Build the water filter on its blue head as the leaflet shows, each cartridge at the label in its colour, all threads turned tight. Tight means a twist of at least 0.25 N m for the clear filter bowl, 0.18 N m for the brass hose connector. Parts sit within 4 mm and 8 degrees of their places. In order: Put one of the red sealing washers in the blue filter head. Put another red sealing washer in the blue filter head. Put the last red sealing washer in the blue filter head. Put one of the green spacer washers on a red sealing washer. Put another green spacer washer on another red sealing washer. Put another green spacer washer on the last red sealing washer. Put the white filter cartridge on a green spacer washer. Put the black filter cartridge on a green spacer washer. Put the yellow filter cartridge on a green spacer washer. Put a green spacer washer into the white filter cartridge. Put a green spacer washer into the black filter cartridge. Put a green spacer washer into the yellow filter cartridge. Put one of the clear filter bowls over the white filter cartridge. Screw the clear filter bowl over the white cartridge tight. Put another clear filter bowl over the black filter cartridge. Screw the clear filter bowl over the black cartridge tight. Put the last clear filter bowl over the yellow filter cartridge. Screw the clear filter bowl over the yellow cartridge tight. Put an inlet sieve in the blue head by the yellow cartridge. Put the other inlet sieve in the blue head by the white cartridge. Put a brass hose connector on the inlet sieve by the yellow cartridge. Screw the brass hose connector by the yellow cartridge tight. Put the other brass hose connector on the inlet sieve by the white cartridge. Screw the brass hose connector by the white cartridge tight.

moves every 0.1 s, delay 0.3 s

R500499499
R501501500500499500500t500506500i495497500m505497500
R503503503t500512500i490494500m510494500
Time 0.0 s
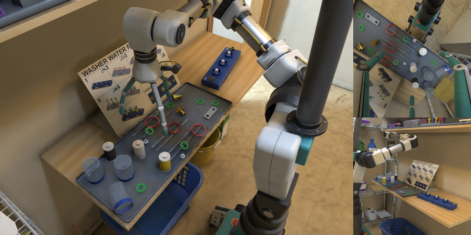C546 R480646399500600500446500416175t500404700i583548700m417548700e538586469

R503503503500498500500t500512500i490494500m510494500
R503502502t500511500i491495500m509495500
Rt500511500i490495500m510495500
Rt500511500i491495500m509495500
R500499499t500511500i491495500m509495500
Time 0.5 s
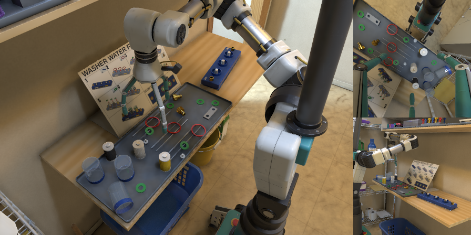C546 R481647400500600500447500415156t500416700i573542700m427542700e538587470

Rt500511500i491494500m509494500
Rt500511500i491494500m509494500
Rt500511500i490494500m510494500
R501498498t500511500i490495500m510495500
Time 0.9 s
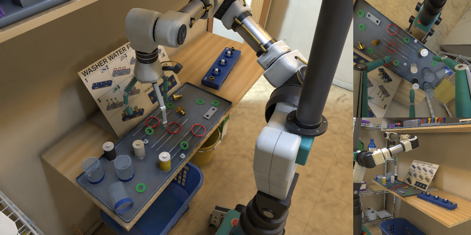C546 R481647401500600500448500415129t500430700i562536700m438536700e539587471

R501498497t500511500i490495500m510495500
Rt500512500i490494500m510494500
Rt500512500i490494500m510494500
Rt500511500i490494500m510494500
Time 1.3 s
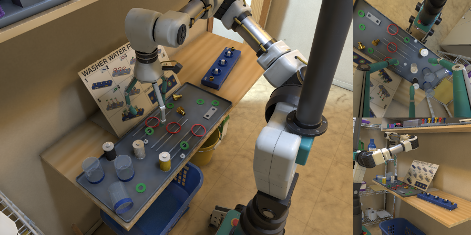C546 R481647401500600500448500415099t500445700i549528700m451528700e539587471

R500499499t500505500i496497500m504497500
Rt500503500i495497500m505497500
Rt500505499i494497499m506497499
R501501502500499500500t500501500i497499500m503499500
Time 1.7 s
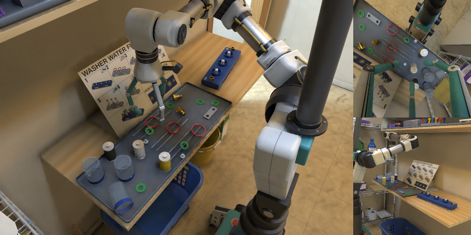C546 R481647400500600500448500415069t500461700i536521700m464521700e539587470

R504506508500496500500t500499500e504514511
R507513518499491500500e507527520
R511520529499486500500e513541529
R515527539499483500500e520551535
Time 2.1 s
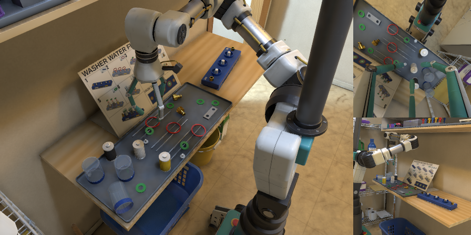C546 R481647401500600500448500415056t500466699i530517699m470517699e539587471

R519532545499481500500e526559537
R523535547500480500500e531561535
R526536546501481500500e534560531
R525533541502484500500e534553525
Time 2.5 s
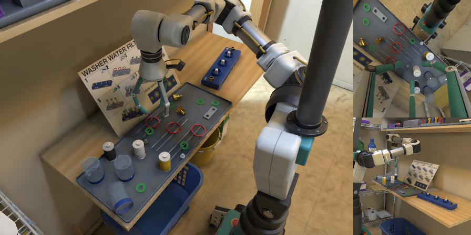C546 R484653409500600498459498409059t500464700i531518700m469518700e542598478

R522527533502488500500e530543519
R516518523502492500500e523529512
R510510512502495500500e514517507
hold
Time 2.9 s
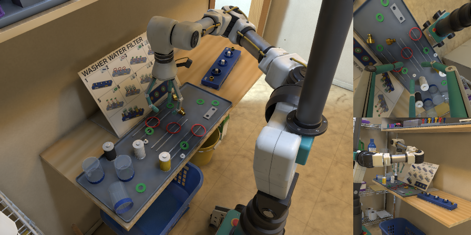C546 R492664424500600498480498402059t500464700i531518700m469518700e553617489

hold
hold
R500489498e503488501
R501484498e506477501
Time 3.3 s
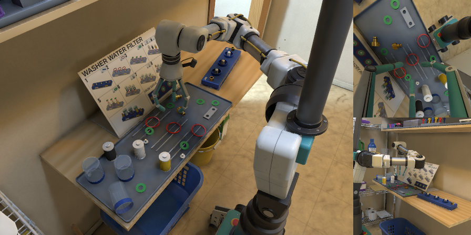C546 R496669431500600500487500401059t500464700i531518700m469518700e558624492

R500499499e511476503
R501524499500499500500e512493504
R500547499e510515505
R500556499500498500500e509527505
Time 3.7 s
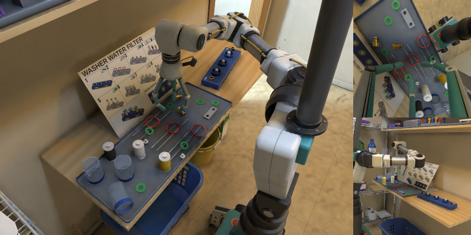C546 R496667431500600500488500401059t500464700i531518700m469518700e558621492

R501551498
R501539498
R501523498
R501511499
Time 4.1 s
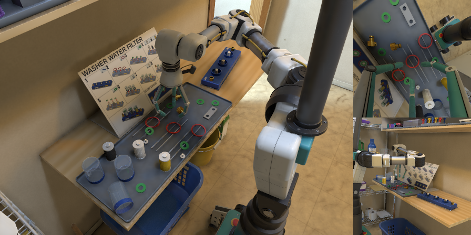C546 R496678431500600500489500401059t500464700i531518700m469518700e561622493

hold
hold
hold
R500508498
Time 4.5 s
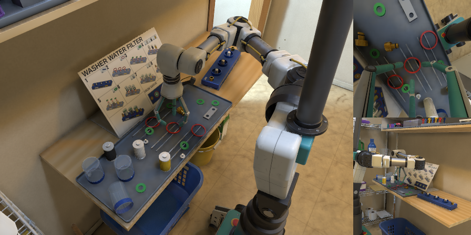C546 R496689431500600500490500401059t500464700i531518700m469518700e562627493

R501517498
R501523498
R501522499
R501515499
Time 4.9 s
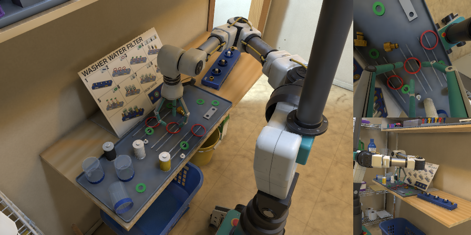C546 R496691431500600500490500401059t500464700i531518700m469518700e562629493

hold
hold
R500500498t500503500i497498500m503498500
Rt500505500i495497500m505497500
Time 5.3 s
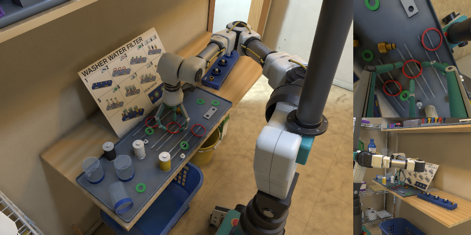C546 R496697431500600500490500401059t500464700i531518700m469518700e562632493

Rt500505500
Rt500502499i496498499m503498499
Rt500506498i491495497m508495497
Rt500507498m509495497
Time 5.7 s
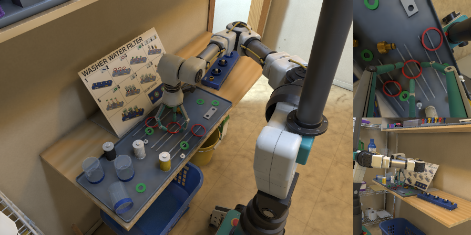C546 R496698431500600500490500401055t500466700i529517700m471517700e562633493

Rt500506499i492495498m508495498
hold
hold
hold
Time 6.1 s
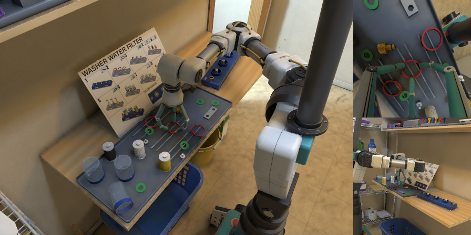C546 R496697431500600500490500401048t500469698i526515699m474515698e562633493

hold
R501488499
R503478502500501500500
R509473514500507500500
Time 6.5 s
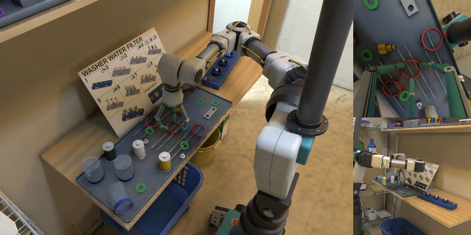C546 R496697431500600500489500401048t500469699i526515699m474515699e562633493

R517476528500513500500
R525483542500519500500
R530488549500523500500e560492514
R532491553500524499500e563493512
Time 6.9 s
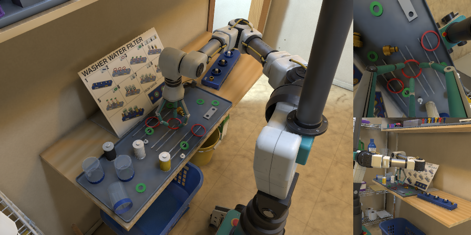C546 R499691434500600500483500401048t500469699i526515699m474515699e567629495

R532492553500525499500e562494508
R532493553500525499500e562497505
R532493553501525500500e560497501
R532493553501525500500
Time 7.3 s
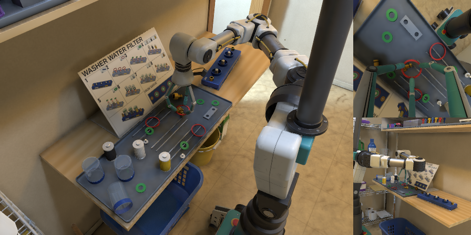C546 R509688451500600499458499409048t500469699i526515699m474515699e586627499

R532493553501525500500
R532493553500525499500
R532493554500525499500
R532493554500525499500
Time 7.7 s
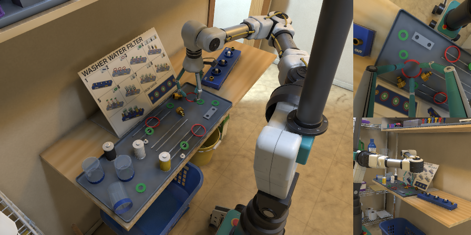C546 R519686469500600500434499425048t500469699i526515699m474515699e605626499

R532493554501525500500
R532493553501525500500
R532493553501525500500
R532492553501525499500
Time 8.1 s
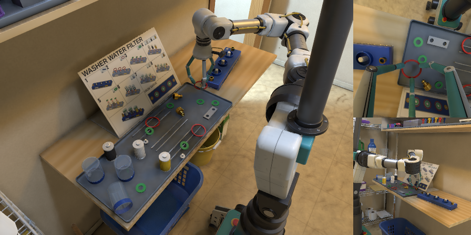C546 R530684487500600499416499446048t500469699i526515699m474515699e620626496

R532492554501525499500
R533492553501525499500
R533493553501525500500
R533493553501525500500
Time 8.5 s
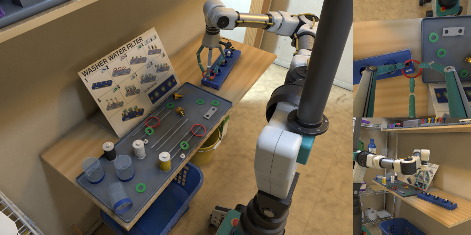C546 R540682505500600499404500472048t500469699i526515699m474515699e630625493

R532493554501525500500
R532492554501525500500
R532492553501525500500
R532492553501525500500
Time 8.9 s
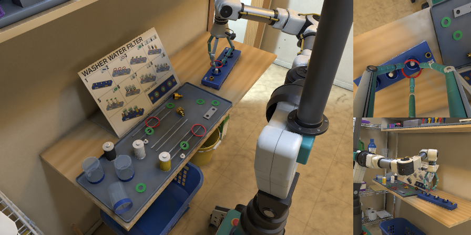C546 R550680521500600499400500497048t500469699i526515699m474515699e634625491

R532493552501525499500
R530496550501525499500
R528501545501524499500
R521511534501517500500
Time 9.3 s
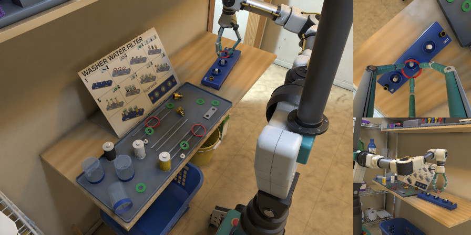C546 R560678539500600499403500526048t500469699i526515699m474515699e636625490

R514519522501510500500
R507522510
R503521503
R501515500
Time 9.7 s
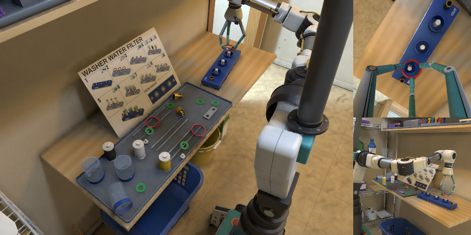C546 R569680554500600499412500548048t500469699i526515699m474515699e634625491

R501510499
hold
R500501498
hold
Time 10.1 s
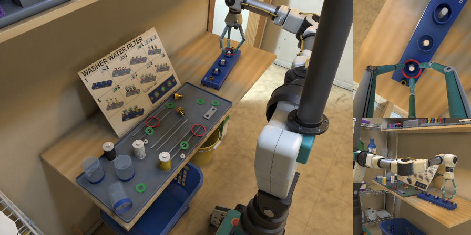C546 R570687556500600500413500550048t500469699i526515699m474515699e635626491

hold
hold
hold
hold
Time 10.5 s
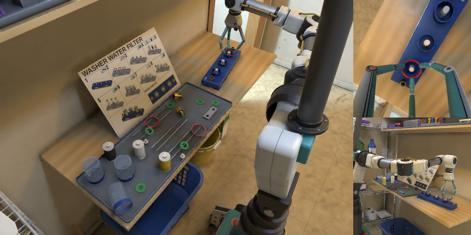C546 R570688556500600500413500550048t500469699i526515699m474515699e635626491

hold
R500497498
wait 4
R501499498
R501500498501500501500
R500503498
R500505498
hold
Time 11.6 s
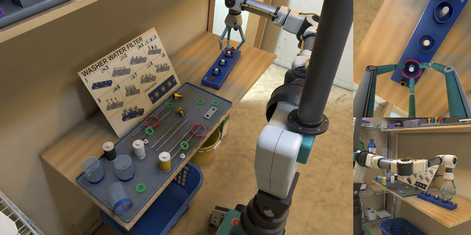C546 R570688556500600500413500550048t500469699i526515699m474515699e635626491

R501502499
hold
hold
R500499498
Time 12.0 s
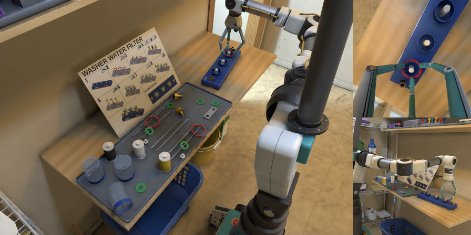C546 R570689556499600501413499550048t500469699i526515699m474515699e636626490

hold
R500500498t500505499i494496499m506497499
R500504498t500501500i498499500m502499500
R500505499t500497501i503502501m497502501
Rt500496501i504503501m496503501
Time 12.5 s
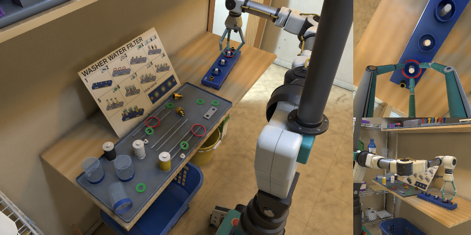C546 R570690556499600501413499550048t500469699i526515699m474515699e636626490

R500501499t500496501m495503501
Rt500498500i502501500
R500492498m499500500
R500482498
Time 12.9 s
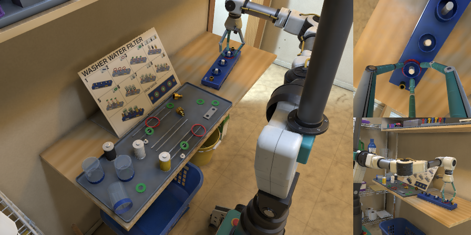C546 R570691556499600500413499550055t500466700i529517700m471517700e636626490

R494471491500501500500i501501500m499500500
R485464480500503500500
R474469466500505500500
R465481455500507500500
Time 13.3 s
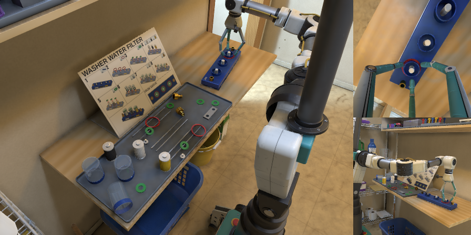C546 R570689556499600501413499550058t500465699i530517700m469518700e636626490

R460493448500508500500
R457500445499508500500
R456502444499508500500
R456503443499508500500
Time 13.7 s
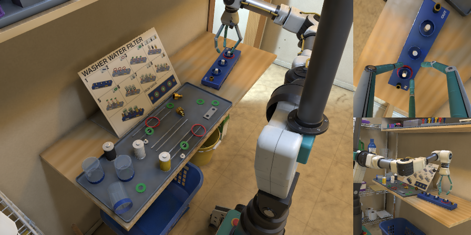C546 R561680545499600501416499555059t500465699i531518700m469518700e635625491

R456504443499509500500
R456504443499509500500e478503508
R456503444499509500500e474502509
R456503444500508500500
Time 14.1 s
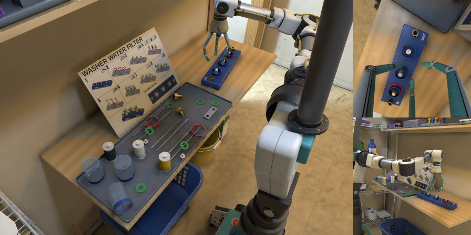C546 R545681525500600501423499563059t500465699i531518700m469518700e630627493

R456503444500508501500
R456503444499508501500
R457503443499509501500
R457503443499509500500
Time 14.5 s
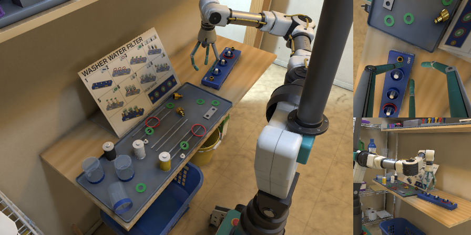C546 R532683509500600501429499570059t500465699i531518700m469518700e623627495

R456504443500509500500
R456504444500508500500e448505503
R456504444500508500500e447504501
R456503444499508500500
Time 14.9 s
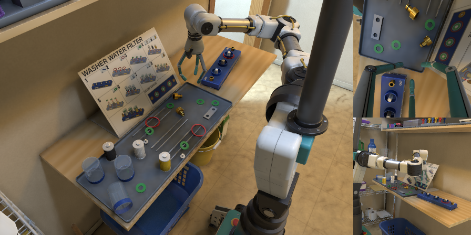C546 R517684491500600501436499577059t500465699i531518700m469518700e609629498

R456503443499508500500
R456503444499509500500
R457503444500509501500
R457503444500509501500
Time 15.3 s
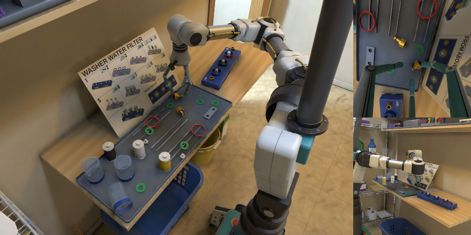C546 R502686473500600500443500582059t500465699i531518700m469518700e591631499

R457503444500508501500e443503483
R458503446500508500500e445501480
R463503453500507500500
R471502462500506501500
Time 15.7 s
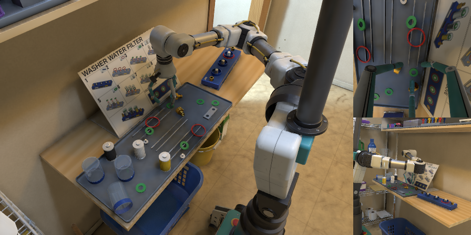C546 R488687455500600500452500588059t500465699i531518700m469518700e570633496

R482501474
R491500486
R497499494
hold
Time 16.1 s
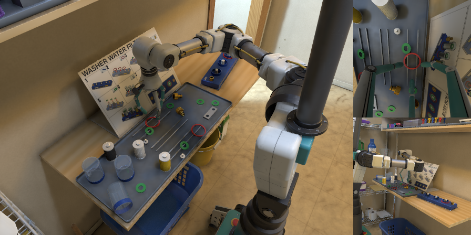C546 R476689441501600500459500591059t500465699i531518700m469518700e553633489

hold
R500508499
R500516499
R500523499
R500522499
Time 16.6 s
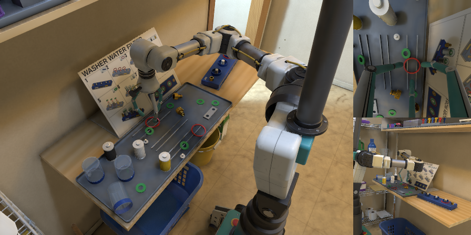C546 R474689439500600500460500592059t500465699i531518700m469518700e550633488

R501516499
R501508499
hold
Rt500503500i498498500m503499500
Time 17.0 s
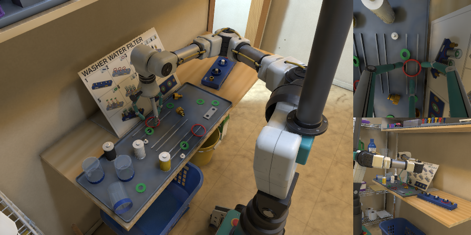C546 R474696439500600500460500592059t500465699i531518700m469518700e551638488

Rt500505500i496497500m505497500
Rt500505500i496497500
Rt500501500i499499500m502499500
Rt500505499i493496498m508496498
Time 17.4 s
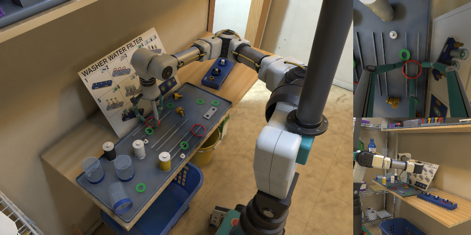C546 R474697439500600500460500592058t500465699i530518700m469518700e551638488

Rt500508498i490494497m511494497
Ri491495498
hold
hold
R501489499
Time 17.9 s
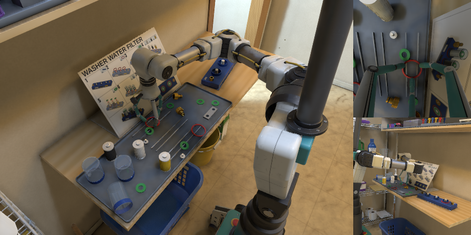C546 R474697439500600500460500592048t500470699i526515699m474515699e551638488

R503478502500501500500
R513473514500507500500
R527476528500513500500
R538483542500518500500e549490522
R544489549500521499500e559492523
R546491552500522499500
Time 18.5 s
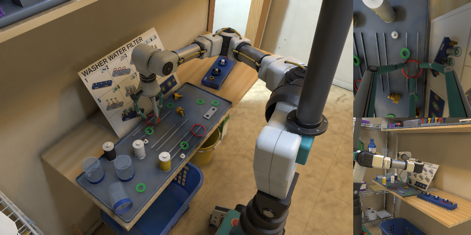C546 R475693440500600500461500592048t500471699i527515699m474515699e552636488

R547493552500523499500
R548493553500523500500
R548493553500523499500
R548493553500523499500
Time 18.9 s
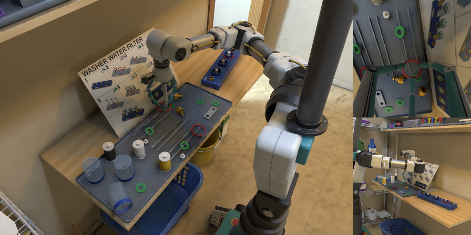C546 R488688455500600500483500598048t500471699i527515699m474515699e569633495

R547493552501523499500
R547493552501523500500
R547493552501523500500
R548493553500523500500
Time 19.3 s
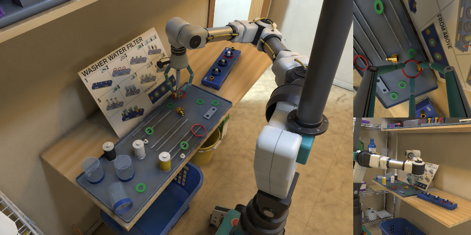C546 R504686473500600499509501600048t500471699i527515699m474515699e591632499

R548493553500523499500
R548493553500522499500
R547493552501522499500
R547493552501523499500
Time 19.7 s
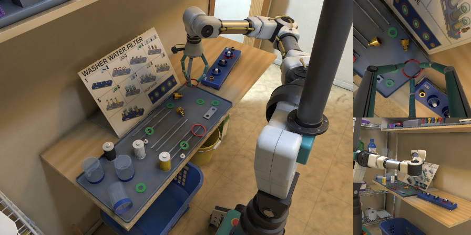C546 R520684491499600500535501594048t500471699i527515699m474515699e610630498

R547493552501523500500
R548493553501523500500
R547493552501522500500
R545493550501521500500
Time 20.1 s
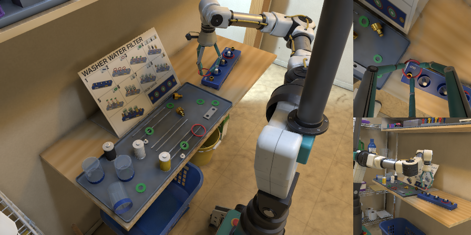C546 R535683508500600499557501582048t500471699i527515699m474516699e625628495

R541495545501520499500
R532503534501515499500
R521511522501510499500
R511516511
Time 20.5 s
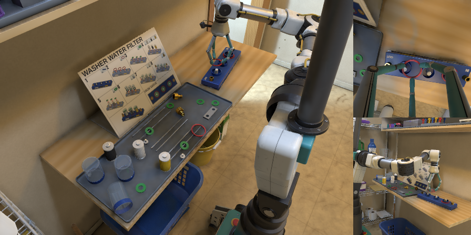C546 R551681526500600500576501565048t500471699i527515699m474515699e635626491

R505516504
R502512500500501500500
R500508499
hold
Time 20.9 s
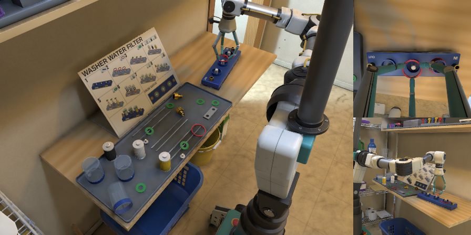C546 R559684536500600500585500553048t500471699i527515699m474515699e638625489

hold
R500499498
hold
hold
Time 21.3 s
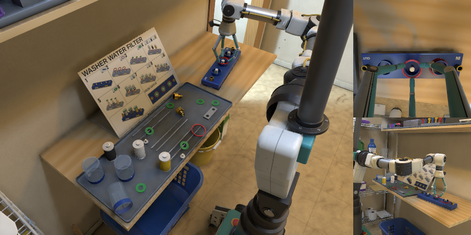C546 R560687536500600500585500553048t500471699i527515699m474515699e638626489

R501499498501500501500
R501500499
R501503499
R501505499
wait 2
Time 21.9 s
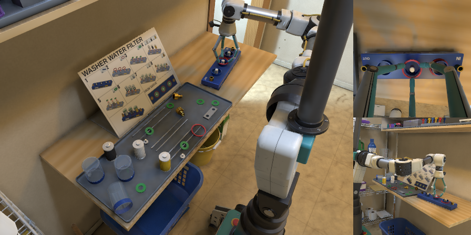C546 R560688536500600500585500553048t500471699i527515699m474515699e639625489

hold
R500499498
hold
hold
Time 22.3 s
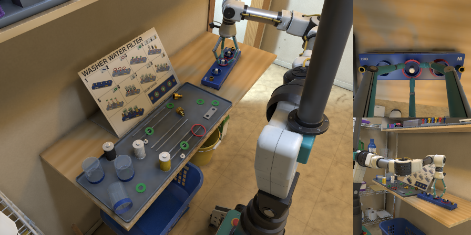C546 R560689536500600500585500553048t500471699i527515699m474515699e639625488

R500502498t500505499i492496498m507495498
R500505499t500501500i497498499m503498499
Rt500496500i502501500m498501500
Rt500495500i504502500m496502500
Rt500495501i504503501m495503501
R500497498t500498501m497502501
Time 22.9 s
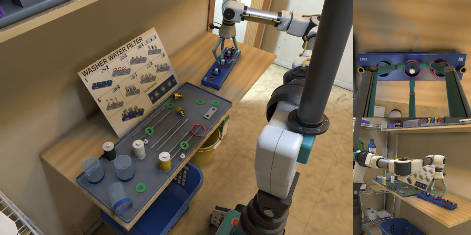C546 R560691536499600500585500553048t500470699i526515699m474515699e640625488

R500488497m499500500
R498479494
R491474482500496501500
R482474467500493501500
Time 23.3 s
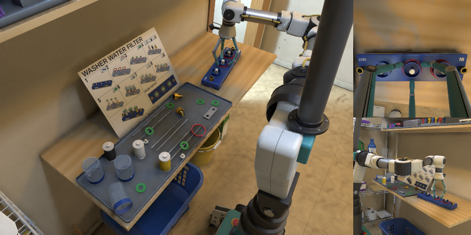C546 R560691536500600500585500553058t500465700i530518700m469518700e640626488

R475479453500489500500
R470484445500488500500
R468487441500487500500
R468488439499487500500
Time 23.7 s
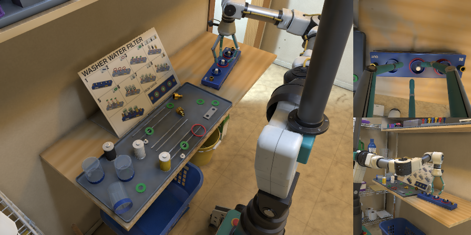C546 R556684530499600501582501557058t500465700i530518700m469517699e639625489

R468488439499487500500e480500509
R468489440499487500500e476499510
R469490442500487500500e474498510
R471490446500488500500
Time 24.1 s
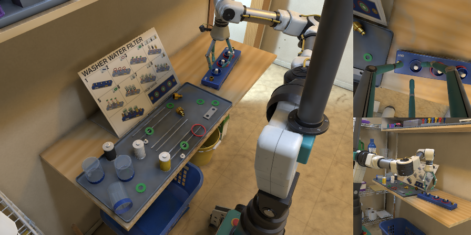C546 R546680511499600501573500568058t500465700i530518700m469517699e635626490

R477491455499490500500
R483493466499492500500
R490496479
hold
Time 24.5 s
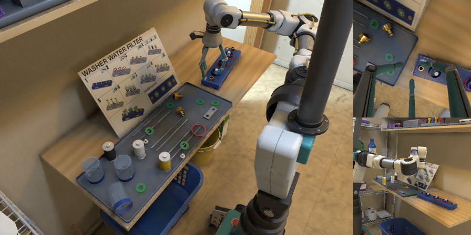C546 R535676491499600501562500579058t500465700i530518700m469517699e624625495

R499498496
hold
hold
B496498498
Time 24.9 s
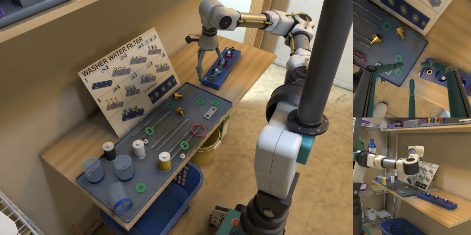C546 R532676486499600500559500581058t500465700i530518700m469517699e621625496

B486493491
B472487481
B459481473
B452478469
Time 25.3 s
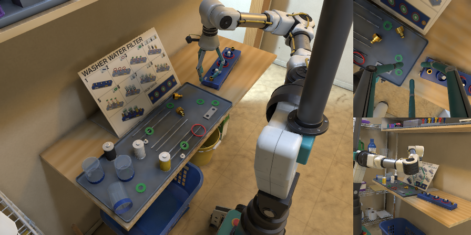C546 R533676486499600500559500581058t500465700i530518700m469517699e622625496

B451478468
B455481471
B465485477
B479491486
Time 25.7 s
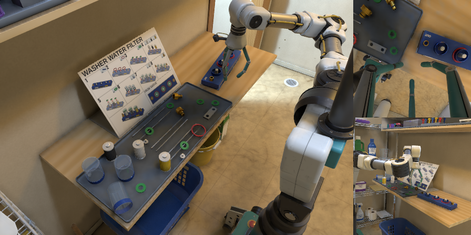C546 R569676487499600500566501575058t500465700i530518700m469517699e659625487

hold
hold
hold
hold
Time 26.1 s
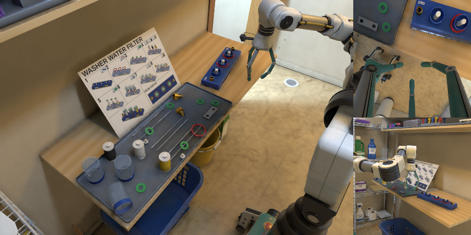C546 R586676486498600500570501572058t500465700i530518700m469517699e674625482

hold
hold
hold
hold
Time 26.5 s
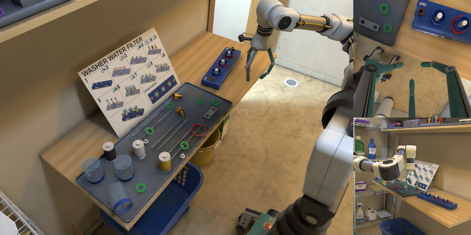C546 R584675485499600500569500572058t500465700i530518700m469517699e674625482

hold
hold
R499487497
R496478494500499500500t500499500i501500500m499501500
R483480482501494501500
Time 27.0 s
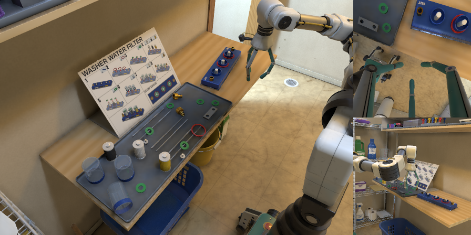C546 R585676486499600500569501572058t500465700i530518700m469517699e674625482

R469492468503488502500
R458505456504483502500
R452512450504481502500
R451515448503480502500
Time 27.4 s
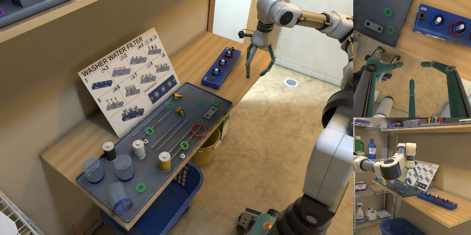C546 R582671483498600500567501574059t500464700i531518700m469518699e672625483

R450516448503480502500e446508511
R450516448503481503500e444509508
R451516448504481503500e441509505
R451517448504481503500e439511501
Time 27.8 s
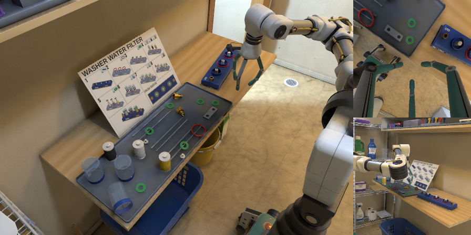C546 R566675468496600504550498587059t500464700i531518700m469518699e656627488

R451517448503480503500
R450517448503480503500
R451517448503481503500
R452517450503481503500
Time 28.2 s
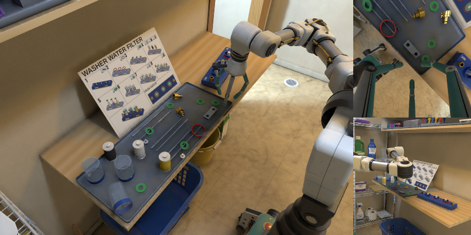C546 R550680452492599507530495595059t500464700i531518700m469518699e635629490

R455515452503482503500
R463512460503485503500
R472509469502489502500
R484505482501493502500
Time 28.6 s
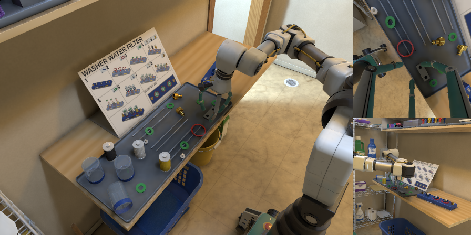C546 R533686436488599509508492599059t500464700i531518700m469518699e613633487

R493502491e495500498
hold
R500499498
hold
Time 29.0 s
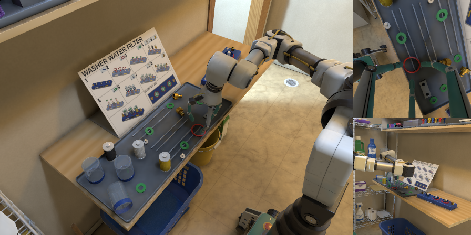C546 R524689426485598509496490599059t500464700i531518700m469518699e599636482

hold
R500499499
hold
R500500500
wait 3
R499508499502500501500
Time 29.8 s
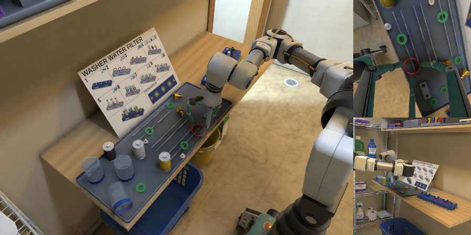C546 R523690426484598509496490599059t500464700i531518700m469518699e599636483

R499516499503500501500
R498522500
R497521500
R498514500
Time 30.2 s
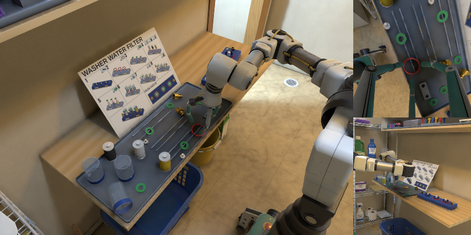C546 R523691427484598510496489599059t500464700i531518700m469518699e599636483

hold
hold
R500500499t500503500i497499500m502499500
Rt500506500i495498500m504498500
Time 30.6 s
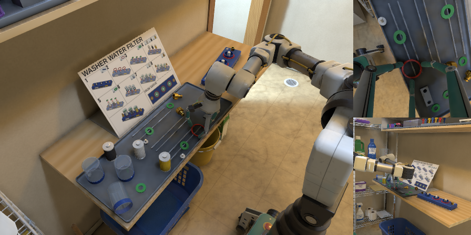C546 R523697427484598511496488599059t500464700i531518700m469518699e599640482

Ri495497500m504498500
Rt500502499i498498499m502499499
Rt500506498i493495498m507496498
Rt500507498i491495497m509495498
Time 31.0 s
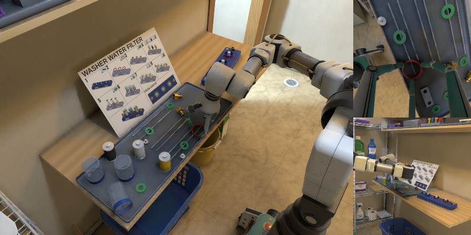C546 R522698427483598511496488599055t500467700i529517700m470517700e599641482

Rt500507499i491495498m508495499
Rm507496499
hold
hold
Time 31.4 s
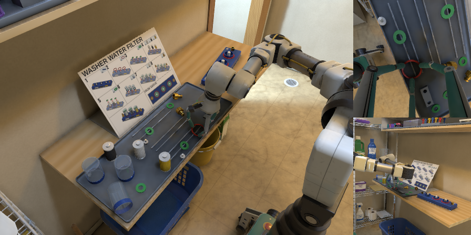C546 R523698427483598511496488599048t500470699i526515699m473516698e599641482

R500489499
R501479503500501500500
R505473519499506500500
R511475537498511499500
R516481554497515498500e543487516
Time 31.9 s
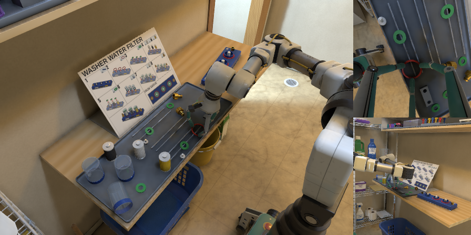C546 R523696427483598511496488599048t500470699i526515699m473516699e599640482

R518486563497517497500
R519489567496518497500
R519491567496518497500
R519491568497518498500
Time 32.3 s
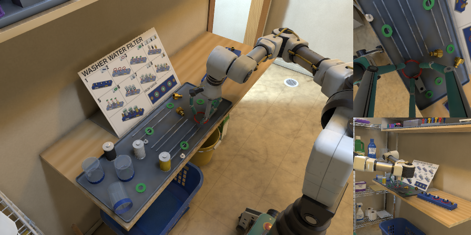C546 R526689440486598511507490599048t500470699i526515699m473516699e606636485

R520491568497518497500
R520490568497519498500
R520491568497519497500e530492503
R519491568497519498500
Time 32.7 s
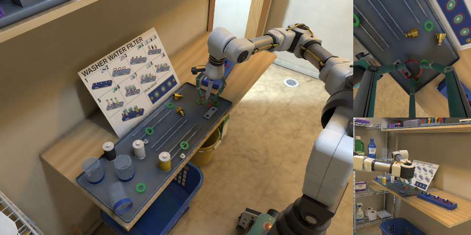C546 R533686462491599508527494596048t500470699i526515699m473516699e621634489

R519490568497518497500
R519490568497518498500
R519490567497518498500
R519492564497518498500
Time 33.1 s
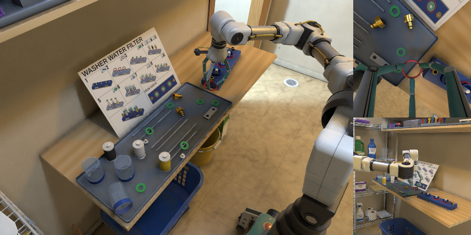C546 R540684485495600505547497588048t500470699i526515699m473516699e631631490

R518494558498516498500
R513501544498512498500
R509509529499508498500
R505515515500504499500e501503500
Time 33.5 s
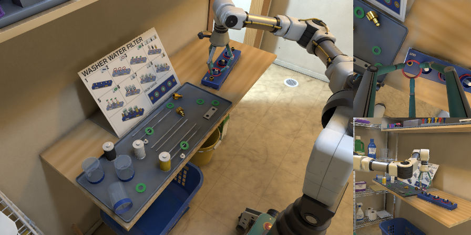C546 R546681507498600501564500577048t500471699i526515699m473516699e635630490

R502517506
R501513501
R500508499
hold
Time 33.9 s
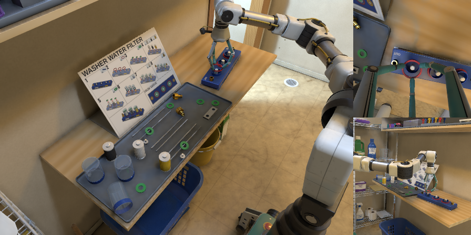C546 R549685517500600500571500571048t500471699i526515699m473516699e636630490

hold
R500499498
hold
hold
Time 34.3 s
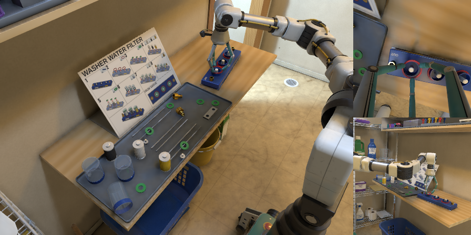C546 R549688517500600500571500571048t500471699i526515699m473516699e636631490

hold
hold
R500498498
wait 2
R500499497499500501500
R501499497499500502500
R501500497
R501500498
R500502499
R500504499
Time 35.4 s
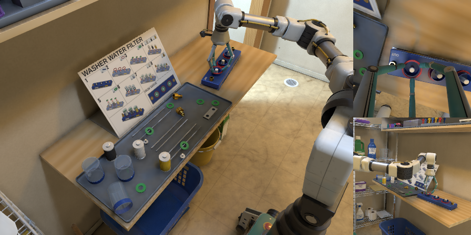C546 R549688517499600499571501571048t500471699i526515699m473516699e637631490

hold
hold
hold
R501500499
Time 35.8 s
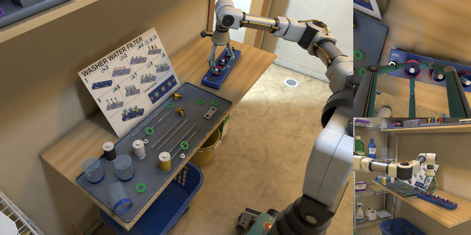C546 R549689517498600499571502571048t500470699i526515699m473516699e637632490

R501498499
R501497498
hold
R500497498
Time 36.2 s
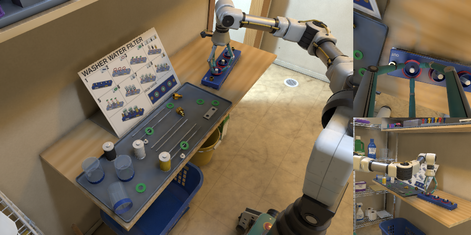C546 R549689517498600500571501571048t500470699i526515699m473516699e637632490

hold
hold
hold
R500499499
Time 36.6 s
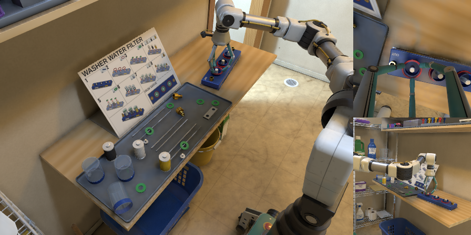C546 R549688517498600499571502571048t500470699i526515699m474516699e637632490

R500501499499500500500
R500503499
hold
hold
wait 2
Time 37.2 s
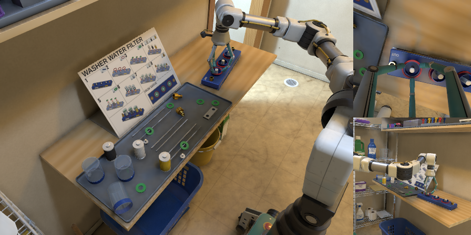C546 R549689517498600498571502571048t500470699i526515699m474516699e637632490

R501502498t500504499i494496499m506496499
R501505498t500501500i498499500m502498500
R500505498t500496500i503502500m498501500
Rt500495501i504502501m496501501
Rt500495501i504502501
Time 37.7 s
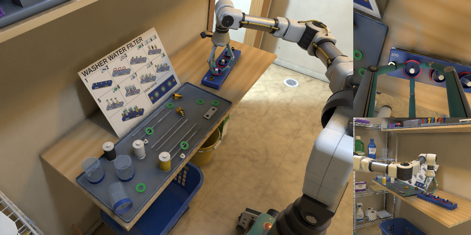C546 R549690517498600498571502571048t500470699i526515699m474516699e637632490

R500497499t500498500m498501500
R500487498
R500476497t500504500i497498500m503498500
R499469490501497500500t500509500i492495500m508495500
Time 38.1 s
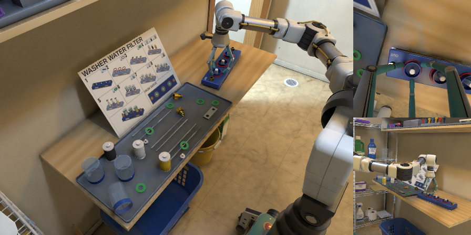C546 R549691517499600498571502571056t500465700i530517700m470517700e637633490

R499470481501492500500t500501500i497498499m502499500
R497481470501486500500t500506499i491495498m508496498
R496492463500481500500t500505500i496498500m504498500
R495502457500477499500t500504500e502501500
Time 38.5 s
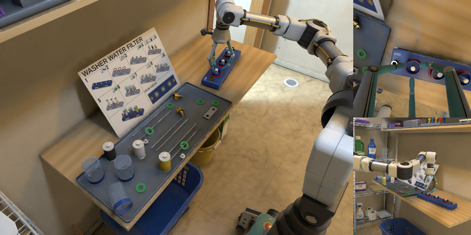C546 R549685515498600499570502572045t500471700i525514700m475514700e637631490

R495508454500475499500
R495510451500475499500t500505499i493496498m506496498
R495511450500475500500t500502500i499500500m501499500
R495511450500475500500t500502499i497498499m503498499
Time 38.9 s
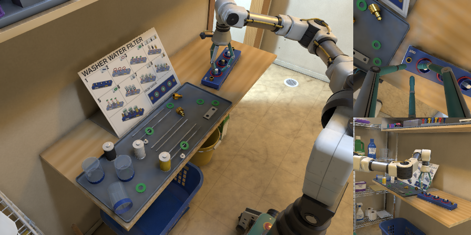C546 R548682504499600499553501585036t500475699i521512700m479512699e637630490

R495511451500475500500t500499501i503502501m498502501
R495511451500475500500
R495511452500476500500
R496509457500479500500
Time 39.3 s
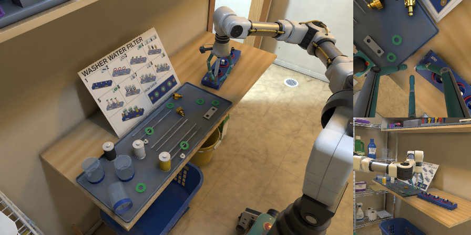C546 R546686488499600500527500596029t500478699i517510699m482510698e637631490

R496507465500483500500
R498504477500489500500
hold
R500500495
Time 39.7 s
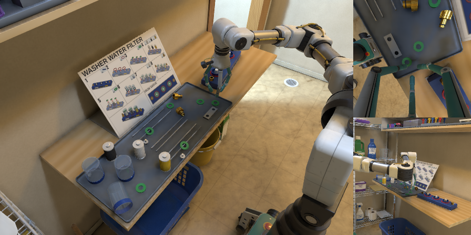C546 R544690472499600500498500600033t500477700i519511699m481512699e633634490

hold
hold
R500507498
R500516499e502504499
R500523499
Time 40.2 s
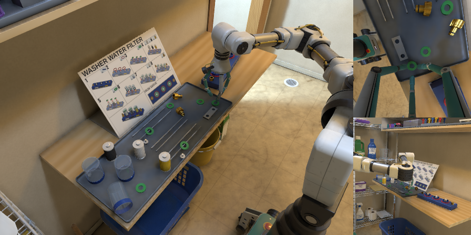C546 R544691469500600500493500600033t500477700i519511699m481512699e632635490

R500522499
R500516498
hold
hold
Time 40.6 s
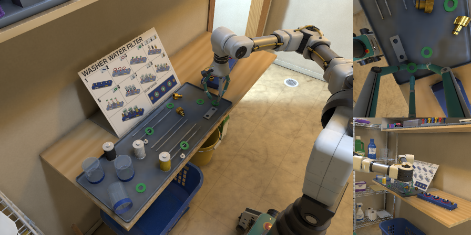C546 R544696469500600500493500600033t500477700i519511699m481512699e632636490

Rt500503500i498499500m502499500
Rt500506500i496497500m504498500
Rt500506500m504497500
Rt500502499i498499499m501499499
Rt500506497i493496497m507496497
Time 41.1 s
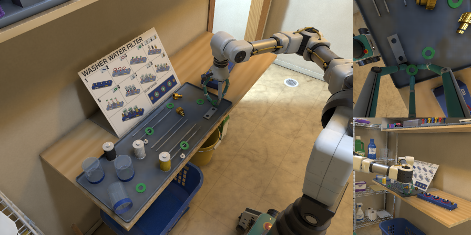C546 R544699469500600500493500600032t500478700i519511699m481511699e633638489

Rt500507497i491495497m508495497
Rt500506498
hold
hold
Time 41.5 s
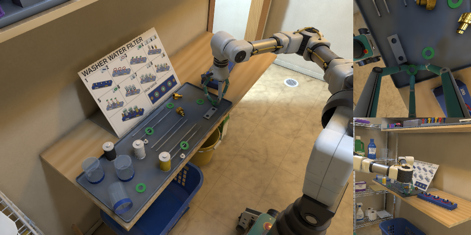C546 R544699469499600500493500600022t500483698i515509698m484510698e633638490

R501489499500500499500
R502479502
R505472517
R511473535
R515478551
R519483560
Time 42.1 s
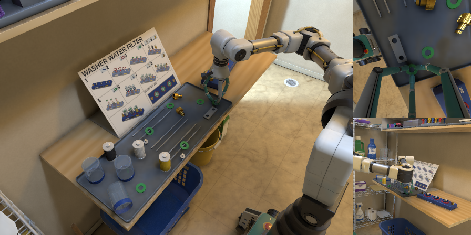C546 R544696470500600500493500600022t500484698i515509699m484509698e633636490

R520486563
R520487564
R520487565e515492500
R520487565e511491500
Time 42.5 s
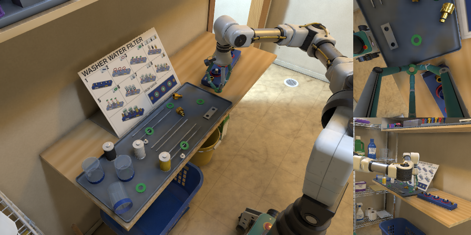C546 R548690484500600500493500600022t500484698i515509699m484509698e638633490

R520487565
R520487564
R520487565
R519487565
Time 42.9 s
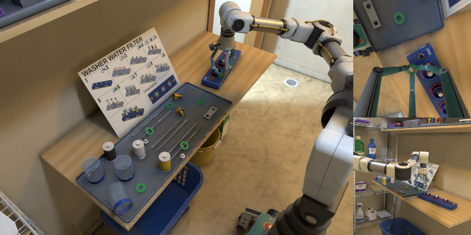C546 R554686505500600499493501600022t500484698i515509699m484509698e643631490

R520488565
R520488563
R519488560e478489501
R517491554
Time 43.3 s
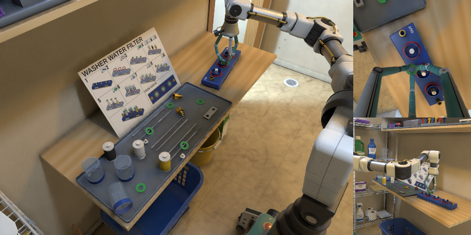C546 R561682527500600499493501600022t500484698i515509699m484510698e643629490

R513499541
R509508526
R504514512
R502515504
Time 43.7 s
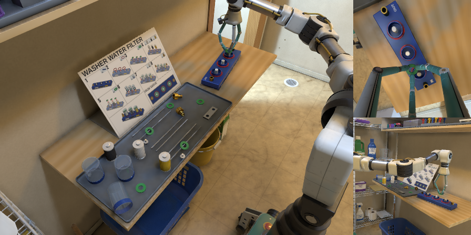C546 R567679548500600499493501600022t500484698i515509699m484510698e637626490

R501512500
R501508499501500500500
R501504498
R500501498
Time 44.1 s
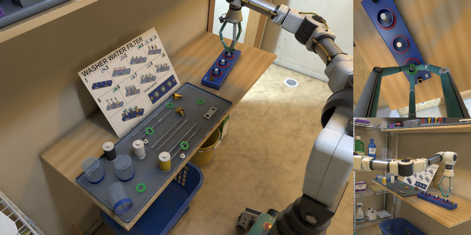C546 R570682555500600499493501600022t500484698i515509699m484510698e634627490

hold
hold
R500499498501500500500
R500500499502500499500
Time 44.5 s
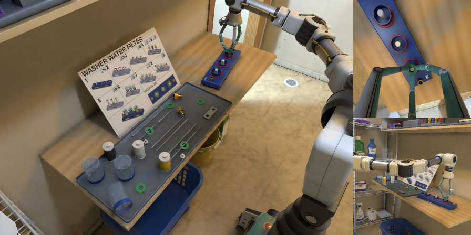C546 R570685555500600500493500600022t500484698i515509699m484510698e635628490

hold
R500501499502500499500
R500503498
R500504498
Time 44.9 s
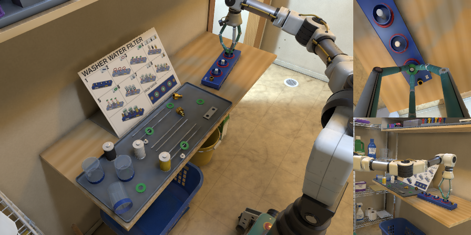C546 R570685555501600501493499600022t500484698i515509699m484510698e635628490

R500504498
hold
hold
R500498498
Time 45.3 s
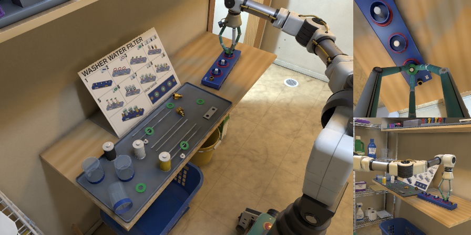C546 R570687556501600502493498600022t500484698i515509699m484510698e635628490

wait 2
R500501498t500503499i495497498
R500504498t500499500i499499499m502499499
Rt500496501i503501501m498501501
Rt500494501i505502501m496502501
Ri505503501
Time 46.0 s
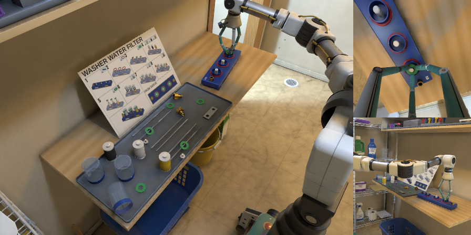C546 R570688555501600502493498600022t500483698i515509698m484509698e635629490

R501497498
R500487497
R498477493
R489475477
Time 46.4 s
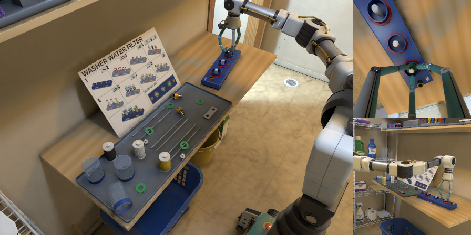C546 R570689555501600502493498600032t500478699i519511699m481511699e635629490

R480481459
R473490445499500500500e507502499
R470496438e504502500
R469499435e501502500
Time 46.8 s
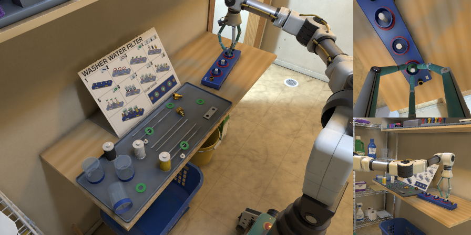C546 R568683552501600503493498600033t500477699i520512699m481511699e636628490

R468500434
R468500433
R468500433
R468500433498500501500
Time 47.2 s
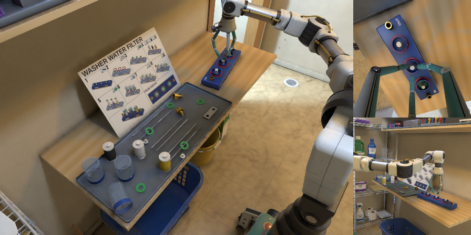C546 R558682533501600502493498600033t500477699i520512699m481511699e638628490

R468500434e483504499
R468501434e479502499
R468500434
R467501433
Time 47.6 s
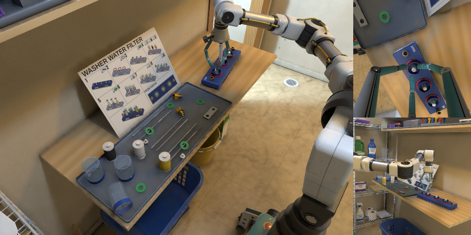C546 R547682511501600502493498600033t500477699i520512699m481511699e635630490

R468501434
R469506438
R473511444499500501500
R480518459e481509496
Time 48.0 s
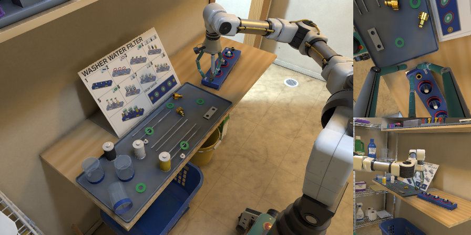C546 R536683490501600501493499600033t500477699i520512699m481511699e626630490

R489521475
R496516489
hold
R500503498
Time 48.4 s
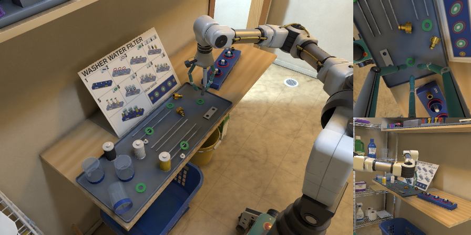C546 R527687473500600501493499600033t500477699i520512699m481511699e616633488

hold
hold
hold
R500508499
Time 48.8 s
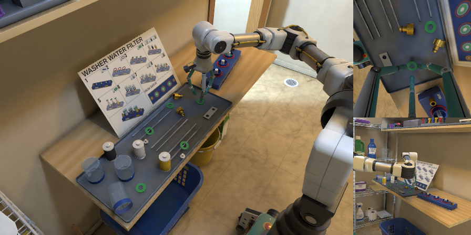C546 R527691472500600500493500600033t500477699i520512699m481511699e616635488

R501517500
R501523500
R501521500
R501515499
hold
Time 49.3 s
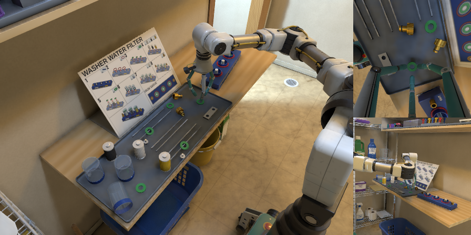C546 R527693472500600500493500600033t500477699i520512699m481511699e616636488

hold
Rt500502500i498499500m502499500
Rt500504500i496498500m504498500
Rt500504500i496498500m504498500
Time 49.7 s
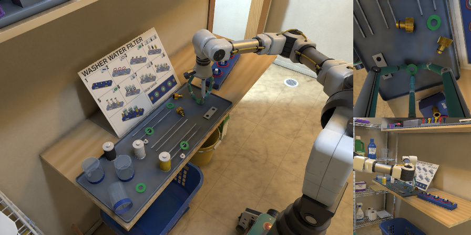C546 R527699472500600500493500600033t500477699i520512699m481511699e617639488

Rt500499500i501500500m500500501
Rt500503499i495497498m505497498
Rt500507498i491494497m509495497
Rt500506499i492496498m507496498
Ri496497499
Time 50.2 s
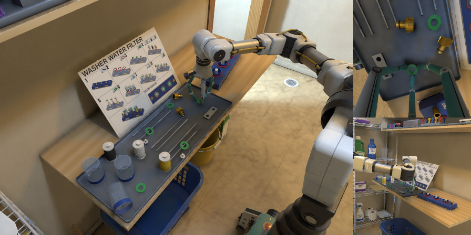C546 R527699472500600500493500600030t500479699i519511700m482510700e617639488

Rt500503499i495497498
Rt500504499i494497498m506496498
Ri493496498
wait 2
R500490499
R501480501
R507471514
R515469529
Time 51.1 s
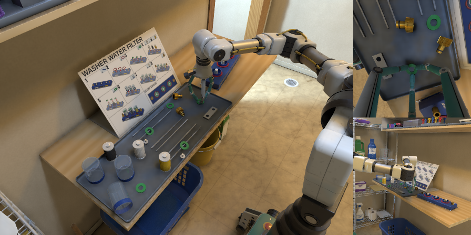C546 R527699472500600500493500600022t500482699i515509699m486508699e617639488

R523473544
R527478552e529487505
R529481556
R530482557
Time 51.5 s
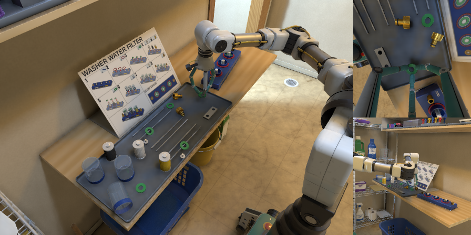C546 R530691478500600500494500600022t500482699i515508699m486508699e619636488

R530482557
R529482557
R529482557
R530482557
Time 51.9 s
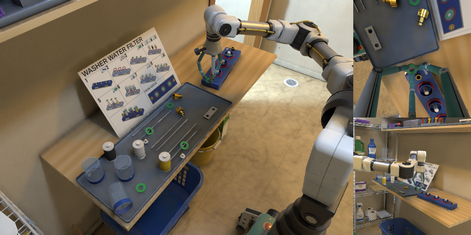C546 R539685496500600500493500600022t500482699i515508699m486508699e628632490

R530482557e509490501
R529483556e508490500
R527488552e504491500
R524495544
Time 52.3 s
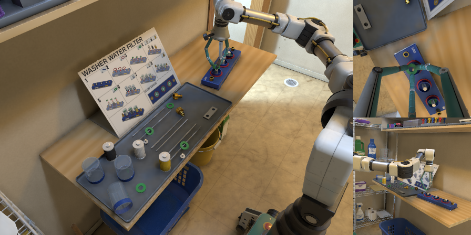C546 R549680516500600499493500600022t500482699i515508699m486508699e634630490

R517506532
R511516520
R505521509
R502520503
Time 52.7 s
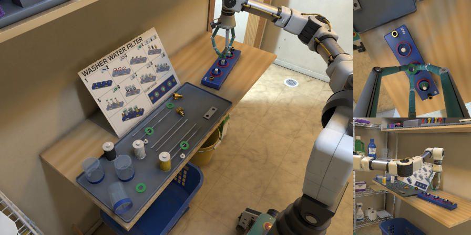C546 R557677532500600499493501600022t500482699i515508699m486508699e637626490

R501514499
R501508498
R500504498
hold
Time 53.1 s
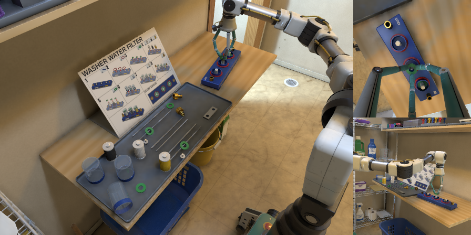C546 R559683536500600500493500600022t500482699i515508699m486508699e638629490

hold
hold
hold
R500499498501500499500
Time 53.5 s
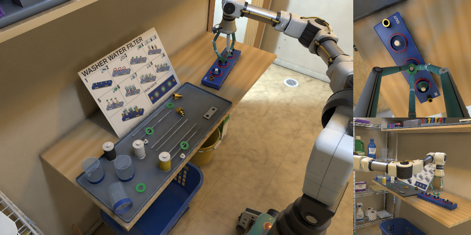C546 R559685537500600500493500600022t500482699i515508699m486508699e638630490

R499500498502500498500
R499503498
R500505498501500498500
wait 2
R500499498
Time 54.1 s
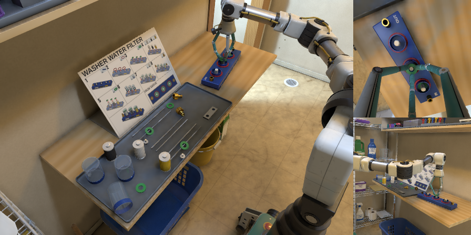C546 R559686536501600501493499600022t500482699i515508699m486508699e637630490

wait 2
R500502499t500504499i495497498m505497498
R500504499t500501499i499499499m501499499
R500504499t500497500i503502500m497502500
Rt500496501i504503501m495503501
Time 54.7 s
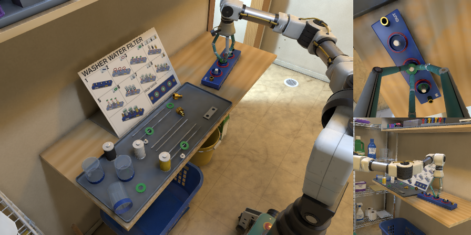C546 R559687536502600501493499600022t500482699i515508699m486508699e637630490

Rt500496501i504503501
R500497498
R500488497
R497479495
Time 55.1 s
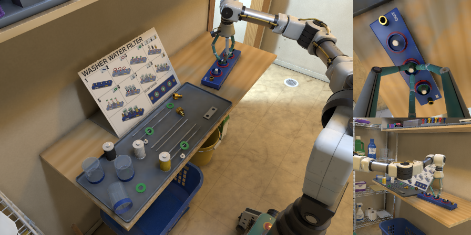C546 R559689536502600501493499600028t500479699i517510699m483510699e637631490

R486476484500503501500
R474480471500506501500e483494501
R463489459500509500500e478496500
R457495452500510500500
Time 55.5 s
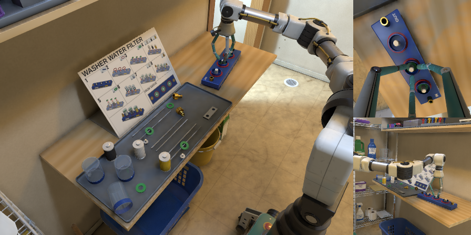C546 R559686536502600501493499600032t500477699i519511699m481511699e637630490

R455498450500511500500
R454499449500511501500
R454500449499511501500
R454500449499511501500
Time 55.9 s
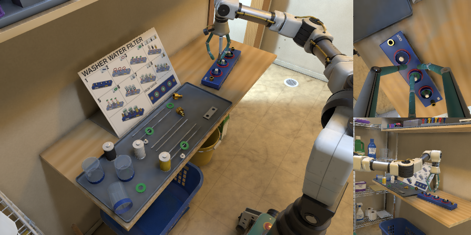C546 R549682526502600501502499600032t500477699i519511699m481511699e631629490

R454500448499511501500e463501493
R454500448500511501500
R454500449500511501500
R454500449500511501500e461491489
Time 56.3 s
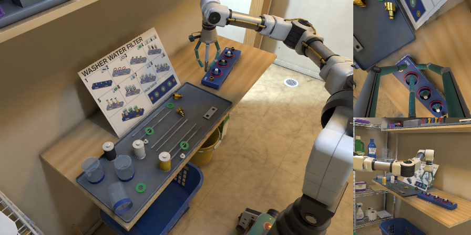C546 R534682509501600501514499599032t500477699i519511699m481511699e620630489

R454501449500511500500e460489487
R455500449500511500500e459490485
R455500449500511501500e457496482
R455502450500511501500e456500479
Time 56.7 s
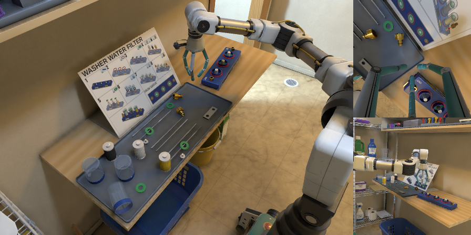C546 R518683493501600501527499596032t500477699i519511699m481511699e607629486

R458506453500511501500e460503479
R463513458500510501500
R474519471
R485521483
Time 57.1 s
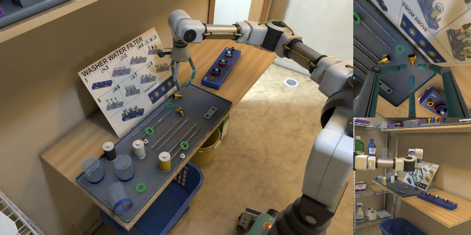C546 R501683475501600500540499592032t500477699i519511699m481511699e589627479

R495515492
R499508496
hold
hold
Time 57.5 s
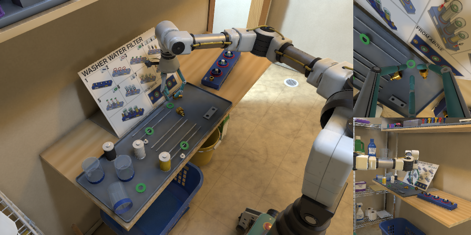C546 R493689466501600500547499588032t500477699i519511699m481511699e583630475

hold
R500508499
R501517499500499500500
R501524499
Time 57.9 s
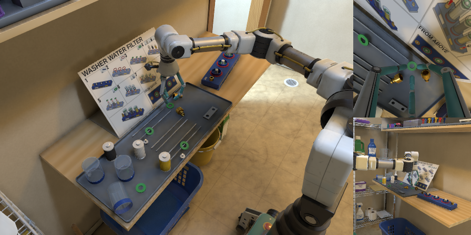C546 R492691466500600500547500588032t500477699i519511699m481511699e583630475

R501523499
R500515499
hold
hold
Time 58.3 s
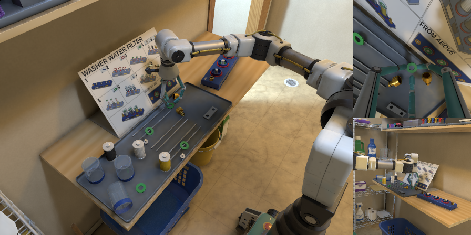C546 R493697466500600500546500589032t500477699i519511699m481511699e584633475

Rt500502500i498499500m502499500
Rt500500501i496498500m504498500
Rm501500500
Rt500499500i496498500m499500500
Rt500505499i497498499m504497499
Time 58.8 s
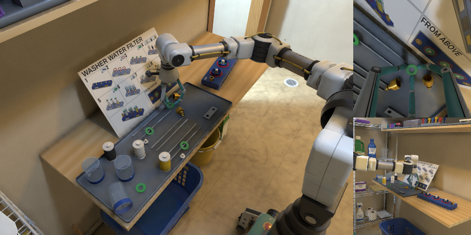C546 R492699466500600500546500589032t500478699i519511699m481511699e584635475

Rt500508497i494496497m509495497
Rt500506498i496497498m508496498
Rt500505499i495497499m507496498
Ri497498500m505498499
Ri496498499m506497499
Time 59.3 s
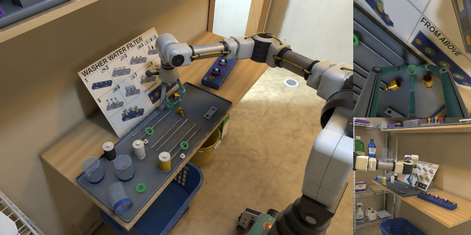C546 R492699466500600500546500589025t500480699i515509699m483509699e584635475

Rt500504499i495497498m507497498
Ri494496498m507496498
Rt500505499
R501495499
R501484499
R506471503t500504499i495497499m506497498
R515460511t500502499i497498499m505498498e513479509
R527461523
R539470535
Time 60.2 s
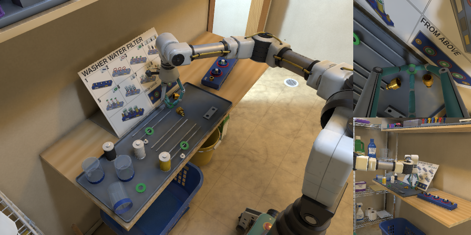C546 R493697466500600500546500589022t500482699i514508699m485509699e584633475

R547481541
R551487545
R552489546
R552490546e549497516
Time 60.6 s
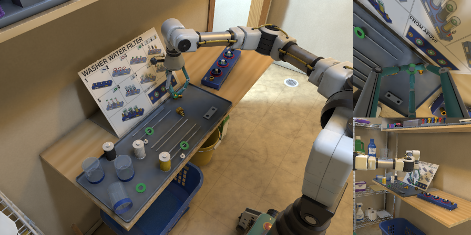C546 R500686472500600500546500589022t500482699i515508699m485509699e591628479

R551490545e548495514
R551490545e547495511
R552490545e545497509
R552490546e544497507
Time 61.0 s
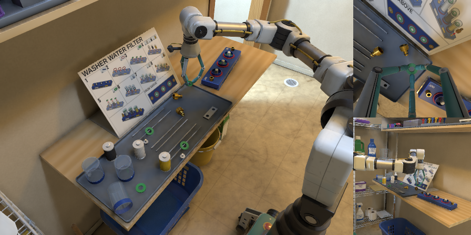C546 R516683488500600500546500589022t500482699i515508699m485509699e607628486

R551490544
R547491541
R539496534
R528505523
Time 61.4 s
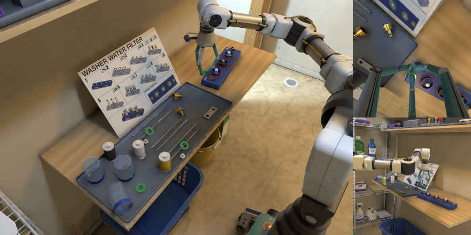C546 R536680505500600500546500589022t500482699i515508699m485509699e627626490

R516513513
R507517506
R502515501
R501510499
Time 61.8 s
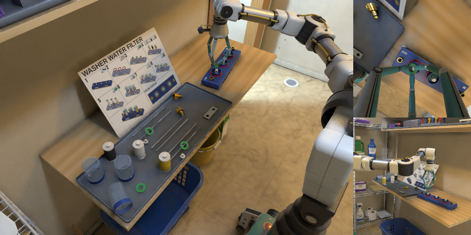C546 R547679515500600500546500589022t500482699i515508699m485509699e634626490

R501505498
hold
R500500499
hold
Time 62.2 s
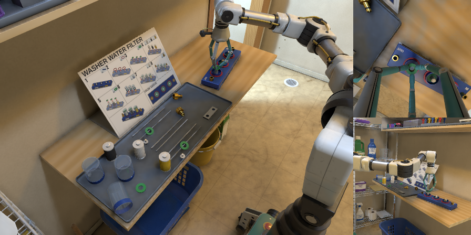C546 R549684517500600500546500589022t500482699i515508699m485509699e636628490

hold
R500499498
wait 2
R501500498500500499500
hold
R500501498
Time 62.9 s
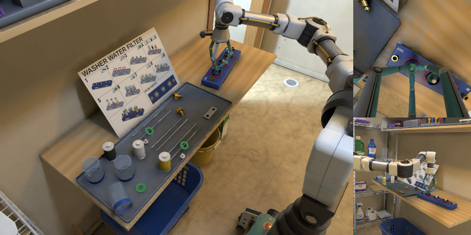C546 R549685517500600500546500589022t500482699i515508699m485509699e636629490

R500503498
R500504499
R500504499
hold
hold
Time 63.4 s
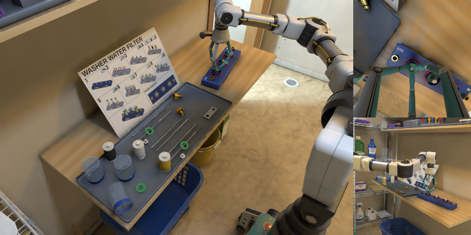C546 R549686517501600500546500589022t500482699i515508699m485509699e636629490

hold
R500501498m504498499
R500504498t500501500i498499500m502499500
Rt500498500i502502500m498501500
Rt500496501i504503501m496502501
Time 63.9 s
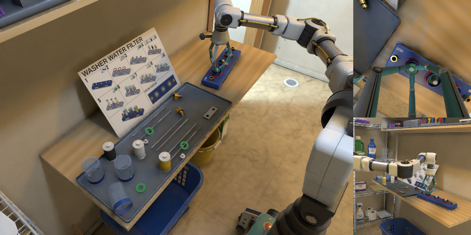C546 R549687517501600500546500589022t500482699i515508699m485509699e636630490

Ri505503501m495503501
R501497499
R500488498m499501500
R497478494t500498500i502501500m498501500
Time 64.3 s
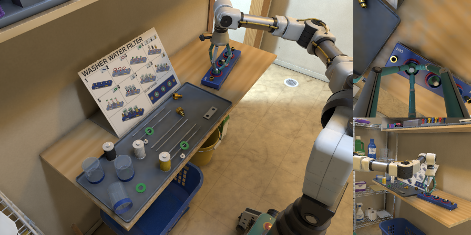C546 R549689517501600500546500589028t500479699i517510699m483510699e636630490

R486475479500498500500t500492500i507504500m494504500e488489500
R475478463500495500500t500490500i509505500m491505500
R466486449500493500500
R461491443500493500500
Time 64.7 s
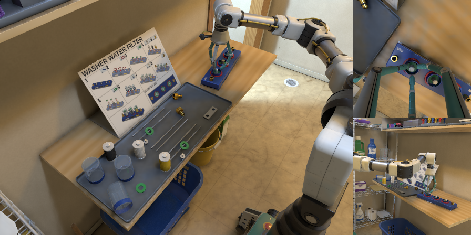C546 R549686517501600500546500589033t500477700i520511700m480512700e636629490

R459495440500493500500t500499500
R459496439500493500500e462499495
R459496439500492500500e459498493
R459496439500492500500e458497491
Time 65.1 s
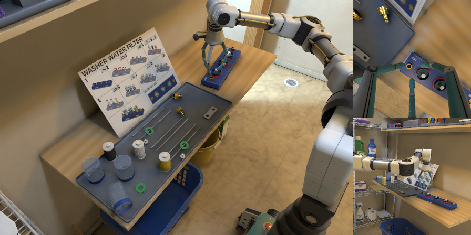C546 R540681503501600500540499592053t500468700i528516700m471517700e628627490

R459496440499493500500
R459496440499493500500e458492488
R459496440499493501500e457485486
R459496439500493501500e456485483
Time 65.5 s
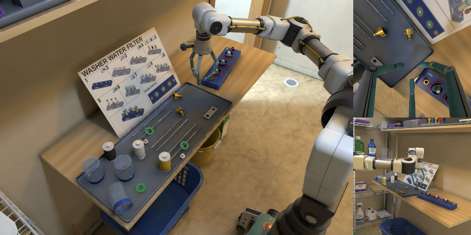C546 R526680484501600501532499595053t500467700i529516700m471517700e615626488

R459496439500492501500
R459496439500492501500
R459496440500492501500
R459496440500493500500
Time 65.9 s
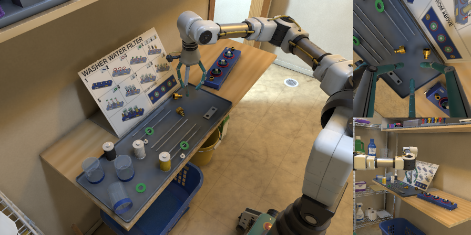C546 R512679465501600500525500597054t500467700i529516700m471517700e600622483

R459496439500493500500e452496466
R459496439500493501500e454495464
R459496439500493501500e456495461
R459497440500492501500e456496457
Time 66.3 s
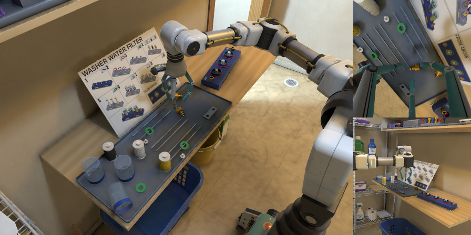C546 R498678445501600500516500599054t500467700i529516700m471517700e583621475

R459497440500492501500
R459497440500493501500
R461496441500493501500
R463496444500493501500
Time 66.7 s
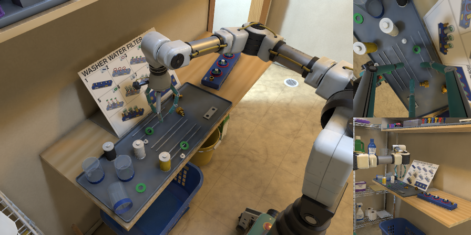C546 R484677426501600500508500600054t500467700i529516700m471517700e567619462

R469497454500494501500
R477498465500496501500
R487498479
R494499489
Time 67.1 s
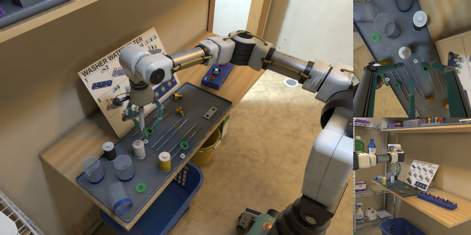C546 R471676407501600500499500600054t500467700i529516700m471517700e554618444

hold
hold
R501499499
hold
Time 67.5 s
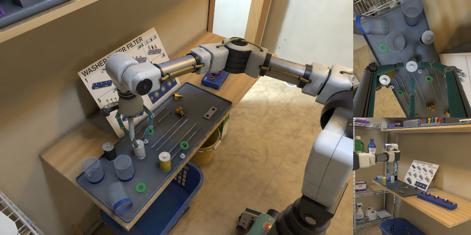C546 R465676398500600500496500600054t500467700i529516700m471517700e548617435

hold
hold
R501499500
hold
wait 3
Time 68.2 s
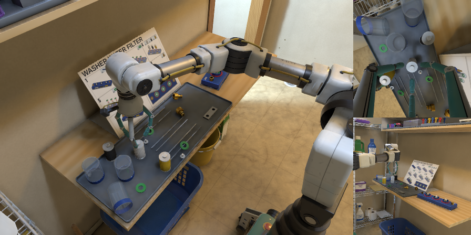C546 R465676398500600500496500600054t500467700i529516700m471517700e548617435

R501507500500499500500e500502501
R502515500e500506502
R502523500
R502526499
R501524499
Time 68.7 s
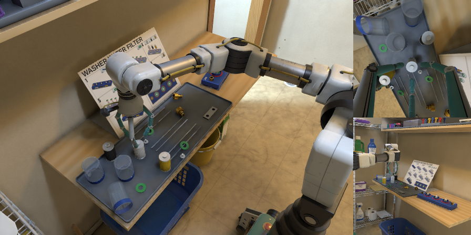C546 R465676398500600500496500600054t500467700i529516700m471517700e549617435

R501520499
R501512500
R501506499
hold
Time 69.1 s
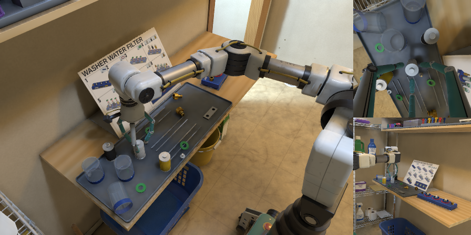C546 R465685398500600500495500600054t500467700i529516700m471517700e549621436

Rt500503500i497498500m503498500
Rt500505500i495497500m505497500
Rt500505500i495497500
Rt500505500i495497500m505497500
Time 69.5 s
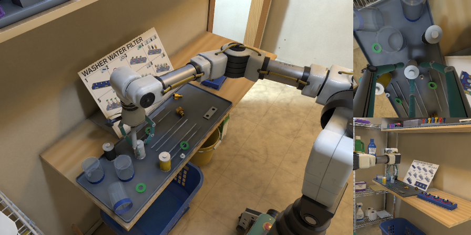C546 R465688398500600500495500600054t500467700i529516700m471517700e549623437

Rt500505500i495497500m505497500
Rt500505500i495497500m505497500
Rt500501500i495497500m505497500
Rt500502499i497498499m502499499
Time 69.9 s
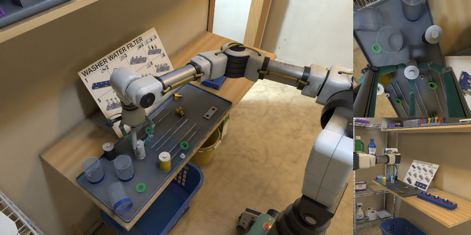C546 R465688398500600500495500600041t500473700i523513700m477513700e549623437

Rt500508497i490494496m509495496
Rt500515495i482490493m517491493
Rt500518495i478488492m522488492
Rt500516495m521487492
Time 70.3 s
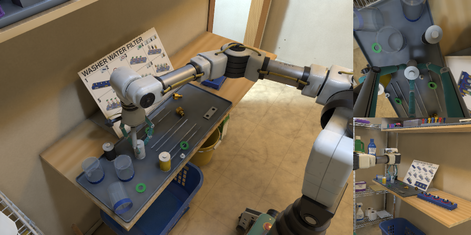C546 R465688398500600500495500600034t500475700i520511700m480511700e549623437

Rt500515496
Rt500510498i485492495m515490495
hold
hold
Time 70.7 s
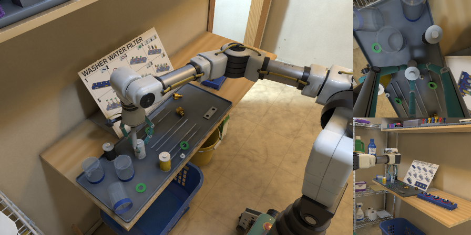C546 R465688398500600500495500600031t500479698i519511699m481512699e549623437

R501487499
R502475501
R509464512
R518462526e514481524
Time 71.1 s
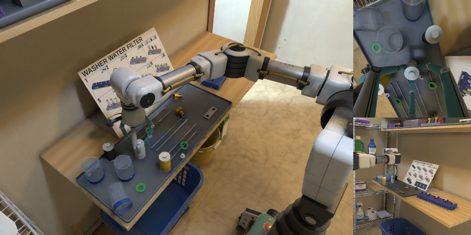C546 R465688398500600500495500600031t500478699i519511699m481511699e549623437

R528470541e524485540
R535481552
R540490558
R541494560
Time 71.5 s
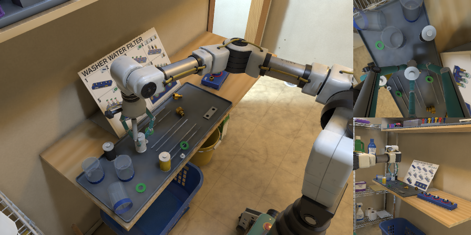C546 R467679402500600500495500600031t500478699i519511699m481511699e551619440

R541495560
R541495559e543501543
R541495559
R541495559
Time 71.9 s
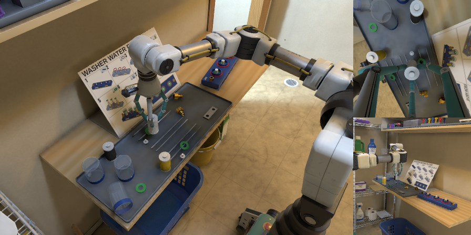C546 R479674420499600500495500600031t500478699i519511699m481511699e563617457

R541495559
R540495560
R540495560
R540495559e546500524
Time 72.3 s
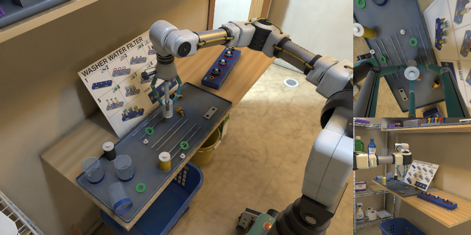C546 R493673440499600500495500600031t500478699i519511699m481511699e578618471

R540495559e547497521
R540495559e547487518
R540494559e548490516
R541494559e543492513
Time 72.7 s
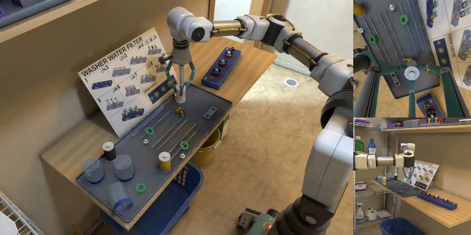C546 R506672460499600500495500600031t500478699i519511699m481511699e594619481

R541495559
R540495560
R540495559501500499500
R540495560i484493495m515491495
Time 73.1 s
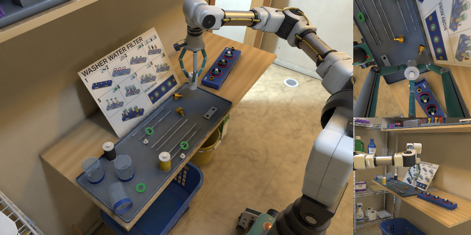C546 R521670482500600500495500600031t500478699i519511699m481511699e613616487

R540495559e531501504
R541495559e528500503
R541494559e525500502
R541495559e521501501
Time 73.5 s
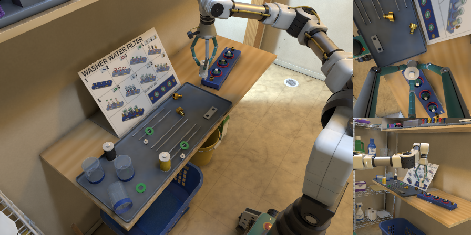C546 R533669500500600500495500600031t500478699i519511699m481511699e622617489

R540495559e515501501
R540494559e511500500
R540494559e506499500
R540494559e502498499
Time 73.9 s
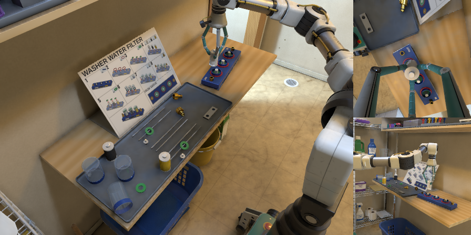C546 R546668520500600500495500600031t500478699i518511699m480511699e631616490

R539495556e495497500
R536497551t500512497i483491494m518490494
R527503539t500514496i481490493m520488493
R518511525t500516495i479489492m522487492
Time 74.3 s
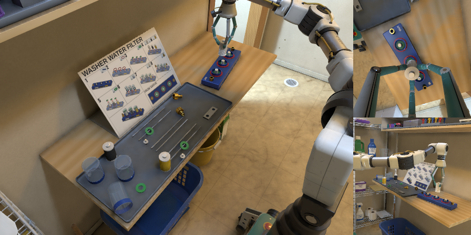C546 R559667540500600499495501600031t500478699i518511699m480511699e634616490

R510516513
R505517504t500510497i485492495m515491495
R502513500
R500508498m516491495
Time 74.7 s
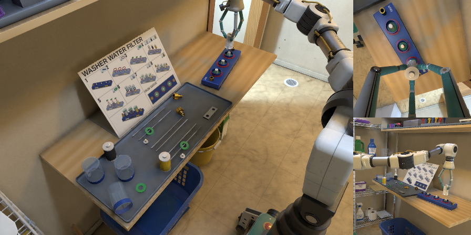C546 R569669555500600499495501600031t500478699i518511699m481511699e632616490

hold
R500500498
hold
hold
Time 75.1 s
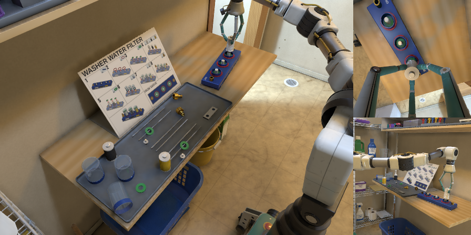C546 R570673556501600500495500600031t500478699i518511699m480511699e633618490

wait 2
R500498497
R499498496
hold
R500498497
R501498498500500501500
hold
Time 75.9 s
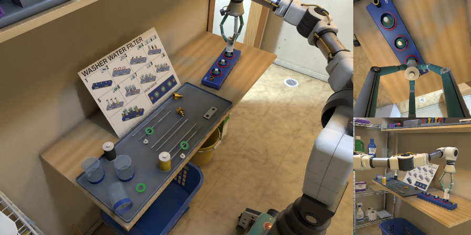C546 R570673556501600500495500600031t500478699i518511699m480511699e633618490

hold
R500499497501500500500
R499501495
hold
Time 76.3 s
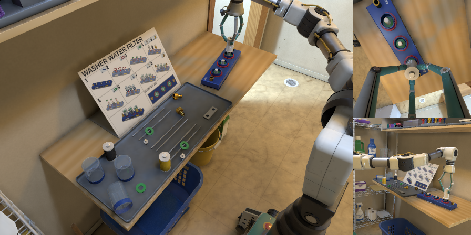C546 R570673556500600500495500600031t500478699i518511699m480511699e634618490

R500501496
R500503498
R500505498
R500507498
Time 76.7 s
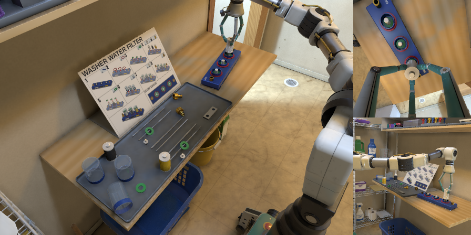C546 R570674555500600501495499600031t500478699i518511699m480511699e635619490

R500506498
R500504498t499510498m517490494
hold
hold
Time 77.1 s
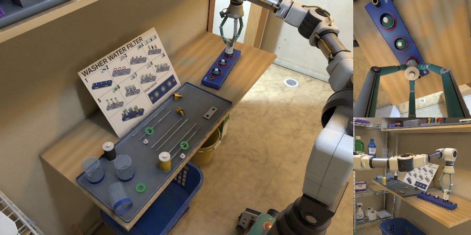C546 R570676555500600501495499600031t500478699i518511699m480511699e635620490

hold
R500503498
R500507498t499508498i489495497m513493496
R500508498t500503499i496498499m504498499
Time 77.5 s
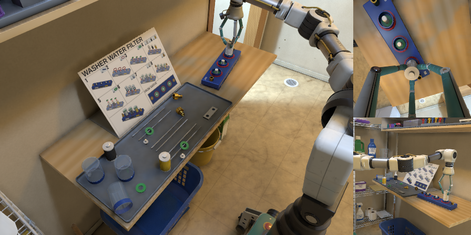C546 R570677555500600501495499600031t500478699i518511699m480511699e635620490

R500506498t500499500i501500500m499500500
R500503498t500499500i501500500m499500500
Rt500498500i501501500m499501500
Rt500498500i502501500m498501500
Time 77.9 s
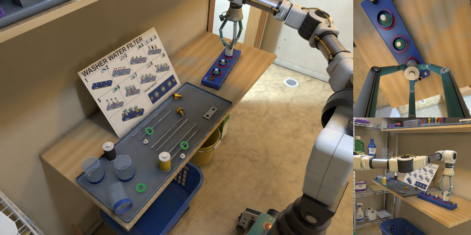C546 R570680555500600501495499600033t500477699i519511700m480512699e635621490

R501497498t500494500i506503500m495503500
R501487498
R499474496i504502500e494488499
R494460489501499500500
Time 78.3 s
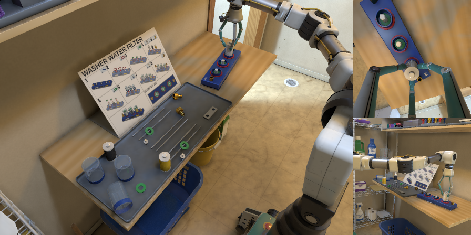C546 R570680555500600501495499600041t500473699i523513700m476513699e636622490

R488452479501497499500
R478458465500493499500
R470471452500489500500
R464487444500487500500e496498500
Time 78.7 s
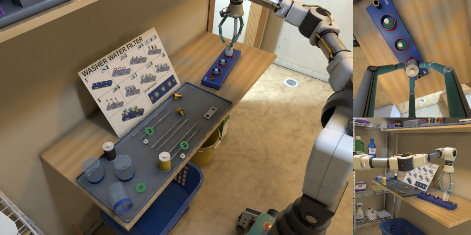C546 R569672554500600501494499600048t500470699i526515700m474515699e635619490

R462498440500487500500e496501500
R461503438499487500500e491502500
R461505438499487500500e488503500
R461505438499487500500e483504500
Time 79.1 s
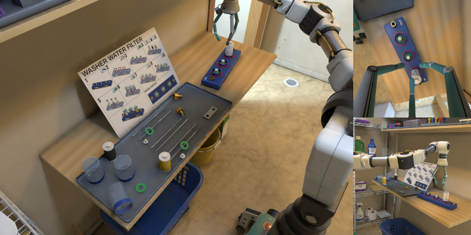C546 R559664539500600502483498598048t500470699i526515700m474515699e634615490

R461505438499487500500e481503499
R461505438499487500500e478501498
R460505438499487500500
R461505438500487500500
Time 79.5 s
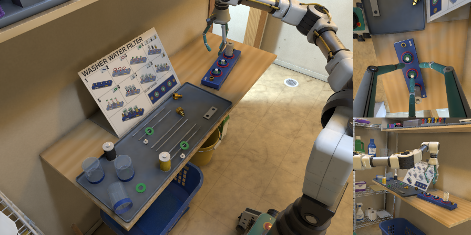C546 R546666520500600502468498595048t500470699i526515700m474515699e631615490

R461506438500487500500
R461506438500487500500
R461506438499487501500e465502493
R460505438499487501500e463501491
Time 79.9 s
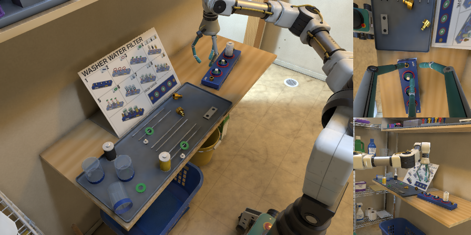C546 R531668497500600502453498588048t500470699i526515700m474515699e620616488

R461505439499487501500e461500489
R461505439500487500500e458501486
R461505439500487500500e455501483
R461505438500487500500e455502481
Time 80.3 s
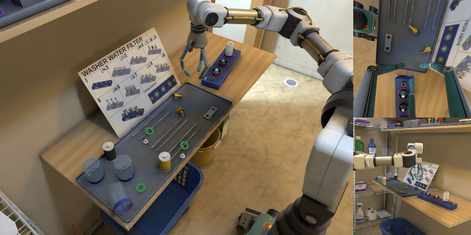C546 R519670480500600501442499581048t500470699i526515700m474515699e611616487

R460505438500487500500e454502478
R461506438500487500500e454502475
R461505439500487501500e455502473
R462505440500487501500e457501471
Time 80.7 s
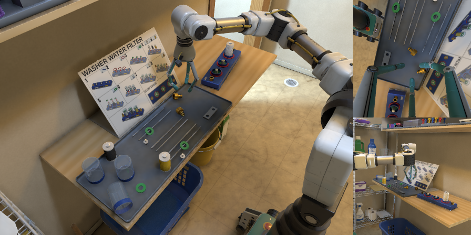C546 R506672460500600502431499572048t500470699i526515700m474515699e596616481

R464505444500488501500
R470504453500490500500
R478503464500493500500
R488501479500496501500
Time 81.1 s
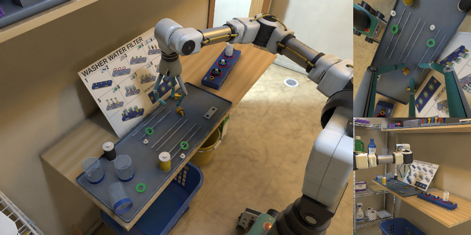C546 R493674441500600502421499561048t500470699i526515700m474515699e581616472

R495500490
hold
R500499498
hold
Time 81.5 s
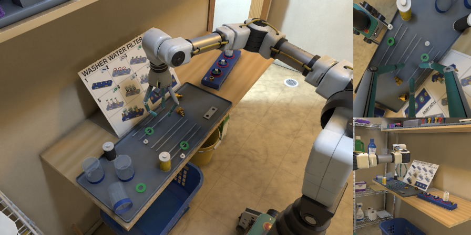C546 R486676430500600502416499555048t500470699i526515700m474515699e571616464

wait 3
R500500499
hold
hold
R501499499 B503503500
B512511500
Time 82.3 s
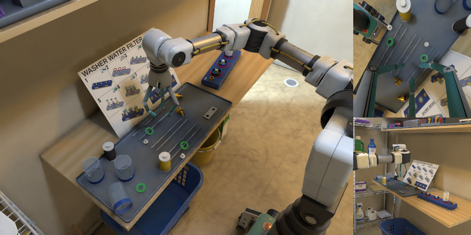C546 R486676430499600501416498554048t500470699i526515700m474515699e571616464

B523522501
R496501497500500499500 B532532502
B536536502
B534533501
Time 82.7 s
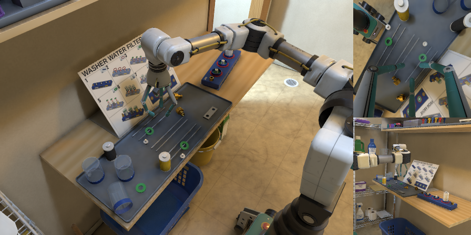C546 R483675431498600501416498554048t500470699i526515700m474515699e568616464

B526523501
B514511501
hold
hold
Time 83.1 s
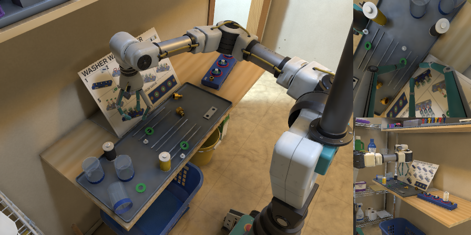C546 R460676426500600502416499554048t500470699i526515700m474515699e547616462

hold
hold
hold
hold
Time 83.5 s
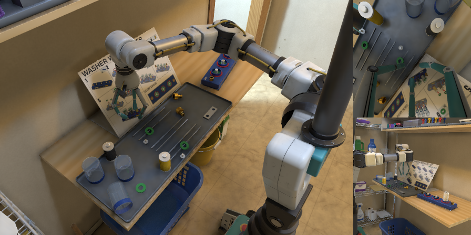C546 R459675428499600501416498554048t500470699i526515700m474515699e544616464

hold
hold
R500499499
hold
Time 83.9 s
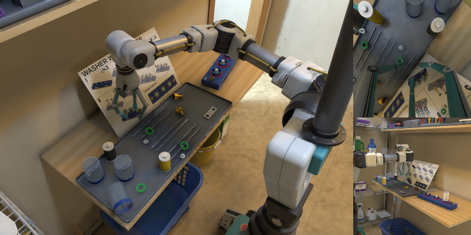C546 R459676428499600501416499554048t500470699i526515700m474515699e543616463

hold
R500488497
R497479494t500497500i502501500m498501500
R488479479
R477489463
R468501449500500499500
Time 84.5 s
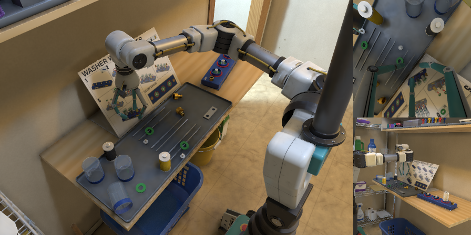C546 R459675428499600501416499554048t500470699i526515700m474515699e543616463

R464509443e462502452
R464512442e463503449
R466512445499500500500e468505450
R472510455e475503457
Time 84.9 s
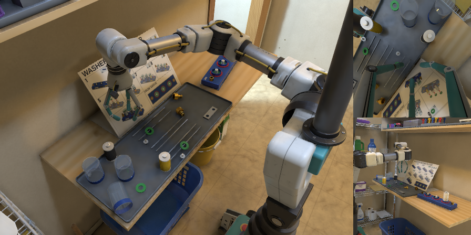C546 R453671419499600501416499554053t500467699i528516700m472516699e536614455

R479508466e482504466
R488504480
hold
hold
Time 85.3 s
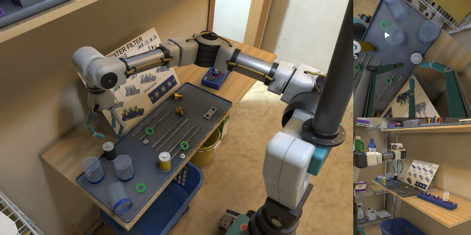C546 R441675401501600500416501554053t500467699i528516700m472516699e524615438

hold
hold
R501506499
R501514499
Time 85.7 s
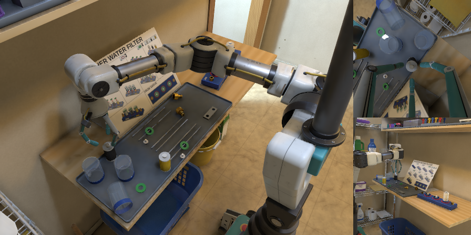C546 R438676396500600500416500554053t500467699i528516700m472516699e522615433

R501522499
R501524499
R501523499
R501520499
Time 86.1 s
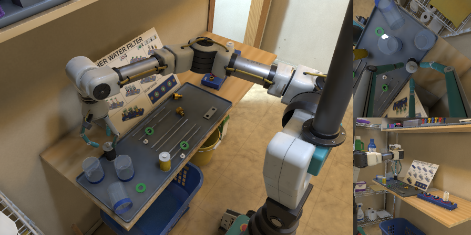C546 R438679396500600500416500554053t500467699i528516700m472516699e522616434

R501514499
hold
hold
Rt500502500i497498500m502499500
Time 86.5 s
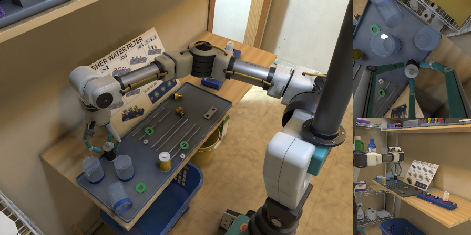C546 R438686396500600500416500554053t500467699i528516700m472516699e522620434

Rt500505500i495497500m504498500
Ri495497500m504498500
Rt500505500i495497500m504498500
Rt500504500i495497500m504498500
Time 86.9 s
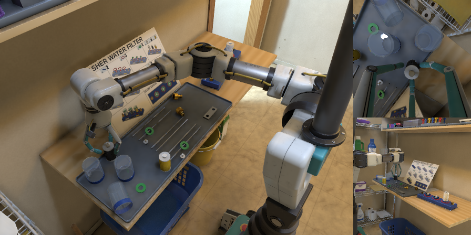C546 R438688396500600500416500554050t500468699i527515700m473516699e522622435

Rt500504500i495497500m504498500
Rt500504500i495497500m504498500
Rt500499500i499500499m504497500
Rt500501500i497499499m502499500
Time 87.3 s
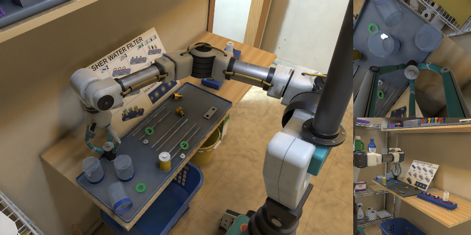C546 R438688396500600500416500554037t500475699i520511700m478513699e522622435

Rt500508498i489494496m509495497
Rt500514496i483490494m514492495
Rm514492495
Rt500511497m514492495
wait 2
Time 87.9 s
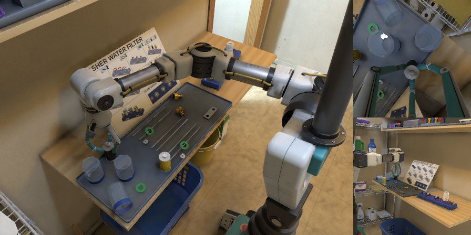C546 R438688396500600500416500554032t500477699i518511699m480511699e522622435

Rm514493495
hold
hold
R501488499
R503478502
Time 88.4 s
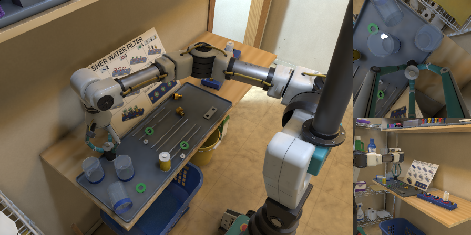C546 R438688396500600500416500554032t500477699i518511699m481511699e522622435

R514473514
R527476529e521488536
R538483542t500512497i482488494m516492495e531492550
R544488550t500514496i480487492m519491493e537495555
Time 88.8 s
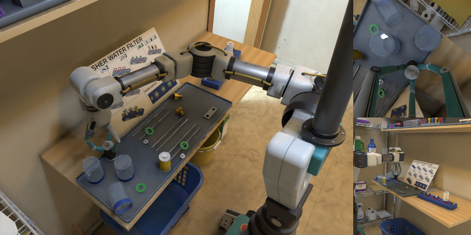C546 R438685396500600500416500554032t500477699i519511699m481511699e522620435

R546491552500500500500t500515495i478486491m521489492e541499554
R547493552e543501551
R547493552m520489493e545501547
R547494552t500515496i478486492e547502544
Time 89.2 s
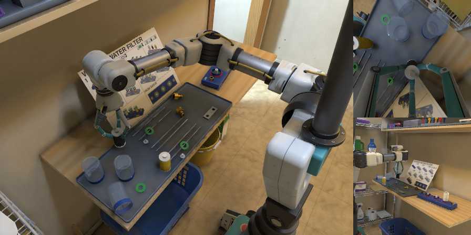C546 R448679408499600500416500554032t500477699i519510699m481511699e531617449

R546494552e549502540
R546494552e550502537
R546493552e551502533
R546493552e552502530
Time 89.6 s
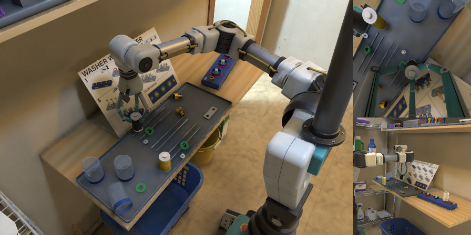C546 R463677426499600500416499554031t500478698i519510699m482511699e546617466

R546493552e553502527
R546493552e553502524
R546493552e554502521
R546493552e554502518
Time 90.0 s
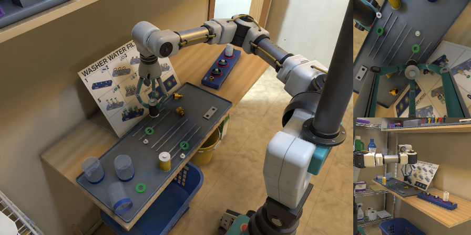C546 R479675443499600500416499554031t500478698i519510700m482511699e563618477

R546493551e554503515
R546493552e553503512
R546493552e551502509
R546493552
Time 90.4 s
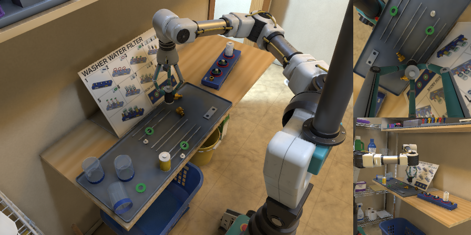C546 R496673463499600500416499554031t500478698i519510700m482511699e586618486

R546493552
R546493552
R546493552
R546493552
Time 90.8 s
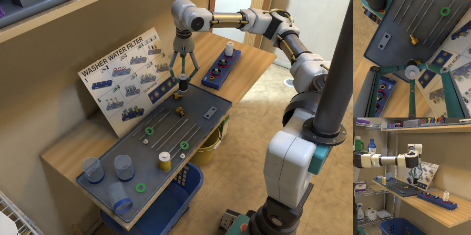C546 R509672478499600500416500554031t500478698i519510700m482511699e599619488

R547493552e538501498
R547493552e535501497
R546493552e532499496
R546493552
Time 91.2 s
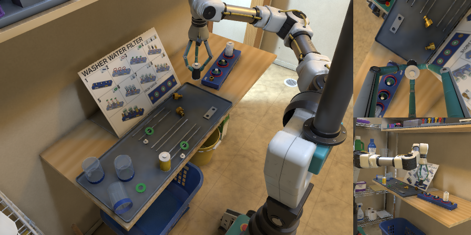C546 R524670496499600500416500554031t500478698i519510700m482511699e614620489

R546493552
R546493551
R544494548
R540496544
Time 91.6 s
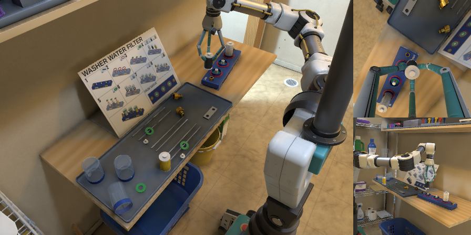C546 R539668514499600499416500554031t500478698i519510700m482511699e625620487

R530502533
R520510521t501514496i477487491m520490492
R510515510
R504516503
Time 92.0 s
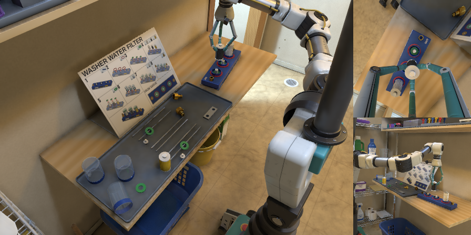C546 R554667530499600499416500554031t500478698i519510700m482511699e631620486

R501512500
R500508498
R500503498
hold
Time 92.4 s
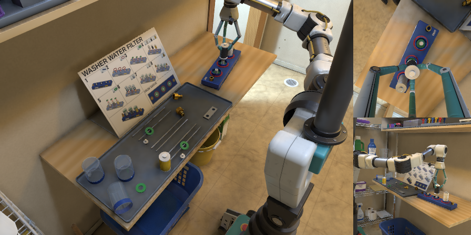C546 R559671536500600500416500554031t500478698i519510699m482511699e633622486

hold
hold
hold
hold
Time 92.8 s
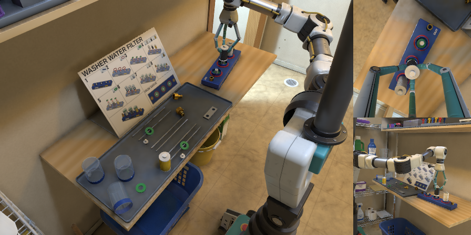C546 R559674536500600500416500554031t500478698i519510699m482511699e634623486

hold
R500497498
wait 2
R501499498500500501500
R502500498500500502500
R502501498
R501501498
R500505498t501514496m519490493e501500500
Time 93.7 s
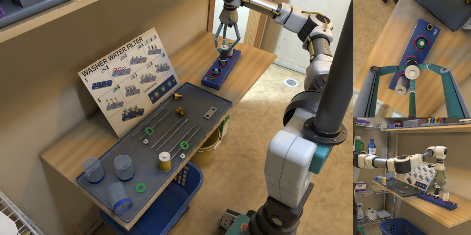C546 R559673536500600500416500554031t500478698i519510699m482511699e634623486

R500508498
R501507499
hold
hold
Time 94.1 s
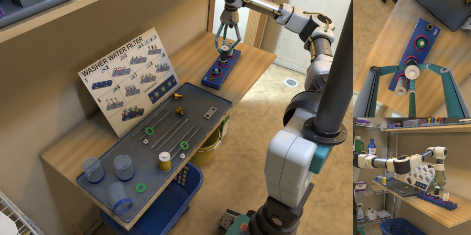C546 R559675536498600500416498554031t500478698i519510699m482511699e635623485

R500499498
hold
hold
R500503498
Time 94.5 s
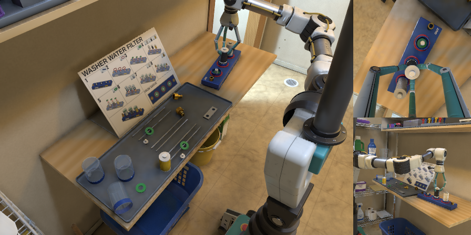C546 R560677536498600500416498554031t500478698i519510699m482511699e636623485

R500507498t501510498i482490494m514493496
R500508498t500504499i494497498m505498498
R500506499t500499500i501500500m499500500
R500503499t500499500i501501500m499501500
Rt500498500i501501500m499501500
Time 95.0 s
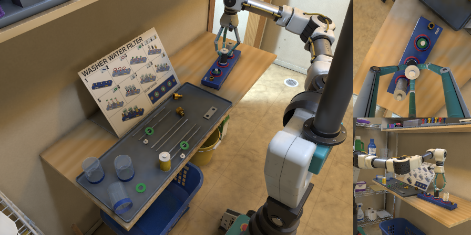C546 R560679536498600500416499554032t500477699i519510700m481511699e636624485

Rt500498500i502501500m499501500
R500497498t500495500i505503500m496502500
R500487498i505503500m495502500
R499474496t500498501i503502500
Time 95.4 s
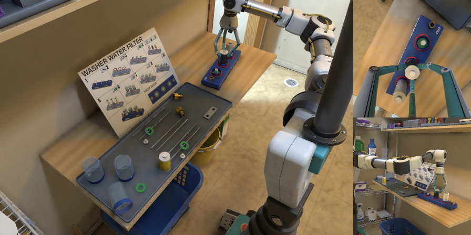C546 R559680536498600500416498554037t500474699i521512700m479513699e636624485

R495459488t500497501i503502500m496502501
R490451476
R482458459t500497500e494487501
R476472446
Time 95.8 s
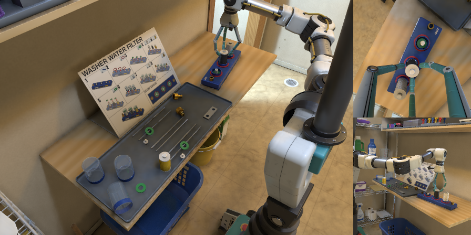C546 R559676536498600500416498554047t500470699i526515700m475515699e636623485

R472488436m499500500
R471498433
R470503432499500499500
R470505431
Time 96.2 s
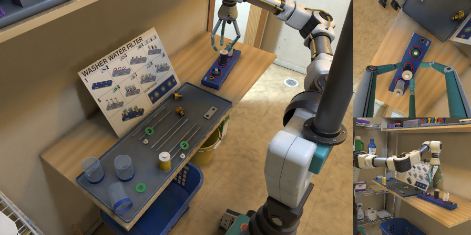C546 R553664523498600500416498554052t500467700i528516700m472516700e634620485

R469505431e482498504
R469505431e480497504
R470505431e477496504
R470505431e472496504
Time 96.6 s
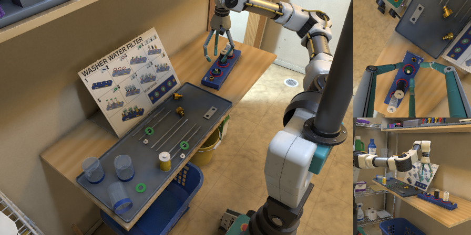C546 R543665501499600500416499554053t500467700i528516700m472516700e631619486

R470505431e468496504
R469505431
R470505432
R470505431
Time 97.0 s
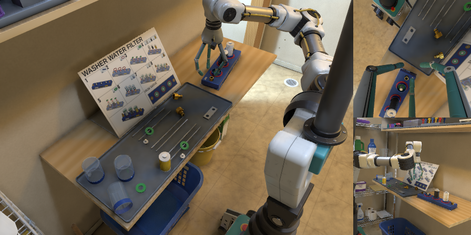C546 R533667479499600500416499554053t500467700i528516700m472516700e623618488

R470505431
R470506431e447495495
R469506432500500500500e444493492
R469506431
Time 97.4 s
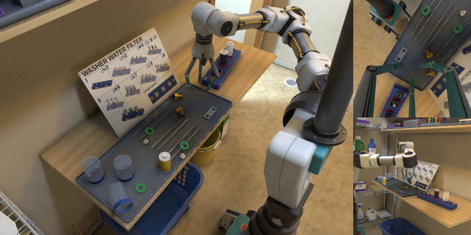C546 R523669457499600500416499554053t500467700i528516700m472516700e609616489

R470505431
R470505431
R470505432
R470505432
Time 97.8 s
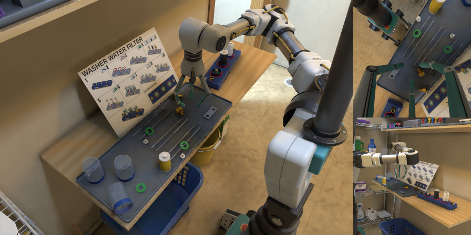C546 R511671432499600501416499554053t500467700i528516700m472516700e584613485

R470506431
R470506432499500500500e442496465
R471506433
R472505437
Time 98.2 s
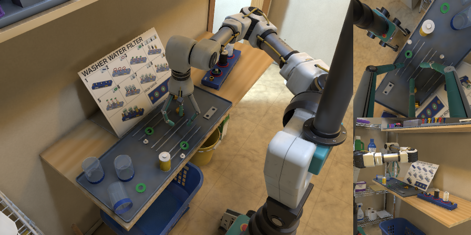C546 R502673413500600501416499554053t500467700i528516700m472516700e568612479

R477504447500500500500
R483503460
R490501476
R496500488
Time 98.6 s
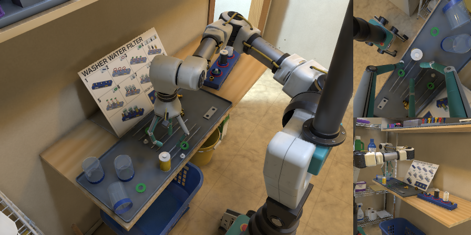C546 R492675392500600500416500554053t500467700i528516700m472516700e548611466

hold
hold
R500499498
hold
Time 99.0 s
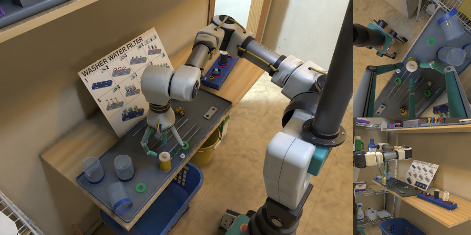C546 R489676384500600500416500554053t500467700i528516700m472516700e540610459

hold
hold
R500500499
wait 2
R500507499
R500515499
R500522499
R500524499
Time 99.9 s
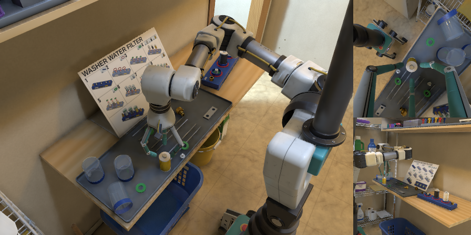C546 R489676384500600500416500554053t500467700i528516700m472516700e540611459

R501523499
R501521498
R500514499
R500507499
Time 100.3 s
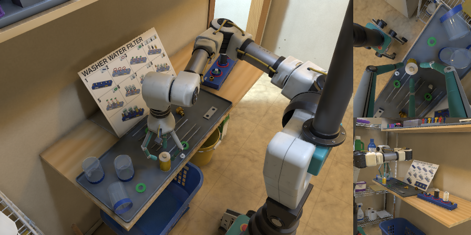C546 R489682384500600500416500554053t500467700i528516700m472516700e540614460

hold
Rt500503500i497498500m503498500
Rt500505500i495497500m505497500
Rt500505500i495497500m505497500
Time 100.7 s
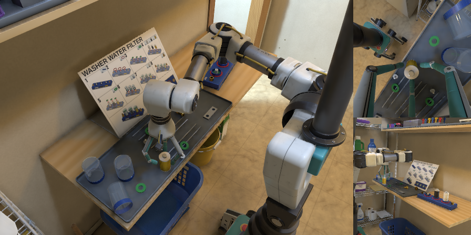C546 R489688384500600500416500554053t500467700i528516700m472516700e540617460

Rt500505500i495497500m505497500
Rt500505500i495497500m505497500
Rt500505500i495497500m505497500
Rt500501500i495497500m505497500
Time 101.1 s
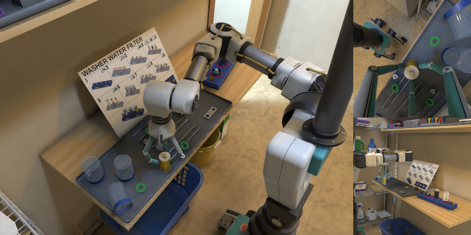C546 R489688384500600500416500554043t500472700i524514700m476513700e540618460

Rt500504499i495497498m506497498
Rt500511497i488493495m513493495
Rt500517495i480489492m520489492
Rt500518495i478488492m521488492
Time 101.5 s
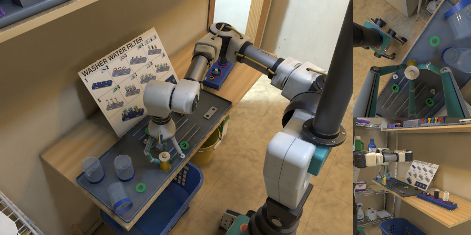C546 R489688384500600500416500554034t500475700i519511700m480511700e540618460

hold
Rt500516495i479487492m521488492
hold
hold
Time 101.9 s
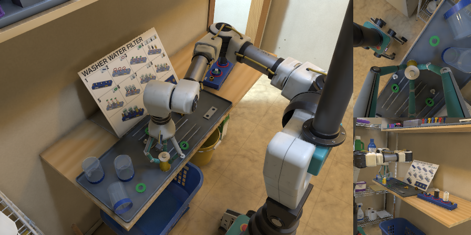C546 R489688384500600500416500554031t500477699i518511699m481510699e540618460

R501487499
R502477502
R509472519
R518476537
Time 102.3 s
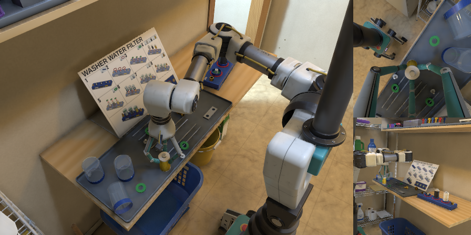C546 R489688384500600500416500554031t500478699i518511699m481510699e540618460

R525482554i479486492m522489492
R529487562e556497542
R530490565
R530491565
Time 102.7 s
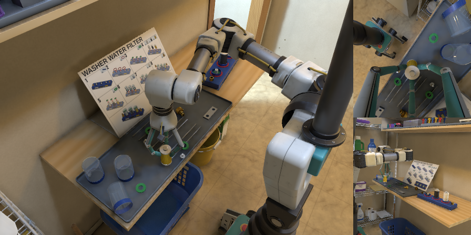C546 R491681389500600500416500554031t500478699i518511699m481510699e544614464

R530491565
R530492565
R530492565
R530492565
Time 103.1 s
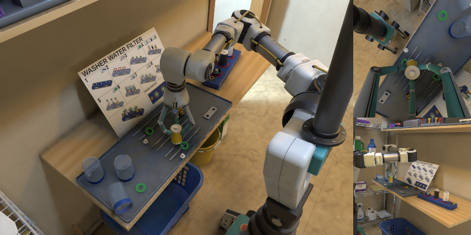C546 R501677410499600500416500554031t500478699i519511699m482511699e563614477

R530491565e563503515
R530491565e563504512
R530491565e560503508
R530491565
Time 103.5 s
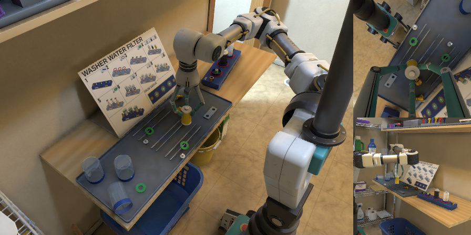C546 R511675432500600500416500554031t500478699i519511699m482511699e584615485

R530491566
R530491566
R531491565
R530491565
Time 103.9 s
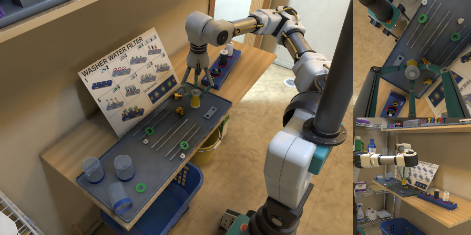C546 R521673454500600500416500554031t500478699i519511699m482511699e604616488

R530491565e536504496
R530492565e534501495
R531491566
R531491565
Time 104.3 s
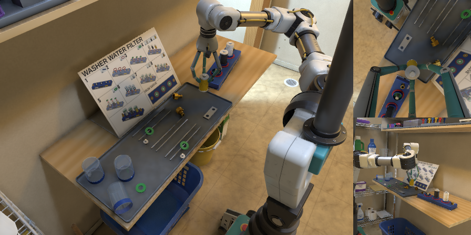C546 R531670476500600500416500554031t500478699i519511699m482511699e619618488

R529491562
R526494557
R521501544
R515509530
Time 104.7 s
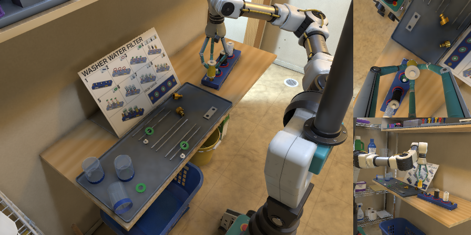C546 R541668498500600499416500554031t500478699i519511699m482511699e629619487

R508515515t500515496i478487492
R503516505
R501513500
R500508499
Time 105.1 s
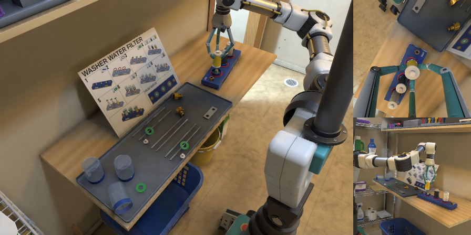C546 R548668515500600499416500554031t500478699i519511699m482511699e632620486

hold
hold
R500499498
hold
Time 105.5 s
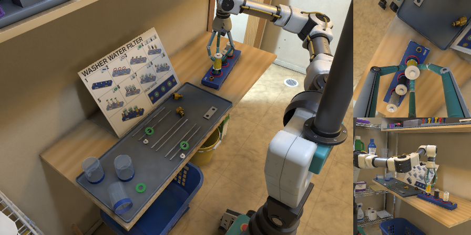C546 R549673517500600500416500554031t500478699i519511700m482511699e633622486

hold
R501499499500500501500
R502500499
R502501499500500502500
R501501498
R500505498
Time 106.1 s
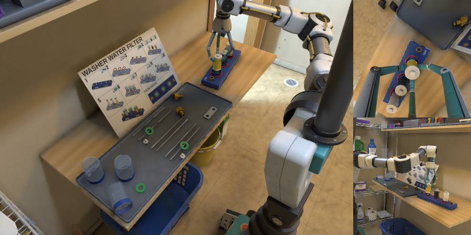C546 R549674517500600500416500554031t500478699i519511700m482511699e634622486

R499508498
R500508498
R500504499
hold
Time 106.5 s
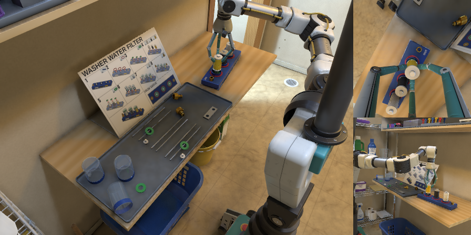C546 R549675517498600500416499554031t500478699i519511700m482511699e635622485

hold
R500502498
R500506498t500511497i483490494m517492494
R500508498t500504499i494497498m506497498
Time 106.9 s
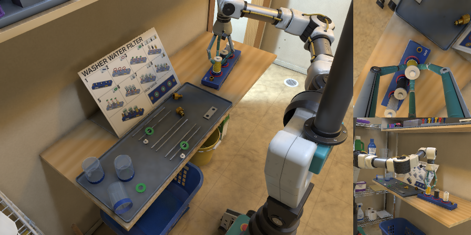C546 R549677517498600500416499554031t500478699i519511700m482511699e635623485

R500507499t500499500i501500500m499500500
Rt500499500i501500500m499500500
Rt500498500i501501500m499501500
Rt500498500i501501500m498501500
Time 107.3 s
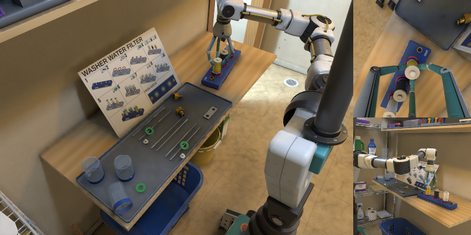C546 R549679517498600500416499554033t500477699i519512700m481511700e636624485

R500498498t500495500i505503500m494503500
R500488498t500495500i505503500
R499476497t500503501i497498500m503498500e496492501
R494462491500499500500t500504501i495497500m505497500e491487502
R488456482501497500500t500505500
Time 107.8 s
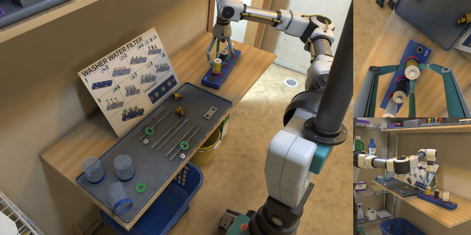C546 R549680517498600500416499554040t500473699i522513700m477513700e636624485

R477464469503492501500t500505498i494496498m506497498
R469478457505487502500t500502500i500499500m501500500
R462495449505484502500
R460506446505483502500m498501501
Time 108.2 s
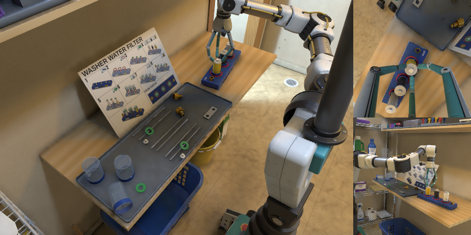C546 R548671515498600500415498553035t500475700i520512700m480512700e634621486

R459513445505484503500e478500504
R459514445505484503500e475501504
R459515444505484503500
R459515444505484503500
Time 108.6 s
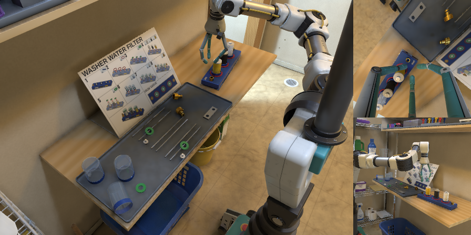C546 R536667501496600505408494539032t500477700i520511700m481511700e627619487

R459516445505484503500
R459515445505484503500
R460515445505484503500e459505500
R459515445504484503500e456505498
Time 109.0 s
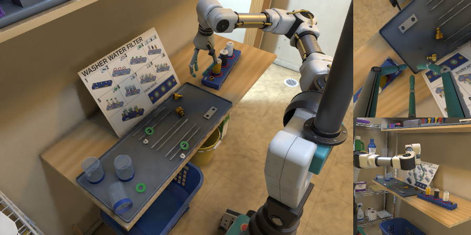C546 R522672484492599511403490521033t500477700i520511700m481511700e617620488

R460516445504484503500e454505496
R460516445505484503500
R459516445505484504500
R459515445505484504500
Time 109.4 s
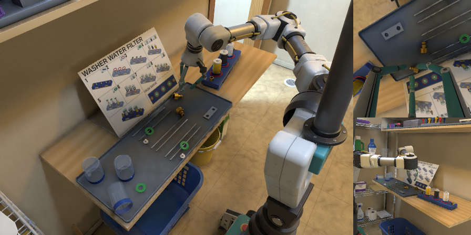C546 R508677466486598514401486502033t500477700i520511700m481511700e602621489

R459515445505485503500
R460515446505485503500e449508483
R461515448505485503500e451507481
R463513451505485503500e456506480
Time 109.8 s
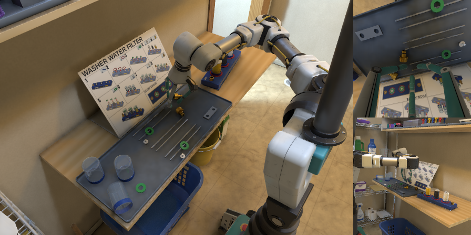C546 R494683449481597517403483483033t500477700i520511700m481511700e585623486

R470511459504488503500e464507482
R478508469503491502500e474506486
R487505481e487504493
hold
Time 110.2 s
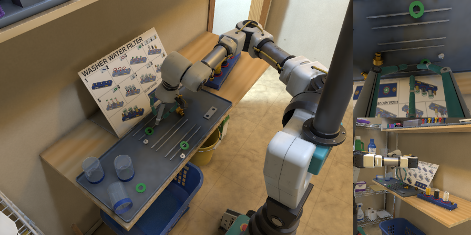C546 R481688432475595519408482466033t500477700i520511700m481511700e567626480

R498500496500499501500
hold
hold
hold
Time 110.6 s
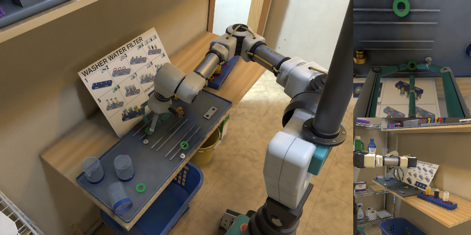C546 R475690425472594519411482459033t500477700i520511700m481511700e559627476

R497508501501496496500
R494516502502494494500
R492522503502494494500
R492521503
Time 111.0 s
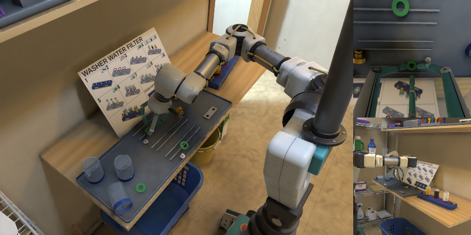C546 R474690425471594519411481458033t500477700i520511700m481511700e560627476

R495514502
hold
hold
Rt500504500i497499500m503498500
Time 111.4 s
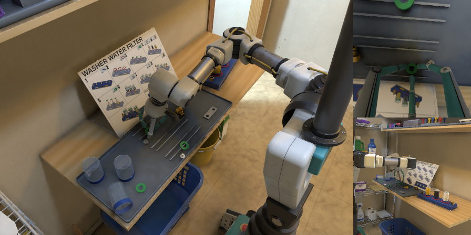C546 R472697426476595519413487453033t500477700i520511700m481511700e557629474

Rt500506500i495498500m505497500
Rt500506500i495497500
Rt500506500i495497500m505497500
Rt500506500i495497500m505497500
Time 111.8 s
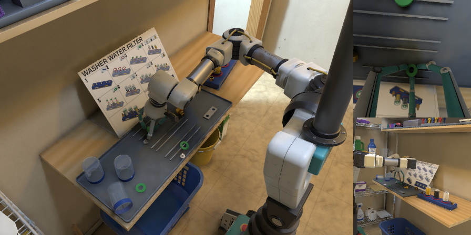C546 R472698426476595519413487453029t500480700i518510700m482510700e557630474

Rt500506500i495497500m505497500
Rt500506500i495497500m505497500
Rt500506500i495497500m505497500
Rt500506500i495497500m505497500
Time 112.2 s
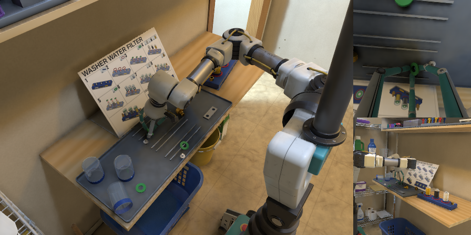C546 R472698426476595519413487453013t500488700i512507700m489507700e557630474

Rt500501499i499500499m501499499
Rt500506497i494496497m506497497
Rt500509496i490494495m509495495
Rt500506498i493495497m506497498
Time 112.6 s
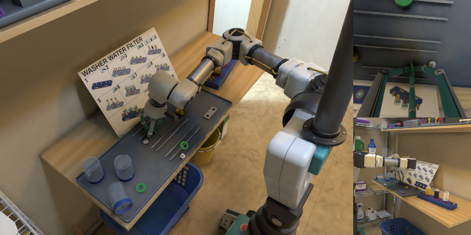C546 R472698426476595519413487453004t500493701i508505701m493504700e557630474

hold
Rm504497499
hold
hold
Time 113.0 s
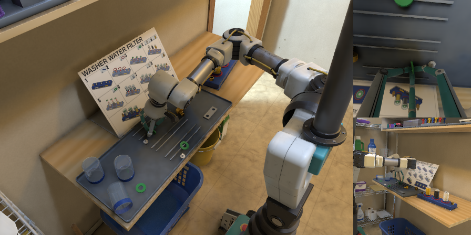C546 R472698426476595519413487453002t500494699i507505699m494503699e557630474

Rt500503499i497498499m502499499
Rt500501500i500500501m500501500
Rt500499500i501500500m499501500
Rt500498500i501500500m499501500
Rt500497500i502501499m498501500
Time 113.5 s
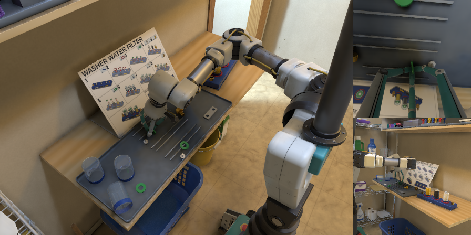C546 R472698426476595519413487453002t500493699i507505699m494503699e557630474

Rt500497500m497501500
Rt500492500i507504500m493504500
Rt500487500i511506500m489506500
Ri508504500
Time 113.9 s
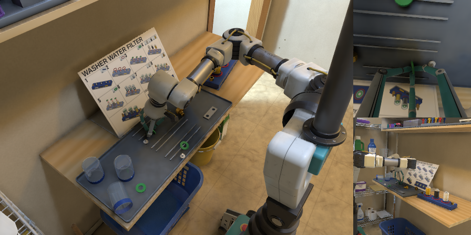C546 R472698426476595519413487453006t500491700i509506700m493505699e557630474

Ri504502500
Rm498501500
hold
hold
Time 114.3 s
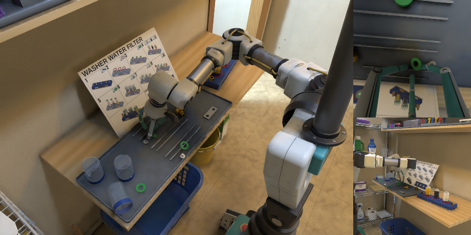C546 R472698426476595519413487453030t500478700i519511699m482511700e557630474

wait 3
R501494498
R504486496
R505479495
R506476494
R505480495
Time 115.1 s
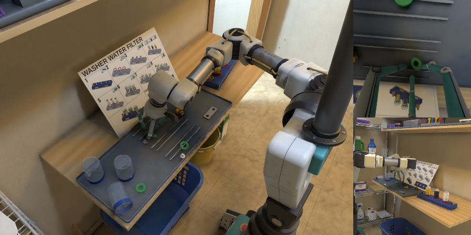C546 R472698426476595519413487453033t500477700i519511699m480512700e557630474

R503487496
hold
hold
hold
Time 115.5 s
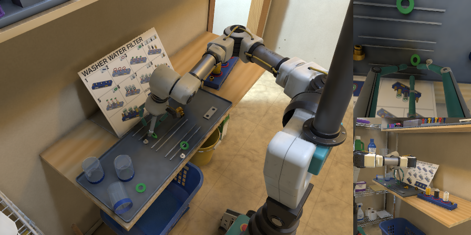C546 R474691425476595519413487453033t500477700i519511699m480512700e557627474

R500498498499494497500
R499498496498488494500
R499498495497482491500
R499499494497479490500
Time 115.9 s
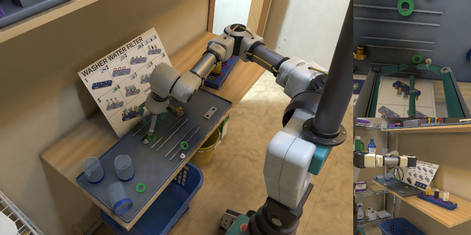C546 R474690424476595519413487453033t500477700i519511699m480512700e557626474

R499498494496478490500
R499499494496478490500
R498498494496478490500e493495495
R498499493497477490500
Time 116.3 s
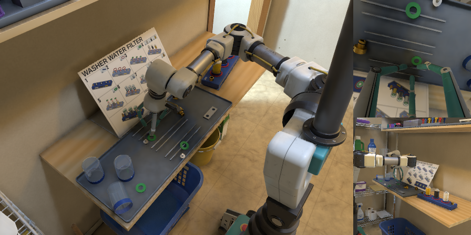C546 R474690423481597513421493439033t500477700i519511699m480512700e557625474

R498499493497477490500
R499502494497479490500
R499510495497485492500
R500518496
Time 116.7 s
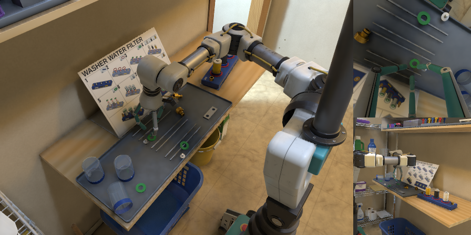C546 R474690421491599505438498421033t500477700i519511699m480512700e554624472

R500523497499496498500
R500523498
R500516499
hold
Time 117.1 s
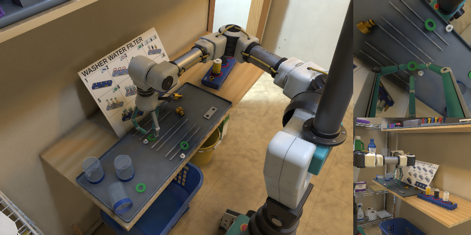C546 R474693419500600500454500411033t500477700i519511699m480512700e551625470

R500502499
Rt500503500i498499500m502498500
Rt500505500i496498500m504497500
Rt500505500m504497500
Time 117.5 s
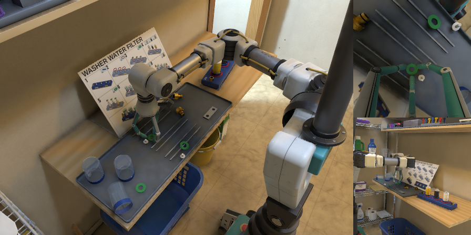C546 R474699419500600500456500410033t500477700i519511699m480512700e551628470

Rt500502499i498499499m502499499
Rt500506497i493495497m507496497
Rt500507498i491494497m509495497
Ri492495498
Rt500504499
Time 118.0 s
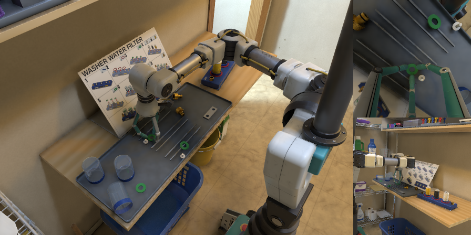C546 R474699419500600500456500410029t500480700i518511700m482510700e551629470

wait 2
R501489500
R503477503
R513470517
R524471533e532484522
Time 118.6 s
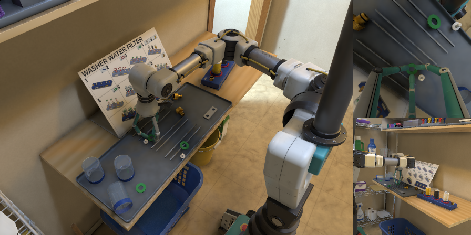C546 R474699419500600500456500410022t500483698i515509699m485509699e551628470

R535477548
R539480555
R541482557
R541484558
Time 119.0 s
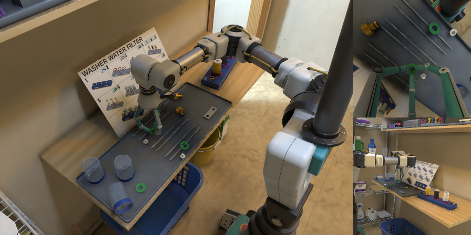C546 R478692424500600500456500410022t500483698i515509699m485508699e555625473

R542485558e556494520
R541485558
R541484558
R541484558
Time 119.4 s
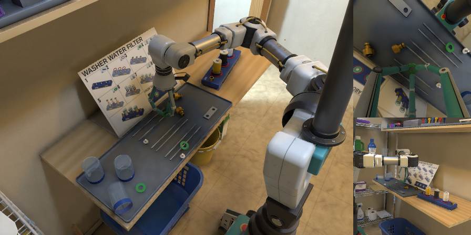C546 R491686442499600499456499410022t500483698i515509699m485508699e573622482

R542485558
R542484558e553497506
R542484558e549496503
R541484558e546496501
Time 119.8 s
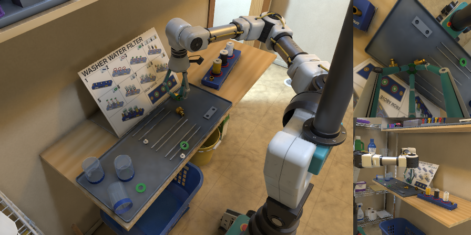C546 R504681462500600499456499410022t500483698i515509699m485508699e592621487

R541484558
R541485558
R542484558
R542484558
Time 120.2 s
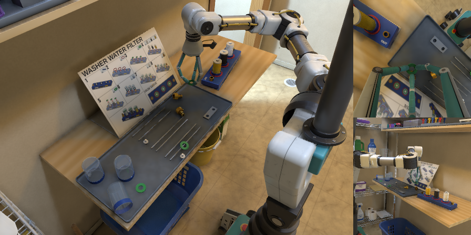C546 R518677482500600499456499410022t500483698i515509699m485508699e609620489

R542484558
R541484558e524497496
R541484558e520496496
R541484558e517496496
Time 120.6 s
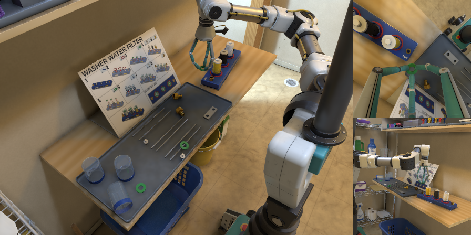C546 R532672501500600499456499410022t500483698i515509699m485508699e621620488

R542484558
R542484558
R542484558
R541485557
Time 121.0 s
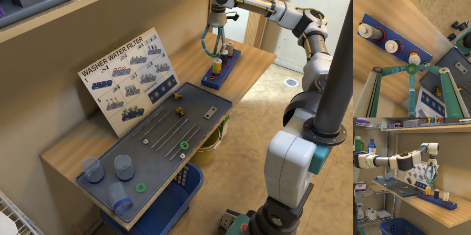C546 R545667521500600499456499410022t500483698i515509699m485508699e628618487

R539488554
R535493549e489495501
R527504536e492499501
R518515523e498501500
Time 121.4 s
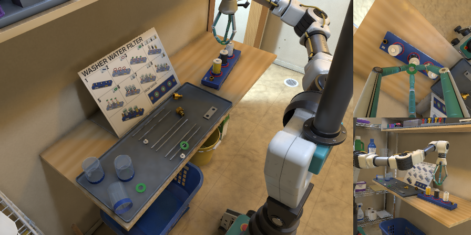C546 R559662540500600499456499410022t500483698i515509699m485508699e629618487

R510521511e501508500
R504521504e504508499
R501515500
R500510498501500500500
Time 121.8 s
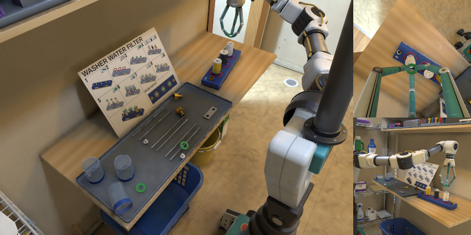C546 R569663554500600499456499410022t500483698i515509699m485508699e627617487

hold
hold
hold
hold
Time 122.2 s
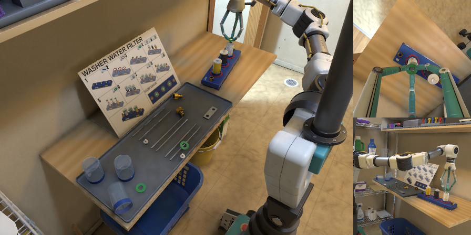C546 R570669556500600500456500410022t500483698i515509699m485508699e628618487

R499500497501500501500
R498500496501500502500
R499501495
R499501496
R500503497
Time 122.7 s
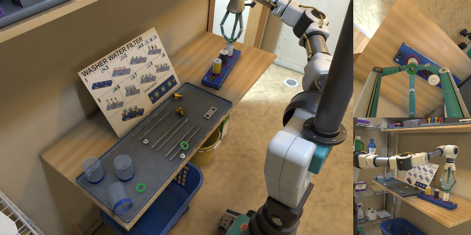C546 R570670556500600500456500410022t500483698i515509699m485508699e629619487

R500505498
R500505498
hold
hold
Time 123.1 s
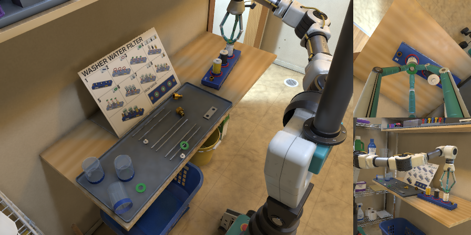C546 R569671555498600501456500410022t500483698i515509699m485508699e630619486

hold
hold
R500500499t500503499i495497498m505497498
R500501499t500499500i499499499m501499499
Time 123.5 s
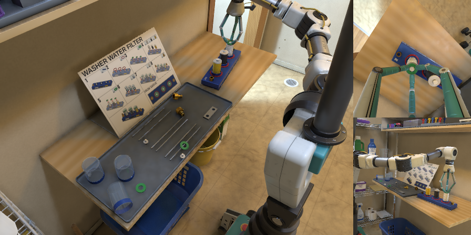C546 R569673555498600501456500410022t500483698i515509699m485508699e631620486

Rt500496501i503501500m497502500
Rt500495501i504503501m496503501
Ri504503501m496503501
R500497498
R500487497i501500500
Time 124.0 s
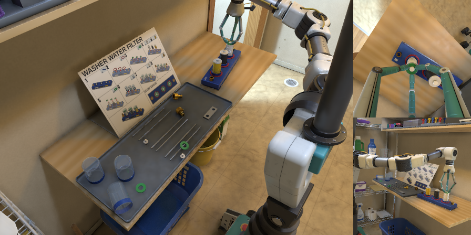C546 R569673555498600501456500410026t500480699i516509698m484509698e631620486

R499476495
R492467483500501500500m499500500
R485465468
R476475453500502500500
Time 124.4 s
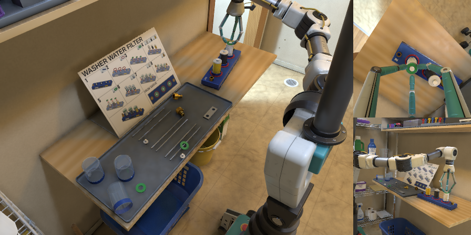C546 R569672555498600501456500410032t500478699i519511699m481511699e631620486

R472488443
R469499437500502500500e509501498
R468504435499502500500
R467504434499502500500
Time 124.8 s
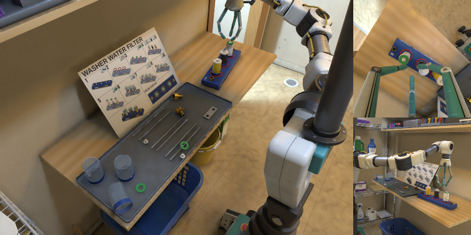C546 R564662545498600501455500411032t500478699i519511699m480511699e631618486

R467505434499502500500
R467505435499502500500
R467505435499502500500e489500503
R467504435499502500500e486496503
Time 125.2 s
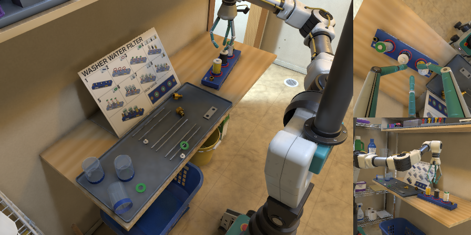C546 R553664525499600502452501412032t500478699i519511699m480511699e634618485

R467504434
R467504434499502500500
R468505434
R467505435499502500500
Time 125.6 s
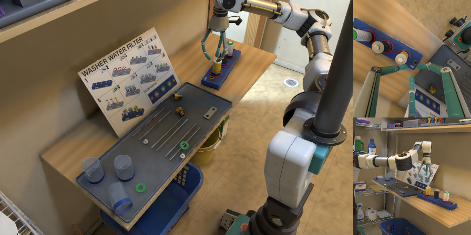C546 R542666504499600502450501413032t500478699i519511699m480511699e631618486

R468505435499502500500
R467504435499502500500e464495503
R467504435499502500500e462494502
R467504435499502500500e457494500
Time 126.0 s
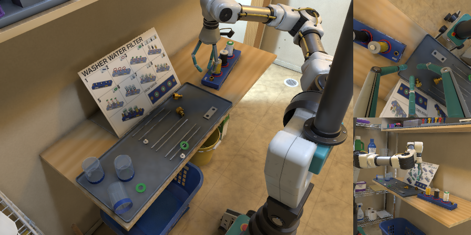C546 R531668483499600501449501414032t500478699i519511699m480511699e622617488

R468505435499502500500e454495498
R467505435e452495496
R467505435499502500500
R467505435
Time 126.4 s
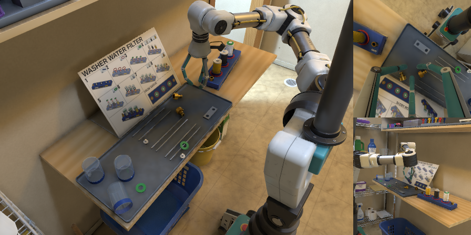C546 R520669462500600501447501415032t500478699i519511699m480511699e608615488

R468505434500502500500
R468505435500502500500
R468504435
R467505435499502501500e444496476
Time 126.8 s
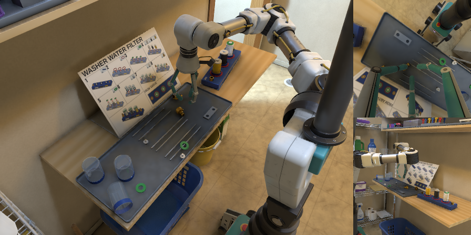C546 R509672441500600501445500417032t500478699i519511699m480511699e590613486

R467505435499502501500e445494472
R467505435
R467504435500502500500
R468505435500502500500
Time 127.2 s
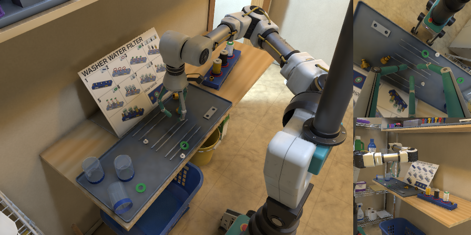C546 R498673420500600501443501418032t500478699i519511699m480511699e569611480

R468505435500503500500
R468505435
R467505435499502501500
R467506435499502501500e458501451
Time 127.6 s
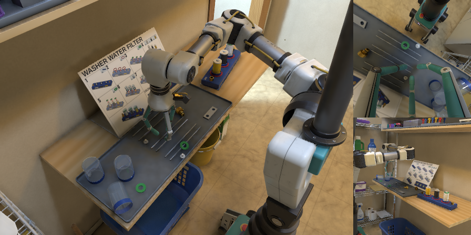C546 R487675399501600501441501419032t500478699i519511699m480511699e550610468

R468510437499502501500e461502449
R473520444500502501500
R478531454
R486535469
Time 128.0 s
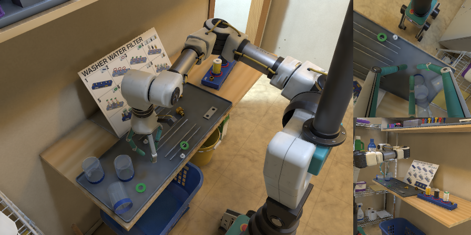C546 R476677378501600500439501421032t500478699i519511699m480511699e534610452

R492532483
R497521493
hold
hold
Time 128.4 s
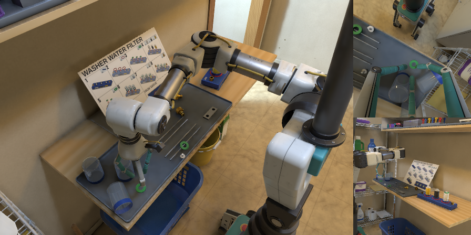C546 R469687364501600501438501422032t500478699i519511699m480511699e524613438

hold
hold
hold
hold
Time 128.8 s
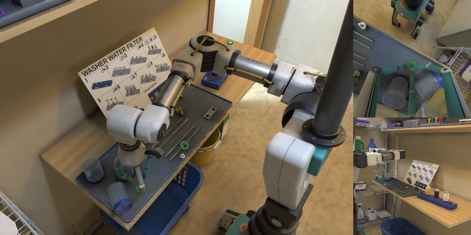C546 R468691364500600500438500422032t500478699i519511699m480511699e523617437

R501499500
hold
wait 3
R501508498
R501517498
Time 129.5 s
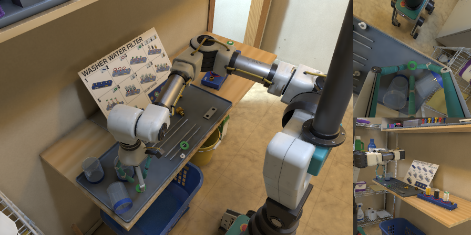C546 R468691364500600500438500422032t500478699i519511699m480511699e524617437

R501523498
R500523498
R501516498
hold
hold
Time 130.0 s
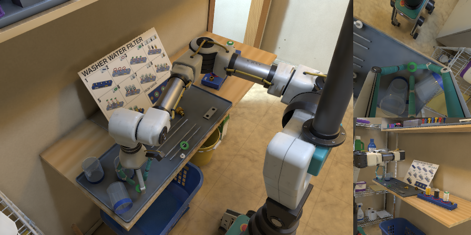C546 R469695364500600500438500422032t500478699i519511699m480511699e523619437

Rt500502500i498499500m502499500
Rt500499500i496498500m504498500
Rt500499500m504498500
Rt500500501i499500500m501500500
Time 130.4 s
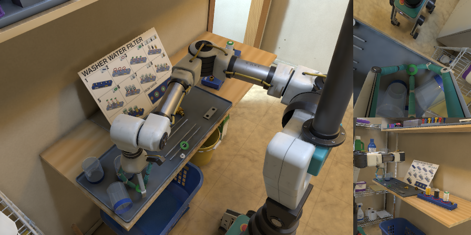C546 R469699363500600500438500422032t500478699i519511699m480511699e523621437

Rt500505499i495497498m505497498
Rt500508498i491495497m509495497
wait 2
Rt500504499
hold
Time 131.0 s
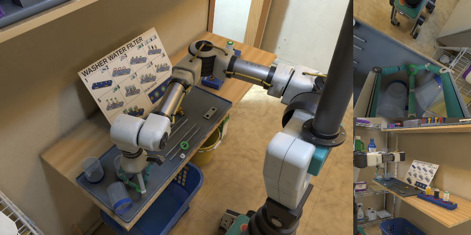C546 R469699363500600500438500422022t500482698i515508698m484508698e523621437

hold
R500489499
R501475500
R503456505e505475505
R507444512e510469511
R513442524e518469523
R520448536e524474532
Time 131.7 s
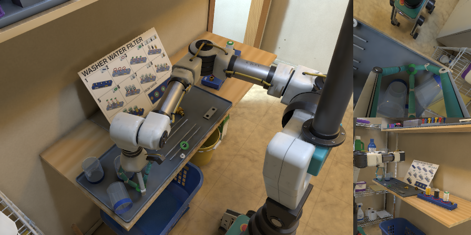C546 R469697363500600500438500422022t500482698i515508698m484508699e523620437

R526462549t500501500i496498499m504498499e532483543
R531475558e539492550
R533485562500500499500e544497552
R535491564
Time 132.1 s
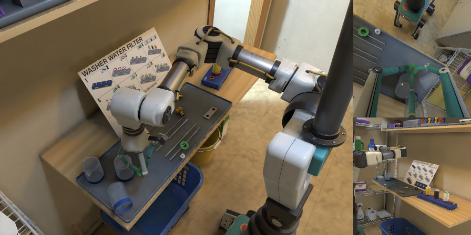C546 R472679370499600500438500422022t500482698i515508698m484508699e528610443

R535494564
R535495563
R534495563
R534495563e557504537
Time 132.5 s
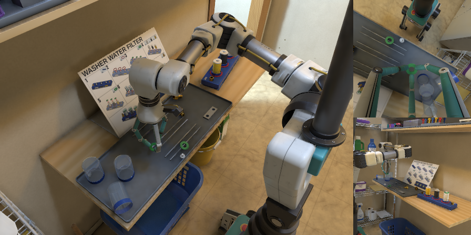C546 R482673390499600500438499422022t500482699i514508698m484508699e542608460

R534494564e560503534
R534494563
R534494563
R534495564
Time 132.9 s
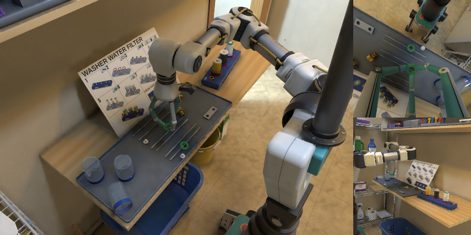C546 R494671411499600500438499421022t500482699i514508698m484508699e560610474

R534494564
R534494564
R534494563e559505511
R534495563
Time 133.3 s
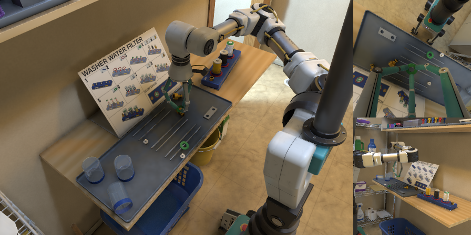C546 R505670433499600500438499421022t500482699i514508698m484508699e580611484

R534494563
R534494564
R534494564
R534495564
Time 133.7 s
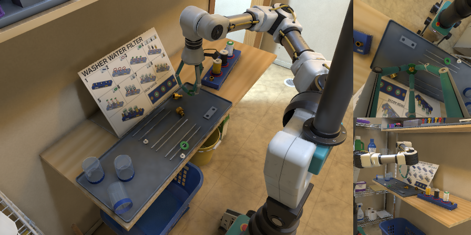C546 R516668454500600499438499421022t500482699i514508698m484508699e600614488

R534495563e541505497
R534494563
R534494564
R534494563
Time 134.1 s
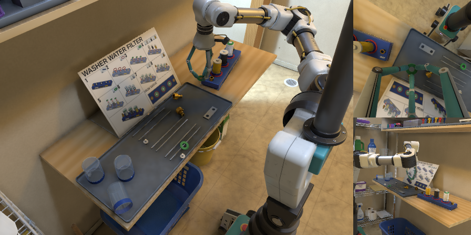C546 R528667476500600499438499421022t500482699i514508698m484508699e616616488

R534494564
R534494564
R535494563e514501497
R534494563t500502499m505498499e511498497
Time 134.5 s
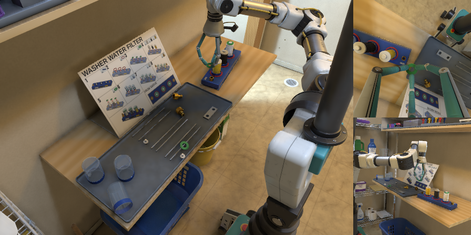C546 R539665497500600499438499421022t500482699i514508698m484508699e627618487

R533494560m504499499e507500498
R530495555m505498499e501501500
R523503542t500503499i495498498e500503500
R516511529t500504499i494497498m506497498
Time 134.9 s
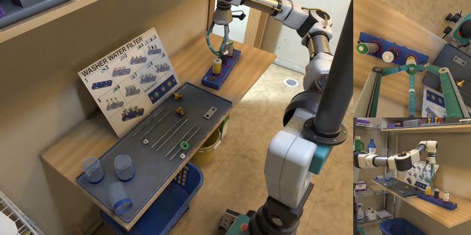C546 R550664518500600499438499422022t500482699i514508699m484508699e632618486

R509516514m507497498
R504517505t500502500i497498499m504498499
R501513501
R500508499
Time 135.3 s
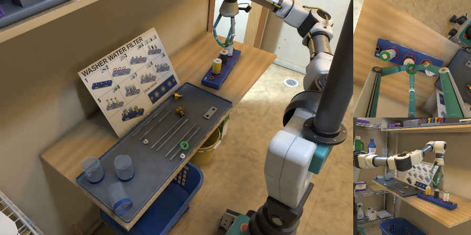C546 R559664534500600499438499422022t500482698i514508698m484508699e633618486

R500503498
hold
hold
hold
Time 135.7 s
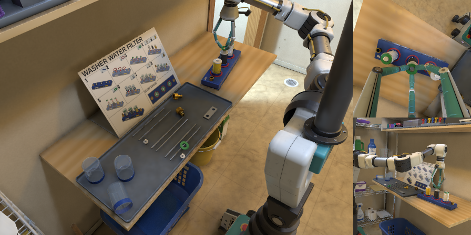C546 R560670536500600500438500421022t500482699i515508698m485508699e634620486

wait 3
R500498498
hold
hold
R499499497502500502500
R499500496503500503500
hold
R500501497
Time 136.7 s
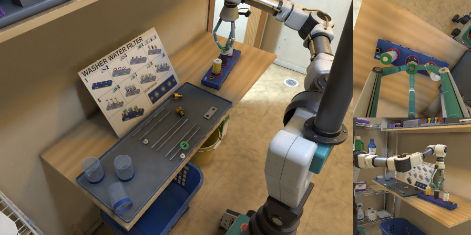C546 R560670536500600500438500422022t500482699i515508698m485508699e634620485

R499503498
R500505499
R500504499
hold
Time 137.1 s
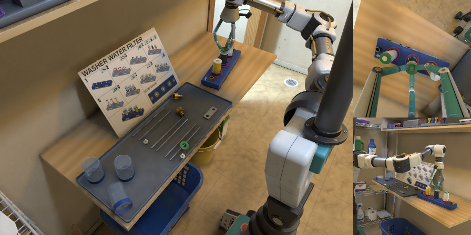C546 R559670536498600503438501422022t500482699i515508698m485508699e636621485

R500500498
hold
hold
hold
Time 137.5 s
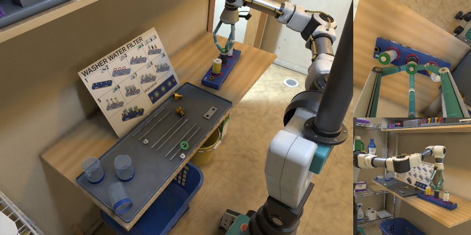C546 R559672536498600502438500422022t500482699i515508698m485508699e636621485

R500500498t500501500m503499499
R500501498t500499500i500501500m500501499
Rt500497501i504503501m497503501
Rt500496501i505503501m496503501
hold
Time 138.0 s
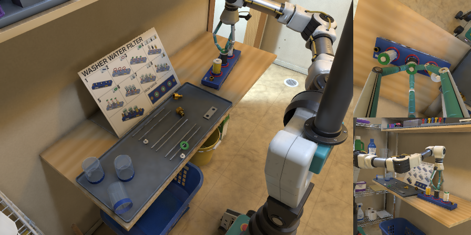C546 R559673536497600502438500422022t500482699i515508698m485508699e636621485

R500497499i502501500
R500488498
R498478494
R492477478501496500500
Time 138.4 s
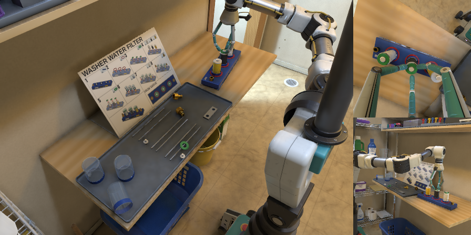C546 R559673535497600502438500422031t500478700i519511699m481511700e637622485

R485482460501492500500
R479492444500488500500
R477498437500486500500e503497499
R475502434499486500500
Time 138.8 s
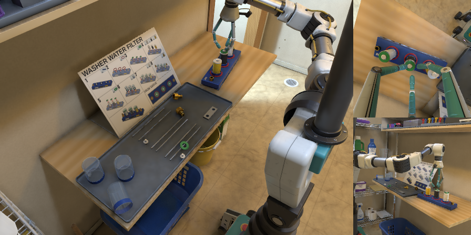C546 R558668532497600503440501420032t500478700i520511699m481511700e636621485

R475503433499486500500
R475504433499486500500
R475504433499486500500
R475504433499486500500
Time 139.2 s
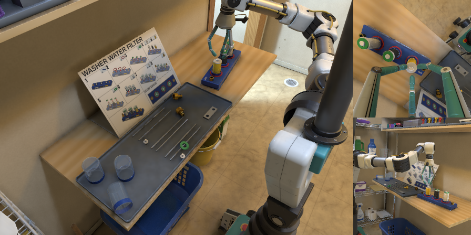C546 R550667513497600503452501412032t500478700i520511699m481511700e637620485

R475503433499486500500
R475504433499486500500e479497505
R475504433499485500500e474495505
R475504433499485500500e470495505
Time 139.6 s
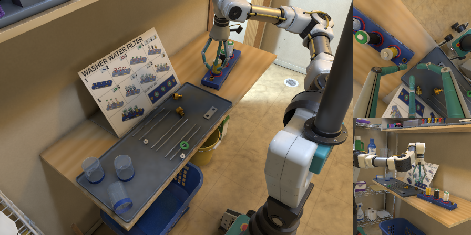C546 R541669491497600503467501406032t500478700i520511699m481511700e633620486

R475504434499486500500e466497505
R475503436499486500500e463497504
R477503440500487500500e462498503
R481502450500489500500e467496501
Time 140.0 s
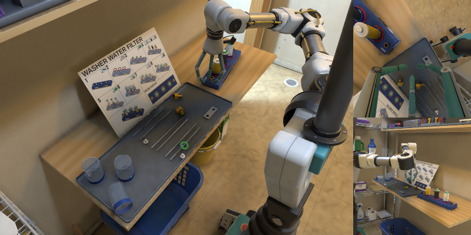C546 R533671470497600502483501401032t500478700i520511699m481511700e624618487

R486502461500492500500e476499501
R492501477
R497500488
hold
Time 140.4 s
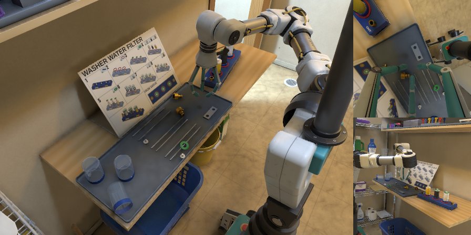C546 R525672451497600502497501400032t500478700i520511699m481511700e610617489

hold
hold
hold
B494493500
B485481499
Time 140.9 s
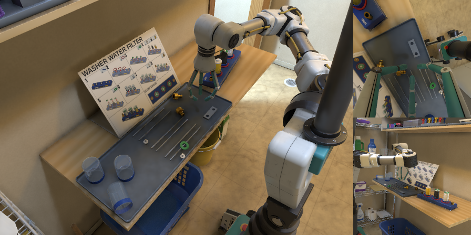C546 R524672447497600501499501400032t500478700i520511699m481511700e606616488

B475469499
B469461499
R504500503499500501500 B468459499
B471464499
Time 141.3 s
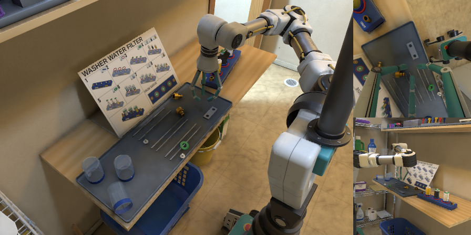C546 R529672447497600502499502400032t500478700i520511699m481511700e611616489

R499499499 B479475499
B489489499
hold
hold
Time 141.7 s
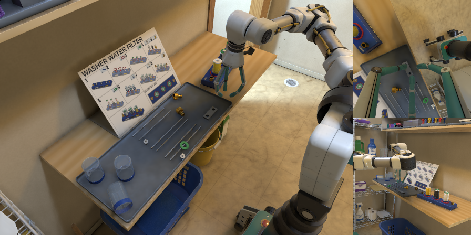C546 R552673454496600500499500400032t500478700i520511699m481511700e632616493

hold
hold
hold
hold
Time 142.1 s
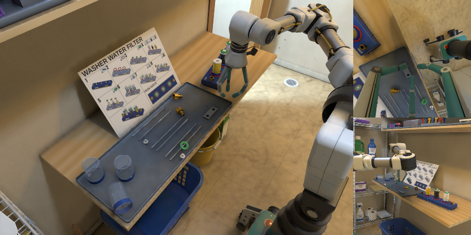C546 R552672452497600501499501400032t500478700i520511699m481511700e633616493

hold
hold
hold
R499489498
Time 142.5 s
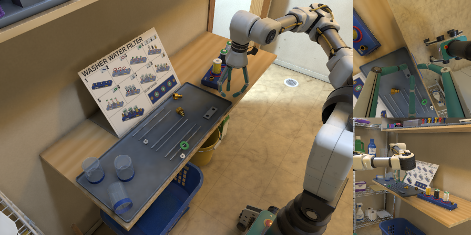C546 R553672453496600501499501400032t500478700i520511699m481511700e635616494

R498481496500499500500
R492481489502495501500
R485489480504489502500
R477501471506484502500
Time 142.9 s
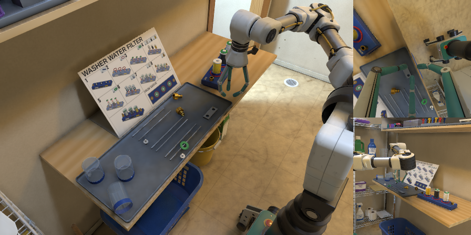C546 R553671453496600501499500400032t500478700i520511699m481511700e635616494

R473509466507480503500
R471515463507479503500
R470517462507478503500e457504492
R470518462507478503500
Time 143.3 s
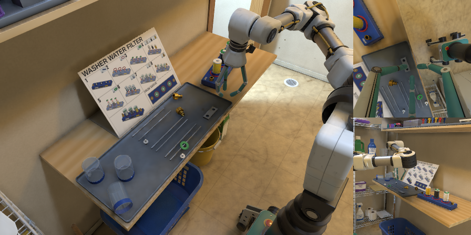C546 R548668447494600504511505401032t500478700i520511699m481511700e629614493

R470518463507478503500
R471518463507478504500
R470518463507478504500
R471518463507478504500
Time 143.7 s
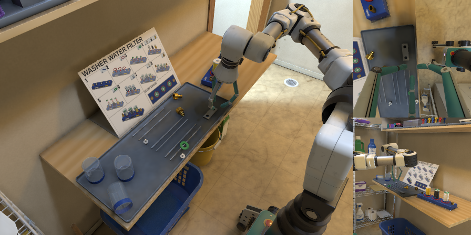C546 R538674436490599511535513407032t500478700i520511699m481511700e613614490

R470517463507479504500
R471518463507479504500
R470518463507479504500
R471518463507478504500
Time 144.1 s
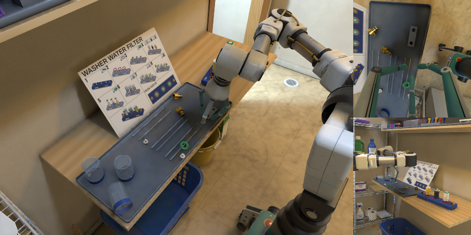C546 R527680425483597515556522420032t500478700i520511699m481511700e598617485

R472517464507479503500
R476515469506482503500
R481511476504485503500
R488507485503491502500
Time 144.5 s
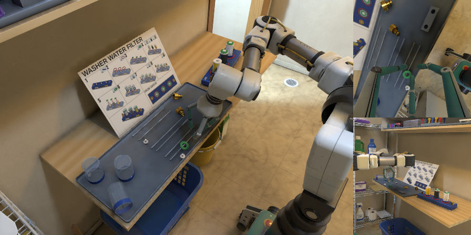C546 R517686413475595518572530438032t500478700i520511699m481511700e584620478

hold
hold
R500499498
hold
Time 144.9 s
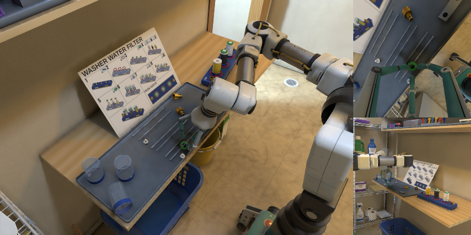C546 R510690406471594518580535452032t500478700i520511699m481511700e577623473

hold
hold
hold
R501500500
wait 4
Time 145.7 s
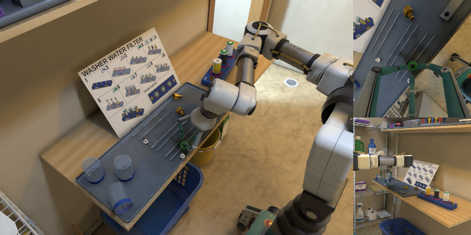C546 R510690406470594518580535452032t500478700i520511699m481511700e576623472

R497507499501504500500
R495515499502507499500
R493521500
R494521501501504499500
R496514501
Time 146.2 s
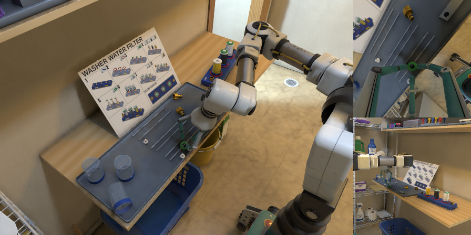C546 R510691406470594519580535451032t500478700i520511699m481511700e576623472

hold
R499502499
Rt500503500i498499500m503498500
Rt500506500i496498500m505497500
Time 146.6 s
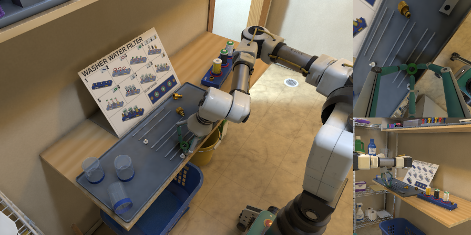C546 R508697407473594522578535447032t500478700i520511699m481511700e574627470

hold
Rt500502499i498499500m503498499
Rt500504498i493496498m508496497
Rt500506497i491495497m510495496
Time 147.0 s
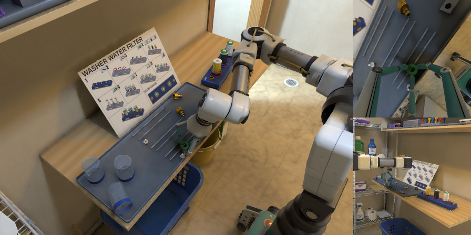C546 R508698407472594522577535447029t500480700i519510699m482510700e574627470

Rt500505498i493497497m508496497
Ri495497498m506496498
Rt500505499i494497498m507496498
hold
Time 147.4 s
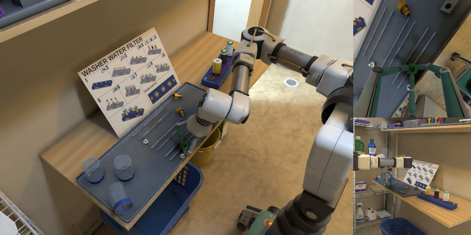C546 R508698407472594522577535447022t500483699i515509699m485508699e574627470

hold
R500489500
R502477503
R507469519499500499500t500504499i495498499m505497498
R514469536498500497500t500503499i497498499m504498498
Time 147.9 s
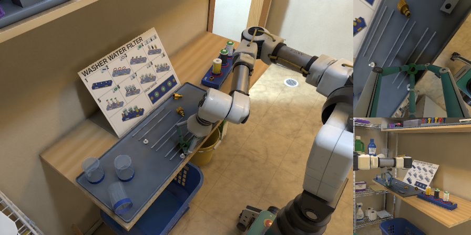C546 R508698407472594522577535447022t500483699i516509699m485509699e574627470

R519474553497500496500e550484535
R522478562496500495500m504497499
R523480565496500495500
R524481566496500495500
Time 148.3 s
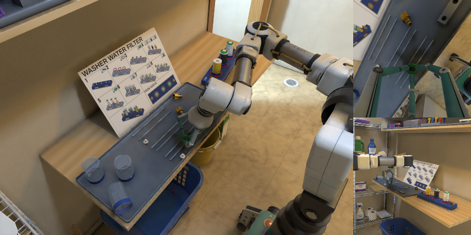C546 R510690412473594521578534447022t500483699i516509699m485509699e578623474

R523482566497500495500
R523482566497500495500
R523482565497500494500
R524482565497500494500
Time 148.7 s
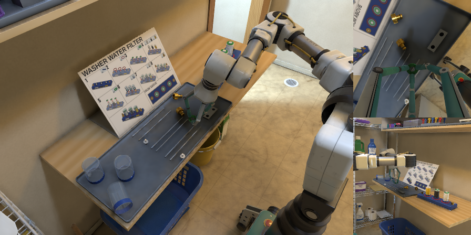C546 R519683436479597516580526445022t500483698i516509699m485509699e603619488

R524481565497500495500e549494510
R524481566497501495500
R524481566497501495500
R523482566496500495500
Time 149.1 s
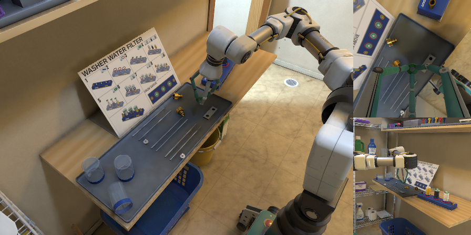C546 R526678455484598512581520445022t500483698i516509699m485509699e616618491

R523482566496500495500
R523482566497500495500e522496501
R524482566497500495500e517493500
R523481565497500495500
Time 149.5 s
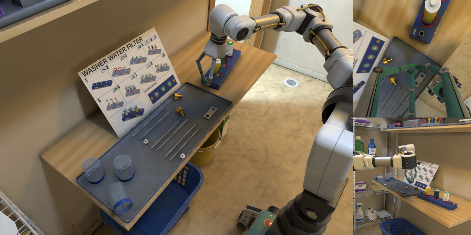C546 R534673476490599508582513444022t500483698i516509699m485509699e629616493

R523482563497500495500
R521485558498500495500
R517495545498500496500
R512505530
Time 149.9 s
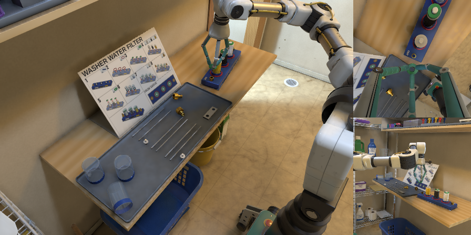C546 R542667498495600503582506443022t500483698i516509699m485509699e635614493

R506513515
R503515506
R501512501
R500509499
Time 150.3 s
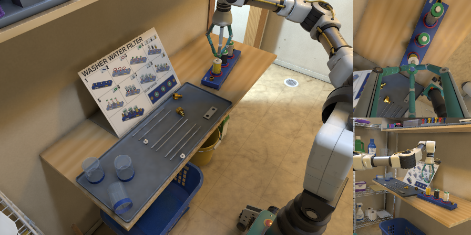C546 R548665515499600499582500443022t500483698i516509699m485509699e636614493

hold
hold
hold
hold
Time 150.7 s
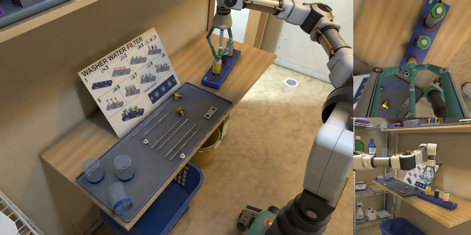C546 R549670517500600500582500443022t500483698i516509699m485509699e636616494

R500499498499500499500
R500500498498500499500
hold
R500501498
R500503498499500500500
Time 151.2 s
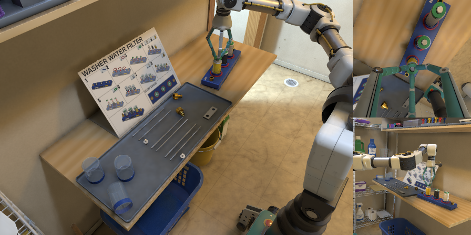C546 R549670517500600499582499443022t500483698i516509699m485509699e636616494

R500505498
R500505498
hold
hold
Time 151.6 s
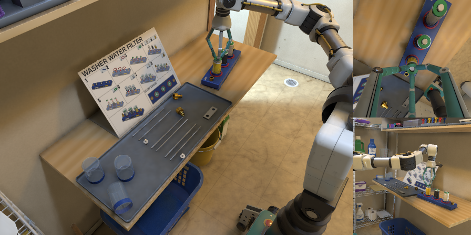C546 R549671516501600498582498443022t500483698i516509699m485509699e636617494

hold
R500500499
R500501499t500501500i498499499m502499499
Rt500497500i501501500m498501500
Rt500495501i503502501m496503501
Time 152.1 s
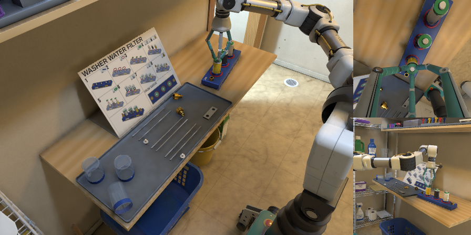C546 R549673516501600497582498443022t500483698i516509699m485509699e636617494

Rt500495501i504502501
R500497498
R500487497
R498478493e496490499
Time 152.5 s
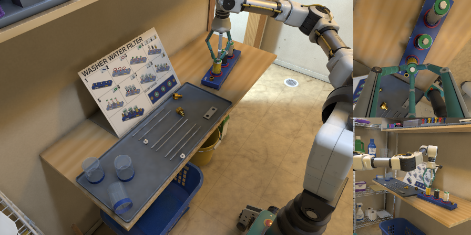C546 R549673516501600497582498443028t500479699i517510699m482510699e636618494

R489477477500495500500e490490499
R480484458500491500500e486490498
R472493443500487500500
R469498436500486500500
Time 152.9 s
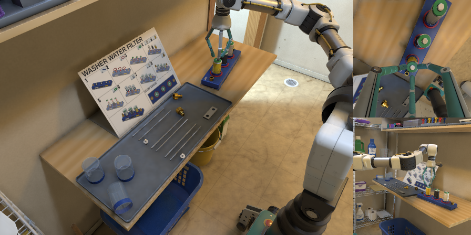C546 R549669516501600497582498443032t500478700i519511699m481511700e635617494

R468502433500485500500
R467504433500485500500
R467504433500485500500e466499495
R467503432500485500500e463497493
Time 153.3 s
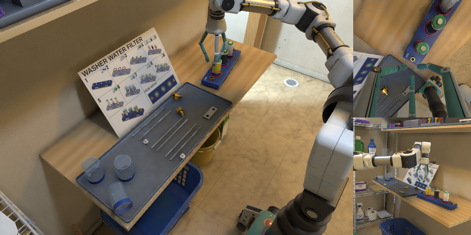C546 R540667498501600498590498455032t500478700i519511699m481511700e630614493

R468503433500485500500e461497491
R468504432499485500500e459499489
R468504433499485500500e456499486
R468504433499485500500e455500484
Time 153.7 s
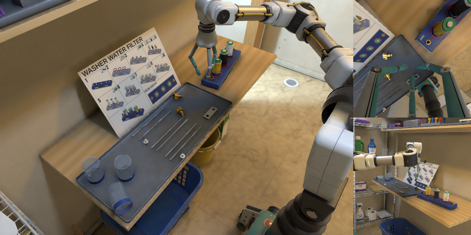C546 R529669477502600498596498471032t500478700i519511699m481511700e618613491

R467504433500485500500e453502481
R468504433500485501500e452502478
R468503434500485501500e454501476
R470503438499486501500e457500475
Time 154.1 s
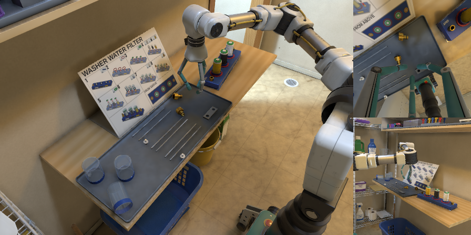C546 R516671453503600498600497491032t500478700i519511699m481511700e599612485

R475503448499488500500
R482502461500491500500
R490501477
hold
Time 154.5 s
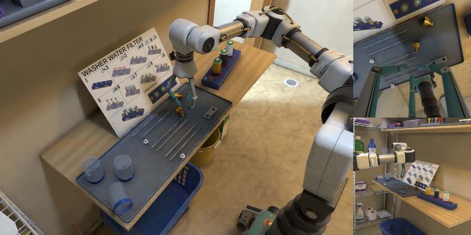C546 R507672434502600499600498505032t500478700i519511699m481511700e587612479

R499499496
hold
hold
B502503502
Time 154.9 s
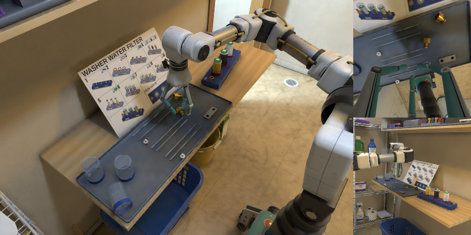C546 R504673427503600499599498511032t500478700i519511699m481511700e580612474

B508513510
B517527520
B524539528
B528546532
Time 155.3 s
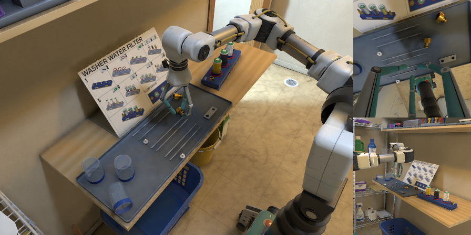C546 R503672426502600499599498512032t500478700i519511699m481511700e579612474

B528547533
B525541530
B518529523
B510514513
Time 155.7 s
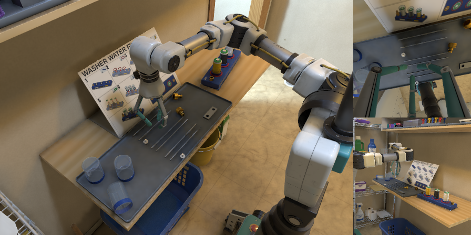C546 R477673410503600499598498520032t500478700i519511699m481511700e553612464

hold
hold
hold
hold
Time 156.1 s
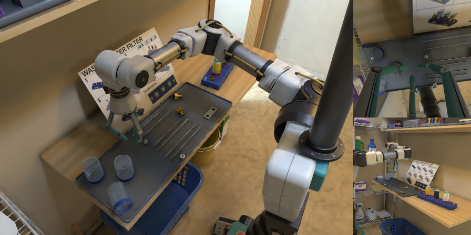C546 R461673396503600500597497525032t500478700i519511699m481511700e532612456

hold
hold
R499499496500500500500
hold
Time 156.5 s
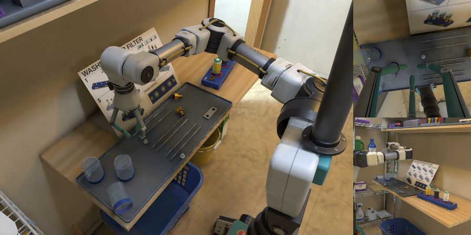C546 R463673399502600499597498525032t500478700i519511699m481511700e532612457

hold
hold
hold
hold
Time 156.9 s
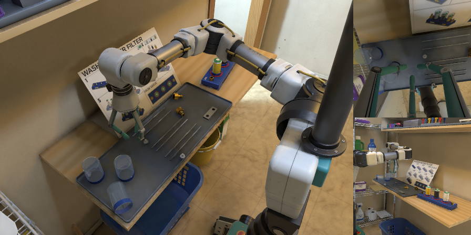C546 R463673398503600499597498525032t500478700i519511699m481511700e532612456

R500489498
R500481496500501500500t500497500i502501500m497501500
R497479491500506500500t500492500i507504500m492504500
R495486484501512500500t500487500i511507500m488506500
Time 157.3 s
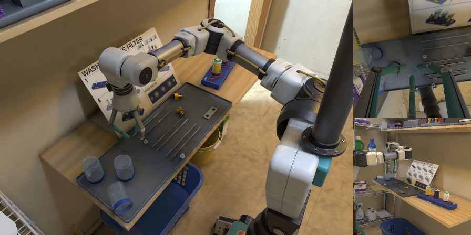C546 R463673398503600499597498525032t500478700i519511699m481511700e532612456

R492497478501517500500t500485500i514508500m486508500
R490504473501520501500
R489508471501522501500t500495500
R490510470501522501500e485498481
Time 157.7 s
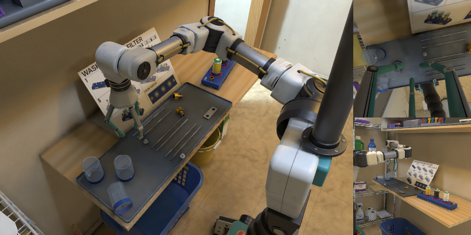C546 R462667396502600499598498518054t500466700i528516699m471516700e531609454

R489511470501523501500
R489511471501522501500
R490510473501521501500
R492509476500518501500
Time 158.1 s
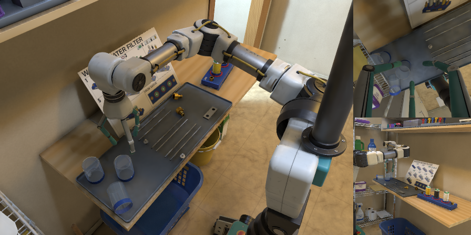C546 R458670387502600499600498493070t500459700i536520699m464521700e525609448

R495505484500512501500
R498502491
hold
hold
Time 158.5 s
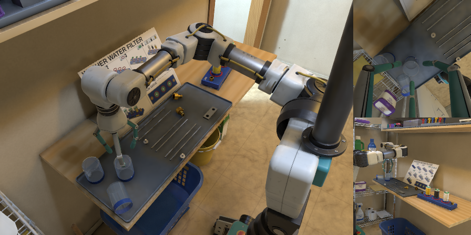C546 R455674378501600500596499471070t500459700i536520699m464521700e521609442

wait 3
R500499498
hold
hold
R501506498
R501514497
R502521497
R501523497
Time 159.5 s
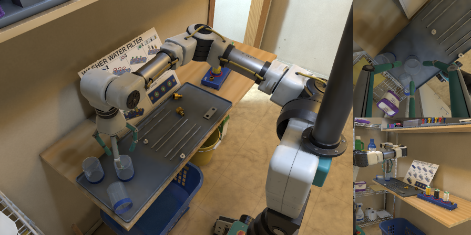C546 R454674377500600500595500468070t500459700i536520699m464521700e520609441

R501521498
R501517498
R501511499
hold
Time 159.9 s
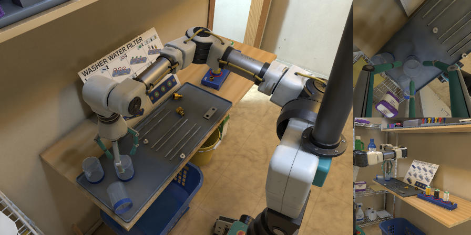C546 R454680377500600500595500468070t500459700i536520699m464521700e520612441

hold
Rt500503500i498499500m503499500
R500499498t500505500i496498500m505497500
Rt500505500i496498500
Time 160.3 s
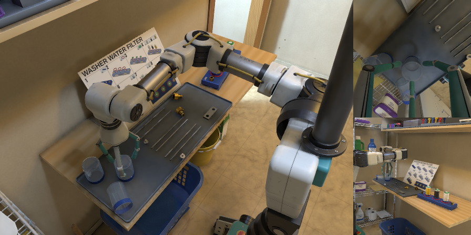C546 R454684377500600500595500468070t500459700i536520699m464521700e519615442

Rt500505500i496498500m505497500
Rt500505500i496498500m505497500
Rt500501500i496498500m505497500
Rt500501500i499499500m502499500
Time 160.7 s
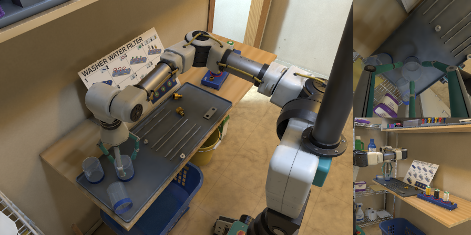C546 R454684376500600500595500468061t500463700i533519699m468518700e519615442

Rt500506499i494496499m507496498
Rt500511497i488493497m512493496
Rt500512497i487493496m513493496
Rt500510498i487493497m512492497
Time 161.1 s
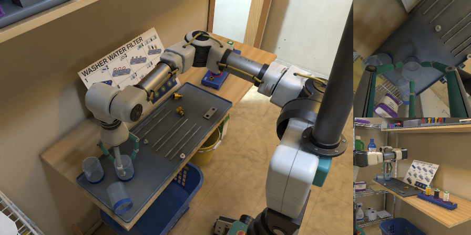C546 R454684376500600500595500468057t500465700i531518700m471516700e519615441

hold
Ri488492497
hold
hold
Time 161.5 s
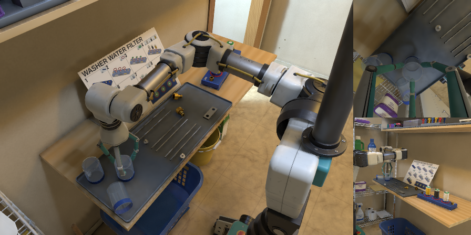C546 R454684376500600500595500468054t500467699i530518699m472516699e519615441

R501487499e501492500
R502475501e503484501
R508463512500502500500
R517460525500504500500
R527467541500506500500
R534477552500508500500
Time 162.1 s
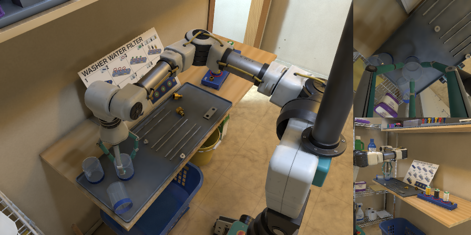C546 R454682377500600500595500468054t500467699i530517699m472516699e520613441

R538485558500509500500e545495547
R539489560501509499500e549496546
R540490559501509499500e550497542
R540490559501509499500e554500541
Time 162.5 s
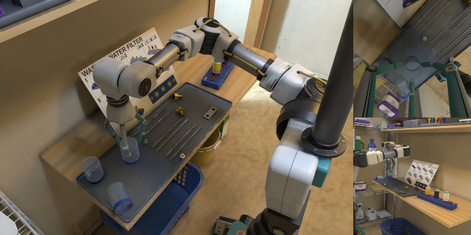C546 R462671388499600500593500462054t500467699i530517699m472516699e528608451

R539490559500509499500e554503537
R539490560500509499500e557502534
R540491560500509499500e558502530
R539490560501509499500
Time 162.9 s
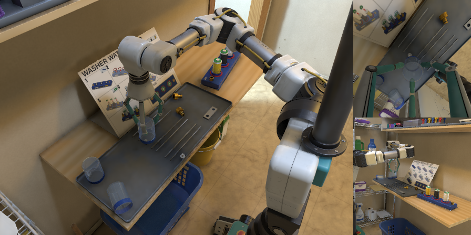C546 R474668408499600500588501453054t500467699i530517699m472516699e545606466

R540490559501508499500
R539490559501508500500
R539490559500509500500
R539490560500509500500e558507513
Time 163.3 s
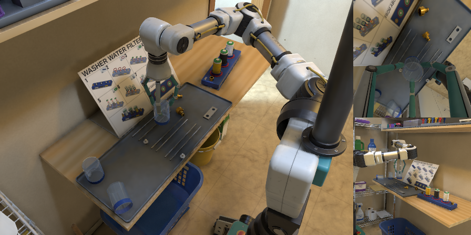C546 R487665428500600500583500444054t500467699i530517699m472516699e564607477

R540490560500509499500e555505509
R540490560501509499500e552505506
R540490559501509499500e550507504
R539490560501509500500e547509502
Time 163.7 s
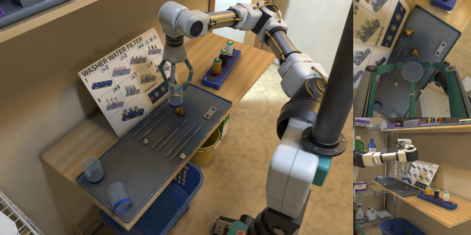C546 R502662451499600499576500435054t500467699i530517699m472516699e588610483

R539490560501509500500e544508500
R539490560501509500500m511491497
R540490560501509499500
R540490559501509499500
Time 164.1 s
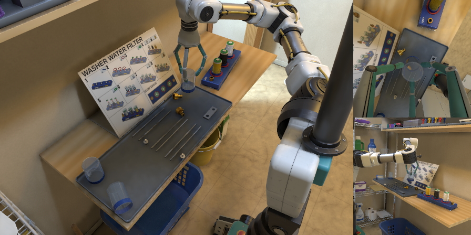C546 R513659468500600500570500429054t500467699i530517699m472516699e601611484

R540490559501509499500
R539490559500509500500
R539489560501509500500
R539489560501509500500e518502497
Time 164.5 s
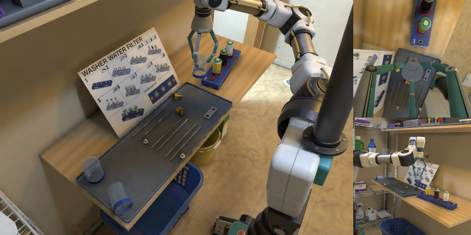C546 R526656489500600500562500422054t500467699i530517699m472516699e613614484

R540490560501509500500e513500498
R540490559501508500500e509499498
R540490559501509499500
R539490559501509499500
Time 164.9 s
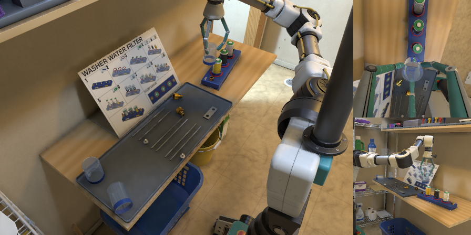C546 R539653509500600499554500416054t500467699i530517699m472516699e620616482

R539489559501509499500
R539490559501509500500e489494503
R538490557501508500500e483491502
R535493552501508500500e481490501
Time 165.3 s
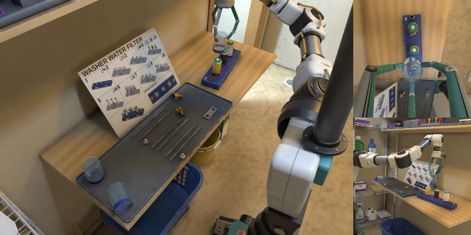C546 R552651529500600499545499411054t500467699i530517699m472516699e622615482

R527500539502506499500
R518508526502504499500
R509514513
R504516505
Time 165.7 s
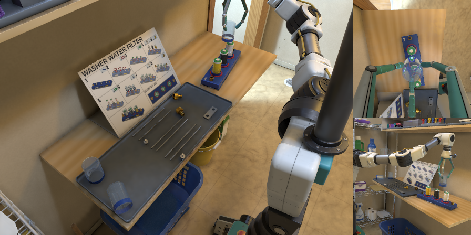C546 R565648548499600499536499407054t500467699i530517699m472516699e618613482

R502513500
R500508498
Rm512493497
hold
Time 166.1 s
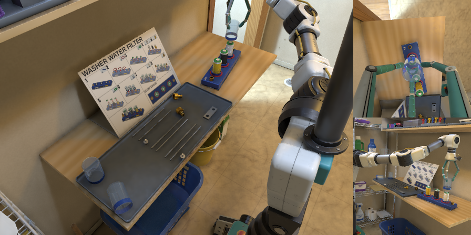C546 R570652556500600500533500406054t500467699i530517699m472516699e617613483

R500499498
hold
hold
R501499497
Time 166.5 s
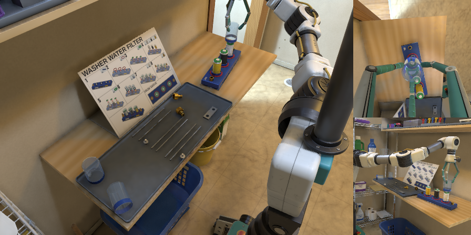C546 R570655556500600500533500406054t500467699i530517699m472516699e618614483

R501501496
R501505496
R501510497
R501515498
R501520498
R500526498
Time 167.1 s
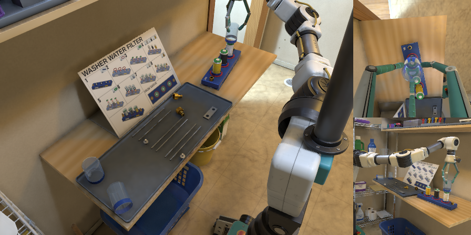C546 R570655555500600500533500406054t500467699i530517699m472516699e619615483

R500531498
R501530498
R501526498
R500520498500500501500
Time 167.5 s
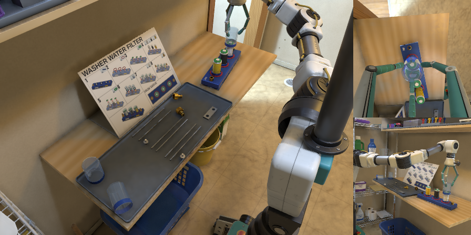C546 R570663555500600500533500406054t500467699i530517699m472516699e622618482

R500515497
R500509498
hold
hold
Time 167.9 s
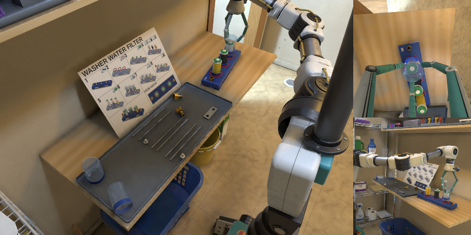C546 R570672556500600500533500406054t500467699i530517699m472516699e623620482

hold
R501499499500522500500
R501499498500544500500
R501499498500562500500i489491497m512491497e498497501
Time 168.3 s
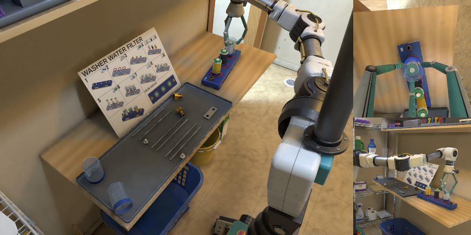C546 R570674555500600500533500406054t500467699i530517699m472516699e624621482

R501499498500568500500
R501498498500570500500
R501499498500570500500
R501499498500570500500i488493497
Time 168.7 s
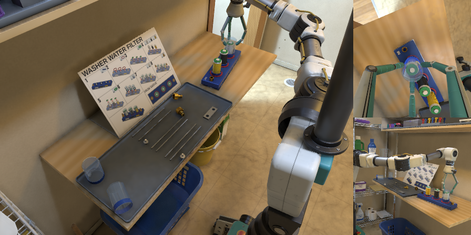C546 R570674555500600500487500401054t500467699i530517699m472516699e624620482

R500499498500570500500
R500499498500570500500
R500499498500570500500
R500499498500570500500e496498501
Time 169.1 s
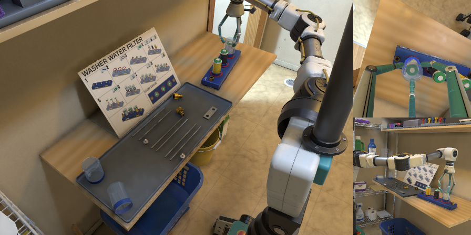C546 R570674556500600500427500432054t500467699i530517699m472516699e625620482

R500499497500571500500
R500498498500571501500
R500499498500570501500
R500498498500570501500
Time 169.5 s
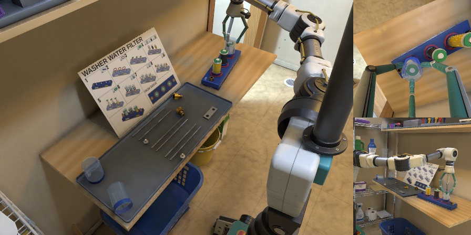C546 R570675556500600500401500515054t500467699i529517699m472516699e624620482

R499498498500570500500
R499499498500570500500e496498501
R499499498500570500500
R499498498500570501500
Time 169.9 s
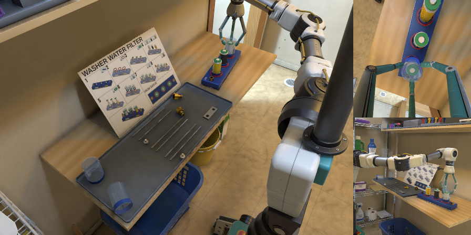C546 R570675556500600500434500575054t500466699i529517699m472516699e625621482

R499499498500571501500
R499498498500571501500i490493498
R499498498500570501500
R499499498500570500500
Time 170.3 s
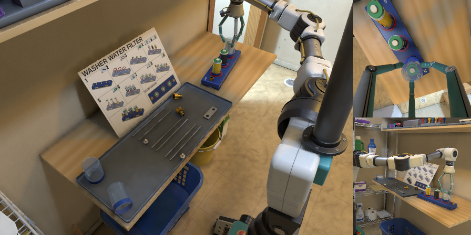C546 R570675555501600500507500600054t500466699i529517699m471516699e624620482

R499499499500570500500e495500501
R499499499500570500500
R499499499501567500500t500507499i492494499m509493498
R499499499501549500500t500502500i497498500m503498500
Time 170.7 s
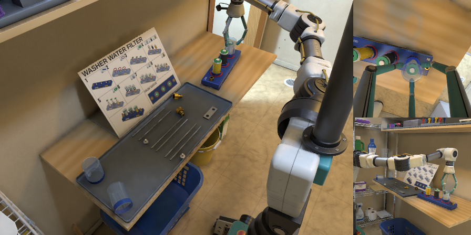C546 R570675555500600500576500565054t500467699i529517699m472516699e624621482

R500499499501524500500t500499500i501500500m499500500
R500499499500489500500t500498500i501500500m499500500
R500499499500460500500t500498500i502501500m499500500e496498501
R500498499500440500500t500497500i502501500m499501500
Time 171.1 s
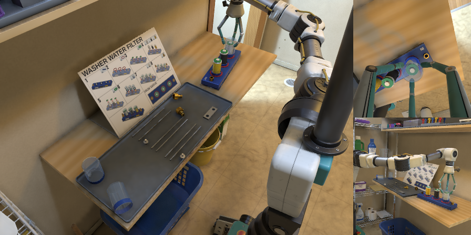C546 R570675555500600500600500497055t500467699i530518699m471516700e624621482

R500497498500432500500t500498500
R501498498500430500500
R501499498500429500500m499501500
R501499498500429500500e497500501
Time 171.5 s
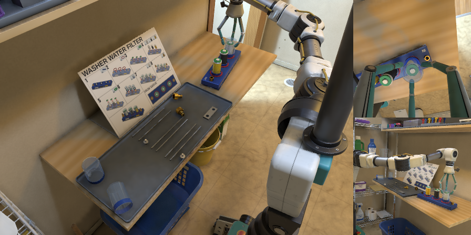C546 R570675555500600500597500525060t500464699i532519699m468517700e624621482

R501498498500429500500
R500498498500429500500t500499500
R500498498500429500500
R500499498500429500500e497497501
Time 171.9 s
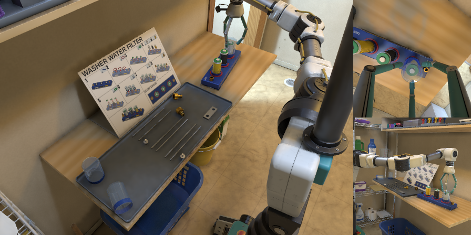C546 R570675555500600500550500587062t500463699i532519699m468518700e624621482

R500498498500429500500
R500498498500428500500
R500498498500428500500
R501499498500429500500
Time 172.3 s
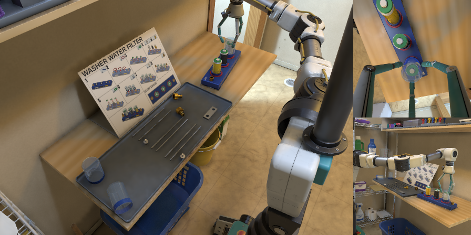C546 R570675555500600500472500596063t500462699i532519699m467519700e624621482

R501498498500429500500
R501498498500429500500
R500498498500429500500e496497501
R500499498500429500500
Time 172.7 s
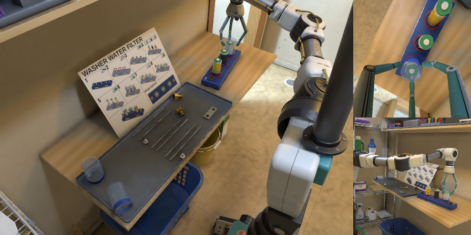C546 R570675555500600500411500546063t500462699i532519699m467519700e625621482

R500498498500429500500
R500498498500429500500
R500498499501429500500
R500499499501429500500
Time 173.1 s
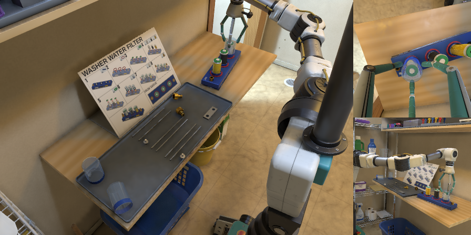C546 R570675555500600500405500468063t500462699i532519699m467519700e625620482

R500498498501428500500t500502500i498498500m503498499
R500498498500428500500t500505500i496497500m505497499
R500498498500432500500m505498500e496498501
R501499498500451500500t500505500i501500500m504498500
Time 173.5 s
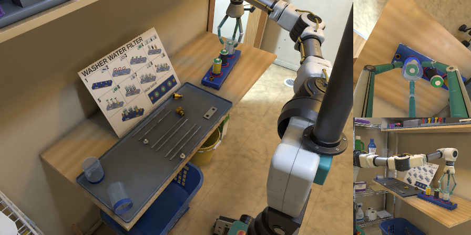C546 R570675555500600500458500409063t500462699i532519699m467519700e624621482

Rt500502500i498497500m502499500
Rt500505499i492493498m508496498
Rt500509498i486491497m513493497
hold
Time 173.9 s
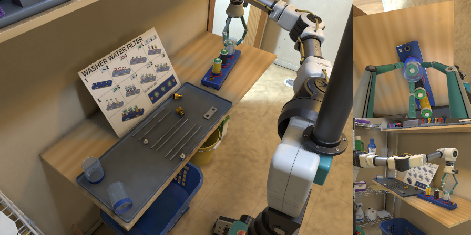C546 R570675555500600500531500405056t500466699i530519699m471516700e624620482

Ri488492497m513494497
R500498498500512500500
R500498498500533500500
R500499498500553500500
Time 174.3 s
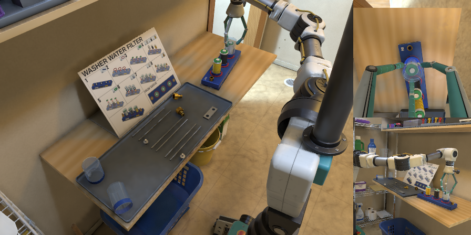C546 R570675555500600500539500408054t500467699i529518699m471516699e624620482

R500499498500565500500
R501499498500569500500
R501498498500571500500e497498501
R501498498500571500500t500509498i487494497m511494497
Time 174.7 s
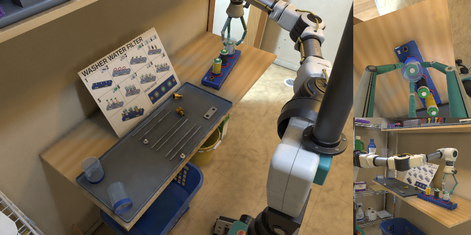C546 R570675555500600500502500400054t500467699i530517699m472516699e624621482

R500498498500571500500
R500499498500571500500
R500499498500571500500
R500498498500571500500
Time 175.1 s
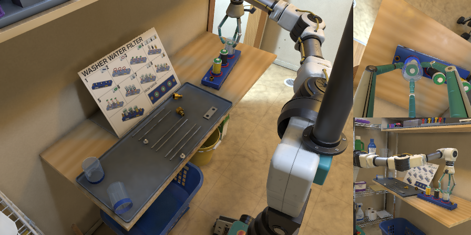C546 R570675556500600500430500428054t500467699i529517699m472516699e625621482

R500498498500571500500e496498501
R500498498500571500500
R500498498500571500500
R499499498500571500500
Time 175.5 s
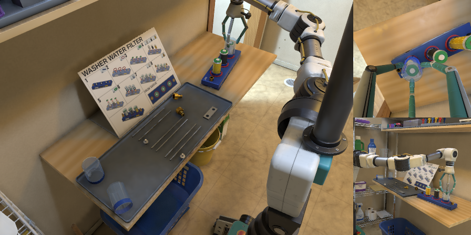C546 R570675556500600500400500501054t500467699i529517699m472516699e624621482

R499498498500571500500
R499498498500571500500
R499498498500571501500e497499501
R499498498501572501500
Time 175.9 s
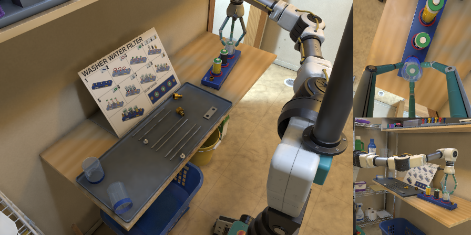C546 R570675556500600500431500572054t500467699i529517699m472516699e624621482

R499498498501572500500
R499498498500571500500
R499498498500571500500
R499498499500571500500i489494498m514494497
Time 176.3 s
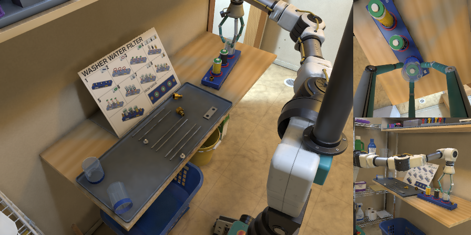C546 R570675555500600500505500600054t500467699i529517699m471515699e624621482

R500498499501571500500e497497501
R500498499501571500500
R500498499501571500500
R500498499500560501500t500504499i494496499m507497499
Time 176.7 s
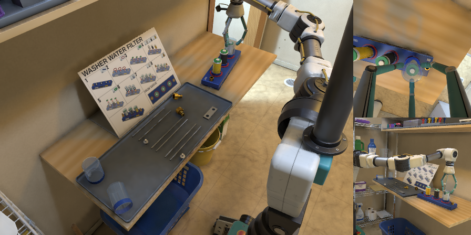C546 R570676555500600500581500558054t500467699i529518699m471516699e624621482

R500498499500539501500t500499500i499500500m500499500
R500498499500507500500i501500500m499500500
R500498498500473500500t500498500i501501500m499500500
R500499498500448500500t500498500i502501500m499501500
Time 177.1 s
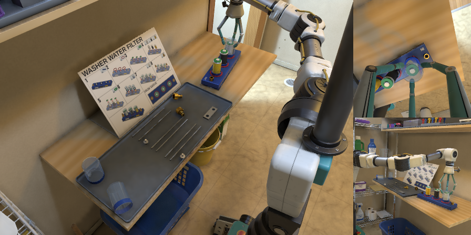C546 R570676555500600500600500498055t500467699i529518699m471517699e624621482

R501499498501435500500t500498500m499501500
R501498499501431500500m499501500
R501498498500429500500t500499500e496499501
R500498498500429500500
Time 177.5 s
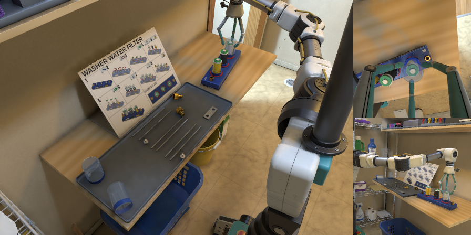C546 R570676555500600500597500525060t500465699i531520699m468517699e624621482

R500498498500429500500t500499500m500501500
R501499498500429500500i501499500
R501499498500429500500t500499501e497498501
R500498498500429500500
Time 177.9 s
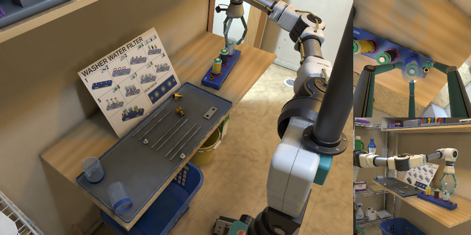C546 R570675555500600500549500587061t500464699i531520699m468518699e624621482

R500497498500429500500m499500500
R500498498500429500500
R500499498500428500500
R500499498500428500500
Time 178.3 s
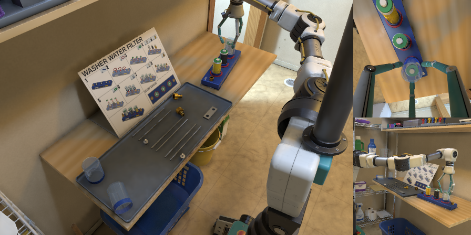C546 R570676555500600500471500596062t500462700i532519699m468519699e625621482

R500498498500429500500e496497501
R500498498500429500500
R501498499500429500500
R501498498500429500500
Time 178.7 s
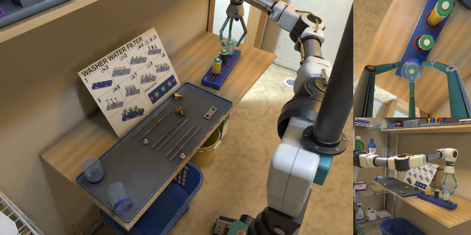C546 R570676555500600500411500545062t500462700i532519699m467518699e624621482

R501499498501429500500
R500498498501429500500
R500498498501429500500
R500498498500429500500
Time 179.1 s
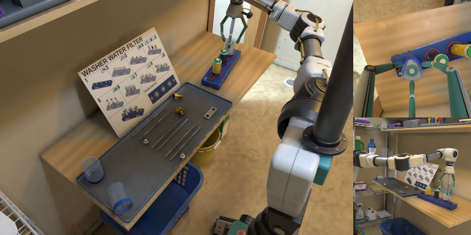C546 R570676555500600500406500467062t500462700i532519699m467518699e624620482

R500498498500429500500e496498501
R500498498500429500500t500506500i496498500m504498500
R500498498500428500500
R500498498500440500500t500506500i496497500m504498500
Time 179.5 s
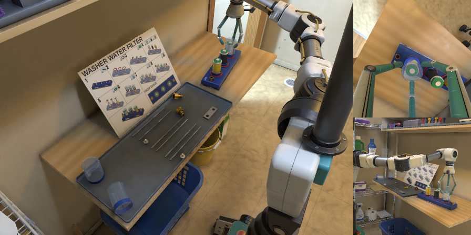C546 R570676555500600500468500405062t500462700i532519699m467518699e624621482

R500499498500462500500t500500499i501499500m501500500
Rt500505499i495496499m506497499
Rt500510497i489493497m511494497
Rt500512498i486492497m513493497
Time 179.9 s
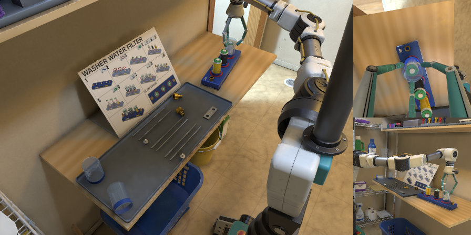C546 R570675555500600500531500405056t500467700i530518700m470517700e624621482

hold
Rt500510498
hold
R500498498501512500500
R500498498501533500500
R500498498500553500500
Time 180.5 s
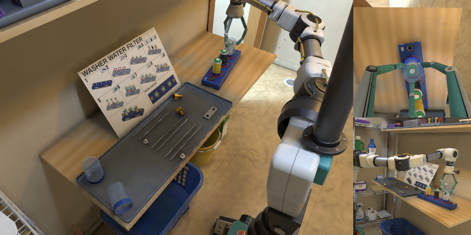C546 R570676555500600500539500408054t500468699i529518699m471516699e624621482

R501499498500565500500e496499501
R500499498500569500500
R500498498500571500500
R500498498500571500500i486494497m511492497
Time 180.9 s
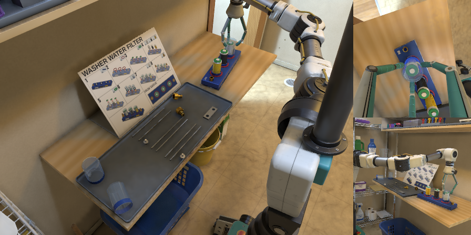C546 R570676555500600500493500400054t500468699i530517699m472517699e624621482

R500498498500571500500
R500498498500571500500e496499501
R500498498500571500500
R500498498500571500500
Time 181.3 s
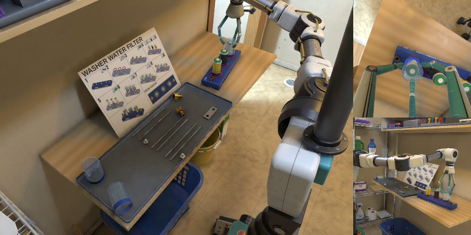C546 R570676556500600500430500428054t500467699i529517699m472516699e624621482

R500499498500571500500
R500499498500571500500
R499498498501571500500e497499501
R499498498501572500500
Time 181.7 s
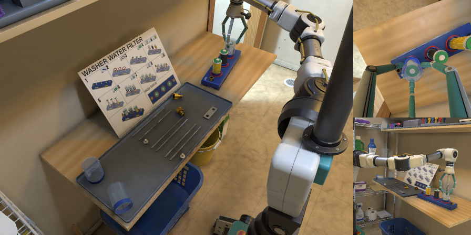C546 R570676556500600500400500500054t500467699i529517699m471516699e624621482

R499498498500572500500
R500498498500571501500
R500498498500571500500
R500498498500571500500e496499501
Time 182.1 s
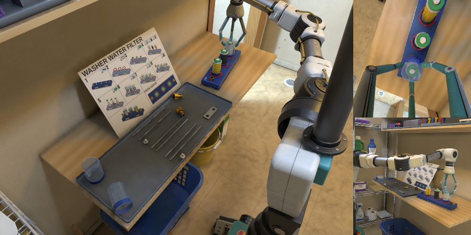C546 R570676555500600500439500579054t500467699i529517699m471515699e625621482

R499499498500571500500
R500498498500571500500
R500498498500571500500
R500498499500571500500i488493497m513494497
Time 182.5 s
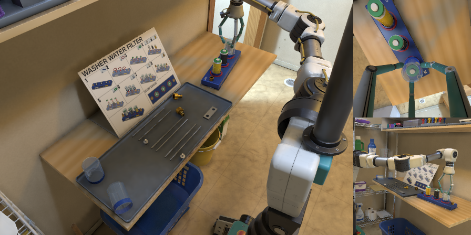C546 R570676555500600500504500600054t500467699i528517699m470516699e624621482

R500498499501572500500e497498501
R500498498501572500500
R500498498501571500500
R500498498500559500500t500505499i494497499m507497499
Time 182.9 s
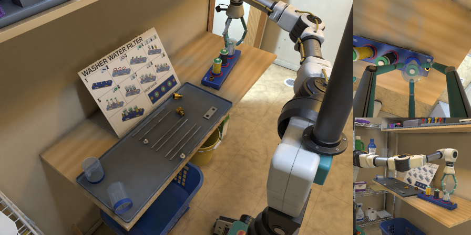C546 R570676555500600500575500566054t500468699i528518699m470516699e624621482

R500498499500538500500t500499500i499500500m500499500
R500498499500507500500i501500500m499500500
R501498498500473500500t500498500i501500500m498500500
R501499498500449500500t500498500i502501500m498500500
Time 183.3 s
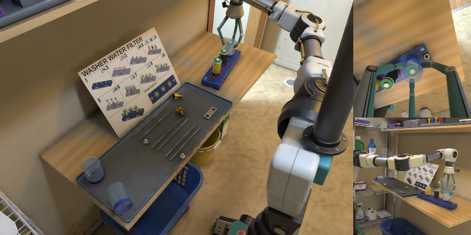C546 R570676555500600500600500498055t500468699i529518700m470517699e625621482

R501499498500435500500t500497500m499501500
R500499498500431500500e496499501
R500498498500429500500t500498500i501500500m500501500
R500498498500429500500i501500500m500501500
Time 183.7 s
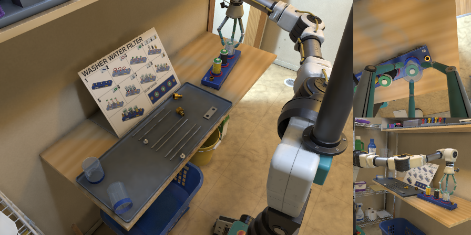C546 R570676555500600500597500525059t500465699i531519700m468517699e624621482

R501498498500429500500i501500500
R501499498500429500500i501500500
R501498498500429500500e497499501
R500498498500429500500
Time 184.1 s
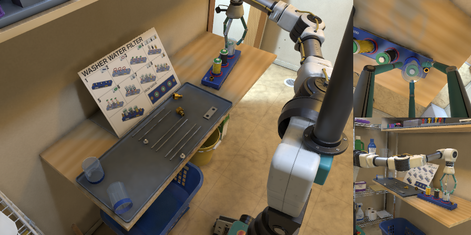C546 R570676555500600500540500592062t500463699i532519700m468518699e624621482

R500498498500429500500
R500498498500429500500
R500498498500428500500
R500498498500428500500e496498501
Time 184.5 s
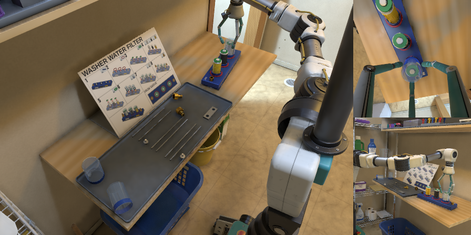C546 R570676555500600500471500596062t500463699i532519700m467518699e625621482

R500498498500429500500
R500498498500429500500
R501499498500429500500
R501499498500429500500
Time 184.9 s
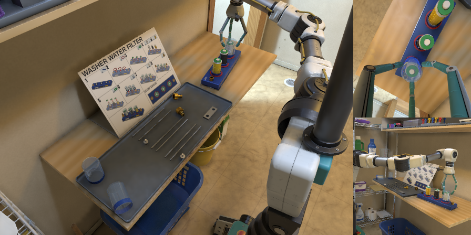C546 R570676555500600500411500545062t500463699i532519700m467518699e625621482

R500499499500429500500
R500498498500429500500e496497501
R500498498501429500500
R500498498501429500500
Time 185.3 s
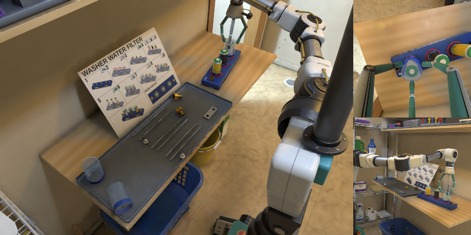C546 R570676555500600500406500467062t500463699i532519700m467518699e625621482

R501498498501429500500
R501499498500429500500t500504500i496497500m504498500
R500498498500429500500
R500498498500440500500t500504500i496497500m504498500
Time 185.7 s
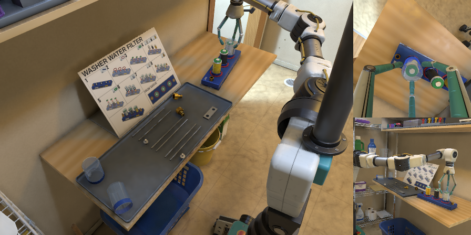C546 R570676555500600500458500409062t500463699i532519700m467518699e625621482

R500498498500462500500t500499500i500499500m504498500
Rt500501500i497497499m503499500
Rt500506499i492494498m508496498
Rt500511498i487491497m513493497
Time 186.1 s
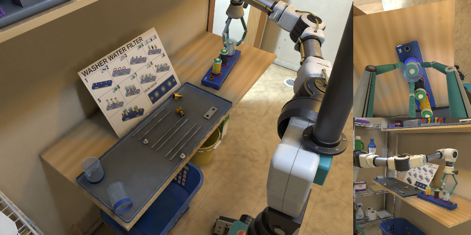C546 R570676555500600500535500406056t500465699i530518700m471516700e625621482

hold
R500498499501503500500i487491497m513493497
R500498499501522500500t500510498i486490496m514493496
R500498499500544500500e497496500
R501498498500562500500i485490496m513492496
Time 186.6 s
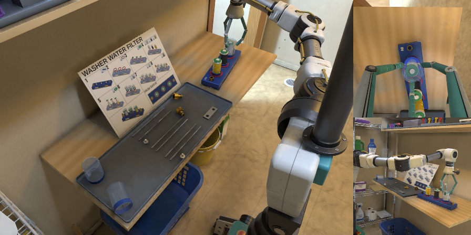C546 R570676555500600500539500408054t500467699i529518699m472516699e624621482

R501498498500570500500i485491496
R501498498500572500500
R501498498500572500500
R501498498500572500500
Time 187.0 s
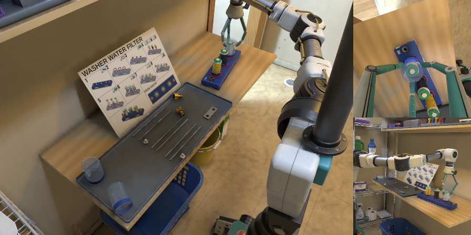C546 R570676555500600500492500400053t500467699i529517699m473516699e625621482

R500498498500572500500
R500498498500573500500
R500498498500573500500e496497501
R500498498500573500500
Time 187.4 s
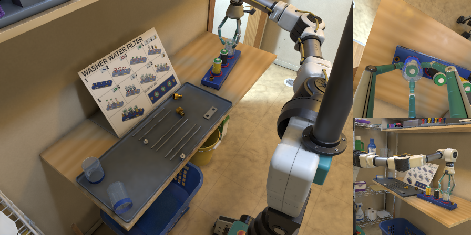C546 R570676556500600500429500430053t500467699i529518699m472516699e625621482

R500498497500572500500
R500498497500572500500
R500498497500572500500i485493496m513492497
R500498498500573500500
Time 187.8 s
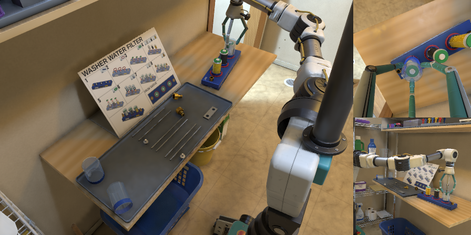C546 R570676556500600500400500504053t500467699i529517699m472516699e625621482

R499498498500573500500
R499498498501573500500e496500501
R499498498501572500500
R500498498501572500500i487491497m515494497
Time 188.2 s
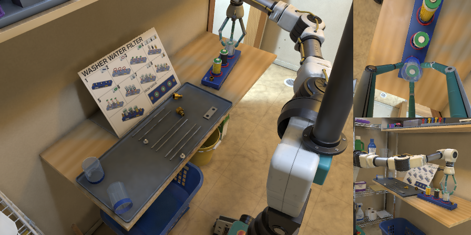C546 R570677555500600500443500582053t500467699i528518699m471515699e624621482

R500498498500572501500
R500498498500573501500e496500502
R499498498500573501500
R499498499500573500500
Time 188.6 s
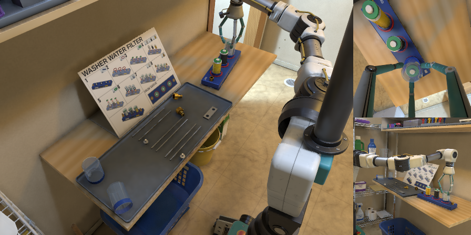C546 R570677555500600500521500598053t500467699i528518699m471516699e625621482

R499498499500569500500
R499498499501550500500i485492496m513490496
R500498499501528500500i483497496m510485496e498497501
Ri481503497m507480497
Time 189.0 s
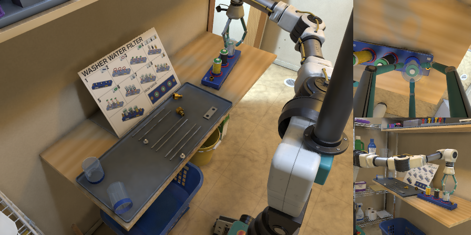C546 R570677555500600500580500560053t500467699i529517699m472517699e625621482

R500498498500504500500i481506497m505478496
hold
hold
hold
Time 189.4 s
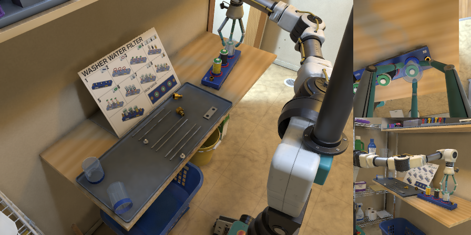C546 R570677555500600500598500521053t500468699i531511699m476523699e625621482

Rt500505499i492501499m505491499
Rt500499500i500499500m500500501
R501498498500503500500i501500500m499500500
R501498498t500498500i501501500m498500500
Rt500498500i501502500m497500500
R500497498t500497500i501502500m497500500
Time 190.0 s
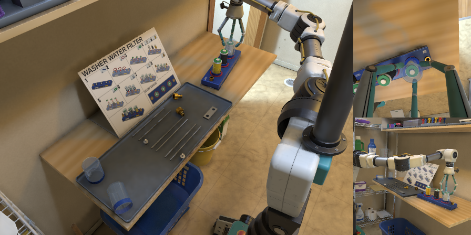C546 R570677555500600500598500521055t500467699i531513699m475525699e625621482

R500489498t500498500i501502500
R500478498t500498500i502503500m497498500
R500465498i501504500m497496500
R500457498t500499501m497496500
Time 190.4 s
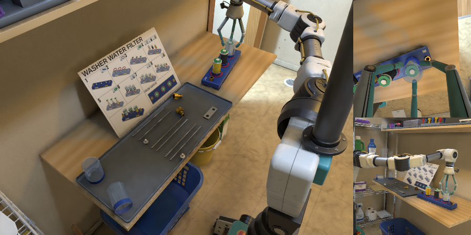C546 R570677555500600500598500519060t500464699i533514699m472525699e625621482

R501458498t500499501m498497500
R501465498500497500500i500501500
R501478498500482500500m499499500
R500489498500466500500
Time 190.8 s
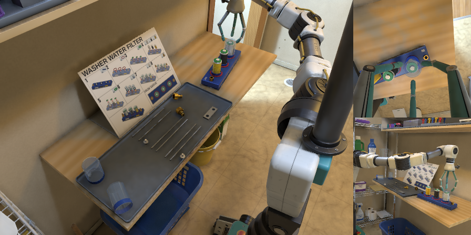C546 R570668555500600500598500519063t500462699i534518699m468521700e623619482

R500496498500453500500
R500498498501447500500
R500498498501445500500e497499501
R501496497501448500500
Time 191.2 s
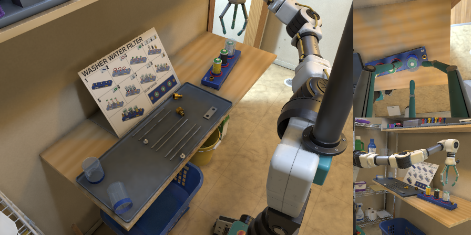C546 R570659555499600500594501534064t500462700i533519699m467519700e620616483

R500487496500462500500
R497478493500478500500t500497500i502502500m498501500
R485478480500486500500m497502500
R472485464500486500500
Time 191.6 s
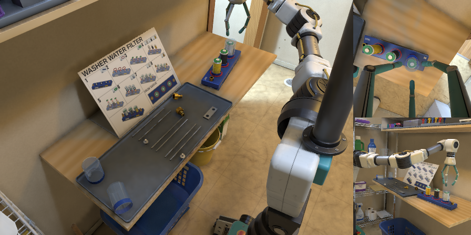C546 R570659555500600500558500581064t500462700i533519699m467519700e620616482

R463494450500483499500e507501499
R458500444500482500500e506502499
R457504441500482500500e503502500
R456506441499482500500e500503500
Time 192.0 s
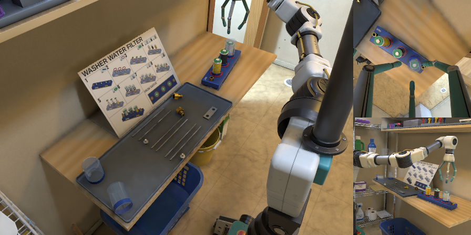C546 R566653551500600500538500593069t500459700i535520699m464521699e620615482

R456506441499481500500e495502501
R456506441499481500500e491501502
R456505441499481500500e486498503
R456506441499481500500
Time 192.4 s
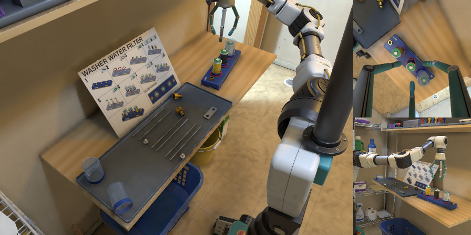C546 R552654533500600501518499598070t500459700i535520699m464521699e622616482

R456506441499481500500
R456506441499481501500
R456505441499481501500
R456505442499481501500
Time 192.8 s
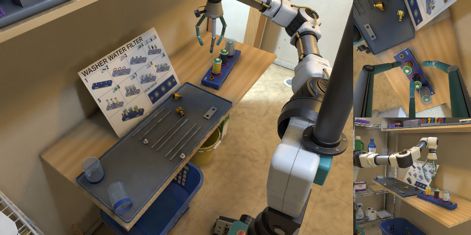C546 R535657512501600501493499600070t500459700i535520699m464521699e616615483

R456505442499481500500e466494502
R456506441499481500500
R456506441500481500500
R456506441499481500500
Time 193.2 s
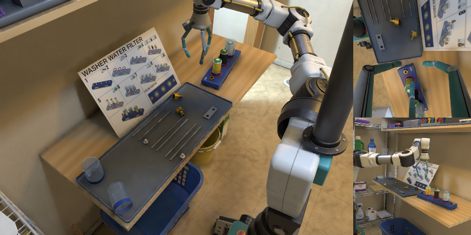C546 R522659495500600501474499597070t500459700i535520699m464521699e609615484

R456506442499481500500
R456506442499481501500e453496494
R456506441500481501500e452497492
R456506441500481501500e450496489
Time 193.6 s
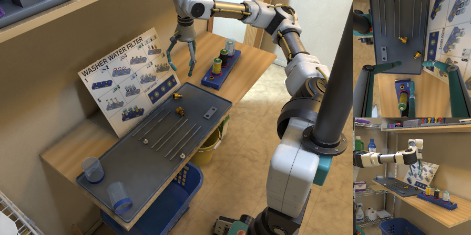C546 R507661477501600501454500589070t500459700i535520699m464521699e595612484

R456506441500481501500e447498486
R456506442500481500500e446499483
R456506442500481500500e446499480
R456506442500481501500
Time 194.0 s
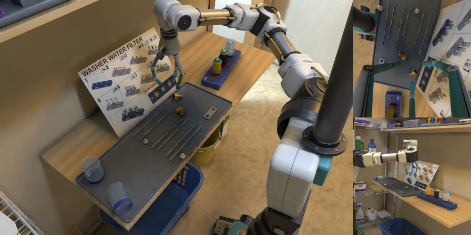C546 R493664458500600500436500577070t500459700i535520699m464521699e578611482

R456506441499481501500
R456505441499481501500
R456505442500481500500
R456506442500481501500e448502463
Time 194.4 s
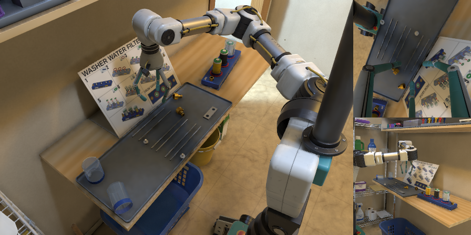C546 R478666439501600501421500561070t500459700i535520699m464521699e560610475

R456506442500481501500e449501459
R456506441500481501500e453502457
R456506441500481501500e454503453
R456506442500481501500
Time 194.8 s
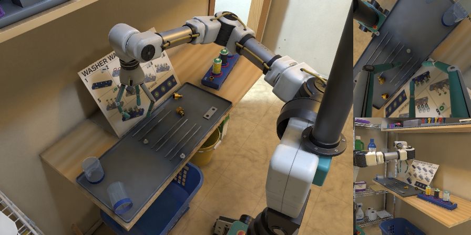C546 R463668421501600500409501543070t500459700i535520699m464521699e541610464

R457506442500481501500
R457506442500481501500
R458506443500482501500
R460505446500483501500e468503437
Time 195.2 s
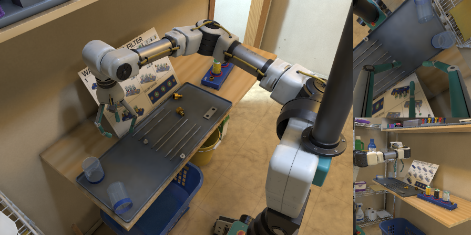C546 R448671402501600500402501522070t500459700i535520699m464521699e525611449

R467504455500486501500e476501445
R475503466500489501500
R486501480500493501500
R494500490
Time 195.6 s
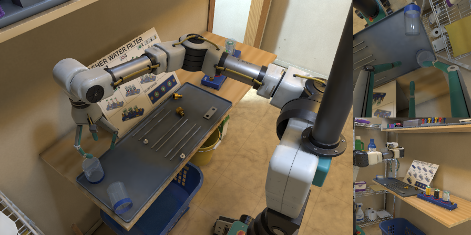C546 R434673384501600500400501501070t500459700i535520699m464521699e513612429

hold
hold
hold
hold
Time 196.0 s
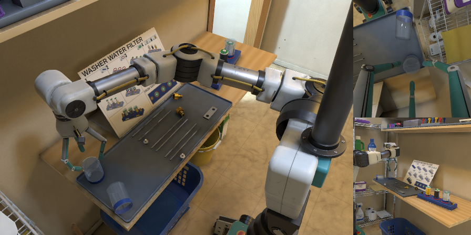C546 R427674375501600500400501491070t500459700i535520699m464521699e508612418

R503509498501500502500
R505518497501500503500
R505524497
R503522497
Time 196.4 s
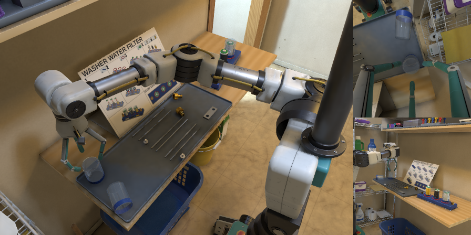C546 R427674375500600500400500491070t500459700i535520699m464521699e508612418

R502515498
hold
R501502499
Rt500503500i498499500m502498500
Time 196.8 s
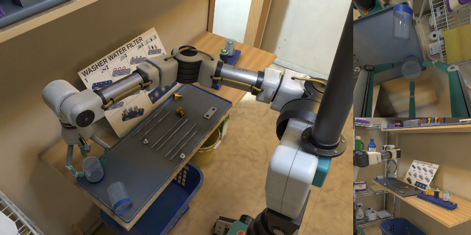C546 R428681374498600501400498491070t500459700i535520699m464521699e509616421

Rt500505500i496498500m504497500
Rt500505500
Rt500505500i496498500m504498500
Rt500505500i496498500m505498500
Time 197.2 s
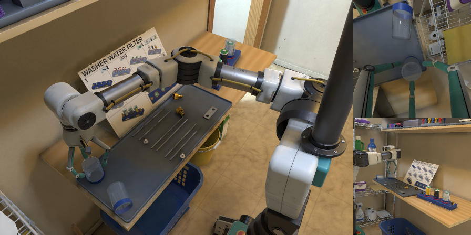C546 R428683374498600501400498491067t500461700i534520699m465520700e509617421

Rt500505500i496497500m505498500
Rt500500499i496497500m500499500
Rt500501499i500499500m501499499
Rt500506499i495497499m507496499
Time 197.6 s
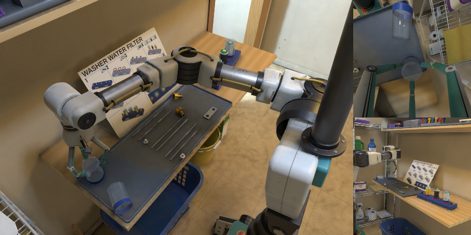C546 R428683374498600501400498491056t500466700i529517699m469518700e509617421

Rt500511498i490495498m513493497
Rt500512498i488493497m514491497
Rm513491497
Rt500510498
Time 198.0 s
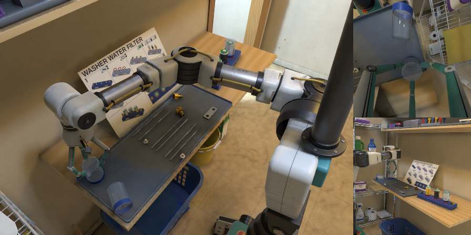C546 R428683374498600501400498491055t500467699i528516699m470518700e509617421

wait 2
R501488499
R503478502500499500500
R513472515500494500500
R526473530501489500500e518487538
R537479544501484500500e527489554
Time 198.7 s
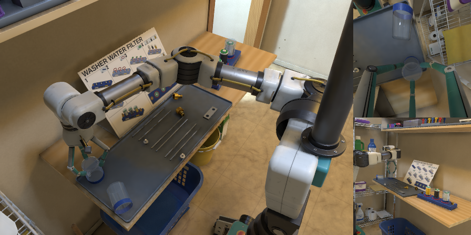C546 R428681374498600501400498491054t500468699i528516699m470518699e509617421

R542484551500481500500
R545487553500480499500
R545489554500480499500
R545490554500480499500
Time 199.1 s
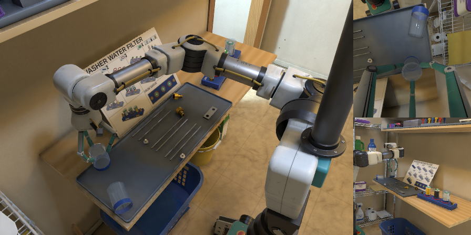C546 R436673384497600501402497478054t500468699i528516699m470518699e514613431

R545490554500480499500e543500549
R545489553501480499500
R545489553501480499500
R545489553501479499500
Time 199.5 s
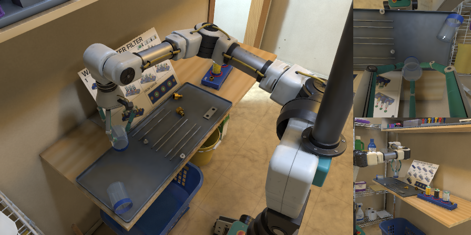C546 R450670402497600500410497457054t500468699i528516699m470518699e527613451

R544489554501479499500i488494497m512490497
R544489554501479499500e552501533
R545490553501480498500
R545489553500480499500e555494526
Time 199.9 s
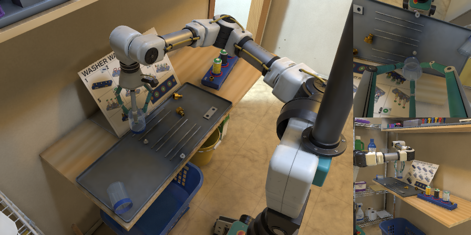C546 R467666423497600500425497434054t500468699i527516699m470518699e547613469

R545489553500480499500e557492523
R545489554500480499500e557494520
R545489553501480499500e556499517
R544489553501480499500
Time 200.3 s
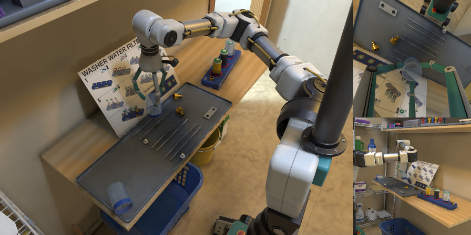C546 R480664439498600500439498421053t500468699i527517699m470518699e560613476

R544489553501480499500
R544489553501479499500
R544489553501479499500
R544489553501479500500
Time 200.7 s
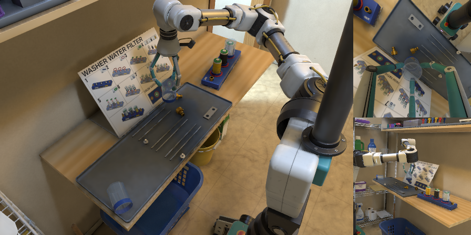C546 R495661457498600499459499409053t500468699i527517699m470518699e579612482

R545489553501480500500i489492497m513492497e547504502
R545489554501480499500
R545489554501480499500
R544489553501480499500
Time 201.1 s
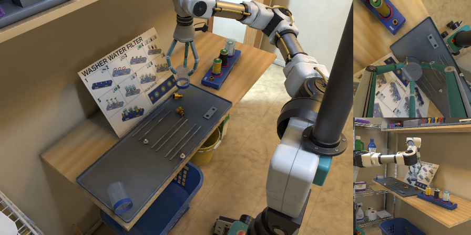C546 R509658475498600499482499402053t500468699i527517699m470518699e595614484

R544489553501480499500
R545489553501479500500
R545488553501479500500
R545488554501479500500
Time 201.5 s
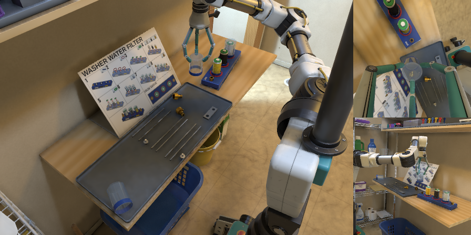C546 R524655493499600499504499400053t500468699i527516699m470518699e608615484

R545489553501480499500e520498496
R544489553501480499500
R544489552501480499500
R542490550501480499500
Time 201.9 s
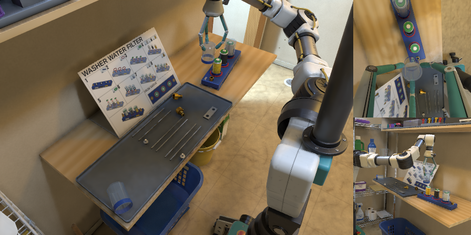C546 R539651511499600499528500404053t500468699i527516699m470518699e617617483

R539492546501482499500
R530500534501486500500
R521508522502491500500
R511515511
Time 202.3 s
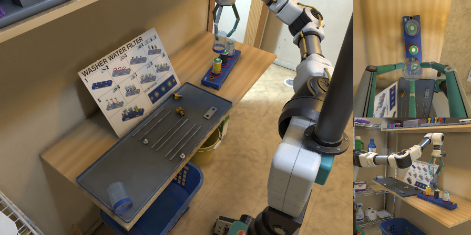C546 R553649529500600499548499413053t500468699i527516699m470518699e622615482

R504515504501498500500
R501512500
R500508498
R500503498501500500500
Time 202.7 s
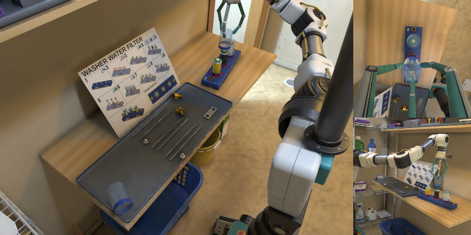C546 R560651537500600500557500418053t500468699i527516699m470518699e624615481

hold
Rt500509499i488494497m513490497
hold
hold
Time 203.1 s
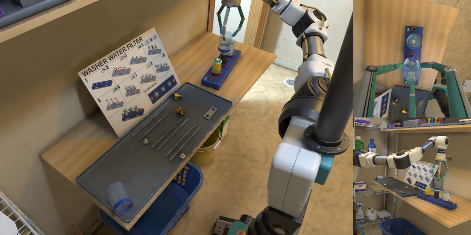C546 R560655537500600500557500418053t500468699i527516699m470518699e625617481

hold
hold
R500498497
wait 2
Ri489493497m514492497
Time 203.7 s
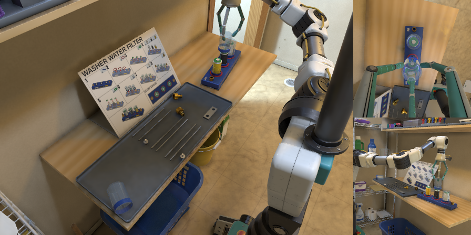C546 R560655537500600501557501418054t500467700i527516699m470517699e626617481

hold
hold
R502498500
R504497502
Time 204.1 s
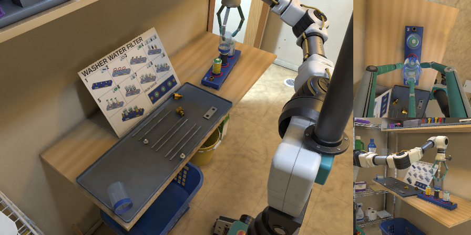C546 R560655537500600501557501418054t500467700i527516699m470518699e626617481

R504497502
hold
hold
R501498498500500500500
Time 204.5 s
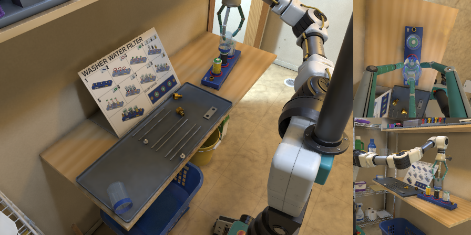C546 R560654537500600500557500418053t500467700i527516699m470518699e626617481

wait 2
R501499498
R501501498
R501506498
R501510498
R501515498
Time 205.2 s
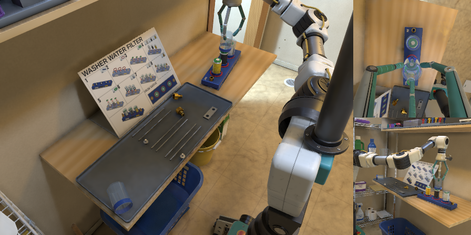C546 R561654537500600500557500418053t500467700i527516699m470518699e626617481

R501520498
R501527498
R500535499
R499536499t499511497i488495497m511491497
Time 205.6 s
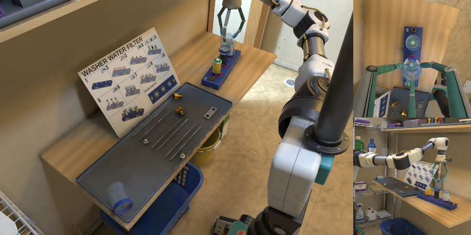C546 R561658537500600500557500418053t500467700i528516699m471518699e627618481

R500526498
R501519498
R501515498
hold
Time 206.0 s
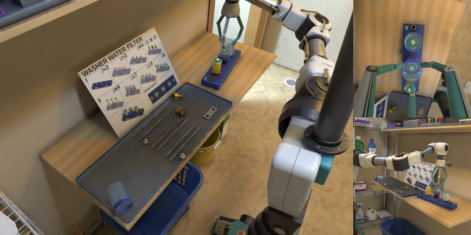C546 R561668538500600500557500418054t500467700i528516699m471518699e629620480

R500504498
hold
hold
R501502499
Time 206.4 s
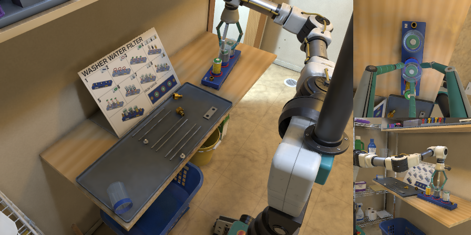C546 R561673537500600500557500418054t500468699i527517698m470518699e631621480

hold
R501499499
R501494499
R501488499
R500483499t499509499i490492498m513491497
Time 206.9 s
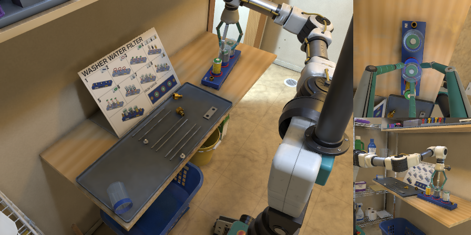C546 R561673537500600501558501418053t500468699i527517698m470518699e631621480

R500480498
R500480498m514490497
R500481498
R500481498
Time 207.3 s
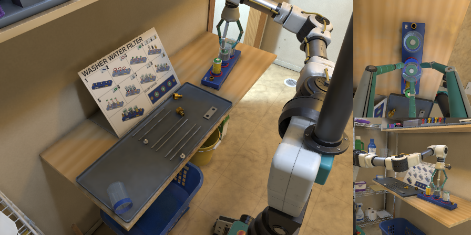C546 R561670538500600500557500418054t500467699i527516699m470518699e631621480

R501481498
R501480498
R501480498
R500481498
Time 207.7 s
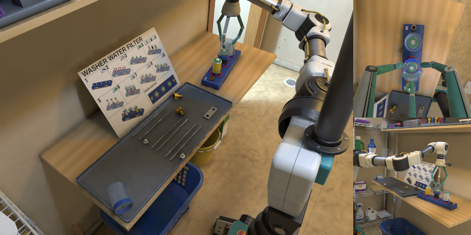C546 R561664537500600500557500418054t500467699i528516699m471518699e629620480

R500481498
R500482498
R500484498
Re496494502
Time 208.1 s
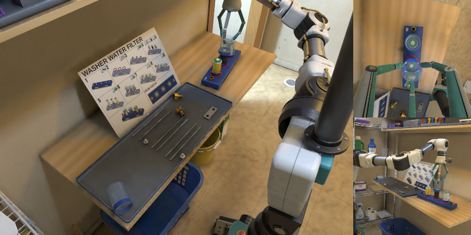C546 R561659537500600500557500418054t500467699i528516699m471518699e628619481

Ri489495498m512491497
hold
hold
hold
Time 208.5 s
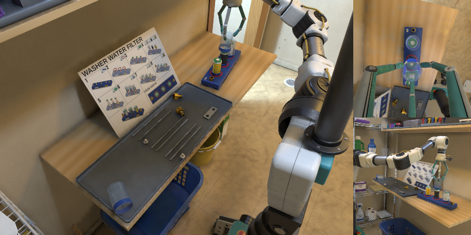C546 R561655537500600500557500418054t500467699i528516699m471518699e626617481

hold
R500499498
R500501498
R500505498
R500510498
R500515498
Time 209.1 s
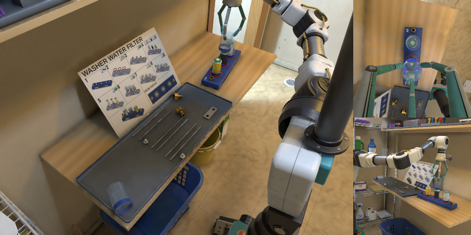C546 R561655537500600500557500418054t500467699i528516699m470518699e626617481

R500520498
R500526499
R501531498
R501531498
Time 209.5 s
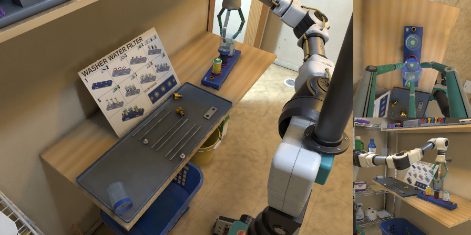C546 R561658537500600500557500418054t500467699i528516699m470518699e627618481

R501526498
R501520498
R500515498
R500509499
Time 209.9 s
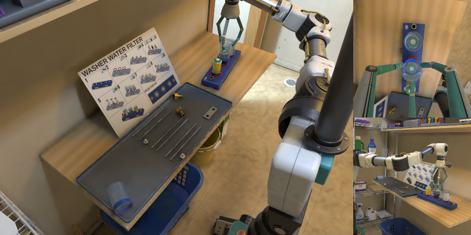C546 R561669537500600500557500418054t500467699i527516699m470518699e630620480

hold
Rt499510498i491493498
hold
hold
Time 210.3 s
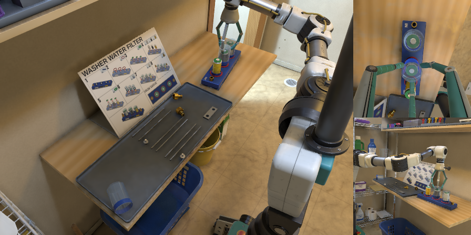C546 R561673537500600501558501418054t500467699i527516698m470518699e631621480

R501498499
R501492499
R501487499
R501483499
R500480498m514490497
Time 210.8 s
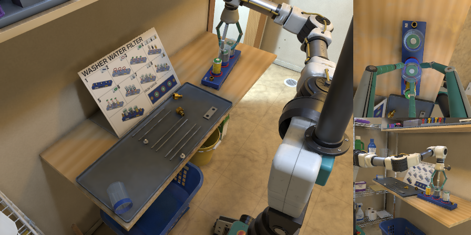C546 R561673537500600501558501418053t500468699i527516698m469518699e631621480

R500479497
R500480498
R500480498
R500481498
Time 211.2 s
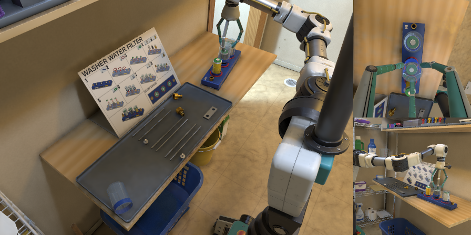C546 R561669537500600500557500418054t500468699i527516699m470518699e630621480

R500481498
R500481498
R500481498
R500481498
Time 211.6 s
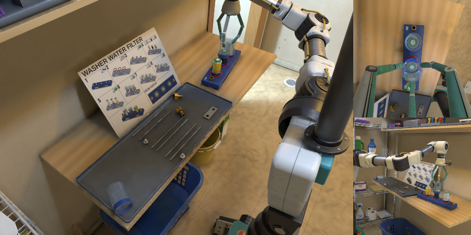C546 R561663537500600500557500418054t500467699i528516699m470518699e628619481

R501482498
R501487498
hold
hold
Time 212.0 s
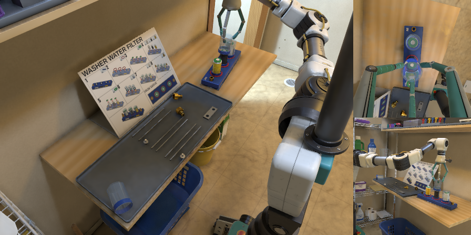C546 R561657537500600500557500418054t500467699i528516699m470518699e627618481

hold
R501499499
R501501500
R501505500
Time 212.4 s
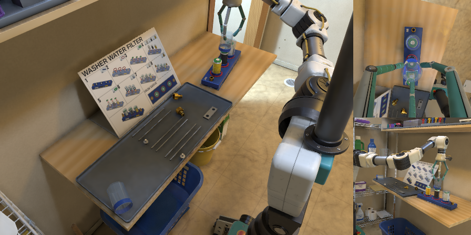C546 R561655537500600500557500418054t500467699i528516699m470518699e626618481

R501510500
R500515499
R500520498
R501526498
R501531498e509506498
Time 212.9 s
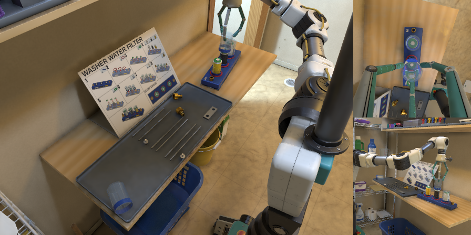C546 R561656538500600500557500418054t500467699i528516699m470518699e626618481

R501530498e508504498
R500526498
R500520498
R500515498
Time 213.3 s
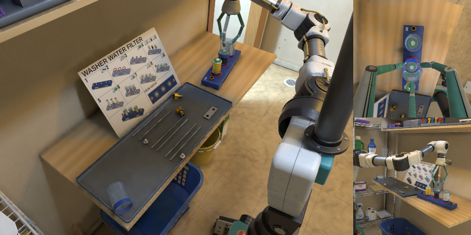C546 R561665538500600500557500418054t500467699i528516699m470518699e629620481

R500509498
hold
hold
hold
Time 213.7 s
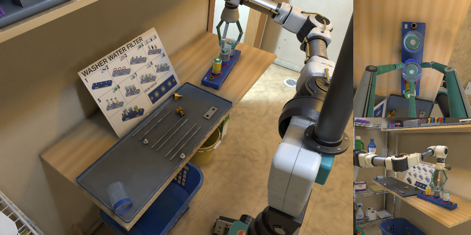C546 R561673538500600500557500418054t500468699i527516699m470518699e631621480

R501497500
R501491500
R501486500
R500482499
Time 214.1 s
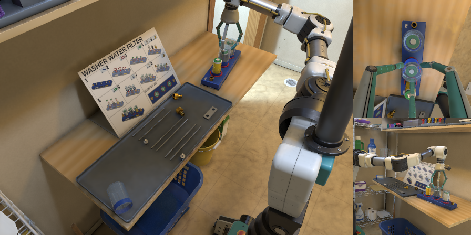C546 R561673537500600501557501418053t500468699i527516699m470518699e631621480

R500480498
R500480497
R500480498
R500480498
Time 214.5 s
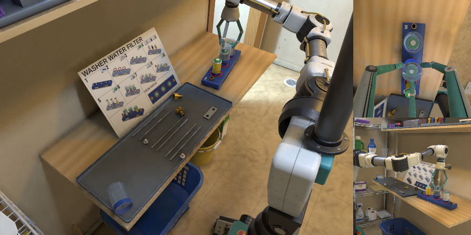C546 R561670538500600500557500418054t500467699i528516699m470518699e630621480

R501480498
R500481498i489495498m513490497
R500481498
R500481498
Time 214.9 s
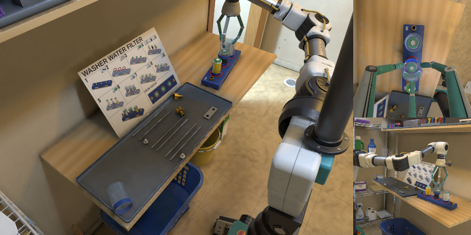C546 R561664538500600500557500418054t500467699i528516699m470518699e629619480

R500481498
R501482498
R501487498
hold
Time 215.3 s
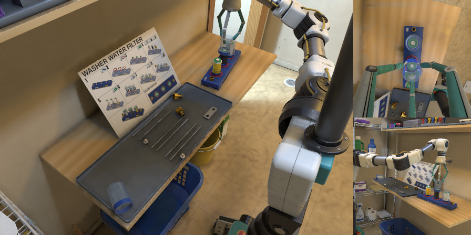C546 R561659538500600500557500418054t500468699i527517699m470518699e627618481

Ri490493497
hold
hold
R499499497
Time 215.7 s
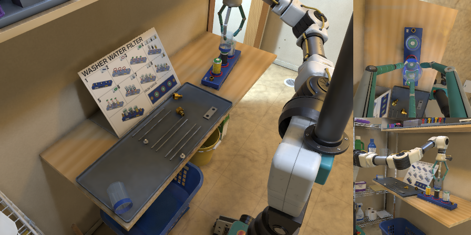C546 R561655538500600500557500418054t500468699i527517699m470518699e626617481

R498501497
R498505497
R499510497
R500515498
R500520498
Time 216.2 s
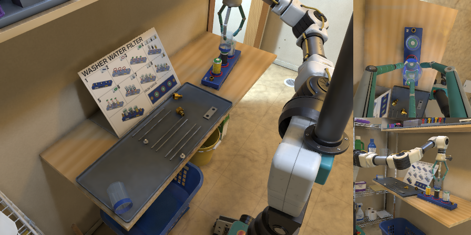C546 R561655537500600500557500418054t500467699i527516699m470518699e626617481

R500526498
R500531498
R501530498
R501526498
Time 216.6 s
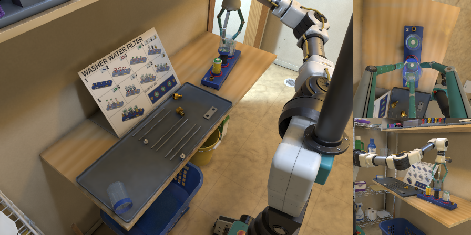C546 R560659537500600500557500418054t500467699i527516699m470518699e627619481

R501520498
R500515498
R500509499
hold
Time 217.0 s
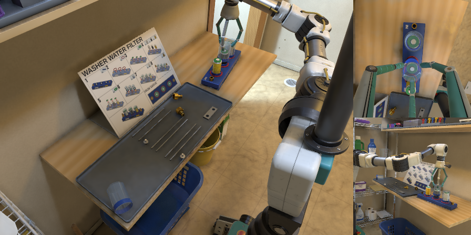C546 R560670537500600500557500418054t500467699i527516699m470518699e630621480

hold
R501503499
hold
hold
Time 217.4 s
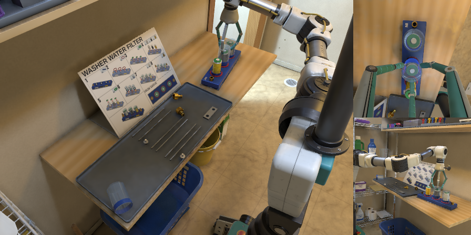C546 R560673537500600501557501418053t500467699i527516698m470517699e631622480

R501502499499522500500m514491496
R501502499499544500500e499498501
R501502499499562500500
R500502499500568500500
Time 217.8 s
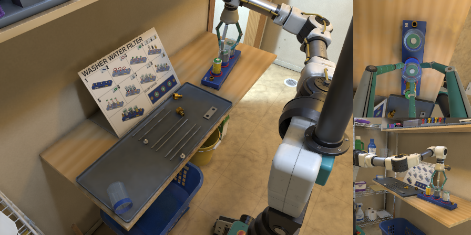C546 R560673537500600501557501418053t500468699i527516698m470518699e631622480

R500502499500571500500
R500502499499571500500
R501502500499571500500
R501502500499571500500
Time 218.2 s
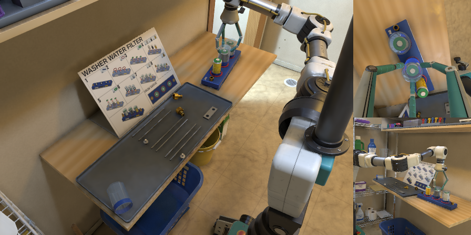C546 R560673537500600500505500400053t500468699i528516698m471519699e631621480

R501501501500572500500i488493498m511487496e499498501
R501501501500572500500
R501501501501572500500
R501501501501571500500i486495498m511485496
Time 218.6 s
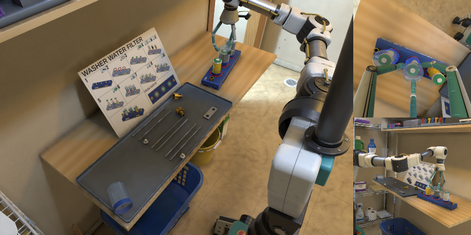C546 R560674537500600500432500426054t500470699i529517698m472521699e630622480

R501501501501571500500
R501501502501571500500
R501501502501572500500
R502501502501572500500i485497498m510486497
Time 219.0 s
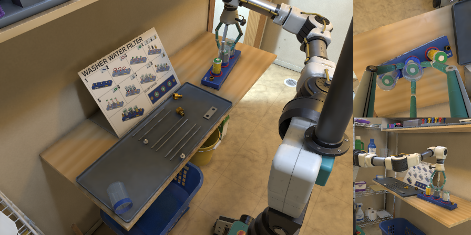C546 R560674536500600499400500497054t500469699i531516698m473520699e630621480

R502501502501572500500e500498501
R503501502501572500500
R503501502501572500500i485499498m509488497
R503501501500572500500
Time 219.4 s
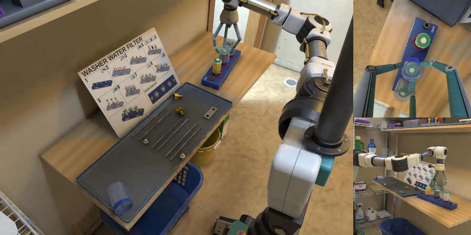C546 R560674536500600499435500576053t500466699i530515698m473518699e630622480

R503501501500571499500
R503501501500571499500
R503501500500571499500
R503501500501572499500i489499498m511492496e500498501
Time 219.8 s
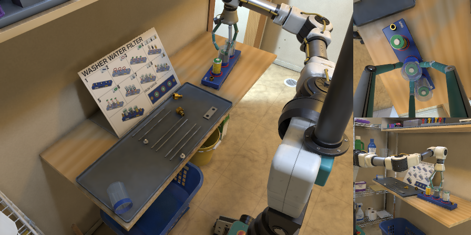C546 R560674537499600500500500600053t500465699i528514698m472515699e631621480

R503501500500572499500
R503501500500568499500t500509499i493499499m510494498
R502501500500550499500t500503500i498499500m504498500
R502500499500525499500t500499500i501500500m501500500
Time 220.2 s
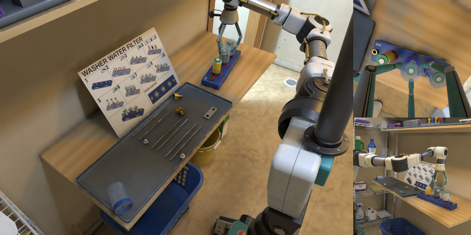C546 R560674537499600500578501563053t500465699i526515698m469515699e631621480

R501500499500490499500t500499500i502500500m500501500
R501500499501460500500t500498500i503501500m500501500
R501499499501440500500i503501500m499501500
R501498498501432500500
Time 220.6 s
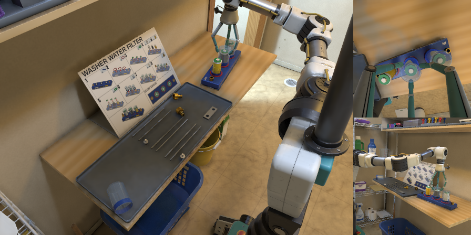C546 R560674537499600500599501517055t500464700i526515698m468515699e631621480

R501498498500430500500
R500498498500429500500e498498501
R500498498500429500500t500502499
R500498498500429500500
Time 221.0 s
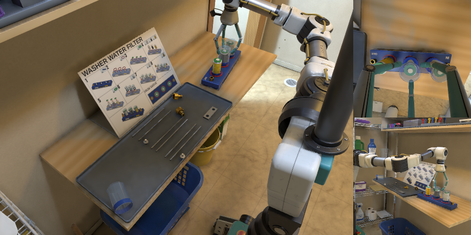C546 R560675537500600500576500565061t500460700i529516698m467516699e631622480

R500498498500429500500
R501499499500429500500
R501498499501429500500
R501498498501428500500
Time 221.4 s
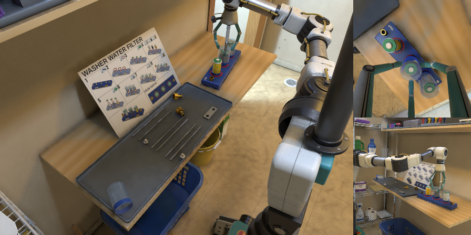C546 R560675537500600500506500600061t500461699i529517698m466516699e631621480

R501499498500428500500i498496500e499498501
R501499498500429500500
R501498498500429500500i497494500
R501499498500429500500i496493500
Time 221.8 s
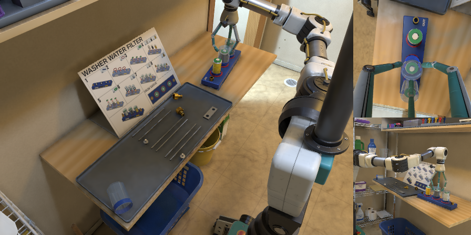C546 R560675537500600500432500573062t500462699i531521698m466516699e631622480

R501499498501429499500i495492499
R501499499501429500500i495491499
R502499499501429500500i494491499
R502499500500428500500i494492499
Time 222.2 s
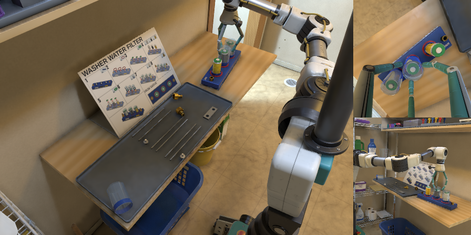C546 R560674537499600500400499492063t500462699i532521699m466516699e631622480

R502499500500428500500i493492498e498498501
R501500500501429500500i493493498
R500499500501429500500
R500499500501429500500t500502501i498499501m501502500
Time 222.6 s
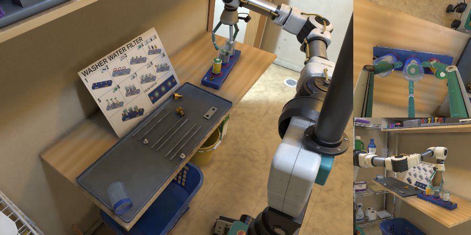C546 R560674537499600500430499429062t500462699i531517699m466516699e631622480

R500499500501429500500t500504501i501502501
R500499499500432500500t500504500i502502501m502502500
R501499498500451500500t500505500m502502500
R501498498500473500500t500505500i501501500m501502500
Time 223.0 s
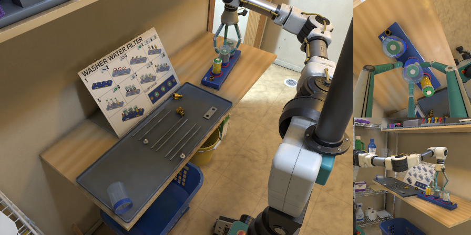C546 R561675537500600500503500400060t500462699i529515698m465517699e631622480

Rt500505500
Rt500501500i498499500m503499500
Rt500505499i492496499m509495499
Rt500509497i487493497m515492497
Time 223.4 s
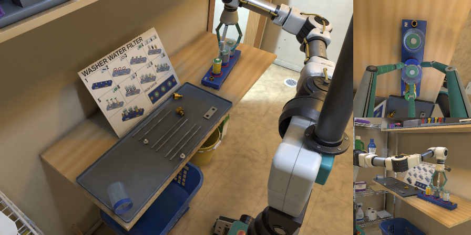C546 R560675537500600500559500419059t500468700i530517699m464519700e631622480

R500498498500512500500t500510497m514492497
R500498498500533500500
R500498498501553500500m512491497e499499501
R500498498501565500500
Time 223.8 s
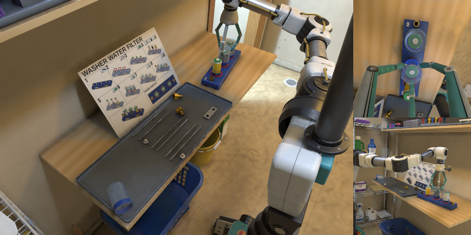C546 R560675537500600500561500421054t500470699i526515699m466519700e631622480

R500498498501569500500t500508499i490496498m511489498
R500498499500571500500
R499498499500571500500
R499498500500571500500i488495497m510488497e498498501
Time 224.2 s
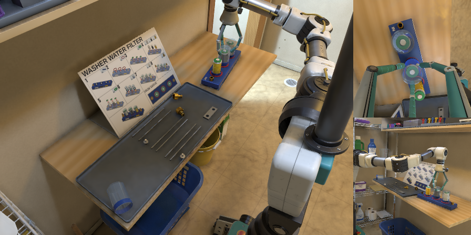C546 R561675537500600500518500402054t500471699i527515699m467520699e631622480

R499498500501571500500
R499498501501571500500t500507498i487496497m508487497
R499498501501572500500
R499498502501572501500i485498497m507489498
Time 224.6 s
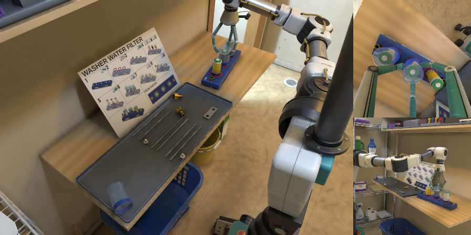C546 R561675536500600499442500418054t500471699i528516699m468521699e631622480

R499498502501572501500
R499498502501571501500i483499498m506493499
R499498502501571500500e498498501
R500499503501572500500i482501497m505496499
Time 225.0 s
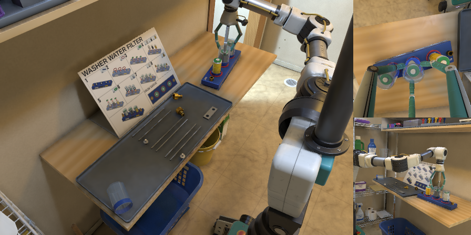C546 R561675536501600499401500485053t500471699i531515699m469517699e631622480

R500499503501572500500
R501499504501572500500
R501499504500572500500
R502498504500572500500t501510498i482501497m505498499
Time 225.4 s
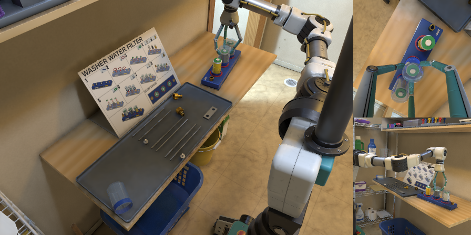C546 R560675536500600500420500560053t500469699i531514699m469515699e631622480

R503499503501572500500
R503499503501572500500e500497501
R504499502501571500500t501512498i485499497m507501499
R504498502501571500500
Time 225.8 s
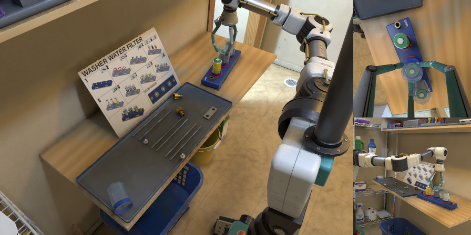C546 R559675536500600499489501599054t500467699i529514699m468513699e630622480

R505499502500572500500
R504498501500572499500
R504498501500560499500t500506499i493499499m505501500
R504498500500539499500t500499500i501500500m501500500
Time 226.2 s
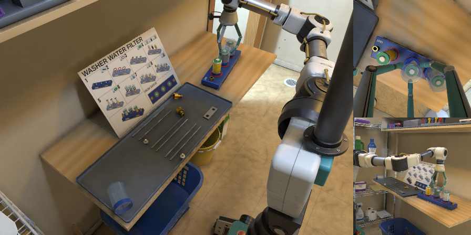C546 R559675536499600500564501577054t500467699i527514699m467513699e631621480

R504498500501507500500i502500500m500500499
R503498500501473500500t500499500i502501500m500501500
R501499499501448500500t500500499i503501500m499502500
R501499499500435500500t500500499i503501500m498502500
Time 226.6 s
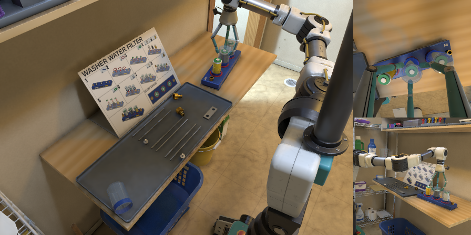C546 R560675537500600499598500519055t500466699i527514699m465513699e631622480

R501499498500430500500i502501500m499500500e497498502
R501498498500428500500m501499500
R501498498500428500500t500503500
R501498498501428500500
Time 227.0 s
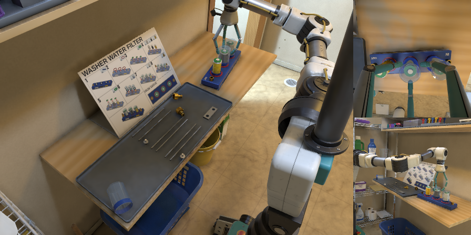C546 R560675537500600500583500556061t500462699i530515699m464515699e631622480

R501499498501429500500t500504500
R501499499500429500500
R501499499500429500500
R500498499500429500500t500503500e497497502
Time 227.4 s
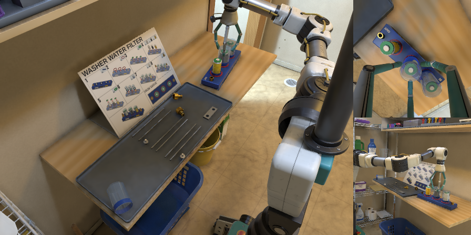C546 R560675537500600500516500599062t500461699i531516699m465514699e631622480

R500498498500429500500
R500498498500429500500i498497500
R501498498500428500500
R501498498501428500500t500499500i497495499
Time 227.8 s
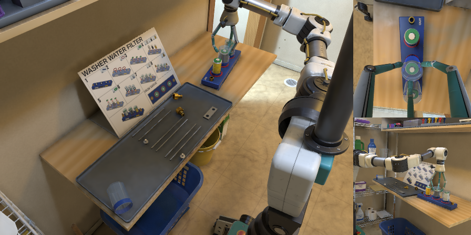C546 R560675537500600500440500580061t500464699i532518699m465514699e631622480

R501498498501428500500t500498500
R501499499501429500500i497494499
R501499499500429500500i496493499
R501499499500429500500i496493499
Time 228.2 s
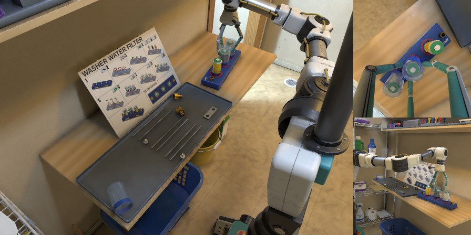C546 R560675537500600500401500512061t500465699i533520699m465514699e631622480

R501498499500429500500i496493499e498498501
R501498499501429500500i496493499
R500498499501429500500i496494499
R500499499501428500500i496495499
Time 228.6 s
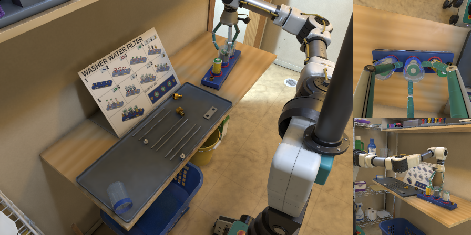C546 R560675537500600500423500436062t500463699i532518699m465514699e631622480

R500499499500428500500t500505500i499502500m502505500
R500499499500428500500i500503500
R500498499500441500500t500505500i501503501m502505501
R501498498500462500500t500505500
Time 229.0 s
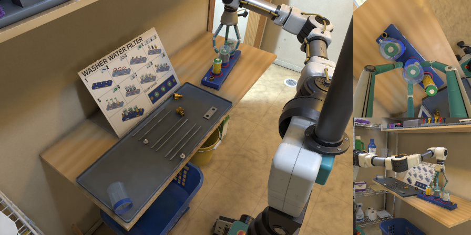C546 R560675537500600500492500400060t500463699i531514699m464514699e631622480

Rt500505500m501501500
Rt500502499i496498499m504498499
Rt500506498i491495498m510495498
Rt500510497i487493497m514492497
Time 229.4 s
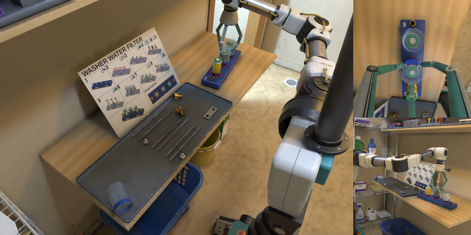C546 R560675537500600500557500418059t500469699i531518700m465520700e631622480

R500498498501504500500m513493498
R500498498501522500500i492496498
R500498498500544500500e499497501
R501498498500561500500i491497498m511491497
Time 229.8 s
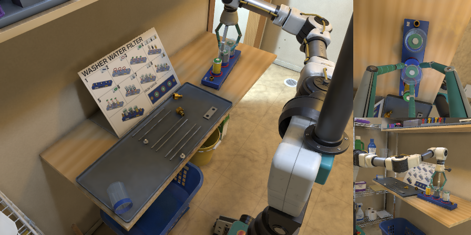C546 R560675537500600500562500421054t500470699i526515699m466519699e631622480

R500498498500568500500
R500498499500570500500
R499498499500571500500t500508499i489496498m510489498
R499498499501571500500
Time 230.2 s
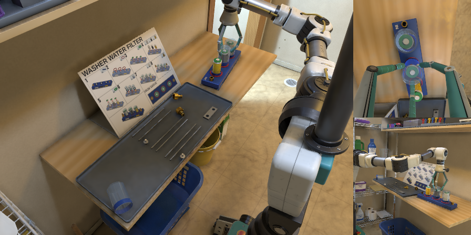C546 R560675537500600500528500404053t500471699i527515699m467520699e631622480

R499498500501571500500
R498498500501571500500i487496497m508487498
R498498501501572501500e499498501
R499498502501572501500
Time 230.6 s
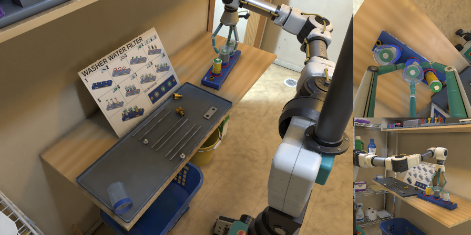C546 R561676537500600499451500413054t500472699i528516699m468521699e631622480

R499498502501572501500i486498497m505487498
R499499503501572500500
R500499503501572500500
R500499504501572500500i483499497m503489499
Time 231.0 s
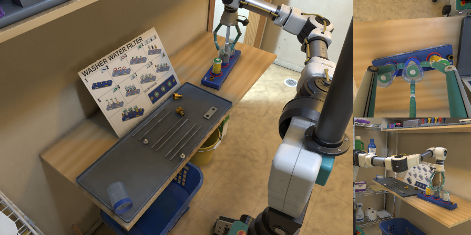C546 R561676536500600500403500475054t500471699i530515699m470520699e631622480

R500498503501571500500i483501497m504496499
R501498504501571500500
R502499504501572500500i482500496m505499499e499498501
R502499503501572500500e500497500
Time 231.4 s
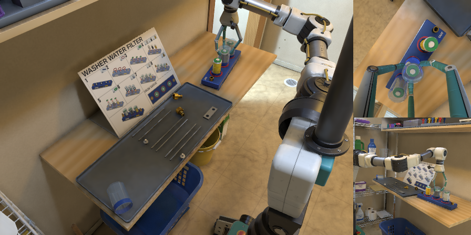C546 R560676536500600500415501553054t500469699i532514699m469513699e631622480

R503499503501572500500
R503498503501572500500t501512497i484500497m505500499
R504498503501572500500
R504498503501572500500i486499498
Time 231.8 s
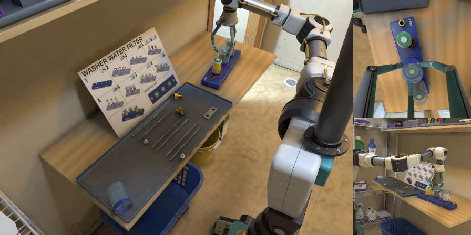C546 R560676536500600499489501599054t500467700i530514698m468513699e631622480

R504499502501572500500
R504499502501572500500t501512498i487498498m508501500
R504498501500568500500t501509498i491498498m506501499
R504498501500550500500t500503500i497499500m503500500
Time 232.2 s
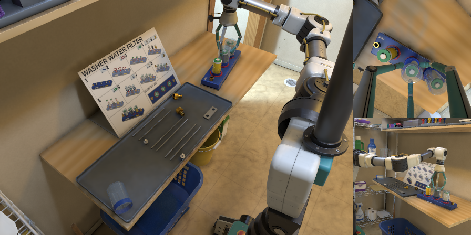C546 R559676536500600500556500583054t500467699i528514698m467513699e631622480

R504498500500525499500t500499500i501500500m501500500
R504498500501489499500t500498500i502500500m500501500e500498500
R503498500501459500500t500499500i502501500m499502500e500497500
R501498499501440500500t500499500i503502500m498502500
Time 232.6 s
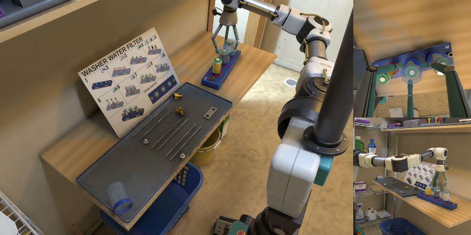C546 R559676537499600500597501523055t500467699i527514699m465513699e631622480

R501499498500432500500
R501499498500429500500t500502499m501500500
R501499498500428500500m502499500
R501498498500428500500t500503499
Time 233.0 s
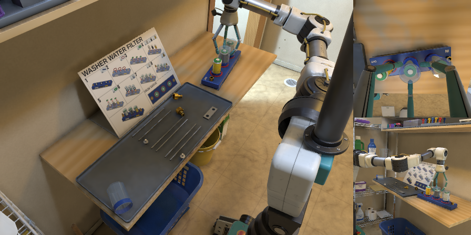C546 R560676537500600500588500548061t500462700i530515699m464514699e631622480

R501498498501429500500
R501498499501429500500t500504500
R501498499500429500500e498498501
R501498499500429500500
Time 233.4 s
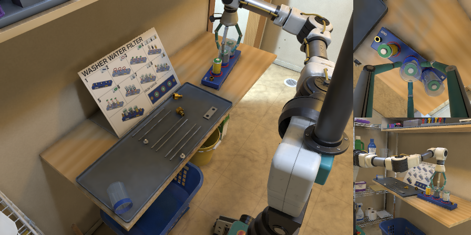C546 R560676537500600500526500597062t500461699i531516699m465514699e631622480

R500499499500429500500
R500499498500428500500i499498500
R500499498500428500500i499496499
R501499498501428500500i498495499
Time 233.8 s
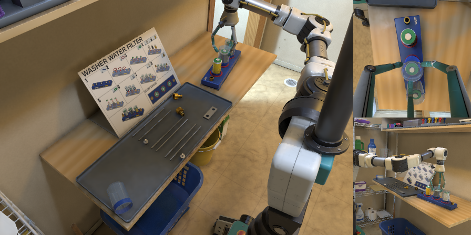C546 R560676537500600500449500586061t500464700i532518699m465514699e631622480

R501498499501429500500t500499500
R501498499501429500500t500498500i497494499e499499501
R501498499500429500500i497493499
R501499499500429500500
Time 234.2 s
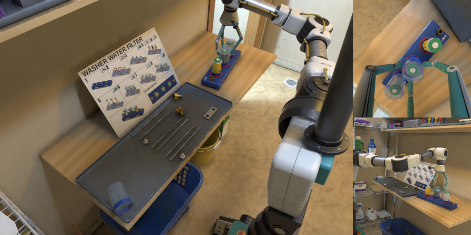C546 R560676537500600500402500522061t500465699i533519699m465514699e631622480

R501499499500429500500i496493499
R501499499501429500500i495494499
R500498499501428500500
R500498499501428500500e500499500
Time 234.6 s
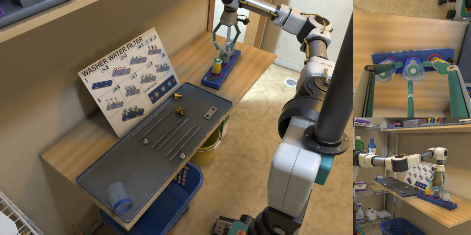C546 R560676537500600500417499445062t500463699i533518699m465514699e631622480

R500498499500428500500t500503500i499500501m505504500
R500498499500429500500t500505500i501503501m503505500
R501499498500433500500t500505500
R501499498500451500500t500505500m502503500
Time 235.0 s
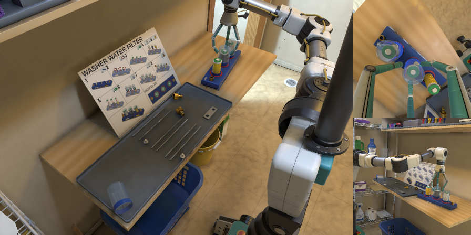C546 R560676537500600500482500402060t500463699i531515698m465514699e631622480

Rt500505500m501502500
Rt500502500i497499500m504499500
Rt500506498i491495498m511496498
Rt500509497i487493497m516493497
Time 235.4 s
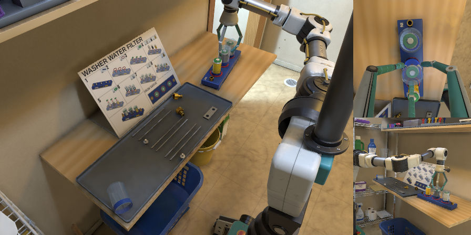C546 R560676537500600500554500416059t500468700i532518699m465518699e631622480

R501498498
R501498498501512500500t500510498m515493497
R501498498501533500500i491495498m515492497
R501498498500554500500t500510498i490496498
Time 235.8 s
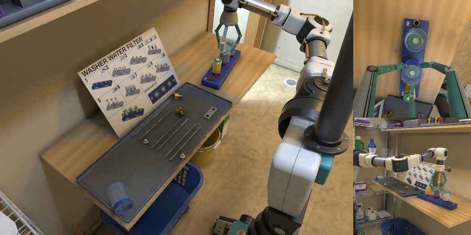C546 R560676537500600500561500421054t500470699i527515698m466518699e631622480

R501498498500566500500m514491497e500499500
R500498499500571500500
R500498499500572500500
R500498499500572500500i488495497m513488497
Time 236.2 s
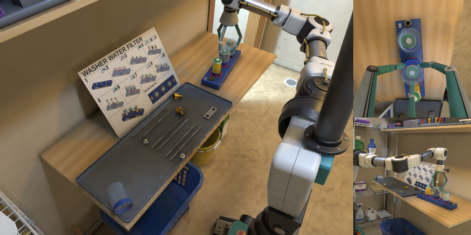C546 R560676537500600500536500407053t500470699i527515698m467519699e631622480

R499498499501572500500
R499498499501572500500i485495497m511487497
R499498500501572500500e497498502
R499498501501572500500i486497497m510487497
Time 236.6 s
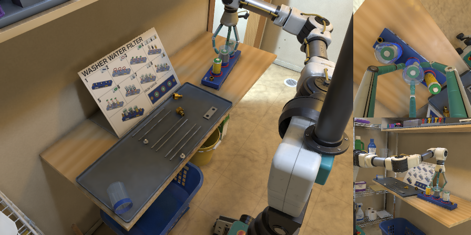C546 R561676537500600499458500409053t500472699i529516699m468520699e631622480

R499498502501572500500
R499498502501573501500
R499498502501573501500i483498497m507487498
R500498502501573501500
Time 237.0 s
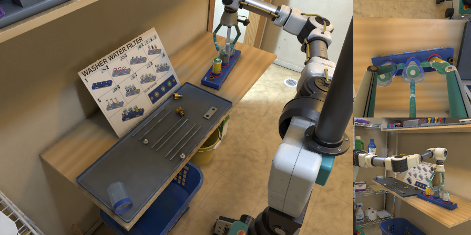C546 R561676536501600500405500468053t500471699i530516699m470519699e631622480

R500498503501572500500i481500497m505490498e498498501
R501498503501572500500
R502498504501573500500
R503499504500573500500
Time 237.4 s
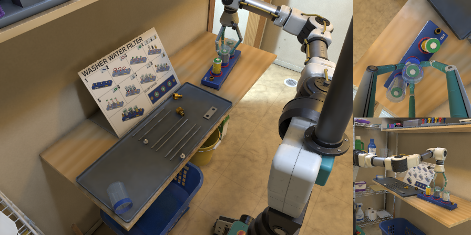C546 R560676536500600500417500556053t500469699i531514699m470516699e631622480

R503499503500573500500i483501497m507495499
R504499503500573500500
R504499502501573499500
R505498502501573499500t501513497i486501497m509496498e499499501
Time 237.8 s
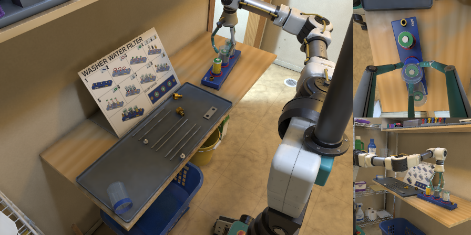C546 R559676536500600500474500596053t500467699i529513699m469514699e631622480

R505499502501572499500e500498500
R505498501500560500500
R505498500500539500500t501513498i489500498m512497498
R505498500
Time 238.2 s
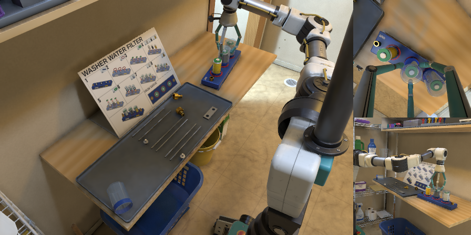C546 R559676536500600500553501585053t500467699i527514699m467513699e631622480

Rt501513498i490498498
hold
hold
R504498500500521499500
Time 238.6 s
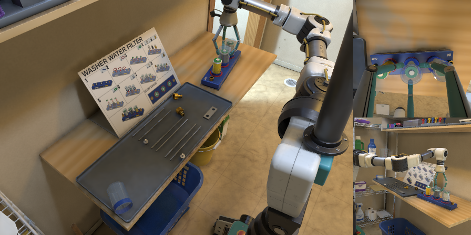C546 R559676537499600500589501546054t500467700i526514698m466513699e631622480

R504498500500539499500
R504498500500538499500
Rt501513497i490498498m513498497
hold
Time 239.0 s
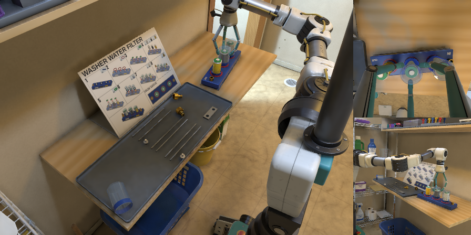C546 R559676537499600500591501541054t500467700i527514698m466514699e631622480

R503498499501503499500
hold
R504498499i490496498
hold
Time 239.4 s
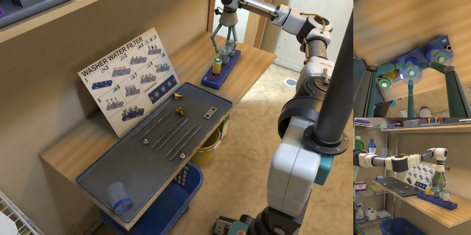C546 R559676537499600499600501510053t500468699i526514698m466514699e631622480

R504498499500500500500t500506499i495498499m507498499
Rt500501500i500501500m499500500
R504498499500491500500t500499500i501501500m499501500
R503498499500473500500t500499500i501502500m499502500
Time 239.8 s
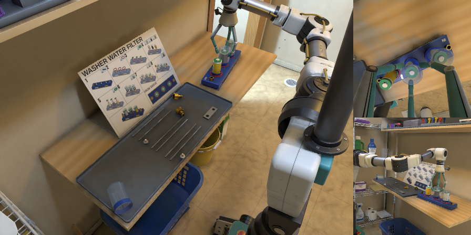C546 R559676537500600500600500509053t500468699i527514699m466515699e631622480

R502499499500456499500t500500499i502502500m498502500
R501499498500446499500t500500499i502502500
R501498498500442499500i502501500m499500500
R501498498500441500500t500502500m501499500e500499500
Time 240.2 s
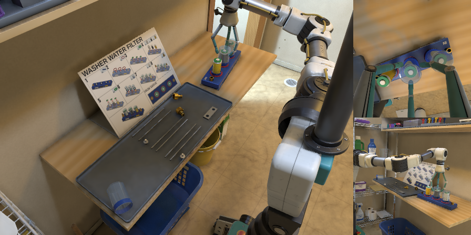C546 R560676537499600500597501524059t500463700i528515699m465516699e631622480

R501498498500440500500m502499500
R501498498500441500500t500504500
R501499499500441500500t500500501i497499501m506501500
R501499499500441500500t500499500m506501500
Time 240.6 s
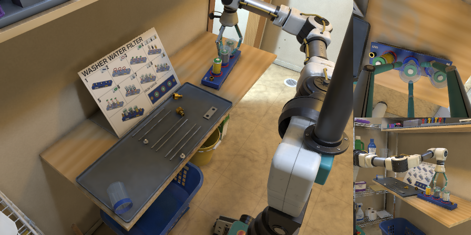C546 R560676537500600500564500577062t500461699i530516699m464516699e631622480

R501499499500451500500i496499501
R501498498500469500500i501500500m504498500
R500498498m504498501
R500498498500495500500m504498500
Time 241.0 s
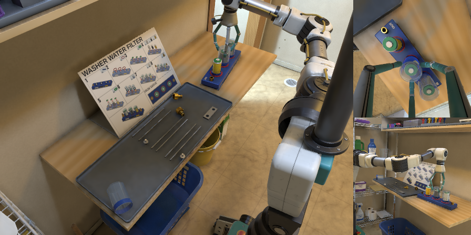C546 R560676537500600500503500600059t500460700i529517700m470517699e631622480

Rm504498500
Rm505497500
Rm501500500
Rt500506499i493495498m506497498
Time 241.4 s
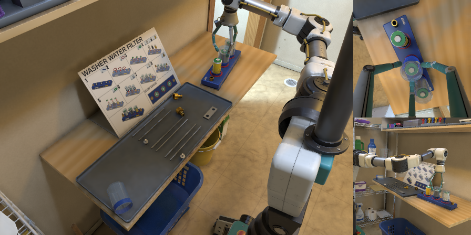C546 R560676537500600500483500599057t500460700i530519700m474515700e631622480

Rt500511498i487491497m512493496
Rt500513498i483489496m516491495
R500498498500503500500t500512498i485490496
R500498498500521500500
R500498498500538500500t500511498i486490496
R500498498501537500500m514491496
hold
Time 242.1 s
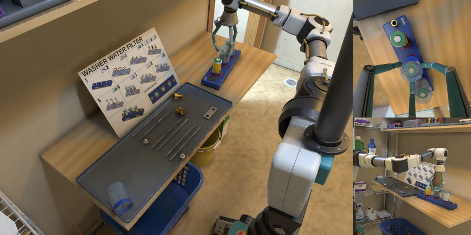C546 R560677537500600500485500599053t500462699i528518699m476514699e631622480

Ri487491497
R499498499500503501500
Rt500511498
hold
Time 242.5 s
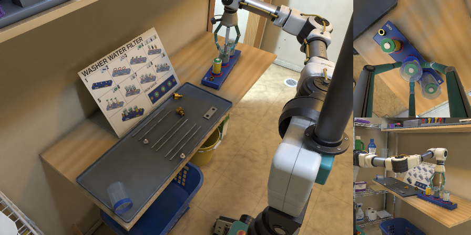C546 R561677537500600500520500598053t500462699i528517699m476514699e631622480

Ri488492497
R499498499500511500500m514492496e498497501
R499498498500532500500
R499497499501539500500
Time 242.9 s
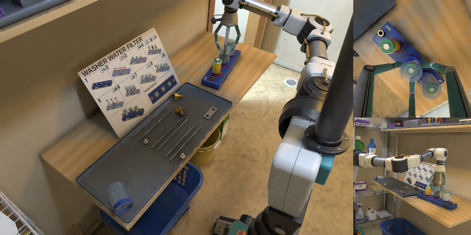C546 R561677537500600500522500598053t500462699i527517699m476513699e631623480

R499498499501530500500
hold
hold
Ri490491497m515493496
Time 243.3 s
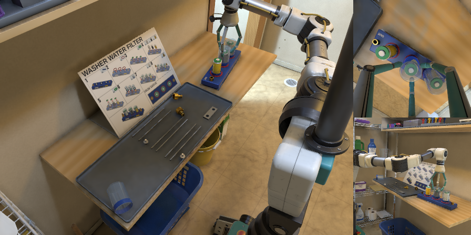C546 R561677537500600500549500587053t500462699i527517699m475513699e631622480

hold
R498497500500504501500
R498497500500522501500
R498497500500539500500
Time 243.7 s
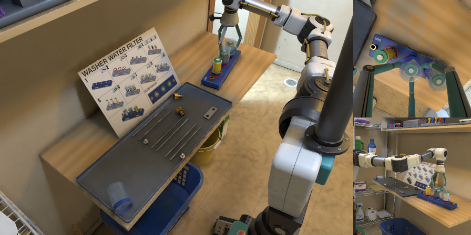C546 R561677537500600500556500583053t500462699i527517699m475513699e631622480

R498498500501537500500
hold
hold
hold
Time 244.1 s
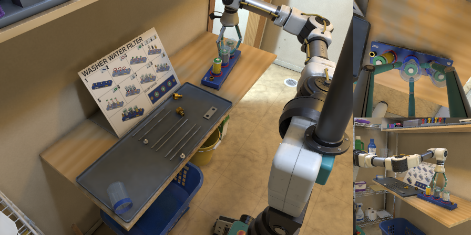C546 R561677537500600499575500566053t500462699i526517699m474513700e631622480

hold
Ri492490497m516494495
R498497501501512501500
R498497501501532501500
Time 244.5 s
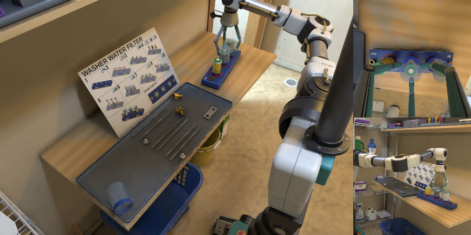C546 R561677536501600500583500556053t500462699i526518699m474513700e631622480

R498497501501540501500
R499497501501530500500
R499497502
hold
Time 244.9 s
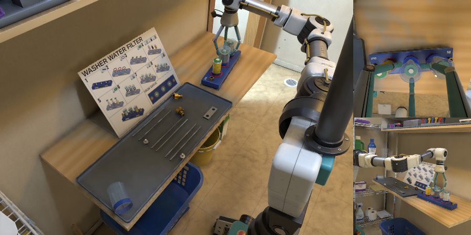C546 R561677536500600500594500533053t500463699i526517699m473515699e631622480

R499497502501502501500
hold
hold
R499497502501501500500t499507499i494493498m513493497
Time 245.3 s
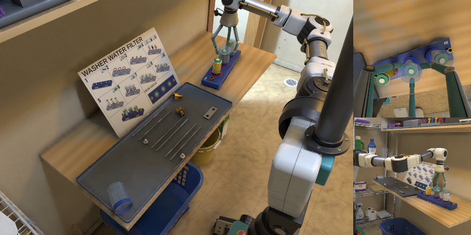C546 R561677536501600499598500521053t500463699i526517699m473515699e631622480

R499497502501498500500t500502500i498498500m504498500
R499497502501483500500t500499500i501500500m499500500
R499497501500464500500t500499500i502500500e498497501
R500498500500450500500t500498500i503501500m501501499
R501498499500444500500
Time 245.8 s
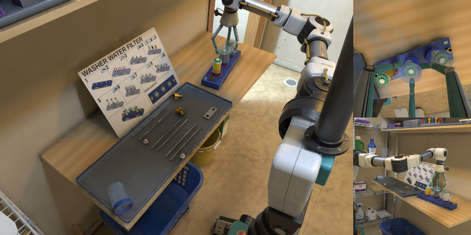C546 R561677536500600500598500520054t500463699i525518699m472516700e631622480

R501498498500442500500
R501499498500442500500
R501499498500442500500
R501498498500442500500t500502500i499497500m502499500
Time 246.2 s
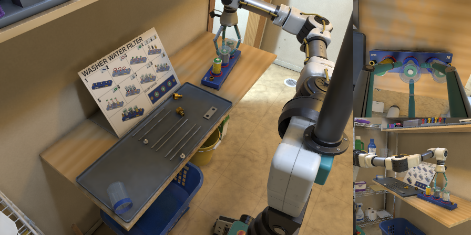C546 R560676537500600500578500562059t500460699i528518699m470517699e631622480

R500498499500441501500t500500501i498496500m504498500
R500498499500444500500m504498500
R500499498500460500500i501499500m504498500
R500498498500478500500m504498500
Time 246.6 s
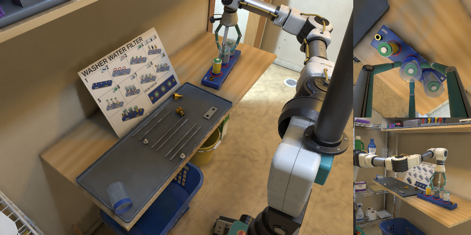C546 R560676537500600500524500597059t500460699i528518699m471517699e631622480

Ri501498500m504498500
Rt500504499i497496499m503498499
Rt500509498i491492498m508495497
R500498497t500513497i485489496m514492495
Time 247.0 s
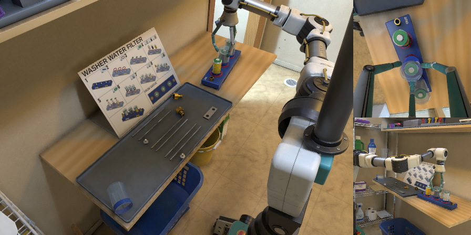C546 R560676537500600500473500596057t500460700i529520699m475514700e631622480

Ri484488496m516491496
Rm515491496
Ri485487496
hold
R500498498500511500500i486488496e500497500
R500498498500531500500
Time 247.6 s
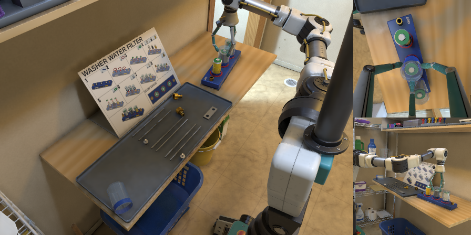C546 R560676537500600500472500596052t500463699i527520699m477514699e631622480

R500498498500539500500t500510499m514492496
R500498498500531500500
R499498498
Ri487490497m513493496
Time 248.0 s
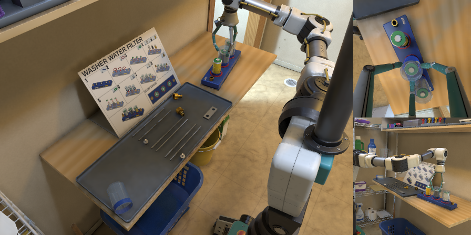C546 R561676537500600500490500599052t500463699i528519699m477514699e631622480

hold
hold
R499498498500522500500i488490497
R499498498500539500500
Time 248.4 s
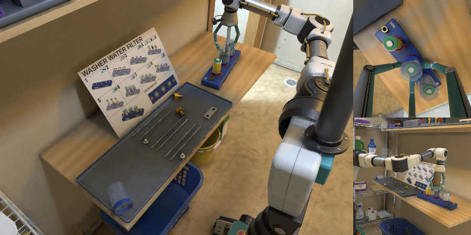C546 R561677537500600500510500600053t500462699i527519699m477513699e631622480

R499498498500538500500
R498498499501524500500
hold
hold
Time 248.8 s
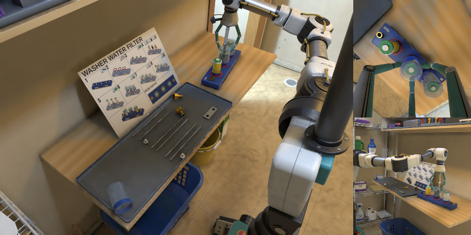C546 R561677537500600499534500594053t500462699i527519699m477513699e631622480

hold
hold
R498498500500522501500
R498498500500539501500
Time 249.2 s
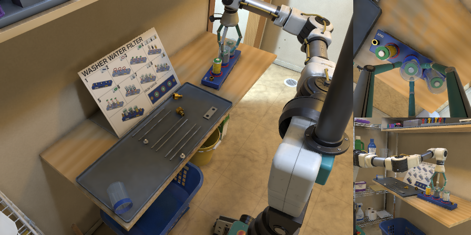C546 R561677537501600500546500589053t500462699i527519699m476513699e631622480

R498498500501539501500
hold
Ri491489497m516495496
hold
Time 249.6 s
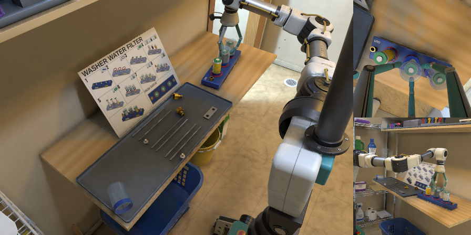C546 R561677537500600499566500575053t500462699i526519699m475513699e631622480

hold
R498498501500501500500
hold
hold
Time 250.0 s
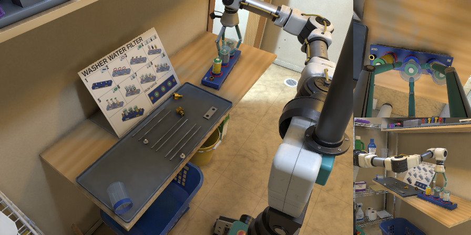C546 R561677536500600500576500565053t500462699i525519699m475513699e631622480

hold
R498498501501522501500
R498498501501540501500
R498498501501539501500t499511498i492488497m516495496e499497501
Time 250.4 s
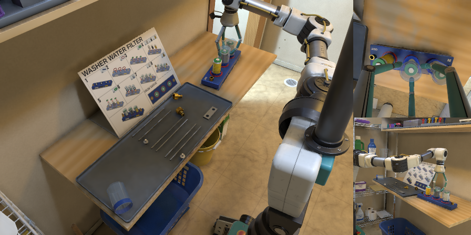C546 R561677536501600499576500565053t500462699i526519699m475513699e631622480

R498498502501524500500
hold
hold
hold
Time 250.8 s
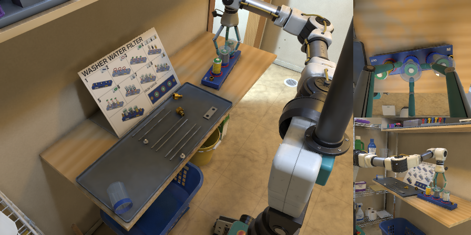C546 R561677536500600499593500536053t500462699i525519699m474513699e631622480

hold
R498498503501522501500
R498498503501540501500
R498498503501539501500
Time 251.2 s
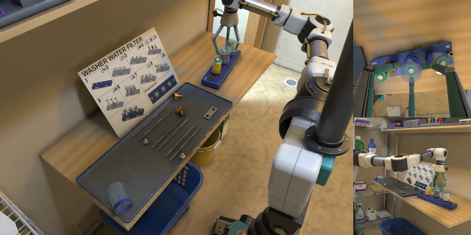C546 R561677536501600499595500532053t500462699i525519699m474513699e631622480

R499497503501525500500t499510498m518496496
hold
hold
hold
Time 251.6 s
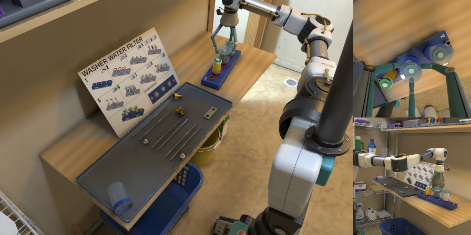C546 R561677536500600499600500497053t500463699i525519699m474514699e631622480

Rt499508499i492486497m518494496
Rt500504500i496493499m509497498
R500498503501502501500t500501500i500501500m501500500
R500498502501492501500t500499500i501502500m500499500
R500498501501474501500t500498500i502502500m501499500
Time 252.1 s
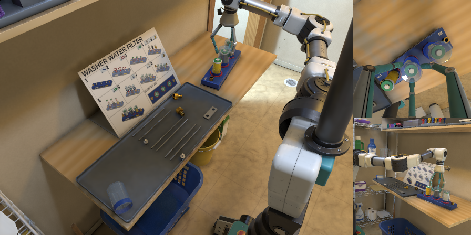C546 R560677536501600499600499494053t500463699i525519699m474515700e631622480

R500498500501456500500t500497500i503501500m501500499
R500498499501446500500t500499500i502501500
R501498499501443500500t500501500m504501499
R501498498500442500500t500503500
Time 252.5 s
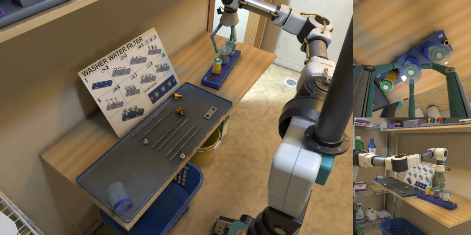C546 R560676537500600500600500502058t500462699i526520699m468516700e631622480

R501498498500442500500m503499500
R500499498500441500500t500503500m502499500e499498501
R501498499500442500500t500499501i498494501m504497500
R501498499500442500500m504497500
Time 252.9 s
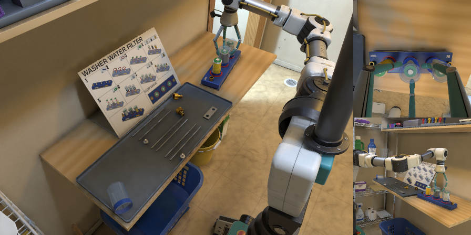C546 R560676537500600500580500560060t500461699i528521699m470518700e631622480

R501498499500452500500m500499500
R500499498500469500500t500503499i497497499m503499499
R500499498500485500500t500509498i491493497m509495497
Rt500513497i485489495m515492496
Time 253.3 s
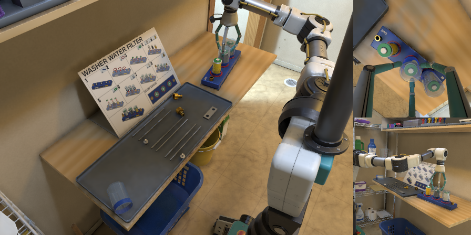C546 R560676537500600500526500597056t500460700i527517700m473515700e631622480

Rt500513498i484487495m515491496
hold
hold
R500498498500521500500i486488496
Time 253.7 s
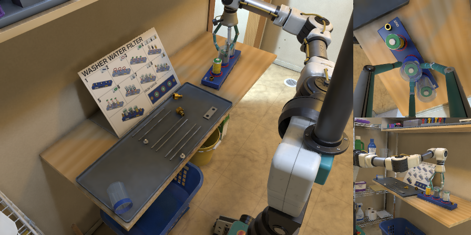C546 R560677537500600500499500600053t500462699i526518699m475514699e631622480

R500498498500539500500t500512498
R500498498500538500500i486489496m512492497
R500498498500524500500
hold
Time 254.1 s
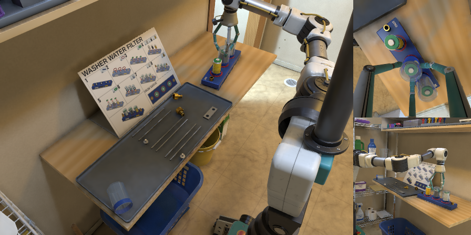C546 R560677537500600500509500600053t500462699i526517699m476515699e631622480

hold
hold
Rt500511498
R499498499501511500500
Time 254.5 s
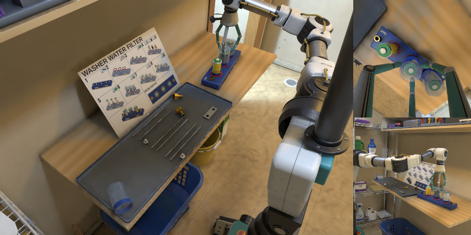C546 R561677537500600500536500593053t500462699i526517699m476515699e631622480

R499498499501531500500i486490496
R499498498500539500500
R499498499500530500500
hold
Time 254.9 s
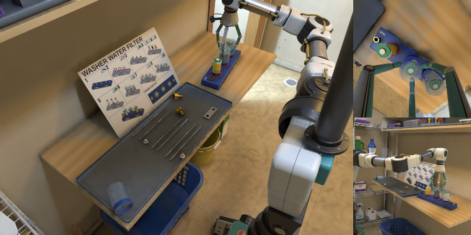C546 R561677537500600500542500591053t500461699i526517699m475514699e631622480

Ri489489496m514493496
hold
hold
R498498499501522501500
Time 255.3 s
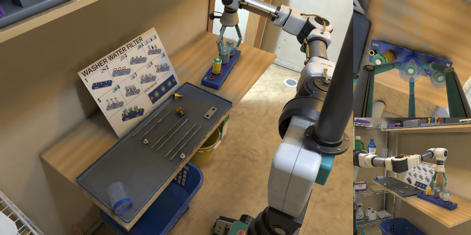C546 R561677537501600500568500573053t500461699i525517699m474514699e631622480

R498498499501540501500e499498501
R498497499501539501500
R498497500
hold
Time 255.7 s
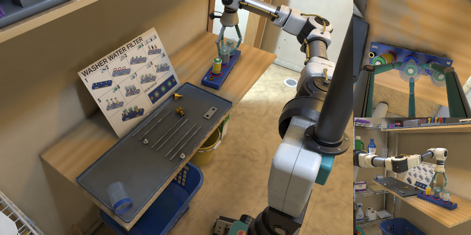C546 R561677537500600500576500565053t500461699i525517699m474514699e631622480

hold
hold
Ri491488497m516493496
R498497501500512500500
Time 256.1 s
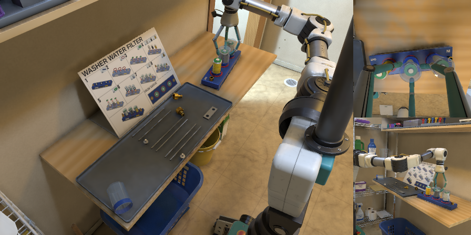C546 R561677537500600500591500542053t500462699i524518699m474514699e632622480

R498497501500532500500
R498497501501540500500
R498497501501531501500
hold
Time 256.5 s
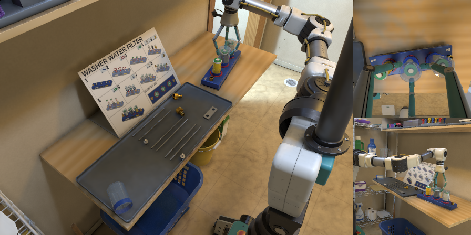C546 R561677536501600499595500531053t500462699i524517699m474514699e631622480

hold
hold
hold
Rt500507499i493491498m512493497
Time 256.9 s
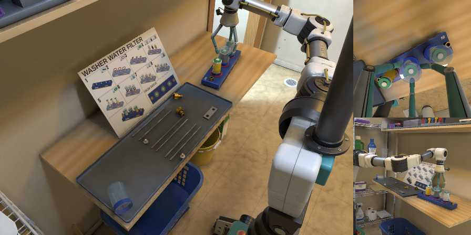C546 R561677536500600499600500505053t500463699i524517699m474516699e631622480

R499497502501498500500t500502499i498497499m504498499
R499498502501483500500t500499500i501500500m499500500
R499498501501465500500t500499500i502500500
R500498500501450501500t500498500i503501500m501501500
R500498499500443501500t500498500m501501500e499498501
R500498499500442500500
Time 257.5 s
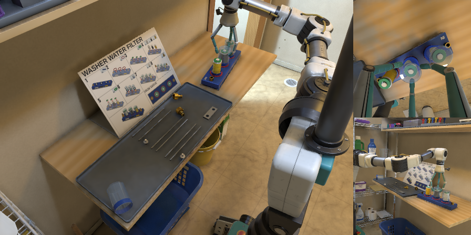C546 R561677537500600499600500509056t500462699i524518699m470516700e631622480

R500498498500442500500i501501500
R500498498500442500500i503501500m499501499
R501498498500441500500t500502501i500496501m503498500
R501498498500441500500t500504501i498495501m504497500
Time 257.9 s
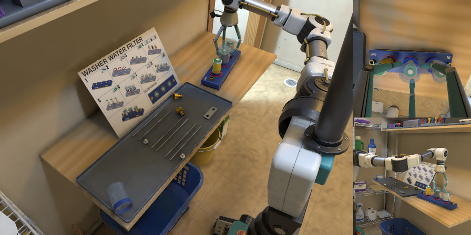C546 R560676537500600500578500563059t500460699i527519699m470517700e631622480

R500498498500445500500t500505500i497496500
R500499498500460500500t500499500i500499500m505497500
Rt500501500i498498500m501499500
Rt500506499i492494498m506496498
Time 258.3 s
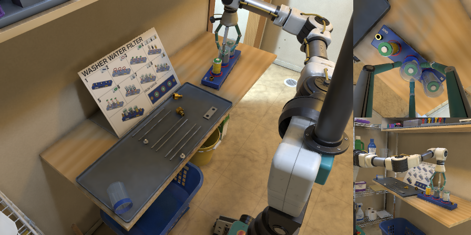C546 R560676537500600500523500597057t500461700i528517700m472516700e631622480

Rt500512498i486490496m512493496
Rt500514497i482487494m516491495
R501498498i483487495
hold
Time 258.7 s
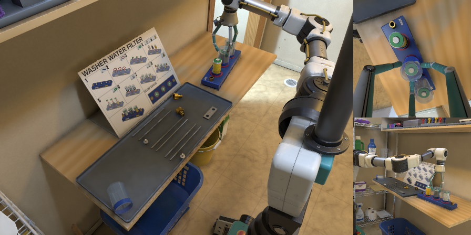C546 R560676537500600500488500599055t500461700i528518700m474514700e631622480

hold
R501498498500521500500
R501498498500539500500
R501498498500538500500t500512498i484488496m514491496e499497501
R500498499
hold
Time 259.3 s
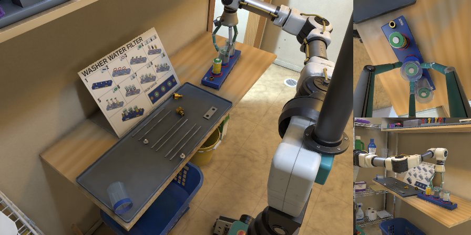C546 R560677537500600500492500600053t500463699i527518700m476515699e631622480

hold
Ri485490496m513492496
hold
R500498499501512500500
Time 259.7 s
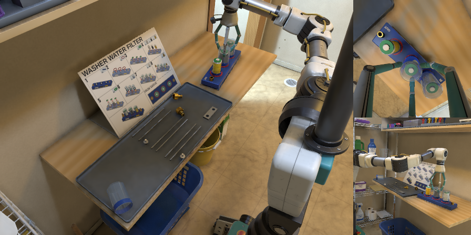C546 R561677537500600500525500597053t500462699i527517700m475514699e631621480

R500498499501532500500
R500498499500540500500m514493496
R499498499500531500500
R499498499
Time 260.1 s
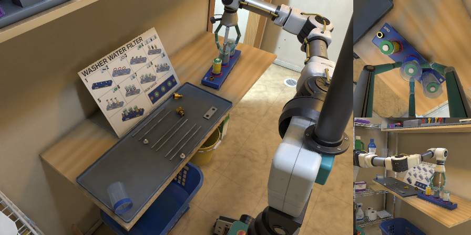C546 R561677537500600500528500596053t500462699i527517700m475514699e631621480

hold
hold
hold
R499498500500521500500
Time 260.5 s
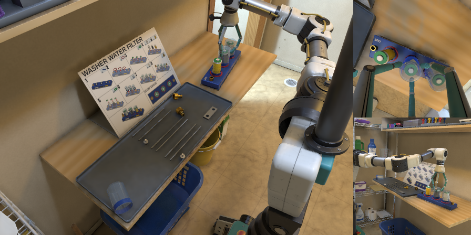C546 R561677537500600500560500580053t500462699i526517700m475514699e631622480

R499498500501539500500
R499498500501538500500
R499497500501524501500i488489497
hold
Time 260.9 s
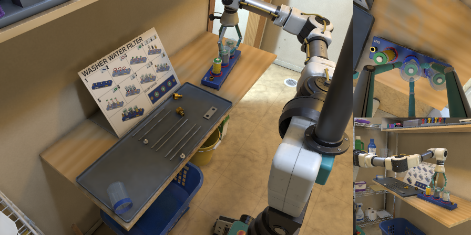C546 R561677537500600500563500577053t500462699i526517700m475514699e631622480

hold
Ri489489496m516494496
hold
R499498501500511500500
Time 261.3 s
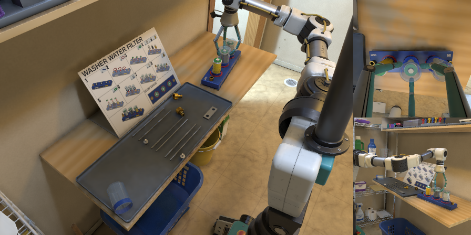C546 R561677537500600500585500552053t500462699i525518700m474514699e631622480

R499498501500532500500
R499498501500540500500
R499498501501531500500
hold
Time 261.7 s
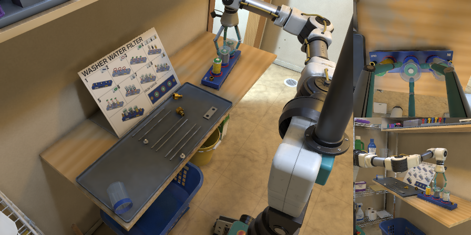C546 R561677537500600500587500550053t500462699i525518699m474514699e631622480

Ri490488497m517495496
hold
hold
Rt499509498i493491497m512495497
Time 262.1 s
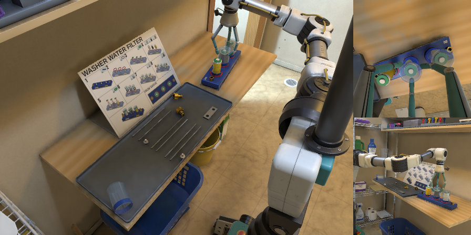C546 R561677536500600499598500517053t500463699i525518699m473514699e631622480

R499497502501498501500t500503499i497497499m504498499
R499497502501483501500t500499500i501500500m499500500
R499497501501465501500t500498500i502500500m500501500
R500498500500450500500t500498500i503500500m501501500e498497501
R500498499500444500500t500498500i502502500m501501500
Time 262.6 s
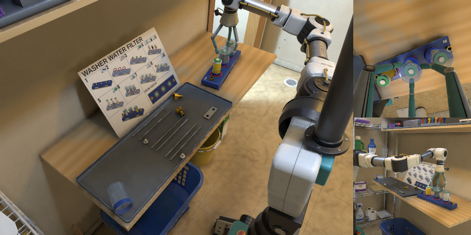C546 R561677537500600500598500517055t500462699i524519699m471515700e631622480

R500498498500442500500
R500498498500442500500i501501500
R501498498500441500500
R501498498500441500500t500502501i499496500m504499500
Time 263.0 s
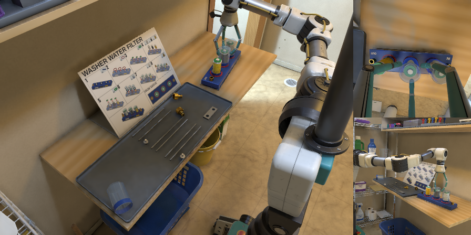C546 R560676537500600500576500565060t500460699i527519699m470516700e631622480

R501499498500442500500t500504501i497495500m505498500
R500499498500445500500t500505500m505498499
R500499498500460500500t500500499i501498500m505497500
Rt500501500i500498500m501499500
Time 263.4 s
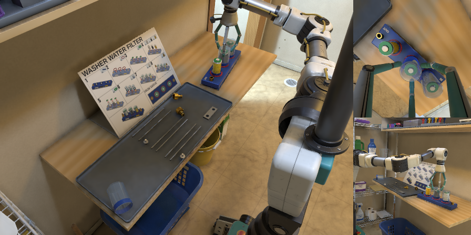C546 R560676537500600500520500598058t500460700i528518699m472516700e631622480

Rt500506499i493494498m506496498
Rt500512498i486490496m511493496
R501498498500499500500t500514497i482487495m515491495
R501498498i483486495
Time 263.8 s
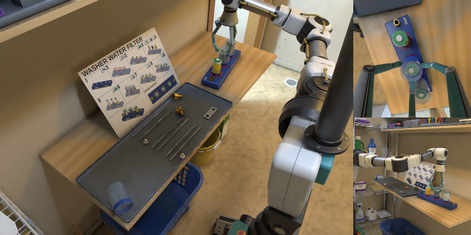C546 R560676537500600500478500597056t500461700i529519700m475515700e631622480

Rm515492496
Ri485486496
hold
hold
R500498498500521500500
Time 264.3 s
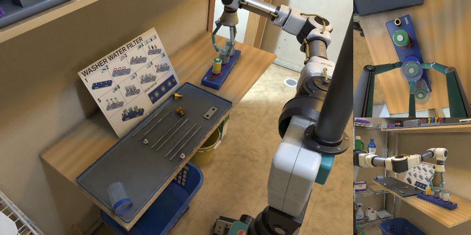C546 R560676537500600500476500597053t500463699i527519699m476514699e631622480

R500498498500539500500t500512498i485486496m513492496
R500498498500538500500
R500498498501524500500
hold
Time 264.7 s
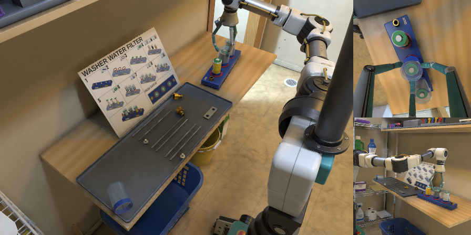C546 R560676537500600500487500599053t500463699i528518699m477515699e631622480

Rt500512498i486488496m512493497
R499498499
hold
R499498499500511500500i485488496e498498501
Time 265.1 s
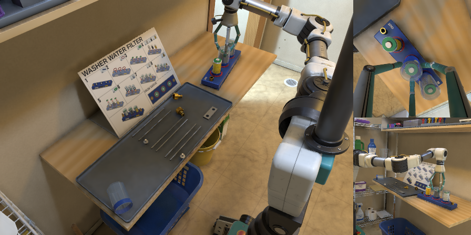C546 R561676537500600500515500599053t500462699i528518699m476514699e631622480

R499498499500531500500
R499498499500539500500
R499498499500530500500
R499498499500516500500
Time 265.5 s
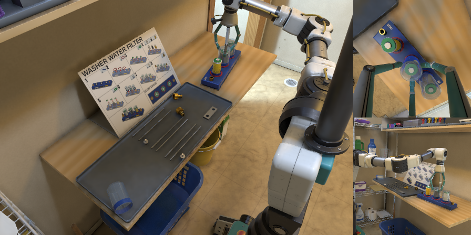C546 R561676537500600500521500598053t500462699i527518699m476514699e631622480

hold
hold
hold
R499498499500521500500
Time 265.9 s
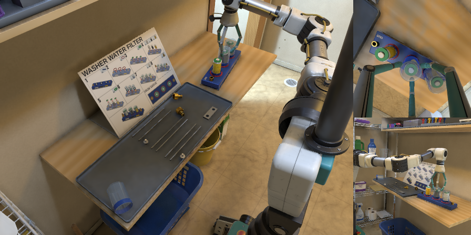C546 R561676537500600500550500587053t500462699i526517699m475514699e631622480

R499498499500539500500
R499498500501538501500
R499498500501524501500i488488496
hold
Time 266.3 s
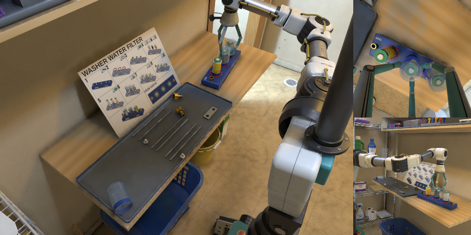C546 R561677537500600500559500581053t500462699i526517699m475514699e631622480

hold
hold
hold
R498498501500521500500i489487496m515494496
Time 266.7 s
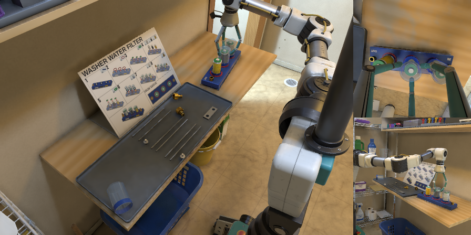C546 R561677537500600500579500562053t500462699i526518699m474514700e631622480

R498498501500539500500e496497502
R498498501500539500500
hold
hold
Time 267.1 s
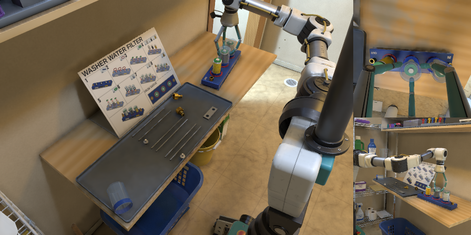C546 R561677537500600499585500553053t500462699i526518699m474514700e631622480

hold
hold
hold
R499498501501522500500
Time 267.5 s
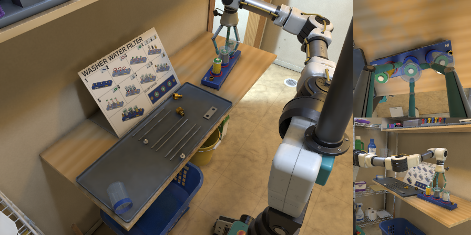C546 R561677536500600499596500528053t500463699i525517699m473515700e631622480

R499498501501540500500
R499498501501539500500i490488497m516491496
hold
hold
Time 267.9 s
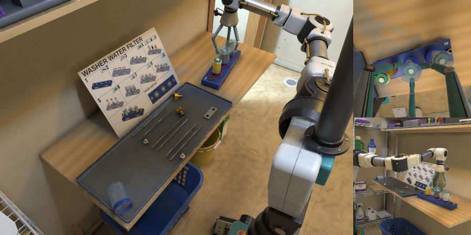C546 R561677536500600499599500517053t500463699i525517699m473515700e631622480

hold
hold
hold
R499497502501501501500t500505500i495494499m508495498
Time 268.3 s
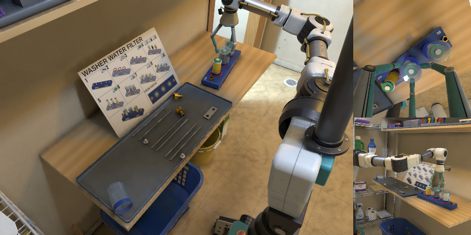C546 R561677536500600499599499490053t500463699i525517699m473516700e631622480

R499497502501498501500t500501500i500500501m500500501
R500498502501483501500t500499500i501500500m499500500
R500498501501465500500t500498500i502500500m500500499
R501499499501450500500t500497500i503501499m501500499
R501498499501444500500t500498500
R501498498500442500500t500500499
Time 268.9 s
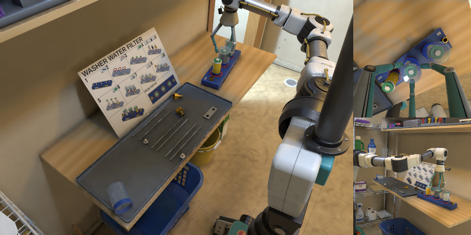C546 R560676537500600500600500493057t500463699i525518700m469518701e631622480

R500498498500442500500t500502500m501500500e498499501
R500498498500442500500t500503500
R500498498500442500500t500499501i500497501m503498500
R501499498500442500500i498496501m505497500
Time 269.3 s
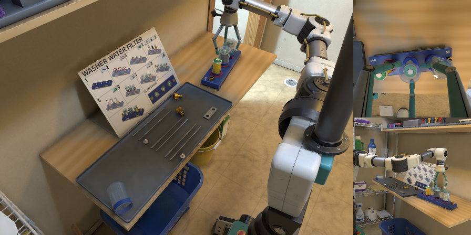C546 R560676537500600500587500550060t500460699i528519699m469518700e631622480

R501499499500444500500i497496500
R500498499500460500500i496497500m505497500
R500498498500477500500t500502499i497497499m503498499
Rt500508499i492493498m508495498
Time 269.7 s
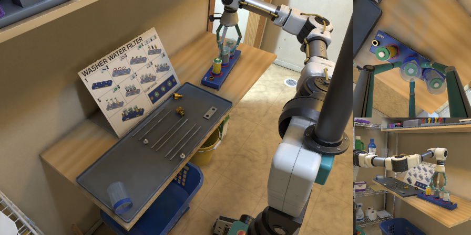C546 R560676537500600500538500592058t500460700i528517700m472516700e631622480

Rt500512498i486490496m514492496
Rt500513498i484488495m517491495
Ri484487495
hold
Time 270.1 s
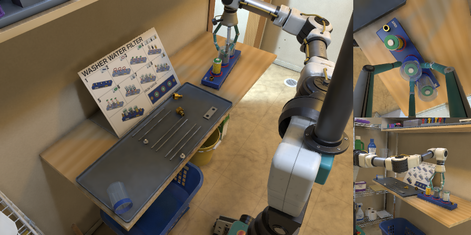C546 R560677537500600500503500600054t500461699i527518700m475514700e631622480

hold
R500498498500522500500t500511498i485488495m515491495
R500498498500539500500e499497501
R500498498500538500500
R500497498501524500500t500510498i486489496m513491496
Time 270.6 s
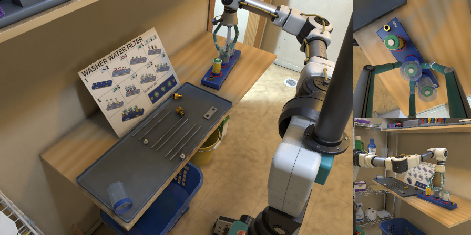C546 R560677537500600500504500600053t500462699i526518700m476515700e631622480

hold
hold
hold
Ri486490496
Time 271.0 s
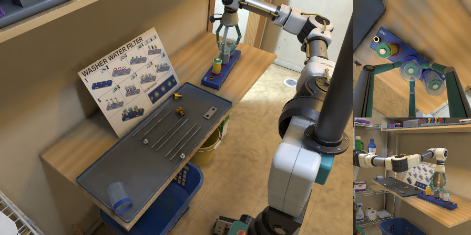C546 R561677537500600500540500592053t500461699i526517699m476514699e631622480

R499497498500511500500
R499497498500531500500
R499497499500539500500
R499497499500530501500
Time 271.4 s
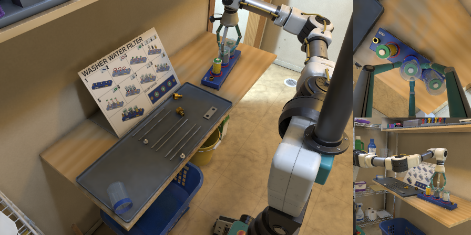C546 R561677537500600500541500591053t500461699i526517699m476514699e631622480

hold
hold
hold
Ri488490497m515493496
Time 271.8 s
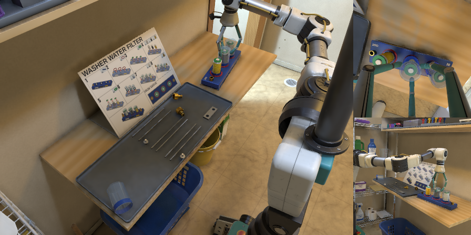C546 R561677537500600499570500571053t500461699i525517699m475514700e631622480

R498497499501504500500
R498497499501521500500
R498497500501538500500
R498497500500536500500
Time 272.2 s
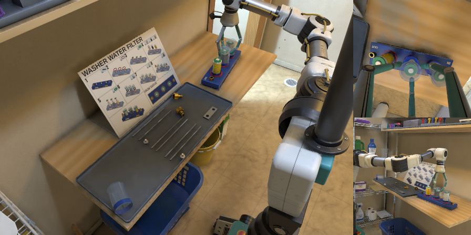C546 R561677537500600499572500570053t500461699i525517699m475514700e631622480

R498497500500523500500
Ri490489497m516494496
R498497501501503501500
hold
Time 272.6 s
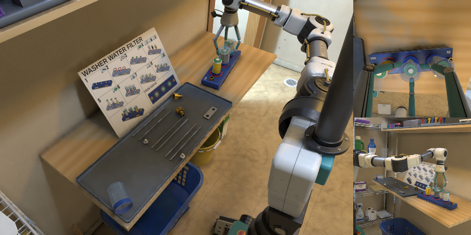C546 R561677537501600499591500542053t500462699i524518699m474514700e631622480

hold
hold
R498497501501522501500
R498497501501539501500
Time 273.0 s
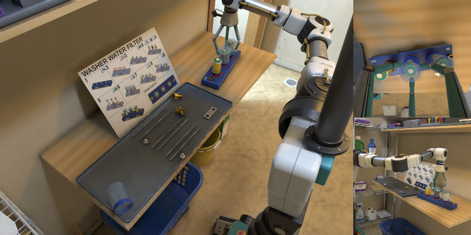C546 R561677536500600499593500538053t500462699i524518699m474515700e631622480

R498497501501538500500
R499497501501524500500
R499497502
R499497502
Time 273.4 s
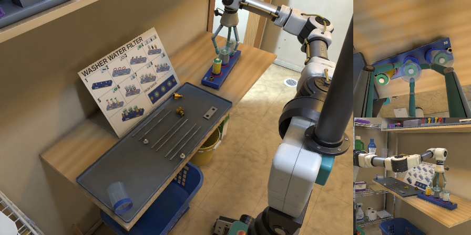C546 R561677536500600500599500514053t500462699i524518699m474516700e631622480

hold
hold
Rt500504500i495494499m508495498
R499497502501498501500t500499500i500500501m501500500
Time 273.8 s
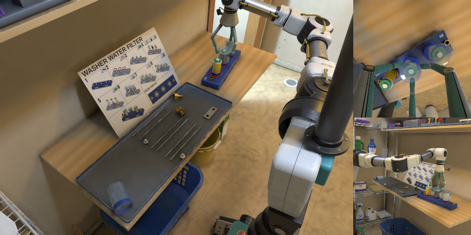C546 R561677536501600500600499500053t500463699i524518699m474516700e631622480

R499497502501483501500i501500500m499500500
R499498501500465501500t500498500i502500500m500501500
R500498500500450500500t500498500i503501499m501501499e498498501
R500498499500444500500
R500498498501442500500t500501500
R501498498500442500500t500503500
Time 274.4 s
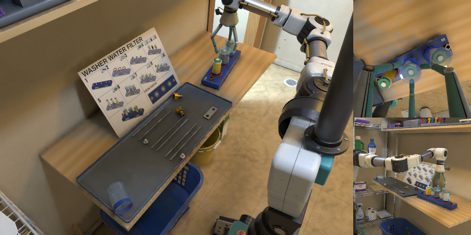C546 R560676537500600500599500515058t500461699i525519700m469517701e631622480

R501498498500441500500t500503500
R501498499500441500500t500499501i500496500m502498500
R501498499500441500500i498495500m504496500
R501499498500445500500
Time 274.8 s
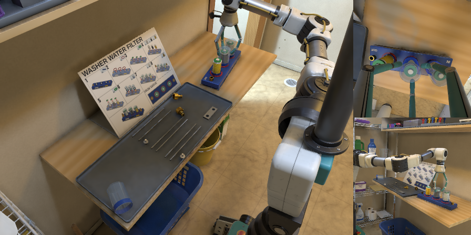C546 R560676537500600500570500572059t500461699i527520699m470518700e631622480

R500499498500460500500i501499500m505497500
Rm505498500
Rm501500500
Rt500506499i493493499m506496498
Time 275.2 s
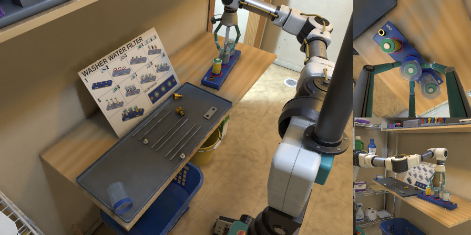C546 R560676537500600500511500599056t500459700i527518700m474515700e631622480

Rt500511498i487490497m512493496
Rt500513497i483487495m516491494
Rm516491495
hold
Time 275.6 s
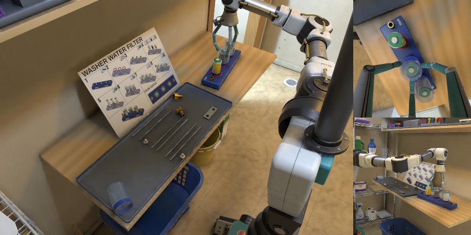C546 R560676537500600500492500600054t500461699i527519700m476514700e631622480

hold
R500498498500521500500t500511498i485488496m514492496e500497500
R500498498500539500500
R500497498500538500500
R499498498500524500500
Rt500511498i487488496
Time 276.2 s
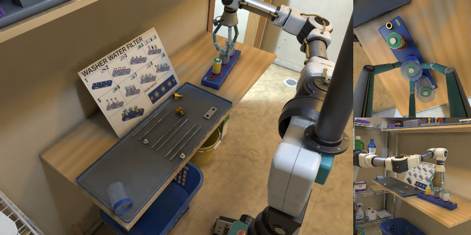C546 R561677537500600500502500600052t500462699i526519699m477514699e631622480

hold
hold
Ri487489496m514493496
R499497498500512500500
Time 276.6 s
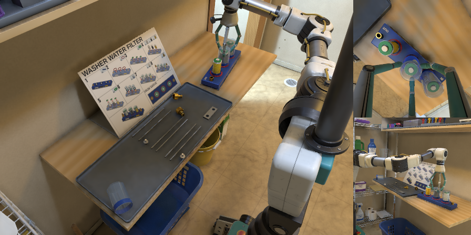C546 R561677537500600500529500596052t500462699i526518699m476513699e631622480

R499497498500532500500
R499498499500540500500
R498497499501531501500
hold
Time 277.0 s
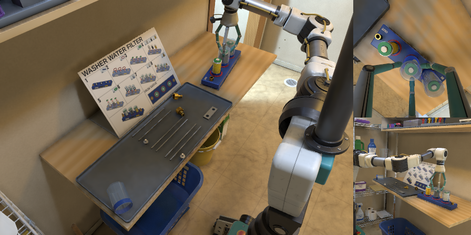C546 R561677537500600500535500594052t500462699i526518699m476513699e631622480

hold
hold
hold
R498497500500522500500t500511499i489488497m515494496
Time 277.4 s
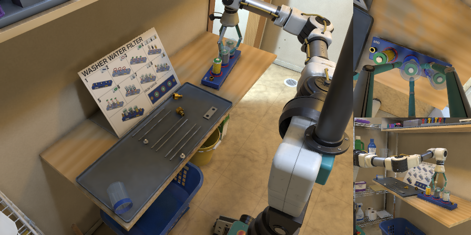C546 R561677537500600500563500578053t500461699i525518699m476513699e631622480

R498497500500539500500
R498497500500539500500
hold
hold
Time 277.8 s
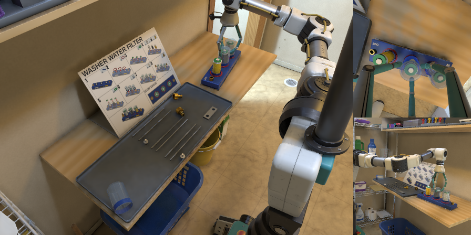C546 R561677537501600500576500565053t500461699i525518699m475513699e631622480

hold
hold
R498497501501501501500
hold
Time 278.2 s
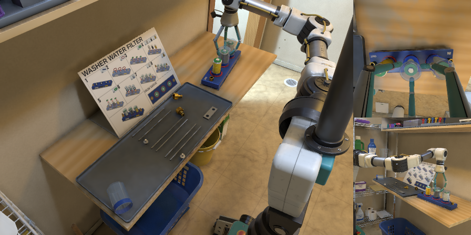C546 R561677536501600499587500549053t500461699i525518699m475513699e631622480

hold
R497497500t500505499i495494498m508497498
R496497499t500501500i499500500m500500501
R496497498t500499500i501500500m499500500
R496498497501497501500t500498500i502500500m499500500
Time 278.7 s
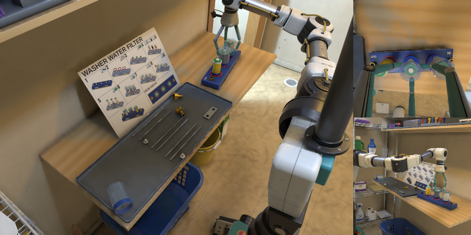C546 R561677536501600499587500548053t500461699i525518699m475513699e631622480

R497498497501479501500t500497500i503499500m500500499
R498498497500458500500t500499500
R499498498500442500500t500501500e498498501
R500498498500435500500t500503500m503499499
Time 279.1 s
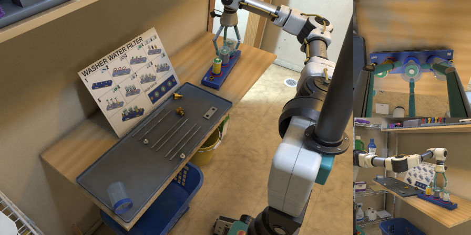C546 R560677536500600500587500550059t500460699i527521699m471516700e631622480

R500498498500433500500t500503500m504499499
R500498498500432500500
R500498498500432500500m505500499
R500498498500432500500i499498499m506500499
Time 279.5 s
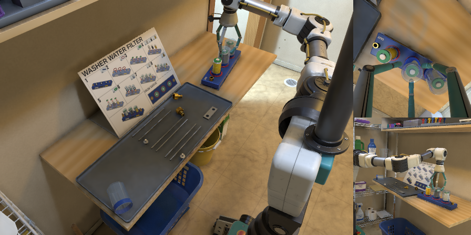C546 R560676536500600500541500591060t500461699i528521699m469515700e631622480

R500498498500432500500
R500498498500432500500m507500499
R500499498500432500500i499497500e499498501
R500498498500432500500
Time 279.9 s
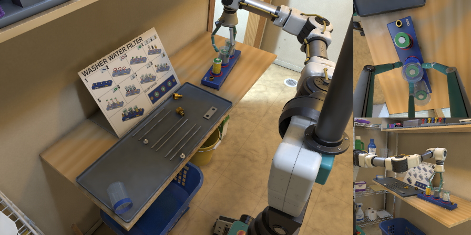C546 R560676536500600500466500594059t500462699i529521699m470515699e631622480

R500498498500432500500i498498500m507499499
R500499498500432500500m508499499
R500499498500432500500
R500499498500432500500m508499499
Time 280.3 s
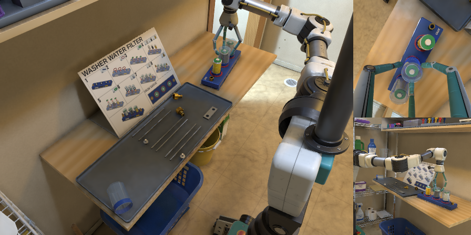C546 R560676536500600500410500544059t500462699i529520699m470516699e631622480

R501499497500432500500m508499499
R501498497500432500500i497499500m508499499
R501499498500432500500m508499499e499498501
R501499498500432500500i497500500
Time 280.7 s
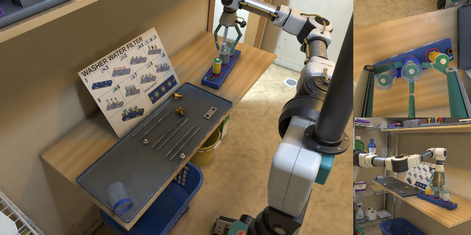C546 R559676536500600500405500469058t500462699i529519699m471515699e631622480

R501499498500432500500m509499499
R502499498501432500500t500502500i500498500m505501499
R502499498501432500500t500505500i501498500m502501500
R502499498501435500500m501501500
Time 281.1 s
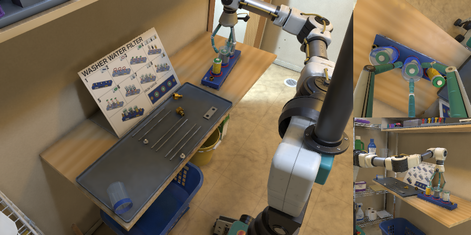C546 R559676536500600500453500412057t500462699i529520699m472515699e631622480

R501499499500453500500t500500501m501501500
R501499499500474500500t500503500i495496499m507497499
R500498499500490500500t500508498i489493498m513494497
Rt500511497i485491497m517492496
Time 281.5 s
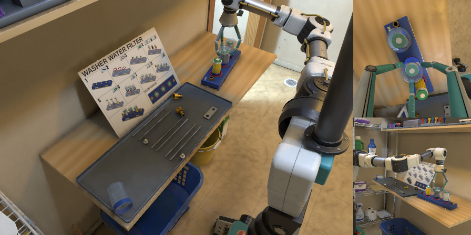C546 R559676536500600500526500403056t500465699i530519699m471515700e631622480

hold
hold
R501498498
hold
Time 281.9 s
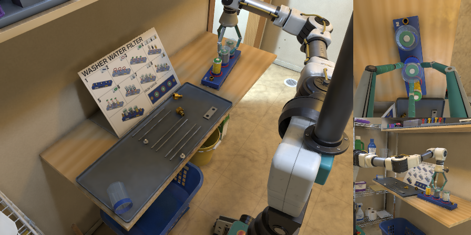C546 R560676536500600500540500408054t500467699i529518699m471515699e631622480

R501498498501512500500
R500498498500533500500
R500498498500553500500e498499501
R501499499500565500500
R501499499500569500500
R501498498500571500500
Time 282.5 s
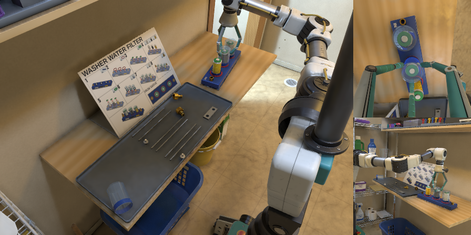C546 R559676536500600500529500404054t500466699i529517699m472515699e631622480

R501498498500571500500
R501498498500571499500e498499501
R501499498500571499500i485493496
R501499498500571500500
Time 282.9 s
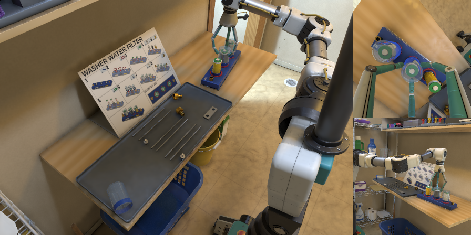C546 R559677536499600500456500410054t500467699i529517699m472515699e631622480

R501498498500559500500
R501498497500537500500
hold
R500498497500506500500
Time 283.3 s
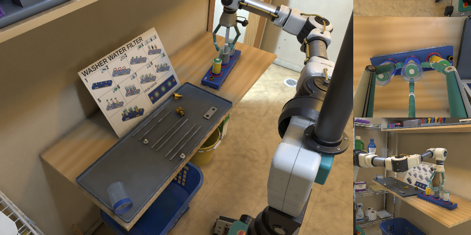C546 R560677536500600500402500479054t500467699i529517699m471515699e631622480

hold
hold
hold
R500498498500521500500
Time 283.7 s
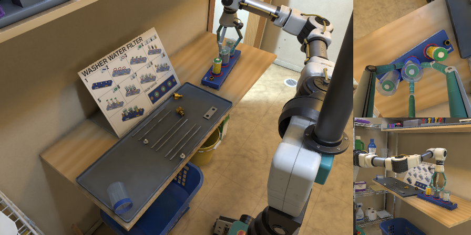C546 R560677536500600500400500502054t500467699i528518699m471515699e632622480

R500498498500543500500
R500498498500560500500e497498502
R500498497500563500500
R500498497500547500500
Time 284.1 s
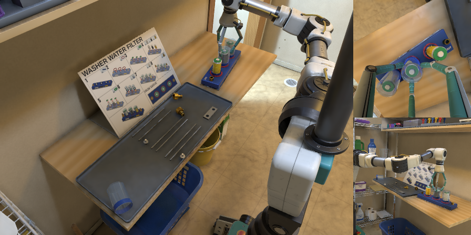C546 R560677536500600500401500514054t500467699i529518699m471515699e632622480

hold
R500498498499510500500
hold
hold
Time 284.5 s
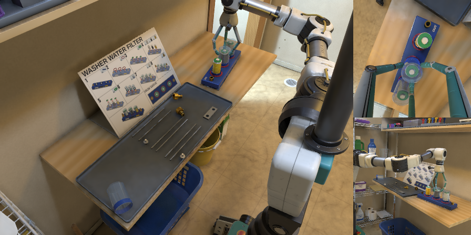C546 R560677536500600501425500566054t500467699i528518699m471515699e632622480

R500498497500500500500t500508499i485493497
hold
hold
R500498498
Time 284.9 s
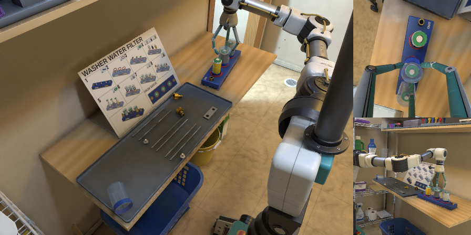C546 R560677536500600500431500572054t500467699i529518699m471515699e631622480

R500498498500511500500
R500498498500532500500
R500498498500552500500
R500498498500564500500
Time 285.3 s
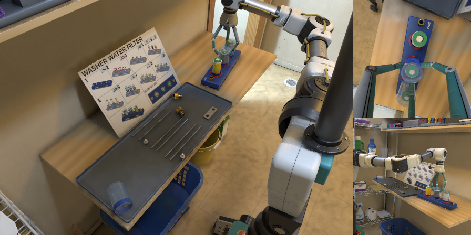C546 R560677536500600500431500573054t500467699i528518699m471515699e632622480

R500498498500556500500
R500498498500536500500
hold
hold
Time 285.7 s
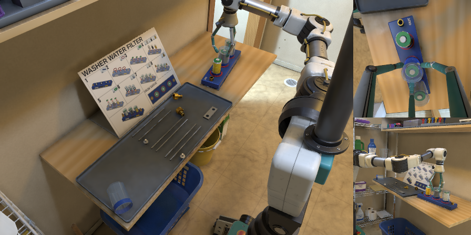C546 R560677536500600500480500598054t500467699i529518699m471515699e631622480

hold
hold
R500498498500522500500
R500498498500544500500e500498500
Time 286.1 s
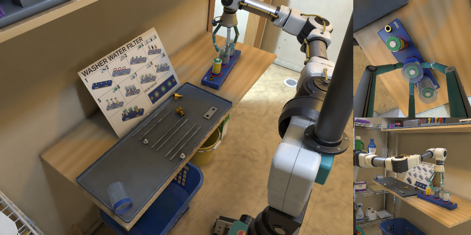C546 R560677536500600500502500600054t500467699i529518699m471515699e631622480

R500498498500561500500
R500497498500564501500
R500497498500547500500i484493496
R500497498500527500500
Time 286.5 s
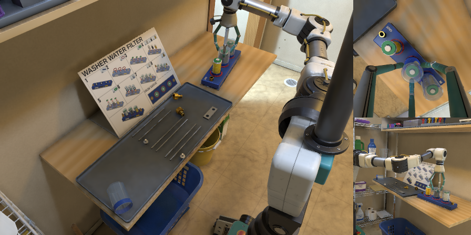C546 R560677536500600500529500596054t500467699i529518699m471515700e631622480

hold
hold
hold
hold
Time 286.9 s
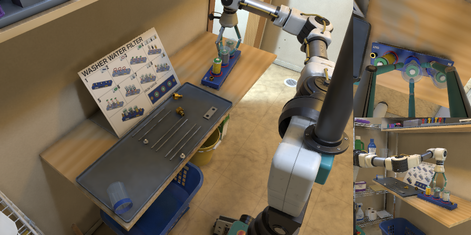C546 R560677536500600500572500570054t500467699i529518699m471515700e631622480

R500497498500516500500
R500497498500533500500
R500497498500547500500
R500497498501549500500
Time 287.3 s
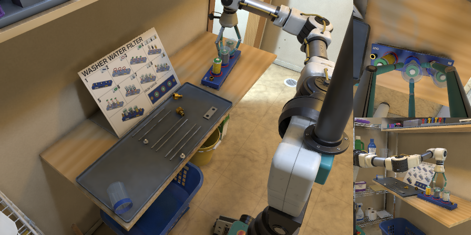C546 R560677536500600500573500568054t500467699i529518699m471515700e631622480

R500497498501536500500m517492496
hold
R500497499500508501500
hold
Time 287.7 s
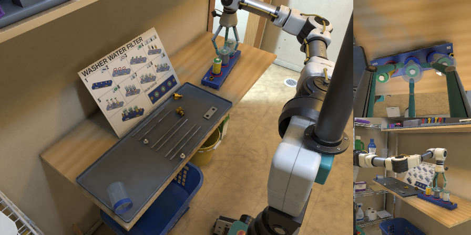C546 R560677536500600500596500527054t500467699i529518699m471515700e631622480

hold
hold
R500494498
R500490498t500507499i485494496m516493496
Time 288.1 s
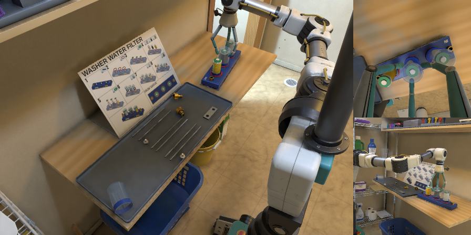C546 R560677536500600500599500516054t500467699i529518699m471515700e631622480

R500487498
R500484498
Ri486494496
R500488498
R500488498
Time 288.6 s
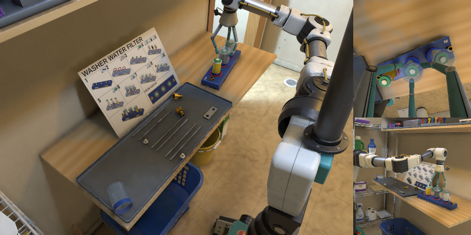C546 R560676536500600499599500516054t500467699i528518699m471516700e631622480

R500488498t500506498
hold
hold
R500497498t500503500i494496499m508496498
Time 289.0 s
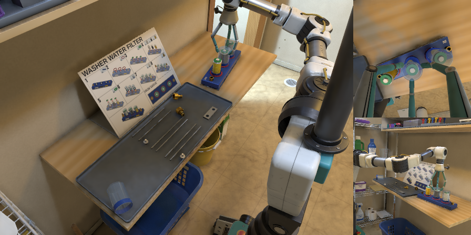C546 R560674536500600500599501516054t500467700i528519699m471516700e631622480

R500497498500496500500t500500501i501500500m500500499
R500498498500477500500t500499500m499500500e497496502
R500498498500455499500t500498500i501501500m499501500
R500500498500438499500t500498500i502501500m499501500
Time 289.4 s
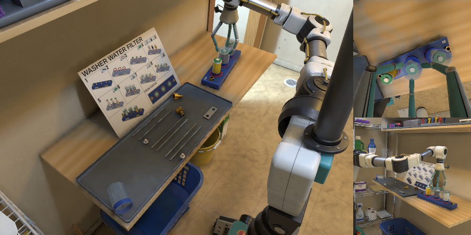C546 R560673536499600500599501516055t500466699i528519700m470516700e631622480

R501500498500430500500t500497500m499502500
R501500498500428500500t500493500i507502500m494504500
R501499498500427500500i506501500m495504500
R501498498500426500500
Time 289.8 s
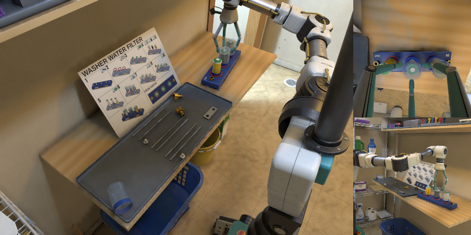C546 R559673536500600500580500560060t500464700i530520700m468517700e630621480

R500499498500426500500
R500499499500426500500
R500498499500427500500e500498500
R501498499500427500500
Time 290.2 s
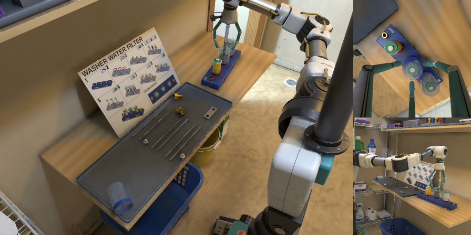C546 R560673536500600500510500600072t500458700i536521700m463521700e631621480

R501498498500427500500t500503500i498498500m503499500
R501498498500427500500t500504499i496497499m505498499
R500498498500427500500t500511498i487492497m514492497
R500498498500426500500t500502500i497498500m503498499
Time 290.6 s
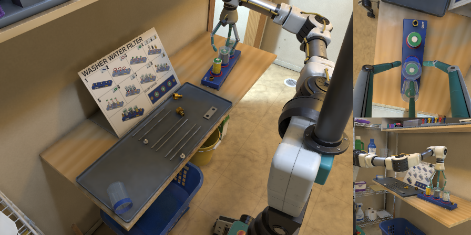C546 R560673536500600500426500567071t500458700i536521700m463521700e631621480

R500499498500426500500t500498501i503502501m497502501
R500498498500426500500t500496501i505502501
R500498498500427500500i503501501m498502501e499497501
R500498499500427500500i501500500m499500500
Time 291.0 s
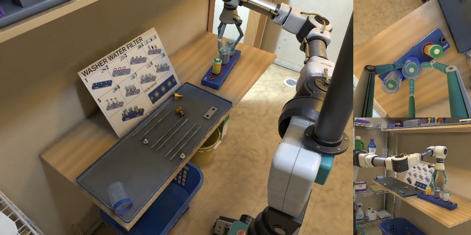C546 R560673536500600500401500490060t500463699i531518699m468518699e630622480

R500498499500427501500
R501498498500426501500i499500500
R501499498500426500500
R501498498501427500500
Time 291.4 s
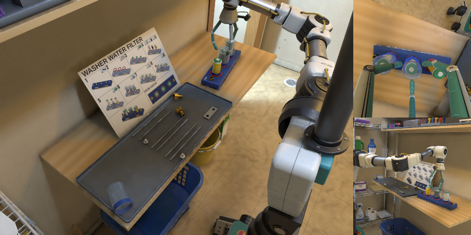C546 R560673536500600500432500426065t500461699i534519699m466519700e630621480

R500499498501431500500
R500502498500450500500
R500506499500472500500
R500508499
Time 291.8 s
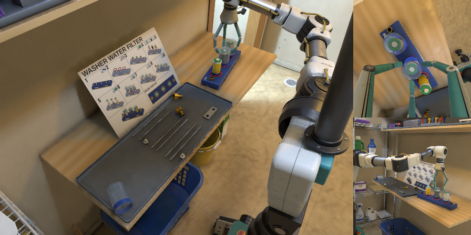C546 R560673536500600500509500400065t500461699i533519700m466519700e630621480

R500509499
hold
R501502498
hold
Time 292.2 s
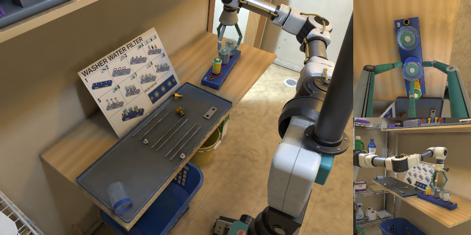C546 R560675536500600500542500409064t500461699i533519700m466519700e631622480

Rt500503500i498498500m503499500
Rt500505500i496497500m505498500
Rt500505500i496497500m505498500
Rt500505500i495498500m505497500
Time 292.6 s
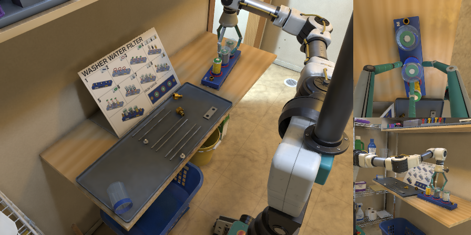C546 R560677536500600500542500409064t500462699i533519700m466519700e631622480

Rt500499500i495498500m500499500
Rt500508498i490495497m510494497
Rt500517496i480489494m521488494
Rt500524493i472484490m529483490
Rt500523494
Ri473484491
hold
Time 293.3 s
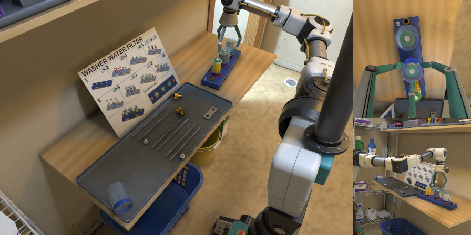C546 R560677536500600500542500409053t500467699i528516699m472517699e631622480

hold
R500498498500518500500
R500498498500537500500
R500498498500553500500e500498500
R500498498501558500500
R500498498501560500500
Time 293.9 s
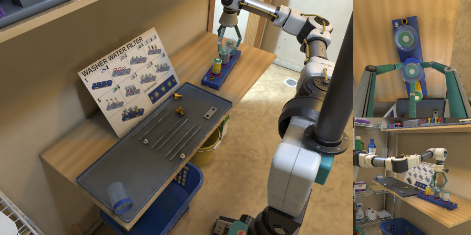C546 R560677536500600500533500406052t500467699i528516699m472517699e631622480

R500498498500560500500m527481491
R500498498500560500500
R500498498500560500500
R500498498500560500500
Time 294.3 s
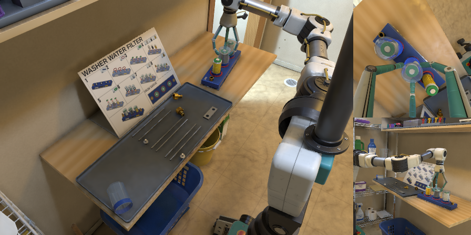C546 R560677536500600500469500405052t500467699i528516699m473517699e631622480

R500498498500557500500
R500498498500541500500
R501498498500523500500
hold
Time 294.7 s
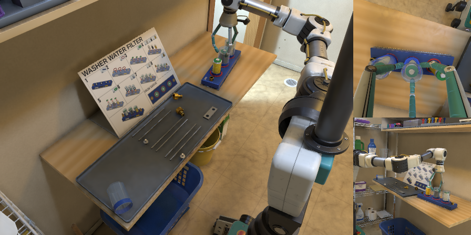C546 R560677536500600500416500445052t500467699i528516699m472517699e631622480

hold
hold
hold
R500498498500523500500t500519496i476486492m524482492e499497501
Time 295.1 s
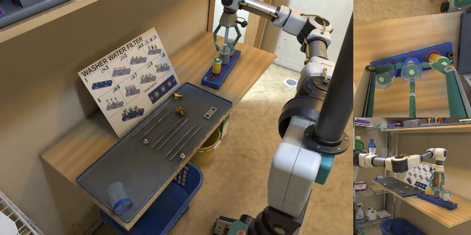C546 R560677536500600500405500470052t500467699i528516699m472517699e631623480

R500498498500546500500t500517496i478487493m522483493
R500498498500564500500t500516497i479488494m520485494
R501498498500570500500t500515497i481489494m519486494
R501498498500571500500i481489495
R501498498500572500500t500514497i482489495m518486495
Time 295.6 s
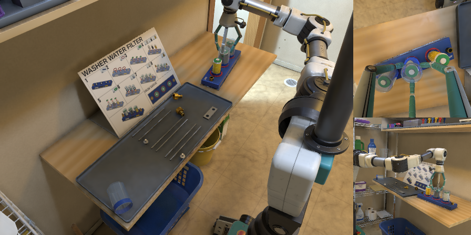C546 R560677536500600500401500490053t500467699i528516699m472517699e631622480

R501498498500572500500i483489495
R501498498500573500500m518487495
R501498498500573500500e497498502
R501498498500573500500m517487495
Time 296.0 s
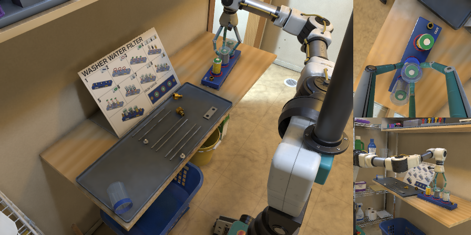C546 R559677536500600500430500571053t500467699i528516699m471517699e632622480

R501498498500572500500t500513497
R501498498500568500500m517486495
R500498498500550500500
hold
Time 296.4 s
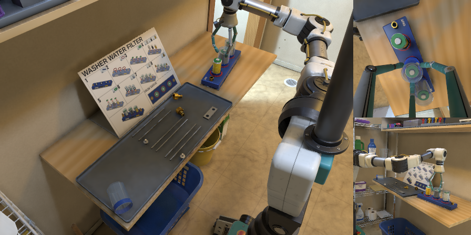C546 R560677536500600500494500600053t500467699i528516699m472517699e632622480

R500498498500511500500
hold
hold
hold
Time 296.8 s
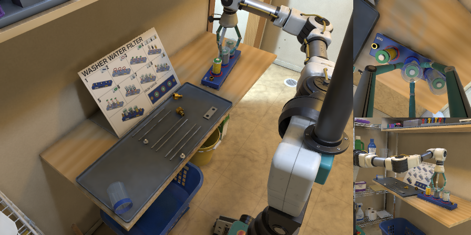C546 R560677536500600500553500585053t500467699i528516699m472517699e631622480

R500498497500523500500
R500498497500542500500
R500498497500541500500
hold
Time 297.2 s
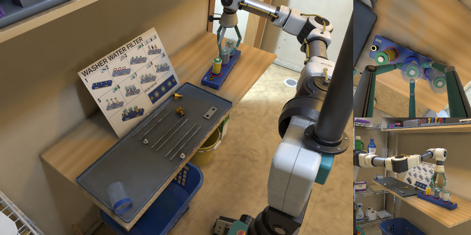C546 R560677536500600500556500583053t500467699i528516699m472517699e631622480

R500497498
hold
Rt500513498i481492495m515485495
hold
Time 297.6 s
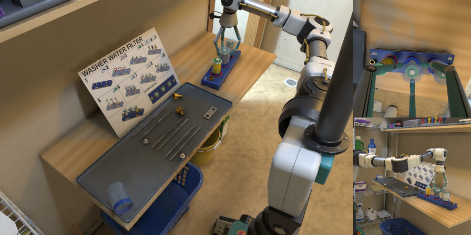C546 R560677536500600500583500556053t500467699i529515699m472518699e631622480

R500498498500507501500
R500498498500518500500
R500498498500522500500
R500498498500517500500m514484495
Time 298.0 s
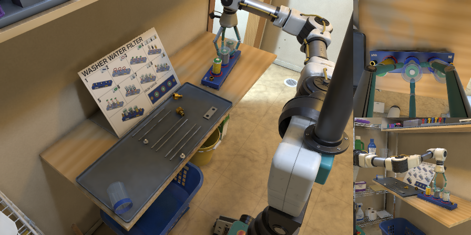C546 R560677536500600500584500555053t500467699i529515699m472518699e631622480

Ri480494495m513483495
hold
Ri479496495m512481495
hold
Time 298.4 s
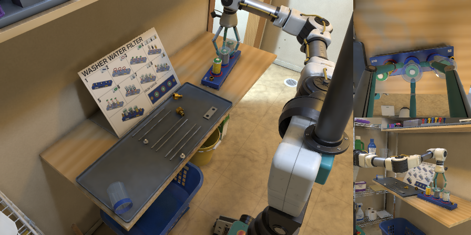C546 R560677536500600500592500539053t500467699i530514699m474519699e631623480

Rt500510498i484497497m511488497
R500497498500502500500t500503499i494499499m503495499
R500497498500503500500t500499500i501500500m499500500
Rt500499500i501501500m498500500
R500498498t500498500i501501500m498500500
Rt500498500i501501500m498500500
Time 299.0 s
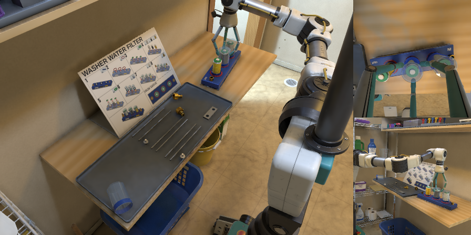C546 R560677536500600500593500537055t500466699i531514699m474520699e631623480

R500497499t500497500i502502500m498501500
R500489499e498495501
R500478499i501502500m497500500
R500465498i499502500m497499500
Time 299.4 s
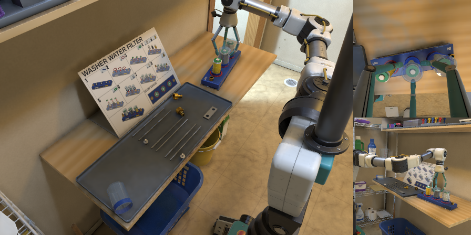C546 R560677536500600500594500535060t500464699i533515699m471520699e631623480

R500457498i499502500
R500459498i499502500m499499500
R501466498500497500500
R501478498500482500500
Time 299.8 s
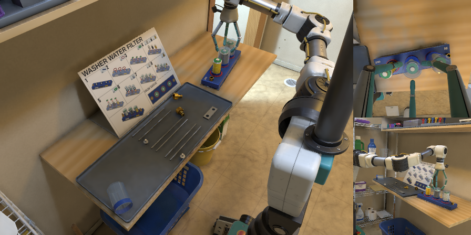C546 R560670536500600500594500535063t500462699i534518699m468520699e630621480

R501488498501464500500
R500495498501451500500
R500496498500448500500
R500487498500461500500
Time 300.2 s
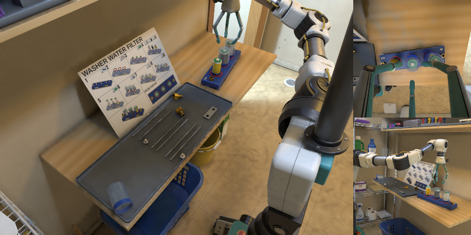C546 R560660536499600500590501544063t500462699i533519699m467519699e628618481

R498479494500477500500t500497500i503502500m497501500
R488479480500486500500t500493500i506504500m494503500e494493502
R478485463500486500500e496494501
R469495450500483500500
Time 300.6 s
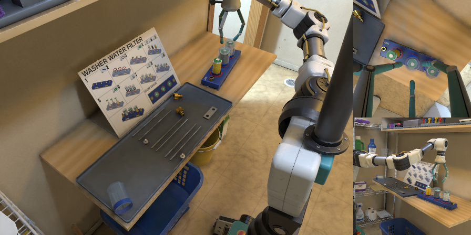C546 R560658536500600500557500582064t500462699i533519699m467519699e627618481

R464501443500480500500
R463505440500480500500
R462506439500479500500
R463507439499480500500
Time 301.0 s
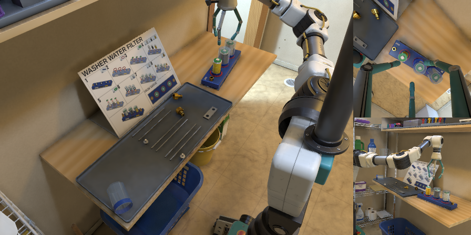C546 R552654525500600500542500591076t500456699i539523699m462522699e626617481

R463507439499479500500e483497504
R463507439499480500500e480497504
R462507439499479500500e477494504
R462507439499480500500
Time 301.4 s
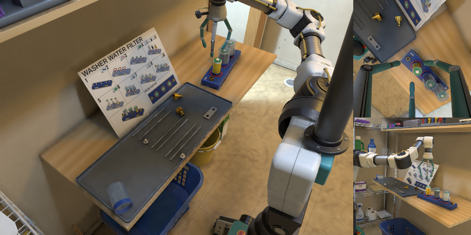C546 R540656506500600501519499598077t500455699i539523699m462522699e623617482

R463507439499479500500
R463507439500480501500
R463507439500479501500
R463507439499479500500
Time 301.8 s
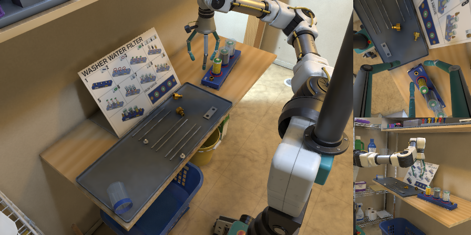C546 R527659486501600500496500600077t500455699i539523699m462522699e615615483

R462507439499479500500e456497500
R462507440499480500500e454496498
R463507440500480501500e452495495
R463507440500480501500e450497493
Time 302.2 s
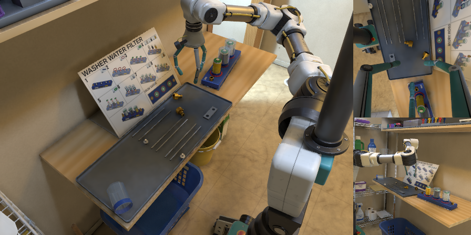C546 R515662467500600501472500596077t500455699i539523699m462522699e602614484

R463507440500479500500e448499491
R462508439499479500500e445498487
R462507439499479500500
R462507439499480501500
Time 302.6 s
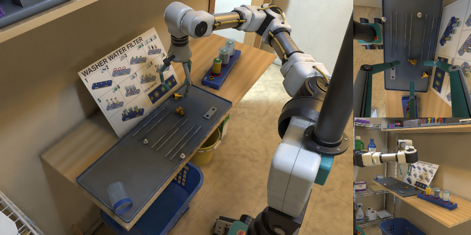C546 R502664448500600501451499587077t500455699i539523699m462522699e586612483

R463507439500480501500
R463507440500479501500
R463507440500479501500
R463507439500479501500
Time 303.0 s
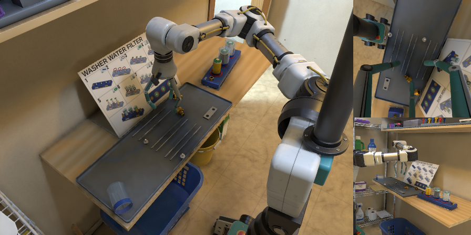C546 R489667428500600500432500573077t500455699i539523699m462522699e566611478

R463507439499480500500
R463507439500480500500e450502461
R463508440500480500500e453501458
R463508440500479501500
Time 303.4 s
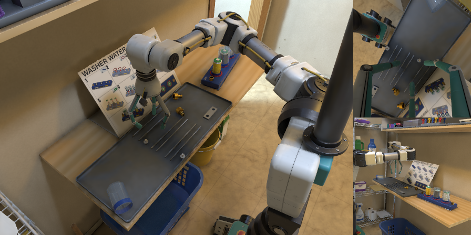C546 R476670409500600500416500555077t500455699i539523699m462522699e547612468

R463507440500479501500
R462508439499479501500
R463509440499480501500
R465513443500481501500
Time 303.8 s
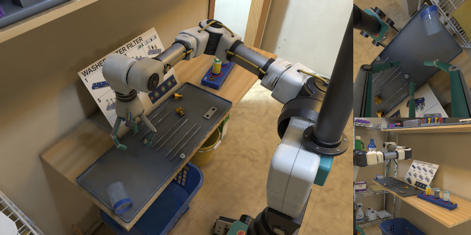C546 R464673389501600500406501534077t500455699i539523699m462522699e530612454

R470518450500482501500
R479523464500487501500
R488524479e490512482
R495517491
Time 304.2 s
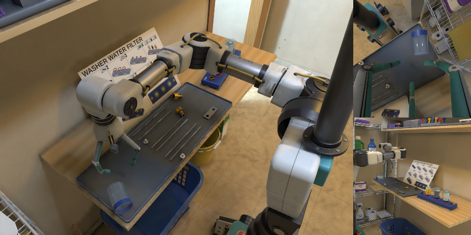C546 R452676370501600500401501512077t500455699i539523699m462522699e517614437

hold
hold
R501500499
hold
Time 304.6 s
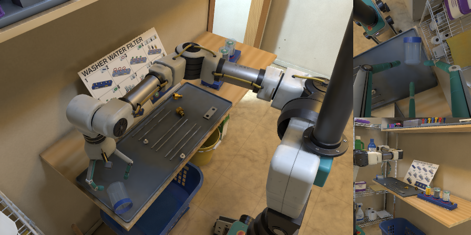C546 R447683363500600500400500503077t500455699i539523699m462522699e512618428

hold
hold
hold
R501500500
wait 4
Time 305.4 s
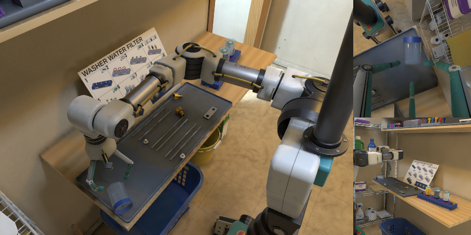C546 R447684363500600500400500503077t500455699i539523699m462522699e512618428

R501506498
R501512498
R500519498
R500521498500501500500
R500520499
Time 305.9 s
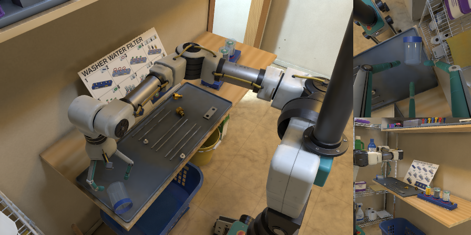C546 R447684364500600500400500503077t500455699i539523699m462522699e512618429

R501517499
R501511499
hold
hold
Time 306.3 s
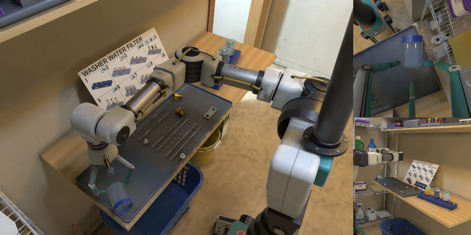C546 R447691363500600500400500504077t500455699i539523699m462522699e512622429

Rt500503500i498498500m502499500
Rt500505500i496497500m504498500
hold
Rt500504500i496498500m504498500
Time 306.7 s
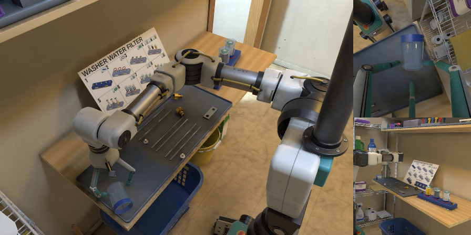C546 R447694363500600500400500504077t500456699i539523699m462522699e512624429

Rt500504500i496498500m504498500
Rt500501500i497499500m502499500
Ri498498500
hold
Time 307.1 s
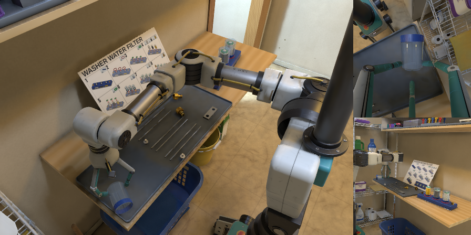C546 R447694363500600500400500504067t500461699i535520699m466520699e512624429

Rt500503500i497497500m501499500
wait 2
Rt500502500
hold
R498495502
R495488508
R491481516
R487477523
R486477527
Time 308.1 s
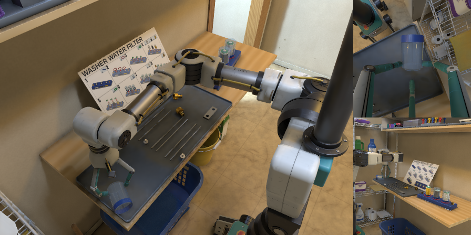C546 R447694364500600500400500504064t500461699i535520700m468518699e512624429

R486480527
R491483516504500502500e501487501
R499485501511500506500e498482493
R507488486517500509500e495479485
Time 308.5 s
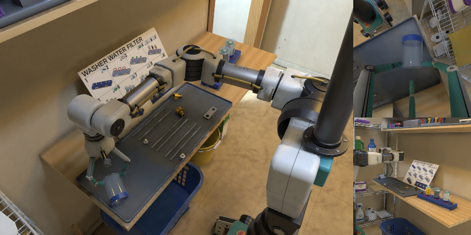C546 R443688370500600500400500504064t500461699i534521700m468518699e513621431

R512490477521500511500e492478476
R514493473522500512500
R514495472522500512500
R515497473518500509500
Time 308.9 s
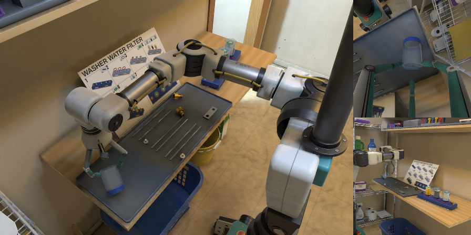C546 R442683374495600509400495504064t500461699i534521700m468518699e513616430

R514499474511500506500
R512501477
R511503479
R509503484t500501500i500498500
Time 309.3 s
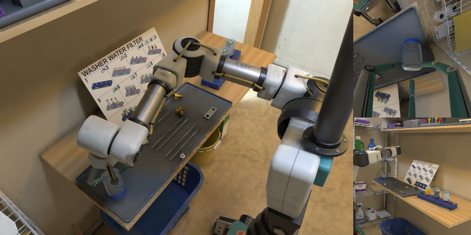C546 R445680367483593532402482501064t500462699i533521700m468518699e510609420

R506502489t500501500i499500500
Rt500499500i501501500m499501500
Rt500498500i501501500m498501500
Rt500497500i502501500m497502500
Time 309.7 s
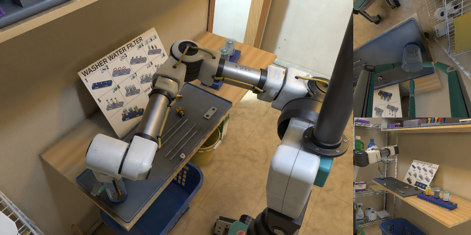C546 R449681360481591536402479500064t500462699i533521700m468518699e508609414

Rt500497500i503501500m497502500
Rt500496500i504501500m495503500
Ri503500500
hold
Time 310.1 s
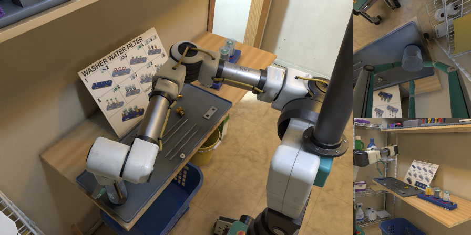C546 R449681359481591536402479500068t500460699i535522700m467519699e508609414

hold
R501495499
R501486499e502488499
R501481499498500498500t500502500i498498500m502499500e504484502
R501481499493500496500i497498500m503498500e505487508
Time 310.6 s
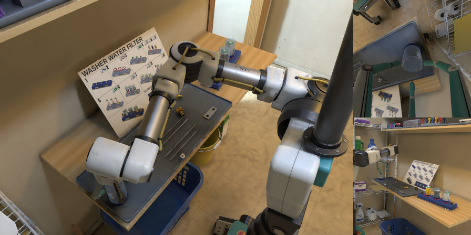C546 R449681359481591536402479500076t500456699i538523700m462522699e508609414

R501487498488500493500i498499500m501499500
R501493498484500491500t500503500i497498500m503498500
R502497498482500491500t500501500i500499500m500500501
R502498498481500491500m500500501
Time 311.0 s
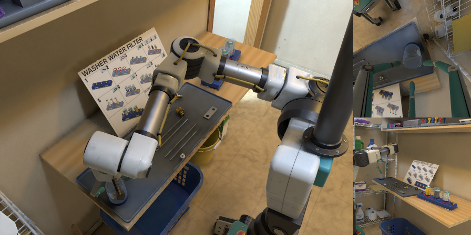C546 R449677359482592534402481501072t500457699i537521700m463521699e509605414

R502498498483500491500i501501500m499501500
R501499498485500492500
R501499497489500493500
R501499498493500496500
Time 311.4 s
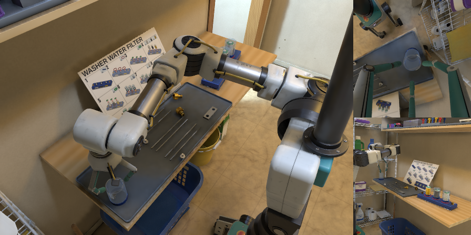C546 R450675357492598516400491503070t500459699i535520700m464521700e510608421

R501499498
hold
hold
R500509497
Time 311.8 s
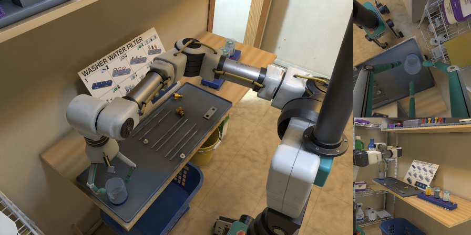C546 R451675356500600501400500504070t500459699i536521700m464521700e511612425

R499519496
R499525496
R499523497
R501516498
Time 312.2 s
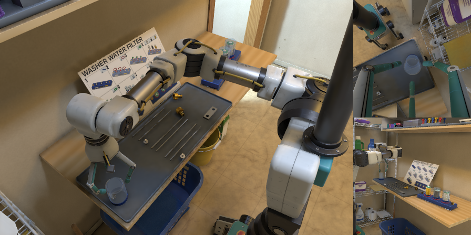C546 R451676356500600500400500504070t500459699i536521700m464521700e511613425

R501508498
hold
Rt500503500i497498500m502498500
Rt500505500i496497500m504497500
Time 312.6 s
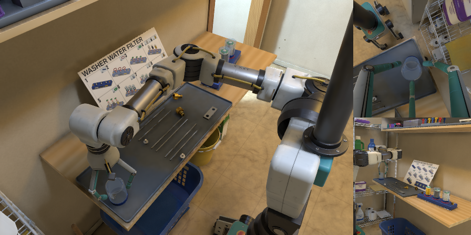C546 R451684355500600500400500504070t500459699i536521700m464521700e511617425

Rt500505500i496497500m504497500
Rt500505500i495497500m505498500
Rt500505500i495498500m505498500
Rt500499500i495497500m505497500
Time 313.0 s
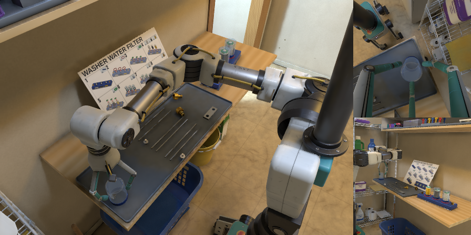C546 R451684355500600500400500504065t500462700i533519700m466519700e511618425

Rt500501500i499499500m501499500
Rt500506499i494496499m505497499
Rt500512498i489494497m510495497
Rt500512497i487493496m513493496
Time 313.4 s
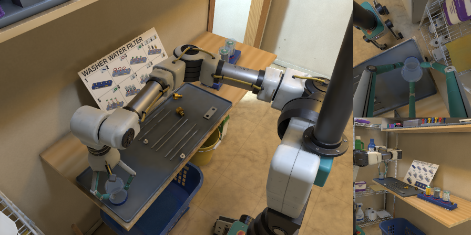C546 R451684355500600500400500504056t500465700i529517700m470517700e511618425

Rt500510498m512492497
Ri487492497
hold
Ri488492497
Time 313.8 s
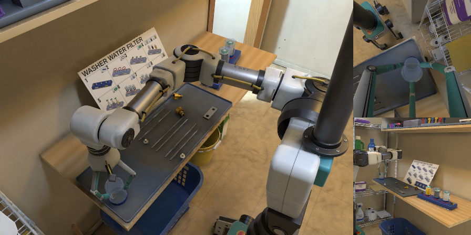C546 R451684355500600500400500504054t500467699i528517699m471517699e511618425

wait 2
R501488500
R503477503500499500500e503486504
R510471515500493500500
R519474530500486500500
R528480545500480500500
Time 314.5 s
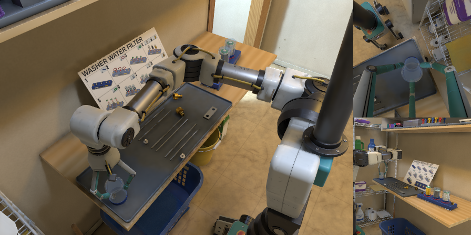C546 R451683355500600500400500504054t500467699i528516699m471517699e511618425

R533484553500477500500
R535487556500476500500
R535488557501475499500
R535488557501475499500e539500549
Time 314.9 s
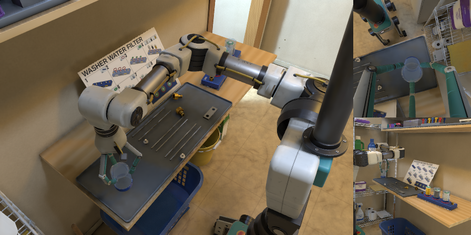C546 R457675365499600500401499488054t500467699i528516699m471517699e515613433

R535488556501475499500e542499547
R536488556501475499500
R535488556501475499500e549494543
R535488556500475499500e552487539
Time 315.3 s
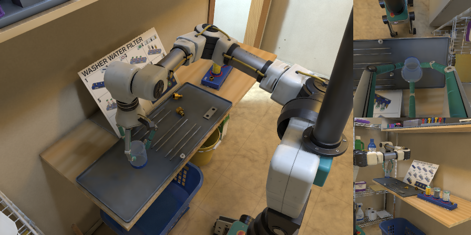C546 R468671384499600500408499461054t500467699i528516699m471517699e527614451

R535488556500475499500e554491537
R536488556500475499500e555497534
R535488556501475500500
R535488556501475500500
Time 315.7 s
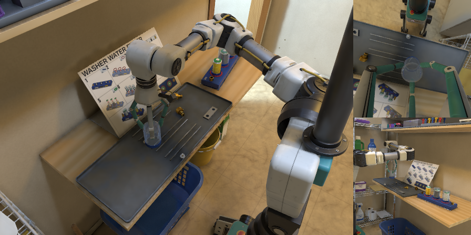C546 R480668403499600500423499437054t500467699i528516699m471517699e542612465

R535489556501475499500e557499524
R535489556501475499500e560495521
R535488556501475499500e558496517
R536487556500475500500e558501514
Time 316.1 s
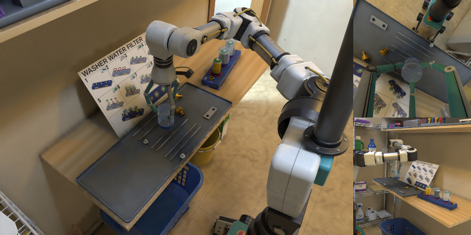C546 R492664422499600500444499417054t500467699i528516699m471517699e561611476

R535488556500475500500
R535488556500475500500
R535488556501475499500
R535488556501475499500
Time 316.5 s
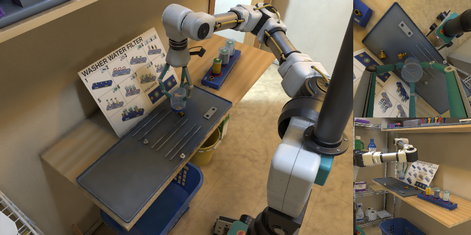C546 R503661441499600500469499405054t500467699i528516699m471517699e580610482

R535488557501474499500
R535488557501474500500
R536488556501475500500e540504498
R536488556501475500500
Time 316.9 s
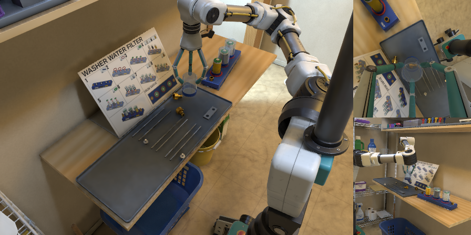C546 R515657460500600499497499400054t500467699i528516699m471517699e597613484

R535487556501475500500
R535487556501475500500
R535488556501475500500
R535488556501475500500e524502496
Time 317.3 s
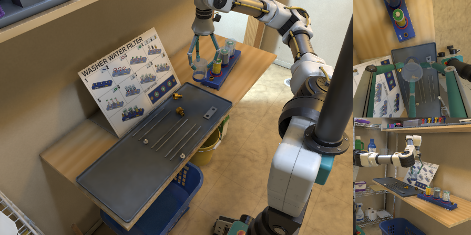C546 R526654479500600499526499403054t500467699i528516699m471517699e610615484

R535488556501474500500e522497496
R534488554501475500500e518493496
R532490550501477500500
R525498539501482500500
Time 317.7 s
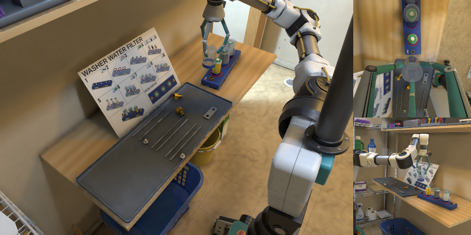C546 R538650498500600499552500415054t500467699i528516699m471517699e619616483

R518508526501488499500
R509514513501493499500
R504516505
R501512500
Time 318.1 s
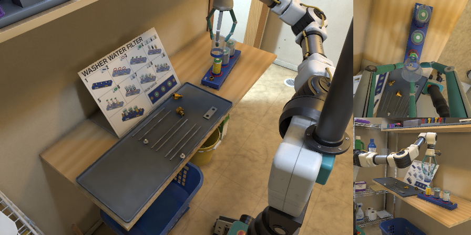C546 R548649514499600499571500430054t500467699i528516699m471517699e624615481

R501508499501500500500
hold
R500501498
hold
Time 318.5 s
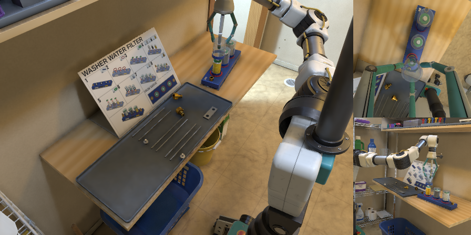C546 R549654517500600500574499433054t500467699i528516699m471517699e626617481

Re503497498
hold
hold
hold
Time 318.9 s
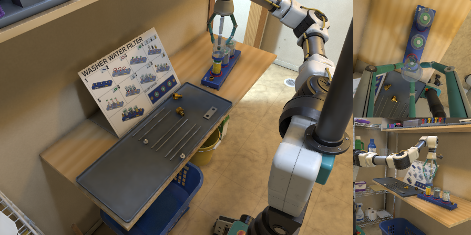C546 R549655517500600500574500433054t500467699i528516699m471517699e626617481

hold
R501499498
R501501498
R501505498
R501510498
R501515498m512491497
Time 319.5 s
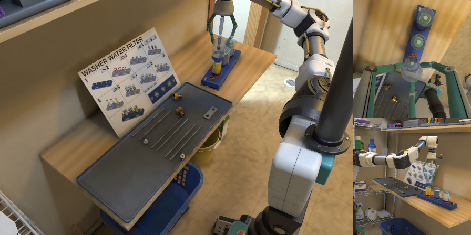C546 R549655517500600500574500433054t500467699i528516699m471517699e627617481

R500519498
R500526498
R500530498
R500530498
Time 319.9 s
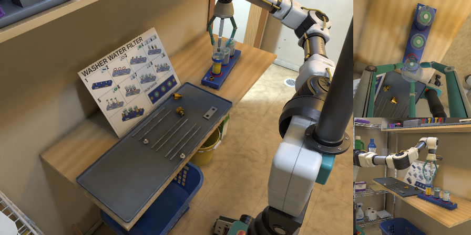C546 R549658517500600500574500433054t500467699i528516699m471517699e628617481

R501526499
R501521498500500501500
R500515498
R500509498
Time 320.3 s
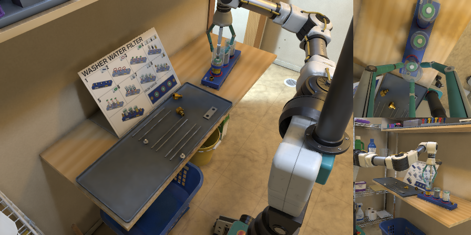C546 R549667517500600500574500433054t500467699i528516699m471517699e630620480

hold
hold
hold
hold
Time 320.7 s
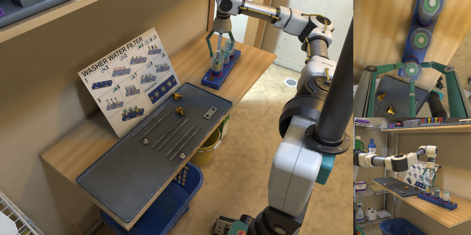C546 R549674517500600500574500433054t500467699i528516699m471517699e632621480

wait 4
R500498498500522500500
R500498498500544500500
R500498498500561500500e500498501
R500498498500567500500
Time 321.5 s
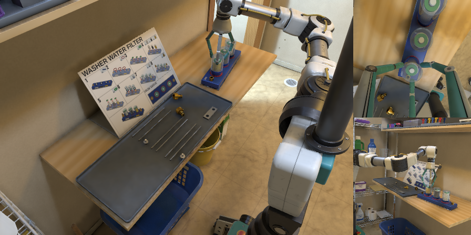C546 R549674517500600500574500432054t500467699i528516699m471517699e632621479

R500498499500569500500
R500498499500570500500
R500498499500570500500
R500498499500570500500
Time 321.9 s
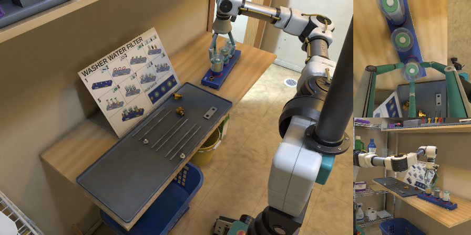C546 R549674517500600500517500401054t500467699i529516699m471517699e632621479

R500498499500570500500e500498501
R501498499500570500500
R501498499500570500500
R501498499500570500500i486494497m511490497
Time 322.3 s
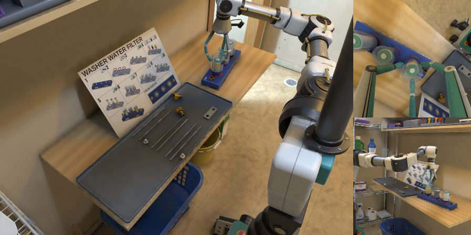C546 R549674517500600500442500419054t500467699i529516699m472517699e632621479

R501498499500570500500
R500498499500570500500
R500498499500570500500
R501498499500571500500
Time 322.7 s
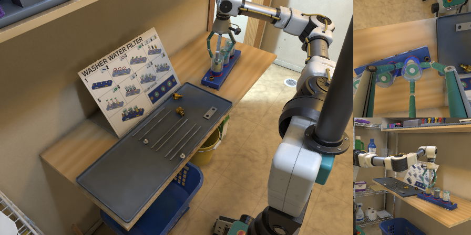C546 R549674517500600500401500484054t500467699i529516700m472517699e632621479

R501498499500571500500
R501498499500570500500
R501498499500570500500
R501498499500570500500
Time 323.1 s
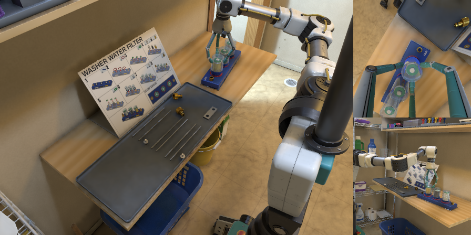C546 R549675517500600500420500559054t500467699i528516700m471517699e632621479

R501498499500570500500
R501498498500570500500
R501498498500570500500
R501498498500570500500
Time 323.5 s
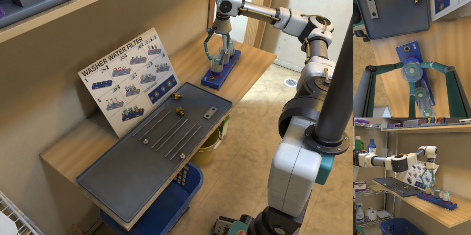C546 R549675517500600500486500599054t500466699i528516700m471517699e632622480

R501498498500570500500
R501498498500567500500t500507499i490495498m508493498
R501498498500549500500t500502499i497498499m503498499
R500498498500524500500t500499500i501500500m499500500
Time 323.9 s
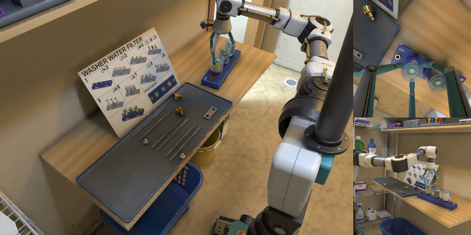C546 R549675517500600500560500580054t500466699i528516700m471517699e632622480

R500498498500489500500t500499500i501501500m499501500
R500498498500459500500t500499500i501502500m498501500
R500499498500440500500t500498500i502501500m498501500
R500499498500432500500i502501500m498501500
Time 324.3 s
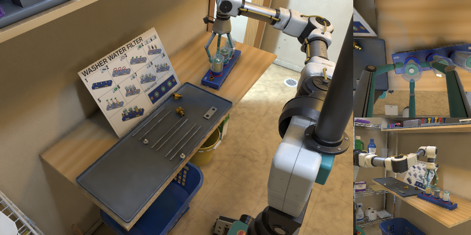C546 R549675517500600500590500544057t500464699i530517700m470517699e632622480

R500498499501430500500i502501500
R500498499500429500500
R501498498500429500500
R500498498500429500500
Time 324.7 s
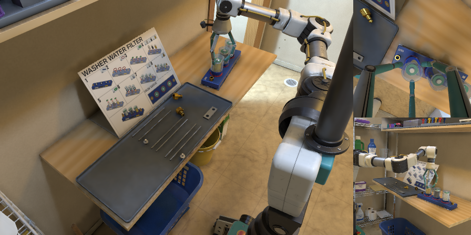C546 R549675517500600500549500587061t500463699i532518700m468518699e631623480

R500499498500429500500e502494500
R500499499500429500500
R500498499500429500500
R501499499500429500500
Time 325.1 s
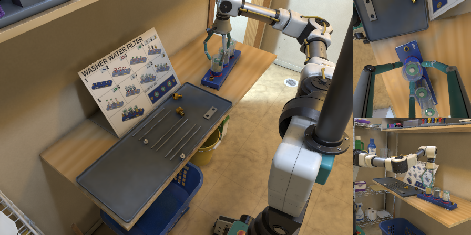C546 R549675517500600500471500596062t500463699i532519700m468519699e631623480

R500499498500428500500
R500498498500428500500
R500498498500429500500
R500498498500429500500
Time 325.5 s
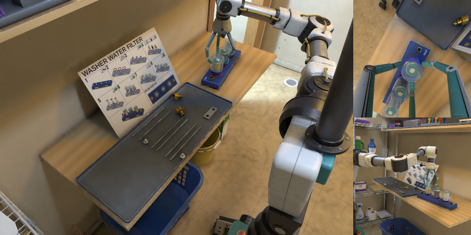C546 R549675517500600500411500545062t500463699i532519700m468519699e632622480

R501499499500429500500
R501498499501429500500
R501499499501429500500
R500498498500429500500
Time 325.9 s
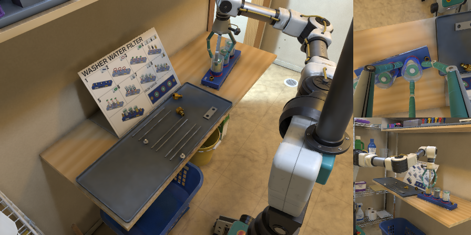C546 R549675517500600500406500466062t500463699i532519700m468519699e631622480

R500498498500429500500
R500498498500429500500
R500498498500429500500
R500498499500428500500t500503500i497499500m502499500
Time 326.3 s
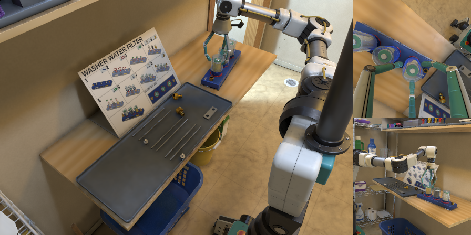C546 R549675517500600500459500409062t500463699i532519700m468519699e631623480

R500499499500428500500t500505500i496498500m504498500
R500499499500432500500t500505500i496497500
R500498498500451501500t500499500i496497500m504498500e503494500
Rt500502499i496497499m505498499e504488499
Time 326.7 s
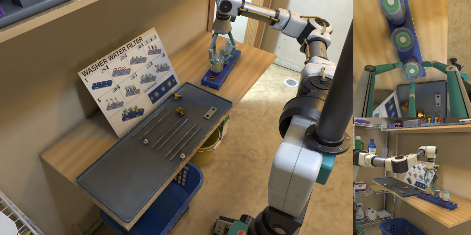C546 R549675517500600500547500412058t500465699i530518700m470518699e631624480

Rt500508499i491495498m509496498
R501499499501497500500t500511498i487492497m513494497
Rm513494497
hold
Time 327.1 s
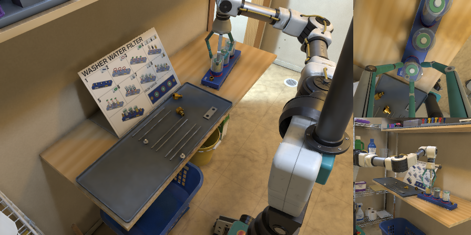C546 R549675517500600500579500438056t500466699i530517700m470516699e631622480

hold
R501498498500523500500
R501498498500545500500
R501499499500563500500
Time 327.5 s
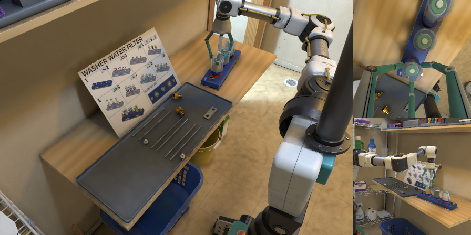C546 R549675517500600500580500440054t500467699i529517700m471516699e632621479

R501499499500569500500
R501499499500570500500
R501499498500571500500i487493496
R501498498500571500500
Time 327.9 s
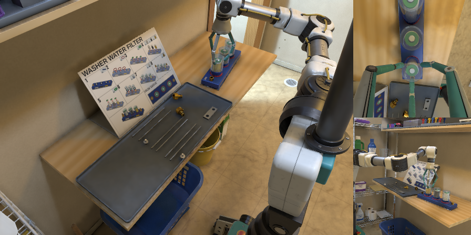C546 R549675517500600500543500410054t500467699i529517700m471516699e632621479

R501498498500571500500e501498501
R500498498500571500500
R500498498500571500500
R500499498500571500500
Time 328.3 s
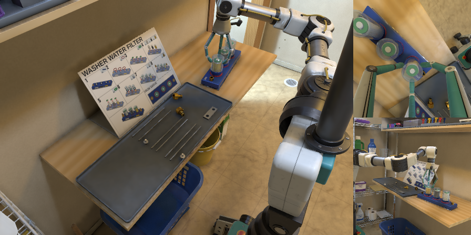C546 R549675517500600500465500406054t500467699i529517699m471516699e632621479

R500498498500571500500
R500498498500571500500
R500498499500572500500i486494497
R500498499500572500500
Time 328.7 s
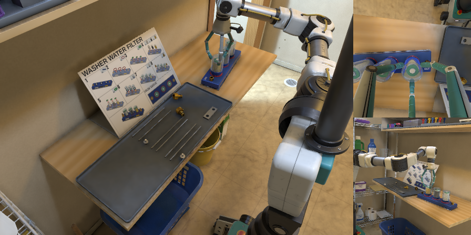C546 R549675517500600500408500460054t500468699i529517699m471516699e632621479

R500498499500571500500
R500498499500571501500
R500498499500571501500
R500499499500571501500
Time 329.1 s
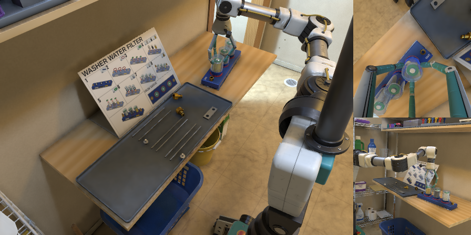C546 R549675517500600500408500539054t500467699i529517699m471516699e632621480

R500499499500571500500
R500498499500572500500
R500498499500572500500
R500498499500571500500
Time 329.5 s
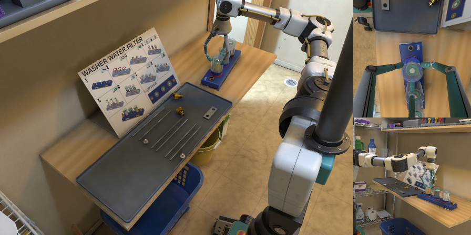C546 R549675517500600500464500593054t500467699i529517699m471516699e632622479

R501498499500571500500
R501499499500571500500
R501499499500568500500t500507499i489496498m510496498
R501498499501550500500t500502500i496499500m503499500
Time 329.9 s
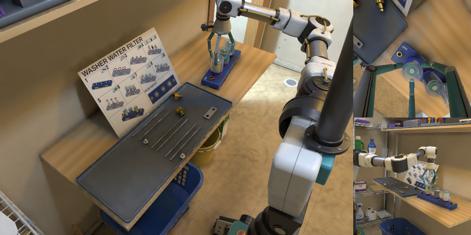C546 R549675517500600500543500590054t500467699i529517699m471516699e632622480

R501498499501525500500t500499500i501500500m499500500
R501498498501489500500t500499500i501501500m499501500
R500499498500459500500t500499500i502501500m499501500
R500499498500440500500t500498500i502501500m498502500
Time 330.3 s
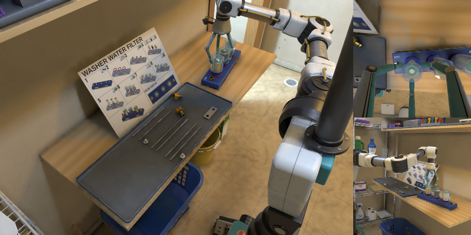C546 R549675517500600500590500543055t500466699i529518700m470516700e632623480

R500499498500432500500i502501500
R500498498500430500500
R500498498500429500500t500499500
R500499499500429500500
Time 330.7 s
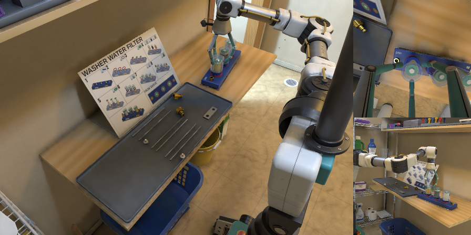C546 R549675517500600500565500576060t500464699i531519700m468518700e632623480

R500498499500429500500m500501500
R501498499500429500500i501500500
R501498498500428500500
R500499498501428500500
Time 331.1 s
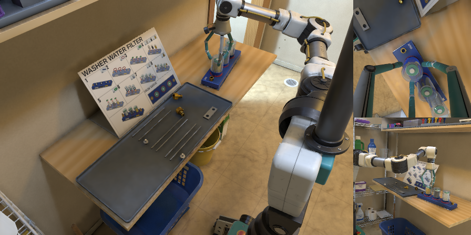C546 R549675517500600500491500600062t500463699i532519700m468518699e632623480

R500498498501429500500
R500499498501429500500
R500498499500429500500
R500498499500429500500
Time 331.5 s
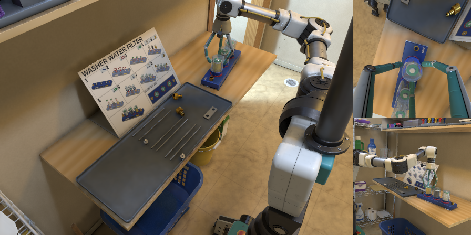C546 R549675517500600500421500562063t500463699i533519700m468519699e631624480

R500498499500429500500
R500499498500429500500
R500499498501429500500
R500499498501429500500e502494500
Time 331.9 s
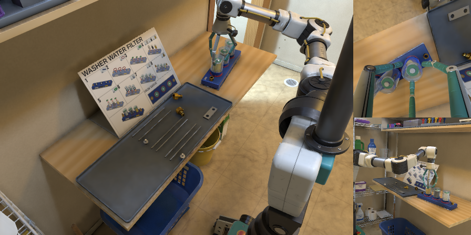C546 R549675517500600500401500486063t500463699i533519700m468519699e631624480

R500498498501429500500
R501497499500429500500e503488500
R501498498500428500500
R501498499500429500500e502492500
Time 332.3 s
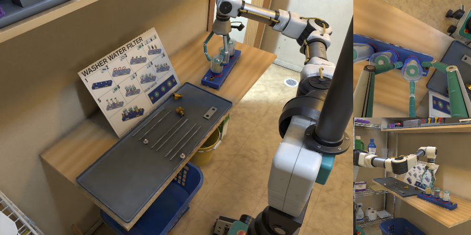C546 R549676517500600500441500419063t500463699i533519700m468519699e631625480

R500499498501429500500t500503500i498499500m502498500
R500499499501429500500t500505500i496497500m504497500
R501499499501432500500t500505500i496497500
R501498499500451500500t500505500i495497500m505498500
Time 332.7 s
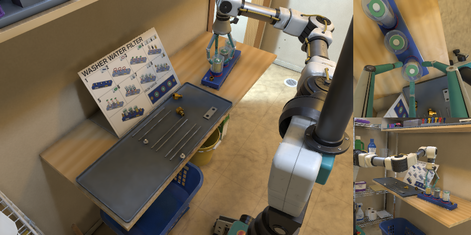C546 R549675517500600500518500402063t500463699i533519700m468519699e632621479

R501498498500473500500t500502499i497498499m504499499
Rt500506498i493496498m510496498
R500499498500497500500t500511498i488493497m514493497
hold
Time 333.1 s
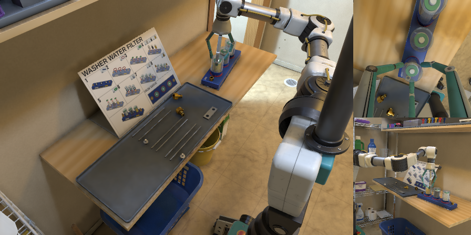C546 R549675517500600500576500435056t500466700i529517700m469517700e632621479

Rt500510498
Rm513493497
R501498498500512500500
R501498498500533500500
R501498498500553500500
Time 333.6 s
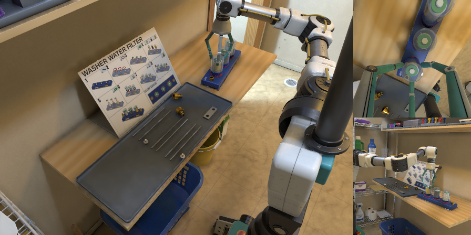C546 R549675517500600500579500439054t500467699i529517699m470516699e632621479

R501498499500565500500
R501498498500570500500
R501498498500571500500
R500498498500571500500m512491497
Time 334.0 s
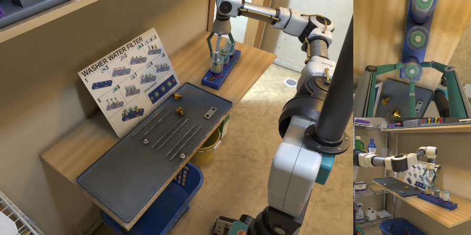C546 R549675517500600500559500419054t500467699i529516699m471517699e632621479

R500498498500571500500e500497501
R500498498500571500500
R500498499500571500500
R500499499500571500500
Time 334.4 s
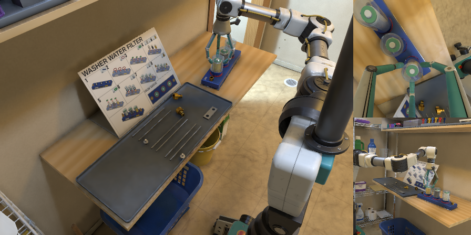C546 R549675517500600500484500401054t500467699i529516699m471517699e632622479

R500498499500571500500
R500498498500571500500
R500498499500571500500i487495497m511491497e500498501
R500498499500571500500
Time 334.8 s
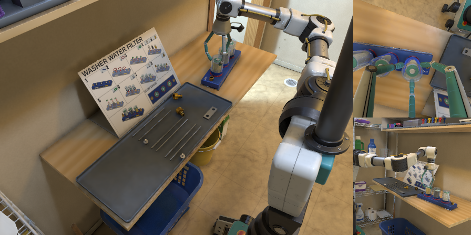C546 R549676517500600500418500443054t500467699i529516699m471517699e632621479

R500498499500571500500
R501499499500572500500
R501498499500572500500
R501498499500571500500
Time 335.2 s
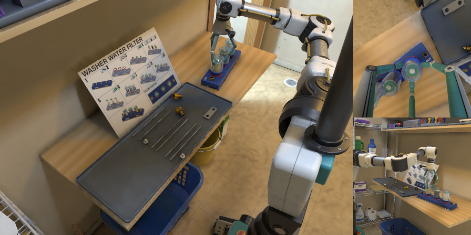C546 R549676517500600500402500519054t500467699i529516699m471516699e632621479

R501498499500571500500
R501498499500571500500e501498500
R501498499500571500500
R501498499500571500500
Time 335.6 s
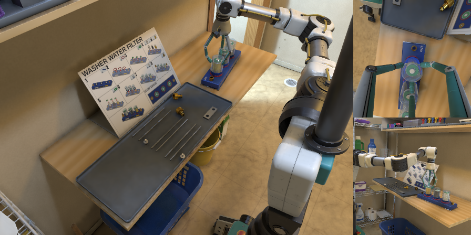C546 R549676517500600500446500584054t500467699i529516699m471516699e632621479

R501499499500571500500
R501498499501572500500
R501498498501572500500
R501498498500560500500t500505499i494497499m506495499
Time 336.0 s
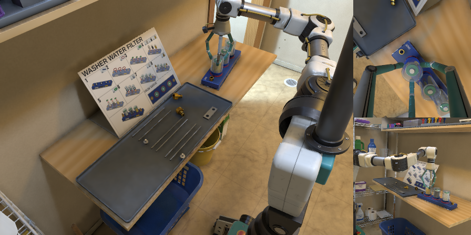C546 R549676517500600500533500594054t500467699i529516699m471516699e632621479

R501498498500538500500t500501500i501500500m500501500
R501498498500506500500t500499500i501501500m499501500
R500498498500473500500t500499500i501501500m499501500
R500498499500448500500t500498500i501502500m498501500e500498501
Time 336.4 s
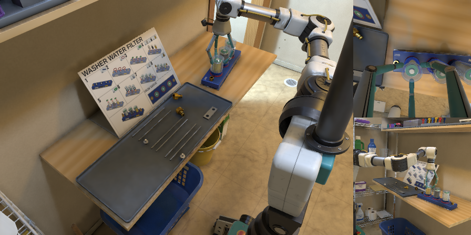C546 R549676517500600500585500552054t500466699i529516699m470516699e632621479

R500499498500435500500i502501500m498501500
R500499498500431500500
R500498498500430500500t500499500m499501500
R501499499500429500500i501501500
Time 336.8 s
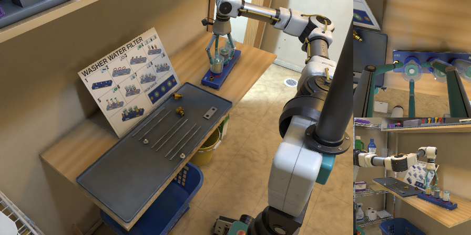C546 R549676517500600500578500563059t500464699i531518699m469517700e632621479

R500498499500428500500
R500498499500428500500
R500498498500429500500e501499500
R500498498500429500500
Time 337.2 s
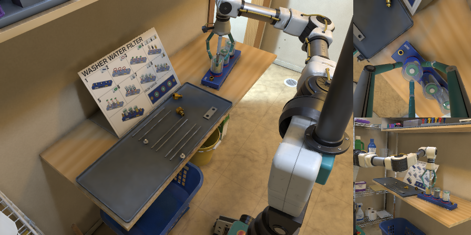C546 R549676517500600500510500599062t500463699i532518699m467518700e632621479

R500498498500429500500
R501499498500429500500
R500499499500429500500
R500499499500429500500m500501500
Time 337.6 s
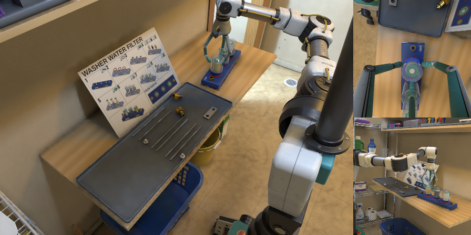C546 R549676517500600500435500576062t500463699i532519699m467518700e632621479

R500498499500429500500
R500499498500429500500
R500498498500429500500
R501498498501429500500
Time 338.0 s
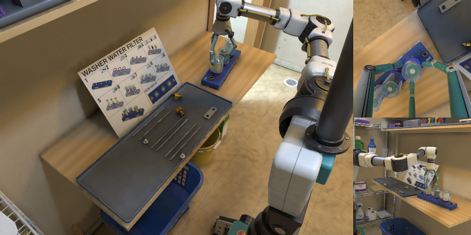C546 R549676517500600500400500496062t500463699i532519699m467519700e632621479

R501498498501429500500
R500498499500429500500
R500498499500428500500
R500499499500428500500
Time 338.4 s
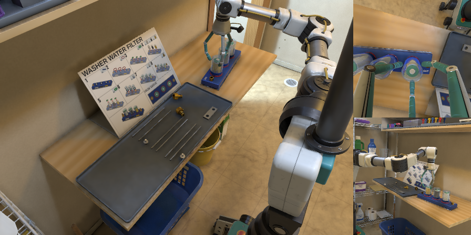C546 R549676517500600500427500432062t500463699i532519699m468519700e632622480

R500499498500429500500
R501499498500429500500t500505500i496498500m504497500
R500498498500429500500
R500498498500441500500t500505500i496498500m504497500
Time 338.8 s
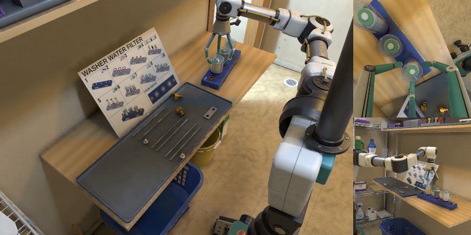C546 R549676517500600500499500400062t500463699i532519699m468519700e632622480

R500498498500462500500t500499500i496497500m500501500
Rt500503499i495496499m506498499
Rt500508498i491493497m511495497e503493499
Rt500511498i488492497m514493497e503492500
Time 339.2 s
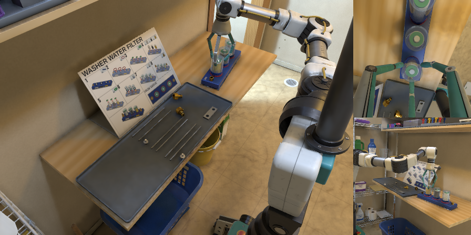C546 R549676517500600500569500428056t500466699i530518699m469517700e631623480

hold
Rm512493497
hold
hold
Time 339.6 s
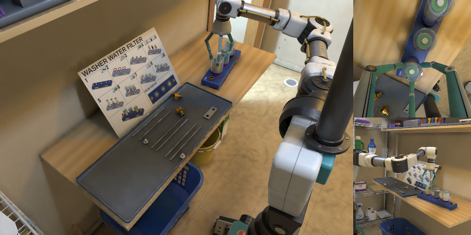C546 R549676517500600500580500440054t500467699i529517699m471516699e631622480

hold
R501498499500523500500t500510498i487491497
R500498499500546500500t500511498m513492497
R501498499500564500500
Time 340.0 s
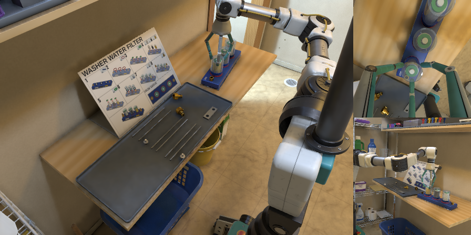C546 R549676517500600500580500439054t500467699i529517699m471516699e632621479

R500499499501570500500m513491497
R501499499501572500500i486491497
R501498498500572500500
R501498499500573500500e501498500
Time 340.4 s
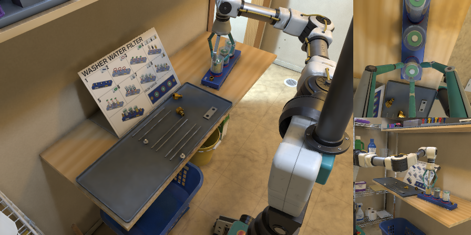C546 R549676517500600500551500414054t500467699i529517699m471517699e632621479

R500498499500573500500
R500498499500573500500
R500499498500573500500
R501499498500573500500
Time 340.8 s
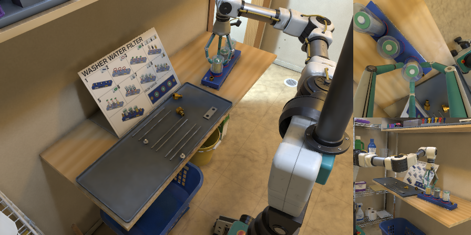C546 R549676517500600500472500404054t500467699i529517699m471517699e632621479

R501498498500572500500i485491496m512490497
R501498499500572500500
R501498499500573500500
R501498499500573500500e501498501
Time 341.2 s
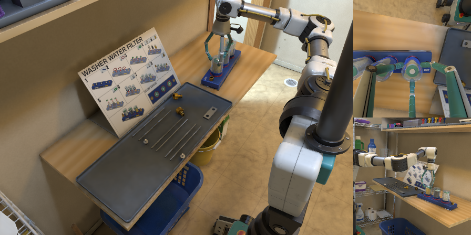C546 R549676517500600500410500455054t500467699i529517699m472517699e632621479

R501499499500573500500
R500498498500573500500
R501499498500573500500
R501498498500573500500
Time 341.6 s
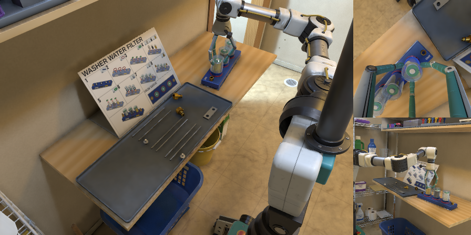C546 R549676517500600500410500545054t500467699i529517699m472517699e632621479

R501498499500573500500
R500498499500572500500
R500498498500572500500m511489497e500498501
R500498498500573500500
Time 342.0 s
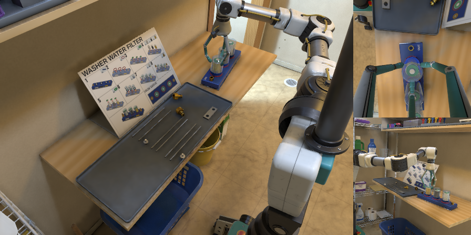C546 R549676517500600500462500593054t500467699i529517699m472516699e632621479

R500498498500569500500
R500499498500550500500
R500498499500528500500i483495496m508487497
Ri481500496m506483497
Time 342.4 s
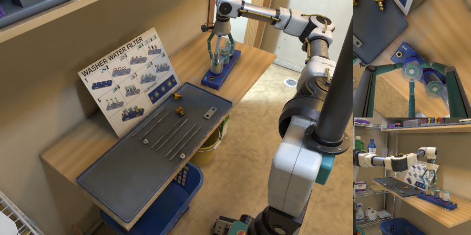C546 R549676517500600500542500591054t500467699i529516699m472516699e632621479

Ri481503497m506481497
Ri480505497
hold
Rt500505499i491501499m504492499
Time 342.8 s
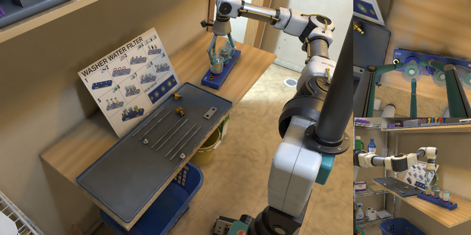C546 R549676517500600500576500565053t500467699i531510699m475521699e632621479

R501498498501503500500t500499500i501498500m501500500
Ri502499500m499500500
Rt500499500i502500500m498500500
R500499498t500499500i501501500m497500500
Rt500498500i502502500m497501500
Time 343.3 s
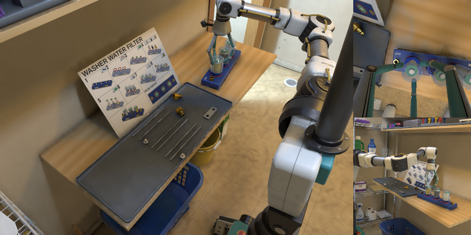C546 R549676517500600500576500565055t500466699i531512699m475522700e632621479

R500493498t500497500
R500482498t500498500i501503500m497500500
R497468494t500506500i492502500m503492500
R492456487500499500500t500511500i487499500m508490500
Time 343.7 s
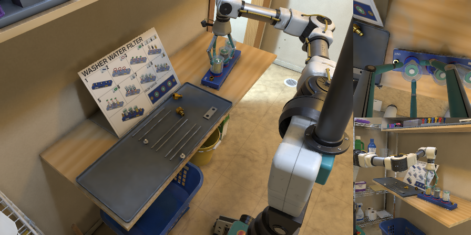C546 R549676517500600501577500563060t500463699i534513699m472523700e632621479

R482457475500494500500t500511500i488497500m509491500e484488505
R472470462500488500500t500511500i489495500m510493500e480488506
R465486452500483500500t500511500i490495500m509494500e479490505
R461500447500482500500t500505500i496498500m505497500e477492506
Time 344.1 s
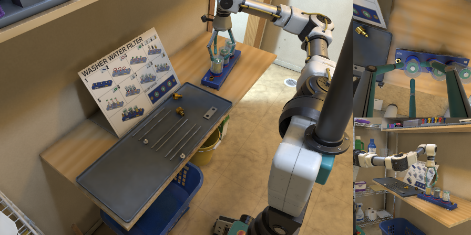C546 R549669516500600501577500563049t500469699i527515699m474516700e631620480

R460508444499482500500t500504500i497498500m503498500
R460513444499483500500i496497499m505498499
R459514443499483500500t500507498i491494497m510495497
R459514444500483500500t500501500i500499500m501500500
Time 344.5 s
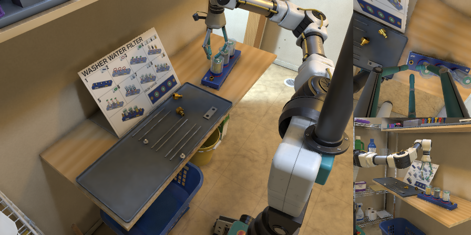C546 R538662502500600501566500575022t500482699i515509699m485508700e624616482

R459514443500483500500i503502501m496502501
R459514443499483500500i504503502
R460514444499483500500e459497502
R460514444499483501500e456498500
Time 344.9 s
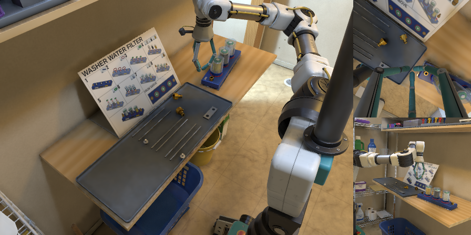C546 R525667485500600501551499586009t500487698i509505698m492505698e614614483

R460514444500483501500e454497498
R459514443500483501500e450499496
R459514444500483500500e448501494
R459514444499483500500e446502491
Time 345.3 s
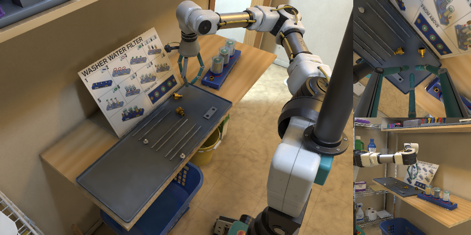C546 R511672467501600500533499594018t500484699i513508700m487508699e599613484

R460514444499483501500e446503488
R460514443499483501500e446503485
R460514444500483501500
R459513444500482501500
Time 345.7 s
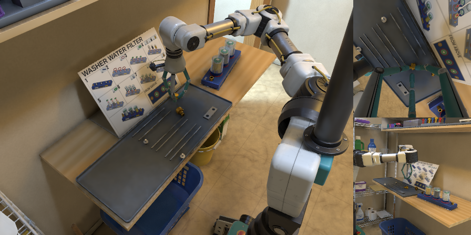C546 R497677449501600501514499599018t500484699i513508700m487508699e581612482

R460514445500483501500
R461514446500483501500
R466511453500486501500
R474509462500489500500
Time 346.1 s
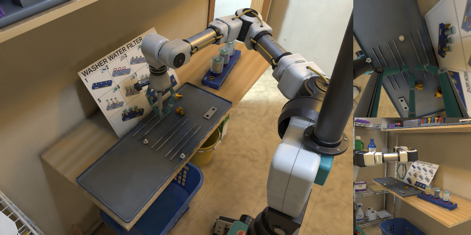C546 R482682428500600500492500600018t500484699i513508700m487508699e557614475

R483505475500493501500
R491502486500496501500
Re497499498
hold
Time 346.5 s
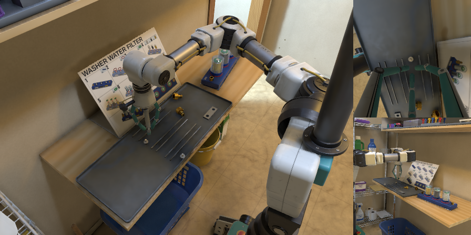C546 R472686415500600500477500597018t500484699i513508700m487508699e546616468

hold
hold
R501508499
R501518499
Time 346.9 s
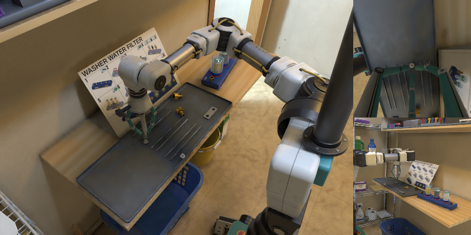C546 R469687412500600500474500597018t500484699i513508700m487508699e543616466

R501524499
R501523499
R501515499
hold
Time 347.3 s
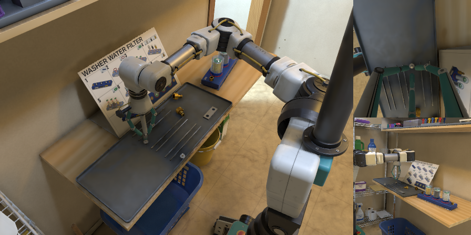C546 R469690412500600500474500597018t500484699i513508700m487508699e543618467

hold
Rt500502500i498498500m502499500
Rt500504500i496497500m504498500
Rt500504500i496497500
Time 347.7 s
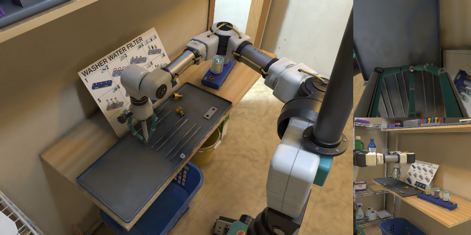C546 R469695412500600500474500597018t500484699i513508700m487508699e543620467

Rt500504500i495498500m504498500
Rt500504500i495498500m504498500
Rt500504500i495498500m504498500
Rt500501500i499500500m500499500
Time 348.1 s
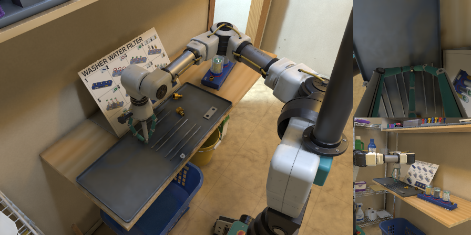C546 R470695412500600500474500597011t500488699i510505700m490506699e543620467

Rt500503499i495497498m505497498
Rt500506497i491494495m509494495
Rm509495496
Rt500507498m509495497
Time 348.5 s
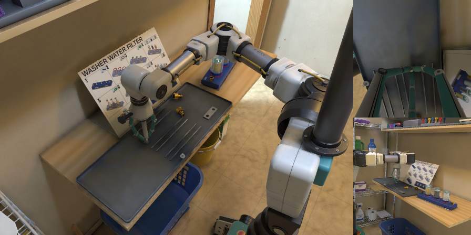C546 R470695412500600500474500597005t500491700i507504700m492505700e543620467

Ri491496497
hold
hold
hold
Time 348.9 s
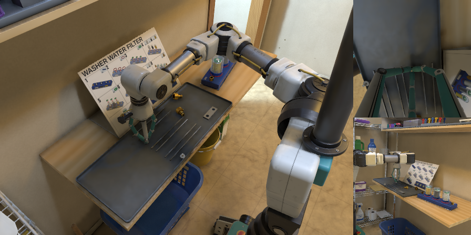C546 R469695412500600500474500597003t500491699i506503699m493504699e543620467

R500488499
R503478502
R513472515500504500500
R525475530500507500500e533487520
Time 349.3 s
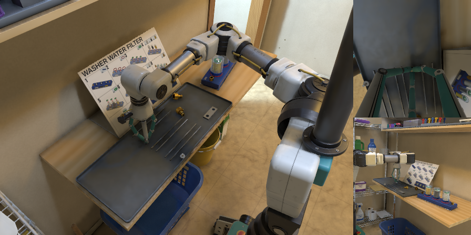C546 R470695412500600500474500597003t500492699i506504699m493504699e543620467

R535481544500511499500e547490527
R541486551500512499500e555494529
R544490554500513499500e559499528
R544491554500513500500e561500525
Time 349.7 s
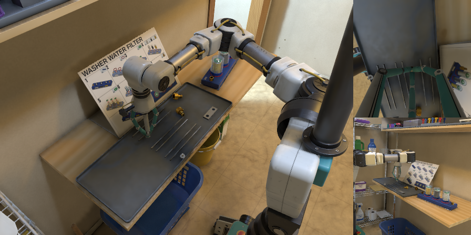C546 R473688416499600500477500597003t500492699i506504699m493504699e548617470

R544491554500514500500
R544491554500514499500
R544491554500514499500
R544491554501513499500i492494497m509494496
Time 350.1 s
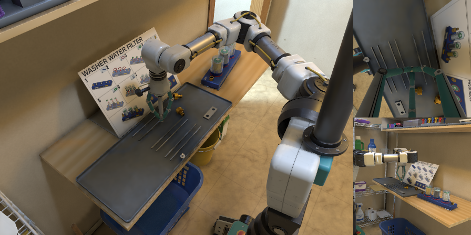C546 R486685434500600500491500600003t500492699i506504699m493504699e567615479

R544491554501513500500e561503507
R544491554501513500500e560503504
R544491555500514499500e557502501
R544491554500514499500
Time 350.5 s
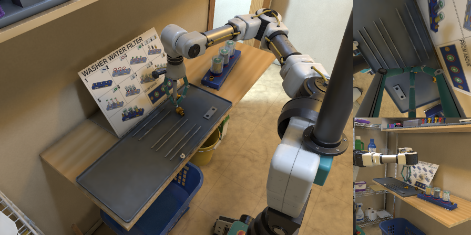C546 R501682452500600500507501600003t500492699i506504699m493504699e587616484

R544490555500514499500
R544490554501513500500
R545491554501513499500
R544492554501513499500
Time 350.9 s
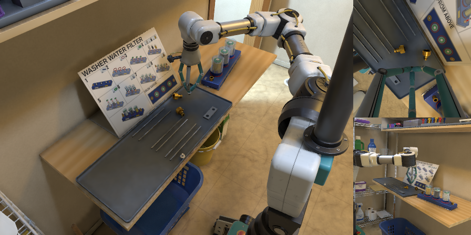C546 R515680470500600500522501598003t500492699i506503700m493504699e606617485

R542492551501513499500
R538493547501512500500
R529501535501509500500
R520510523
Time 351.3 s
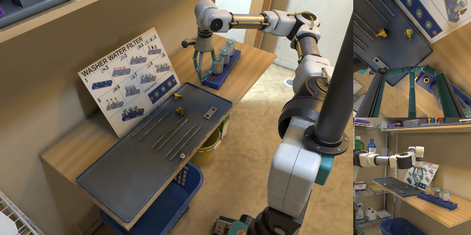C546 R530677488500600500537500593003t500492699i506503700m493504699e621619483

R510516511500503500500
R504516504
R501512500501501500500i491495496
R500508499
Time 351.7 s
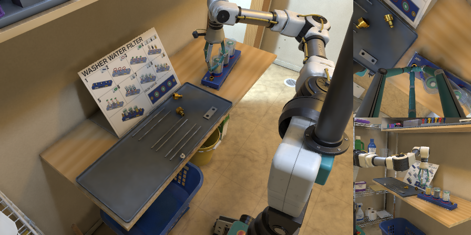C546 R541677502500600500547500588003t500492699i506503700m493504699e629621480

hold
hold
R500499498
hold
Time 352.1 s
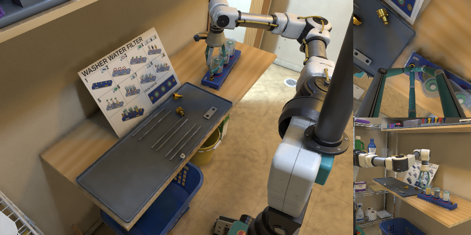C546 R542682503500600500548500588003t500492699i506503700m493504699e630622480

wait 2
R500499500
R500500500
R500501500
R500502500
R500504499
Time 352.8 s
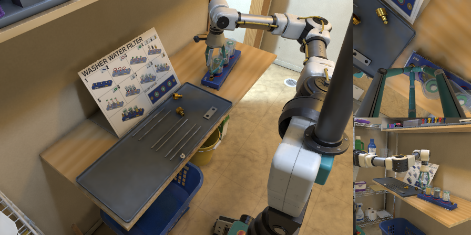C546 R542683503500600500548500588003t500492699i506503700m493504699e630622480

R500506499
R500506498
hold
hold
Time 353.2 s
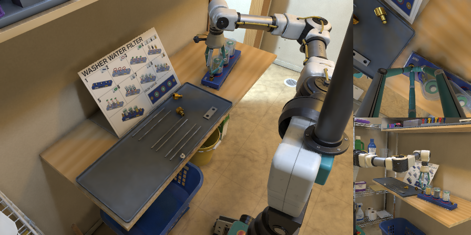C546 R541684504500600500548500588003t500492699i506503700m493504699e630622480

hold
R501499499
R501496499
Ri492496498
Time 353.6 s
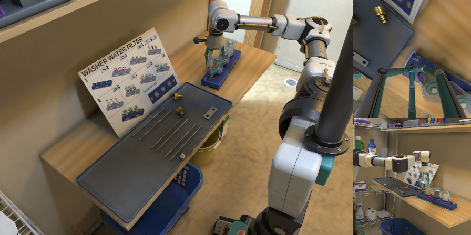C546 R541685504500600501548500588002t500492699i505503699m493504699e630623480

R500496499
hold
hold
hold
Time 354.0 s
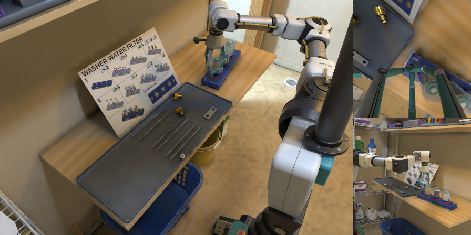C546 R542684504500600500548500588003t500492699i506504700m493504699e630623480

hold
R500499499i491495496m508494497
R500502499
R500504499
R501504498
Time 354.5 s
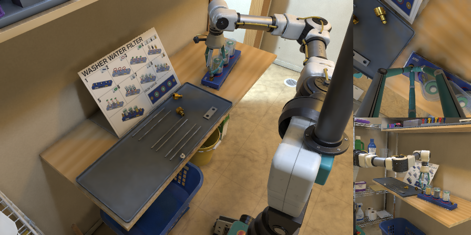C546 R541684504500600500548500588003t500492699i506504700m493504699e630622480

hold
hold
R500499499
hold
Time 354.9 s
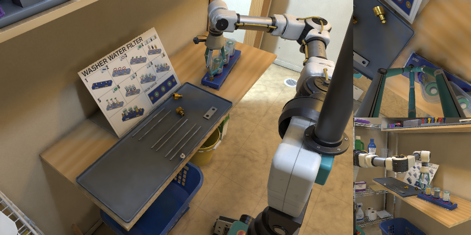C546 R541685504500600500548500588003t500492699i505504700m492504699e630623480

hold
hold
R500501498t500505498i494496497m507496497
R500504498t500502499i498499499m502499499
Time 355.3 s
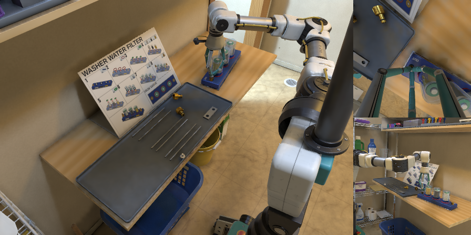C546 R541686504500600500548500588003t500492699i505504700m492504699e630623480

Rt500499500i501500500m499500500
R500502499t500499500i501501500m499500500
Rt500498500i501501500m498501500
R500497499t500498500i502501500m498501500
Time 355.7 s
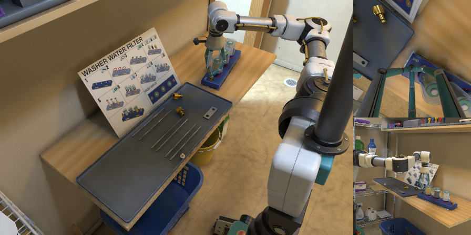C546 R541686504500600500548500588004t500492699i506504700m492504699e630623480

R500489498t500495500i506503500m496503500
R499480495500499501500t500496500m497502500e501495500
R495476482500496501500e496492501
R490477467500492500500
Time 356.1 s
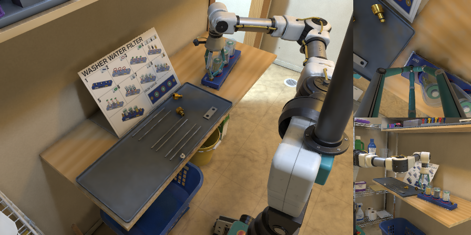C546 R541687504500600500548500588008t500489699i507505700m490505700e630623480

R484482453500489500500
R480488444500488500500
R479492440500487500500
R479493438499486499500
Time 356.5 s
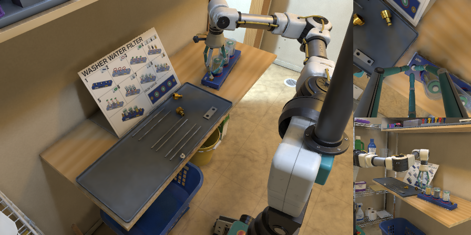C546 R540681500499600501545500589017t500485699i513508700m487507700e630621480

R479494438499486499500
R479493439499486500500e473491505
R480494441499487500500
R481494445500488500500
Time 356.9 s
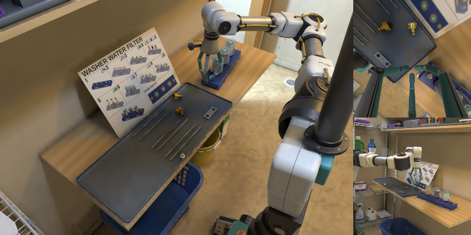C546 R533678481499600501531499595017t500485699i513508700m487507700e624620482

R485495455500490500500
R488496466499492500500
R494497480
R497498490
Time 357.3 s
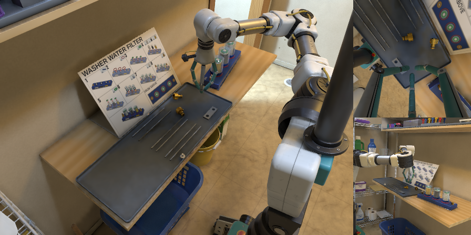C546 R526676462500600501516499599017t500485699i513508700m487507700e614616484

hold
R500499498
hold
hold
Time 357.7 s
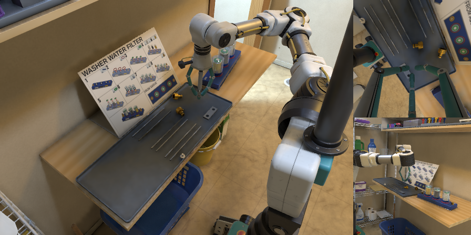C546 R523675454500600500510500600017t500485699i513508700m487507700e609615484

B500496500
B500484499
B500470498
B500461498
B500462498
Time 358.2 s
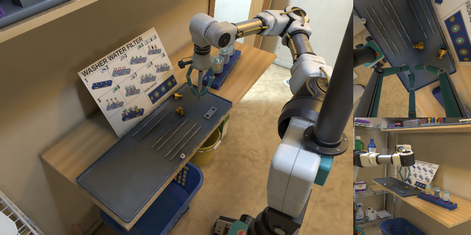C546 R523675454500600500509500600017t500485699i513508700m487507700e609615485

B499474499
hold
hold
hold
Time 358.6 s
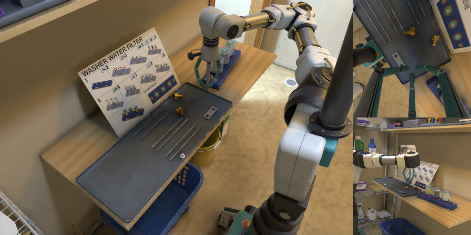C546 R533676469499600499510501599017t500485699i513508700m487507700e618616496

hold
hold
hold
hold
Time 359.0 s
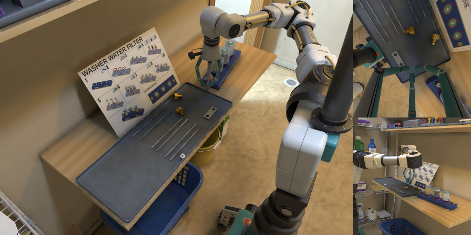C546 R532675467500600500510500600017t500485699i513508700m487507700e617615498

hold
hold
hold
R500488497
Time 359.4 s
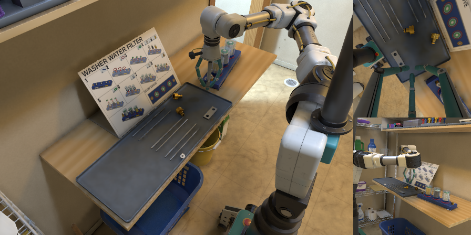C546 R533676468500600500510501599017t500485699i513508700m487507700e619615498

R499479494500499500500
R493480479500494500500
R486489463500488500500
R481501448500484500500
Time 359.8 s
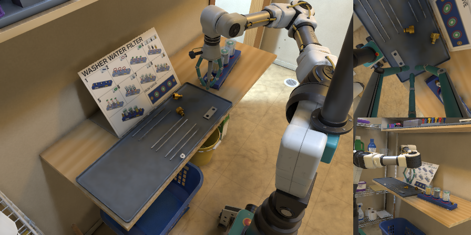C546 R533674468500600500510500599017t500485699i513508700m487507700e619615498

R478509440500481500500e455494499
R478513436500480500500
R477514435500480500500
R477515435500480500500
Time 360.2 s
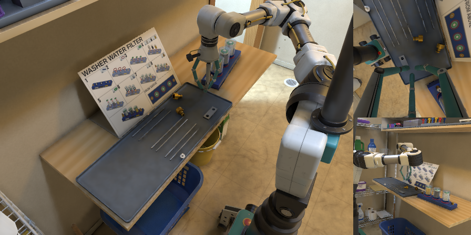C546 R528671457500600500497500600017t500485699i513508700m487507700e611612498

R477515436500480500500
R478515436500480500500
R478515436500480500500e439502479
R477515436499480501500e440502474
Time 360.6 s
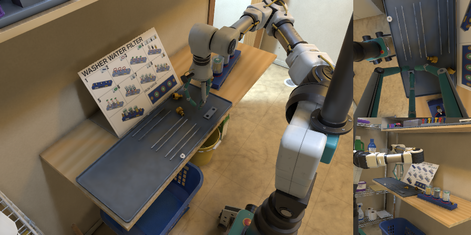C546 R521676436500600500475500597017t500485699i513508700m487507700e591610496

R477515436499480501500e442504472
R478515438499481501500
R480513442500482500500
R483511452500485500500
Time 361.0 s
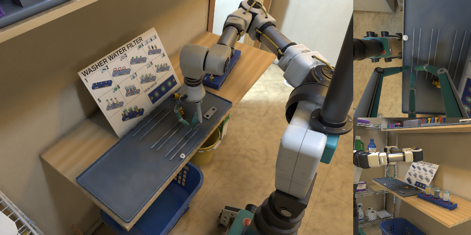C546 R513681416500600501453500588017t500485699i513508700m487507700e569610489

R488508463500489500500
R493504478499493501500
hold
hold
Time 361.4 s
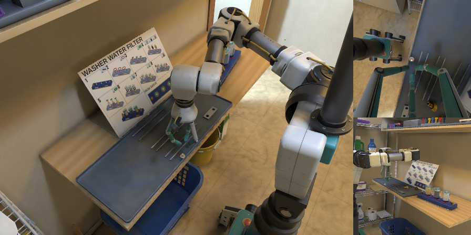C546 R506686398501600501437500578017t500485699i513508700m487507700e551612478

hold
hold
hold
hold
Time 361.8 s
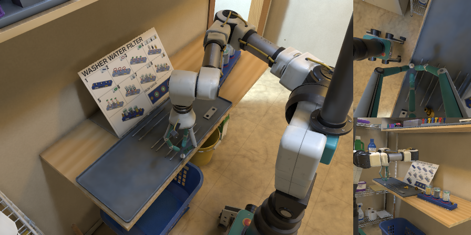C546 R505687394500600500433500575017t500485699i513508700m487507700e547613475

R501500499
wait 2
R501509499
R501518500
R501524500
R501523500
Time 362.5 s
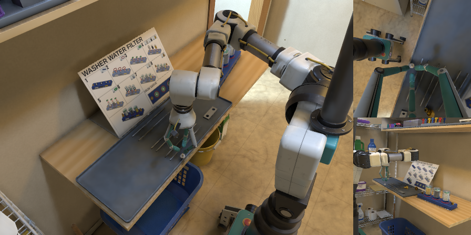C546 R505687394500600500434500575017t500485699i513508700m487507700e547613476

R501515499
hold
hold
Rt500502500i497498499m503498500
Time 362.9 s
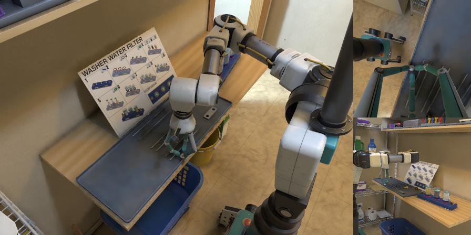C546 R505694395500600500434500575017t500485699i513508700m487507700e547618476

Rt500504500i495497499m505497500
Rt500504500i495497500
Rt500504500i496497500m505497500
Rt500504500i496497500m505497500
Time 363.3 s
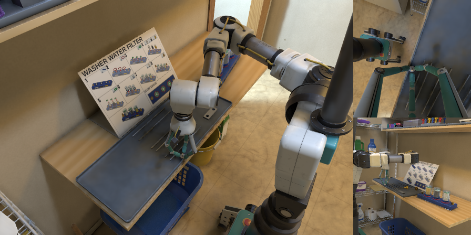C546 R505696395500600500434500575014t500486699i511507700m489506700e547619476

Rt500505500i495497500m505497500
Rt500503499i495497498m505498498
Rt500506497i490495495m509495495
hold
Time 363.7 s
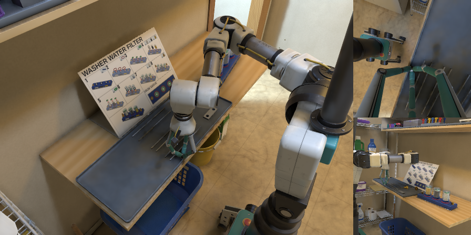C546 R505696395500600500434500575004t500490700i507504700m493504700e547619476

Ri491495496
hold
hold
R500488499
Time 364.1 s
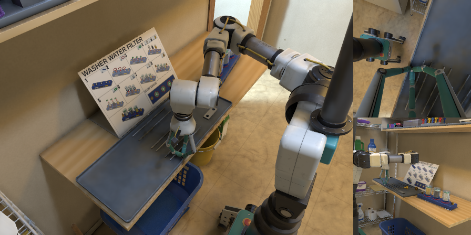C546 R505696395500600500434500575003t500491699i506504699m494503699e547619476

R501476501
R505463511501501500500
R511459525
R518465541
R523474554500501499500
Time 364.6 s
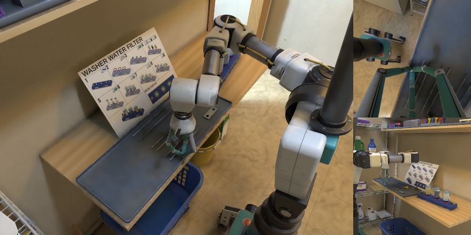C546 R505693395500600500434500575003t500491699i506504699m494503699e547617476

R526482561500502499500e565497538
R527486563e569499535
R528487564500502499500e571501530
R527487563501502500500e571502525
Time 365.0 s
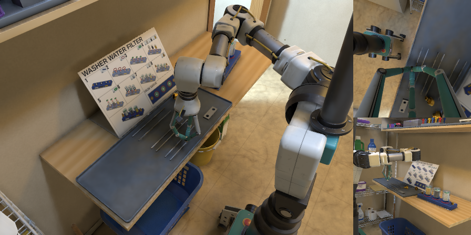C546 R510681406500600500434499575003t500491699i506504699m494503699e558611484

R527487563501502500500
R527488563501502500500
R527487564501502499500
R527487564501502499500
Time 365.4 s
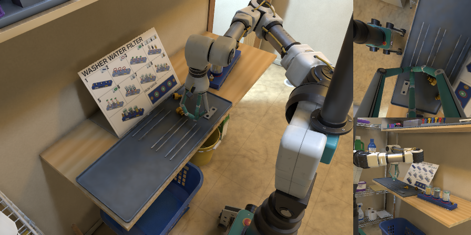C546 R519677428500600499436500577003t500491699i506504699m494503699e581611494

R527487564501502499500
R527487564
R527487564501502500500e555505497
R527487564501502500500
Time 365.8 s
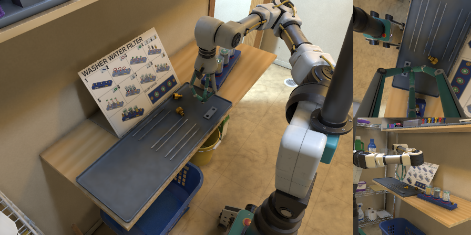C546 R528673449500600500438500578003t500491699i506504699m494503699e604613498

R527487564501502500500
R527487564501502500500i492494497
R527487564501502499500
R528487564501502499500
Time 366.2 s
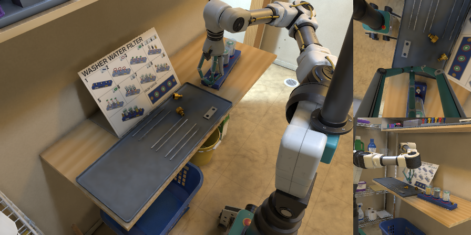C546 R538669473500600500440500580003t500491699i506504699m494503699e626616497

R528487564501502499500
R527487564501502500500
R527487563501502500500
R527487563501502500500
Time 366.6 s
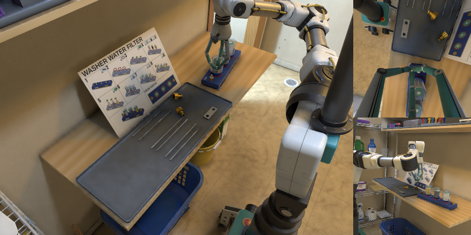C546 R545666492500600500441500581003t500491699i506503700m494503699e634618496

R527487563501502500500
R527487564i491495496m507495497e503498500
R528487564501502500500e499497500
R528487564501502499500e494495502
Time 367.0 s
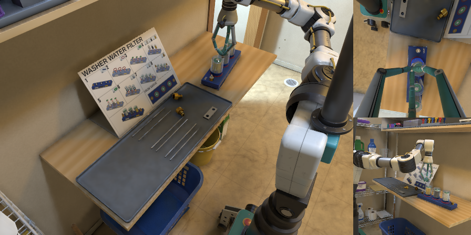C546 R555661516500600499443500582003t500491699i506503700m494503699e640619494

R528488564501502499500
R527490563501502500500
R526499562501502500500
R526510560502503500500
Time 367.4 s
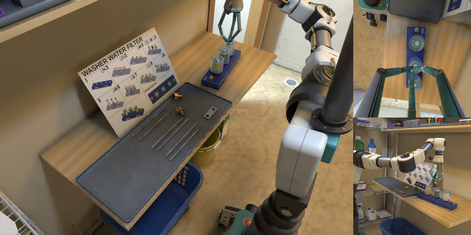C546 R563658535500600499445501583003t500491699i506503699m494503699e639618494

R523526553502502499500
R519540543
R513551529
R508555518
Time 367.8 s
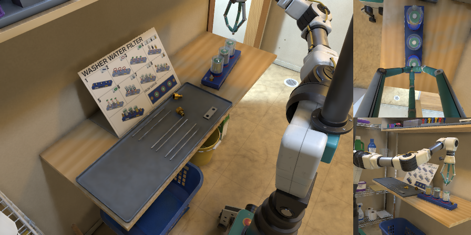C546 R572657556499600499447501585003t500491699i506503699m494503699e634617496

R504547508
R502535502e503506500
R500521499
R500511498
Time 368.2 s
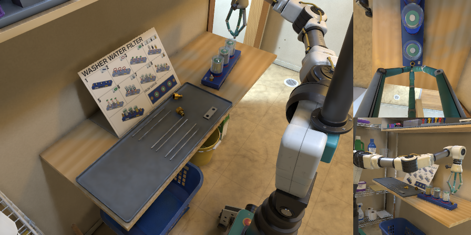C546 R577673569500600499448501585003t500491699i506503699m494503699e632620496

hold
R500501498
hold
hold
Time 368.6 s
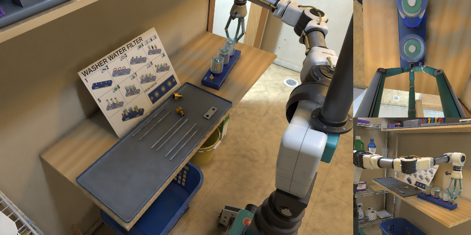C546 R578683570501600500447500585003t500491699i506503699m494503699e634622496

hold
Ri492494496m508496497
hold
hold
hold
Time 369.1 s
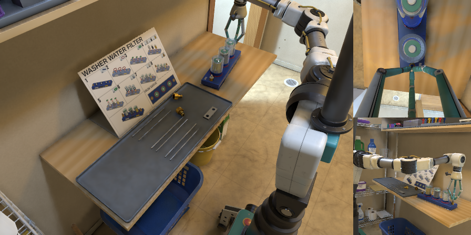C546 R578683570500600500448500585003t500491699i506503699m494503699e634622496

R500498497
R499499497
R499500497
R499501498
R500504498
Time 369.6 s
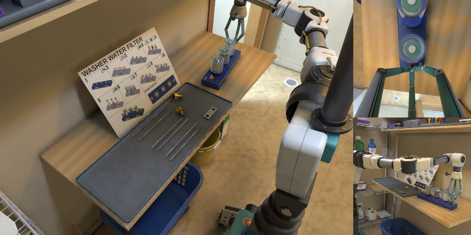C546 R578683570500600500448500585003t500491699i506503699m494503699e634622496

R500506498
R501505498
hold
hold
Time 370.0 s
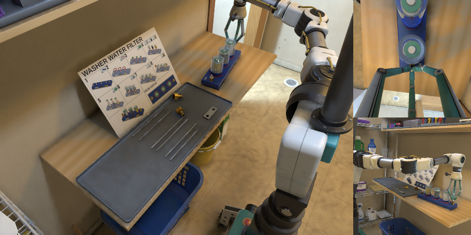C546 R577684569500600500448500585003t500491699i506503699m494503699e634623496

hold
R500501498t500505499i494496498m506496498
R500504498t500502499i498499499m502499499
R500504498t500499500i501500500m499500500
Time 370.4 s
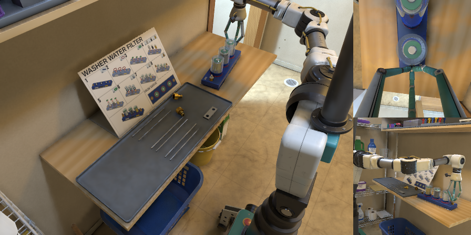C546 R577685569500600500448500585003t500491699i506503699m494503699e634623496

Rt500499500i501500500m499501500
Rt500498500i501501500m499501500
R500497498t500498500i502501500m498501500
R500487498t500496500i503502500m497502500
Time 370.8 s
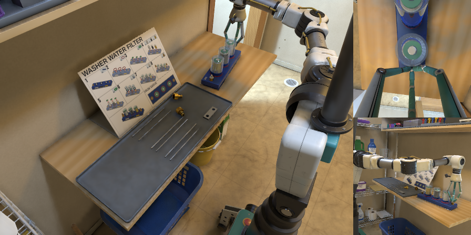C546 R577687569500600500448500585006t500490699i507504700m493504700e634623496

R500474498t500498500i504503500m496503500
R497457495t500499500
R494445490t500499500i503502500m497502500
R488442482500499500500t500493500i506503500m494503500
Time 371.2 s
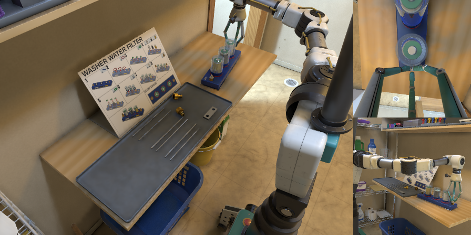C546 R577684569500600500448500585013t500486699i511506700m489506700e634623496

R482445474500496500500
R476456466500489500500t500496500i504502500m496502500
R471468460500483500500
R466482453500479500500e497496501
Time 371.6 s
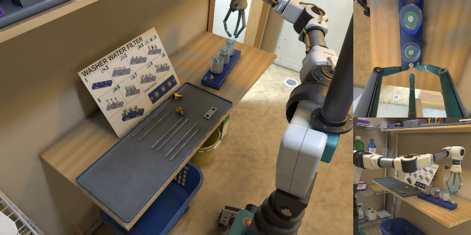C546 R575669566500600500447500585024t500481699i516509700m484509700e633620496

R462493448499477500500e499496500
R459502444499477500500
R458507443499478500500
R458510443499479500500
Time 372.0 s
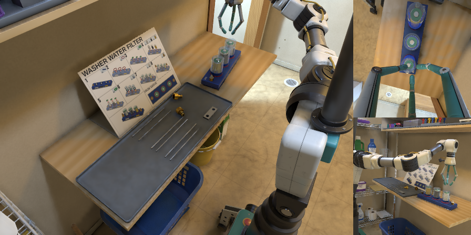C546 R565659554500600501432499574029t500479699i518510700m482510700e632618496

R458510442499479500500
R458510442499479500500
R457510442499479500500
R458511443499479500500e479498503
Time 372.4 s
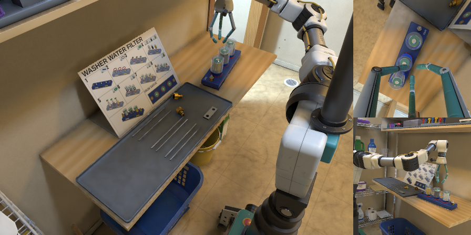C546 R551662536500600501416500554029t500479699i518510700m482510700e630617497

R458511443499479500500
R458511443500479501500
R458511442500479501500
R457511443500479501500
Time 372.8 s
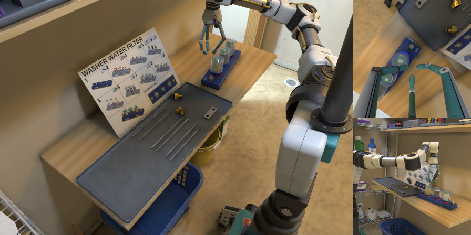C546 R537666517501600500406501533029t500479699i518510700m482510700e624618498

R458511443499479500500e461499501
R459513443499479500500
R460516445499479500500
R465525452500482500500
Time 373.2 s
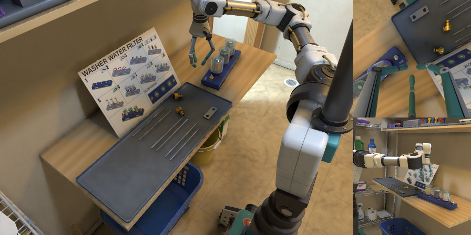C546 R522670499500600501400500509029t500479699i518510700m482510700e614617499

R473534462500486501500
R483537476
R492532487499496501500
R497520494
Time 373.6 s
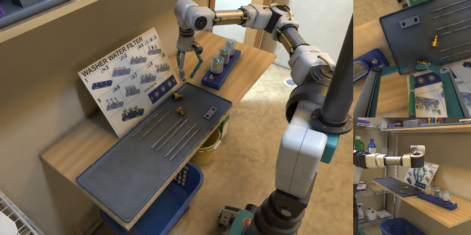C546 R510676482501600501401501487029t500479699i518510700m482510700e600618498

hold
hold
hold
hold
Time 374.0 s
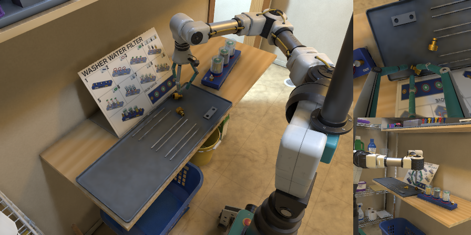C546 R506686478500600500402500482029t500479699i518510700m482510700e595622498

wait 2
R500507500500498500500
R500515502501495500500
R500523504501494500500
R500525505501494500500e504508501
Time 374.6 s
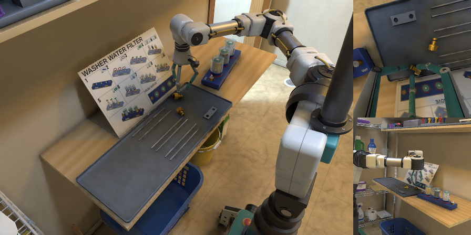C546 R506687478500600500402500482029t500479699i518510700m482510700e595623498

R500524503500495500500
R500520501
hold
R501505499
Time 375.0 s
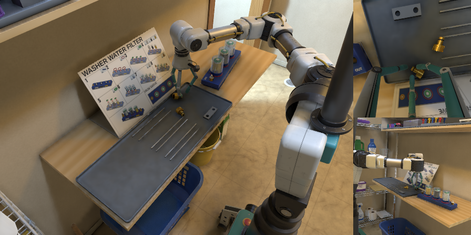C546 R506694479500600500403500475029t500479699i518510700m482510700e596625498

hold
Rt500502500i497499500m503498500
Rt500504500i495497500m505497500
Rt500504500m505497500
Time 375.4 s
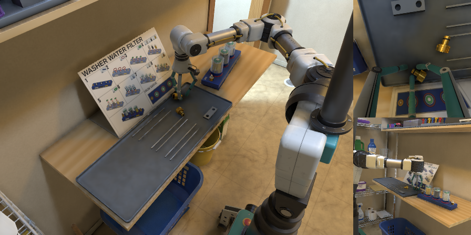C546 R506699480500600500404500474029t500479699i518510700m482510700e596627498

Rt500504500i497498500
Rt500502500i497498499m503498499
Rm503498499
Rt500501500i496498499m504498499
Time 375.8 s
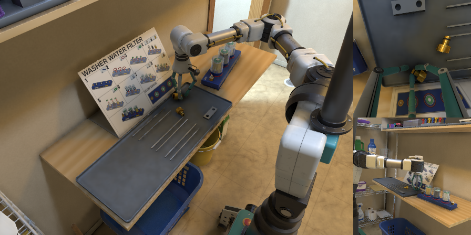C546 R506699480500600500404500474019t500483699i513508700m486508700e596627498

Ri497499499
hold
Ri499501500m500501500
hold
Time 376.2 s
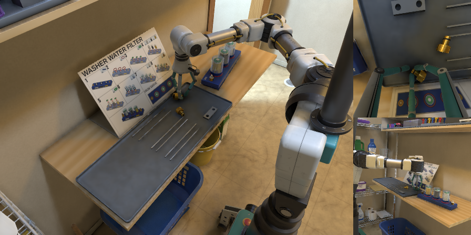C546 R506699480500600500404500474016t500485699i513506699m488506700e596627498

Rm501501500
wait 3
R500499499i498500500
Rm502500499
hold
R500499499
hold
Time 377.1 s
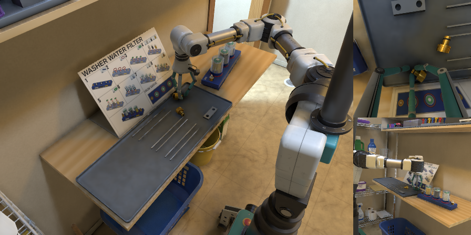C546 R506699480500600500404500474017t500486699i513507700m487507700e596627498

Rm503500499
R500499499i497500499m503500500
R501496499
R502490499
R506486500
R510485501
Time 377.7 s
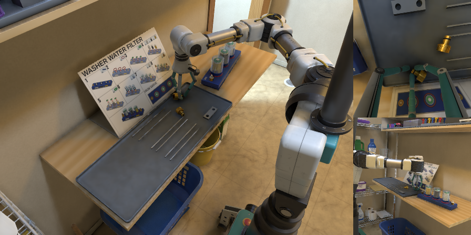C546 R506699480500600500404500474016t500486699i513507700m488507700e596627498

R512487502
R513489502
R508492501501500496500
R499494499503500489500m504499499
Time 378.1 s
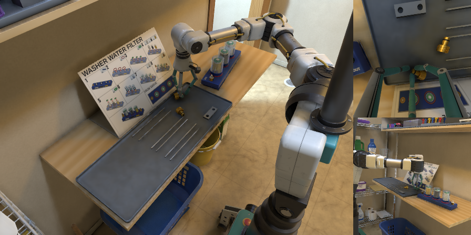C546 R508696480500600500404500474016t500486699i512507700m487508700e598626499

R491495496505500482500
R485496494506500477500i497499499e435489486
R483497493507500476500e432483481
R484498493507500476500i496500499m503500498e432479476
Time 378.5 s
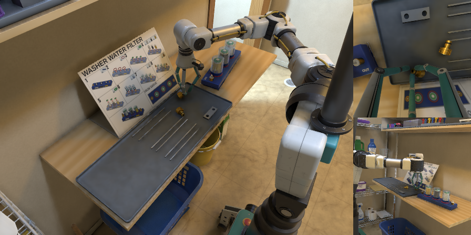C546 R511693481504600501404504474016t500486699i512507700m487507700e598625499

R485498494507500481500e442480476
R487499495505500488500m503500499e460483481
R490500496i496501499e477488488
R491500497e486491492
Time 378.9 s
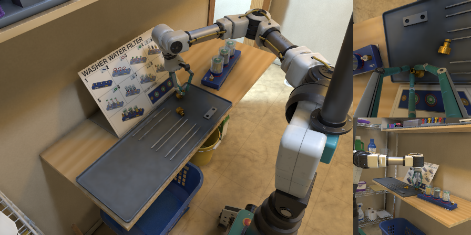C546 R507692480529595507408530475015t500486699i513506699m488506699e576620493

R493500498500500500500t500494501i502505500m497504500e492495495
R496500498i504505500m496505500e495497497
Rt500495500i504504500m496504500
Ri503501500m497501500
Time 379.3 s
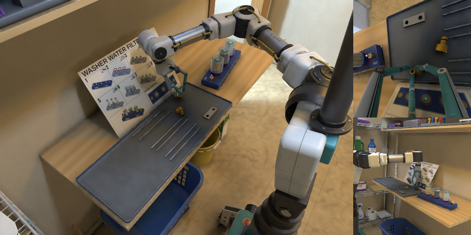C546 R504692479539591511412541476016t500486699i512507699m488507699e565615488

Ri502499500m498499500
hold
R500494499500500501500t500502499i498497499m502498499e502495500
R500485499500500502500e503485499
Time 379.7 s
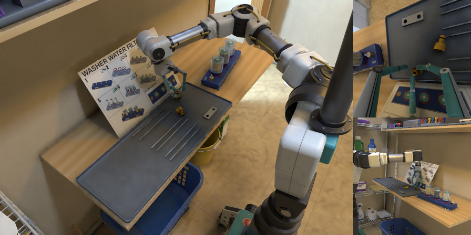C546 R503693479539591511412541476029t500479700i517511699m483511699e564613487

R501480499498500507500t500501500i499499500m501500500e515480504
R502483498496500514500t500501500i499500500m501500500
R503489499494500520500
R504494500494500523500t500500501i501501501m499500501
R504495500494500523500t500499501
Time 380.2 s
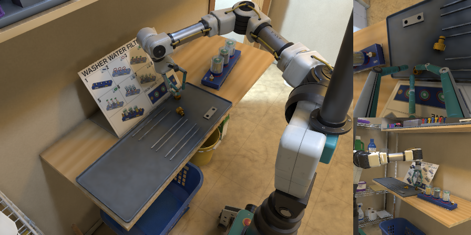C546 R502689479537592510411539476024t500481699i516509699m484509698e566609487

R503496499494500521500e550515517
R502497499495500516500
hold
hold
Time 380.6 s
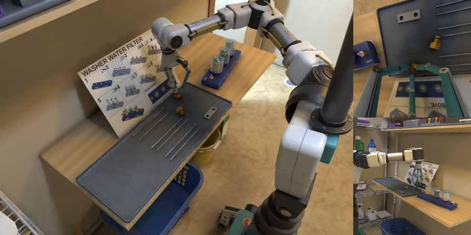C546 R502687479514599505405515474026t500481700i516510700m483510699e582609494

hold
hold
R501499498
R501500498
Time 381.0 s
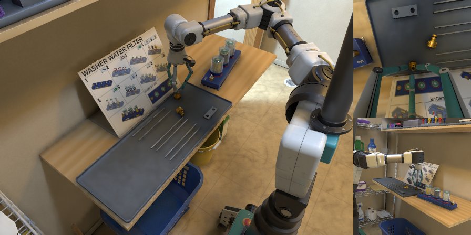C546 R501687479501600500404501474026t500481700i517510700m483510700e591612497

R499506498
R497513498
R497518499
R498518499
R500512499
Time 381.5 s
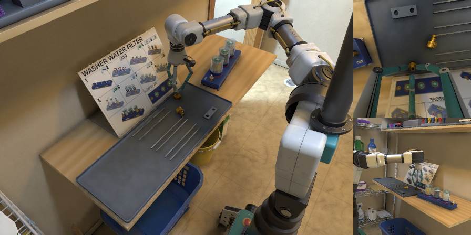C546 R501688479500600500404500474026t500481700i517510700m483510700e591612497

R500506498500500501500
hold
Rt500504500i497498500m503499500
Rt500506500i495497500m504498500
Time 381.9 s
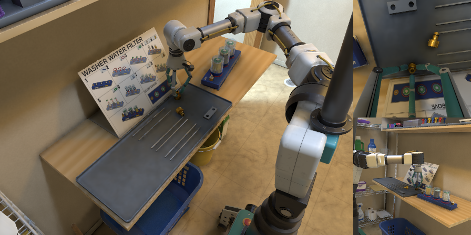C546 R501693479501600500404501474026t500481700i517510700m483510700e590615497

R501499499t500506500i495497500m504498500
Rt500506500i495497500m504497500
Rt500501500i495497500m504497500
Ri499499499m504497500
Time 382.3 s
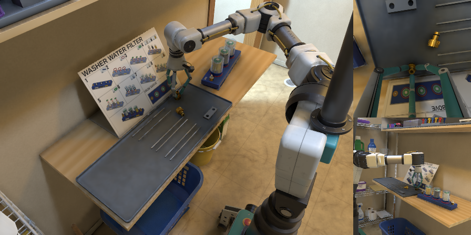C546 R500694479500600500404500474020t500485700i514508700m485509700e590615497

Rt500504498i497498498m502499499
Rt500509497i492495497m507497497
Rt500511497i489493496m509495496
Rm509494496
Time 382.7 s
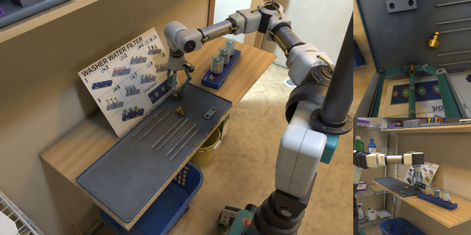C546 R500694479500600500404500474013t500487700i511507700m489506700e591615497

hold
Ri490492496
hold
hold
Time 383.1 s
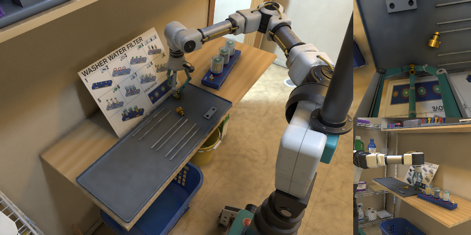C546 R501694479500600500404500474011t500489700i510507700m490507699e591615497

R500488499
R502478500
R513470507
R527468514500498500500
R541470523e544494505
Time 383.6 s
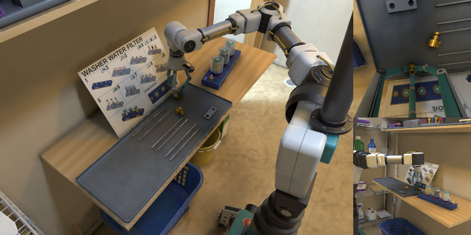C546 R501694479500600500404500474011t500489700i510507700m490507699e591615497

R548473527500497500500i489492496m509493496e550496504
R552477529500496499500t500510497i488491495m510492496e552497502
R553478530500496499500t500512496i487490494m512491495
R554478530500496499500i486490494
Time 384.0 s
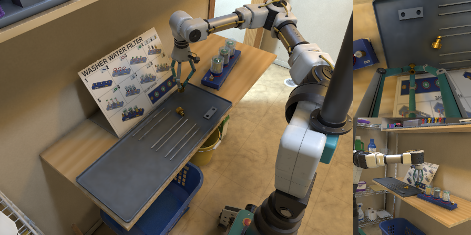C546 R507684483499600500404500472011t500489700i510507700m490507699e599613498

R554478530500497499500
R550479528500497500500i487490494
R544483524500497500500
R533495517
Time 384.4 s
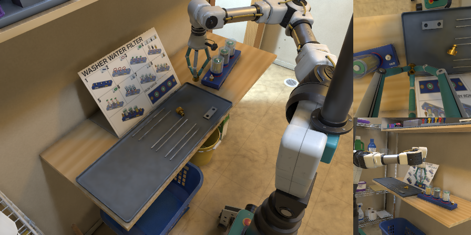C546 R525677493500600500405500468010t500489700i509506700m490506699e616612498

R521506511501498499500
R510513505
R504515501
R502511500
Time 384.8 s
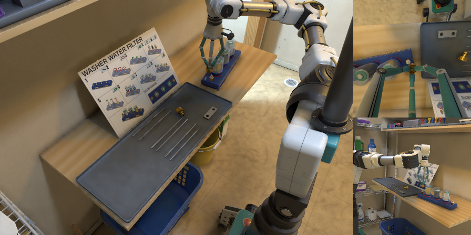C546 R540672502499600500406499465010t500489700i509506699m490506699e631615496

R501507499
Rt500511496i490490495m510492495
Rt500509497i492491496m508493496
hold
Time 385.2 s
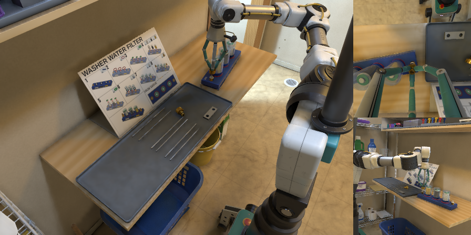C546 R542677503500600500407500464010t500489700i509506699m490506699e633617496

R500499498i491492496m508494497
hold
hold
R500500498
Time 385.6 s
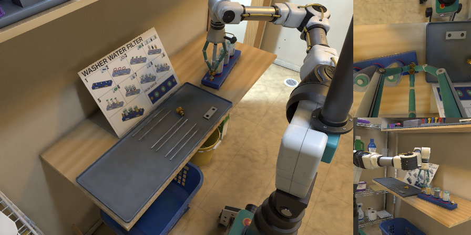C546 R542678503500600500407500464011t500488700i510506700m490506699e633617496

R500501497
R500501497
R500501497
R500504498
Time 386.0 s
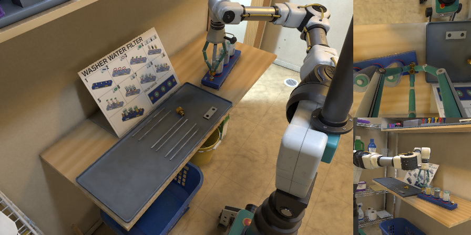C546 R542678503500600500407500464011t500488700i510506700m490506699e633617496

R500507498
R500510498
R500510498
R500510498
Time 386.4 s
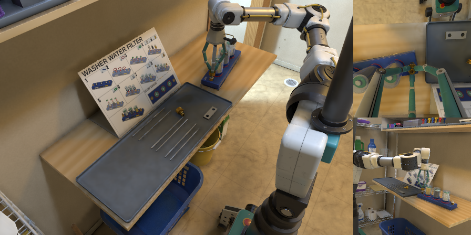C546 R542679503500600500407500464011t500488700i510506700m490506699e633617496

R500510499
R501507499
hold
Rt500510496m508492496
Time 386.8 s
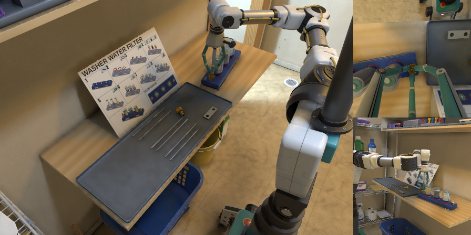C546 R542683503500600500407500464011t500488700i510506700m490506699e633618496

Rt500511496i489491495m510491495
Rt500512496i488490495m512490495
hold
R501500498500510500500
R501500498500528500500e501498500
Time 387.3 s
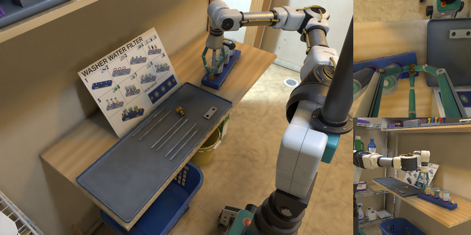C546 R542685503500600501407500464010t500489699i510506699m489506699e634619496

R501500498500544500500
R501500498500554500500
R501500498500548500500t500506498i494495497m506494497
R501500498500532500500t500501500i499500500m500499500
Rt500499500i501500500m499500500
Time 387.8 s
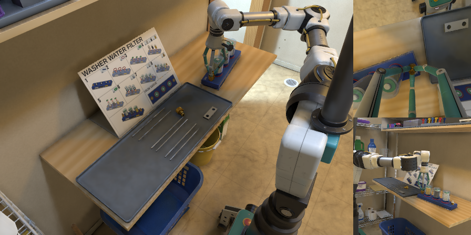C546 R542685503500600501401500487010t500489699i510506699m490506699e634618496

R500500498499507500500t500498500i501501500m499500500
R500499499500494500500t500499500i500500499
R500498499500478500500t500499500i501500500
R500497499500463500500t500493500i506503500m494503500
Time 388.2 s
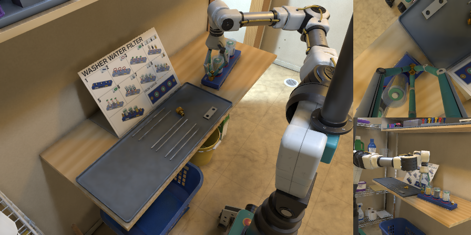C546 R542685503500600501404500528013t500488700i511507700m488508699e634619496

R500497498500455500500t500488500i511506500m488507500e501499500
R500498499500461500500t500489500
R500498498500475500500m495503500
R500498498500488500500
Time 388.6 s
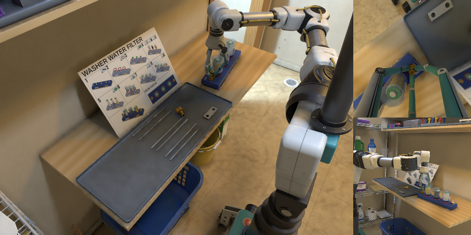C546 R542685503500600500401500511018t500485699i513508700m486508699e633619496

Rm501499500
hold
hold
Rt500499500i501500500
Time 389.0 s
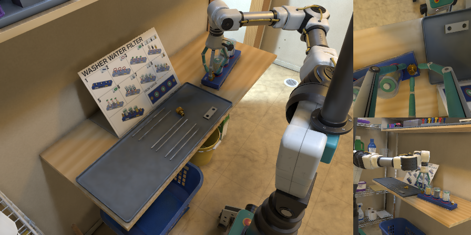C546 R542685503500600500403500477041t500474699i522513699m476514700e633618496

Rt500489503i509505503m491505503
Rt500467505i528516505m472516505
Rt500453502i545526502m455526502
Rt500453498i548527497m453528497
Rt500465495i532518495m469518495
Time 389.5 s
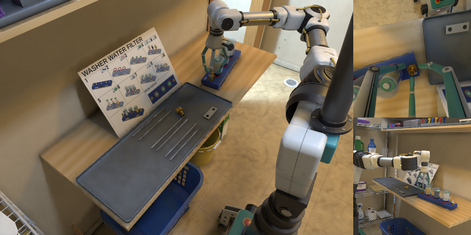C546 R542685503500600500403500476046t500470701i525515700m475514700e633618496

hold
hold
hold
Rt500503500i498499500m502499500
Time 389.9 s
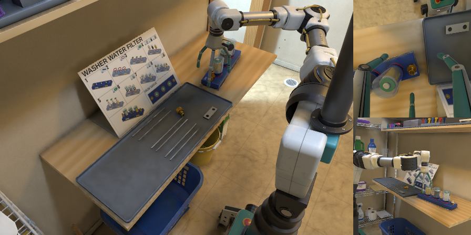C546 R542685503500600500403500476170t500411701i580546701m420546701e633618496

Rt500509500i493496500m507496500
Rt500512500i490495500m509495500
Rt500512500i491495499m509495499
Rt500512500i491495499m509495499
Rt500512500i491494500m509495500
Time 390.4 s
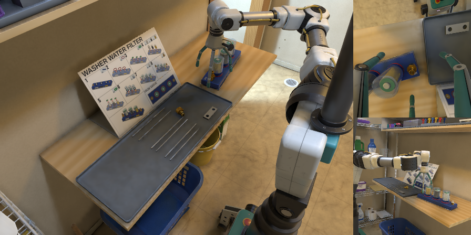C546 R542685503500600500403500476171t500409700i580546700m421546700e633618496

Rt500512500i489494500m510494500
Rt500512500i489494500m511494500
Rt500512500i490494500m510494500
Rt500512500i489494500m510494500
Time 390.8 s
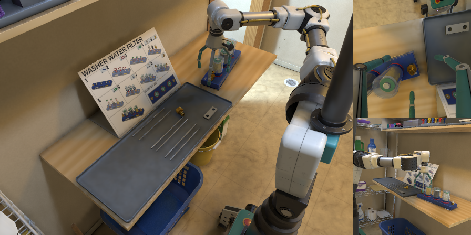C546 R542685503500600500403500476139t500426700i567538699m434538699e633618496

Rt500512500i489494500m511494500
Rt500512500i489494500m510494500
Rt500512497i490494500m510494500
Rt500512486i490494495m510494496
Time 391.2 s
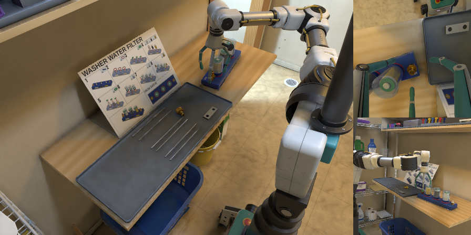C546 R542685503500600500403500476107t500443700i553530699m447531699e633618496

Rt500512476i490494485m510494487
Rt500512474i490494475m510494477
Rt500511483i490494475m510494474
Rt500503493i492495485m509495483
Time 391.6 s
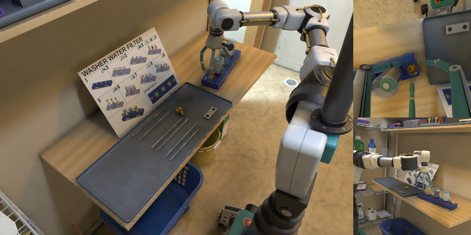C546 R542685503500600500403500476074t500460694i538522698m461523698e633618496

Rt500502499i498499494m502499493
Rt500501500i498499499m502499498
R501500499t500502499i497498498m503498498
R500504499500496500500t500504498i494496497m507496497
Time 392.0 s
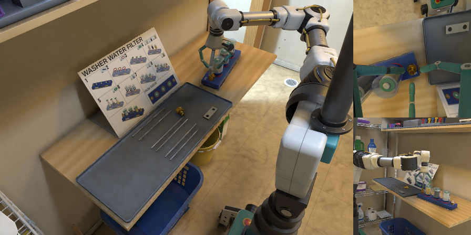C546 R542685503500600500403500476041t500474667i524514669m476514669e633618496

R500509500500493500500t500501500i499500500m501500500
R499512500500491500500t500499501i502501501
R499512500500491500500i503502502
R499508499501493500500
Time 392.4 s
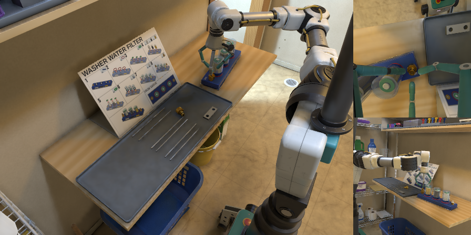C546 R542686503500600500404500474032t500477666i519511666m481511666e633618496

hold
hold
hold
R500507499500498500500
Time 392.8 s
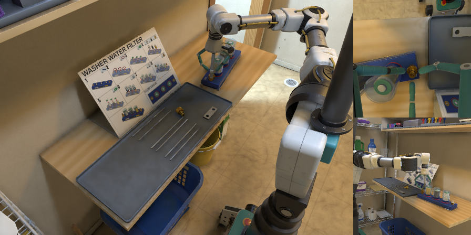C546 R542690503500600500406500465037t500475667i522512668m479512667e633620496

R500516499500496500500
R500522499500494500500
R501522499500494501500
R501515498500496501500
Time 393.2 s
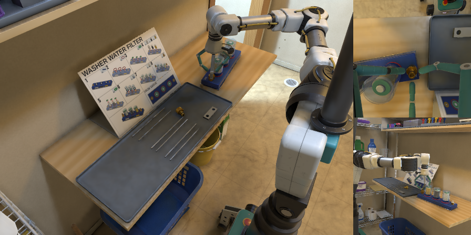C546 R541691503500600500407500463037t500475667i522512668m479512667e633620496

R501507498
hold
Rt500503500i497499500m502499500
Rt500505500i496497500m504497500
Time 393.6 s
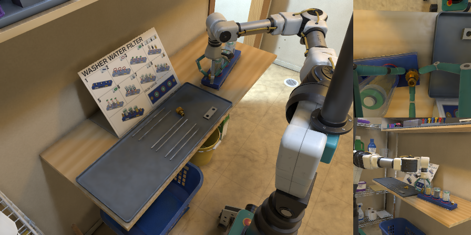C546 R542698503500600500409500458037t500475667i522512668m479512667e633622496

Rt500505500i496497500
Rt500505500i496497500m504498500
Rt500499500i495498500m504498501
Ri500500499m500500501
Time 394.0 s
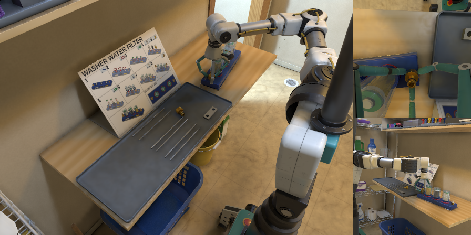C546 R542698503500600500409500458029t500479668i518510668m482510667e634622496

Rt500505497i495497497m504497497
Rt500511495i490494494m509495494
R500499499500503500500t500514493i486492492m513493492
R500498499500521500500t500510495i489493494m510494494
R500498499500541500500e499498500
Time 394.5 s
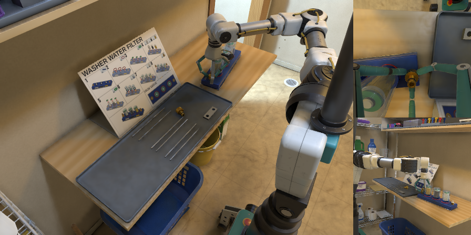C546 R542698503500600500409500458026t500480667i517509667m484509667e633622496

R500498499500556500500t500510495i488494494m510493494
R500498499500559500500t500508497i490495496m508494496
R500498499500544500500t500503499i497498499m503498499
R500498499500522500500t500499500i501500500m499500500
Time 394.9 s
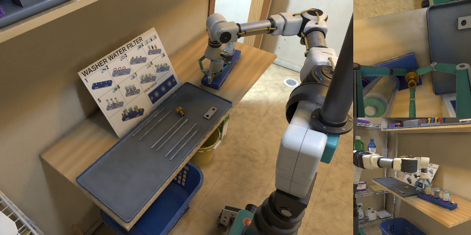C546 R542698503500600500401500483024t500481667i517508667m485509666e634622496

R500498498500489500500i501501500m499501500
R500498498500462500500t500499500i501501500m498501500
R500498498501444500500t500499499i501501499e500498500
R500499499501441500500t500500501i497499500m499500500
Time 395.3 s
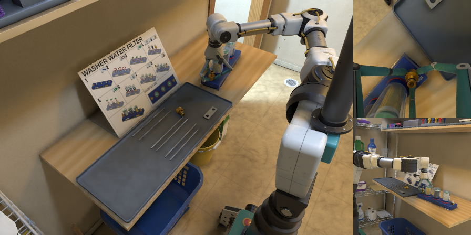C546 R542698503500600500404500527027t500479667i518509668m484510667e634622496

R500499499501456500500i495498500
R500499499500476499500t500499500
R500499499t500504497i497498497m504497498
R501499499500502500500t500509495i493495495m509495496
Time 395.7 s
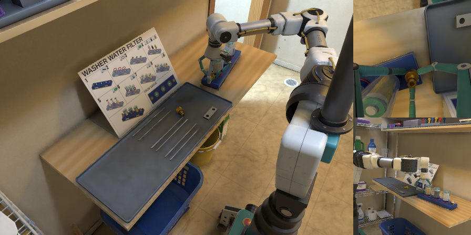C546 R541698503499600500404499471029t500478668i517510668m483510667e634621496

R501499499500520500500t500512494i488492492m513493493
R501498499500540500500t500507497i491494495m507496497
R500498499500555500500m506495497
R500498498500559500500t500504498i493495497m505496498
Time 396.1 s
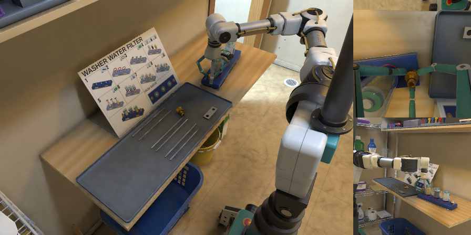C546 R541698503500600500408500461025t500480666i516510667m486509666e633621496

R500498498500544500500t500502499i498498499m502499499
R500498498500522500500t500500499i501500500m500501500
R500498498500489500500t500499500i501501500m499501500e500497500
R500499498500462500500t500499500i502501500m498501500
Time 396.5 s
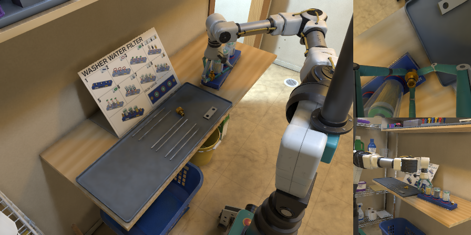C546 R541698503500600500401500517025t500480666i516510667m485509666e633622496

R500499498501444500500
R501499499501440500500t500499501i498498500m501498501
R501499499500456500500i496497500m503497501
R501498499500476500500
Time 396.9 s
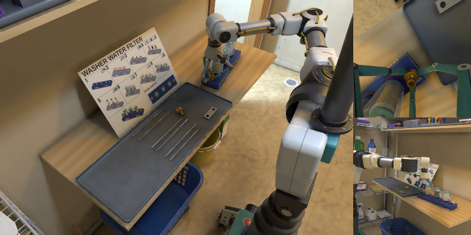C546 R541698503500600500400500505029t500478667i518511667m484511666e633621496

Rt500502499i498498499m502499499
R501499499500502500500t500507497i493495496m506497496
R501499499500521500500t500511494i489492492m511494493
R501499499500540500500t500510494i488491492m512493492e500498500
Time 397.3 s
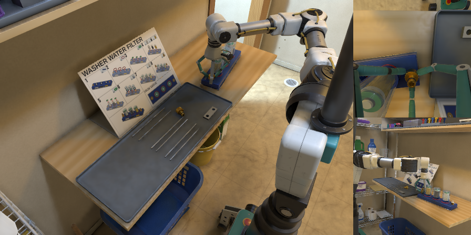C546 R541698503500600500409500459027t500477668i516511668m485509668e633622496

R501498499500555500500t500509495m512493493
R501498499500559500500t500506497i491493495m509495495
R501498498500544500500t500502499i497498499m503498499
R500498498501522500500t500499500i500500501m499500500
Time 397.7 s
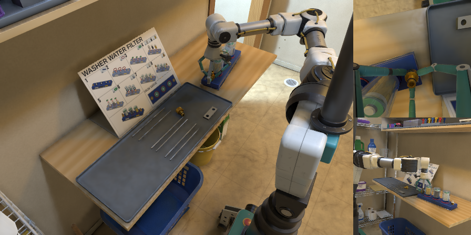C546 R541698503500600500401500483024t500480666i515511667m486509666e633622496

R500498498501489500500t500499500i501501500m499501500
R500498498501462500500t500498500i502501500m498501500
R500498498500444500500e500499500
R500498499500441500500t500498502i498497500m500500501
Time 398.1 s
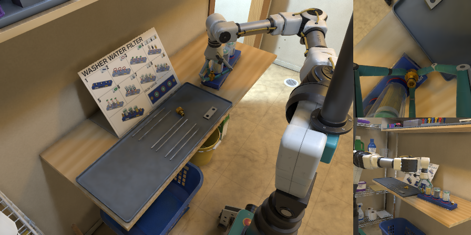C546 R542698503500600500404500527026t500479666i516511668m485509667e633622496

R500498499500456500500i496496500m500500501
Rt500499501i500499500
R501499499t500504498i496496497m505497497
R501499499500502500500t500509495i491494494m510494494
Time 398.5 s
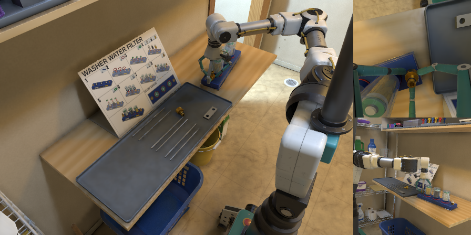C546 R541698503500600500404500471029t500476667i516511668m483510667e633621496

R501499499500520500500t500511494i487491492m513493493
R501498499500540500500m511493494
R501498499500555500500t500504498i492495495m507496496
R501498499500559500500i493496496m506496497e500499500
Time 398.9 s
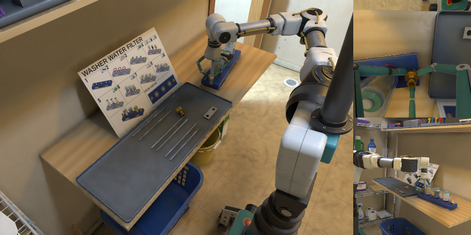C546 R541698503500600500407500464024t500480665i515510667m486509666e633622496

R501498499500545501500t500501499i498498499m502499499
R500498498500522501500t500499500i500500501m500500501
R501498498500489500500t500499500i501501500m499501500
R500498498500462500500t500499500i501501500m499500500
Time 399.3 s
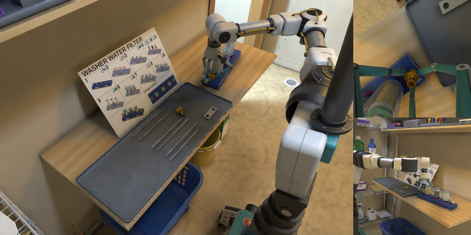C546 R541698503500600500401500516024t500480665i516510667m486509666e633622496

R500499498500445500500
R500499498500441500500t500500502i500499500m499500501
R501499499501456500500t500500501i498498499m502499500e500499500
Rt500504498i493495496m507496497
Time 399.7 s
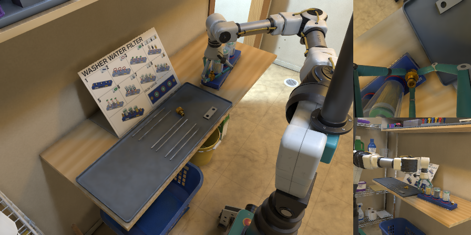C546 R541698503500600500400500504028t500478666i517511667m484510667e633622496

R500498499t500509495i488493493m512493493
R500498499500502500500t500509495i487492493m512493493
R501498499500520500500t500506497i489494494m510495494
R501498499500540500500t500504499i491495496m508496496
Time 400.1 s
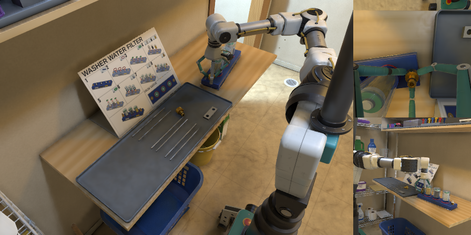C546 R541698503500600500409500459025t500479666i516510667m485508667e633621496

R501498499500555500500
R501498498500558500500t500504498
R500498498500544500500t500505497i490496495
Rt500506497i489495494m509494495
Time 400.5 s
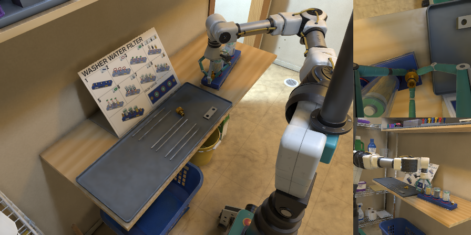C546 R541698503500600500401500484024t500480665i516509667m486509667e633622496

R500498498t500505498i490496495m508495495
hold
Rt500506497i489495494m510495494
Rt500505497i491495495m508496495
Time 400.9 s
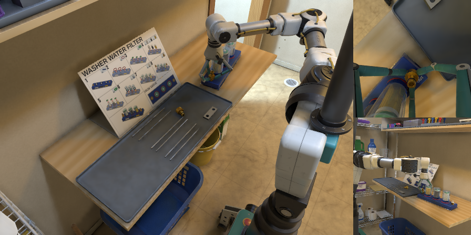C546 R542698503500600500404500529024t500480665i516509667m485508667e633622496

Rt500502499i495498498m504498498
Rt500500501i499500500m500500501
R500498498501490500500t500499500i501500500m499500500e500497500
R500498498500470500500t500498500i502501500m499501500
R500498498500451500500
R500498499500440500500
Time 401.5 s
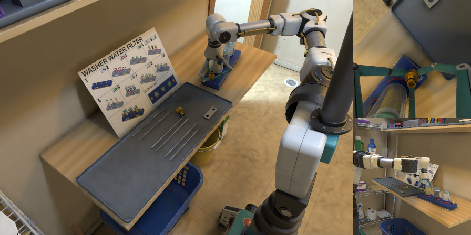C546 R542698503500600500405500530026t500479666i516509667m484509667e633622496

R501499499500447500500t500498501i496498500
R501499499500466500500
Rt500499501i501500500
Rt500504498i496497497m505497497
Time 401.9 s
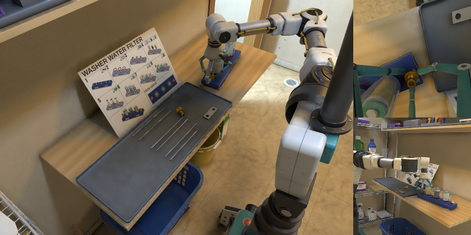C546 R541698503500600500402500478029t500477666i518510667m483509667e633622496

R501499499500511500500t500509496i491494494m510494495
R500499499500531500500t500511495i487492493m513493493e500498500
R501498499501549500500
R501498499501559500500t500508496i487493493
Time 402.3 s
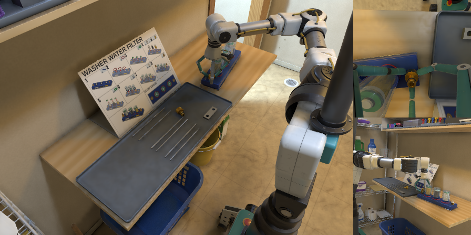C546 R541698503500600500409500459026t500478666i516510667m485509666e633622496

R501498499501552501500t500504498i493496497m506496497
R501498498500534501500t500499500i500501500m500499500
R500498498500506501500i501501500m499500500
R500498498500475500500t500499500m499500500
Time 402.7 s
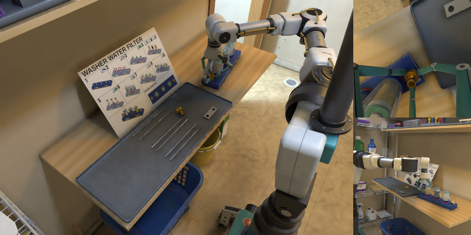C546 R541698503501600500400500509025t500480665i516509667m486509666e633622496

R500499498500452500500t500499500e499498500
R500499499500439500500
R500499499500447500500t500499502i498499500m501499500
R500498499500466500500t500504499i493496497m506496497
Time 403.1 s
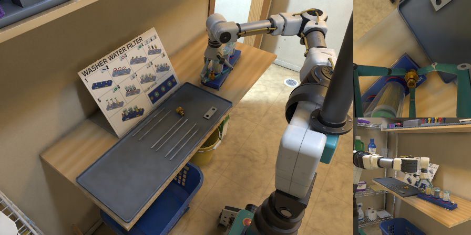C546 R541698503500600500401500513028t500478665i517510667m484510667e633622496

Rt500509496i489493494m511493494
R501499499501496500500t500510495i488492493m512493493
R501498499501511500500m511494494
R501498499500531500500t500508496
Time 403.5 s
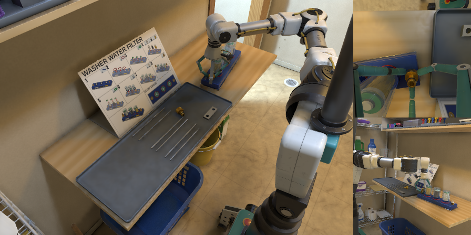C546 R541698503500600500408500460025t500479666i516510667m485508666e633621496

R501498499500549500500i488492493
R501498499500559500500e500499500
R501498498500552500500t500504498i493496497m506497497
R501498498500534500500t500500501i499500500m501500500
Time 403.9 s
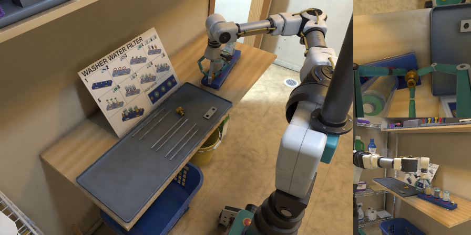C546 R541698503500600500403500476024t500480665i516510667m486508666e633622496

R501498497500506500500t500499500i501500500m499500500
R500498498501475500500t500498500i502501500m499500500
R500499498501452500500t500499499
R500499498500439500500
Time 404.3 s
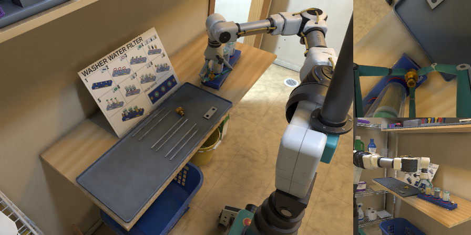C546 R542698503500600500404500528026t500479666i516511667m485509666e633621496

R500499498500447500500t500503502i497497501m499501501e500499500
R500498499500466500500
Rt500503501i501500500
Rt500502498i497498497m503498498
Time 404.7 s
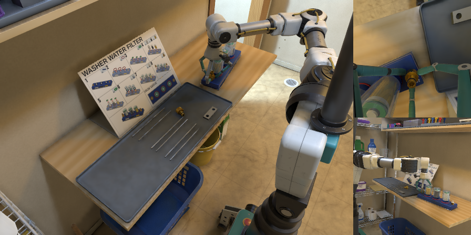C546 R542699503500600500402500478029t500478665i518511667m484509667e633622496

R500499499500511500500t500506496i492495495m508495496
R500499499500531500500t500507496i490494495m510494495
R500498499500549500500m508495496
R500498499500559500500
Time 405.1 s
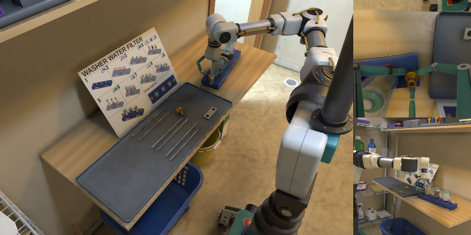C546 R542698503500600500409500459026t500480667i517510667m484509667e633621496

R500498499500552500500t500503498i495498498m504498498
R500498498500534500500t500501500i500500501m501500500
R500498498500506500500t500499500i501501500m499501500e500498500
R500498498501475500500t500499500i501501500
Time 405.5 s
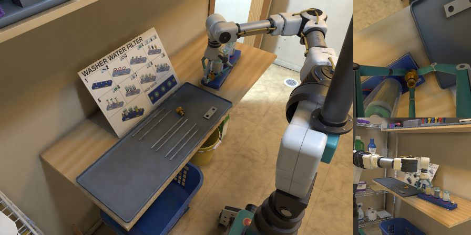C546 R541699503500600500400500509024t500480666i516509667m485508666e633622496

R500498498501452500500t500498499i501501499m498501499
R501499499500439500500
R501499499500447500500t500499501i496498500m503498501
R501499499500466500500t500499502i496498501m503498502
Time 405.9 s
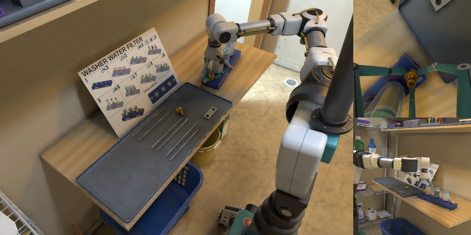C546 R541698503500600500401500513028t500478667i517510667m484509667e633622496

Rt500499501i501500500m503498501
R501499499500496500500t500502498i498498498m502499498
R501499499500511500500t500507496i493495495m507497495
R500499499500531500500t500511495i487492493m512494493e500497500
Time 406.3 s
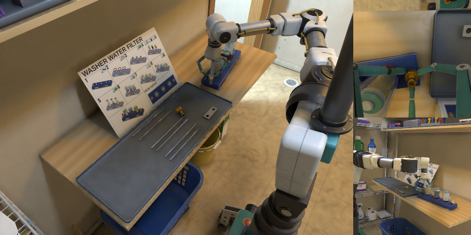C546 R541698503500600500408500460028t500476668i516510668m484508668e633622496

R500498499500549500500t500509496i487492493m512493493
R500498499500559500500
R500498498500552500500t500504498i493497497m506496497
R500498498500534500500t500501500i500501500m500501500
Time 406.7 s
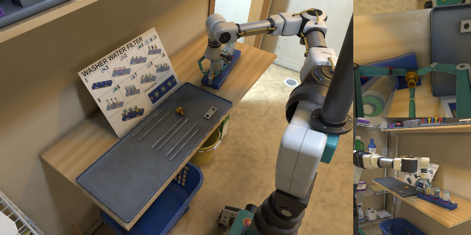C546 R541699503500600500403500476024t500480665i516509666m486508666e633622496

R500498498500505500500t500499500i501501500m499501500
R500498498500475500500t500498500i502501500m499501500
R500498498501452500500e500499500
R500498499501440500500
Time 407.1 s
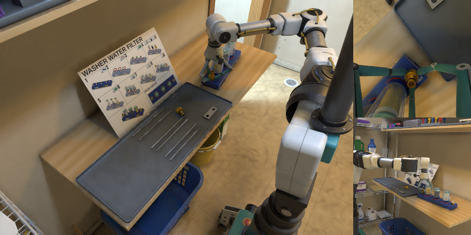C546 R542699503500600500404500528026t500479666i517509667m485509667e633622496

R500498499500447500500t500498502i496498501m500500501
R501499499500466500500
Rt500499501i500501500
Rt500504498i496497497m505497497
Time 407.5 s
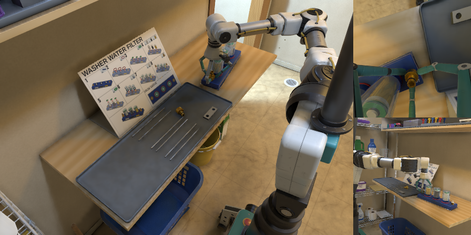C546 R541698503500600500402500478029t500478666i518510667m484510667e633621496

R501499499500511500500t500509495i491494494m510494494
R500499499500531500500t500511494i487492492m513492492
R501498499500549500500m512493493
R501498499500559500500t500506498i489495495m509494495e500498500
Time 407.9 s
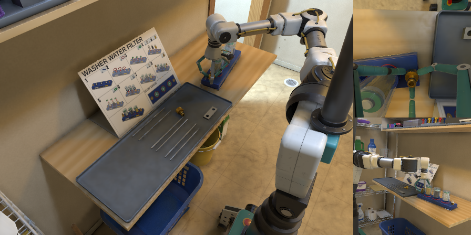C546 R541698503500600500409500459026t500478666i516510667m485509667e633622496

R501498498500552500500
R500498498500534500500t500507497i488494494m510493494
Rt500508496i487494493m511493494
hold
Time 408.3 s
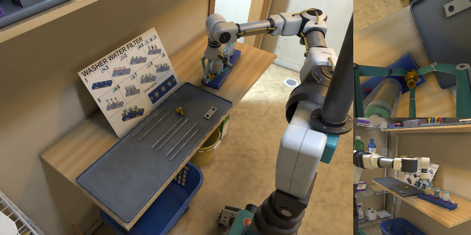C546 R541699503500600500400500509024t500480665i516509667m486509666e633622496

Rt500506497i489496495m509494495
Rt500505498i491496496m508495496
Rt500504498i492497496m507496496
Rt500502499i497499499m503499499
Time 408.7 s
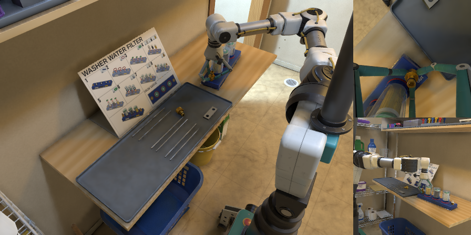C546 R541699503500600500405500530024t500480665i516509666m486509666e633621496

R500498498501497500500t500499500i501500500m500501500
R500498498501480500500t500499500m499500500
R500498498501460500500t500499500i502501500m499500500
R501499499500444500500i501500500
R501499499500440500500t500498502i498499501m500500501
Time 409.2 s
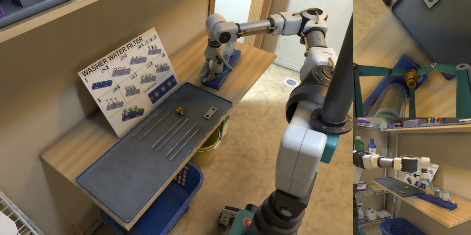C546 R541699503500600500404500530026t500479666i516509667m485509667e633621496

R501499499500456500500i496498501
Rt500499501i500500501
Rt500504498i496497497m505497497
R500499499500502500500t500509495i491494494m510494494
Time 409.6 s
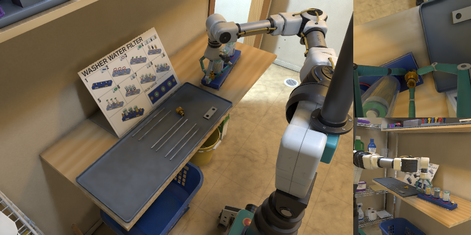C546 R541699503500600500402500478029t500477666i517510667m483509667e633622496

R500499499500520500500t500511494i487492492m513493492e500497500
R501498499500540500500
R501498499500555500500t500505498i492495495m508496496
R501498499500559500500t500503499i494496497m506497498
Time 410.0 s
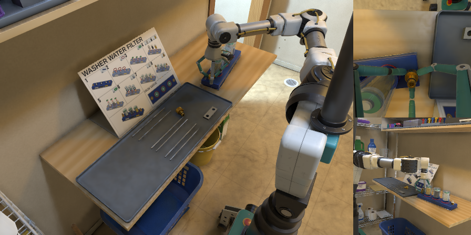C546 R541699503500600500409500459025t500479666i515510667m485508667e633622496

R501498499501544500500t500501499i498498499m502499499
R501498498501522500500t500500499i500501500m499500500
R500498498500489500500t500499500i501501500
R500498498500462500500t500499500m499500500e500499500
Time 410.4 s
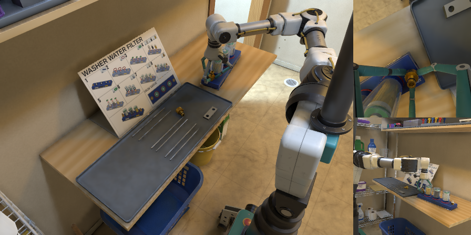C546 R541699503500600500400500509025t500479665i516510667m485509666e633622496

R500498499500444500500
R500498499500440500500t500500502
R500499499500456500500t500502502
Rt500503501
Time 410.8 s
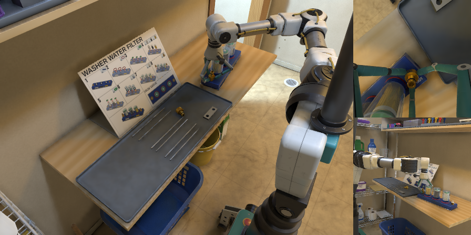C546 R542699503500600500401500513028t500478665i517511667m484509667e633622496

Rt500504500i500499500
R501498498501502500500t500501499i498498499m502499499
R500498498500520500500t500505497i493495496m506496497
R500498498500540500500t500508495i489493494m510494495e500498500
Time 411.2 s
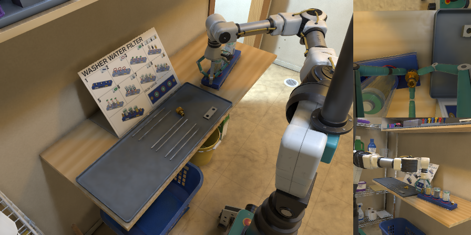C546 R541699503500600500408500460028t500479667i517511667m484509667e633622496

R500498499500555500500t500507496i491494495m508495496
R500498499500559500500t500505497i494496497m506497497
R500498498500544500500t500502499i498499499m502499499
R500498498500522500500t500499500i501500500m499500500
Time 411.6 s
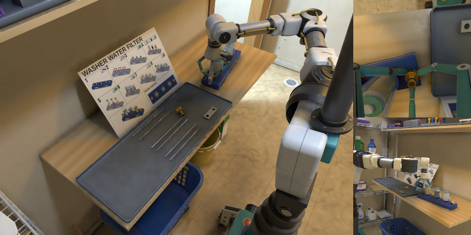C546 R541699503500600500403500476025t500480666i516510667m485509666e633622496

R500498498501489500500t500499500i501501500m498501500
R500498498501462500500t500498500i502501500m498501500
R500498498501444500500e500499500
R501498499500440500500t500499501i498498501m502499501
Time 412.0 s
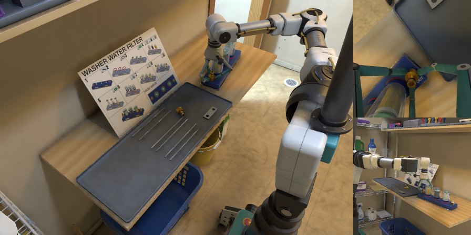C546 R542699503500600500404500528026t500479667i517510667m485509666e633622496

R500499499500456500500i496497501m503498501
R501499499m504498501
Rt500501500i499499499m501500500
R501499499500502500500t500505497i494496496m505497497
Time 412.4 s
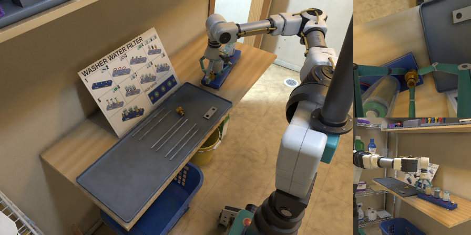C546 R541698503500600500402500478030t500477667i518511667m483510667e633622496

R501499499500520500500t500510495i489493493m510495494
R501499499500540500500t500511494i486491492m513493492
R501498499500555500500t500509495
R501498499500559500500t500507497i490494495m509495495e500498500
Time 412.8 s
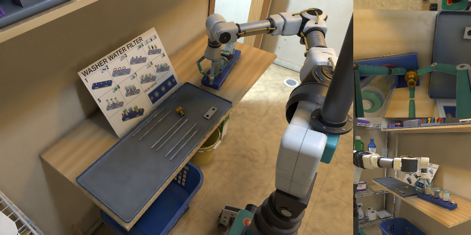C546 R541699503500600500409500459026t500478667i516510668m485508668e633622496

R500498498500544500500t500502499i497498498m503498498
R500498498500522500500t500499500i501500500m500500501
R500498498500489500500t500498500m499501500
R500498498500462500500t500498500i502501500m499501500
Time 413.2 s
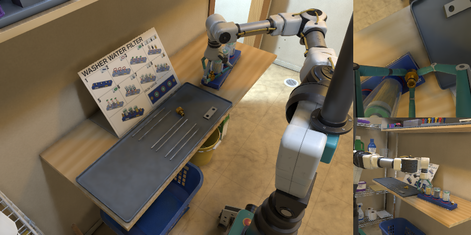C546 R541699503500600500400500509024t500480666i516510667m486508667e633622496

R500499498500444500500m499501500
R500499499500440500500t500501501i498498500
R500499499500456501500t500503501i496497500
Rt500504501
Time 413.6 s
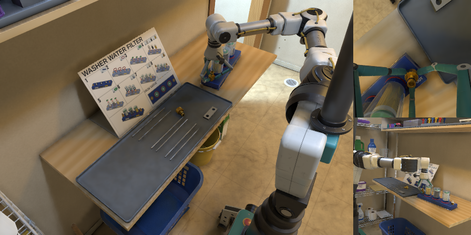C546 R541699503500600500401500513028t500478666i517510667m484509667e633621496

Rt500501500i498499499m502499499
R501498499501502500500t500504497i494496496m507496497
R500499499501520500500t500509494i489492493m511493494e499497500
R500498499500540500500t500507496i491493495m508495496
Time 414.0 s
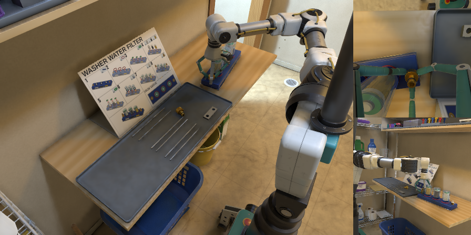C546 R541699503500600500408500460027t500479668i516510668m484510668e633622496

R500498499500555500500
R501498499500558500500t500505497i493496496m505496497
R501498499500544500500t500502499i498499499m502499499
R501498498500522500500t500499500i500501500m499500500
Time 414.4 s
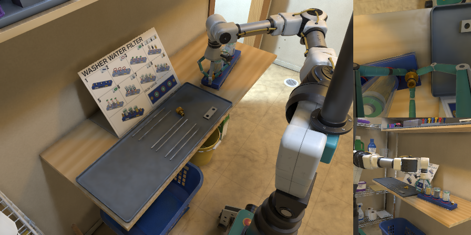C546 R541699503500600500403500476024t500480666i516509667m486509667e633621496

R500498498500490500500t500499500i501501500m499501500
R500498498500462500500t500498500i501501500m498501500
R500498499500444500500i502500500e500498500
R500498499500440500500t500499501i498498500m500499500
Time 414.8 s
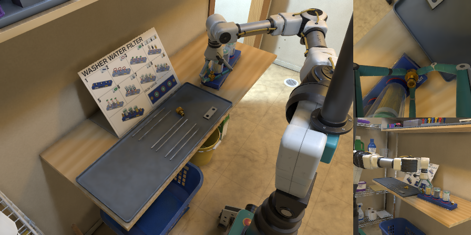C546 R542699503500600500404500528026t500479666i517509667m485510667e633622496

R500499499500456500500t500499501i496497500m499499500
Ri499500499m500499500
Rt500504498i495497497m505497498
R501499499501502500500t500509495i491494494m510495495
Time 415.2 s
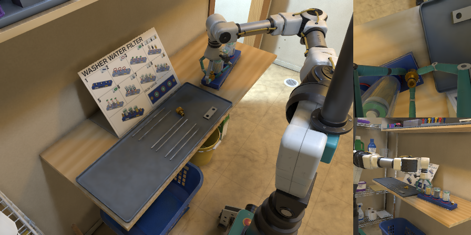C546 R541699503500600500402500478030t500477667i518510668m483510667e633621496

R501498499501520500500t500511494i487492493m512493493
R501498499500540500500t500507496i490493494m509495495
R501498499500555500500t500505498i492495495m507496496
R501498499500558500500
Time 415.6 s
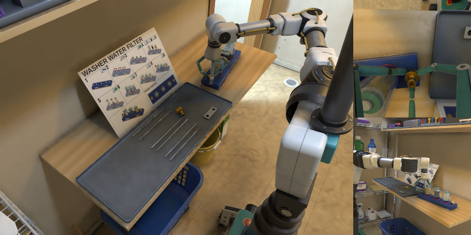C546 R541699503500600500409500459025t500479666i516510667m485508666e633621496

R501498498500543500500
R500498498500525500500i490495495m508494496
Ri491496495m506495496e500497500
Ri490496495m507495496
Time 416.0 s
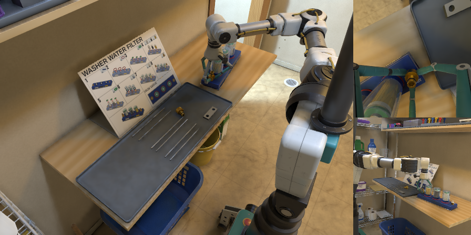C546 R541699503500600500400500509024t500480665i516509667m486509666e633622496

Rt500505498i491497496
Rm507495496
hold
Rt500502499i496498498m504498498
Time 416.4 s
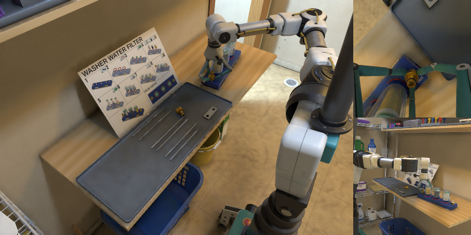C546 R541699503500600500405500531024t500479666i516509666m486509666e633622496

Rt500500499i500499500m501500500
R500498498501489500500t500499500i501500500m500501500
R500498498501469500500t500499500i502501500m499501500
R501498498500451500500t500499500
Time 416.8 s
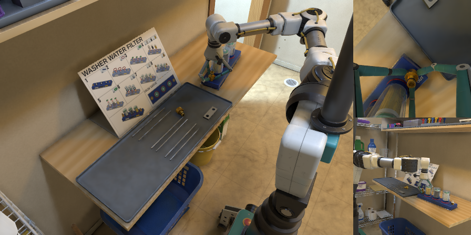C546 R541699503500600500405500531025t500479666i515510666m485508666e633621496

R501498499500440500500
R501499499500447500500t500498502i497498501m499500501
R501499499500466500500
R501499498t500499501i500499500
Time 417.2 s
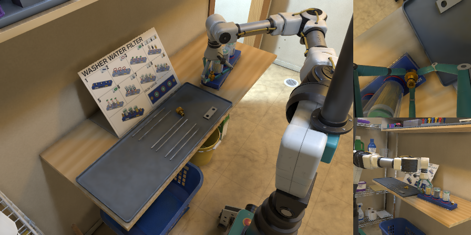C546 R541699503500600500400500504029t500477666i517510667m484510667e633622496

Rt500505498i496497497m505497498
R502499499500511500500t500509495i491494494m510494494
R501498499500531500500t500511494i488492492m513492492e501497500
R501498499500549500500m512493493
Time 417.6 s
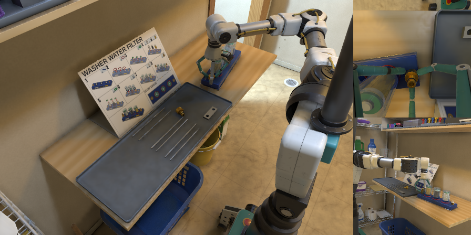C546 R541699503500600500409500459030t500475668i516510668m483510668e633622496

R501498499501559500500t500507496
R502498498501553500500t500504498i494496497m506496497
R502498498500535500500t500500501i499500500m500500501
R501498498500506501500t500499500i501501500m499500500
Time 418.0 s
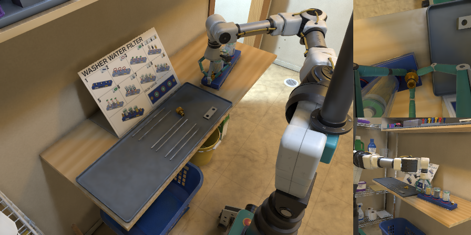C546 R542699503500600500401500483025t500480665i515510666m485509666e633622496

R501498498500476501500t500498500m499500500
R501498499500453500500e500499500
R501498499500440500500
R500498499500447500500t500503502i501499501m499500500
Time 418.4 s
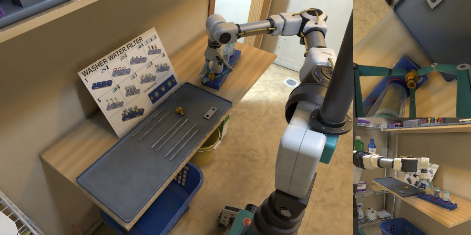C546 R542699503500600500404500527027t500479666i516510667m484511667e633622496

R500499498500466500500t500503502
Rt500503501
Rt500499500i499500500m501500500
R500498499501510500500t500504498i495497498m505497498
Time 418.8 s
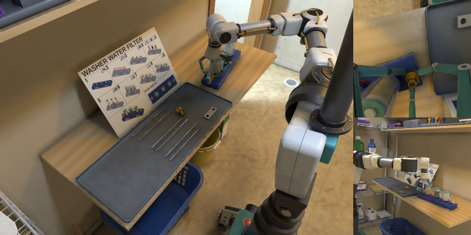C546 R542699503500600500404500471029t500478666i517511667m483510667e634622496

R500498499501530500500t500506497i492496496m508495496
R500498499500549500500i494496496
R500498499500560500500i493496496e500498500
R500498499500553500500t500503498i496498498m503498498
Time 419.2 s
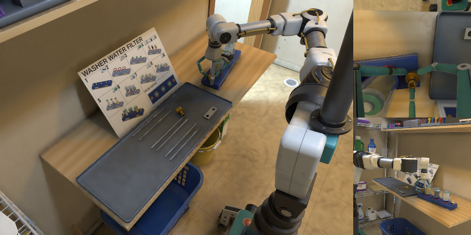C546 R542699503500600500408500460027t500480667i517510667m483510667e634622496

R500498498500534500500t500500501i500500501m500500501
R500498498500505500500t500499500i501501500m499501500
R500498498500475500500t500498500i501501500m498501500
R500499499500452500500t500498499i502502499m498501499
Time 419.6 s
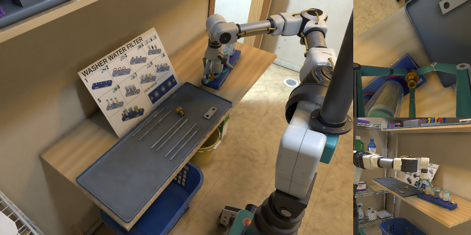C546 R542699503500600500401500517025t500481667i517509667m484510667e633622496

R500499499500440500500
R501499499500447500500t500504500i496498500m504497500
R501499499500466500500t500504501i496498501m503498501
Rt500504501i496498501m504498501
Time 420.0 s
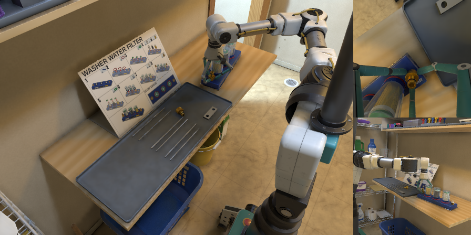C546 R542699503500600500400500496030t500478667i519510667m482511667e633622496

Rt500501498i498498498m503499498
R500499499500511500500t500506496i493495495m508496495e500497500
R500499498500531500500t500510493i488492492m513493492
R500498498501549500500i487492493
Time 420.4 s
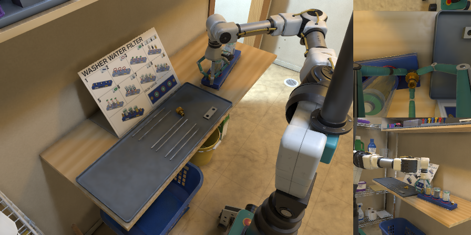C546 R542699503500600500409500459026t500481668i517510668m483509668e633622496

R500498498501559500500t500510495i487493493
R500497498501552500500t500505498i493496497m506496497
R500497498500534500500t500500501i501500500m501500500
R500497499500506500500t500499500m500501500
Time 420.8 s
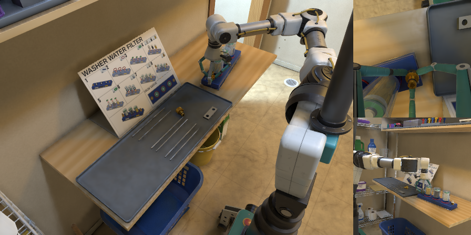C546 R542699503500600500401500484024t500482666i516509667m484509666e633622496

R500498499500475500500t500498500i502501500m499501500e500498500
R500499498500452500500t500498499i502501500m498501500
R500499498500439500500m499501499
R501499498500447500500t500499501i496498500m504497500
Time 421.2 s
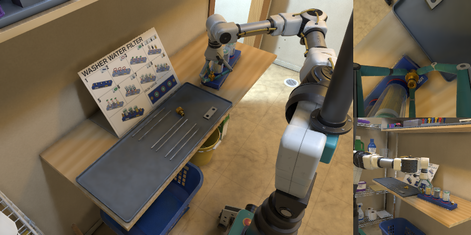C546 R542699503500600500404500527027t500480667i517509667m484510667e633622496

R501499499500466500500t500499501m504497500
Ri495498500m499500501
Rt500502499i497499499m502499499
R501499499500511500500t500507496i493496495m508496495
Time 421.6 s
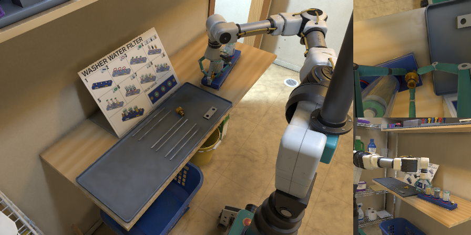C546 R542699503500600500406500466028t500478667i517509667m484510667e633622496

R500499499500531500500t500511494i488493492m513493492
R500498499500549500500t500510495i488492492m514493492e500498500
R501498499501559500500t500508496i487493493m512492493
R501498499501552500500t500504498i493497497m506496497
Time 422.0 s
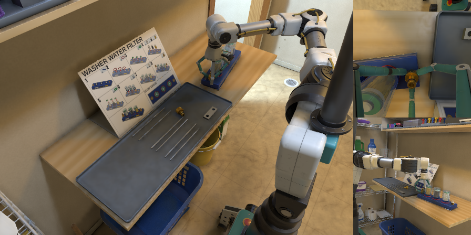C546 R542699503500600500408500460025t500480666i515509667m483509667e633622496

R501498498501534500500t500499500i499500500m500499500
R501498498500506501500i501501500m499500500
R500498498500475501500t500498500i501501500m498501500
R500498499500452500500i501501500
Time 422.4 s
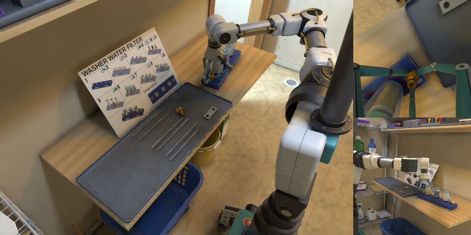C546 R542699503500600500401500517024t500481665i516508667m485509666e633622496

R500498499500439500500e499499500
R500498499500447500500t500502502
R501499499500466500500
Rt500503502m499500501
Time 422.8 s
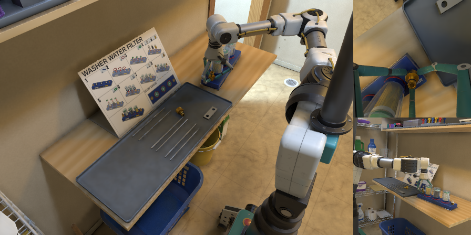C546 R542699503500600500400500505029t500479665i517510667m482511667e634622496

R500499499t500501499i497498499m502498499
R500499498500511500500t500505496i492495496m507495496
R500498498500531500500
R500498499500549500500t500505497i492496496m508496497
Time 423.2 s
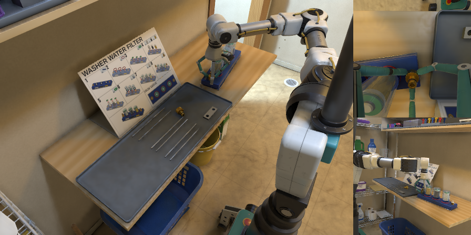C546 R542699503500600500409500459028t500481668i518510667m482511667e634622496

R500498499500559500500t500506497i492496496m508496497
R500498499500552500500e500498500
R500498499500534500500i491496496m507495496
Ri491497496
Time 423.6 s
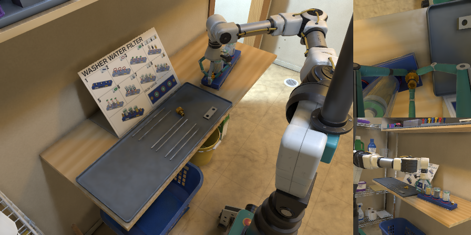C546 R542699503500600500401500484025t500481666i516509666m484509666e634622496

Rm506495497
hold
hold
Rt500504498i493497497m505497497
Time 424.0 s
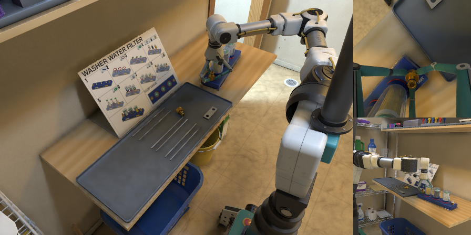C546 R542699503500600500405500530024t500481666i517508666m484509666e634621496

R500498498501497500500t500501499i498499499m502499499
R500498498501480500500t500499500i501500500m499500500
R500498498500460500500t500499500i501501500m499501500
R501498499500444500500t500499500i502501500m499501500
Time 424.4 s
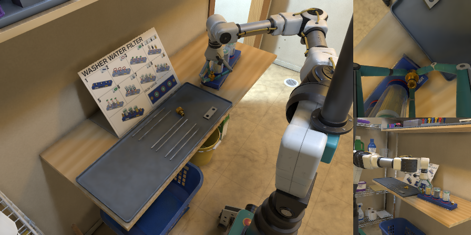C546 R542699503500600500405500530025t500481666i517509666m484509666e634621496

R501498499500440500500t500500501i499500500m501500500
R501499499500456500500t500504499i494498498m505497498
Rt500508497i490495496m509495496
Rt500508496i490494495m511495495
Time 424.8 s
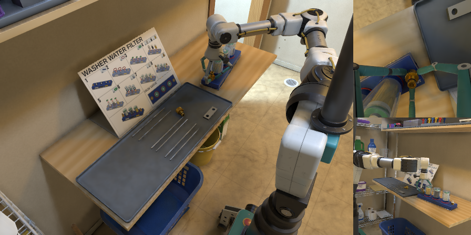C546 R542699503500600500401500487029t500479666i518510667m482510667e634622496

R500499499500502500500t500506497i492494496m509496496
R500498499500520500500t500505497
R500498498500540500500e500497500
R500498498500555500500i491496496
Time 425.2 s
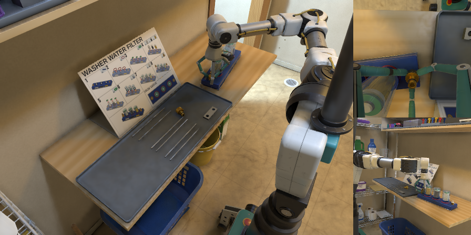C546 R542699503500600500409500459025t500482666i516510666m484509666e634622496

R500498498500558500500t500504498i493497497m505496497
R500498498500544500500t500501499i498499499m502499499
R500498498500522500500t500499500i501500500m500501500
R500498498501489500500t500499500i501501500m499501500
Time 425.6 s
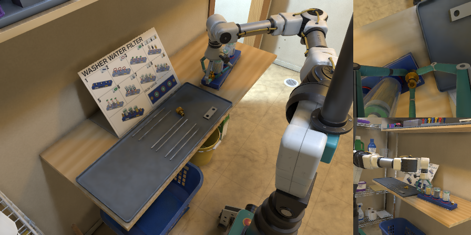C546 R542699503500600500400500509024t500481666i517508666m485509666e634622496

R501499499501462500500t500498500i502501500m498501500
R501499499501444500500i501501500
R501499499500440500500t500499501i497500501m499500501e500499500
R500499499500456500500t500499501i496499501
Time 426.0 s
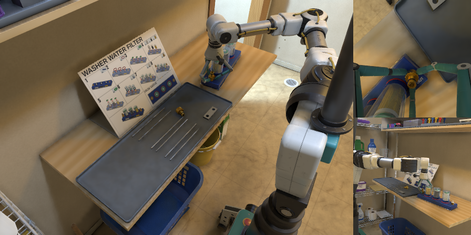C546 R542699503500600500402500519028t500479666i518509667m483511667e634622496

Rt500499501i496498501
Rt500502499i498498498m503498498
R501499499500502500500t500507497i493496495m508495496
R501499499500520500500t500511494i488493492m512493493
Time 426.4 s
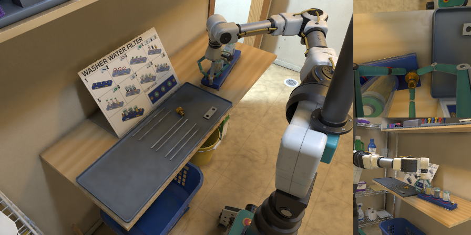C546 R542699503500600500408500462029t500478667i516510668m481511667e634622496

R501498499500540500500i488492493m512493494
R500498499500555500500t500505498i492495496m507496497
R500498499500559500500t500503499i493497497m505496498
R501498498500544500500t500501499i497499499m501499499
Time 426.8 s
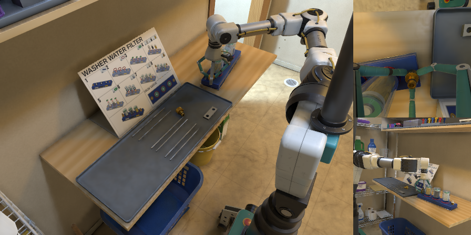C546 R542699503500600500405500469024t500481665i516509667m484510666e634622496

R501498498500522500500t500500499i500501500m499500500
R501498498500489500500t500499500i501501500e499497500
R500498499500462500500t500499500i501501500m499500500
R500498499500444500500t500499500
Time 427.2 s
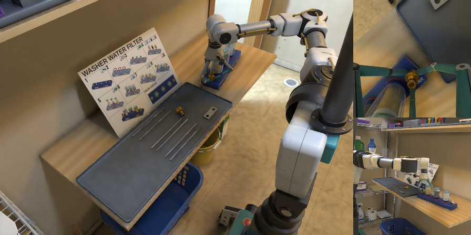C546 R542699503500600500403500526026t500480666i516509667m484511666e634622496

R500499499500440500500t500498502m499500501
R500499499501456500500t500503500i495497498m504497499
Rt500508497i490494495m509494496
Rt500511494i487492493m513493493
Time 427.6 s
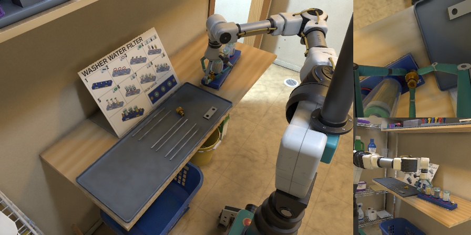C546 R542699503500600500401500487029t500479666i518510667m483511666e634622496

R501498498500502500500t500506497i492494496m508496496
R501498499500520500500t500505498i492495496
R501498499500540500500
R501498498500555500500e500498500
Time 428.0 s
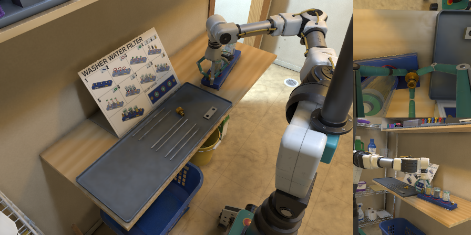C546 R542699503500600500409500459025t500481666i516509667m484509666e633622496

R501498498500559500500t500503498i493497497m505496497
R500498498500544500500t500501499i498499499m502499499
R500498498500522500500t500499500i501500500m499500500
R500498498500489500500t500499500i501501500m499500500
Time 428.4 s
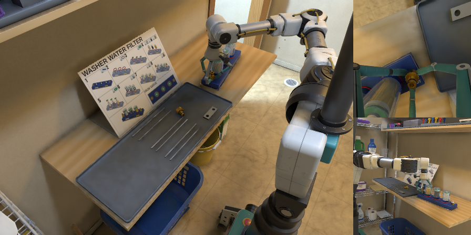C546 R542699503500600500400500501025t500481666i516509667m485510666e634622496

R501498499500462500500t500498500i502501500m499500500
R501498499500444500500i501501500m499500500
R501499499500440501500t500501502i498499501m499500501e503499499
R500499498500456500500t500503502i496498501
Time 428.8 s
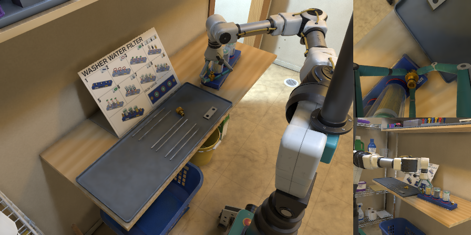C546 R542699503500600500402500520028t500479666i517510667m483510667e633622496

Rt500504501i496498500
Rt500501500i500500499
R500499500500502500500t500504497i495496497m505497497
R500499499500520501500t500508495i491494495m510495495
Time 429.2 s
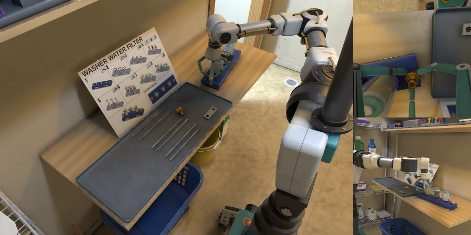C546 R542699503500600500407500462028t500480668i516510668m482510668e634622496

R500498499501540501500t500505497i494495497m506497497
R500498499501555500500t500506497i493495496m506496497
R500498499500558500500t500505498i494497497m504496498
R500498499500544500500t500502499i497499499m502499499
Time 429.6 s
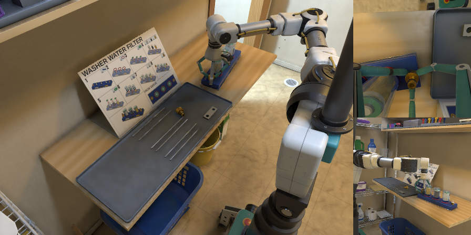C546 R542699503500600500405500469025t500481667i516509667m484510667e633621496

R500498499500522500500t500499500i500501500m499500500
R500498499500490500500t500499500i501501500m499501500
R500498498500462500500t500498500i501501500m498501500e501498500
R501499498500444500500t500498500i502501500m498501500
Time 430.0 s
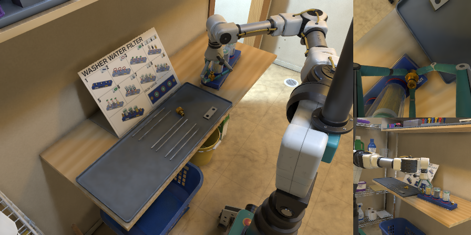C546 R542699503500600500403500526026t500481667i517509668m484510667e634622496

R501499499500440500500t500500501i497499500m502498501
R501499499500456500500t500500501i495498500m504497501
Rm504497500
Rt500503498i497498498m502499498
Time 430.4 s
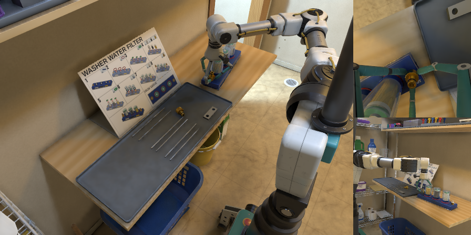C546 R542699503500600500401500487030t500478667i518510668m482511667e634622496

R501499499500501500500t500507496i493494495m507497495
R501499499500520500500t500511494i488492492m512494493
R500498499500540500500t500511494i487491491m514493492
R500498498500555500500t500509495i487492492m513493493e500498500
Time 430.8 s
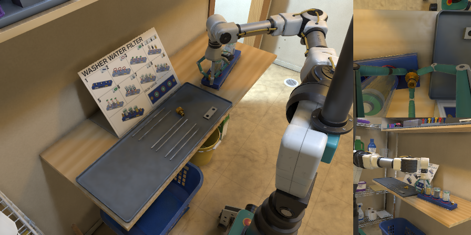C546 R542699503500600500409500459026t500480667i515510668m483509667e634622496

R500498498500558500500m512492493
R500497498500544500500
hold
hold
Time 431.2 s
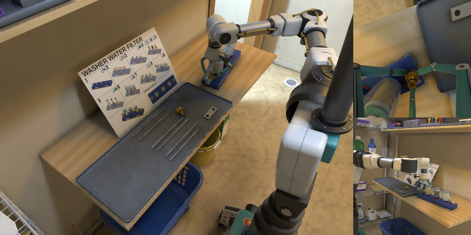C546 R542699503500600500400500501024t500482666i516509667m485510666e634622496

hold
Ri486494493
hold
Rt500504498i493497497m506496497
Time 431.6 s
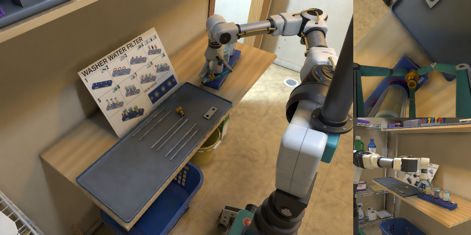C546 R542699503500600500405500530024t500482666i516509667m485509666e634622496

R500498498501501500500t500500499i500499500m501500500
R500498498501490500500t500499500i501500500m500501500
R501498498500470500500t500499500i501501500m499501500
R501498499500450500500t500498500i502501500m499501500
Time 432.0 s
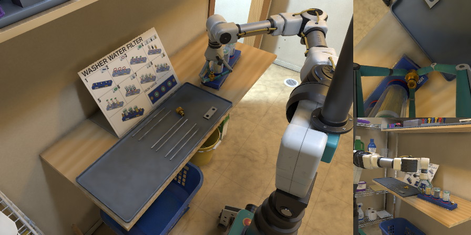C546 R542699503500600500405500530024t500481666i516510667m484509667e634622496

R501499499500439500500m499501499
R500499499500447500500t500502500i495497498m504497498e501499500
R500499499500466500500t500507498i490494495m509494496
Rt500511495i486492492m514492493
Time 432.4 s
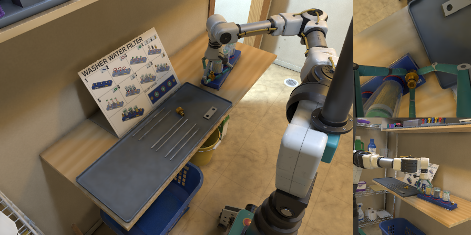C546 R542699503500600500400500496029t500478666i518511668m482511667e634622496

R501499499501496500500t500508496i489493494m511495495
R501498498501511500500t500506497i491494495m508496496
R501498498501531500500
R501498498500549500500
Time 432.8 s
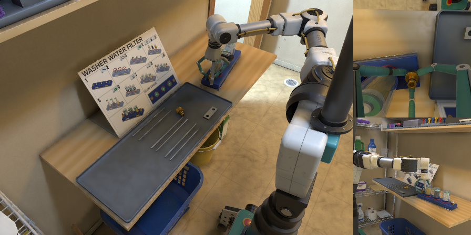C546 R542699503500600500409500458025t500481666i516510667m484508666e634622496

R501498499500559500500
R501498499500552500500t500503499i495498498m504498498
R500498498500534500500t500499500i499500500m500499500
R500498498500506500500i501501500m499500500e501498500
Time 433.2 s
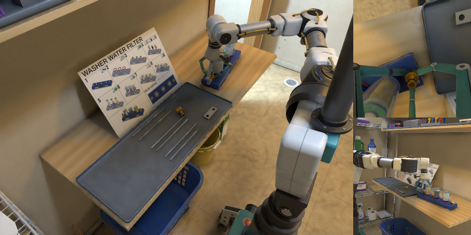C546 R542699503500600500400500492025t500481666i516509667m484509666e634622496

R500498498500475500500t500498500i501501500m499500500
R500499499500452500500i501501500m499500500
R500499499500439500500
R501499499500447500500t500503502i496498500m500500501
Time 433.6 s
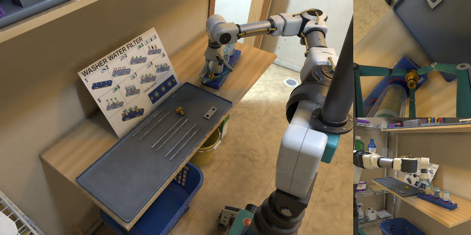C546 R542699503500600500403500525028t500479666i517510667m483510667e633622496

R501499499500466500500
Rt500500501i499500500
R500499499t500503497i496496497m505497497
R500499499500511500500t500507495i492493494m510494495
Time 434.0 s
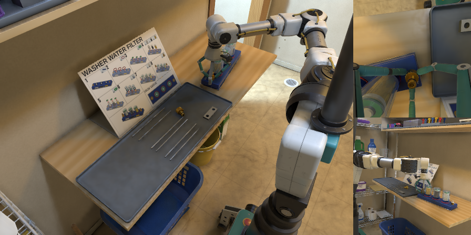C546 R542699503500600500406500466028t500480667i516510668m482510667e633622496

R500498499500531500500i491493494e500497500
R500498499501549500500i492493495m508496496
R500498499501559500500
R501498498500552500500m506495497
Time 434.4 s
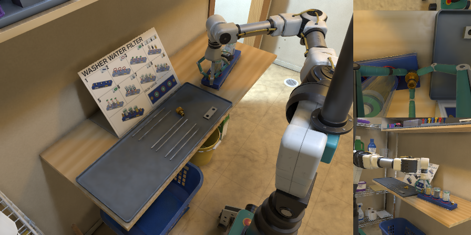C546 R542700503500600500407500464025t500481666i516510667m484509667e633622496

R501498498500534501500t500507496i490495495m507494496
Ri490496496m506495497
Rt500506497
hold
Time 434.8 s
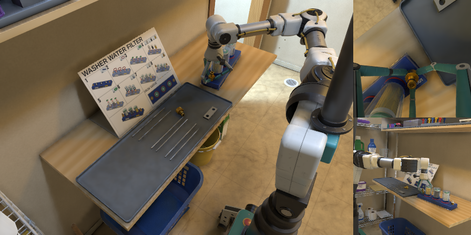C546 R542700503500600500403500526024t500481666i516508667m485510667e634622496

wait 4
R501497498
Ri491495495m506494496
hold
Rt500507496i489494494m508493495
Rt500508495i488494493m509492494
Rt500509495i487493492m510491493
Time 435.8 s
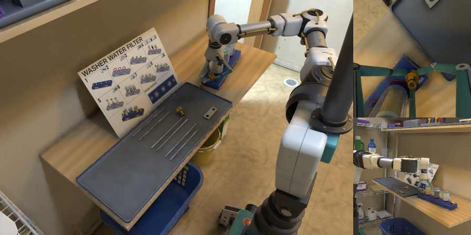C546 R542699503500600500405500530025t500481666i516509667m484510667e634622496

Rt500507497i490494495m508493496
Rt500502499i497498499m503498499
R501497498500497500500t500499500i501500500m500501500
R501497498500480500500t500499500i501501500m499501500
R501498499500460500500t500498500i502501500m499500500
R500498499500444500500t500498500m499500500e501498500
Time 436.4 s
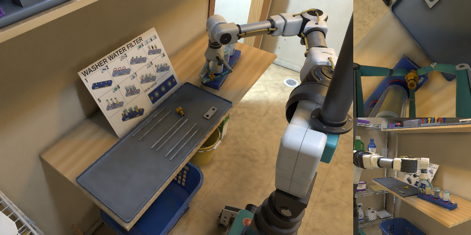C546 R542699503500600500405500530025t500481666i516509667m484510667e634622496

R500499499501440500500t500501502i500499500m500499500
R500499499501456500500t500503502i499500500
Rt500504501
Rt500501499i498499499m503499499
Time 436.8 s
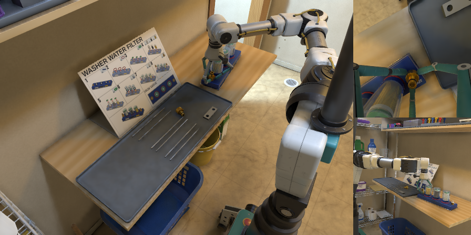C546 R542699503500600500400500496030t500479666i518510668m482511668e634622496

R500498498500502500500t500505496i493495496m508496496
R500498498500520500500t500509494i488493493m513493493
R500498498500540500500t500511494i487493493m514492493
R500498498500555500500m513492493
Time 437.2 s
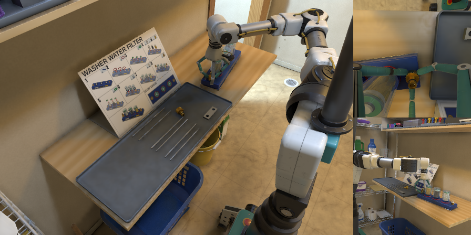C546 R542699503500600500409500459028t500481668i517510668m482511668e634622496

R500498499500558500500t500506497i492496496m508495496
R500498499500544500500t500502499i497499499m503498499e500498500
R500498499500522500500t500499500i501500500m499500500
R500498499500490500500t500499500i501501500m499501500
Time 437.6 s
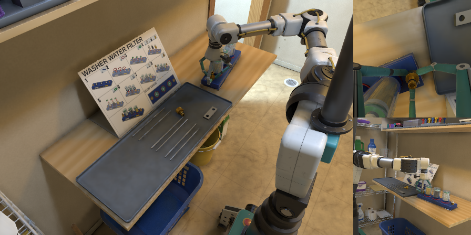C546 R542699503500600500400500492025t500482666i516509667m483510667e634622496

R500498499500462500500t500498500i501501500m498501500
R500498499500444500500i501501500
R500498498500440500500t500499501i497499500m502498500
R501499498500456500500t500499501i496498500m504497500
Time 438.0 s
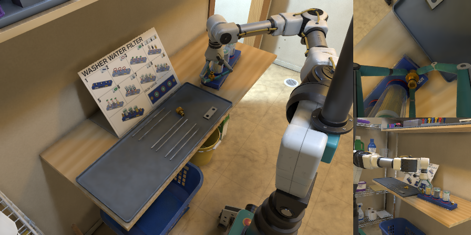C546 R542699503500600500403500525028t500480667i518509667m482511667e634622496

Ri496498500
R501499499t500502499i498499499m502499499
R501499499501502500500t500507497i493496496m507496496
R501499499501520500500t500511494i489493493m512494493
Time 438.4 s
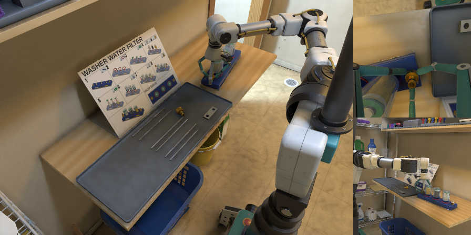C546 R542699503500600500406500465028t500479667i517509668m483510668e634622496

R501498499500540500500t500510494i487492492m513493492e500497500
R501498499500555500500t500509495
R500498499500559500500
R500498498500544500500
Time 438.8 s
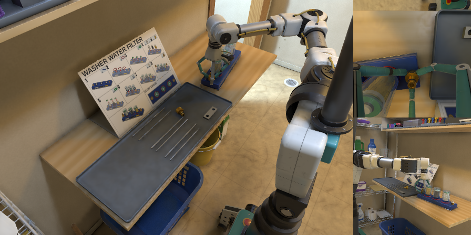C546 R542699503500600500407500464024t500481666i516509667m484510667e634622496

R501498498500525500500i487493493
hold
hold
hold
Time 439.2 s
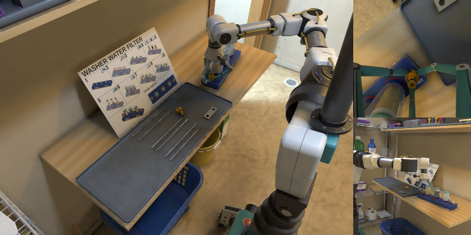C546 R542699503500600500403500522024t500482666i516509667m484509667e634622496

hold
Rt500504498i493496497m507496497
R501497499500497500500t500499500i499500500m501500500
R501498499500480500500i501500500m499500500
R500498499500459500500t500498500i502500500m499501500
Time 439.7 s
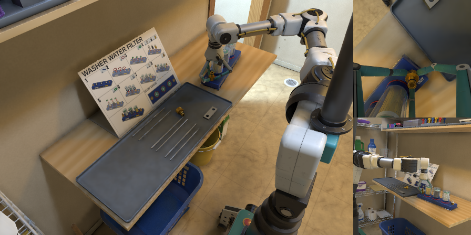C546 R542699503500600500405500531024t500482666i515510667m484509667e634622496

R500498499501443500500t500498500i502500500m498501500
R500498499501440500500t500501502i500499500m500501500e500499500
R500498498500456500500t500503502i500499500
Rt500504501
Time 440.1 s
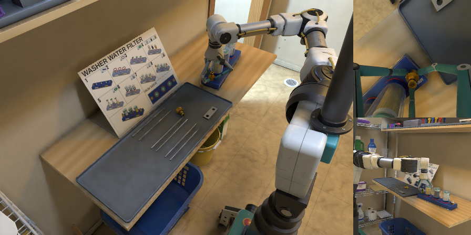C546 R542699503500600500401500513028t500480666i517511667m482510667e634622496

Rt500500499i499499500m501499500
R500499499500502500500t500504497i494497497m506496497
R500499499500520500500t500509494i489494494m511494494
R500499499501540500500t500512494i487493493m513493493
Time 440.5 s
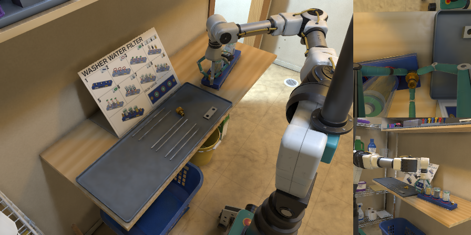C546 R542699503500600500408500460028t500481668i518510667m482511667e634622496

R500498499501555500500t500510495
R500498498501559500500t500507497i491495496m508494496
R500498499500544500500t500502499i497498499m503498499
R500498499500522500500t500499500i500501500m499500500e500497500
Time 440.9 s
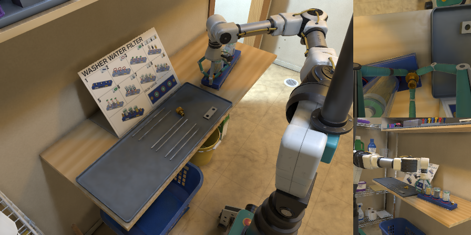C546 R542699503500600500403500476024t500483666i516508666m484511666e634622496

R500498499500489500500t500499500i501501500
R500498498500462500500t500498500i501502500m498500500
R500499498500444500500m498501500
R501499499500440500500t500501500i498500500m501499500
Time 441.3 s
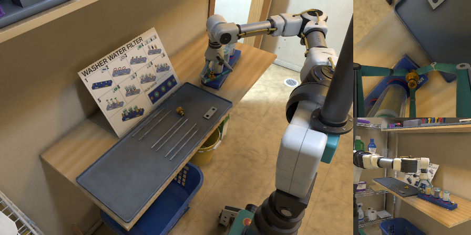C546 R542699503500600500404500528026t500482667i517508667m484511667e634622496

R501499499500456500500t500506498i493496497m507495497
Rt500510495i488493494m512492494
Rt500511494i488492493m513493493
R500498499500502500500
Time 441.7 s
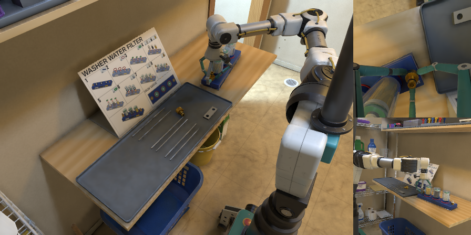C546 R542699503500600500402500478029t500480667i518510667m482511667e634622496

R500498499500520500500
R500498498500540500500t500509496e500498500
R500498498500555500500i488494494
R500498498500558500500
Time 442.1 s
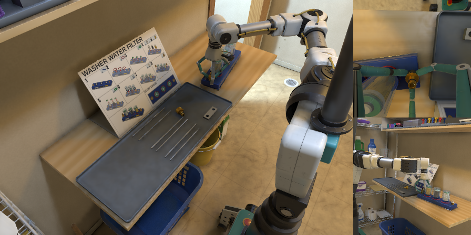C546 R542699503500600500409500459024t500483666i516509666m484510666e634622496

R500498498500544500500
hold
Rt500509495i486496494m510491494
R500498498501503500500
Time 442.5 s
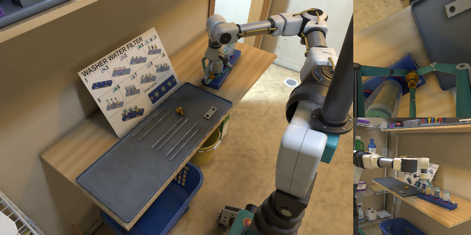C546 R542699503500600500400500509024t500483666i516508666m485511666e634622496

hold
hold
Ri485497493m509489493
Rt500505498i492499497m505494497
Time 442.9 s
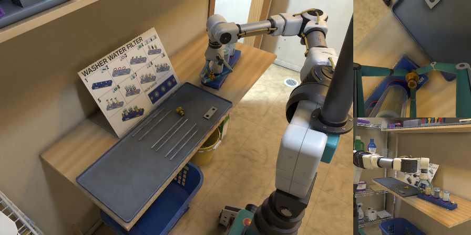C546 R542699503500600500405500530024t500482666i517507666m485512666e634622496

Rt500500501i500499500m501500500
Rt500499500i501500500m499501500
Rt500498499i502501500
Rt500498499i502501500m498501500
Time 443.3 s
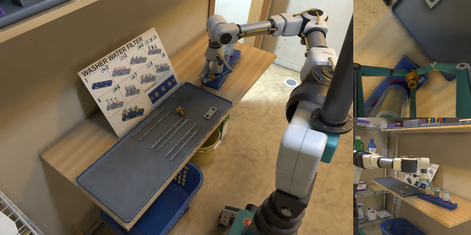C546 R542699503500600500405500530024t500482666i517507666m485512666e634622496

hold
R501498499500489500500
R501498499500470500500i501501500m499499500
R501499499500452500500t500499501i500502500m498499500e499499500
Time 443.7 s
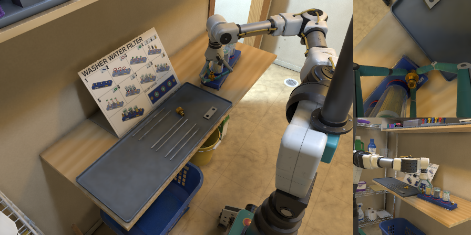C546 R542699503500600500405500530029t500480666i519508667m483513667e634622496

R500499499500442500500i500502500m498499500
R500499499500448500500t500498501i500502500m499499500
R500498499500466500500
hold
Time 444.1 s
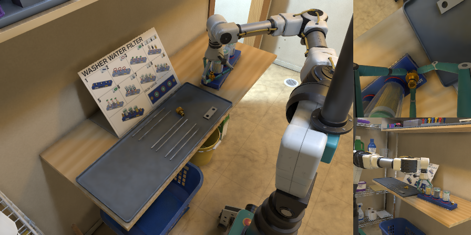C546 R542699503500600500400500496032t500479667i520510667m481513667e634622496

hold
Rt500505500i496498500m504497500
hold
Rt500505500i496498500
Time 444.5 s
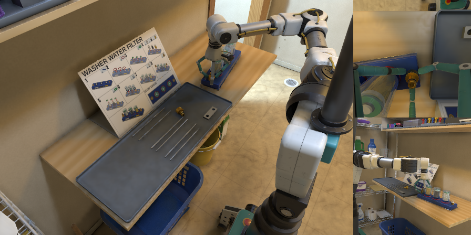C546 R542699503500600500408500460033t500477667i520511667m481512667e634622496

Rt500501500i500501500m500499500
Rt500507496i492495496m509495496
Rt500515491i483490490m517490490
Rt500520487i478487485m523487484
Rt500517490i480489488m521488487
Rt500517490i479488487m522487486
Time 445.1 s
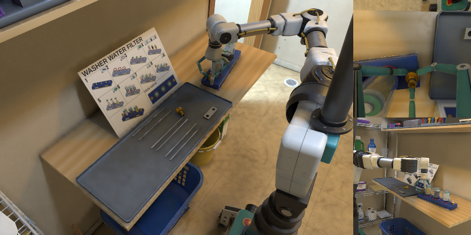C546 R542699503500600500409500459024t500482667i516509667m484510667e634622496

Rt500518489i478487486m523487485
R500498498501501500500
R500498498501504500500
R500498498501506500500
R500498498500507499500
R500498498500508499500
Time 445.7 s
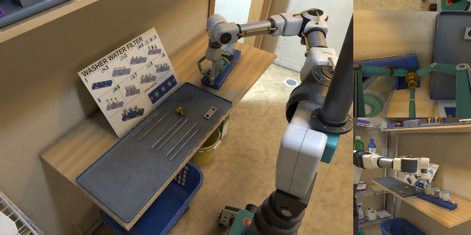C546 R542699503500600500409499460023t500483666i516509666m484510667e634622496

R500498498500508499500t500513493i482491490m517488489
R500498498501508500500
R500498498501508500500t500516491i479491488m519487487
R501498498501508500500t500518489i477490486m521485485
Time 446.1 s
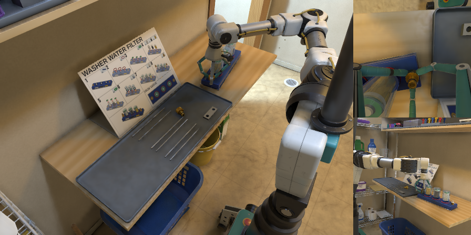C546 R542699503500600500406500466023t500483666i516508666m485510667e634622496

R500498498500509500500
R500498498500509500500t500517490
R500498498500509500500
R500498498501509499500
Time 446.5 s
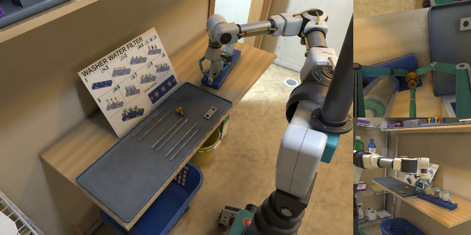C546 R542699503500600500403500475023t500483666i517508666m485511667e634622496

R500498498501509499500i476491486m520483485
R500498498501509499500
R500498498500509500500
R500498498500509500500i475493486
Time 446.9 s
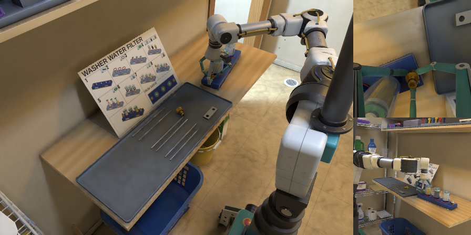C546 R542699503499600500401499484024t500483666i517507666m485512667e634622496

R500498498500509500500
R500498498501509499500
R500498498501510499500
R500498498501508499500i474494485m519481484
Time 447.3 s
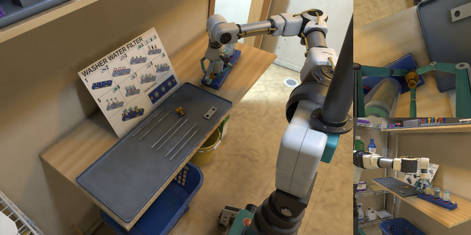C546 R542699503499600500400499493024t500483666i517507666m485512667e634622496

R500498498500506500500
hold
Ri473495485m519479484
hold
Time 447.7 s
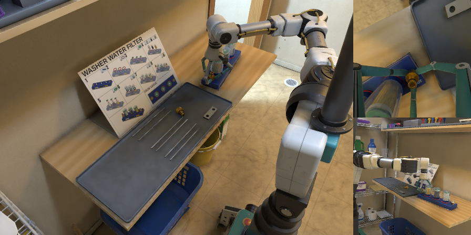C546 R542699503500600500400500502024t500483666i517506666m486513667e634622496

hold
R500498498501503499500i473496485m518479484
R500498498501505499500
R500498498501507499500
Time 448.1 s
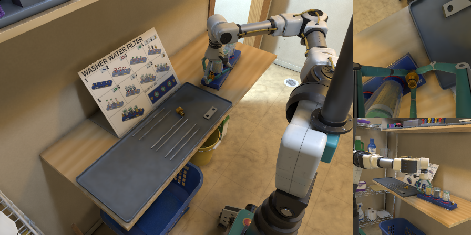C546 R542699503499600499400499504024t500483666i517506666m485512667e634622496

R500498499500507500500e500497500
R500498499500506500500i473497486m518477484
hold
Rt500517491i472498485m517477484
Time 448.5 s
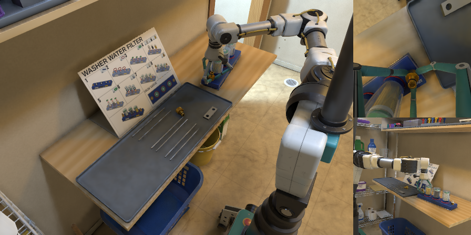C546 R542699503500600500400500507024t500483666i517506666m485513667e634622496

hold
hold
hold
hold
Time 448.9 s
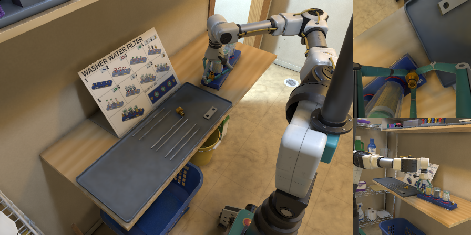C546 R542699503499600500401499510024t500483666i517507666m485512667e634622496

Ri472499485m517476483
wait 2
Rt500509496i488494494m510490493
Rt500500499i515490506m500505502
Rt500497501i524494511m497515506
R498497493t500497500i522494508
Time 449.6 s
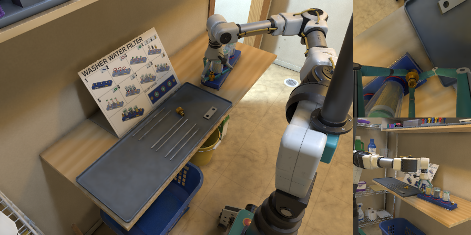C546 R542699504499600500401499511022t500483666i500518661m484505665e634622496

R501492493501497499500t500499499i517494505m497506501
R502484495501494499500t500500499i510495502m498504500
R501471498501491500500t500498499i505499500m497503500
R501464499500489500500t500498500i503500500
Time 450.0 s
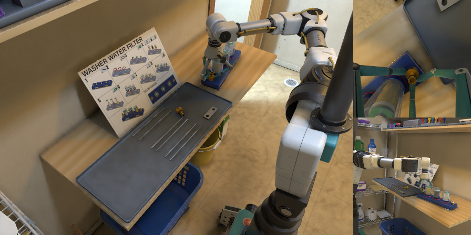C546 R541699504499600499401499512027t500479667i510516665m484511667e633621496

R501465499500489500500t500498501i501501500m498499500
R500471499500490500500m498498500
R500482499t500499501i500502501
hold
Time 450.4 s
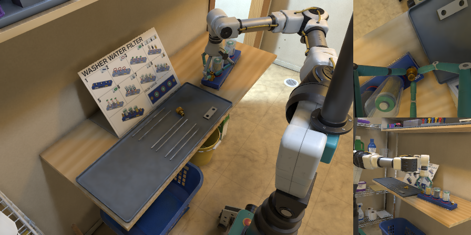C546 R542692503500600500400500504034t500477666i521510667m481515667e634620496

hold
hold
hold
Rt500496504i502501504m497501504
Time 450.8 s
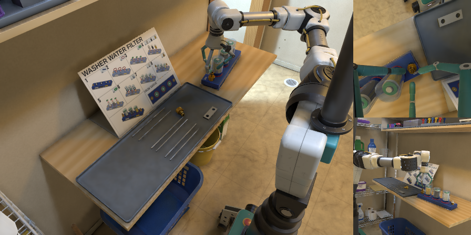C546 R542685503500600500400500495036t500476667i521512668m479513667e634619496

Rt500481518i515509518m485508518
Rt500456530i537522530m463521530
Rt500443524i545526525m455526525
Rt500455511i537521512m463521512
Ri524513501m477513501
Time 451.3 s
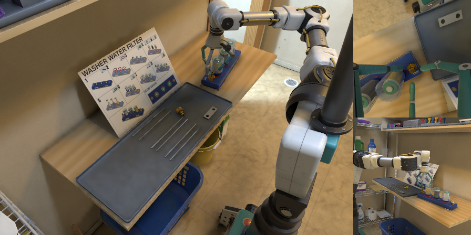C546 R542684503500600500400500495063t500461682i532519682m468519682e633619496

Rt500492500i512507499m488507499
Rt500497499
Rm498501500
R500493498t500505500i495497500m506496500
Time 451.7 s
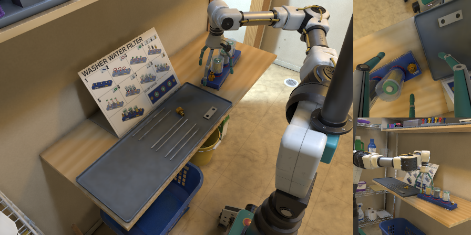C546 R542684503500600500400500495174t500406700i581546700m420546700e633619496

R500483497t500511500i490494500m511494500
R496478491500496500500t500512500i491495500m510494500
R489481480500490500500t500511500i491495500m510495500
R482490468500484500500t500512500i491495500m510494500e481490503
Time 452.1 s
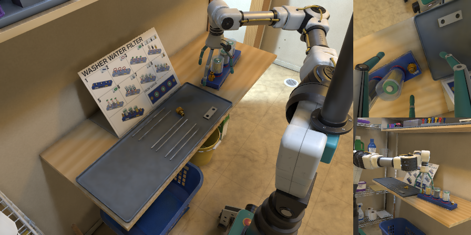C546 R542684503500600500400500495171t500408700i580546700m421545700e633619496

R476498460500479500500t500511500i491495500m510494500
R474504455500477500500t500511500i491495500m510494500
R473506453500476500500t500511500i491495500m510494500
R473508453500476500500t500511500i491495500m510494500
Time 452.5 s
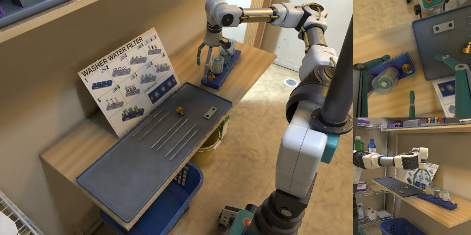C546 R538679497500600500401500483139t500425700i567539700m435538700e630616496

R473507453500476500500t500511500i491495500m510494500
R473508452500476500500t500512500i491494500m510494500
R473507453500476500500t500512500i491494500m510494500e464495501
R473508453499475500500t500512500i490494500m510494500e461495499
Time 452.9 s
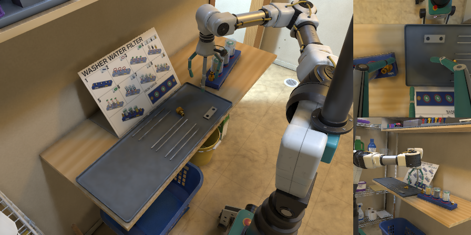C546 R529681482500600501409500457110t500440700i555532700m448530700e620614498

R473507452499475500500t500512500i490495500m510494500e461494498
R473507452499476500500t500512500i490494500m511494500
R473508453500476501500t500512500i489494500m511494500
R475507457500478501500t500512500i489494500m511494500
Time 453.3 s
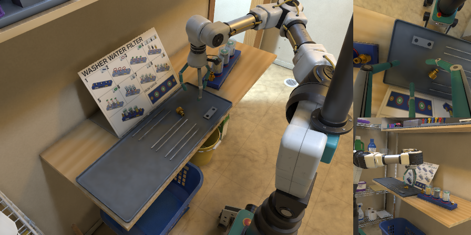C546 R519684465501600500427501431076t500458700i541524700m463521700e604612498

R479506464500481501500t500513500i489494500m511494500
R485503474500487500500t500511500i489494500m510494500
R492501485t500506500i489493500m505497500
R497500493500497500500i495497500m503498500
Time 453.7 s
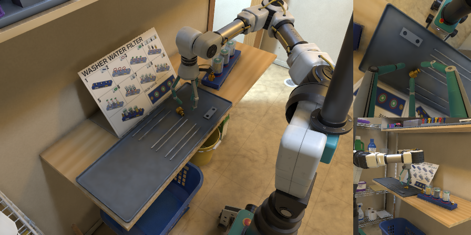C546 R511687453500600501445501417048t500472700i529517700m475514700e593611497

Rt500501499i498499499
Rt500501500i498499500
Ri498499500
hold
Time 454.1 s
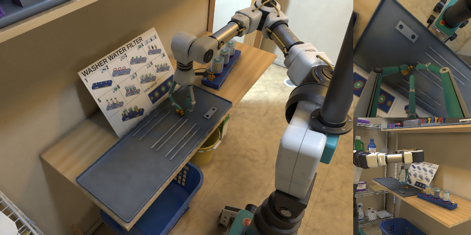C546 R508688448500600501452501412028t500481700i518511700m483510700e586612495

hold
R498499501495504498500t500498500i501501500m499501500
R496499503490509496500
R494501505486513493500
R494503505485514492500
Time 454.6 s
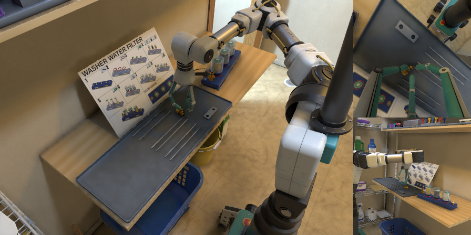C546 R508688448500600500452500412026t500481700i517510700m483510700e586612495

R496511501488511494500
R498518497e500510501
R501523495e500510501
R502523494
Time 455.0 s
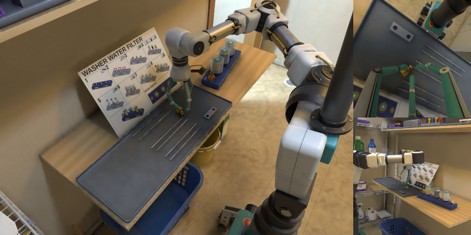C546 R507688449507599485441492420028t500480700i518510700m482510700e586614496

R502516495
R501508497
hold
Rt500503500i497498500m503498500
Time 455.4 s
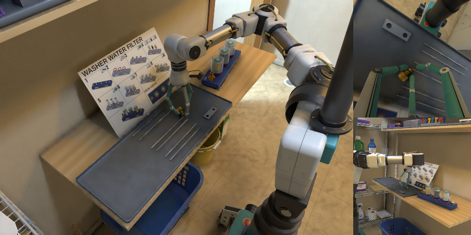C546 R507696447508598481438489423029t500480700i518511700m482510700e586617496

Rt500506500i495497500m505497500
hold
Rt500503499i497498499m503498499
Rt500503499i497498499m503498499
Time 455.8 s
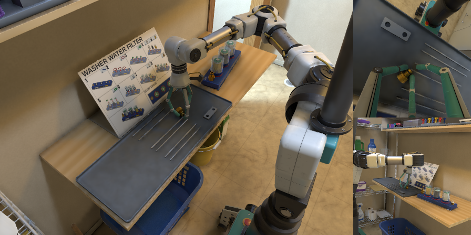C546 R507697447507598481438489423025t500481700i516510700m484509700e586618496

Ri497498499m503498499
hold
hold
R500496499
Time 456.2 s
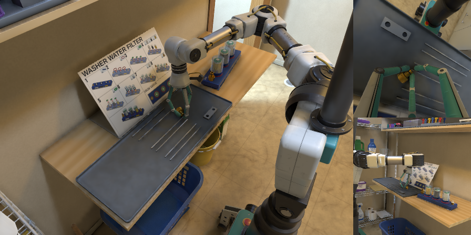C546 R507697447507598481438489423016t500486699i511507699m487508699e586618496

R500492500
R499489500
R499489501
R499490502
R498491503499500499500
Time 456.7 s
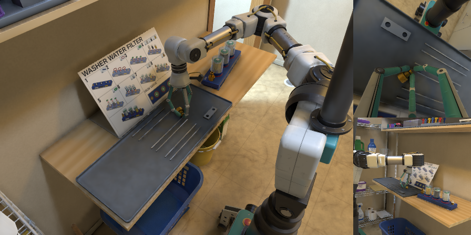C546 R507696447507598481438489423014t500486699i510506699m487508699e586617496

R496493506494500496500
R494495508487500492500
R492497511482500489500
R492498512479500488500
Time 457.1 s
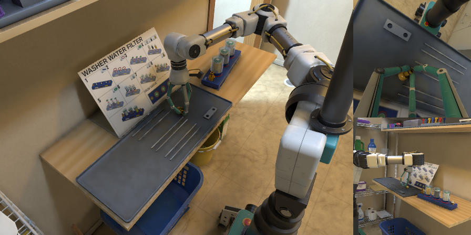C546 R506694448508598480438489423014t500486699i510506699m488508699e586617496

R492499513479500487500
R492500513480500488500e475513492
R493501511486500492500
R493501509m501496499
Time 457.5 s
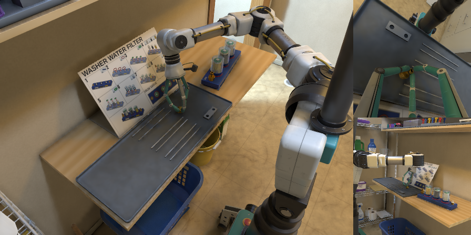C546 R505692451518592464436483425014t500486699i510506699m488508699e582619495

R495501508
R496501507t500501500m500497500
Rm501500500
Rt500499500m500501500
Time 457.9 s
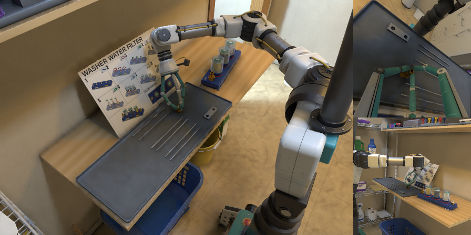C546 R503692454527581448434476429014t500486699i510506699m489508699e575622493

Ri501501500m499501500
Rt500498500i502501500m498501500
Rt500497500i503502500m497502500
Rt500496500i505503500m496502500
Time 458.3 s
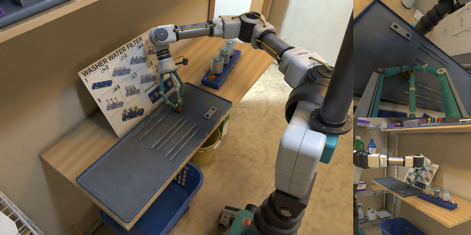C546 R502692456527581448434476429015t500485699i510506699m488508699e574623493

R500498499t500497500i505503501
Rm498500500
Ri502501501
R500497499t500501500m500499500
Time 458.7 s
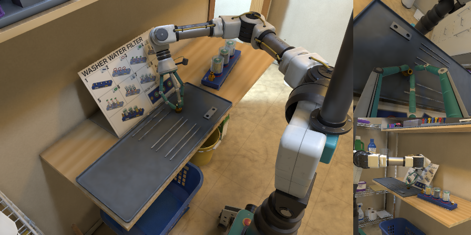C546 R502692456527581448434476429022t500482700i513508699m485510699e574623493

R500490499501500500500
R500483498502500501500
R501481497508500504500
R502485496514500507500
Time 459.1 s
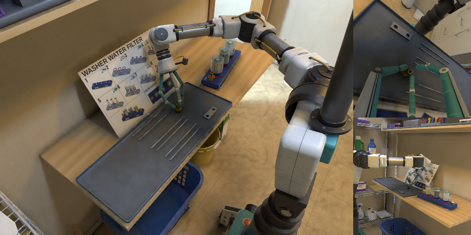C546 R501692456527581448434476429027t500481700i517510700m483510699e574623493

R503491495518500509500
R503494495520500510500e516483504
R503497495520500510500
R502497495520500511500
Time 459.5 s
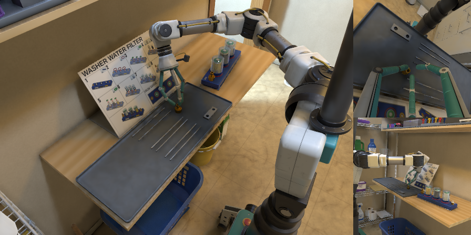C546 R501687456523587456435480427026t500481700i517510700m483510699e576619493

R502497495520500511500
R502498495520500511500
R502497495518500510500
R502498495515500508500
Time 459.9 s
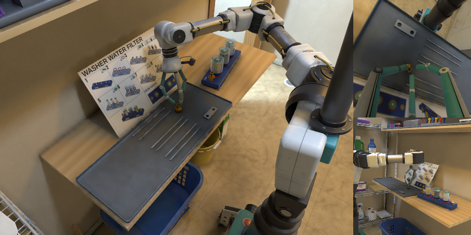C546 R501687457512597477437490423026t500481700i517510700m483510699e581614494

R502498497510500506500
hold
R500498498502500501500
R500499498
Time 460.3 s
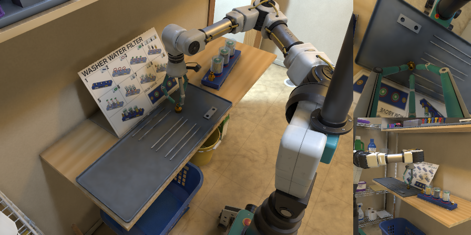C546 R501687457502600497437499422026t500481700i517510700m483510699e584611495

hold
hold
hold
hold
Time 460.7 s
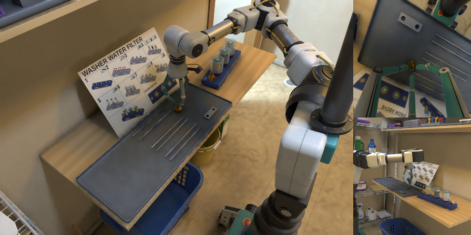C546 R501687457500600500437500422026t500481700i517510700m483510699e585611495

R501500499
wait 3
R500506499
R500513500
R500518500e500507501
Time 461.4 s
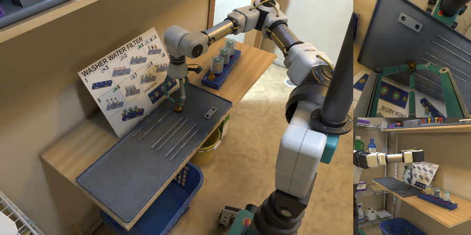C546 R501687457500600500437500422026t500481700i517510700m483510699e585611495

R500518499
R500512499
R501506498
hold
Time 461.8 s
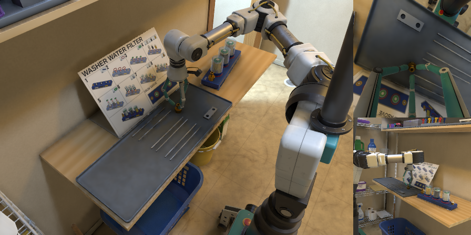C546 R501692457500600500437500422026t500481700i517510700m483510699e585613495

Rt500503500i497498500m502499500
R500499499t500505500i495497500m504498500
Rt500505500i495497500m504498500
Rt500505500i495497500m504497500
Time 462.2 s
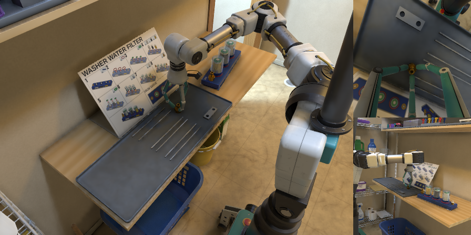C546 R501694457500600500437500422026t500481700i517510700m483510699e584614495

Rt500505500i495497500m504497500
Rt500501500i499499500m504497500
Rt500502499i498499499m501500500
Rt500506498i492495497m505497498
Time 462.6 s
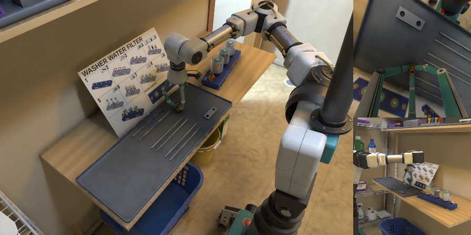C546 R501694457500600500437500422013t500487700i511507700m488506700e584614495

Rt500511496i487492494m510494495
Rt500513495i484490493m514492494
Rt500512496
hold
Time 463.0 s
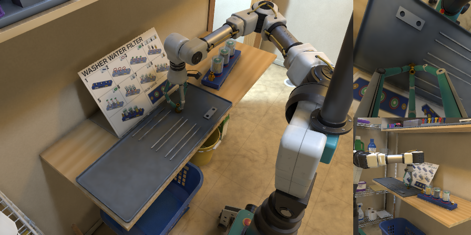C546 R501694457500600500437500422012t500488700i510506700m489506700e584614495

hold
R501488499m514494495
R501475500
R504458505
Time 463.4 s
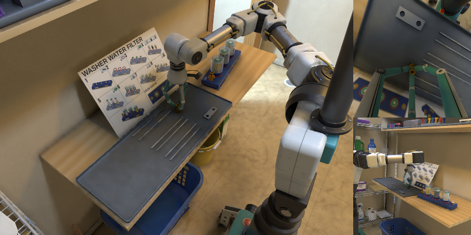C546 R501694457500600500437500422010t500489699i510506700m490505699e584614495

R509448512
R518448525500497500500e528482503
R527455537500494500500e539487505
R534467547500492499500e545494506
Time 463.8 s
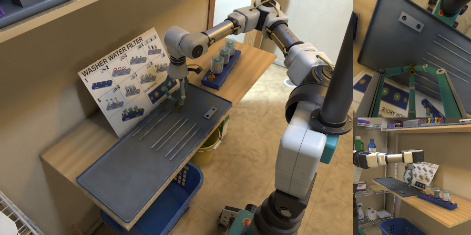C546 R502686458500600500437500422010t500489699i510506700m490506699e585611495

R537476552500492499500
R538482555500492500500
R538483556500493500500
R539484556501493500500
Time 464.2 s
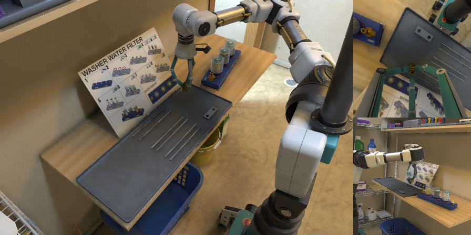C546 R510672471500600500442500418010t500489699i510506700m490506699e596606497

R539484556501493499500e539507500
R539484556501492499500e536506499
R539484556501492499500e533505497
R539484555501492500500e531506497
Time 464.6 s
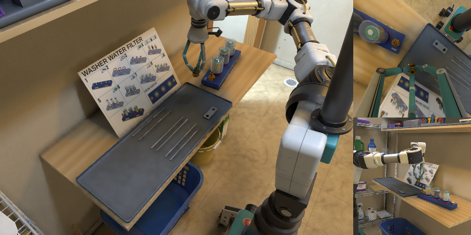C546 R523667489499600499449499414010t500489699i510506700m490506699e612609498

R539484556501493500500
R539483556501493500500
R539484556501493499500
R539484556501492499500
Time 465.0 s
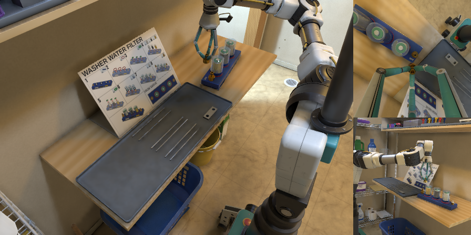C546 R536663508500600499457499410010t500489699i510506700m490506699e624611497

R539484555501492499500t500510497i485489494m515494495
R539484555501492500500
R539484555501493500500e503498498
R540486556501493500500e501496499
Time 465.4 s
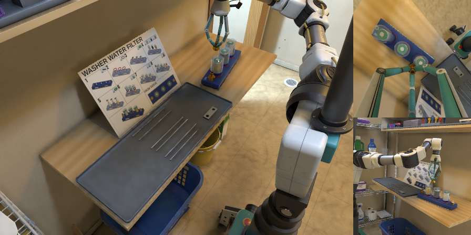C546 R550657530500600499466499406010t500489699i510506700m490506699e631613496

R539488556501492500500i483491493m512494495e496494500
R539496555501491500500
R538507553501491499500
R533523547501493499500
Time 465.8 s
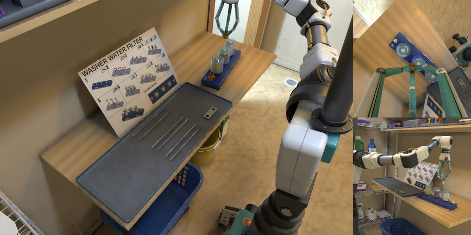C546 R561653546499600499473499404010t500489699i512505700m492506699e632612495

R527538538501495499500
R518550525
R512554515m512493495
R506546506
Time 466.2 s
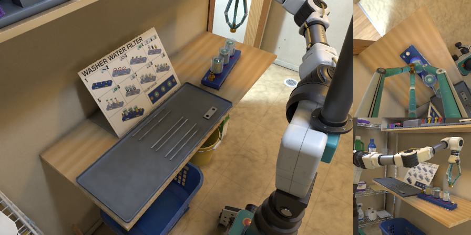C546 R573657564500600499482499402010t500489699i511506700m491506699e630612496

R503534501
R501520499
R500510498
R500504498
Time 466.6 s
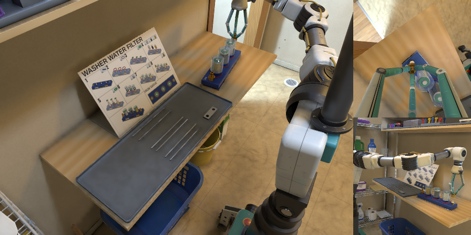C546 R577674569500600499484499401010t500489699i511506700m491506699e632617496

hold
R500499498501500501500
hold
Rt501510497i482491493m512492495
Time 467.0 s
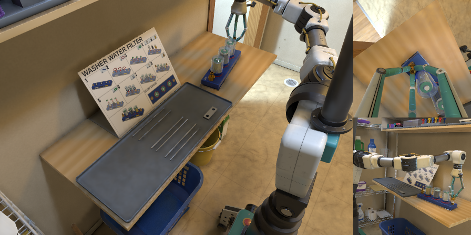C546 R577678569500600500484500401010t500489699i511506700m491506699e633619496

R501498498500500500500
hold
hold
R502499498
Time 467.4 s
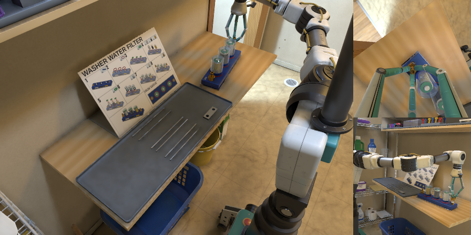C546 R577678569500600500484500401010t500489699i511506700m491505699e634619496

R503500499
hold
R502501499t501510497m513494495
R501505498
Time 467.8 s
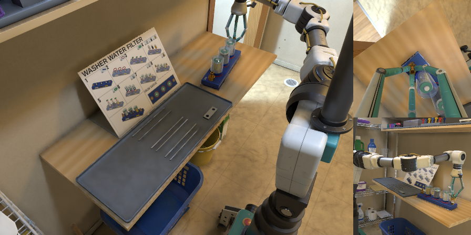C546 R577679569500600500484500401010t500489699i510506700m490505699e634619496

R501510498
R500513498
R500514498
R500509498
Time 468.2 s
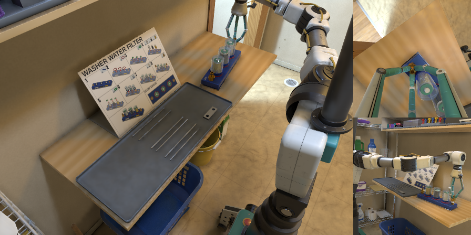C546 R578680570500600500484500401010t500489699i510506700m491505699e634619496

hold
Rt501510496i483491492m512495495
R500504498
hold
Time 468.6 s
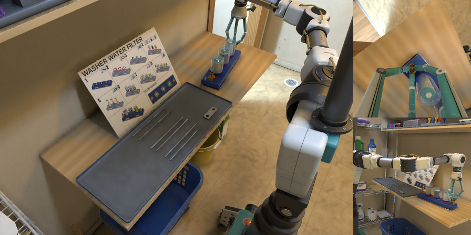C546 R578683570500600500484500401010t500488700i510506700m491505699e634620496

hold
R500503498500518500500e496498502
R500503498500537500500
R500502498500552500500t501511497i483491494m511496497
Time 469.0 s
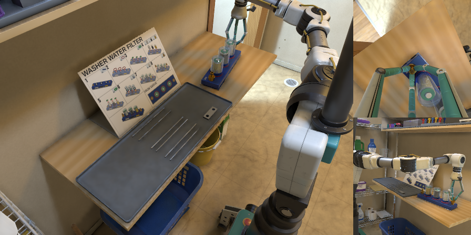C546 R578684570500600500484500401010t500488699i510506699m491505698e634620496

R500502498500554500500t501508498i487494496m508497498
R500502498500541500500t500503499i495498498m502499499
R500502499500524500500t500499500i500500499m499500500
R500502499500511500500t500498500i501500500
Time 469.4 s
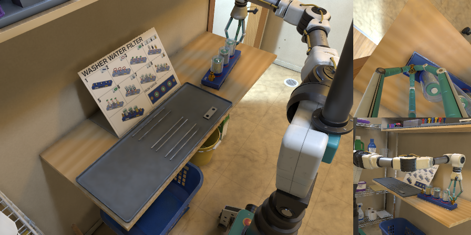C546 R578684570500600500448500415010t500488699i511505699m492505698e635620496

R500502499500502500500t500499500i499500500
R500501498500486500500i499501500m498500501
R500501498500470500500t500496500i502503500m494502501
R500501498500458499500t500490500i509507500m486507502e495498502
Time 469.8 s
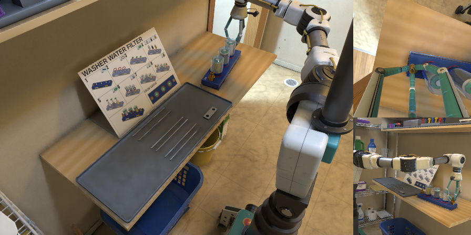C546 R578684570500600500426500433013t500486699i514505699m492505697e635620496

R500501498500456499500t500489500i512509501m482511503
R500499498500467500500m482511503
R500499499500481500500t500497500i502502500m490507502
Ri499499500m502499500
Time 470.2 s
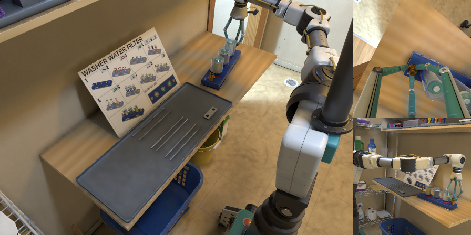C546 R578684570500600500450500413027t500479699i519510699m485508697e635620496

Rm506497500
R500498498i499499500
hold
hold
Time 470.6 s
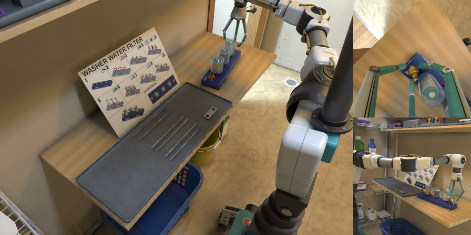C546 R578685570500600500471500404044t500474699i524514700m473515700e634620496

hold
R500498497
hold
hold
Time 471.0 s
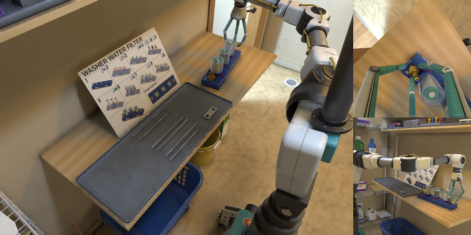C546 R578685570500600500471500404041t500474699i523513700m477514700e635620496

hold
R501498498t500499500
Rt500490503i508505503m492505503
Rt500467505i528516505m472516505
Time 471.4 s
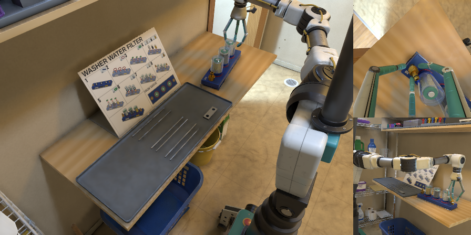C546 R578685569500600500471500404041t500474699i523513700m477513700e635620496

R500498498t500453503i546526502m454527502
Rt500453497i548527496m452527496
Rt500465495i531518495m469518495
Rm486508496
hold
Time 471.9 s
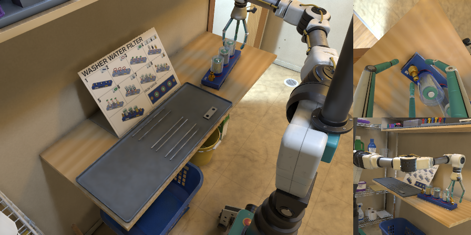C546 R578684569500600500471500404109t500439705i552530705m447530705e635620496

hold
Rt500502500i498499500m503499500
Rt500508500i493496500m508496500
Rt500511500i490495500m510494500
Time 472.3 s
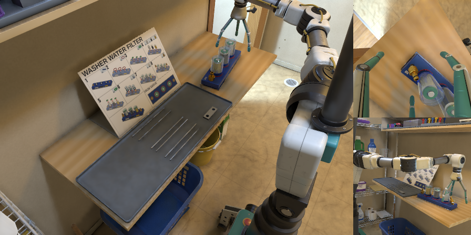C546 R578684569500600500471500404175t500404700i583548700m416548699e635620496

Rt500511500i491495500m510494500
Rt500511500i491495500m510494500
Rt500511500i491495500m510494500
Rt500511500i492495500m510494500
Rt500511500i491495500m510494500
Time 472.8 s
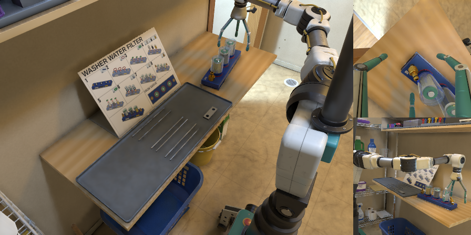C546 R578684569500600500471500404155t500416700i573542700m428542700e635620496

Rt500511500i491495500m510494500
Rt500511500i491495500m510494500
Rt500511500i491495500m510494500
Rt500511500i491495500m510494500
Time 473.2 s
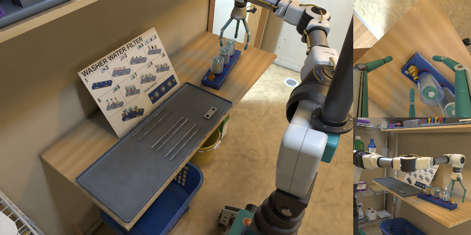C546 R578684569500600500471500404126t500431700i561536700m441534700e635620496

Rt500511500i491494500m510494500
Rt500512499i491494500m510494496
Rt500512487i490494499m510494485
Rt500512476i490494489m510494475
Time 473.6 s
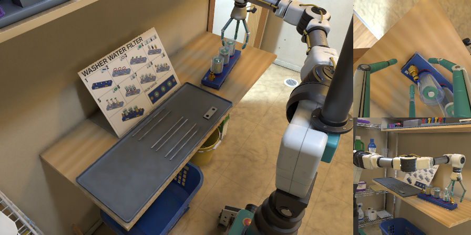C546 R578684569500600500471500404096t500447700i549529700m454526700e635620496

Rt500511472i489494478m509495474
Rt500504487i490494471m503499487
Rt500503493i497499487m501499494
Rt500501497i498499491m500500498
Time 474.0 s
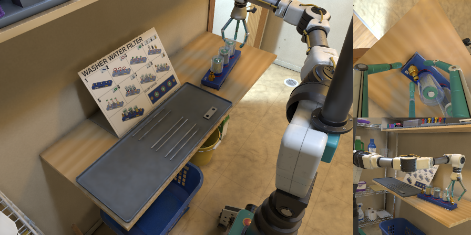C546 R578684569500600500471500404062t500464685i536520696m470517683e635620496

Rt500503498i499500503m503498498
Rt500500499i499499495m500500499
R500499498500501500500i500500497
R499501498500506500500i500500496
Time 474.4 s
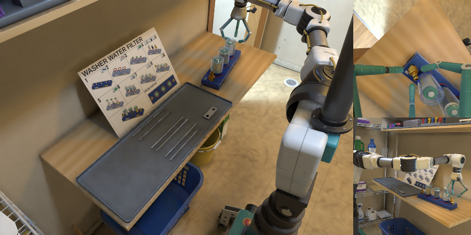C546 R578684569500600500471500404047t500470668i527516672m474515668e635620496

R498503497500513500500
R498506497500519500500
R497507497500521500500
R498507497500521500500
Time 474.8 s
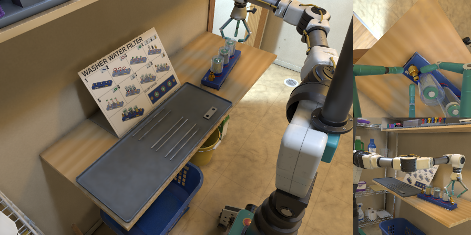C546 R578685569500600500468500405046t500471667i525515668m474515667e635620496

R498506497500518500500
R499503497500513500500
hold
R500499498
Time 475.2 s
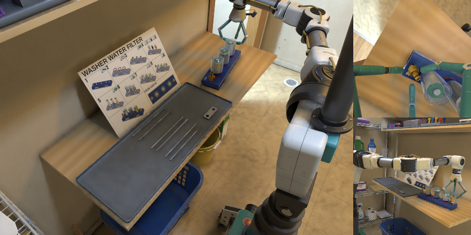C546 R577688569500600500447500415046t500471667i525515668m474515667e634621496

hold
hold
R500504498
R501509498
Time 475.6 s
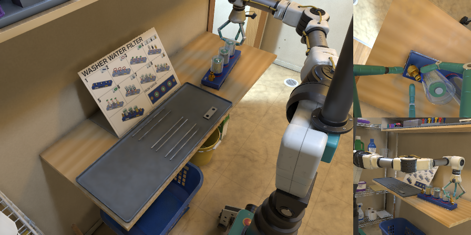C546 R577689569500600500440500420046t500471667i525515668m474515667e634621496

R501514498
R501516499
R501516498
R500514499
hold
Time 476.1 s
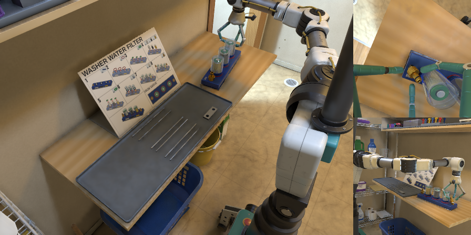C546 R577691569500600500440500420046t500471667i525515668m474515667e635622496

hold
R500500498
Rt500503500i498499500m502499500
Rt500505500i496497500m504498500
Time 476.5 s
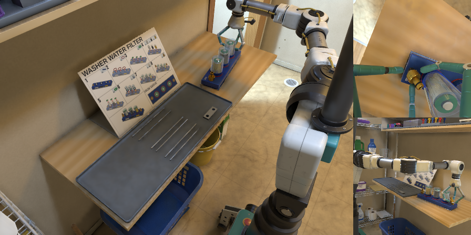C546 R577696569500600499440500420046t500471667i525515668m474515667e635623496

Rt500505500i496497500m504498500
Rt500505500i496498500m504498500
Rt500504500i496498500m504498500
Rt500502499i497499499m503498499
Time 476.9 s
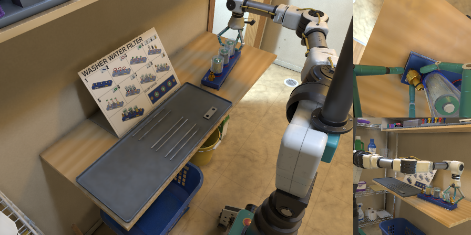C546 R577697569500600500440500420041t500474667i524514667m476514667e635623496

Rt500501500i499499500m501499500
Rt500502499i498499499m502499499
Ri497498499m503499499
Rt500499500i499500500m501499500
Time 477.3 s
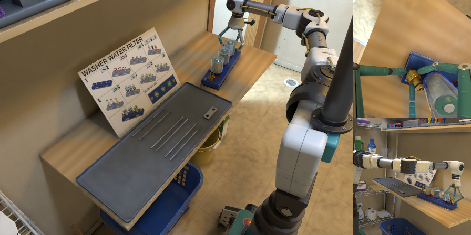C546 R577697569500600500440500420031t500479667i519511667m481511667e635623496

Rt500499501m501500501
Rt500499501
hold
Rm502499500
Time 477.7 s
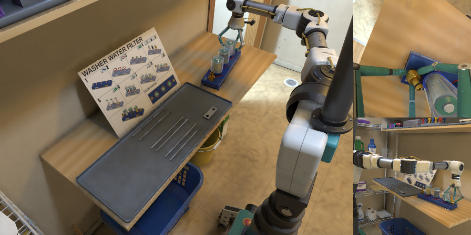C546 R577697569500600500440500420029t500480666i518510667m481511667e635623496

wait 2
R501497499m502499499
R502497500i499499500
R502496500
R503496500
R503496500i498499500
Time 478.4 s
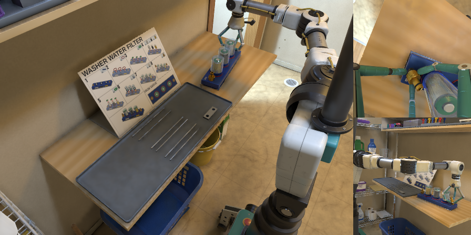C546 R577697569500600500440500420030t500479667i519511667m481511668e635623496

R503497500
R503498500
R503499500i498499499m503498498
R503499500
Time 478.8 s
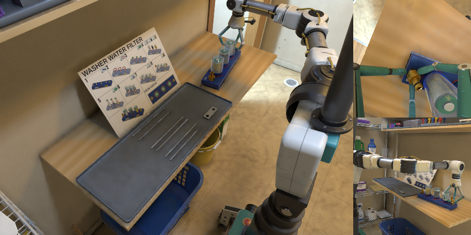C546 R577696569500600500440500420030t500479667i519511668m481511668e635623496

R503500500
R503501500
hold
Ri498498498
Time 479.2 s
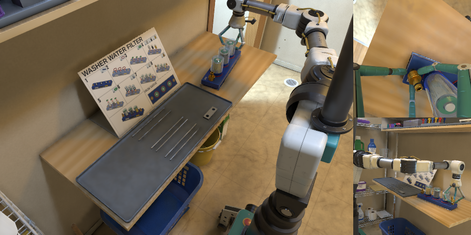C546 R578696570500600500440500420030t500479667i518511668m481511668e635623496

Rm504497498
hold
Rm505497498
hold
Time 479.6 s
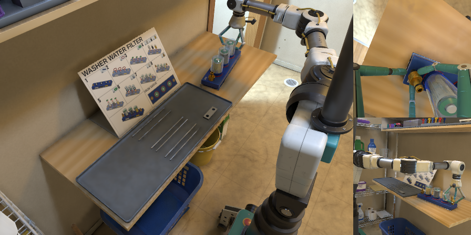C546 R578696570500600500440500420030t500479667i518511668m481511668e635623496

hold
R502498499
hold
R502497500m506497498
R503497500
R503497500
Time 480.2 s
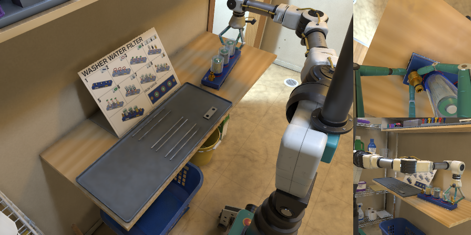C546 R578696570500600500440500420030t500479667i518511667m481511667e635623496

R503497500i497499499
hold
Ri496499499
R502498499
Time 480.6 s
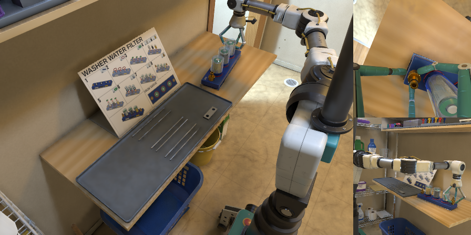C546 R579696571500600500440500420029t500479667i519510667m482510667e634623496

Ri496499499m505499499
hold
hold
Ri495498498
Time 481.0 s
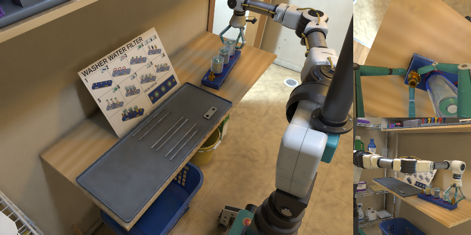C546 R579696571500600500440500420030t500479667i519511668m482510667e634623496

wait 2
R500499498m505499498
Ri495498498
R500500497
Rm505499497
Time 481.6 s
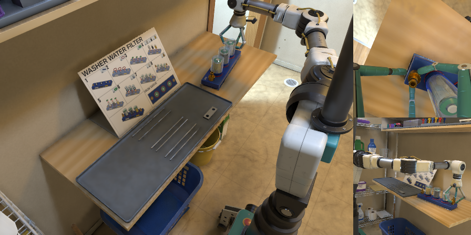C546 R579696571500600500440500420030t500479667i519511668m482510668e634623496

R500500498i494498497
R500500498
R500500498i494499497
R500500498e497497500
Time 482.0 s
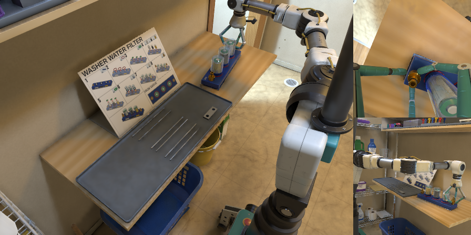C546 R579696571500600500440500420030t500479667i519510668m482510667e635623496

hold
Rm506499499
Ri494500498
hold
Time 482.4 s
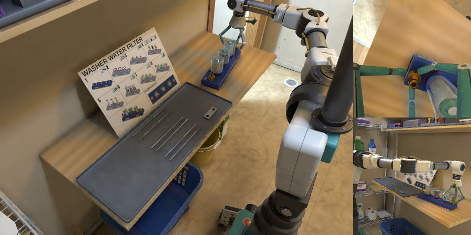C546 R579697571500600500440500420029t500479667i519510667m482510666e635623496

hold
Rm506499499
R500498498
R499497498i493500498
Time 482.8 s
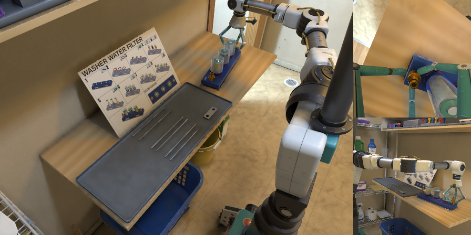C546 R579697571500600500440500420029t500479667i519510667m482510667e635622496

hold
R499497498m506500499
hold
R499498497
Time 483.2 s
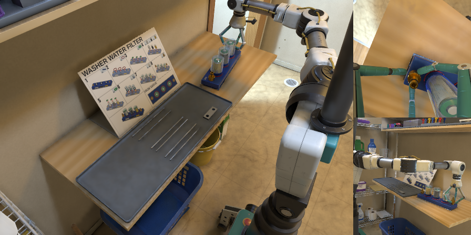C546 R579696571500600500440500420030t500479667i518511668m482510668e634622496

R499499497
R500500498
hold
R501501498
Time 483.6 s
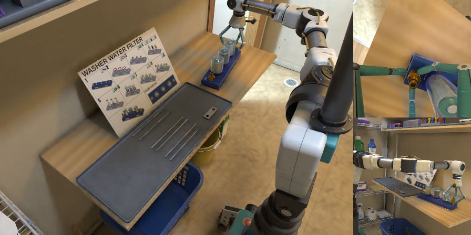C546 R578696570500600500440500420030t500479667i518511668m481511668e634622496

Rm506499497
R500501498i494499497
Rm506499497
hold
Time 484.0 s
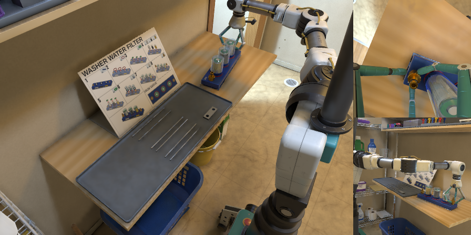C546 R578697570500600500440500420030t500479667i518511668m482511668e634622496

Ri493498497
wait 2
Rt500496500i497500497m502501498
Rm502502498
Ri498500497m501502498
R500498498
R500498498501497500500m500501499
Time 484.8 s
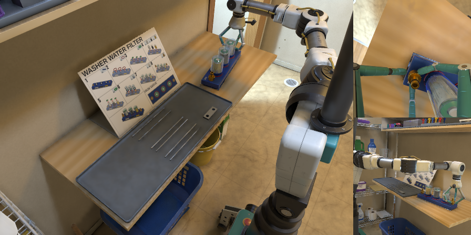C546 R578698570500600500440500420031t500478667i519511667m482511667e634622496

R500498497501492500500i499500499
R500498497500486500500i499500500m499500500
R499498496500482500500m499500501
R499499496500480500500i500500501
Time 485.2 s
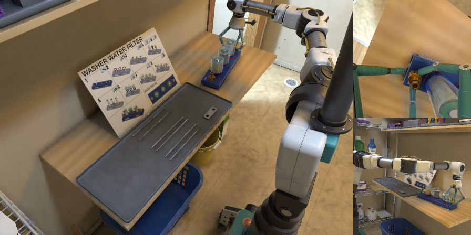C546 R578698571500600500442500419034t500475667i519512666m481513666e635622496

R499499496500479500500i501500501
R499498496500479500500i502500501m499500501
R499498496500478500500i502500501
R499498496500480500500
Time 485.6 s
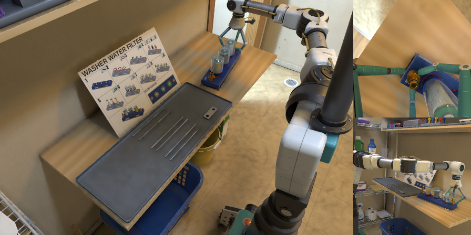C546 R578698570500600500459500409035t500475667i519512666m480513667e635623496

R500499497500482500500
R500499497500487500500
R500499498500492500500
R500498498
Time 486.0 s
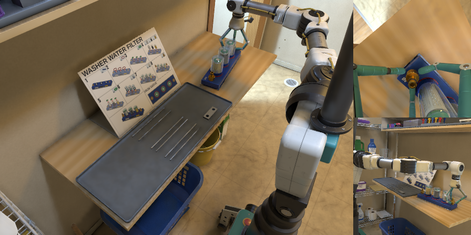C546 R577698569500600500481500402036t500475667i521512667m479513667e635623496

hold
Rt500505500i496497500m504497500
hold
Rt500505500i496498500m504497500
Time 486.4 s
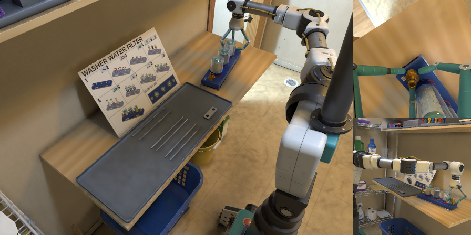C546 R577698569500600500491500400036t500475667i521512667m479513667e635623496

Rt500505500i499500500m504497500
Rt500503498i497498498m503498498
Rt500506496i491495495m508495495
Rt500507495i490494494m509495494
hold
R501497498500511500500i491495496m508495496
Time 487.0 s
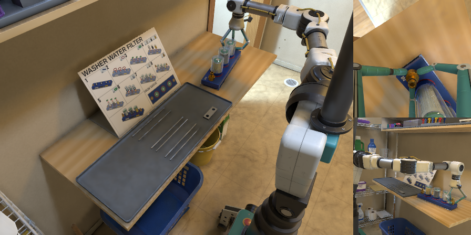C546 R577698569500600500491500400026t500481667i517510667m483510667e635623496

R501497498500531500500
R501497498500550500500e495499501
R500497498500560500500
R500497498501553500500
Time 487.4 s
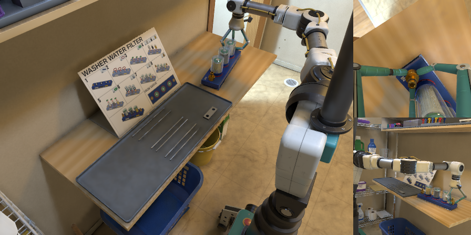C546 R577698569500600500489500401025t500482666i516509667m484510667e635623496

R500498498501534500500
Rt500507496i490495495m509494495
Rm510494495
Rt500508496
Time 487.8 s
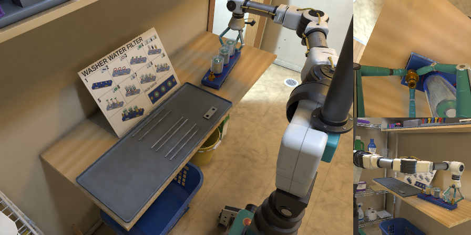C546 R577698569500600500432500427025t500481666i516509667m484510667e635623496

hold
Rt500506497i492496496m508496496
R501497498500501500500t500502499i497498499m503498499
R501497498500498500500t500499500i501500500m499500500
R500497498500480500500t500499500i501501500
R500498498500459500500t500498500i502501500m499501500
R500498498500444500500m499501500e494498502
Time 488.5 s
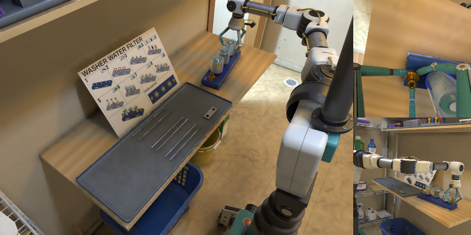C546 R577698569500600500426500433025t500481667i516509667m484510667e635623496

R501499498500441500500t500502500i498499500m502499500
R501498498500456500500t500504501i496498500m504498500
Rt500504501i496498500
Rt500501499i498499499m502499499
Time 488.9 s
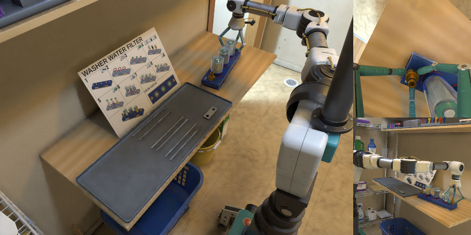C546 R577698569500600500453500412030t500479667i518510667m482510667e635623496

R500499498500502500500t500506496i494496496m508496496
R500499498500520500500t500510493i489493493m513493492
R500498498501540500500t500511494i488492493m514493492
R500498498501555500500t500510494
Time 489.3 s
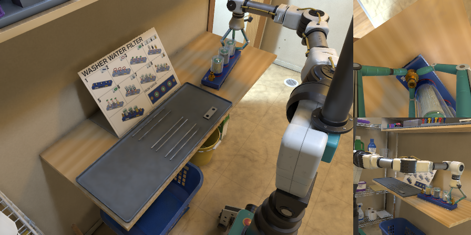C546 R577698569500600500490500401026t500481668i516510668m483509668e635623496

R501498498501559500500t500507496i491494495m510494495
R501498498500544500500t500503499i497498499m503498499
R501498498500522500500t500499500i500500501m499500500
R501498498500489500500t500499500i501501500m499501500e496497501
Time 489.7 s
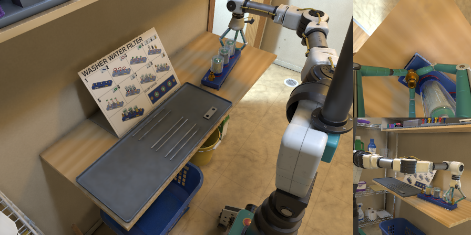C546 R577698569500600500456500410024t500482666i516509667m484509667e635623496

R500498498500462500500t500498500i502501500m499501500
R500498498500444500500t500498500m499501500
R500498498500440500500t500502501i498499500
R500498498500456500500t500504501i496498500
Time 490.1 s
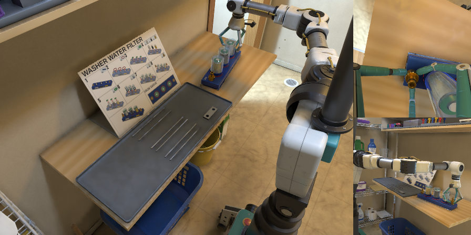C546 R577698569500600500430500429027t500480667i517510667m482510667e635623496

Rt500504500i496498500
Rt500502499i498499499m503498499
R499498498500502500500t500506496i494495496m508495496
R499498498500520500500t500510493i489493492m512493493
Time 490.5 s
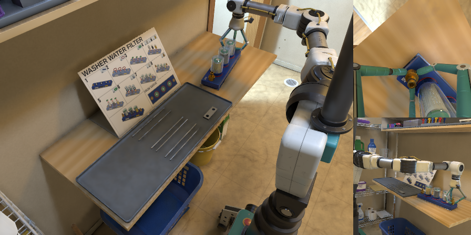C546 R578698569500600500482500402027t500480668i516510667m482511668e635623496

R500498498501540500500t500510494i490493493m510494494
R500498498501555500500t500507496i492495495m507495496
R500497498501558500500t500505498i493496497m505496498e495498502
R500497498500544500500t500502499i498499499m502499499
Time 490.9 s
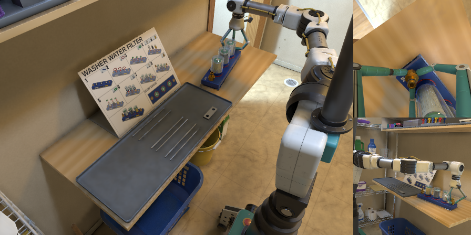C546 R578698569500600500478500402024t500482666i515509667m484510666e635623496

R500497498500522500500t500499500i500501500m499500500
R500498498500490500500i501501500m499500500
R500498498500462500500t500499500i501501500m498500500
R500498498500444500500t500498500i501501500m498501500
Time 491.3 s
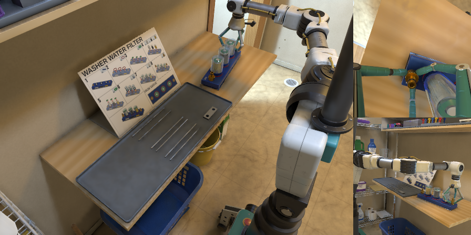C546 R577698569500600500432500427025t500481667i516508667m484511667e635623496

R501498499500440500500t500499500i498499500m502498500
R501499499500456500500i496498500m503497500
hold
Rt500502500i498498499
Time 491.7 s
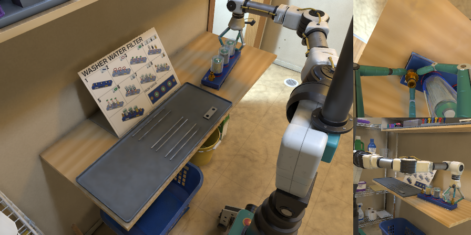C546 R577698569500600500453500412029t500479667i518510667m482511667e635623496

R501498499500502500500t500506497i494495496m507497496
R501499499500520500500t500510495i489492493m512494494
R500498498500540500500t500510494i487492492m513494493e496498501
R501498498500555500500m512493493
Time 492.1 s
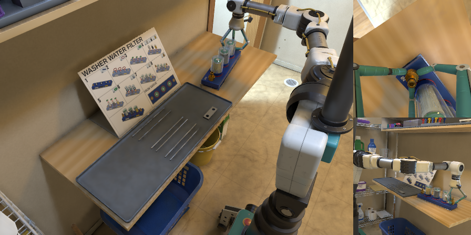C546 R577698569500600500489500401027t500479667i516510668m483509667e635623496

R501498498500559500500t500506497i490495495m509494495
R501498498500544500500t500502499i496498499m503498499
R501498498500522500500t500499500i500500501m499500500
R501498498500489500500t500499500i501501500m499501500
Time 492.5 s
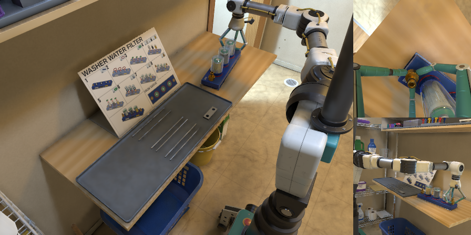C546 R577698569500600500456500410024t500482666i516509667m485509666e635623496

R501498498501462500500t500498500i502501500m499501500
R500498498501444500500t500498500m499501500e497499501
R500498498500440500500t500501502i500499500m500500501
R500498498500456500500t500503502
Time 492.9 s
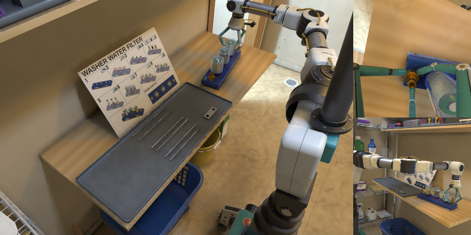C546 R577698569500600500433500425027t500480666i517510668m483510667e635623496

Rt500504501i499500500
Rt500501499i498499499m502498499
R500498498500502500500t500505496i493496496m508495496
R500498498500520500500t500510494i488493494m513493493
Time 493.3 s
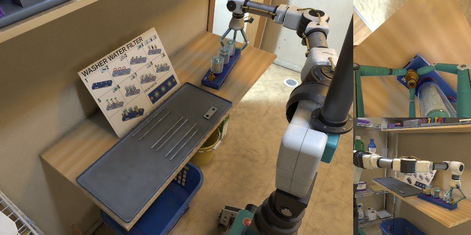C546 R578698569500600500482500402028t500480668i518510668m482511668e635623496

R500498498500540500500m512494494
R500498498500555500500t500507496i492496496m508495495
R500498498501558500500t500505498i493497498m506496497
R500498498501544500500t500502499i497499499m502498499e495498502
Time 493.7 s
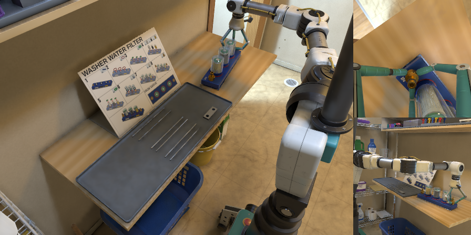C546 R577698569500600500484500401025t500481666i516509666m484510667e635623496

R500498498500522500500t500499500i500501500m499500500
R500498498500489500500t500499500i501501500
R500498498500462500500t500498500i501501500m498501500
R500498498500444500500i502501500
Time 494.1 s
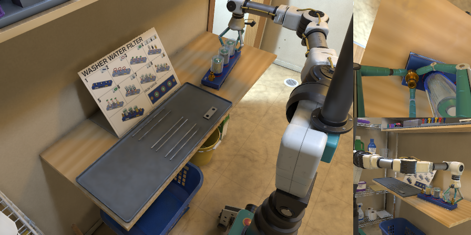C546 R577698569500600500431500427025t500481667i516508667m484510667e635623496

R501498498500440500500t500501500i498500500m501499500
R501498499500456500500t500505498i494497497m506496497
Rt500508496i490495495m510493495
Rt500511494i488493493m513493493
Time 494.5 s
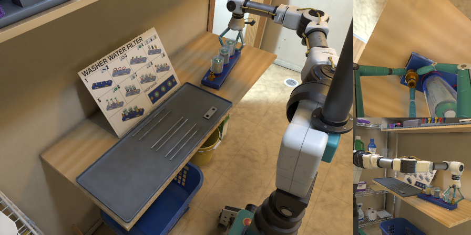C546 R577698569500600500461500408030t500479667i518510667m482511667e635623496

R500498498501502500500t500509495i489493494
R500498498501520500500
R500498498500540500500t500508496e497498500
R501498498500555500500m511492494
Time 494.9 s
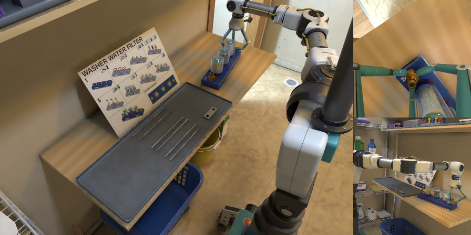C546 R577698569500600500489500401024t500482666i516509666m484510667e635623496

R501497498500559500500m510492494
R501497498500544500500
hold
Rt500509496i487495494m511491494
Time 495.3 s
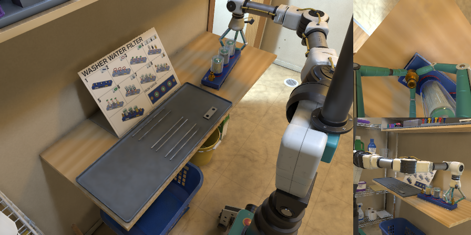C546 R577698569500600500456500410024t500482666i516508666m485511666e635623496

hold
hold
hold
Rt500504498i493497497m506495497
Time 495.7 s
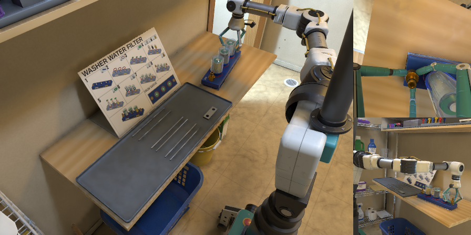C546 R577698569500600500426500433024t500482666i516508666m485510666e635623496

R501498498501498500500t500500499i500499500m501500500
R501498498500480500500t500499500i501500500m499500500
R501498498500460500500t500499500i501501500m499501500
R500498498500444500500t500498500i502501500m499501500e495499501
R500498498500440500500t500500501i499500500m501498499
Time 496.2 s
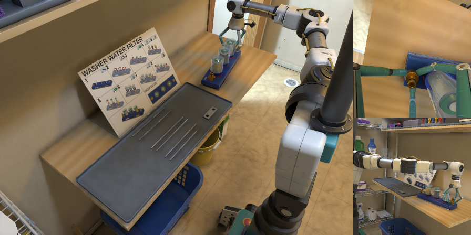C546 R577698569500600500427500432026t500481666i517509667m484511667e635623496

R500498498500456501500t500504499i494497498m505496497
Rt500508497i490495495m510494495
Rt500508496i490494495m511494495
R500498498501501500500t500506497i493495496m509495496
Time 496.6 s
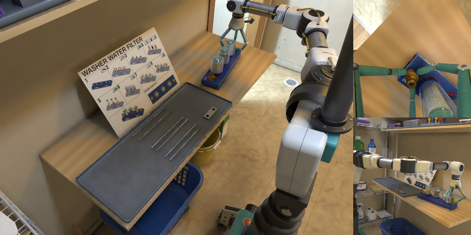C546 R578698569500600500477500403028t500479667i517510667m482510667e635623496

R500498498501520500500
R500498499500540500500
R500498499500555500500
R500498499500559500500t500504498i494498497m506496497
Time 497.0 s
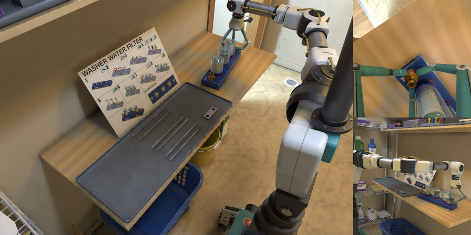C546 R577698569500600500484500401024t500481666i516508666m484509666e636623495

R501498498500544500500t500501499i497499499m502498499e495498502
R501498498500522500500t500499500i500500501m499500500
R501498498500489500500t500499500i501500500m499500500
R500499498500462500500t500498500i502501500m498500500
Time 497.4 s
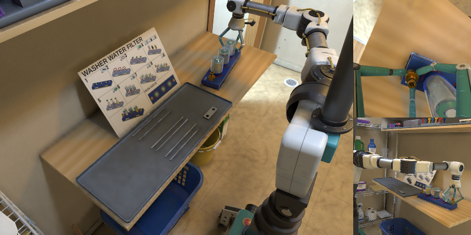C546 R577698569500600500436500423025t500481666i516508666m484510666e635623496

R500499499500444500500m499500500
R500498498500440500500t500500501i498500500m501499500
R500498498500456500500t500504499i493498498m506497498
Rt500508496i489495495m510494495
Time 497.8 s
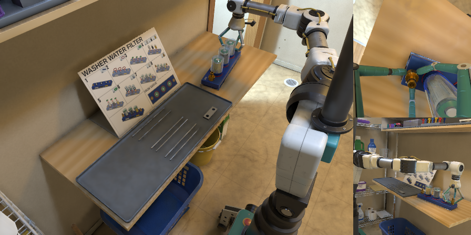C546 R577698569500600500446500416029t500479666i518509667m482510667e635623496

Rt500511494i487492493m513493493
R500498499500502500500t500509495
R500498499501520500500
R500498499501540500500e495498502
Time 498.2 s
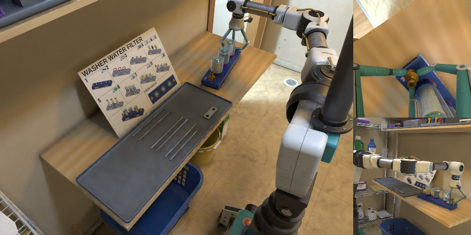C546 R577698569500600500489500401025t500481665i515509666m484509666e635623496

R501498498501555500500
R501498498500559500500t500506497i490496495m508494495
R501498498500544500500t500502499i496498499m503498499
R501498498500522500500t500499500i500500501m500500501
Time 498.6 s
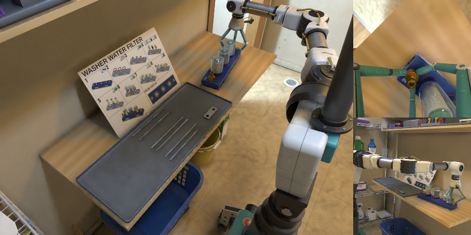C546 R577698569500600500456500410024t500481665i516508666m485510666e635623496

R501498498500489500500t500499500i501501500m499501500
R501498498500462500500t500498500i502501500m499501500
R501498499500444500500
R500498498500440500500t500499501i498500500m501498500e497498500
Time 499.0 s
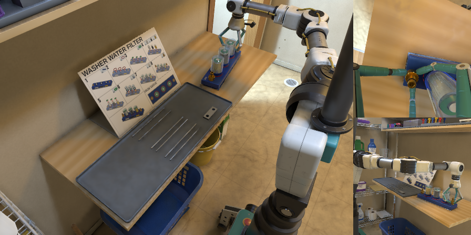C546 R577698569500600500428500431026t500480666i517508667m484511667e635623496

R500498498500456500500t500504499i493497497m506495497
R500498498t500509496i488494494m511493494
Rt500510495i487493493m513493493
R500498499500502501500t500505498i492495496m509496496
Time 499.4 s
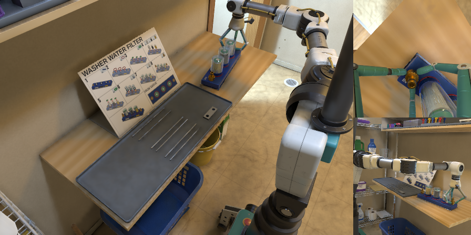C546 R577698569500600500477500403028t500478666i517509667m483510667e635623496

R500498499500520501500
R500498499500540500500
R501498498500555500500i491496496m508495496
R501498498500558500500t500504499i493497497m506496497
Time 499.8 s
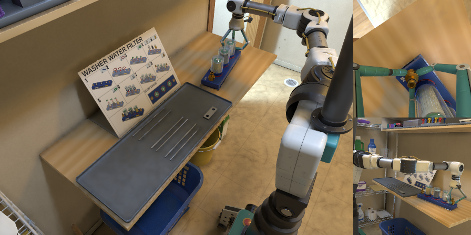C546 R577698569500600500487500401024t500481665i516509666m484509666e635623496

R501498498500544500500t500501499i497499499m502499499
R501498498500522500500t500499500i501500500m500501500
R501498498500490500500m499501500
R500498498500462500500t500498500i501501500m499500500e495498501
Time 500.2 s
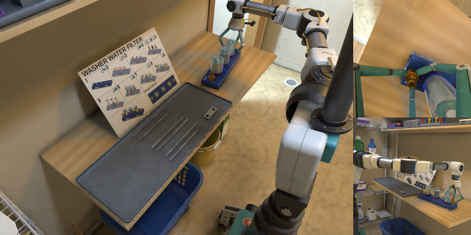C546 R577698569500600500436500423025t500481666i516508667m484509667e635623496

R500498498500444500500
R500498498500440500500t500501502i500501501
R500499498500456500500t500503502
Rt500503501m499500500
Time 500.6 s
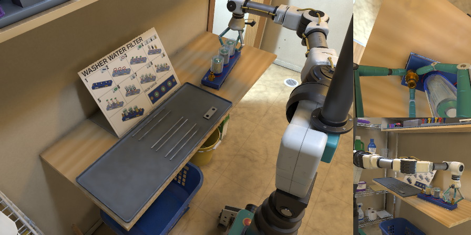C546 R577698569500600500445500416029t500479666i518509667m482511667e635623496

Rt500501499i497499499m502498499
R500498498501501500500t500504497i493496496m507496497
R500498498501520500500t500508495i489494494m511494495
R500498498501540500500t500509495i489494494m511494494
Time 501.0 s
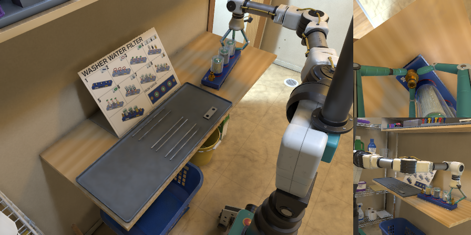C546 R577698569500600500489500401028t500480668i518510668m482511667e635623496

R500497498500555500500
R501497498500559500500t500506497i492496496m507495496e496498501
R501497499500544500500t500502499i497499499m503498499
R501497499500522500500t500499500i500501500m499500500
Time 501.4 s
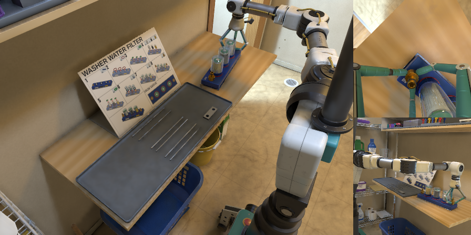C546 R577698569500600500464500407024t500481666i516508667m484510666e635623496

R500497498500489500500t500498500i501501500m499500500
R500498498500462500500t500498500i501501500m498500500
R500498498500444500500t500498500
R500499498500440500500t500501501
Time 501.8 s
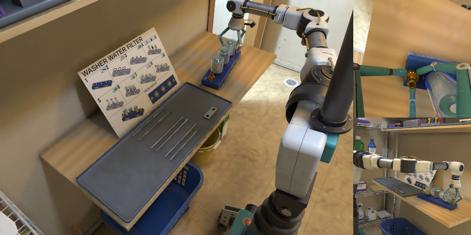C546 R577698569500600500428500431027t500480666i517509667m483511667e635623496

R501499498500456500500t500503501
Rt500504501i500501500m500500501
Rt500501499i498499499m502499499
R500498498500502500500t500504497i493497497m506496497
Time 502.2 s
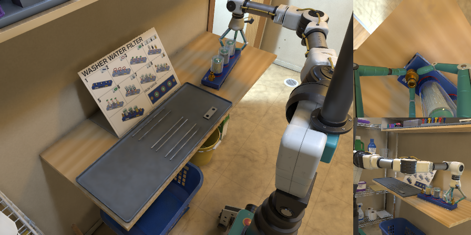C546 R577698569500600500477500403029t500479667i518510667m482511667e635623496

R500498498500520500500t500508495i489494494m511494494
R500498498500540500500t500509495i489494494m512493494e495497501
R500498498501555500500t500509495i489494494
R500497498501559500500m510493495
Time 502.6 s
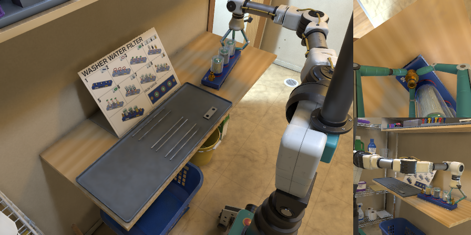C546 R578698569500600500487500401026t500481666i516509667m483510667e635623496

R500497498501544500500t500508496
Rt500509495i488495494m510492494
hold
hold
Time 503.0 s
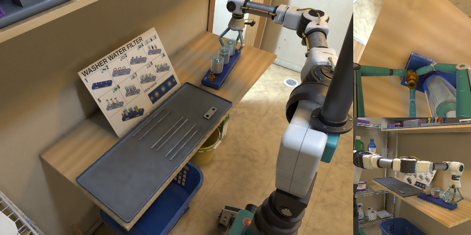C546 R577698569500600500436500424024t500482666i516508666m484510666e635623496

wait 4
R500496498
hold
hold
R500496498500501500500t500504498i493497497m505495497
R500496498500498500500t500500499i499500500m501500500
R500496498500480500500t500499500i501500500m499501500
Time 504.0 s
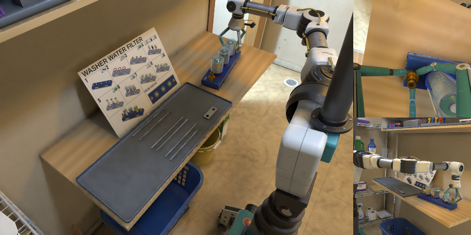C546 R577698569500600500426500433024t500482666i516508666m484510666e635623496

R500497498500459500500t500499500i501501500m499501500
R500498498500444500500t500499499i501501499m499501499
R500499498500441500500t500499501i500501500m501498500e494499502
R501499498500456500500t500498502i500501501m503497501
hold
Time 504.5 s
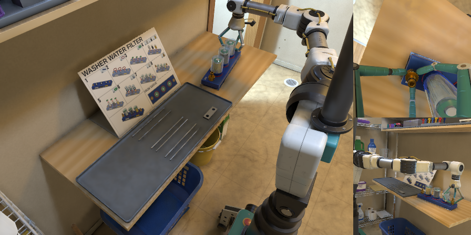C546 R577698569500600500446500416028t500479666i518509667m483511667e635623496

Rt500501499i498499499m501499499
R501499499500502500500t500507496i493496496m506497496
R501499499500520500500t500511494i488493493m511494493
R500498499500540500500t500507497i492495496m509495495
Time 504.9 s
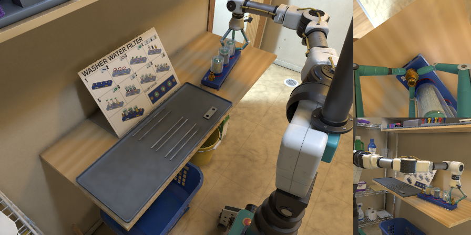C546 R577698569500600500489500401029t500477668i518510668m484509668e635623496

R500498498500555500500t500505498m508495496
R501498498500559500500t500504498i494496497m506496497
R501498498500544500500t500501499i498499499m502499499
R501498498500522500500t500500499i500501500m499500500
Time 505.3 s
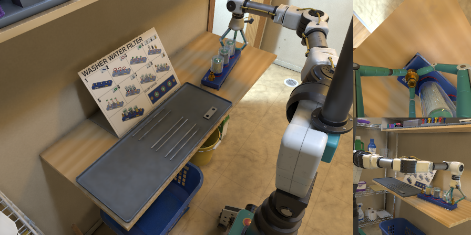C546 R577698569500600500465500407025t500481666i516510666m485509666e635623496

R501497498500489500500t500499500i501501500m499501500
R501498498500462500500t500499500i501501500m499500500e496498501
R500498498500444500500
R500498498501441500500t500501502i499499501m499500501
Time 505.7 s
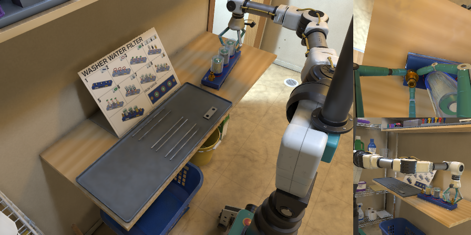C546 R577698569500600500428500431027t500480666i517510666m483510667e635623496

R500498498501456500500t500503502i497498501
hold
Rt500502498i497498498m505497498
R499499498500502500500t500506495i493496495m509495495
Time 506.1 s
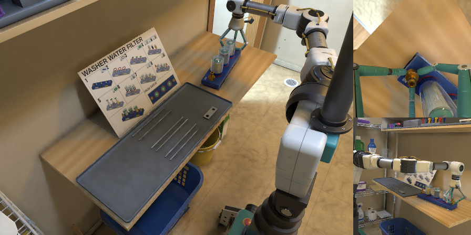C546 R577698569500600500477500403029t500479667i517511667m482510667e635623496

R499498498500520500500t500507495i492495495m510495495
R500498499500540500500i493495496m508496496
R500497498500555500500t500506497e495498501
R500497498500559500500t500504498i494497497m505496498
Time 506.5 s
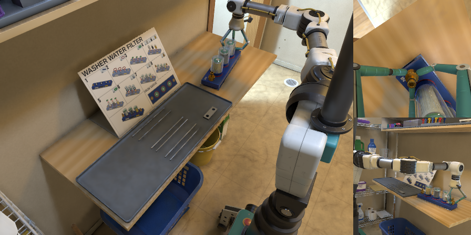C546 R577698569500600500487500401025t500481666i516509666m484509667e636623496

R500497498500544500500t500501499i498499499m502499499
R500497498500522500500t500499500i500501500m499500500
R500497498500489500500t500499500i501501500
R500498498500462500500t500498500i501501500m498501500
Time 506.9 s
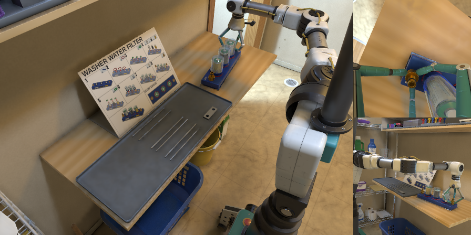C546 R577698569500600500436500424025t500481666i516509666m484510667e635623496

R500498498500444500500
R501499498500440500500t500499502i498499501m502499501
R501498499500456500500t500499502i496498501m504497501
Rt500499501i501500500
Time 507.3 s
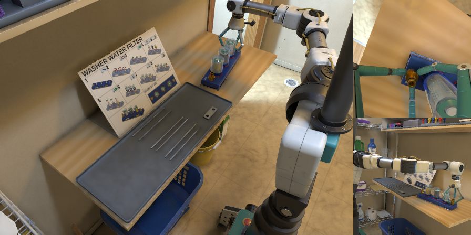C546 R577698569500600500446500416029t500478666i518510667m482511667e635623496

Rt500501499i499499499m501499499
R501499499500502500500t500506497i494496496m506497496
R501499498500520500500t500510495i488493494m511494493e497497500
R501498498500540500500t500511494i486491492m514493492
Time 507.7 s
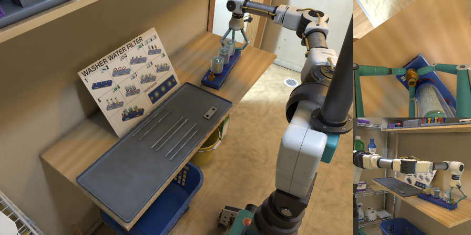C546 R577698569500600500489500401028t500477668i517511668m484509668e635623496

R501498498500555500500t500509495
R500498499500559500500t500507497i490494495m510494495
R501498498501544500500t500502499i496498498m504498498
R501498498501522500500t500499500i500501500m499500500
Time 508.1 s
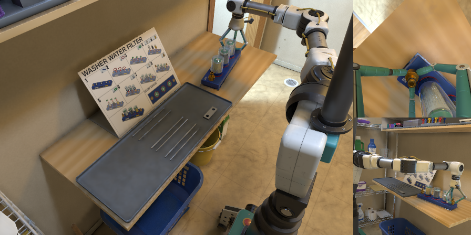C546 R577698569500600500464500407024t500481665i516509667m485509667e635623496

R501498498500489500500t500498500i501501500m499501500
R501498498500462500500t500498500i502501500m499501500
R500498498500444500500t500498500m499500500e496498501
R500498498500440500500t500501502i498498500
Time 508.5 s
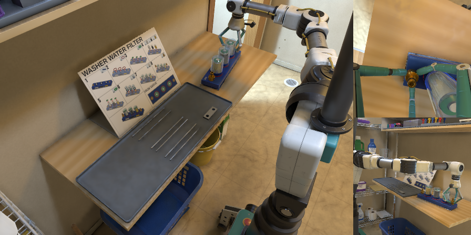C546 R577698569500600500428500431026t500480666i517510667m483509667e635623496

R500498498500456501500t500503502i496498500
Rt500504501i496498500
Rt500501500i499499500m501500500
R500499499500502500500t500504497i495496497m506497497
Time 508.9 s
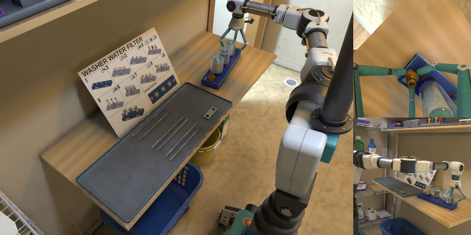C546 R577698569500600500477500403028t500479667i517510667m482510668e635623496

R500499499500520500500t500508494i491493494m511495494
R500498499500540500500t500508495m510495495
R500498498500555500500m508495496
R500497498500559500500t500505498i493496497m505496498
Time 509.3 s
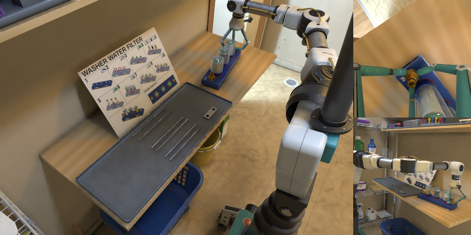C546 R577698569500600500487500401025t500481667i515510667m483509667e635623496

R500497498500544500500t500502499i497499499m502498499
R500497498500522500500t500499500i500501500m499500500
R500498498500489500500i501501500m499501500e495498501
R501498498500462500500t500498500i501501500m498501500
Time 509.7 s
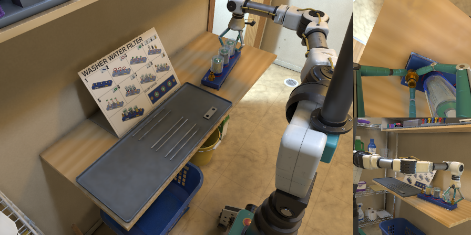C546 R577698569500600500431500427025t500481667i516509667m484510667e635623496

R500498498500444500500i501501500
R500498498501440500500t500501500i498499499m501499500
R500499498501456500500t500505498i494496497m506496498
Rt500509496i489494495m510493495
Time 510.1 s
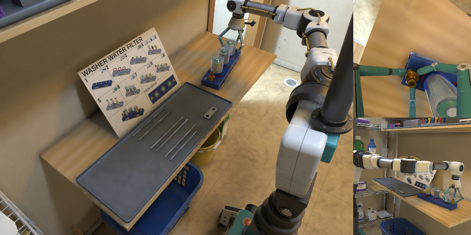C546 R577698569500600500445500416029t500479667i518510667m482511667e635623496

Rt500509495i489493494m510494494
R500498499500502500500t500507497i492495496m508496496
R500498499500520500500t500506497
R500498499500540500500e495498501
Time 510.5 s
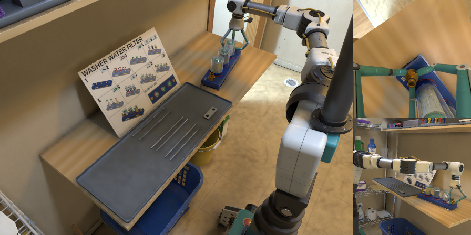C546 R577698569500600500489500401024t500481666i516510667m484509666e636623496

R500498498500555500500
R501498498500558500500
R501498498500543500500t500506497i491495495m507494496
R501498498500524500500
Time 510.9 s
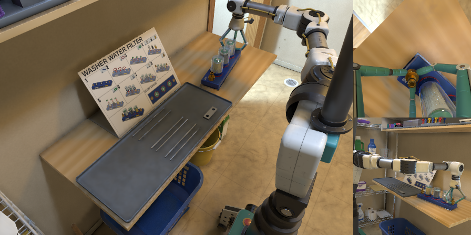C546 R577698569500600500464500407024t500481666i516509667m485510666e635623496

Ri491496496
R501498498500503500500
hold
hold
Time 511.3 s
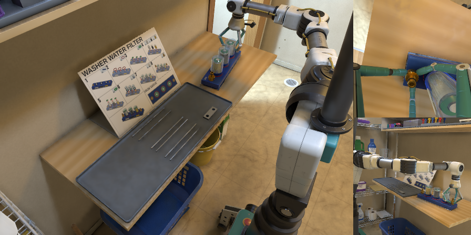C546 R577698569500600500427500432024t500481666i516509667m485510666e636623496

hold
Rt500503499i496498498m504497498
R500498498500497500500t500499500i499500500m501500500
R500498498500480500500i501500500m499500500
R500498498500460500500t500499500i501501500m499501500
R501498498500444500500t500499500i502501500m499501500e496499501
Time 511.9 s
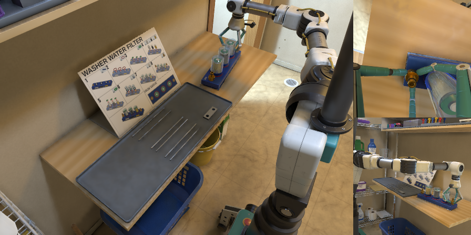C546 R577698569500600500426500433024t500481666i516509667m485510666e635623496

R500498498500440500500t500500501i499499500m501499500
R500498499500456500500t500504499i494496498m505496498
Rt500508496i490494495m509494495
Rt500508496i490494495m510495495
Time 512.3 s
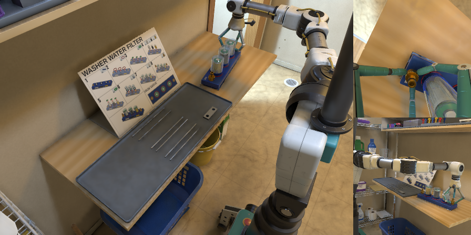C546 R577698569500600500453500412029t500479666i517511667m483511667e635623496

R500498498501502500500t500506497i492494496m509496496
R500498498501520500500t500505498
R500498498500540500500
R501498498500555500500
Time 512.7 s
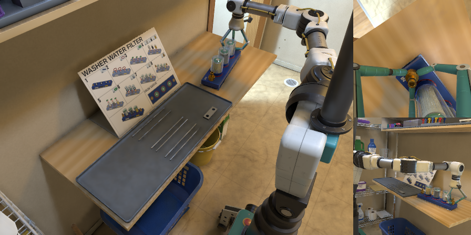C546 R577698569500600500489500401025t500481666i516510667m484509666e635623496

R501498498500558500500t500504498i493497497m505496497
R501498498500544500500t500501499i497499499m502499499e495499501
R501498498500522500500t500499500i500501500m499500500
R501498498500490500500t500499500i501501500m499501500
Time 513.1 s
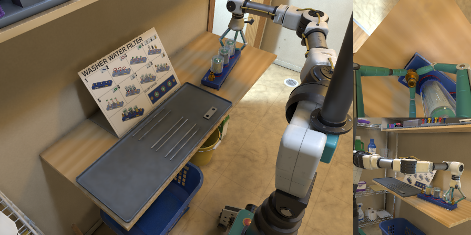C546 R577698569500600500456500410024t500481666i517508667m485510666e635623496

R500498498500462500500t500498500i502501500m499501500
R500498499500444500500m499500500
R500498499500440501500t500501502i497499501m499499501
R501498498500456501500t500503501
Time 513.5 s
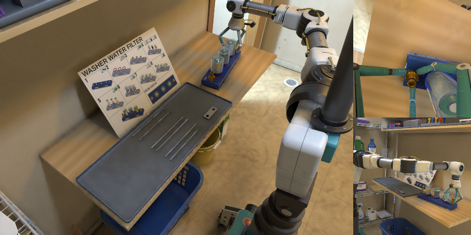C546 R577698569500600500430500429027t500480666i517509667m483511667e635623496

Rt500504500i499501500
R500499498t500501500i499499499
R500499498501501500500t500504497i495496496m506497497e496497502
R499498498501520500500t500508496i490493495m510495495
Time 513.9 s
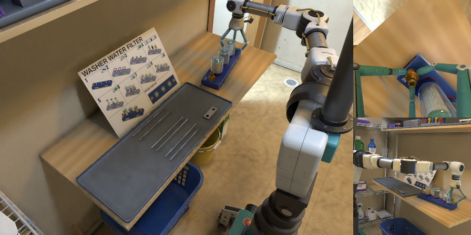C546 R577698569500600500482500402028t500480668i517510668m482510668e635623496

R500498498500540500500t500507497i491494496m508496496
R500497498500555500500t500507497i491495496m508495496
R500498498500559500500t500505497i492497497m506496497
R500498498500544500500t500502499i497499499m502499499
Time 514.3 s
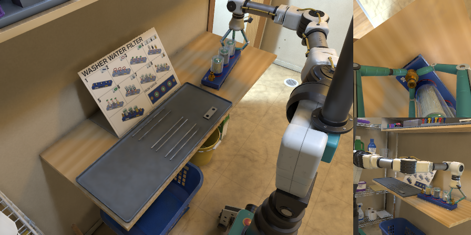C546 R577698569500600500484500401025t500481667i516509667m483509667e635623496

R500498498500522500500t500499500i501500500m499500500
R500498498500489500500t500499500i501501500m499501500
R500498498500462500500t500498500i501501500m498501500e495498501
R500498498500444500500t500498500i501501500m498501500
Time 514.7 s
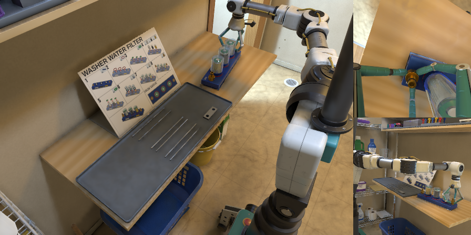C546 R577698569500600500431500427025t500481667i516509667m484510667e635623496

R500498499500440500500t500500501i499500500m502498500
R500498499501456500500t500500501i499500500m504497500
hold
R501498498t500501499m501500500
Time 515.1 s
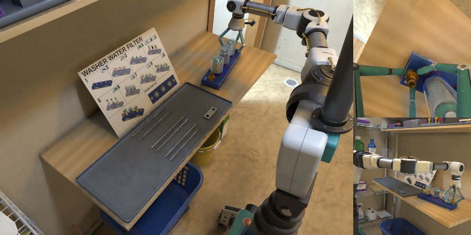C546 R577698569500600500453500412030t500478667i518510668m482511667e635623496

R501498498500502500500t500506497i494496497m505498497
R501499498500520500500t500509495i490493494m509495494
R501498498500540500500t500507497i492495496m508496496
R501498498500555500500t500507497i491494495m508495496
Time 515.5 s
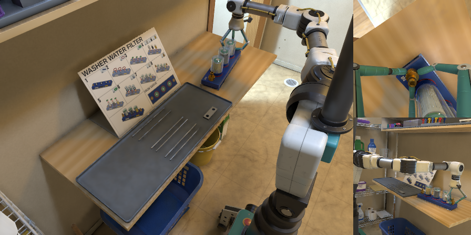C546 R577698569500600500490500401028t500479668i518511668m484509668e635623496

R501498498500559500500t500505498i493497497m506496497e496498501
R501498498500544500500t500502499i498499499m502499499
R501498498500522500500t500499500i501500500m500501500
R501498498500489500500t500498500i501501500m499500500
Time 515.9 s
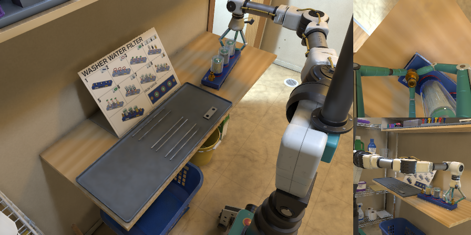C546 R577698569500600500456500410025t500481666i517509667m485509667e635623496

R500498498500462500500t500498500i502501500m498500500
R500498498500444500500
R500498498500440500500t500502501i497499500
R500498498500456500500t500504501i496498500
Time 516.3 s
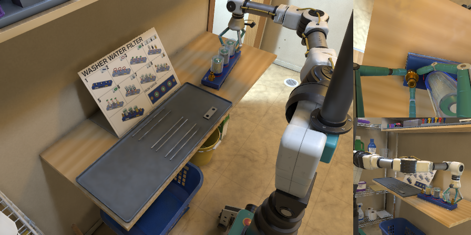C546 R577698569500600500430500429028t500479667i518510667m483510667e635623496

Rt500504501i496498501m500500501
Rt500502498i498498498m503499499
R500499498500502500500t500506495i493495495m508496496
R500499498500520500500t500510493i489492492m513493493
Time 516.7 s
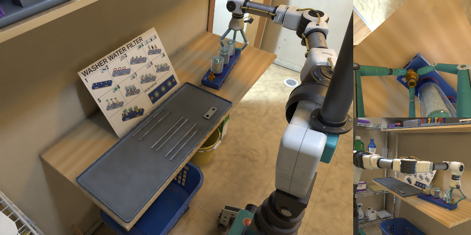C546 R577698569500600500482500402027t500480668i517510668m482510667e635623496

R500498498500540500500t500507496i492494495m508495496e495498501
R500497498500555500500t500506497i492495496
R500497498501558500500t500505498i493497497m505496498
R500497498501544500500t500502499i498499499m502499499
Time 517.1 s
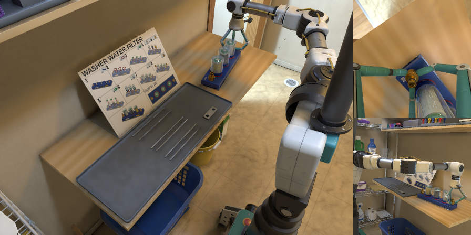C546 R577699569500600500484500401024t500481666i516509666m484510666e635623496

R500497498501522500500t500500499i501500500m500501500
R501498498500489500500t500499500i501501500m499501500
R501498498500462500500t500498500i501501500m498501500
R501498498500444500500e496499501
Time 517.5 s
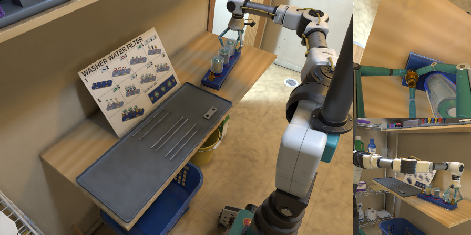C546 R577698569500600500429500430025t500481666i517509667m484510666e635623496

R500498498500440500500t500499501i498499501m499499501
R500498499500456500500t500499501i496498501m499499501
Ri496498500
Rt500502499i497499498m503498499
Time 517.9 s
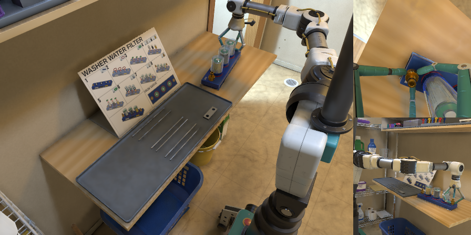C546 R577698569500600500453500412029t500478666i518510667m483511667e635623496

R500499499500502500500t500507497i493495495m508495496
R500499499500520500500t500511494i488492492m512493493
R500498499500540500500i487492492m512493493
R500498498500555500500
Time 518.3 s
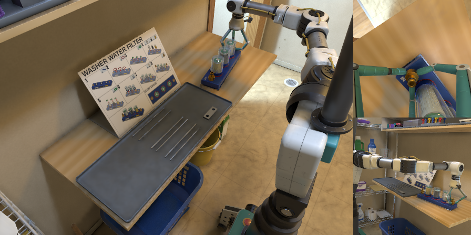C546 R577698569500600500490500401028t500478667i516510668m482510667e635623496

R500498498500559500500
R501498498500544500500e497498500
Ri486494493
Rt500506497i488495494m508494495
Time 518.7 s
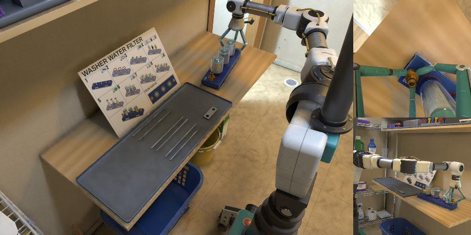C546 R577699569500600500457500410024t500481665i516509667m485510666e635623496

Rt500504498i490496495m507495496
hold
Ri490496495
R500498499500501500500t500503499i495498498m504498498
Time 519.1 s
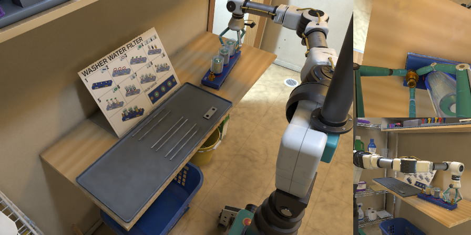C546 R577699569500600500426500432024t500481665i516509667m484510666e635623496

Rt500501500i500499500m501500500
R500498498501490500500t500499500i501500500m499500500
R500498498501469500500t500498500i501501500m498500500
R501498498500451500500
R501498498500439500500
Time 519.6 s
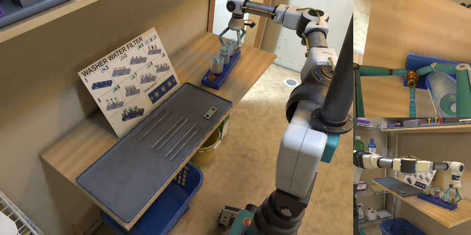C546 R577698569500600500426500433026t500480666i516509667m484510666e635623496

R500498498500447500500t500503502m499500501
R500498498500466500500
Rt500500501
Rt500503498i495497498m505498498
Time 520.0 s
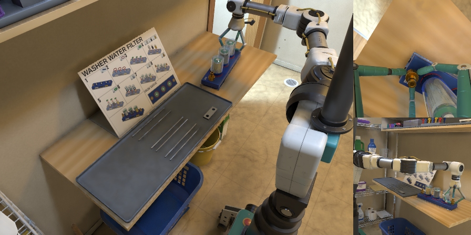C546 R577698569500600500470500405029t500479666i517511667m482510667e635623496

R500499498500510500500t500507495i490494495m510495495
R500498498500531500500e495498501
R500498498500549500500
R500498498501559500500
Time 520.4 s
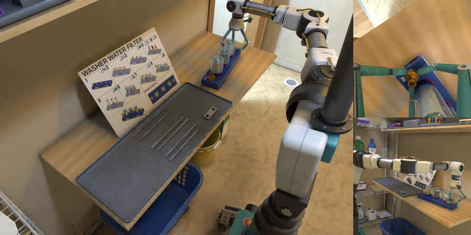C546 R577698569500600500490500401028t500480667i517510667m482510667e635623496

R500498498501552500500t500503498i496498498m504498498
R500498498500535500500t500501500i499500500m501500500
R500497498500506500500t500499500i501501500m499500500
R501498498500475500500t500499500i501501500m498501500
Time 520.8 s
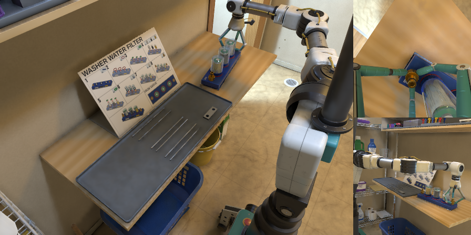C546 R577699569500600500442500419025t500481666i516509667m484509666e635623496

R501498498500452500500t500498500i501501500e496499501
R501498498500439500500
R500498499500447500500t500499501i496497501m503498501
R500498499500466500500i496497501
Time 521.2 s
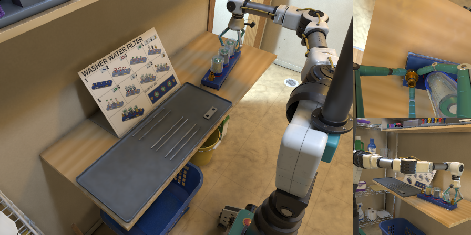C546 R577698569500600500433500425028t500479667i517510667m483510667e635623496

Ri500499500m504498501
Rt500503498i497498497m502499498
R500499499500510500500t500507496i492495494m507496495
R501499498500531500500t500511494i487492492m512494492
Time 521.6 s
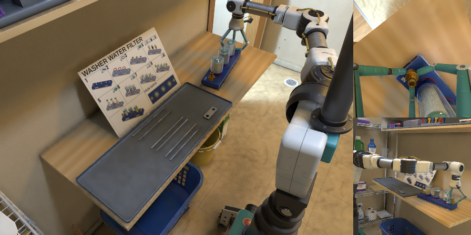C546 R577698569500600500488500401028t500478668i516510669m483509668e635623496

R501498498501549500500i487492492m512493493
R501498498501559500500e497498501
R501497498500552500500t500504498i493496497m506497497
R501497498500535501500t500499500i500500501m501500500
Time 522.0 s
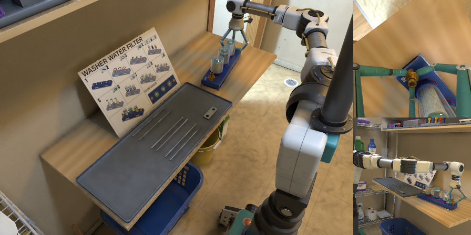C546 R577699569500600500479500402024t500481665i516509667m484509666e635623496

R500497498500506501500i501500500m500501500
R501498498500475500500t500499500i502501500m499501500
R500498498500452500500t500499500m499500500
R500498498500439500500
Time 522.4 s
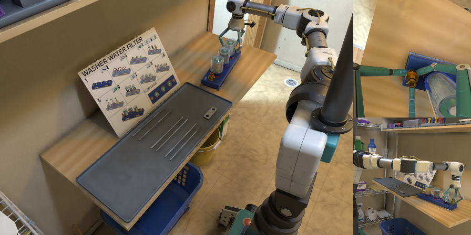C546 R577699569500600500429500430025t500481666i516509667m484509667e635623496

R500498498500447500500t500503502i496498501
R501498498500466500500t500503502
Rt500499501i499500500
R500499498t500503497i496497496m505498498
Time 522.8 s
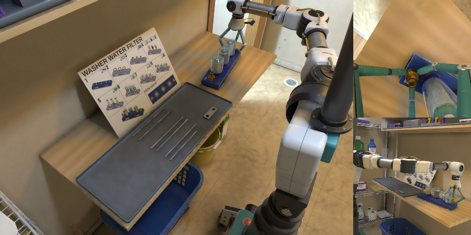C546 R577698569500600500461500408029t500479666i518510667m482510667e635623496

R500499498501510500500t500508494i491494493m510495495
R500499499501531500500t500511493i488491492m513493493e495498502
R500498499500549500500t500506497i492494496m508496497
R500497499500559500500m507495497
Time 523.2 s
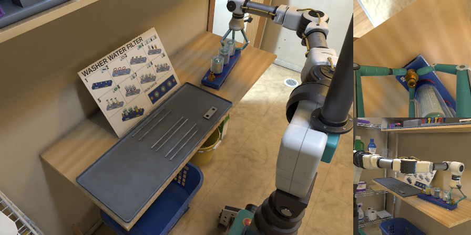C546 R577698569500600500490500401026t500480667i516510668m483509667e635623496

R500497498500552500500t500503499i496498498m503497499
R500498498500534500500t500500499i499500500m500499500
R501498498500506500500t500499500i500501500m499500500
R501498498500475500500t500499499i501501499m499501499
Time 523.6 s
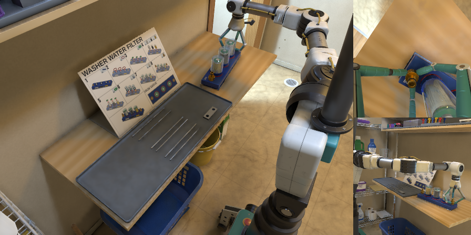C546 R577699569500600500449500414024t500481666i516509667m485510666e635623496

R501498498500452500500i501501499m499501499
R500498498500440500500t500499500e494498502
R500498498500447500500t500501501i497498500m503498500
R500498498501466500500t500505499i492495497m507495498
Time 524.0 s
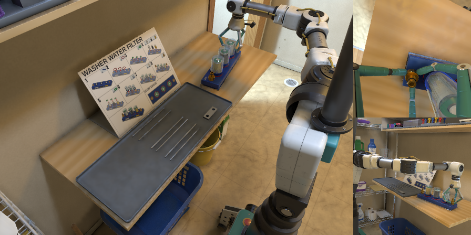C546 R577699569500600500434500425027t500480666i517510667m483510666e635623496

Rt500509496i488493494m511493495
Ri490494495
R500498499500510500500t500505497i492495496m508496496
R500498499500530500500t500505498
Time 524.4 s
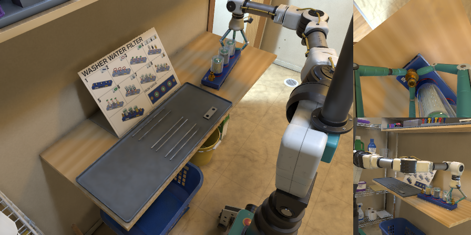C546 R577699569500600500486500401026t500480666i516509666m484509666e635623496

R500498499500549500500
R500498499500560500500i492496496
R501498499500553500500t500502499i496498498m503498498
R501498498500534500500t500500499i499500500m500499500
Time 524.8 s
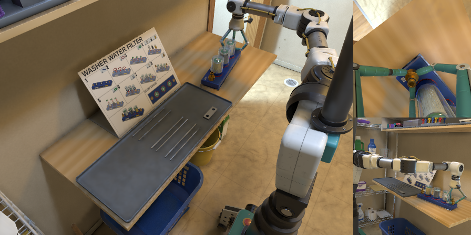C546 R577699569500600500472500404024t500481665i516509666m485510666e635623496

R501498498500505500500t500499500i501500500m499500500
R501498498500475500500t500498500i501501500m499501500e496498501
R500498498500452500500m499500500
R500498498500440500500
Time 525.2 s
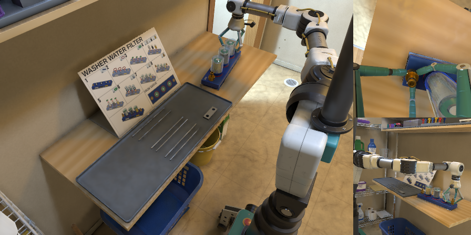C546 R577699569500600500429500430025t500480666i517509667m485510666e635623496

R500499498500447500500t500503502i500500501m499500501
R501499498500466500500t500503502
Rt500503501
R500498498t500501499i497498499m503498499
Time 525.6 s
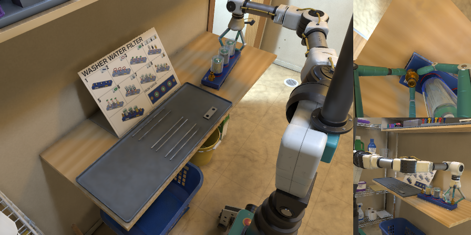C546 R577698569500600500461500408029t500478666i518510667m483511666e635623496

R500498498500510500500t500505496i492496496m508495496
R500498498500530500500t500509495i489494494m512493494
R500498498500549500500t500509495e495498501
R500498498500559500500m509494495
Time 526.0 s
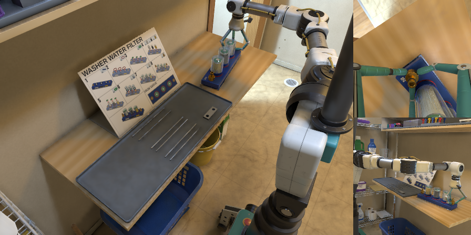C546 R577699569500600500490500401028t500480668i517510668m482510667e635623496

R500497498501553500500
R500497498501534500500i488494493m510492494
Rt500509495
hold
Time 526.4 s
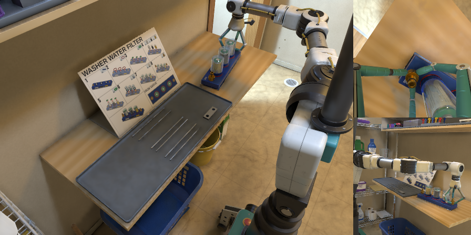C546 R577699569500600500449500414024t500482666i516508667m485510666e635623496

hold
hold
Rt500507496i491496495m508494495
R500497498500497500500t500502499i497498499m503498499
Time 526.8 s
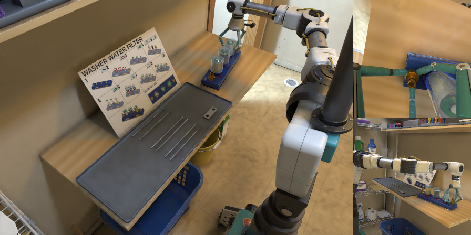C546 R577699569500600500426500433024t500482666i516508667m484510666e635623496

R500497498500480500500t500499500i501500500m499500500
R500498498500460500500t500499500i501501500m499501500
R500498498500444500500t500499500i501501500m499501500
R500498498500441500500t500501500i498499499m502499499
R501498498500456500500t500506498i492496497m507495497
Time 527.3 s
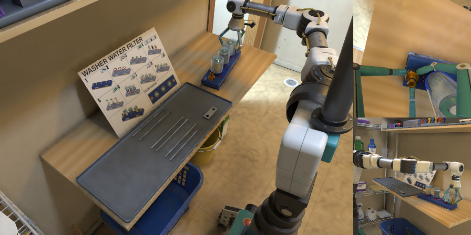C546 R577699569500600500439500421028t500480667i518509667m483510667e635623496

Rt500510495i487494494m511493494
Rt500511494i487492493m512493494
R500498499500502500500
R500498499500520500500t500509495e496497500
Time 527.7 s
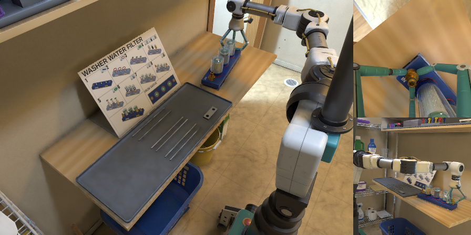C546 R577699569500600500486500401025t500481666i516509667m484509666e635623496

R500498498500540500500
R500498498501555500500
R501498498500559500500t500507496i490495495m508494495
R501498498500544500500t500502499i496498499m503498499
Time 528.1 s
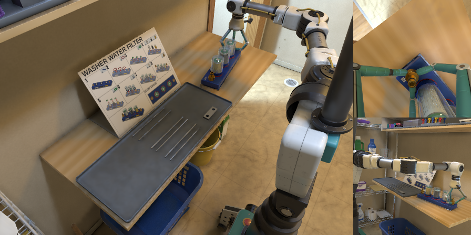C546 R577699569500600500479500402024t500482666i516508667m485510666e635623496

R501498498500522500500t500499500i500501500m500501500
R501498498500489500500t500499500i501501500m499501500
R501498498500462500500t500498500i502501500m498501500
R500499498500444500500e495498501
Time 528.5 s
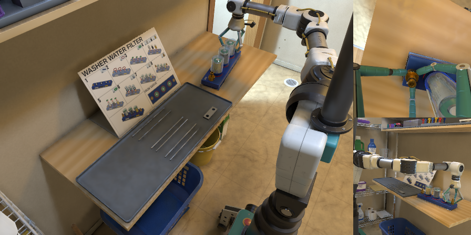C546 R577699569500600500429500430025t500481666i516508667m485510666e635623496

R500498498501440500500t500501502i498499501m499499501
R500498499501456500500t500503502i496498501m499499501
Rt500504501i495498500
Rt500502498i497499498m502499499
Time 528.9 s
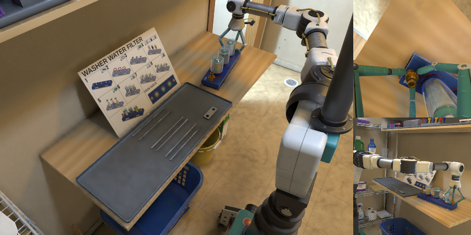C546 R577699569500600500461500408029t500479666i518510667m483511667e635623496

R499498498500502500500t500505496i494496495m507496496
R499498498500520500500t500509494i490492493m512494494
R500498498500540500500t500507496i492493495m509495496
R500498498500555500500i491494495
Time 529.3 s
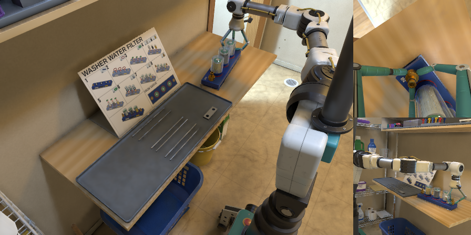C546 R578699569500600500489500401026t500481667i516510668m482510667e635623496

R500497498500558500500m506495497
R500497498500543500500i489495495
R500497498500524500500i490496495
hold
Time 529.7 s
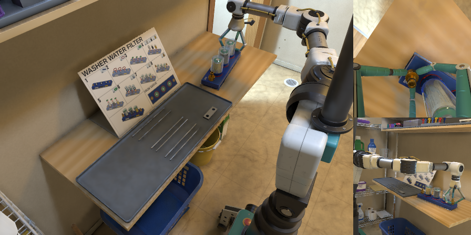C546 R577699569500600500449500414024t500482666i516508667m485510666e635623496

R500497498500503500500m506495497
hold
hold
hold
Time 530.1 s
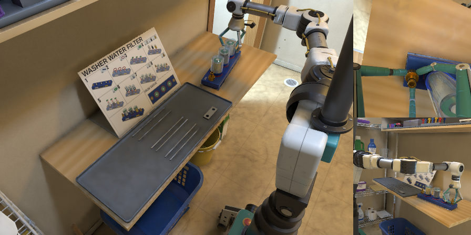C546 R577699569500600500426500433024t500482666i516508667m484510667e635623496

Rt500503499i495497498m503497499
R500498498500497500500t500501500i499500500m501500500
R500498498500480500500t500499500i501500500m499500500e495497501
R500498498500460500500t500499499i501501499m499501499
R500498498501444500500t500498499i502501499m498501499
R501498498501440500500t500501500i498499499m501499500
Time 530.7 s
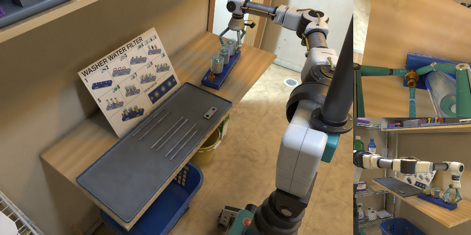C546 R577699569500600500426500433025t500481667i517509668m484510667e635623496

R501498498500456500500t500505499i493497498m505496499
R501498498500476500500t500508497i489494496m510494496
Rt500509496i490493495m511495495
R500499499500502500500t500507497i492494496m509496496
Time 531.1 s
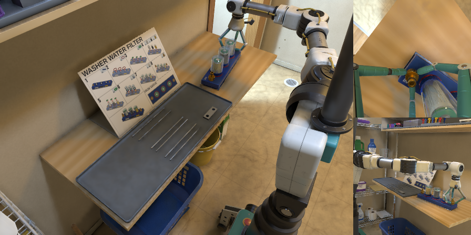C546 R577699569500600500469500405029t500479666i518510667m482510667e635623496

R500499499500520500500
R500498499500540500500
R500498498500555500500e497498500
R501498498500559500500t500505498i493497497m505496497
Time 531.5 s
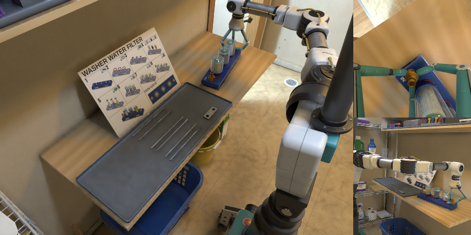C546 R577699569500600500489500401024t500481666i516509667m484509667e635623496

R501498498500544500500t500502499i497499499m502499499
R501498498500522500500t500499500i501500500m500501500
R501498498500489500500t500499500i501500500m499501500
R500498498500462500500t500498500i502501500m499500500
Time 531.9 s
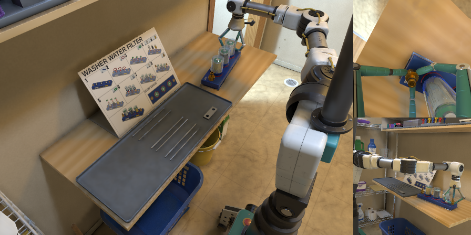C546 R577699569500600500442500419024t500481666i516508667m485510667e635623496

R500499498501444500500t500498500m499501500
R500499498501440500500t500501500i498500500m501499500
R501499498500456500500t500504499i494498498m504497498
R501498499500476500500t500507497i491496496m507495496
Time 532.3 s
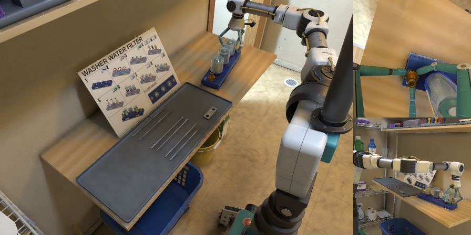C546 R577699569500600500446500416029t500479667i518509667m483511667e635623496

Rt500508496i491494495m509495495
R500498499500502500500
R500497498500520500500t500506497e495497501
R500497498500540500500
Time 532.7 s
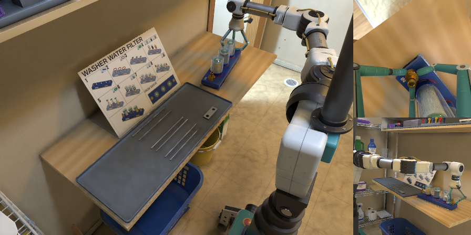C546 R577699569500600500488500401025t500481666i516510667m484510666e635624496

R500497498500555500500m508495496
R500498498500559500500
R500497498500544500500
hold
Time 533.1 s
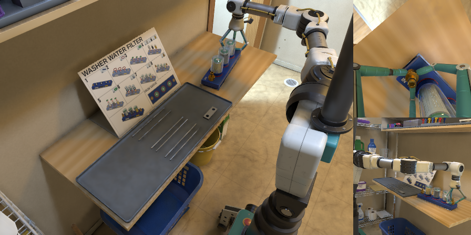C546 R577699569500600500464500407024t500481666i516509667m485510666e635623496

R501497498i491496496
hold
hold
Rm507494496
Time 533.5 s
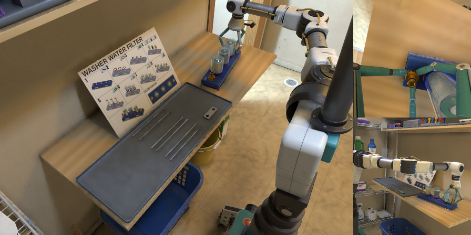C546 R577699569500600500426500432024t500481666i516508667m485510666e635623496

hold
hold
hold
hold
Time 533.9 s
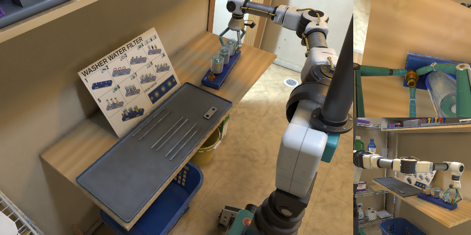C546 R577699569500600500426500433024t500481666i516509667m485510666e635623496

R501498498501501500500t500503499i495498498m504497498
R501498498501498500500t500499500i499500500m501500500
R501498498500480500500i501500500m499500500
R501498498500460500500t500499500i502501500m499501500
R501498498500444500500t500498500m499501500e495498502
R501498498500440500500t500500501i498499500m501499500
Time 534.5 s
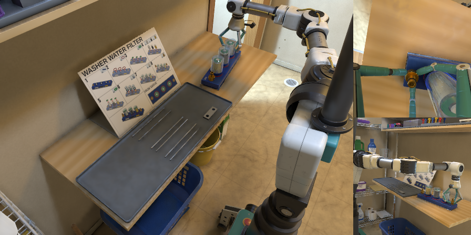C546 R577699569500600500427500432026t500480666i516509667m484511667e635623496

R500498498500456500500t500504499i494497498m505496498
Rt500508496i490495495m510493495
Rt500508495i490494494m511494494
R500498499500501500500t500506497i492495496m509496496
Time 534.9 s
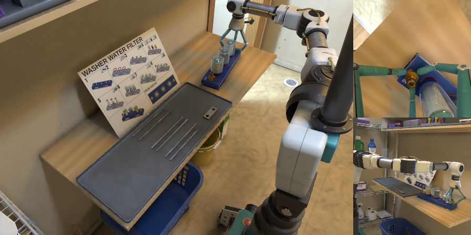C546 R578699569500600500477500403028t500479667i517510667m482510667e635623496

R500498499501520500500m509496496
R500498498501540500500
R501498498501555500500
R501498498500558501500t500504498i493497497m506496497
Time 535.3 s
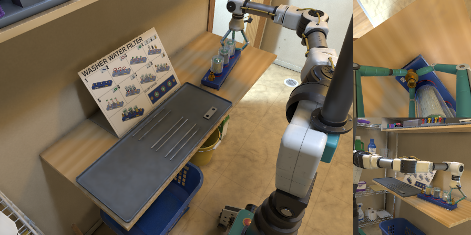C546 R577699569500600500488500401025t500481666i516509666m484509667e635623496

R501498498500544501500t500501499i497499499m502498499
R501498498500522500500t500499500i500501500m499500500
R501498498500490500500t500499500i501501500m499501500e494497502
R500498499500462500500t500498500i502501500m499501500
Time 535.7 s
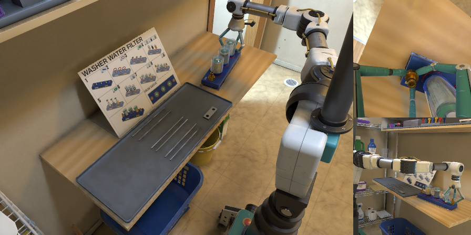C546 R577699569500600500436500423025t500481666i516508666m484510667e635623496

R500498499500444500500
R500498498500440500500t500501502i500501501m499499501
R500498498500456500500t500503502
Rt500504501m500499500
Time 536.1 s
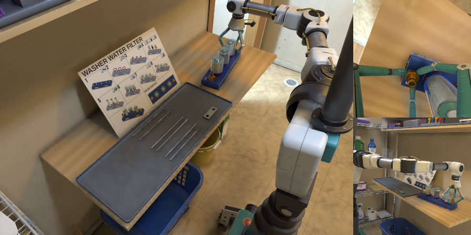C546 R577699569500600500445500416029t500479666i518510667m482512667e635623495

Rt500500499i499499499m501499499
R500498498500502500500t500504497i494497497m506497497
R500498498500520500500t500508495i490494495m510494495
R500498498501540500500t500510495i489494494m512494494
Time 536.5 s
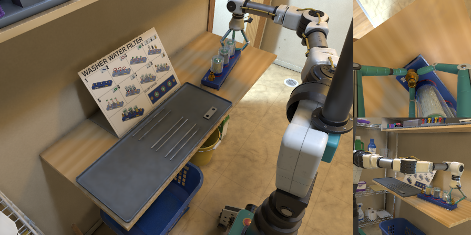C546 R578699569500600500489500401028t500481668i518510668m481511668e635623496

R500498498501555500500m511494494
R501498498500558500500m510493494e495498502
R501498498500543500500t500509495i488494494m510492494
R501497498500525500500m511492494
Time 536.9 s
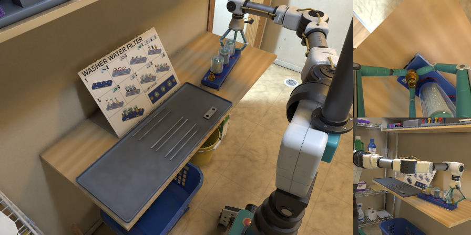C546 R577699569500600500464500407024t500482666i516508666m484510667e635623496

hold
hold
hold
hold
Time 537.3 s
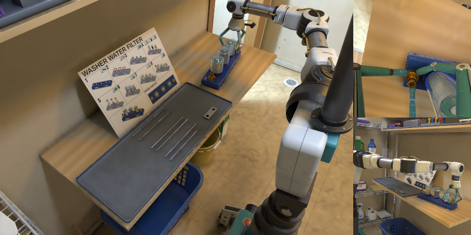C546 R577699569500600500427500432024t500482666i516508666m484510667e635623496

Rt500505498i493497497m506496497
R500497498500497500500t500499500i499500500m501500500
R500497498500480500500i501500500m499500500
R500498498500460500500t500498500i501501500m499500500
R500498498501444500500t500498500i502501500m499501500
R500499498501440500500t500501500i498499499m502499499
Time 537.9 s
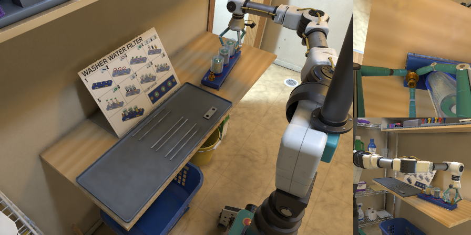C546 R577699569500600500427500432026t500481667i517509667m483511667e635623496

R501499498500456500500t500506498i492496497m507495497
R501499498500475500500t500510495i488493494m512493494
R500498498500491500500t500511494i488493493m513493493
R500498498500502500500i489493494
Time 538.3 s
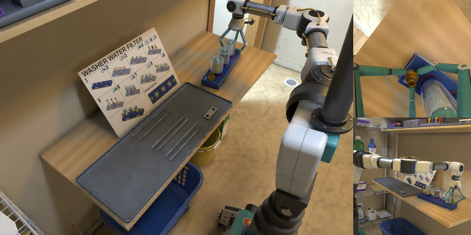C546 R577699569500600500477500403027t500480667i517509667m483510667e635623496

R500498498500521500500
R500498498500540500500e494497502
R501498498501555500500i488494494
R501498498501558500500t500507497i490496496m509494496
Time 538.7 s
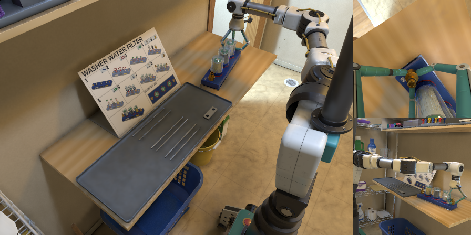C546 R577699569500600500489500401024t500482666i516509666m484509667e635623496

R501498498501544500500t500502499i496498499m503498499
R501498498500522500500t500499500i501500500m499500500
R501498498500489500500t500499500
R501498499500462500500t500498500i502501500m498500500
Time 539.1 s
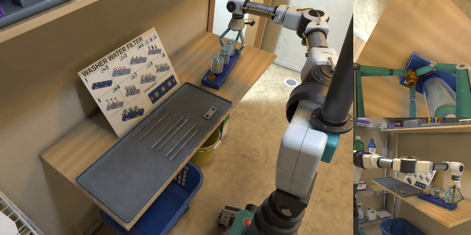C546 R577699569500600500436500423024t500482666i516508666m484510667e635623496

R500498499500444500500
R500498499500441500500t500500501i498501500m502499500
R500498498500456500500t500505498i492497497m507495496
Rt500510495i488494494m512493493
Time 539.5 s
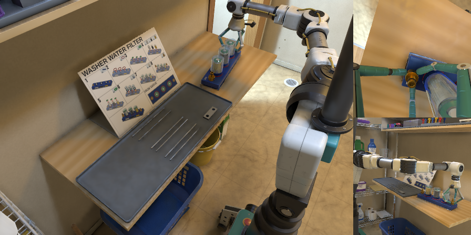C546 R578699569500600500439500421028t500480666i518508667m482511667e635623496

Rt500510495i487493493m513493493
R500498498500502500500i488493494e495497501
R500497498500520500500e495497501
R500497498500540500500
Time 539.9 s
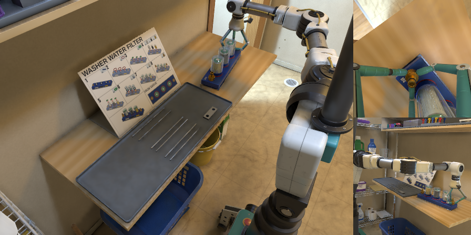C546 R577699569500600500488500401025t500481665i516509666m483509666e635624496

R500498498501555500500
R501498498501558500500
R501498498501544500500
hold
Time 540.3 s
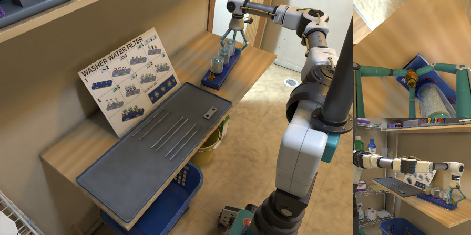C546 R577699569500600500472500404024t500482665i516508666m484510666e635623496

Rt500508496i486496493m510491494
hold
R501497498500501501500
hold
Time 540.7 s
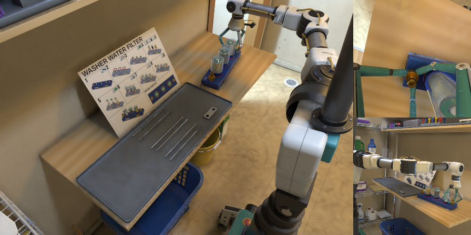C546 R577699569500600500427500431024t500482665i517507666m485511666e635623496

Ri485498493m510490494
hold
Rt500504498i493498497m505495497
Rt500499500i500499500m501500500
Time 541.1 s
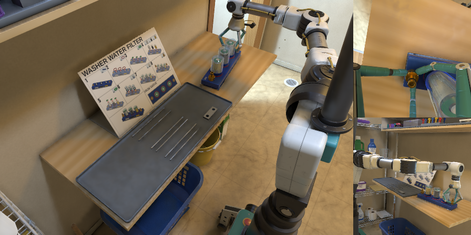C546 R577699569500600500426500433024t500482665i517507666m485511666e635623496

Ri501500500m500501500
Rt500498500i502500500m499501500
Ri502501500m499500499
hold
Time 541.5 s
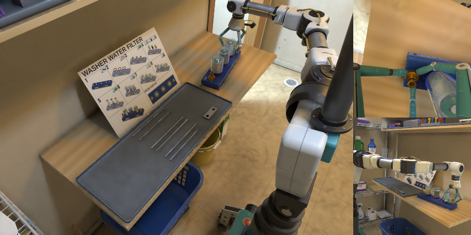C546 R577699569500600500426500433025t500481665i517507666m484511667e636623495

R500499498500489500500
R500499499500470500500
R500499499500452500500t500501500e493498502
R500498498500442500500
R500498498501448500500
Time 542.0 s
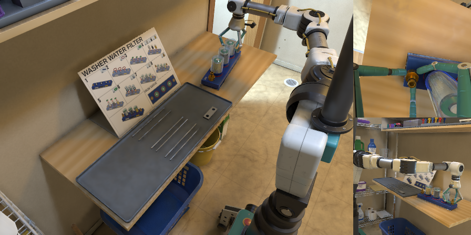C546 R578699569500600500427500431029t500479665i519508667m483512667e636623495

R500498498501466500500
hold
hold
R500498498500499500500t500498502i495500501m502496501
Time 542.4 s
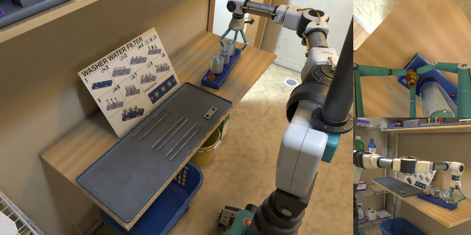C546 R578699569500600500475500403029t500480666i519508667m483512666e635623496

hold
Ri495499501m498499501
Rt500507496i492496495m507496495
Rt500515492i484492489m516491490
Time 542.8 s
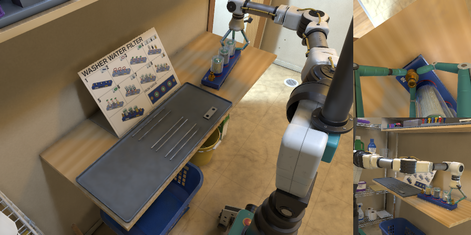C546 R577699569500600500489500401028t500479666i518509667m483511667e635623495

Rt500519488i478488484m523487485
Rt500513493i483490489m517490490
Rt500510495i485491491m515491492
R500497498500501500500t500512493i482490489m518490490
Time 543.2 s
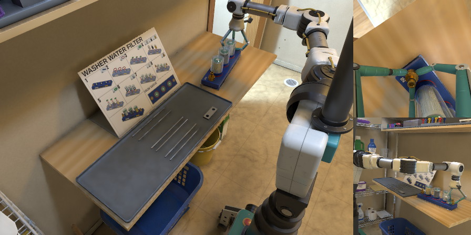C546 R578699569500600500489500401024t500481665i515509667m483509666e635623495

R500497498500504500500t500514492i480489487m520489488
R500497498500506500500t500510495i484492491m516491492
R500497498501507500500
R500497498501507500500m515491492
R501497498501508500500
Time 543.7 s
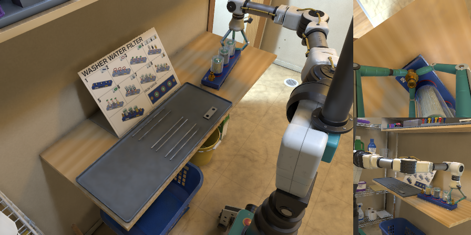C546 R577699569500600500488500401024t500482665i516508667m484510666e635623496

R501497499500508500500
R501497499500508500500t500512494i482493490m515490491
R500497499500508500500t500514492i480493488m517488489
R500497498501508500500t500515491i477491486m519486487
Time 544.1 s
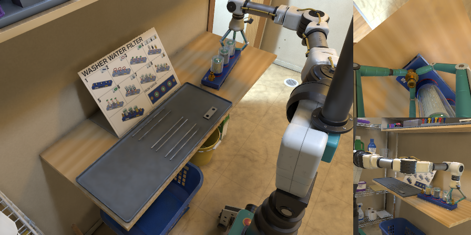C546 R577699569500600500480500402024t500482665i516507667m485510666e636623495

R500497498501508500500t500516490i476491485m520485486
R500497498501508500500
R501497498500508500500
R501497498500508500500
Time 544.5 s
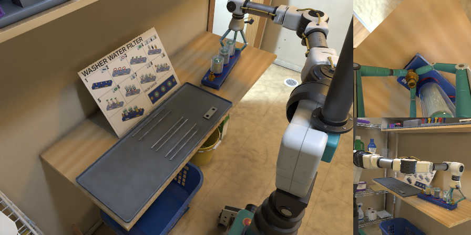C546 R577699569500600500471500404024t500482665i517507667m485511666e635623496

R501497498500509500500i475493486m519484487
R500497498501509500500
R500497498501509500500
R500497498501508500500
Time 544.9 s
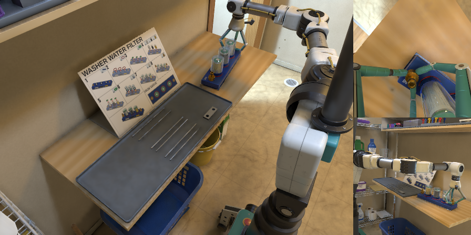C546 R577699569500600500463500407024t500482665i517507667m485512666e635623496

R500497498500508500500i475494485m519483486
R500497498500508500500
R500497498500509500500
R500497498501509500500t500515491i474495485m518481486
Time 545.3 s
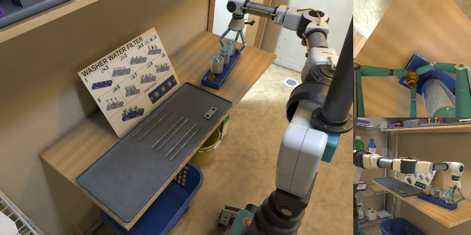C546 R577699569500600500455500411024t500482665i517506667m485512666e635623496

R500497498501509500500
R500497498501509500500
R500497498501509500500
R500497498501509500500i473496485
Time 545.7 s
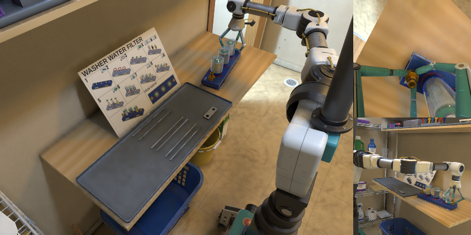C546 R577699569500600499448499415024t500483665i517506667m486512666e635623496

R500497498500508500500
Ri473497485m517479486
hold
hold
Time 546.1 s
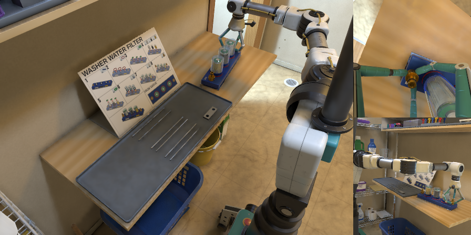C546 R577699569500600500440500420024t500482665i517506667m486513666e636624495

R500497498501504499500
R500497498501505499500i472498484m516478485
R500497498501507500500
R500497499501507500500
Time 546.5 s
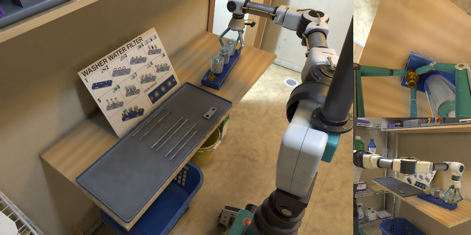C546 R577699569499600499438499422024t500482665i517507667m486513666e635624496

R501497499
Ri480488487m516480486
Ri483485488
hold
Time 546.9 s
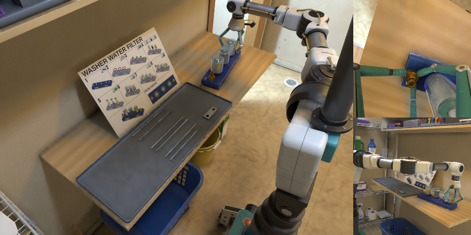C546 R577699569500600500433500425024t500481665i509516665m486510666e635624496

Ri484484488
hold
Rt500518490i484483489
hold
Rt500509495i492491495m508491494
Rt500500499i499500500m501500500
Rt500499500i501500500m499500500
R503498499500502500500t500499500i501501500m498500500
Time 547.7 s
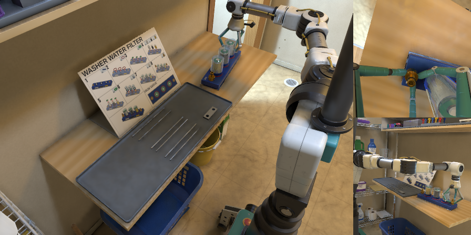C546 R577699569500600500433500426024t500480665i510516665m487510666e635624496

Rt500498500i502501499m499500499
hold
R501499498500492500500t500501500i501500500m500499499e495497502
R501498498500477500500t500502500
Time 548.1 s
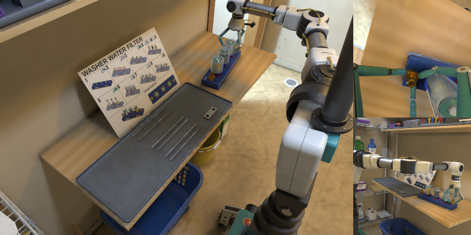C546 R577699569500600500432500427028t500479665i511517666m485512667e635624496

R500498498500460500500t500502500m501498500
R500498498500448500500
R500498498500451500500
R501498498500467500500m502499499
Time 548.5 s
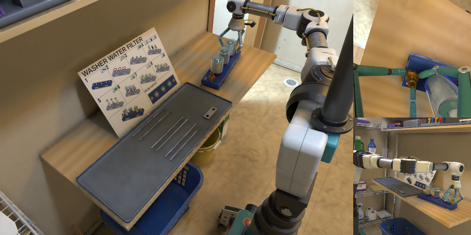C546 R578699569500600500442500418029t500479665i512517666m483512666e635623496

hold
Rm502499499
Rt500502502i501491502m499499501
R500498498m499500501
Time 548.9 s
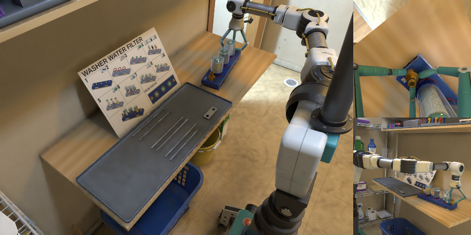C546 R577699569500600500487500401028t500479665i512517666m483511667e635623496

Rt500498502i504495501
Rt500504497i494495496m508496497
Rt500510494i487494492m513492493
Rt500512493i486491491m514491492
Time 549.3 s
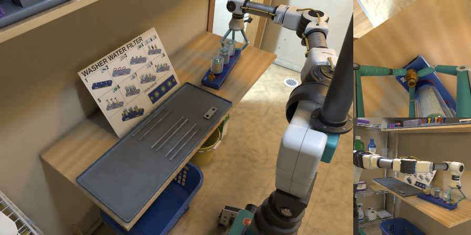C546 R578699569500600500489500401027t500480667i514512668m482510667e635623496

hold
Rt500512494i484490491m515491491
R500498498501502500500t500513493i482489489m517490490
R500498498501504500500t500515491i480488487m519489488
R500498498501506500500
R500498498500508500500
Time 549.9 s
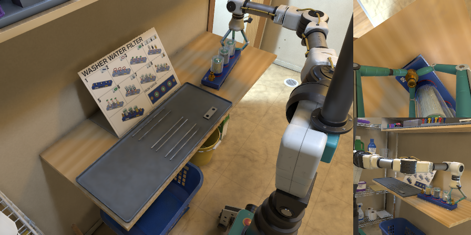C546 R577699569500600500489500401024t500482666i515510667m484510667e635623496

R500497498500508500500
R500497498500509500500
R501498498501508500500
R501498498501509500500
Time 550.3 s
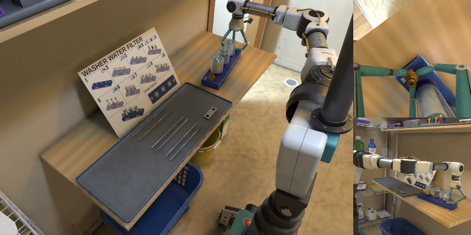C546 R577699569500600500484500401024t500482665i516509667m485510666e635623496

R501498498501509500500t500514492i478491487m517487488
R500498498500509500500
R500498498500508500500
R500498499500508500500m518485487
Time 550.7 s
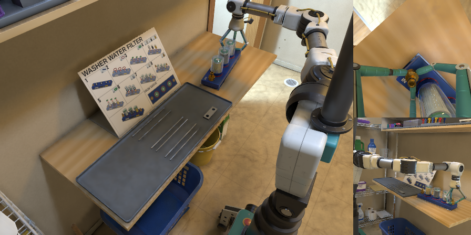C546 R577699569500600500475500403024t500481666i516508667m485511666e635623496

R500497499501508500500
R500497499501509500500i477494487m517484487
R500497499501509500500
R500498498500509500500
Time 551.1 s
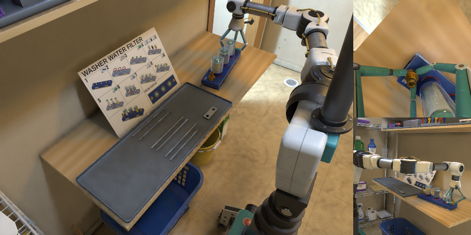C546 R577699569500600499466499406024t500482665i517507667m485512666e635623496

R500497498500507500500i476495487m516482487
hold
R501497499
Ri477495487m515482487
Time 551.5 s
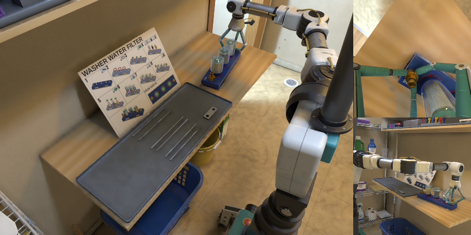C546 R577699569500600500458500409024t500482665i517507667m486513666e635624496

R501497499501501500500
hold
Rm515481487
hold
R500497499500503500500
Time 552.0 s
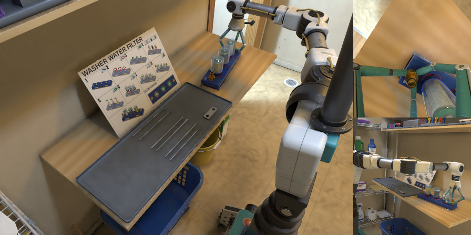C546 R577699569500600499455499411024t500482666i515508666m486512666e635624496

R500497499500504500500i477495487m514480487
R500497499500505500500
R501497499501506500500
R501497498501506500500t500514493m517485488e497497501
R501497498501506500500
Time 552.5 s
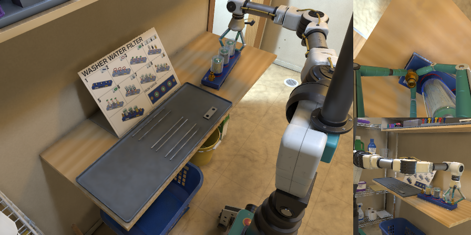C546 R577699569500600500453500412024t500482666i515509666m485511666e635624496

hold
hold
hold
hold
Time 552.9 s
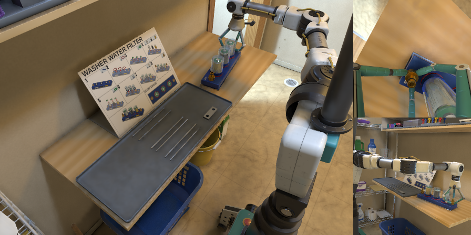C546 R577699569500600500449500414023t500482666i515509666m484509666e636623496

R500497499500502500500t500507497i487497495m509492495
Rt500501500i499500500m501500500
Rt500499500i501500500m499500500
R500497498t500498500i501501500m498500500
R500490498500498500500t500498499i501501499
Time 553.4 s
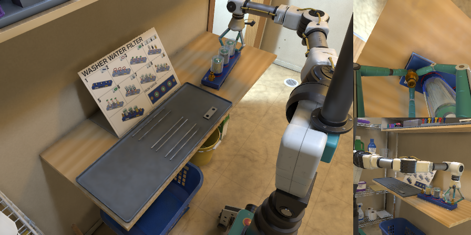C546 R577699569500600500447500415024t500481666i515509667m484509666e635623496

R500481498500495500500t500497499i501502499m498501499
R501470498500491500500i502502500m498501500
R501464498500488500500t500499500i502501500
R500465498500488500500t500500501i503501501m499501501
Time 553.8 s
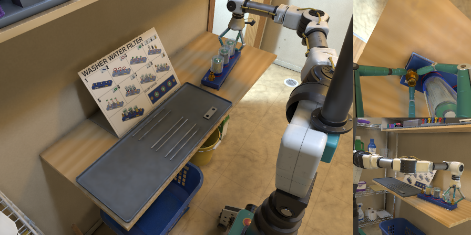C546 R577697569500600500447500415029t500479666i517510667m482510667e635623496

R500469498500491500500t500499502m499501501
R500472498
R500469498500497500500m499501500
R500459498m499501500
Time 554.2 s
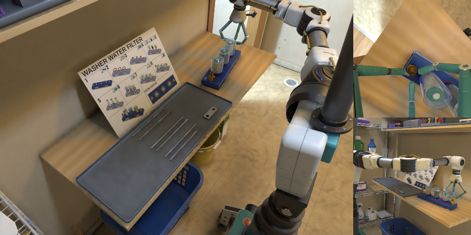C546 R577687569500600500458500409033t500477666i520512667m480511667e635621496

R500449497
R501441493e489483502
R501439486t500497500i502501500m498501500e493483501
R502446472t500491506i507504506m493504506e505488496
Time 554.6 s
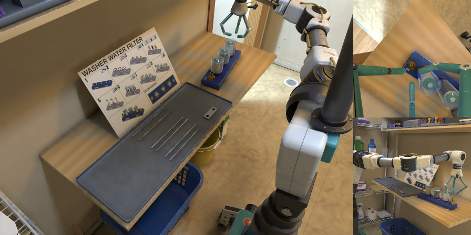C546 R577676569499600500462500408036t500476667i521512667m479512667e634619496

R502457458t500492514i509505515m492505515
R504473448500500499500t500495512i508505514m492505514
R504485445t500496508
R503494451
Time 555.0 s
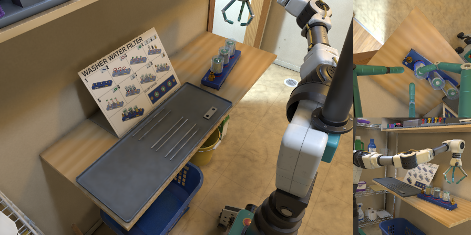C546 R577658564499600500461500408048t500469672i526515672m474515672e633614495

R502498462m500500501
R501499477
hold
hold
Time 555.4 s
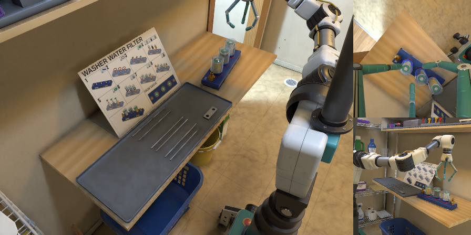C546 R578653548500600501461501408061t500464683i532519683m468519683e643616493

hold
hold
hold
hold
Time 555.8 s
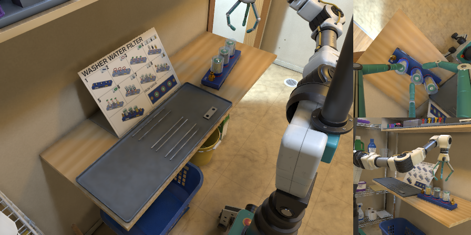C546 R579653544500600500461500408061t500464683i532519683m468519684e646617492

R500499498
hold
hold
R500499498
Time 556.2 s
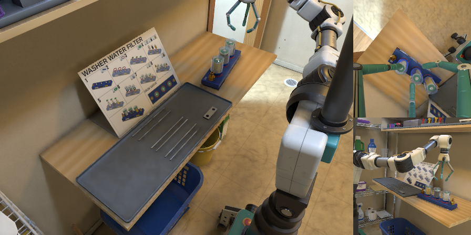C546 R579653544500600500461500408061t500464683i532519683m468519684e646617492

hold
hold
hold
hold
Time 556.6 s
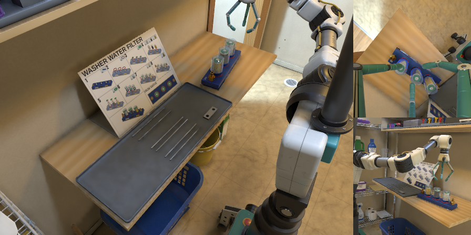C546 R579653544500600500462500408061t500464683i532519683m468519684e646617492

done
